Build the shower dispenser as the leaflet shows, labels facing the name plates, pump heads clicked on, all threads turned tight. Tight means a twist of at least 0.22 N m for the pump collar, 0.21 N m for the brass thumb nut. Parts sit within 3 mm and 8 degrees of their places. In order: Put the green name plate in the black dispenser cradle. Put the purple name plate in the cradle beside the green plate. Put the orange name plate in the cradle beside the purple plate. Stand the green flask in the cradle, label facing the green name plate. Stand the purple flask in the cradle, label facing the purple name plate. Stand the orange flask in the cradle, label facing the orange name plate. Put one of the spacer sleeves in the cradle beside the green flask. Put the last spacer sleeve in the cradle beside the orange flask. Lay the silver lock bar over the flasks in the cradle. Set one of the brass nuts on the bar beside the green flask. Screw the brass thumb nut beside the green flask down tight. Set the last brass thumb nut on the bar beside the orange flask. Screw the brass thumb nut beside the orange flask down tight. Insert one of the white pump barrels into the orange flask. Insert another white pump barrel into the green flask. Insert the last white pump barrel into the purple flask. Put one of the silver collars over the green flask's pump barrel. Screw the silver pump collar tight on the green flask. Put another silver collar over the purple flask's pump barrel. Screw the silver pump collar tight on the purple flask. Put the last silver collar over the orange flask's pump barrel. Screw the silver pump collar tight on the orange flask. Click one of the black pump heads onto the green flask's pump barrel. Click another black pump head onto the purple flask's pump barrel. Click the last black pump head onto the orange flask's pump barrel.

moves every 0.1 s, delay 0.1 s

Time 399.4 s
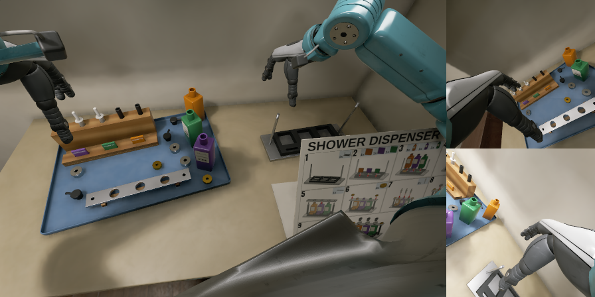C552 R537580362500600500458500591096t515488623i521606624m504606625e608559309 L435559316500600500542500409096t515512623i521394624m504394625e386526253 E475553

hold
Lm500502500
Li498500500m500519499
Li496500500m500544485
Li495500500m501556462
Li496500500m502543456
Lm502520467
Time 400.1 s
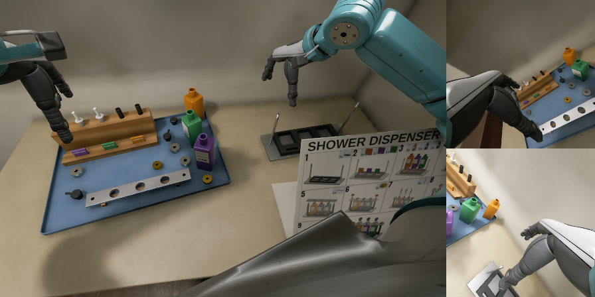C552 R537580362500600500458500591096t515488623i521606624m504606625e608559309 L435559316500600500542500409077t515512623i517394624m505446602e386526253 E475553

hold
Lm500502493
Li500503501m500500495
R506497498 L494502495500502500500t500494501i500511501
R515494496 L484506488500506500500t500489501i500516501
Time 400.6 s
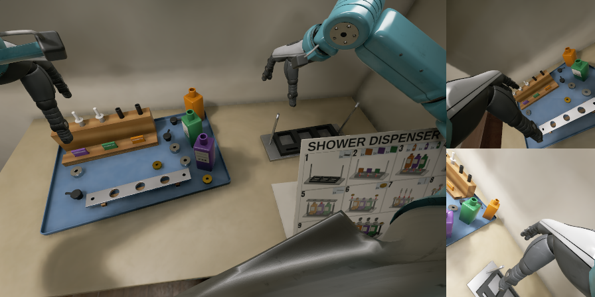C552 R537580362500600500458500591096t515488623i521606624m504606625e608559309 L435559316500600500542500409071t515512623i516396624m506456575e386526252 E475553

R519492494 L479508485500508500500t500488501i500514500
R517491494 L480507486500508500500t500487500i500512500
R516492496 L483507488500507500500t500487500i500507500
R516494497 L484507488500507500500t500487500i500506500
R516494496e517472483 L483507488500506500500t500495500i500506500
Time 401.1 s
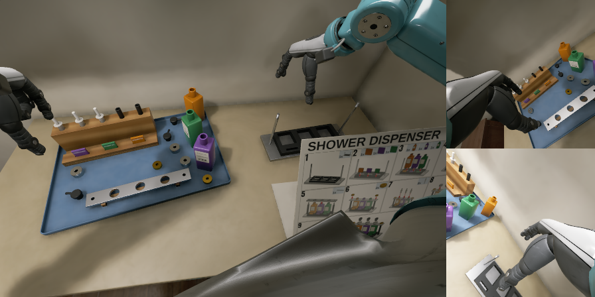C552 R547576359500600500458500591096t515488623i521606624m504606625e618547301 L424563309500600500528500404040t515491624i516417625m506456574e377531237 E475553

R516491495e509494487 L481507486500507500500i500502500
R521489493e502526489 L476509483500509500500t499500500i500502500
R527488493 L472510481500510500500t501484498i501515498m500500498
R532487491 L469512478499512500500t500497500i499500500m500501500
R537483490 L463514474499515500500
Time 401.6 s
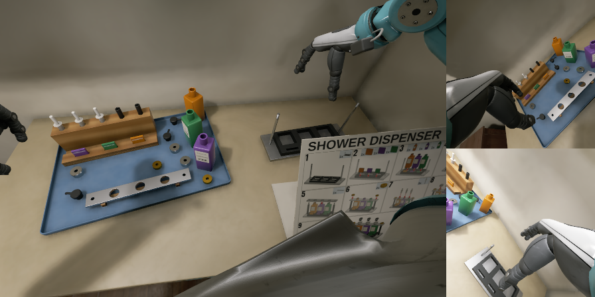C552 R559570356499600500458499591096t515488623i521606624m504606625e620557294 L411568300500600500512500401024t516481624i516428624m506456573e372535217 E475553

R541482488 L458516471500516500500i499492501m500500501
R539483489 L458516470500516500500
R534485491 L462514473500514500500
R525489494 L471511480500511500500
R517493496e503497495 L481507488500508500500
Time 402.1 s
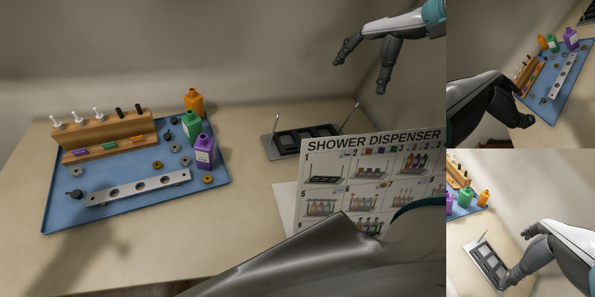C552 R576562351499600501458499591096t515488623i521606624m504606625e619565290 L393575287500600501488501401033t515487624i515420625m506456574e372537195 E475553

R508496498 L491504494
hold
hold
hold
hold
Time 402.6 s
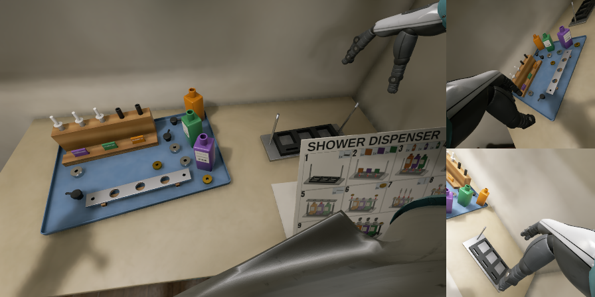C552 R579561350500600500458500591096t515488623i521606624m504606625e620564288 L389576284500600500483500402033t515487624i515420625m506456574e373536190 E475553

B500500497
B500501490
B500501482
B499501474
B499502466
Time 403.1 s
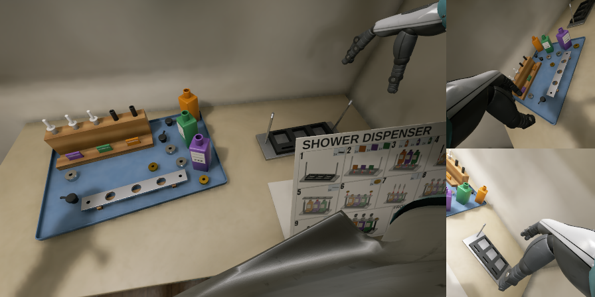C552 R579561350500600500458500591096t515488623i521606624m504606625e619564290 L390576284500600500483500402033t515487624i515420625m506456574e374536189 E475553

B499503458
B500503452
B500503445
B499503439
B499503434
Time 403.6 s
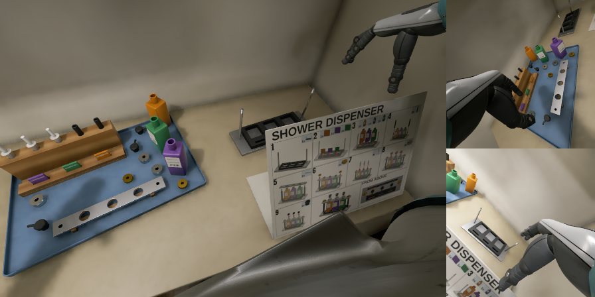C552 R579561350500600500458500591096t515488623i521606624m504606625e618564291 L390576284500600500483500402033t515487624i515420625m506456574e374536187 E475553

B499504430
B499504425
B499504422
B499505420
B498505419
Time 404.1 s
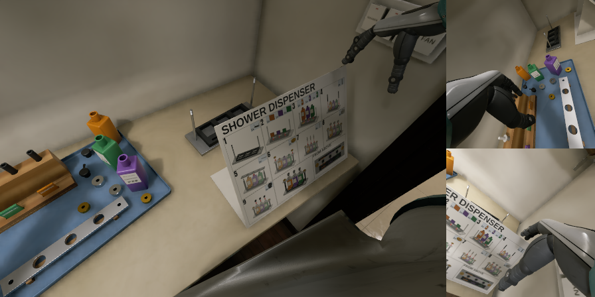C552 R579561350500600500458500591096t515488623i521606624m504606625e618564292 L390576284500600500483500402033t515487624i515420625m506456574e375537186 E475553

B498505418
B499504417
B499504418
B499504421
B499505424
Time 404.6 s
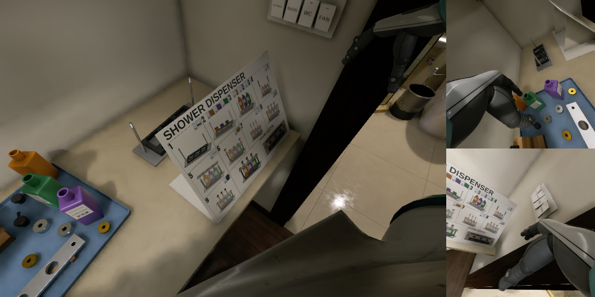C552 R579561350500600500458500591096t515488623i521606624m504606625e618564292 L390576284500600500483500402033t515487624i515420625m506456574e374536186 E475553

B499505426
B499504430
B499503436
B499503441
B499503447
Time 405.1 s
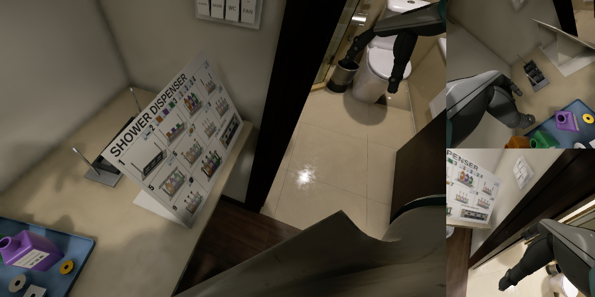C552 R579561350500600500458500591096t515488623i521606624m504606625e618564291 L390576284500600500483500402033t515487624i515420625m506456574e374537187 E475553

B500503454
B500502461
B499502468
B499501476
B500501484
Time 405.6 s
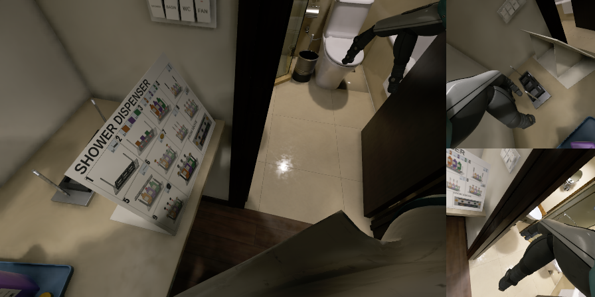C552 R579561350500600500458500591096t515488623i521606624m504606625e619564289 L390576284500600500483500402033t515487624i515420625m506456574e374536189 E475553

hold
hold
hold
hold
hold
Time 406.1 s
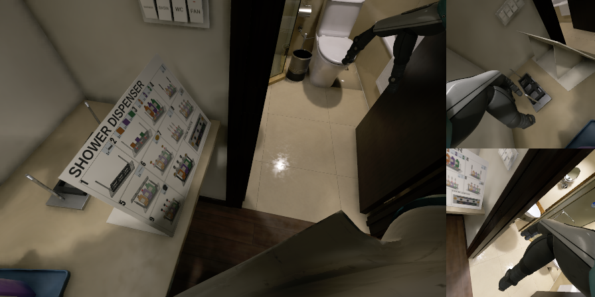C552 R579561350500600500458500591096t515488623i521606624m504606625e620564289 L390576284500600500483500402033t515487624i515420625m506456574e373537190 E475553

hold
E503499
E520497
E548493
E581487
E611482
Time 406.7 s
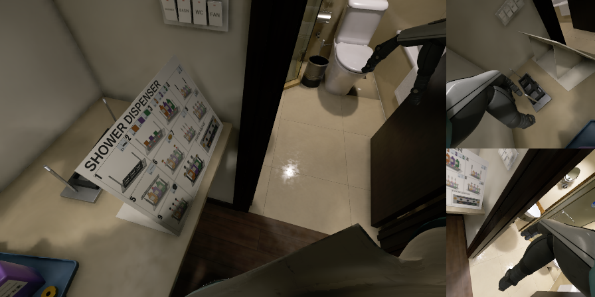C551 R592562340500600500469500595096t515488623i521606624m504606625e625565274 L396577297500600500471500404033t515487624i515420625m506456574e369537205 E482552

E634479
E647477
E648477
E638478
E617482
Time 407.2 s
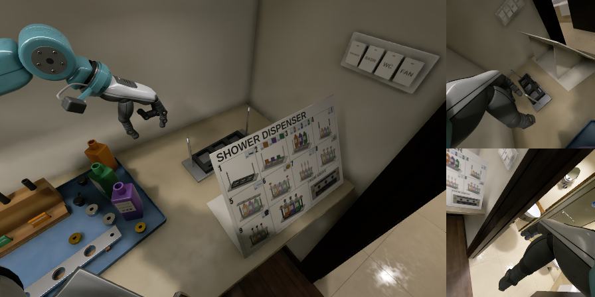C545 R641564250500600500540500592096t515488623i521606624m504606625e622567179 L466579349500600500415500448033t515487624i515420625m506456574e385539299 E524545

E587486
E552492
hold
hold
hold
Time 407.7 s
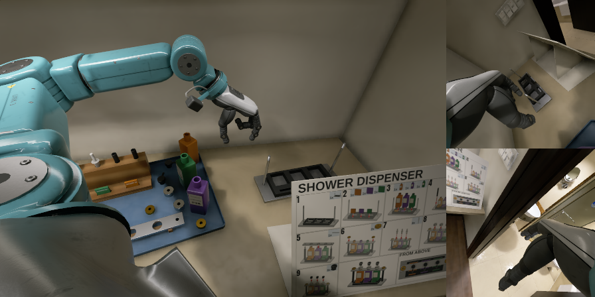C541 R639565197500600500571500570096t515488623i521606624m504606625e594568138 L512580353500600500401500483033t515487624i515420625m506456574e418540337 E545542

hold
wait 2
L493491500
L484484500
L469490500500499500500
L455503501500498500500
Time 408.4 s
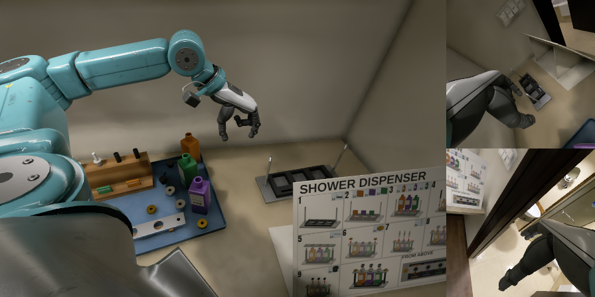C541 R639565196500600500572500570096t515488623i521606624m504606625e594568137 L509576353500600500401500484033t515487624i515420625m506456574e413539333 E546542

L448514501500498500500
L448519501499498500500
L449521501499498500500
L448522501500498501500e474493460
L448522501500498501500e477498461
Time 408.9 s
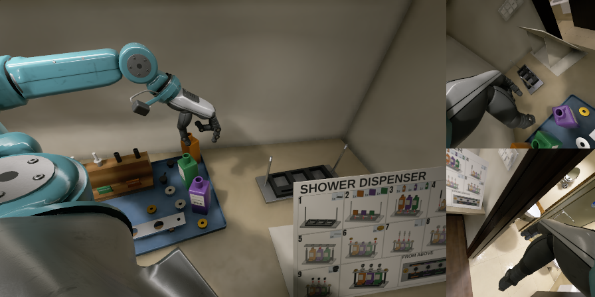C541 R639565196500600500572500570096t515488623i521606624m504606625e594568138 L485583354501600500402501480033t515487624i515420625m506456574e398534316 E546542

L448522501500498500500
L448522502500498500500
L449522502500498501500
L449521501500498501500
L448521501500498501500
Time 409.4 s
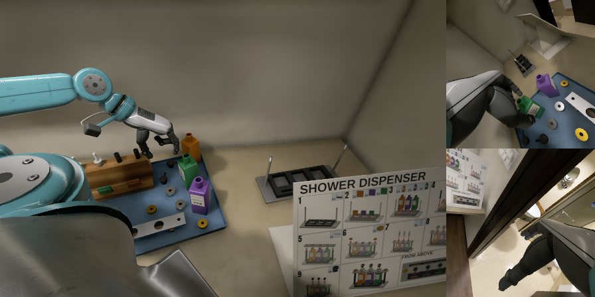C541 R639565196500600500572500570096t515488623i521606624m504606625e594568138 L458595354501600500403501476033t515487624i515420625m506456574e389534297 E546542

L448522501500498501500
L448522501500498500500
L448522501499498500500
L448522501499498501500
L449523502500498501500
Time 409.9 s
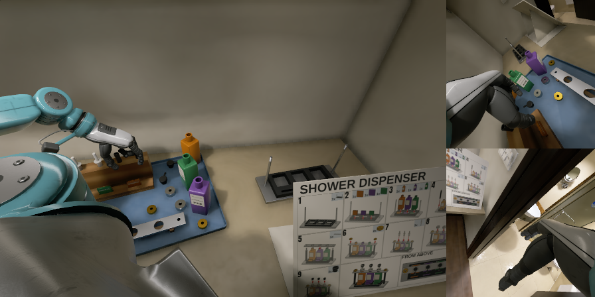C541 R639565196500600500572500570096t515488623i521606624m504606625e594568138 L428608355501600500404501472033t515487624i515420625m506456574e386540285 E546542

L451525502500498501500
L457529501500498501500
L466533500
L480530500500499501500
L492523501
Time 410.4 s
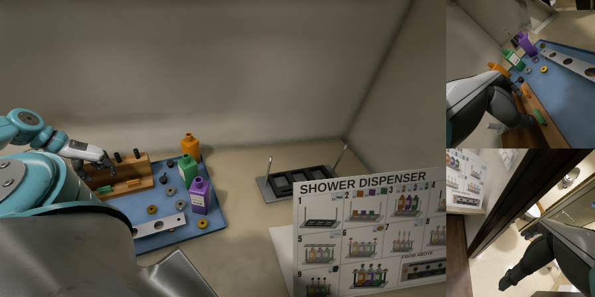C541 R639565196500600500572500570096t515488623i521606624m504606625e594568138 L407621355501600500405501470033t515487624i515420625m506456574e386547286 E546542

L498513501
hold
hold
hold
hold
hold
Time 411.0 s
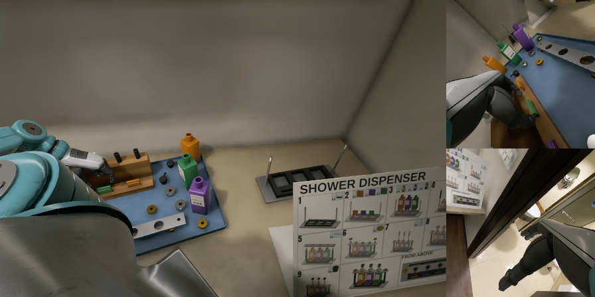C541 R639565196500600500572500570096t515488623i521606624m504606625e594568138 L405627355500600500405500469033t515487624i515420625m506456574e387550287 E546542

hold
L500506499501500500500
L501513499
L501515499501499500500
L501512500
L500507500
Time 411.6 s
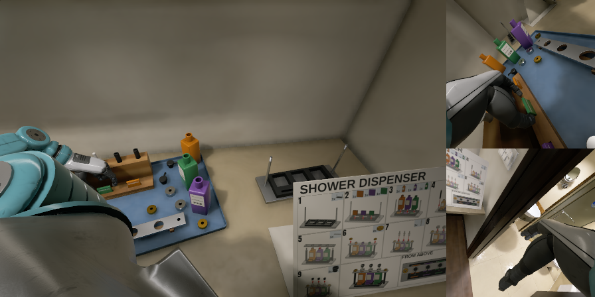C541 R639565196500600500572500570096t515488623i521606624m504606625e594568137 L405632355500600501405500468033t515487624i515420625m506456574e387553287 E546542

hold
hold
Lt500496500i500503500
Lt500494500i500505500
Li500505500
Lt500495500i500505500
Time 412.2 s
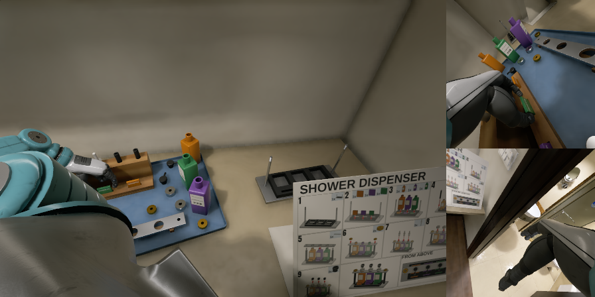C541 R639565196500600500572500570096t515488623i521606624m504606625e594568138 L405633355500600501405500468028t515483624i515423625m506456574e387553288 E546542

Lt500496500i500505500
Lt500496500i500505500
Lt500496500i500502500
Lt500493499i501508499m500500499
Lt501484496i502516496m500500497
Lt502477494i503524493
Lm500500497
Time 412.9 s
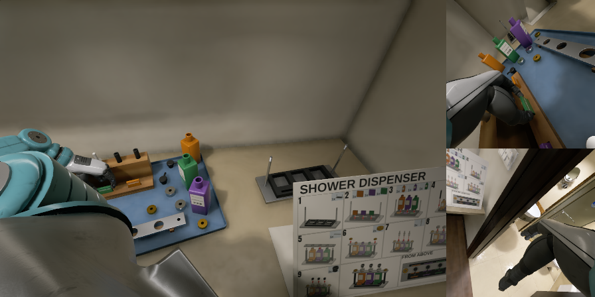C541 R639565196500600500572500570096t515488623i521606624m504606625e594568138 L405633355500600501405500468020t515478624i515428625m506456572e387553288 E546542

Lt502477494i503524493m500500497
Lm500500497
Lm500500497
hold
Lt502476493m500500497
L500493500
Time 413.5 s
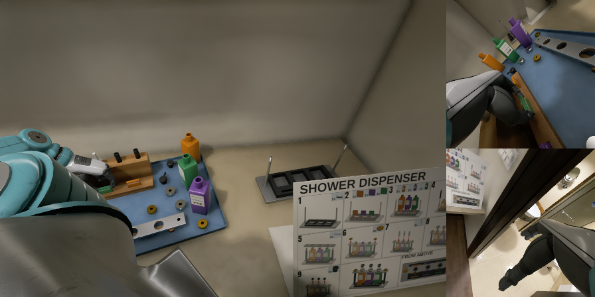C541 R639565196500600500572500570096t515488623i521606624m504606625e594568138 L405633355500600501405500468020t515478624i515429625m506456568e387553288 E546542

L500482500
L502468500m500500497
L506457500
L515452501
L526454501500501500500m500499499
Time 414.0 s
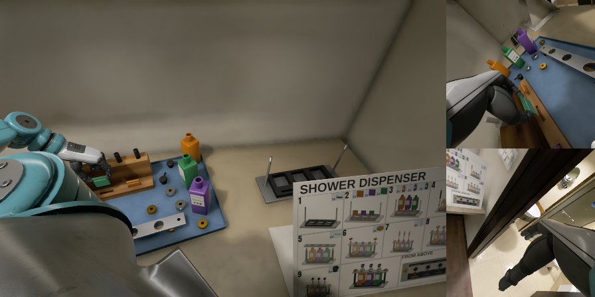C541 R639565196500600500572500570096t515488623i521606624m504606625e594568138 L408616355500600501405500468020t515478624i515429625m506456563e385544284 E546542

L537462502
L546473502
L552483502499501499500
L554489502
L555492502500501499500
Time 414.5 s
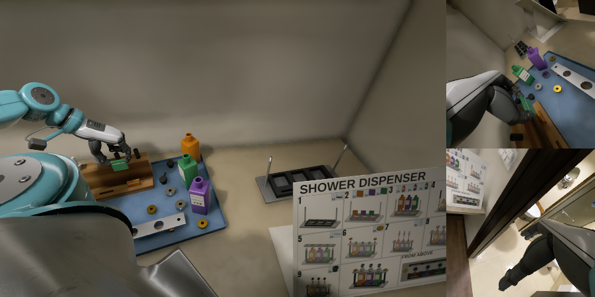C541 R639565196500600500572500570096t515488623i521606624m504606625e594568138 L429603356499600501405500470020t515478624i515429625m506455563e385537285 E546542

L556493502
L556493503500501500500
L555493502
L555493502500501499500
L555493502500501499500
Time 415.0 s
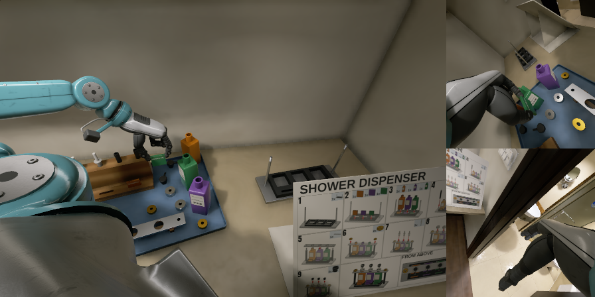C541 R639565196500600500572500570096t515488623i521606624m504606625e594568137 L458599357499600500404499471020t515478624i515429625m506455563e389532299 E546542

L555493502500501499500e518506537
L555493503e521510538
L555493503500501500500
L555493502
L555493502500501499500
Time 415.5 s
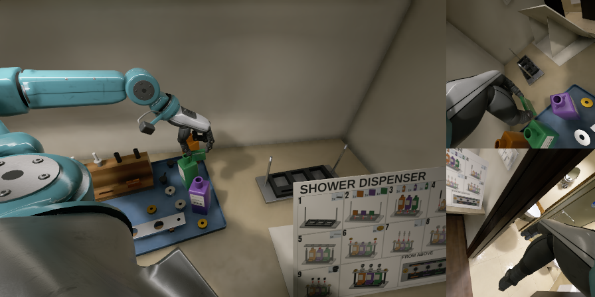C541 R639565196500600500572500570096t515488623i521606624m504606625e594568138 L487595359499600500404499473020t515478624i515429625m506455563e400535319 E546542

L555493502501501499500
L556493502
L556492503500501500500
L555492503
L555493502
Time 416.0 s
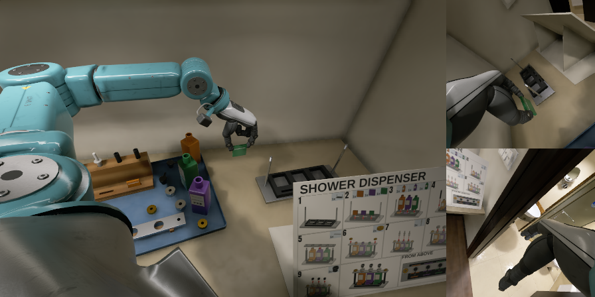C541 R639565196500600500572500570096t515488623i521606624m504606625e594568137 L519591360499600500403499475020t515478624i515429625m506455563e425543341 E546542

L555493502501501499500
L555493502e553503517
L555493502
L555493502500501500500
L555495502
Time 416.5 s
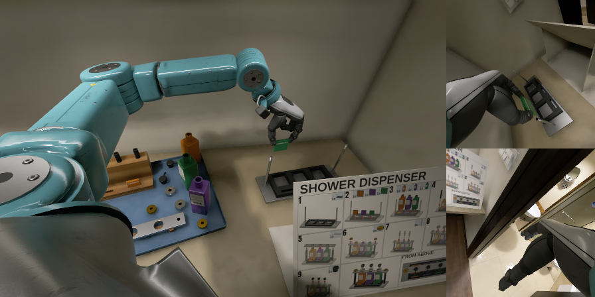C541 R638565196500600500572500570096t515488623i521606624m504606625e594568137 L548587361499600499403499476020t515478624i515429625m506455563e453546349 E546542

L555499502501501499500
L555505502501501499500
L553512502
L550521503501501499500
L544531503
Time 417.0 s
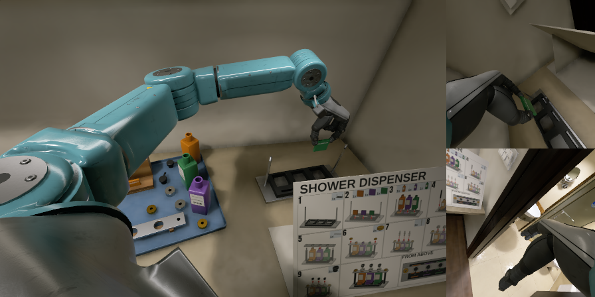C541 R639565196500600500572500570096t515488623i521606624m504606625e594568138 L576591362500600499402499478020t515478624i515429625m506455563e482548346 E546542

L536540502e539513484
L527547502501501500500
L519551502
L511552501
L505545501
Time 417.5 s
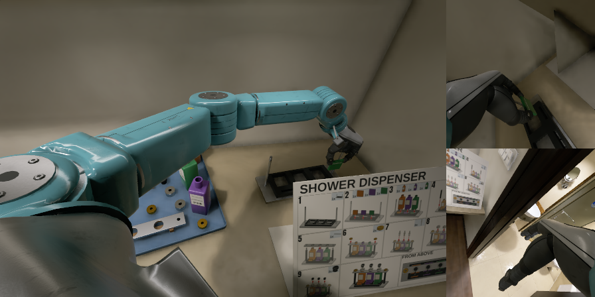C541 R638565196500600500572500570096t515488623i521606624m504606625e594568138 L590615362499600500402499479020t515478624i515429625m506455563e499558336 E546542

L501534502
L500520501
L500509501
L500502500
hold
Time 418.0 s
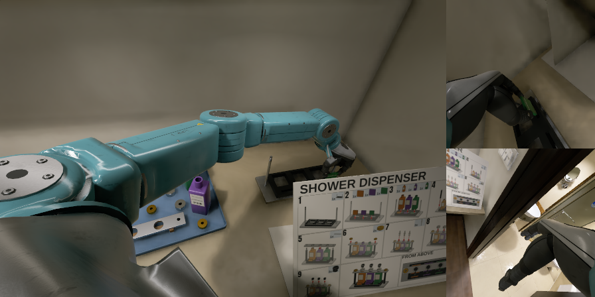C541 R639565196500600500572500570096t515488623i521606624m504606625e594568138 L590624363500600500402500479020t515478624i515429625m506455563e501563333 E546542

hold
hold
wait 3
Le500508497
Le501514494
Le501515492
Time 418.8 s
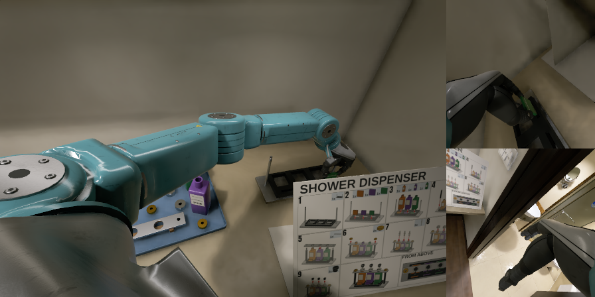C541 R639565196500600500572500570096t515488623i521606624m504606625e594568137 L590625363500600500402500479020t515478624i515429625m506455563e501566332 E546542

Le502513492
Le503513491
Le504513490
L501500500e505512490
Le506511489
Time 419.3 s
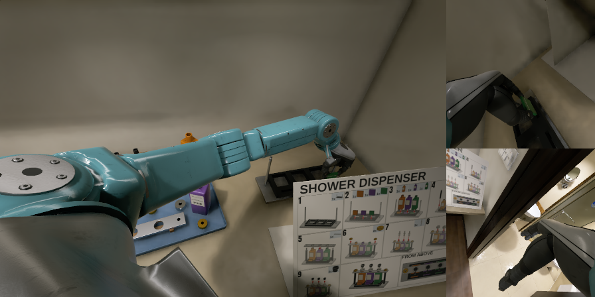C541 R639565196500600500572500570096t515488623i521606624m504606625e594568138 L590625363500600500402500479020t515478624i515429625m506455563e502571328 E546542

Le506510488
Le507509488
Le508508487
Le508506487
L500500500e509505487
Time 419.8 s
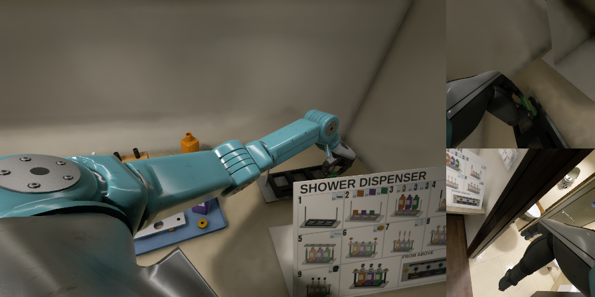C541 R638565196500600500572500570096t515488623i521606624m504606625e594568137 L590624363500600500402500479020t515478624i515429625m506455563e506576322 E546542

Le510504486
Le511502486
Le511500487
L500500500500500500500e511499487
L500501501498500499500e508497492
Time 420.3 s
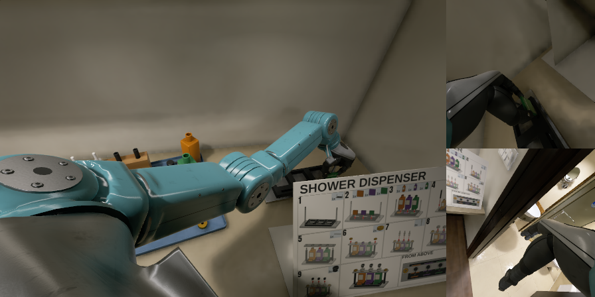C541 R639565196500600500572500570096t515488623i521606624m504606625e594568138 L590625363500600500402500479020t515478624i515429625m506455563e512577314 E546542

L499503503494500497500e502493504
L498505505491499496500
L497506508489499495500
L497506508489499495500
L498505505492499496500
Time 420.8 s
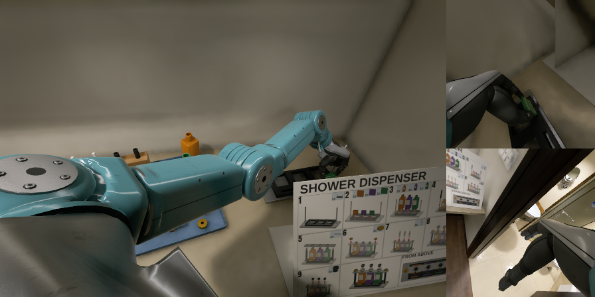C541 R639565196500600500572500570096t515488623i521606624m504606625e594568137 L589627365506599486402503478020t515478624i515429625m506455563e512572318 E546542

L499504501496500498500e498473516
L499503500498500499500e499481510
L498501502
hold
L499500501501500500500
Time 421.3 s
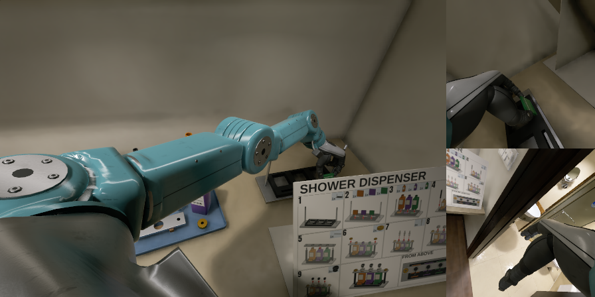C541 R638565196500600500572500570096t515488623i521606624m504606625e594568137 L589628365509598480403505478020t515478624i515429625m506455563e511562325 E546542

L500501500502500501500e501507497
L500503500504500502500e500518490
L502505497509500505500
L503504495510500505500t503477493
L503502494507500503500e498520489
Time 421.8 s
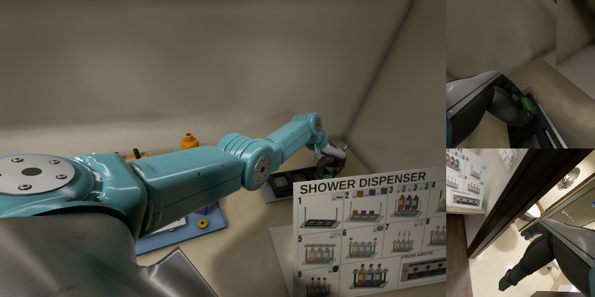C541 R639565196500600500572500570096t515488623i521606624m504606625e594568137 L589630365505599489402502478020t516478624i515429625m506455563e511569321 E546542

Le498508498
L500500500
hold
hold
L501501498504500502500
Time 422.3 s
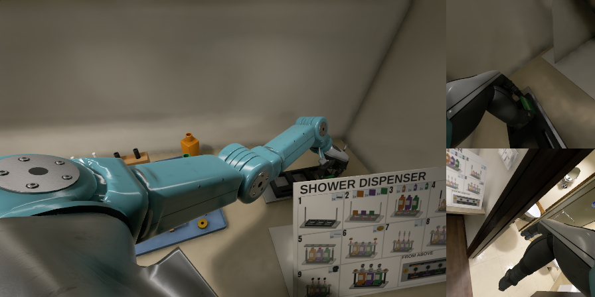C541 R639565196500600500572500570096t515488623i521606624m504606625e594568138 L589630364503600493402502478020t517478624i515429625m506455563e511574318 E546542

L502504497508500504500e498510495
L502507496507500504500e498507497
L500509498e498502500
Le499500501
hold
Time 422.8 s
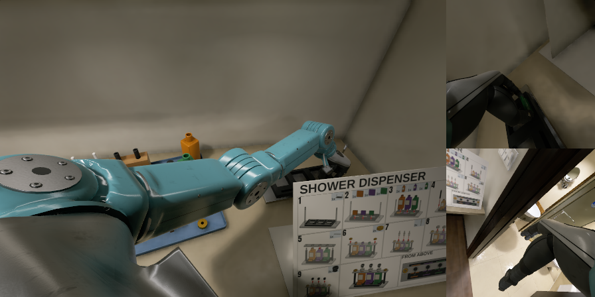C541 R639565196500600500572500570096t515488623i521606624m504606625e594568138 L590633364499600501402499478020t517478624i515429625m506455563e510577317 E546542

L500501500
hold
hold
Lt500488498i501512498
Lt501500500i500501500
Lt500501500i500499500
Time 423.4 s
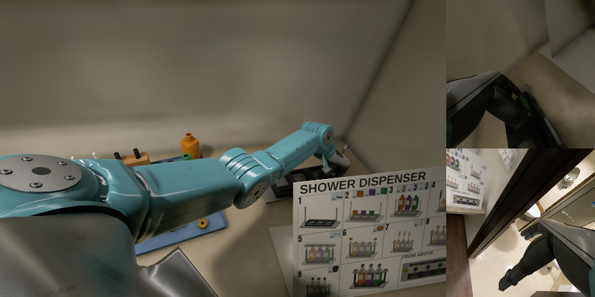C541 R639565196500600500572500570096t515488623i521606624m504606625e594568138 L590633364499600501402499478021t516478624i515429625m506455563e510577317 E546542

Lt500501500i500499500
Lt500501500i500498500
Lt500502500i500497500
Lt499506500i500494500m500501504
Lt499505500i500496500m500502507
Lt499503500m500501509
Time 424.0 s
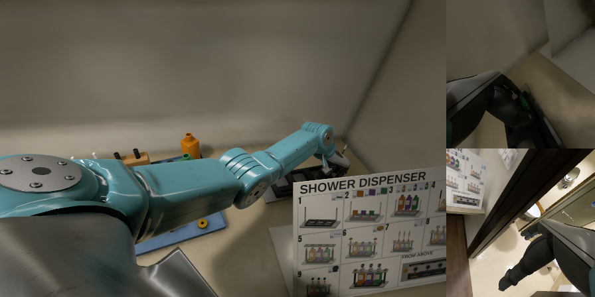C541 R639565196500600500572500570096t515488623i521606624m504606625e594568138 L590633364499600501402499478030t516484624i515422625m506456566e510577317 E546542

hold
Lm500499504
Lm500500503
Lm500500502
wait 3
L500499500e496499506
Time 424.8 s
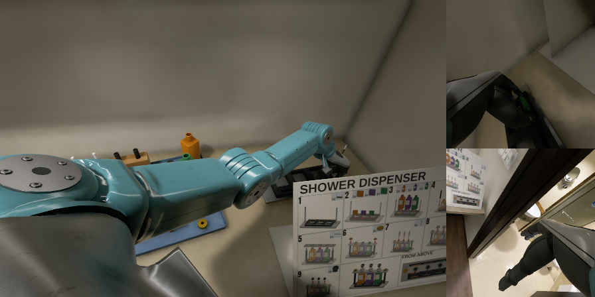C541 R639565196500600500572500570096t515488623i521606624m504606625e594568138 L590633364499600501402499478031t515485624i515422625m506457574e510577317 E546542

Le494498509
L500500501e494497510
Le494497509
Le494496509
Le495495509
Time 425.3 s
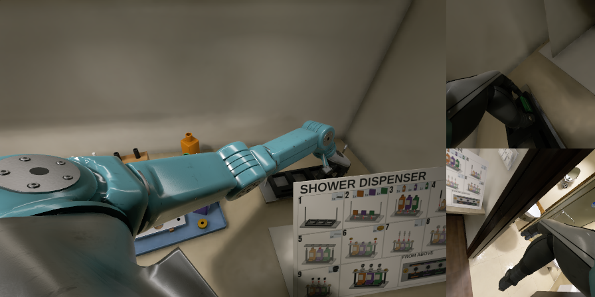C541 R639565196500600500572500570096t515488623i521606624m504606625e594568138 L590633364499600501402499478031t515485624i515422625m506457574e508575321 E546542

Le495494508
Le496494508
Le496492508
Le497492508
Le498492507
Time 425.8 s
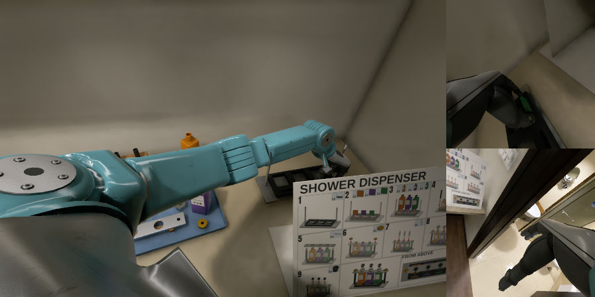C541 R639565196500600500572500570096t515488623i521606624m504606625e594568138 L590633364499600501402499478031t515485624i515422625m506457574e505572325 E546542

hold
hold
hold
L499488499
L499473499
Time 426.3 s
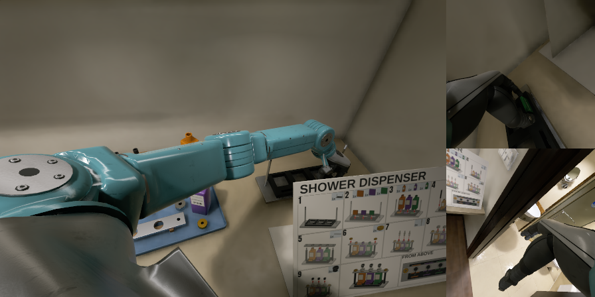C541 R639565196500600500572500570096t515488623i521606624m504606625e594568138 L590633364499600501402499478031t515485624i515422625m506457574e505570327 E546542

L496459499
L492452498
L484449497499500500500e473486522
L475452494t500502500i500498500e466487523
L463460492498500500500e457492522
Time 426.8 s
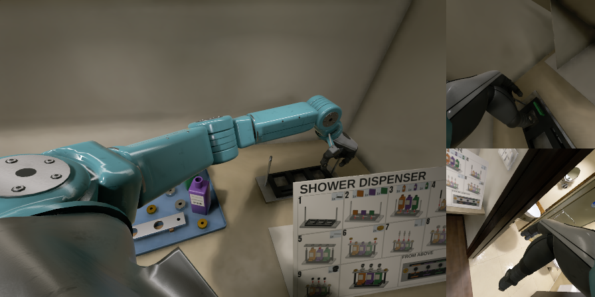C541 R639565196500600500572500570096t515488623i521606624m504606625e593568138 L585610362499600501403499478031t515485624i515422625m506457574e491565338 E546542

L455470489e451497519
L449482488498500500500
L446490487498500500500
L444497487497499500500
L444501488
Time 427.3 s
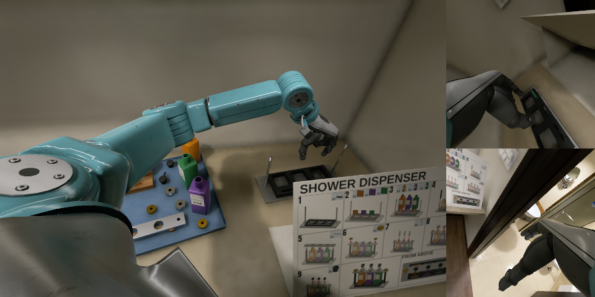C541 R639565196500600500572500570096t515488623i521606624m504606625e594568138 L563598357500600500403500477033t515487624i515420625m506457574e469564345 E546542

L444503488498500500500
L444502489498500500500
L444502490497499500500
L444502490
L444502491498500500500
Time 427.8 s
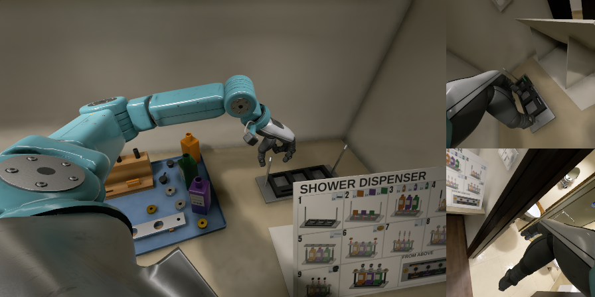C541 R639565196500600500572500570096t515488623i521606624m504606625e594568138 L534599351501600497403500476033t515487624i515420625m506457574e438561343 E546542

L444502492498500500500
L443502493497499500500
L443502494
L444502495498499500500e464443466
L444502495e471450463
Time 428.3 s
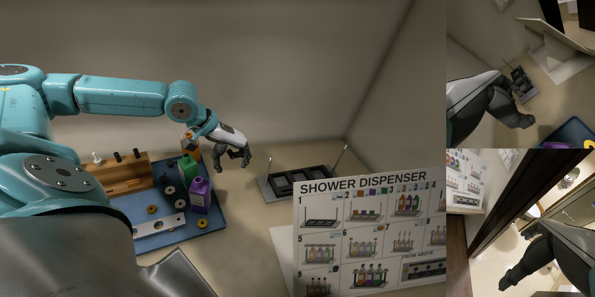C541 R639565196500600500572500570096t515488623i521606624m504606625e594568137 L504600346502600494403500475033t515487624i515420625m506457574e411538331 E546542

L443501497498499499500
L443502497
L443502499498499500500
L443502499
L443502499498500500500
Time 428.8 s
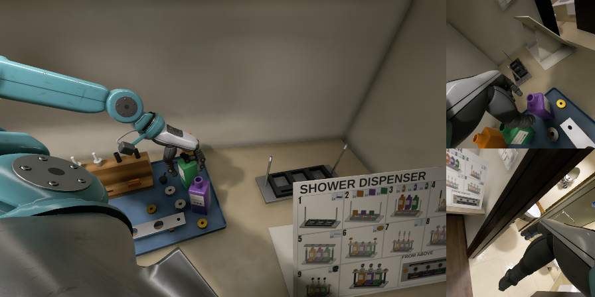C541 R639565196500600500572500570096t515488623i521606624m504606625e594568138 L472601345503600491404500472033t515487624i515420625m506457574e395518306 E546542

L444502499498500500500
L444502500498500500500
L443502501498500500500
L443502502
L443502503498500501500
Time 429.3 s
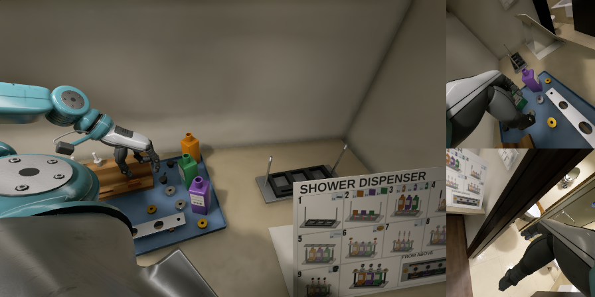C541 R639565196500600500572500570096t515488623i521606624m504606625e594568138 L442602344505599488404501472033t515487624i515420625m506457574e388523288 E546542

L444502504498499501500
L444502505498499500500
L443502505
L443503505498500500500
L444505506498499501500
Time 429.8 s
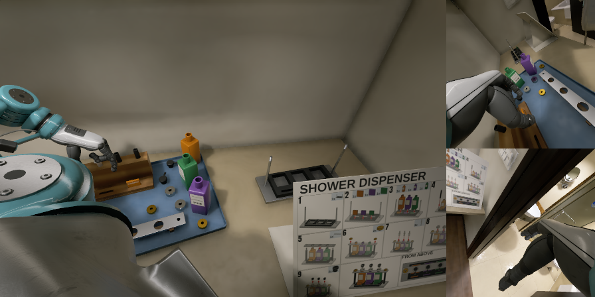C541 R639565196500600500572500570096t515488623i521606624m504606625e594568138 L412603346505599486404501471033t515487624i515420625m506457574e386529285 E546542

L446510507
L450520506499499501500e502524518
L457531505e503533524
L469541504499500501500e506539521
Re500500500 L481544503e508540519
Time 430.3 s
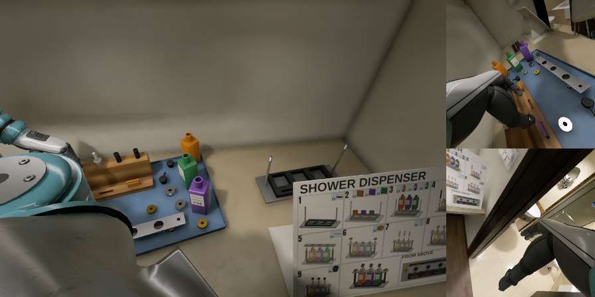C541 R639565196500600500572500570096t515488623i521606624m504606625e594568138 L388610348507599484405501469033t515487624i515420625m506457574e387539292 E546542

L491538502e508533512
L497527502e506524509
L500514501e503513502
hold
L500500500
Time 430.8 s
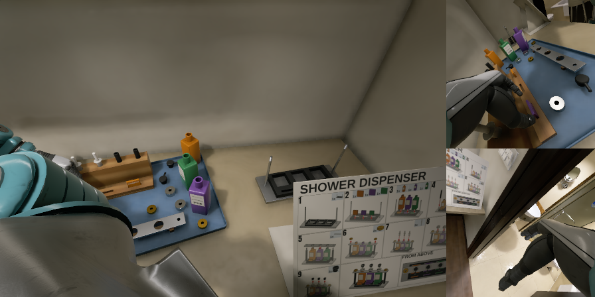C541 R638565196500600500572500570096t515488623i521606624m504606625e594568138 L383627349506598483405501469033t515487624i515420625m506457574e390554298 E546542

hold
hold
hold
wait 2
L500506499
L500512497500499500500
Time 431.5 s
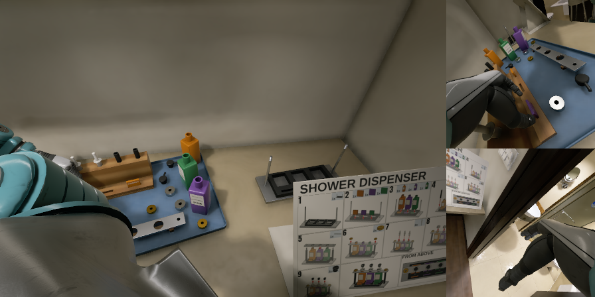C541 R639565196500600500572500570096t515488623i521606624m504606625e594568138 L383627349505598484405500469033t515487624i515420625m506457574e390554298 E546542

L500514498
L499512499
L500507500
hold
hold
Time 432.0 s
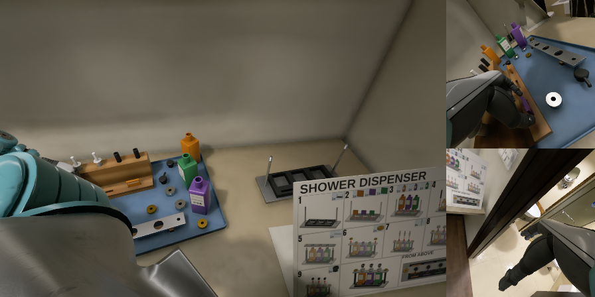C541 R638565196500600500572500570096t515488623i521606624m504606625e594568138 L383633348506598484405500469033t515487624i515420625m506457574e391558299 E546542

L500500500t500497500i500503500
Lt500494500i500505500
Li500505500
Lt500495500i500505500
Lt500496500i500505500
Lt500496500i500505500
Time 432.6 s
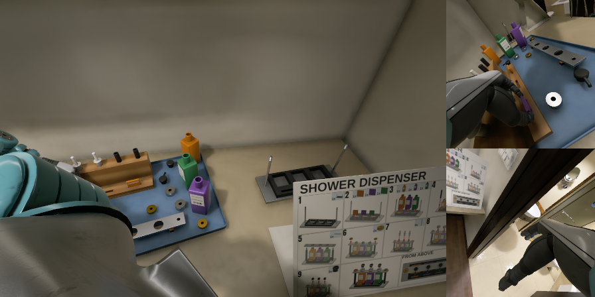C541 R638565196500600500572500570096t515488623i521606624m504606625e594568138 L383633348506598484405500469024t516481624i515426626m506457574e391558299 E546542

Li500506500
Lt500496499i501505499
Lt501487497i502514496m500500497
Lt502478495i503521494
Lt502476494i503522494m500500497
Li502522494m500500497
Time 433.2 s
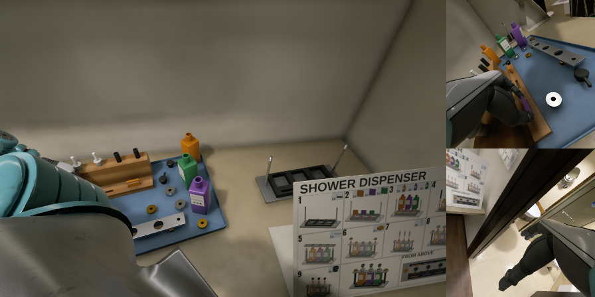C541 R639565196500600500572500570096t515488623i521606624m504606625e594568138 L383633348505598484405500469021t516479624i516430625m506456572e391558299 E546542

Lm500500497
Li502523493m500500497
Lm500500497
hold
L500493500m500500497
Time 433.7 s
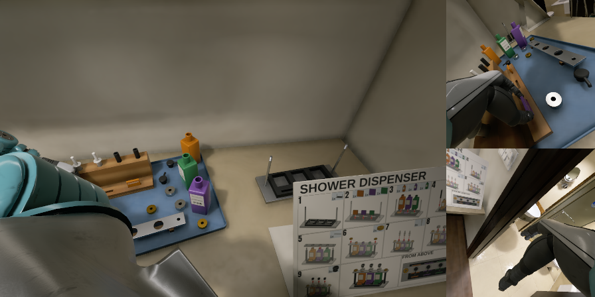C541 R639565196500600500572500570096t515488623i521606624m504606625e594568138 L383633348506598484405500469020t516479624i515430625m506456567e391558299 E546542

L500481500
L503466500m500500497
L508455500
L518451501
L530455502m500499499
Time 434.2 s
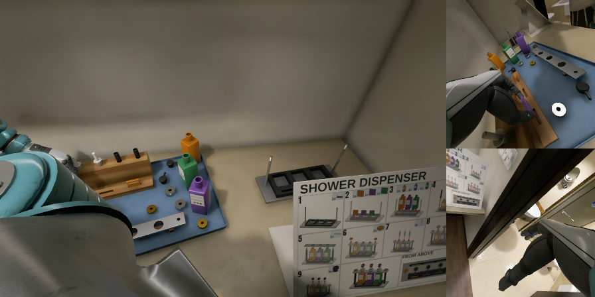C541 R639565196500600500572500570096t515488623i521606624m504606625e594568138 L385617348505599484405500469020t516479624i515430625m506456564e388550294 E546542

L542465503500501499500
L551477503
L555487503500501499500
L557493503
L558495504500501499500
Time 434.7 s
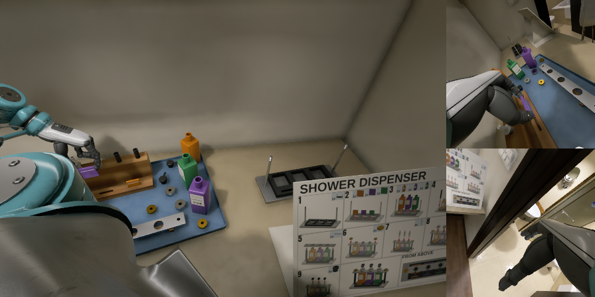C541 R638565196500600500572500570096t515488623i521606624m504606625e594568138 L409603350505599484405499470021t516478624i515430625m506455563e386540286 E546542

L559496504500501499500
L559496504500501499500
L558497504500501499500
L558496504500501499500
L557496504
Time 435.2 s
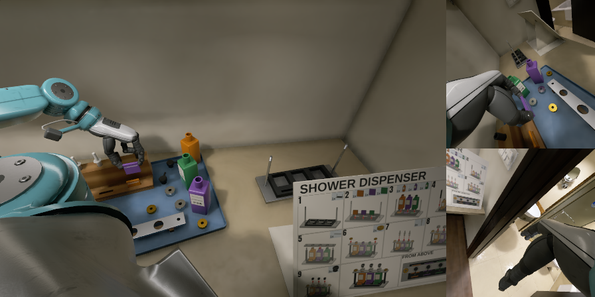C541 R639565196500600500572500570096t515488623i521606624m504606625e594568138 L443601352504598483404500472021t516478624i515430625m506455563e388537294 E546542

L558496504500501499500
L558496504
L558496503500501500500
L557496503
L557496504501501499500
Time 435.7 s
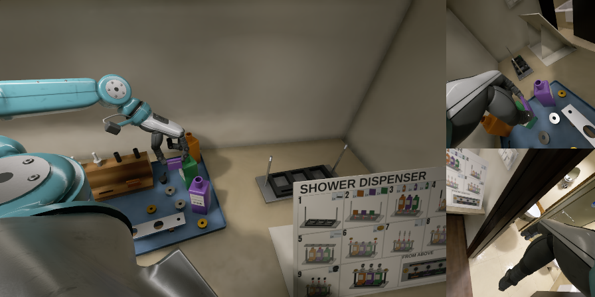C541 R639565196500600500572500570096t515488623i521606624m504606625e594568138 L473599354504598483404499474021t516478624i515430625m506455563e395536313 E546542

L557496504501501499500
L558496503
L558496504500501500500
L558495504
L557495504
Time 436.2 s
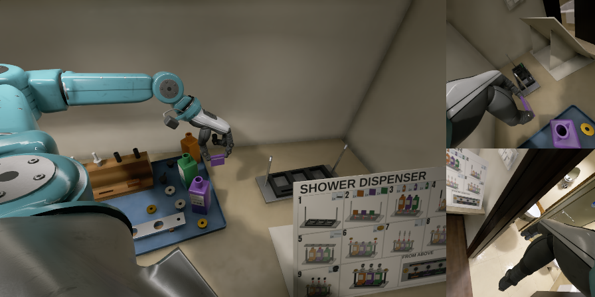C541 R638565196500600500572500570096t515488623i521606624m504606625e594568138 L501597356504598483403499476021t516478624i515430625m506455563e408539329 E546542

L557496503501501499500e543507529
L558496503e549504527
L558496503e549501523
L557496504500501500500e551502519
L557497504
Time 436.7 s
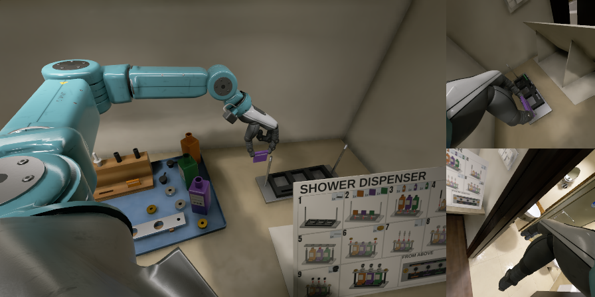C541 R638565196500600500572500570096t515488623i521606624m504606625e594568138 L531595358504598483403500477021t516478624i515430625m506455563e433543344 E546542

L557499504
L556506503500501499500
L555514503
L549526503
L540538503501500500500
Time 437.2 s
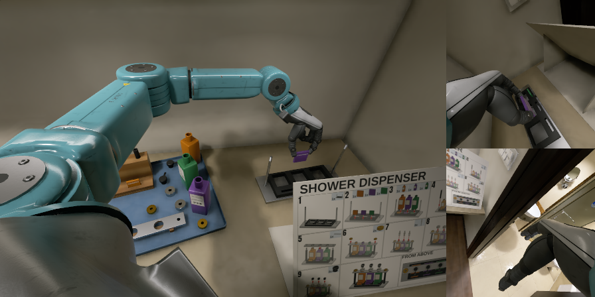C541 R639565196500600500572500570096t515488623i521606624m504606625e594568138 L561598359504598482402500479021t516478624i515430625m506455563e462546349 E546542

L529546503
L518550502e525523491
L509546501501500499500e516520492
L502536501
L499522501
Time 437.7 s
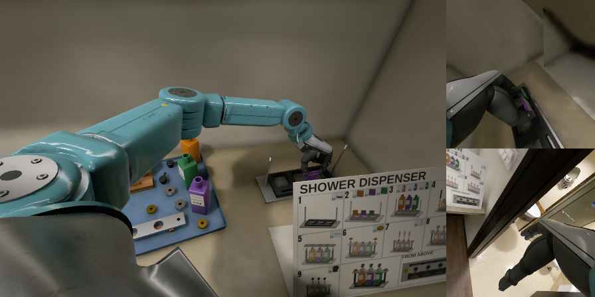C541 R639565196500600500572500570096t515488623i521606624m504606625e594568138 L572621360503598482402499479021t516478624i515430625m506455563e479557345 E546542

L499510501
Lt501477493
hold
L500500500
hold
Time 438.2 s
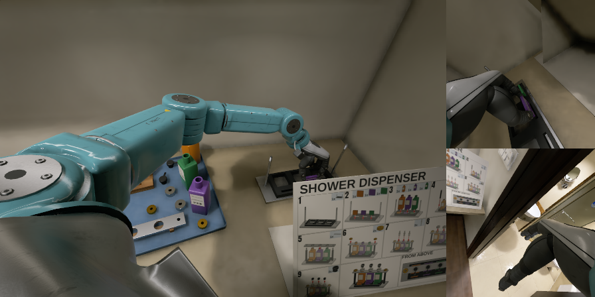C541 R639565196500600500572500570096t515488623i521606624m504606625e594568138 L572625360504598483402500479021t515478624i515430625m506455563e480560344 E546542

hold
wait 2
L499502502495500498500
L498505503490500495500
L498507505487500494500
L498507505487500494500
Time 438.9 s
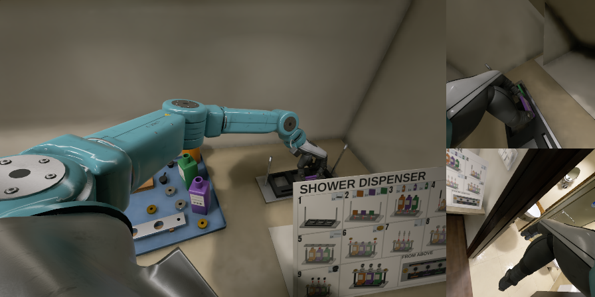C541 R639565196500600500572500570096t515488623i521606624m504606625e594568138 L572626361509595471402503479021t515478624i515429625m506455563e481564342 E546542

L499507503490500495500
L499507501494500496500
L499504501497500498500
L499501502
L499500502
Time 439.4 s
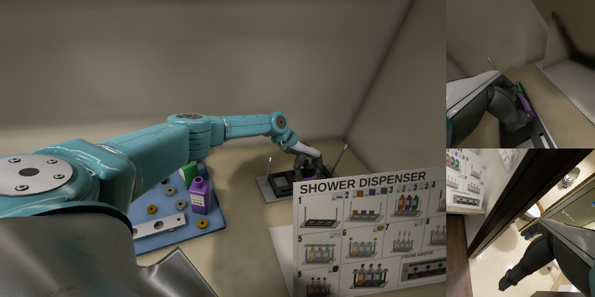C541 R639565196500600500572500570096t515488623i521606624m504606625e594568138 L572629362514591461403506478021t515478624i515429625m506455563e483568340 E546542

L499501502
L499501501501500501500
L500502498503500502500
L502502496508500504500
L503503495511500506500
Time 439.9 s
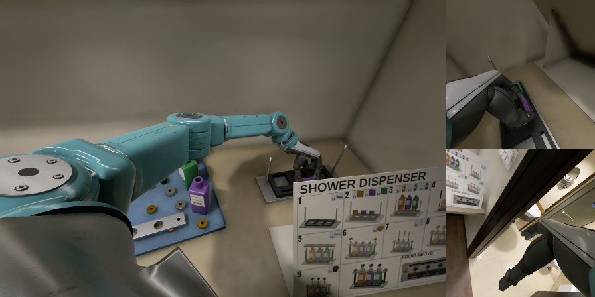C541 R639565196500600500572500570096t515488623i521606624m504606625e594568138 L571629362512593464402505478020t515478624i515429625m506455563e483568340 E546542

L502501496508500504500
L501500498
hold
L500500500
hold
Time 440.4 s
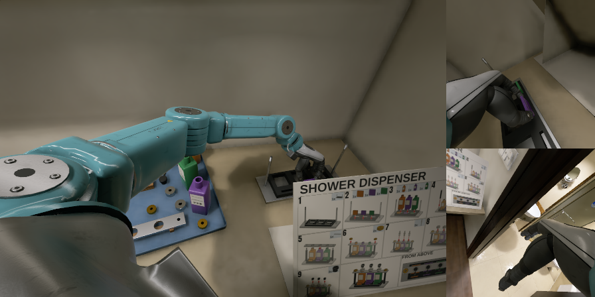C541 R639565196500600500572500570096t515488623i521606624m504606625e594568138 L572630361508596473402502479021t515478624i515429625m506455563e482566341 E546542

hold
L501502498505500502500
L502503496508500504500
L502506497507500503500
L501508499
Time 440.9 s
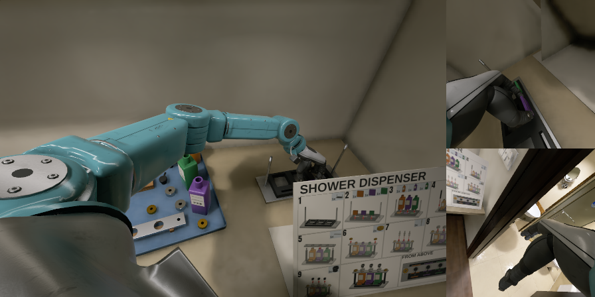C541 R639565196500600500572500570096t515488623i521606624m504606625e594568138 L572631360505598480402500479021t515478624i515429625m506455563e482565342 E546542

L500506499501500501500
L500502500
hold
hold
Lt501488498i502512498
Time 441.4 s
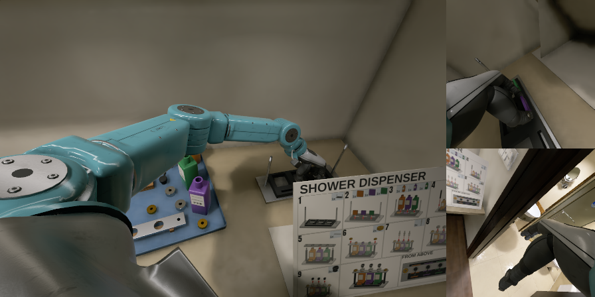C541 R639565196500600500572500570096t515488623i521606624m504606625e594568138 L572633360504598482402500479021t515478624i515429625m506455563e483565342 E546542

Lt500499500i500501500
Lt500501500i500499500
Lt500501500i500499500
Lt500502500i500498500
Lt500502500i500498500
Lt500505500i500494500m500501504
Lt500504500i500495500m500502507
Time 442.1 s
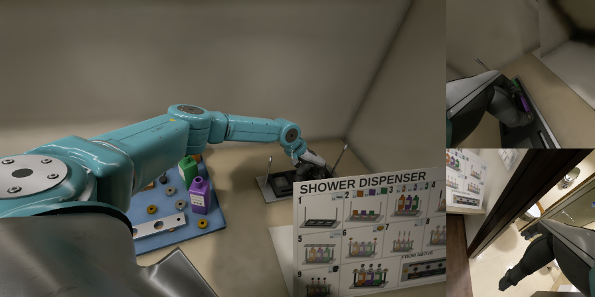C541 R639565196500600500572500570096t515488623i521606624m504606625e594568138 L572633360504598482402500479026t515482624i515426626m506455563e483565342 E546542

Lm500501509
Lt500501500
Lm500499504
Lm500499503
Lm500500502
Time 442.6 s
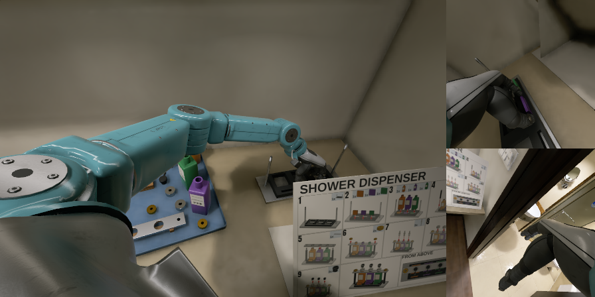C541 R639565196500600500572500570096t515488623i521606624m504606625e594568138 L572633360504598482402500479031t515485624i515422626m506457573e483565341 E546542

hold
hold
L500487500e497489505
L499473500
L497458502
L494451502500499500500
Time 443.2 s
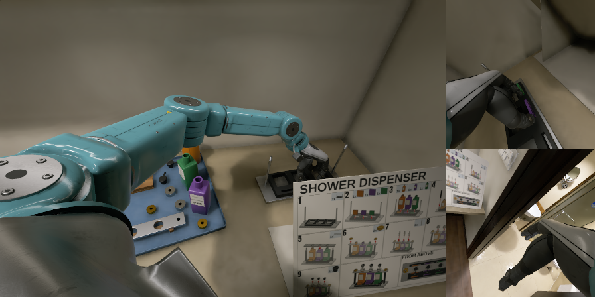C541 R638565196500600500572500570096t515488623i521606624m504606625e594568138 L572626360504598482402500479031t515485624i515422626m506457574e481561343 E546542

L487447505500496501500
L479450508499494501500t500501500i500498500e473471510
L468458512499492502500e465473508
L458469515500490502500
L450484517500488503500
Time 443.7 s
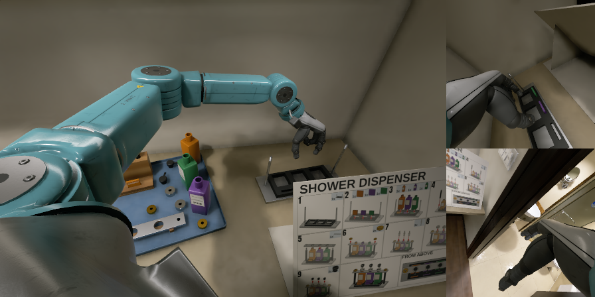C541 R639565196500600500572500570096t515488623i521606624m504606625e594568138 L561601364504598482405498469032t515486624i515420626m506457574e468547349 E546542

L447495518500486503500
L446501517500484504500
L446502515500482504500
L445502513500479504500
L444502512500477504500
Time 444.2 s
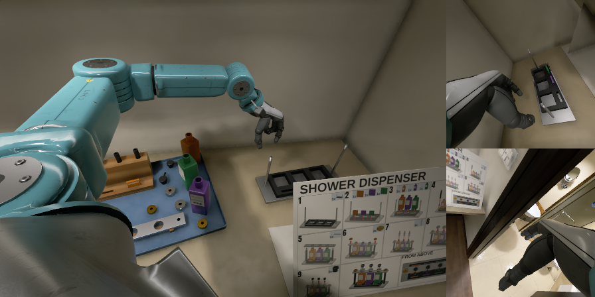C541 R639565196500600500572500570096t515488623i521606624m504606625e594568138 L533599373504599484418494443033t515486624i515420626m506457574e444543348 E546542

L444503509500474505500
L445503507500472505500
L448502504501471505500
L451502502501471505500
L454502501501471505500
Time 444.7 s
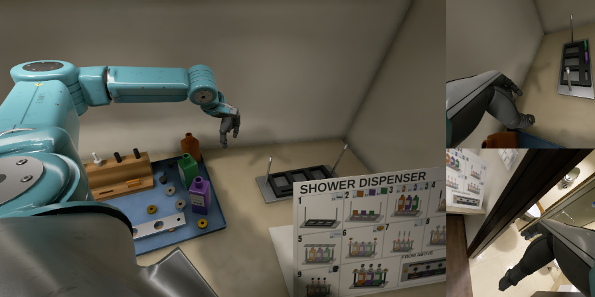C541 R639565196500600500572500570096t515488623i521606624m504606625e594568138 L502600377503599487460490409033t515486624i515420626m506457574e421542338 E546542

L456502500500471505500
L458502498500471504500
L460502497501471504500
L461502496501471504500
L463501496501470504500
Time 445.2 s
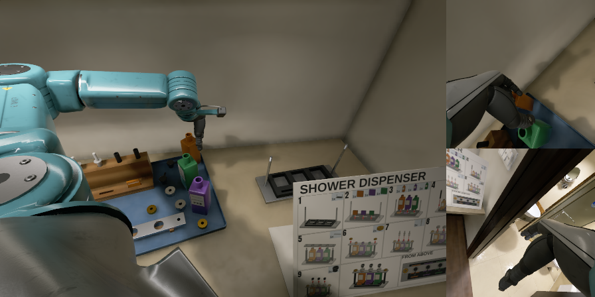C541 R639565196500600500572500570096t515488623i521606624m504606625e594568138 L480601376503599490513490401033t515486624i515420626m506457574e412541332 E546542

L464502495500470504500
L465502494500471504500
L467502493501471503500
L467501493501471503500
L467502493501470503500
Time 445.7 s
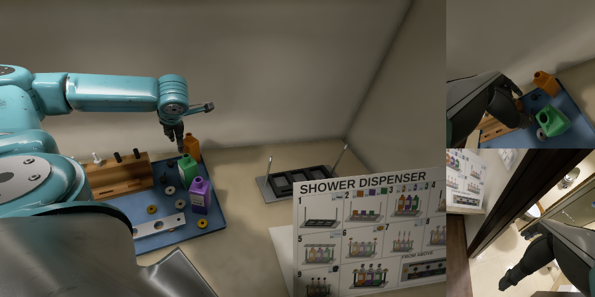C541 R639565196500600500572500570096t515488623i521606624m504606625e594568138 L463602373502600493558493419033t515486624i515420626m506457574e410540330 E546542

L469502493501470503500e496502496
L470501492501471503500e496503496
Re500501500 L470501491501471502500e495502495
L470501491501470502500e495499495
L470502490501470502500e495499496
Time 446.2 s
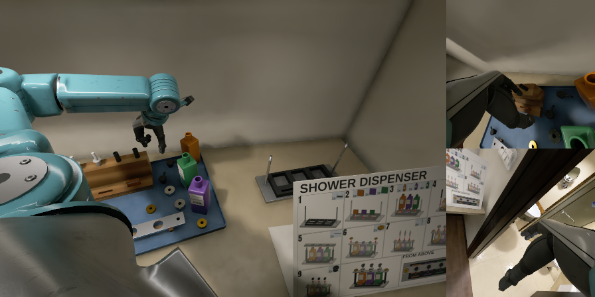C541 R639565196500600500572500570096t515488623i521606624m504606625e594568138 L445602368502600496594497465033t515486624i515420626m506457574e406540327 E546542

L470506490501471502500e494500495
L471510491501471502500e494501495
L472519491501471501500e495501496
L473529491502472501500e497501498
L479539493501478501500e503502502
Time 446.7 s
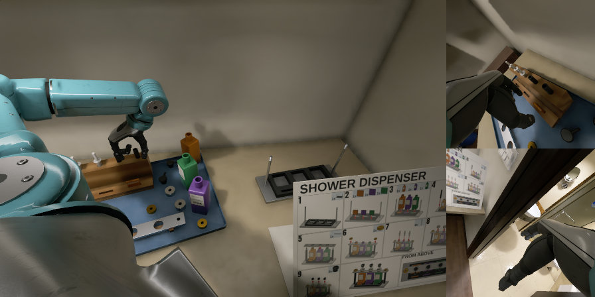C541 R638565196500600500572500570096t515488623i521606624m504606625e594568138 L431609364501600499599499513033t515486624i515420626m506457574e404540324 E546542

L486543495501486501500e507503507
L493538498500493500500e508503507
L497527499e507503507
L499514500
hold
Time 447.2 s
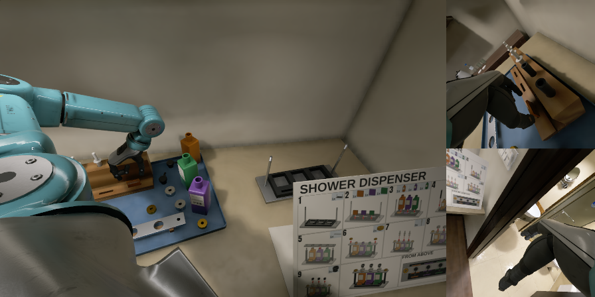C541 R639565196500600500572500570096t515488623i521606624m504606625e594568138 L426627362500600499595500531033t515486624i515420626m506457574e407542327 E546542

hold
hold
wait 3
L501506499
L501512498
L500514498
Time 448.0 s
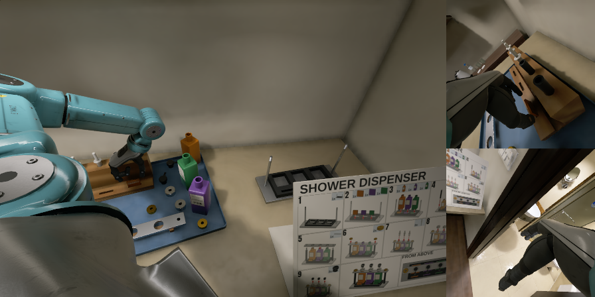C541 R639565196500600500572500570096t515488623i521606624m504606625e594568138 L426629362500600499595500531033t515486624i515420626m506457574e407542328 E546542

L500512499
L500507500
L500503500
hold
Lt500497500i500503500
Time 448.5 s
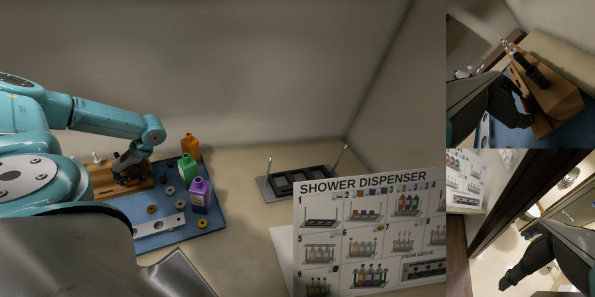C541 R639565196500600500572500570096t515488623i521606624m504606625e594568138 L426633362500600499595500531033t515486624i515420626m506457574e409543329 E546542

Lt500495500i500505500
Li500505500
Lt500496500i500505500
Lt500496500i500506500
Li500506500
Lt500497500i500506500
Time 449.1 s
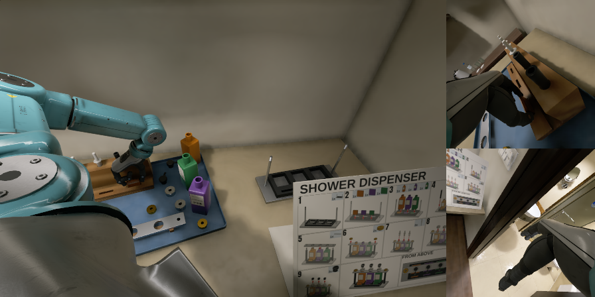C541 R639565196500600500572500570096t515488623i521606624m504606625e594568138 L426633362500600499595500531024t515481624i515426626m506457574e409543329 E546542

Lt500496500i500505499
Lt501487498i502513497m500500497
Lt502478495i503521494
Lt502476494i503522493m500500497
Lt502475493i503524492m500500497
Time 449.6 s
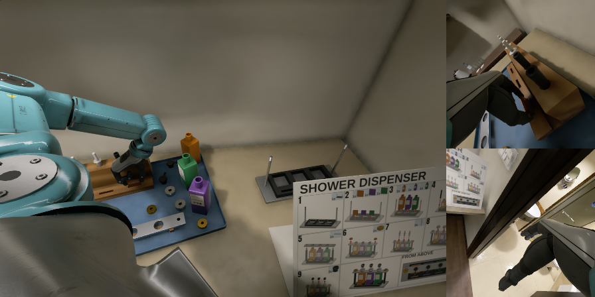C541 R639565196500600500572500570096t515488623i521606624m504606625e594568138 L426633362500600499595500531021t515479624i516430625m506457572e409543329 E546542

Li503524493m500500497
Lm500500497
Lm500500497
hold
R499507499 L500493500m500500497
R498518496500499500500 L500482500
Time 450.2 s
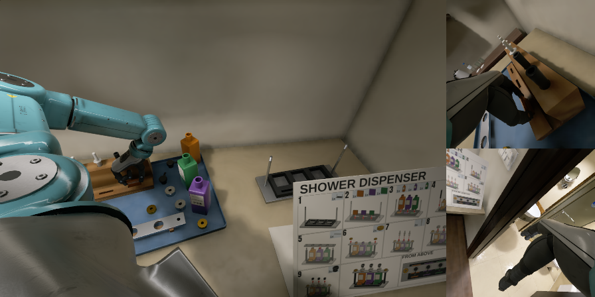C541 R639565196500600500572500570096t515488623i521606624m504606625e593569138 L426633362500600499595500531020t515478624i516429626m506457567e409543329 E546542

R496532493500497500500 L501472501500506500500m500500497
R494543490500496500500 L504467501500515500500
R493551489500496500500 L507469502500523500500
R492554489500496500500 L508476503500526500500m500499499
R492554489500495500500 L508483503500528500500e489499488
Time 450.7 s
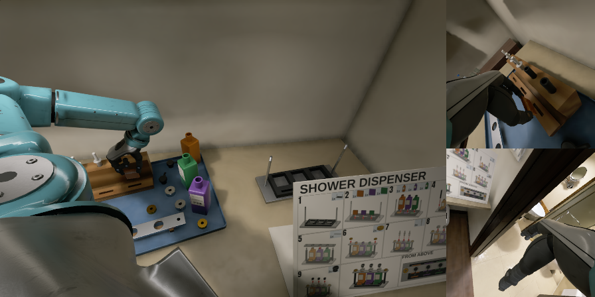C541 R636583192500600500568500573096t515488623i521606624m504606625e583583139 L428619362500600500599500512020t515478624i516429626m507457564e404540324 E546542

R492554489500495500500 L507486503500528500500e490499487
R493554489500496500500 L508488503500528500500e490498487
R492554489500496500500 L508489503500528500500e491496487
R491554489499495500500 L508490503500528500500e488496484
R489554490499495500500 L507490503500528500500
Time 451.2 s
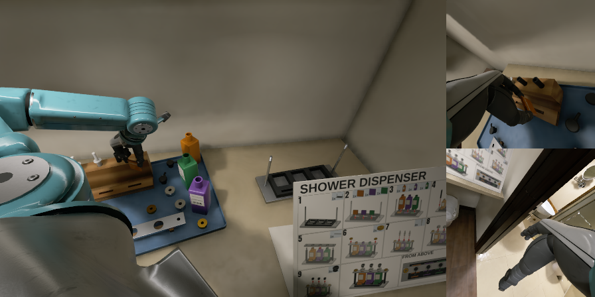C541 R632611186500600501562500579096t515488623i521606624m504606625e562596140 L432612364500600499593500462020t515478624i516429626m506456563e398539317 E546542

R487553491500496500500 L508490503501528500500
R485553491500496500500 L508490503500528500500
R482552492500496500500 L508489503500528500500
R480552493500495500500 L507490503500528499500
R477551495500495500500 L507490503500528499500
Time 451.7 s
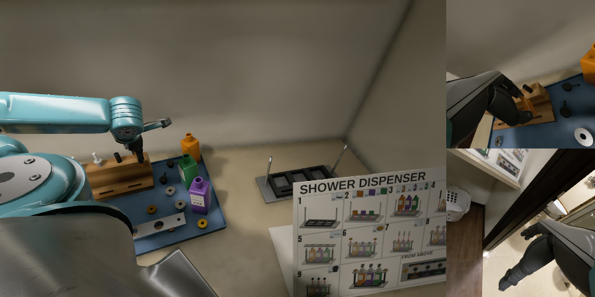C541 R625640182500600500555500583096t515488623i521606624m504606625e546601143 L436607365499600500562500422020t515478624i516429626m506456563e393536308 E546542

R475549496500495499500 L508490503500528500500
R473548496500496500500 L508491503500528500500t503477494m500499500e493496481
R471548497500496500500 L508492503500528499500
R469546499500495500500e483501504 L507494503500527499500
R467545499499495500500e485497500 L507496503500525500500
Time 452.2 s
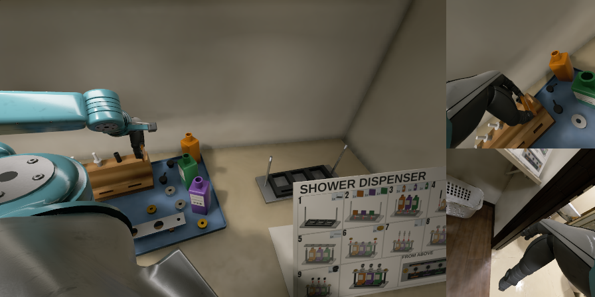C541 R612666179500600500548500588096t515488623i521606624m504606625e535602146 L440602367499600500516500401021t515478624i516429626m506455563e389532298 E546542

R465543500500495500500e488495496 L506500502500521500500
R463542501500496500500e490495496 L504505501500516500500
R462540502500496500500e493495495 L502507501500509500500
R460539503500496500500e496496496 L501504500500504500500
R460538503500495500500e497499500
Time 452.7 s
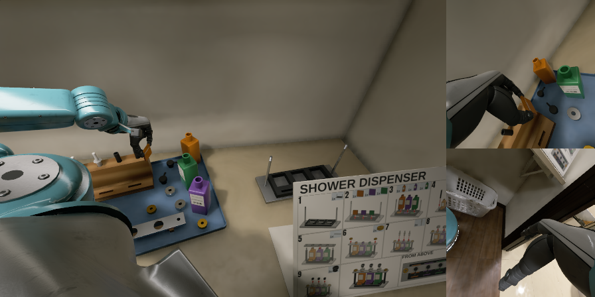C541 R591690180500600500539500592096t515488623i521606624m504606625e528600145 L443602368499600500482500402021t516478624i516430626m506455563e389530296 E546542

R459538503500495500500e498502504
R459538503500496500500e499505508
R459538503500496500500e499509514
R461537503500495500500
R463535503500495500500
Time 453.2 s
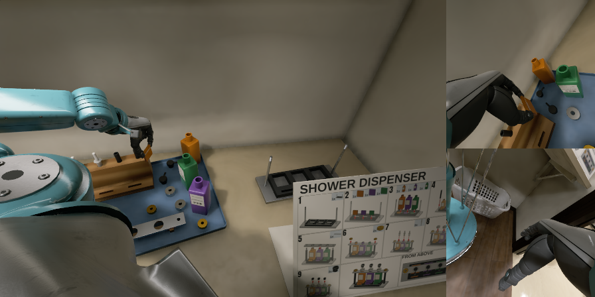C541 R570711181500600500532500595096t515488623i521606624m504606625e527604151 L443602368499600500481500402021t516478624i516430626m506455563e389530296 E546542

R468529503499496500500
R476522502499497500500
R486514501
R494506501
hold
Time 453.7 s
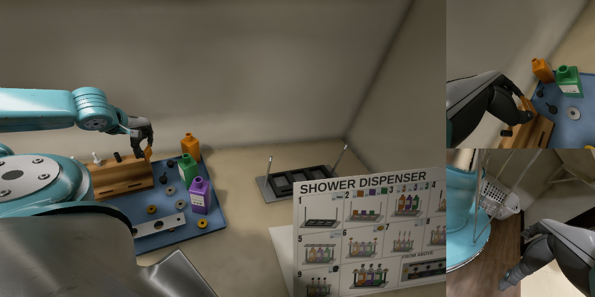C541 R557722182500600500527500596096t515488623i521606624m504606625e528608160 L443602368499600500481500402021t516478624i516430626m506455563e389530296 E546542

hold
R501498499 L500498500e500493500
R501492500e498494504 L500492500e503478504
R501485500e497487507 L500484500e504465506
R500477501501500500500e494481505 L499477500e505459506
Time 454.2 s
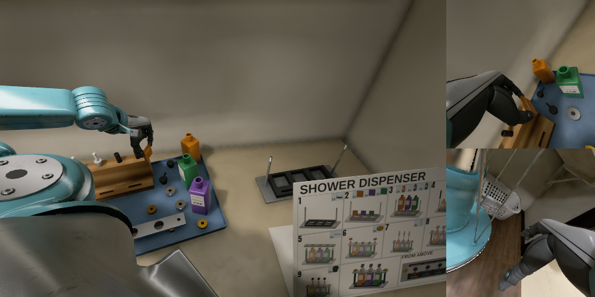C541 R557722182500600500527500596096t515488623i521606624m504606625e528608161 L443602368499600500481500402021t516478624i516430626m506455563e389527297 E546542

R499472500e489477500 L500473500500500499500e505459504
R499475500e492478500 L500475500e504465504
R500478501e496480502 L500478500e503469504
R501479500e498480502 L500479500e503472504
R500479500e498480502 L501480500e502472504
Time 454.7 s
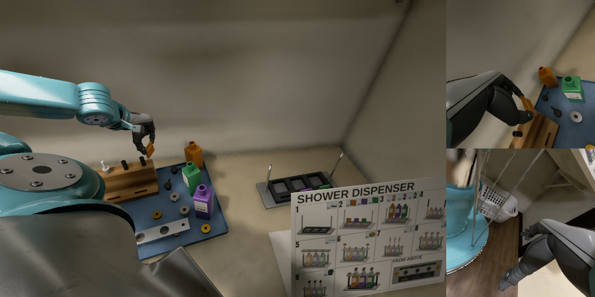C541 R559721184500600501527499596096t515488623i521606624m504606625e526609164 L444601370500600500481500402021t516478624i516430626m506455563e393519301 E546542

R499480500e498480502 L500480500e503472504
R500481500e499481503 L500481500e503473505
R500486500e506484506 L500486500e503476506
R500493500e507490506 Le503484506
R500499499499500500500
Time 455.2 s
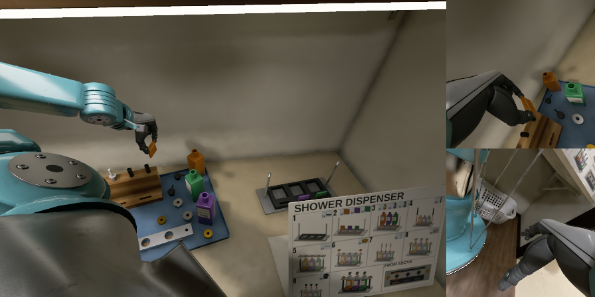C541 R560722186500600501527499596096t515488623i521606624m504606625e529610167 L446602371500600500481500402021t516478624i516430626m506455563e396515305 E546542

L500500500
hold
hold
hold
B502498503
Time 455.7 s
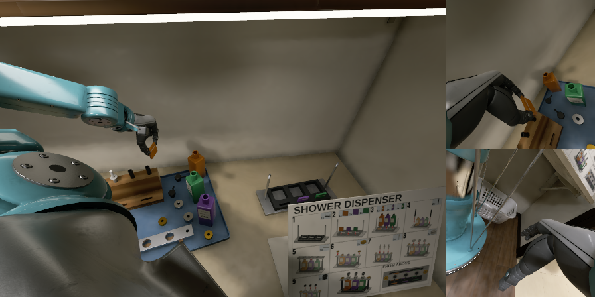C541 R560723185500600500527500596096t515488623i521606624m504606625e528610167 L446603371500600500481500402021t516478624i516430626m506455563e396515305 E546542

B507491509
B515481519
R502500500 L503499500500500501500 B523471529
B531463537
B536457543
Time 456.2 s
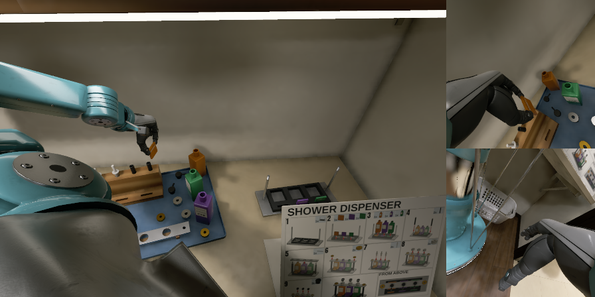C541 R560723185500600500527500596096t515488623i521606624m504606625e525610167 L446603371500600500481500402021t516478624i516430626m506455563e395515307 E546542

L501500500 B539453547
B541452549
B541452549
B539455547
B534459542
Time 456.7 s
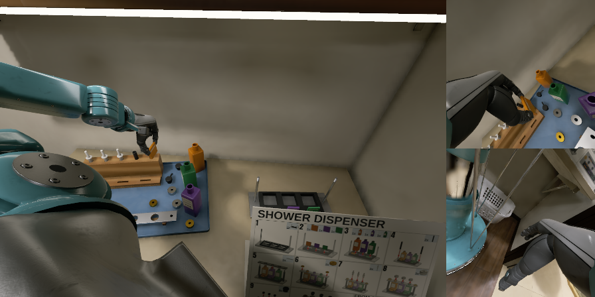C541 R560723185500600500527500596096t515488623i521606624m504606625e523610168 L446603371500600500481500402021t516478624i516430626m506455563e394515308 E546542

B529465536
B522473528
B515482519
B507492508
hold
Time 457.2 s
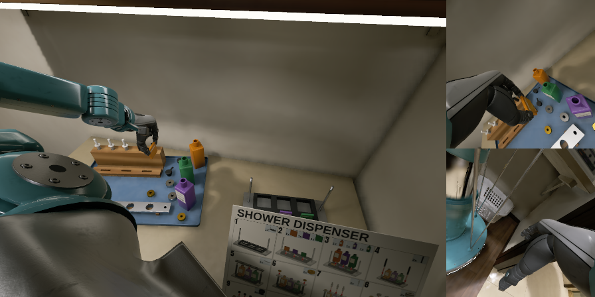C541 R559723185500600500527500596096t515488623i521606624m504606625e527610168 L446602371499600500481500402021t516478624i516430626m506455563e395515305 E546542

hold
hold
Lt503476493
hold
hold
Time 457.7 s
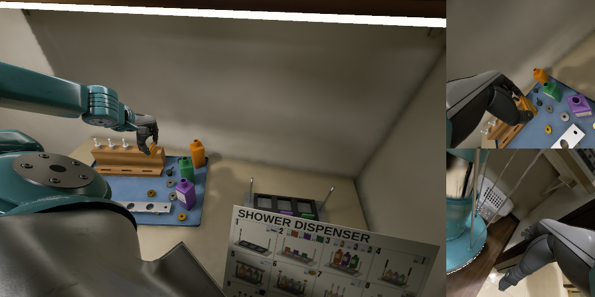C541 R560723185500600500527500596096t515488623i521606624m504606625e528610167 L446603371500600500481500402021t516478624i516430626m506455563e396515305 E546542

hold
L510504494501499497500
L521509488502498494500
L533515483502496491500
L540519480502492491500
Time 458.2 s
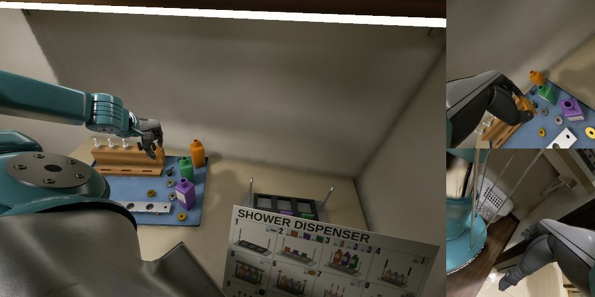C541 R560723185500600500527500596096t515488623i521606624m504606625e528610167 L454606367507600502484503401021t517478624i516429626m506455563e395521306 E546542

L545520480501488492500
L548520483500485493500
L549521484499482494500
L549522486497479495500
L550523488496477497500
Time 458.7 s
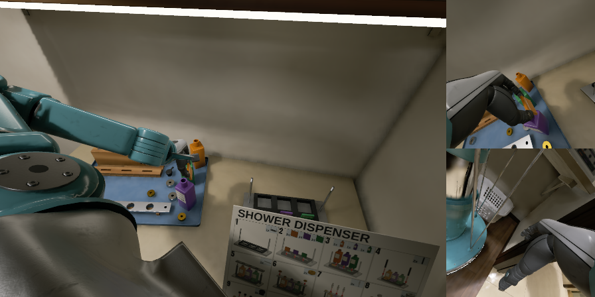C541 R560723185500600500527500596096t515488623i521606624m504606625e528610167 L479617358518598505514503401021t517478624i516429626m506455563e407540328 E546542

L550523489495475499500
L550522490495473500500
L550522491495472501500e577535528
L549521492495472502500
L547520493495472502500
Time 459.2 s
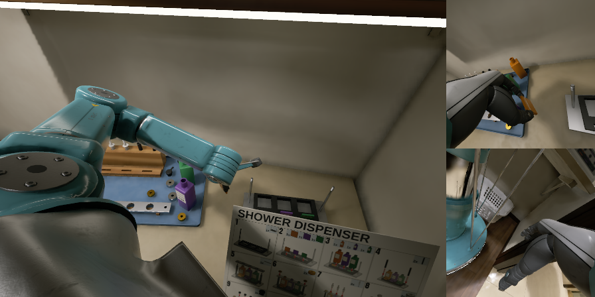C541 R560723185500600500527500596096t515488623i521606624m504606625e528610167 L502628354517598505554495416021t517478624i516429626m506455563e437557344 E546542

L545520494495472503500
L544520495495472503500
L544519496495472503500
L542519497496472504500
L539520497497473505500e560512477
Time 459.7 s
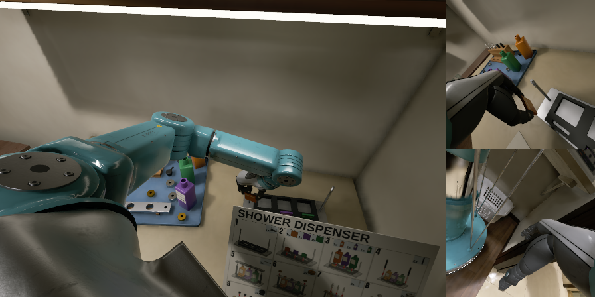C541 R560723185500600500527500596096t515488623i521606624m504606625e528610167 L528639351508600502591494459021t517478624i516429626m506455563e478572340 E546542

L535522497498476505500
L525521499499484504500
L513519500499491503500t501477494
L504512501
L501504501500499500500
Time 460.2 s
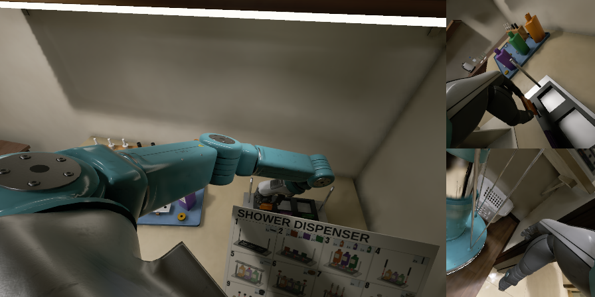C541 R560723185500600500527500596096t515488623i521606624m504606625e528610167 L538649350500600500599500485021t517478624i516429626m506455563e499576329 E546542

hold
hold
hold
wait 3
L499503497505500501500
L499505495511500502500
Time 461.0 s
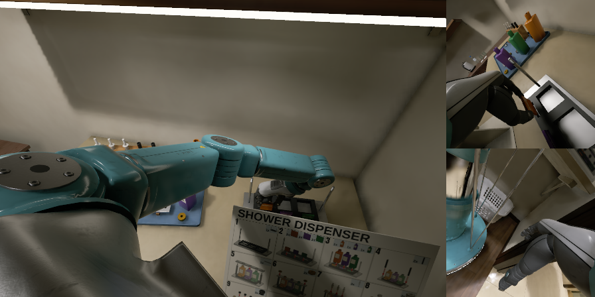C541 R560722185500600500527500596096t515488623i521606624m504606625e528610167 L539649350500600500599500485021t516478624i516429626m506455563e499576329 E546542

L500507493514501502500e499516489
L500507493514501501500e497525483
L499508495510500501500e497522483
L499507497506499501500e500513488
L499504498e501506494
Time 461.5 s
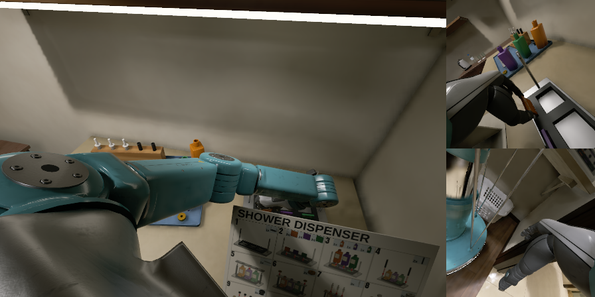C541 R560723185500600500527500596096t515488623i521606624m504606625e528610167 L538653348498598521599506485021t516478624i516429626m506455563e499585322 E546542

L500501498501500500500
L501500498
L501501498
L501502499499500500500
L501502502497500500500
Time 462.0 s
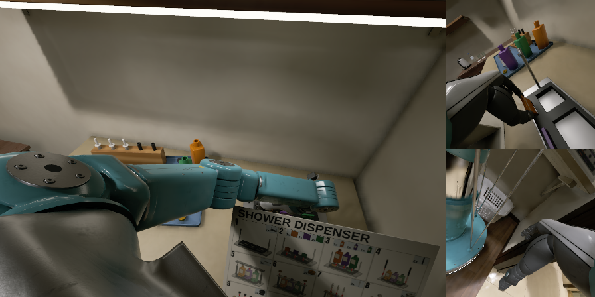C541 R560723185500600500527500596096t515488623i521606624m504606625e528610167 L538653347497597522599506485021t516478624i516429626m506455563e499586321 E546542

L500502505492500499500
L499502507488500498500
L499502505490500499500
hold
hold
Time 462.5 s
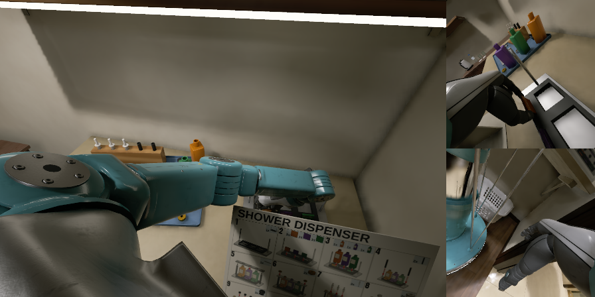C541 R560723185500600500527500596096t515488623i521606624m504606625e528610167 L538655348499600508599503485021t516478624i516429626m506455563e500584322 E546542

hold
hold
L499502503496500499500
L499504505491500499500
L499506504493500499500
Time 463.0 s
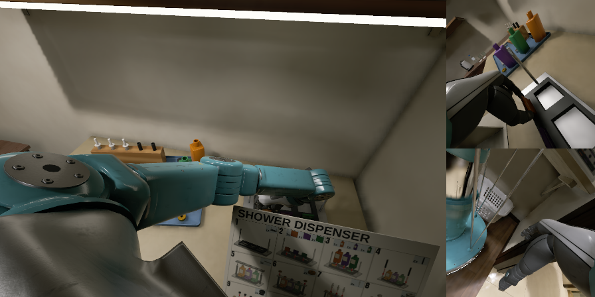C541 R560723185500600500527500596096t515488623i521606624m504606625e528610167 L538655349499600506599502484021t516478624i516429626m506455563e500584322 E546542

L500508501497500500500
L500506500499500500500
L500502500
hold
hold
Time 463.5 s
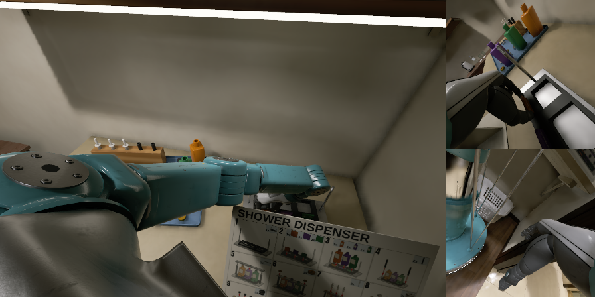C541 R560723185500600500527500596096t515488623i521606624m504606625e528610167 L538657349500600499599500485021t516478624i516430626m506455563e502583321 E546542

hold
Lt500482496i501519495
Lt500494499i500506499
Lt500501500i500499500
hold
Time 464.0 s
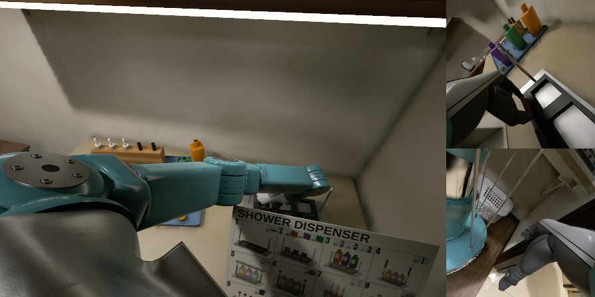C541 R560723185500600500527500596096t515488623i521606624m504606625e528610167 L538657349500600499599500485022t516479624i515429626m506455563e502583321 E546542

Lt501501500i501498500
Lt501502500i501498500
Lt500505500i500494500m500501502
Lt500506500m500501505
Lt499503500m500500506
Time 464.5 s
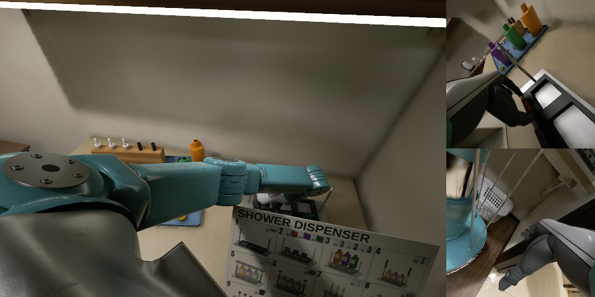C541 R560723185500600500527500596096t515488623i521606624m504606625e528610167 L538658349500600499599500485030t516484624i516423626m506456565e501583321 E546542

Lm500500506
Lm500500506
Lm500501505
hold
hold
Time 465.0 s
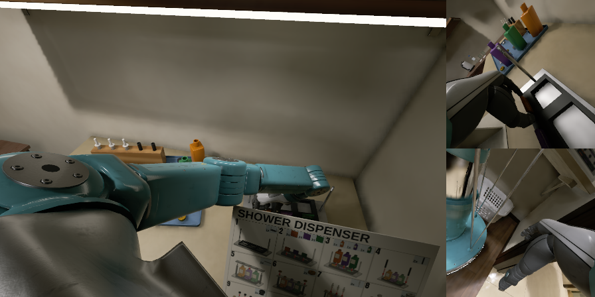C541 R560723185500600500527500596096t515488623i521606624m504606625e528610167 L538658349500600499599500485031t516485624i516422626m506456574e501583321 E546542

hold
Le501494504
Le502490507
Le503488507
Le503489506
Le504488506
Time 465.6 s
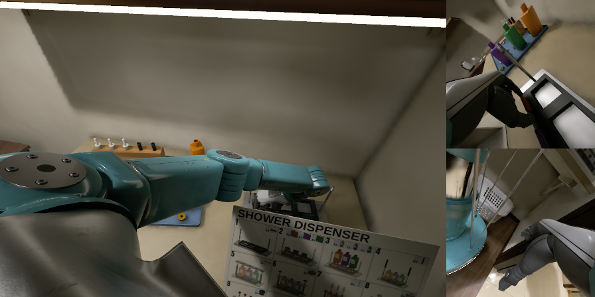C541 R560723185500600500527500596096t515488623i521606624m504606625e528610167 L538658349500600500599500484031t516485624i516422626m506456574e502580323 E546542

Le505489505
Le505489504
Le505489503
hold
hold
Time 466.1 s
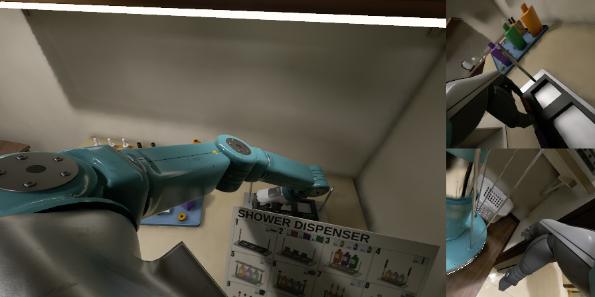C541 R560723185500600500527500596096t515488623i521606624m504606625e528610167 L538658349500600500599500485031t516485624i516422626m506456574e505574326 E546542

hold
L500492500
L500484500
L500482501
L500486500
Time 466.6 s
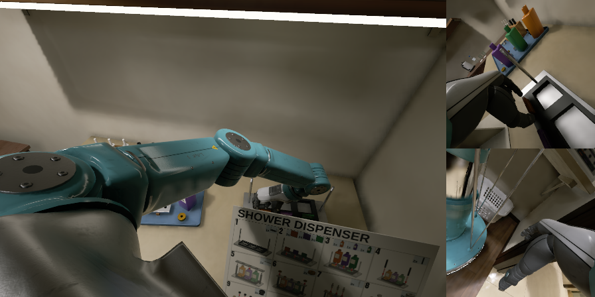C541 R560723185500600500527500596096t515488623i521606624m504606625e528610167 L538653349500600500599500484031t516485624i516422626m506456574e503571329 E546542

L500492500
L500497500
hold
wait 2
L500500500t500502501i500496501m500500505
Lt499511501i502487501m499495523
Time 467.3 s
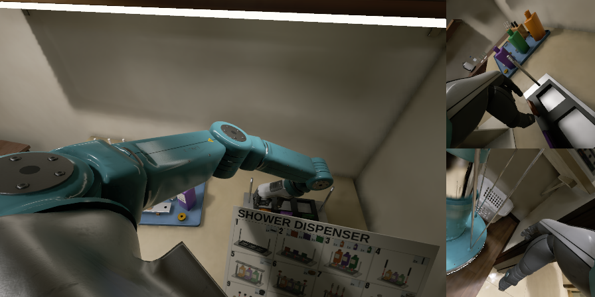C541 R560723185500600500527500596096t515488623i521606624m504606625e528610167 L538651349500600499599500485031t516485624i516422626m506456574e502570330 E546542

Lt500520500i505480500m498472544
Lt500523498i507480498m498448544
Lt500518497i506485497m499450529
Lt500510498m503461509
Li502496499m502480501
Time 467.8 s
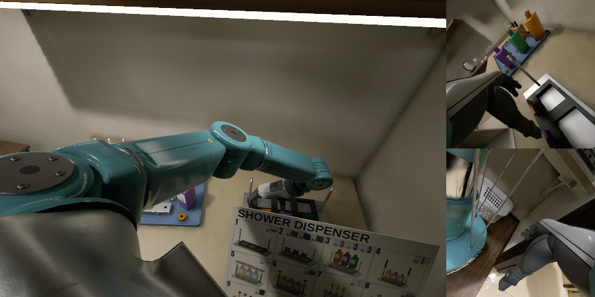C541 R560723185500600500527500596096t515488623i521606624m504606625e528610167 L538651349500600499599500485096t515511623i523396624m505404626e502570330 E546542

hold
hold
hold
hold
Le497507499
Le495512497
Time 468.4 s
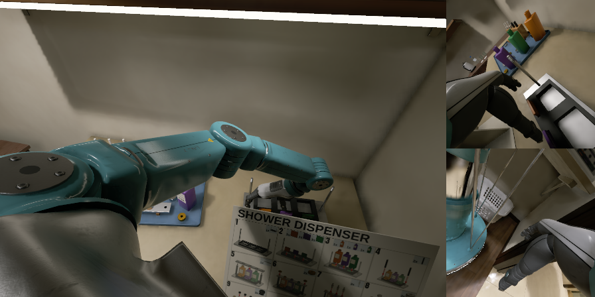C541 R560723185500600500527500596096t515488623i521606624m504606625e528610167 L538650349500600500599500484096t515513623i524394624m506394625e502570330 E546542

Le495513496
hold
hold
hold
L497487500500501500500
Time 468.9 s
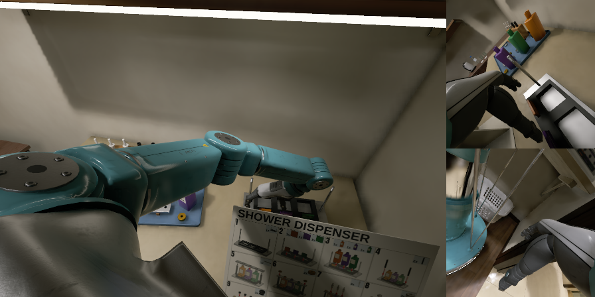C541 R560723185500600500527500596096t515488623i521606624m504606625e528610167 L538651349500600499599500485096t515513623i524394624m506394625e500574329 E546542

L491475499500504500500t500497501i500507501m500503500
L476471499501509499500t500492501i500512501m500508500
L460475499500514500500t500489501i500515501m501512500
L448480501500519500500t500488501i500512500m501512500
L445484503500524500500t500488500i500512500m500512500
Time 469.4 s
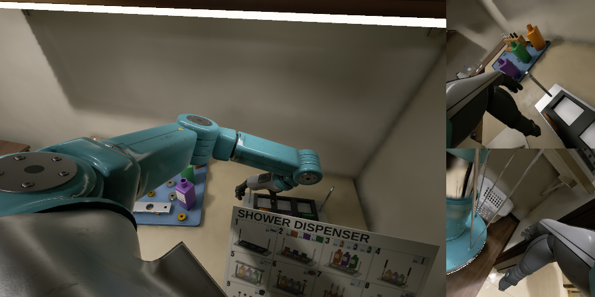C541 R560723185500600500527500596096t515488623i521606624m504606625e528610167 L526639349501600500595500469083t515503624i524408625m506403625e486570339 E546542

L448486505499527501500t500488500i500512500m500512500
L454487508499529501500t500488500i500512500m500512500
L460489510500530501500t500488500i500506500m500512500
L464489511500530501500t500489500i500505500m500511500
L468490513500530501500t500492500i500504500m500505500
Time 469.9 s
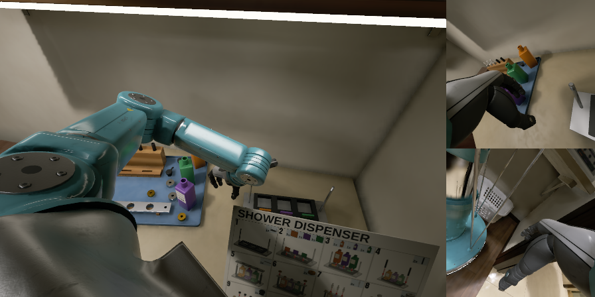C541 R560723185500600500527500596096t515488623i521606624m504606625e528610167 L501632353501600501568500426049t515486625i524423625m506421625e455561347 E546542

L471491515500530500500t500497500m500504500
L474492515500530500500t500501500i500501500m500501500
L476492515500529500500t500494499i500504499m500505499
L478492516500529500500t500498500i500501500m500501500
L479492517500530500500t500494499i500503499m500503499
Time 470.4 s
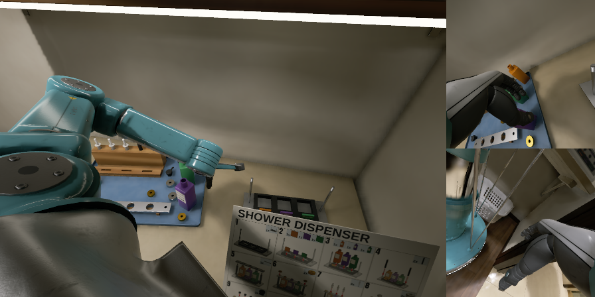C541 R560723185500600500527500596096t515488623i521606624m504606625e528610167 L486627362500600500515500401035t515478624i524429625m506428625e423548339 E546542

L480492518500530500500t500501500i500498500m500499500
L482493518500530500500m500499500
L483493518500530500500i500498501
L484494518500530500500
L485494519499530500500e483491483
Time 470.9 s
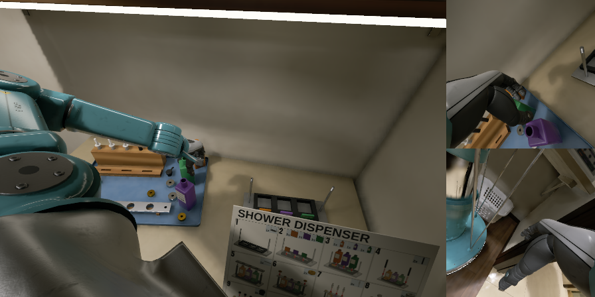C541 R560723185500600500527500596096t515488623i521606624m504606625e528610167 L477624370500600500466500406037t515479624i524427625m506427625e408541329 E546542

L486494519499530499500
L489494517500526499500
L491495515501522499500
L492496513501520500500e504492503
L492497513501519500500e505496505
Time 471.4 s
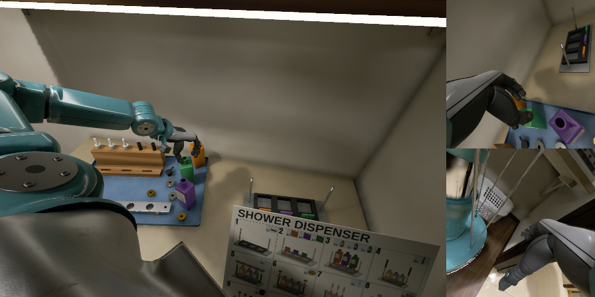C541 R560722185500600500527500596096t515488623i521606624m504606625e528610167 L471621379500600500427500431037t515479624i524427626m506427625e404537324 E546542

L493498512500519500500e506501506
L493498512500520500500
L492503513500522500500
L492510515500525500500
L494517513500520500500
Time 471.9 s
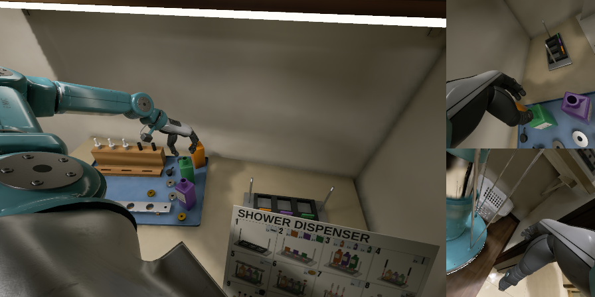C541 R560723185500600500527500596096t515488623i521606624m504606625e528610167 L467621386500600500408500462037t515479624i524427626m506427625e407538327 E546542

L497520508500511499500
L499516502501504500500
hold
hold
L500500500500500500500
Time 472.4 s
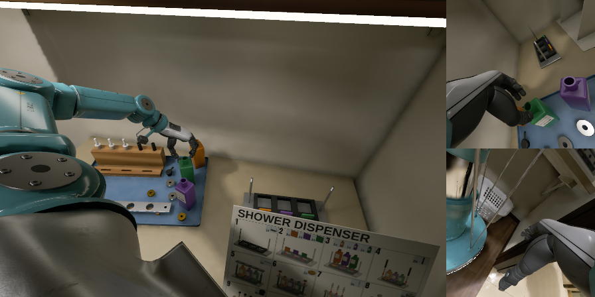C541 R560723185500600500527500596096t515488623i521606624m504606625e528610167 L466628388500600501403500476037t515479624i524427626m506427625e412543332 E546542

hold
hold
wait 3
L500508502500501500500
L499515503
L500518503
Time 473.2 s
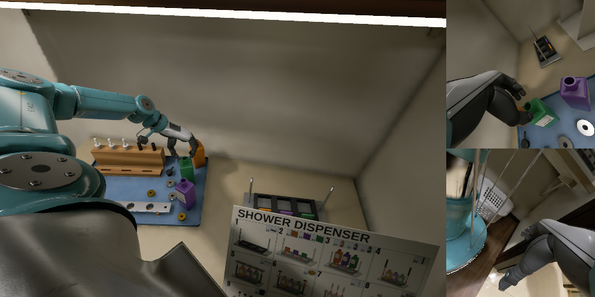C541 R560723185500600500527500596096t515488623i521606624m504606625e528610167 L466630389500600500403500477037t515479624i524427626m506427625e414544333 E546542

L500516501
L500510500
hold
hold
Lt500498500i500504499m500502500
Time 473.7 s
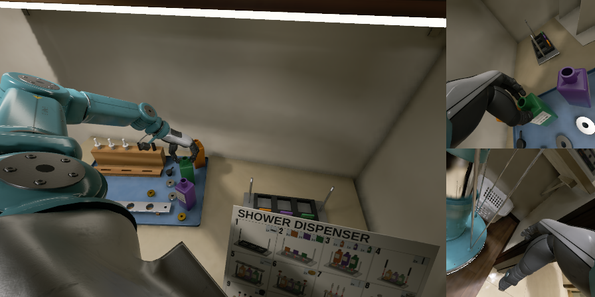C541 R560723185500600500527500596096t515488623i521606624m504606625e528610167 L465635389500600501403500477037t515479624i524427626m506427625e415546334 E546542

Lt500495500i500506499m500504500
Li500505500m500504500
Li500503500m500504500
Lt500497500i500503500m500504500
Lt500497500i500504500m500504500
Lt500497500i500504500m500504500
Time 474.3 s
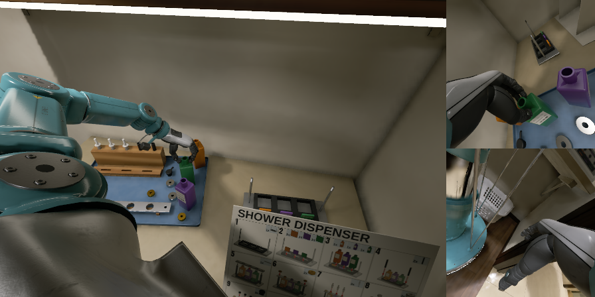C541 R560723185500600500527500596096t515488623i521606624m504606625e528610167 L465635389500600501403500477025t515474624i524434625m506433625e415546334 E546542

Lt500496500i500504500m500504500
Li500504500m500504500
Lt500501500i500499500m500504500
Lt500497500i500501500m500501500
Lt501488497i499505498m500504498
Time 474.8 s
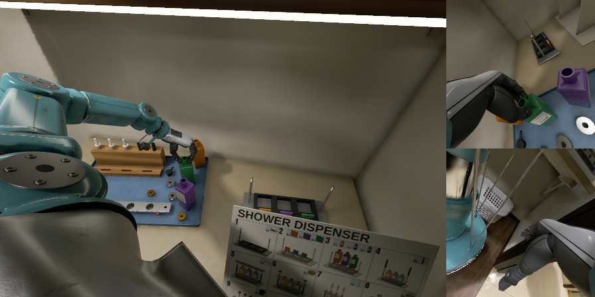C541 R560723185500600500527500596096t515488623i521606624m504606625e528610167 L465635389500600501403500477020t515472624i524437625m506438625e415546334 E546542

Lt502480494i498509498m499507497
Lt501485495i499507498m499506497
Lt501486496i499508498m500507497
Li499509497
Lt500486496m500507497
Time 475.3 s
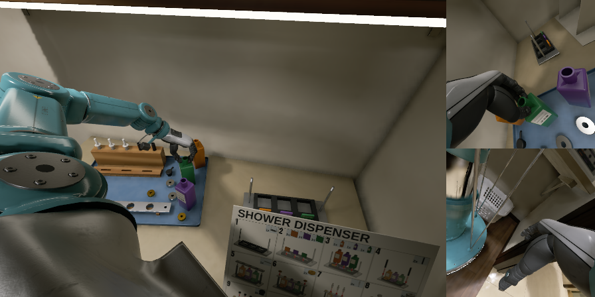C541 R560723185500600500527500596096t515488623i521606624m504606625e528610167 L465635389500600501403500477016t516469624i524437625m506438625e415546334 E546542

hold
hold
L501487500t501484495m500507497
L504475501500499500500
L517468505500495500500i498509497m500508497
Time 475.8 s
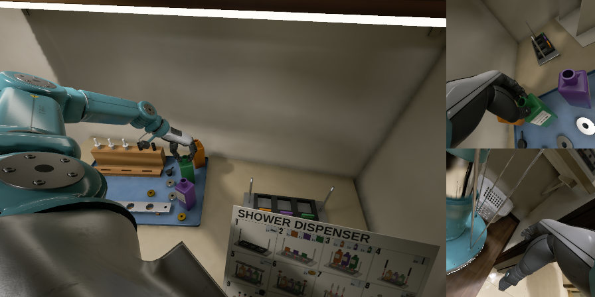C541 R560723185500600500527500596096t515488623i521606624m504606625e528610167 L466630389500600501403500476016t515469624i524438625m506438625e414544333 E546542

L533470508500492500500t501482494
L546479511500488500500t502480493i498511496m500509496
L553490512500486500500
L556495510500485500500m499510496
L556495508500485499500
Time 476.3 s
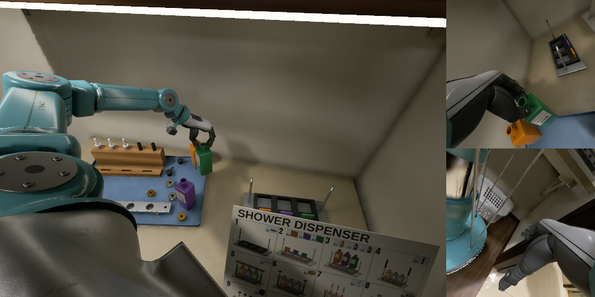C541 R560723185500600500527500596096t515488623i521606624m504606625e528610167 L489621394499600500410500457015t515469624i524438625m507438625e421546338 E546542

L556495504500484499500e531504517
L556496501500484500500
L556495497500483500500
L555496493500483500500
L554496489501483500500
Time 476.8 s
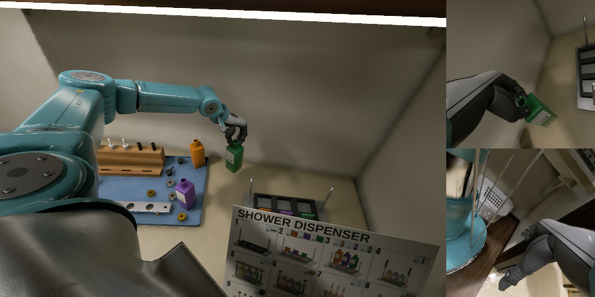C541 R560722185500600500527500596096t515488623i521606624m504606625e528610167 L515619395500600499424499435015t515469624i524438625m505439625e435548345 E546542

L554496485501483500500
L553495481500483499500
L551495477500483499500
L549496473500483500500e548504501
L547496470500484500500
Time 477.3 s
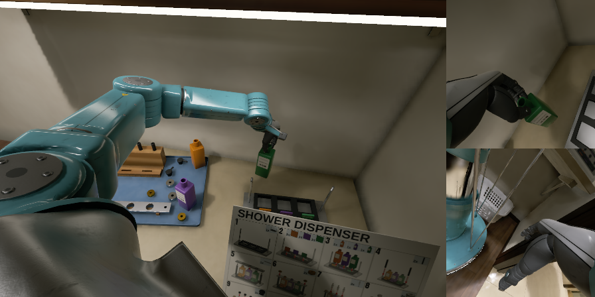C541 R560722185500600500527500596096t515488623i521606624m504606625e528610167 L543617385500600500447500415015t515469624i524438625m505439625e457552349 E546542

L545495467501484500500
L543496464500484500500
L541497461500485500500
L539499460500486500500e551504482
L534507463500487500500e548506479
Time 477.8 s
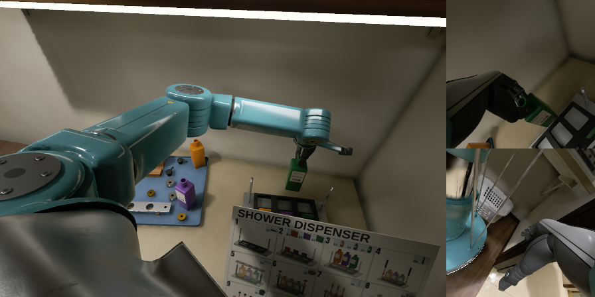C541 R560723185500600500527500596096t515488623i521606624m504606625e528610167 L568615365500600500475500403015t515469624i524438625m505439625e488556343 E546542

L528516469500489500500e540509478
L517522480
L507520492501498500500
L501513499
L500505500500500500500
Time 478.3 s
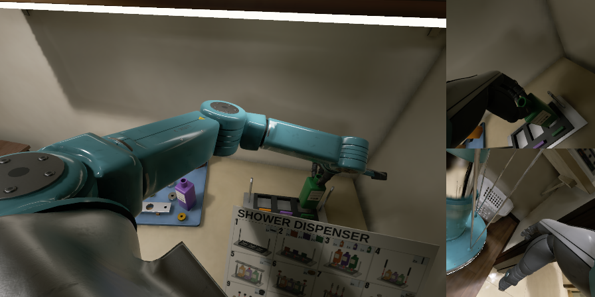C541 R560723185500600500527500596096t515488623i521606624m504606625e528610167 L576624356500600500486500401015t515469624i524438625m505439625e500560336 E546542

hold
hold
hold
Lt501480493m501508497
hold
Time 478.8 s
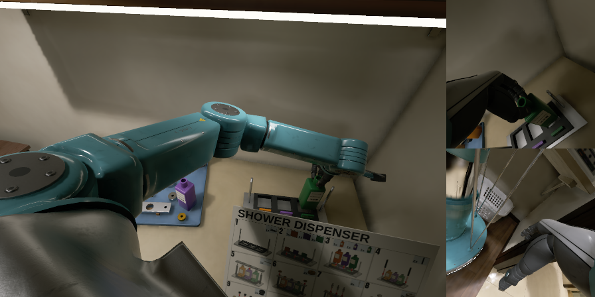C541 R560723185500600500527500596096t515488623i521606624m504606625e528610167 L576624356500600500485500401015t515469624i524438625m506439625e500561336 E546542

hold
L499507501500505500500
L498514501501509500500
L498517501
L499516501
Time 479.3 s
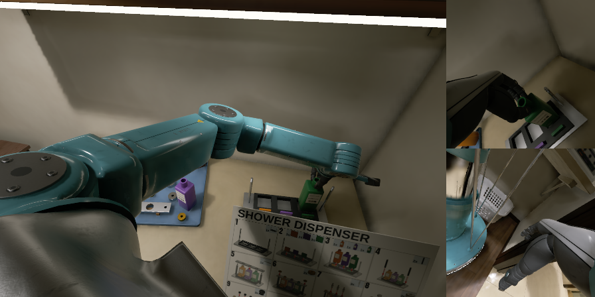C541 R560723185500600500527500596096t515488623i521606624m504606625e528610167 L576628356500600501478501402015t515469624i524438625m507439625e499562336 E546542

L500514500500501499500
L500511500
L500505500500500500500
L500501500
hold
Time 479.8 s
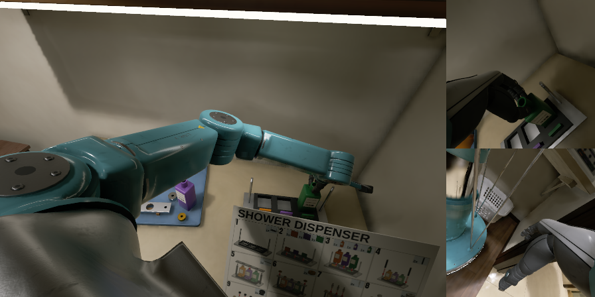C541 R560723185500600500527500596096t515488623i521606624m504606625e528610167 L576633356500600501477501403015t515469624i524438625m507439625e499565335 E546542

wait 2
Lt501485495i498508498m499507497
Lt500495499i499503499m500502499
Lt500501500i500499500m500499500
Lt500501500i500499500
Lt500501500i500498500m500498500
Lt500502500i500498500m500497500
Lt500505500i500494500m500493500
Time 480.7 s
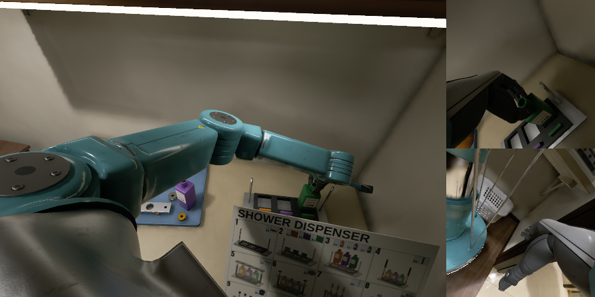C541 R560723185500600500527500596096t515488623i521606624m504606625e528610167 L575633356500600501477501403020t515472624i524436625m507437625e499565335 E546542

Lt500507500i500493500m500492500
Lt500505500m500494500
hold
hold
hold
L500488500
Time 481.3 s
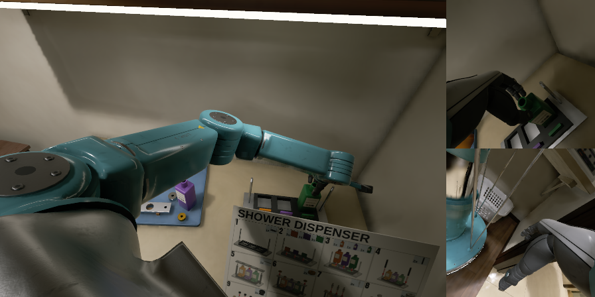C541 R560723185500600500527500596096t515488623i521606624m504606625e528610167 L575633356500600501477501403034t515478624i524429625m507428625e498565335 E546542

L498476500e496486508
L487468501500501500500e484481516
L473468502500503500500t500502500i500498500m500498500
L458477503500504500500
L449488503499504501500
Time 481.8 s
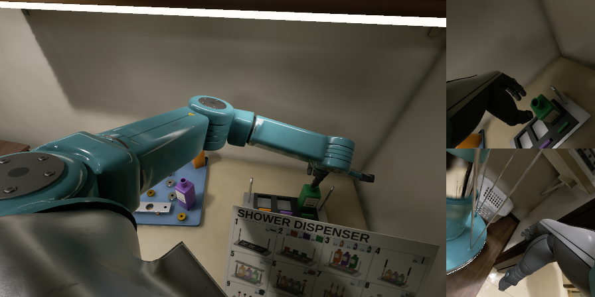C541 R560722185500600500527500596096t515488623i521606624m504606625e528610167 L570621357501600501475501403035t515478624i524428625m507428625e491559341 E546542

L445496503499504501500
L445499503499505501500e444492512
L445501503500505501500e443490508
L445500503500505501500
L445500503499505500500
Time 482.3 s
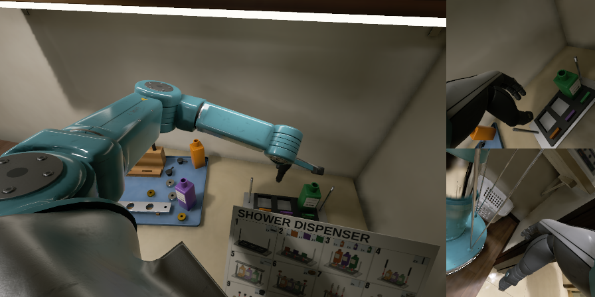C541 R560722185500600500527500596096t515488623i521606624m504606625e528610167 L543618358501600501467501406038t515479624i524427625m507426625e463555349 E546542

L445500503499504500500
L445500503499504501500
L445500503499505501500
L445500503500505500500
L446500503500505500500
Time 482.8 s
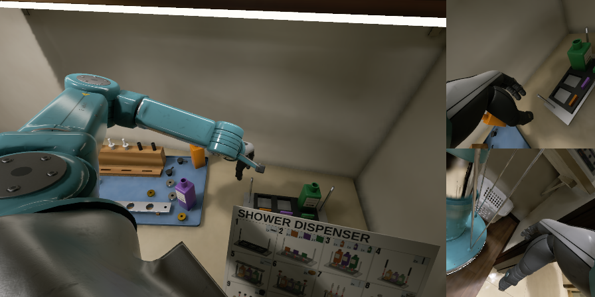C541 R560722185500600500527500596096t515488623i521606624m504606625e528610167 L511618360500600500458500409038t515479624i524427625m507426625e427548341 E546542

L446500503499505500500
L446500504499505500500
L445501503500504501500
L446504503500504501500
L452511503500504500500
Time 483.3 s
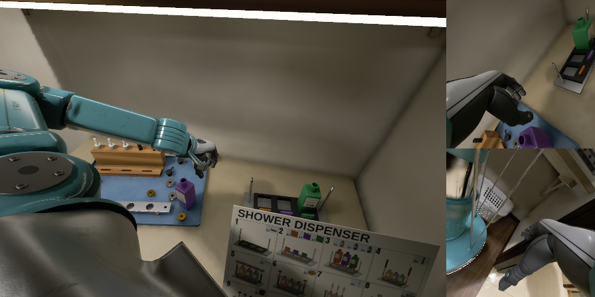C541 R560722185500600500527500596096t515488623i521606624m504606625e528610167 L485618361500600500451500413038t515479624i524427625m507426625e407540327 E546542

L460518503500504500500e483492478
L475522502
L489520501
L498513500
L500505500
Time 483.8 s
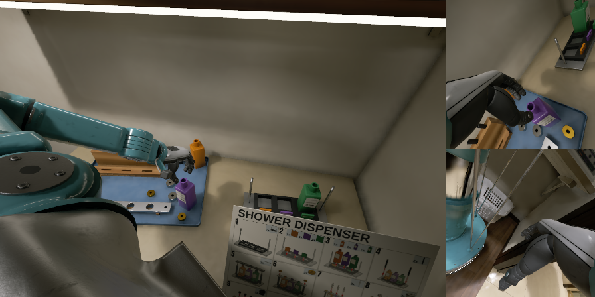C541 R560722185500600500527500596096t515488623i521606624m504606625e528610167 L468626362500600500447500415038t515479624i524427625m507426625e400536319 E546542

hold
hold
hold
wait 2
L500507500500502500500
L500515501500504500500
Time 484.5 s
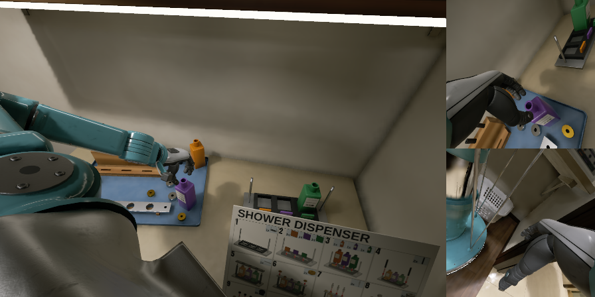C541 R560723185500600500527500596096t515488623i521606624m504606625e528610167 L468629362500600500446500416038t515479624i524427625m507426625e400537320 E546542

L500518501
L500515501500502500500
L501508500
L500503500
hold
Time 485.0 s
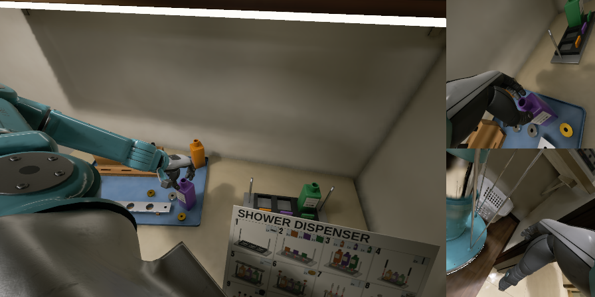C541 R560722185500600500527500596096t515488623i521606624m504606625e528610167 L468635362500600500443500418038t515479624i524427625m507426625e402539322 E546542

Lt500497500i499503500m500503500
Lt500495500i499505500m500505500
Lt500495500m500505500
Lt500496500i500505500m500505500
Lt500496500i500505500m500505500
Li500505500m500505500
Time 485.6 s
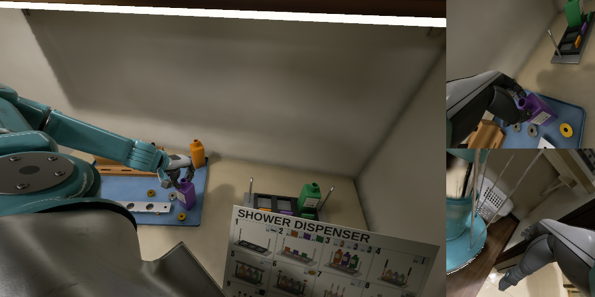C541 R560723185500600500527500596096t515488623i521606624m504606625e528610167 L468635362500600500443500418025t515474624i524433625m507433625e402539322 E546542

Lt500496500i500505500m500505500
Lt500496500i500505500m500505500
Lt500499500i500505500m500505500
Lt500496499i500502499m500502499
Lt501487496i499505498m499505497
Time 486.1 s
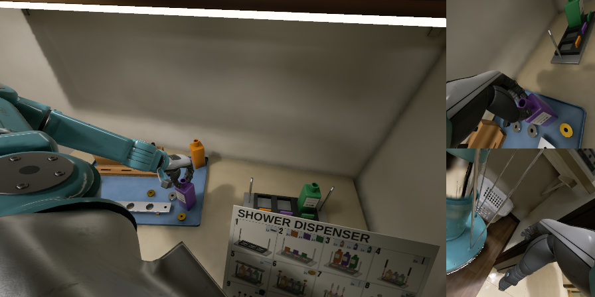C541 R560723185500600500527500596096t515488623i521606624m504606625e528610167 L468635363500600500443500418019t515473625i524438626m507439626e402539322 E546542

Lt502478493i499508497m499507496
Lt502478493i498510497m499509496
Lt502479493i498511496m500510496
hold
Li498512496
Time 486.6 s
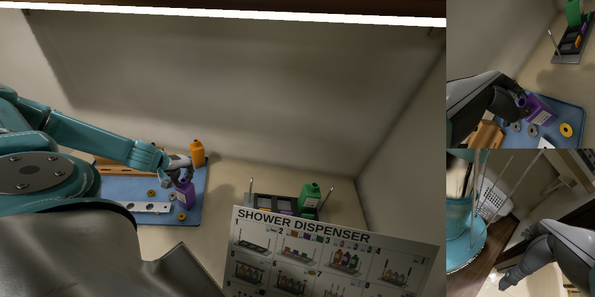C541 R560723185500600500527500596096t515488623i521606624m504606625e528610167 L468635362500600500443500418015t515469624i524438625m506439625e402539322 E546542

Lt501486496i499508498m499506498
hold
L500493500
L501481500
L508472506500498500500
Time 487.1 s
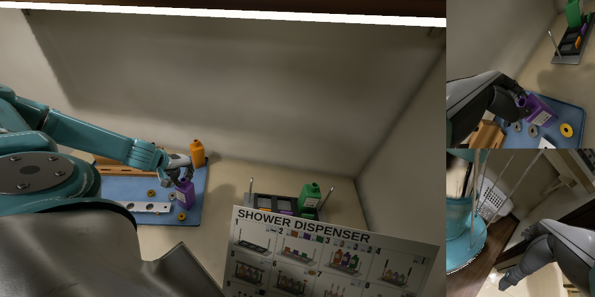C541 R560722185500600500527500596096t515488623i521606624m504606625e528610167 L468633362500600500443500418016t515469624i524438626m506439625e402539322 E546542

L521468515500497500500
L533474523500495500500t501484495i498510497m500508497
L543485528500494500500t501481494i498511496m500509496
L548493528500493500500t502479493i498512496
L550495526500493500500
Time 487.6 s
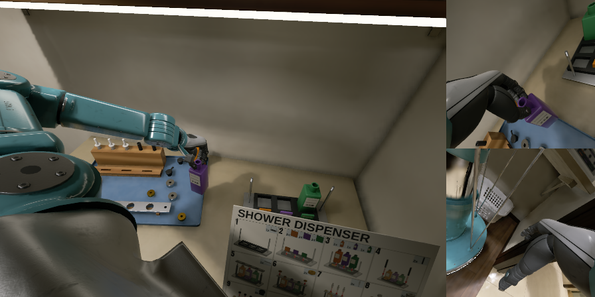C541 R560723185500600500527500596096t515488623i521606624m504606625e528610167 L483621372500600500450500414015t515469624i524438625m506440625e407540327 E546542

L552495521500492500500
L554495515501492500500m500509496e547512529
L556494509501492500500e549511525
L556493504501492500500e551510521
L555495496500492500500e553510517
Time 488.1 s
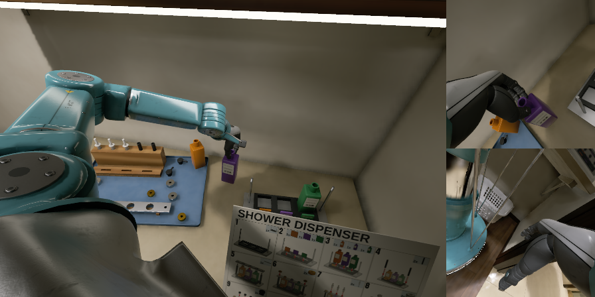C541 R560723185500600500527500596096t515488623i521606624m504606625e528610167 L514618381500600500464499407015t515469624i525438625m506440625e435549345 E546542

L555494489501492500500
L553495482500492500500
L551495477500492500500
L549495473500493500500
L547495469501493500500e551503497
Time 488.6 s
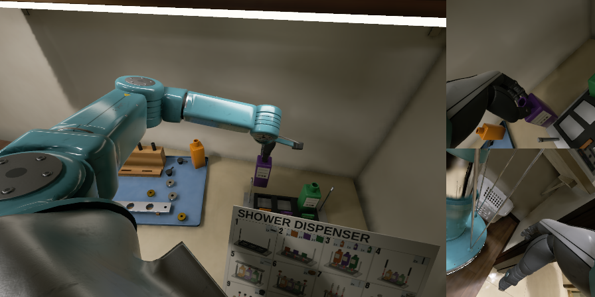C541 R560722185500600500527500596096t515488623i521606624m504606625e528610167 L539616373500600499476499403015t515469624i525438625m506440625e458553349 E546542

L542501468501494500500
L537511470500495500500
L526520477500496500500
L513522488
L503518496
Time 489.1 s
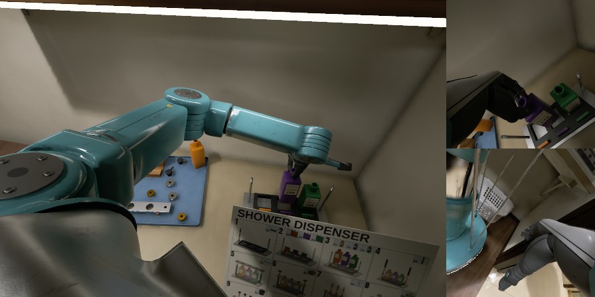C541 R560723185500600500527500596096t515488623i521606624m504606625e528610167 L558622359499600500486500401015t515469624i525438625m506440625e483559344 E546542

L500509500500500499500
hold
hold
Li497512495
hold
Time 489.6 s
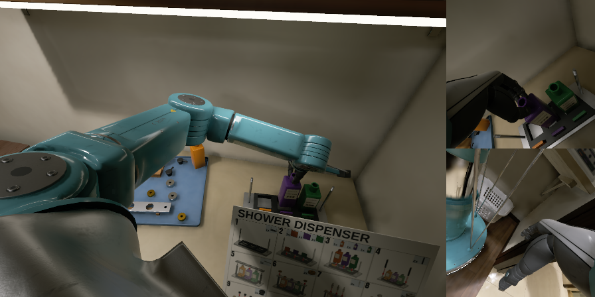C541 R560723185500600500527500596096t515488623i521606624m504606625e528610167 L558624359500600500486500401015t515469624i525439625m506440625e483560344 E546542

hold
hold
hold
L499499500500504498500
L498499500501509497500
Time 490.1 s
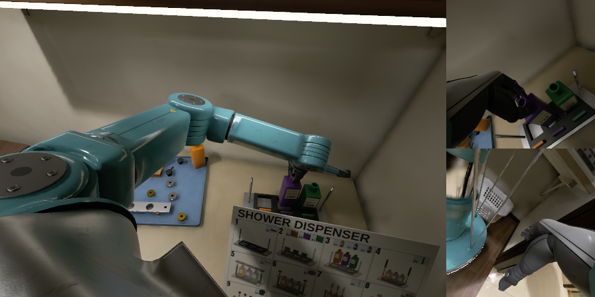C541 R560723185500600500527500596096t515488623i521606624m504606625e528610167 L558624359501600500484500401015t515469624i524438625m506440625e482560344 E546542

L498500500501511496500
L499500500501509496500
L499499500500505498500
L500499500500502499500
hold
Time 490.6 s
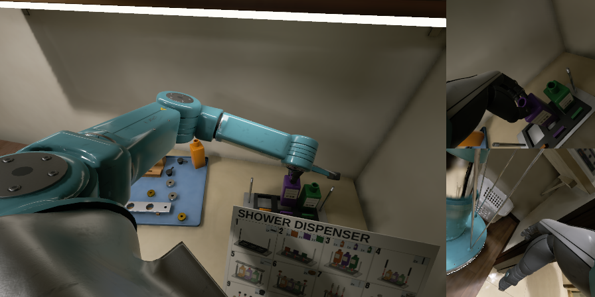C541 R560723185500600500527500596096t515488623i521606624m504606625e528610167 L557624359506600501472502404015t515469624i524438625m506440625e476560346 E546542

hold
hold
hold
hold
hold
L500508501499501501500e502499500
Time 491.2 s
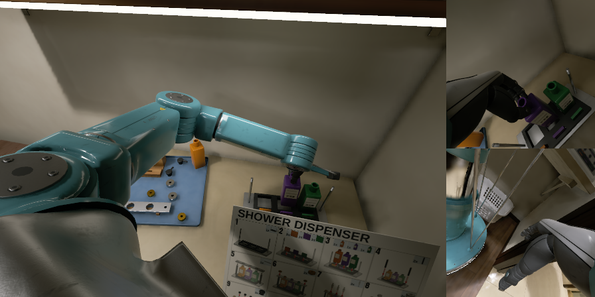C541 R560723185500600500527500596096t515488623i521606624m504606625e528610167 L557624359506600501472503404015t515469624i524438625m506440625e476560346 E546542

L500516501498502501500
L500517502498501501500
L500515501
L499513500
L499515499t502479493m500507497
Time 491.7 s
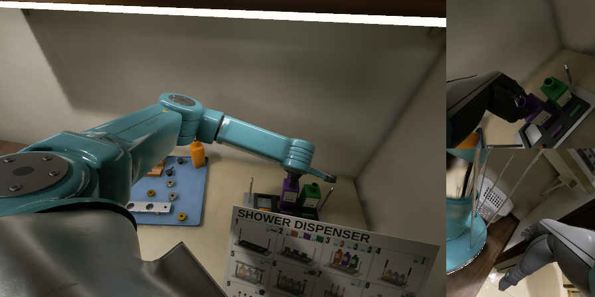C541 R560722185500600500527500596096t515488623i521606624m504606625e528610167 L558629359505600499470500405015t515469624i524439625m506440625e477561345 E546542

hold
L499512499i498510498m500509497
hold
hold
hold
L499504499
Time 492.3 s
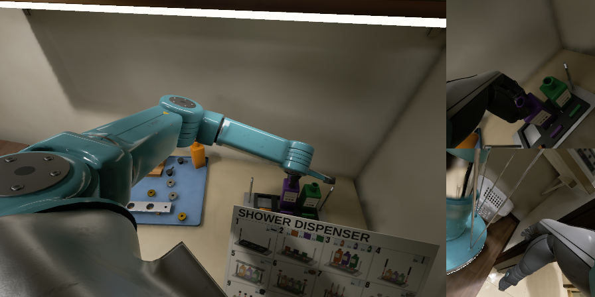C541 R560723186500600500527500596096t515488623i521606624m504606625e528610168 L558630360506600499470501405014t514470624i524439625m506440624e478562345 E546542

L499497499
L499491499
L499487499
L499489500
hold
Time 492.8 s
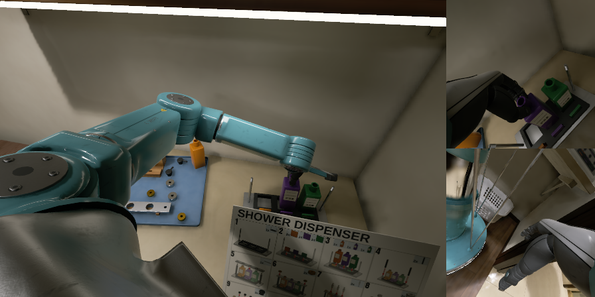C541 R560722185500600500527500596096t515488623i521606624m504606625e528610167 L557626359505600498470500405015t515469624i524438626m506440625e477561346 E546542

hold
hold
hold
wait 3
L500502499502503499500
L500504499504505499500
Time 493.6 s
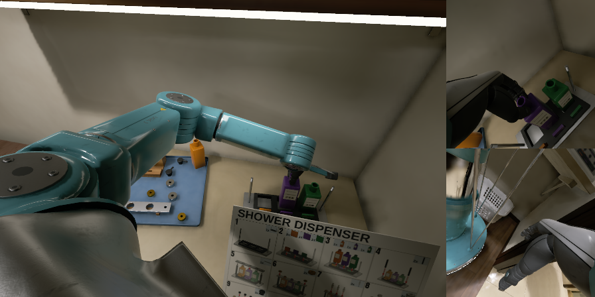C541 R560722185500600500527500596096t515488623i521606624m504606625e528610167 L557626359505600498470500405015t515469624i524438626m506440625e476560346 E546542

L499506499504504499500
L500506499502502499500
L500506500
L500505500
L500504500
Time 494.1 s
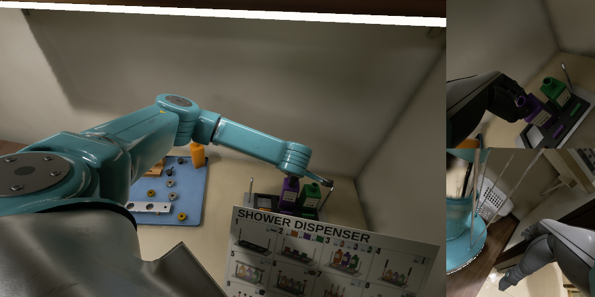C541 R560722185500600500527500596096t515488623i521606624m504606625e528610167 L557628359507600502465505406015t515469624i524438626m506440625e475562345 E546542

hold
hold
L500504500e501498500
L500508500
L500510500
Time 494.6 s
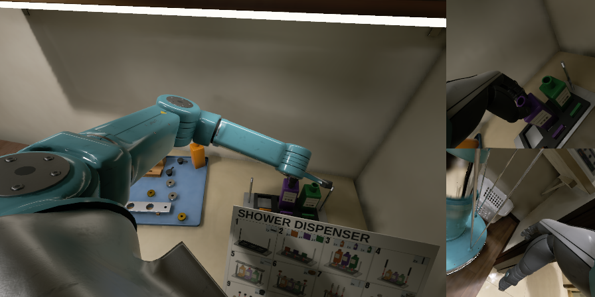C541 R560723186500600500527500596096t515488623i521606624m504606625e528610168 L558630359507600503465505406014t515469624i524438626m506440625e476562346 E546542

L499512500
L499512500t501480493i498511495
Lt503479493i498511496
hold
L499512500
hold
L499509500
L499503500
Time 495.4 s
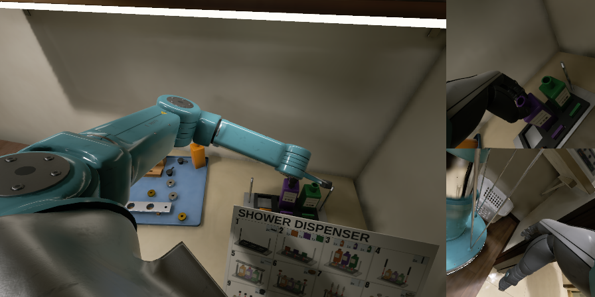C541 R560723186500600500527500596096t515488623i521606624m504606625e529610168 L558630359507600503465505406014t515469624i524438625m506440625e476562346 E546542

L500499500500499501500
L500495500501496501500
L501494499502493501500
L501495499502492501500
L501497500501494501500
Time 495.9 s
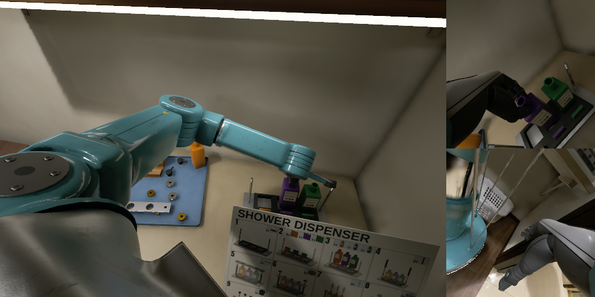C541 R560723185500600500527500596096t515488623i521606624m504606625e528610167 L557628359505600504471506404014t515469624i525438626m506440625e477562345 E546542

L501499500501497501500
hold
hold
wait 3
L499502501500500501500
L499505501500501502500
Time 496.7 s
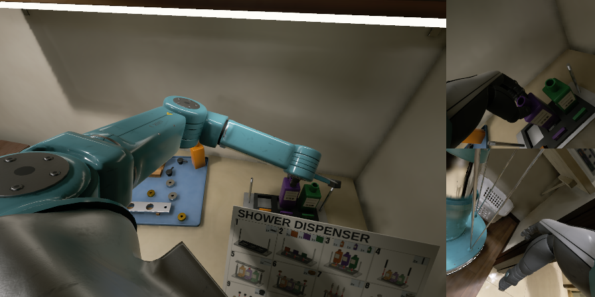C541 R560723185500600500527500596096t515488623i521606624m504606625e528610167 L558628359504600506475507403014t515469624i525438626m506440625e479562344 E546542

L500508500
L501507500
L500504500
hold
hold
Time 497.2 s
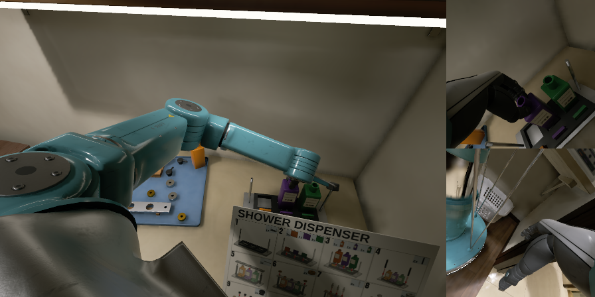C541 R560723185500600500527500596096t515488623i521606624m504606625e528610167 L557631359502600506474506404014t515469624i525438626m506440625e480563344 E546542

Lt501480493
hold
L500502500
L500505500
L501508500
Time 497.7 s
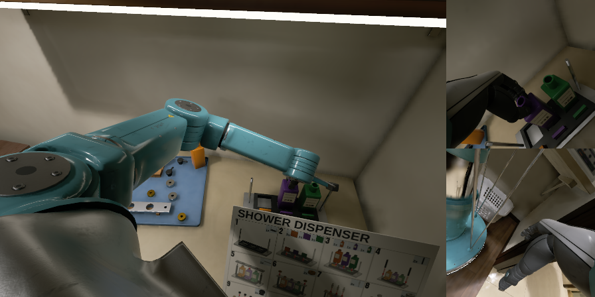C541 R560723185500600500527500596096t515488623i521606624m504606625e528610167 L557631359502600506474506404014t515469624i525438626m506440625e480564344 E546542

L501508500
L500505500
hold
L499501500
hold
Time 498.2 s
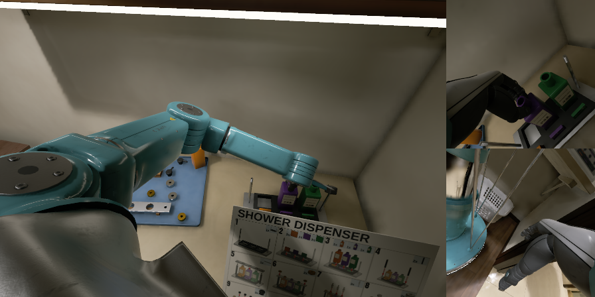C541 R560723185500600500527500596096t515488623i521606624m504606625e528610167 L557634359502600506474506404014t515469624i525438626m506440625e480565343 E546542

hold
Lt501490497i499506498m500505498
Lt500499500i500501500m500501500
Lt500501500i500499500m500499500
Lt500501500i500498500m500498500
Lt500501500i500497500m500497500
L500501500t500502500i500497500m500497500
Lt500508500i499492500m500490500
Lt500510500m500492500
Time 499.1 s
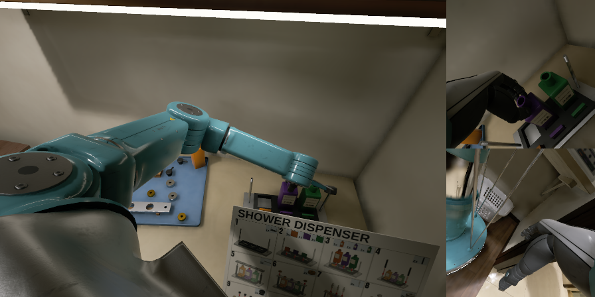C541 R560723185500600500527500596096t515488623i521606624m504606625e528610167 L557634359502600506474506404020t515471624i525435626m506437625e480565343 E546542

Lt500510500i499496500
Lt500508500
hold
hold
Lt500501500
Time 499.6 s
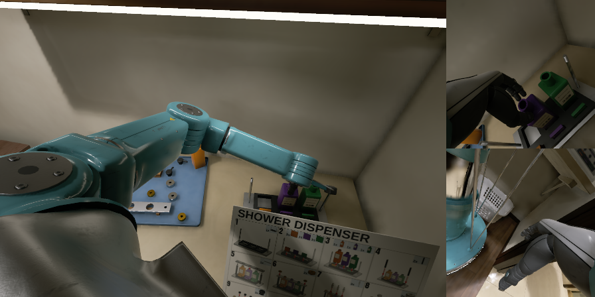C541 R560723185500600500527500596096t515488623i521606624m504606625e528610167 L557634359502600506474506404039t515483624i524429626m506429625e480565343 E546542

Lt500499500
hold
Lt500498501
Lt500497501
L500498500
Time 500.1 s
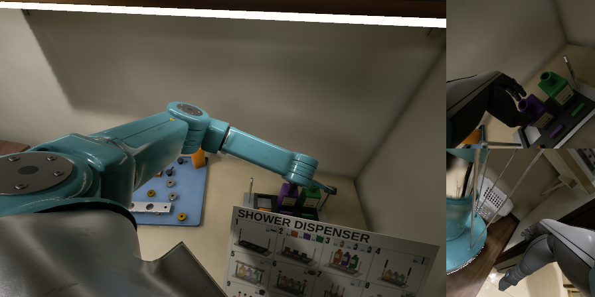C541 R560723185500600500527500596096t515488623i521606624m504606625e528610167 L557634359502600506474506404037t515482624i524429626m506429625e480565343 E546542

L500488500t500497500e500491503
L498476502500499500500e498485506
L488468509499495500500
L476468516499490500500t500501500i500498500m501498500
L464476524499484500500
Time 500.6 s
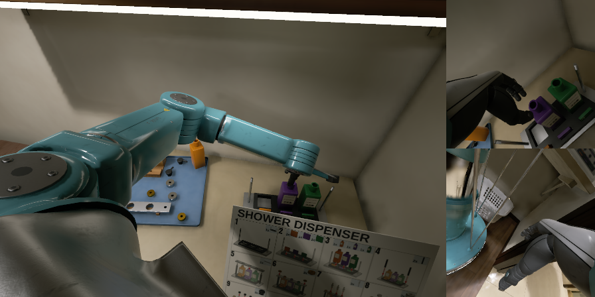C541 R560723185500600500527500596096t515488623i521606624m504606625e528610167 L552622363502600505481506402035t515479625i524429626m506429625e475559346 E546542

L456488528499481500500
L453496531499480500500m500499500e470493505
L453499531499480500500e472494503
L454499532499480500500e473494502
L453499531498480500500e475494501
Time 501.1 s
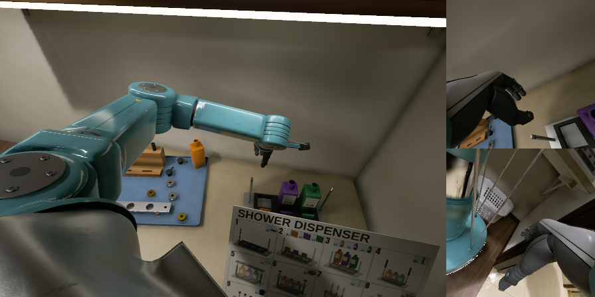C541 R560723185500600500527500596096t515488623i521606624m504606625e528610167 L529619378501600504517503401038t515480625i524427626m507427625e460555348 E546542

L453499531499480500500
L453499531499480500500
L453500531499480500500
L453499532499480500500
L453499531499480500500
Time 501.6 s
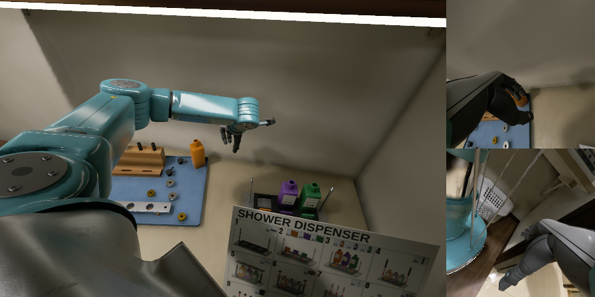C541 R560723185500600500527500596096t515488623i521606624m504606625e528610167 L506618393501600502548501412038t515480625i524427626m507427625e450554348 E546542

L453499531499480500500
L453500531500480501500e492494499
L455502530500480501500
L459509528500482501500
L464517524499485500500
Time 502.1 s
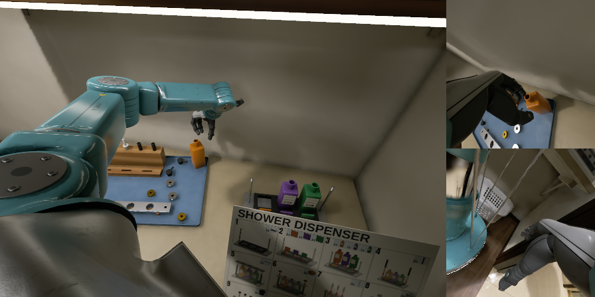C541 R560723185500600500527500596096t515488623i521606624m504606625e528610167 L480620410500600500578500437038t515480625i524427626m507427625e446553347 E546542

L477522515500490500500
L490521506
L498513501
hold
hold
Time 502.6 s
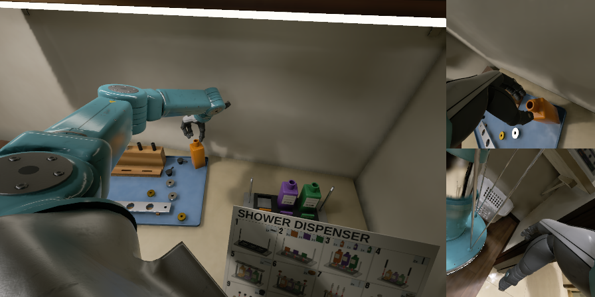C541 R560723185500600500527500596096t515488623i521606624m504606625e528610167 L473628414500600500583500445038t515480625i524427626m507427625e448556347 E546542

hold
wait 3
L501508501
L501515502
L500518502500501500500
L500515501
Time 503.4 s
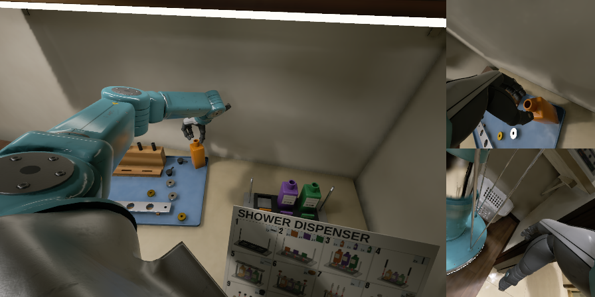C541 R560723185500600500527500596096t515488623i521606624m504606625e528610167 L474631414500600500583500444038t515480625i524427626m507427625e450558347 E546542

L500509500
hold
hold
Lt500496500i500505500m500503500
L500500500t500494500i500507500m500505500
Lt500494500m500505500
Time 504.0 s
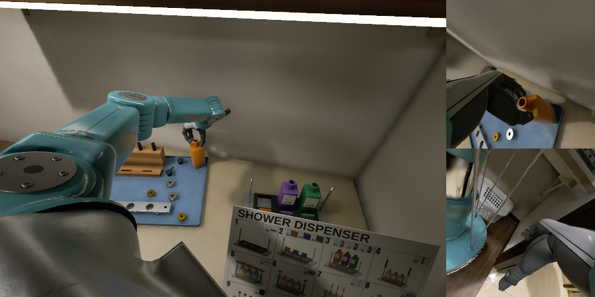C541 R560723185500600500527500596096t515488623i521606624m504606625e528610167 L474635415500600500583500444037t515479625i524428626m507427625e452560347 E546542

Lt500494500i500507500m500505500
Lt500495500i500507500m500505500
Lt500495500i500507500m500505500
Lt500495500i500503500m500505500
Lt500500499i499501499m500505500
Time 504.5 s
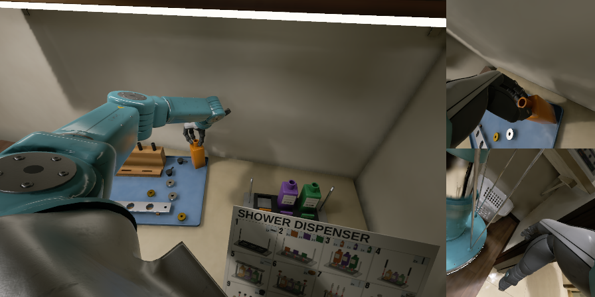C541 R560723185500600500527500596096t515488623i521606624m504606625e528610167 L474635415500600500583500444020t515472625i524437626m507435625e452560347 E546542

Lt500500499m500505500
Lt500493498i499506498m500502499
Lt501484496i499509498m500504498
Lt502479494i499511497m499505497
Lm499506497
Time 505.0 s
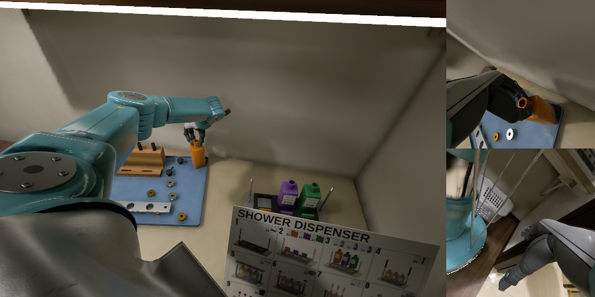C541 R560723185500600500527500596096t515488623i521606624m504606625e528610167 L474635415500600500583500444017t515471624i524439626m507439625e452560347 E546542

Lt502482495
hold
Lt503483495
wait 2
L500488500
L502475500499502500500
L509467498500511500500
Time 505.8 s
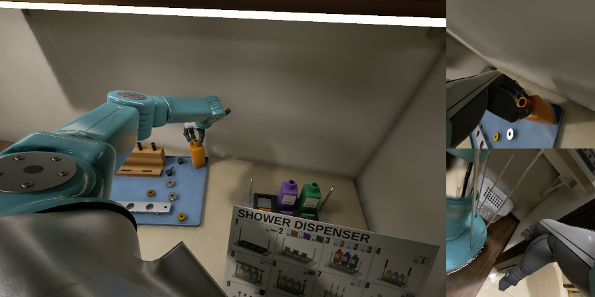C541 R560723185500600500527500596096t515488623i521606624m504606625e528610167 L474633414500600500583500444015t514469624i525438626m506439625e451559347 E546542

L516468495500520500500t503482494i497512496m500506497
L520475493500526500500t503479494i497513496m500507497
L523484493500528500500t504477492i497514495m500508496e485488499
L523490493500529500500t504476492i497515495
L523491493499529500500
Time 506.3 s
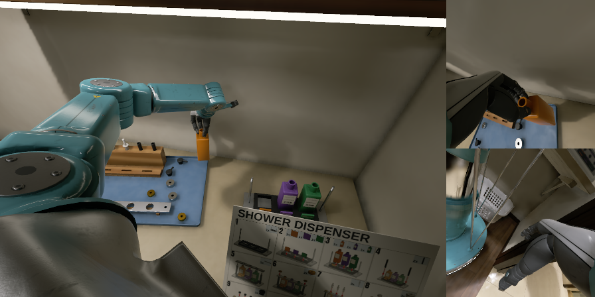C541 R560723185500600500527500596096t515488623i521606624m504606625e528610167 L483619412500600500554500416015t515469624i525438626m506439625e440551346 E546542

L522492492499529500500
L523491492500528499500
L522491492500528499500
L522492491500529500500
L521492490500529500500
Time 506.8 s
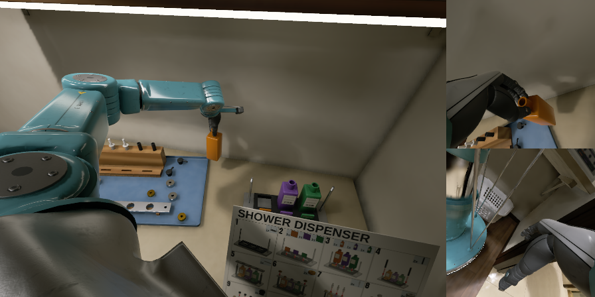C541 R560723185500600500527500596096t515488623i521606624m504606625e528610167 L494615408500600500509500400015t515469624i525438626m506439625e436549345 E546542

L521492490500528499500
L520491490500528499500
L520491489500529500500
L520491488499529500500
L519492488499529500500e501494501
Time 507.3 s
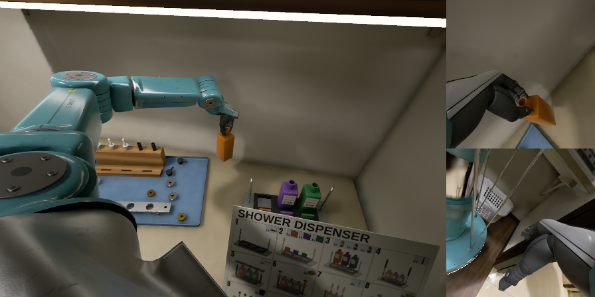C541 R560723185500600500527500596096t515488623i521606624m504606625e528610167 L506610402500600500453500412015t515469624i525438626m506439625e433548344 E546542

L518492487500529500500
L518491487500529499500
L518492486500529500500
L518492486500529500500
L517492485500529500500
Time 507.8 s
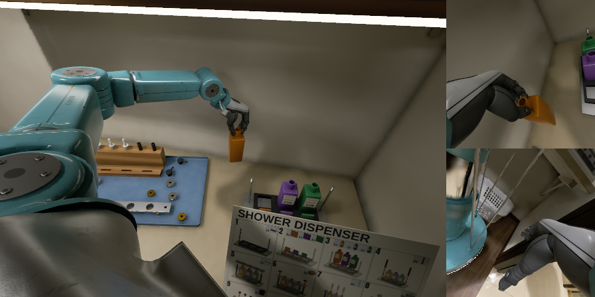C541 R560723185500600500527500596096t515488623i521606624m504606625e528610167 L515606396500600500418500442015t515469624i525438626m506439625e434546345 E546542

L516491485500529500500t504477492i496516494
L516492484500529500500
L516492483499529500500
L515492483500529500500
L515491482500529500500
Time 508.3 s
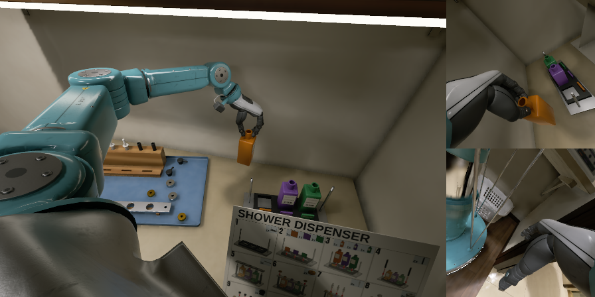C541 R560723185500600500527500596096t515488623i521606624m504606625e528610167 L523602388500600500400500491015t515469624i523438626m506440624e441548347 E546542

L514491481500529500500
L514491481500529500500e526498505
L513492481500529500500e525497503
L513492480500529500500e528498503
L513493479500529500500e528500501
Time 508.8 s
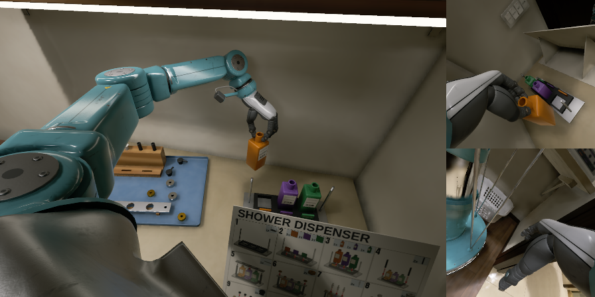C541 R560723185500600500527500596096t515488623i521606624m504606625e528610167 L531597377500600500412500547015t515469625i523438626m506440624e456548349 E546542

L512496479500528500500e529499501
L512503479500528501500
L511512479500528501500
L510529481500525500500
L509543485500521500500
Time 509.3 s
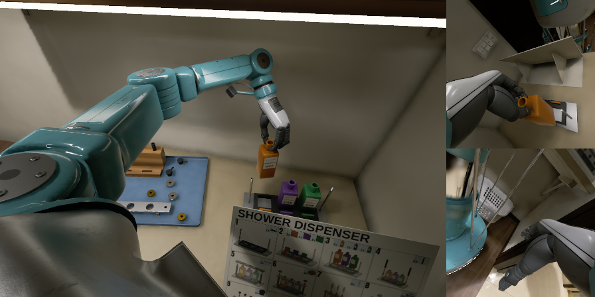C541 R560723185500600500527500596096t515488623i521606624m504606625e528610167 L537598367500600500443500582015t515469625i523438626m506440624e469549349 E546542

L506549490500514500500
L503547494500508500500
L501537497
L500526499
L500513500
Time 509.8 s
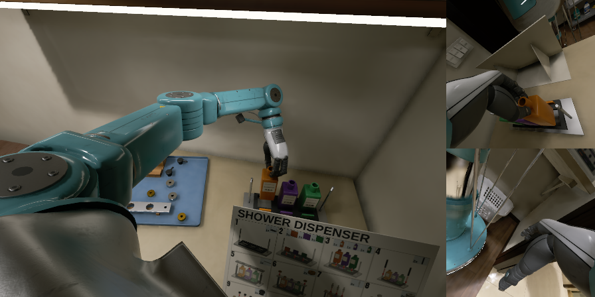C541 R560723185500600500527500596096t515488623i521606624m504606625e528610167 L540621362500600499463501593015t515469625i523438626m506440624e480559345 E546542

hold
hold
Lt502477492i498517494m500507497
hold
hold
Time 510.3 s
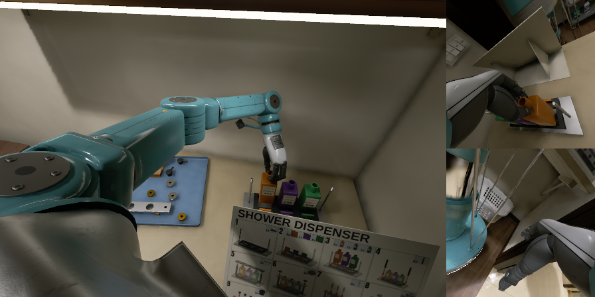C541 R560723185500600500527500596096t515488623i521606624m504606625e528610167 L540624362500600500463500593015t514469624i524438626m506439625e480561344 E546542

L500500500
hold
hold
L501507501498498501500
L502515501496496502500t505477492m500508497
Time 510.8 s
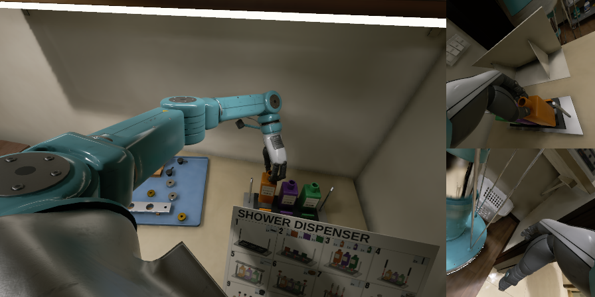C541 R560723185500600500527500596096t515488623i521606624m504606625e528610167 L540624362500600500463500593014t513468624i525439626m506439625e480561344 E546542

L502517500497497502500
L501515500
L500512500
L500509500
L500505500
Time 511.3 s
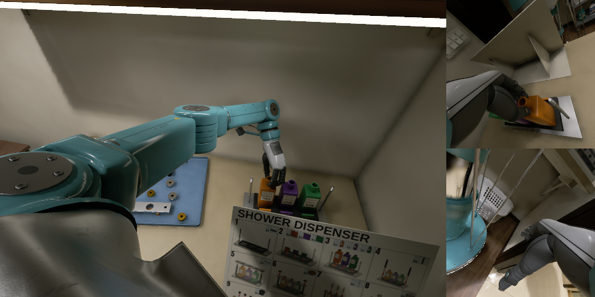C541 R560723185500600500527500596096t515488623i521606624m504606625e528610167 L540632362498600496459503591015t514469624i525438626m506439625e487564341 E546542

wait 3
Lt503488497i498509498m500504499
Lt499500500i500501500m500501500
Lt500501500i500499500m500499500
Lt500501500i500498500m500498500
Lt500501499i500498499m500497499
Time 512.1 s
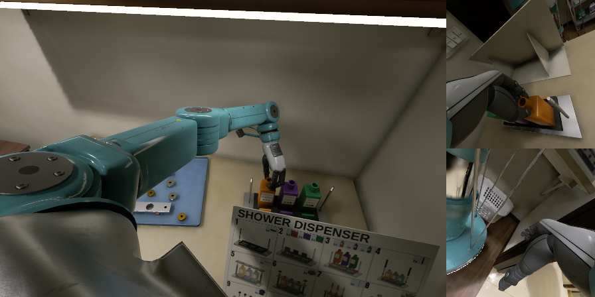C541 R560723185500600500527500596096t515488623i521606624m504606625e528610167 L540633362498600496459503591019t514471625i525437627m507438625e488565341 E546542

Lt500502500i500497500m500497500
Lt501508500i499491499m500491500
Li499492499
Lt501505500i499495499m500495500
hold
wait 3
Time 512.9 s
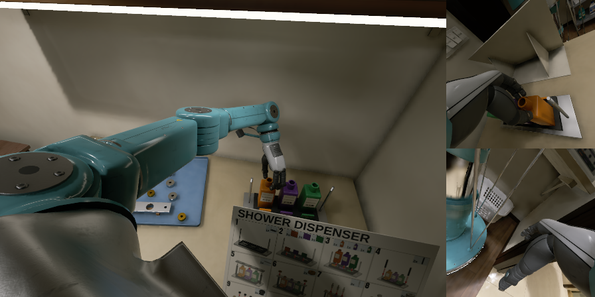C541 R560723185500600500527500596096t515488623i521606624m504606625e528610167 L540633362498600496459503591034t515478625i524428625m507429625e488565340 E546542

hold
L500487500
L498474501500498500500e482486513
L487468507500490500500
L476471512500481501500t500498500i500502500m500502500
L468479515500474501500t501494499i499502500
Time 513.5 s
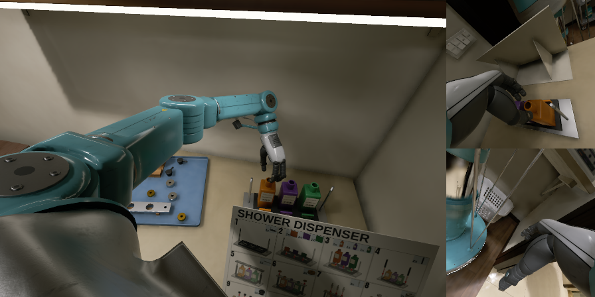C541 R560723185500600500527500596096t515488623i521606624m504606625e528610167 L537623364498600497451502587034t515478625i524428625m507429625e479560345 E546542

L464490516500471501500t500498500i500502500
L463497517501471500500t501494499i499502500m500502500
L464500518501471500500t500501500i500501500m499500500
L464501518500470500500m500499500
L464501517500470501500m500499500e454487491
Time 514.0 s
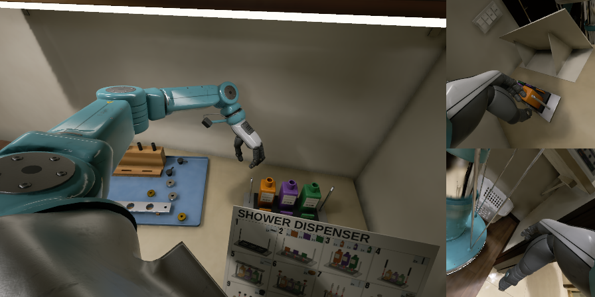C541 R560723185500600500527500596096t515488623i521606624m504606625e528610167 L517619373498600497411500546028t515474624i524431625m506431625e444556346 E546542

L464501517501470501500
L464501517501471500500
L463502517501471500500
L463502517501470501500
L464501517501470501500
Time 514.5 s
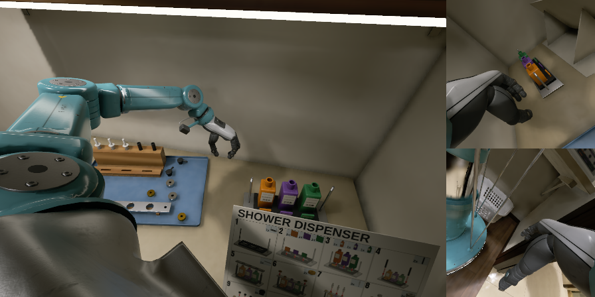C541 R560722185500600500527500596096t515488623i521606624m504606625e528610167 L500619381499600498400499499029t515475624i524431625m506430625e427550341 E546542

L464501518501471500500
L464502518500471500500
L464501517500470500500
L464501517501470501500
L464501517501470501500
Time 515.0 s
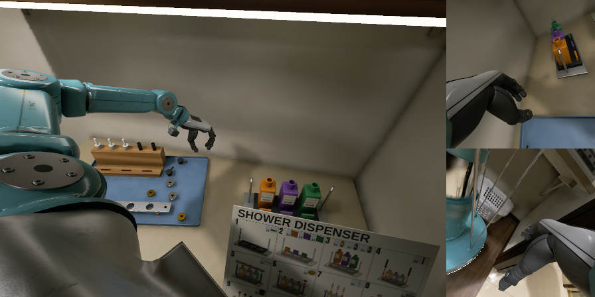C541 R560722185500600500527500596096t515488623i521606624m504606625e528610167 L479620391499600498418498443029t515475624i524431625m506430625e413542333 E546542

L464501517501470500500
L464501517501470500500
L464501517500470500500
L464501518500470500500
L463502518501470501500
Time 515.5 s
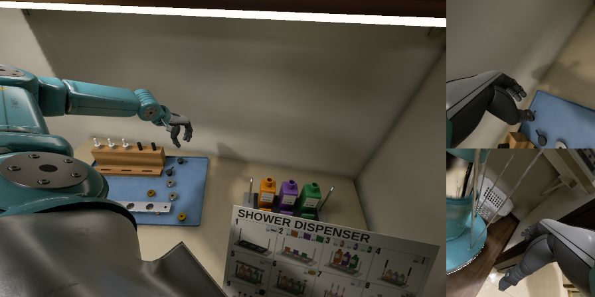C541 R560722185500600500527500596096t515488623i521606624m504606625e528610167 L462621399500600498454498411029t515475624i524431625m506430625e409539330 E546542

L464501518501470501500
L464501517501470500500
L464501517501470500500
L464503517501470500500
L465506518500470500500
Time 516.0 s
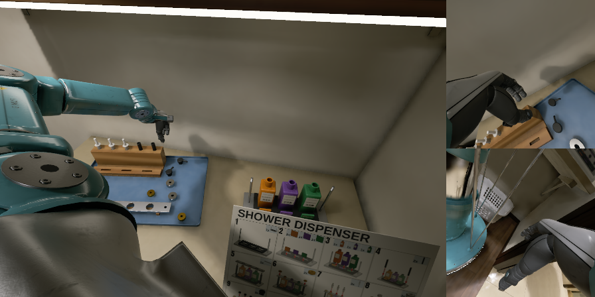C541 R560722185500600500527500596096t515488623i521606624m504606625e528610167 L443621409500600499506499400029t515475624i524431625m506430625e409539329 E546542

L466512517500472500500
L470518515501475500500
L480522509501483501500
L491522504500492501500
L498514501
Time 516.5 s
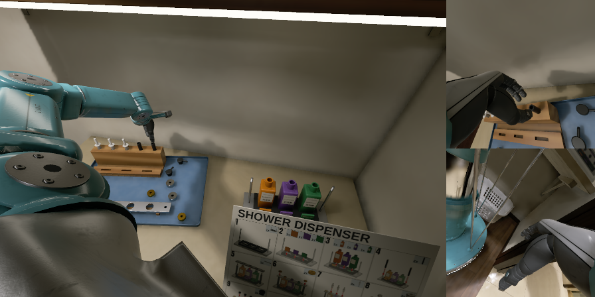C541 R560722185500600500527500596096t515488623i521606624m504606625e528610167 L428629415500600500546500411029t515475624i524431625m506430625e414545334 E546542

hold
L500500500
hold
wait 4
L500508500
L501517500
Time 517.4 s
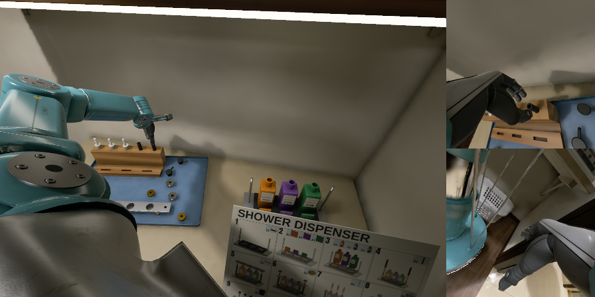C541 R560722185500600500527500596096t515488623i521606624m504606625e528610167 L428632416500600500547500412029t515475624i524431625m506430625e416547335 E546542

L501520500500501500500
L500518500
L499510500
L500504499
hold
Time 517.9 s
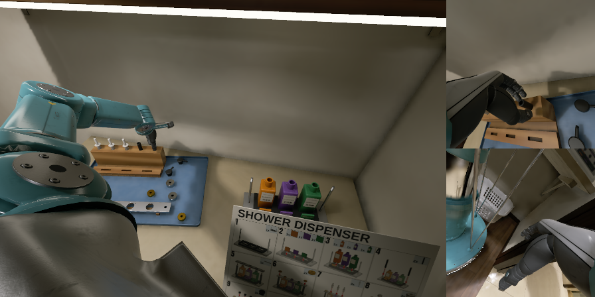C541 R560722185500600500527500596096t515488623i521606624m504606625e528610167 L428640416500600500546500411029t515475624i524431625m506430625e419551336 E546542

Lt500498500i500502500m500503500
Lt500496500i500504500m500505500
Li500504500
Lt500496500i500505500m500505500
Lt500497500i500505500m500505500
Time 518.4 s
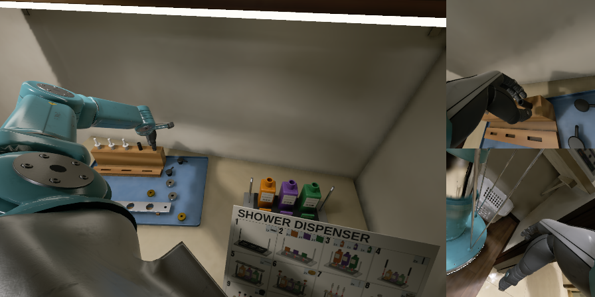C541 R560722185500600500527500596096t515488623i521606624m504606625e528610167 L428640415500600500546500411023t515472624i524434625m506434625e419551336 E546542

Lt500497500i500505500m500505500
Lt500497500i500505500m500505500
Lt500497500i500505500m500505500
Lt500496500i500505500m500505500
Lt500496500i500505500m500505500
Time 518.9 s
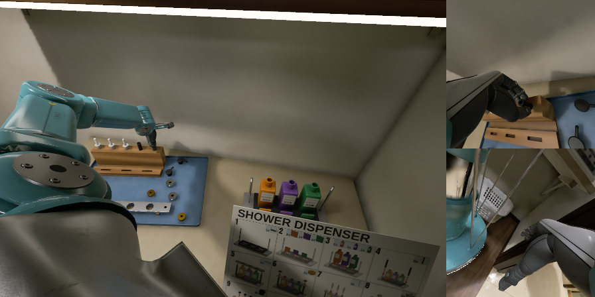C541 R560722185500600500527500596096t515488623i521606624m504606625e528610167 L428640415500600500546500411012t515468624i524441625m506442625e419551336 E546542

Lt499500500i500501500m500501500
Lt500496499i499502499m500501499
Lt500494498m500502498
Lt501493498i499504499m500504498
hold
hold
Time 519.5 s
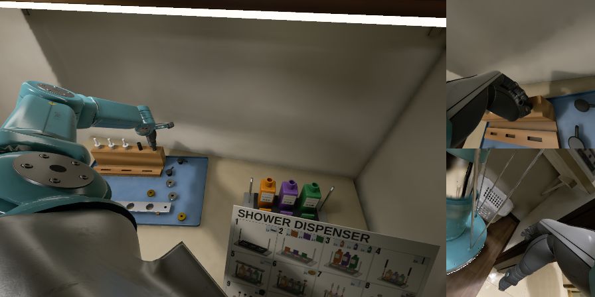C541 R560722185500600500527500596096t515488623i521606624m504606625e528610167 L428640415500600500546500411008t515467624i524443626m507444625e419551336 E546542

L500487500
L500472500
L500458500
L502451500
L511452498500501500500
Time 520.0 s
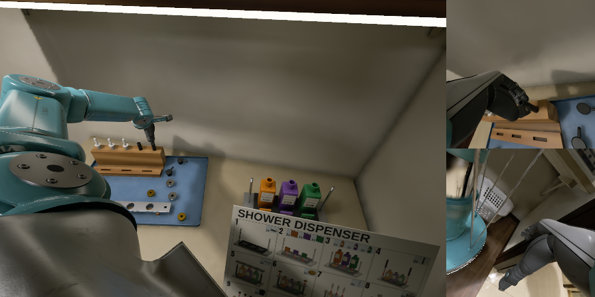C541 R560722185500600500527500596096t515488623i521606624m504606625e528610167 L428627416500600500546500411008t515467624i524444626m507444625e413544333 E546542

L524459496500503500500
L539473494500506500500
L550485492499508500500
L556493490499508500500
L556494490500508500500
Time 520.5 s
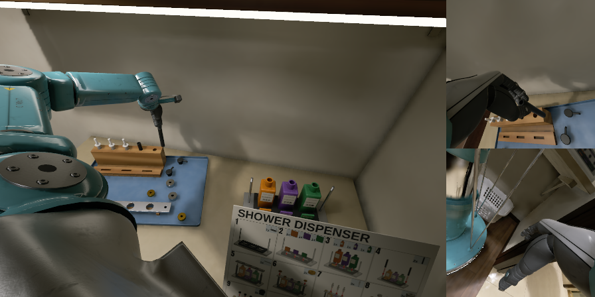C541 R560722185500600500527500596096t515488623i521606624m504606625e528610167 L446611413500600500538500407008t516467624i524443626m507445625e414542334 E546542

L556495489500508500500m500502500
L556495488500509500500e518507513
L556495487500509500500e522506514
L556494486500508500500e524505514
L555495485499508500500
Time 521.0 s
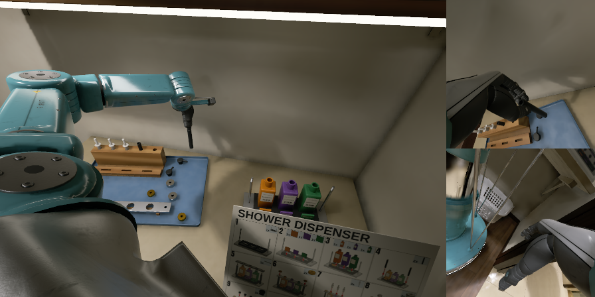C541 R560723185500600500527500596096t515488623i521606624m504606625e528610167 L472609407500600501525501403008t516467624i524443626m507444626e421545339 E546542

L555494485499509499500
L555495483500509499500
L554495482500508500500
L554494481500508500500
L554494481500508500500
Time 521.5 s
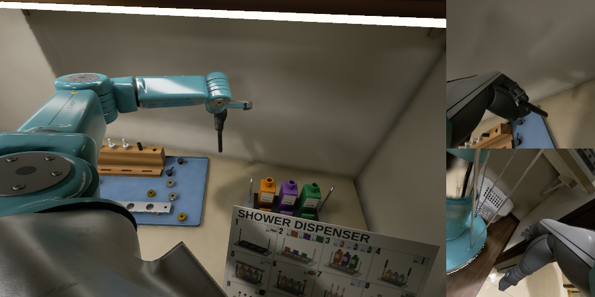C541 R560723185500600500527500596096t515488623i521606624m504606625e528610167 L504606398500600500509500400008t516467624i524443626m507444626e440550346 E546542

L553494480500509500500e536503508
L552495479500509500500e536503506
L552495478500508500500e538502504
L552494477500508499500
L552494476500508499500
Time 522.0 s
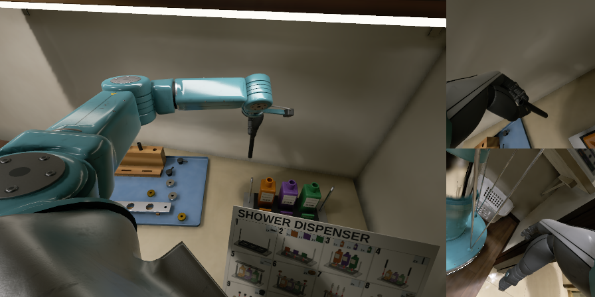C541 R560723185500600500527500596096t515488623i521606624m504606625e528610167 L529603388499600500495500400008t515467624i524443626m507445626e455552349 E546542

L552495474500509500500
L551494474500509500500
L550494474500508500500e542496494
L550494473500508499500
L549494471500509499500
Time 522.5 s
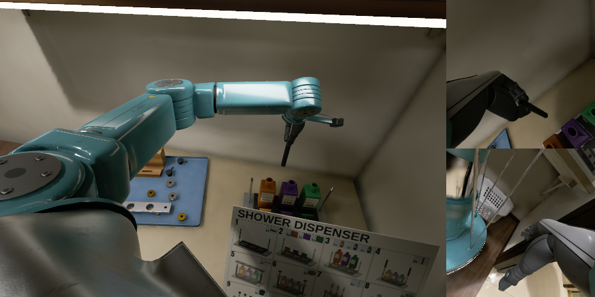C541 R560723185500600500527500596096t515488623i521606624m504606625e528610167 L556600375500600500480500402008t515467624i524443626m507445626e477552347 E546542

L549494470500509500500
L548495471500508500500
L547498471500508499500
L542501473500507499500
L529507481501505500500e526500483
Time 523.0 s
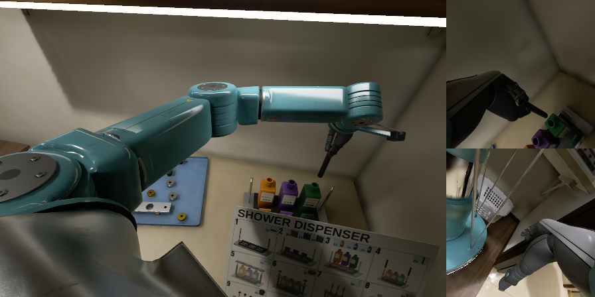C541 R560722185500600500527500596096t515488623i521606624m504606625e528610167 L581597360500600500465500406008t515467624i524443626m507445626e499552339 E546542

L516511490501503500500e514501490
L506509497
L502504499
hold
L500500500m499503498
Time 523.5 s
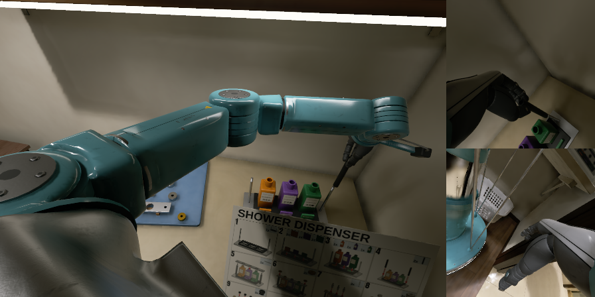C541 R560722185500600500527500596096t515488623i521606624m504606625e528610167 L590601354500600500460500408008t515467624i524443626m507445626e507552334 E546542

hold
hold
hold
hold
hold
L499504501501500497500i499504498m500501500
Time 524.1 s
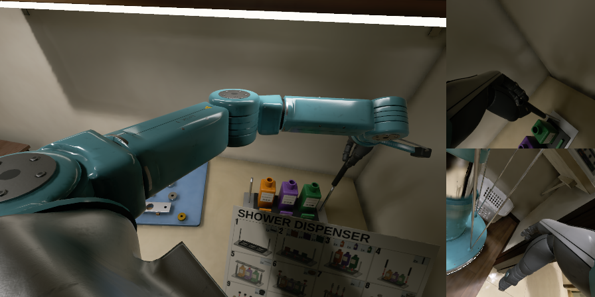C541 R560722185500600500527500596096t515488623i521606624m504606625e528610167 L590601354500600500460500408007t515467624i524443626m506445625e506552334 E546542

L498508502501500494500
L498509502501500495500
L499507501
L500506499
L500505499
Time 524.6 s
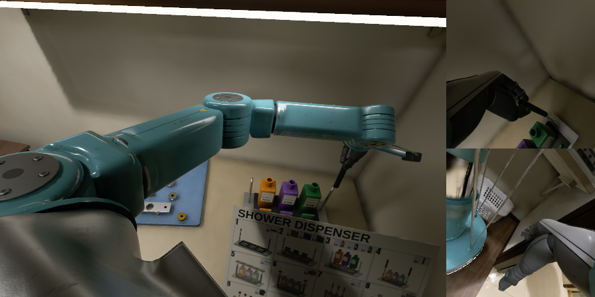C541 R560722185500600500527500596096t515488623i521606624m504606625e528610167 L590604355506600502460504408008t515467624i524443625m506445626e503555335 E546542

L499505500
hold
hold
L500503500
hold
L500501500
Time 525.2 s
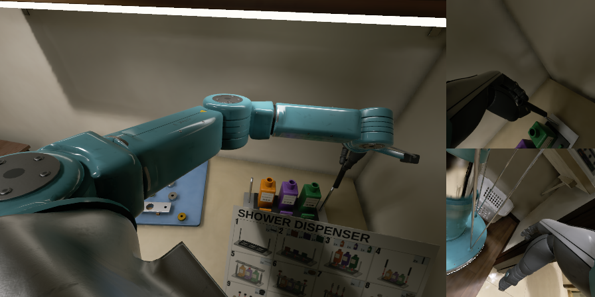C541 R560722185500600500527500596096t515488623i521606624m504606625e528610167 L590605355506600502460504408007t515467624i524443625m506445625e503555335 E546542

L500497500
L500495500
hold
hold
hold
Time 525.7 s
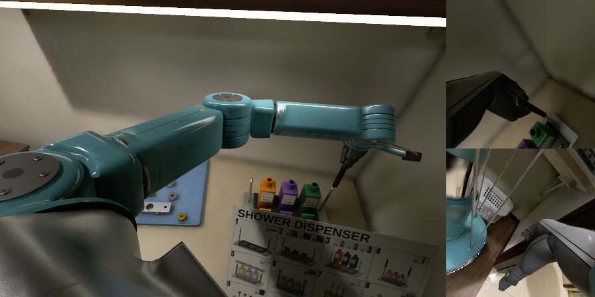C541 R560722185500600500527500596096t515488623i521606624m504606625e528610167 L590603355506600502460504408007t515467624i524443625m506445626e503555335 E546542

hold
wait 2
L500501500500500501500
L500503500500500502500
L500505500501500502500
L500506500
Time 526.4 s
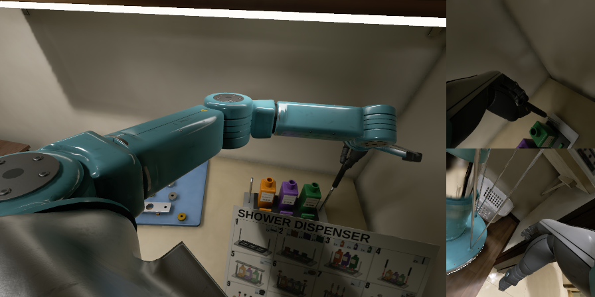C541 R560722185500600500527500596096t515488623i521606624m504606625e528610167 L590604355504600502460503408007t515467624i524443625m506445626e504555335 E546542

hold
hold
hold
L501505502
L502510504
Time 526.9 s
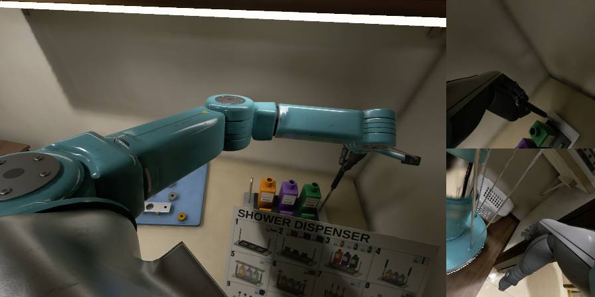C541 R560722185500600500527500596096t515488623i521606624m504606625e528610167 L590606355504600503460504408007t515467624i524443625m506445626e504556334 E546542

L501513503
L500511500
L500507500
hold
hold
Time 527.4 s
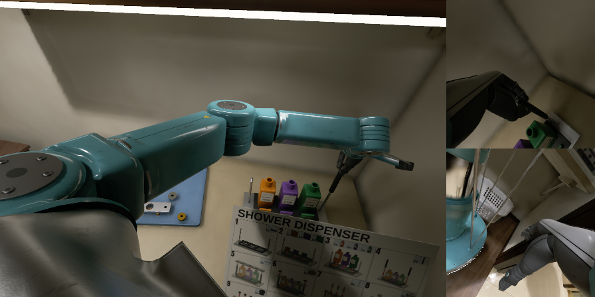C541 R560722185500600500527500596096t515488623i521606624m504606625e528610167 L590610356504600503460504408007t515467624i524443625m506445626e505558333 E546542

hold
L499510498t500495499m500502498
L498522496
L499532497
L500537499e503514492
L500540500e505514490
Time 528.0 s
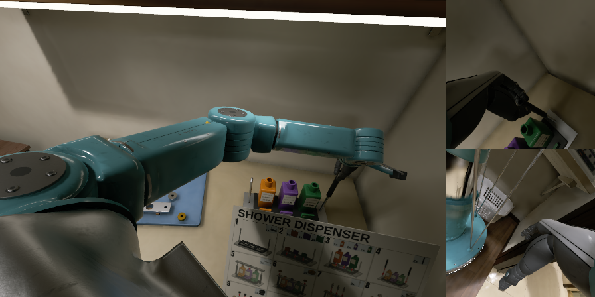C541 R560722185500600500527500596096t515488623i521606624m504606625e528610167 L590620355503600502460504408008t515467624i524443625m506445625e505563331 E546542

L500539500
L500533500
L500526500
L500518501
L500512501500500500500
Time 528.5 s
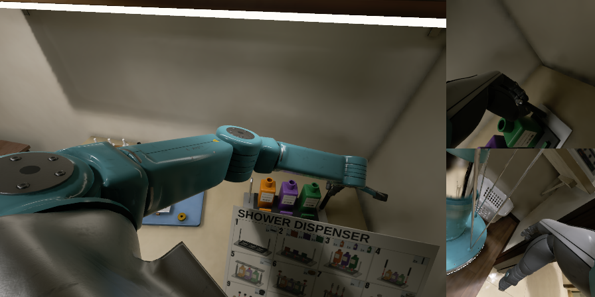C541 R560723185500600500527500596096t515488623i521606624m504606625e528610167 L590637355503600502460503408008t515467624i524443625m506445625e507569326 E546542

L499506500
L499503500
hold
hold
hold
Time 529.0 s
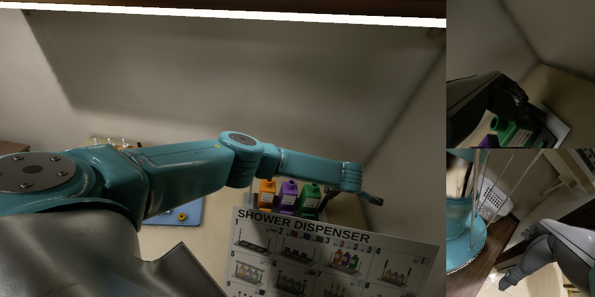C541 R560723185500600500527500596096t515488623i521606624m504606625e528610167 L590640355503600502460503408008t515467624i524443625m506445624e508571325 E546542

Lt500497499i500502499m500501500
Lt500501500i500501500m500501500
Li500499500m500499500
Lt500502500i500498500m500498500
Lt500502500i500497500m500497500
Lt500503500i500497500m500496500
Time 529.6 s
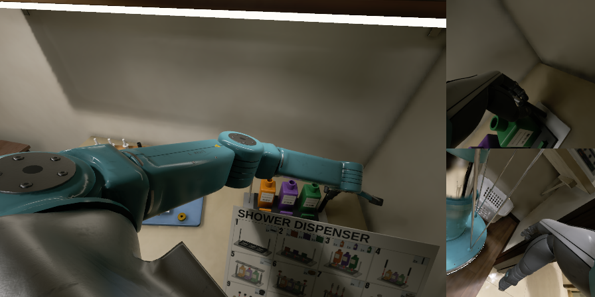C541 R560723185500600500527500596096t515488623i521606624m504606625e528610167 L590640355503600502460503408012t515469624i524441625m506443625e508571325 E546542

Lt500505500i500493500m500492500
Lt500502500
Lm500494501
hold
hold
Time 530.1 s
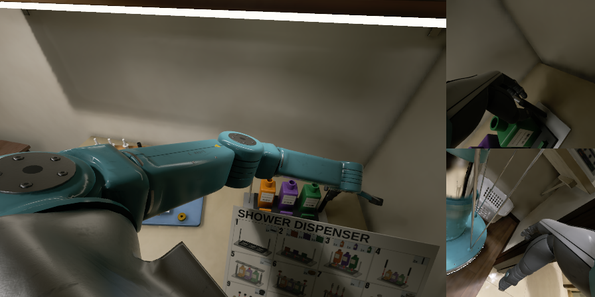C541 R560723185500600500527500596096t515488623i521606624m504606625e528610167 L590640355503600502460503408022t515472624i524435625m506435625e508571325 E546542

hold
L500487500
L499473500
L493460501500499500500
L485456500500498500500t500502500i500498500m500497500e481480524
L469463499499496500500t500503500i500496500m500496500e470483528
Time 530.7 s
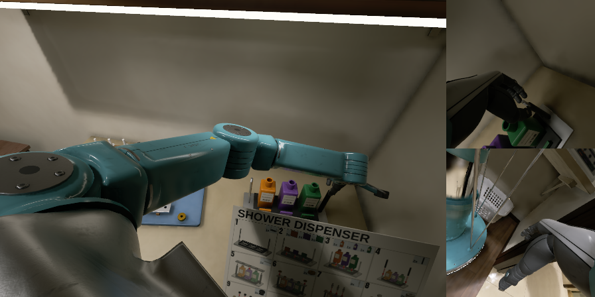C541 R560723185500600500527500596096t515488623i521606624m504606625e528610167 L588628355504600503461504408023t515472624i524434625m506434626e503565332 E546542

L455476499499494501500e460489528
L446489499499493501500
L443498499499493501500
L443503500499493501500
L443503501499492501500
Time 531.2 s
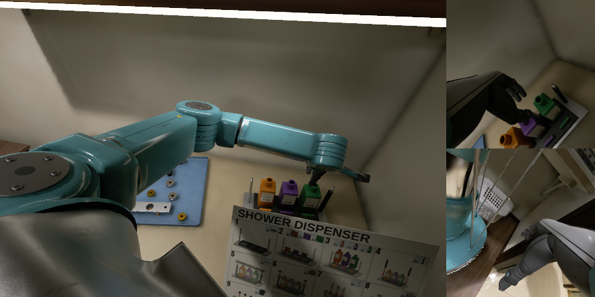C541 R560723185500600500527500596096t515488623i521606624m504606625e528610167 L566619354504600502470503405029t515475624i524431625m506431626e485563342 E546542

L443504502499492501500
L442504503499492501500e453495507
L443504505499492501500
L443504506499492501500
L444504508499492501500
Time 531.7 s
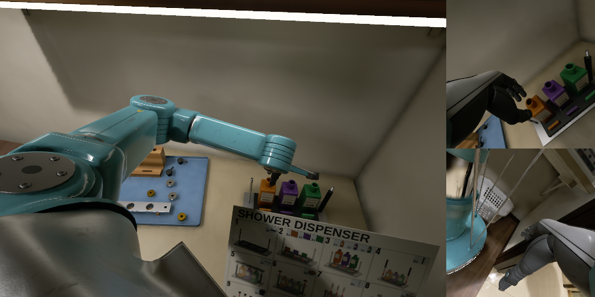C541 R560723185500600500527500596096t515488623i521606624m504606625e528610167 L537620356503600502483502401029t515475624i524431625m506431626e460562347 E546542

L444503510499492501500
L444503512499493501500
L445503513500493500500
L446503515500492500500
L446502517499492501500
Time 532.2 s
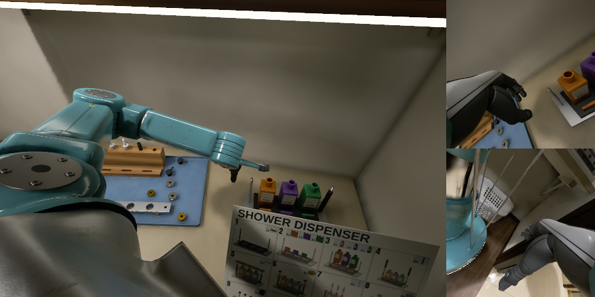C541 R560723185500600500527500596096t515488623i521606624m504606625e528610167 L507622361502600501497502400029t515475624i524431625m506431626e434556343 E546542

L447502519499492501500
L447503520500492500500
L448503521500492500500
L448503523500492501500
L450502525500492501500
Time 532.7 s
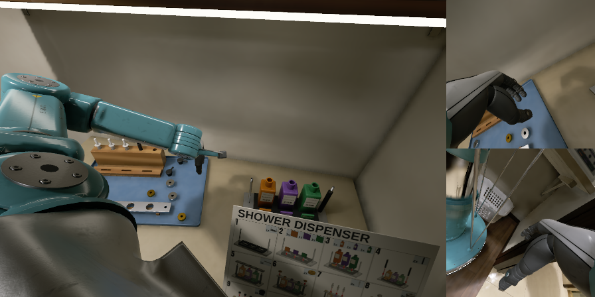C541 R560723185500600500527500596096t515488623i521606624m504606625e528610167 L479623371502600501511501401029t515475624i524431625m506431626e415545334 E546542

L450502527500493500500
L451502528500493500500
L451503529499492500500e489492490
L453502531500492500500e492497492
L454502533500493500500
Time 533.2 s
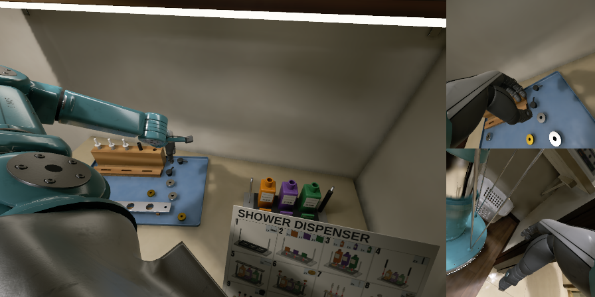C541 R560723185500600500527500596096t515488623i521606624m504606625e528610167 L453625385501600500525500403029t515475624i524431625m506431626e407537327 E546542

L455502533500493501500
L456502534500493501500
L457503535500492501500
L457503536500492501500
L459505535501493500500
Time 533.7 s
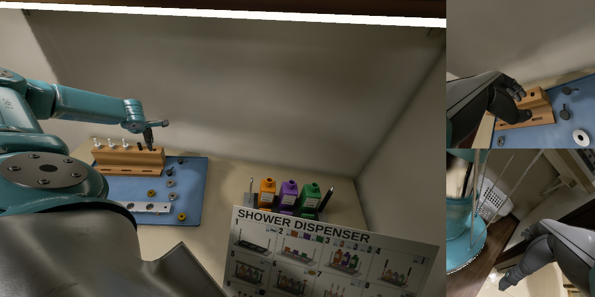C541 R560723185500600500527500596096t515488623i521606624m504606625e528610167 L429626403501600499538499407029t515475624i524431625m506431626e407538327 E546542

L463508531501494500500
L474512521501496501500
L486514512
L495510505500499501500
hold
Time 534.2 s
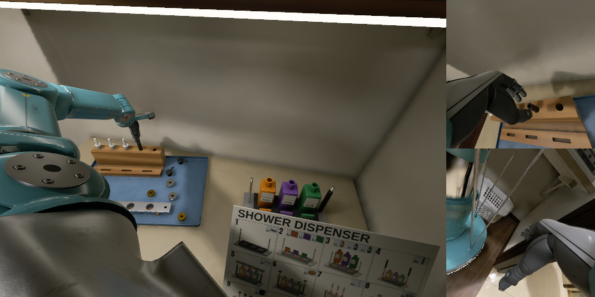C541 R560723185500600500527500596096t515488623i521606624m504606625e528610167 L413631416500600500546500411029t515475624i524431625m506430626e413544332 E546542

hold
hold
hold
hold
hold
L500509500
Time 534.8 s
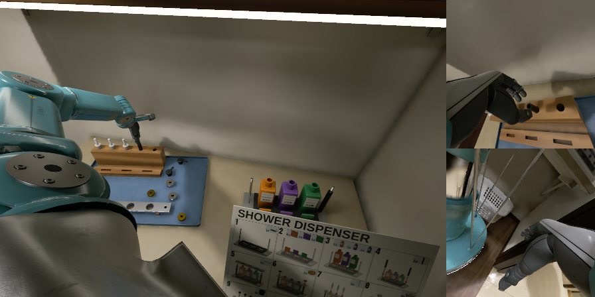C541 R560723185500600500527500596096t515488623i521606624m504606625e528610167 L413632416500600500546500411029t515475624i524431625m506430626e414545333 E546542

L500517500
L500520500
L500517500
L500510500
hold
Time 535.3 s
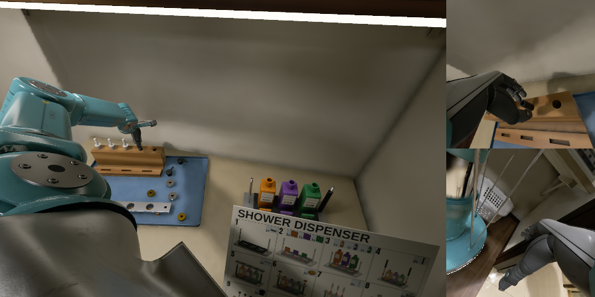C541 R560723185500600500527500596096t515488623i521606624m504606625e528610167 L413639416500600500546500411029t515475624i524431625m506430626e417549335 E546542

hold
Lt501496500i500503500m500503500
Lt501494500i500505500m500506500
Li500505500
Lt500495500i500505500m500506500
Lt500496500i500505500m500506500
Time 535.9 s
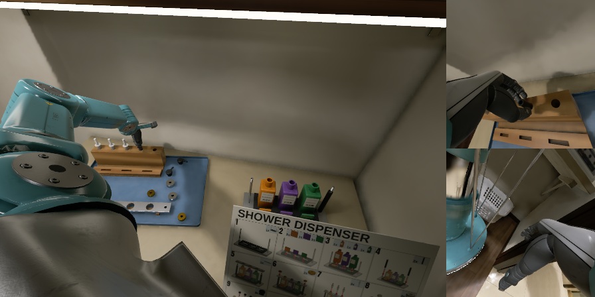C541 R560723185500600500527500596096t515488623i521606624m504606625e528610167 L413640416500600500546500411019t515470624i524435625m506436626e417550335 E546542

Lt500496500i500505500m500506500
Lt500496500i500505500m500506500
Lt500496500i500505500m500506500
Lt499500500i500506500m500501499
Lt500498499i499501499m500502498
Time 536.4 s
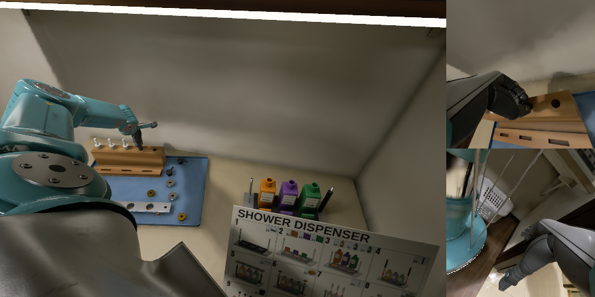C541 R560723185500600500527500596096t515488623i521606624m504606625e528610167 L413640416500600500546500411009t515467625i524442626m506443626e417550335 E546542

L500501500t500493498i499502499m500503498
Li499500499
Lt501494499m500502500
hold
Li500503499
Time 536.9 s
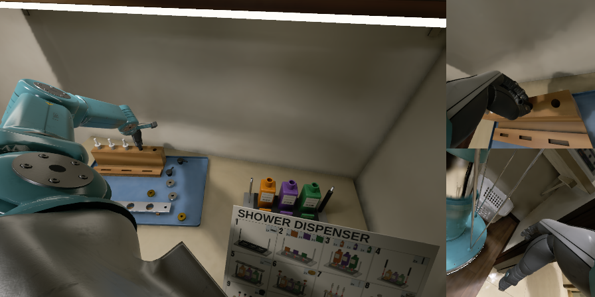C541 R560723185500600500527500596096t515488623i521606624m504606625e528610167 L413640416500600500546500411008t516466625i524441626m506443626e417550335 E546542

Lt500496499m500503499
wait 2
L500488500
L500475500
L500460500t500495498
L501452500
L503448498500501500500t500494498
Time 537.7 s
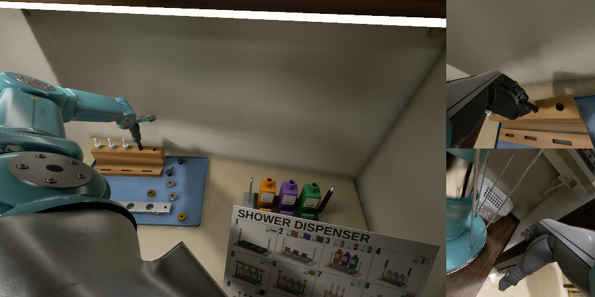C541 R560723185500600500527500596096t515488623i521606624m504606625e528610167 L413631416500600500546500411008t516466625i524442625m506443626e413545333 E546542

L509450496500502500500
L523459490500505500500
L537471483499508500500i499503499
L545482479499510500500e491495490
L548489478500511499500
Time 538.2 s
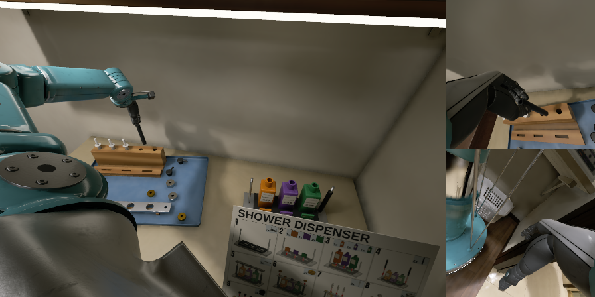C541 R560723185500600500527500596096t515488623i521606624m504606625e528610167 L424607411499600500538500408008t516466624i524442625m506443626e404535324 E546542

L549492477500511499500
L549493477499511500500
L550493477499512500500
L550493478499512499500
L549493478499511499500
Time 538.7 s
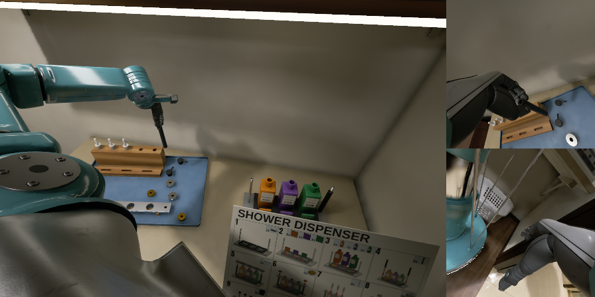C541 R560723185500600500527500596096t515488623i521606624m504606625e528610167 L447603400499600500521501402008t516466624i524442625m506443626e404534324 E546542

L549493477500511500500
L549493477500511500500
L549493477500511500500
L550493477499511499500
L550493477499511499500
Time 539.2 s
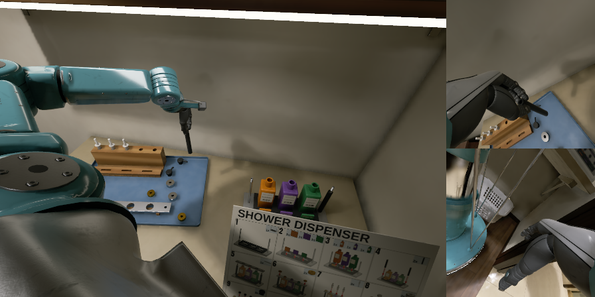C541 R560723185500600500527500596096t515488623i521606624m504606625e528610167 L476599387500600501499501400008t516466624i524442625m506443626e411539331 E546542

L549493478500512500500
L549493478500512500500
L549492477500511500500
L549493477499511500500e533510519
L549494477499511500500
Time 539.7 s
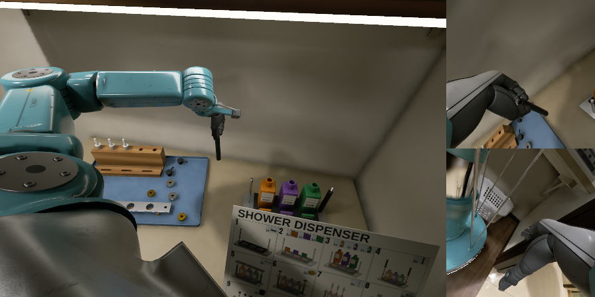C541 R560723185500600500527500596096t515488623i521606624m504606625e528610167 L499595376500600500480500402008t516466624i524442625m506443626e421545339 E546542

L548496478500511500500
L545504479500510499500
L538513482500509499500
L523519489500506500500
L510519495
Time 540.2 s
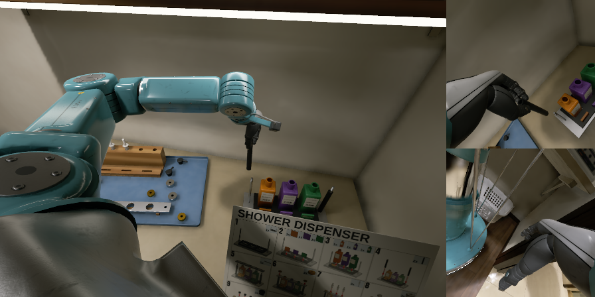C541 R560723185500600500527500596096t515488623i521606624m504606625e528610167 L524597364500600500461500408008t516466624i524442625m506443626e441552346 E546542

L503512499
L500505500
hold
hold
hold
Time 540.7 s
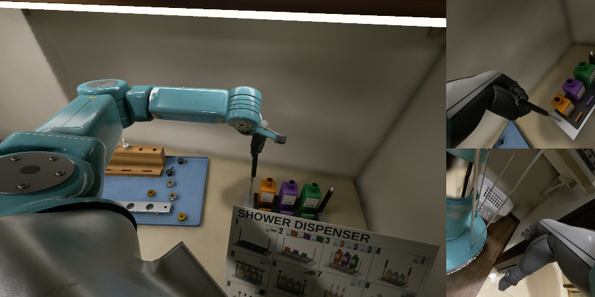C541 R560723185500600500527500596096t515488623i521606624m504606625e528610167 L525601364500600500460500408008t516466624i524442625m506443626e442553346 E546542

hold
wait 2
L500504499502500501500
L500508498504500502500
L500508498504500502500
L500507498
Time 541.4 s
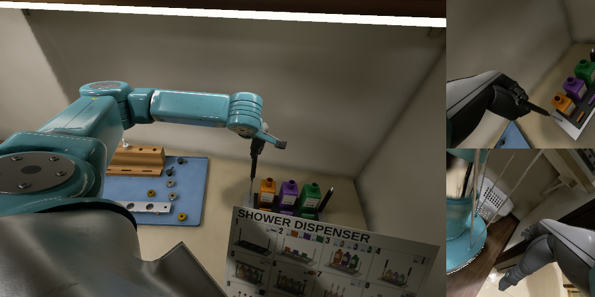C541 R560723185500600500527500596096t515488623i521606624m504606625e528610167 L525603364498600504461503408008t516466624i524442625m506443626e443554346 E546542

L501507499
L501506500
L500503500
hold
hold
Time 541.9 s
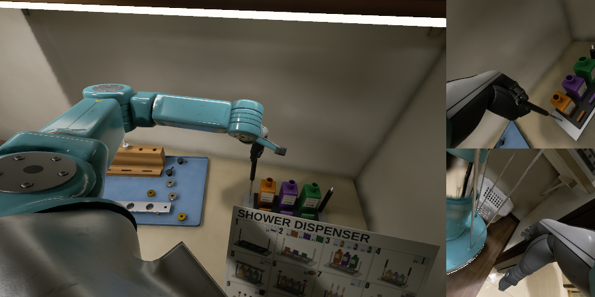C541 R560723185500600500527500596096t515488623i521606624m504606625e528610167 L525606363498600504460503408008t516466624i524442625m506443626e443555346 E546542

L500500500
hold
L501503501
L501508503
L501511503
L500511502
L500509500
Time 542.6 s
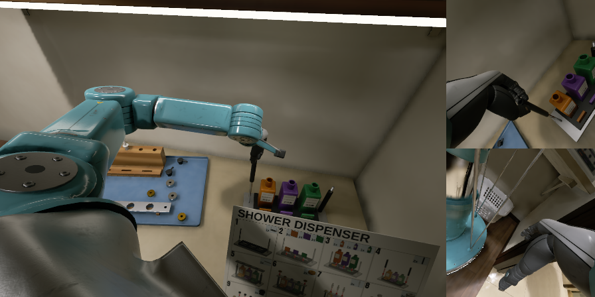C541 R560723185500600500527500596096t515488623i521606624m504606625e528610167 L526609364498600504460503408008t516466624i524442625m506443626e444556346 E546542

hold
hold
hold
L499510499
L499522497
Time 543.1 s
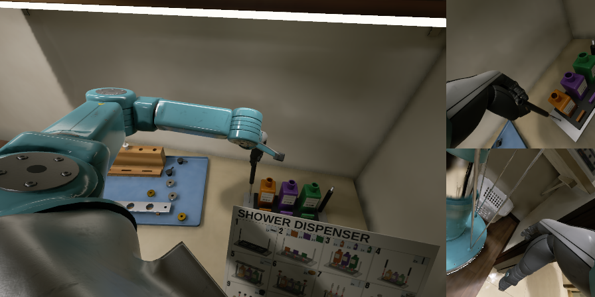C541 R560723185500600500527500596096t515488623i521606624m504606625e528610167 L526612364498600504460503408008t516466624i524442625m506443626e444558346 E546542

L499532497
L500537499e504510498
L500540500e505512497
L500539500
L500533499
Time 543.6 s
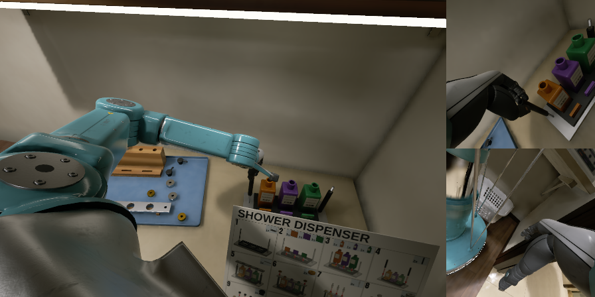C541 R560723185500600500527500596096t515488623i521606624m504606625e528610167 L525631364497600504460503408008t516466624i524442625m506443626e446565344 E546542

L500525500
L500518500
L500513500
L500506500
hold
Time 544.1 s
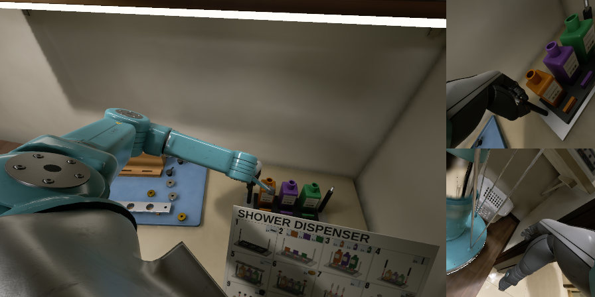C541 R560723185500600500527500596096t515488623i521606624m504606625e528610167 L525640363498600504460503408008t516466624i524442625m506443626e447568343 E546542

hold
Lt500497499i500501499m500502499
Lt500501500i500501500m500501500
Li500499500m500499500
Lt500502500i500498500m500498500
Lt500502500i500497500m500497500
Lt500503500i500497500m500496500
Lt500505500i500494500m500492500
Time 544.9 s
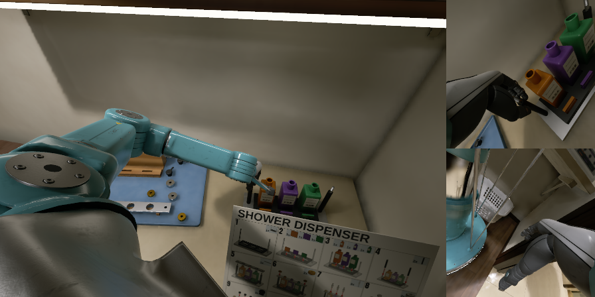C541 R560723185500600500527500596096t515488623i521606624m504606625e528610167 L525640363498600504460503408014t515469624i524439625m506441626e447569343 E546542

Lt500503500
hold
hold
Li499500500
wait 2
L500488500
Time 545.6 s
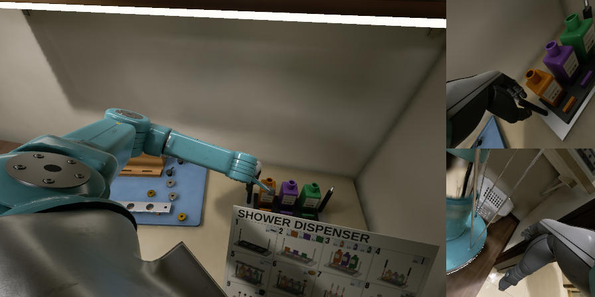C541 R560723185500600500527500596096t515488623i521606624m504606625e528610167 L525640363498600504460503408023t515472624i524434625m506434626e447569343 E546542

L498475501
L489467507500499500500
L476469513500498500500t500503500i500497500m500498499
L463483520500497500500t500508500i500492500m500492499
L455499524499496500500t500514500i500487500m500487500
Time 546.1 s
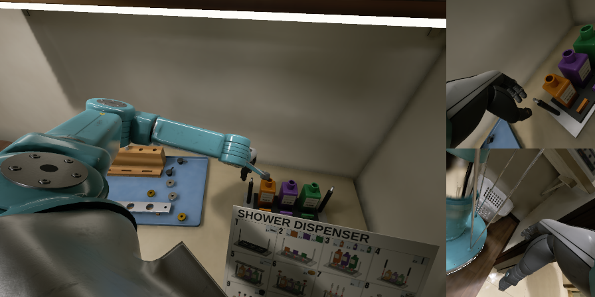C541 R560723185500600500527500596096t515488623i521606624m504606625e528610167 L516627368498600505463504407028t515474624i523432625m506432625e437560343 E546542

L451508524499495499500t500514500i500486500m500486500
L449510522500495499500
L448511518500495500500
L447511514499495500500
L446511511499495499500
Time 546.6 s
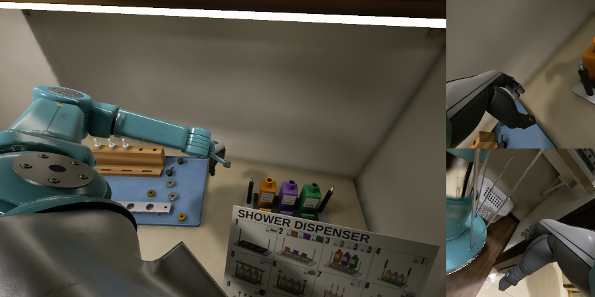C541 R560723185500600500527500596096t515488623i521606624m504606625e528610167 L490632379498600503471503404055t515488624i523418625m506418625e420551337 E546542

L445511507499495499500
L445512502499495500500
L445512498500495500500
L446511494500495500500
L447511490499495500500e484483486
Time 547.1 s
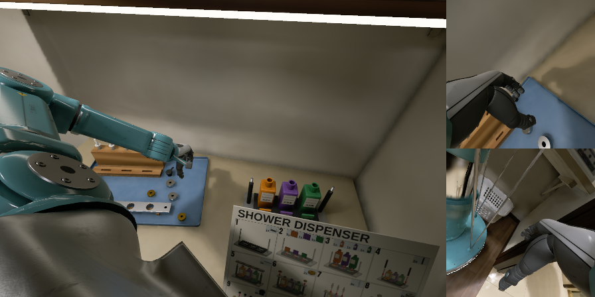C541 R560723185500600500527500596096t515488623i521606624m504606625e528610167 L461638379499600502480502402055t515488624i523418625m506418625e409540330 E546542

L448511485499495500500
L449511481499495499500
L450511477499495500500
L451511474499495500500
L453511472500495500500
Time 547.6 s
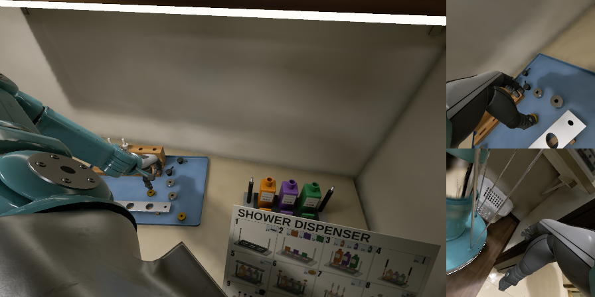C541 R560722185500600500527500596096t515488623i521606624m504606625e527610167 L437643370499600501487501401055t515488624i523418625m506418625e404533324 E546542

L455513471500495500500
L462520473499496500500
L470526478499497499500
L482527487
L492522494500499500500
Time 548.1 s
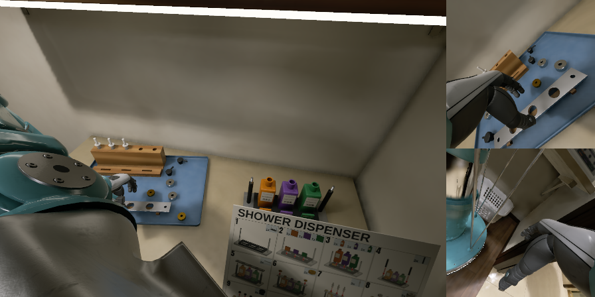C541 R560722185500600500527500596096t515488623i521606624m504606625e527610167 L417654356501600500494500400055t515488624i523418625m506418625e402536322 E546542

L499513499
L500505500
hold
hold
hold
hold
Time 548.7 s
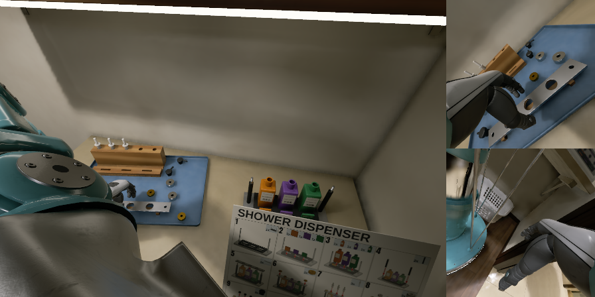C541 R560722185500600500527500596096t515488623i521606624m504606625e527610167 L416657356500600500495500400055t515488624i523418625m506418625e404539324 E546542

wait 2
L500505503
L501511505500499501500
L501513504
L500511501
L500506500
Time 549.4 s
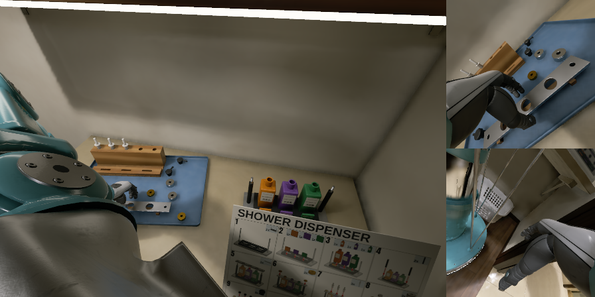C541 R560722185500600500527500596096t515488623i521606624m504606625e527610167 L416661357499600500496500400055t515488624i523418625m506418625e406542326 E546542

hold
hold
L500500500t500496500i500503500m500503500
Lt500494500i500505500m500505500
Lt500494500
Lt500495500i500505500m500505500
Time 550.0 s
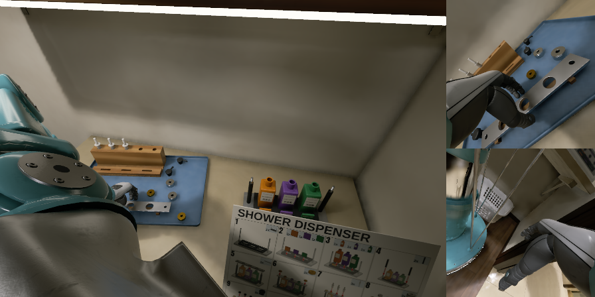C541 R560722185500600500527500596096t515488623i521606624m504606625e527610167 L416662357499600500496500400047t515484625i523422625m506422625e407544327 E546542

Lt500496500i500505500m500505500
Lt500496500m500505500
Lt500496500i500504500m500505500
Lt500496500i500504500m500505500
Lt500501500i500501500m500499500
Lt500490498i500504499m500504498
Lt501479495i499508498m500509497
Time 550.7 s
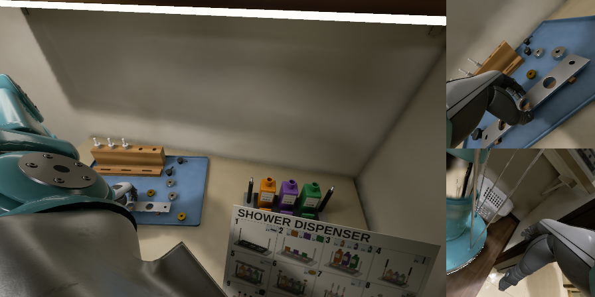C541 R560722185500600500527500596096t515488623i521606624m504606625e527610167 L416662357499600500496500400038t515480625i524427625m506427626e407544327 E546542

Lt502470491i499513497m499514495
hold
L500500500i499514497m499514496
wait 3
L500488500
L500474500
L504460500
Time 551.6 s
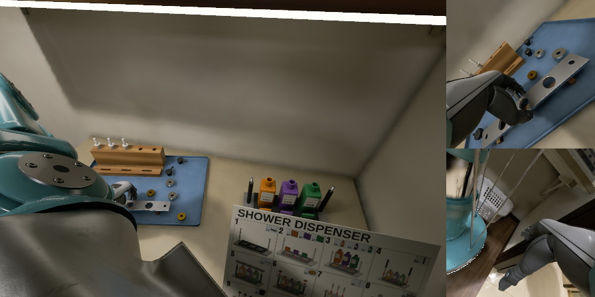C541 R560722185500600500527500596096t515488623i521606624m504606625e527610167 L416657357499600500496500400034t515477624i524428625m506428625e404539324 E546542

L509452500
L517449500
L524452500
L534459500500501499500
L542466501
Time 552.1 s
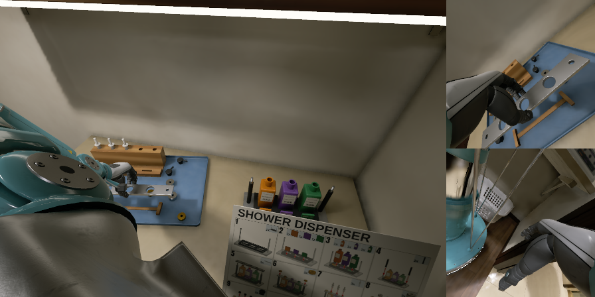C541 R560722185500600500527500596096t515488623i521606624m504606625e527610167 L424635357499600500496500400034t515477624i524428625m506428625e399524315 E546542

L548474501500502500500
L551482501
L553489500
L554493500500501499500
L555494500
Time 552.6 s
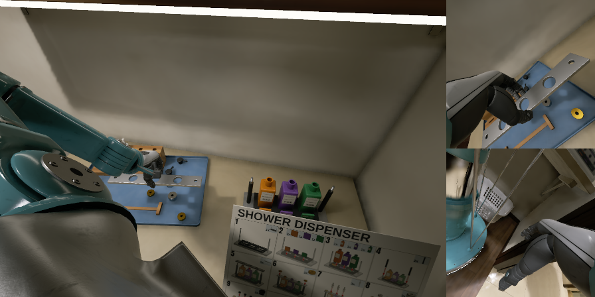C541 R560722185500600500527500596096t515488623i521606624m504606625e527610167 L453624357499600500493500400034t515477624i524428625m506428625e404523321 E546542

L555494501500502500500
L556494501
L555494501
L555494501500501499500
L555494500
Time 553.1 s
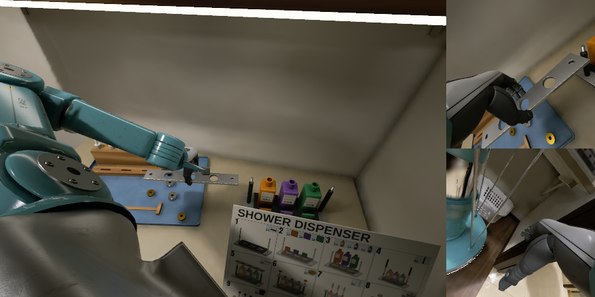C541 R560722185500600500527500596096t515488623i521606624m504606625e527610167 L479622358499600500492500400034t515477624i524428625m506428625e410539330 E546542

L555494500501502499500
L555494501
L555494501500501500500e547534515
L555494500500501500500e551528513
L555494500
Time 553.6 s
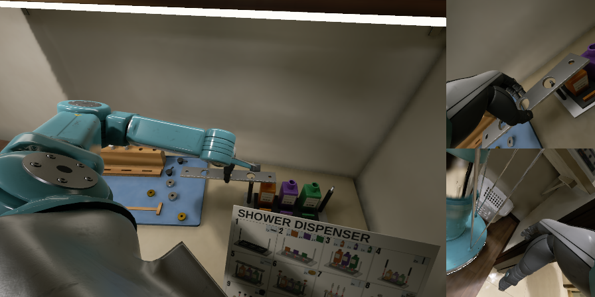C541 R560723185500600500527500596096t515488623i521606624m504606625e528611167 L508620358500600500490500401034t515477624i524428625m506428625e430561340 E546542

L555494500500502500500
L555493500
L555494500
L554495500501501499500
L553498500t503472491
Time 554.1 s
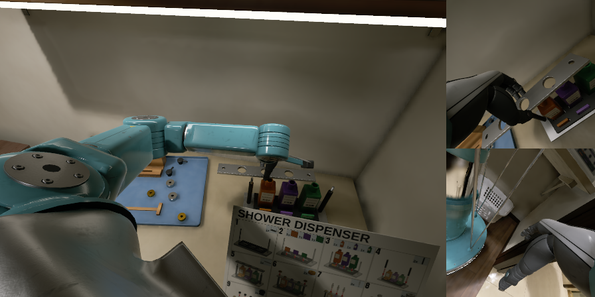C541 R560723185500600500527500596096t515488623i521606624m504606625e528610167 L537617358499600499488499401034t515477624i524428625m506428625e458571343 E546542

L549506500501502499500e546502493
L542514500
L526518501
L511519501
L502513501
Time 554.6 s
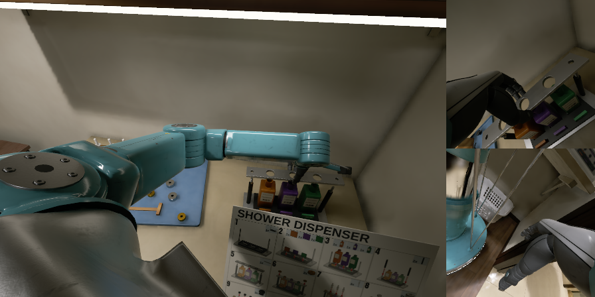C541 R560723185500600500527500596096t515488623i521606624m504606625e528610167 L558623359500600500486500401034t516477624i524428625m506428625e480575339 E546542

hold
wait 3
Li498515496m500515495
hold
hold
L500502498504500500500
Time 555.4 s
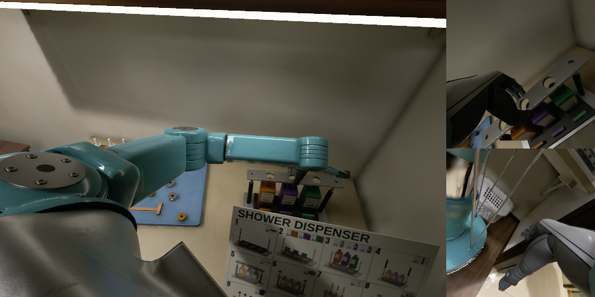C541 R560723185500600500527500596096t515488623i521606624m504606625e528610167 L558625359500600500486500401034t516477624i524428625m506428625e480575338 E546542

L500504496508500500500
L500506495510501499500
L500506496509501499500
L499506498506500500500
L499506499
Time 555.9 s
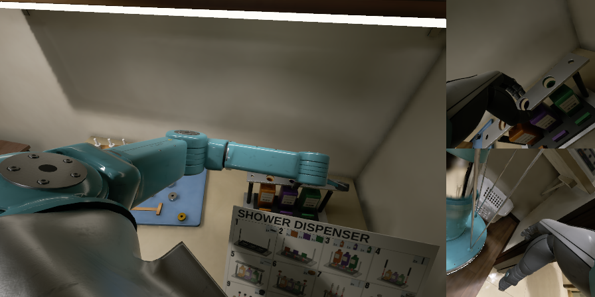C541 R560723185500600500527500596096t515488623i521606624m504606625e528610167 L558627358501599513485513402034t516477624i524428625m507428625e480578337 E546542

L500504500
L501501501
L501500502
hold
L500500502
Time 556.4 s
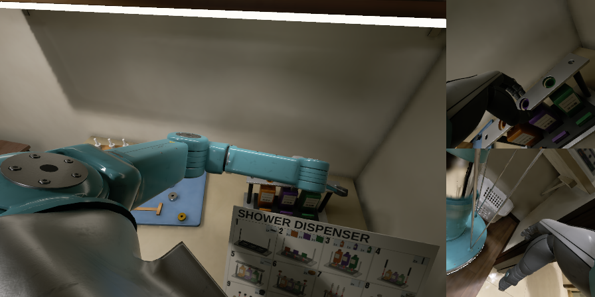C541 R560723185500600500527500596096t515488623i521606624m504606625e528610167 L558629358501599515485515402034t516477624i524428625m507428625e481579336 E546542

L500500501
L500500501498500500500
L500501500497500500500
L500501500496500500500
L500501500496500501500
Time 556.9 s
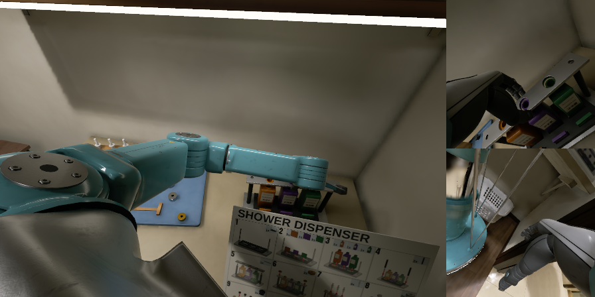C541 R560723185500600500527500596096t515488623i521606624m504606625e528610167 L558629359501599512485512402034t516477624i524428625m507428625e481579336 E546542

L500501500496500501500
L500501500496500500500
L500500500497500500500
hold
L500499499
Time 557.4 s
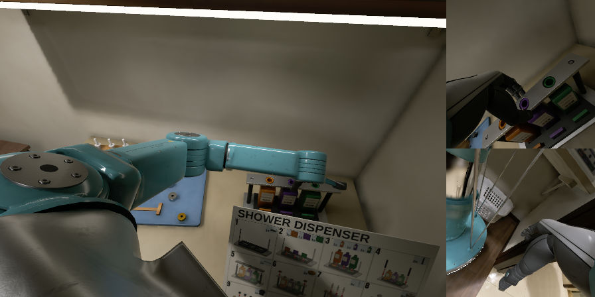C541 R560723185500600500527500596096t515488623i521606624m504606625e528610167 L558630358500600505485505401034t516477624i524428625m507428625e481578336 E546542

hold
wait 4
L500503499
L500507499
L500509499499500500500
L500509499498500500500
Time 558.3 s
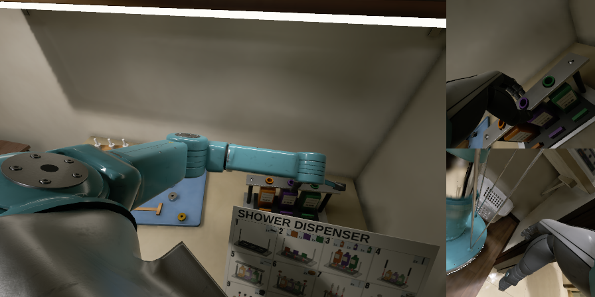C541 R560723185500600500527500596096t515488623i521606624m504606625e528610167 L558632358500600505485505401034t516477624i524428625m507428625e481579336 E546542

L500507500497500501500
L500505501496500501500
L500502501497500500500
L500500500
hold
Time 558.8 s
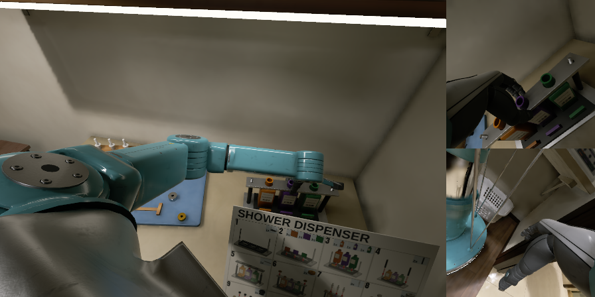C541 R560723185500600500527500596096t515488623i521606624m504606625e528610167 L558635359499600501485500401034t516477624i524428625m507428625e481579336 E546542

hold
L500501500t501486497i499507499m500507498
Lt500499500i500500501m500501500
Lt500501500i500499500m500499500
Lt500501500i500498500m500498500
Lt500501500i500498500m500498500
Lt500502500i500497500m500497500
Lt500507500i500494500m500492501
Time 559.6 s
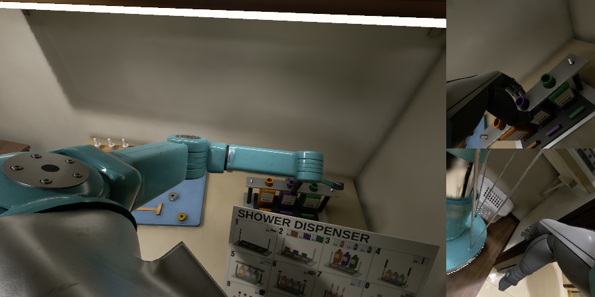C541 R560723185500600500527500596096t515488623i521606624m504606625e528610167 L558635359499600501485501401038t516480625i524426625m507427625e481579336 E546542

Lt500506500m500492500
Lt500504500i500498500m500492500
Lm500496500
L500500500m500501500
Lm500503500
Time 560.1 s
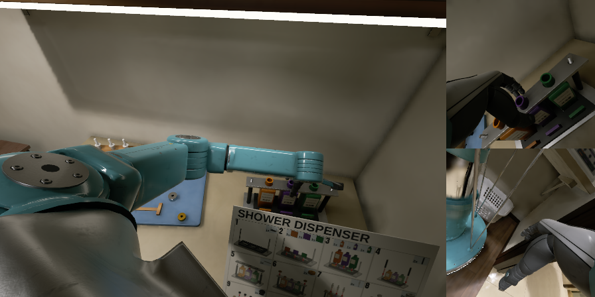C541 R560723185500600500527500596096t515488623i521606624m504606625e528610167 L558635359499600500485500401051t515486625i524421625m507418625e481579336 E546542

hold
hold
L500488500t500499500e500492505
L499475501500501500500
L494463505500503500500
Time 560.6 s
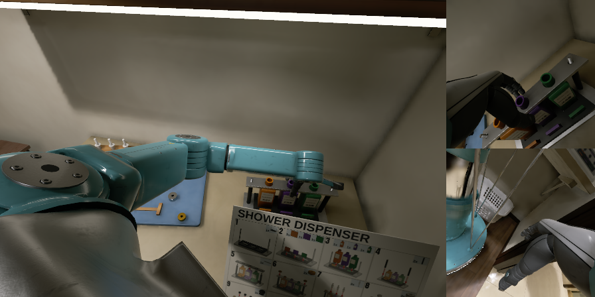C541 R560723185500600500527500596096t515488623i521606624m504606625e528610167 L558632359499600501485501401049t515486625i524422625m507421625e480577337 E546542

L485459509499506500500
L474461516499512500500
L465469522500516501500
L459475526500518500500
L457479527499519500500e442475509
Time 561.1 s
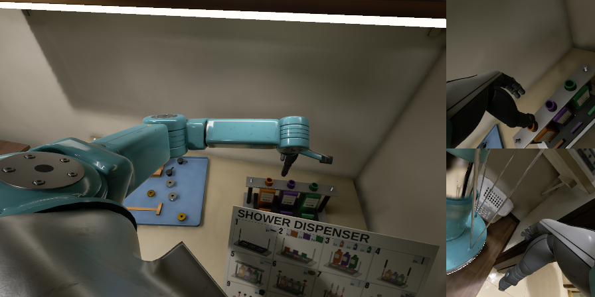C541 R560723185500600500527500596096t515488623i521606624m504606625e528610167 L548615365499600501470500405049t515485625i524422626m507421625e467569344 E546542

L457481528499520500500e443473504
L457482528499520500500e447474498
L458485527500519500500e453476494
L462490524500517499500t500498500i500502500m500503500
L472498518500512499500t500496500m500502500
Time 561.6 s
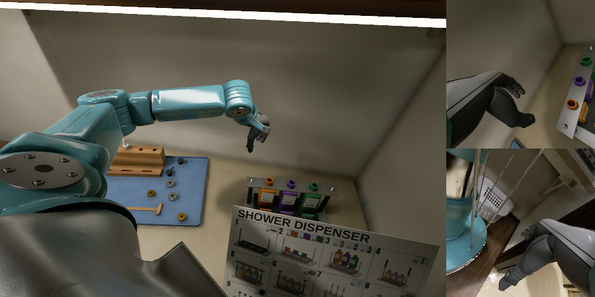C541 R560723185500600500527500596096t515488623i521606624m504606625e528610167 L526605379499600500438500421049t515485625i524422626m507421625e439557345 E546542

L482505512500508500500t500487498i500507499m500506499
L492506506t500496500i500502500m500502500
L497503502t500502500i500499500m500501500
Lm500498501
Li500498500
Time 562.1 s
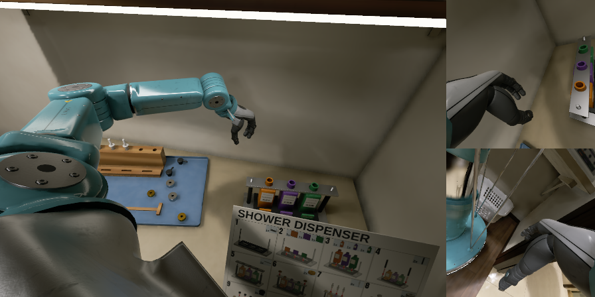C541 R560723185500600500527500596096t515488623i521606624m504606625e528610167 L517605385500600500429500430040t515480624i524425625m507425625e431553342 E546542

hold
B499502495
B499506481
B498512463
B497516450
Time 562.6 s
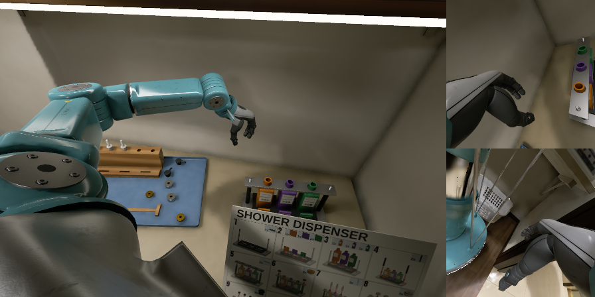C541 R560723186500600500527500596096t515488623i521606624m504606625e526610168 L517605385500600500429500430044t515483624i524423625m507423626e432553345 E546542

B497517445
B497516448
B498513460
B499507478
hold
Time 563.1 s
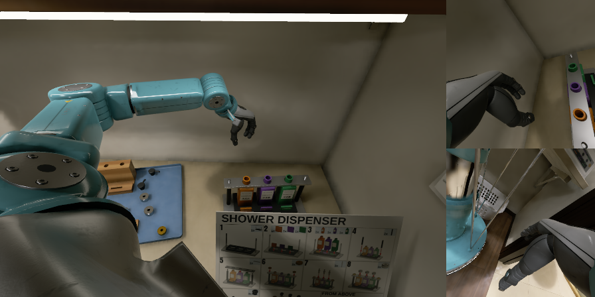C541 R560723185500600500527500596096t515488623i521606624m504606625e528610167 L517605384500600500429500430044t515483624i524423625m507423626e431553342 E546542

hold
hold
hold
hold
hold
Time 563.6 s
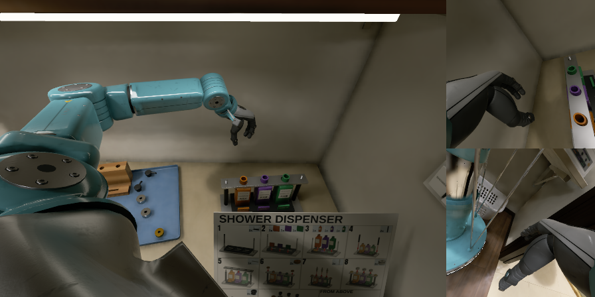C541 R560723185500600500527500596096t515488623i521606624m504606625e528610167 L517605385500600500429500430044t515483624i524423625m507423626e431553342 E546542

hold
R500501500 L500501500
R500505500e500505501 L500505500e500509499
R500513500e499513502 L500513500e501521499
R499521500e500521503 L500522500e501530499
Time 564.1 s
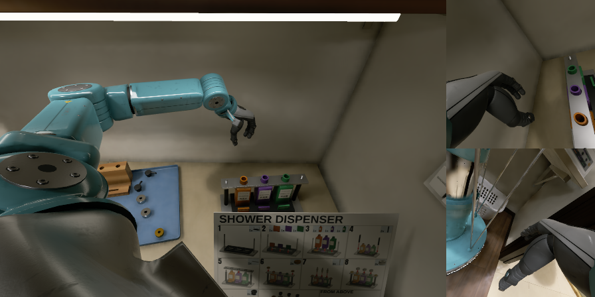C541 R560723185500600500527500596096t515488623i521606624m504606625e529612168 L517606384500600500429500430044t515483624i524423625m507423626e431556342 E546542

R499526500e505524504 L500527500e501533499
R500526499e507524505 L500527500e501531499
R501524499e505523504 L500524500e501528500
R500522500e502522502 L500522500e501527500
R500522500e501521502 L500521500e501528500
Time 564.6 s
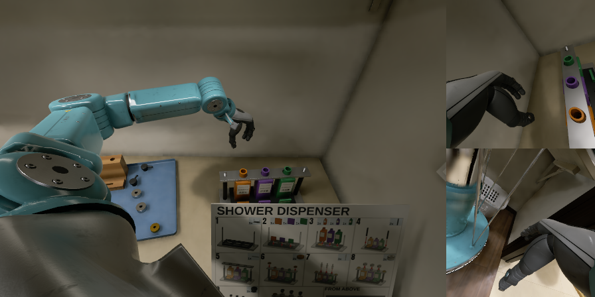C541 R558724184500600500527500596096t515488623i521606624m504606625e530611169 L515607383500600500429500430044t515483624i524423625m507423626e430558341 E546542

R500520500e498521502 L500519500e501527500
R500514501e491517500 L500513500e501524500
Re493509499 Le501515500
hold
R500500500
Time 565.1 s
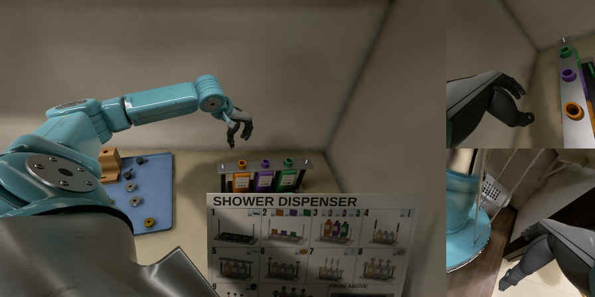C541 R557722183500600500527500596096t515488623i521606624m504606625e526610167 L514605382500600500429500430044t515483624i524423625m507423626e428561339 E546542

hold
hold
hold
Le499496501
Le499489503
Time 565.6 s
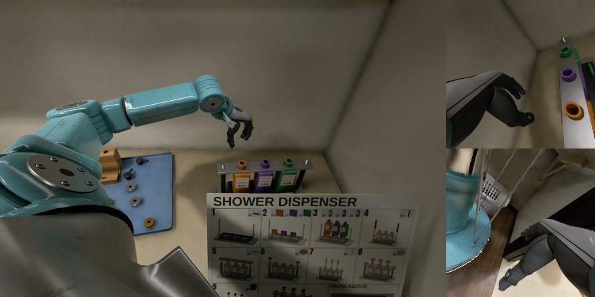C541 R557723183500600500527500596096t515488623i521606624m504606625e526610168 L514605382500600500429500430044t515483624i524423625m507423626e428560339 E546542

Le499485504
Le498485503
Le499486503
Le500486503
Le499487502
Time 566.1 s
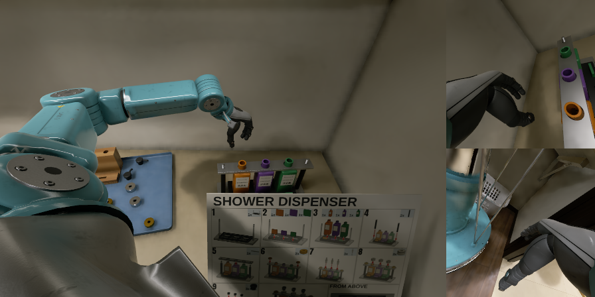C541 R557722183500600500527500596096t515488623i521606624m504606625e526610167 L514605382500600500429500430044t515483624i524423625m507423626e428553341 E546542

Le500488502
Le501489502
hold
hold
hold
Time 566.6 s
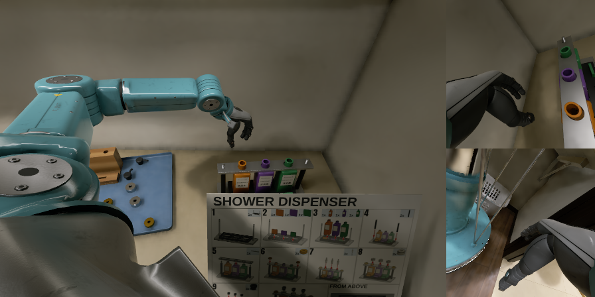C541 R557723183500600500527500596096t515488623i521606624m504606625e526610168 L514605382500600500429500430044t515483624i524423625m507423626e428549342 E546542

hold
L496488498500501500500
L489479496500504500500
R500500500 L473486493500509500500
L458501488500514500500
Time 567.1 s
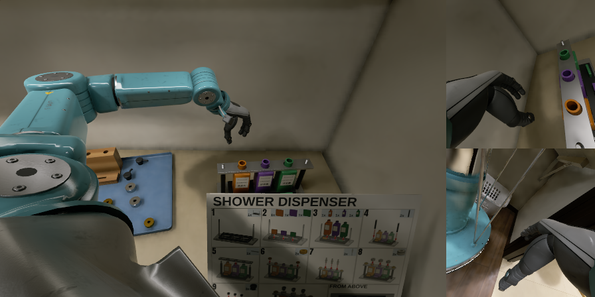C541 R557723183500600500527500596096t515488623i521606624m504606625e526610168 L509600380500600501424500435044t515483624i524423625m507423626e422545339 E546542

L449512484500516500500
L448517482500517500500
L450519479499517500500
L452520476499517500500e473484472
L453520473499518500500e477488473
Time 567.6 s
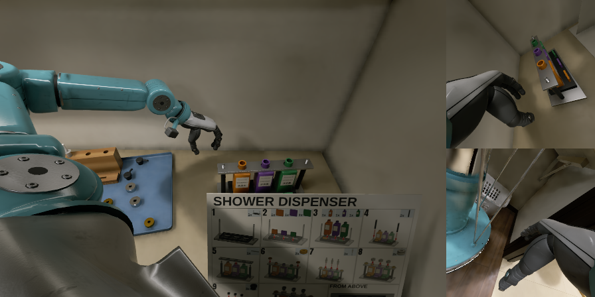C541 R557723183500600500527500596096t515488623i521606624m504606625e526610168 L485607371500600501410500457044t515483624i524423625m507423626e407537327 E546542

L455520470500518500500e479491473
L457520467500518500500
L460520465499518501500
L463520462499518501500
L465519459500518500500
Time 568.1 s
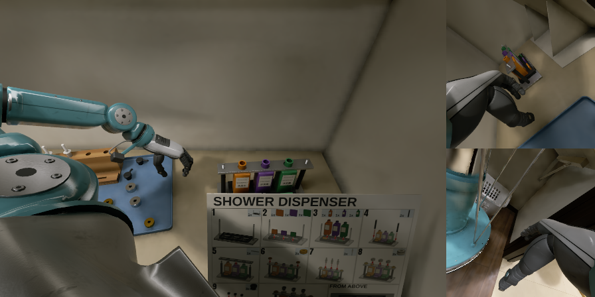C541 R557723183500600500527500596096t515488623i521606624m504606625e527610168 L463618355500600500401500487044t515483624i524423625m507423626e396532313 E546542

L467519457500518500500
L469520457500517500500
L475526462499515500500
L481532470499512501500
L489531482500507501500
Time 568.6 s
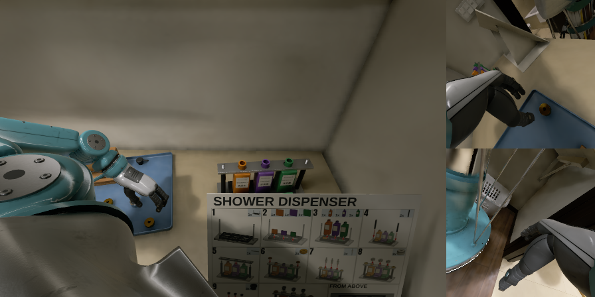C541 R557723183500600500527500596096t515488623i521606624m504606625e527610168 L447631332500600500402500518044t515483624i524423625m507423626e390535301 E546542

L495524493
L499513499
L500505500
hold
L500500500
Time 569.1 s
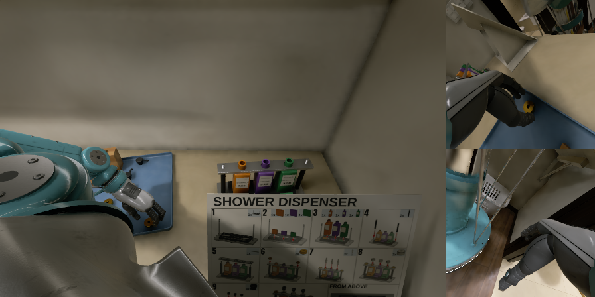C541 R557723183500600500527500596096t515488623i521606624m504606625e527610168 L445638330500600500402500520044t515483624i524423625m507423626e390538303 E546542

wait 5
L500506501499501500500
L501512503
L501513503
L500511501
L499507500
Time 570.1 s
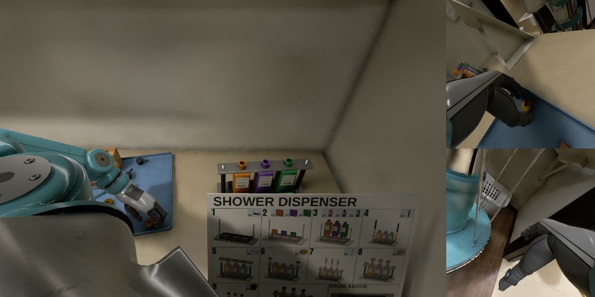C541 R557723183500600500527500596096t515488623i521606624m504606625e527610168 L446642331500600499402500521044t515483624i524423625m507423626e392540305 E546542

hold
hold
Lt500497500i500503500m500503500
Lt500494500i500505500m500506500
hold
Lt500495500i500505500m500506500
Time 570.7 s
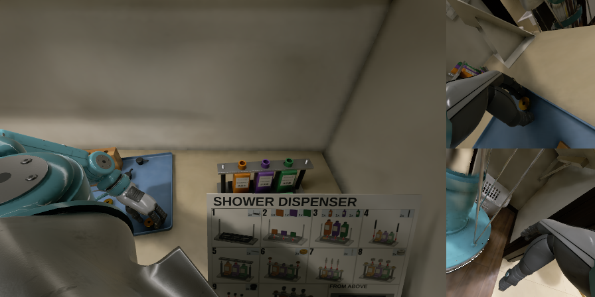C541 R557723183500600500527500596096t515488623i521606624m504606625e527610168 L445644331500600500402500521040t515481624i524426625m507426626e392541306 E546542

Lt500496500i500505500m500506500
Lt500496500i500505500m500506500
Lt500496500i500505500m500506500
Lt499496500i500505500m500506500
Lt499501500i500502500m500501500
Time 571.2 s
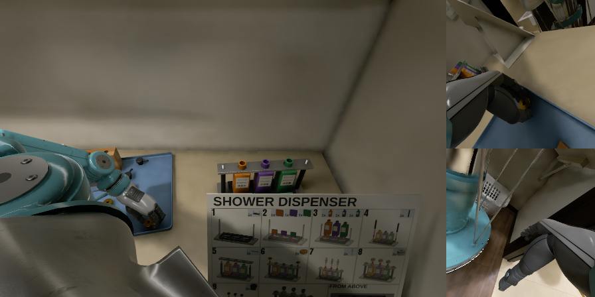C541 R557723183500600500527500596096t515488623i521606624m504606625e527610168 L445643331500600500402500521025t516474625i524433625m507435626e392541306 E546542

Lt500489497i499504498m499505497
Lt502478493i499508497m499509495
Lt503470489i498512496m499513494
Lt503472490i499513496
Lm500513494
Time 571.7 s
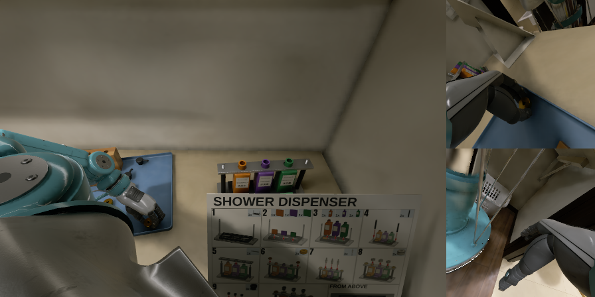C541 R557723183500600500527500596096t515488623i521606624m504606625e527610168 L445644331500600500402500521021t515472624i524434625m506436625e392541306 E546542

Li498514496
Lt502477492i498512496m500512495
Lt501482495i498509498m499509497
hold
L500493500
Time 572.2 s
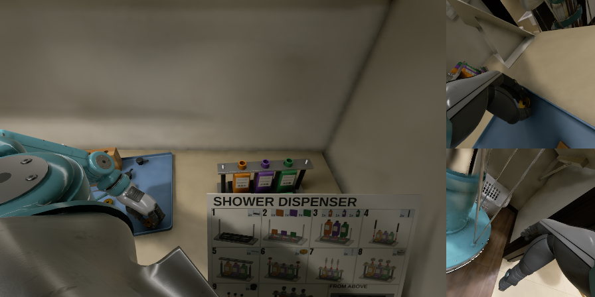C541 R557723183500600500527500596096t515488623i521606624m504606625e527610168 L445644331500600500402500521021t516472624i524435625m507436625e392541306 E546542

L501481500
L502467500
L503456501500499500500
L506450504500497500500t502480494i498511497m500510496
L512448507500496500500t502477492i498512496m500511495
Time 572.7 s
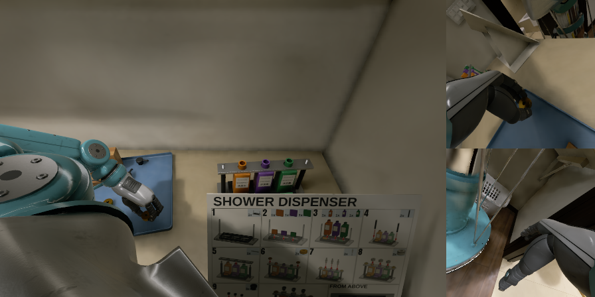C541 R557723183500600500527500596096t515488623i521606624m504606625e527610168 L446631331500600500402500520022t516472624i524434625m506436625e390534300 E546542

L520451512500494500500t502474491i498513496m500513495
L528458517500491500500t502473490i498514495m500513494
L537468522500487500500
L543480525500485500500
L547488526500484499500
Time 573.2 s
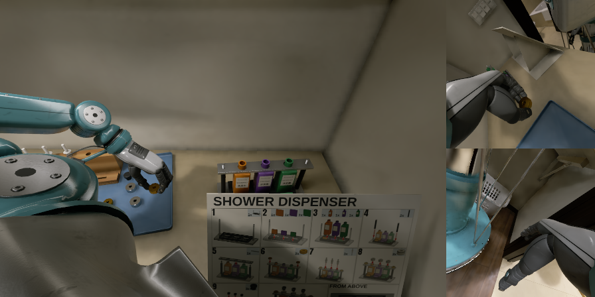C541 R557723183500600500527500596096t515488623i521606624m504606625e527610168 L458608339499600500400499506021t516472624i523435625m507437625e391525299 E546542

L549491526500484499500
L551492524500483499500
L552492521500483499500
L553492519501483499500
L553493518501483500500
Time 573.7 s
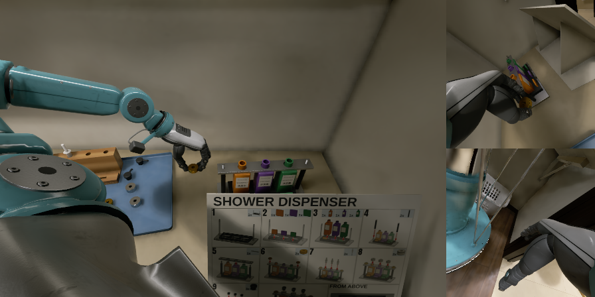C541 R557723183500600500527500596096t515488623i521606624m504606625e527610168 L483603351499600499403499478021t516472624i523435625m507437625e401527318 E546542

L553493517501483500500
L553491516501482500500
L554491514501482499500
L555492512501483500500e551534530
L555492510501483500500
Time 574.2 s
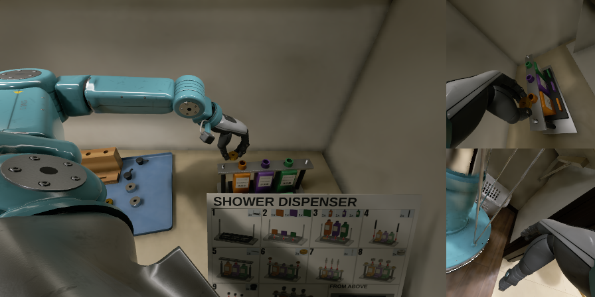C541 R557723183500600500527500596096t515488623i521606624m504606625e526610168 L514598360500600499415500447021t516472624i523435625m507437625e424549339 E546542

L555492508501483500500
L555492506501483500500
L556492504501483501500
L556492502501483501500
L556493501501484500500
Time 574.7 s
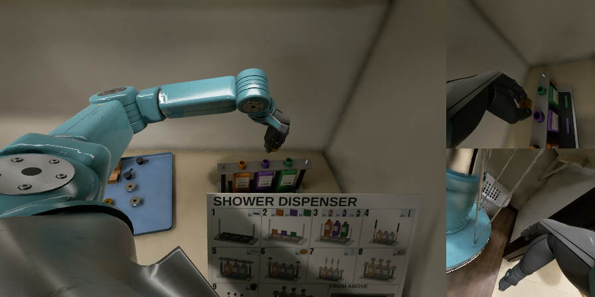C541 R557722183500600500527500596096t515488623i521606624m504606625e526610167 L540594363500600499433499426021t516472624i523435625m507437625e451558347 E546542

L552499500501485500500
L547509500501486501500
L534517500501490501500
L518521500501495500500
L505518500501498500500
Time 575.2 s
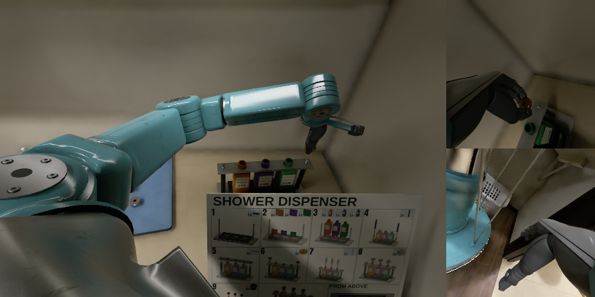C541 R557723183500600500527500596096t515488623i521606624m504606625e526610168 L566597363500600499455499411021t516472624i523435625m507437625e482562343 E546542

hold
hold
hold
Le499495502
L500500501e498486505
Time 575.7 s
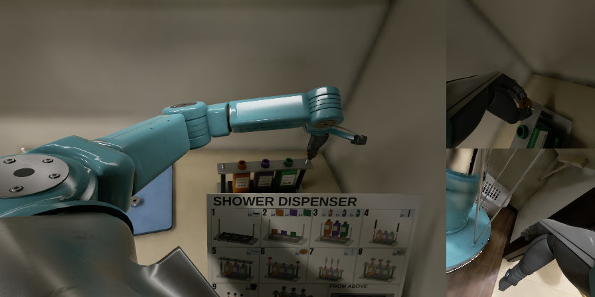C541 R557723183500600500527500596096t515488623i521606624m504606625e526610168 L567601363500600500456500410021t516472624i523435625m507437625e482563342 E546542

Le498478507
Le498475507
Le498473506
Le501475504
Le501474503
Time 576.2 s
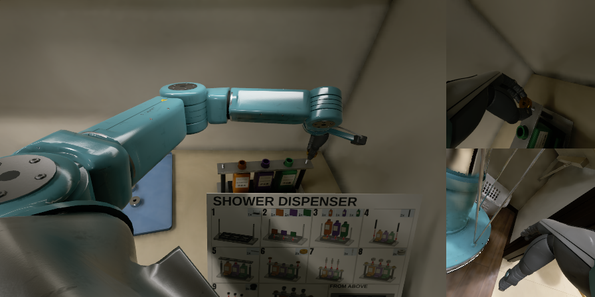C541 R557722183500600500527500596096t515488623i521606624m504606625e526610167 L567601363500600500456500410021t516472624i523435625m507437625e482550346 E546542

Lm499512495e502473502
Le503473501
Le503480500
hold
hold
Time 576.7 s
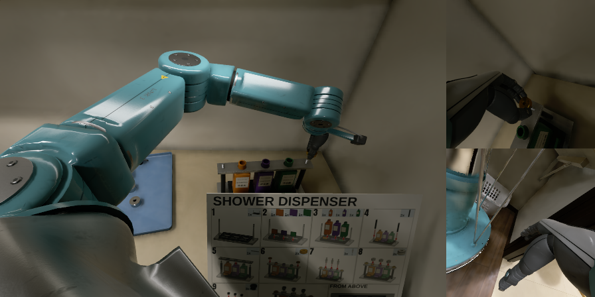C541 R557722183500600500527500596096t515488623i521606624m504606625e526610167 L567601363500600500456500410021t516472624i523435625m507437625e483540346 E546542

hold
L499506501
L498512502
L498512502
L499509502
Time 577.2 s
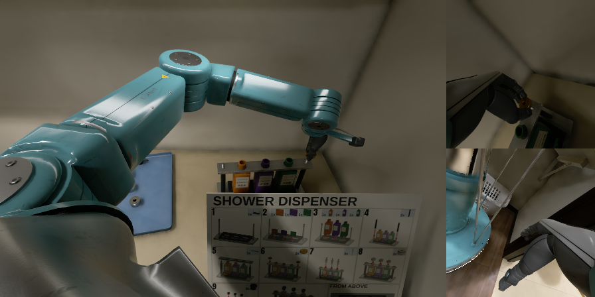C541 R557722183500600500527500596096t515488623i521606624m504606625e526610167 L566603364500600500456500410021t516472624i523435625m507437625e483540346 E546542

L500507501501500500500
L500506500
L500504499
hold
hold
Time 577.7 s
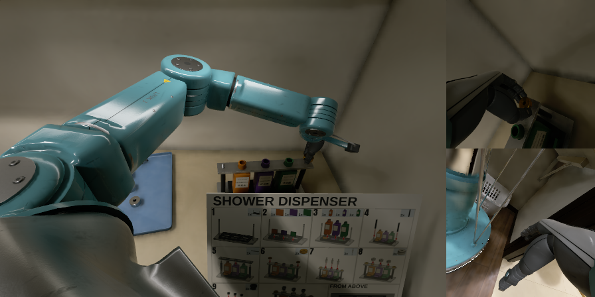C541 R557722183500600500527500596096t515488623i521606624m504606625e526610167 L566607364500600500456500410021t516472624i523435625m507437625e483542346 E546542

hold
L500504500
L500508500
L500507500
Le503497499
L500501499
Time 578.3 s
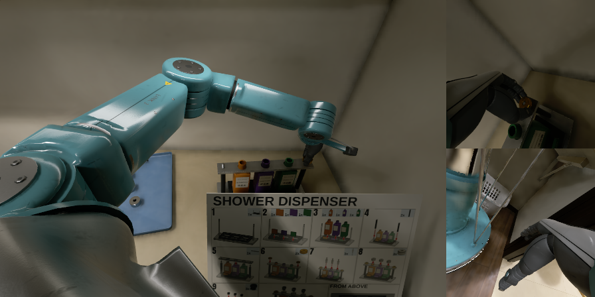C541 R557722183500600500527500596096t515488623i521606624m504606625e526610167 L566609364500600501456501410021t515472624i523435625m507437625e483543346 E546542

hold
hold
L500501499499520501500t502478493i499511497m499510497
L500501498499539501500t501481494i499509497m499508497
L500501498499547500500t501484495i499508498m500507498
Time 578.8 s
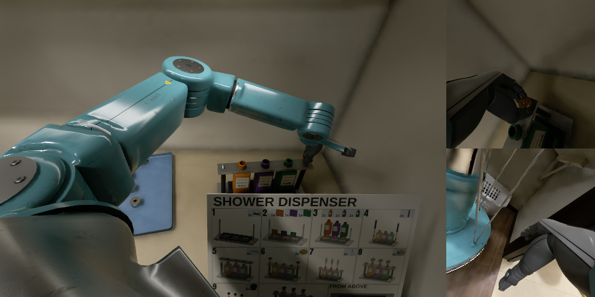C541 R557723183500600500527500596096t515488623i521606624m504606625e527611168 L566610364499600500440500420021t516472624i524434625m506436625e479543347 E546542

L499502498499547500500t500487496i499507498m500506498e482494504
L500502499500543500500t500489497
L500501499500538500500t500490497m500506498
L499501500499535500500t500490498
L500501500499536500500t501491498i499506499
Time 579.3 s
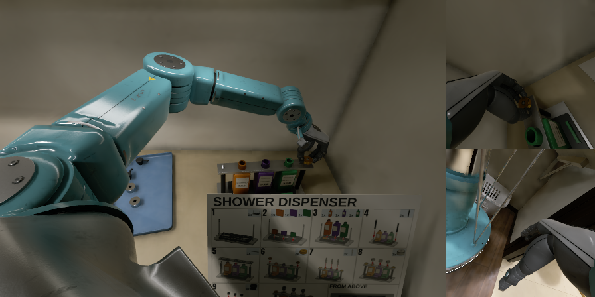C541 R557723183500600500527500596096t515488623i521606624m504606625e527610168 L566610364499600501403499477022t515472624i524434625m506435626e474542348 E546542

L500501500500537500500e512526494
L499501500500538500500
L499502500499539500500
L499502500499536500500t500493498i499504499m501503499
L499501499500521500500t500498500i500501500m500501500
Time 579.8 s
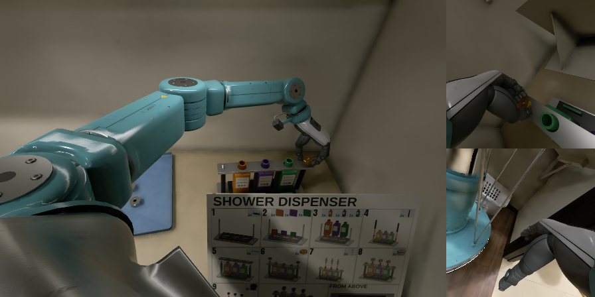C541 R557723183500600500527500596096t515488623i521606624m504606625e526610168 L566609364500600500412500548022t516472624i524434625m506436626e488553343 E546542

L499501499501501501500t500501500i500499500m500499500
L499500500501479501500t500501500i500498500m500498500
L498500500500464501500t500501500i500497500m500498500
L499499500500459500500t500502500i500497500m500498500e462487513
L500499500500460499500t500504500i500496500m500495499
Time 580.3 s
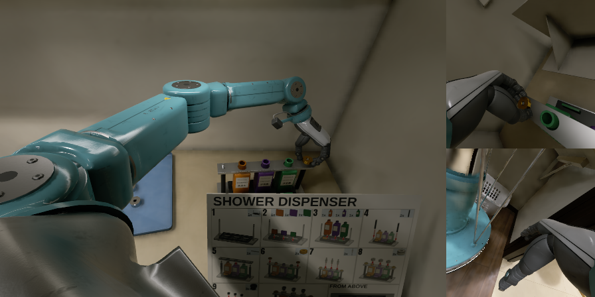C541 R557723183500600500527500596096t515488623i521606624m504606625e527610168 L566610364499600500406499534027t515474624i524432625m506432626e481552345 E546542

L500499500500462499500m500495499
L500499499500463499500m500496499
L500499499501464500500m500499500
L501499499500462500500
L501499499500457499500
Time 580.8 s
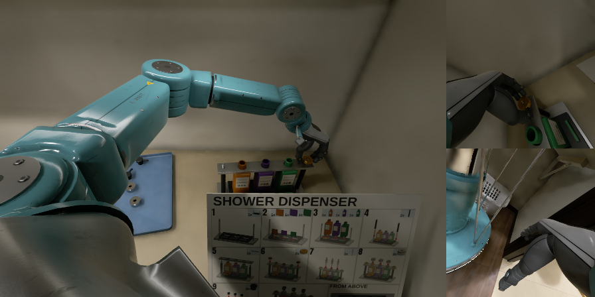C541 R557722183500600500527500596096t515488623i521606624m504606625e526610167 L566609364499600500408499461035t515478624i524428625m506427625e474544348 E546542

L501500500501453499500
L502500500501450499500
L502500500500449500500m501500500
L501500500500449500500
L500500500501449501500e544505480
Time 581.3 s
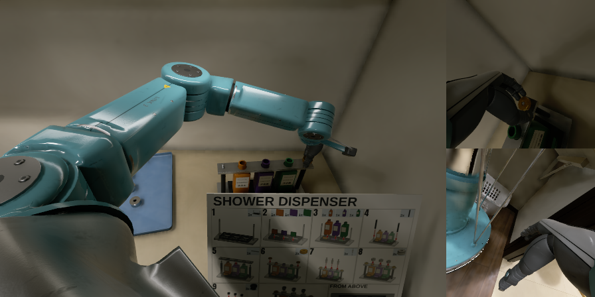C541 R557722183500600500527500596096t515488623i521606624m504606625e526610167 L567609364500600500470500405035t515478624i524428625m506428625e489547344 E546542

L500500499500449501500
L501500499500450501500
L500502499500454501500
L500503499500459500500i500501500m500501500
L500502499500471500500t500495500i500505500m500505500
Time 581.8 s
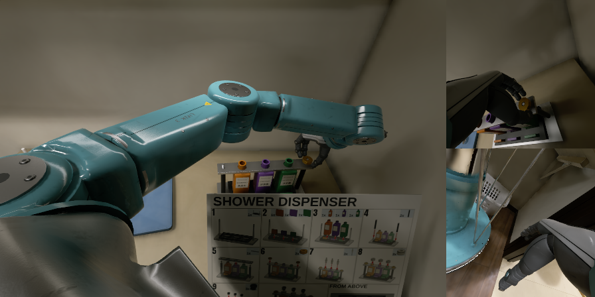C541 R557723183500600500527500596096t515488623i521606624m504606625e526610168 L567609364500600500548500412035t515478624i524428625m507428625e507550333 E546542

hold
Li500505500m500505500
Lt500496500i500506500m499500500
Lt500496500i500506500
Lt500498499i499501499m500502499
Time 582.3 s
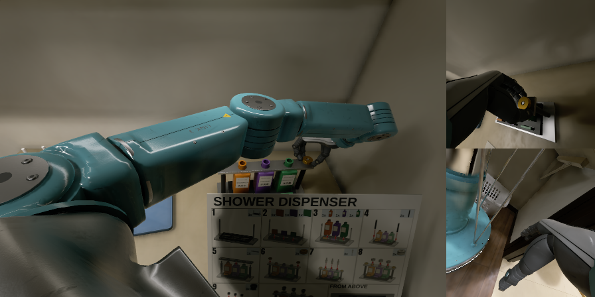C541 R557723183500600500527500596096t515488623i521606624m504606625e527610167 L567610364500600500568500427026t515474624i524433626m507432625e515551325 E546542

Lt500495499i499502499m500504499
L500501500500503500500t500494498i499503498m500505499
L500500500500517500500i499504499e483496518
L500500499500531500500t500494498i499505499
L499500499500541500500t500494499
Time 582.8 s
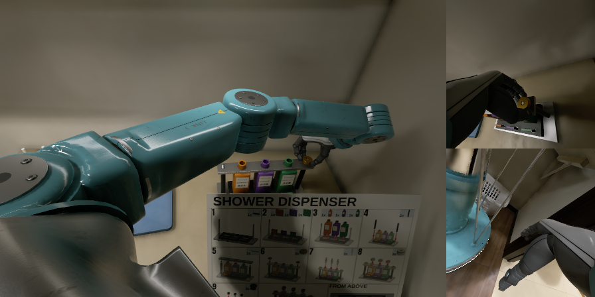C541 R557723183500600500527500596096t515488623i521606624m504606625e527610168 L567610364500600501550501413024t516472624i524434625m506433625e508550332 E546542

L499500499499547500500t500493499m500504499e457491531
L499500499499550500500t500492499i500505499
L499500499499551500500t500490498i500506499m500504499
L499500499499551500500
L499500500499551500500m500505498e461494514
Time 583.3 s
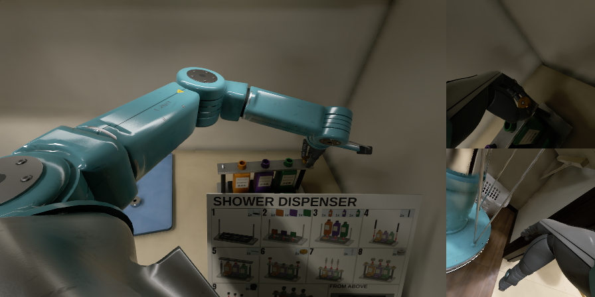C541 R557723183500600500527500596096t515488623i521606624m504606625e526610167 L566610364499600501473500404023t516471624i524434626m506433625e490547343 E546542

L500501500499551500500
L500501499499551500500
L499501499499548500500e482494505
L499500500499542499500
L500500500499537499500
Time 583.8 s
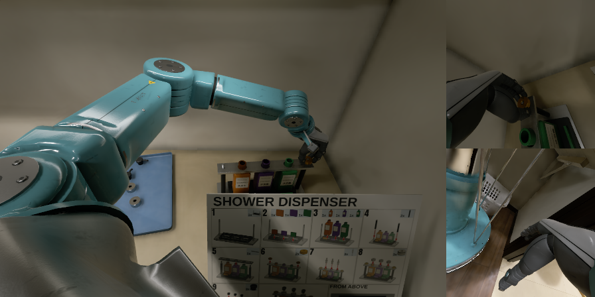C541 R557722182500600500527500596096t515488623i521606624m504606625e526610167 L566609363499600501408499461022t515471624i525434626m506433625e474544348 E546542

L500500500499535500500
L501500500499536500500
L501500500500537500500e518522493
L500500500500538500500
L500500501500539500500
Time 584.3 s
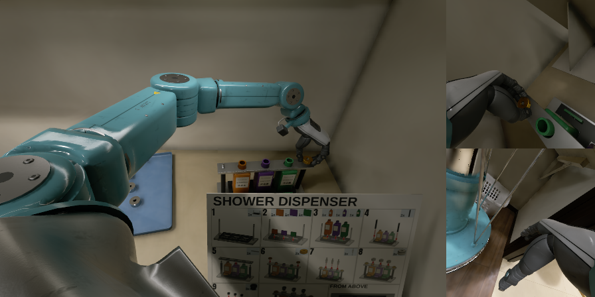C541 R557723183500600500527500596096t515488623i521606624m504606625e526610167 L566610364500600500405500531023t515472624i524434626m506433625e480552346 E546542

L500500500500534500500t501494499i499504499m500503499
Lt500499500i500501500m500501500
L500499500501499501500t500501500i500499500m500499500
L500499500501478501500t500501500i500498500m500498500
L499498500501463500500t500501500i500497500m500497500
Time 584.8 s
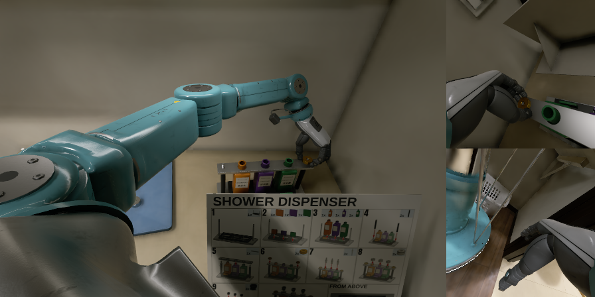C541 R557723183500600500527500596096t515488623i521606624m504606625e526610168 L566610364499600500415499552025t515474625i524434626m506433625e489553342 E546542

L499498499500459499500t500502500i500497500m500497500
L500499499500461499500t500504500i500494500m500495500
L500500499500462499500i500496500
L500500500500462499500m500499500
L500500500500462499500i499500500
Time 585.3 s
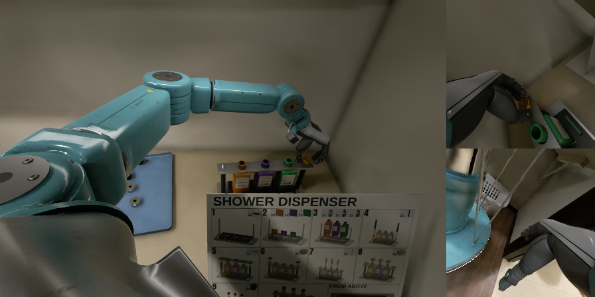C541 R557723183500600500527500596096t515488623i521606624m504606625e526610168 L566609364499600500402500478035t515477625i524427626m506427625e472548348 E546542

L501500499500460500500
L502499499500456500500
L501499500500452500500
L501500500500450500500e531502492
L501500501501449500500
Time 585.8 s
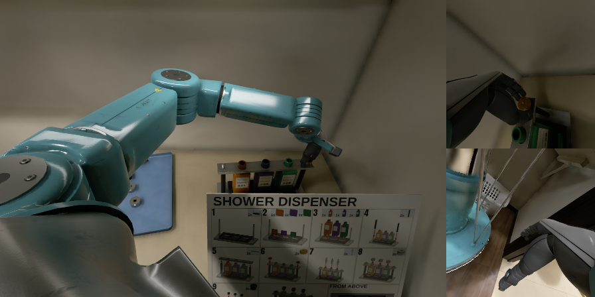C541 R557723183500600500527500596096t515488623i521606624m504606625e526610168 L566609363500600499448499415034t515478625i523428626m506428625e481549346 E546542

L501500501501449500500
L500500500500449500500
L500500499500449501500e547504475
L500501499500450501500
L501501499500454501500
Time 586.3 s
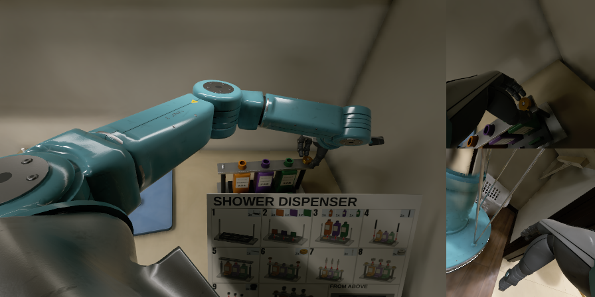C541 R557723183500600500527500596096t515488623i521606624m504606625e526610168 L567609364501600500535500406034t515478625i523428626m506428625e503551336 E546542

L500503499500460501500t501497499i500504499m500502500
L499502499500475501500t501494500i500507500m500505500
hold
Lt500496500i500505500m500505500
L500501499500500500500t500501500i500499499m500505500
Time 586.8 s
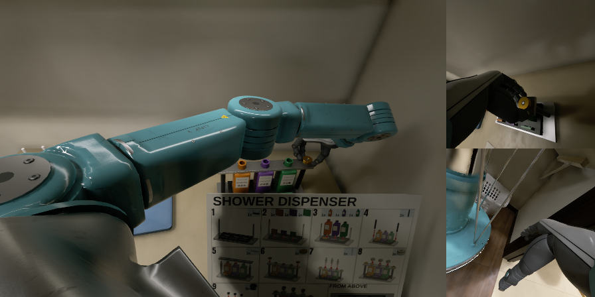C541 R557723183500600500527500596096t515488623i521606624m504606625e526610168 L567609364500600500568500426026t515473625i524433626m506432625e514552326 E546542

Lm500505500
Lt500496499i500504499m500500499
Lt500492498i500507499m500502498
L501500500500508500500t501488497i499509499m500504498
L501500500500524500500t501491498i499507499
L501500500500538500500e463495532
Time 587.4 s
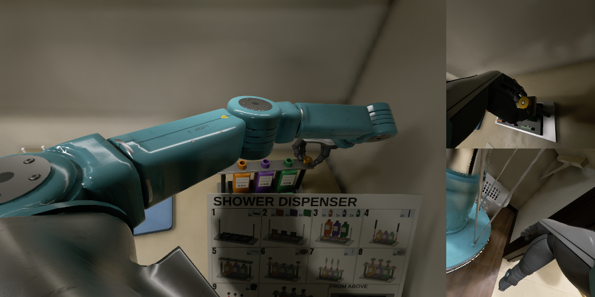C541 R557723183500600500527500596096t515488623i521606624m504606625e526610168 L567610364499600500562501421023t515471624i524434626m506434625e510553330 E546542

L500500500499546500500t501491498i499507498m500505498
L500500499499549500500
L500500499499550500500
L500500499499551500500m500504499e455492521
L500500499499551500500
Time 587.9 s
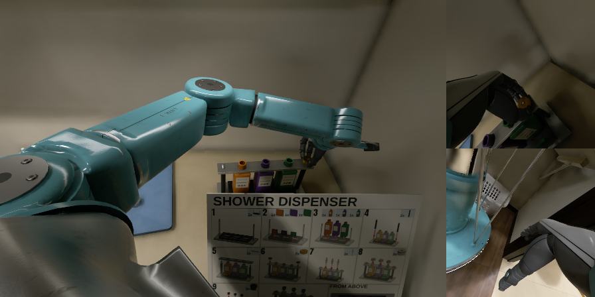C541 R557722183500600500527500596096t515488623i521606624m504606625e526610167 L567610364499600500481500402022t515472624i524434625m506434625e487549344 E546542

L500500499499551500500
L500500499499550500500
L500500499499549500500e477494505
L500500499499545499500
L500500500499540499500
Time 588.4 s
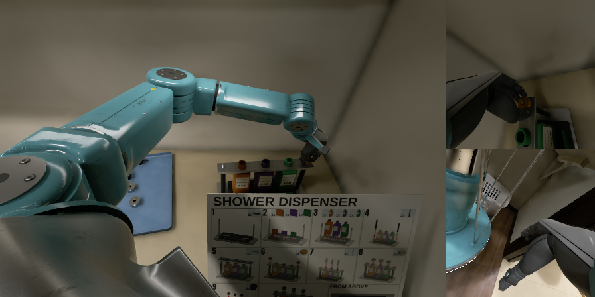C541 R557723183500600500527500596096t515488623i521606624m504606625e527610167 L566610364499600501411499454022t515471624i524434625m506434625e473547348 E546542

L500500500499537500500
L501500500500537500500
L501499500500538500500
L501499500500538500500e525517492
L500500500500538500500
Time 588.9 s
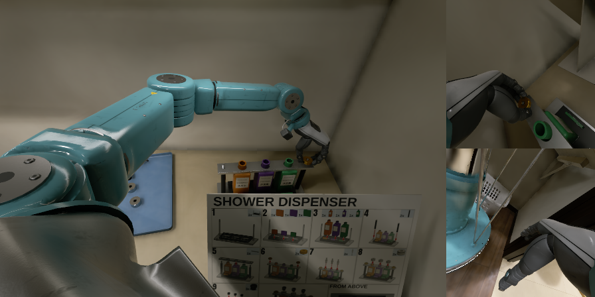C541 R557723183500600500527500596096t515488623i521606624m504606625e526610167 L566610364499600500402499520022t516472624i524434625m506435625e479553346 E546542

L500500500500538500500t500491498m500503499
L500500499500527500500t500496499i499503499m500501499
L500499499500509500500t500501500i500499500m500499500
L500499500501488501500
L499499501501470501500t500501500i500497500m500498500
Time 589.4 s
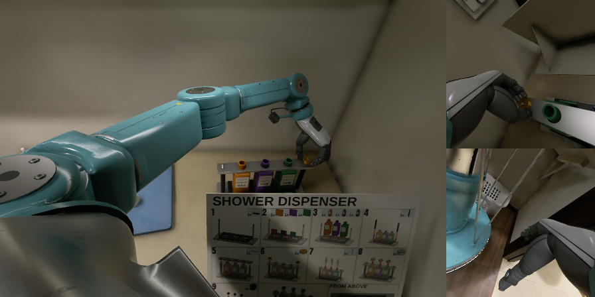C541 R557722183500600500527500596096t515488623i521606624m504606625e526610167 L566609364500600499419500559024t516474624i524435625m506435625e491554341 E546542

L499499500501461500500t500501500i500497500m500497500
L499499499500460499500t500503500i500496500m500496500
L500499499500460499500t500504500i500496500m500495500e475486508
L500500499500461499500m500497500
L500499499500461499500e491494502
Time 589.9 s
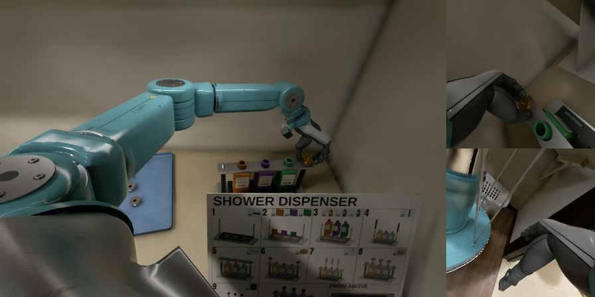C541 R557722183500600500527500596096t515488623i521606624m504606625e526610167 L566609364499600500400499499032t515476624i524429625m506430625e474552347 E546542

L500500499500460500500m501500500
L501500499500455500500
L502500500500451500500
L501500500501449499500
L501500500501449500500e535502490
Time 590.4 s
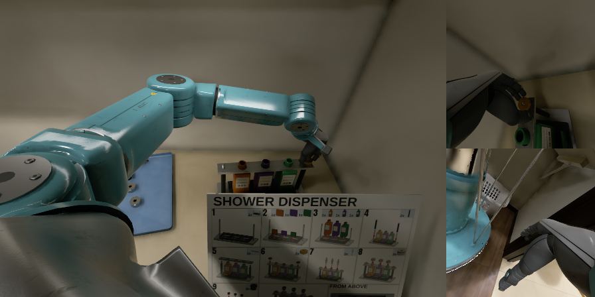C541 R557723183500600500527500596096t515488623i521606624m504606625e527610168 L566609363499600500429499430035t515478624i524428625m507428625e476551347 E546542

L501500500501449500500
L501499500500449500500
L500500500500449501500
L500500500500449501500e549503471
L500502499500453501500
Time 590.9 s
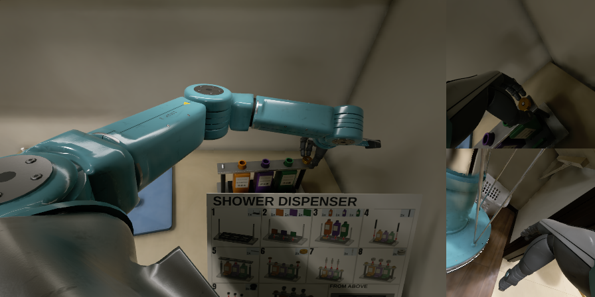C541 R557722183500600500527500596096t515488623i521606624m504606625e526610167 L567609364501600500512500401035t515478624i524428625m507428625e496553339 E546542

L501502499500457501500t500499500
L500502499500470501500t500495500i500505500m500504500
hold
L499501500500497500500t500495500i500505500m500504500
Lt500496500i499500500m500499500
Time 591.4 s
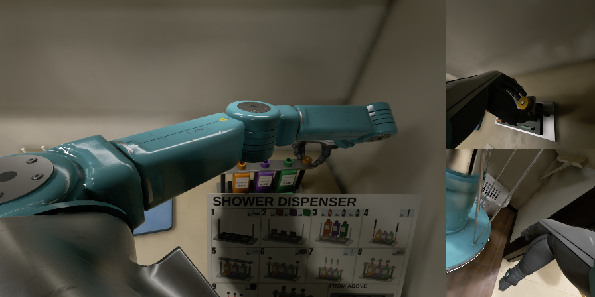C541 R557723183500600500527500596096t515488623i521606624m504606625e526610168 L567610364500600500567500426028t516474624i524432625m507431625e514554325 E546542

Lt500496500i500499500
L500500499t499500500i500501500m500501500
Lt500497499i500505499m500504499
Lt500497499i499506499
L500500500500504500500i499504499
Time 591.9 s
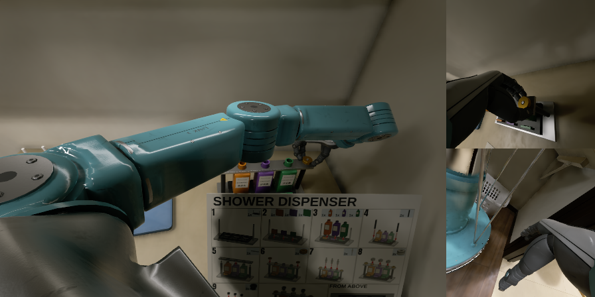C541 R557723183500600500527500596096t515488623i521606624m504606625e526610168 L567610364500600500567500426025t515472625i524432626m507431625e514554325 E546542

L500500500500518500500t500496499
L500500499500533500500t500495498e466500530
L499500499500542500500t500494498i500504499
L499500500500547500500t500493498i500505499m499503499
L499500500499550500500t500492498m499504499e454493527
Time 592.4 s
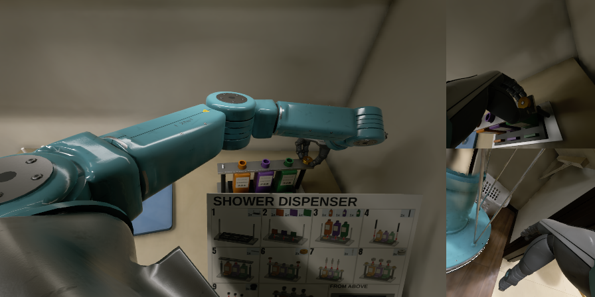C541 R557722183500600500527500596096t515488623i521606624m504606625e526610167 L567609364500600501524501403024t516472624i524433625m507432625e498554338 E546542

L499500500499551500500t500491498i499505499
L499500500499551500500
L499500500499551500500
L499500500499551500500
L499500500499550500500e474493507
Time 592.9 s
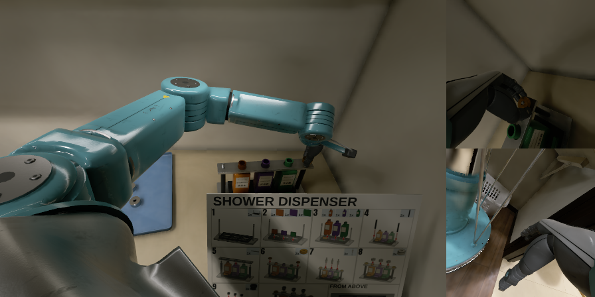C541 R557722183500600500527500596096t515488623i521606624m504606625e526610167 L566610363499600500437500422023t516471624i524433625m506432625e476551347 E546542

L500500500499547499500
L500500501499542499500e493494502
L500500501499539499500
L500500501500538500500
L501500501500539500500
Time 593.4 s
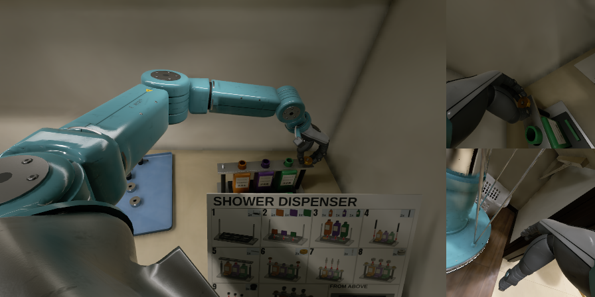C541 R557723183500600500527500596096t515488623i521606624m504606625e526610167 L566610364500600500401500489023t515471624i524433625m506432625e473551348 E546542

L501500501500539500500
L501500501500539500500
L501500501500539500500
L501500500500530500500t499496499i500503499m500502499
L500500499500513500500t499500500i499500500m500499500
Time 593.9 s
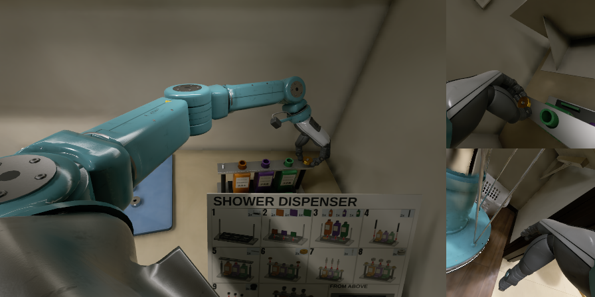C541 R557723183500600500527500596096t515488623i521606624m504606625e526610167 L566610364500600500413500550023t516471624i524433625m506433625e487554343 E546542

L500500500501492501500t500501500i500499500
L500499500501473501500t500501500i500497500m500497500e465497514
L500498500501462500500t500501500i500497500m500497500
L499498499500460500500t500502500i500497500m500497500
L500499499500460499500i500497500m500499500
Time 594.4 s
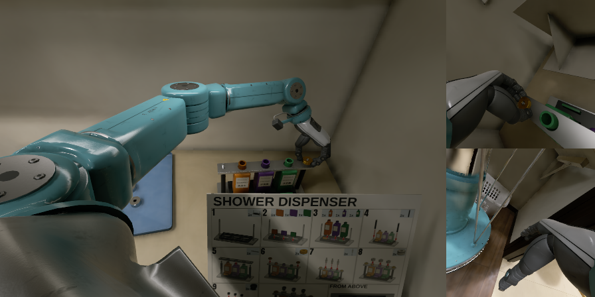C541 R557723183500600500527500596096t515488623i521606624m504606625e527610168 L566610364499600501405499531028t516474624i524431625m506430625e480553346 E546542

L500500499500461499500t500503500m500499500
L500500499500462499500t500503500
L500500499499462499500
L501500499500459500500
L501499500500454500500t500501500
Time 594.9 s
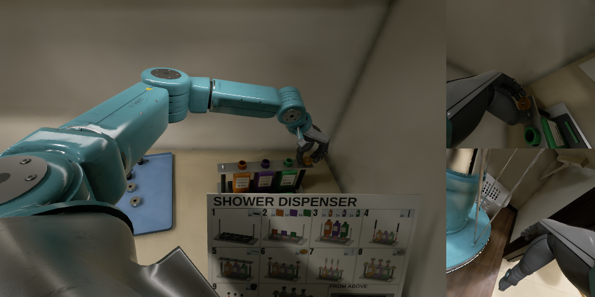C541 R557723183500600500527500596096t515488623i521606624m504606625e527610168 L566610364499600500407499463033t515477624i524428625m506428625e472548348 E546542

L502499500500451499500
L501500500501450500500
L501500500501449500500
L501500500500448500500e544504483
L501500500500448501500m501500500
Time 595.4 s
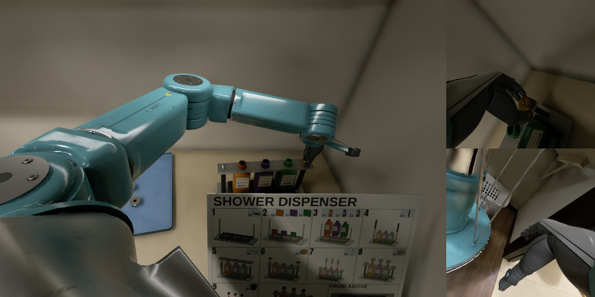C541 R557723183500600500527500596096t515488623i521606624m504606625e527610168 L567609364501600500476500403034t515478624i524428625m506428625e490551343 E546542

L500500500500449501500
L500501499500451501500
L500502499500455501500
L500503499500463501500t500496500i500504500m500504500
L499502499500480501500i500505500
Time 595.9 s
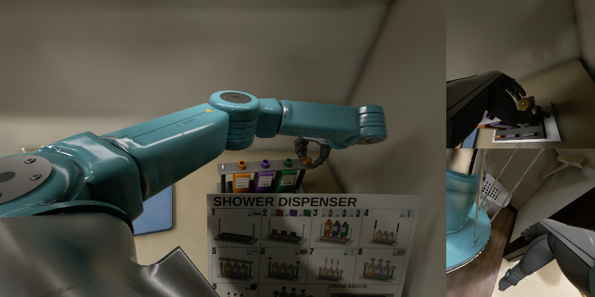C541 R557723183500600500527500596096t515488623i521606624m504606625e527610168 L567609364500600500553500415034t515478624i524428625m507428625e508553331 E546542

L499501499t500496500m500504500
Lt500496500i500505500m500504500
Li500499500m500504500
Lt500501500i500499500m500504500
Lt500498500i500502500m500501500
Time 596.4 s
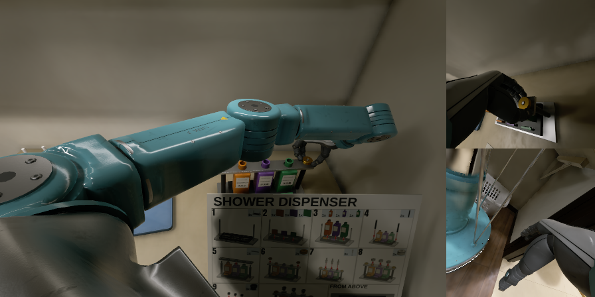C541 R557723183500600500527500596096t515488623i521606624m504606625e527610168 L567610364499600500567501425026t516473624i524432626m507433625e514553326 E546542

L500500500500501500500t500495499i500505499m499502499
L501500500500514500500t500496499i500504499e485496515
L501500499500531500500t500496499
L500500499499542500500t500496499i499503499m500503499
L500500500499547500500t500495499m501504499
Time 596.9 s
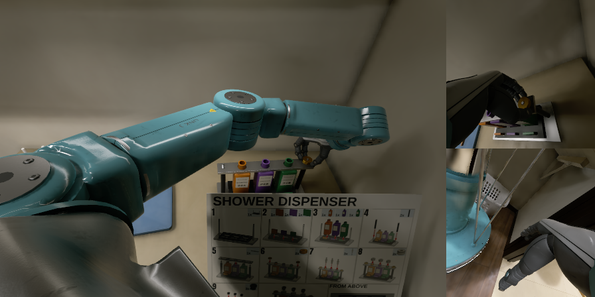C541 R557722183500600500527500596096t515488623i521606624m504606625e526610167 L567610364499600500535501406023t516472624i524433625m506433625e504552335 E546542

L500500500499550500500t500494498i499505499
L499500499499551499500t500493498e454493524
L499500499499551499500t500492498m500504498
L500500499499551500500
L500501499499551500500
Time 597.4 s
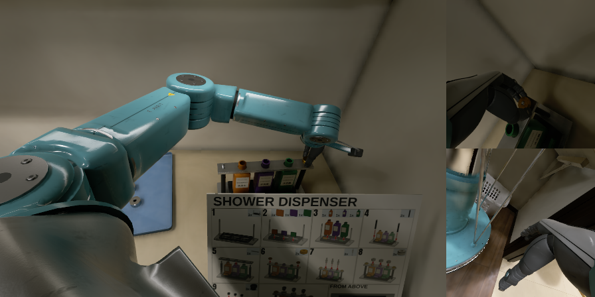C541 R557723183500600500527500596096t515488623i521606624m504606625e526610167 L566610364499600500455500411023t516471624i524434625m506434625e485550345 E546542

L500500499499551500500e473494507
L500500500499548500500e482491504
L500500500499543500500
L500500500500539499500
L500500500500537499500
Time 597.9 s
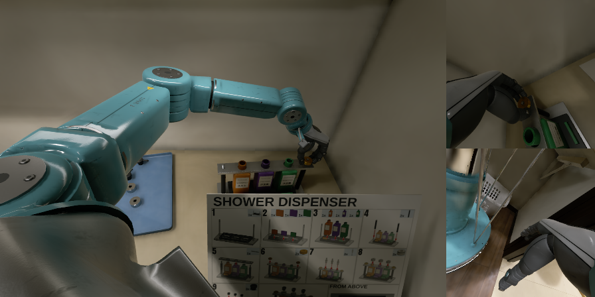C541 R557723183500600500527500596096t515488623i521606624m504606625e527610168 L566610364499600500402499481023t515471624i524434625m506433625e473548348 E546542

L501500500500538500500
L501500500500538500500
L501500500500538500500e530516489
L500500500500537500500
L500500500500533500500t499494499i499503500m500502500
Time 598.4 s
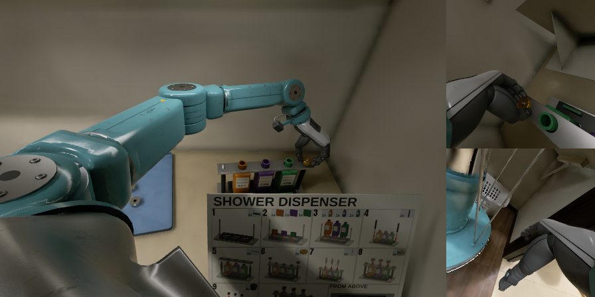C541 R557723183500600500527500596096t515488623i521606624m504606625e527610167 L566610364500600500411500546023t516472624i524434625m506434624e485555344 E546542

L500500499500519501500t500498500i500501500m500501500
L500500499500501501500t500501500i500499500m500499500
L500500500501481501500t500501500i500498500m500498500
L499499500501467501500t500501500i500497500m500497500
L499498500500461500500t500502500i500497500m500497500
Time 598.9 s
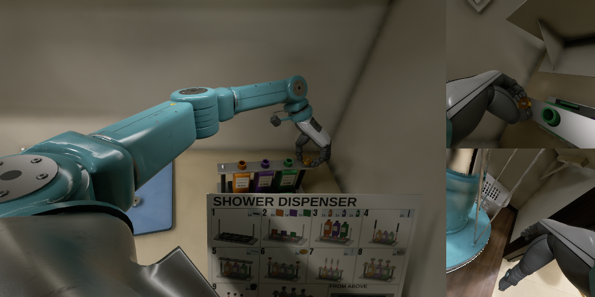C541 R557723183500600500527500596096t515488623i521606624m504606625e527610167 L566610364499600500408499538027t516474624i524432625m506432625e483555344 E546542

L500499499500460499500i500497500m500497500e468489511
L500499499500460499500
L500500499500460499500t500502500i500498500e486492504
L500500499500460499500t500502500m500499500
L500500499500459500500
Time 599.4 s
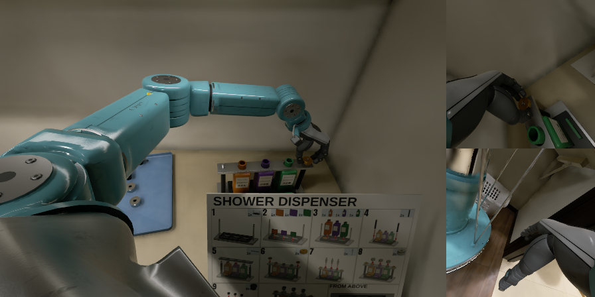C541 R557723183500600500527500596096t515488623i521606624m504606625e527610168 L566610364499600500405500468032t515477624i524429625m506429625e472551348 E546542

L501499500500455500500
L502499500500452499500t500501500m500499500
L501500500500450499500
L501500500500449500500e537504489
L501500501501448501500
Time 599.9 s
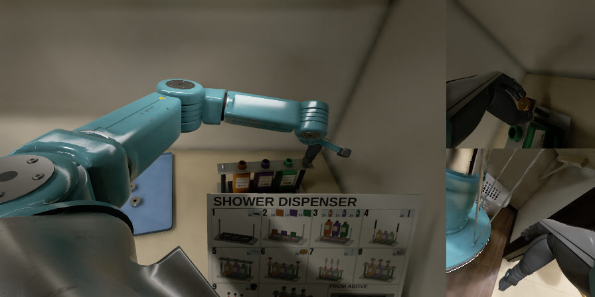C541 R557723183500600500527500596096t515488623i521606624m504606625e527610168 L567610363500600499453500412034t515478624i524429625m506428625e479553346 E546542

L501500501501448501500
L500501499500449501500
L500501499500451501500e547502471
L500502499500454501500
L500501499500459501500t500497500i500503500m500502500
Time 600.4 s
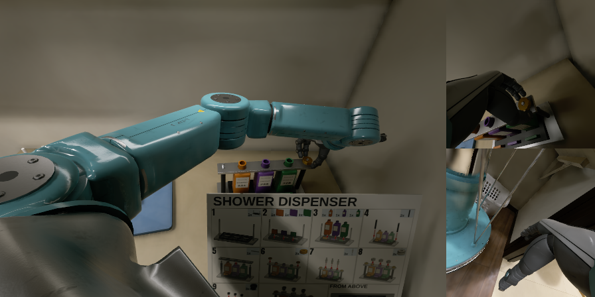C541 R557723183500600500527500596096t515488623i521606624m504606625e526610168 L567610364500600500547500412034t515478624i524429625m506428625e507555332 E546542

L499502499500474501500t500495500i500505500m500504500
Li500505500
Lt500496500i500505500m500504500
Lt500496500i500501500m500504500
L501500499500501500500t500501500m500504500
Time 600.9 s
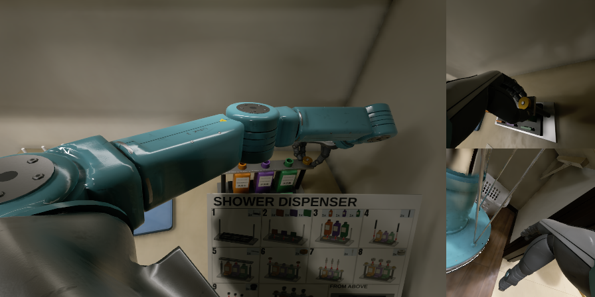C541 R557723183500600500527500596096t515488623i521606624m504606625e527610167 L567610364499600500566501425025t515473624i524433626m506433625e514555325 E546542

Lt500499500i500502500m501500500
Lt500495499i499505499m500502499
L501501500500509500500t500490497i499507498m500504498
L501501499500526500500t500493499i499505499m499503499
L500500499499539500500t500494499i499506499m500504499e460500533
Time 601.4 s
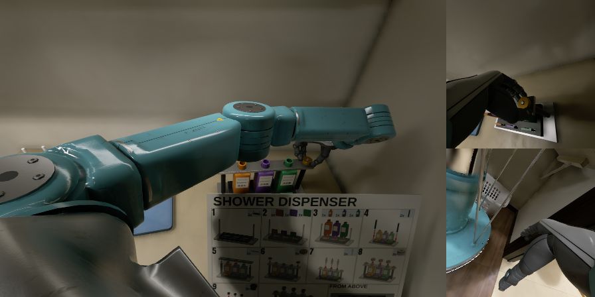C541 R557723183500600500527500596096t515488623i521606624m504606625e526610168 L567610364499600501558501419023t515471624i524433626m506432625e512555327 E546542

L499500499499546500500t501493498
L499500499499549500500t501492498i499507498m500505498
L500501499499551500500e454495524
L500501499499551500500
L499500499499551500500m500504499
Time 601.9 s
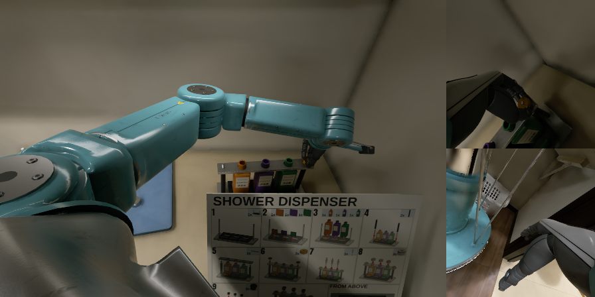C541 R557722183500600500527500596096t515488623i521606624m504606625e526610167 L567610364499600501477500403023t515472624i524434626m506433625e490554342 E546542

L499501499499551500500e463495512
L499501499499550500500
L500500499499548500500
L500500500499544499500e489493503
L500500500499540499500
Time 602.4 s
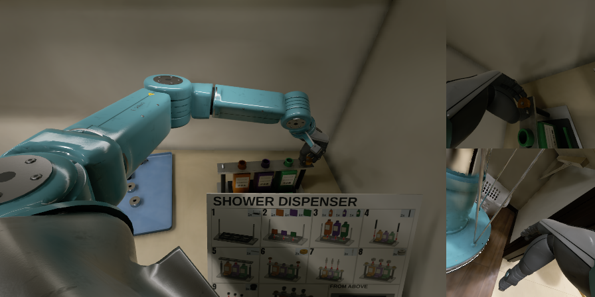C541 R557722183500600500527500596096t515488623i521606624m504606625e526610167 L566610363499600501409499458023t515472624i524434625m506433625e473551347 E546542

L500500500499538500500
L500501500500539500500
L500501500500540500500
L500500501500539500500
L501500501500537501500
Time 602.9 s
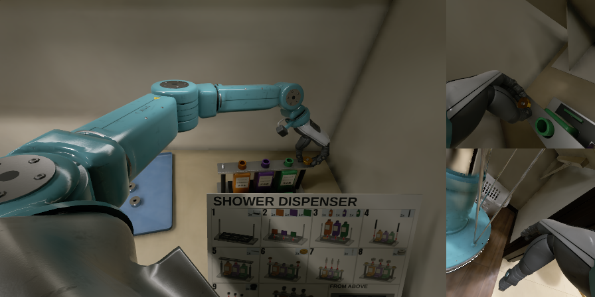C541 R557722183500600500527500596096t515488623i521606624m504606625e526610167 L566610364500600500403500526023t515472624i524434625m506433625e477553346 E546542

L501501500500535500500t500492498i500505499m500503499
L500500499500523500500t500497500i500502500m500501500
L500500499500506500500t499500500i500499500m500499500
L500500500501486501500t500501500i500498500m500498500
L500499501501470501500i500497500m500497500e461498515
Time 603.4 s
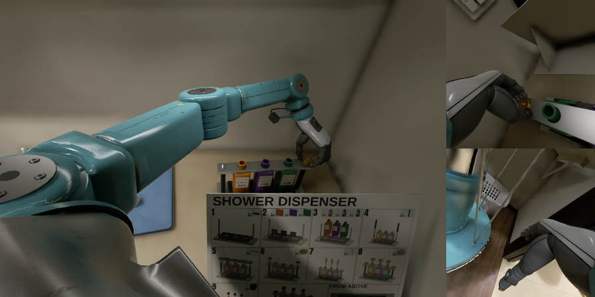C541 R557722183500600500527500596096t515488623i521606624m504606625e526610167 L566610364499600500416500554026t515475625i524434625m506433625e489555342 E546542

L499499500501462500500t500501500i500497500m500497500
L500499499500461499500t500503500i500496500m500496500
L500499499500461499500i500496500m500498500
L500499499500461499500t500503500
L500500499500461499500m500499500
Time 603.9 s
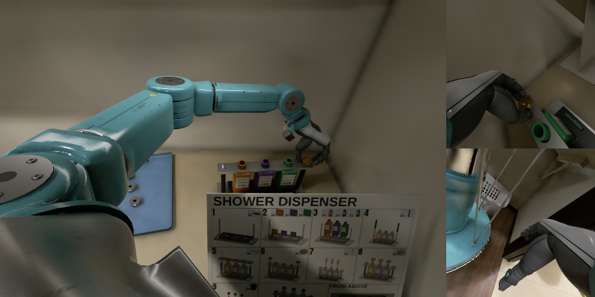C541 R557723183500600500527500596096t515488623i521606624m504606625e526610167 L566610364499600501400499495033t515477625i524429625m506429625e475552347 E546542

L500500500500460499500
L501499500500456500500
L502499500500453500500
L502499500500450499500
L501500500501449500500
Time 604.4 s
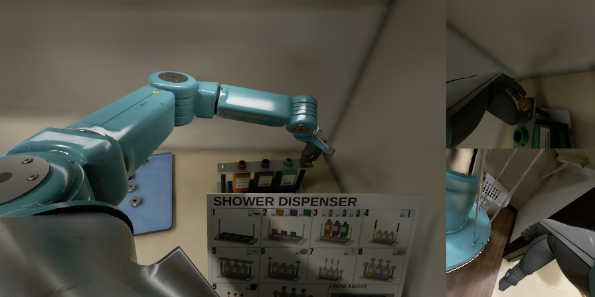C541 R557723183500600500527500596096t515488623i521606624m504606625e526610167 L566610363499600500432499427035t515478625i524428626m506428625e476550347 E546542

L500500500501449500500e539503487
L501500500500449500500
L501500500500449501500
L500501499500449501500
L500502499500452501500
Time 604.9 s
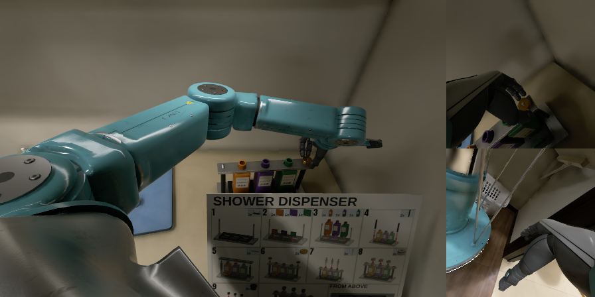C541 R557722183500600500527500596096t515488623i521606624m504606625e526610167 L567609364501600500525500403035t515478625i524428626m506428625e500553337 E546542

L500502499500455501500t500499500i500501500
L499502499500468501500t500494500i500506500m500504500
L499502498
L499501499500497500500t500494500i500506500m500504500
Lt500495500i500501500m500505500
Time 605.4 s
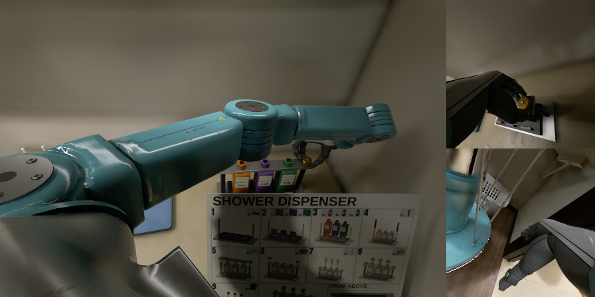C541 R557722183500600500527500596096t515488623i521606624m504606625e526610167 L567610364500600500565500424026t515473625i524432626m506431625e513554326 E546542

Lt500495500
Lt500499499i499503499m501500500
Lt500496499i499506499m500502499
L500501500500504500500t501492497i499508498m500504498e497498504
L500501500500519500500t501490497i499508498m499505498e481497518
L500500500500534500500
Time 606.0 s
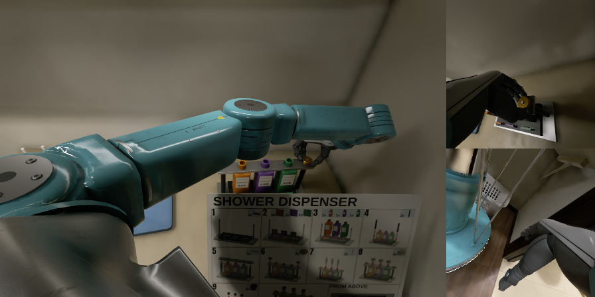C541 R557723183500600500527500596096t515488623i521606624m504606625e526610167 L567610364500600501561501421023t515471624i524433626m507432625e512554327 E546542

L499500500499544500500
L499500500499548500500
L499500500499550500500e455494526
L499500500500551500500
L499500500499551500500
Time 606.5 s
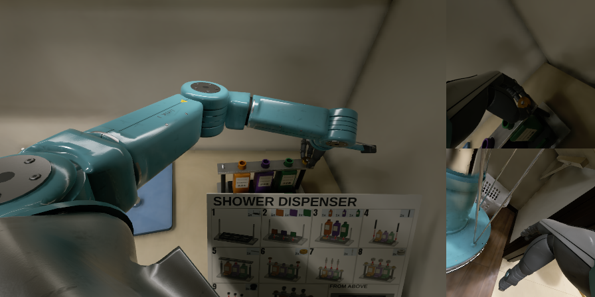C541 R557723183500600500527500596096t515488623i521606624m504606625e526610167 L566610364499600501474500403022t516471624i524434625m506433625e487552344 E546542

L500500500499551500500e462493513
L500501500499550500500
L500500500499549500500
L500500500499546500500e486494503
L500500501499542499500
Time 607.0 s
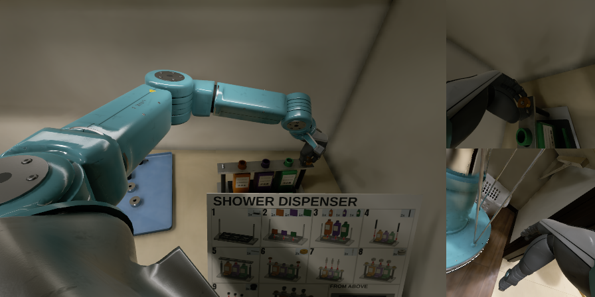C541 R557722183500600500527500596096t515488623i521606624m504606625e526610167 L566610363499600500409499459022t515471624i524434625m506433625e473549348 E546542

L500500501500539499500
L500500500500539500500
L501500500500540500500
L501500500500539500500t499491498
L501500500500537500500
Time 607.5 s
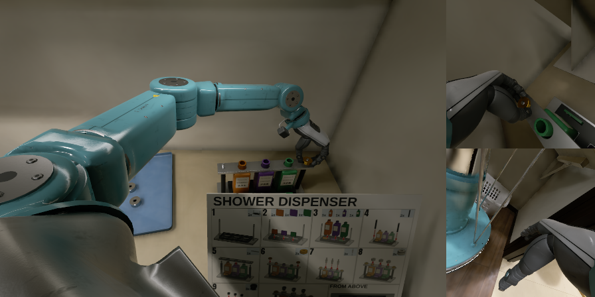C541 R557723183500600500527500596096t515488623i521606624m504606625e526610167 L566610364500600500402500521022t516471624i524434625m506434624e476552347 E546542

L501500501500535500500
L500500500500529500500t500494498i499503499m500502499
L500500499t500499500i500501500m500501500
L500500500501497501500t500501500i500499500m500499500
L500499500501478501500t500501500i500498500m500498500
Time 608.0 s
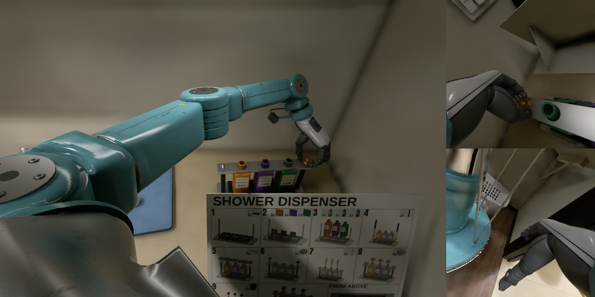C541 R557723183500600500527500596096t515488623i521606624m504606625e526610167 L566610364500600500419500559024t516473624i524434625m506434625e491554341 E546542

L499499500501466501500t500501500i500497500m500497500
L499499499500462500500t500502500i500497500m500497500e460493514
L500499499500461499500t501503500i500496500m500496500
L500499499500461499500t500503500
L500500499499462499500t500503500m500499501
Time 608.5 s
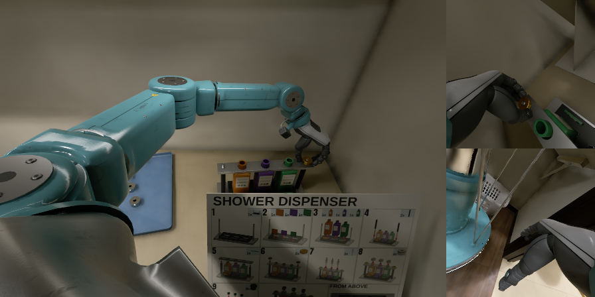C541 R557722183500600500527500596096t515488623i521606624m504606625e526610167 L566610364499600501400499504031t516476624i524429625m506429625e476552347 E546542

L500500499499462499500
L501500500500460500500m501500501
L501500500500456500500
L501499500500453499500
L501499500501450500500
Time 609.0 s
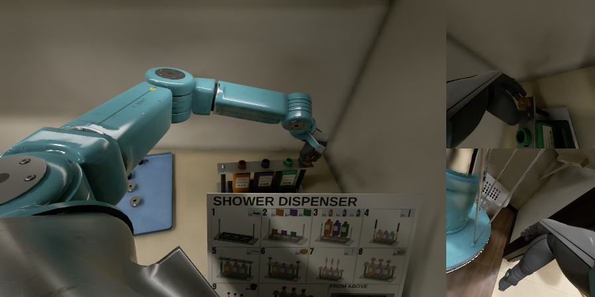C541 R557722183500600500527500596096t515488623i521606624m504606625e526610167 L566610364500600499429499430034t515478624i524428625m507428626e476549347 E546542

L501500500501449500500
L501500500501448500500
L501501500500449500500
L501500500500449501500e547504476
L500501499500450501500
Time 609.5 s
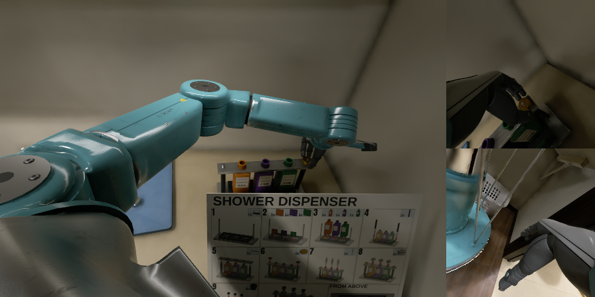C541 R557722183500600500527500596096t515488623i521606624m504606625e526610167 L567610364501600500512500401034t515478624i524428625m507428626e496552339 E546542

L500501499500453501500
L500503499500458501500t500498500i500502500m500503500
L499502499500473501500t500495500i500505500m500506500
L499501498
Lt500495500i500505500m500506500
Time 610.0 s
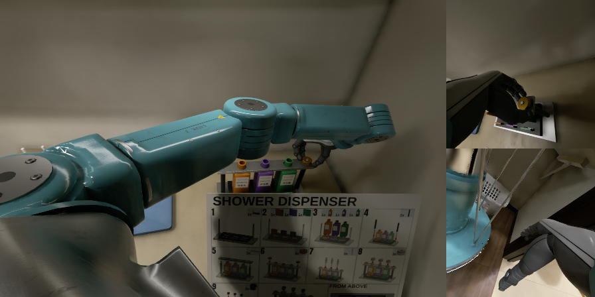C541 R557722183500600500527500596096t515488623i521606624m504606625e526610167 L567610364500600500565500424029t516475624i524431625m507432626e512553327 E546542

Lt500496500i500505500m500501499
Lt499500500i499501500m500502499
Lt500496499i499502499m499504498
Lt500493498i499504499m499507498
L500500500500508500500t501490497i499506498
L500500499500525500500m500507498e475497523
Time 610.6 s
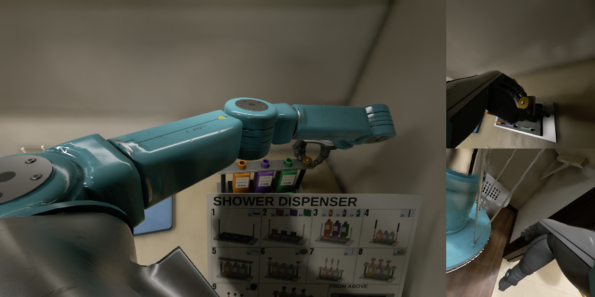C541 R557722183500600500527500596096t515488623i521606624m504606625e526610167 L567610364500600500564501423024t516472624i524433625m506433626e512554328 E546542

L500500499500539500500t500491498
L500500499499547500500
L500500499499552500500
L500500499499554500500e452493525
L499500499499555500500
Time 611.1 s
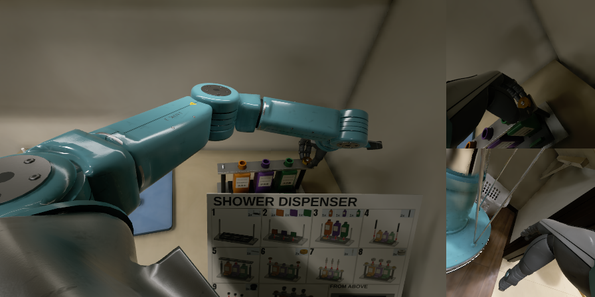C541 R557723183500600500527500596096t515488623i521606624m504606625e526610167 L567610364499600501501501400023t516472624i524434625m506434626e494552340 E546542

L499500499499555500500
L500501499499554500500
L500501499499549500500e475492507
L499501499499543500500
L499501500499540500500
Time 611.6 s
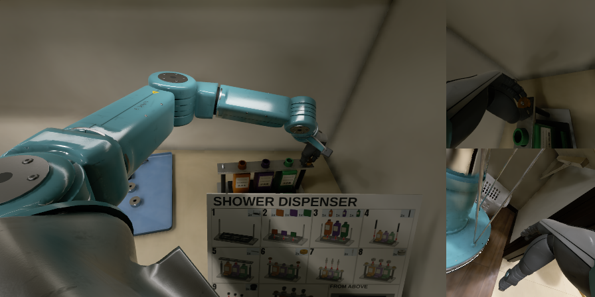C541 R557722183500600500527500596096t515488623i521606624m504606625e526610167 L566610364499600501414500448023t516472624i524434625m506434626e473548348 E546542

L500500500499539500500
L500500500499538500500
L500501501499538500500
L500500501500541500500
L500500500500543500500t499492498i500504499m500505498e537516487
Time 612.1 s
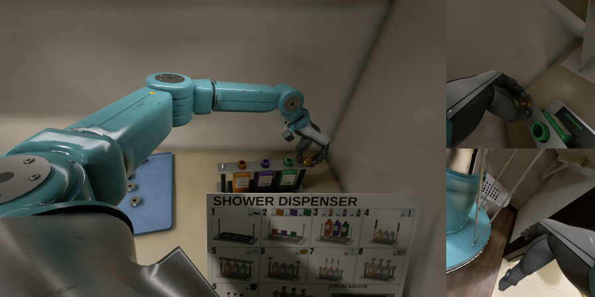C541 R557722183500600500527500596096t515488623i521606624m504606625e526610167 L566610364499600500401499515023t516472624i524434625m506434626e478553346 E546542

L500500499500531500500t499496499i500502500m500502499
L500501499500511500500t499500500i500499500m500499500
L500500500500487500500t500501500
L500499500500467500500t500501500i500498500m500498500
L499498500501459500500t501502500i500497500m500497500
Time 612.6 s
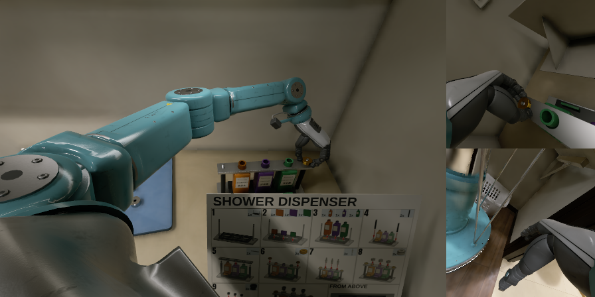C541 R557723183500600500527500596096t515488623i521606624m504606625e526610168 L566610364499600500406500535026t515474625i524433625m506433626e479556345 E546542

L500498499500459500500t501503500i500496500m500496500e475486508
L500499498500460499500t500503500e486492505
L501500498500459499500t500503500m500497500e492507500
L500501500500456499500m500499500
L501500501500454500500
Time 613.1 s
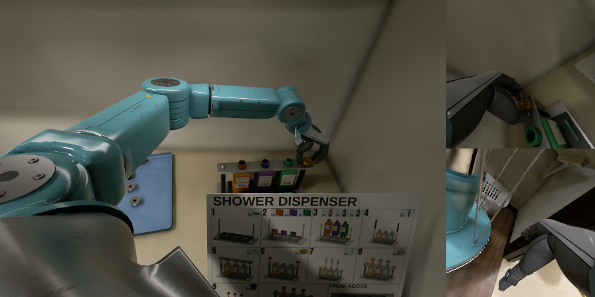C541 R557723183500600500527500596096t515488623i521606624m504606625e526610167 L566610363499600500407499462034t516477624i524429625m507428626e472555347 E546542

L501499500500452500500t499500500
L501500500501451500500
L501500500501451500500
L501501500500451500500
L501502500500453501500t500497500i500501500m500503499e541499483
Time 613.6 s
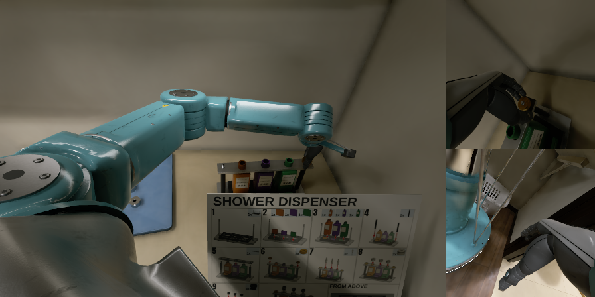C541 R557723183500600500527500596096t515488623i521606624m504606625e526610167 L567610363500600500460500408034t515478624i524429625m507428626e483558344 E546542

L500502500501469501500t500495500i500504500m500506499
L500500500501487501500t500495500
Lt500495500i500504500m500500501
Lt500495500i500504500m500499500
Lt500498500i500499500
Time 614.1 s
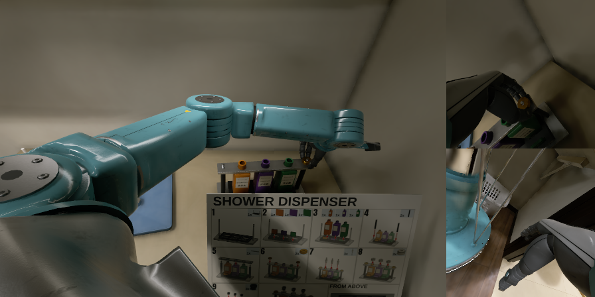C541 R557722183500600500527500596096t515488623i521606624m504606625e526610167 L567610363500600500505500400026t515473625i524432625m507431625e494558339 E546542

Lt500497499i500501500m500503499
Lt501494498i499504499m500505499
L499500500500510500500t501491497i499506498m500507498
L499500500500530500500
L498500500499545500500t500491498i499506499
L498500500499551500500e458493516
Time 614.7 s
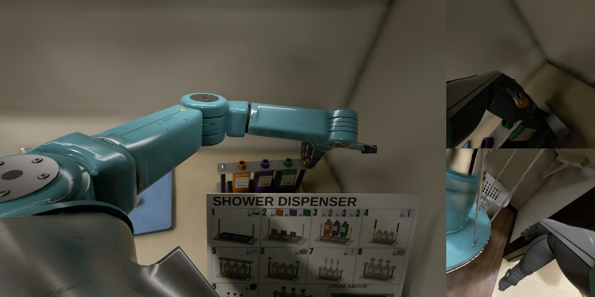C541 R557723183500600500527500596096t515488623i521606624m504606625e526610167 L566611363499600500477500403023t516471624i524433625m507432625e485557343 E546542

L499500500499552500500t499491498
L499500500499553500500
L499500501499551499500e479492506
L499500501500546499500
L499500501500541499500
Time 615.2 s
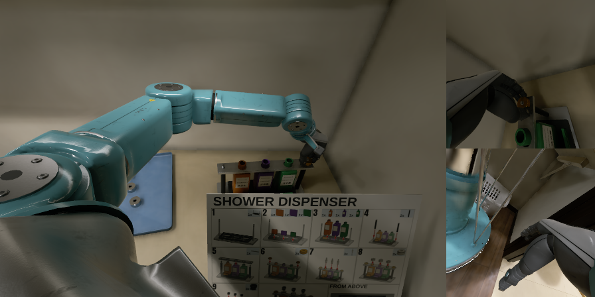C541 R557723183500600500527500596096t515488623i521606624m504606625e526610167 L566611363499600500412499452023t516471624i523433625m507432625e473554347 E546542

L500500501499540500500
L500500501499540500500
L500500501500540500500
L501501501500540500500
L501501501500540500500
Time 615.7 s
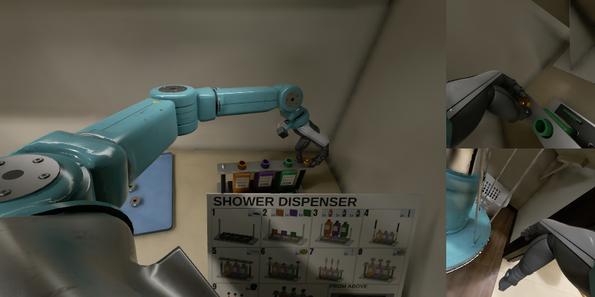C541 R557723183500600500527500596096t515488623i521606624m504606625e527610168 L566611364499600500405499530023t516471624i523433625m507432625e482557344 E546542

L501500500500530500500t499495499i500502500m500502500
L501500500501513500500t499500500i500499500m500499500
L500500500501492501500t500501500
L500500501501473501500t500501500i500498500m500498500e465499514
L500499501501462500500t500501500i500497500m500497500
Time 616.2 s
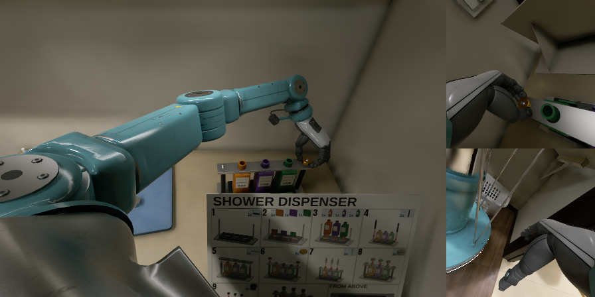C541 R557723183500600500527500596096t515488623i521606624m504606625e526610168 L566611364499600500416500555026t516473625i524433626m507432625e489556342 E546542

L499499499500459499500t500502500i500497500m500497500
L500499499500460499500t500503500i500496500
L500499499500461499500t500504500i500498500
L500500498500460500500e490502501
L500500498500459499500e497517497
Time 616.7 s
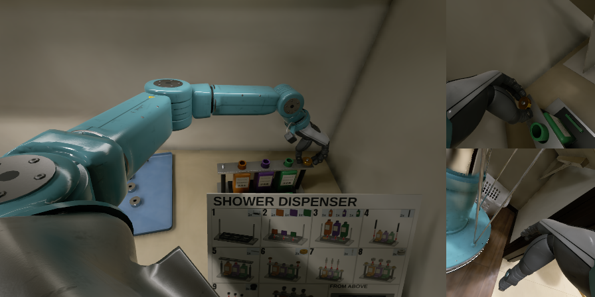C541 R557723183500600500527500596096t515488623i521606624m504606625e526610167 L566610364499600501401499488032t516476625i524428626m507428625e473553347 E546542

L501500500500455499500e507522494
L501500501500449500500
L501500501500445500500
L501501500501445500500
L501502500501457500500t500494500i500506500m500505500
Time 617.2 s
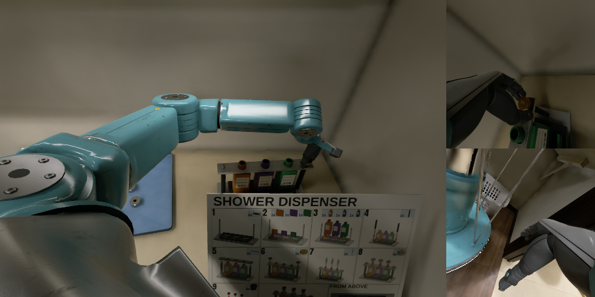C541 R557723183500600500527500596096t515488623i521606624m504606625e526610167 L566610364500600499443499418034t516478625i524428626m507428625e478560344 E546542

L500501500501478501500
L499501500i500506500m500505500
Lt499495500m499500500
Lt500498499m500501499
Lt500494498i499504499m500503499
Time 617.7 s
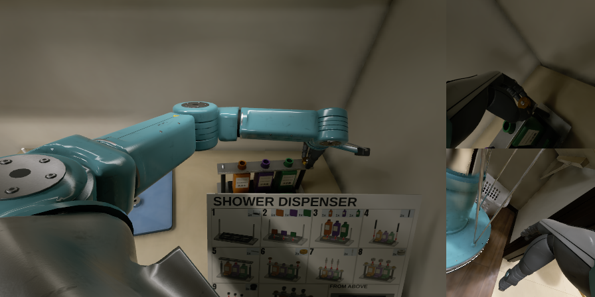C541 R557723183500600500527500596096t515488623i521606624m504606625e526610167 L567611364500600500478500402025t515472625i524433626m506432625e487562341 E546542

Lt501491497i499506498m500506498
L499501500500503500500t501490497
L499501500499521500500i499506499
L498501500499541500500i499506499e467493513
L498501500499551500500t500491498
L499501500499553500500t499491498
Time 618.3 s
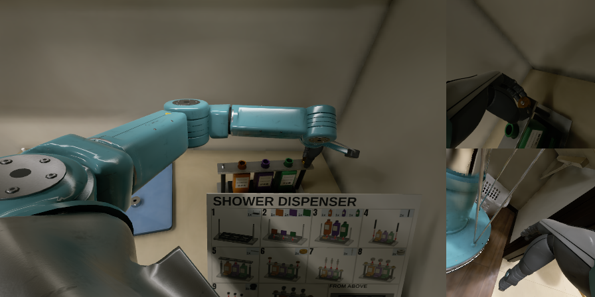C541 R557723183500600500527500596096t515488623i521606624m504606625e527610168 L566611364500600500443500418023t517471624i524433626m506433625e477560345 E546542

L499501500500550500500e480491507
L499501500500545500500
L499500500499543500500
L499500500499543500500
L500500500499543500500
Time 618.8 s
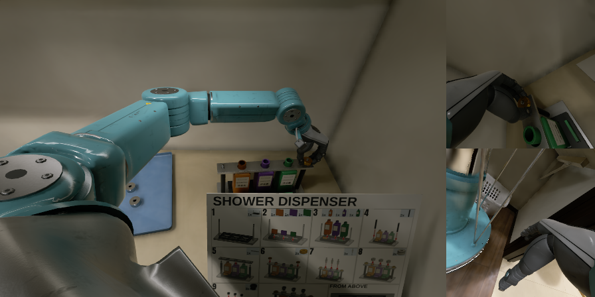C541 R557722183500600500527500596096t515488623i521606624m504606625e526610167 L566610364499600500401499488022t517471624i524433626m506433625e473557346 E546542

L500501501499544500500t498492498i499507498
L500501500500545500500t497493498m500504499
L499500498500532500500t498497499i500505499m500501500
L499500497499513501500t499500500i501503500m500499500
L498500499500488501500t499500500i500502500m500497500
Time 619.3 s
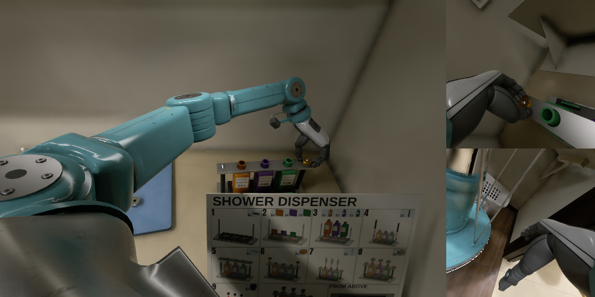C541 R557722183500600500527500596096t515488623i521606624m504606625e526610167 L566610364500600501413500550025t517472624i523428626m506434625e486558343 E546542

L499499500500468501500t500501500i500501500m500497500e465499511
L498499500500457500500t500501500i500500499m500497500
L499499499500456499500t501503500i500498499m500496500
L501499498500458499500e482499504
L501499498500457499500m500498500e492513498
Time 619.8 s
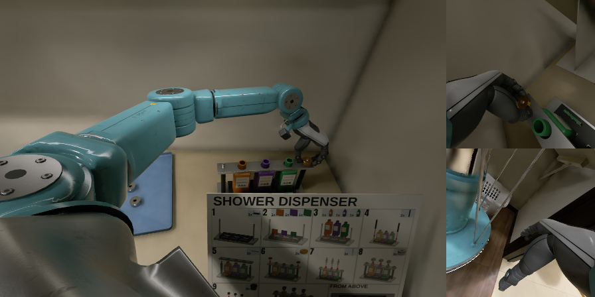C541 R557722183500600500527500596096t515488623i521606624m504606625e526610167 L566610364499600500400499493031t517474624i524428626m506429625e472557347 E546542

L501500499500453500500t499502500m500501500e502523493
L501500500500449500500t498502500i500501500m500501500
L501499500501447499500t498502500
L501500500501446500500
L501502500501446500500t499500500i500502499
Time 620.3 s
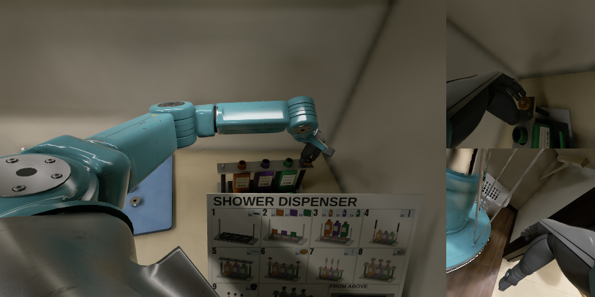C541 R557723183500600500527500596096t515488623i521606624m504606625e526610167 L566610364500600500434500425034t516477624i524427626m506428625e476564344 E546542

L501502500501460500500t499496500i500506499m500504500
L500501499501481501500i500506500
L499500500500495501500t500496500i500504500m500504500
Lt500496500i500499500m500504500
Lt500496500m500504500
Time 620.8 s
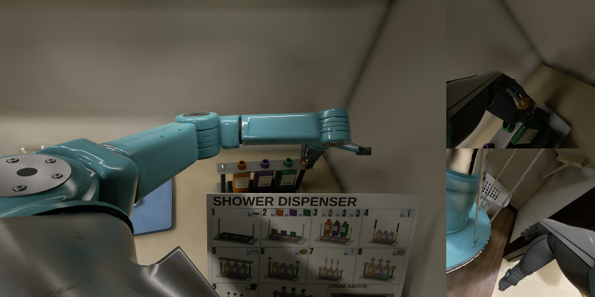C541 R557723183500600500527500596096t515488623i521606624m504606625e526610167 L566611364500600500484500401026t515474624i524432626m506432625e488567339 E546542

Lt500501500m500502500
Lt500497499i500503500
L500501499500505500500t501492497i499506499m500504498
L501501499500522500500t502482495i499510498m500508497
L501500499499538500500t503474491i498514496m500513495e471494513
L501500499499547500500t502477493i499513497m500511496
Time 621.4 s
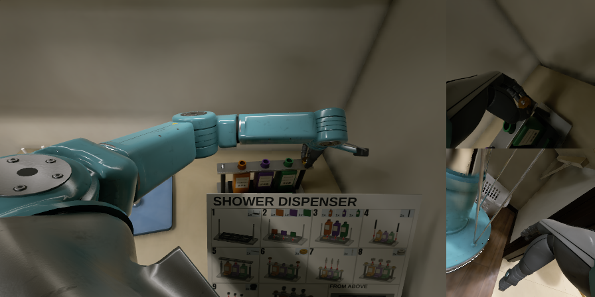C541 R557723183500600500527500596096t515488623i521606624m504606625e526610167 L566611364500600501471500404023t516471624i523432625m506434625e485567340 E546542

L501500499500544500500t501476491i498514496m500511495
L501500499500527499500t499478492i499512496m500509496
Lt499476491i498514496m500511496
L502500498499502500500t498476491m500510496
Lt497476491
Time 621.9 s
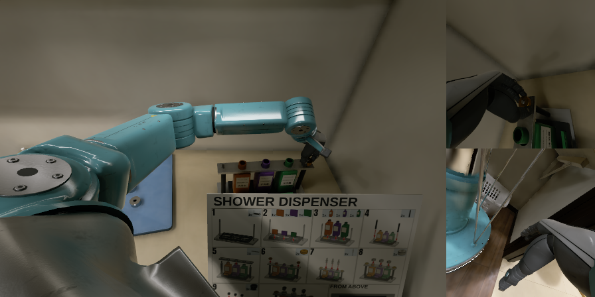C541 R557722183500600500527500596096t515488623i521606624m504606625e526610167 L566611364500600501424500435020t519470624i524433625m506435624e474564344 E546542

hold
hold
L502500498500513500500
L501500499500533500500
L501500499500535500500t496476491e493489505
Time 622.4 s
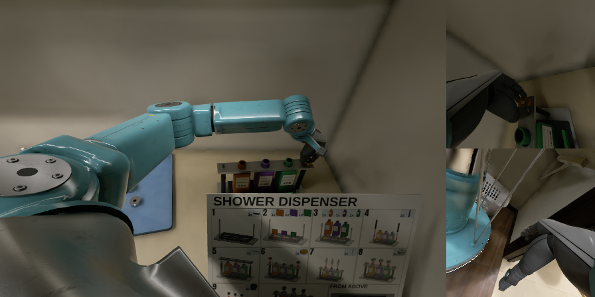C541 R557722183500600500527500596096t515488623i521606624m504606625e526610167 L566611364500600500416500445020t518470624i523433625m506435625e473564344 E546542

L501500499500520500500
hold
hold
Lt494476491
L501500499499503500500
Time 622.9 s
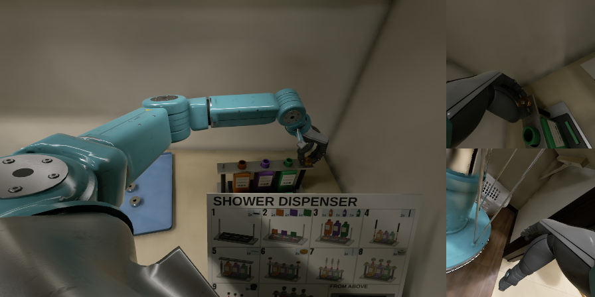C541 R557722183500600500527500596096t515488623i521606624m504606625e526610167 L566610364500600501405500468020t519470624i523433625m506435625e471561346 E546542

L501500499499518500500e503495501
L500500499500535501500t493476490
L501500498500532500500
L501500498500517499500
Lt492476490
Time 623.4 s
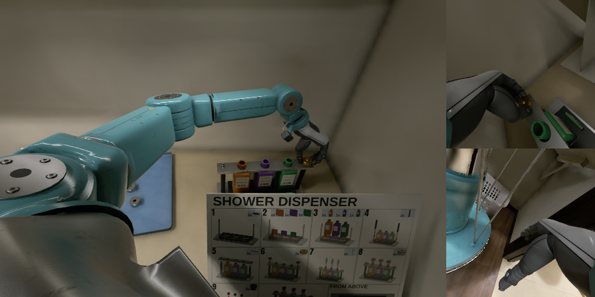C541 R557722183500600500527500596096t515488623i521606624m504606625e526610167 L566610364500600500400500504021t518470624i523433625m505436624e474560345 E546542

hold
hold
L500500499500520502500
L500500499500538502500t491475490i499513496m501509496
L501501497499534501500t495477491i499515495
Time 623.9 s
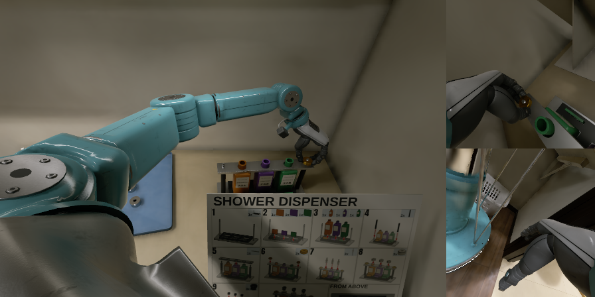C541 R557722183500600500527500596096t515488623i521606624m504606625e526610167 L566610365500600501402500522019t511468623i523432625m506437624e476560345 E546542

L499500494499517500500t504480493i499519494m500508497
L496500494t509486497
Lt514487496i498514496m499506498
L494500497500501502500i497515496m500506498
Lt513489496i497514496m500506498
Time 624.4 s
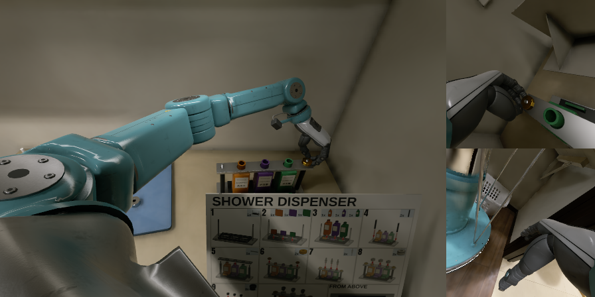C541 R557722182500600500527500596096t515488623i521606624m504606625e526610167 L567610365501600500410501543000t504454618i524435625m506444622e484559342 E546542

Lt510499501i499509498m500499500
Lt507514504i500499499m500490502
Lt506522506i500494500m500485503
Lt507524505i500494499m500485502
Lt511521504i500494500m500492501
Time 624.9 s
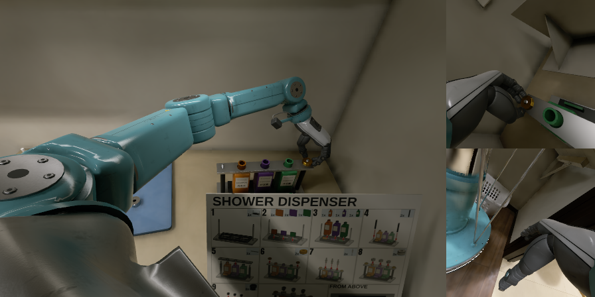C541 R557722183500600500527500596096t515488623i521606624m504606625e526610167 L566610364500600500410500543027t509473623i523430625m506431625e484560343 E546542

L499501500t509510501i500497500
Lt505502500i500499500
Lt501497500i500501500
hold
Lt499493500i500502500m500502500
Lt500488498i500505499m500505499
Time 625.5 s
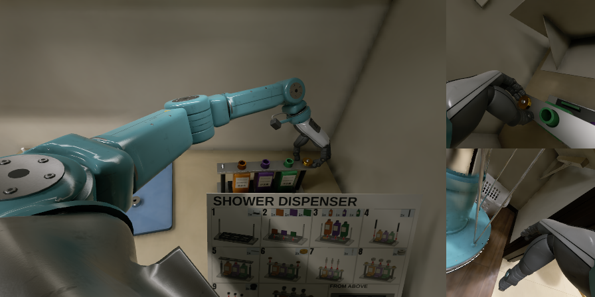C541 R557722183500600500527500596096t515488623i521606624m504606625e526610167 L566610364500600500410500543036t516479624i524428625m506428625e484560343 E546542

Lt499500500i501500500m501500500
Li500499500m500499500
Lt500507501e499495501
Le499490503
Le499488503
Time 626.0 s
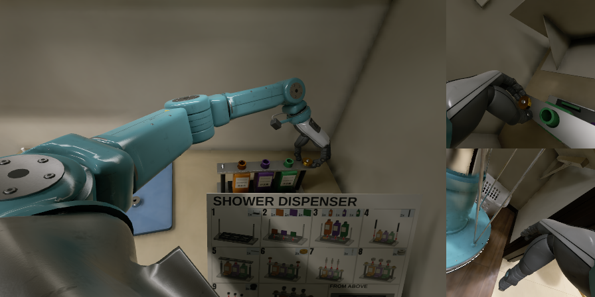C541 R557722183500600500527500596096t515488623i521606624m504606625e526610167 L566611364500600500410500543033t515477624i524429625m506429625e484559343 E546542

Le499489503
hold
Le498494501
hold
hold
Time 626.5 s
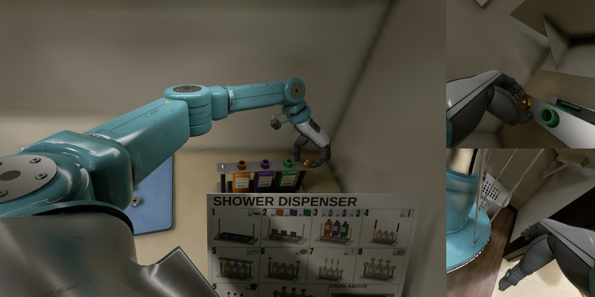C541 R557723183500600500527500596096t515488623i521606624m504606625e526610167 L566611364500600500410500543035t515479624i524428625m506429625e484554344 E546542

L500498500t500499500
L500488500
L499475500
L492463497
L482459494500499500500t500503500i500497500m500497500
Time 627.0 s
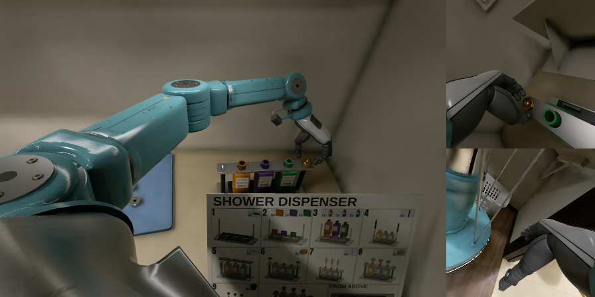C541 R557723183500600500527500596096t515488623i521606624m504606625e526610167 L566606364500600500410500543034t515478624i524428625m506429625e483552345 E546542

L466471490500498500500t500505500i500495500m500495500
L454489486500498500500e442493508
L447504484499498500500e439497504
L447511484499498500500
L447514485499498500500
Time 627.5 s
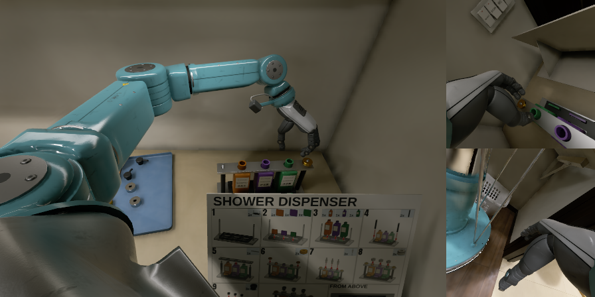C541 R557722183500600500527500596096t515488623i521606624m504606625e526610167 L548594358500600501409500540043t515482624i524424625m506424625e459546349 E546542

L447514486499498501500
L446513487499498501500
L446513488499498500500
L446513489499498500500
L446513490499498501500
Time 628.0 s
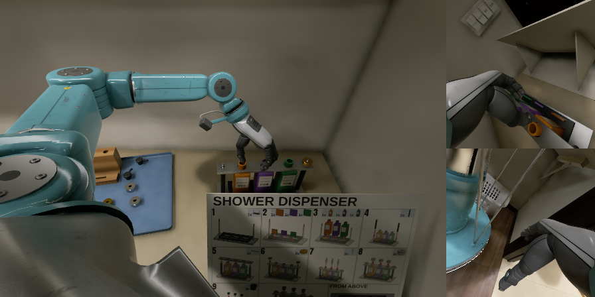C541 R557722183500600500527500596096t515488623i521606624m504606625e526610167 L520601351500600501407500537044t515482624i524423625m506424625e430546343 E546542

L447513492499498501500
L446513493500498500500
L446513493500498500500
L446513494500498500500
L446513496499498501500e473487470
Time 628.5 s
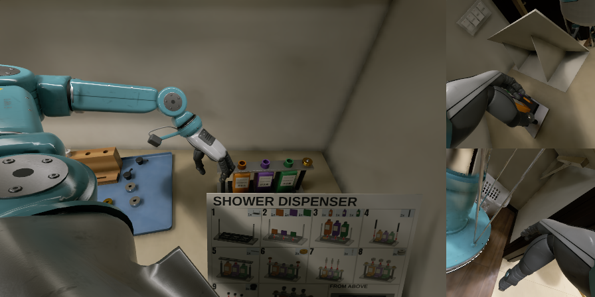C541 R557722183500600500527500596096t515488623i521606624m504606625e526610167 L491608347500600501406500533044t515482624i524423625m506424625e408539328 E546542

L446513497499498501500e475489469
L446513498500498500500e478491469
L445513499500498500500
L445513499500498501500
L445513500500498501500
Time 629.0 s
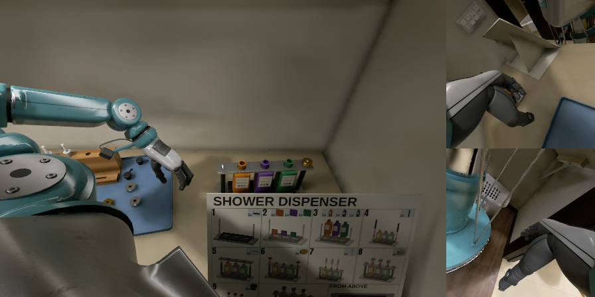C541 R557723183500600500527500596096t515488623i521606624m504606625e526610167 L463615345501600500404500529044t515482624i524423625m506424625e395533312 E546542

L446513502500498500500
L446512503500498500500
L446512504500498501500
L445513505500498501500
L446514506500498501500
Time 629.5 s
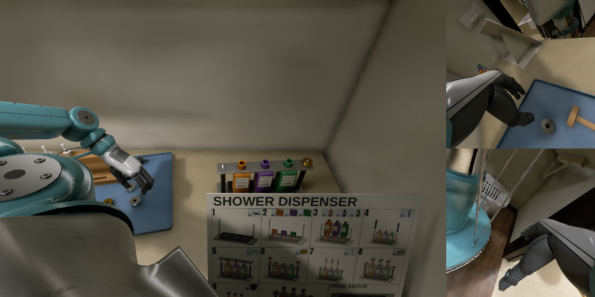C541 R557723183500600500527500596096t515488623i521606624m504606625e526610167 L434621346500600500403500525044t515482624i524423625m506424625e390533302 E546542

L447516506500497501500
L454522506
L463527505500499500500
L478527503
L490523501
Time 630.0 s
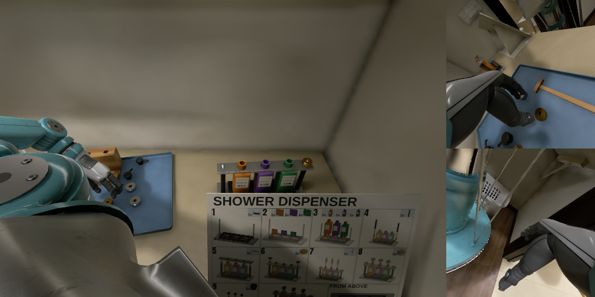C541 R557723183500600500527500596096t515488623i521606624m504606625e526610167 L409632349501600500402501522044t515483624i524423625m506424625e391540303 E546542

L497513501e501509503
Le501506499
hold
L500500500500499501500
hold
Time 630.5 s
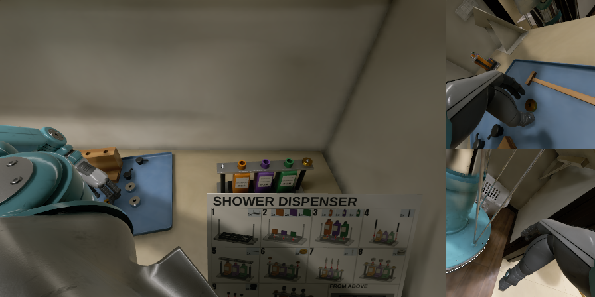C541 R557722183500600500527500596096t515488623i521606624m504606625e526610167 L406638349500600500402500522044t515483624i524423625m506424625e392545305 E546542

hold
hold
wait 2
L501506498
L501512497e500513497
L501513499e500517497
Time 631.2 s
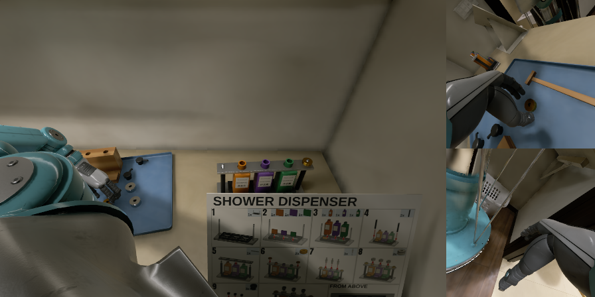C541 R557722183500600500527500596096t515488623i521606624m504606625e526610167 L406639349500600500402500521044t515483624i524423625m506424625e392545305 E546542

L500511500
L500507500
hold
hold
Lt500496500i500502500m500502500
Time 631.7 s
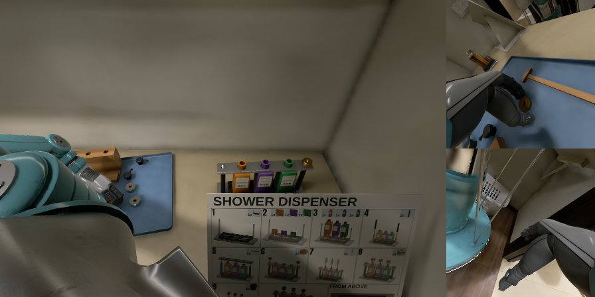C541 R557723183500600500527500596096t515488623i521606624m504606625e526610167 L407643349500600500402500521044t515483624i524423625m506424625e392550305 E546542

Lt500493500i500504500m500504500
Li500504500m500504500
Lt500495500i500504500m500504500
Lt500496500i500504500m500504500
Lt500496500i500504500m500504500
Lt500496500i500504500m500504500
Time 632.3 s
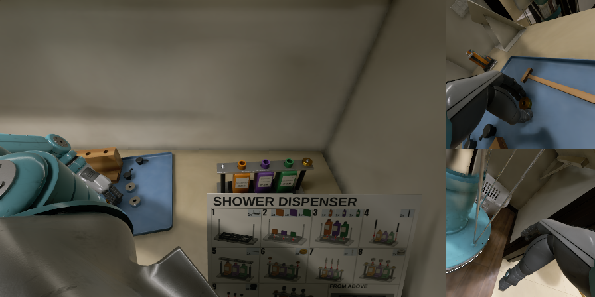C541 R557723183500600500527500596096t515488623i521606624m504606625e526610167 L407643349500600500402500521030t515475625i524429625m506430625e392550305 E546542

Lt500495500i500504500m500504500
Lt500498500i500504500m500504500
Lt500501499i500499500m500504500
Lt500494498i500502499m500502499
Lt501482495i499507498m500505498
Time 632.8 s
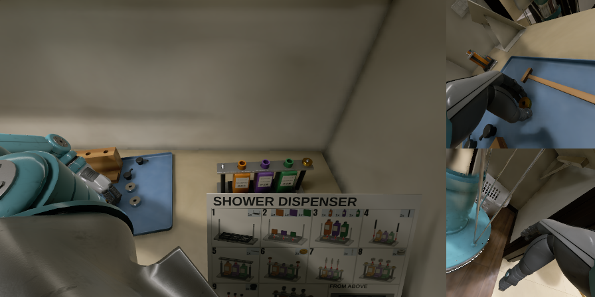C541 R557723183500600500527500596096t515488623i521606624m504606625e526610167 L407643349500600500402500521025t515473624i524432625m506434625e392550304 E546542

Lt502477494i499510498m500507497
Lt502480494m500508497
Lm500509496
Li498510497
hold
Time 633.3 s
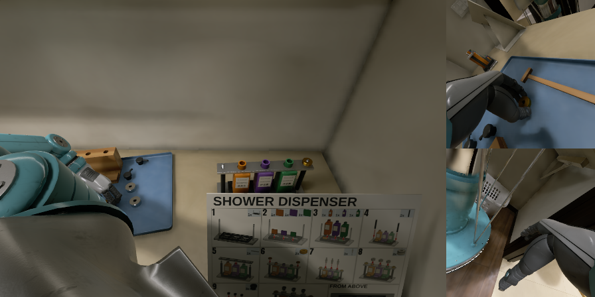C541 R557723183500600500527500596096t515488623i521606624m504606625e526610167 L407643349500600500402500521021t516470624i524432625m506434625e392550304 E546542

hold
L501488500
L504474500
L516465501500502500500
L529463503500505500500
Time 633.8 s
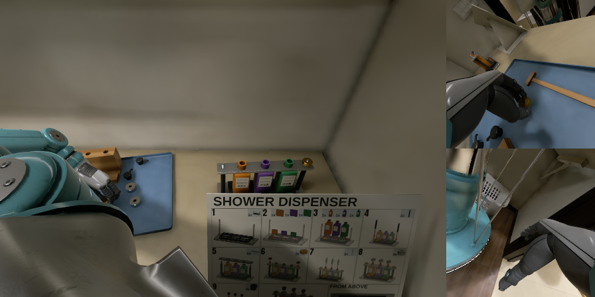C541 R557723183500600500527500596096t515488623i521606624m504606625e526610168 L409634349500600500402499522021t516470624i524433625m506434625e390545302 E546542

L541466505500506499500t502480493i499511497
L548472506499507499500t502478492i499512497m500510496
L551476506499508500500t502475491i498513496m499512496
L552478506500508500500t503474490i498514496m499513495
L552478506500508499500
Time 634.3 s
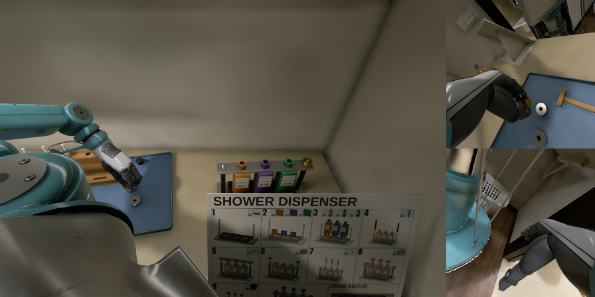C541 R557723183500600500527500596096t515488623i521606624m504606625e526610167 L431621351499600500406499533021t515469624i524433625m506434625e391539303 E546542

L552478506500508499500m500512495
L552478506500508499500
L552478506499508500500
L552478506499508500500
L552479507500508499500
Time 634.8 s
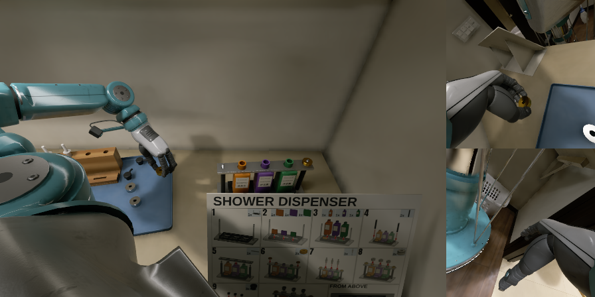C541 R557723183500600500527500596096t515488623i521606624m504606625e526610167 L461608355499600500412500548020t515469624i525433625m506434625e399539318 E546542

L552479506500508499500
L552478506500508499500
L552478506500508500500
L552481507500507500500
L550489506500507500500
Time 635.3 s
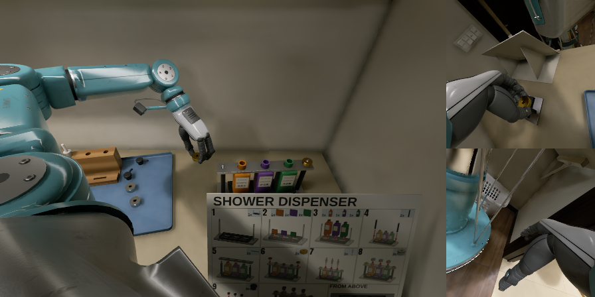C541 R557723183500600500527500596096t515488623i521606624m504606625e526610167 L486598358500600500420500559020t515469624i525433625m506434625e411540331 E546542

L545499505500507499500
L530510503
L513517501501502500500
L502512500
L500504500
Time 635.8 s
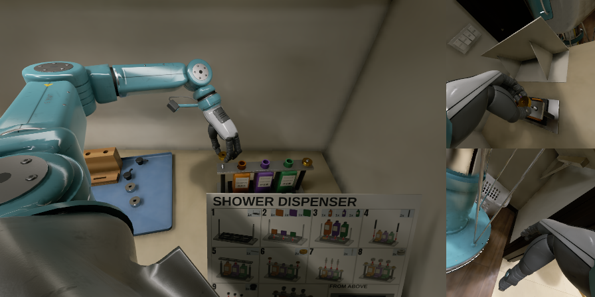C541 R557723183500600500527500596096t515488623i521606624m504606625e526610167 L502601360499600500425500566020t515469624i525433625m506434625e427543341 E546542

L500501500500500499500
L500500500
hold
Li497515495
hold
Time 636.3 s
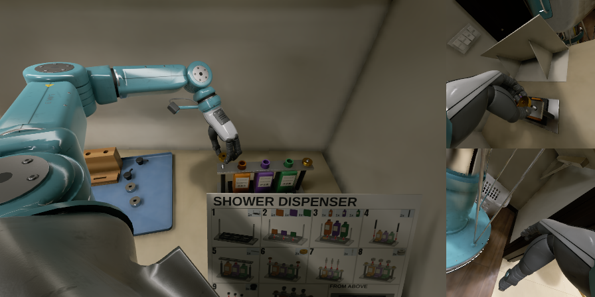C541 R557723183500600500527500596096t515488623i521606624m504606625e526610167 L502601360500600500425500566020t515469624i525433625m506434625e427543341 E546542

L500500500
hold
hold
L500506500
L500512500e503499502
L500512500
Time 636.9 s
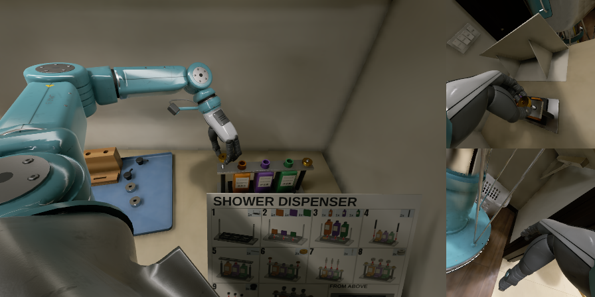C541 R557723183500600500527500596096t515488623i521606624m504606625e526610167 L501603360500600500425500566020t515469624i524433625m506434625e427543341 E546542

L500508501
L500507500
L500506500
hold
hold
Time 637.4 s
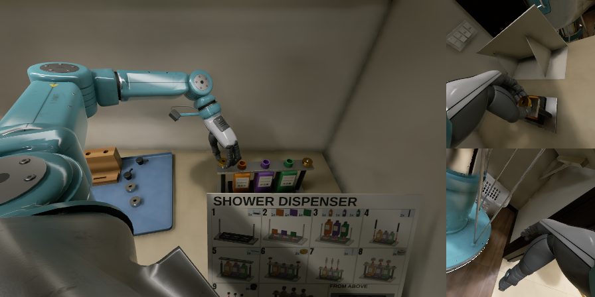C541 R557722183500600500527500596096t515488623i521606624m504606625e526610167 L502607360500600500425500566020t516469624i524433625m506434625e427543342 E546542

hold
L500505500
L500509500
L500507500
hold
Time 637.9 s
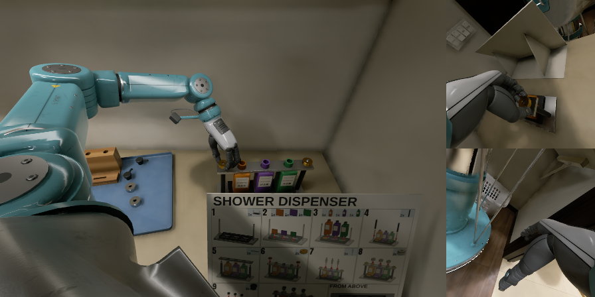C541 R557722183500600500527500596096t515488623i521606624m504606625e526610167 L501609360500600500425500566020t516470624i524433625m506435624e428544342 E546542

hold
L502501500500519500500t502479493i498512497m500509497
L502501499501539500500t502482494i498510497m500507497
L502501499500548500500t502485496i498509498m500506498
L502501499500549501500t501487496i498508498m500505498e543502512
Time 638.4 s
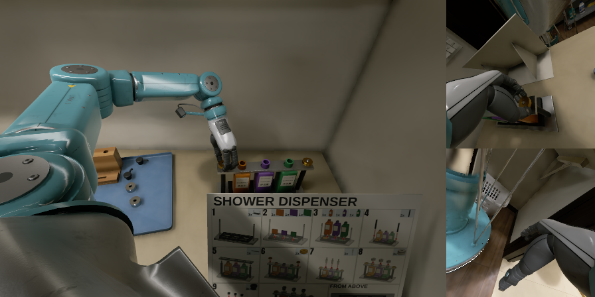C541 R557722183500600500527500596096t515488623i521606624m504606625e526610167 L502609360501600500460500591021t517470624i524433625m506435624e438546346 E546542

L502501500500549501500t500487497i499507498
L501501500500548501500t499488497m501504499
L501501500500548500500t499489497m501503499
L501501500501545500500t499492498i499505499m500502499e528497503
L501501500501528500500t500497500i499502500m500501500
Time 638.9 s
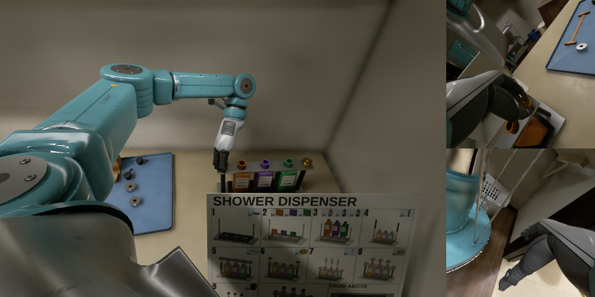C541 R557723183500600500527500596096t515488623i521606624m504606625e526610168 L502609359501600500542500591022t517470624i524432625m507434625e456546349 E546542

L500501501500505501500t501501500i499500500m499500500
L500501501500478500500t500502500i500499500
L499500501500458500500t500502500i500498500m500499500
L499499500500448500500t500503500i500498500m500498500
L499499500500446500500t500504500i500496500m500496500e460497494
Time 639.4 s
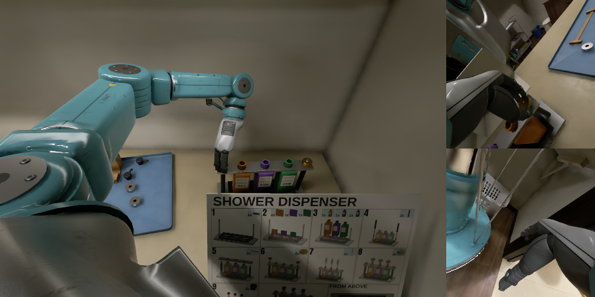C541 R557723183500600500527500596096t515488623i521606624m504606625e527610167 L502609360500600500512500599027t517473625i524430625m506432625e453546349 E546542

L499500500500446500500i500498500
L499499500500446499500t499504500m500498500
L499499499500445499500i500501500
L499500499500445499500m501499500
L500500499500447499500t499501500
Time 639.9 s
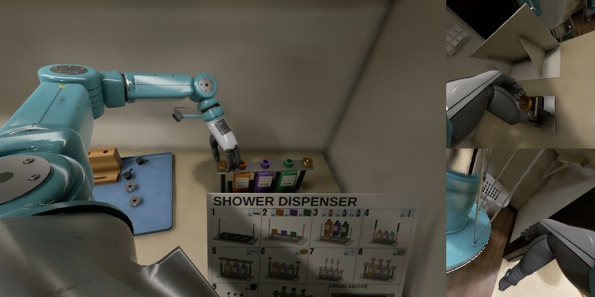C541 R557722183500600500527500596096t515488623i521606624m504606625e526610167 L502609360499600501418499558034t516478625i524428625m506429625e426544341 E546542

L500499499500449499500
L500499499500454499500
L500499499500459499500
L500500499500462499500
L500500499500463499500
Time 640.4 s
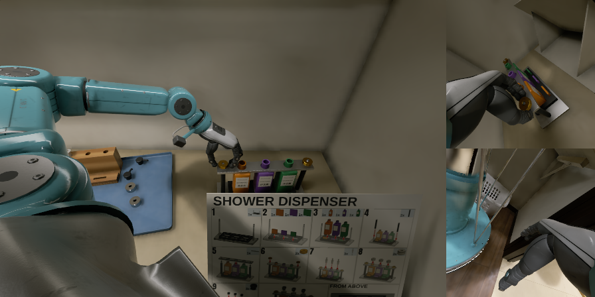C541 R557722183500600500527500596096t515488623i521606624m504606625e526610167 L502609359499600501401499487035t516478625i524428625m507428625e414542334 E546542

L501500499500463499500
L501500499500462499500
L501499500500458499500
L501499501500454500500
L501499501500451500500e529505520
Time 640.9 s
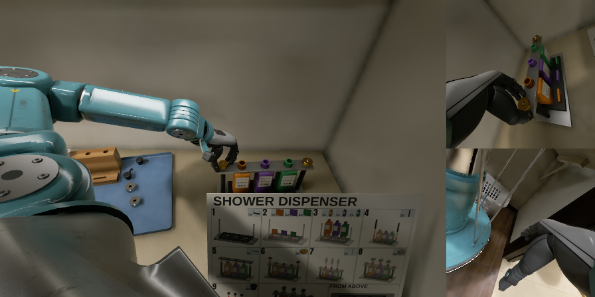C541 R557722183500600500527500596096t515488623i521606624m504606625e526610167 L502609359500600500433500426035t516478625i524428625m507428625e414542333 E546542

L501500500501448500500
L501500501501446500500
L501502500500447501500t500497500i500502500m500501500
L501502500500464501500t500494500i500505500m500505500e538507514
L500501499500485501500
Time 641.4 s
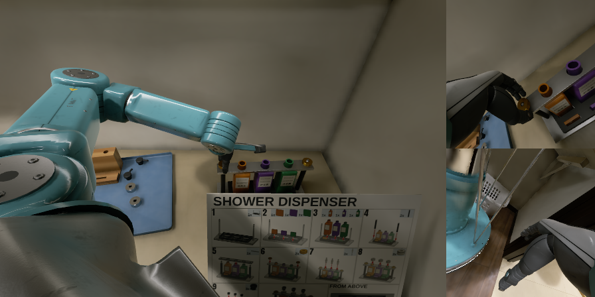C541 R557723183500600500527500596096t515488623i521606624m504606625e526610167 L502610359501600500521500402031t516476625i524430625m507429625e436547345 E546542

L499500500t499494500i500505500m500505500
Lt499495500i500505500m499500500
Lt499500500i500505500m500499500
Lt500498499i500501500m500501500
Lt500494498i500501499m500504499
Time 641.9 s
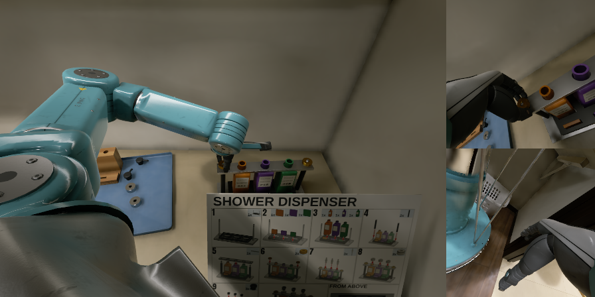C541 R557723183500600500527500596096t515488623i521606624m504606625e527610168 L502610359500600500523500403025t515473625i524435626m507431626e437547345 E546542

L499500499500507500500t500491498i500502499
L498500499500526500500t500493498
L496500499500543500500t500492498i499503499
L496500499500550500500t500492498i499504499m500504499
L497500500500550500500t499491498m500505499
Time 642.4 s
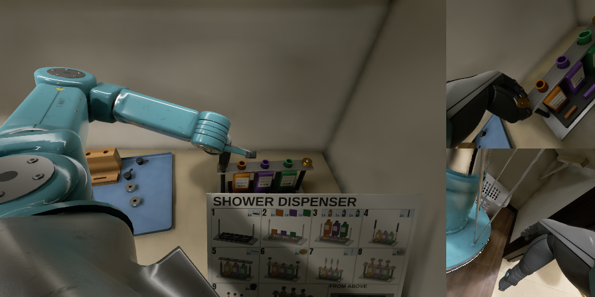C541 R557723183500600500527500596096t515488623i521606624m504606625e527610168 L502610359500600500472500404023t517471624i524434625m506432625e423545339 E546542

L498501500500549500500t499491498i499506498m500505498
L498501500500547500500t499490497i499507498m500506498
L498501500500544500500
L498500501499540499500
L498500501499537499500t499491498
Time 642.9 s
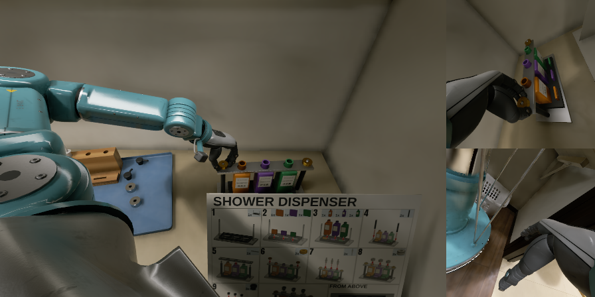C541 R557723183500600500527500596096t515488623i521606624m504606625e527610167 L501610358499600500411499454022t516470624i524434625m506432625e412542332 E546542

L499500501500536499500
L499500502500536500500
L499500502500539500500
L500500501500543500500
L500500501500547500500e528505519
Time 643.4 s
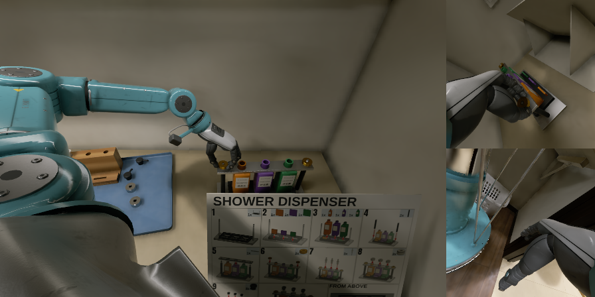C541 R557723183500600500527500596096t515488623i521606624m504606625e527610168 L501610359500600501402499521022t516470624i524434625m506432625e417543336 E546542

L500500501499549500500
L501500501499550500500
L501500501500551500500e542503519
L501499501500551500500
L501499500500551501500
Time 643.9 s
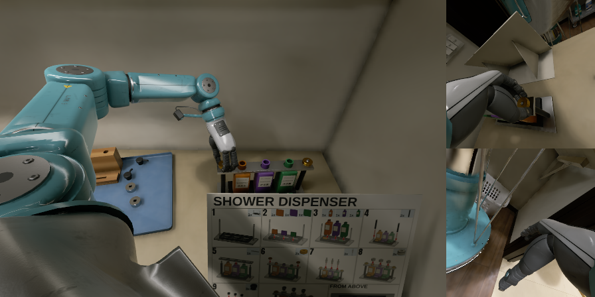C541 R557723183500600500527500596096t515488623i521606624m504606625e526610167 L501610359501600500456500590022t516471624i524435625m506433625e437545345 E546542

L502500500500550501500
L502499500500550501500
L502499499500551501500e537498505
L502499499500551501500
L501499499500539500500t499494498i499503499m500502499
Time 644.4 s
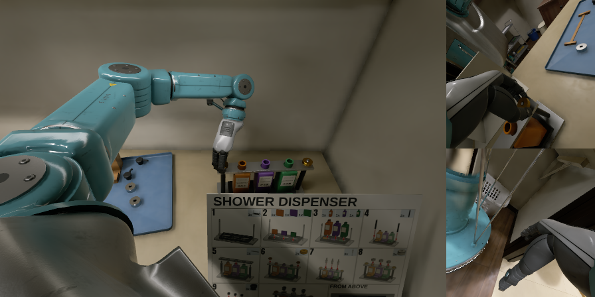C541 R557723183500600500527500596096t515488623i521606624m504606625e526610167 L501610359500600500544500590022t516472625i524435625m506433625e456546349 E546542

Lt500499500i500499500m500499500
L501499499501491500500t500501500
L500498499501467501500t500501500i500498500m500498500
L499498500500452500500t499502500i500498500m500497500e473499498
L499499500499447500500t500502500i500497500m500496500
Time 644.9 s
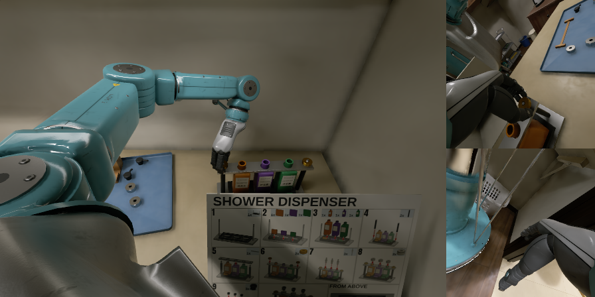C541 R557723183500600500527500596096t515488623i521606624m504606625e526610167 L501609359500600501522499598027t516474625i524433625m506431625e452546349 E546542

L499499500499446500500t499505500i500496500
L499500500500446500500t499504500
L500500500500446499500e454495486
L499500499500447499500
L499499499500447499500
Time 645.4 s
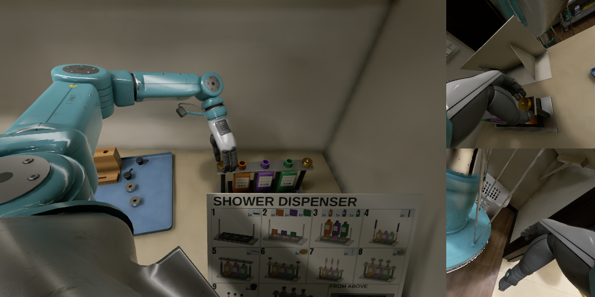C541 R557723183500600500527500596096t515488623i521606624m504606625e526610167 L501609359500600500439499579035t515478625i524429625m506428625e434545345 E546542

L499500499500446499500
L500500499500449499500
L500500499500455499500
L500500499500460499500
L500500499500462500500
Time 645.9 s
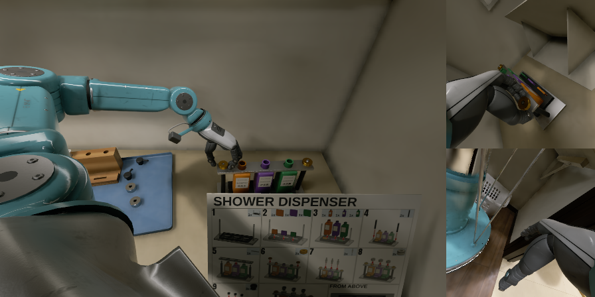C541 R557723183500600500527500596096t515488623i521606624m504606625e527610168 L501610359499600500400499502035t515478625i524429625m506428625e415542335 E546542

L501499499500462500500
L501499499500463499500
L501500499500462499500
L501500500500460500500
L501499501501456500500
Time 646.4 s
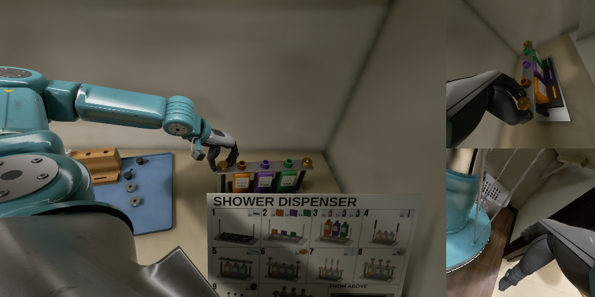C541 R557723183500600500527500596096t515488623i521606624m504606625e527610168 L501610358499600499426499433035t515478625i524429625m506428625e413542333 E546542

L501499501501452499500
L501500501501448499500e537506524
L501501500500446500500
L501500501501454501500t500493500i500504500m500504500
L500502500500475501500m500505500
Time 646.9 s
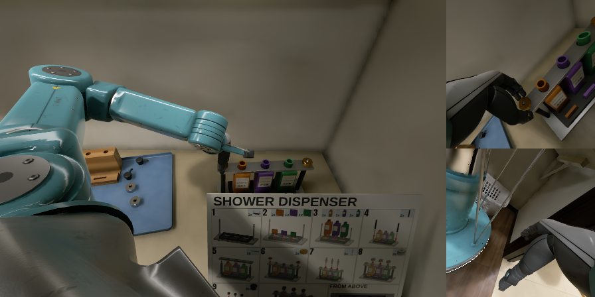C541 R557723183500600500527500596096t515488623i521606624m504606625e526610167 L501609359501600500504500400033t515478625i524429625m506429625e431545343 E546542

L500501500t500493500i500504500m500505500
Lt500494500i500504500m500505500
Lt500500499i500499500m500505500
Lt500496499i499501500m500501500
Lt500492497i499503499m500502498
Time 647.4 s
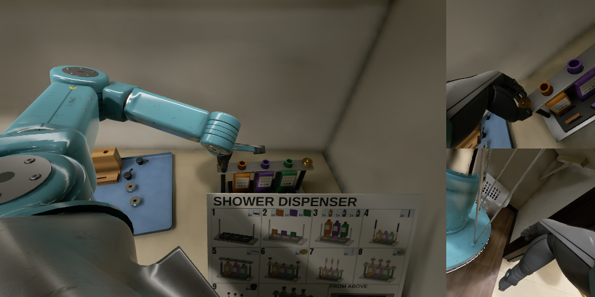C541 R557723183500600500527500596096t515488623i521606624m504606625e526610167 L501609359500600500511500401025t516473625i524432625m506434626e433546344 E546542

L500501499500501500500
L500500499500517500500t500494499i500502500m500502499
L499500500500538500500t500494499i500503499m500503499
L499500500500550500500m500504499
L499500500500552500500t500492498i499504499
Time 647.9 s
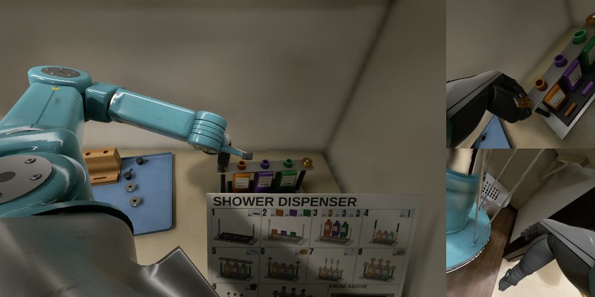C541 R557723183500600500527500596096t515488623i521606624m504606625e527610168 L501610358500600500467500406023t516471624i524432625m506433625e422544339 E546542

L499500500500549500500t500492498i499505499m500505499
L499500500500545500500t500491497
L499500500499542499500t500491498m500506498
L500500500499539499500
L500500500500537500500t500492498
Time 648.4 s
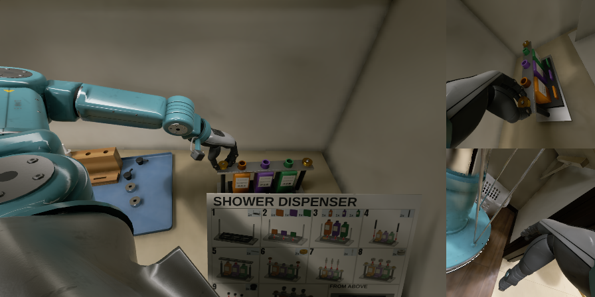C541 R557723183500600500527500596096t515488623i521606624m504606625e526610167 L501610359500600500412500452022t516470624i524432625m506433625e412542332 E546542

L500500500500537500500
L500500500500538500500
L500500500500539500500
L500500500500543500500
L500500500500549500500e530502520
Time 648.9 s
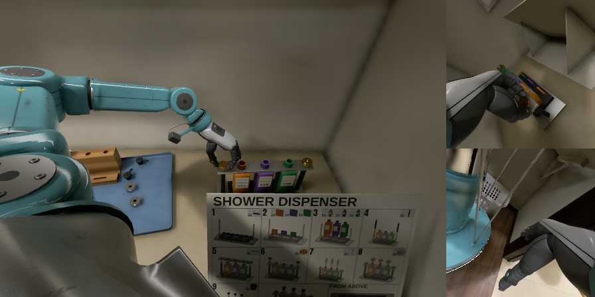C541 R557723183500600500527500596096t515488623i521606624m504606625e526610167 L501610359499600500402499518022t516470624i524432625m506433625e416542335 E546542

L501500499500553500500
L501499499500554500500
L501500499500553500500
L500500499500553500500
L500500499500553501500
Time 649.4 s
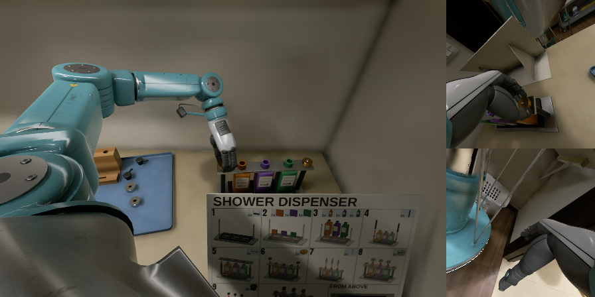C541 R557723183500600500527500596096t515488623i521606624m504606625e526610167 L501610359501600500457500590022t516471624i524433625m506434625e435545345 E546542

L500500499501554501500e543500509
L501500499501554501500
L500500499501553501500m500503499
L500500499500538501500t500495499i500501500m500501500
Lt499500500i500499500m500499500
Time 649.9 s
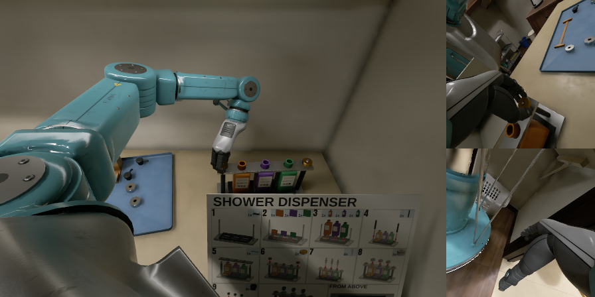C541 R557723183500600500527500596096t515488623i521606624m504606625e527610167 L502610359501600500548500588023t516472624i524434625m506434625e455546349 E546542

L499499500501489500500t499501500
L499499500501465500500t499502500i500498500m500498500e481498499
L499499500501451500500t499502500i500498500m500497500
L499499500500447500500t501502500i500496500m500496500
L499500500500446500500t501503500i500498500
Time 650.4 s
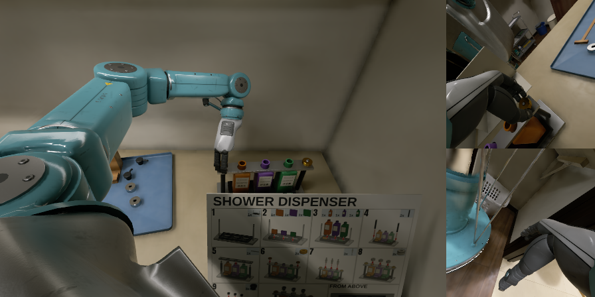C541 R557723183500600500527500596096t515488623i521606624m504606625e526610167 L502609359500600500496500600029t515475625i524431625m506431625e447546348 E546542

L499500500500446500500
L499500500500446500500t500502500e453493485
L499500500500446499500i500499500m500499500
L499500500501446499500t499501500
L499500500501447499500
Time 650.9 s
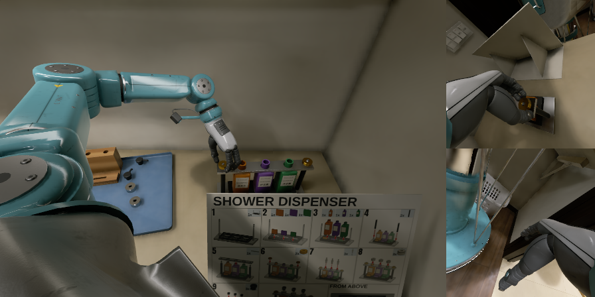C541 R557723183500600500527500596096t515488623i521606624m504606625e526610167 L501609359499600500416499554034t516478625i524429625m506429625e424543340 E546542

L500499499500451499500
L500500499500456499500
L500500499501460499500
L500500499500462499500
L501499499500463499500
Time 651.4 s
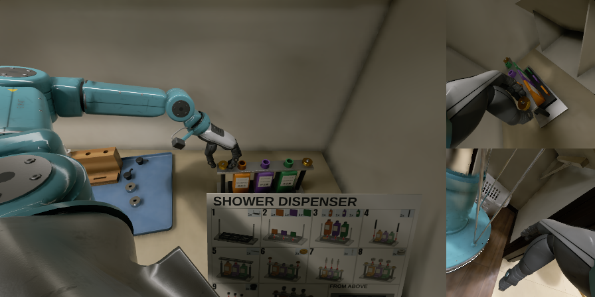C541 R557723183500600500527500596096t515488623i521606624m504606625e526610167 L501610359499600500401499485035t515478625i524429625m506429625e413542333 E546542

L501499499500463499500
L501499500500461500500
L501500500500459500500
L501500501501456499500
L501499501501451499500
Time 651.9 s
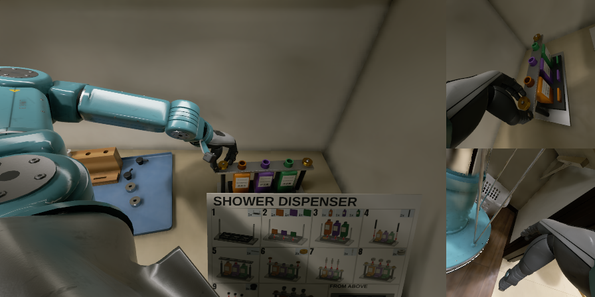C541 R557723183500600500527500596096t515488623i521606624m504606625e526610167 L501609358500600499434499425035t515478625i524429625m506429625e413542333 E546542

L501500500500448500500e541506525
L502501500500447500500
L501501501501456501500t500494499i500504500m500504500
L500502500500477501500
Lt500494500i500504500m500504500
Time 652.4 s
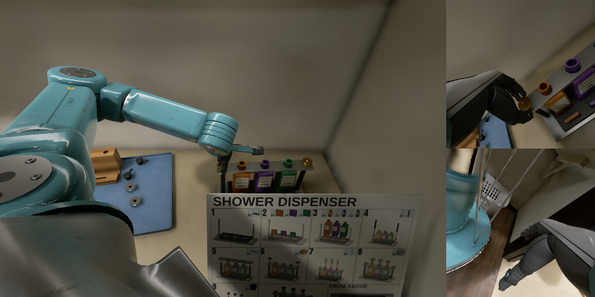C541 R557723183500600500527500596096t515488623i521606624m504606625e526610167 L502610358501600501512500401031t515476624i524430625m506430625e432546344 E546542

Li500504500m500504500
L500500500500500501500t500497500i500499500m500504500
Lt500499500i500501500m501500500
L500500499t500495498i499502499m500501499
L500500499500502500500
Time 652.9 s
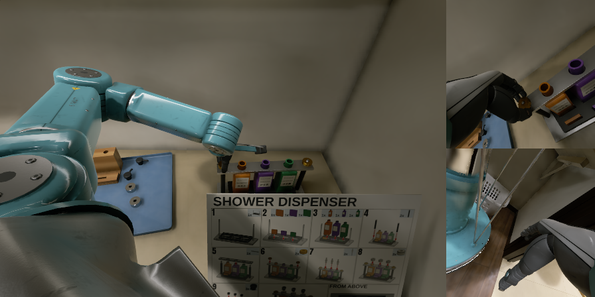C541 R557723183500600500527500596096t515488623i521606624m504606625e527610168 L502610359500600500514500401025t515473625i524432625m506433626e434546344 E546542

L500500500500519500500t500496499m500502499
L499500500500539500500i500504499m500503499
L498500500500551500500t500495499
L498500500500553500500t500494499m500504499
L499500500500550500500t500493499i499504500
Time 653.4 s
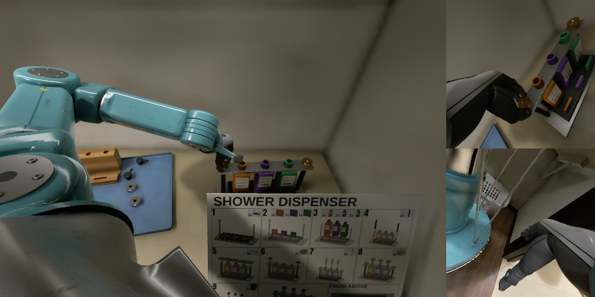C541 R557723183500600500527500596096t515488623i521606624m504606625e527610167 L501610359499600500450500413023t516471624i524432625m506433625e418543336 E546542

L499500499499546499500t500493498i499505499m500505498
L499500500499542499500
L499500500499539499500
L500500500500537500500
L500500500500537500500
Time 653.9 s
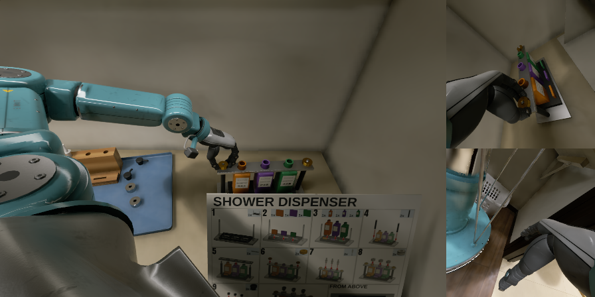C541 R557723183500600500527500596096t515488623i521606624m504606625e527610167 L501610359499600500407500464022t516470624i524433625m506433625e412542332 E546542

L500500500500537500500
L500500500500538500500
L500500500499543500500
L500500500499549500500e530503520
L500500500500552499500
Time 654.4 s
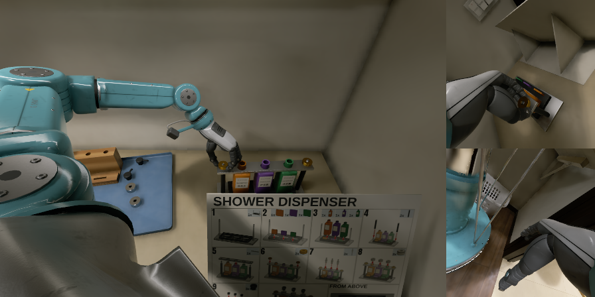C541 R557723183500600500527500596096t515488623i521606624m504606625e527610167 L501610359500600500410500543023t515471624i524433625m506433624e421543339 E546542

L500499500500553499500
L500500499500554500500
L501500499500554501500
L501500499501553501500e546501513
L500500499501553501500
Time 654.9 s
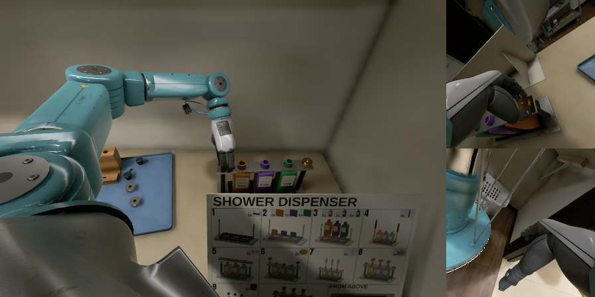C541 R557722183500600500527500596096t515488623i521606624m504606625e526610167 L501610359501600500484500599023t516472624i524434625m506434624e444546347 E546542

L500499499501553500500t500491498i500503499m500502499
L500500499500553501500t500492499i500502500m500502500e533498503
L500500499501537501500t500496499i500501500m500501500
L500500499501514501500t500500499i500499500m500499500
L499499500501486500500t499501500
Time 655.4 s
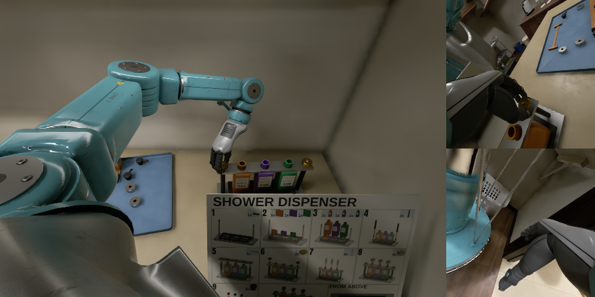C541 R557723183500600500527500596096t515488623i521606624m504606625e526610167 L502610359500600500551500586024t517473624i524434625m506434625e457545349 E546542

L499499500501463500500t499501500i500498500m500498500
L499499500500450500500t499501500i500497500m500497500
L498499500500447500500t500502500m500497500e461498494
L498500501500447500500
L499500500500447500500
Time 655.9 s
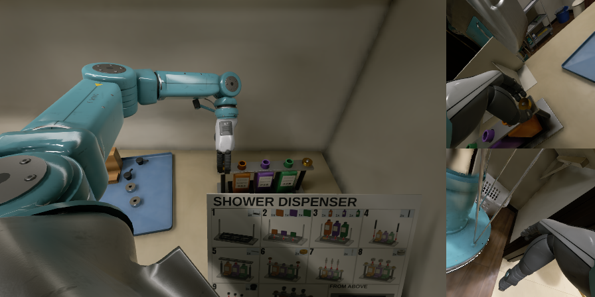C541 R557723183500600500527500596096t515488623i521606624m504606625e527610167 L501609359500600500482500598030t515476624i524431625m506431624e446546348 E546542

L500500500500446499500t500501500i500499500m500499500
L499500500500446499500t500502500i500498500m500498500
L499500500500447499500
L499500499500447499500m500499501
L500499499501451499500
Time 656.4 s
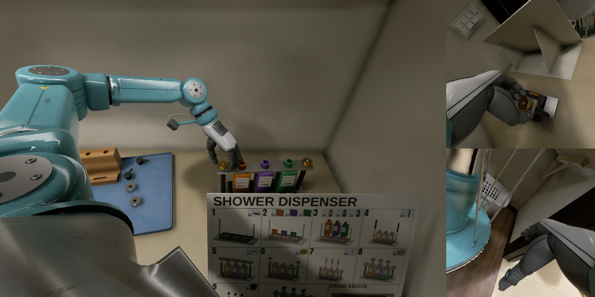C541 R557723183500600500527500596096t515488623i521606624m504606625e526610167 L501610359499600500406499533034t515478624i524429625m506428625e420543337 E546542

L500499499501457499500
L500500499500461499500
L500500499500463499500
L501499499500464500500
L501499499500463500500
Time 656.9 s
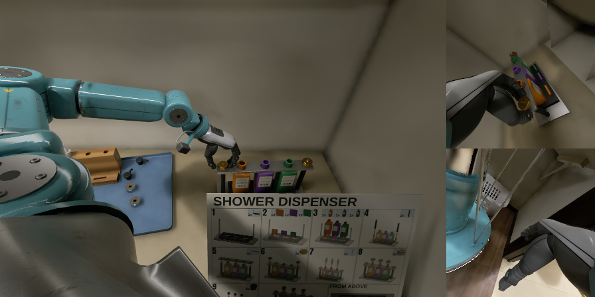C541 R557723183500600500527500596096t515488623i521606624m504606625e526610167 L501610359499600500405499469034t515478624i524428625m506428625e412542332 E546542

L501500499500460500500
L501500500501457499500
L501499501501454499500
L501499501501450499500e532505522
L502500501500447500500
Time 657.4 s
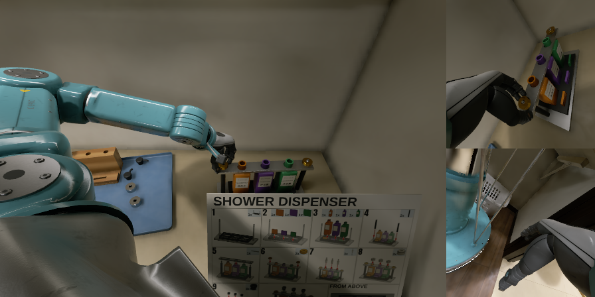C541 R557723183500600500527500596096t515488623i521606624m504606625e526610167 L501610358500600500452500412034t515478624i524428625m506428625e416543335 E546542

L502500501500447500500i500499501m500501500
L500502500500461501500t500496501i500504501m500505500
L500501500500481501500t500496500
L499501500500495501500t500496500i500506500m500505500
Lt500495500i500507500m500505500
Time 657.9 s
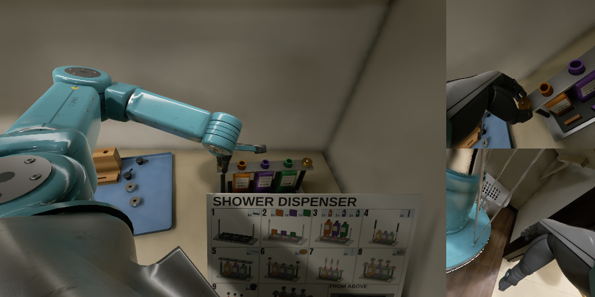C541 R557723183500600500527500596096t515488623i521606624m504606625e526610167 L502610359501600500515500401027t515474624i524432626m506433626e434546344 E546542

Li500502500m500500499
Lt500496500
Lt500497499i499504499m500503499
L500500499500505500500t501494498i499507498m500506499
L500501500500524500500t501491497i498510497m500508498
L500501499500542500500
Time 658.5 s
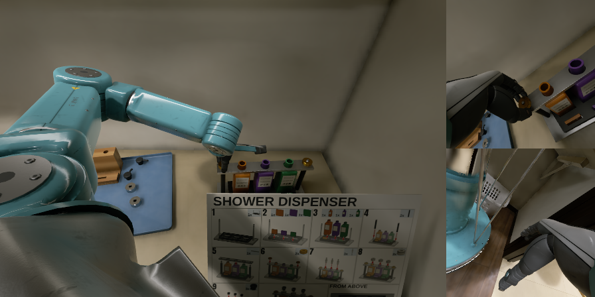C541 R557723183500600500527500596096t515488623i521606624m504606625e526610167 L501610359500600500508500400023t515472624i524434626m506434625e430546343 E546542

L500500498500551500500i499507498m500505498
L500500498500552500500
L499500499499549500500
L499500498499546500500t500492498
L499501499499542499500
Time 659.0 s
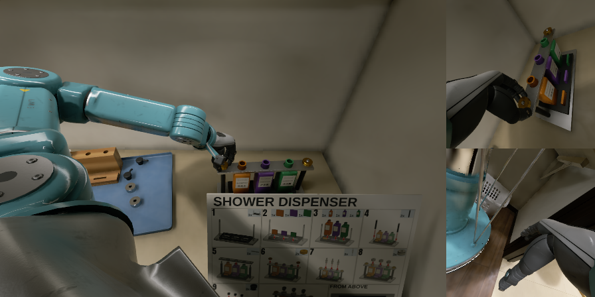C541 R557723183500600500527500596096t515488623i521606624m504606625e526610167 L501610359499600500429499430022t516471624i525434626m506434625e413542333 E546542

L499500499499539499500
L499500499500537500500
L500501499500537500500
L500500499499537500500
L499500499499539500500
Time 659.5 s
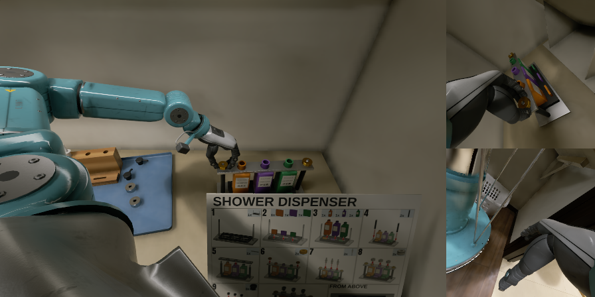C541 R557723183500600500527500596096t515488623i521606624m504606625e526610167 L501610359500600501400500492022t515472624i525434625m506434625e414542334 E546542

L500500500499544500500
L500500500500549500500e531504520
L500500499500553500500
L500500500500554500500
L500500500500553500500e546503519
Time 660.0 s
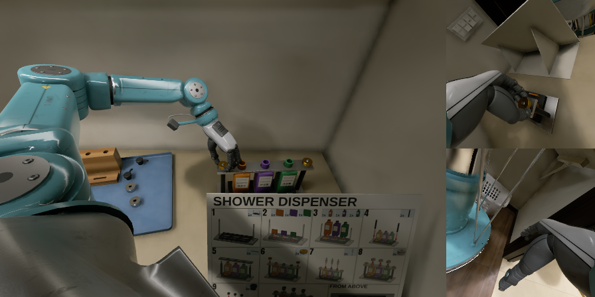C541 R557723183500600500527500596096t515488623i521606624m504606625e526610167 L501610359500600500428500569022t515472624i524435625m506435625e431545343 E546542

L500500500500553501500
L500500500501553501500
L500500500501553501500t501494499i499504499m500503500
L500500499500553500500t501492498i499505499e539498506
L500500500500550501500t501493498i499504499m500503499
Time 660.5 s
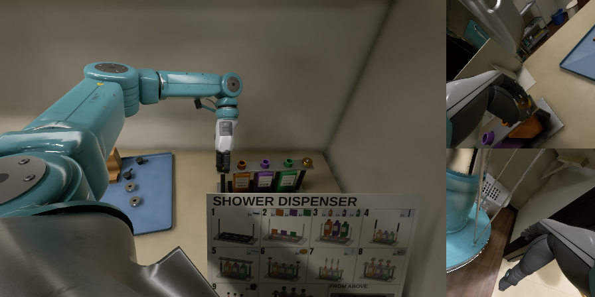C541 R557722183500600500527500596096t515488623i521606624m504606625e526610167 L502610359501600500516500599022t515473624i524435625m506435625e453545349 E546542

L500500500500532501500t500497499i500502499m500501499
L500500500501508500500t499500500i500499500m500499499
L499499500501481500500t499501500i500499500m500498500
L499499500500460500500t499502500i500498500m500498500
L499499500500450500500t500502500i500498500m500497500
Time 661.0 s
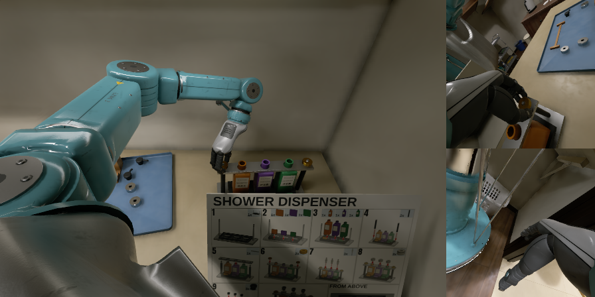C541 R557723183500600500527500596096t515488623i521606624m504606625e526610167 L502610359500600500534500594026t515475624i525434626m506434625e453546349 E546542

L499499500500447500500t501504500i500496500m500496500e462497494
L499499500500447499500t500503500i500496500m500496500
L500499500500447499500t500502500
L500500500500447499500i499498500
L499500500500447499500
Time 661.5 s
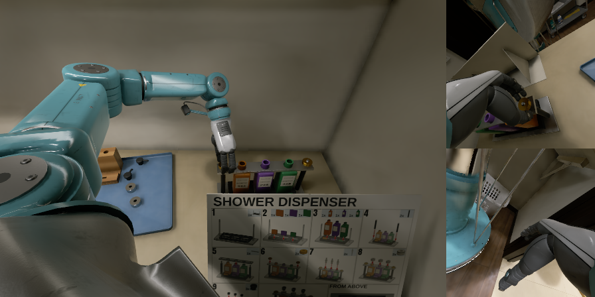C541 R557723183500600500527500596096t515488623i521606624m504606625e527610168 L501610359499600501444499583034t515478624i525429625m506429625e431545344 E546542

L499500499500447499500
L500499499500448499500
L500499499500453499500
L500499499500458499500
L500500499500461499500
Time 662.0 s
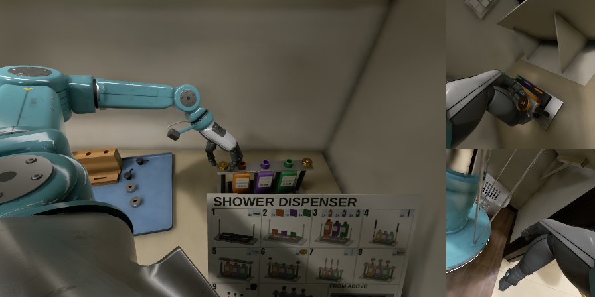C541 R557723183500600500527500596096t515488623i521606624m504606625e527610168 L501610359499600500401499515034t515478624i524428625m506429625e417543335 E546542

L501500499500462499500
L501499499500463499500
L501499499500463499500
L501500500500461499500
L501500500501459499500
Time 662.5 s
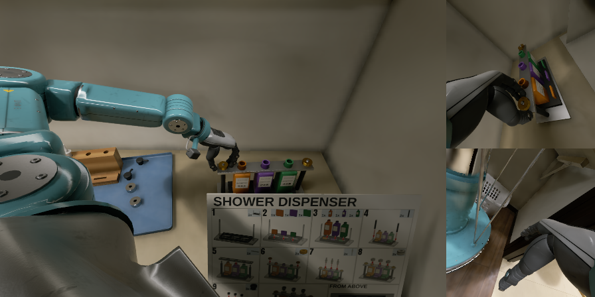C541 R557723183500600500527500596096t515488623i521606624m504606625e527610168 L501610358499600499418499443034t515478624i524428625m506429625e413542332 E546542

L501500501501454500500
L501500501500450500500e533505523
L501500500500448500500
L501500501501449501500t500499500i500502500m500501500
L500502500500465501500t500495500i500505500m500504500
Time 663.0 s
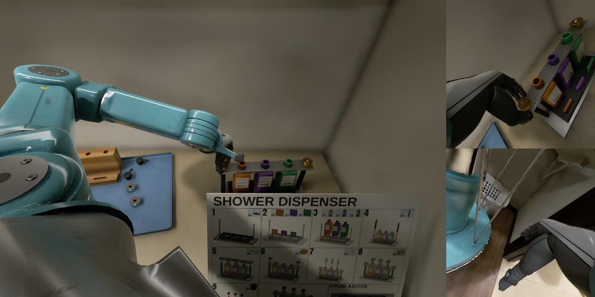C541 R557723183500600500527500596096t515488623i521606624m504606625e526610167 L501610358501600500489500401034t515478624i524428625m506429625e430545343 E546542

L500501500500485501500i500505500
Li500505500m500504500
Lt500497500i500501500m500504500
Lt500497500m500505500
L500501499t500497500m500499500
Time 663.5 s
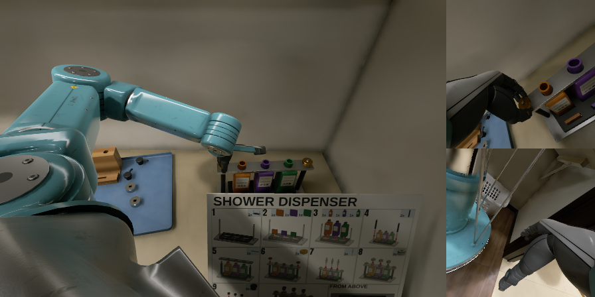C541 R557723183500600500527500596096t515488623i521606624m504606625e526610167 L502610359500600500511500401025t515473624i524432626m506433625e434546344 E546542

Lt500499500i500503499m500501499
L500501499500508500500t500496499i499506499m500503499
L500501500500528500500t501493498i499507498m500506498
L499501500500545500500t501492498
L499500499500552500500
L499500499500551500500t500492498
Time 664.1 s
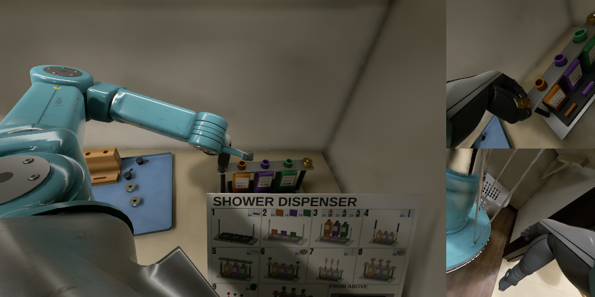C541 R557723183500600500527500596096t515488623i521606624m504606625e526610167 L502610359500600500467500406022t516471624i524433625m506434625e420544338 E546542

L499500499499547500500i499506499
L499500499499543499500
L500500499499540499500
L500500500500538499500
L500500500500537500500
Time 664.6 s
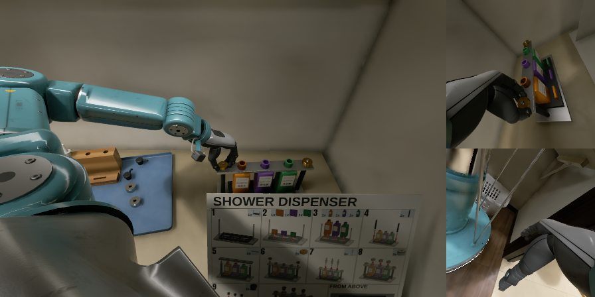C541 R557723183500600500527500596096t515488623i521606624m504606625e526610167 L501610358499600500412499452022t516471624i524433625m506433625e412542332 E546542

L500500500500538500500
L500500500500539500500
L500500500500541500500
L500500500500546500500
L500500500500551500500e534502521
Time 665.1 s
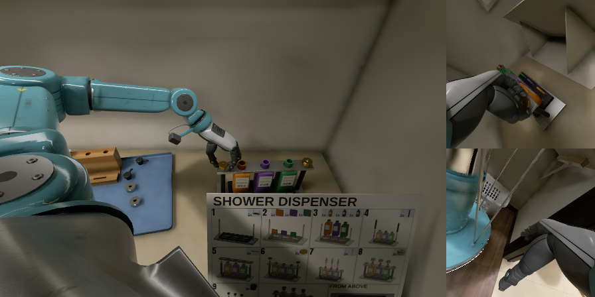C541 R557723183500600500527500596096t515488623i521606624m504606625e526610167 L501610359499600501402499519022t516471624i524434625m506434625e417543336 E546542

L501500500500553500500
L501500500500553500500
L501500500500553500500
L501500500500553501500
L501500499501553501500e545500511
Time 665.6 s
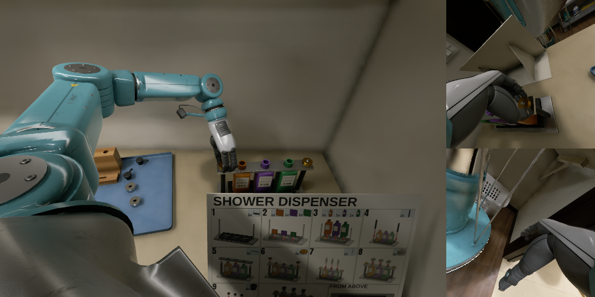C541 R557723183500600500527500596096t515488623i521606624m504606625e526610167 L501610359501600500466500594022t516472624i524434625m506434625e442546347 E546542

L501500499501553501500t499491498
L500500500501554500500
L501500500500548500500t499493498i500503499m500502499
L501500500501528501500t500498500i500501500m500501500
L500500500501503501500t500501500i500499500m500499500e502497500
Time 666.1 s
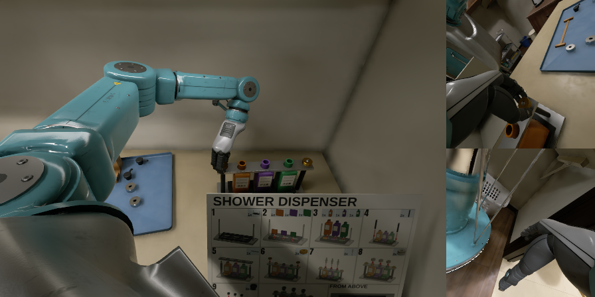C541 R557723183500600500527500596096t515488623i521606624m504606625e526610167 L502610359501600499547500588023t516472624i524435625m506435625e456546349 E546542

L500499500501477500500t500502500i500499500m500498500e488497499
L499499500501458500500t500502500i500498500m500498500
L499499500500450500500t500502500i500498500m500497500
L499500500500449500500t500503500i499496500m500496500
L499500500500449500500e458497491
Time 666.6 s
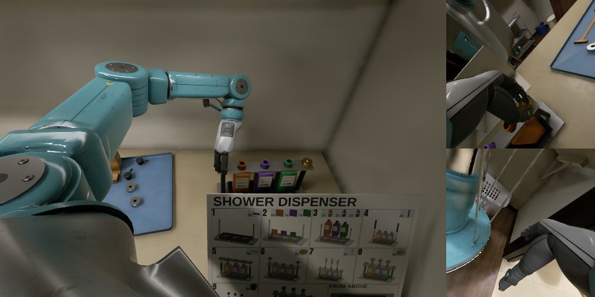C541 R557723183500600500527500596096t515488623i521606624m504606625e527610168 L502610359500600500507500600028t516475624i524432626m506432625e449546348 E546542

L499500500500449499500i500497500
L499500500500448499500t499501500m500499500
L499500500500448499500
L499500500500448499500
L499500499500450499500
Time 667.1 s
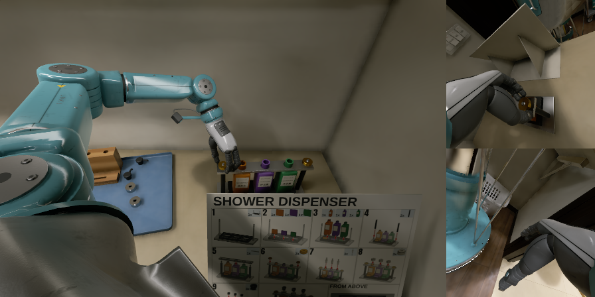C541 R557723183500600500527500596096t515488623i521606624m504606625e526610167 L501610359499600500424499565034t515478624i524428626m506429625e428544342 E546542

L500500499500453499500m501499500
L500500499500457500500
L500500499501460500500
L500499499501462499500
L501499498500463499500
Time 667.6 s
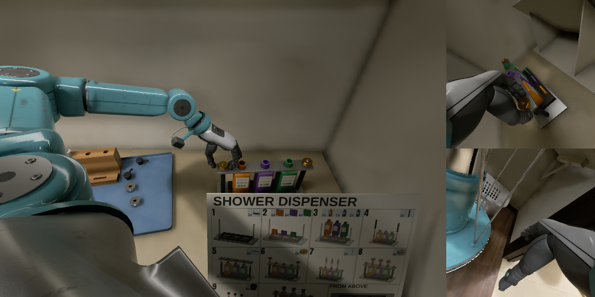C541 R557723183500600500527500596096t515488623i521606624m504606625e526610167 L501610359499600500402499482035t515478624i524428626m507428625e412542332 E546542

L501500499500463499500
L501500500500461500500
L501499500500459500500
L501499501500454499500
L501500501501450499500e532504522
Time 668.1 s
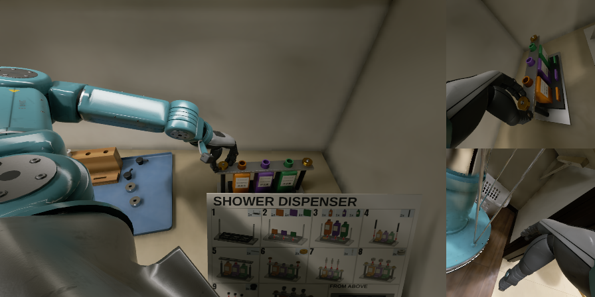C541 R557723183500600500527500596096t515488623i521606624m504606625e526610167 L501610358499600499430499428035t515478624i524428626m507428625e414542333 E546542

L501501501501449500500
L501500501501455501500t500496500i500505500m500503500
L500502500500473501500t500495500i500506500m500504500
L500501500i500506500m500504500
Lt500496500i500506500m500504500
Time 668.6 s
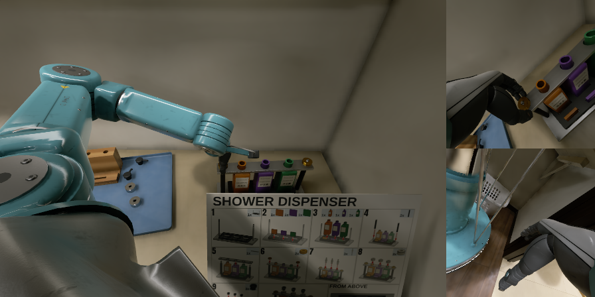C541 R557723183500600500527500596096t515488623i521606624m504606625e526610167 L501610358501600500500500400029t515475624i524432626m507430625e430545343 E546542

Lt500496500i500501499m500505500
Lt500496500i500501499m499500500
Lt500498499i499504499m499501499
L500500499500501500500t500495498i499507499m500502499
L500500500500516500500t500494498m500504499
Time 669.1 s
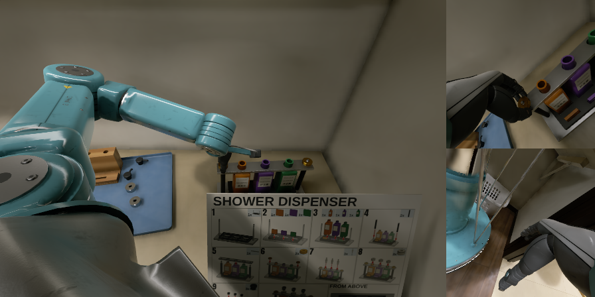C541 R557723183500600500527500596096t515488623i521606624m504606625e526610167 L502610358500600500500500400024t515472624i524433626m506432625e431545343 E546542

L499501500500536500500m500504499
L499500499500549500500t501493499i499506499m500504499
L499500499500553500500t501492498i499507498
L499500499499549500500t501492498
L499501499499543499500
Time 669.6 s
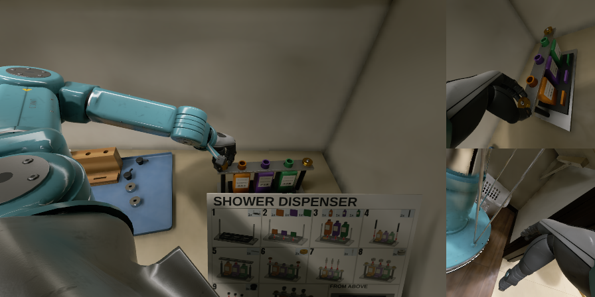C541 R557723183500600500527500596096t515488623i521606624m504606625e526610167 L501610358499600500429499429022t515471624i524434626m506433625e414542334 E546542

L499501500499539499500m500505498
L499500500500538499500t501492498
L499500500500537500500
L499500500500537500500
L500500500499539500500
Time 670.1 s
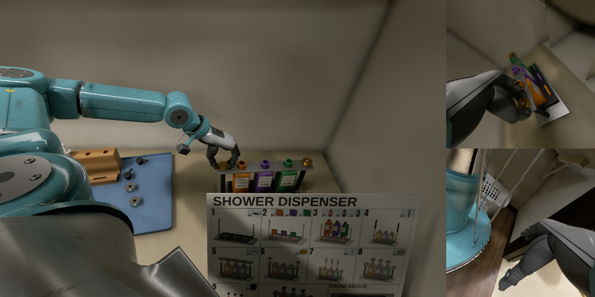C541 R557723183500600500527500596096t515488623i521606624m504606625e526610167 L501610359500600500401500483022t515471624i524435626m506433625e412542332 E546542

L500500500499541500500
L500500500500545500500
L500500500500549500500e533503520
L501500500500552500500
L501500500500553500500
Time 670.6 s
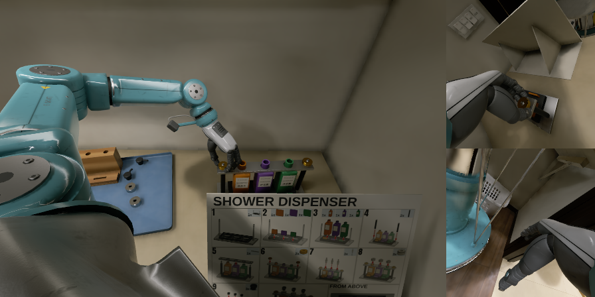C541 R557723183500600500527500596096t515488623i521606624m504606625e526610167 L501611359500600500425500567022t515472624i524435625m506434625e428544342 E546542

L501500500500554500500e546503517
L501500500501554500500
L501500500501553500500m500503499
L501500500501553501500e541500507
L501500500501553501500
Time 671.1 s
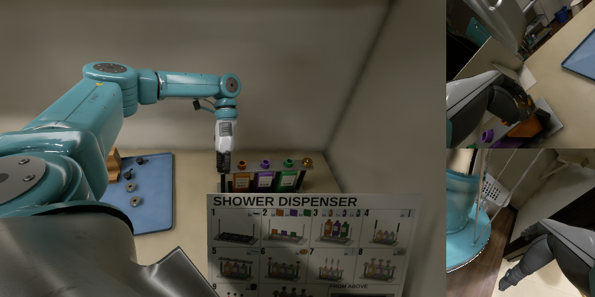C541 R557723183500600500527500596096t515488623i521606624m504606625e526610167 L502611359501600500512500599022t516472624i524435625m506434624e450545348 E546542

L501500499501553501500
L501500499501541500500t500495499i499503500m500501500e521497502
Lt499500500i499500500m500499500
L500500500501492500500t499501500i500499500
L500499500501467500500t499502500i500499500m500498500
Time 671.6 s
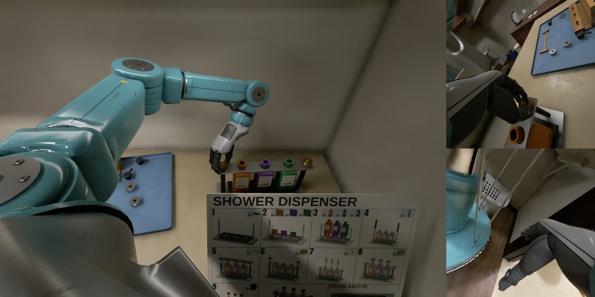C541 R557723183500600500527500596096t515488623i521606624m504606625e526610167 L502610359500600500561500579024t517474624i524434626m506434625e459544349 E546542

L500499500500452500500t499502500i500498500m500497500
L499499501500447500500t500502500i500497500m500497500e466499496
L499500501500446500500t500503500
L499500500500446500500t500502500i500496500m500498500
L499500500500446500500
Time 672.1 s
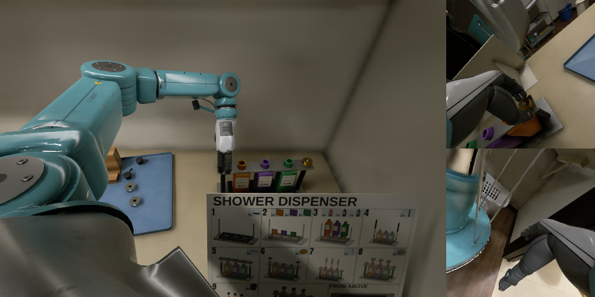C541 R557722183500600500527500596096t515488623i521606624m504606625e526610167 L502610359500600500479500598031t516477624i524431626m506431625e446545348 E546542

L499500500500446500500m500498501
L499500500501446499500
L499500500501447499500
L499500499500449499500
L499500499500454499500
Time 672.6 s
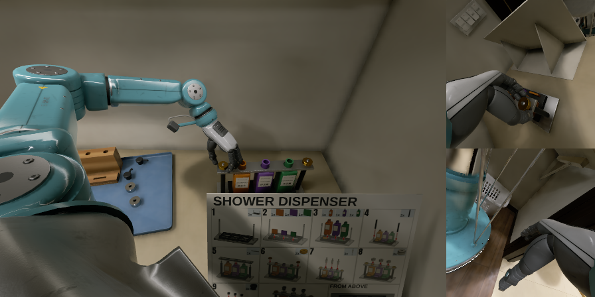C541 R557722183500600500527500596096t515488623i521606624m504606625e526610167 L501610359499600500408499539034t516478624i524428626m506428625e423543339 E546542

L500500499501458499500
L500500499501461499500
L501499499500462499500
L501499499500463499500
L501500499500462500500
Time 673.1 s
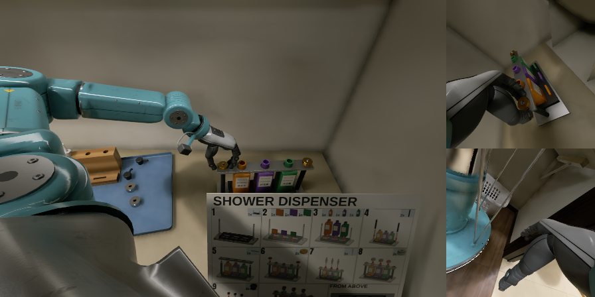C541 R557722183500600500527500596096t515488623i521606624m504606625e526610167 L501610358499600500406499467034t516478624i524429626m506428625e412542332 E546542

L500500500500461500500
L501500500500458499500
L501501501501453499500e524504518
L501501501501456500500t500495500i500506500m500505500
L501500501501475500500
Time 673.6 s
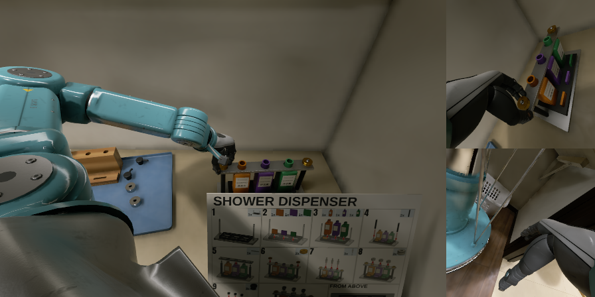C541 R557723183500600500527500596096t515488623i521606624m504606625e526610167 L501611358500600500454500411034t516478624i524429626m506428626e417543336 E546542

L500501500500492500500t499495500i500506500m500506500
Lt499496500i500502500m500500499
Lt499496500
Lt500498499i499504499m500503499
Lt501495498i499507498m500506498
L500501500500501500500t501491497i499509497m500508498
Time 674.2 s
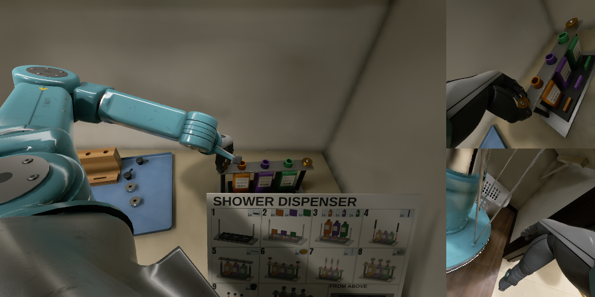C541 R557723183500600500527500596096t515488623i521606624m504606625e526610167 L502611358501600500467501406024t515472624i524433626m506432625e422544339 E546542

L499501500500517501500t502482494i498513496m499511496
L498500500499536501500t502474491i497515495m499514495
L497500500499544500500t502474490
L498501500500543500500t501475491
L498501501500541500500t500475491i498515495
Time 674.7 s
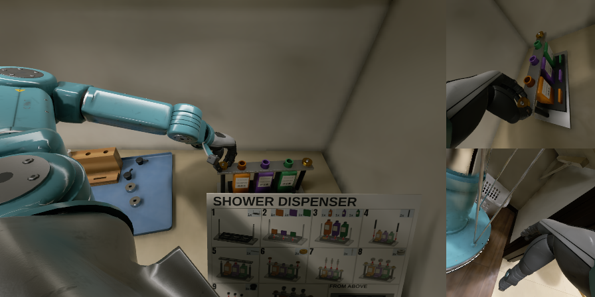C541 R557723183500600500527500596096t515488623i521606624m504606625e526610167 L501611358500600500427500432021t517470624i524435625m505434625e414542334 E546542

L498501501500538500500
L498501501500536499500
L498501502500536500500
L499500502500538500500
L499500502500540500500
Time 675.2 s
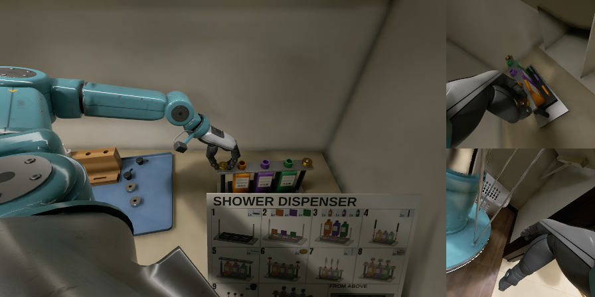C541 R557723183500600500527500596096t515488623i521606624m504606625e526610168 L501611359500600500400500499020t517470624i524435625m505434625e414542334 E546542

L500500502500543500500
L500500502500548500500t499476491e531502520
L500500502500551500500
L501500502500551500500
L501500501500537500500
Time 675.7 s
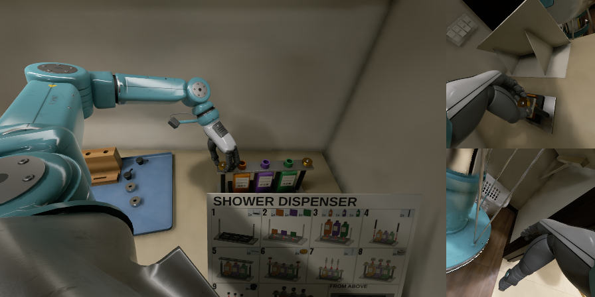C541 R557723183500600500527500596096t515488623i521606624m504606625e526610167 L501611359500600500427500568020t517470624i524435625m505434625e426543341 E546542

L501500501500517500500
Lt498475491i498514496
hold
hold
hold
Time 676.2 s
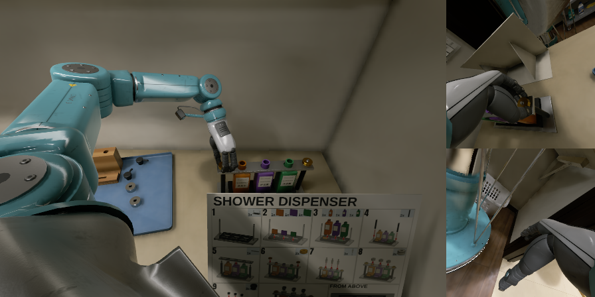C541 R557723183500600500527500596096t515488623i521606624m504606625e526610167 L501611359500600500445500583020t517470624i524436625m505434625e434545345 E546542

L501500500500522500500t497475490
L501500501500540500500e536499511
L502500501500532500500
L501500500
hold
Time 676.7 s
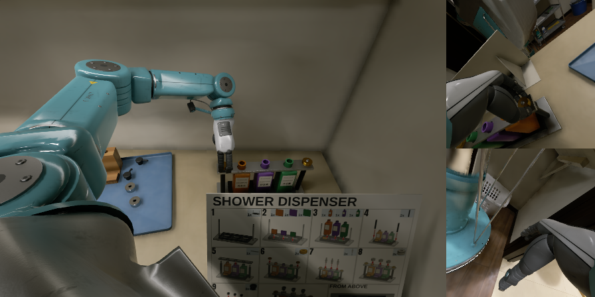C541 R557722183500600500527500596096t515488623i521606624m504606625e526610167 L501610359500600500480500598020t517471624i524435625m505435625e443544347 E546542

hold
hold
L500500500500522500500
L501500500500540500500
L501500500500531501500t497475490
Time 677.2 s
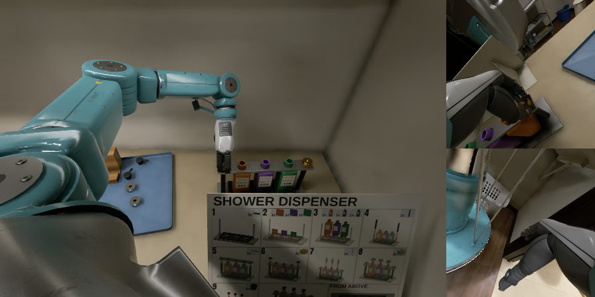C541 R557722183500600500527500596096t515488623i521606624m504606625e526610167 L501611359501600500508500600020t517471624i524435626m505435625e450545349 E546542

L500500500501513501500
L499500500501503500500
hold
L499500500t495475490i498515495m501510496
L499500500500512500500
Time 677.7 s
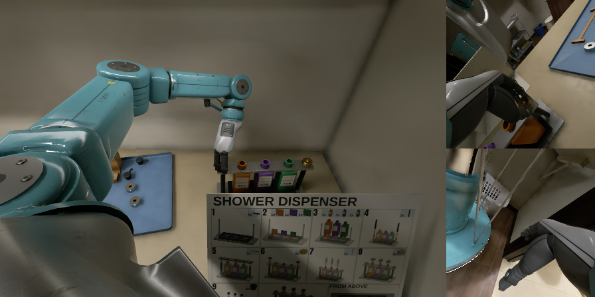C541 R557722183500600500527500596096t515488623i521606624m504606625e526610167 L502610359500600500518500598020t517471624i524435626m505436625e452545349 E546542

L499500500500533500500
L499500500500536500500
L500500500500521500500
hold
Lt492474490i497516495
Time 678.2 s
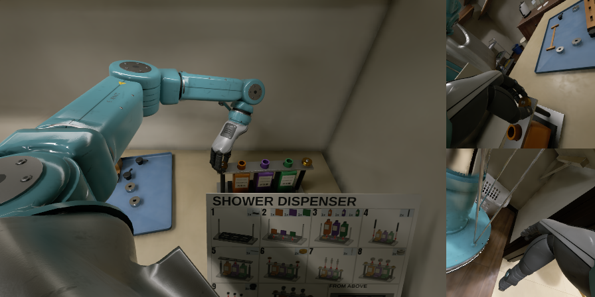C541 R557723183500600500527500596096t515488623i521606624m504606625e526610167 L502610359500600500553500585020t519471624i525435626m505436625e457545349 E546542

hold
Lt496481494i498510497m500509497
Lt500493498i500502499m500504499
Lt502501500i501498500m500501500
Lt502501500i500497500m500499500
Lt500502500i500497500m500499500
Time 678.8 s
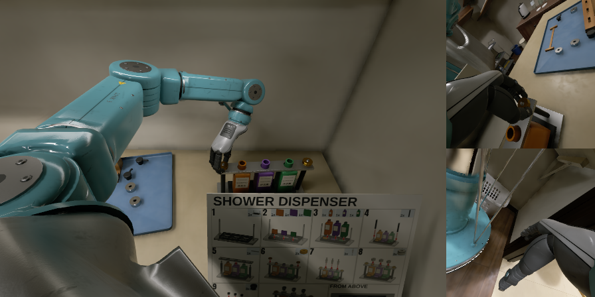C541 R557722183500600500527500596096t515488623i521606624m504606625e526610167 L501610359500600500554500584023t518472624i525435625m506434626e458545349 E546542

Lt500502500i500497500m500498500
Lt499505500i500494500m500495500
Lt498505500i499495500m500494499
Lt497504500i499497500m501497500
hold
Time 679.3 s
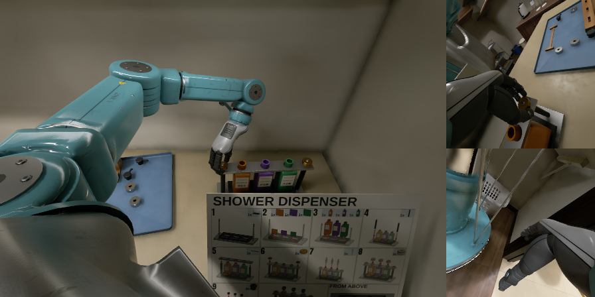C541 R557722183500600500527500596096t515488623i521606624m504606625e526610167 L502610359500600500554500584034t518477624i525428625m506428625e458545349 E546542

hold
hold
L499499500500482500500e492497500
L499498500500464500500
L499499500500456500500
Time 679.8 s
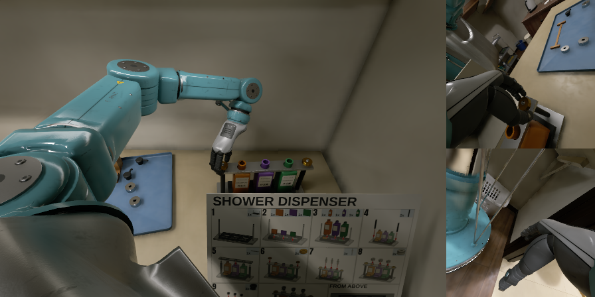C541 R557723183500600500527500596096t515488623i521606624m504606625e526610167 L501610359500600500539500592035t516478624i524428625m507428626e456545349 E546542

L499500500500455500500
L499500500500455500500e464498493
L499500500500455500500
L499501500500455499500
L499501500500458499500t499498500i499503500m500503500
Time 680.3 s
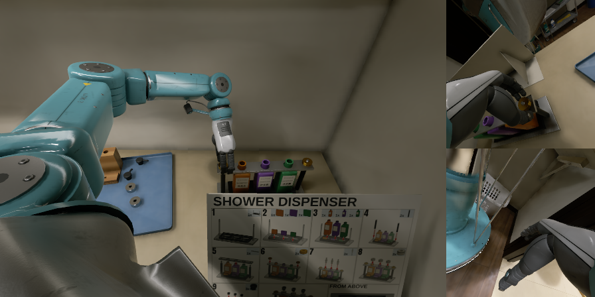C541 R557723183500600500527500596096t515488623i521606624m504606625e527610167 L501611359499600501452499588035t516478624i524428625m507428626e436545345 E546542

L500500500500474499500t499496500i500505500m500506500
Li500505500
L500501500t500496500i500505500m500501499
Lt500497500i500505500m500499499
Lt500497500i499500500
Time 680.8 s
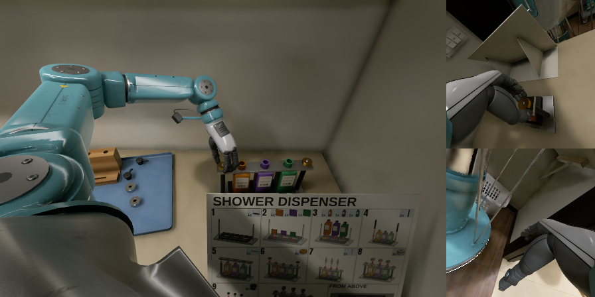C541 R557723183500600500527500596096t515488623i521606624m504606625e526610167 L501611359500600500434500575026t515474624i524433625m507432625e430544343 E546542

Lt500497500i500499500
Lt500496500
L500500500500511500500t500501500i500502500
L501500501500532500500t501494499i499506499m500504499e529500511
L502500501500536500500t501484495i498511497m499509497
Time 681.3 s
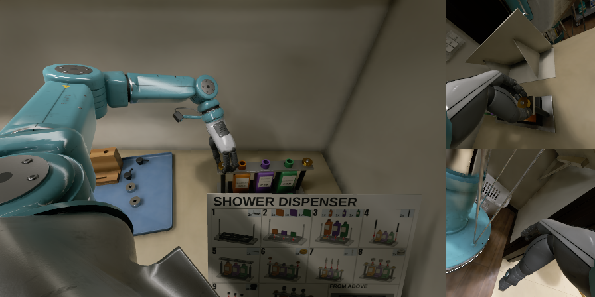C541 R557723183500600500527500596096t515488623i521606624m504606625e527610168 L501611359500600501443500582026t515472624i524433626m507430625e432545344 E546542

L502500501500520500500t502474490i498515495m499513495
L501500501500506500500t500474490i498515495
Lt499474490i498516495m500511496
L501500500
L501500500500503501500
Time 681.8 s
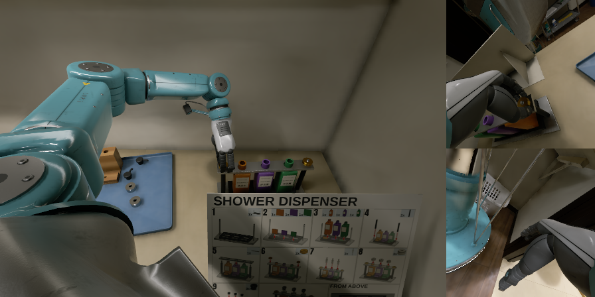C541 R557722183500600500527500596096t515488623i521606624m504606625e526610167 L501611359501600500466500594021t518470624i524434625m506433624e440545347 E546542

L501500500500521500500t498475490i498515495
L501500500500538500500
L501500500500530500500
Lt495475491
L498500500501503500500
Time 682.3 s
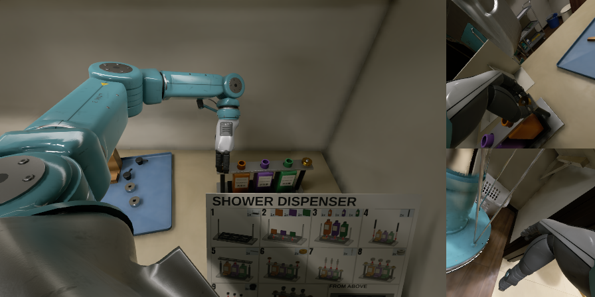C541 R557722183500600500527500596096t515488623i521606624m504606625e526610167 L501610359501600499503501600020t522469624i524434625m505435624e449546348 E546542

Lt491475490i498517495m501508497
hold
Lt495487496i499508498m500504499
Lt501500500i499500500m500501500
L501500500500500500500t502501500i499497500m499501499
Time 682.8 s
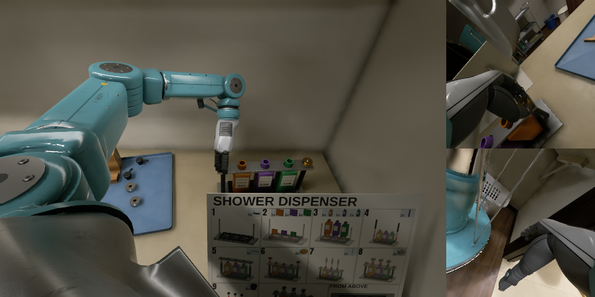C541 R557722183500600500527500596096t515488623i521606624m504606625e526610167 L501610359500600500504500600020t519469624i524436625m506433625e449545348 E546542

Lt502502500i500497500m500500499
Lt500502500i500497500m500499499
Lt500503500i500497500m500498500
Lt497506500i500495500m500495500
Lt496506500i500495500m501494501
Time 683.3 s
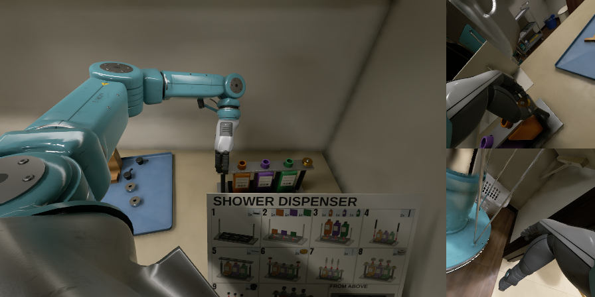C541 R557722183500600500527500596096t515488623i521606624m504606625e526610167 L501610359500600500504500600029t521474624i524430625m505431624e449545348 E546542

Lt495504500i500497500m501497501
Li499500500m501500501
Lt497501500i500501500
hold
hold
Le502494501
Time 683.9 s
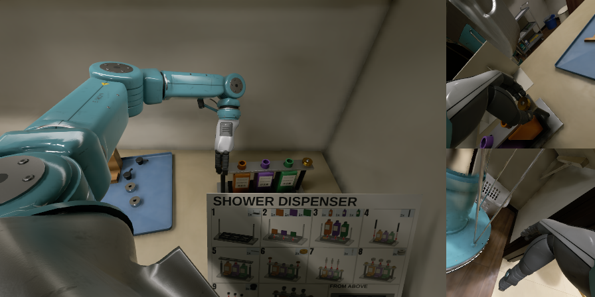C541 R557722183500600500527500596096t515488623i521606624m504606625e526610167 L501610359500600500504500600035t516478624i524428625m506428625e449545348 E546542

Le503489501
Le504485501
Le504487501
Le505487501
Le506486501
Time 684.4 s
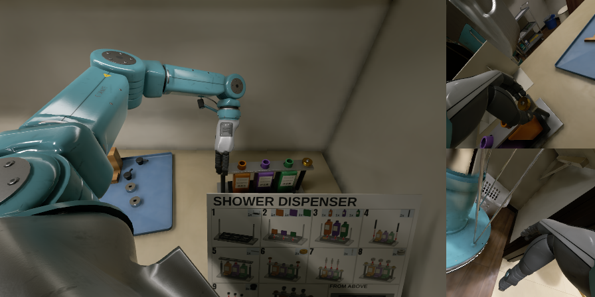C541 R557723183500600500527500596096t515488623i521606624m504606625e526610167 L501611360500600500504500600035t515478624i524428625m506428625e450541349 E546542

hold
Le502495500
L500500500
hold
hold
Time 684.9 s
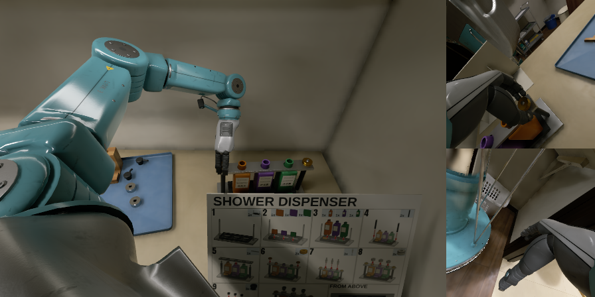C541 R557723183500600500527500596096t515488623i521606624m504606625e526610167 L501611360500600500504500600035t515478624i524428625m506428625e452536349 E546542

hold
L500487500
L498474500500498500500e488496498
L487468502500490500500e472495495
L474472504500481500500t500498500i500503500m500503500e459495492
L465480507500475500500t500496500i500505500m500504500e452498487
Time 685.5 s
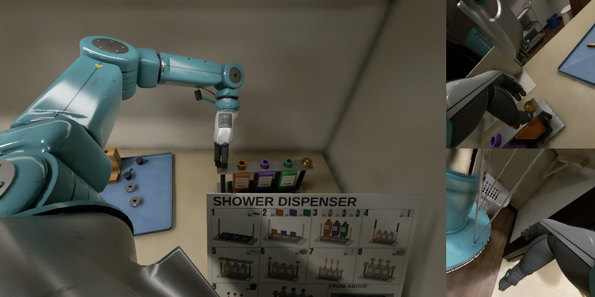C541 R557723183500600500527500596096t515488623i521606624m504606625e526610167 L498601360500600500494500600035t515478624i524428625m506428625e441534347 E546542

L462489507500472500500m500504500e450505483
L462496507500471500500t500498500i500501500e451509480
L462499507499470500500t500490498i499505499m500506498
L462500507499470500500t499500500i500501500m500501500
L462500507500471500500t500492499i499505499m500504499
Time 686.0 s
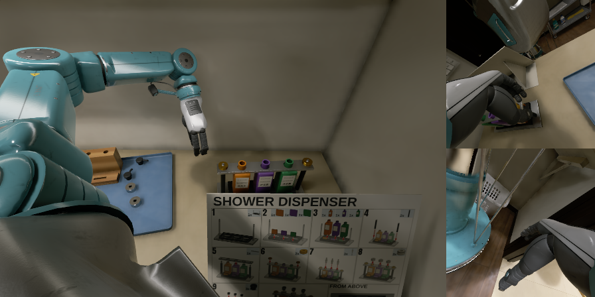C541 R557723183500600500527500596096t515488623i521606624m504606625e527610167 L480596363500600501450500587025t516474624i524432625m506433625e421537339 E546542

L462500507500471500500t500504501i500498500m500497501
L462500507500471500500
L462500507500471500500e472518469
L462500507500471500500m500499500
L462500507500471500500
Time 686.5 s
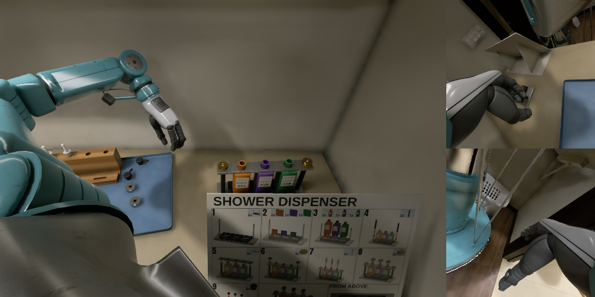C541 R557723183500600500527500596096t515488623i521606624m504606625e526610167 L460596367500600501413500549025t515473624i523433625m506433625e403545323 E546542

L461499507500471500500
L462500507500471500500
L462500506500471501500e486510471
L462500507500471501500e488509472
L462499507500470500500e490507475
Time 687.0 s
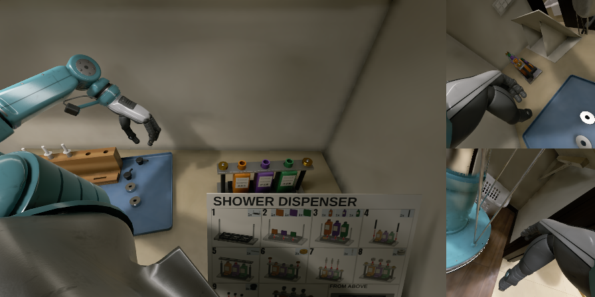C541 R557723183500600500527500596096t515488623i521606624m504606625e526610167 L440596371500600500400500498026t515474624i523433625m506433625e393552307 E546542

L462500507500470500500
L462500507500471500500
L462500507500471500500
L462500507500471500500
L462500507500471501500
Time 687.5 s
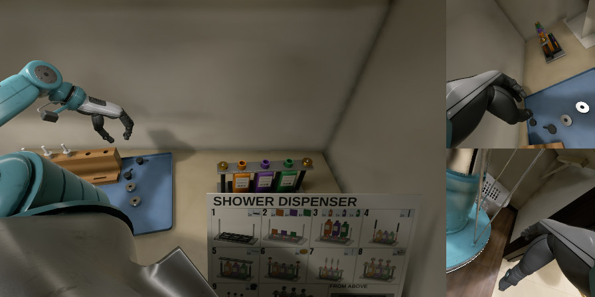C541 R557723183500600500527500596096t515488623i521606624m504606625e526610167 L418596375501600500419500442026t515474624i523433625m506433625e388553292 E546542

L462500507500471501500
L462499507501471501500e497499486
L462500507501471500500
L462500507500470500500
L461500507500470500500
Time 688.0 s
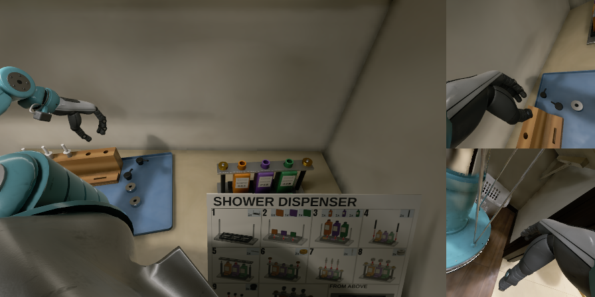C541 R557723183500600500527500596096t515488623i521606624m504606625e527610168 L400596378500600500454500411026t515474624i523433625m506433625e387552287 E546542

L462499507500471501500
L462500507500471501500
L462502507500471501500e500495503
L462505507501471500500
L464511507501472500500
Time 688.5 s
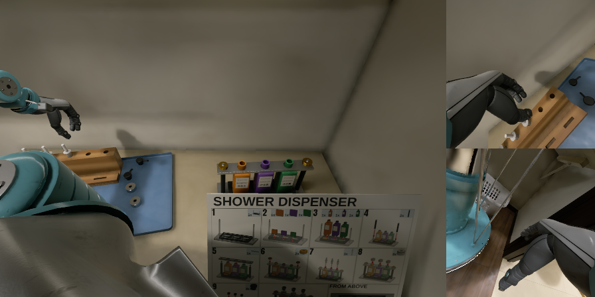C541 R557723183500600500527500596096t515488623i521606624m504606625e527610167 L380596382500600500506500400026t515474624i523433625m506433625e386548286 E546542

L468517506500475501500
L480521504500483501500
L491521502500492501500
L498514501
hold
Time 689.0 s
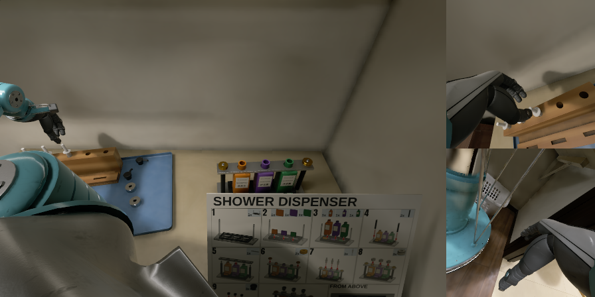C541 R557723183500600500527500596096t515488623i521606624m504606625e526610167 L366604384500600500541500409026t515474624i523433625m506433625e387548290 E546542

L500501500500500500500
hold
hold
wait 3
L499509498
L497518496
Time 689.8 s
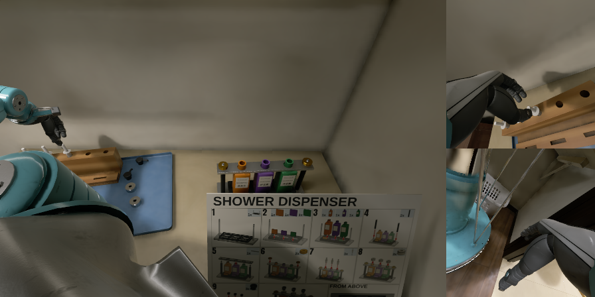C541 R557723183500600500527500596096t515488623i521606624m504606625e526610167 L366607384500600500542500409026t515474624i523433625m506433625e387549291 E546542

L497522497500499500500
L499519499
L501511500
hold
hold
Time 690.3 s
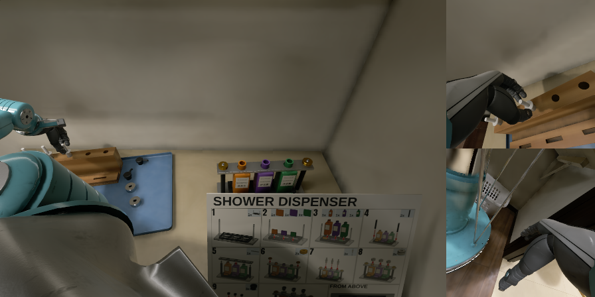C541 R557723183500600500527500596096t515488623i521606624m504606625e526610167 L365614383500600500543500409026t515474624i523433625m506433625e388552291 E546542

Lt500498500i500502500m500503500
Lt500495500i500504500m500505500
hold
Lt500496500i500504500m500505500
Lt500497500i500504500m500505500
L500501500t500497500i500504500m500505500
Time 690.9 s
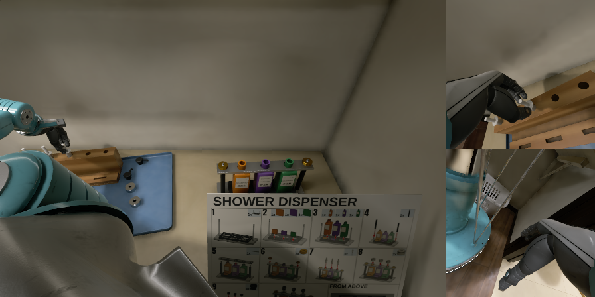C541 R557723183500600500527500596096t515488623i521606624m504606625e526610167 L365614383500600500543500409017t515469624i523436625m506438625e388552291 E546542

Lt500497500i500504500m500505500
Lt500496500i500504500m500505500
Li500504500m500505500
Lt499496500i500504500m500505500
Lt499496500i500504500m500504500
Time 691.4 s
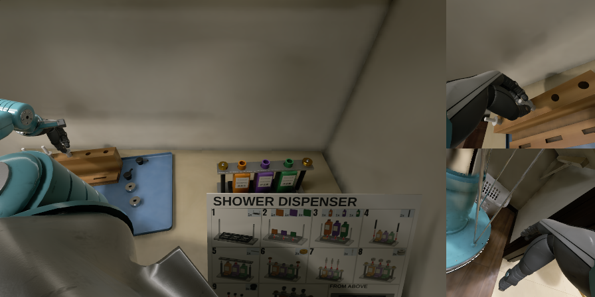C541 R557723183500600500527500596096t515488623i521606624m504606625e526610167 L365615383500600500543500410006t516465624i523442625m506445625e388552291 E546542

Lt500496500i500505500
Lt500499500i500501500
Lt501496498i500501499m500502498
Lt501495498i499501499m500503498
Lt500493498i499503499m500504499
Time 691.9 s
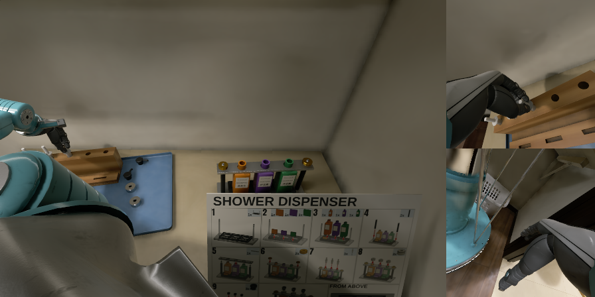C541 R557723183500600500527500596096t515488623i521606624m504606625e526610167 L365615383500600500543500409001t515463624i524445625m506449625e388552291 E546542

Lt500495499i499504499m500503500
Lm500502500
hold
hold
L500487500
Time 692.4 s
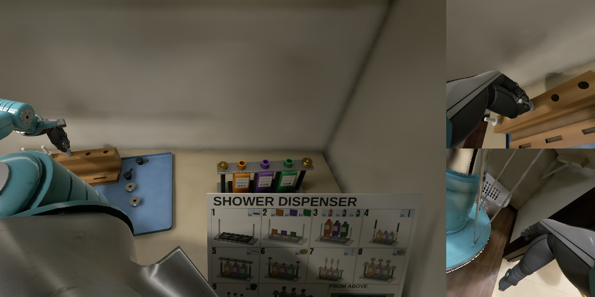C541 R557723183500600500527500596096t515488623i521606624m504606625e526610167 L365615383500600500543500409000t515462624i524445626m507451625e388552291 E546542

L500472500e498493496
L500457500e497488496
L502450500500501500500e498483497
L512452501500504500500e498484498
L525460502500508500500e499489497
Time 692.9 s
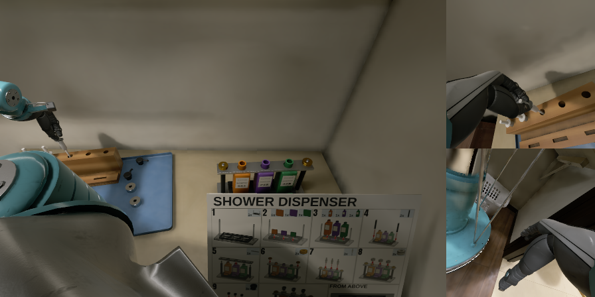C541 R557723183500600500527500596096t515488623i521606624m504606625e527611168 L366596383500600500542500409000t515462624i524445626m507451625e386546289 E546542

Re498501500 L540474503499514500500
L551485504499518499500
L557492505500519499500
L558495504500519499500
L558495503500519499500e502503508
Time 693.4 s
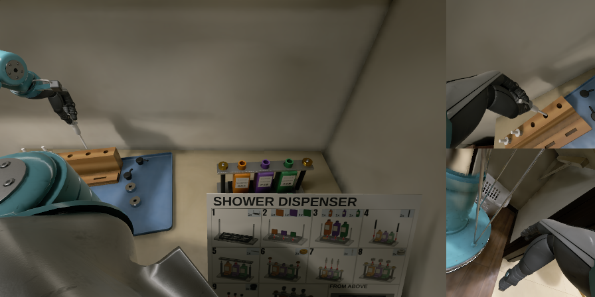C541 R557723183500600500527500596096t515488623i521606624m504606625e526610168 L390586385500600500515500401000t515462624i524445626m507451625e386543289 E546542

L557495502500519499500e503505512
L557495501500519499500
L558495501500520499500
L558496500500520499500
L557495499500520499500
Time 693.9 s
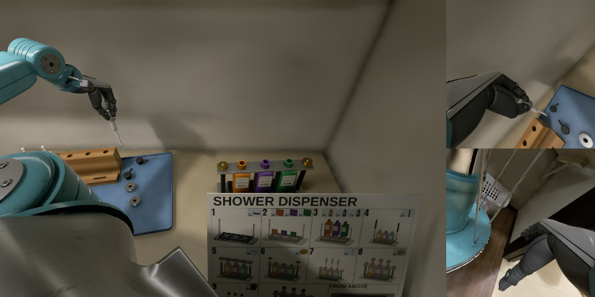C541 R557722183500600500527500596096t515488623i521606624m504606625e526610167 L420583386501600500480500402000t515462624i524445626m507451625e388543296 E546542

L557495498500519499500
L557495497500519498500
L557495496500519499500e511501526
L557494495500520499500
L557494495500520499500
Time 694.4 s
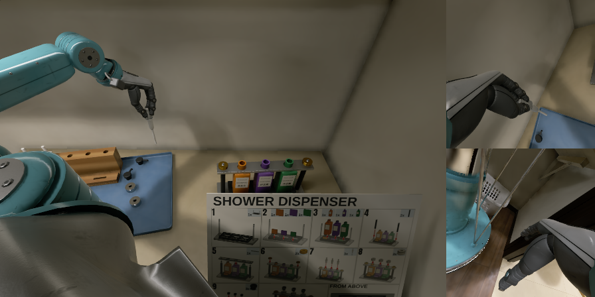C541 R557723183500600500527500596096t515488623i521606624m504606625e526610168 L447581384502600500450500413000t515462624i524445626m507451625e392542306 E546542

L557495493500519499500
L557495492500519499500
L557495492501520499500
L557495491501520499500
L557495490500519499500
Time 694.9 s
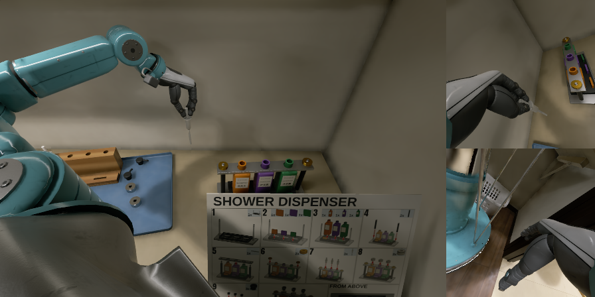C541 R557723183500600500527500596096t515488623i521606624m504606625e527610168 L477578381502600500423501436000t515462624i524445626m507451625e402540322 E546542

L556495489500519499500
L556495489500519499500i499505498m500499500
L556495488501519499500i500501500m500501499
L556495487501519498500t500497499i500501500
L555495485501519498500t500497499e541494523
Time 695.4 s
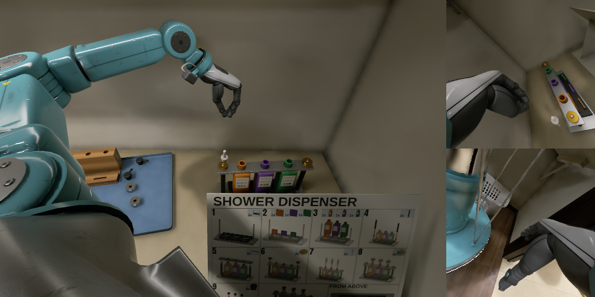C541 R557723183500600500527500596096t515488623i521606624m504606625e527610168 L507575375503600499406503467000t516460624i523448624m507450625e419538337 E546542

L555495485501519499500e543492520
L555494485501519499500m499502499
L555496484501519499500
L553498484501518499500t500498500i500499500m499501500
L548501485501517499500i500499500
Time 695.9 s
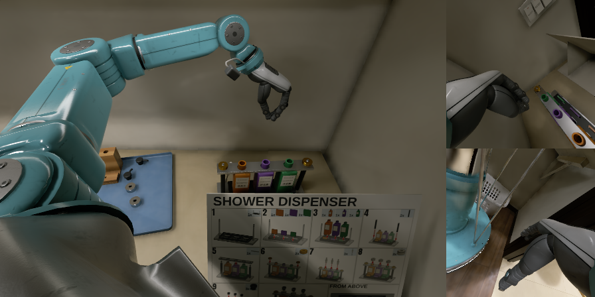C541 R557723183500600500527500596096t515488623i521606624m504606625e526610168 L536573367504600499400504501000t516459624i523448625m506451625e443535347 E546542

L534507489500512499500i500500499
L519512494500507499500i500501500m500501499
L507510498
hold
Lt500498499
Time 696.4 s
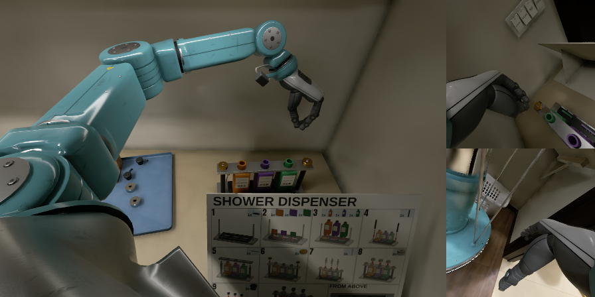C541 R557723183500600500527500596096t515488623i521606624m504606625e526610168 L552576362505600499402505520000t516459624i524448625m506450625e459537349 E546542

hold
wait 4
Lt500499500i500498501m500502499
Lt499511503i501486504m499507492
Lt499530504i499468504m499513475
Lt498541502i496457500m499509460
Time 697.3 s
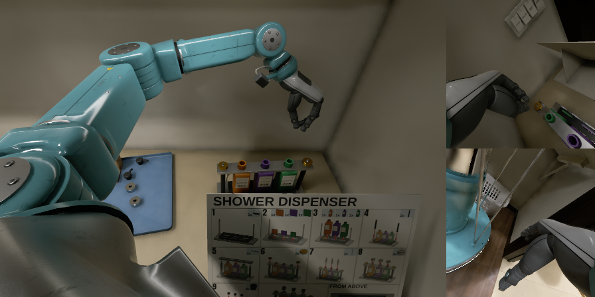C541 R557723183500600500527500596096t515488623i521606624m504606625e526610168 L552576362505600499402505520001t515464625i524440628m505454621e459537349 E546542

Lt501537498i494462496m501499460
Lt501529495i493477495m501495476
Li495487496
Lm501498497
hold
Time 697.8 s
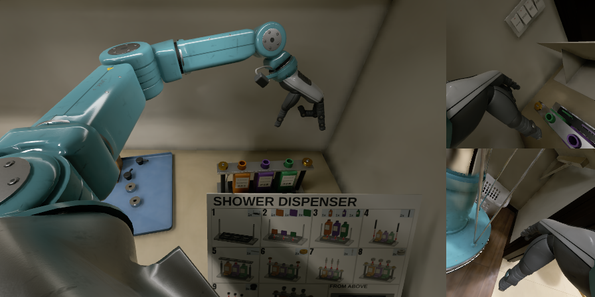C541 R557723183500600500527500596096t515488623i521606624m504606625e526610168 L552576363505600499402506520068t515510623i516396625m506458577e459537349 E546542

Lm500499498
hold
L497495501
L492487504500499500500e495491500
L482488509500498501500t500489502i499505502
L470499516500496501500t500484502i499511502
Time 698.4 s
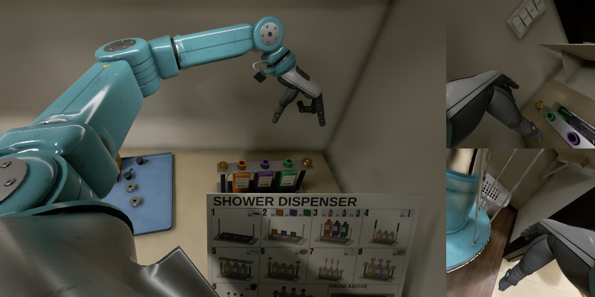C541 R557722183500600500527500596096t515488623i521606624m504606625e526610167 L550573364505600499402505519071t515512623i516394624m506457574e457535349 E546542

L461512520500495501500t500484501i500511501
L458521522500495502500t500488500i500512500
L458525521500495502500t500490500i500511500
L460525520500495502500t500488500i500512500
L460525521500495501500t500485500i500513500
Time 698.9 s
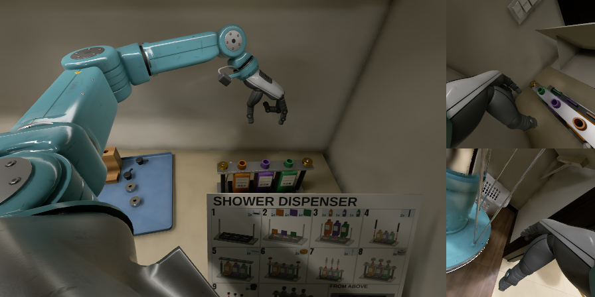C541 R557722183500600500527500596096t515488623i521606624m504606625e526610167 L529581374503600499401503510041t516491625i515412625m506457574e443538347 E546542

L459525521500494501500i500511500
L460527521500494502500t500492500i500512500
L463530519501495502500t500499500i500504500m500500499e481503492
L470535516501496501500m500500499e488504495
L478538511t500501500i500501500m500499500e493505497
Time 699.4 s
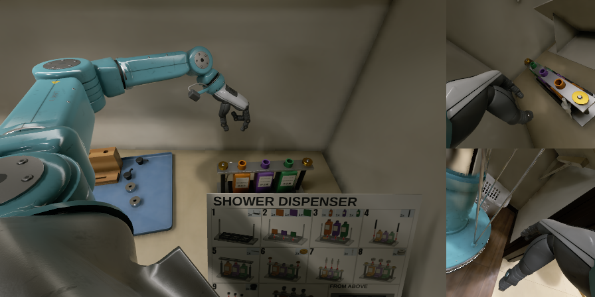C541 R557723183500600500527500596096t515488623i521606624m504606625e526610167 L509596384501600500400501501021t515478625i515427625m506457574e430542343 E546542

L487536506500499501500t500496499i500506499m500500499e499508499
L495528503t500498500i500502500m500500501
L500518501t500496500i500502500
L501508500t500495499i500503499m500500498
Lt499500500i500501500m500500501
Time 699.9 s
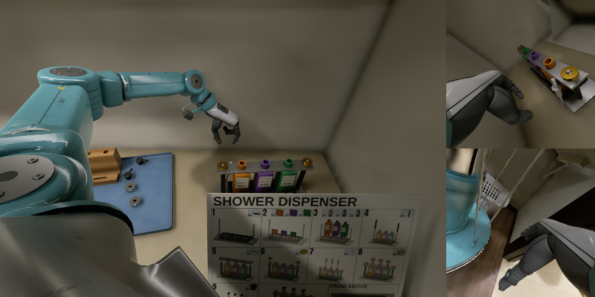C541 R557723183500600500527500596096t515488623i521606624m504606625e526610167 L504610387500600500400500500018t516476625i516429625m506457574e429545343 E546542

Lt500502500
Lm500500501
hold
hold
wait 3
Le498506498
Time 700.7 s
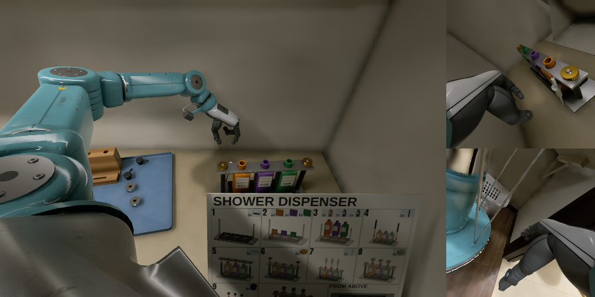C541 R557723183500600500527500596096t515488623i521606624m504606625e526610168 L504610387500600500400500500018t515477624i516430625m506457574e430546343 E546542

Le497511497
Le499513498
Le499511498
Le500512498
Le499512497
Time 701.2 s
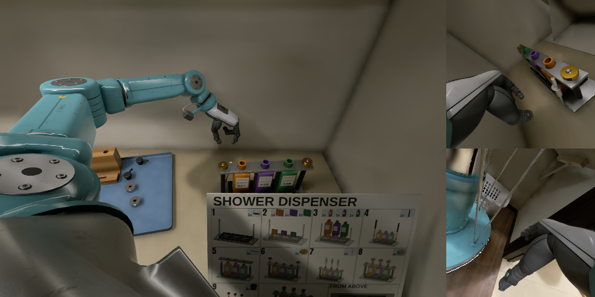C541 R557722183500600500527500596096t515488623i521606624m504606625e526610167 L504610387500600500400500499018t515477624i516430625m506457574e429550342 E546542

Le500513497
Le500514497
Le501515497
Le502517496
Le503517496
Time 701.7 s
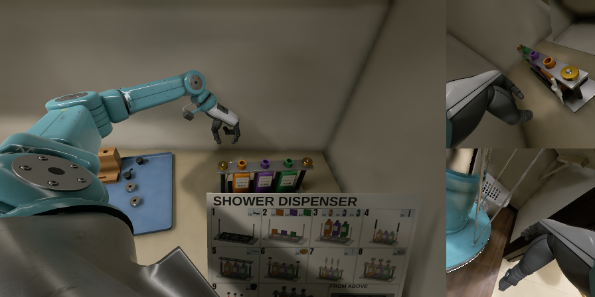C541 R557722183500600500527500596096t515488623i521606624m504606625e526610167 L504610387500600500400500499018t515477624i516430625m506457574e429559340 E546542

Le504519495
Le506520495
Le508522495
Le510523494
Le512524494
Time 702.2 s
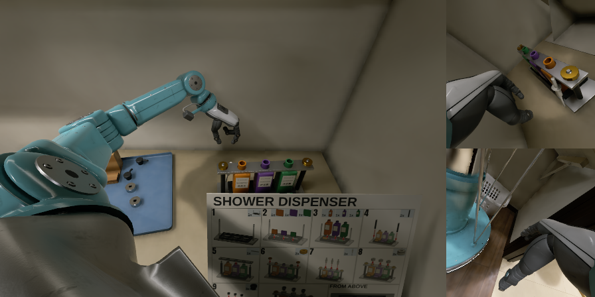C541 R557723183500600500527500596096t515488623i521606624m504606625e526610168 L504610387500600500400500499018t515477624i516430625m506457574e432567338 E546542

Le512520494
hold
hold
hold
hold
L499501498495496496500t500494500i500504500
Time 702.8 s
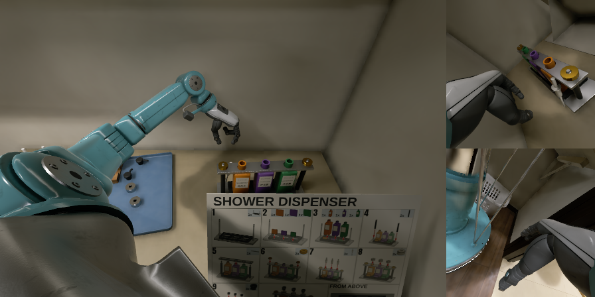C541 R557723183500600500527500596096t515488623i521606624m504606625e526610168 L504610387500600500400500499018t515477624i516430625m506457574e436575336 E546542

L498502496490493493500
L497504493485489490500i500504500
L497505492481487488500t500499500i499500500
L497506491478486488500t500496499i500504499m500500499
L497506491477486489500t500499500i500502500m500500501
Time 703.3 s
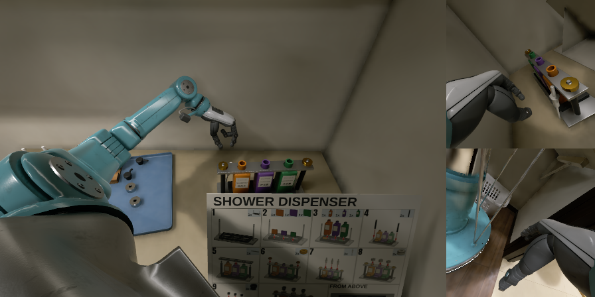C541 R557723183500600500527500596096t515488623i521606624m504606625e526610168 L504612384515597481402512484011t516471624i516434625m506457574e434578333 E546542

L497507491476487490500t500498500m500500501
L497507491476487491500t500497499i500504499m500500498
L497508491475488492500t500501500i499500500m500499500
L497508491474489492500t500497499i500504499m500500499
L498508491474490493500t500502501i500499501m500500502
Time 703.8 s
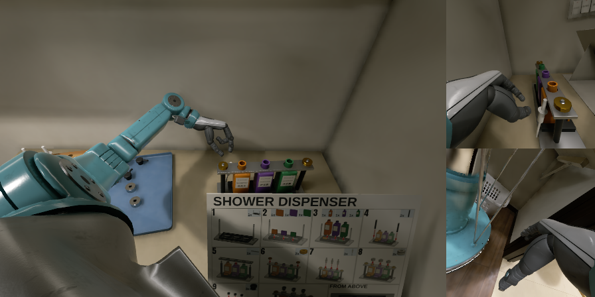C541 R557723183500600500527500596096t515488623i521606624m504606625e526610168 L503614378539577449412515455006t516468624i516437625m506456573e433584329 E546542

L498507491476491495500t500499500i501501500m500500501
L498506493481494496500t500497499i501503499m500500497
L499504495487496497500t500501500i499500500m500500501
Lm500500501
L500501499498500500500
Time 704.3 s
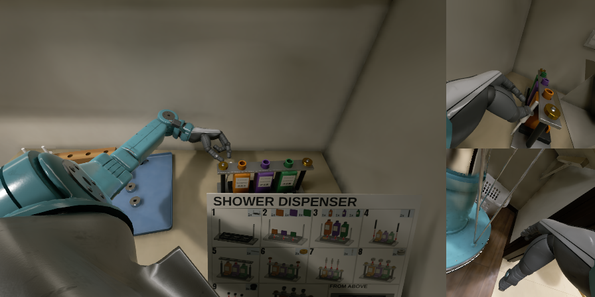C541 R557723183500600500527500596096t515488623i521606624m504606625e526610168 L503616373554549431420503440004t516467623i516439624m506456572e435589326 E546542

hold
hold
hold
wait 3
L502502497
L504504494
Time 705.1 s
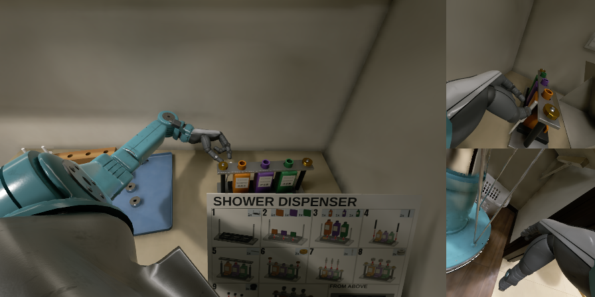C541 R557723183500600500527500596096t515488623i521606624m504606625e526610168 L503617373554548431420502440008t515470624i515437625m506456574e435589326 E546542

L505506492500499499500
L506506492
L506506492500500499500
L505506493
L503504495
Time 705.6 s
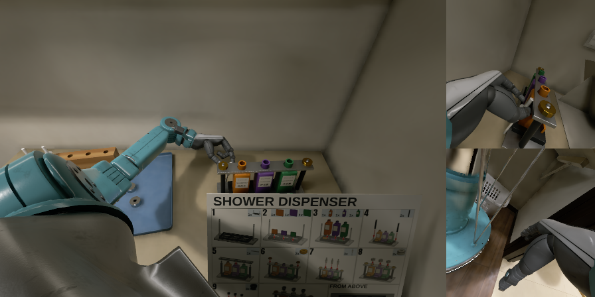C541 R557723183500600500527500596096t515488623i521606624m504606625e526610168 L506620368555547431421503439008t515470624i515437625m506456574e434592322 E546542

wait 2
Lt499498500i500502500
Lt500496500i501504500
Li501505500
Lt500496500i500505500
Lt500497500i500505500
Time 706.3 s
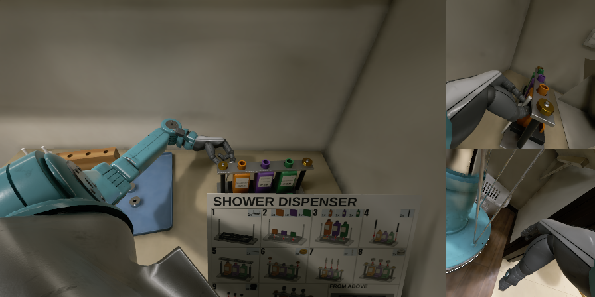C541 R557723183500600500527500596096t515488623i521606624m504606625e526610168 L506620368555547431421503439003t515467624i516440625m506456574e434592322 E546542

Lt500497500i501505500
Lt500499500i500501500
Lt500497499i501504498m500500499
Lt500493498i501509497m500500497
Lt501489496i502512495
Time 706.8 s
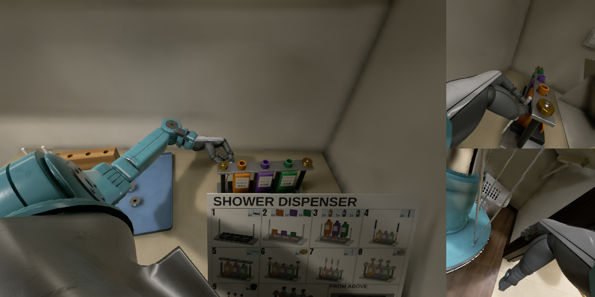C541 R557723183500600500527500596096t515488623i521606624m504606625e526610168 L506620368555547431421503439000t515465624i516443626m506456574e434592322 E546542

Li502511496m500500497
Lt501489496i502511496m500500497
Lm500500497
Lm500500497
Lm500500497
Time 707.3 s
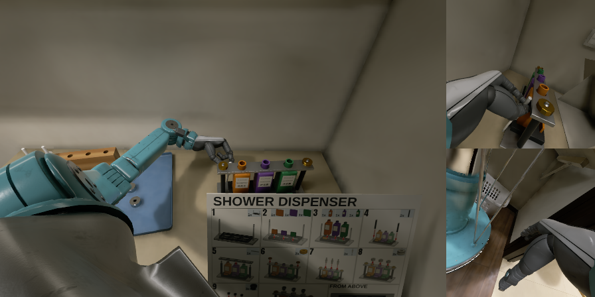C541 R557723183500600500527500596096t515488623i521606624m504606625e526610168 L506620368555547431421503439000t515464624i516445625m506456570e434592322 E546542

hold
Lm500500497
hold
Lm500500497
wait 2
L498498506t502489497m500499498
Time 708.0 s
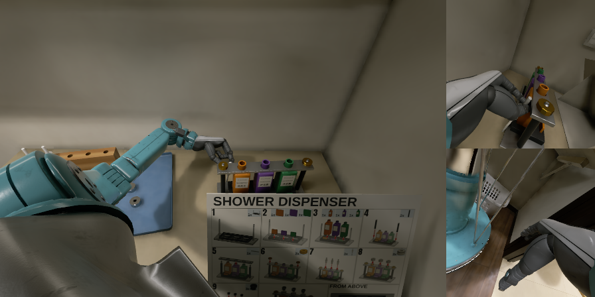C541 R557723183500600500527500596096t515488623i521606624m504606625e526610168 L506620368555547431421503439000t515464624i516445625m507456564e434592322 E546542

L496495512
L495493515
L495492514
L496487511500499500500
L498481508499498499500
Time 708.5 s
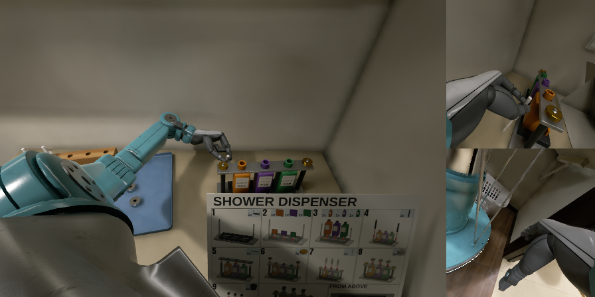C541 R557723183500600500527500596096t515488623i521606624m504606625e526610168 L504617374555547431421503439000t516464624i516445625m507455562e437589326 E546542

L499471504498497498500
L499463501498496498500
L499459499498496498500
L499458499498496498500
L499458500498496498500
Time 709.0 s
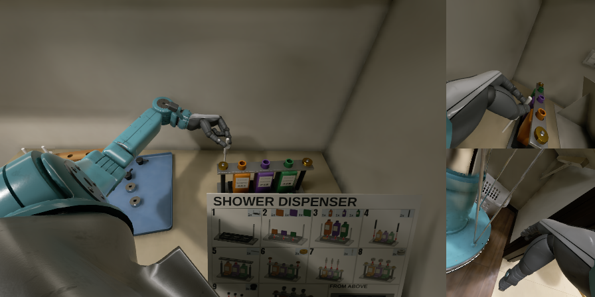C541 R557723183500600500527500596096t515488623i521606624m504606625e527610168 L504597375561543433425503434000t516464624i516445625m507455562e430586326 E546542

L500459499497496498500
L502460497497495497500
L504463494496494497500
L509474488496494496500
L513487482495494496500e490507487
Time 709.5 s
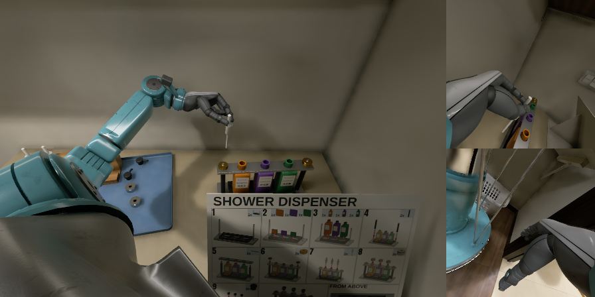C541 R557723183500600500527500596096t515488623i521606624m504606625e526610168 L505579373568538437431502427000t516464624i516445625m507455562e425583325 E546542

L516497478495494496500
L516501478495494496500
L515503479495494496500
L513503483496495497500
L508501490498498498500
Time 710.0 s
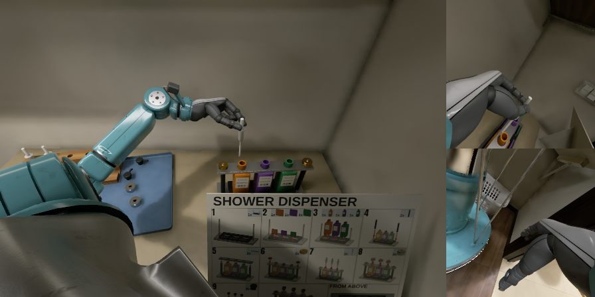C541 R557723183500600500527500596096t515488623i521606624m504606625e526610167 L513577363577528442440500420000t516464624i516445625m507455562e422588317 E546542

hold
L500500500
hold
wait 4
L501509500499500501500
L501519500
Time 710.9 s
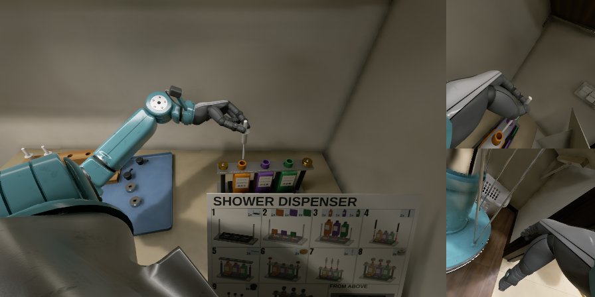C541 R557723183500600500527500596096t515488623i521606624m504606625e526610168 L515578361577526442440500420000t516464624i516445625m507455562e422590315 E546542

L501526500
L500528500500500501500
L500529500
L500529500
L500526500
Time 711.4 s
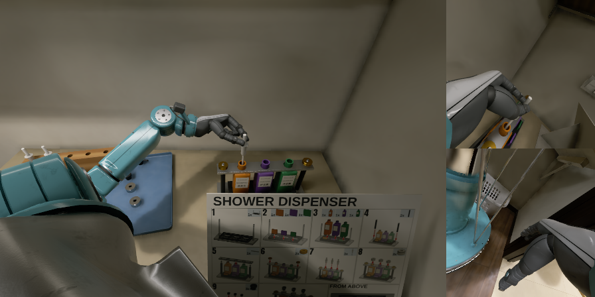C541 R557723183500600500527500596096t515488623i521606624m504606625e526610167 L515590361577527442440498420000t516464624i516445625m507455562e424594312 E546542

L500522500
L500518500
L500517500
L500516500
L500514500
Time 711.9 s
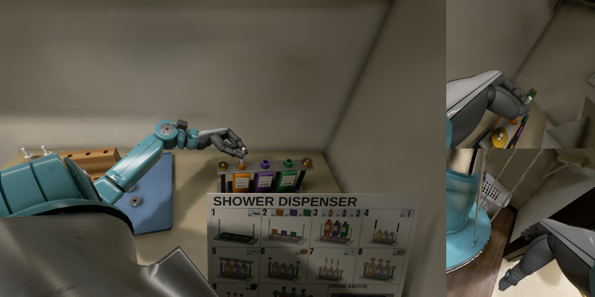C541 R557723183500600500527500596096t515488623i521606624m504606625e526610167 L515602361577527442440498420000t516464624i516445625m507455562e427598308 E546542

L500511500
L500509500
L500505500
hold
hold
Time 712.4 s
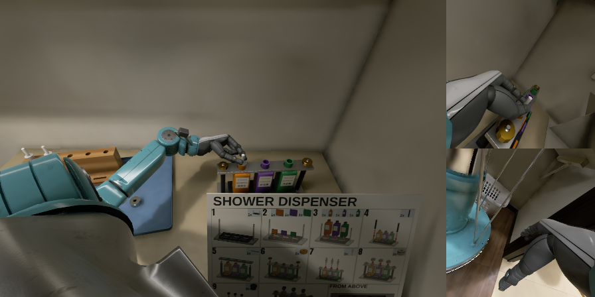C541 R557723183500600500527500596096t515488623i521606624m504606625e526610167 L515607361577527442440498420000t516464624i516445625m507455562e428599307 E546542

Lt501494498i501505498
Lt501500500i500501500
Lt500501500i500499500
Lt500502500i500498500
Lt500502500i500498500
Lt500503500i500497500
Lt500505500i499494500m500501504
Lt500503500i499494500
Lm500501508
Lt499501500m500500504
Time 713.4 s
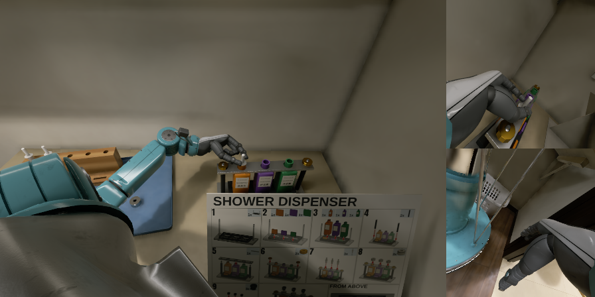C541 R557723183500600500527500596096t515488623i521606624m504606625e526610167 L515607361577527442440498420008t516470624i516437625m507456566e428599307 E546542

hold
Lm500500502
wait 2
L500488500m500500502
L500476500m500500502
L500472500
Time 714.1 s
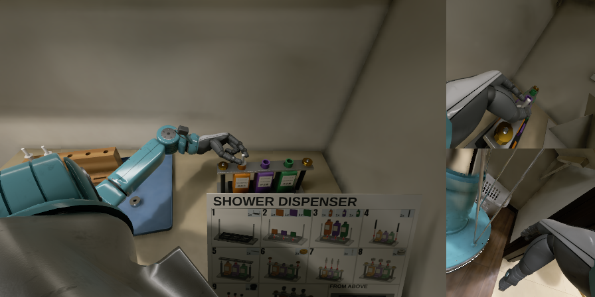C541 R557723183500600500527500596096t515488623i521606624m504606625e526610167 L515602361577527442440498420009t515471624i516436626m507457572e427598308 E546542

L500477500m499500502
L500486500
hold
Lm500500501
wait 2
Lt500501501i500498501m500500501
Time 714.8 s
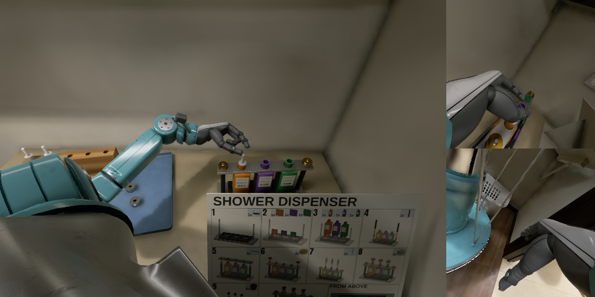C541 R557723183500600500527500596096t515488623i521606624m504606625e526610167 L515596361577527442440498420009t515471624i516436626m506457574e425596310 E546542

Lt500510502i500487502m499499511
Lt500524502i501474502m499487533
Lt500535499i504466499m498458547
Lt500533497i508471497m500445540
Li507483496m501454519
Lm502471503
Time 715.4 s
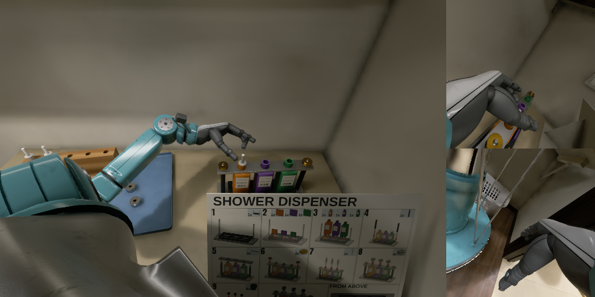C541 R557723183500600500527500596096t515488623i521606624m504606625e526610167 L515596361577527442440498420085t515507625i521399626m505414625e425596310 E546542

Lm501486499
hold
Lm500497500
hold
L497495501
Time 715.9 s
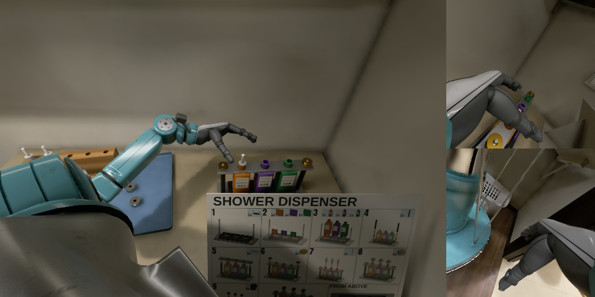C541 R557723183500600500527500596096t515488623i521606624m504606625e526610167 L515596361577527442440498420096t515512623i523399626m506393625e425596310 E546542

L492484501500500502500
L481479502501499505500t500491502i501502500m500505500
L465481504501498510500t500485502i501508500m500511500
L452488505501498513500t500485501i500508499m500512500
L446494506502497514500t500489500m500512500
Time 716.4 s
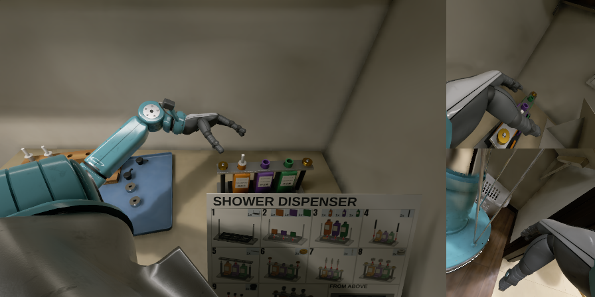C541 R557723183500600500527500596096t515488623i521606624m504606625e526610168 L501588363574537444443492418079t515499625i524407627m506403625e415588310 E546542

L445499506502497514500t500491500i500506499m500512500
L445501506502497514500t500489500i500511500m500512500
L444502506502497514500t500489500i500513500m500512500
L444502506502496515500t500490500i500511500m500512500e482483490
L444502506502496515500t500491500i500512500m500512500e483483491
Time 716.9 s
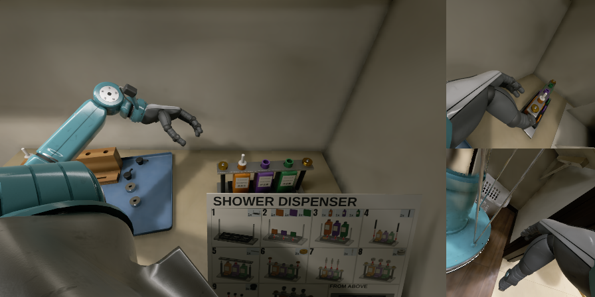C541 R557723183500600500527500596096t515488623i521606624m504606625e526610167 L475589366567555451451483414052t515486625i524419625m506419625e405581306 E546542

L444502506502496514500t500491500i500512500m500512500
L444503506503495514500t500491500i500505500m500505500
L444502506503495514500t500496500i500505500m500505500
L444502506503495514500t500500499i500501500m500501500
L445503506503495514500t501494498i500505499m500505499
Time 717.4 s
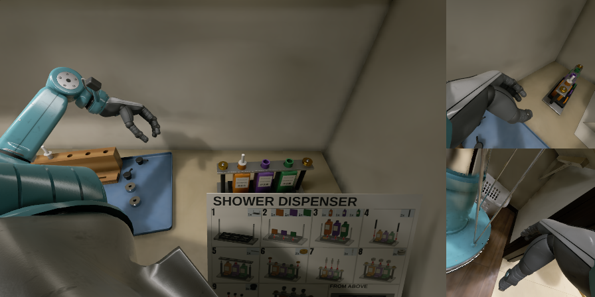C541 R557722183500600500527500596096t515488623i521606624m504606625e526610167 L446590369555573459464477410029t515475625i524431626m506431626e399574301 E546542

L445503505504494514500t500498500i500501500m500501500
L444503505504494514500t500494499i500503499m500503499
L443503505504493513500t501490498i499505499m500505498e492488493
L444503506504493513500t500501500i500499500m500499500
L444504506505493513500
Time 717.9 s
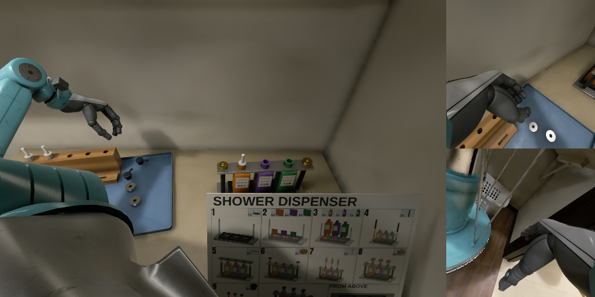C541 R557723183500600500527500596096t515488623i521606624m504606625e526610167 L416592373540587470481476405016t516468623i523436624m506436624e395569297 E546542

L445504506505493513500
L445503505505493513500e500500500
L445503505506493513500
L444504505506492512500
L444504505506492512500
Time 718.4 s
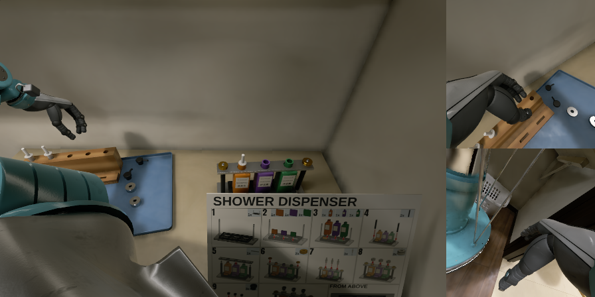C541 R557723183500600500527500596096t515488623i521606624m504606625e526610167 L387593376523596483498483401025t515473624i524432625m506433625e393566296 E546542

L445504505506492512500
L445506505507492512500
L447510505507493511500e503501506
L453518504506493510500e505506509
L464524503505495508500e504506505
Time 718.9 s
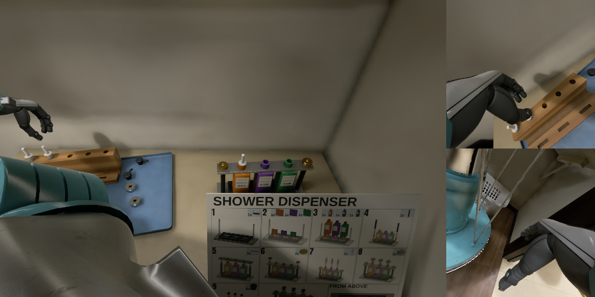C541 R557723183500600500527500596096t515488623i521606624m504606625e526610168 L358597379506600496513496401025t515473624i524432625m506433625e393564298 E546542

L480525502503497505500e503507502
L492520500
L498511500
hold
hold
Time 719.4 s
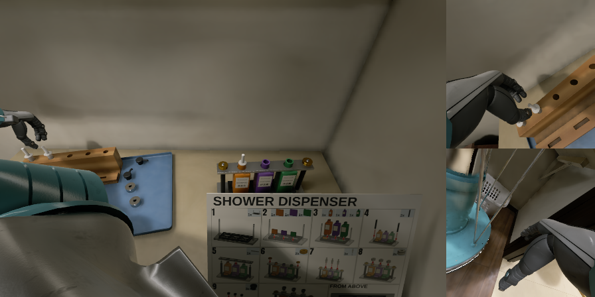C541 R557722183500600500527500596096t515488623i521606624m504606625e526610167 L350606380500600500517500402025t515473624i524432625m506433625e395566300 E546542

hold
hold
Le506507506
Le510512511
Le512513513
Le512510514
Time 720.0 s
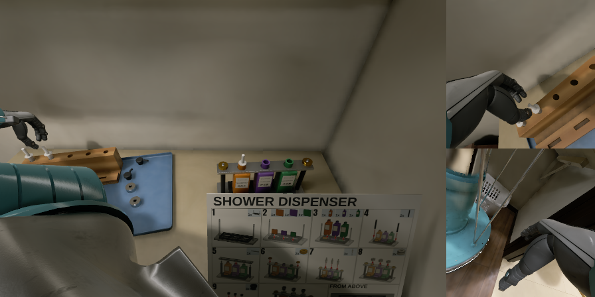C541 R557723183500600500527500596096t515488623i521606624m504606625e526610168 L350606380500600500517500402025t515473624i524432625m506433625e397569302 E546542

Le512508515
Le512507515
Le510505513
hold
hold
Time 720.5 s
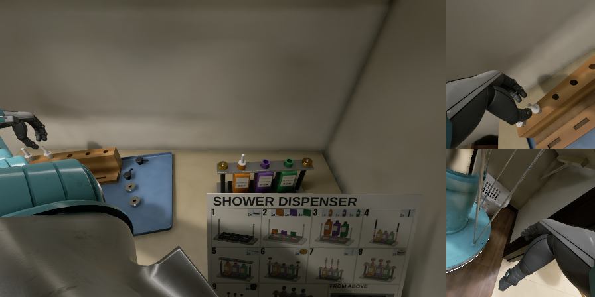C541 R557723183500600500527500596096t515488623i521606624m504606625e526610167 L350606380500600500517500402025t515473624i524432625m506433625e403574309 E546542

hold
L500509501
L500518502
L500522501
L499519500500500501500
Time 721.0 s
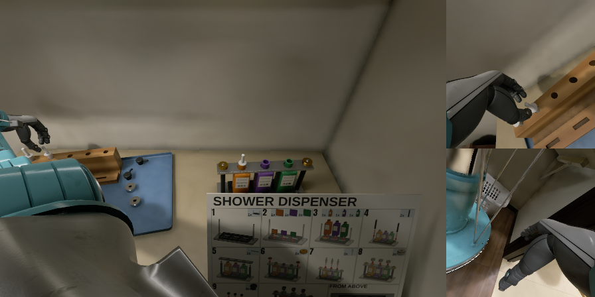C541 R557723183500600500527500596096t515488623i521606624m504606625e526610167 L350610381500600500518500402025t515473624i524432625m506433625e403574310 E546542

L500512499
L500504500
hold
Lt500498500i500502500m500502500
Lt500496500i500504500m500504500
Lm500504500
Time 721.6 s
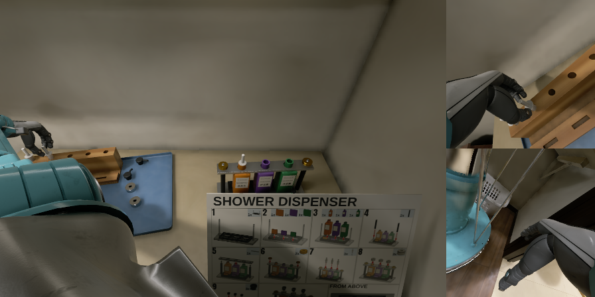C541 R557723183500600500527500596096t515488623i521606624m504606625e526610167 L350615380499600500518500402024t515472624i524433625m506434625e404576309 E546542

Lt500497500i500504500m500504500
Lt500497500i500504500m500505500
Lt500497500i500504500
Lt500497500i500504500m500505500
Lt500497500i500504500m500505500
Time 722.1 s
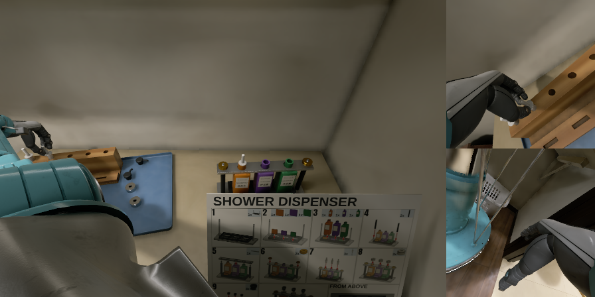C541 R557723183500600500527500596096t515488623i521606624m504606625e526610168 L350615380499600500518500402012t515467624i524439625m506440625e404576309 E546542

Lt500497500i500505500m500505500
Lt500497500i500505500m500505500
Lt499497500i500505500m500505500
Lt499496500i500505500
Lt500499500i500501500m500500499
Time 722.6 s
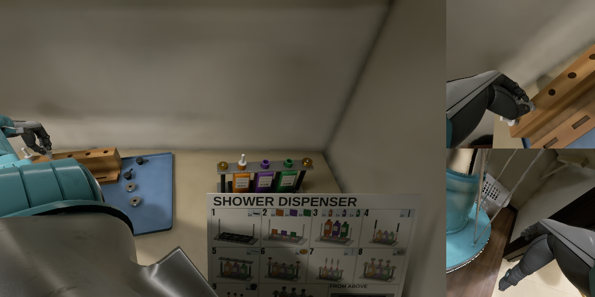C541 R557723183500600500527500596096t515488623i521606624m504606625e526610168 L350615380499600500518500402002t515464624i524445626m506448625e404576309 E546542

Lt501497499i499501499m500500499
hold
Lt501495499i499504499m500503500
hold
hold
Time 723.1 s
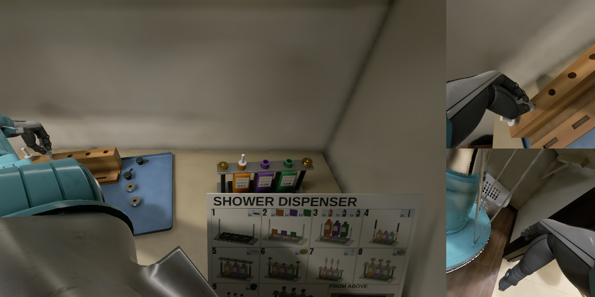C541 R557723183500600500527500596096t515488623i521606624m504606625e526610168 L350615380499600500518500402000t515463624i524446626m506448625e404576309 E546542

hold
hold
L500488500
L500473500
L500458500
L502452500
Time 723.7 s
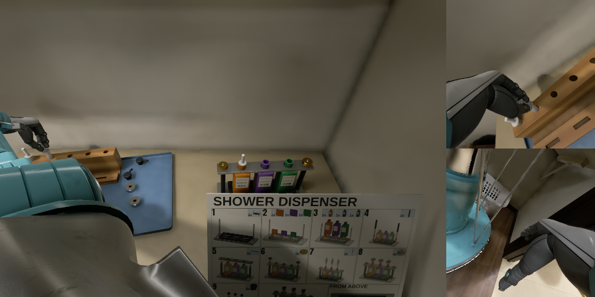C541 R557723183500600500527500596096t515488623i521606624m504606625e526610167 L350609381499600500518500402000t515463624i524446626m506449625e403574309 E546542

L511452503500502500500t501495499
L522459506500504499500t501495498
L537473510500506499500t501494498m500502499
L548486512499508499500
L554494513500509499500
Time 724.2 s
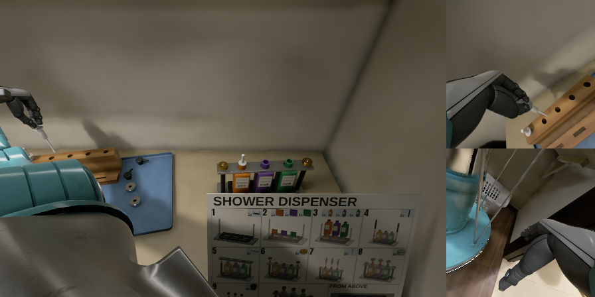C541 R557723183500600500527500596096t515488623i521606624m504606625e526610168 L362587384500600500511500401000t516462624i524446626m506449625e404572312 E546542

L555496514500509499500
L555497513500509499500
L556496513500509499500
L556497512500509499500
L556497511501509499500
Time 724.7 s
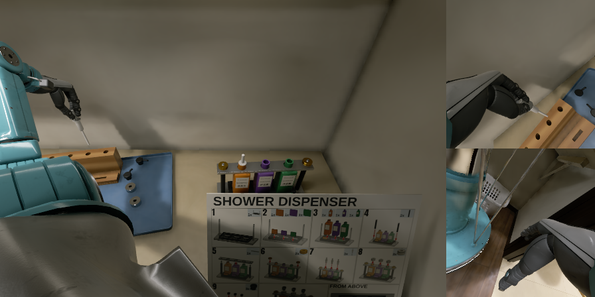C541 R557723183500600500527500596096t515488623i521606624m504606625e526610168 L391585390499600500495500400000t516462624i524446626m506449625e409579314 E546542

L556496509501510498500
L556496508500510498500
L557496507500509499500
L557496505500509499500
L557496503500509499500
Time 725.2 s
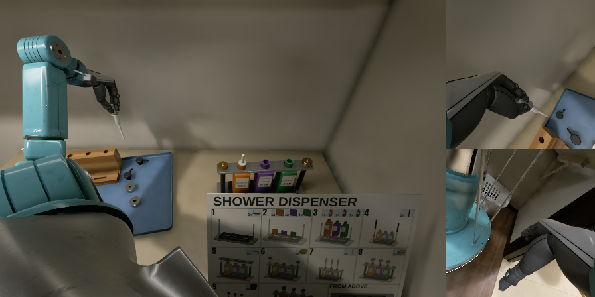C541 R557723183500600500527500596096t515488623i521606624m504606625e526610168 L417583394500600501480501402000t516462624i524446626m506449625e413580317 E546542

L556496501501510499500
L556496500501510499500
L557496498500510499500
L557495497500509499500
L556495495501509498500
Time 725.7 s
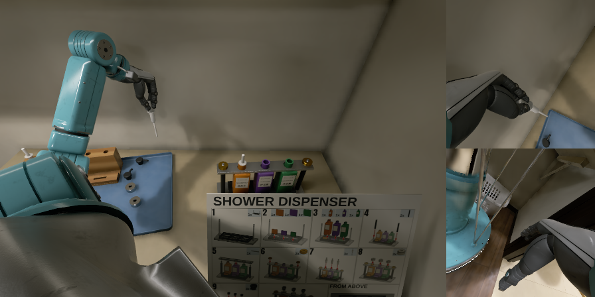C541 R557723183500600500527500596096t515488623i521606624m504606625e526610168 L450580394500600501462501407000t516462624i524446626m506449625e419579324 E546542

L556496493501509498500
L556496492501510499500
L556495491500510499500
L555495489500509499500t501495499i499505498
L555495487501509499500
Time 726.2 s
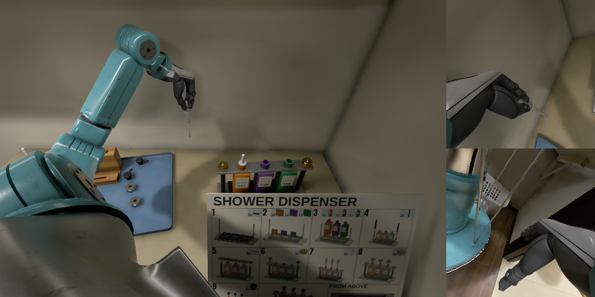C541 R557723183500600500527500596096t515488623i521606624m504606625e526610167 L476578391501600501449502414000t516462624i524446626m506449625e424575330 E546542

L555495486501510499500
L554495484501510498500
L554496483500509498500
L554496481500509499500
L553495480501509499500
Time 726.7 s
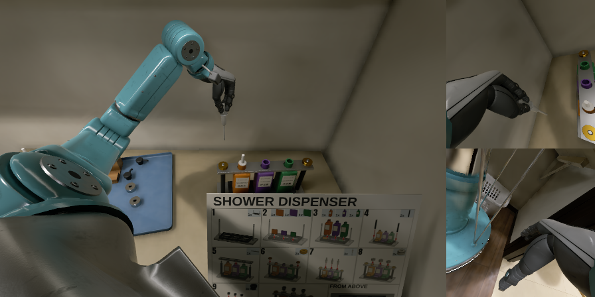C541 R557723183500600500527500596096t515488623i521606624m504606625e526610168 L504576383502600502435503424000t516463625i524447626m506449625e437572338 E546542

L553495478501509499500
L552495477500509499500
L551496477500509499500
L551497477501509499500
L549499478501508499500
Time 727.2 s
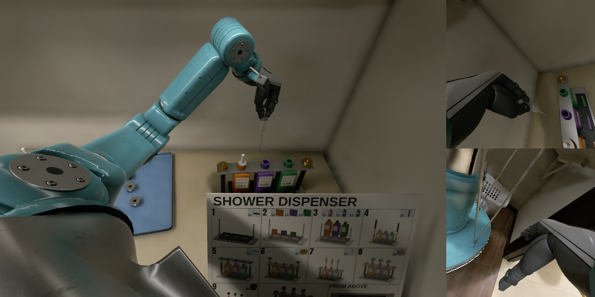C541 R557723183500600500527500596096t515488623i521606624m504606625e526610167 L535573370503600502423504436000t516463625i524447626m506449625e462572342 E546542

L545502480500508500500
L531508486500506500500
L517512492
L506509497500501499500
hold
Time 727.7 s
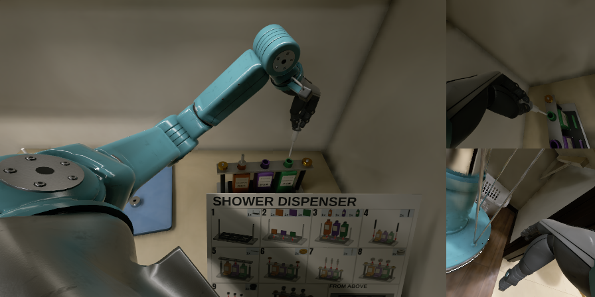C541 R557723183500600500527500596096t515488623i521606624m504606625e526610168 L552577363503600502417504444000t516463625i524447626m506449625e473574340 E546542

hold
L500500500
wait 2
L500509498500500502500
L501518497500500503500
L501525498500500503500
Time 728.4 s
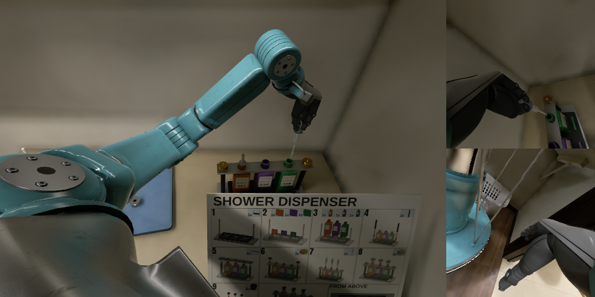C541 R557723183500600500527500596096t515488623i521606624m504606625e526610168 L552578363503600502417504445000t516463625i524447626m506449625e473574340 E546542

L500527499
L500529500
L500530500
L500530500
L500528500
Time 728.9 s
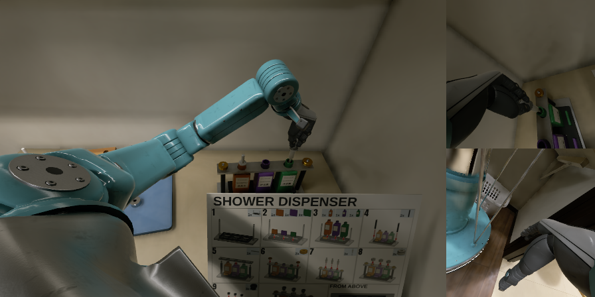C541 R557723183500600500527500596096t515488623i521606624m504606625e526610167 L552592362500600502417501445000t516463625i524447626m506449625e470580337 E546542

L500523500
L499517500
L500512500
L500508500
L500505500
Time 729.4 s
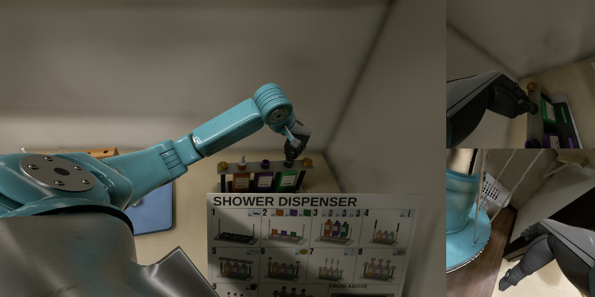C541 R557723183500600500527500596096t515488623i521606624m504606625e526610167 L552603362500600502417502445000t516463625i524447626m506449625e466585334 E546542

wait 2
Lt501497499i499502499m500501500
Lt500501500i500501500m500501500
Li500499500m500499500
Lt500502500i500498500m500498500
Lt500502500i500497500m500497500
Lt500503500i500497500m500496500
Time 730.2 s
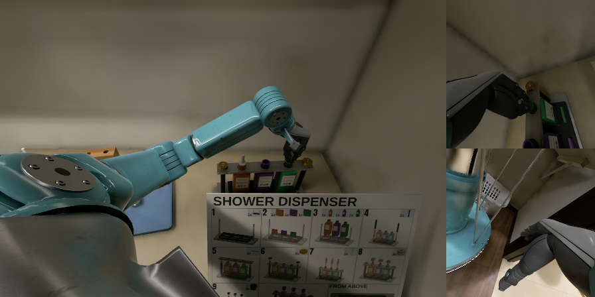C541 R557723183500600500527500596096t515488623i521606624m504606625e526610168 L552604362500600502417502445002t515464625i524445626m506448625e466585334 E546542

Lt500508500i501490500m500487500
Lt500506500i500491500
Lt500504500i500493500m500492500
Li499498500
hold
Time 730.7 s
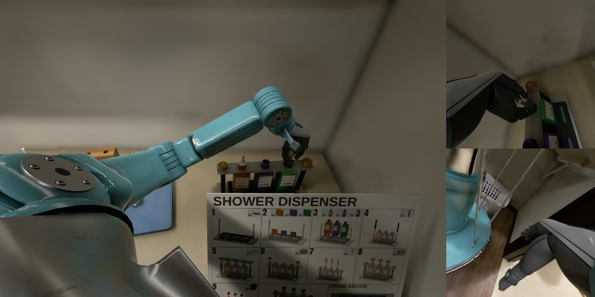C541 R557723183500600500527500596096t515488623i521606624m504606625e526610167 L552604362500600502417502445020t515471625i524435626m506436625e466585334 E546542

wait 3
L500487500
L498474500
L488465504500498500500
L475465508500497500500t500502500i500498500m500498500
L461475513499495500500i500497500m500497500
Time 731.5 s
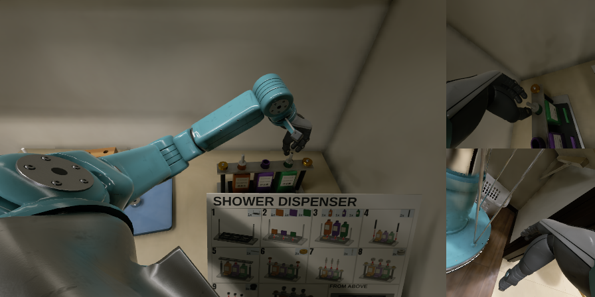C541 R557723183500600500527500596096t515488623i521606624m504606625e526610168 L550596363500600503417502444020t515471625i524436626m506436625e467582336 E546542

L451488516499493500500
L446498517500493500500
L445501517500493500500t500501500
L446502517500493500500
L446502517500492500500
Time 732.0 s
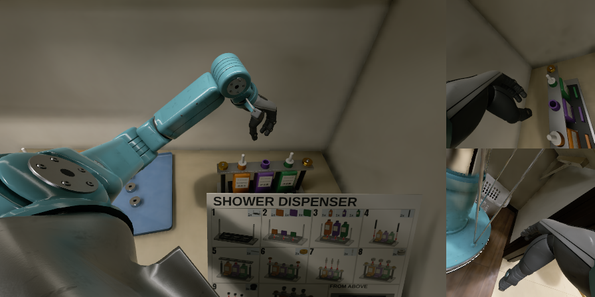C541 R557723183500600500527500596096t515488623i521606624m504606625e526610168 L522589371501600502425502434025t515473625i524433626m506433625e441578336 E546542

L446502516500492500500
L446502515499491501500e458492484
L445502514499490501500e464498480
L445502513500489500500e470504477
L444503512500488500500e477509476
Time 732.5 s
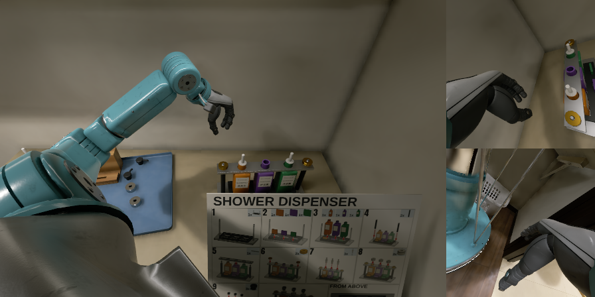C541 R557723183500600500527500596096t515488623i521606624m504606625e526610167 L497590378501600502435502424026t515473625i524433626m506433625e423575329 E546542

L444503511499487501500
L444503511499486501500
L444503510500485501500
L443503508500484501500
L443503507499483501500
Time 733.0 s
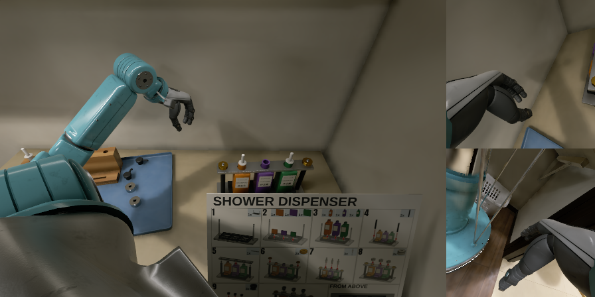C541 R557722183500600500527500596096t515488623i521606624m504606625e526610167 L467591384501600502455502411026t515474625i524433626m506433625e413580317 E546542

L443504506499482500500
L443504505499482500500
L443504503499481501500
L443503503500480501500
L443504502500478501500
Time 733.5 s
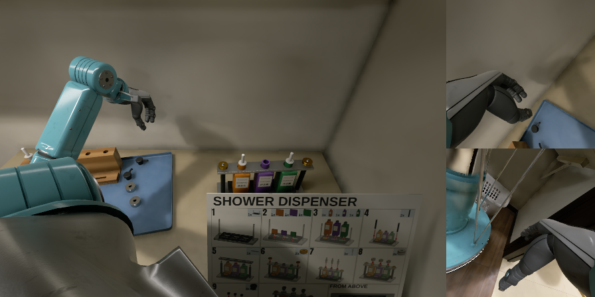C541 R557722183500600500527500596096t515488623i521606624m504606625e526610167 L435592387501600502488502401026t515474625i524433626m506433625e410585307 E546542

L443504500499477500500
L443504499499477500500
L443504498499476500500
L443504497499475501500
L443503496500474501500
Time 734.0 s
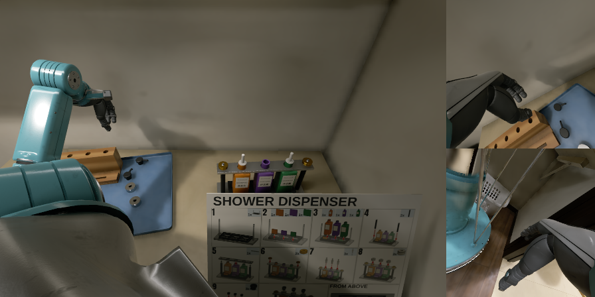C541 R557722183500600500527500596096t515488623i521606624m504606625e526610167 L408593387501600501525501403026t515474625i524433626m506433625e408585304 E546542

L443503496500473500500
L443504495499473500500e494492501
L444504493499472501500e494490503
L444503492500471501500e495489506
L444504492500470501500
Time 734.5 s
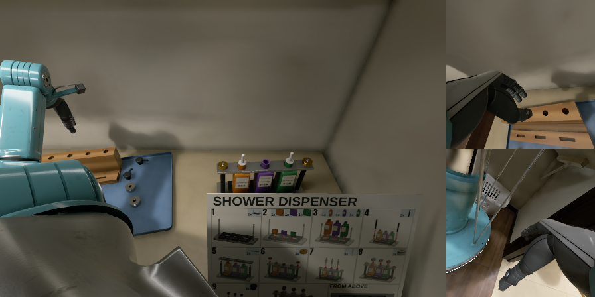C541 R557722183500600500527500596096t515488623i521606624m504606625e526610167 L378594384501600501566500425026t515474625i524433626m506433625e405582304 E546542

L444504492499470501500
L444505491499471500500
L445507492500471500500
L449514492500473501500
L457521493499477502500
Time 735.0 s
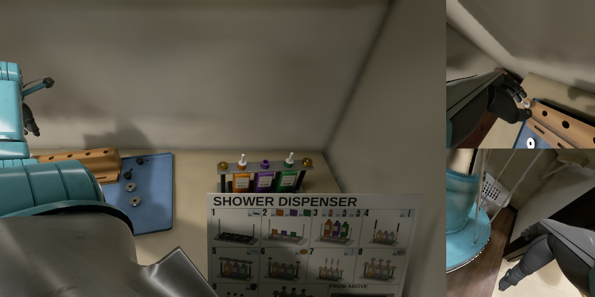C541 R557723183500600500527500596096t515488623i521606624m504606625e526610168 L346596380501600501596499474026t515474625i524433626m506433625e403569314 E546542

L473525495499486501500
L488523498500493501500
L497515499
hold
L500502500
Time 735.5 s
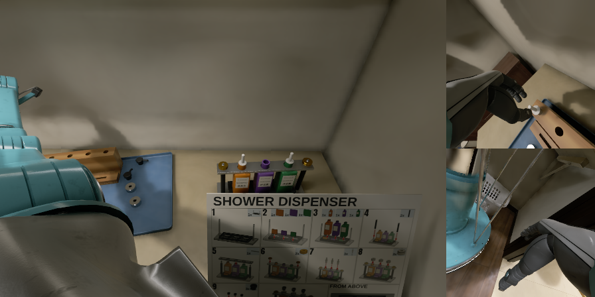C541 R557723183500600500527500596096t515488623i521606624m504606625e526610167 L336605378501600500600500491026t515474625i524433626m506433625e404565317 E546542

hold
hold
hold
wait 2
L501509499499500500500
L501518499
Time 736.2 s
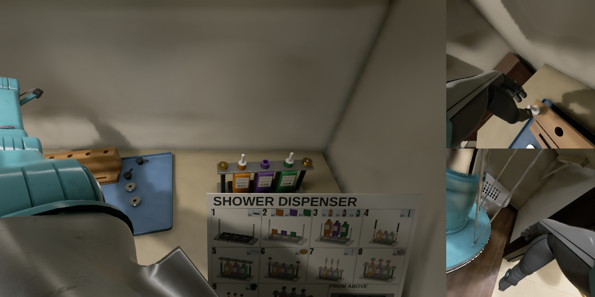C541 R557723183500600500527500596096t515488623i521606624m504606625e526610167 L336606378500600500600500491026t515474625i524433626m506433625e404566317 E546542

L501522499
L500519500
L500512500
hold
hold
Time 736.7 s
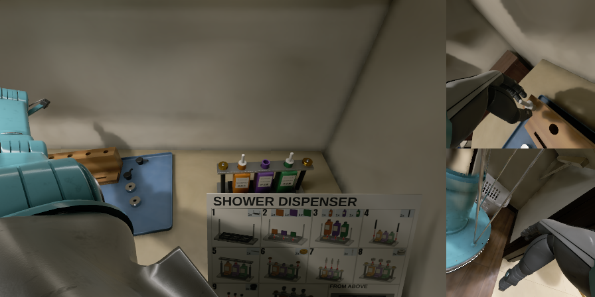C541 R557723183500600500527500596096t515488623i521606624m504606625e526610167 L336615378500600499600500491026t515474625i524433626m506433625e405568317 E546542

Lt500496500i500504500m500503500
Lt500494500i500506500m500505500
Li500506500m500505500
Lt500495500i500506500m500505500
Lt500495500i500506500m500505500
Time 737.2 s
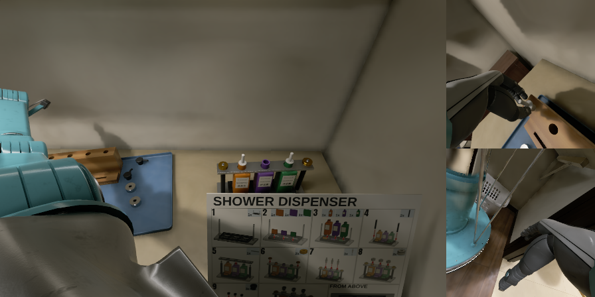C541 R557723183500600500527500596096t515488623i521606624m504606625e526610167 L336615378500600500600500491015t515468625i524438626m506437625e405568317 E546542

Lt500495500i500506500m500505500
Lt500495500i500507500m500505500
Lt500495500i500507500m500505500
Lt500495500m500505500
Lt500499500m500503500
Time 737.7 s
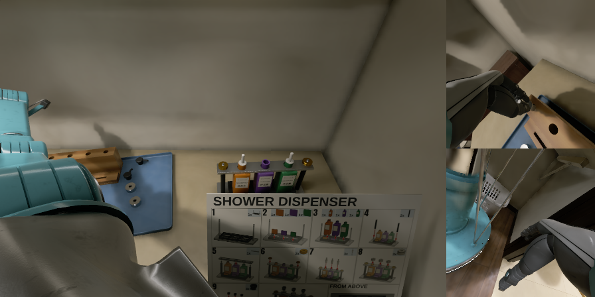C541 R557723183500600500527500596096t515488623i521606624m504606625e526610167 L336615378500600499600500491002t515462625i524447626m506444626e405568317 E546542

Lt500495498i499504498m500502498
Lt500493497m500502498
Lt501491497i499503499m500504498
Li499503499
hold
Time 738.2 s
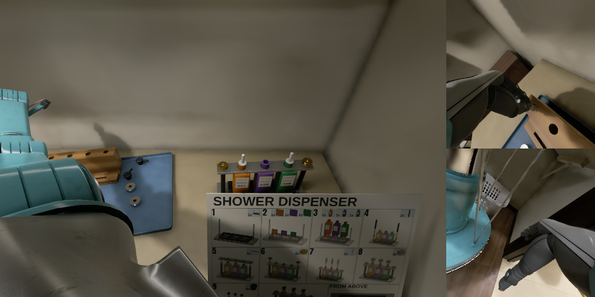C541 R557723183500600500527500596096t515488623i521606624m504606625e526610167 L336615378500600499600500491000t515461624i524449626m506445626e405568317 E546542

hold
L500487500
L500473500
L500459500
L502453501500501500500
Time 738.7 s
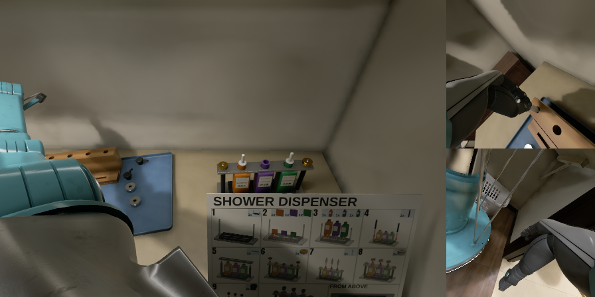C541 R557723183500600500527500596096t515488623i521606624m504606625e526610167 L336607378500600500600500491000t515461624i524449626m507445626e404567317 E546542

L509452503500504500500e494488499
L520458505499509500500
L534471509499516500500
L547485512500521499500
L553494514500524499500
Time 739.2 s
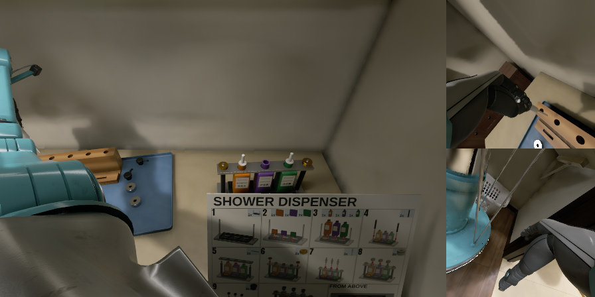C541 R557723183500600500527500596096t515488623i521606624m504606625e527610168 L347587381500600500597500475000t515461624i524449626m507445626e402565315 E546542

L554496514499525499500
L554497514499526498500e503513494
L555497513500526498500e502510495
L555497512500525498500
L555497511500525498500
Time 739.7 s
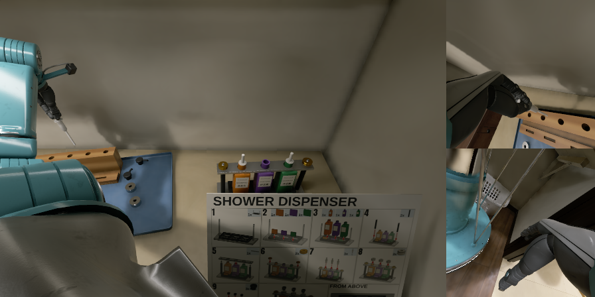C541 R557723183500600500527500596096t515488623i521606624m504606625e526610168 L378584388500600499573500432000t515461624i524449626m507445626e405575311 E546542

L556496511500526498500
L556496509500527498500
L556496507500526498500
L556497505500526498500
L556496504501527499500e503500504
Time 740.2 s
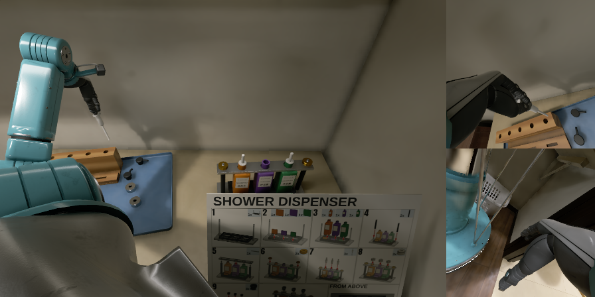C541 R557723183500600500527500596096t515488623i521606624m504606625e526610168 L404582392501600499539499408000t515461624i524449626m507445626e407577312 E546542

L556496502501527499500e502498505
L556496500500527498500
L556496499500526498500i500502500m499505498
L556495498501526498500
L556495496501527498500
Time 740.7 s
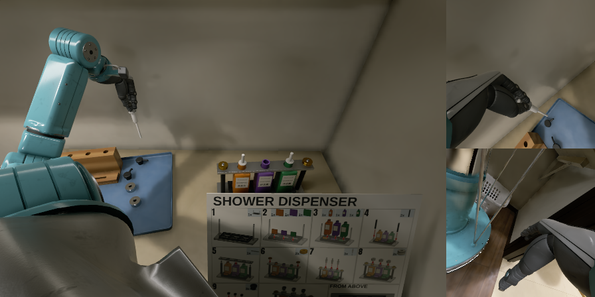C541 R557722183500600500527500596096t515488623i521606624m504606625e526610167 L433580392501600499492499400000t515461624i524449626m506445626e409576315 E546542

L556495494500527498500i498505498m500503498
L556495493500527498500
L556496492501527498500
L556495490501526498500
L555495488501526498500
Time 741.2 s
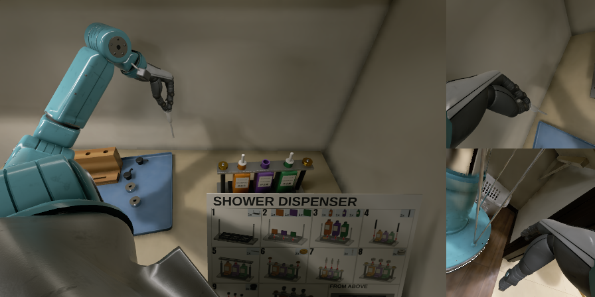C541 R557722183500600500527500596096t515488623i521606624m504606625e526610167 L464577388502600499443500418000t516460624i524451625m506445625e412570323 E546542

L555495486501526498500e504478515
L555495485501526498500
L552495484500525498500
L543496486500521498500
L534497489500516498500e501466510
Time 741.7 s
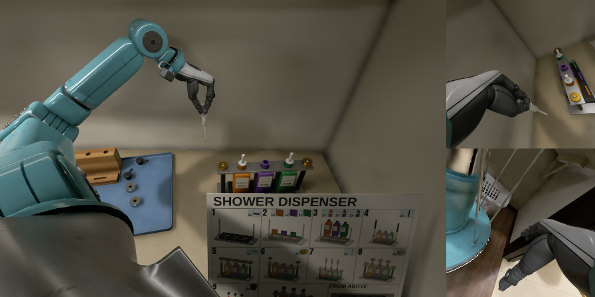C541 R557723183500600500527500596096t515488623i521606624m504606625e526610168 L491575380502600499413502451000t516460624i524451625m506445625e414556332 E546542

L528498490500514498500e506475510
L528497490500514498500e517502512
L538496487501518497500e534527517
L547496482501522498500
L551496478501524499500
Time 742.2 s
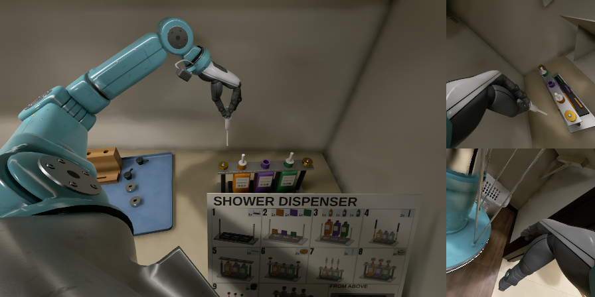C541 R557722183500600500527500596096t515488623i521606624m504606625e526610167 L507574373504600499403504475000t516460624i524451625m506445625e422554337 E546542

L551496477501524499500
L548498478501523499500
L542502481501520499500
L529508487501514499500
L516512493500508499500
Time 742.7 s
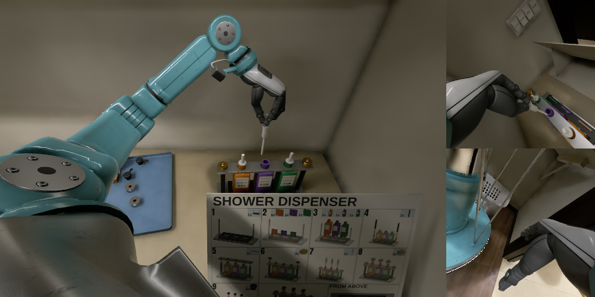C541 R557723183500600500527500596096t515488623i521606624m504606625e526610167 L532574362505600499402505517000t516460624i524451625m506445625e451564345 E546542

L505509497
hold
L500500500
hold
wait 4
L501509501501500503500
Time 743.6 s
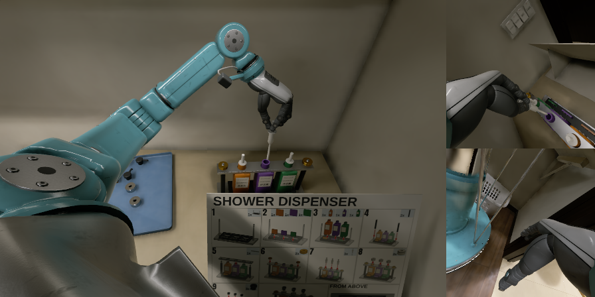C541 R557722183500600500527500596096t515488623i521606624m504606625e526610167 L533576361506600498402506520000t516460624i524451625m506445625e452565345 E546542

L502519501502500504500
L503526500501500503500
L501528500
L500530500
L499531500
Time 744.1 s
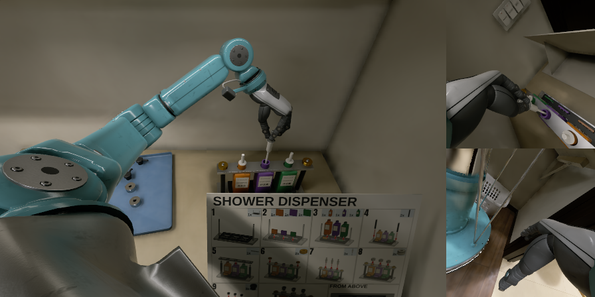C541 R557722183500600500527500596096t515488623i521606624m504606625e526610167 L534587362501600500402501520000t516460624i524451625m506445625e451569343 E546542

L500530500
L500529500
L500524500
L499517500
L500512500
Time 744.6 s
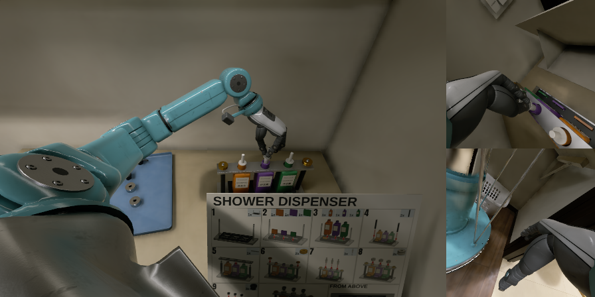C541 R557722183500600500527500596096t515488623i521606624m504606625e526610167 L534601362501600500402501520000t516460624i524451625m506445625e449574340 E546542

L500509500
hold
L500501500
hold
hold
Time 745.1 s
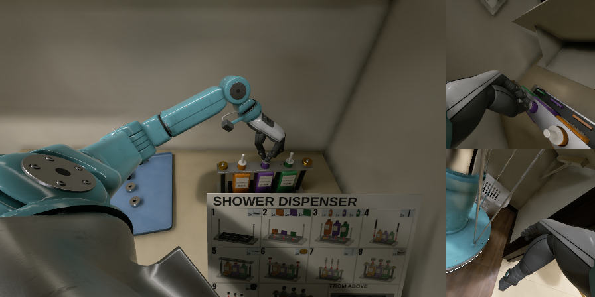C541 R557722183500600500527500596096t515488623i521606624m504606625e526610167 L534604362502600500402502520000t516460624i524451625m506445625e448575340 E546542

hold
Lt500496499i500501500m500502500
Lt500502500i500495501m500497500
Lt500508500i501491500m501492500
Lt500510500i500487500m501491500
Lt500509500i501487499m501491500
Li500491499m500496500
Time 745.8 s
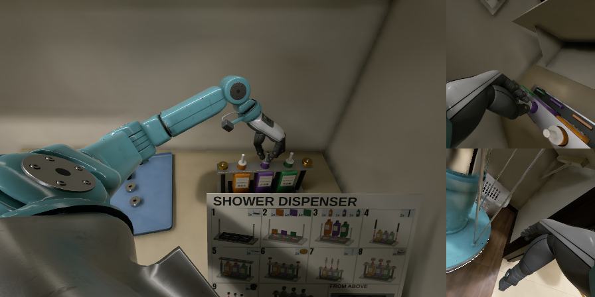C541 R557722183500600500527500596096t515488623i521606624m504606625e526610167 L534604362501600500402501520009t515466624i524444626m507439625e448575340 E546542

hold
Li499499500
Lm500501500
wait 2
L500487500
L499474500
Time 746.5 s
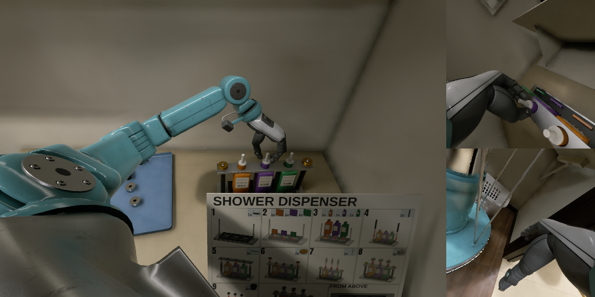C541 R557722183500600500527500596096t515488623i521606624m504606625e526610167 L534604362501600500402501520020t515471624i524435625m507436625e449575340 E546542

L494461500
L485458498500499500500t500503500i500497500m500496500
L469471497500498500500t500509500i500491500m500491500
L454490495500497500500t500513500i500487500m500486500
L447507494499496501500
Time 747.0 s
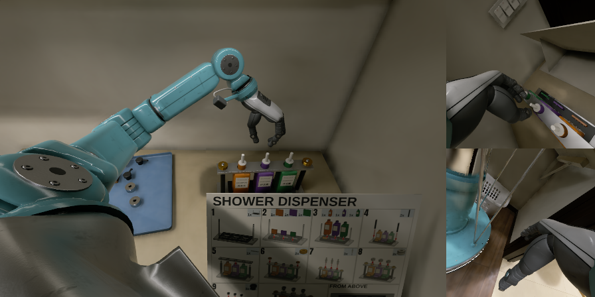C541 R557723183500600500527500596096t515488623i521606624m504606625e526610167 L527588361502600501402502518026t515474624i524432625m507432625e443568342 E546542

L448514494499497501500
L461514496499498500500e451467484
L473510497500499500500e465461489
L479508497t500501500e473445492
L481507496499499501500e484423494
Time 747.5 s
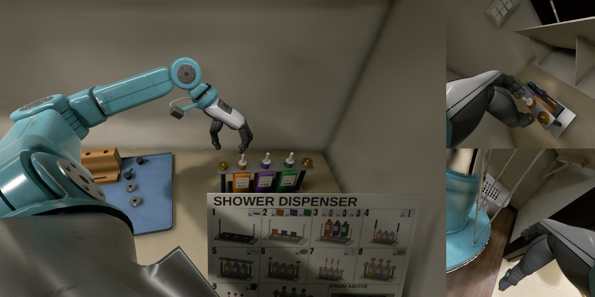C541 R557722183500600500527500596096t515488623i521606624m504606625e526610167 L505593359502600500401502513047t515484624i524422625m507421625e417554334 E546542

L481507497e493421493
L473511497500498500500e497436488
L461514498501496500500
L452516497500496500500
L449518495499496500500
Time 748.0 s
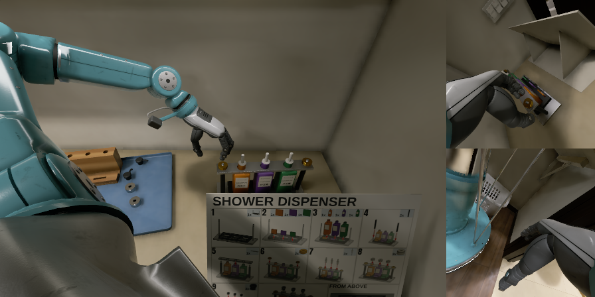C541 R557723183500600500527500596096t515488623i521606624m504606625e526610167 L488599357501600501400501509048t515485624i524422625m507421625e409519326 E546542

L448520493499497500500
L447520493500497501500
L447520494500497501500e480503476
L447520494500497501500e479509475
L447521493499497501500e479513474
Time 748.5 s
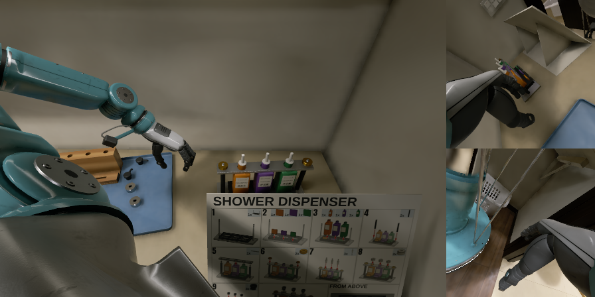C541 R557723183500600500527500596096t515488623i521606624m504606625e526610167 L464608354501600501400501503048t515485624i524422625m507421625e401517316 E546542

L447521493499496501500e481515475
L450523494500496501500e483518477
L452528494500497501500e486523481
L460535495499498501500e490527488
L471541496499498501500
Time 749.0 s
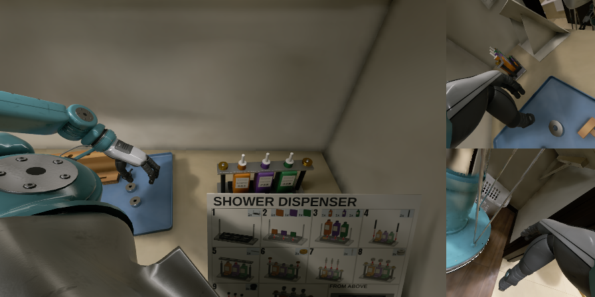C541 R557723183500600500527500596096t515488623i521606624m504606625e527610168 L438620351501600501400501497048t515485624i524422625m507421625e392527303 E546542

L483539498
L492531499
L498519500
L500508500e500505500
L500502500
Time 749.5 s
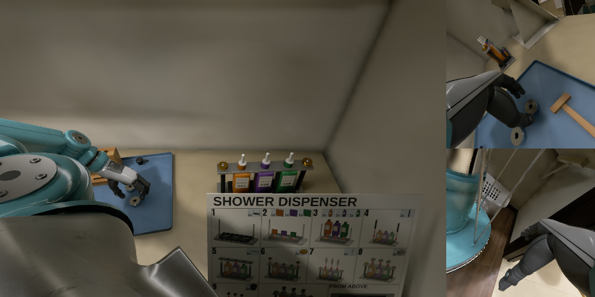C541 R557723183500600500527500596096t515488623i521606624m504606625e526610167 L429636350501600500400501495048t515485624i524422625m507421625e392537305 E546542

hold
hold
hold
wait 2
L500507499
L500513499501499500500
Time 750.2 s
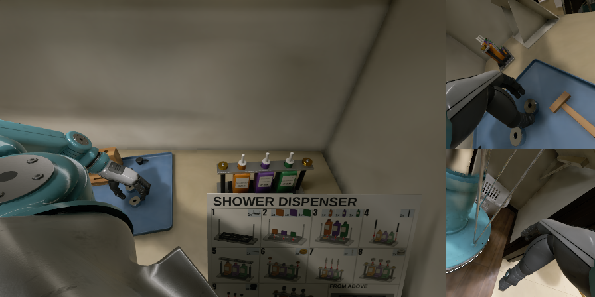C541 R557723183500600500527500596096t515488623i521606624m504606625e526610167 L429637350500600500400500495048t515485624i524422625m507421625e392538305 E546542

L500514499
L500512499
L500507500500500501500
hold
hold
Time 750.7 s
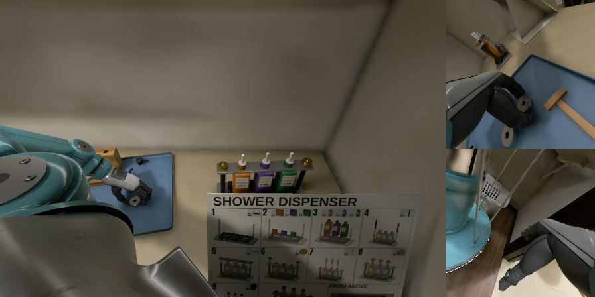C541 R557723183500600500527500596096t515488623i521606624m504606625e526610167 L429643349499600500400500495048t515485624i524422625m507421625e392541307 E546542

L500500500t500497500i500503500m500503500
Lt500495500i500505500m500505500
hold
Lt500496500i500505500m500505500
Lt500496500i500505500m500505500
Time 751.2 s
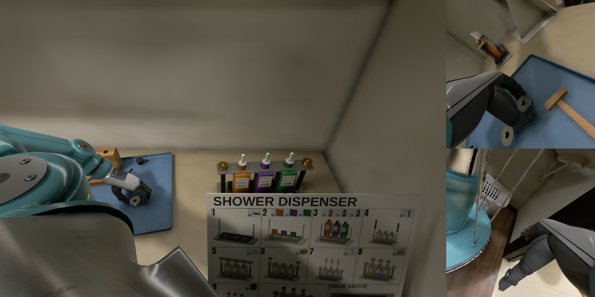C541 R557723183500600500527500596096t515488623i521606624m504606625e526610167 L429643349499600500400499495039t515481624i524426625m507426625e392541307 E546542

Lt500496500i500505500m500505500
Lt500496500i500505500m500505500
Lt500496500i500505500m500505500
Lt500499500i501500500m500505500
Li500501500m500501500
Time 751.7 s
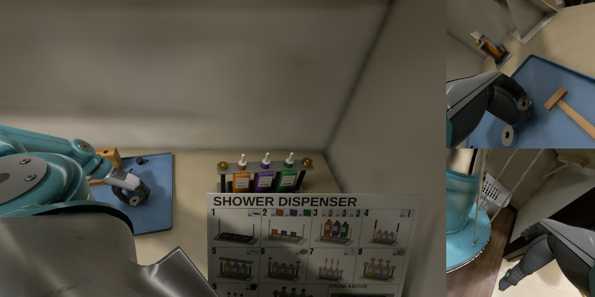C541 R557723183500600500527500596096t515488623i521606624m504606625e526610167 L429643349499600500400499495029t515477625i524433626m507433626e392541307 E546542

Lt500489497i499505498m500504498
Lt502478494i498511497m499508496
hold
Lm499509497
Lt501481495
hold
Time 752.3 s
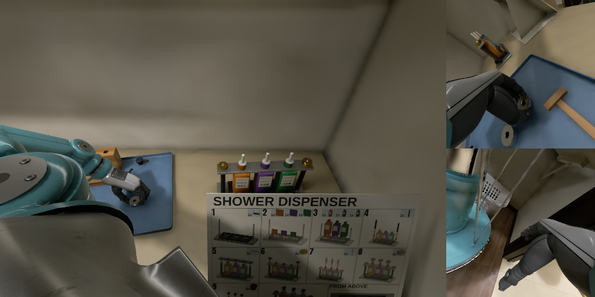C541 R557723183500600500527500596096t515488623i521606624m504606625e526610167 L429643349499600500400499495026t516475624i523433625m506434625e392541307 E546542

hold
L500487500
L501472500
L504458500
L509450501t502478493i499512497m500510496
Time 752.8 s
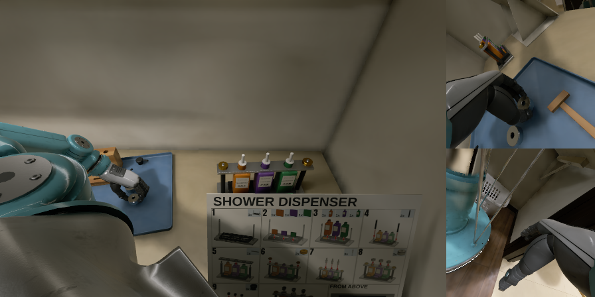C541 R557723183500600500527500596096t515488623i521606624m504606625e526610167 L429637349499600500400499495026t515475624i523433625m506434625e391538304 E546542

L517448502t502475492i499513496
L525450503t502473491i499514496m500512495
L535456504
L543463504i498514496
L549471505500499499500t502476493i498513497m499511496
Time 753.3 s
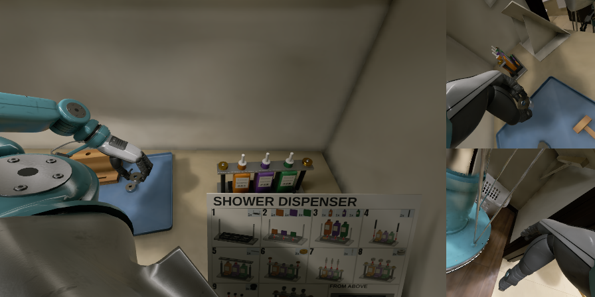C541 R557723183500600500527500596096t515488623i521606624m504606625e526610168 L442610351499600501400499495025t515474624i525433625m506434625e391523300 E546542

L553478506t502482495i498510497m500508497e512490522
L555484506
L556488506
L557489507
L557489507500499499500
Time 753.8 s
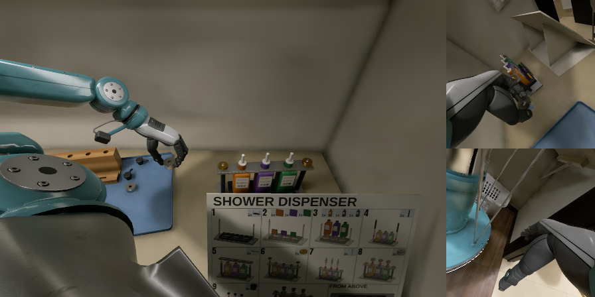C541 R557723183500600500527500596096t515488623i521606624m504606625e526610168 L467601354499600500400499494026t515475624i524433625m507434625e397521311 E546542

L557489506
L557489506t502478494i498511497m499510497
L557489506500499500500t501481495i498510498m499508497
L556489507
L556489507500499499500i499510497
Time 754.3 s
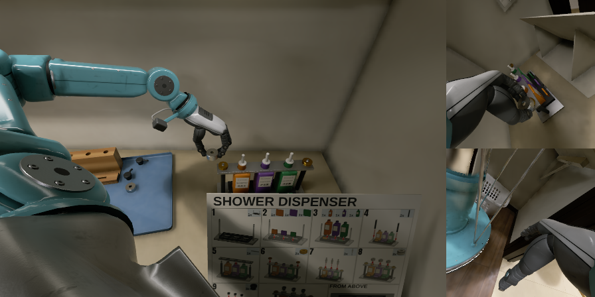C541 R557723183500600500527500596096t515488623i521606624m504606625e527610168 L497595357499600500400499493026t515475624i524433625m506434625e409534329 E546542

L557489506500499499500
L557489506
L557489506501499500500t502478493i498511496m500510496
L557490506t502475492i498513496m500511495e560516517
L557492505t503473491i498514496m500512495
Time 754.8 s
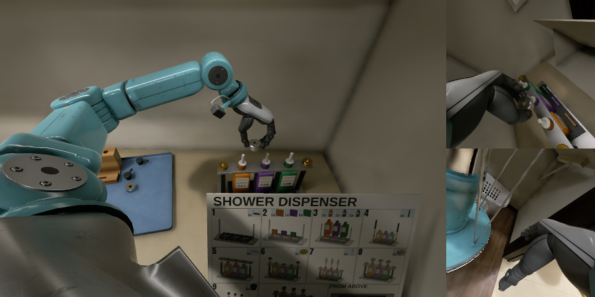C541 R557723183500600500527500596096t515488623i521606624m504606625e526610167 L527589361500600499400500491026t515475624i524434625m506434625e435557343 E546542

L554500505
L547510505500499499500
L530517503
L513520501
L502515501
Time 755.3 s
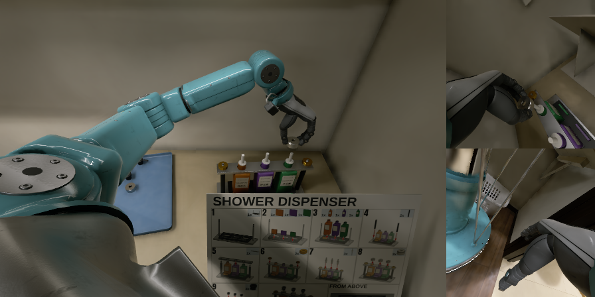C541 R557723183500600500527500596096t515488623i521606624m504606625e526610167 L552591363500600499400499490025t515475624i524434625m507434625e461562346 E546542

Lt502480494i498511497m499509497
Lt502481494i498510497m499508497
Lt502481495
hold
L500500500e498494502
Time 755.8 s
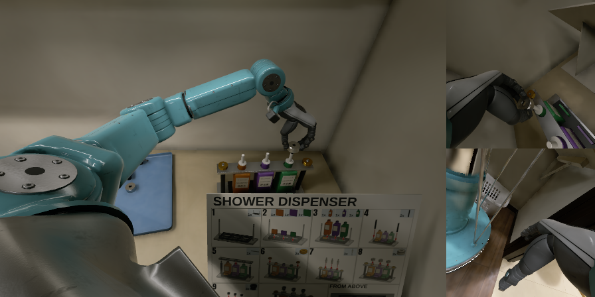C541 R557723183500600500527500596096t515488623i521606624m504606625e526610167 L552595363500600500400500490026t515475624i524433625m506434625e461563346 E546542

Le496484505
Le494478506
Le495476506
Le496476505
Le497477504
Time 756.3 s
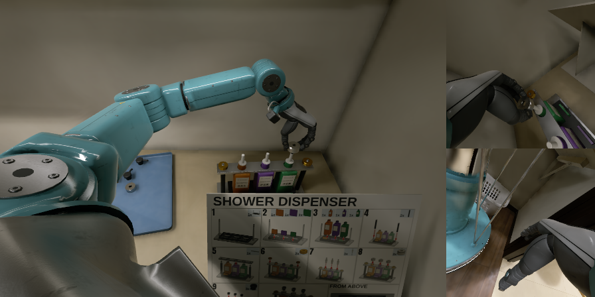C541 R557722183500600500527500596096t515488623i521606624m504606625e526610167 L552594363500600500400500490026t515475624i523433625m506434625e458553348 E546542

L500500500500500500500e498477503
Le498478502
Le501477502
Le501477501
Le500478500
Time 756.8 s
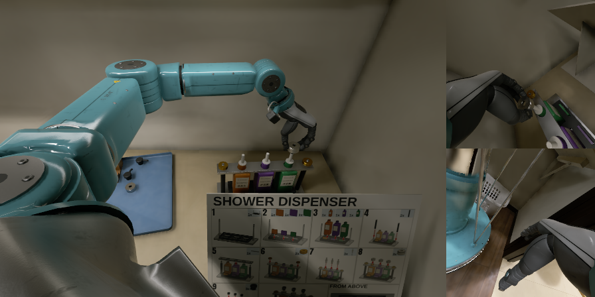C541 R557722183500600500527500596096t515488623i521606624m504606625e526610167 L553595363500600500400500490026t515475624i523433625m506434625e458543349 E546542

Le504477500
Le504477499
Le505478499
Le506480497
hold
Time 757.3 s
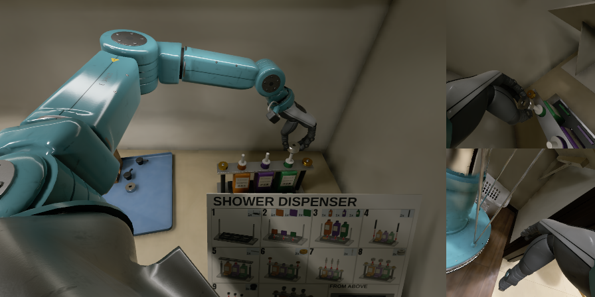C541 R557723183500600500527500596096t515488623i521606624m504606625e527610168 L553595363500600500400500490026t515475624i523433625m506434625e459532349 E546542

hold
hold
L499506497
L498512495501500500500
L498514497
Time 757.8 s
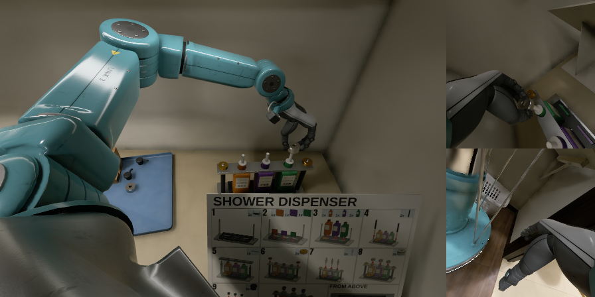C541 R557723183500600500527500596096t515488623i521606624m504606625e526610167 L552595363500600500400500490026t515475624i523433625m506434625e460529349 E546542

L500512499
L500511500
L500508500
L500505500
hold
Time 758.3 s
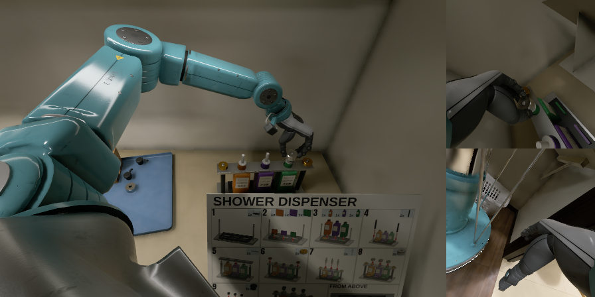C541 R557723183500600500527500596096t515488623i521606624m504606625e526610167 L552602362500600501400500490026t515475624i523433625m506434625e461531349 E546542

L500500500t501481494
hold
hold
L500504500
L500509500
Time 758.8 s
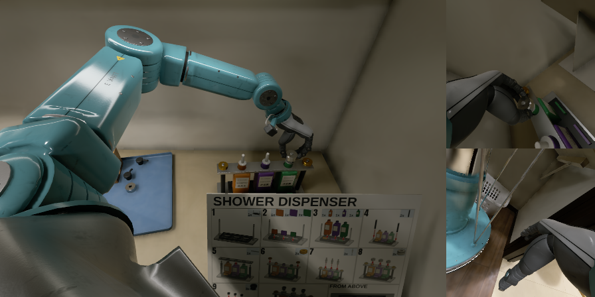C541 R557723183500600500527500596096t515488623i521606624m504606625e526610168 L552602362500600501400500490026t515475624i523433625m506434625e461531349 E546542

L500512500
L500511500
L500507500
hold
Lt501477493i499511497m500508497
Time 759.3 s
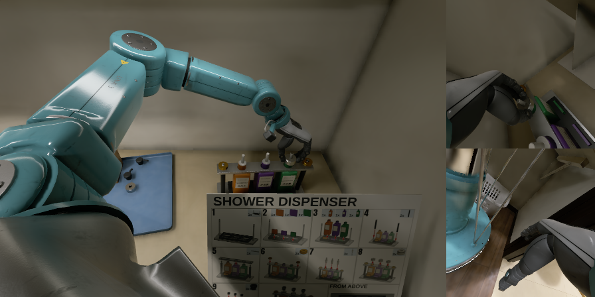C541 R557723183500600500527500596096t515488623i521606624m504606625e527610168 L552606362500600501400500490026t515475624i523434625m506435624e462533349 E546542

Lt501475493i499512497m500509497
Lt502472491i499513496m500511496
Li498513496
L499503500500507501500t502477493i498511497m499509497
L500501500500520501500t502485496i498508498m499506498e501522501
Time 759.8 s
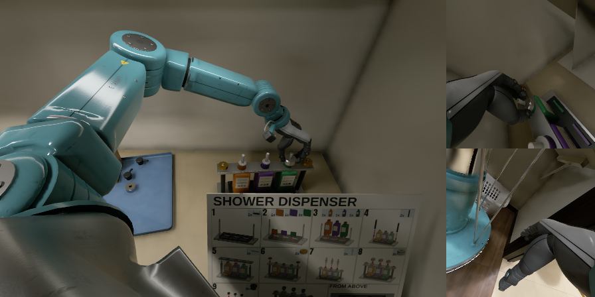C541 R557723183500600500527500596096t515488623i521606624m504606625e526610167 L552607362500600501400500491025t514475624i524434625m507434625e462534349 E546542

L499501501500531500500t501488498i499506499m500504499
L498501501500537500500t501488497
L499501500500541500500
L500501500500543501500
L501501500500543501500t500489497i499507498
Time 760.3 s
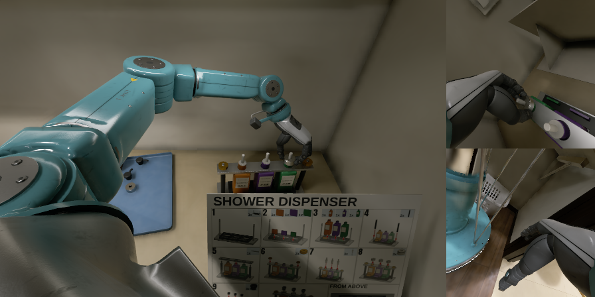C541 R557723183500600500527500596096t515488623i521606624m504606625e526610168 L552606362500600501409500542026t515475624i524433626m507434625e467544349 E546542

L501502500500542501500
L500502500500539501500t500492499i499505499m500503499
L500501500500524501500t500497500i500501500m500501500
L500500500500504501500t500501500i500499500m500499500
L499500501501480501500i500498500m500498500e470494511
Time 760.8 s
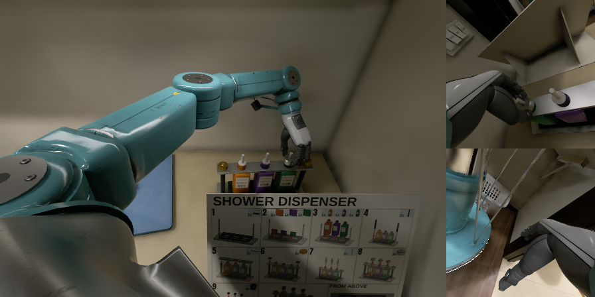C541 R557723183500600500527500596096t515488623i521606624m504606625e526610168 L552607362501600500454500589027t515476624i524433625m507434625e489549343 E546542

L498499501501463501500t500501500i500498500m500498500
L498498500500453500500t500502500i500497500m500498500
L500499499500449499500t500505500i500494500m500494500e448487510
L501499499500453498500t500503500
L501498499500459498500e473477502
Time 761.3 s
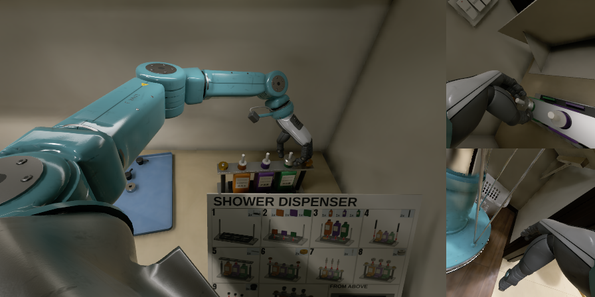C541 R557723183500600500527500596096t515488623i521606624m504606625e527610167 L552607363498600501411498546034t515479624i524429626m507430626e468545349 E546542

L500499499500463499500i500499500
L500499499500466499500
L500500499500468499500e501476499
L500500499500468499500
L501500499500466499500
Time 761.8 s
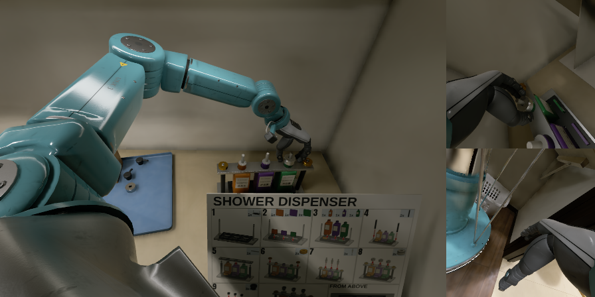C541 R557723183500600500527500596096t515488623i521606624m504606625e526610167 L552607362499600501402499481040t515481624i524425626m507425626e461533349 E546542

L501499500500462499500
L501499501500458499500
L501499501500453499500e526501498
L501500500500450499500
L501500500501448500500e541501493
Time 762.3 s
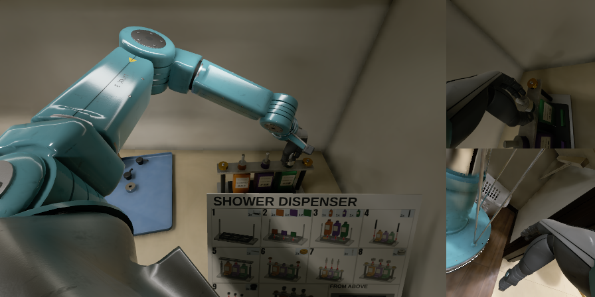C541 R557723183500600500527500596096t515488623i521606624m504606625e526610167 L552606362500600500438500422040t515481624i524425626m507425626e468532349 E546542

L501500500500448500500
L501500500500448500500e546506487
L500501499500448500500
L500502499500448501500
L500502499499453501500t500497500i500504500m500504500
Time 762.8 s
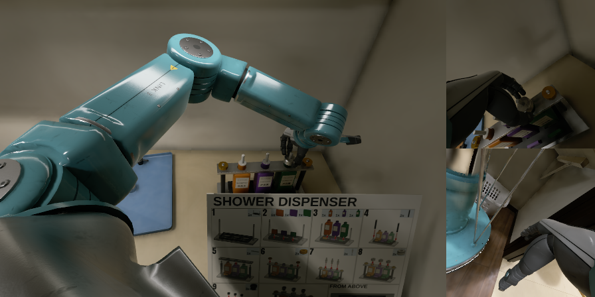C541 R557723183500600500527500596096t515488623i521606624m504606625e526610168 L552606362501600501525501403040t515481624i524425626m507425626e489535344 E546542

L500502499500471500500t500495500i500506500m500506500e523507488
L500501499500490500500
Lt500496500i500506500m500506500
Lt500496500i500506500m500506500
Lt500501500i500506500m500501500
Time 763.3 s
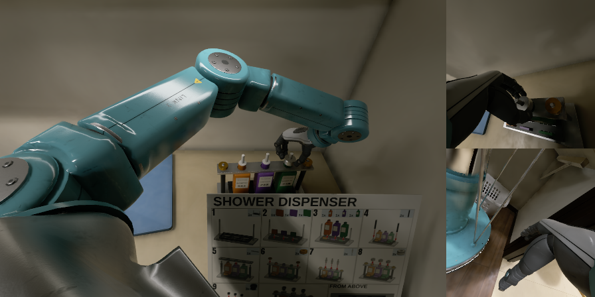C541 R557723183500600500527500596096t515488623i521606624m504606625e527610168 L552607362500600501565501424030t515476624i524431626m507431626e499538339 E546542

Lt500498500i500501500m500502499
Lt501494499i499502499m500503498
L501500499500513500500t501489498i499504498m499505498
L501500499500533500500t501492498i499503499
L500500500500546500500i500504499
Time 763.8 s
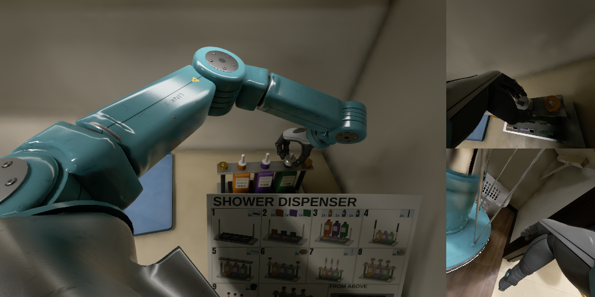C541 R557723183500600500527500596096t515488623i521606624m504606625e527610168 L552607362500600501547501412027t515475624i524433625m506432625e495537341 E546542

L499500500500550500500e461487516
L500500500500551500500t499492499i499505499
L499500499500551501500t499490498m500505499
L499500500499550501500i499506499e459494509
L499500500499550500500
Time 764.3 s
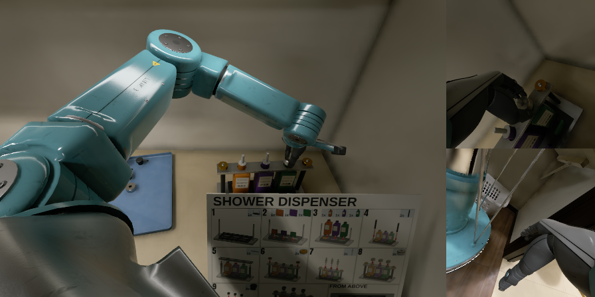C541 R557723183500600500527500596096t515488623i521606624m504606625e527610167 L552607362499600501466501406027t516475624i524433626m506432626e478533347 E546542

L499500500499550500500m500506498
L499501500499548500500e474496503
L499501501499543500500e487490499
L500500501499536500500
L500500502500531500500e496505501
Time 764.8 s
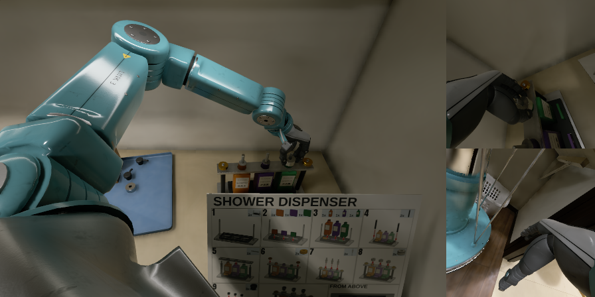C541 R557723183500600500527500596096t515488623i521606624m504606625e527611167 L552607362499600501407500462027t515475624i524434626m506433626e463530349 E546542

L500500502500529500500e493521502
L500500502500531500500t498494499i500503499m501504499e494532502
L500500501500534500500e501537501
L500500500500536500500t498493499i499504499e509537499
L500500500500542500500t499491498
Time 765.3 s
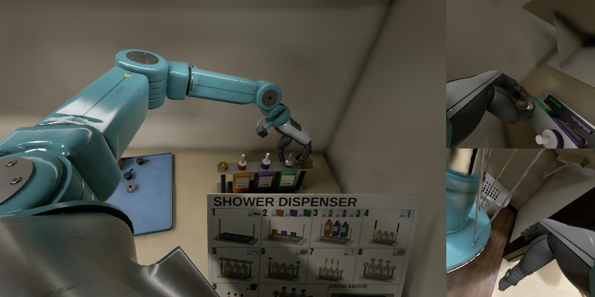C541 R557723183500600500527500596096t515488623i521606624m504606625e526610167 L552607362500600501403499524027t514476625i524434626m507433626e463544349 E546542

L500500500500548500500t500490497m500505498
L501500500500549500500t500489497
L502500500500546501500t500491498
L501499500501530501500t500497500i500502500m500502500
L501499499501510501500t500501500i500499500m500499500
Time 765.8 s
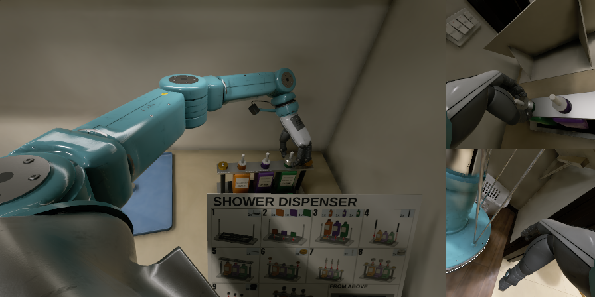C541 R557723183500600500527500596096t515488623i521606624m504606625e526610167 L552607362500600500447500584027t515476624i524434626m507433626e485550344 E546542

L500499501502485500500t499501500e479495508
L500498501501464500500t499501500i500498500m500498500
L499498501500453500500t499502500i500497500m500497500
L499499500500451500500t500504500i500495500m500495500e452488508
L500499499501454499500t501504500i500493500m500495500
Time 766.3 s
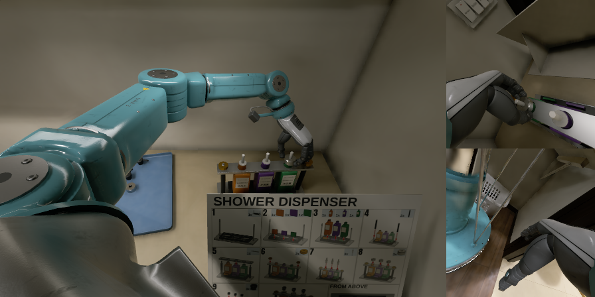C541 R557723183500600500527500596096t515488623i521606624m504606625e527610167 L552607362499600501413499549033t514478624i524431626m507430626e472548348 E546542

L500500499501459499500t501502500i500495500e474479502
L500500499500463499500
L500499499500465499500e492479500
L500500499500466499500
L500500500500466499500
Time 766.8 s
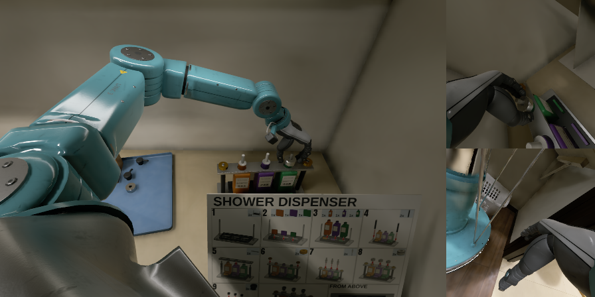C541 R557723183500600500527500596096t515488623i521606624m504606625e527610168 L552607362499600501402499481040t515481624i524425626m507426626e460539349 E546542

L501500500500463499500
L501499500500458499500e514500500
L501499500500453499500
L501499500501450499500e534500497
L501499500501449499500
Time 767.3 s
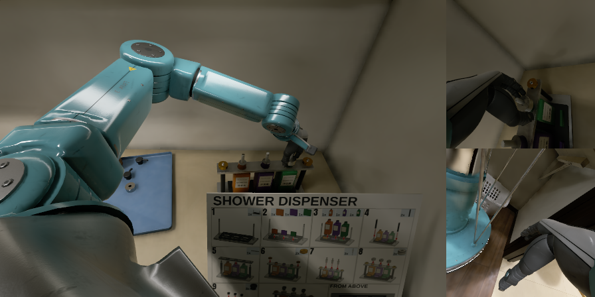C541 R557722183500600500527500596096t515488623i521606624m504606625e526610167 L552606362500600501448500415040t515481624i524425626m507426626e469537349 E546542

L501500500500448500500
L501502500500448500500
L501501500500448500500e545508486
L500501500500448500500
L500501499500448501500
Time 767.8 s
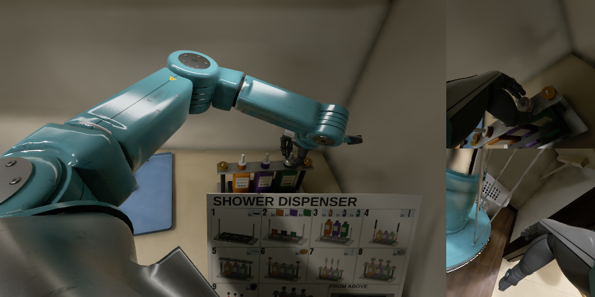C541 R557722183500600500527500596096t515488623i521606624m504606625e526610167 L552606362501600501529501404040t515481624i524425626m507426626e486540345 E546542

L500503498499458501500t500494500i500507499m499506499e534510482
L500502498499478500500
L500500500500494500500t500494500i500506500m500506500
Lt500495500i500504500m500501500
Lt500499500i500504500m500499500
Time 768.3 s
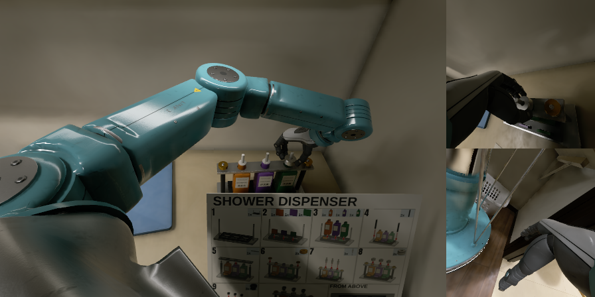C541 R557722183500600500527500596096t515488623i521606624m504606625e526610167 L552607362500600501570501428029t515476625i524431625m506431626e499544339 E546542

Lt500498499i500501499m500502499
Lt500495499i499502500m500505499
L500500500500502500500i499503499m500504499
L500500499500518500500t501494499
L499500499500538500500t501493499i500504499m500503499
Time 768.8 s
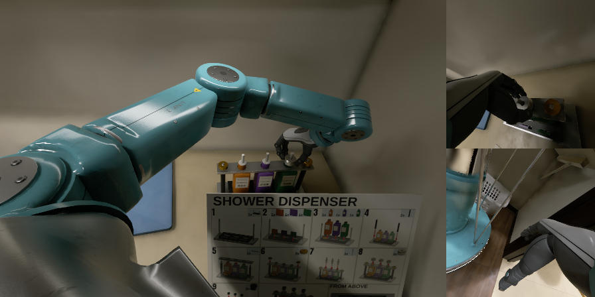C541 R557722183500600500527500596096t515488623i521606624m504606625e526610167 L552607362500600501567501426028t515475624i524432625m506431625e499544339 E546542

L499500499500549500500e463487518
L499500500500551501500t500493498m500504499
L499500500500550501500t499492498i499505499m500505499
L499500500499550500500t499491498
L499500500499551500500e456494509
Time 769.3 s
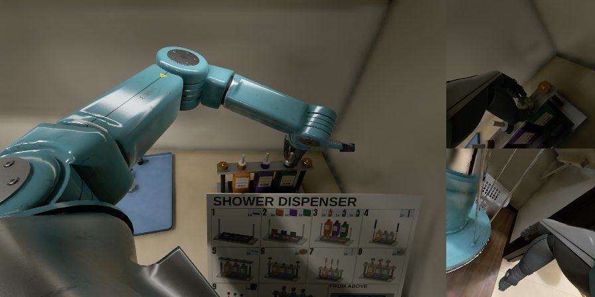C541 R557723183500600500527500596096t515488623i521606624m504606625e526610167 L552607362500600501477501403027t516474624i524432625m506432625e476539348 E546542

L499500500499551500500
L500500500499550500500
L500501500499548500500e474494501
Re499500500 L500500500499543500500
L500500501500537500500e493492500
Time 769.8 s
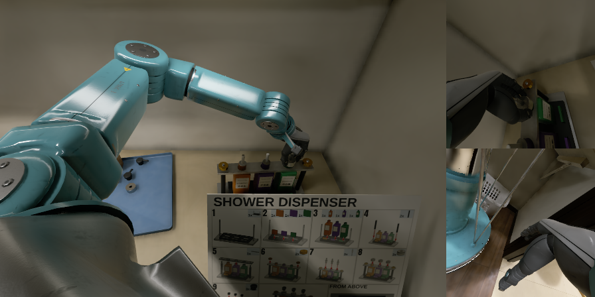C541 R557723183500600500527500596096t515488623i521606624m504606625e527611168 L552608361499600501414500449027t515474624i524432625m506432626e462538349 E546542

L500500501500534500500
L500500501500533500500
L500500501500533500500e501519500
L500500500500533500500e505528500
L500500500500538500500e515530499
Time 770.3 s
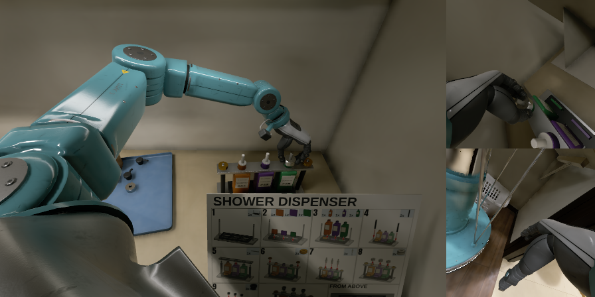C541 R557723183500600500527500596096t515488623i521606624m504606625e526611168 L552607362500600501400500507027t515474624i524432625m506432626e461539350 E546542

L500500500500545501500
L501500500500550501500
L501500500500551500500
L501500499500537500500t500496499i500502499m500502499
Lt500501500i500499500m500499500
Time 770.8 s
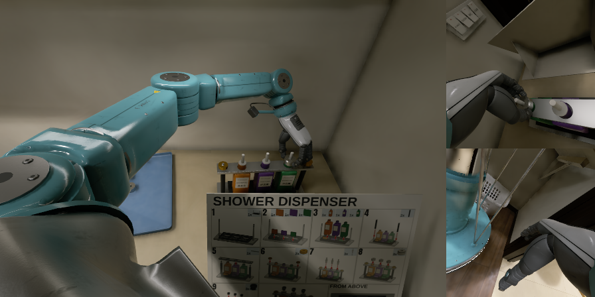C541 R557722183500600500527500596096t515488623i521606624m504606625e526610167 L552607362501600500440500580027t515474624i524432625m506432625e481550346 E546542

L500499500501490501500
L499499501501467501500t500501500i500498500m500498500e459494510
L499499500501454500500t500501500i500497500m500497500
L499499500501451499500t500503500i500496500m500496500
L500499499500454499500t500505500i500495500m500495500
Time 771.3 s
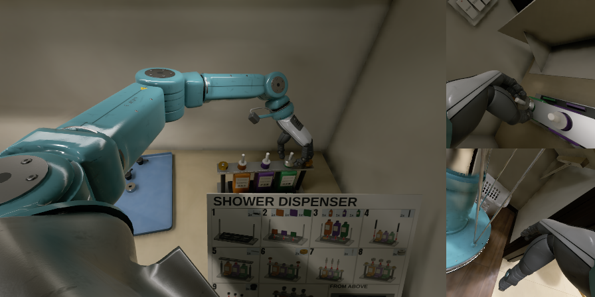C541 R557722183500600500527500596096t515488623i521606624m504606625e526610167 L552607362499600501411499546032t515477624i524430625m506429625e470548348 E546542

L500499499500459499500i500497500m500497500e477482502
L500499499500463499500
L500500499500464499500t500501500
L500500499500463499500
L501500499500461499500
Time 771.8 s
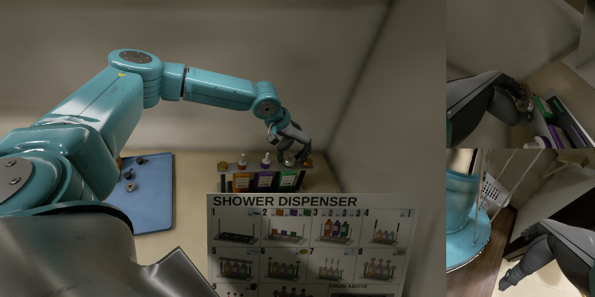C541 R557722183500600500527500596096t515488623i521606624m504606625e526610167 L552607362499600501403499476040t515481624i524426625m506426625e459541350 E546542

L501500500500457499500
L501500501500452499500
L501499501500450499500
L501500500501449500500
L501500500501449500500e543505493
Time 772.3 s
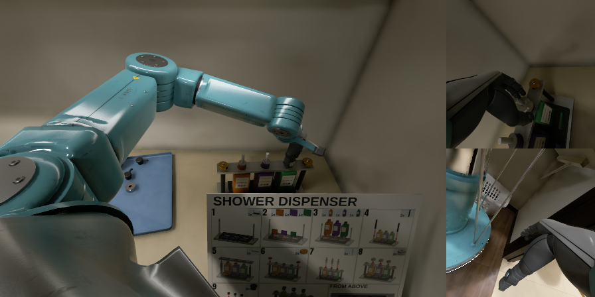C541 R557722183500600500527500596096t515488623i521606624m504606625e526610167 L552606362500600500451500413040t515481624i524426625m506426625e466542349 E546542

L501500500500449500500
L500500500500449500500
L500501500500449501500e544508484
L500502500500449501500
L500503499500453500500t500497500i500503500m500503500e539502481
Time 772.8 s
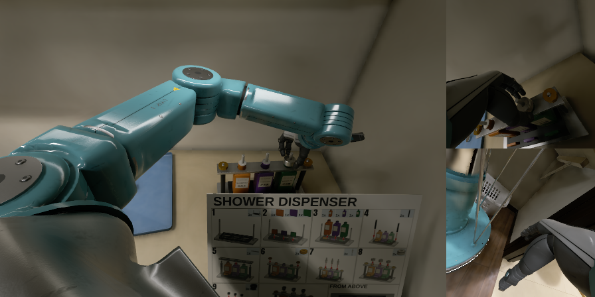C541 R557723183500600500527500596096t515488623i521606624m504606625e527610168 L552607362500600501539501408040t515481624i524426625m506426625e488546344 E546542

L500502498500470500500t500494500i500505500m500505500
Lm500505500
Lt500495500i500505500m500506500
Lt500496500i500505500m500503500
Lt500496500i500499500m500500499
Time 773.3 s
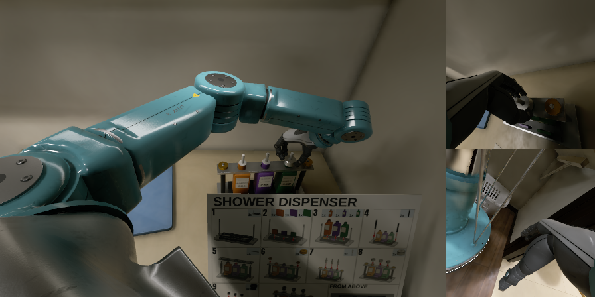C541 R557723183500600500527500596096t515488623i521606624m504606625e527610168 L552607362500600501569501428029t515475625i524431626m506431626e499547339 E546542

Lt500498499i500501500m500502499
Lt500494498i499503499m500504498
L500500500500511500500t501491497i499506498m500507498
L500500500500531500500e478491513
L499500500500545501500i499505499
L499500500500550501500t500491498
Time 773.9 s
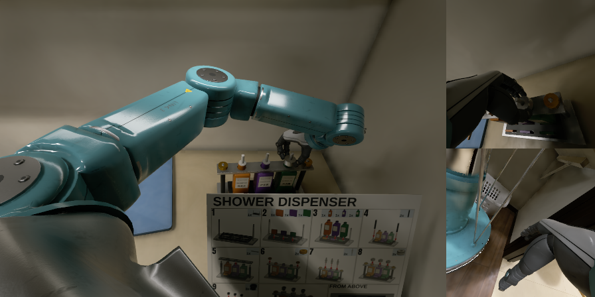C541 R557723183500600500527500596096t515488623i521606624m504606625e527610168 L552608362500600501538501407027t516474624i524432625m506432625e491544343 E546542

L499500500499551500500
L499500500499551500500t499491498e456491513
L499500500499551500500
L500500500500550500500
L500500500500550500500e464495504
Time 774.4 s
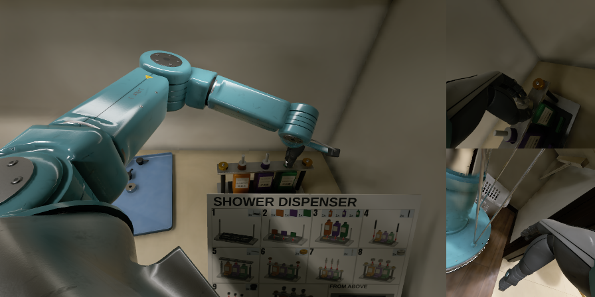C541 R557723183500600500527500596096t515488623i521606624m504606625e527610168 L552608362499600501449501414027t516474624i523432625m506432625e469541349 E546542

L499500500499549500500
L499501500499546500500e481493501
L500501500499540500500
L500500501499536500500
L500500501500534500500
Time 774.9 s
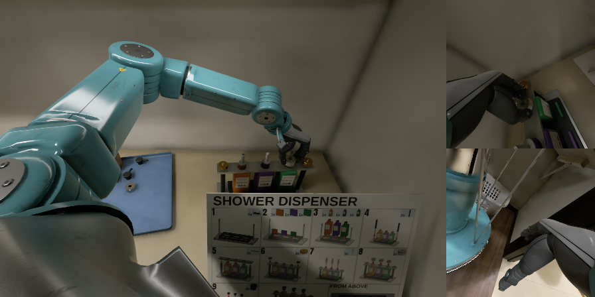C541 R557722183500600500527500596096t515488623i521606624m504606625e526610167 L552607361499600501405500469027t515474624i523432625m506432625e460538349 E546542

L500500501501534500500
L501500500500534500500e507522499
L501500500500538500500e515530498
L500501500500544501500
L500501500500549501500
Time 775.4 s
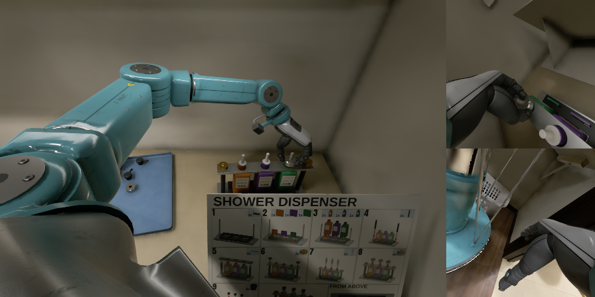C541 R557723183500600500527500596096t515488623i521606624m504606625e527610167 L552608362500600501409499540027t516474624i523432625m506432625e466549349 E546542

L501500500500551500500t499491498i500505499
L501500499500542500500t499495499i500503499m500503499
Lt500499500i500501500m500501500
L500499500501495501500t500501500i500499500m500499500
L499499501501470501500t500501500i500497500m500498500
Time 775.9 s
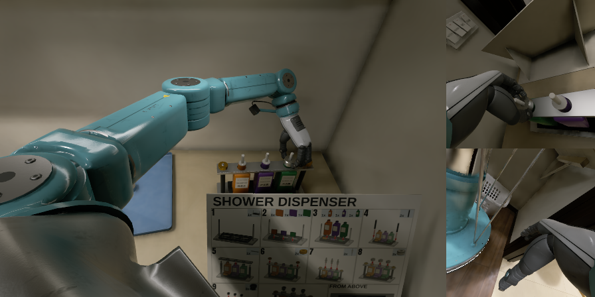C541 R557723183500600500527500596096t515488623i521606624m504606625e526610168 L552608362500600500439500579029t516476624i524432625m506432625e481551346 E546542

L499499501501456500500t500501500i500497500m500497500e450493512
L499499500500452500500t500502500i499497500m500497500
L500499499500453499500t501503500i500496500m500496500
L500499499500458499500i500497500
L500499499500462498500t500502500m500498500
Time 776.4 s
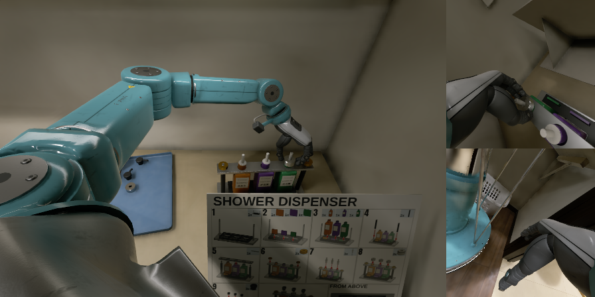C541 R557723183500600500527500596096t515488623i521606624m504606625e526610167 L552607362499600501402499518036t516478624i523427625m506428625e463548349 E546542

L500500499500463499500i500499500
L500500499500462499500t499501500m500499500
L501500500500461500500
L501500500500457499500
L501500500500452499500t500501500
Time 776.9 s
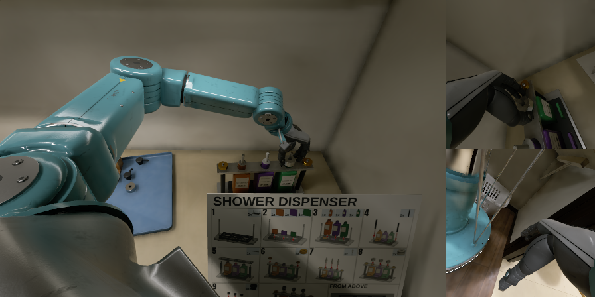C541 R557723183500600500527500596096t515488623i521606624m504606625e526610167 L552607362499600501412499452039t515480624i524426625m506426625e459544349 E546542

L501499501500449499500
L501499500501449500500e536502497
L501500500501449500500
L501500501501449500500
L500501500500449500500
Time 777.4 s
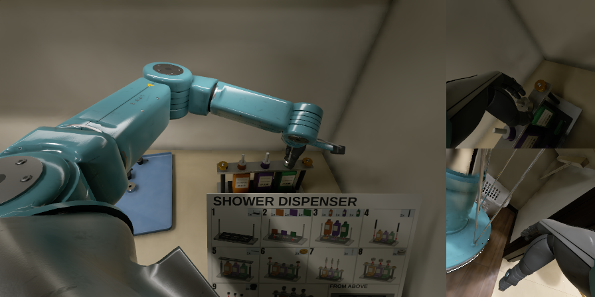C541 R557722183500600500527500596096t515488623i521606624m504606625e526610167 L552607362501600501492501400039t515481624i524426625m506426625e478547347 E546542

L500501500500449501500e544507484
L500502499499449501500
L500502499499452501500t500498500i500502500m500502500e541497481
L499502498500468501500t500495500i500504500m500505500e528491487
L500499500i500504500
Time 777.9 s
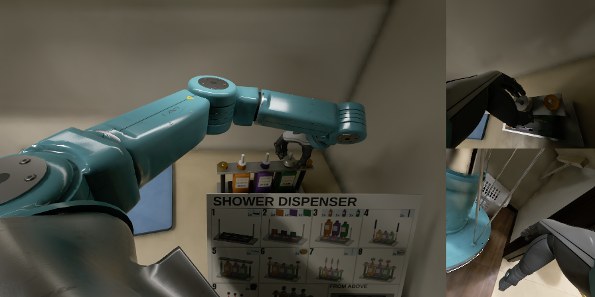C541 R557723183500600500527500596096t515488623i521606624m504606625e526610167 L552608362500600500565500424038t515480624i524427625m506427625e495549340 E546542

Lt500496500i500504500m500505500
Lt500497500i500504500m501500500
Lt500497500i500504500m500499500
Lt500501500i500499500m500501500
Lt500497499i500501499m500504499
L500500500500510500500t500493499i499504499m500506499
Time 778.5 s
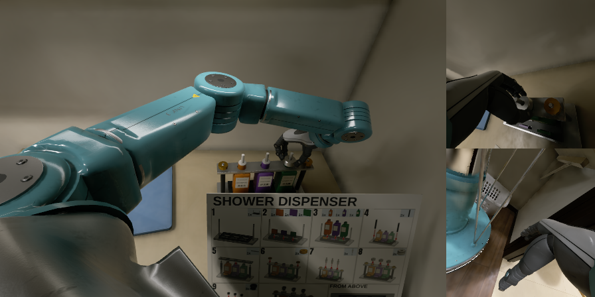C541 R557722183500600500527500596096t515488623i521606624m504606625e526610167 L552607362499600501568501427030t515476624i524430625m506430625e499547339 E546542

L500500500500529500500t500492498e479491512
L499500500500544500500t500495499i500503500m500503499
L498501499499550500500t500494499m500504499
L499501499499551500500t500493498i500504499e457490516
L500500500500550500500t499492498m500505498
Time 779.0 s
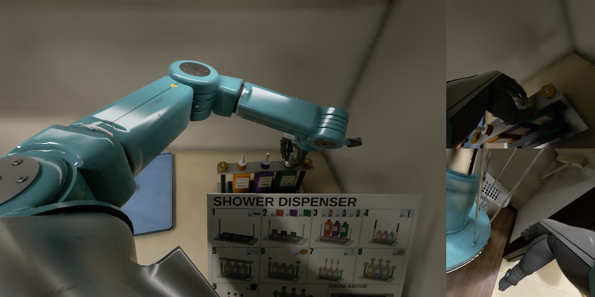C541 R557723183500600500527500596096t515488623i521606624m504606625e527610168 L552608362500600501502501400027t516474624i524432625m507432625e482543346 E546542

L500500500500550500500t499491498
L499500500499551501500e458495507
L499500500499551501500
L500501500499551500500e469494502
L500501500499547500500e481490501
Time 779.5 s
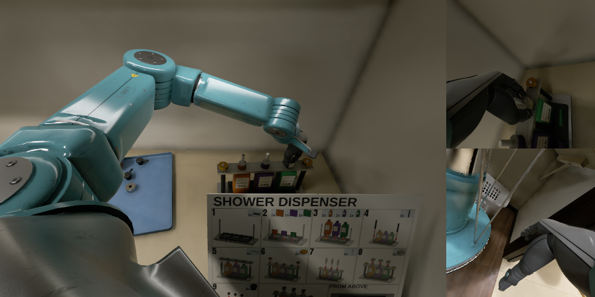C541 R557723183500600500527500596096t515488623i521606624m504606625e527610167 L552608361499600501428500431027t516474624i524432625m506432625e465541349 E546542

L500500500499541500500
L500500501500536500500
L500500501500534499500
L500500501500534500500
L501500501500534500500e507524499
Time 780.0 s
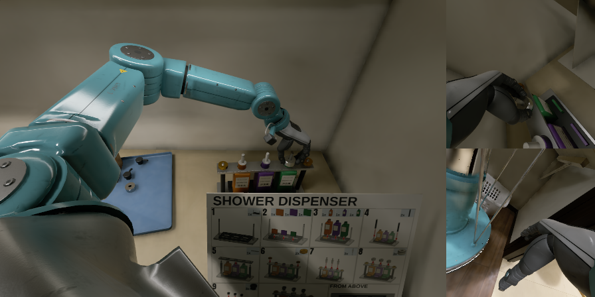C541 R557722183500600500527500596096t515488623i521606624m504606625e526610167 L552608362499600501400499500027t515474624i524432625m506432625e460540350 E546542

L501500500500538500500e515530498
L500501500500544500500
L500500500500549500500
L501500500500551501500
L501500499500542501500t500496499i499502499m500503499
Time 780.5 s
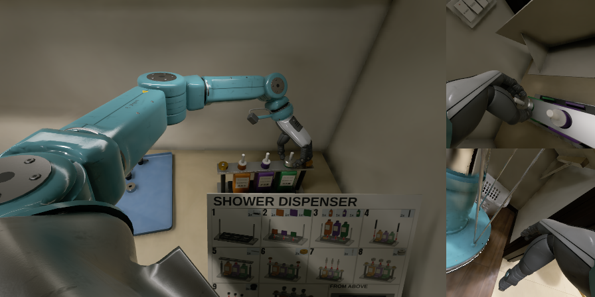C541 R557722183500600500527500596096t515488623i521606624m504606625e526610167 L552608362500600501430500571027t515474624i524432625m507432625e477551347 E546542

Lt500499500i500501500m500501500
L500499500501495500500t500501500i500499500m500499500
L499499500501471501500t500501500i500498500m500498500
L499499500501456500500t500501500i500497500m500497500e449493512
L499499500500452500500t500502500i500497500m500497500
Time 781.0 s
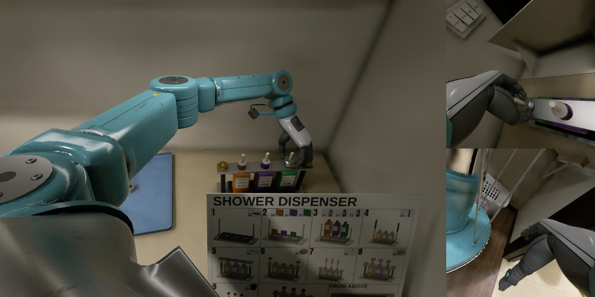C541 R557723183500600500527500596096t515488623i521606624m504606625e526610167 L552608362499600501424499565031t515476624i524431625m507430625e477551347 E546542

L500499499500453499500t500503500i500497500m500496500
L500500499500457499500
L500499499500461498500i500498500
L500499499500463499500
L500500499500463500500t500501500
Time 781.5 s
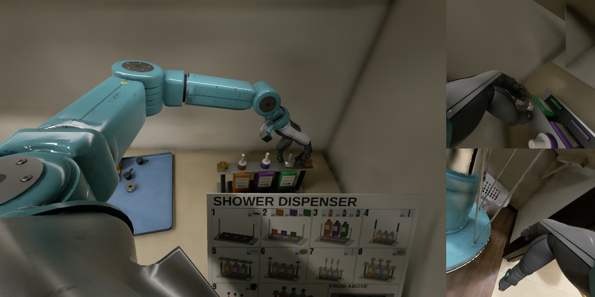C541 R557723183500600500527500596096t515488623i521606624m504606625e526610167 L552608362499600501401500486038t515479624i524427625m507426625e458544349 E546542

L501500500500462499500
L501500501500458499500t500501500
L501500500500453499500
L501499500501450499500
L501500500501449500500e536504497
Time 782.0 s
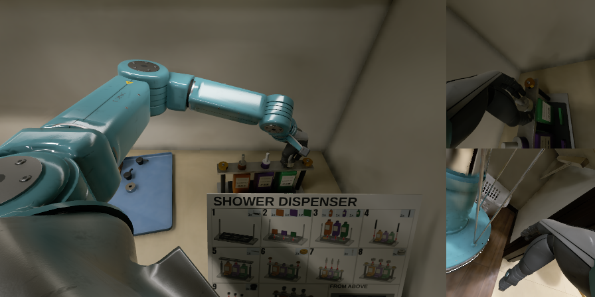C541 R557723183500600500527500596096t515488623i521606624m504606625e526610167 L552608361500600500433500426038t515480624i524426625m507426625e462545349 E546542

L501500501500449500500
L501500501500449500500i500499500
L500500500500449500500
L500500499500450501500e545506485
L500501499500450501500
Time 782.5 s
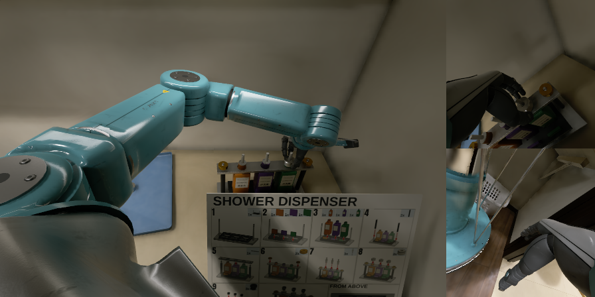C541 R557722183500600500527500596096t515488623i521606624m504606625e526610167 L552607362501600501517500402039t515480624i524426625m507426625e482549346 E546542

L500502499500452501500t500498500i500501500m500502500e542497481
L500503499500468501500t500496500i500504500m500504500
hold
Lt500496500i500504500m500504500
Lt500497500i500504500m500504500
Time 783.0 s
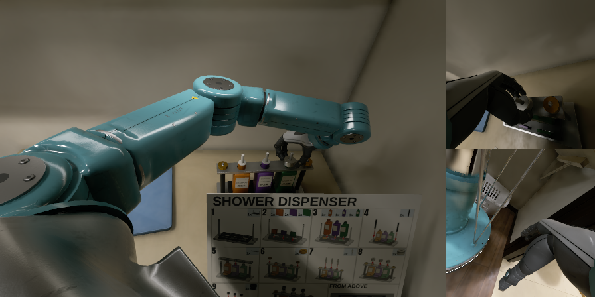C541 R557723183500600500527500596096t515488623i521606624m504606625e526610167 L552608362500600501566501425032t515477624i524429625m507429625e498549339 E546542

Lt500497500m500505500
L500500500t499500500i500499500m500499500
Lt500498500i499500500m500501500
L500500500500509500500t500493499i499502500m500503499
L500500500500528500500t501492498i499504499e478491512
L499500500500544500500t500496499i500502500m500503499
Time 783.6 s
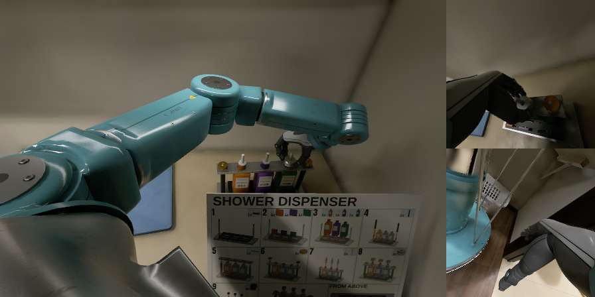C541 R557723183500600500527500596096t515488623i521606624m504606625e526610167 L552608362500600501552501415028t516474624i524431625m506431625e494548341 E546542

L499500500499550500500i500503499
L500500500499551500500t499495499m500503499e456490516
L500500500500551500500t499494498m500504498
L499500499500551500500t499492498i500503499
L499500500499550500500e460495506
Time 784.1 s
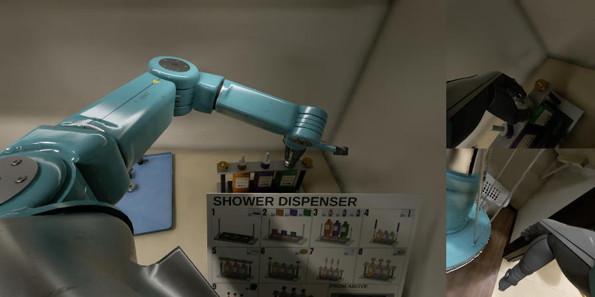C541 R557722183500600500527500596096t515488623i521606624m504606625e526610167 L552608362500600501472501404027t516474624i524431625m506432625e477543348 E546542

L500500500499550501500i499504500m500505499
L500500500500551500500e471492502
L500500500499548500500
L500500500499541500500e491492500
L500500501500536500500
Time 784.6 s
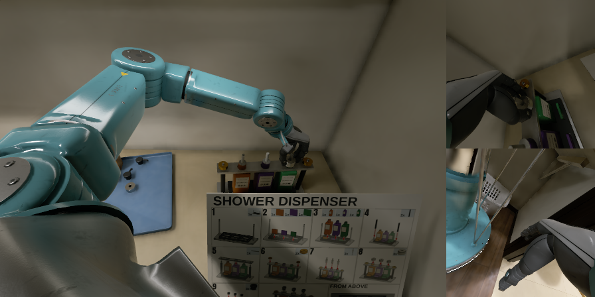C541 R557722183500600500527500596096t515488623i521606624m504606625e526610167 L552608361499600500406499466027t515474624i523432625m506432625e460539349 E546542

L500500501500535500500
L501500501500535500500
L501500500500535500500e510522499
L500500500500539500500
L500500500500545500500
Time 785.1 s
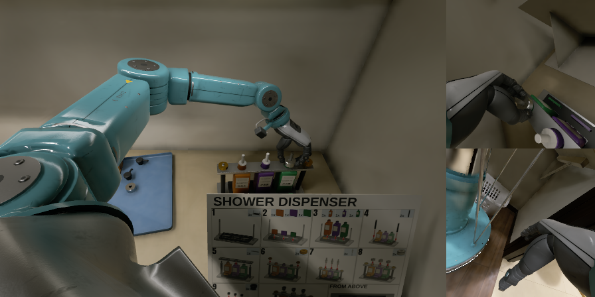C541 R557723183500600500527500596096t515488623i521606624m504606625e527610167 L552609362500600501402499522027t516474624i523432625m506432625e462544349 E546542

L501500500500549500500
L501500499500550501500
L501500499500540501500t500495499i500502499m500502499
Lt500499500i500501500m500501500
L500499500501494501500t500501500i500499500m500499500
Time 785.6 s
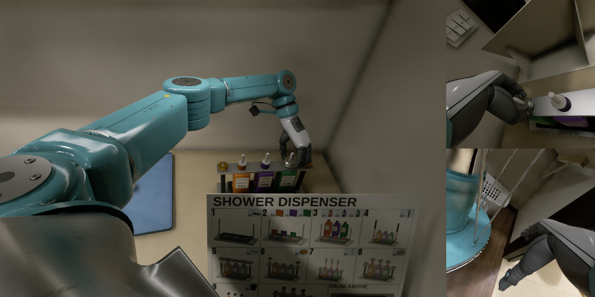C541 R557723183500600500527500596096t515488623i521606624m504606625e526610167 L552609362500600500445500583027t516475624i524432625m506432625e483551345 E546542

L499499500501469501500t499501500i500498500m500498500
L499499500501454500500t500501500i500497500m500497500e445491514
L499499500501451499500t500502500i500497500m500496500
L499499499500453499500t500503500i500496500m500496500
L500499499500457499500
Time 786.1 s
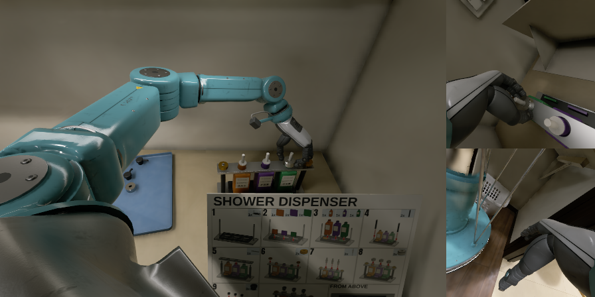C541 R557722183500600500527500596096t515488623i521606624m504606625e526610167 L552608362499600501406498535034t515477624i524428625m506428625e467548349 E546542

L500499499500462499500m500498500
L500500499500464499500i500499500
L500500499500463499500t500501500
L501500499500462499500
L501500500500459499500t500501500
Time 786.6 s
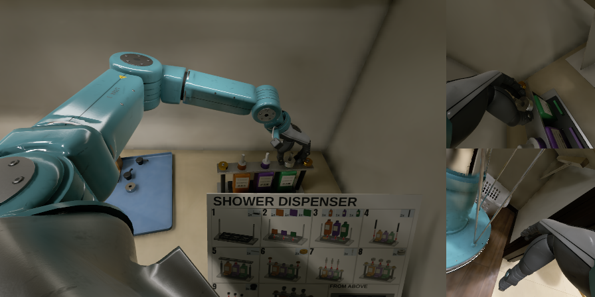C541 R557723183500600500527500596096t515488623i521606624m504606625e526610167 L552608362499600501405499467038t515480624i524426625m506426625e459542349 E546542

L501500501500453499500
L501499501501448499500
L501499500501446499500
L501500500500446500500e545507493
L501500500500446500500
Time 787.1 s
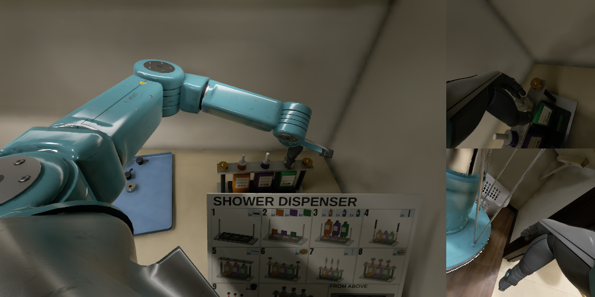C541 R557723183500600500527500596096t515488623i521606624m504606625e526610167 L552608362501600500474500403039t515480624i524426625m506426625e474546348 E546542

L501501500500446500500e549508486
L500502500500446500500
L500502499500454501500t500496500i500504500m500504500
L499502498500474501500i500505500m500505500
Lt500496500i500505500
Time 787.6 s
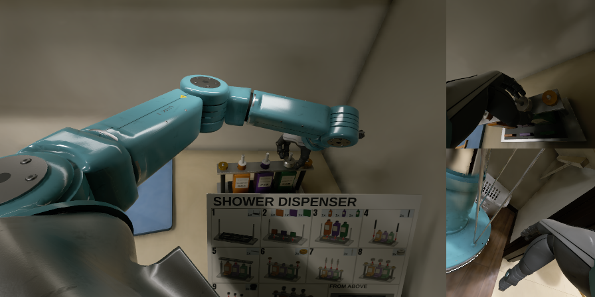C541 R557723183500600500527500596096t515488623i521606624m504606625e526610168 L553609362501600501550500413036t515479624i524427625m506427625e492550342 E546542

Lt500496500i500505500m500499500
Li500505500m500499500
Lt500497500i500501500
Lt500501500i500501500m500501500
L500500500500502500500t500496499i499504499m500504499
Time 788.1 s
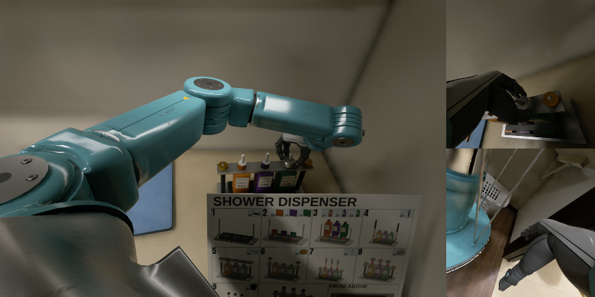C541 R557723183500600500527500596096t515488623i521606624m504606625e527610168 L552609362500600501552501415030t515475624i524431626m506428625e493550341 E546542

L499501500500518501500t501488497i499508498m500507498e487494507
L498501499500538501500t502479494i499512497m500511497
L497500499499551500500t501482495i499510497m500508497
L498500499499554500500t501480494i498511497m499509497e453491515
L499501500500554500500t501478492i498513496m499510496
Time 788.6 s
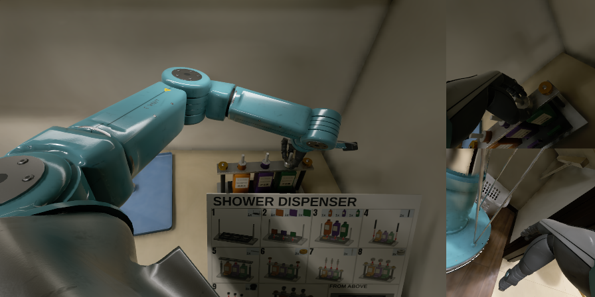C541 R557723183500600500527500596096t515488623i521606624m504606625e527610167 L552609361500600501489501401026t516473624i524433625m506431625e478546347 E546542

L499500500500554501500t501475491i498514496m499511496e455492508
L498500500499554501500
L499501500499554500500e466493502
L499501500499549500500e478490501
L499500501499541500500
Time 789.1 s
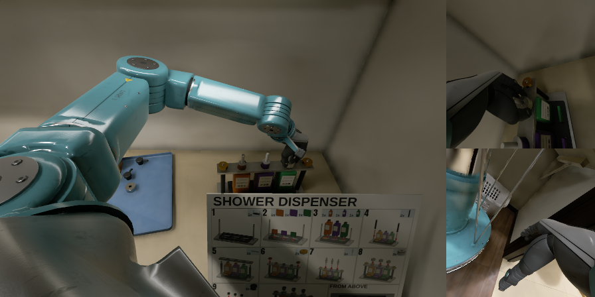C541 R557723183500600500527500596096t515488623i521606624m504606625e527610167 L552609361499600501413500451025t515472623i524433625m505431625e460542349 E546542

L499500501499536500500
L500500501500524499500
hold
L500500500500502500500t501481494i498511497m501509497
Lt501483495m501508497
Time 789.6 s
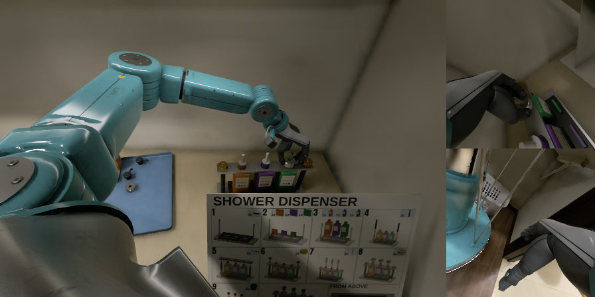C541 R557722183500600500527500596096t515488623i521606624m504606625e526610167 L551609361500600501401500484025t515472624i524433625m506431625e458542349 E546542

Lt501480494i498512497m500510497
L500500500500506501500t502475492i498514496m500512496
L500500501500518501500t502475491
L500500501500529501500t502477492i499513496m500511496
L500500500500526500500t500483495i499510497m500507498
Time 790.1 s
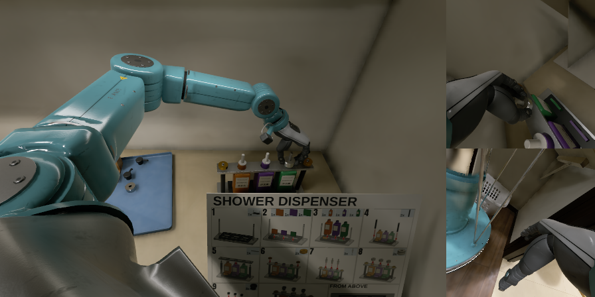C541 R557722183500600500527500596096t515488623i521606624m504606625e526610167 L551609362499600501400499506025t516473624i524433625m506432625e460544349 E546542

L500500499500515499500
Lt498480494i498511497m500507498
Lt497478492i498513496m500509497
L500500500t498475491i498515496m500510496
L500500500500503500500t497475491
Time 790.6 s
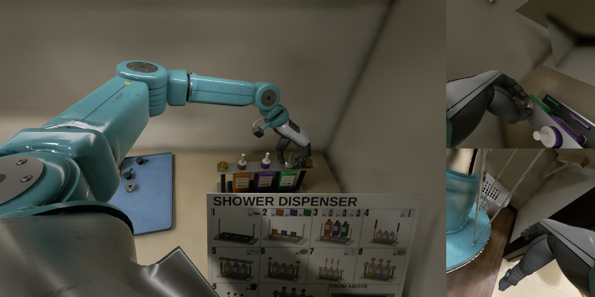C541 R557722183500600500527500596096t515488623i521606624m504606625e526610167 L551609362500600501402500519025t518472624i523432625m506432625e461545349 E546542

L500500500500515501500
L500500500500525501500
L500500499500521500500
hold
hold
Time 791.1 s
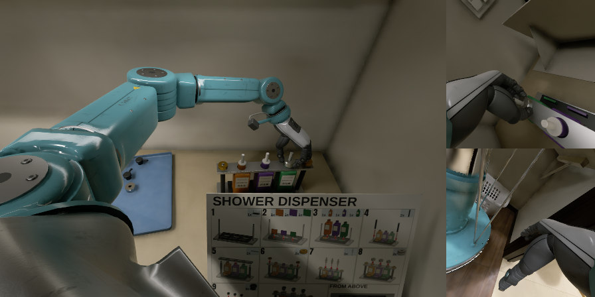C541 R557722183500600500527500596096t515488623i521606624m504606625e526610167 L551609361500600501410500544024t519472624i523434625m506432624e466548349 E546542

Lt495476491i499513496
hold
L500500500500508500500
L500500501500522500500t494476491
L501500500500525500500
L501500500500515500500t492477491i498512496m501511496
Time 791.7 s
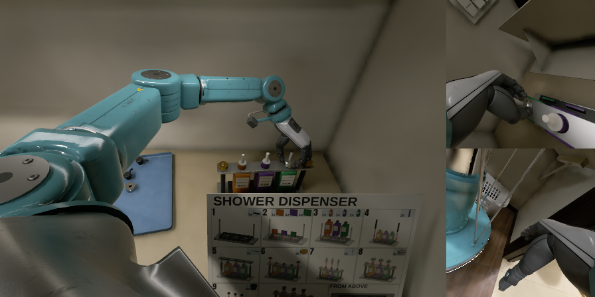C541 R557722183500600500527500596096t515488623i521606624m504606625e526610167 L551609362500600501416500555023t519471623i524434625m506431624e470549348 E546542

L501499500500505500500
Li499507497
hold
Lt495483495i499504499m500509498
L502499501501498500500t498494498i499501500m500503499
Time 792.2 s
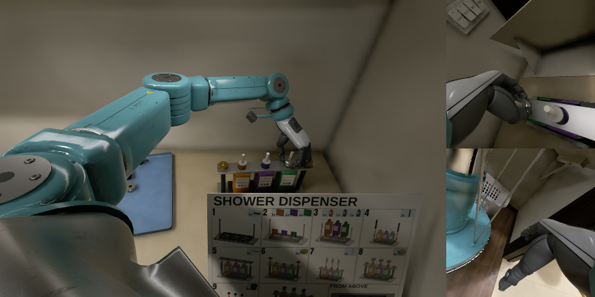C541 R557722183500600500527500596096t515488623i521606624m504606625e526610167 L551609361500600500424500565021t518471623i524438624m507431624e473550348 E546542

L502499501501494500500t500501500i500499500m500499500
L502499502500478500500t500501500i500499500
L502498502500463500500t500501500i500498500m500498500
L500498502501457499500t499501500i500498500m500497500e468484504
L500499500501458499500t499505500i500493500m500495500
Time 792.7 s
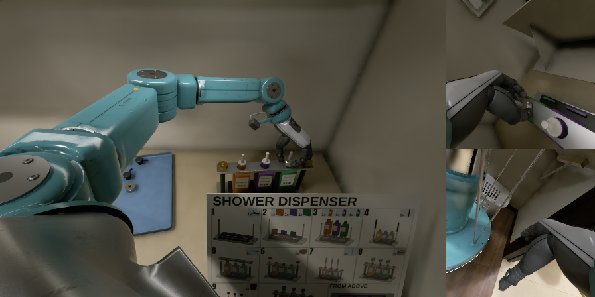C541 R557722183500600500527500596096t515488623i521606624m504606625e526610167 L551608362499600501406498534027t518474624i524435624m507429625e466549349 E546542

L500500500500461499500t498506500i499492500m500495500
L500500500499463499500i499491501e488493500
L500500499499463499500i500495501m500500501e494504500
L500501498500459499500t499502501i500499501e499513499
L500501500501458499500t499498501i500502500m500502500
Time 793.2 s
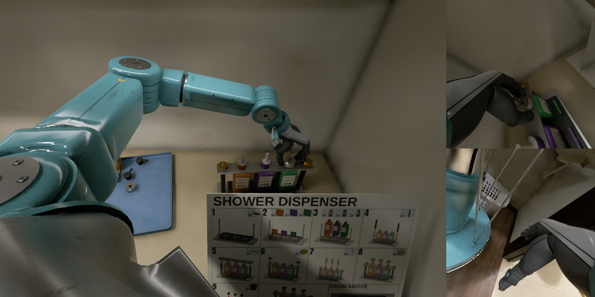C541 R557722183500600500527500596096t515488623i521606624m504606625e526610167 L551608361499600500406499466040t516480624i524425625m507424625e458543349 E546542

L501499501501472499500t499496501i500505500m500506500
Lt499495500i500505500
Lt500495500i500505500m500505500
Lt500495500i500505500m500506500
L500501500t500495500i500503500m500501500
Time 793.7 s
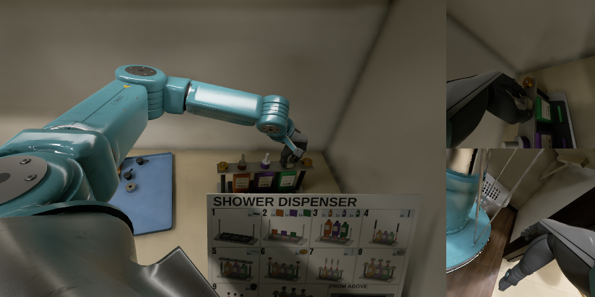C541 R557723183500600500527500596096t515488623i521606624m504606625e527610167 L551609361500600501422500438030t515475625i524431626m507430626e460547349 E546542

Lt500498499i500502499m500502499
Lt500494498i499503499m499503498
L499501500500506500500t501487496i499507498m499507497
L499500500500518500500t502477493i498511497m499511496
L499500500500526500500t503473490i498514496m500513495
L500500501500528500500t502474491
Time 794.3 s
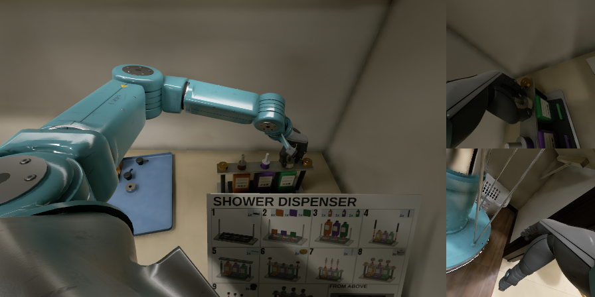C541 R557723183500600500527500596096t515488623i521606624m504606625e527610167 L551609362500600501410500456025t518472624i523432625m506432625e458547349 E546542

L500500500500523500500t499475491i499515496m500513496
Lt496475491
L500499499t494475491
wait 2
Lt496487496i499507498m501506498
Lt500499500i499500500m500501500
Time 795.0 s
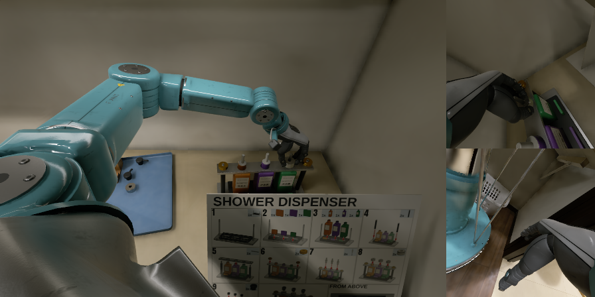C541 R557723183500600500527500596096t515488623i521606624m504606625e527610167 L551609362500600501403500474026t522473624i524431625m505432625e457546349 E546542

Lt500501500i500499500m500499500
Lt500502500i500499500m500498500
Lt499502500i500498500m500498500
Lt499502500i500498500m500497500
Lt497506500i500495500m501495500
Lt496506500i500497500m501494500
Lt495505500m501496500
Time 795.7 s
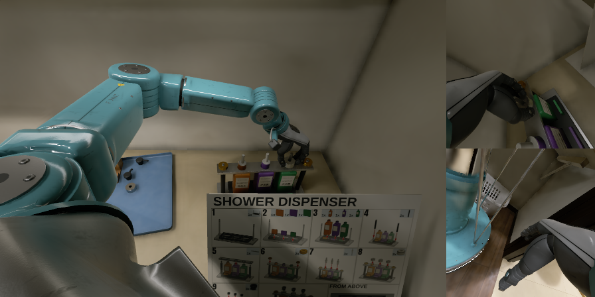C541 R557723183500600500527500596096t515488623i521606624m504606625e527610168 L551609362500600501403500474033t521476624i524428625m505428625e457546349 E546542

Lm501500500
Lt497501500
hold
hold
L500488500
L499475500e497487501
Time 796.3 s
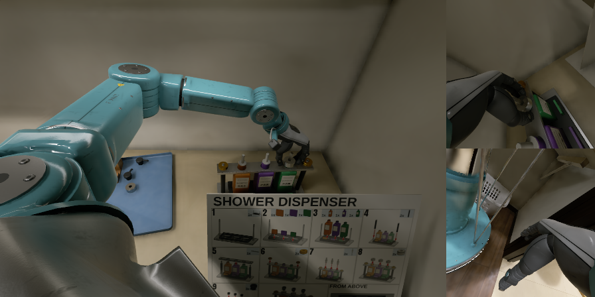C541 R557723183500600500527500596096t515488623i521606624m504606625e527610168 L551609362500600501403500475040t515480624i524426625m506426625e457546349 E546542

L496462500e494482501
L490457500499499500500t500503500i500497500m500497500e488482500
Re502499501 L474466500499497500500t500504500i500496500m500496500
L457481501500495500500m500496500
L447495501500494500500
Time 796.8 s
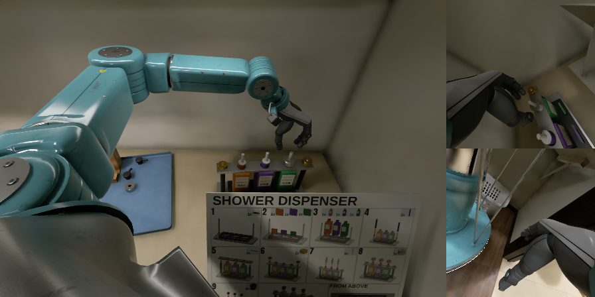C541 R557722183500600500527500596096t515488623i521606624m504606625e525610167 L546591362500600501404500473044t515482624i524423625m506424625e450538349 E546542

L445503501500493500500
L446507501499493501500
L446507501499493501500
L446507501499493500500
L446507501500493500500
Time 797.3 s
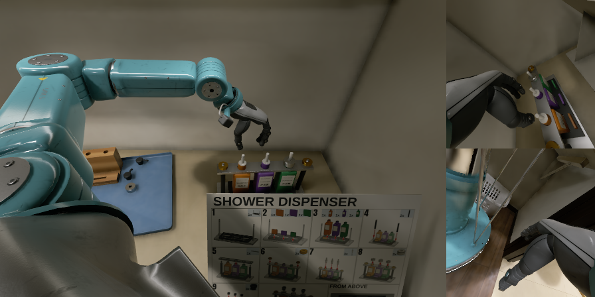C541 R557723183500600500527500596096t515488623i521606624m504606625e526610167 L515593362500600501408501460047t515484624i524422625m506422625e419540337 E546542

L446507501500493501500
L446507501500493501500
L446507501499493500500
L446507501499494500500e467502460
L445507501500494501500e472503459
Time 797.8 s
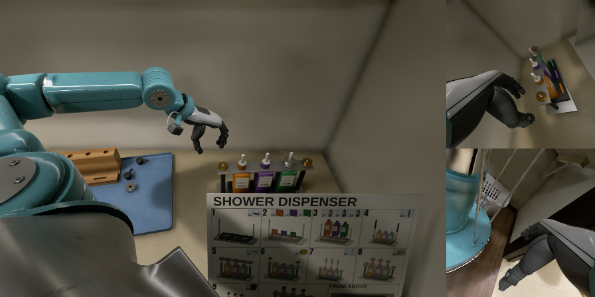C541 R557723183500600500527500596096t515488623i521606624m504606625e527610168 L489596363501600501414501449047t515484624i524422625m506422625e402540322 E546542

L446507501500493501500e475502459
L446507501500493500500
L446507502500493500500
L445508502499493501500
L446508502499493500500e490504466
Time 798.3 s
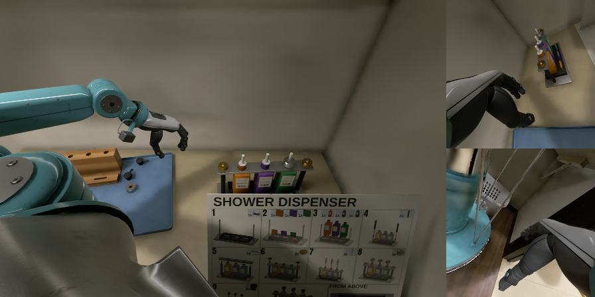C541 R557723183500600500527500596096t515488623i521606624m504606625e527611168 L458600363500600501421501438047t515484624i524422625m506422625e388541297 E546542

L447512501500493500500
L449517501500493500500
L452524501500494501500
L457532501500495501500
L465540501500495501500e499517492
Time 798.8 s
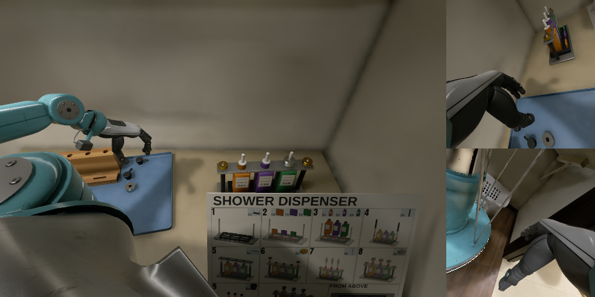C541 R557722183500600500527500596096t515488623i521606624m504606625e526610167 L431609364500600500429500430047t515484624i524422625m506422625e385544284 E546542

L473545501500496500500
L482547501
L489545500500499501500
L495536500500499501500
L498525500
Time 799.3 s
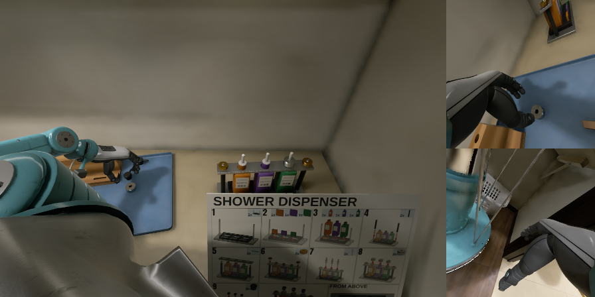C541 R557723183500600500527500596096t515488623i521606624m504606625e526610167 L421630364500600500432500426047t515484624i524422625m506422625e387553285 E546542

L500513500
hold
hold
L500500500
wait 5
L500506500
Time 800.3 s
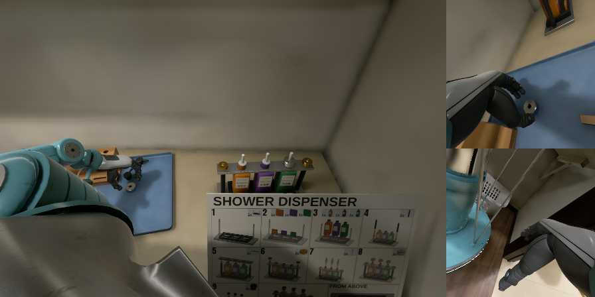C541 R557723183500600500527500596096t515488623i521606624m504606625e526610168 L420637364500600500433500426047t515484624i524422625m506422625e388556286 E546542

L499513499
L499515500
L500512500
L501507500
hold
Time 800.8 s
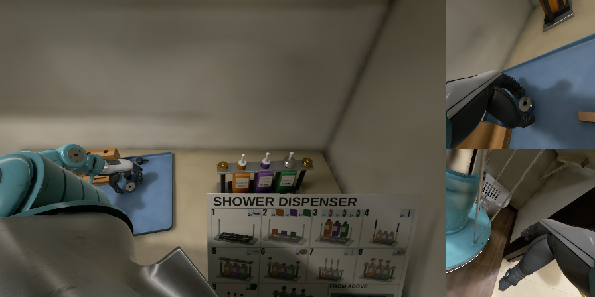C541 R557723183500600500527500596096t515488623i521606624m504606625e526610167 L420643364500600500433500426047t515484624i524422625m506422625e389560287 E546542

L500500500
Lt500497500i500503500m500503500
Lt500494500i500505500m500505500
Li500505500m500505500
Lt500496500i500505500m500505500
Lt500497500i500505500m500505500
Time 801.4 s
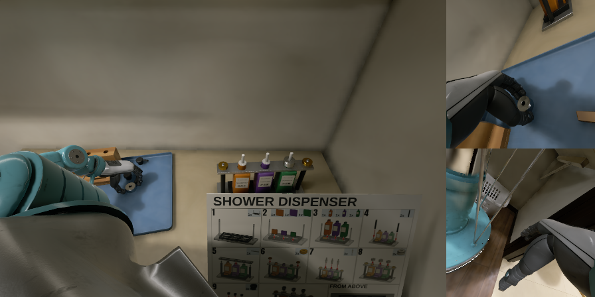C541 R557723183500600500527500596096t515488623i521606624m504606625e526610167 L420643364500600500433500426038t515479624i524426625m506426625e389560287 E546542

Lt500497500i500505500m500505500
Lt500497500i500506500m500505500
Lt500497500i500506500m500505500
Lt500501500i500501500m500505500
Li499502500m500501500
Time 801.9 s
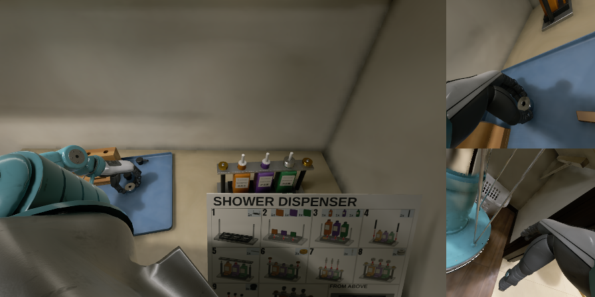C541 R557723183500600500527500596096t515488623i521606624m504606625e526610168 L420643364500600500433500426029t515477624i525433626m506433626e389560287 E546542

Lt501489498i499506498m500504498
Lt502478494i498511496m500508496
Li499510497
Lt501479494i498511497m499508497
Lt501480495
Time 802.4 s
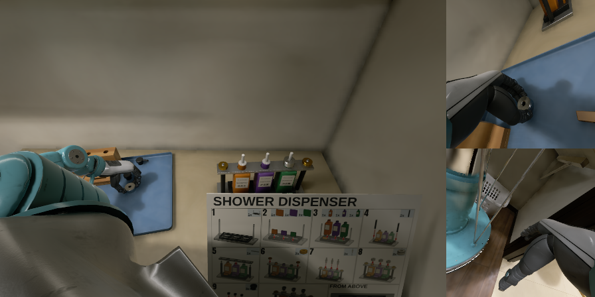C541 R557723183500600500527500596096t515488623i521606624m504606625e526610167 L420643364500600500433500426026t516475624i524434625m507435625e389560287 E546542

hold
hold
hold
L500487500t502479494i499512497m500509497
L503474501
L514465504500498500500t502478494e495478500
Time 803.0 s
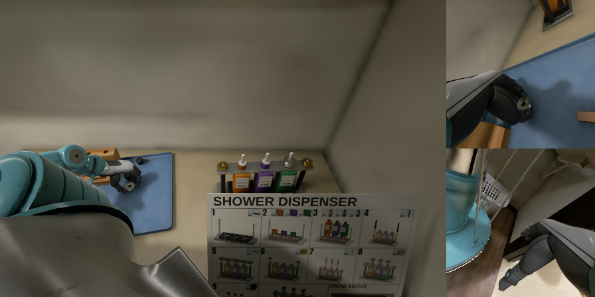C541 R557723183500600500527500596096t515488623i521606624m504606625e526610167 L420639364500600500433500426026t515475624i524434626m506435625e388556286 E546542

L527463507500496500500t502476493i498513496m500510496
L539468510500495500500
L547475512500494500500t502473491i497515495m500512495e503482525
L551478512500493499500e507495524
L552479511500493499500e509505525
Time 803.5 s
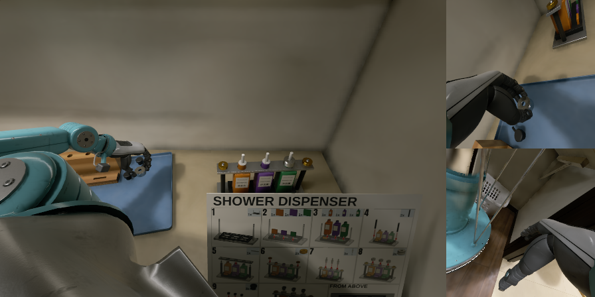C541 R557722183500600500527500596096t515488623i521606624m504606625e526610167 L438623368499600500439500421025t515475624i524434626m506435625e388546295 E546542

L552479509500493499500t503473491
L552479507500492500500
L552479505500492500500
L552479503500493499500
L552479501500493499500
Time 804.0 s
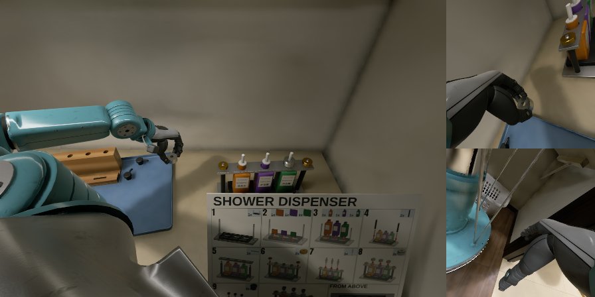C541 R557723183500600500527500596096t515488623i521606624m504606625e526610167 L465612372500600500450500414025t515475624i524434626m506435625e396548312 E546542

L552479499500493500500
L553479498500493500500
L553479496500493499500
L552479493500493499500
L551479491500493500500
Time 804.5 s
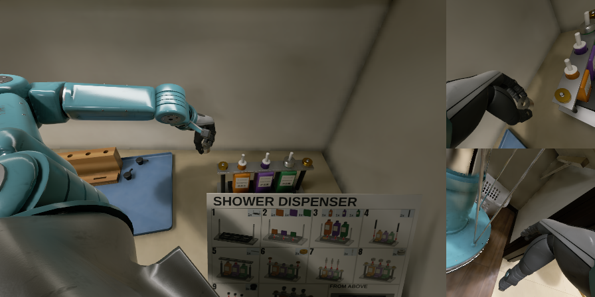C541 R557723183500600500527500596096t515488623i521606624m504606625e526610167 L493601371500600500461500408025t515475624i524434626m506435625e414540334 E546542

Re500500500 L551479490500493500500e553476532
L552479489500493500500
L551479487500493500500
L550482484500493500500
L546491484500493500500
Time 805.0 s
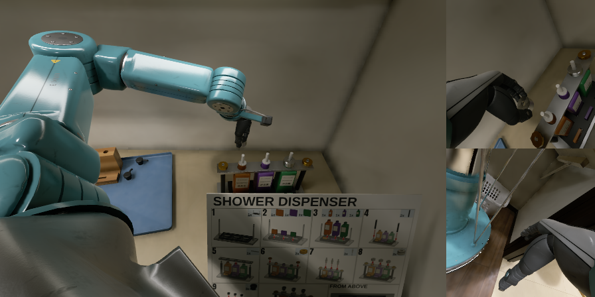C541 R557723183500600500527500596096t515488623i521606624m504606625e526610167 L520590365500600500473500404025t515475624i524434626m506435625e443529347 E546542

L541502486500494500500e551491506
L526513491e534499503
L511518496e517503501
L502513500500500499500e504504501
hold
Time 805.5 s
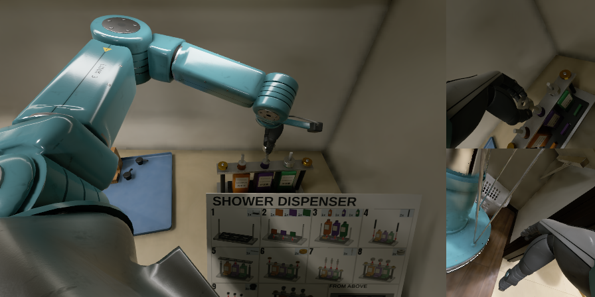C541 R557722183500600500527500596096t515488623i521606624m504606625e526610167 L534594360500600500480500402025t515475624i524434626m506435625e459528349 E546542

hold
hold
hold
hold
hold
hold
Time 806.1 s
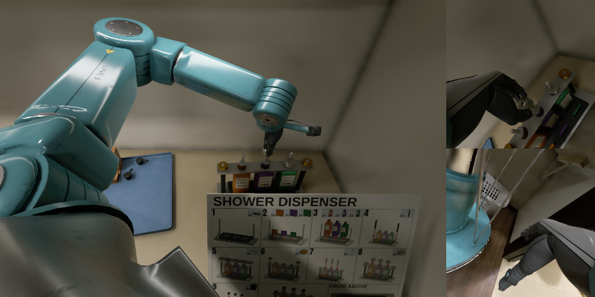C541 R557723183500600500527500596096t515488623i521606624m504606625e527610168 L534595361500600500480501402025t515475624i524434626m506435625e459528349 E546542

L500507501
L499513502500500501500
L499515501
L500513501
L500510500
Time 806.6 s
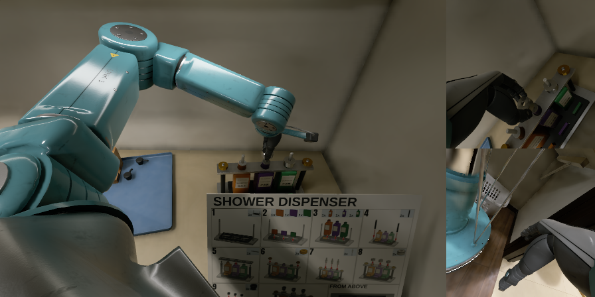C541 R557723183500600500527500596096t515488623i521606624m504606625e527610168 L534600361499600500480500402025t515475624i524434626m506435625e460531349 E546542

L500508500
L500505500
hold
hold
L499499500
L499496500
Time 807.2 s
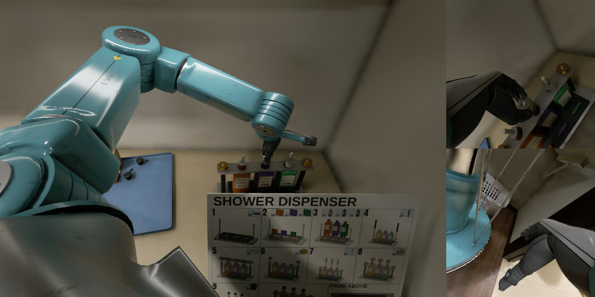C541 R557723183500600500527500596096t515488623i521606624m504606625e527610168 L534601362500600501480501402025t515475624i524434625m506435625e460531349 E546542

L500496500
hold
hold
hold
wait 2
Lt504472490i498515495m499511496
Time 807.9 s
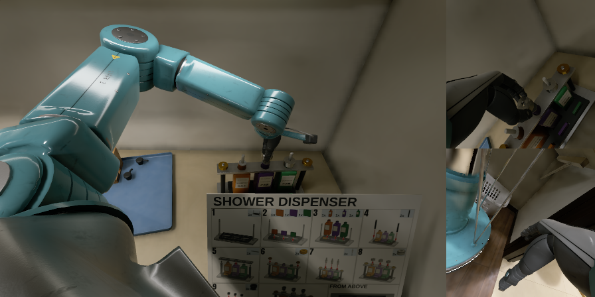C541 R557723183500600500527500596096t515488623i521606624m504606625e527610168 L534600361499600500480500402025t515475624i524434625m506435625e459531349 E546542

hold
hold
L501502500
L501504501
L501505501
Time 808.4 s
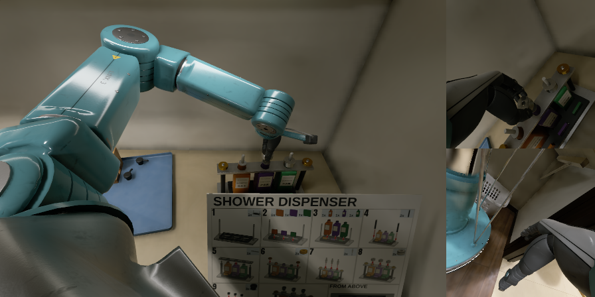C541 R557723183500600500527500596096t515488623i521606624m504606625e527610168 L534600361499600500480500402025t516474624i525434625m505435625e460531349 E546542

L500505501
L500503500
hold
hold
L500505499
L500510500t502474491i497516495
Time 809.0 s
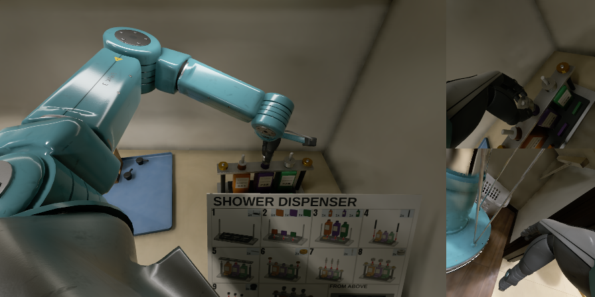C541 R557723183500600500527500596096t515488623i521606624m504606625e527610168 L534602362499600501480500402025t516474624i525434625m505435625e460532349 E546542

L500512500
L500511500
L500507500
hold
hold
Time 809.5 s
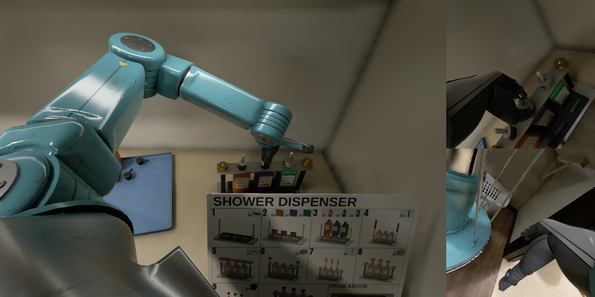C541 R557723183500600500527500596096t515488623i521606624m504606625e527610168 L534607361499600501480500402025t516474624i524434626m505435625e461534349 E546542

L499501500500520500500t501476492i498515495m501510496e481497500
L499501500499541500500t501480494i498512496m501508497
L498501500499551500500t500483496i498511497m501507498e460499496
L499501500500551500500t500485496i498510497m500506498
L499502499500545500500t500487497i498509498m500505499
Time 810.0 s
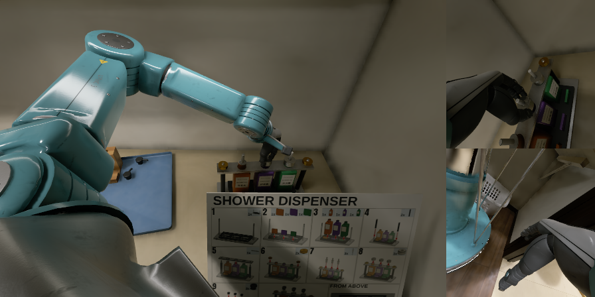C541 R557722183500600500527500596096t515488623i521606624m504606625e526610167 L534606361499600500431500427026t516475624i524434625m506435625e447533348 E546542

L499502500499538500500t500487497m500504499
L499502501499535500500t499488497i499508498
L499502501500533500500t499489498
L499502501500532500500m500504499e499509500
L500502501500531500500t499490498e503521502
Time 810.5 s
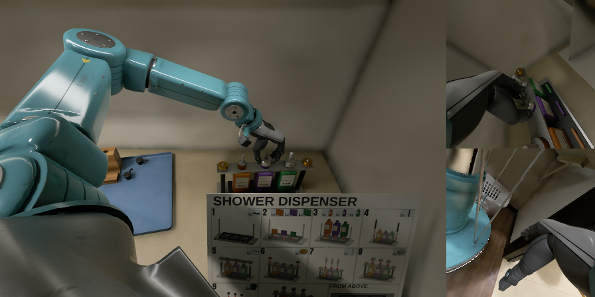C541 R557722183500600500527500596096t515488623i521606624m504606625e526610167 L534606361499600501401499485026t516476624i524434625m506434625e444534348 E546542

L499502501499535500500i498507498m500503499e506527502
L499502501499541500500
L499502501499545500500
L500502501500549500500
L500502500500551500500
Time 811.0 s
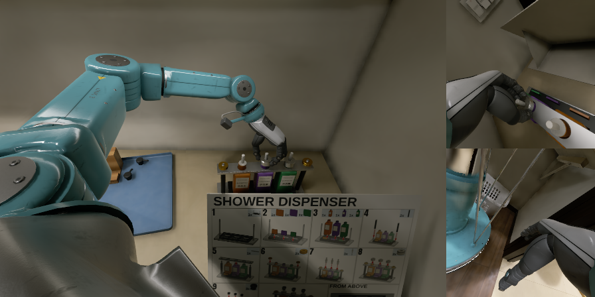C541 R557723183500600500527500596096t515488623i521606624m504606625e527610168 L534607362499600501410499544027t515476624i524434625m506434625e450543349 E546542

L500502501500552501500
L500502501500552501500
L500502501500551501500e560501491
L500502501500551501500
L500501501500552501500
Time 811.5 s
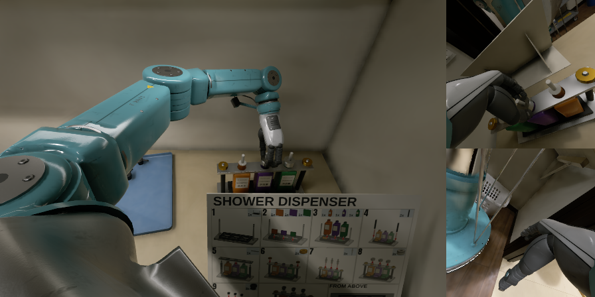C541 R557723183500600500527500596096t515488623i521606624m504606625e526610168 L534607362500600500481500598026t515475624i524433625m506434625e477547348 E546542

L500501500500542501500t500495499i500504499m500502499
Lt500499500i500501500m500501500
L500501501501494501500t500501500i500499500m500499500
L499500501501469500500t500502500i500498500m500498500e472496512
L499500501500452500500t500502500i500498500m500497500
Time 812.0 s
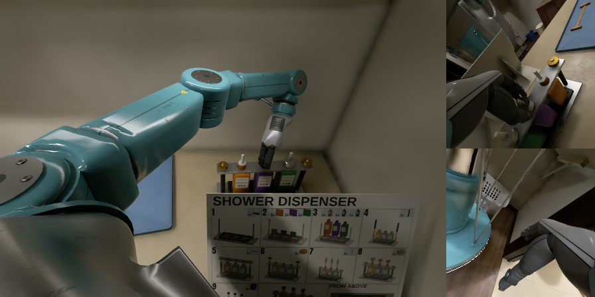C541 R557723183500600500527500596096t515488623i521606624m504606625e526610168 L534607362499600501524499597029t515477624i524432626m506433625e488546344 E546542

L499499501500446499500t500502500i500497500m500497500
L499499500500445499500t500504500i500495500m500494500e437496512
L500498500500445499500t500503500
L500498500500445499500m500497500
L500499499500445499500e447490498
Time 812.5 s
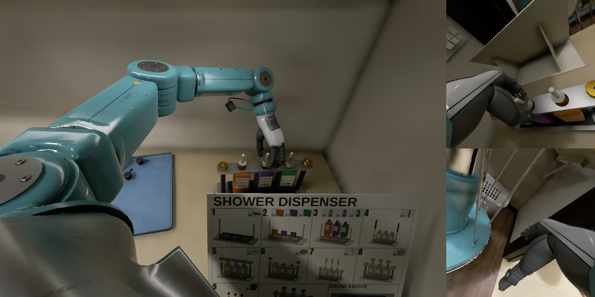C541 R557723183500600500527500596096t515488623i521606624m504606625e527610167 L534607362498600501442498581038t515480624i524427626m506426625e464545349 E546542

L499499499500448498500i500499500
L500499499500455498500e470484496
L500499499500461498500
L501499499500464499500
L500500499500465499500
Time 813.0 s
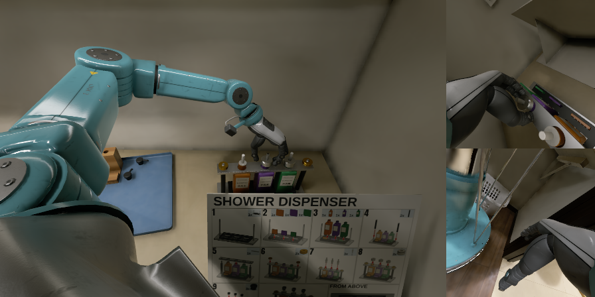C541 R557723183500600500527500596096t515488623i521606624m504606625e527610168 L534607362499600501400498509040t515481624i524426626m506426625e444538348 E546542

L500499499500466499500e496500499
L500499500500465499500
L501500500500460500500
L502499501501456499500
L501500501501451499500
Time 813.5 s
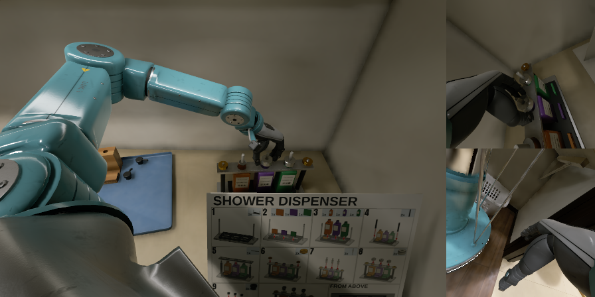C541 R557722183500600500527500596096t515488623i521606624m504606625e526610167 L534606361499600500415499447040t515481624i524426626m506426625e443537347 E546542

L501500500500448500500
L501500500500446500500e547501504
L501500500501445500500
L500500500501445501500
L500501500500445501500e548508495
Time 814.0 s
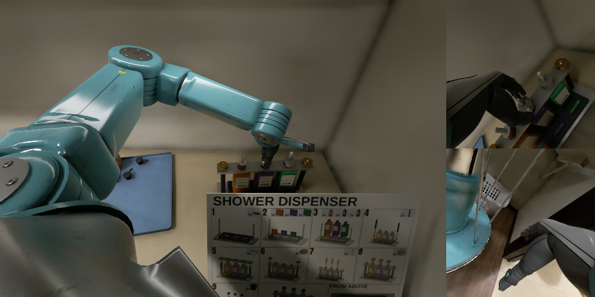C541 R557722183500600500527500596096t515488623i521606624m504606625e526610167 L534606361501600500492500400040t515481624i524426626m506426625e462539349 E546542

L500501500500445501500
L501502499500447501500t500498500i500502500m500502500e544500490
L500503498500463501500t500495500i500506500m500505500e530494492
Lt500495500m500505500
L499500500t500495500i500506500m500505500
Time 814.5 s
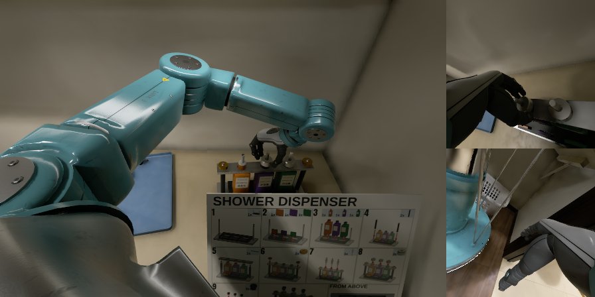C541 R557723183500600500527500596096t515488623i521606624m504606625e526610167 L534607361500600501574501433034t515478624i524429626m506429625e483541346 E546542

Lt500496500i500506500m500505500
Lt500501500i500506500m500505500
Li499500500m500503500
Lt500495499i499502499m500501499
Lt501489498i499503499m500502499
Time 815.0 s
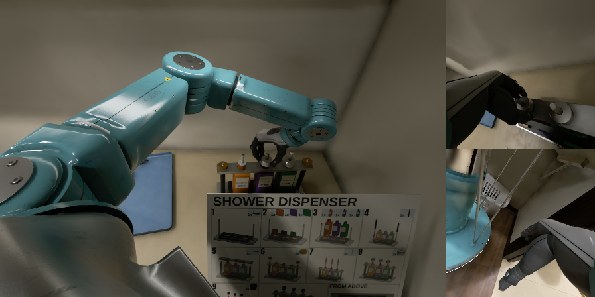C541 R557723183500600500527500596096t515488623i521606624m504606625e526610167 L534607361499600501574501433030t515478625i524433626m506434626e484541346 E546542

L501500499500508500500t501486497i499506498m500503498
L501500499500527500500m500504498
L500500498499544500500t501489498i499507498m500505498e469489508
L500500498499552500500
L500500499500553500500
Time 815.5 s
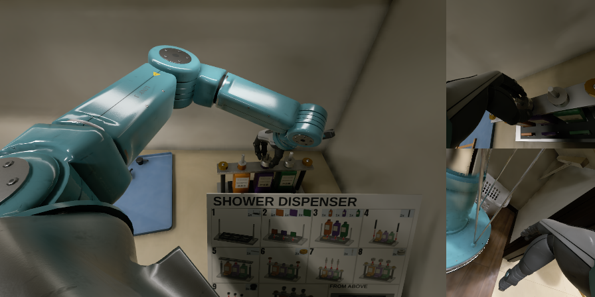C541 R557723183500600500527500596096t515488623i521606624m504606625e526610167 L534607361499600500538501408027t516475624i524433625m506433625e478539348 E546542

L500500500500552500500e455492504
L499500500499552500500
L499500500499552500500
L499500500499552500500
L499500500499550500500e466496496
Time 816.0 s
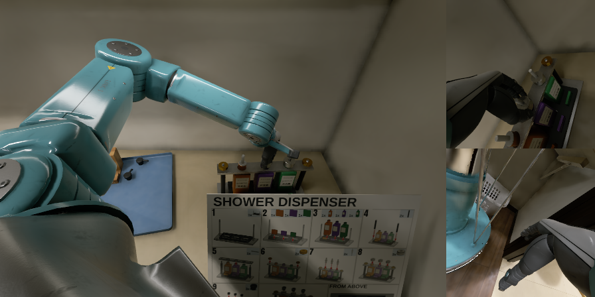C541 R557723183500600500527500596096t515488623i521606624m504606625e527611168 L534608361499600501447500415027t516475624i524433625m506433625e454536349 E546542

Re498501500 L499500500499547500500
L500500500499540500500
L500500501499534500500t499490498
L500500501500531500500
L500499501500531500500e499509500
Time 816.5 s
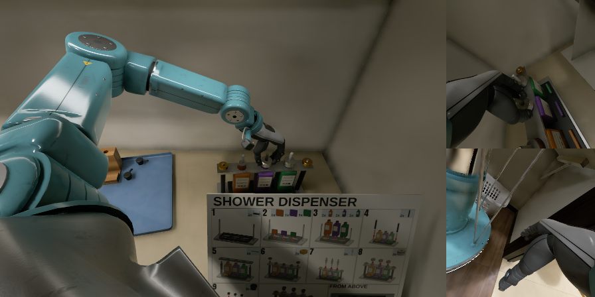C541 R557723183500600500527500596096t515488623i521606624m504606625e526610168 L534607361499600500402499479027t516475624i524433625m506433625e444533347 E546542

L500499501500532500500e501518501
L500500501500533500500e506523502
L501500500500538500500
L501500500499544500500
L501499500499549500500
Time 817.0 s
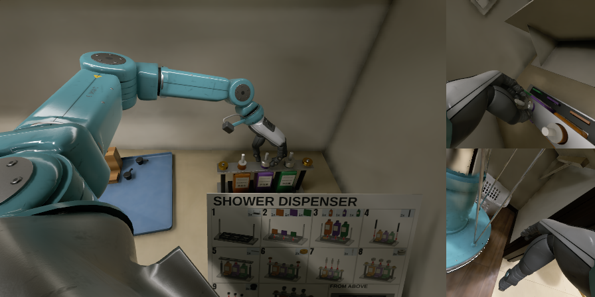C541 R557722183500600500527500596096t515488623i521606624m504606625e526610168 L534607361499600501406499535027t515475624i524433625m506433625e447541348 E546542

L501500500500552500500
L501500500500553500500
L501500499500553500500
L500500499500553501500e561499490
L500500500501553501500
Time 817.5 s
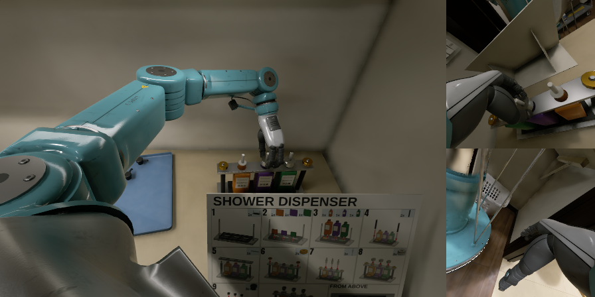C541 R557722183500600500527500596096t515488623i521606624m504606625e526610167 L534607361501600499472501596027t515475624i524433625m506434625e470547348 E546542

L501499500501543501500t499494499i500503500m500502500
L501499500t500499500i500501500m500501500
L500499501502495501500t500501500i500499500m500499500
L499498502502470501500t500502500i500499500m500498500e469495511
L499498501501454501500t500502500i500498500m500498500
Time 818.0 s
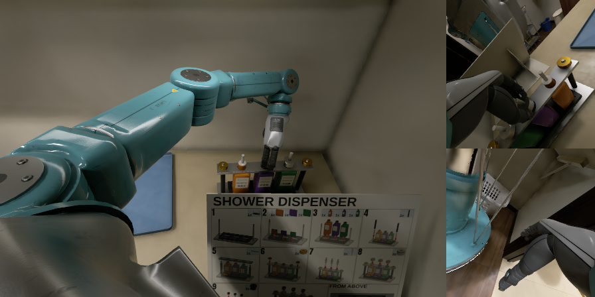C541 R557723183500600500527500596096t515488623i521606624m504606625e526610168 L534608361500600500508500600030t516477625i524432626m506433625e487547344 E546542

L499498501500448500500t500503500i500497500m500497500
L499500500500447500500t500504500i500494500m500495500e440494508
L499500500501447499500t500503500m500495500
L499500500501448499500i500497500
L499499500500449499500
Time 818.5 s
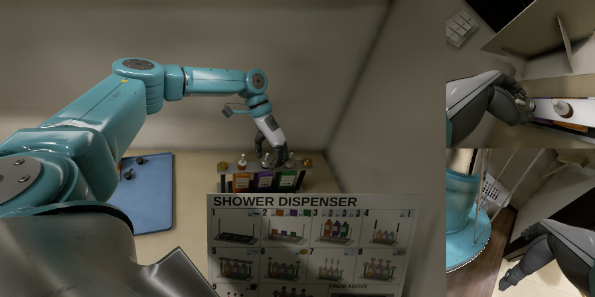C541 R557723183500600500527500596096t515488623i521606624m504606625e526610168 L534607361499600501425498566039t515481625i524426626m506427626e460544349 E546542

L500500500500452499500e466484496
L500500499500458499500
L500500499500464499500
L500500499500466499500
L500500498500466499500e493500498
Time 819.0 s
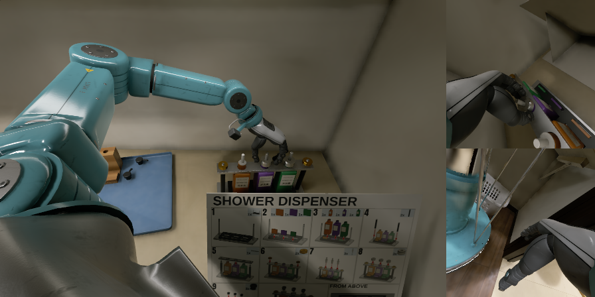C541 R557722183500600500527500596096t515488623i521606624m504606625e526610167 L534607361499600501400499495040t515481625i524426626m506426626e444537348 E546542

L500500499500466499500e496509499
L500500500500463500500e500518500
L501500501501456500500
L501499501501450499500
L502499501501448499500
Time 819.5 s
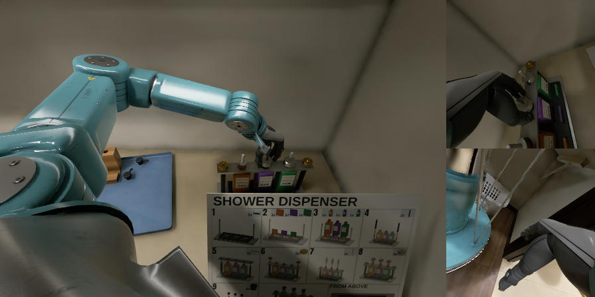C541 R557722183500600500527500596096t515488623i521606624m504606625e526610167 L534607361499600500433499426040t515481625i524426626m506426626e446543348 E546542

L501500500501447500500
L501502500501447500500e547504503
L501502500501454500500t500494500i500506500m500504500
L500501500500473501500t500493500i500507500m500506500
Li500507500
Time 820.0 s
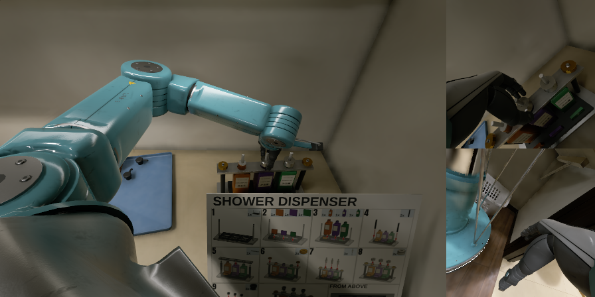C541 R557722183500600500527500596096t515488623i521606624m504606625e526610168 L534607361501600501504501400036t516479625i524428626m506428626e463545349 E546542

Lt500494500i500507500m500506500
Lt499500500m500501500
Lt500496499i499503499m500502499
Lt500491497i499504498m500503498
L500500500500501500500t501488497i499504498m500505498
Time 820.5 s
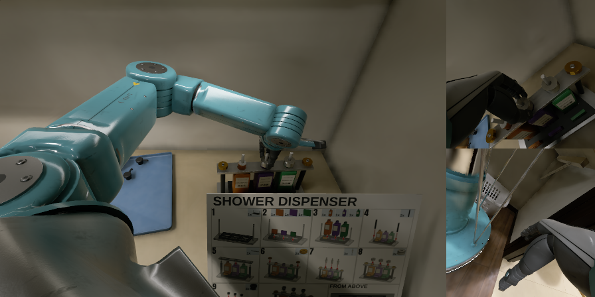C541 R557722183500600500527500596096t515488623i521606624m504606625e526610168 L534607361500600500508500400028t515476625i524434626m506432626e465546349 E546542

L499500500500516500500t501490498m500504499e486493501
L499500499500536500500
L498500499500549500500t501490498i499505499
L498500500500553500500i499506499m500505499
L499500500499553500500m500505498
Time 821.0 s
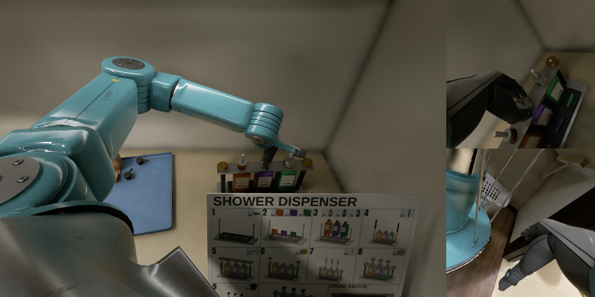C541 R557723183500600500527500596096t515488623i521606624m504606625e526610168 L534607360499600500457500410027t516474624i524433626m506432625e455544349 E546542

L499501500499551500500e471489495
L499501500499547500500t499490497
L499500501499541500500
L499500501499537499500
L500500501500536499500
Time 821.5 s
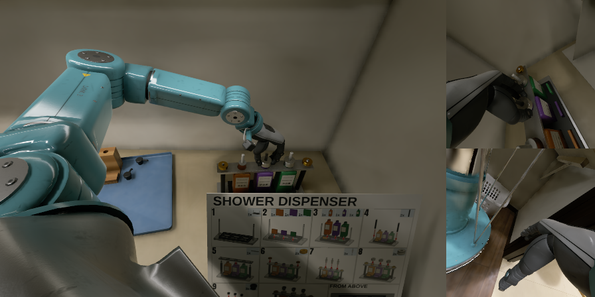C541 R557722183500600500527500596096t515488623i521606624m504606625e526610168 L534607360498600500404499472026t516474624i524434626m506432625e442540347 E546542

L500500501500536500500
L500500501500536500500e514503503
L501500501500540500500
L501500500500547500500
L501500500499552500500
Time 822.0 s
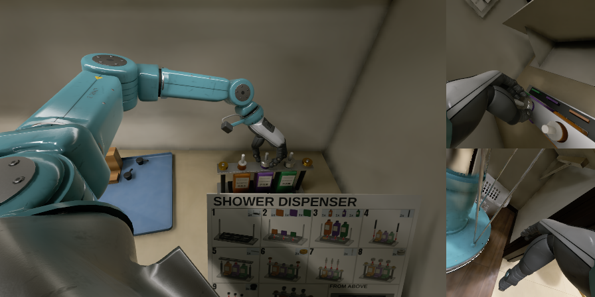C541 R557723183500600500527500596096t515488623i521606624m504606625e527610168 L534608361499600501412499547026t516475624i524434626m506432625e451543349 E546542

L501500500499554500500e552508502
L501500500500554500500
L501500500501554501500
L501500500501554501500
L501500499501555501500e561499485
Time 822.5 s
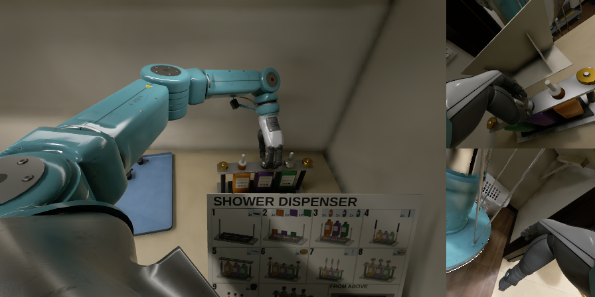C541 R557723183500600500527500596096t515488623i521606624m504606625e526610168 L534608361500600500488500599026t516475624i524434626m506432625e479547347 E546542

L501500499501542501500t499495499i500503499m500502499
L501499500501519501500t499500500i499500500m500500501
L501499500501492501500t499501500i500499500m500499500
L500499500501469501500t499501500i500498500m500498500
L500499501501454500500t500502500i500498500m500497500
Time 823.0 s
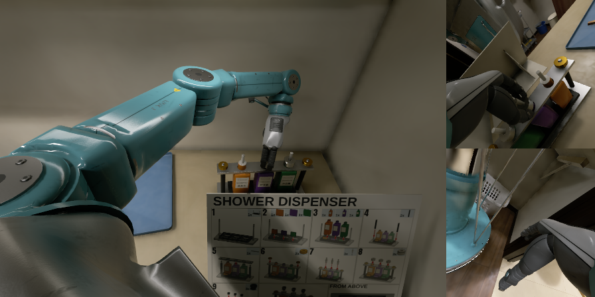C541 R557723183500600500527500596096t515488623i521606624m504606625e526610168 L534608361500600500505500600030t516477624i524432626m506431625e484547345 E546542

L499499501501449500500t500502500i500497500m500497500e443495513
L499499501500448500500t500505500i500493500m500496500
L499499500500448500500i500494500
L499500500500448499500t499502500i500496500e446492501
L499499500501448499500m500499500
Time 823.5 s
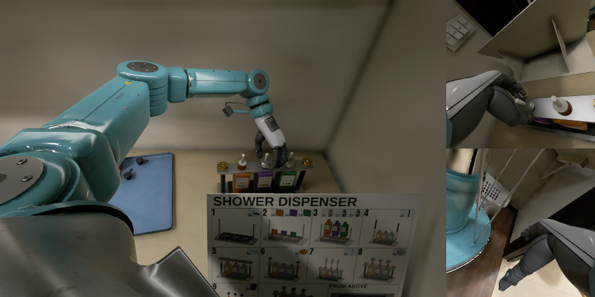C541 R557723183500600500527500596096t515488623i521606624m504606625e526610168 L534607361498600501430499571040t516481624i524425626m506427625e461545349 E546542

L499500499501452499500
L500499499500458499500i500501499e474485496
L500500499500462499500
L500500500500464499500
L500500499500465499500e492497498
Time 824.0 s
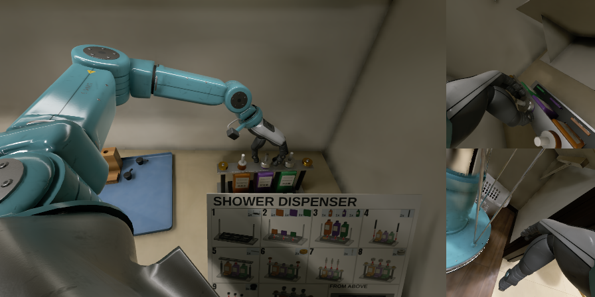C541 R557723183500600500527500596096t515488623i521606624m504606625e526610168 L534607361499600501400499500040t515481624i524426625m506426625e444538348 E546542

L500500499500466499500e493508498
Re500500500 L500500499500462500500e498519500
L500500500501455500500
L501500501501451499500
L502498501501449499500
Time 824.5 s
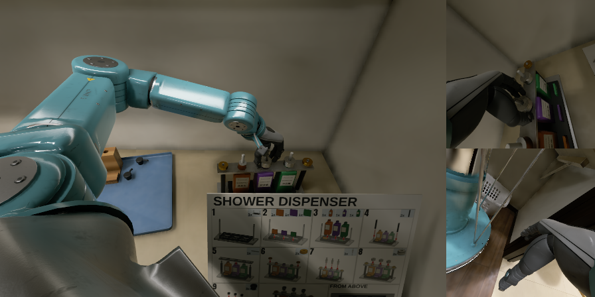C541 R557723183500600500527500596096t515488623i521606624m504606625e526610168 L534607360499600500424499435040t515481624i524426625m506426625e443542347 E546542

L501500501501448500500
L501501500501449500500
L501502500501462500500t500495500i500504500m500505500
L500501500500482501500
Lm500505500
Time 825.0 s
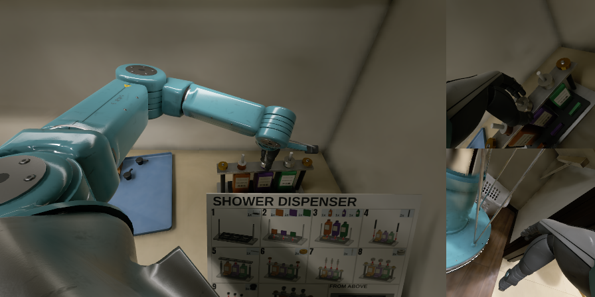C541 R557723183500600500527500596096t515488623i521606624m504606625e526610168 L534608361500600500494500400033t515478624i524429625m506429625e461547349 E546542

Lt500496500i500504500m500505500
Lt500496500m500502500
Lt500501500i500504501m500500499
Li500504500m500500499
L500501500500505500500t500499500i499499500m500502500
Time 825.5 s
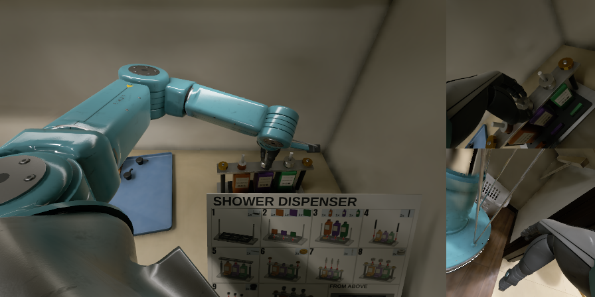C541 R557723183500600500527500596096t515488623i521606624m504606625e526610168 L534608361500600500494500400030t515477624i524433626m507430625e462547349 E546542

L500501499500522500500t500494499i499501499m500504499
L499501499500540500500t501491498i499502499m500505499e463492499
L498500500500549500500i500504499
L498500500500551500500t500492498
L499500500499549500500t499491498i499505499m500505498
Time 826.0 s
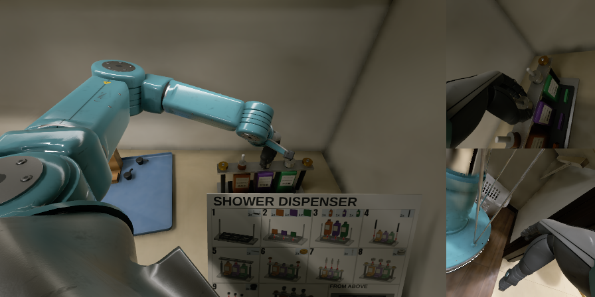C541 R557723183500600500527500596096t515488623i521606624m504606625e526610168 L534608360499600501441500419027t516474624i524432625m507432625e450545349 E546542

L500500500499546500500i499505499m500506498e480491496
L500500500499542500500
L500500501499539500500
L500500502499537499500
L500500502500537499500
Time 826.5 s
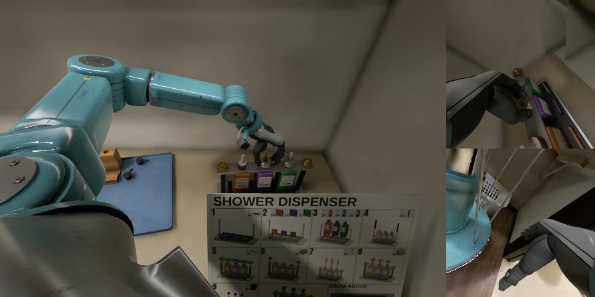C541 R557723183500600500527500596096t515488623i521606624m504606625e527610168 L534608361498600500401498483027t516475624i524433625m507432625e441542347 E546542

L500500501500537500500e514502503
L500500499500540500500
L501500500500545500500t498490498
L501500500500550500500
L501500500500551500500e549506503
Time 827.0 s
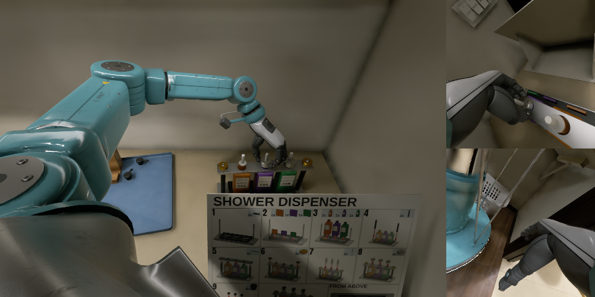C541 R557723183500600500527500596096t515488623i521606624m504606625e527610168 L534608361499600501421499561027t515475624i524433625m507432625e454546349 E546542

L501500499500551500500
L501500500500552501500
L501500500500552501500
L501500500500551501500
L501500499501543501500t499494499i500502500m500503499e546497487
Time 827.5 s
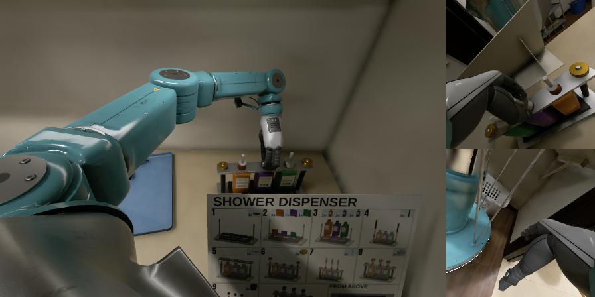C541 R557723183500600500527500596096t515488623i521606624m504606625e527610168 L534608361501600499501501600027t515475624i524433625m507432625e483549346 E546542

L501499499t500499500i500501500m500501500
L501499500501498501500t500501500i500499500m500499500
L500499500501473501500t499501500i500498500m500498500
L500499501501457501500t499502500i500497500m500497500
L499499501501450500500t499502500i500497500m500497500e444497513
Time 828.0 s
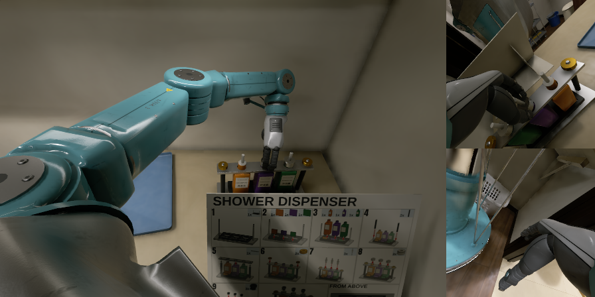C541 R557723183500600500527500596096t515488623i521606624m504606625e526610168 L534608361499600500496500600031t515477624i524431625m507431625e484547345 E546542

L499499500501449499500t500504500i500496500m500496500
L498499500500449499500
L499500500500449499500i500497500e447493500
L499501500500449499500t500501500
L499500499500451499500
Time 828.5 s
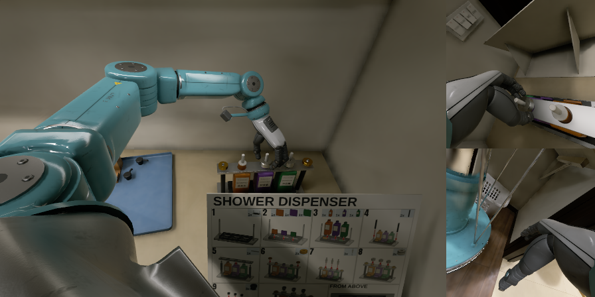C541 R557723183500600500527500596096t515488623i521606624m504606625e527610168 L534608361499600501414498550039t515481624i524426625m507426625e452545349 E546542

L499500499500456499500m500499500
L500499499500461499500e482487497
L501500499500464499500
L501500499500465499500e491496498
L500500499500465499500e493510498
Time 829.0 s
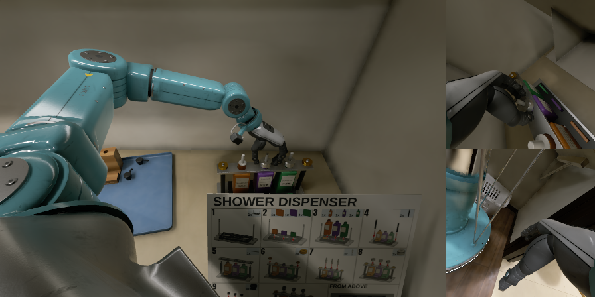C541 R557723183500600500527500596096t515488623i521606624m504606625e526610168 L534608361499600500402499482040t515481624i524426625m507425625e442540347 E546542

L500499499500461500500e499518499
L500500500501455500500
L501500501501451499500
L502499501501449499500
L501500501501449500500
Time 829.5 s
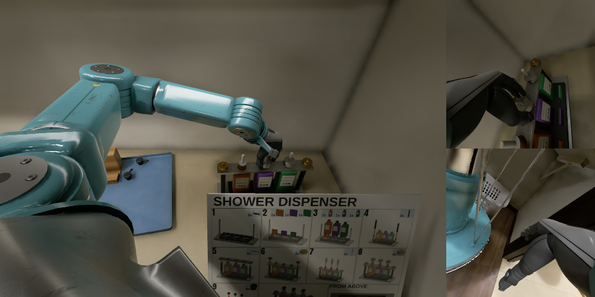C541 R557723183500600500527500596096t515488623i521606624m504606625e527610168 L534608360500600500438500422040t515481624i524426625m507425625e445546348 E546542

L501502500501449500500t500499500
L500502500501462501500t500494500i500505500m500505500
L500501499500482501500
Lt500495500i500505500m500505500
Lt500496500i500505500m500505500
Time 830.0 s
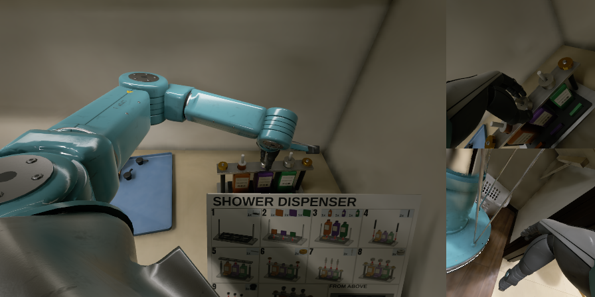C541 R557723183500600500527500596096t515488623i521606624m504606625e526610168 L534608360500600500494500400031t515476624i524430625m507429625e461550349 E546542

Lt500496500i500505500m499500500
Lt500499500i500501500m499501500
Lt500496499i499501499m500502499
L500500500500505500500t501492498i499503499m500505499e497495501
L499501500500523500500t501491498i499504499m500505498e479491501
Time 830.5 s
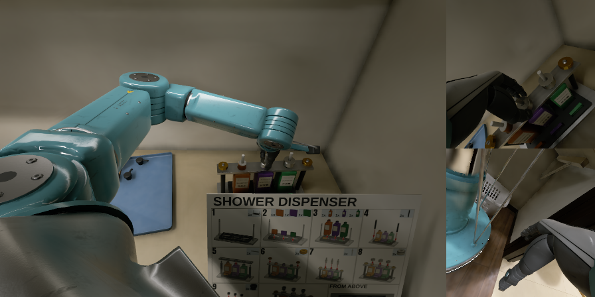C541 R557723183500600500527500596096t515488623i521606624m504606625e527610168 L534608360500600500494500400028t515474625i524432625m506430625e461550349 E546542

L498500501500540500500i500505499m500506498
L498500500500549500500t499491498i500506499
L499501500500551500500t499490498
L499501500499549500500
L499501500499546500500i499505499e480490496
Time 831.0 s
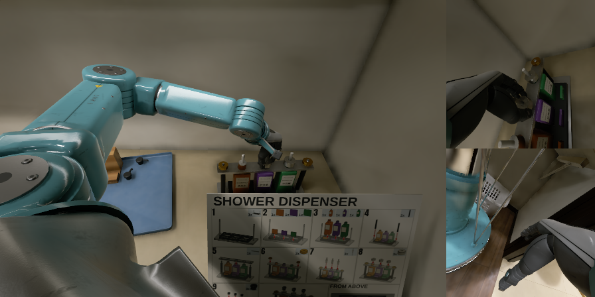C541 R557722183500600500527500596096t515488623i521606624m504606625e526610167 L534608360499600501428500431027t516474624i524433625m507431625e446547348 E546542

L499501501499543500500
L499501501500540500500
L499501501500538500500
L500501501500538500500
L500501501499539500500e517502504
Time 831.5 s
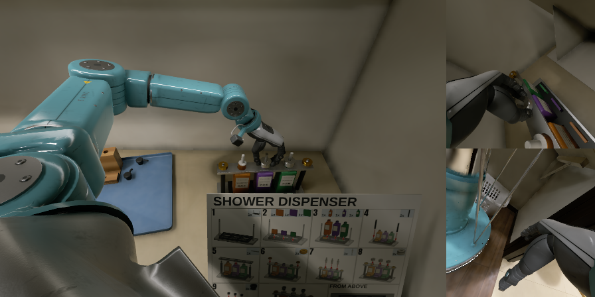C541 R557723183500600500527500596096t515488623i521606624m504606625e527610168 L533608361499600501400499498027t516474624i524433625m507431625e441544347 E546542

L501500500499542500500
L501500500500547500500
L501501500500550500500
L501500500500551500500
L500500500500552500500e555503499
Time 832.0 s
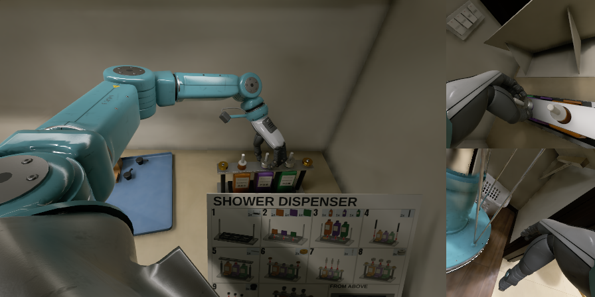C541 R557722183500600500527500596096t515488623i521606624m504606625e526610167 L534608361500600501429499571027t516474624i524433625m507431625e455547349 E546542

L501500500500552501500
L501500500500551501500
L501501499501551501500
L500500500501540501500t499495499i500503500m500503500
L500500500501518501500t500499500i500499500m500499500
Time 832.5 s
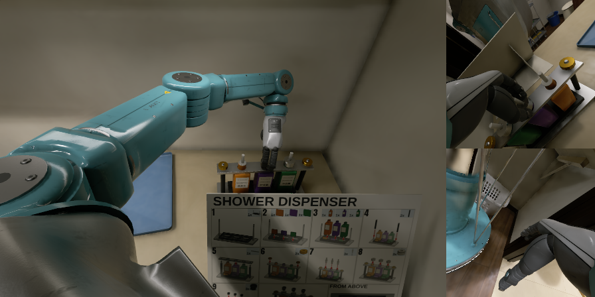C541 R557723183500600500527500596096t515488623i521606624m504606625e526610167 L534609361501600500512500599027t516474625i524433625m507432625e483549345 E546542

L500500500501491501500t500501500e493497503
L500499500501466501500t500501500i500498500m500498500
L499499500501451501500t500502500i500497500m500497500
L498499501501446500500t500502500i500497500m500497500e439498512
L499499500500445499500t500505500i500495500m500496500
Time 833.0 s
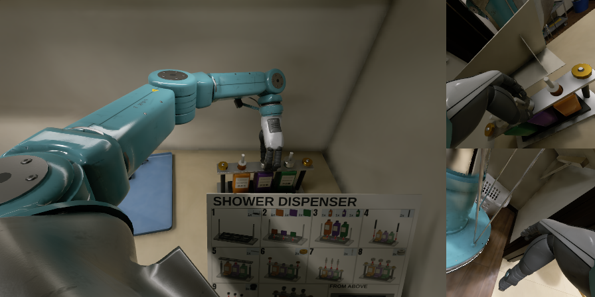C541 R557723183500600500527500596096t515488623i521606624m504606625e526610167 L534608361499600501471499596032t516477625i524430626m507429625e476549347 E546542

L499499500500445499500
L499500500500446499500e448491499
L500499500500449499500t499501500
L500499500501453499500
L500500500501458499500
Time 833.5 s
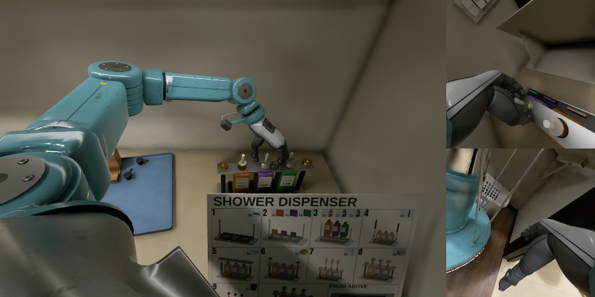C541 R557723183500600500527500596096t515488623i521606624m504606625e527610168 L534609361498600501403498524040t515481625i524425626m507426625e446544348 E546542

L500500499500462499500
L500499499500463499500
L501499499500462499500e493505498
L501500499500461499500e499515499
L500500500501458499500
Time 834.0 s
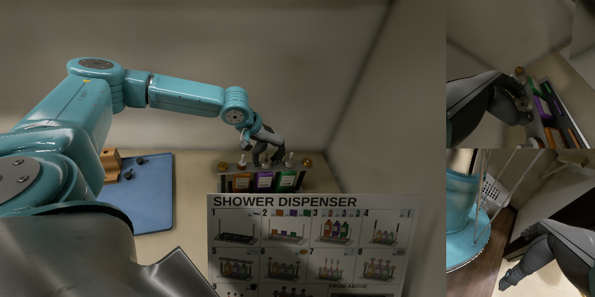C541 R557723183500600500527500596096t515488623i521606624m504606625e526610168 L534608360499600500410499457040t515481625i524425626m507426625e441545347 E546542

L501499501501452499500
L502499501501447499500
L502501500501445500500
L501502500501455500500t500493500i500506500m500505500
L500501500501476501500
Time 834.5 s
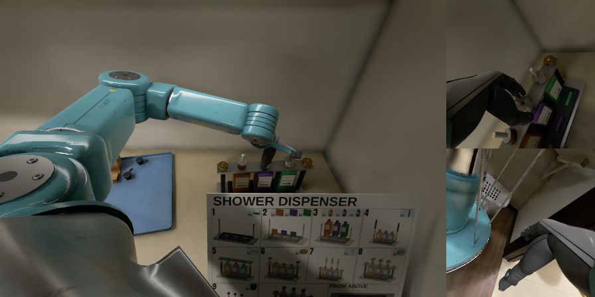C541 R557722183500600500527500596096t515488623i521606624m504606625e526610167 L534608360500600500475500403039t515480625i524426626m507426625e455551349 E546542

L499501500500493501500t500493500i500506500m500505500
Lt500494500i500506500m500505500
Lt500499500i500504500m500501500
Lt500495498i499503499m500502499
Lt501491497i499504498m500503498
L500500500500502500500t501486496i499506498m499506498
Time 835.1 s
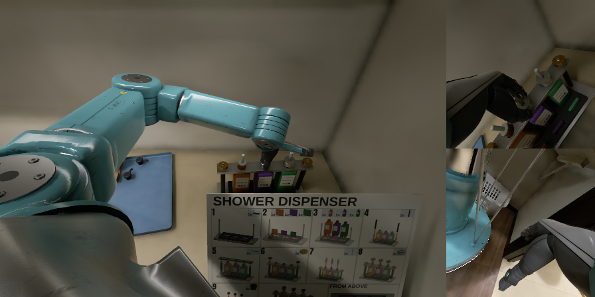C541 R557722183500600500527500596096t515488623i521606624m504606625e526610168 L534608360500600501481500402029t515475625i524432626m507431626e457551349 E546542

L499500500500517500500t502478494i499510497m499510497
L499500500500534500500t503472490i498514496m499513495
L498500500500544500500
L498500500499547500500t502473490i498515496m500513495
L499500500499547500500
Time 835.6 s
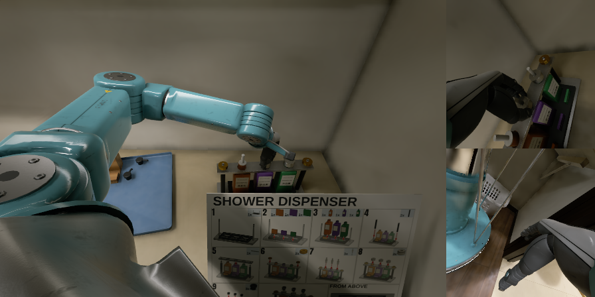C541 R557722183500600500527500596096t515488623i521606624m504606625e526610167 L534609360499600501438500422025t516472624i524432625m506431625e444549347 E546542

L499501500499545500500
L499501500499542500500e493490499
L499501501500540500500
L499500501500539500500
L500500501499540500500
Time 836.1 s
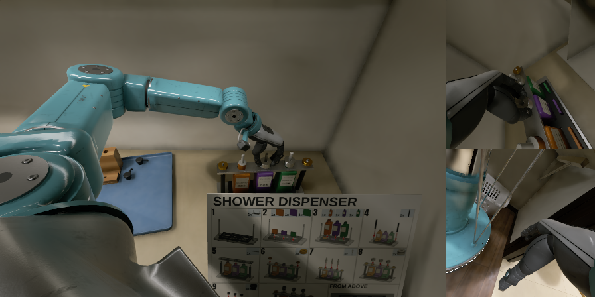C541 R557723183500600500527500596096t515488623i521606624m504606625e526610168 L533609361499600501401499487025t516472624i525433625m506431625e441546347 E546542

L500501501499541500500
L501500500500544500500
L501500500500542500500
L501500500500526500500
L500500500500510500500
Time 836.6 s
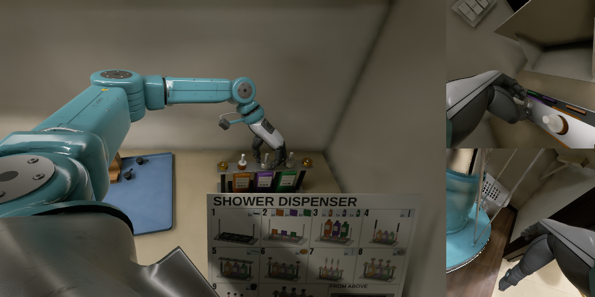C541 R557723183500600500527500596096t515488623i521606624m504606625e526610167 L533609361500600500417500556025t516472624i525433625m506431625e452550348 E546542

hold
hold
L500500500500502500500
L500500500500514500500
L500500500500525500500
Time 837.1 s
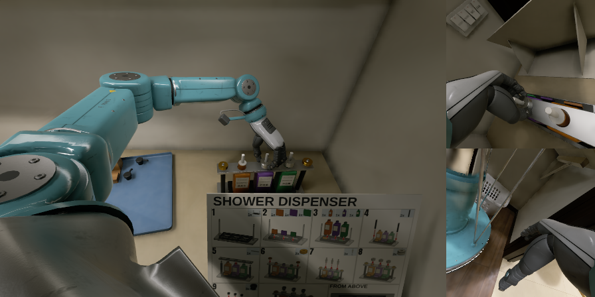C541 R557723183500600500527500596096t515488623i521606624m504606625e526610168 L533609361500600500421500562025t516472624i525433625m506431625e454550348 E546542

L501500500500520501500
Lt500473490
L500499500500502500500
hold
hold
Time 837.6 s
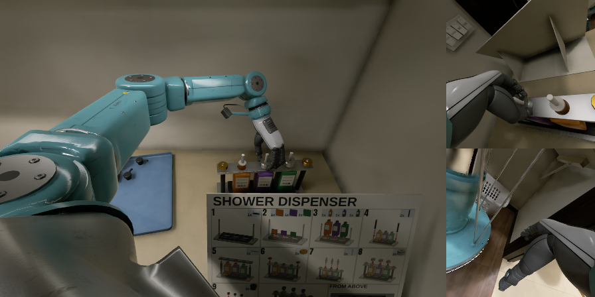C541 R557723183500600500527500596096t515488623i521606624m504606625e526610168 L533609361500600500437500578024t517472624i525433625m506432625e460551349 E546542

L500500499
Lt498474490
hold
L500500500500508500500
L500500500500522500500
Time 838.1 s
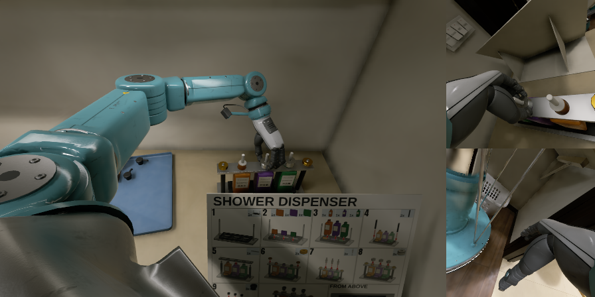C541 R557723183500600500527500596096t515488623i521606624m504606625e526610168 L533609361500600500440500580024t517472624i525433625m506432625e461551349 E546542

L501500500500525501500e528496498
L501499500500514501500t497474490
hold
Lt494474491
hold
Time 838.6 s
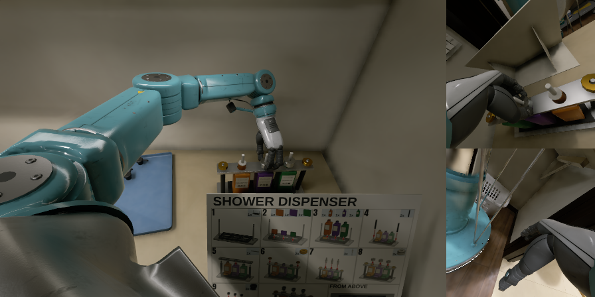C541 R557723183500600500527500596096t515488623i521606624m504606625e526610168 L533609361499600500458500591024t519472624i525433625m506432625e468550348 E546542

L500500499500505500500
L500500499500521500500t493474490
L500500500500535500500
L501500500500528500500
hold
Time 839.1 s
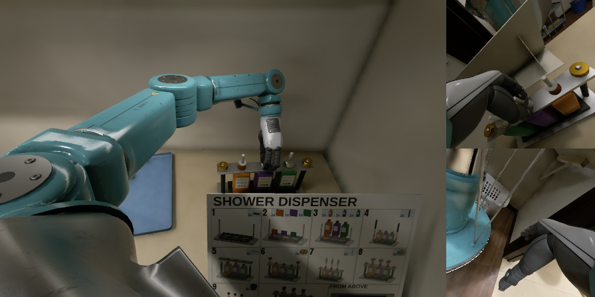C541 R557723183500600500527500596096t515488623i521606624m504606625e526610167 L534609361500600500488500599024t518472624i525433626m505433624e476551347 E546542

L498499499t492473490i497516495m501510496
hold
hold
L499500499500514501500t493468487i498519494m501513496
L499500499500525501500t493466486m501513495
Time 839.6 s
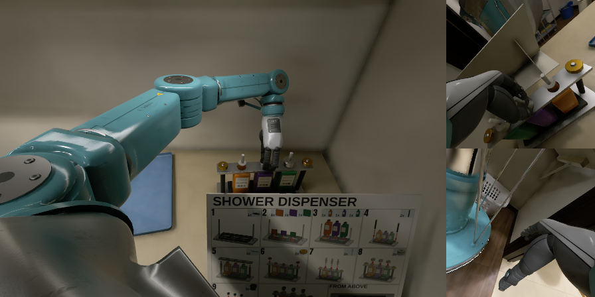C541 R557723183500600500527500596096t515488623i521606624m504606625e526610167 L534609361500600500493500600024t518472624i524432626m505433624e479551346 E546542

L499500499500520501500i498519493
Lt492466485
hold
hold
Li497515495m500515494
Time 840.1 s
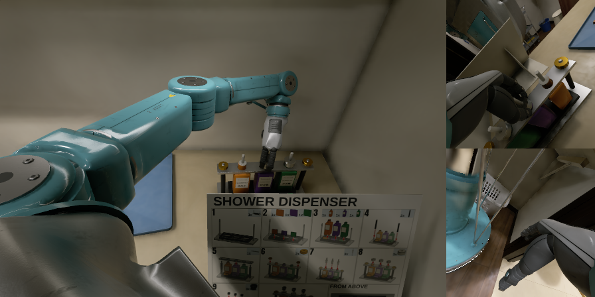C541 R557722183500600500527500596096t515488623i521606624m504606625e527610167 L533609361499600500514500599023t515472624i525436624m506432625e486551344 E546542

hold
Lt497482494i498507498m500508497
Lt500499500i501500500m500501500
Lt500501500i500499500m500499500
Lt500501500i500499500m500498500
Lt499501500i500498500m500497500
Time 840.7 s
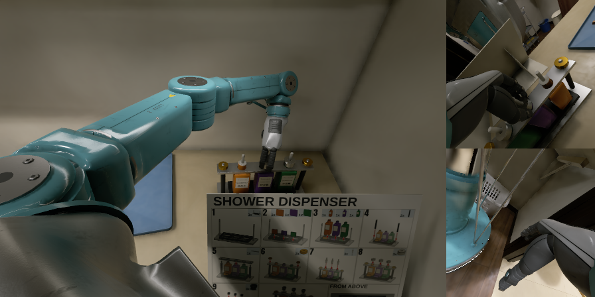C541 R557723183500600500527500596096t515488623i521606624m504606625e526610168 L533609361499600500515500599027t516475625i525434625m506430625e486551344 E546542

Lt498502500i500497500m500497500
Lt498507499i500492500m500494500
Lt498507499i499493500m500497500
hold
Lt500501500
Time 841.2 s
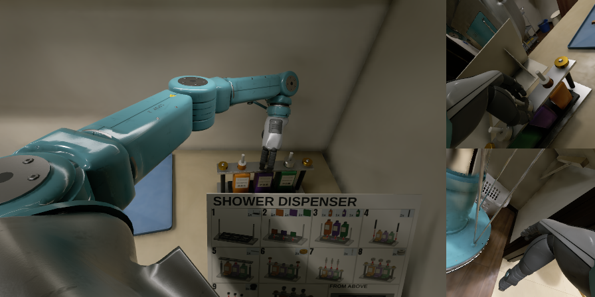C541 R557723183500600500527500596096t515488623i521606624m504606625e526610168 L534609361499600500515500599040t515482624i525427625m506425625e486551344 E546542

hold
Lt501498501i500500501
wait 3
L500487500
L499473501
L496460501500496499500e486480507
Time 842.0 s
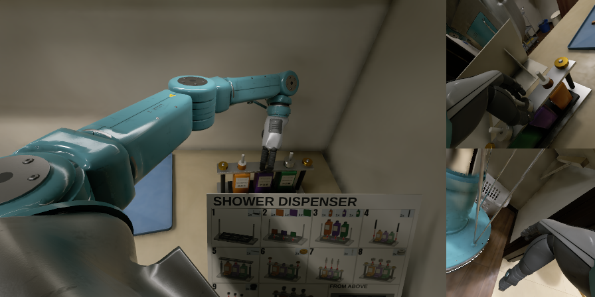C541 R557723183500600500527500596096t515488623i521606624m504606625e526610167 L534607361499600500515500599040t515481625i524426626m506425625e486550344 E546542

L491458502500490500500t500502500i500498500m500498500e477479508
L483469504500481500500t500504500i500496500m500496500e464487510
L476485505500474500500e452495510
L473496506499471500500m500498500
L473500505499470500500
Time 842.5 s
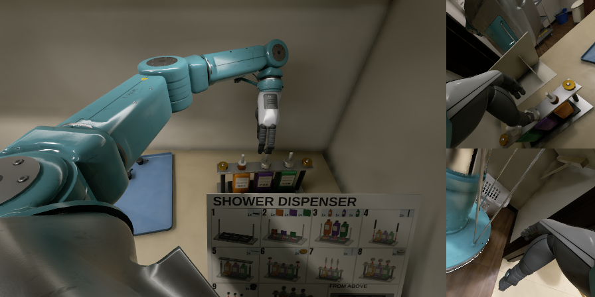C541 R557723183500600500527500596096t515488623i521606624m504606625e526610168 L527591362499600501490499600046t515483625i524423626m506422625e471542349 E546542

L473503505500470499500
L473504505500470499500
L473505506499470500500
L474505506499470500500
L473506506500470500500
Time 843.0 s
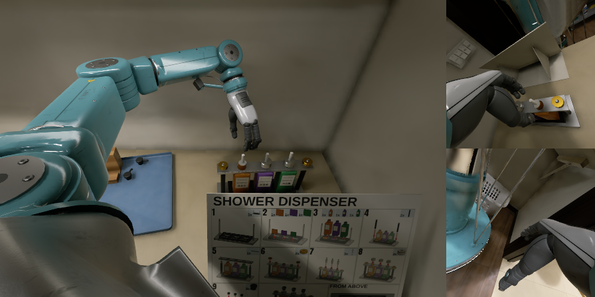C541 R557722183500600500527500596096t515488623i521606624m504606625e526610168 L513592365499600501440499580047t515484625i524422626m506422625e444543348 E546542

L473506505500471499500
L472506505500471499500
L472505505500470500500
L472505505500470500500
L471506504500471500500
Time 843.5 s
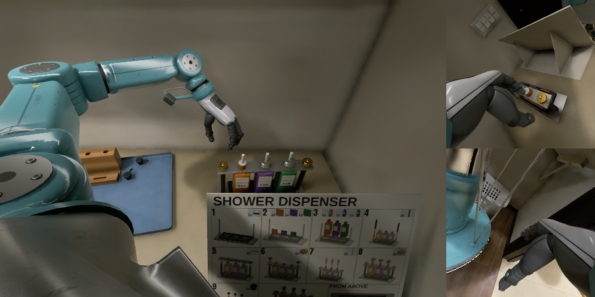C541 R557722183500600500527500596096t515488623i521606624m504606625e526610167 L499595368499600500407499537047t515484625i524422626m506422625e421542338 E546542

L471507504500471500500
L470506504500470499500
L470506504500470499500e472493473
L469506503500470500500e476494473
L469506503500471500500e479494474
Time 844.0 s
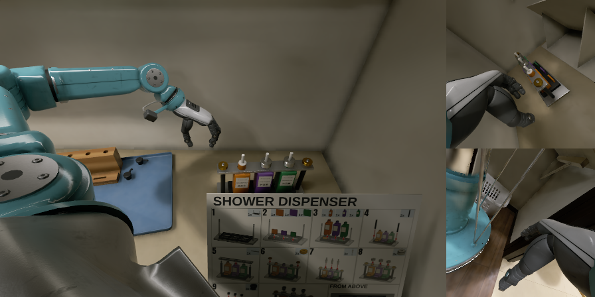C541 R557722183500600500527500596096t515488623i521606624m504606625e526610168 L482599370500600500402500478047t515484625i524422626m506422625e402537322 E546542

L468507502500471500500e481492474
L467507502500470500500e484491475
L469507502500472500500
L480504501500482500500
hold
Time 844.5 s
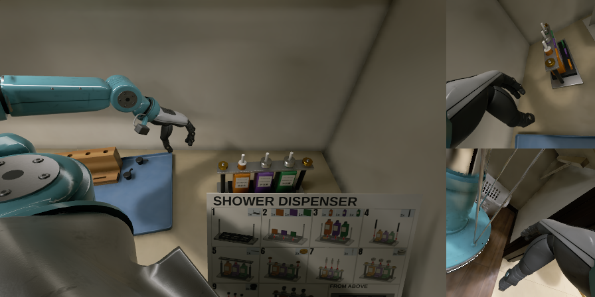C541 R557722183500600500527500596096t515488623i521606624m504606625e526610167 L465602371500600500425500433047t515484625i524422626m506422625e394533310 E546542

hold
hold
L485503501500488500500
L471506501500476500500
L464507500500470500500e489500478
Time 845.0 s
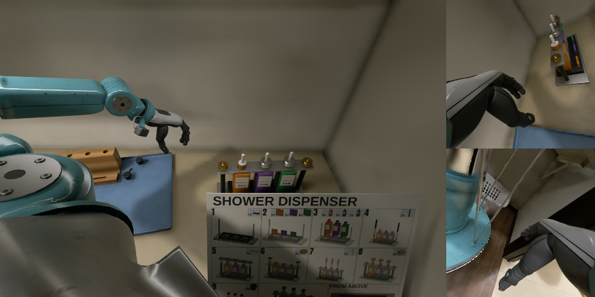C541 R557722183500600500527500596096t515488623i521606624m504606625e526610167 L463602371500600500431500427047t515484625i524422626m506422625e394532309 E546542

L463507500500470500500e490504479
L462508500500470500500e491506480
L461509500500470500500
L459509498500470500500
L457509497500470500500
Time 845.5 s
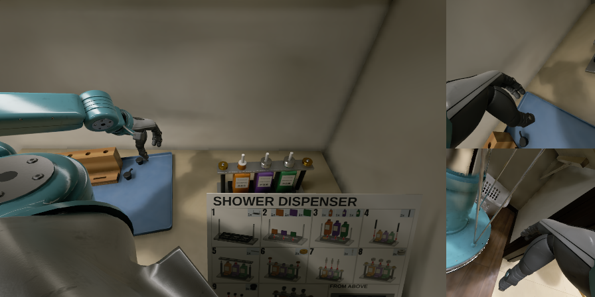C541 R557722183500600500527500596096t515488623i521606624m504606625e526610167 L443607372500600500479500402047t515484625i524422626m506422625e389534298 E546542

L456509497500470500500
L455509496500470500500
L452510495500470501500e496509486
L449511493500470501500
L448511492500471500500
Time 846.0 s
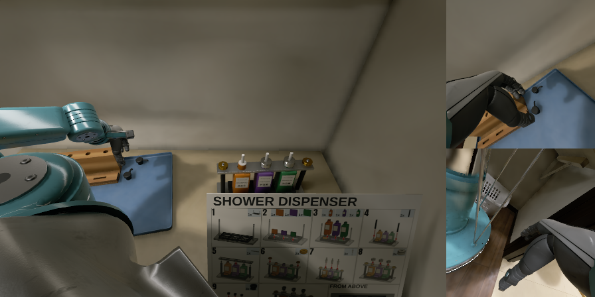C541 R557722183500600500527500596096t515488623i521606624m504606625e526610167 L419611370500600500533500406047t515484625i524422626m506422625e387537290 E546542

L446511491500471500500
L445511489500473501500
L444512487500475501500e498507488
L445511487500477500500
L446511486500479500500
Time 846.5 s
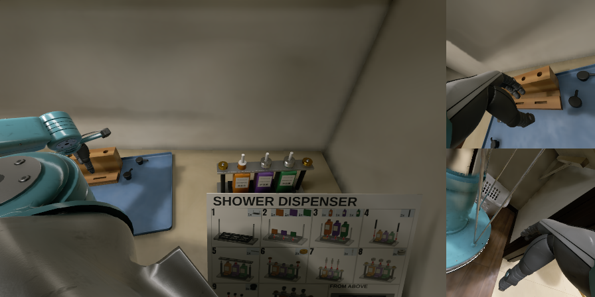C541 R557723183500600500527500596096t515488623i521606624m504606625e526610168 L388618364500600500577500437047t515484625i524422626m506422625e385541283 E546542

L447512485500481501500
L446512484500483501500
L446512483500484500500
L448514483500485500500e500511498
L454520485500486501500e501516502
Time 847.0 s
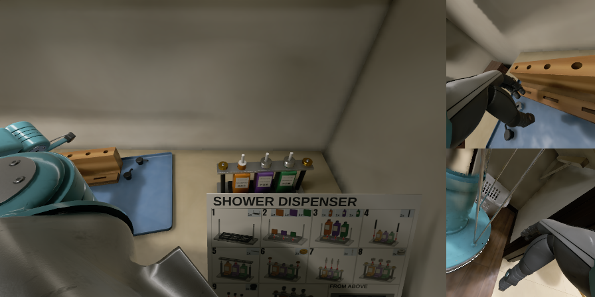C541 R557723183500600500527500596096t515488623i521606624m504606625e526610168 L362624356501600500593500462047t515484625i524422626m506422625e385542281 E546542

L461526488500489501500
L476527493500493501500
L490523497
L498513500
L500504500500500500500
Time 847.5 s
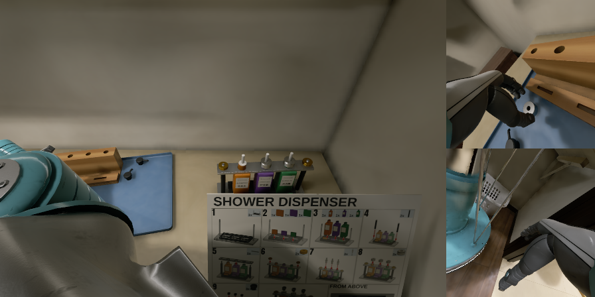C541 R557723183500600500527500596096t515488623i521606624m504606625e527610168 L346636351500600500598500478047t515484625i524422626m506422625e386551284 E546542

hold
L500500500
hold
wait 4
L499506497500500501500
L498512494
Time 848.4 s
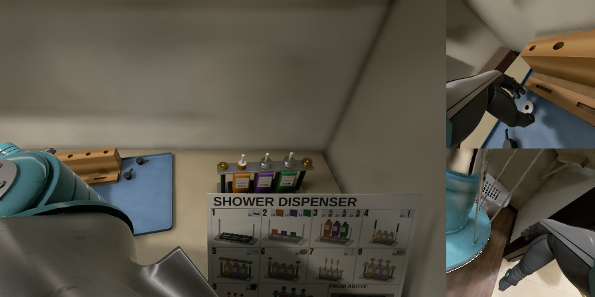C541 R557723183500600500527500596096t515488623i521606624m504606625e527610168 L346637351500600500598500478047t515484625i524422626m506422625e386552284 E546542

L499514495
L500512498
L500508500
hold
hold
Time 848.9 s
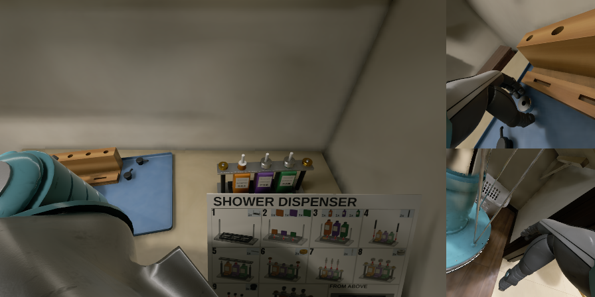C541 R557723183500600500527500596096t515488623i521606624m504606625e527610168 L345643349499600500598501478047t515484625i524422626m506422625e387555285 E546542

Lt500496500i500504500m500503500
Lt500494500i500506500m500505500
hold
Lt500495500i500506500m500505500
Lt500495500i500506500m500505500
Lt500495500i500506500m500505500
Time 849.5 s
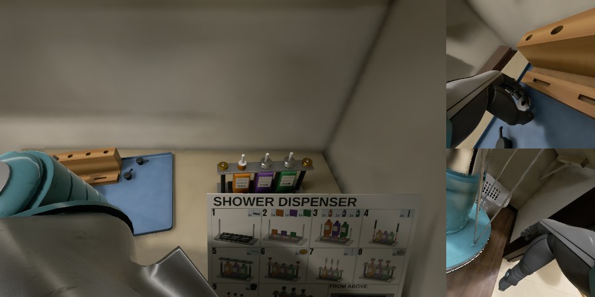C541 R557723183500600500527500596096t515488623i521606624m504606625e527610168 L345643349499600500598501478036t515479625i524428626m506427625e387555285 E546542

Lt500495500i500506500m500505500
Lt500499499i499502499m500505500
Li499501499m500505500
Lt500496499i499504499m500500499
Lt501485497i499508499m500503499
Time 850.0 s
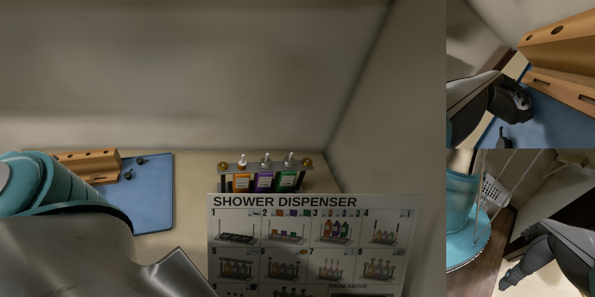C541 R557723183500600500527500596096t515488623i521606624m504606625e527610168 L345643349499600500598501478029t515477625i524433625m506433625e387555285 E546542

Lt502476494i499512497m500507497
Lt502477494i498512497m500509497
Li498513496
Lt502478493m499510496
Lt502477493
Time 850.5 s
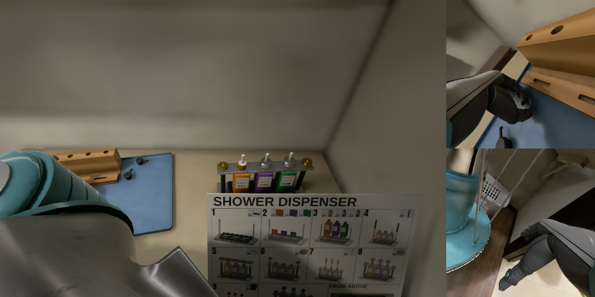C541 R557723183500600500527500596096t515488623i521606624m504606625e527610168 L345643349499600500598501478025t515474624i524433626m507433625e387555285 E546542

Li498513496
hold
L501493500t503477493
L501480500
L510470502500502500500
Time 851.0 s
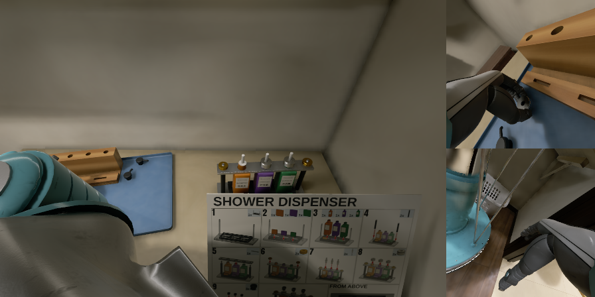C541 R557723183500600500527500596096t515488623i521606624m504606625e527610168 L345642349499600500598501478025t515474624i524434626m506434625e387554284 E546542

L525466507500505500500
L539469511500508500500t503475492i498514496m500510496
L548475513499511500500t503473491i498515496m500511496
L552481514499512500500t503471490i497516495m500512495
L554485514500512500500
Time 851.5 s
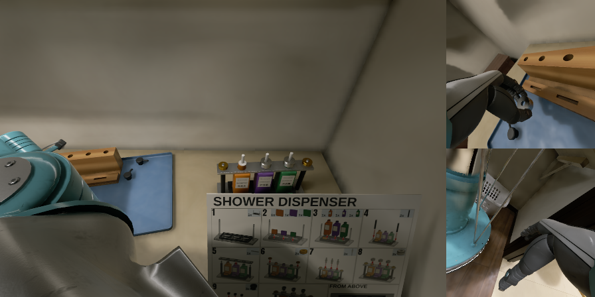C541 R557723183500600500527500596096t515488623i521606624m504606625e527610168 L363626354499600500594501466025t515474624i525434626m506434625e385543280 E546542

L555486513500512499500e500496504
L555486512500512499500t504471490e501498508
L554485511499512499500e502497513
L555485510499512500500e502497515
L555485510500512500500e503498518
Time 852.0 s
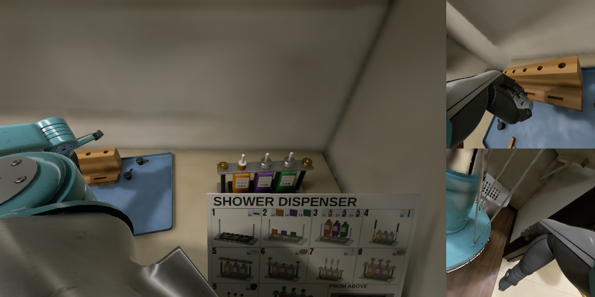C541 R557723183500600500527500596096t515488623i521606624m504606625e526610168 L388619359499600500586501448025t515474624i524434626m506434625e385541284 E546542

L555486509500512499500e504500520
L555486507499512499500e504501521
L555485506499513499500
L555485505500513500500
L556485505500512500500
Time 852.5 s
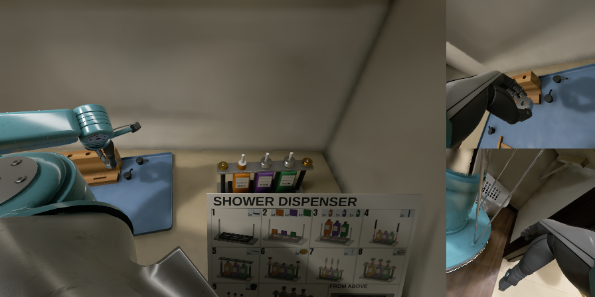C541 R557723183500600500527500596096t515488623i521606624m504606625e526610168 L417611364499600500572500430025t515474624i524434626m506434625e388541295 E546542

L556486504500512499500
L556486503500512499500
L556485502500512500500
L556485500499512500500
L556485500499512499500
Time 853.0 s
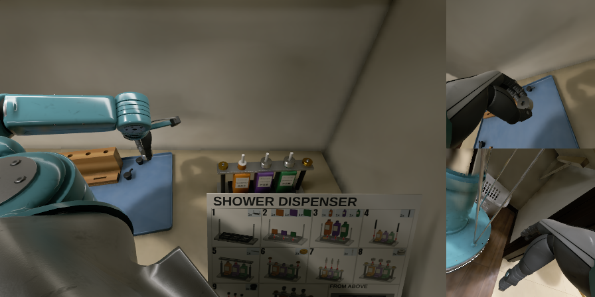C541 R557723183500600500527500596096t515488623i521606624m504606625e526610168 L447603365499600500555501416025t515474624i524434626m506434625e396541313 E546542

L555485499500512499500
L555485497500512500500
L556485496500512500500
L556485496500512500500
L555486495500513499500
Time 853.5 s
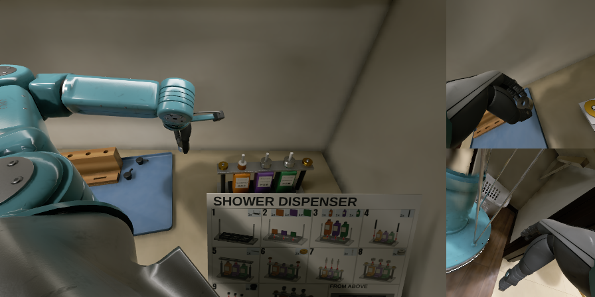C541 R557723183500600500527500596096t515488623i521606624m504606625e526610168 L476595364499600500535500406025t515474624i524434626m506434625e412540332 E546542

L555486494500513499500e543490526
L555486493500512500500e546488523
L554490494500511500500e545491519
L551501493499511500500
L539510494500509499500
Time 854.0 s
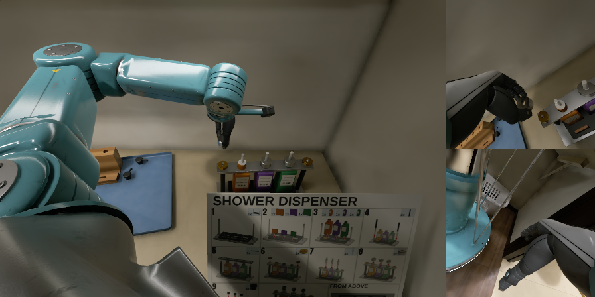C541 R557722183500600500527500596096t515488623i521606624m504606625e525610167 L507587361499600500512500401025t515474624i524434626m506434625e440536347 E546542

L521518497
L507517499
hold
L500502500500501500500
hold
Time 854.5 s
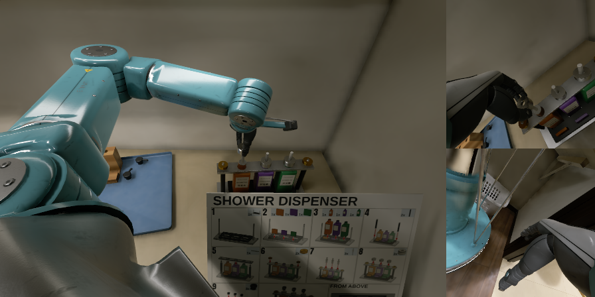C541 R557722183500600500527500596096t515488623i521606624m504606625e525610167 L516594360500600500506500400025t515474624i524434626m506434625e446538348 E546542

L499500500
hold
hold
hold
hold
L501507500
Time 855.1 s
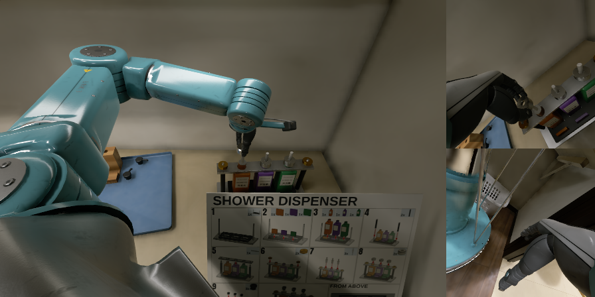C541 R557722183500600500527500596096t515488623i521606624m504606625e525610167 L516594360500600500505500400025t515474624i524434626m506434625e445538348 E546542

L502514500
L501516500
L500513500
L500510500
L500507500
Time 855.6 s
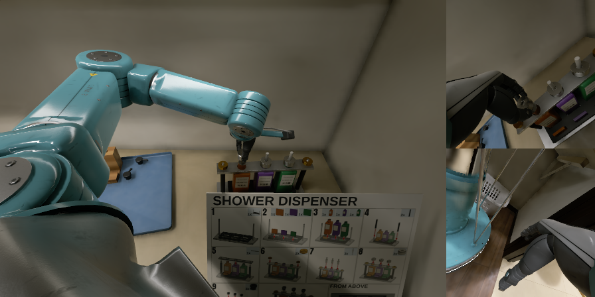C541 R557722183500600500527500596096t515488623i521606624m504606625e525610167 L516600360500600500505500400025t515474624i524434626m506434625e446540348 E546542

L500504500
hold
hold
L500505500
L500510500
L500512500
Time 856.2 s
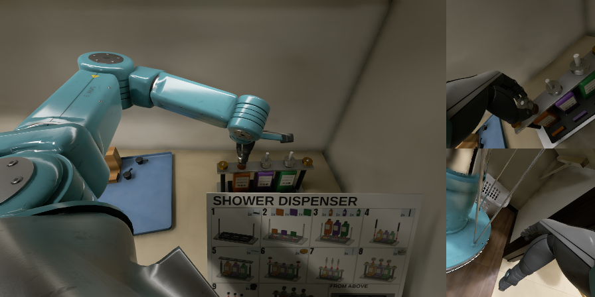C541 R557722183500600500527500596096t515488623i521606624m504606625e525610167 L516603360500600500505500400025t515474624i524434626m506434625e446542348 E546542

L500510500
L500506500
L500503500
hold
hold
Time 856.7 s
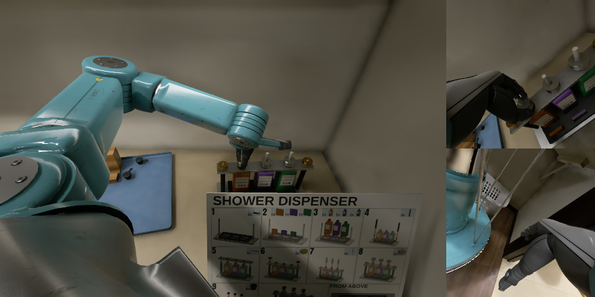C541 R557722183500600500527500596096t515488623i521606624m504606625e525610167 L516606360500600500505500400025t515474625i524434626m506434625e447543348 E546542

L499501500500520500500t502476492i498513496m500510497
L499501500500541500500t501479494i498512497m500508498e461494490
L497501500500550501500t501482495i499510497m500506498
L498501501499551500500t500484495
L499501501499550500500t500485496i499509497m500506498
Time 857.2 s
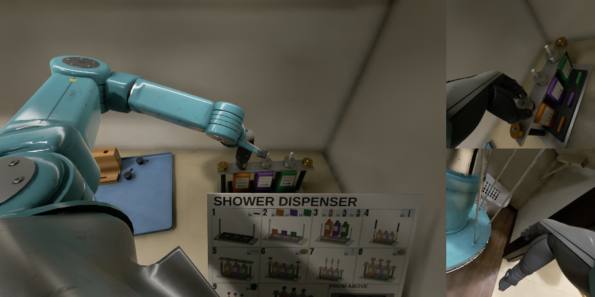C541 R557723183500600500527500596096t515488623i521606624m504606625e526610168 L516607360499600501453500412025t515474625i525434626m506433625e435542345 E546542

L499501501499548500500t500487497i498508498m500505499
L499501500500544500500m500504499
L499501501500540499500t500487497
L499501501500538500500
L499501502500538500500t500488497
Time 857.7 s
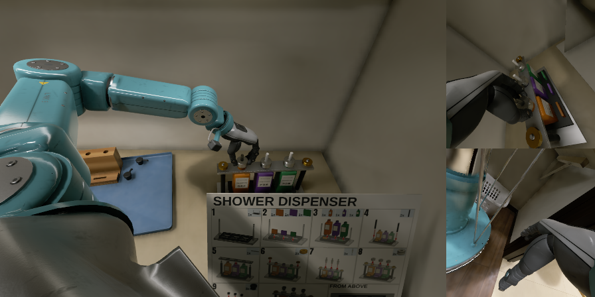C541 R557723183500600500527500596096t515488623i521606624m504606625e526610168 L516607360499600501402499479026t515474625i524434626m506433625e424541340 E546542

L499501502499538500500
L499501501499540500500i499507498e518498509
L500501501500544500500
L500501501500547501500
L500502501499549501500
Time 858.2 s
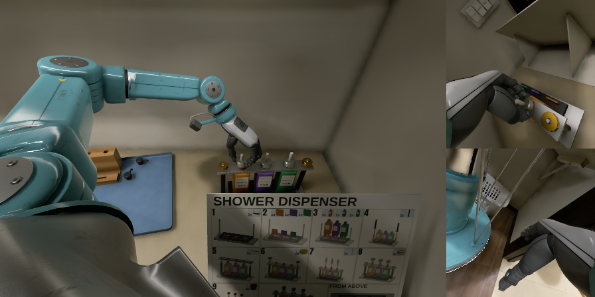C541 R557723183500600500527500596096t515488623i521606624m504606625e526610168 L516607360500600501414499552026t515474625i525434625m506433625e435542345 E546542

L500501501500551501500
L501501500500551501500e550503510
L501501500500551501500
L500501501500551501500
L500501501501551501500e544500500
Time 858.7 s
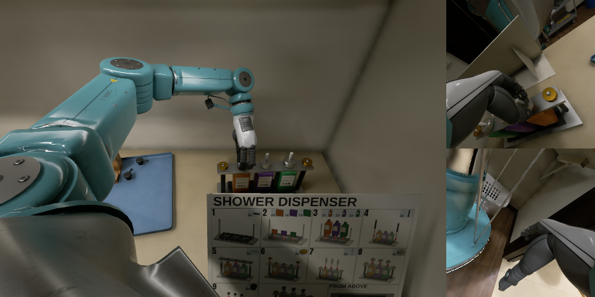C541 R557723183500600500527500596096t515488623i521606624m504606625e527610168 L516607360500600500489500599026t515474625i525434625m506433625e459544349 E546542

L500501501501551501500
L500500501501543501500t500493498i499504499m500502499
Lt500499500i500501500m500501500
L500500501501496501500t500501500i500499500m500499500e499497500
L499500501501471500500t500501500i500498500m500498500
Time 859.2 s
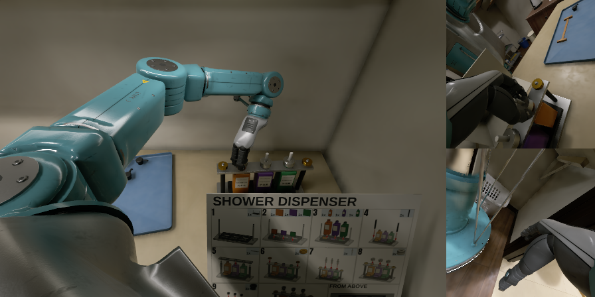C541 R557723183500600500527500596096t515488623i521606624m504606625e526610168 L516607360500600500542500591027t515476625i525433626m506433625e471544349 E546542

L500499501501454500500t500502500i500498500m500498500
L499499500500447500500t500502500i500497500m500497500e457497501
L499499500500445500500t500505500i500494500m500494500
L500499500500445499500t500504500i499494500
L500500500500445499500i499496500
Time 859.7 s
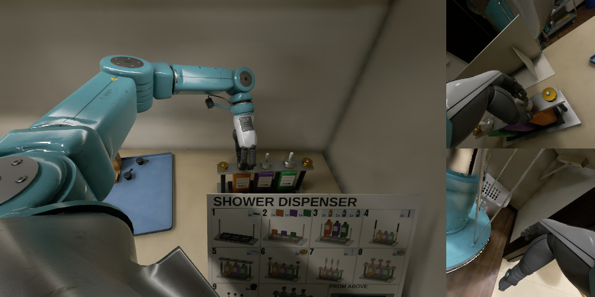C541 R557723183500600500527500596096t515488623i521606624m504606625e526610168 L516607360499600501461499592036t515479625i525428626m506427625e454543349 E546542

L499500500500446499500m501500500
L499499499500447499500
L500499499500451499500e463492487
L500499499501455499500
L500499500501459499500
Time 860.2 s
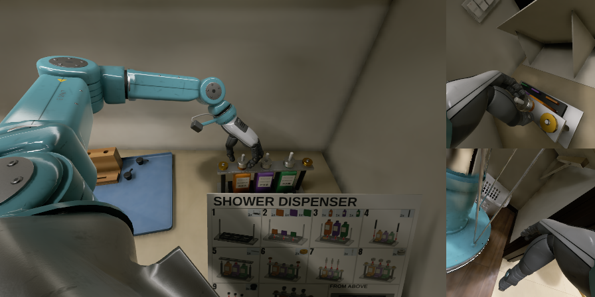C541 R557723183500600500527500596096t515488623i521606624m504606625e527610168 L515607360498600500403498524040t515481625i524426626m507426625e431541344 E546542

L500499499500461499500
L501500499500462499500
L501500499500462499500
L501500500500462499500
L501499501501460499500e509507504
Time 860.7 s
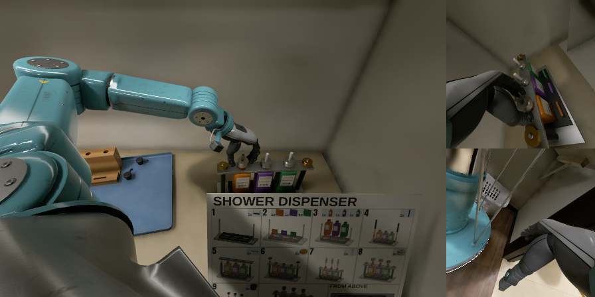C541 R557723183500600500527500596096t515488623i521606624m504606625e526610168 L515607360499600500414499450040t515481625i524426626m507426625e424541340 E546542

L501499501501454499500
L501500500500449499500
L501500500501447500500
L501501500501451500500t500495500i500504500m500503500
L501501500501470500500t500494500i500506500m500505500
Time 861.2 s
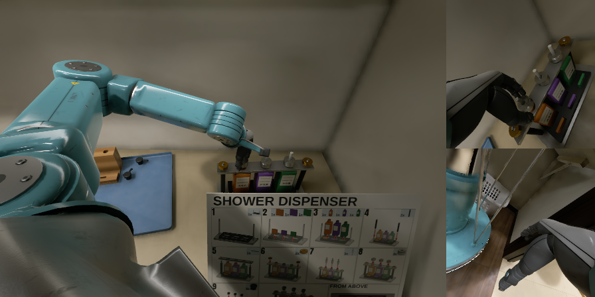C541 R557722183500600500527500596096t515488623i521606624m504606625e526610167 L516607360500600500483501402039t515481625i524426626m507426625e440545346 E546542

L500501500500489501500t500494500
Lt500495500i500506500m500505500
Lt500498500i500506500m500505500
Li500501500m499500500
L500501500t501494498i499502499m499501499
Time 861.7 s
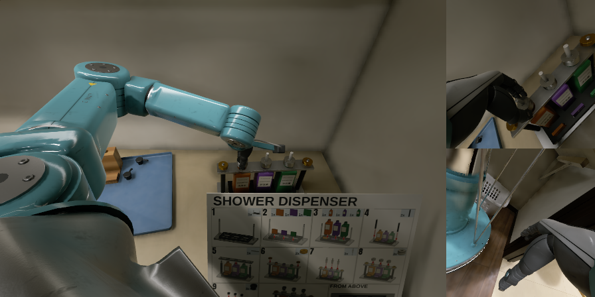C541 R557722183500600500527500596096t515488623i521606624m504606625e526610167 L516607360500600501492501400029t515477625i524433626m507432625e443545347 E546542

Lt501489498i499503499m500502499
Lt501488497i499505498m500504498
hold
L500500500500505500500i499507499m500505499
L499500500500523500500i499507499
L498500500499542500500
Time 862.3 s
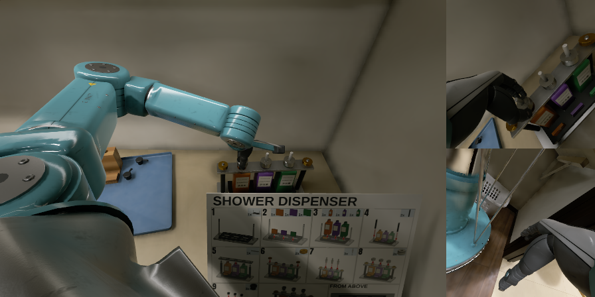C541 R557722183500600500527500596096t515488623i521606624m504606625e526610167 L516607360500600500490500401027t515474624i524432625m506431625e442545347 E546542

L498501500499552500500
L498501500500553500500
L499501500500548500500
L499500500499543500500
L499501501499541500500
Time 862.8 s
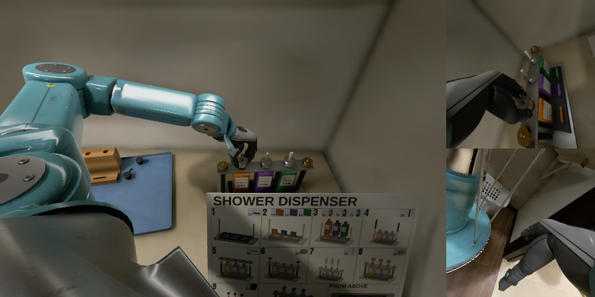C541 R557722183500600500527500596096t515488623i521606624m504606625e526610167 L515607360499600501420499441027t516474624i524432626m507432625e425543341 E546542

L499501501499540499500e501496501
L500500501500538499500
L500500501500539500500t499489497
L500500501500543501500
L500500501499546500500
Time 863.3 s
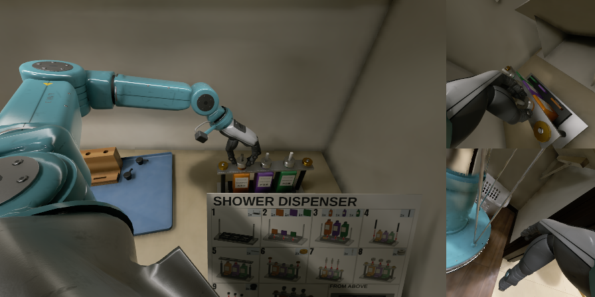C541 R557723183500600500527500596096t515488623i521606624m504606625e526610168 L515607360499600501400499507027t516474624i524432626m507432625e426542341 E546542

L501500501499549500500
L501500500500552500500e544504514
L501500500501554500500
L501500500501554501500
L500500500500554501500e552501506
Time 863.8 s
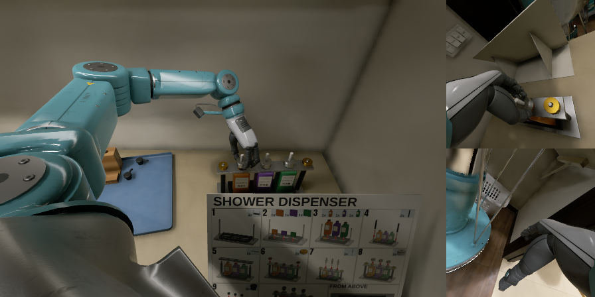C541 R557723183500600500527500596096t515488623i521606624m504606625e527610168 L516608360501600500452500587027t515474624i524433626m507432625e450546349 E546542

L500500500500554501500
L501500501501554501500
L501500500501547501500t500493499i500504499m500503499
L500499500501526501500t500498500i500501500m500501500
L499499501502501501500t500501500i500499500m500499500
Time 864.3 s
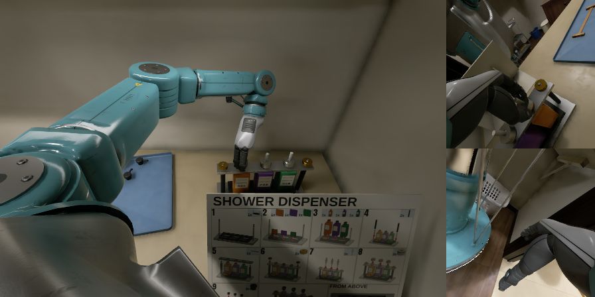C541 R557723183500600500527500596096t515488623i521606624m504606625e526610168 L516608360500600499537501593027t515475624i524433626m507432625e469546349 E546542

L499499501502474501500t500501500i500498500m500498500e484497502
L499499501501455500500t500502500i500498500m500498500
L500498500500447500500t500502500i500497500m500497500
L499499500500446500500t500505500i500494500m500496500e452498498
L499500500500446499500t500503500
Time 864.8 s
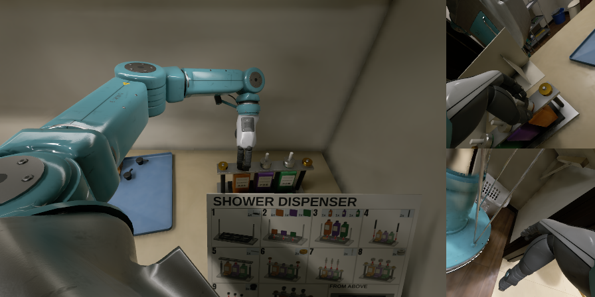C541 R557723183500600500527500596096t515488623i521606624m504606625e526610168 L516607360499600501487499599032t515477624i524430626m507429626e458546349 E546542

L499500500500446499500i500497500
L499500499500446499500
L500500499500447499500
L500500499500451499500
L500499500500455499500e471492488
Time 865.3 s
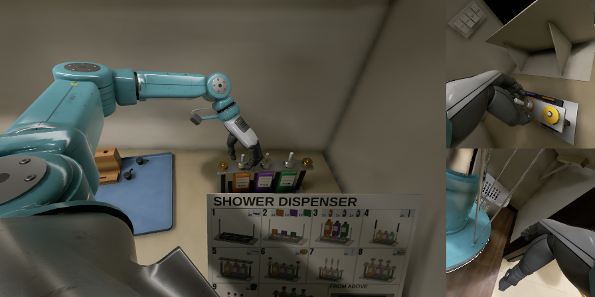C541 R557723183500600500527500596096t515488623i521606624m504606625e526610168 L515607360498600501411498546039t514480624i524425626m507426625e433544344 E546542

L500499500501458499500
L501499499501460499500
L501500498500461499500
L501500499500461499500
L501500500500460499500
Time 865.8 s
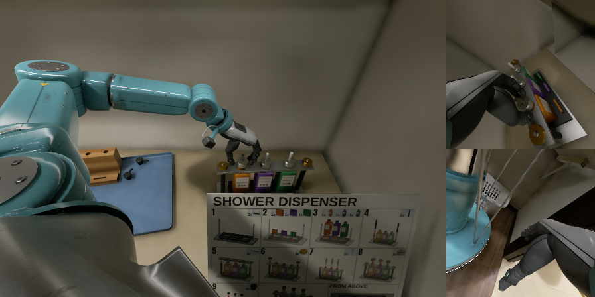C541 R557723183500600500527500596096t515488623i521606624m504606625e526610168 L515607360498600500404499472039t514480624i524425626m507426625e424542340 E546542

L501500500501457499500
L501499501501452499500
L501500501501447499500
L501501501500446500500
L501501500500454500500t501495500i500506500m500505500
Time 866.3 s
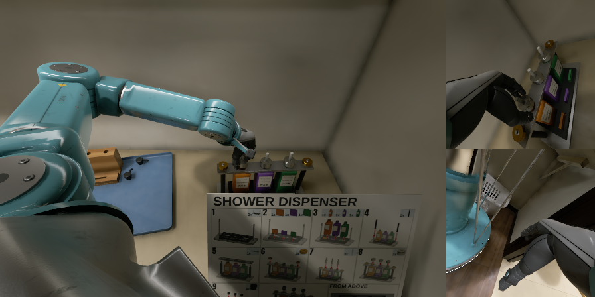C541 R557723183500600500527500596096t515488623i521606624m504606625e526610168 L516607360500600500454500411039t515480624i524425626m507426625e432544344 E546542

L500501499501474501500t501494500i500507500
L499501500501492501500i500507500m500505500
L499501500t500495500i500507500m500506500
Lt500501500i500502499m500505500
Lm500503500
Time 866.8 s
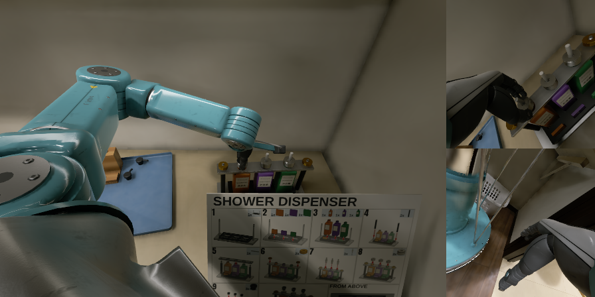C541 R557723183500600500527500596096t515488623i521606624m504606625e526610168 L516607360500600501495501400028t515476625i525432626m507432626e443547347 E546542

Lt500495499i499504499m500501499
Lt501489498i499506499m500502499
hold
L500500500499508500500t501491498
L500500500499528500500m500503499
L499500499500545500500i499506499
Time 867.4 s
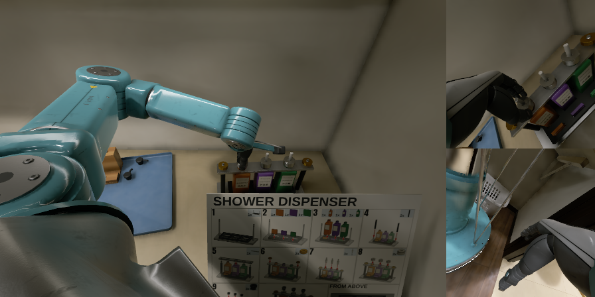C541 R557723183500600500527500596096t515488623i521606624m504606625e526610168 L516607360500600500485500401027t516475624i524433626m507433626e438546346 E546542

L498501499500553500500t500490498i499507499
L499501499499552500500t500489497i499508498m500504498
L499501500499547500500
L499501500499542500500t499490498
L499500500500540500500
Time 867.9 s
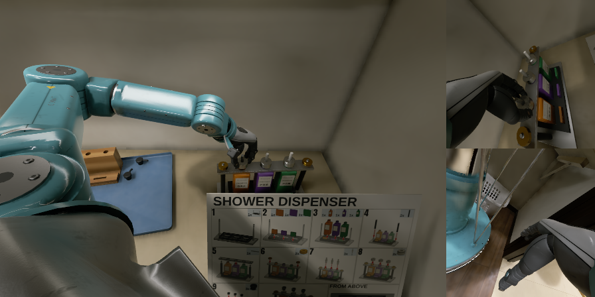C541 R557723183500600500527500596096t515488623i521606624m504606625e526610167 L515608360499600500415499448026t516474624i525433626m507433625e424544340 E546542

L499500500500539499500
L499501501499539500500e506497504
L499501501499540500500
L500500501499542500500
L500500500499544500500
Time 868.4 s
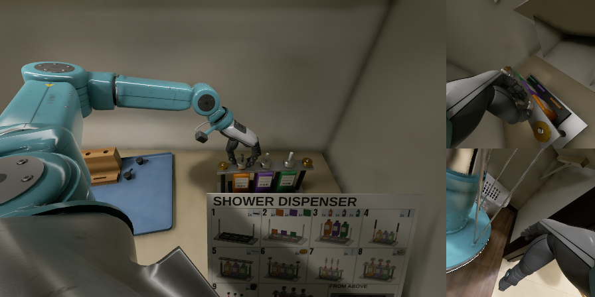C541 R557723183500600500527500596096t515488623i521606624m504606625e526610168 L515608360499600501400499509026t515474624i525433626m507433625e426543341 E546542

L500500500500549500500
L501500500500552500500e544504514
L501500500500554500500
L501500500500554500500
L500501500500554501500
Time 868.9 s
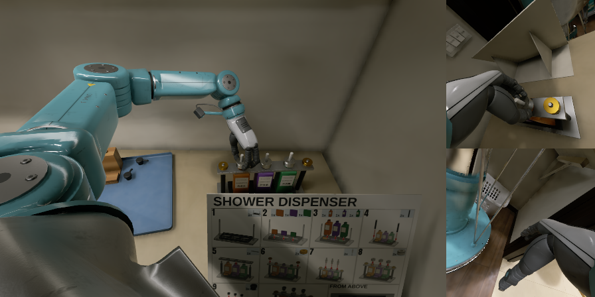C541 R557723183500600500527500596096t515488623i521606624m504606625e527610168 L516608360500600500444500583026t515475624i525433626m507433625e445546348 E546542

L500500500501554501500e550499503
L501500500501554501500
L501500500501545501500t501494498i499504499m500503499
Lt500499500i500501500m500501500
L499500501501497500500t500501500i500499500m500499500
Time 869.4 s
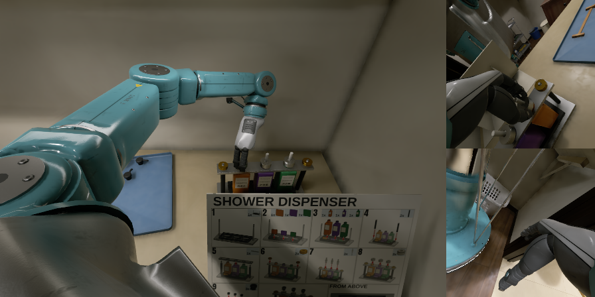C541 R557723183500600500527500596096t515488623i521606624m504606625e526610168 L516608360500600500536500593027t515475624i525433626m507433625e469547349 E546542

L498499501501472500500t499501500i500498500m500498500
L499498500500455500500t500501500i500498500m500497500e466498502
L499499500500448500500t500502500i500497500m500497500
L500499500500446500500t501505500i500494500m500494500
L499500500500446500500i499495500m500496500
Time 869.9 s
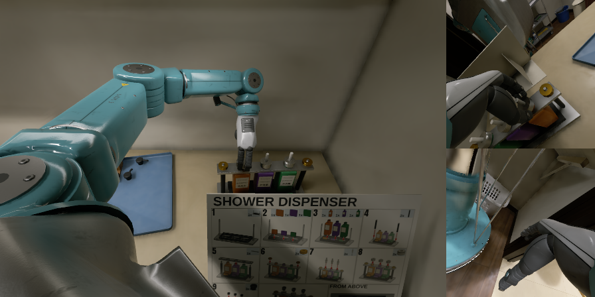C541 R557723183500600500527500596096t515488623i521606624m504606625e526610168 L516608360499600501474499597033t515478625i525430626m507429625e452546349 E546542

L500499500500446499500t500503500e450494491
L499500500500447499500
L500500500501448499500
L500500500501452499500t500499500
L500499499501456499500
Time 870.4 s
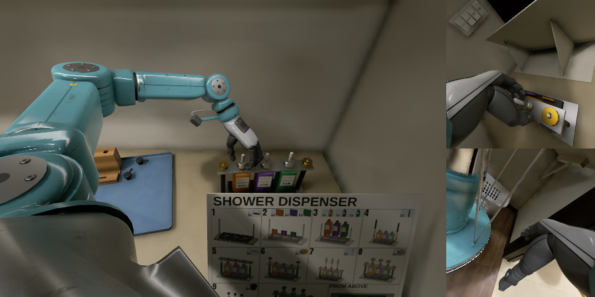C541 R557723183500600500527500596096t515488623i521606624m504606625e526610167 L515608360498600501410498544040t515481625i524426626m507426625e433544344 E546542

L500499499500459499500
L501499499500461498500
L501500499500462499500
L501500499500461499500
L501500500500459499500
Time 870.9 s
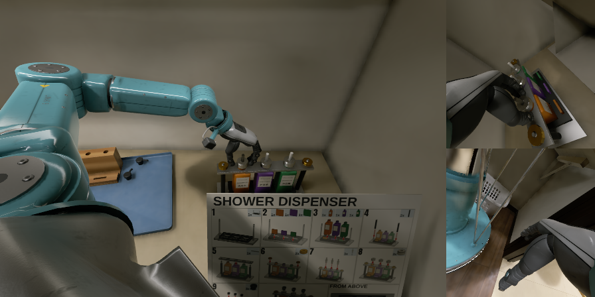C541 R557723183500600500527500596096t515488623i521606624m504606625e526610168 L515608359499600500404499472040t515481624i524426626m507426625e424543340 E546542

L501499500501457499500
L501499500501452500500
L501500501501448500500
L501502501501447500500
L501501500501457500500t500495500i500507499m500505500e541508512
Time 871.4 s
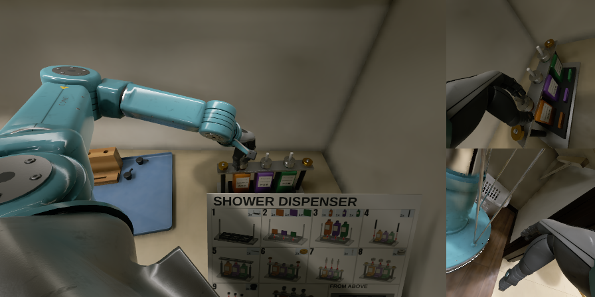C541 R557723183500600500527500596096t515488623i521606624m504606625e526610168 L516607359499600500455500411040t515481624i524426626m507426625e432546344 E546542

L500501500501477500500
Lt500495500
Lt500495500i500505500m500505500
Lt500501500i500499500m500505500
Lt500499500i500499500m499500500
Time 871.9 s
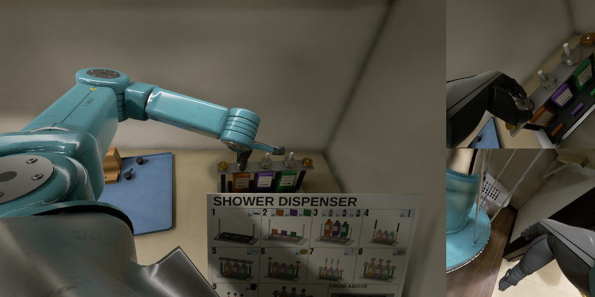C541 R557723183500600500527500596096t515488623i521606624m504606625e526610168 L516608360500600501493501400029t515476625i524432625m507431625e442548347 E546542

Lt500494498i499501499m500501499
Lt501489497i499504499m500502498
Lt500494499i500503500m500502499
Lt500495499m500503499
L500500500499509500500t500494499i500504499m500504499
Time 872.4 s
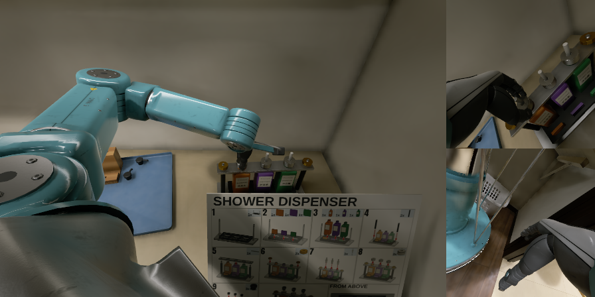C541 R557723183500600500527500596096t515488623i521606624m504606625e526610167 L516608360500600501493501400028t515474624i524431625m507431625e442548347 E546542

L500500500499530500500
L499500500499547500500t500492499i499504499m500504499
L498500500500553500500t500491498m500504499
L499500500500551500500t500490498i499505499m500505499
L499501500500546500500
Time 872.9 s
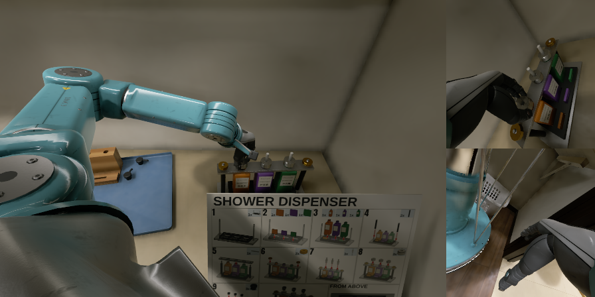C541 R557723183500600500527500596096t515488623i521606624m504606625e526610168 L516608359499600500441499419028t516474624i524432625m507431625e429545342 E546542

L499501500499542499500
L499500500499540499500
L500500501500539500500
L500501501500539500500e510497506
L500501501500541500500
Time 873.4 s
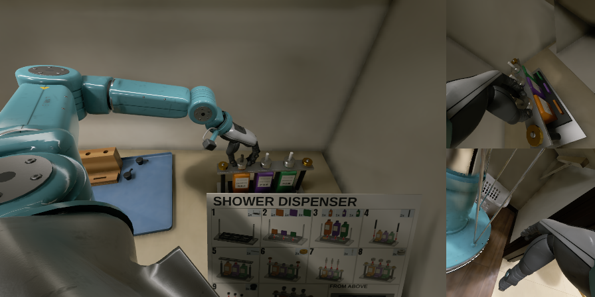C541 R557723183500600500527500596096t515488623i521606624m504606625e526610167 L515608360499600501401499490027t516474624i524432625m507432625e425543341 E546542

L500500501500543500500
L501500500499547500500
L501500500499551500500
L501500500500553500500
L501500500500554500500
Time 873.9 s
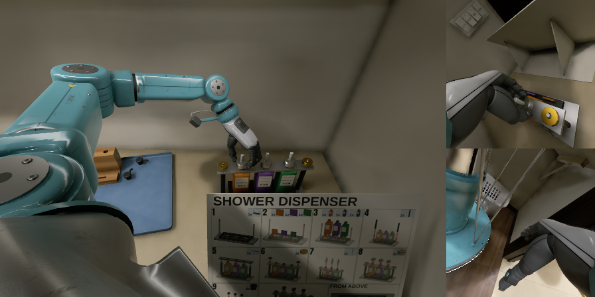C541 R557722183500600500527500596096t515488623i521606624m504606625e526610167 L515608360500600500426500567027t516474624i524432625m507432625e441546347 E546542

L501501500500554501500e552502508
L501501499500554501500
L500500500501554501500
L500500500501554501500
L500500500501541501500t499495499i500503499m500503499e530496498
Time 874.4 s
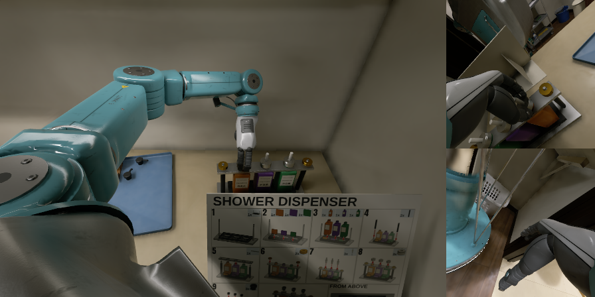C541 R557722183500600500527500596096t515488623i521606624m504606625e526610167 L516608360501600500513500599027t516474624i524432625m507432625e466548349 E546542

Lt500499500i500499500m500500499
L499500500501492501500t500501500m500499500
L499499501501468501500t500501500i500498500m500498500
L499499501501454500500t500502500i500498500m500498500
L499499500501449500500t500503500i500497500m500497500e456498500
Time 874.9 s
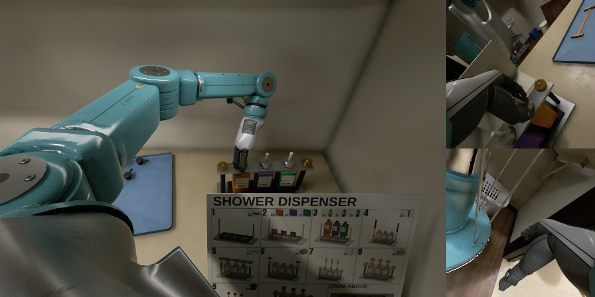C541 R557723183500600500527500596096t515488623i521606624m504606625e526610168 L516608360499600500519500598030t515476624i524431625m507430625e465547349 E546542

L499500500500447500500t500504500i500497500m500496500
L500499500500447499500
L499500500500448499500
L499500500500448499500i500499500
L500500500500449499500
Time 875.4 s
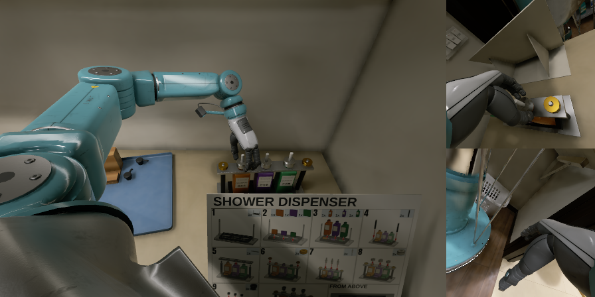C541 R557723183500600500527500596096t515488623i521606624m504606625e527610168 L516608360499600501433499574038t515480624i524427625m507426625e442547347 E546542

L500499499501453499500i500499500e464489487
L500500499501456499500
L500499499500459499500
L500500499500461499500
L501499499500461499500
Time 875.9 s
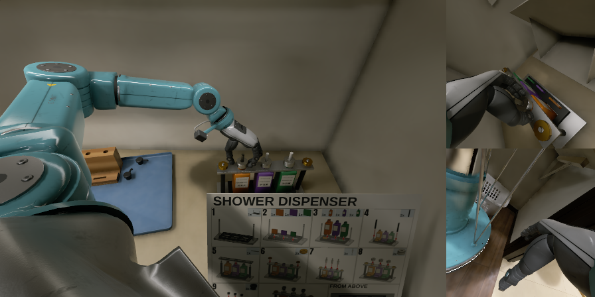C541 R557722183500600500527500596096t515488623i521606624m504606625e526610167 L515608360498600500400498499039t515480624i524426625m507426625e425543341 E546542

L501500499500461499500
L501500500501460499500
L501500501501456500500
L501499501501451499500
L501500501501448499500
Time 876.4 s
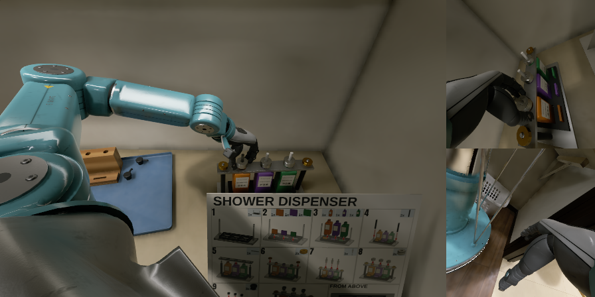C541 R557722183500600500527500596096t515488623i521606624m504606625e526610167 L515608359499600500426499433039t515480624i524426625m507426625e426544341 E546542

L501501501501449500500t500498500i500501500m500502500
L501501500500465500500t500495500i500504500m500505500
Lt500495500
L499501500500497501500t500495500i500504500m500505500
Lt500496500i500504500m500505500
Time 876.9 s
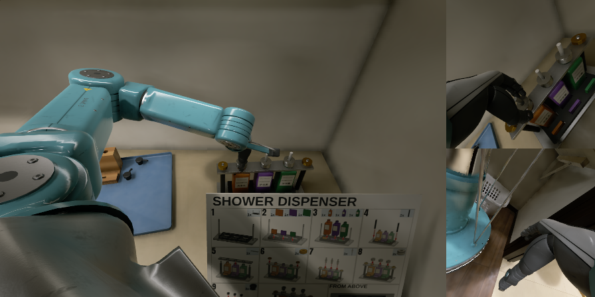C541 R557722183500600500527500596096t515488623i521606624m504606625e526610167 L516608359500600500484500401032t515477624i524429625m507429625e439548346 E546542

Lt500496500i500504500m499500500
Lt499500500i500499500m500501500
Lt500496499i499500500m500502499
Lt500492498i499503499m500505498
L500500500500508500500
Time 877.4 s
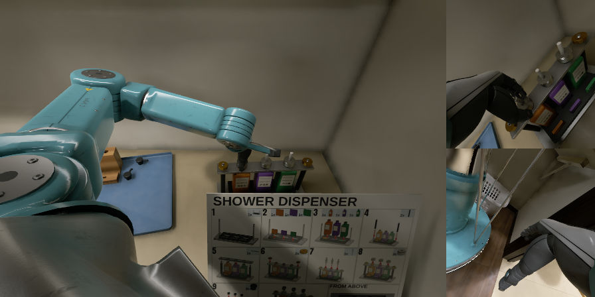C541 R557722183500600500527500596096t515488623i521606624m504606625e526610167 L516608359500600500484500401028t515474624i523431625m507431625e440548346 E546542

L500500500500526500500
L499500500500543500500
L498500500499550500500t500492498i500504499m500505499
L499500500499550500500t500491498i500505499
L500500500499545500500t500490498m500506499
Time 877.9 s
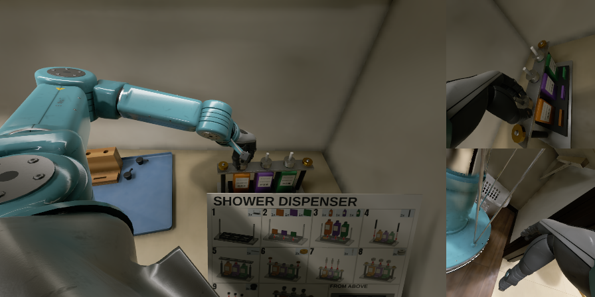C541 R557722183500600500527500596096t515488623i521606624m504606625e526610167 L515608359499600500431499428027t516473624i524431625m506431625e429546342 E546542

L500500500500541499500
L499501501500539499500
L499501501500539500500m500506498
L500500501500539500500
L500500500499541500500
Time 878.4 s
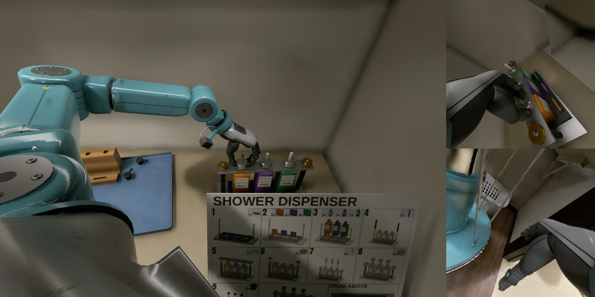C541 R557722183500600500527500596096t515488623i521606624m504606625e526610168 L515608360499600501400499499027t516473624i524431625m506432625e425544341 E546542

L500500500499543500500e524503511
L501500499500546500500
L501500499500549500500
L501501500500551500500
L501501500500552500500e548504511
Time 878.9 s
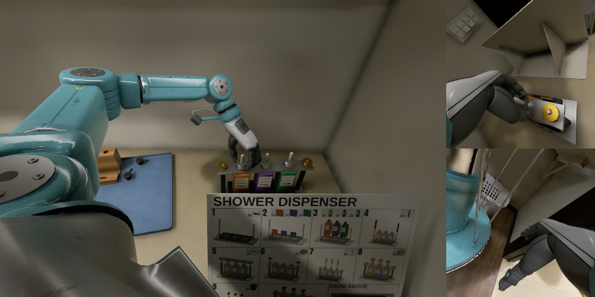C541 R557723183500600500527500596096t515488623i521606624m504606625e527610168 L516609360500600500433500574027t516473624i524432625m506432625e441548347 E546542

L500500500500551501500
L500500500500551501500
L500500500500551501500
L500500500501551501500t499491498m500505499e542498500
L500500500501535501500t500496499i500502500m500502499
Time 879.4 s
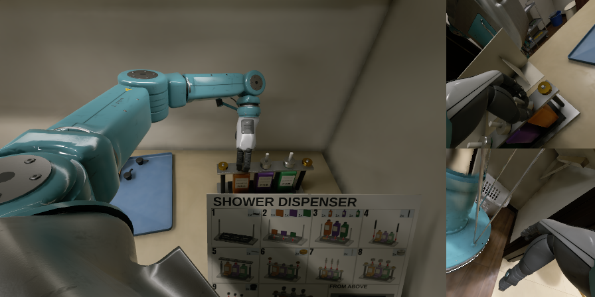C541 R557723183500600500527500596096t515488623i521606624m504606625e527610168 L516609360500600499509501600027t516474624i524432625m506432625e461549349 E546542

L500500500501513501500t500501500i500499500m500499500
L499500500501486500500i500499500
L499499500501465500500t500502500i500498500m500498500
L499499501500452500500t500502500i500497500m500498500e462498501
L499499501500449500500t500504500i500496500m500496500
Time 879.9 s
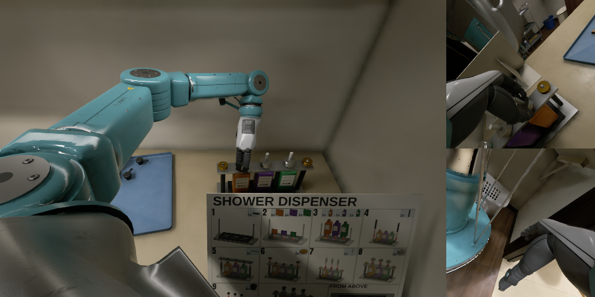C541 R557722183500600500527500596096t515488623i521606624m504606625e526610167 L516608360500600501498499600031t516476625i524430625m506430625e463549349 E546542

L499499500500448500500t500505500i500496500m500496500
L499500499500448499500i500498500
L500500500501448499500t500502500
L500500500501449499500
L500499500500452499500e463491487
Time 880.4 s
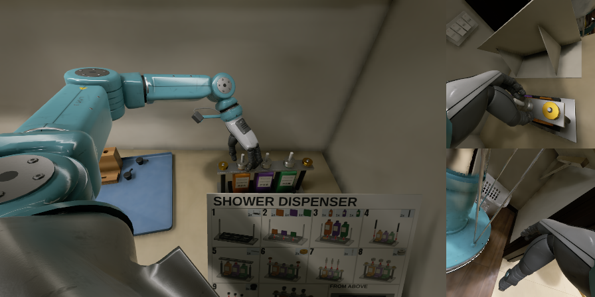C541 R557723183500600500527500596096t515488623i521606624m504606625e526610167 L516608360498600501419498558040t515481625i524426625m506426626e439547346 E546542

L500499499500456498500
L500499499501458499500
L500500499500460499500
L501500500500462499500
L500501499500462499500
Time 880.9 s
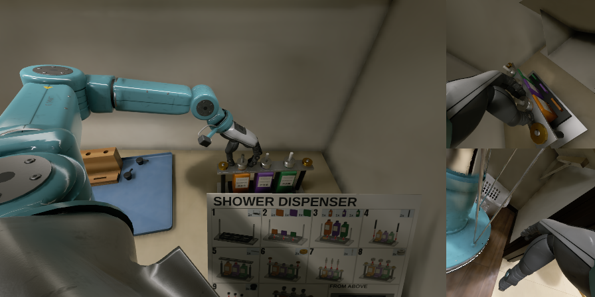C541 R557723183500600500527500596096t515488623i521606624m504606625e527610168 L515608360499600500401499485040t515481625i524426625m506426626e425544340 E546542

L501500499500460500500
L501499500500458499500
L501499501501455499500
L501499501501451500500
L501501501501448500500
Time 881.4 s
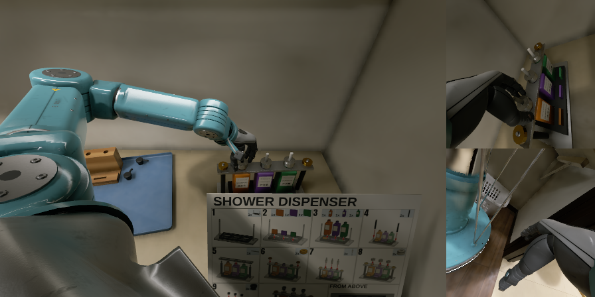C541 R557723183500600500527500596096t515488623i521606624m504606625e527610168 L516608359499600500446499416040t515481625i524426625m506426626e430547343 E546542

L501502500501451500500t500496500i500503500m500503500
L500501500501470500500t500494500i500505500m500505500
L500500500m500505500
L499501500500498501500t500495500i500505500m500506500
Lt500495500i500505500m500506500
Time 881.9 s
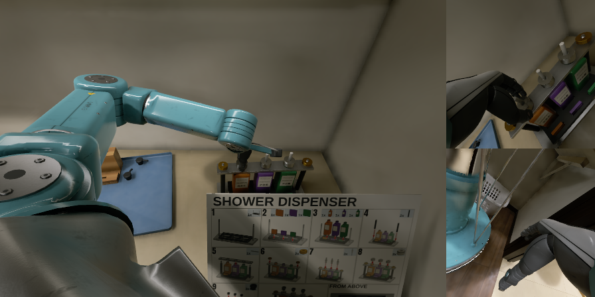C541 R557723183500600500527500596096t515488623i521606624m504606625e527610168 L516609360500600501488501401030t516476625i524430625m506430626e441550346 E546542

Lt500499500i499500500m500501500
Lt500495499i499501500m500501499
Lt500491498i499502499m500503498
L500501500499511500500t501484495i499507498m500508497
L500501500499530500500t502476492i498512496m499512495
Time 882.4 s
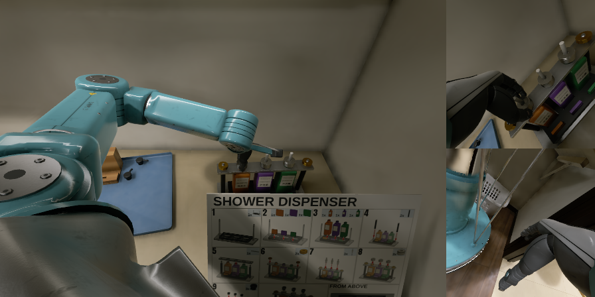C541 R557723183500600500527500596096t515488623i521606624m504606625e527610168 L516609359499600501487501401027t515474624i524431625m506431625e441551346 E546542

L498500500500545500500t502474490i498514496m499514494
L498500500500550500500t502474491i498515496m500514495
L499500500499549500500
L500500500499546500500t501474491
L499501500499543499500
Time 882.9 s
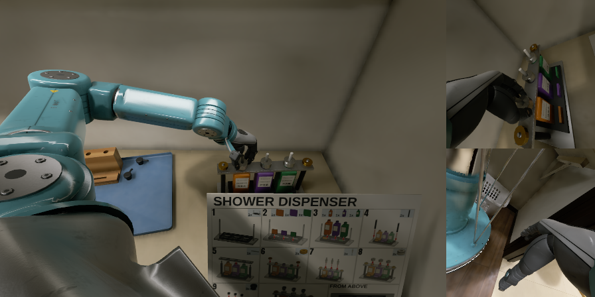C541 R557723183500600500527500596096t515488623i521606624m504606625e527610168 L515609359498600500416499446025t516472624i524432625m506432625e424546340 E546542

L499501501499540499500
L499501501500539500500e504496503
L500500501500540500500
L500500501500541500500
L500500500500542500500
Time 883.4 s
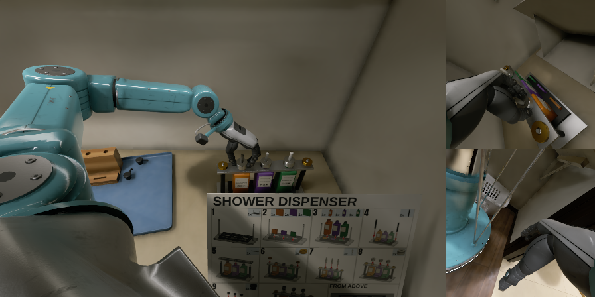C541 R557723183500600500527500596096t515488623i521606624m504606625e526610167 L515609360499600501401499515025t516472624i524432625m506432625e427545342 E546542

L501500500500546500500
L501500499499545500500
L501500499499529500500
hold
hold
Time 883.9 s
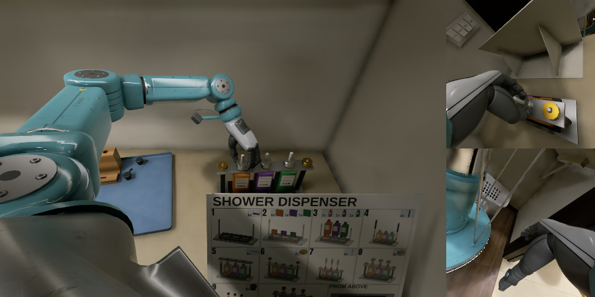C541 R557723183500600500527500596096t515488623i521606624m504606625e526610167 L516609360500600500425500566025t517473624i524432625m506433625e438548346 E546542

hold
L500500500501515500500
L500500500500527500500
L500500500500521500500t499473490i499514496
hold
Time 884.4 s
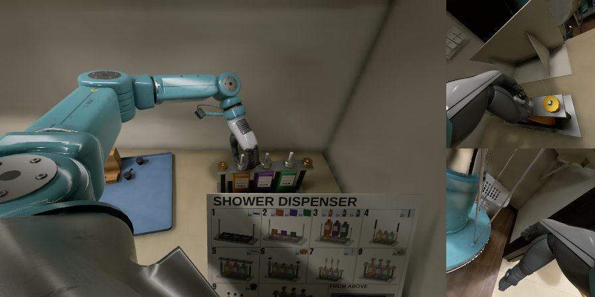C541 R557723183500600500527500596096t515488623i521606624m504606625e526610167 L516609360500600500443500582025t520473624i524432625m506434625e445549347 E546542

hold
L499500499500501501500t495473490
hold
hold
L499500499500515500500e515499503
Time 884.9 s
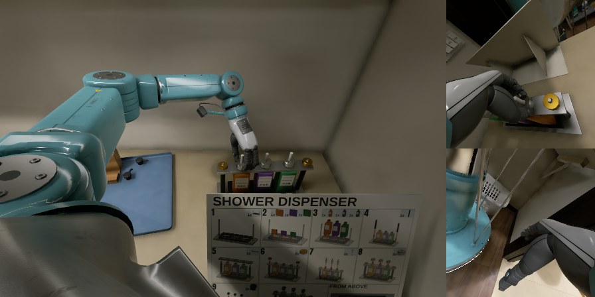C541 R557723183500600500527500596096t515488623i521606624m504606625e526610167 L516609360500600500445500583024t519473624i525433625m506434625e445549347 E546542

L499500499500527500500
L499500499500522501500t494474490i498513496
hold
Lt490473490m500510496
hold
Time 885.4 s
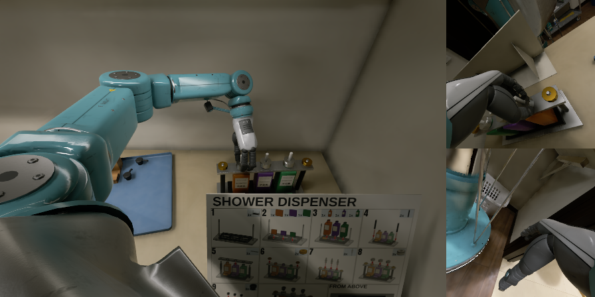C541 R557723183500600500527500596096t515488623i521606624m504606625e526610167 L516609360500600500467500594024t521473624i524432625m505434625e452549348 E546542

hold
Lt494486496i499507498m501505498
Lt501500500i500501500m501500500
Lt500501500i500499500m501499500
Lt500502500i500498500m500498500
L500500501500501500500t500501500i500497500m500498500
Lt500502500i500497500m500498500
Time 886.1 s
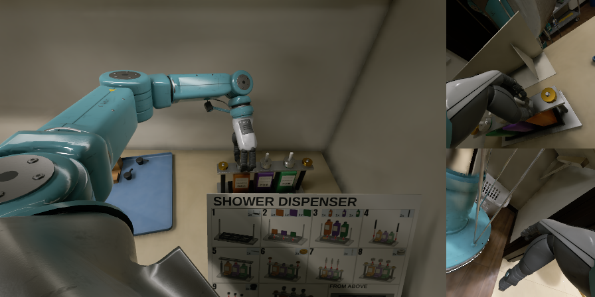C541 R557723183500600500527500596096t515488623i521606624m504606625e527610168 L516609360499600500468499595029t521475624i524431625m505432625e453549349 E546542

Lt497506500i500495500m501494500
Lt496506500i500497500
Lt495504500
L500500500
Lt497500500
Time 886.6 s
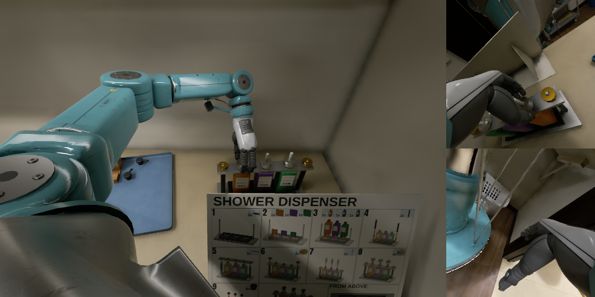C541 R557723183500600500527500596096t515488623i521606624m504606625e527610168 L516609360499600500468500595040t517481624i524426625m506426625e453549349 E546542

hold
hold
L500488500
L499474500500499500500
L496461501500496500500
L491458503500491500500t500501500i500499500m500499500e483483499
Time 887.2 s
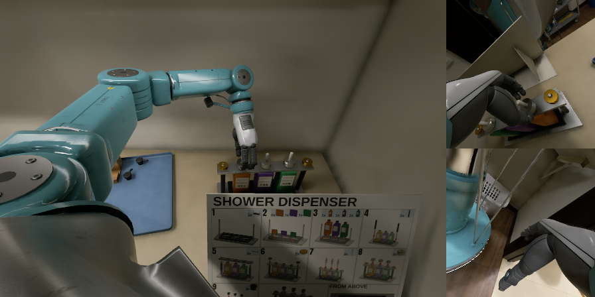C541 R557723183500600500527500596096t515488623i521606624m504606625e526610168 L515602360499600500467499595040t515481624i524426625m506426625e451546349 E546542

L483470506500482500500e471486496
L475487509500475500500e461492492
L471499511500471500500
L471504511500471499500
L472507511500471499500
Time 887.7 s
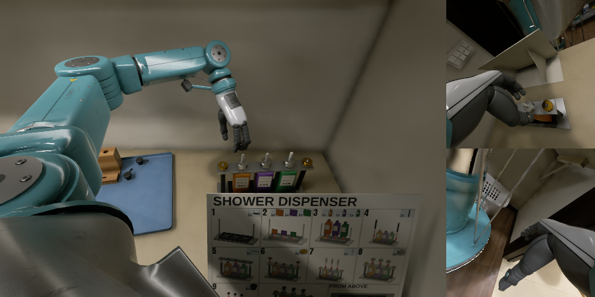C541 R557723183500600500527500596096t515488623i521606624m504606625e526610167 L504592364499600501434499575041t515482624i524425625m506425625e431542344 E546542

L472509511500471500500
L471509511499471500500
L471509510500471500500
L471509510500471500500
L471509510500471499500
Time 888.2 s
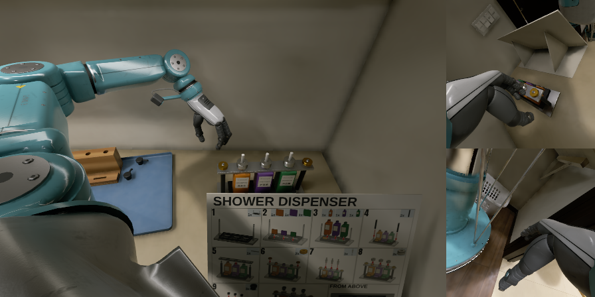C541 R557723183500600500527500596096t515488623i521606624m504606625e526610167 L489596369499600500405499531041t515482624i524425625m506425625e413540333 E546542

L471509511500471499500
L472509511500471500500
L472509511500471500500
L472510510500471500500e482497480
L471509510501471500500
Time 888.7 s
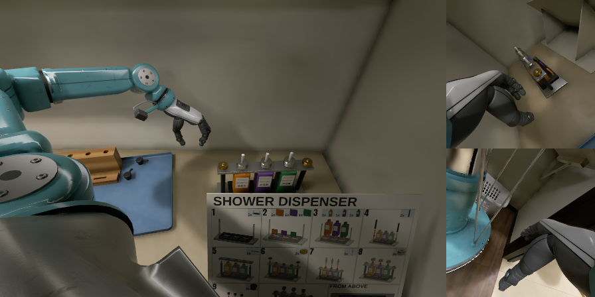C541 R557723183500600500527500596096t515488623i521606624m504606625e526610168 L474601375500600500402500478041t515482624i524425625m506425625e402537321 E546542

L471509511501471500500
L471510510500471500500
L472509510500470500500
L472509511500470500500
L472509511500471500500
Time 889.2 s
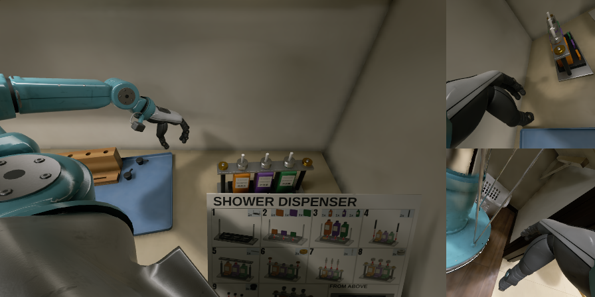C541 R557723183500600500527500596096t515488623i521606624m504606625e527610168 L461606380500600500424500435041t515482624i524425625m506425625e397534315 E546542

L472509511500471500500
L471509511500470500500e497502495
L471509511500470500500e497507496
L472509511500470500500
L472509511501470500500
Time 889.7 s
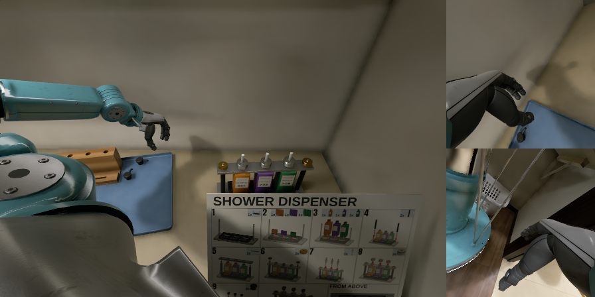C541 R557723183500600500527500596096t515488623i521606624m504606625e526610168 L444611386500600500472500404041t515482624i524425625m506425625e395534311 E546542

L472509511501471501500
L472510511500471500500
L472512510500470500500
L471517510500470500500
L472522511500471500500
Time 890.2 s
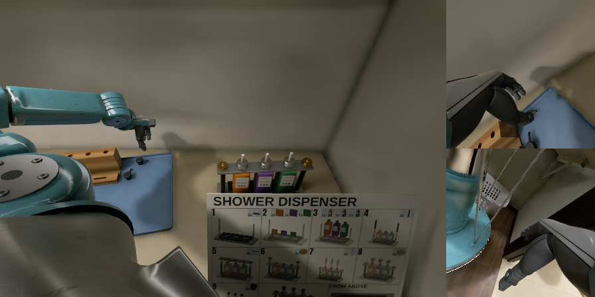C541 R557723183500600500527500596096t515488623i521606624m504606625e527610168 L431616391500600500520500402041t515482624i524425625m506425625e396536314 E546542

L476531509500475501500
L481538507500480501500
L488535504500488500500
L495526502500495500500
L499514500
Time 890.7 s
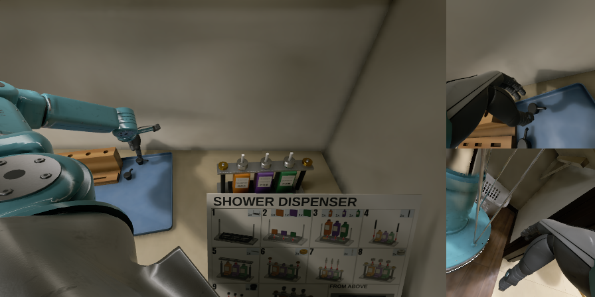C541 R557723183500600500527500596096t515488623i521606624m504606625e527610167 L420632395500600499557499418041t515482624i524425625m506425625e404541324 E546542

hold
hold
hold
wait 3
L500502499t500495500i500505500m500505500
L500504499
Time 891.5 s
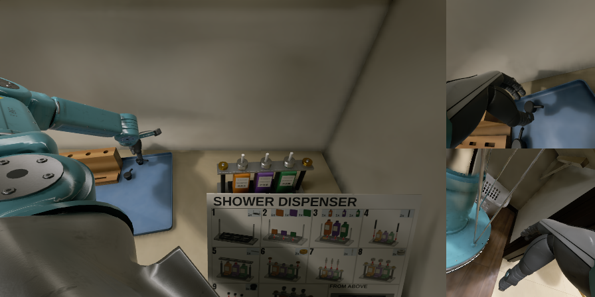C541 R557723183500600500527500596096t515488623i521606624m504606625e527610168 L419636396500600500558500418041t515482624i524425625m506425625e405541326 E546542

L500506499
L499506499t500493499i499503500m500503499
L499507499t500499500i500501500m501501500
L500508500t500494499i499503499m500503499
L501509500t500502500i500499500m500500501
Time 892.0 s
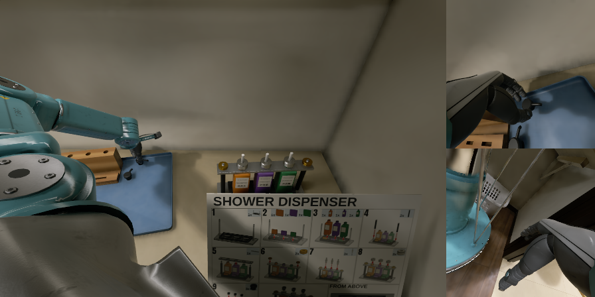C541 R557723183500600500527500596096t515488623i521606624m504606625e527610168 L419639395500600499558499418029t515474624i524431625m506430625e406542327 E546542

L500509500
hold
L500502500
hold
Lt500496500i500504500m500506499
hold
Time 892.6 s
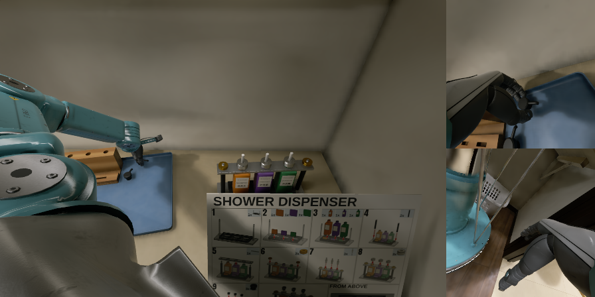C541 R557723183500600500527500596096t515488623i521606624m504606625e527610168 L419642395500600500557500418030t515476624i524430625m506430626e408543328 E546542

Li500505500
Lt500500501i500505500m500502500
Lt500502500i500505500m500499500
Lt500496499i500502499m500501499
Lt501484496i499505498m500506498
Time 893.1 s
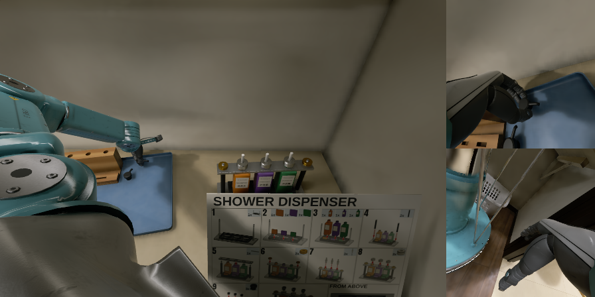C541 R557723183500600500527500596096t515488623i521606624m504606625e527610168 L419642395500600500557500418024t515475624i524437625m506435625e408543328 E546542

Lt502482495i499505498m500507497
Lt502486496m500506498
Lt502485496i499508498m500507498
Lt501483495i498509497m500509497
Lt501482495i498510497
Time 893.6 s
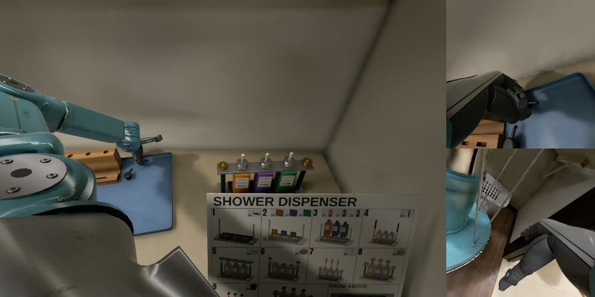C541 R557723183500600500527500596096t515488623i521606624m504606625e527610168 L419642395500600500557500418020t516471624i524435625m506436625e408543328 E546542

Lt501480494i498511497m499510496
L500498500m499510496
L500488500t502479493m499511496
L502475499500501501500i498512497
L508463498500503501500t502478493e483492483
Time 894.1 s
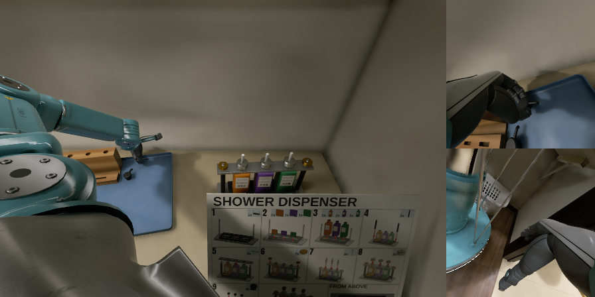C541 R557723183500600500527500596096t515488623i521606624m504606625e527610167 L419637395500600500557500418020t515471624i524436625m506437625e406542326 E546542

L517457496500506500500t502476492i498513496m500511495e482493480
L529460492500510499500t503473490i498514495m500513494
L540467489500513500500
L547475488500515500500
L550481488500516500500
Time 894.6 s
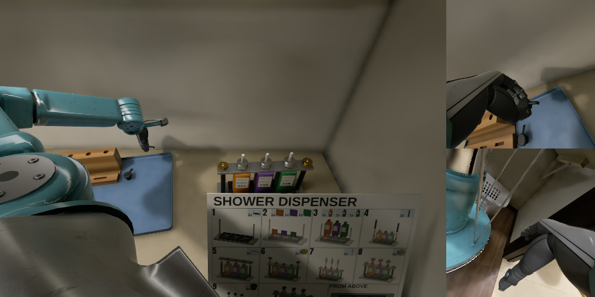C541 R557723183500600500527500596096t515488623i521606624m504606625e527610168 L433619391499600500543500410019t515471624i524436625m506437625e400539320 E546542

L551484487499517500500
L552485487499517500500
L552485487500517499500
L552484487500517499500
L552484487500517500500
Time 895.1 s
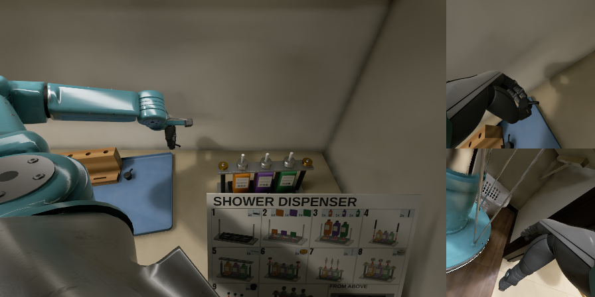C541 R557723183500600500527500596096t515488623i521606624m504606625e527610168 L463609384500600500511500401019t515471624i524436625m506437625e404539325 E546542

L551484487499517500500
L551485487499517500500
L552485487500517499500
L552484487500517499500
L552484487500517500500
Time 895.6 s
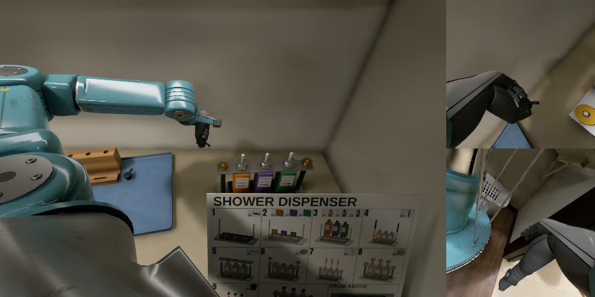C541 R557723183500600500527500596096t515488623i521606624m504606625e527610168 L490601377500600500480500402019t515471624i524436625m506437625e415541334 E546542

L551484486500517500500
L551484487500517500500e530498519
L551484487500517500500
L552484487500517500500
L552485486499517499500
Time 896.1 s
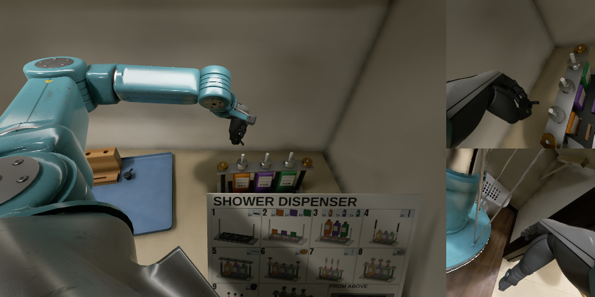C541 R557723183500600500527500596096t515488623i521606624m504606625e526610168 L514593371499600500454500411019t515471624i524436625m506437625e428541342 E546542

L551484487500517499500
L551484487500517499500
L551487487500517500500e541493509
Re500500500 L549496488500516500500
L543505489500514499500
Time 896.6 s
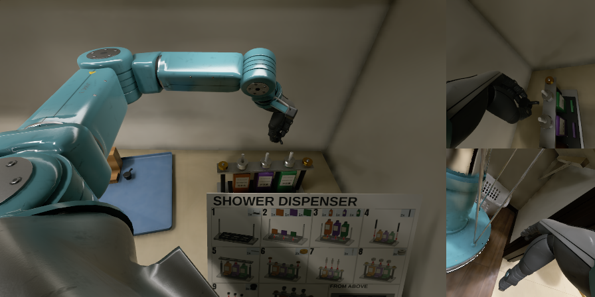C541 R557722183500600500527500596096t515488623i521606624m504606625e526610167 L541585364499600500429499430019t515471624i524436625m506437625e448539348 E546542

L527514493500509499500
L511518497
L502513499500501499500
hold
L500501500
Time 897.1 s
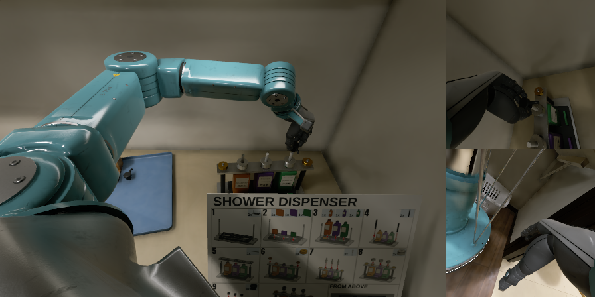C541 R557723183500600500527500596096t515488623i521606624m504606625e526610167 L551592361500600500421500438019t515471624i524436625m506437625e459541349 E546542

hold
hold
Lt502474490
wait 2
L501504502500502500500
L501508504500504500500
L501509503499504500500
L500507502
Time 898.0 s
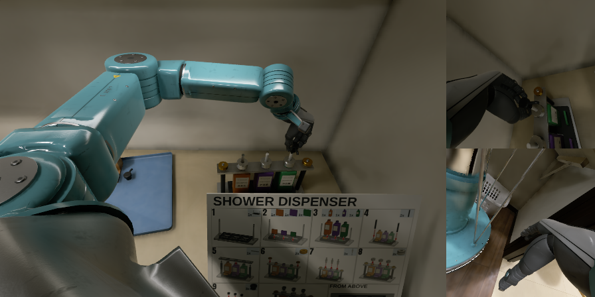C541 R557723183500600500527500596096t515488623i521606624m504606625e526610168 L552594362500600500419500441019t515471624i524436625m506437625e458542349 E546542

L500507501
L500506500
L500504499
hold
hold
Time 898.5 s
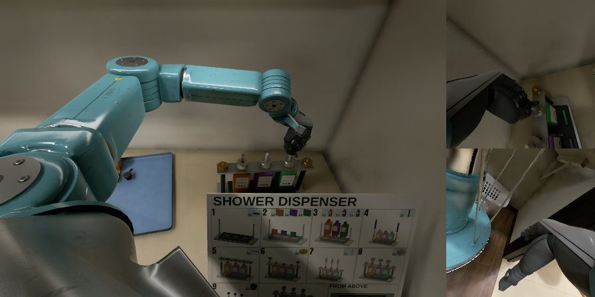C541 R557723183500600500527500596096t515488623i521606624m504606625e526610168 L552597362501600499419500442019t515471624i524436625m506437625e458543349 E546542

L500504500
L500507500
L499509500
L499510500
L499511500
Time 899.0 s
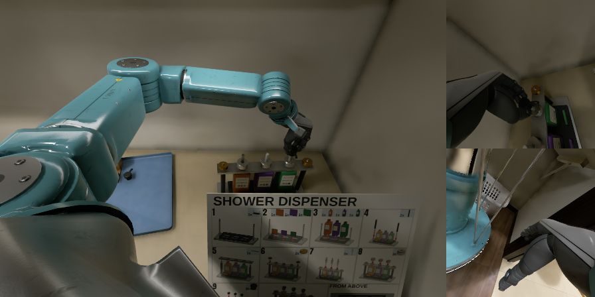C541 R557723183500600500527500596096t515488623i521606624m504606625e526610168 L552598363501600499419500442019t515471624i524436625m506437624e458544350 E546542

L499512500
L499512500
hold
L499505500
L499501500
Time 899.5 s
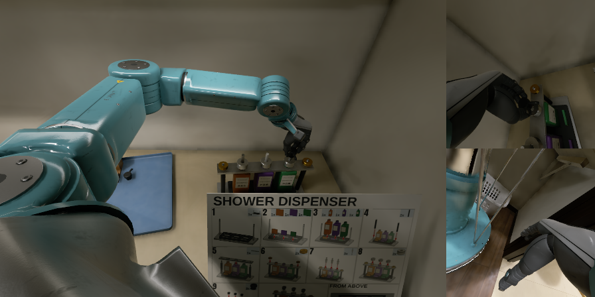C541 R557723183500600500527500596096t515488623i521606624m504606625e527610168 L552599363501600499419501442019t515471624i523437625m506438624e459545350 E546542

L499498500
L499496500
L500496500
hold
hold
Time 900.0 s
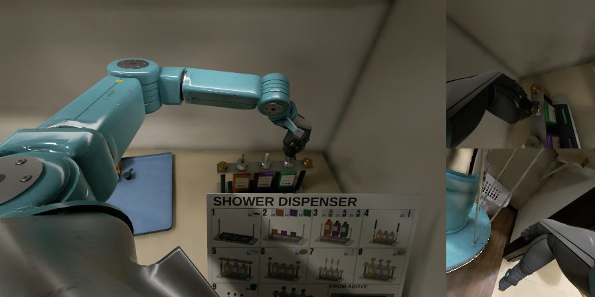C541 R557723183500600500527500596096t515488623i521606624m504606625e526610167 L552599362500600499419500442019t515471624i524437625m506437624e458544349 E546542

hold
L500499500
L500500500t501480494i499510497m500509497
Lt500493498i500503499m500503499
Lt500501500i500499500m500499500
Lt500501500i499499500
Lt500502500i499498500m500498500
Lt500502500i500498500m500498500
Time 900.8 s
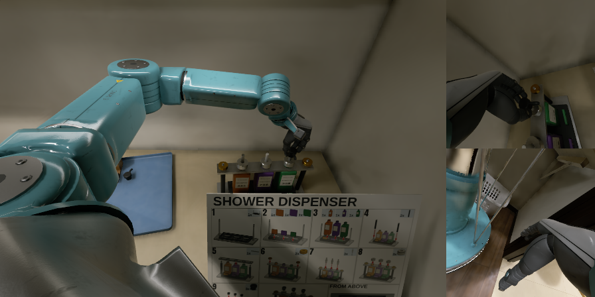C541 R557723183500600500527500596096t515488623i521606624m504606625e526610167 L552599362500600499419500442024t515474624i523434626m506435625e458544349 E546542

Lt500505500i500494500m500494500
Lt500505500i500493500m500493500
Li500495500
hold
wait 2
L500487500
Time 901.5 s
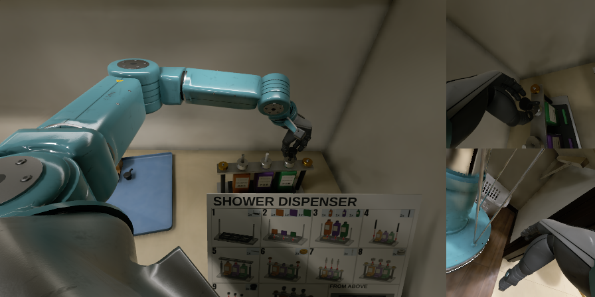C541 R557723183500600500527500596096t515488623i521606624m504606625e526610168 L552598362500600499419500442036t515479624i524428626m506428625e458544349 E546542

L497475501500498500500i500501500m501500500
L484472506500490500500t501495500i500503500m500502500
L468480511500480500500t500498500i500501500m500501500
L458493515500474500500t501494499i500503499m500502499
L455505516500471501500t500501500i500499500m501500500
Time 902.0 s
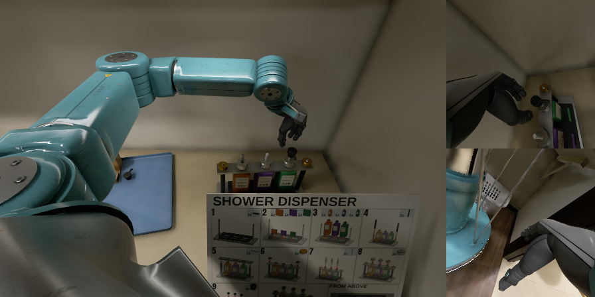C541 R557723183500600500527500596096t515488623i521606624m504606625e526610168 L543588366501600499431500427032t515476624i524429626m506429625e450541349 E546542

L454513516500470501500e476499496
L453514515500470501500m500499501e477500495
L452514514500470501500
L452515513500470501500
L453515512500470501500
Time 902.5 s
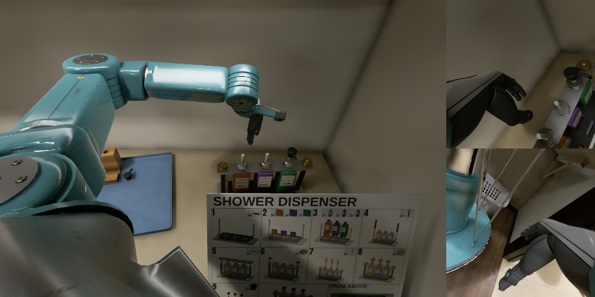C541 R557723183500600500527500596096t515488623i521606624m504606625e527610168 L518595373501600499479500402033t515477624i524429625m506428625e438542346 E546542

L453514511500470500500
L453514509500470501500
L452514508500470501500
L453514507500470501500
L452514507500470501500
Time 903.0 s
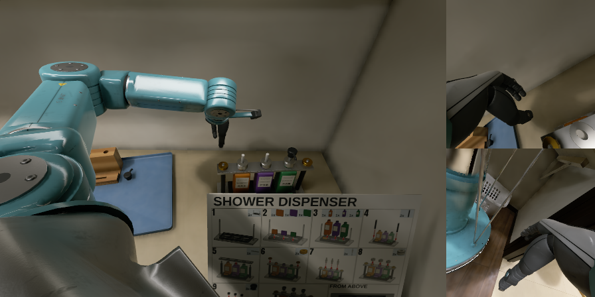C541 R557723183500600500527500596096t515488623i521606624m504606625e527610168 L496602378501600500528499404034t515477624i524429625m506428625e430544343 E546542

L452514505500471501500
L452514504500471500500
L452514503500470500500
L452514502500470501500
L452514501500470501500
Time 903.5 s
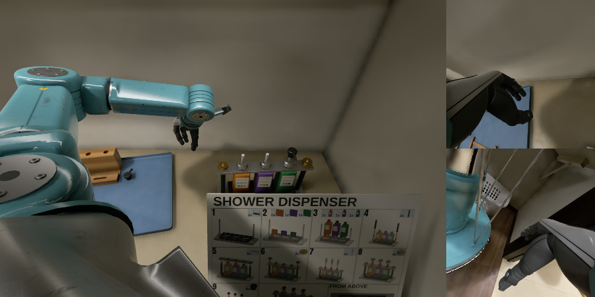C541 R557723183500600500527500596096t515488623i521606624m504606625e527610168 L471609381501600500573499432034t515477624i524429625m506428625e422544339 E546542

L452514500500470501500
L452514498500470500500
L451514497500471500500
L451513497500471500500
L451514496500470500500
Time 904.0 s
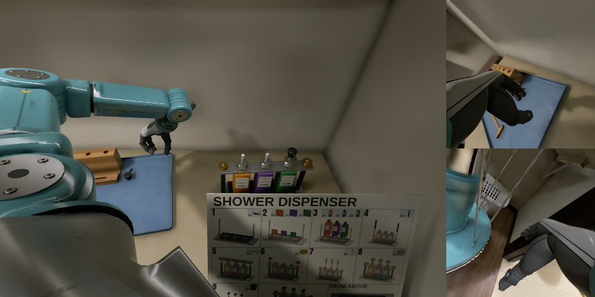C541 R557723183500600500527500596096t515488623i521606624m504606625e527610168 L442617380500600500599500485034t515477624i524429625m506428625e414543334 E546542

L451515494500470501500
L452516493500471501500
L457523494500474500500
L463529495500478500500
L477529497500486500500
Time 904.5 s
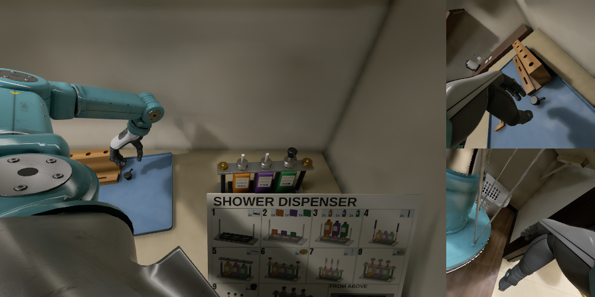C541 R557723183500600500527500596096t515488623i521606624m504606625e527610168 L418627377500600500593500536034t515477624i524429625m506428625e412544332 E546542

L490523499
L498513499500499500500
hold
hold
hold
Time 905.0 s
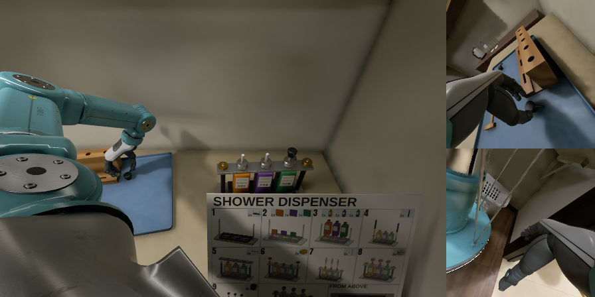C541 R557723183500600500527500596096t515488623i521606624m504606625e527610168 L414635376500600500590500544034t515477624i524429625m506428625e414546333 E546542

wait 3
L501507501
L501514501
L501516500
L501513500
L500508500
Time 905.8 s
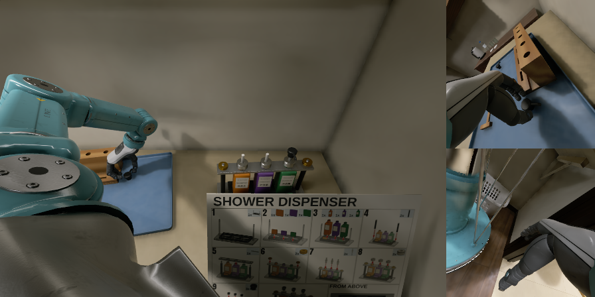C541 R557723183500600500527500596096t515488623i521606624m504606625e527610168 L414640376500600500590500544034t515477624i524429625m506428625e416548335 E546542

hold
hold
Lt500498500i500503500m500503500
Lt500496500i500505500m500505500
Li500505500m500505500
Lt500496500i500505500m500505500
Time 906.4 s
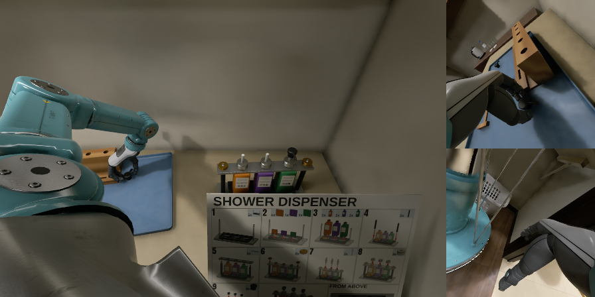C541 R557723183500600500527500596096t515488623i521606624m504606625e527610168 L414642376500600500590500544028t515475624i524432626m506432625e417549335 E546542

Lt500497500i500505500m500505500
Lt500497500i500506500m500505500
Lt500496499i500503499m500502499
Lt501485496i499506498m500506497
Lt502474492i498511496m499510495
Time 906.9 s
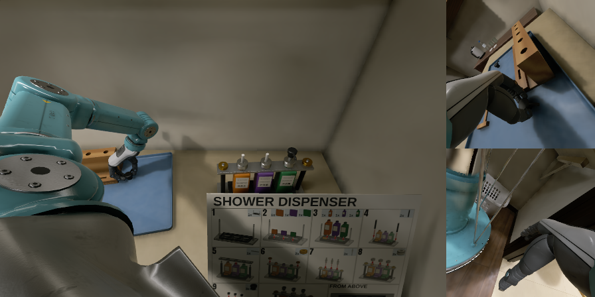C541 R557723183500600500527500596096t515488623i521606624m504606625e527610168 L414642376500600500590500544023t515474624i524436626m506436626e417549335 E546542

Lt503472490i498513495m499512494
Lt503472490i498515495m499513494
Lm500514495
hold
hold
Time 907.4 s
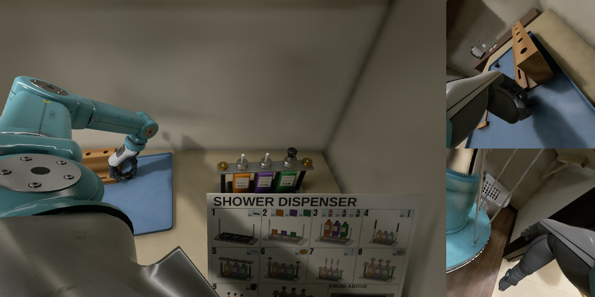C541 R557723183500600500527500596096t515488623i521606624m504606625e527610168 L414642376500600500590500544019t515471624i524437625m506437625e417549335 E546542

hold
L501487500
L503474500500502500500
L514465502500510500500
L527464504500518500500
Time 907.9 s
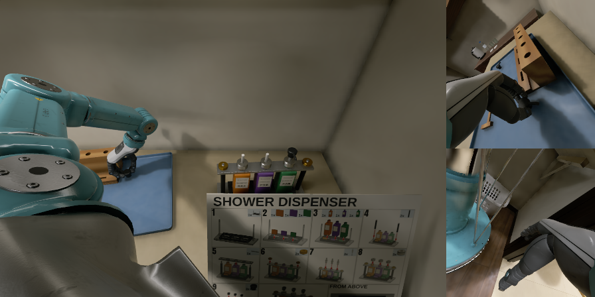C541 R557723183500600500527500596096t515488623i521606624m504606625e527610168 L415637376500600500590500543019t515471624i524437625m507437625e415546334 E546542

L537469506500524500500
L541477506500528500500
L543483506500529500500
L543484505500529500500
L543484504500529500500
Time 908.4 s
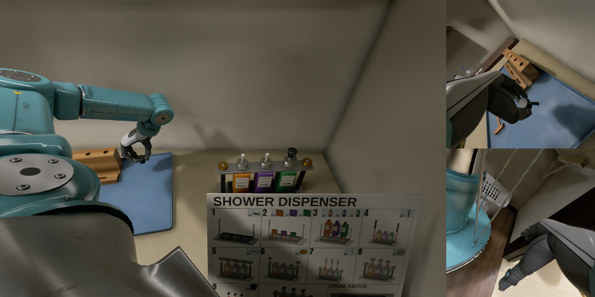C541 R557723183500600500527500596096t515488623i521606624m504606625e527610168 L435621379500600500600500497019t515471624i524437625m507437625e413543333 E546542

L543484503500530500500
L543484501500530500500
L542484500500529500500
L542484499500528500500
L542484498500529500500
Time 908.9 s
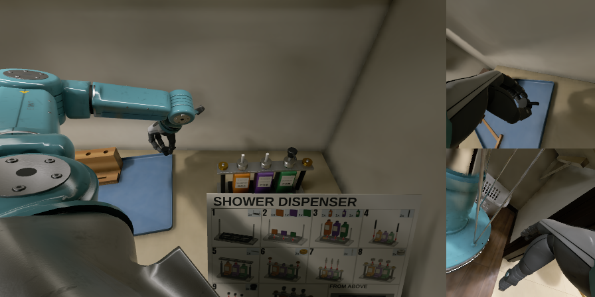C541 R557723183500600500527500596096t515488623i521606624m504606625e527610168 L455613380500600500587500450019t515471624i524437625m507437625e416544335 E546542

L542484498500529500500
L541484497500529499500
L541484495499529499500
L541484494500529500500
L541484493500529500500e509497506
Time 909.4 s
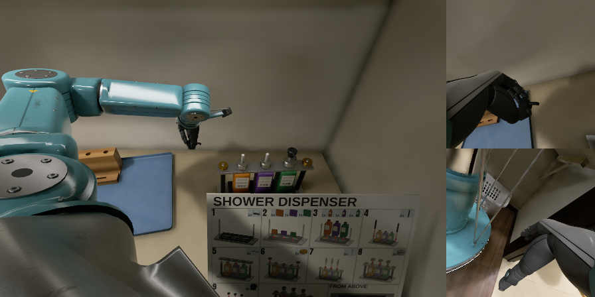C541 R557723183500600500527500596096t515488623i521606624m504606625e527610168 L477605379500600500550500413019t515471624i524437625m507437625e420544338 E546542

L541484492500529500500
L541484490500529499500
L540484489500529499500
L540484489500529499500
L540484488500529500500
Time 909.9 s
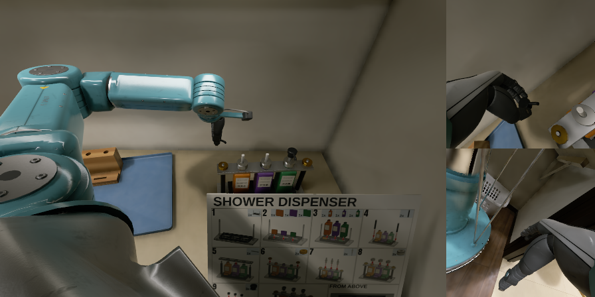C541 R557723183500600500527500596096t515488623i521606624m504606625e527611168 L499596374500600500499500400019t515471624i524437625m507437625e425544341 E546542

L540484486499529500500
L540483485499529500500
L540484484500529500500t504472490e518495508
L540486484500529499500
L537494485500528499500
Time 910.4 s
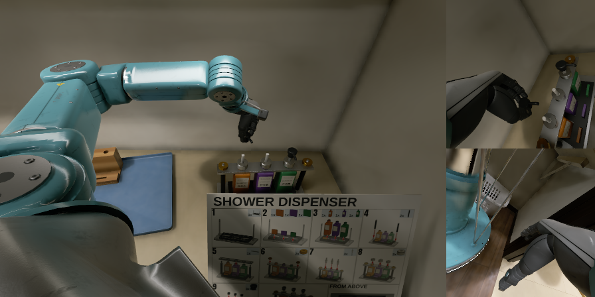C541 R557723183500600500527500596096t515488623i521606624m504606625e526610167 L520588367499600500448500414019t515471624i524437625m507437625e434543345 E546542

L533504486500525499500
L521515491500516500500
L509519496500507500500
L501514499
hold
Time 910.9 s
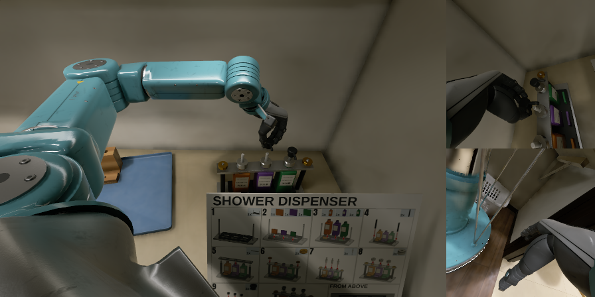C541 R557722183500600500527500596096t515488623i521606624m504606625e526610167 L533590361499600500422500438019t516471624i524437625m507437625e441544347 E546542

hold
hold
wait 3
L501505500
L502509500501501500500
L501510500
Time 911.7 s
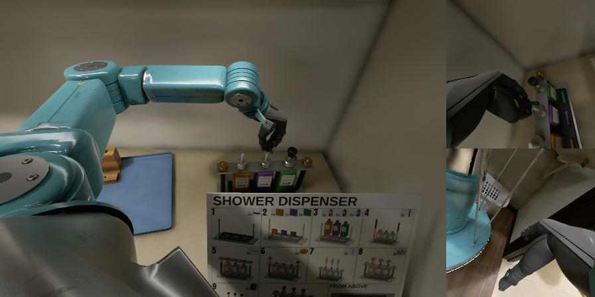C541 R557722183500600500527500596096t515488623i521606624m504606625e526610167 L533592361500600500422500438019t516471624i524437625m507437625e441545347 E546542

L500507500
L500507500
L500506500
hold
hold
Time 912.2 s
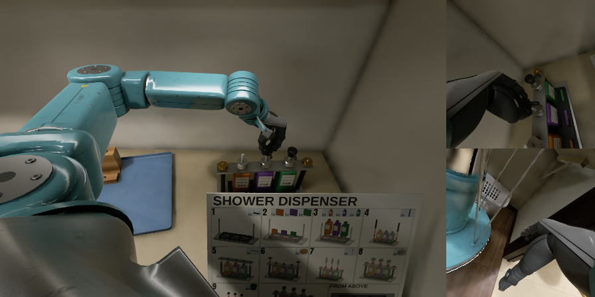C541 R557722183500600500527500596096t515488623i521606624m504606625e526610167 L534596361500600501421501439019t516471624i524437625m507437625e441546347 E546542

hold
L500504500
L500507500
L500509499
L500510499
L500511500
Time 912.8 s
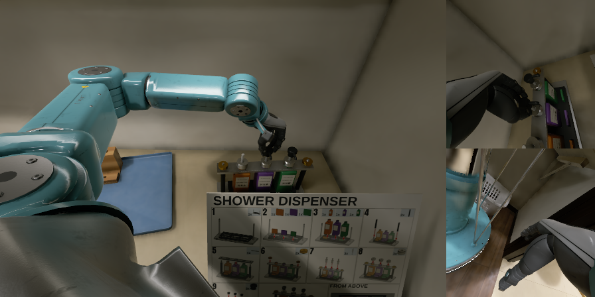C541 R557722183500600500527500596096t515488623i521606624m504606625e526610167 L534597361500600502421501439019t516471624i524437625m507437625e441546347 E546542

L499512500
L499512500
hold
L499505499
L500502500
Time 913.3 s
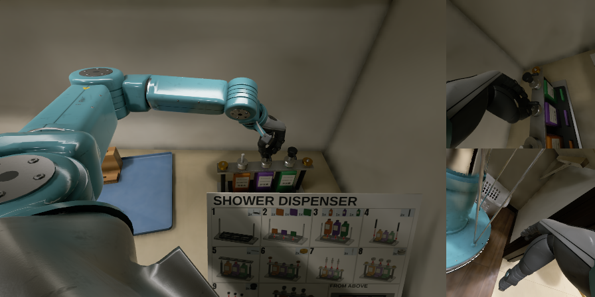C541 R557722183500600500527500596096t515488623i521606624m504606625e526610168 L534599362501600502421502439019t516471624i524437625m507437625e441547347 E546542

L500499500
L500496500
L500496500
L500497500
L500497500500501500500
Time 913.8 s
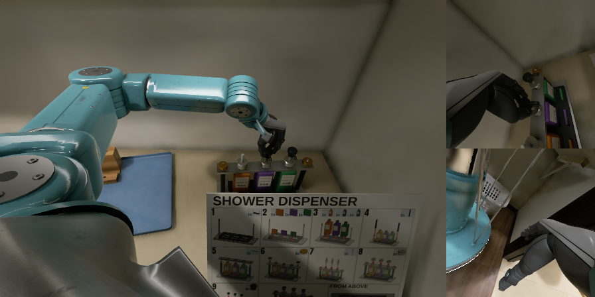C541 R557722183500600500527500596096t515488623i521606624m504606625e526610167 L534598361500600501421500439019t516471624i524437625m507437626e441547347 E546542

hold
L500498500500500500500
hold
L500500499
Lt501486496i498508498m500507497
Lt501500500i500500501m500501500
L500500500t500501500i500499500m500499500
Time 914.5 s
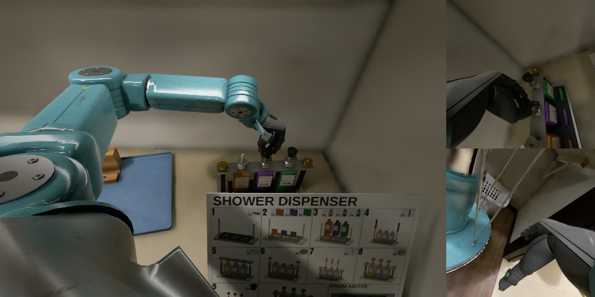C541 R557722183500600500527500596096t515488623i521606624m504606625e526610167 L534598361500600501421500439021t517472624i524436626m507436626e441547347 E546542

Lt500501500i500499500m500498500
Lt500501499i500498499m500498499
Lt500502500i500497500m500497500
Lt499507499i500492499m500491499
Lt499506500m500493500
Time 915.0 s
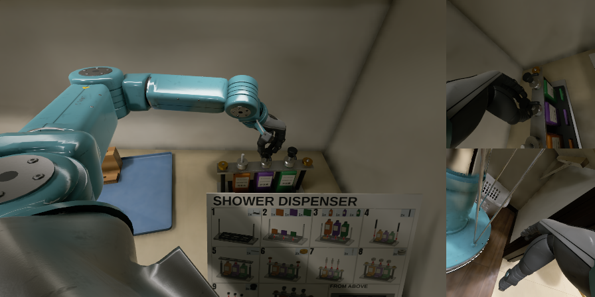C541 R557722183500600500527500596096t515488623i521606624m504606625e526610167 L534598361500600501421500439029t516476624i525432626m507432626e441547347 E546542

Lt499504500i499496500
hold
hold
hold
L500488500
L497476501500499500500
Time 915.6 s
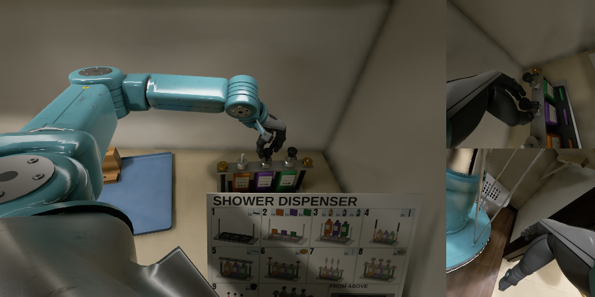C541 R557722183500600500527500596096t515488623i521606624m504606625e526610167 L534598361499600501421500439038t516480624i524427626m507427625e441547347 E546542

L482472506500496500500
L466477511500493500500t499502500i500497500m500498500
L454489516500490500500
L449501518500489500500
L447509518500488500500t500501500
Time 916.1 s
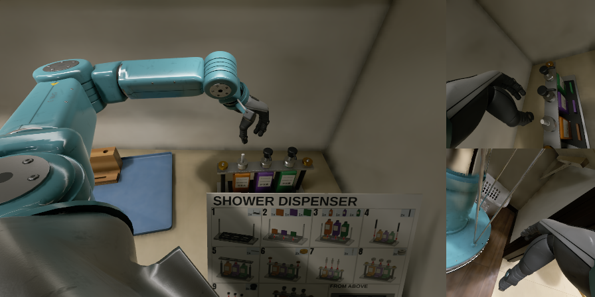C541 R557722183500600500527500596096t515488623i521606624m504606625e526610167 L516588367500600501430501429041t515481624i524425626m507425625e426542341 E546542

L447511518500488500500
L447511517500488500500
L447511516500487500500
L447511514500485500500
L446511512500483500500
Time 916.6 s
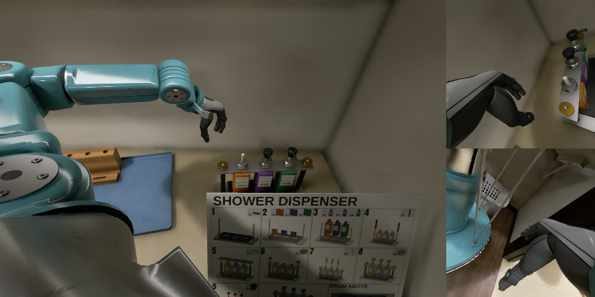C541 R557722183500600500527500596096t515488623i521606624m504606625e526610167 L491593375500600501446501416042t515482624i524425626m507425625e410539331 E546542

L445511509500481501500
L445511507500480500500e479494474
L445512505500478500500
L445512503500476500500
L445512500500474500500
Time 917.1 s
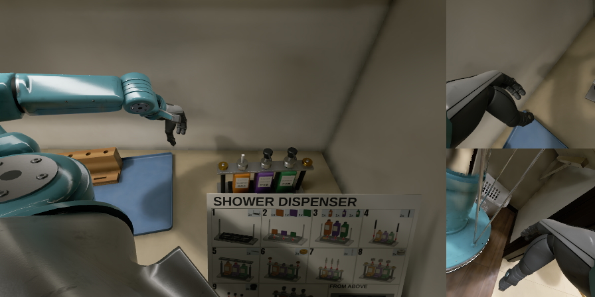C541 R557723183500600500527500596096t515488623i521606624m504606625e527610168 L459601379500600501484501401042t515482624i524425626m507425625e397535314 E546542

L446511498500472500500
L447512495500471500500
L449512493500471501500e492500484
L452511492500471501500e493502486
L454510490500471500500
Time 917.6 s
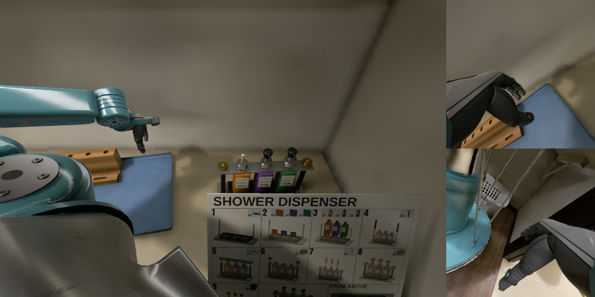C541 R557723183500600500527500596096t515488623i521606624m504606625e527610168 L432607376500600501535501407042t515482624i524425626m507425625e391533304 E546542

L457509488500471500500
L459509487500470500500
L460509486499470500500
L461509486499471500500
L463509485500471501500e497504494
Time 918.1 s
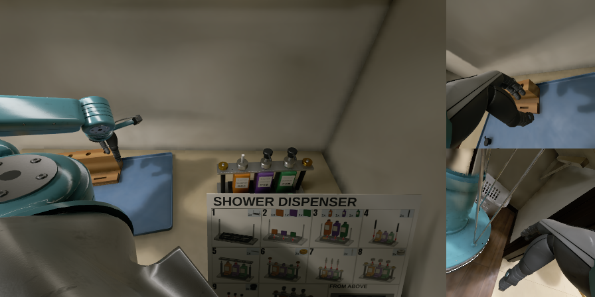C541 R557723183500600500527500596096t515488623i521606624m504606625e527610168 L412611370500600501575500434042t515482624i524425626m507425625e390533300 E546542

L465508483500471501500
L466508482500471500500
L467508482500471500500
L468508482500471500500
L469507481499471500500
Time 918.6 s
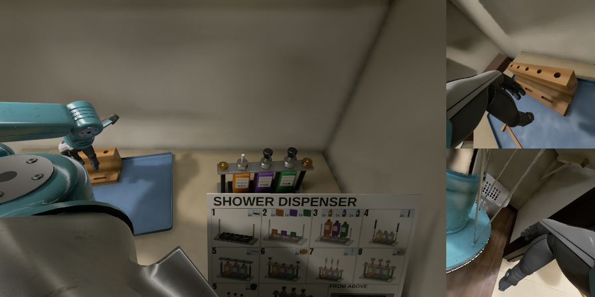C541 R557723183500600500527500596096t515488623i521606624m504606625e527610168 L394615361500600501598500481042t515482624i524425626m507425625e389535298 E546542

L470507480499471500500e499507498
L470507479500471500500e498508495
L471507479500471500500
L471507479500471500500
L472507479499471500500
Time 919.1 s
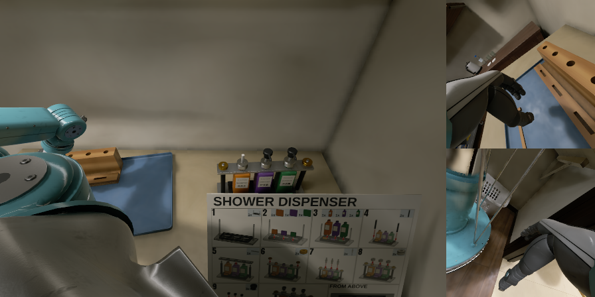C541 R557723183500600500527500596096t515488623i521606624m504606625e527610168 L378619350500600501594499534042t515482624i524425626m507425625e388537296 E546542

L472507478499471500500
L473506479500471501500
L473507479500471501500e500510499
L473509478500471500500e500512500
L472512478500471500500e500516502
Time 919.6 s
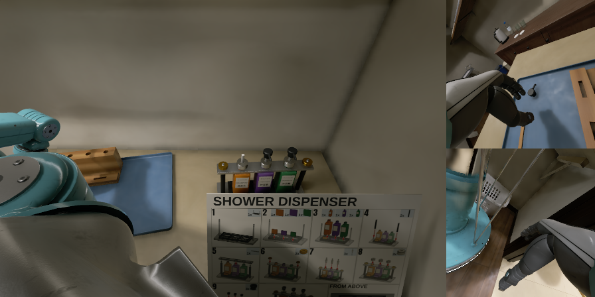C541 R557722183500600500527500596096t515488623i521606624m504606625e526610167 L364623339500600500564500577042t515482624i524425626m507425625e388540295 E546542

L473517480500473500500
L477523482499476500500
L485524488500484500500
L493521495500492501500
L498512498
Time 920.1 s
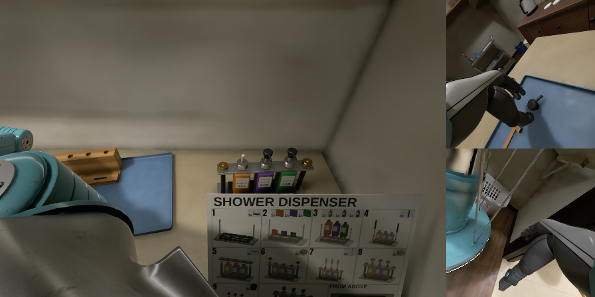C541 R557723183500600500527500596096t515488623i521606624m504606625e527611168 L353633330501600500528500596042t515482624i524424626m507425625e390551298 E546542

L499504500
hold
hold
hold
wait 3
L500502499500504500500
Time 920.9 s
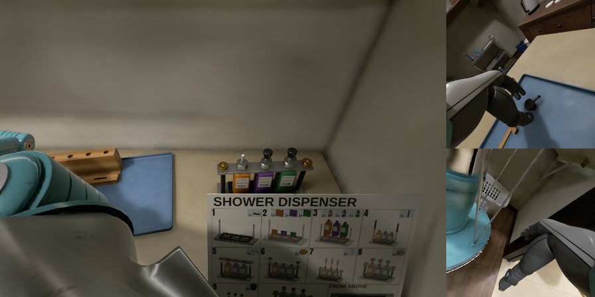C541 R557723183500600500527500596096t515488623i521606624m504606625e527611168 L352636330500600500527500596042t515482624i524424626m507425625e391553300 E546542

L500505497500508499500
L499509497500509499500
L499511497500507500500
L499512499500504500500
L499511499e502510499
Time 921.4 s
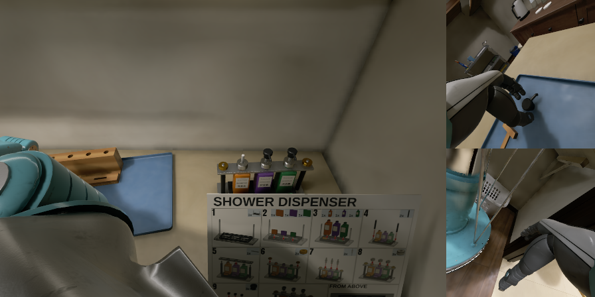C541 R557723183500600500527500596096t515488623i521606624m504606625e527611168 L352640329500600500539500592042t515482624i524424626m507425625e390554298 E546542

L500507500
hold
hold
Lt500497500i500504500m500503500
Lt500495500i500506500m500505500
Li500506500m500505500
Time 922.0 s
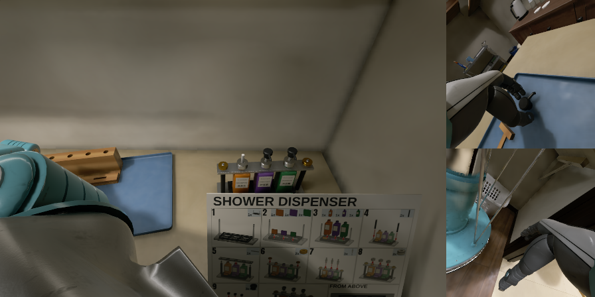C541 R557723183500600500527500596096t515488623i521606624m504606625e526610168 L352641329501600500539500592041t515481624i524425626m507425625e390555298 E546542

Lt500496500i500506500m500505500
Lt500496500i500506500m500505500
Lt500496500i500507500m500505500
Lt500496500i500507500m500506500
Lt500496500i500507500m500506500
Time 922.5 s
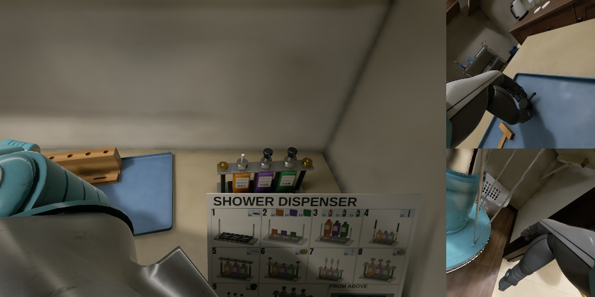C541 R557723183500600500527500596096t515488623i521606624m504606625e526610168 L352641329501600500539500592025t515475624i524435626m507434626e390555298 E546542

Lt500501500i500501499m500506500
Lt500495499i499505498m500502499
Lt501483496i498509497m499506497
Lt503472491i498514496m499510495
Lt504469489i498515495m499512494
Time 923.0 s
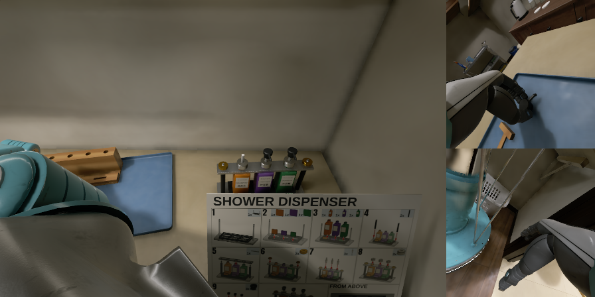C541 R557723183500600500527500596096t515488623i521606624m504606625e526610168 L352641329501600500539500592022t515475625i524438625m507438625e390555298 E546542

Li497517494m499513494
hold
hold
hold
L502489502500502500500
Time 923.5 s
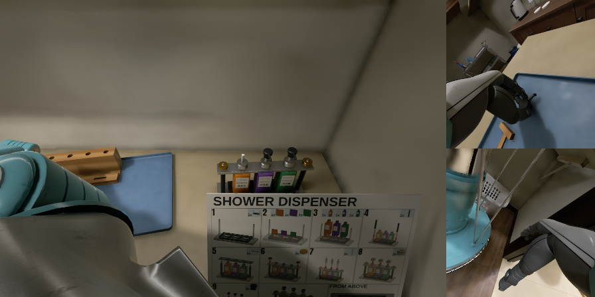C541 R557723183500600500527500596096t515488623i521606624m504606625e526610168 L352641329501600500539500592019t515472624i524438626m505438625e390555298 E546542

L506478506500506500500
L517475516500515500500
L527479526500524500500
L533484532500528500500
L534487533500529500500
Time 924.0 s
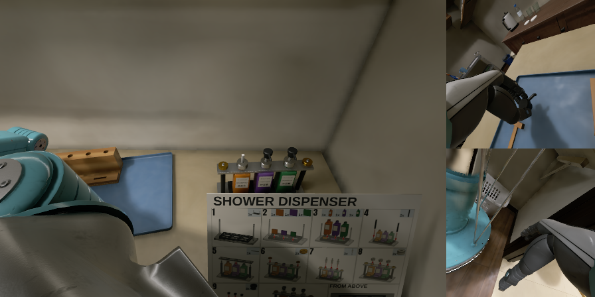C541 R557723183500600500527500596096t515488623i521606624m504606625e526610168 L358632335500600500557500582019t515472624i524438626m505438625e389547296 E546542

L534489532500530500500
L533489532500530500500e502494507
L534489531500530499500
L534490530500530499500
L534490528500530500500
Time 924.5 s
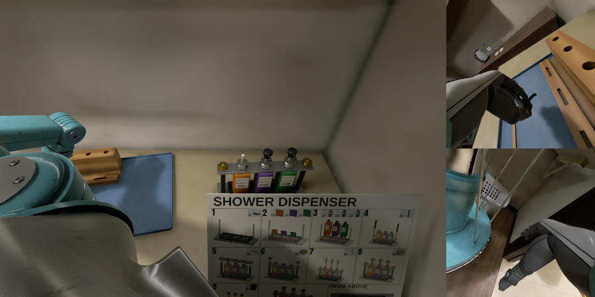C541 R557723183500600500527500596096t515488623i521606624m504606625e527611168 L376626352500600500591500541019t515472624i524438626m505438625e390543300 E546542

L535489527501529500500
L535489524501529500500
L535489522500530500500e502498504
L536489521500530500500e502500504
L536489520500530499500
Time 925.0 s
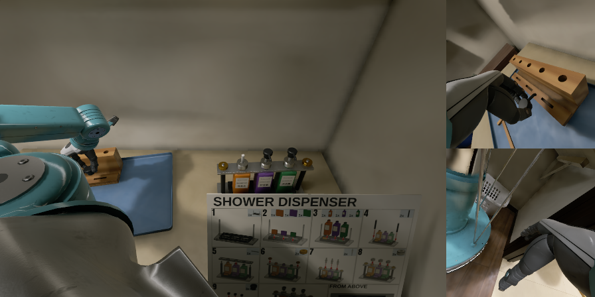C541 R557723183500600500527500596096t515488623i521606624m504606625e526610167 L396620367499600500598500482019t515472624i524438626m505438625e391539304 E546542

L536489518500530499500
L536489516500529500500
L537489515500529500500
L537490513500530499500
L538490511500530499500t503472490i497518493e499500499
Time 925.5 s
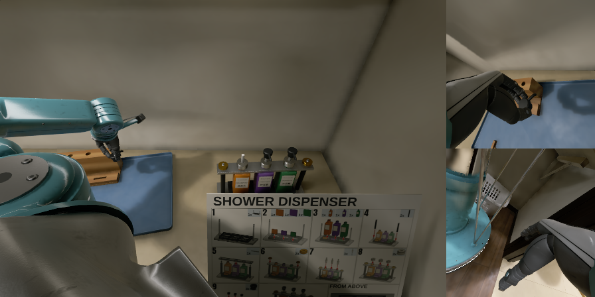C541 R557723183500600500527500596096t515488623i521606624m504606625e526610167 L415614376499600500575500434019t515472624i524438626m505438625e392537306 E546542

L538489509501530499500
L538488508501530500500
L538489506500529500500
L539489504500529499500
L539489502500530499500
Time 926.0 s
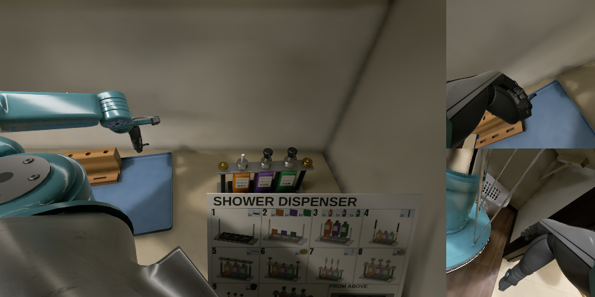C541 R557723183500600500527500596096t515488623i521606624m504606625e526610167 L436608380500600500530500405019t514472624i523438626m505438625e393536308 E546542

L539489500500530500500
L540489499500530500500e504503507
L540489498500530500500e505503509
L540489496500530499500
L540489494500529499500
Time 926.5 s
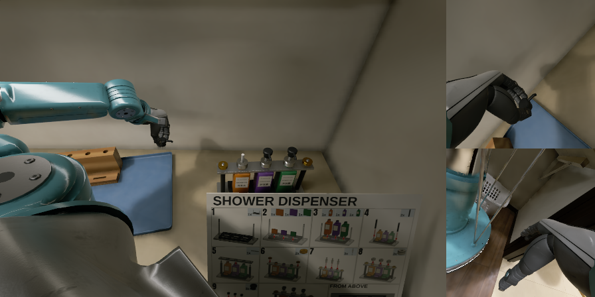C541 R557722183500600500527500596096t515488623i521606624m504606625e526610167 L454603380499600500481500402019t514472624i523438626m505438625e394537311 E546542

L541490492500529500500
L542489491500530500500
L542489489499530500500
L542489487499530500500
L542489486500530500500
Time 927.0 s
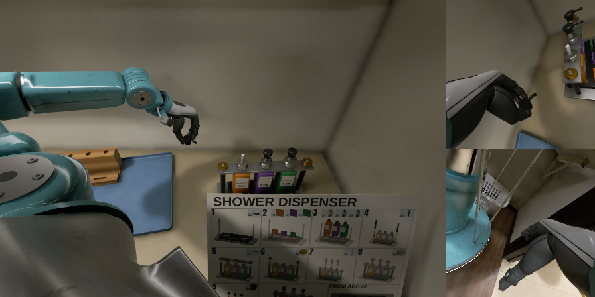C541 R557723183500600500527500596096t515488623i521606624m504606625e527610168 L476597375500600500434500425019t514472624i523438626m505438625e400537319 E546542

L542489484500530499500
L542489483500530499500
L543489482500530500500
L543490482500530500500
L542492483500529500500
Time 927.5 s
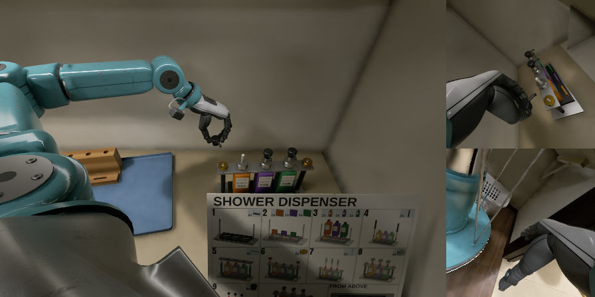C541 R557723183500600500527500596096t515488623i521606624m504606625e527610168 L499591367500600500404500471019t514472624i523438626m505438625e411539331 E546542

L538496484500526500500
L527503489500519500500
L516510493500511499500
L506509497500505499500
hold
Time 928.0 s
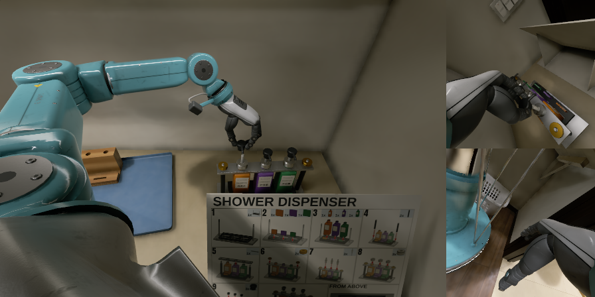C541 R557723183500600500527500596096t515488623i521606624m504606625e527610168 L515591360500600500401500510019t514472624i523438626m505438625e424542340 E546542

L500500500
hold
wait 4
L501505501498497501500e501498501
L502509501497495501500e504499502
L502509501498496501500e502500501
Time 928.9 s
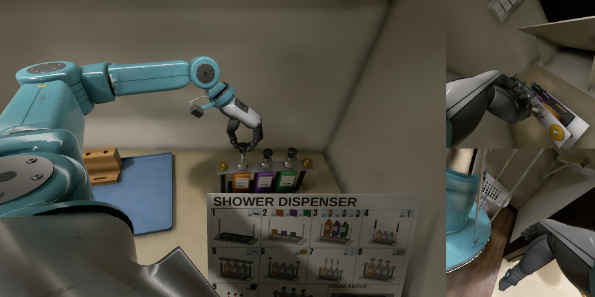C541 R557723183500600500527500596096t515488623i521606624m504606625e527610168 L516593360500600499400500510019t514472624i523438626m505438625e425542341 E546542

L501508501
L500506500
L500506500t502472489
L500504500
hold
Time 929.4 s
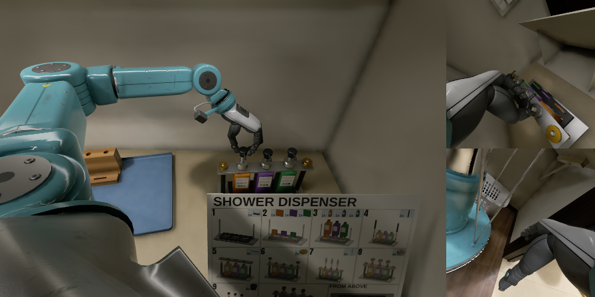C541 R557723183500600500527500596096t515488623i521606624m504606625e527611168 L516597360499600497400500506019t514472624i523438626m505438625e426543341 E546542

hold
L500504500
L500507500
L499509500
L499509501
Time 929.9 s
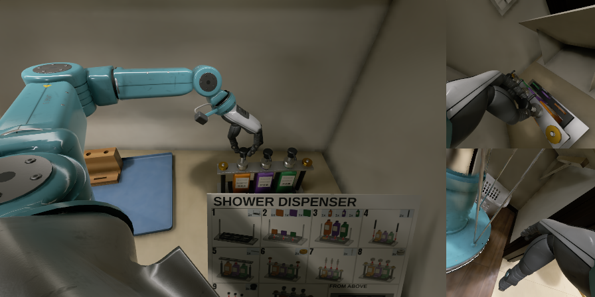C541 R557723183500600500527500596096t515488623i521606624m504606625e527611168 L517598360499600497400500506019t513473624i523439626m505438625e426543341 E546542

L499511501
L499512501t505471491
L499512501
L499508501
L499505500
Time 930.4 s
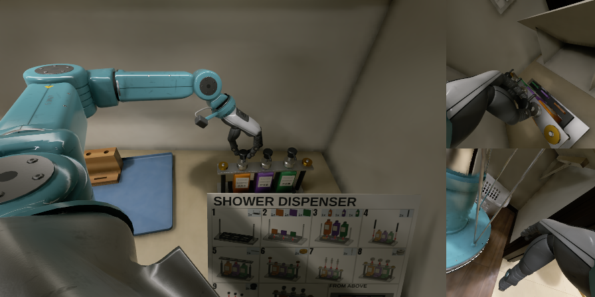C541 R557723183500600500527500596096t515488623i521606624m504606625e527611168 L517600361500600498400500506019t513473624i523439625m505439625e426544342 E546542

L499502501
L499499501
L499496501
Lt505470489
hold
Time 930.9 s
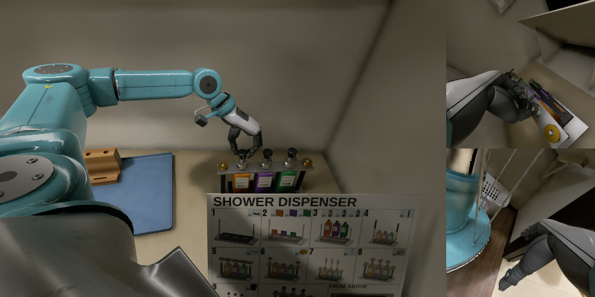C541 R557723183500600500527500596096t515488623i521606624m504606625e527610168 L516599360499600497400499506019t513473625i523439626m505439625e426544341 E546542

hold
L500499500
L500500500t504477493i498514496m500509497
Lt501492498i499505499m500503499
Lt500501500i500499500m500499500
L500501500t500502500
Lt500502500i500498500m500498500
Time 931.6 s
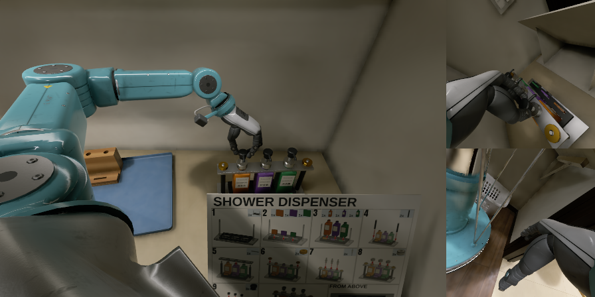C541 R557723183500600500527500596096t515488623i521606624m504606625e527610168 L516599360499600497400500506022t513475625i523437626m505437626e426544341 E546542

Lt500502500i500498500m500498500
Lt500504500i500493500m500494500
Lt501506500i500490499m500491500
Lt502503500i500492499m501493500
hold
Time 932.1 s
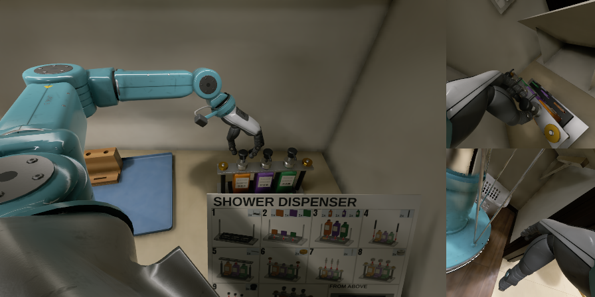C541 R557723183500600500527500596096t515488623i521606624m504606625e527611168 L516599360499600497400499506037t514480625i523428625m506428626e426544341 E546542

Lt501499500i500499500
hold
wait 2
L500487500
L499475498t500502500i500498500m500497500
L491468487t500508500i500493500m500492500
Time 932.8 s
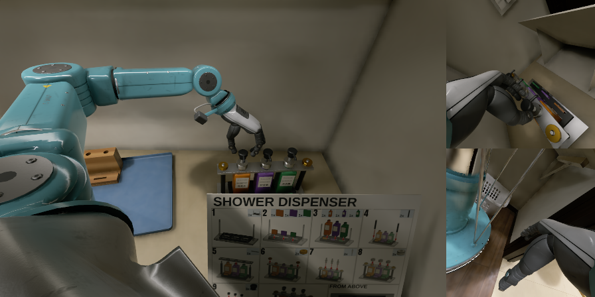C541 R557723183500600500527500596096t515488623i521606624m504606625e527610168 L516596360499600497400499506037t515479625i523427625m506428626e426543341 E546542

L481469475t500511500i500489500m500489500
L474473466501500499500
L470478462501500500500
L470481462501500500500
L473483464
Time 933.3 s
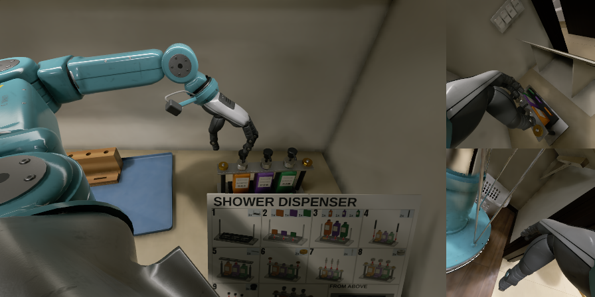C541 R557723183500600500527500596096t515488623i521606624m504606625e527611168 L505582346500600499400500506059t515490625i523416625m506416626e414539334 E546542

L479487471500500500500
L485491480m500499500e486502486
L492495490
hold
hold
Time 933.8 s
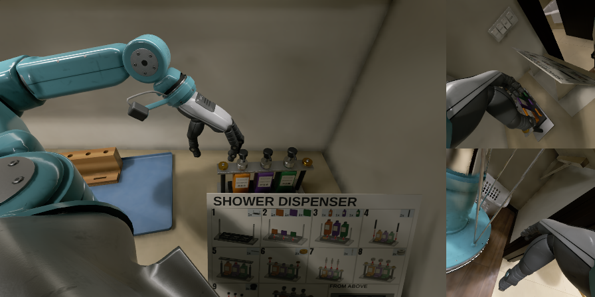C541 R557723183500600500527500596096t515488623i521606624m504606625e527610168 L496576334500600500400500506060t515491625i523416625m506416626e403538324 E546542

hold
hold
hold
hold
hold
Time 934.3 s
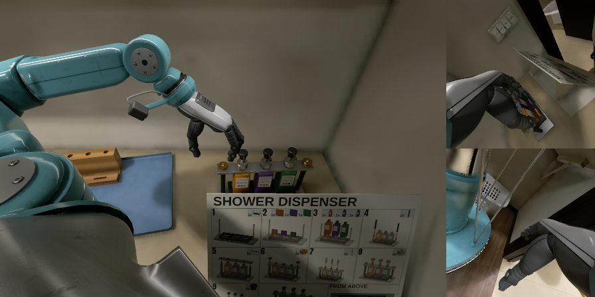C541 R557723183500600500527500596096t515488623i521606624m504606625e526610168 L497576334500600500400500506060t515491625i523416625m506416626e403538324 E546542

hold
hold
hold
hold
hold
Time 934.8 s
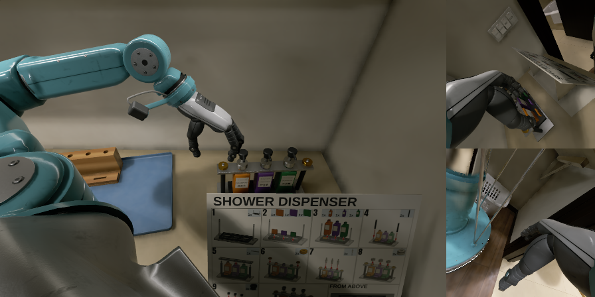C541 R557723183500600500527500596096t515488623i521606624m504606625e526610168 L497576334500600500400500506060t515491625i523416625m506416626e403538324 E546542

done
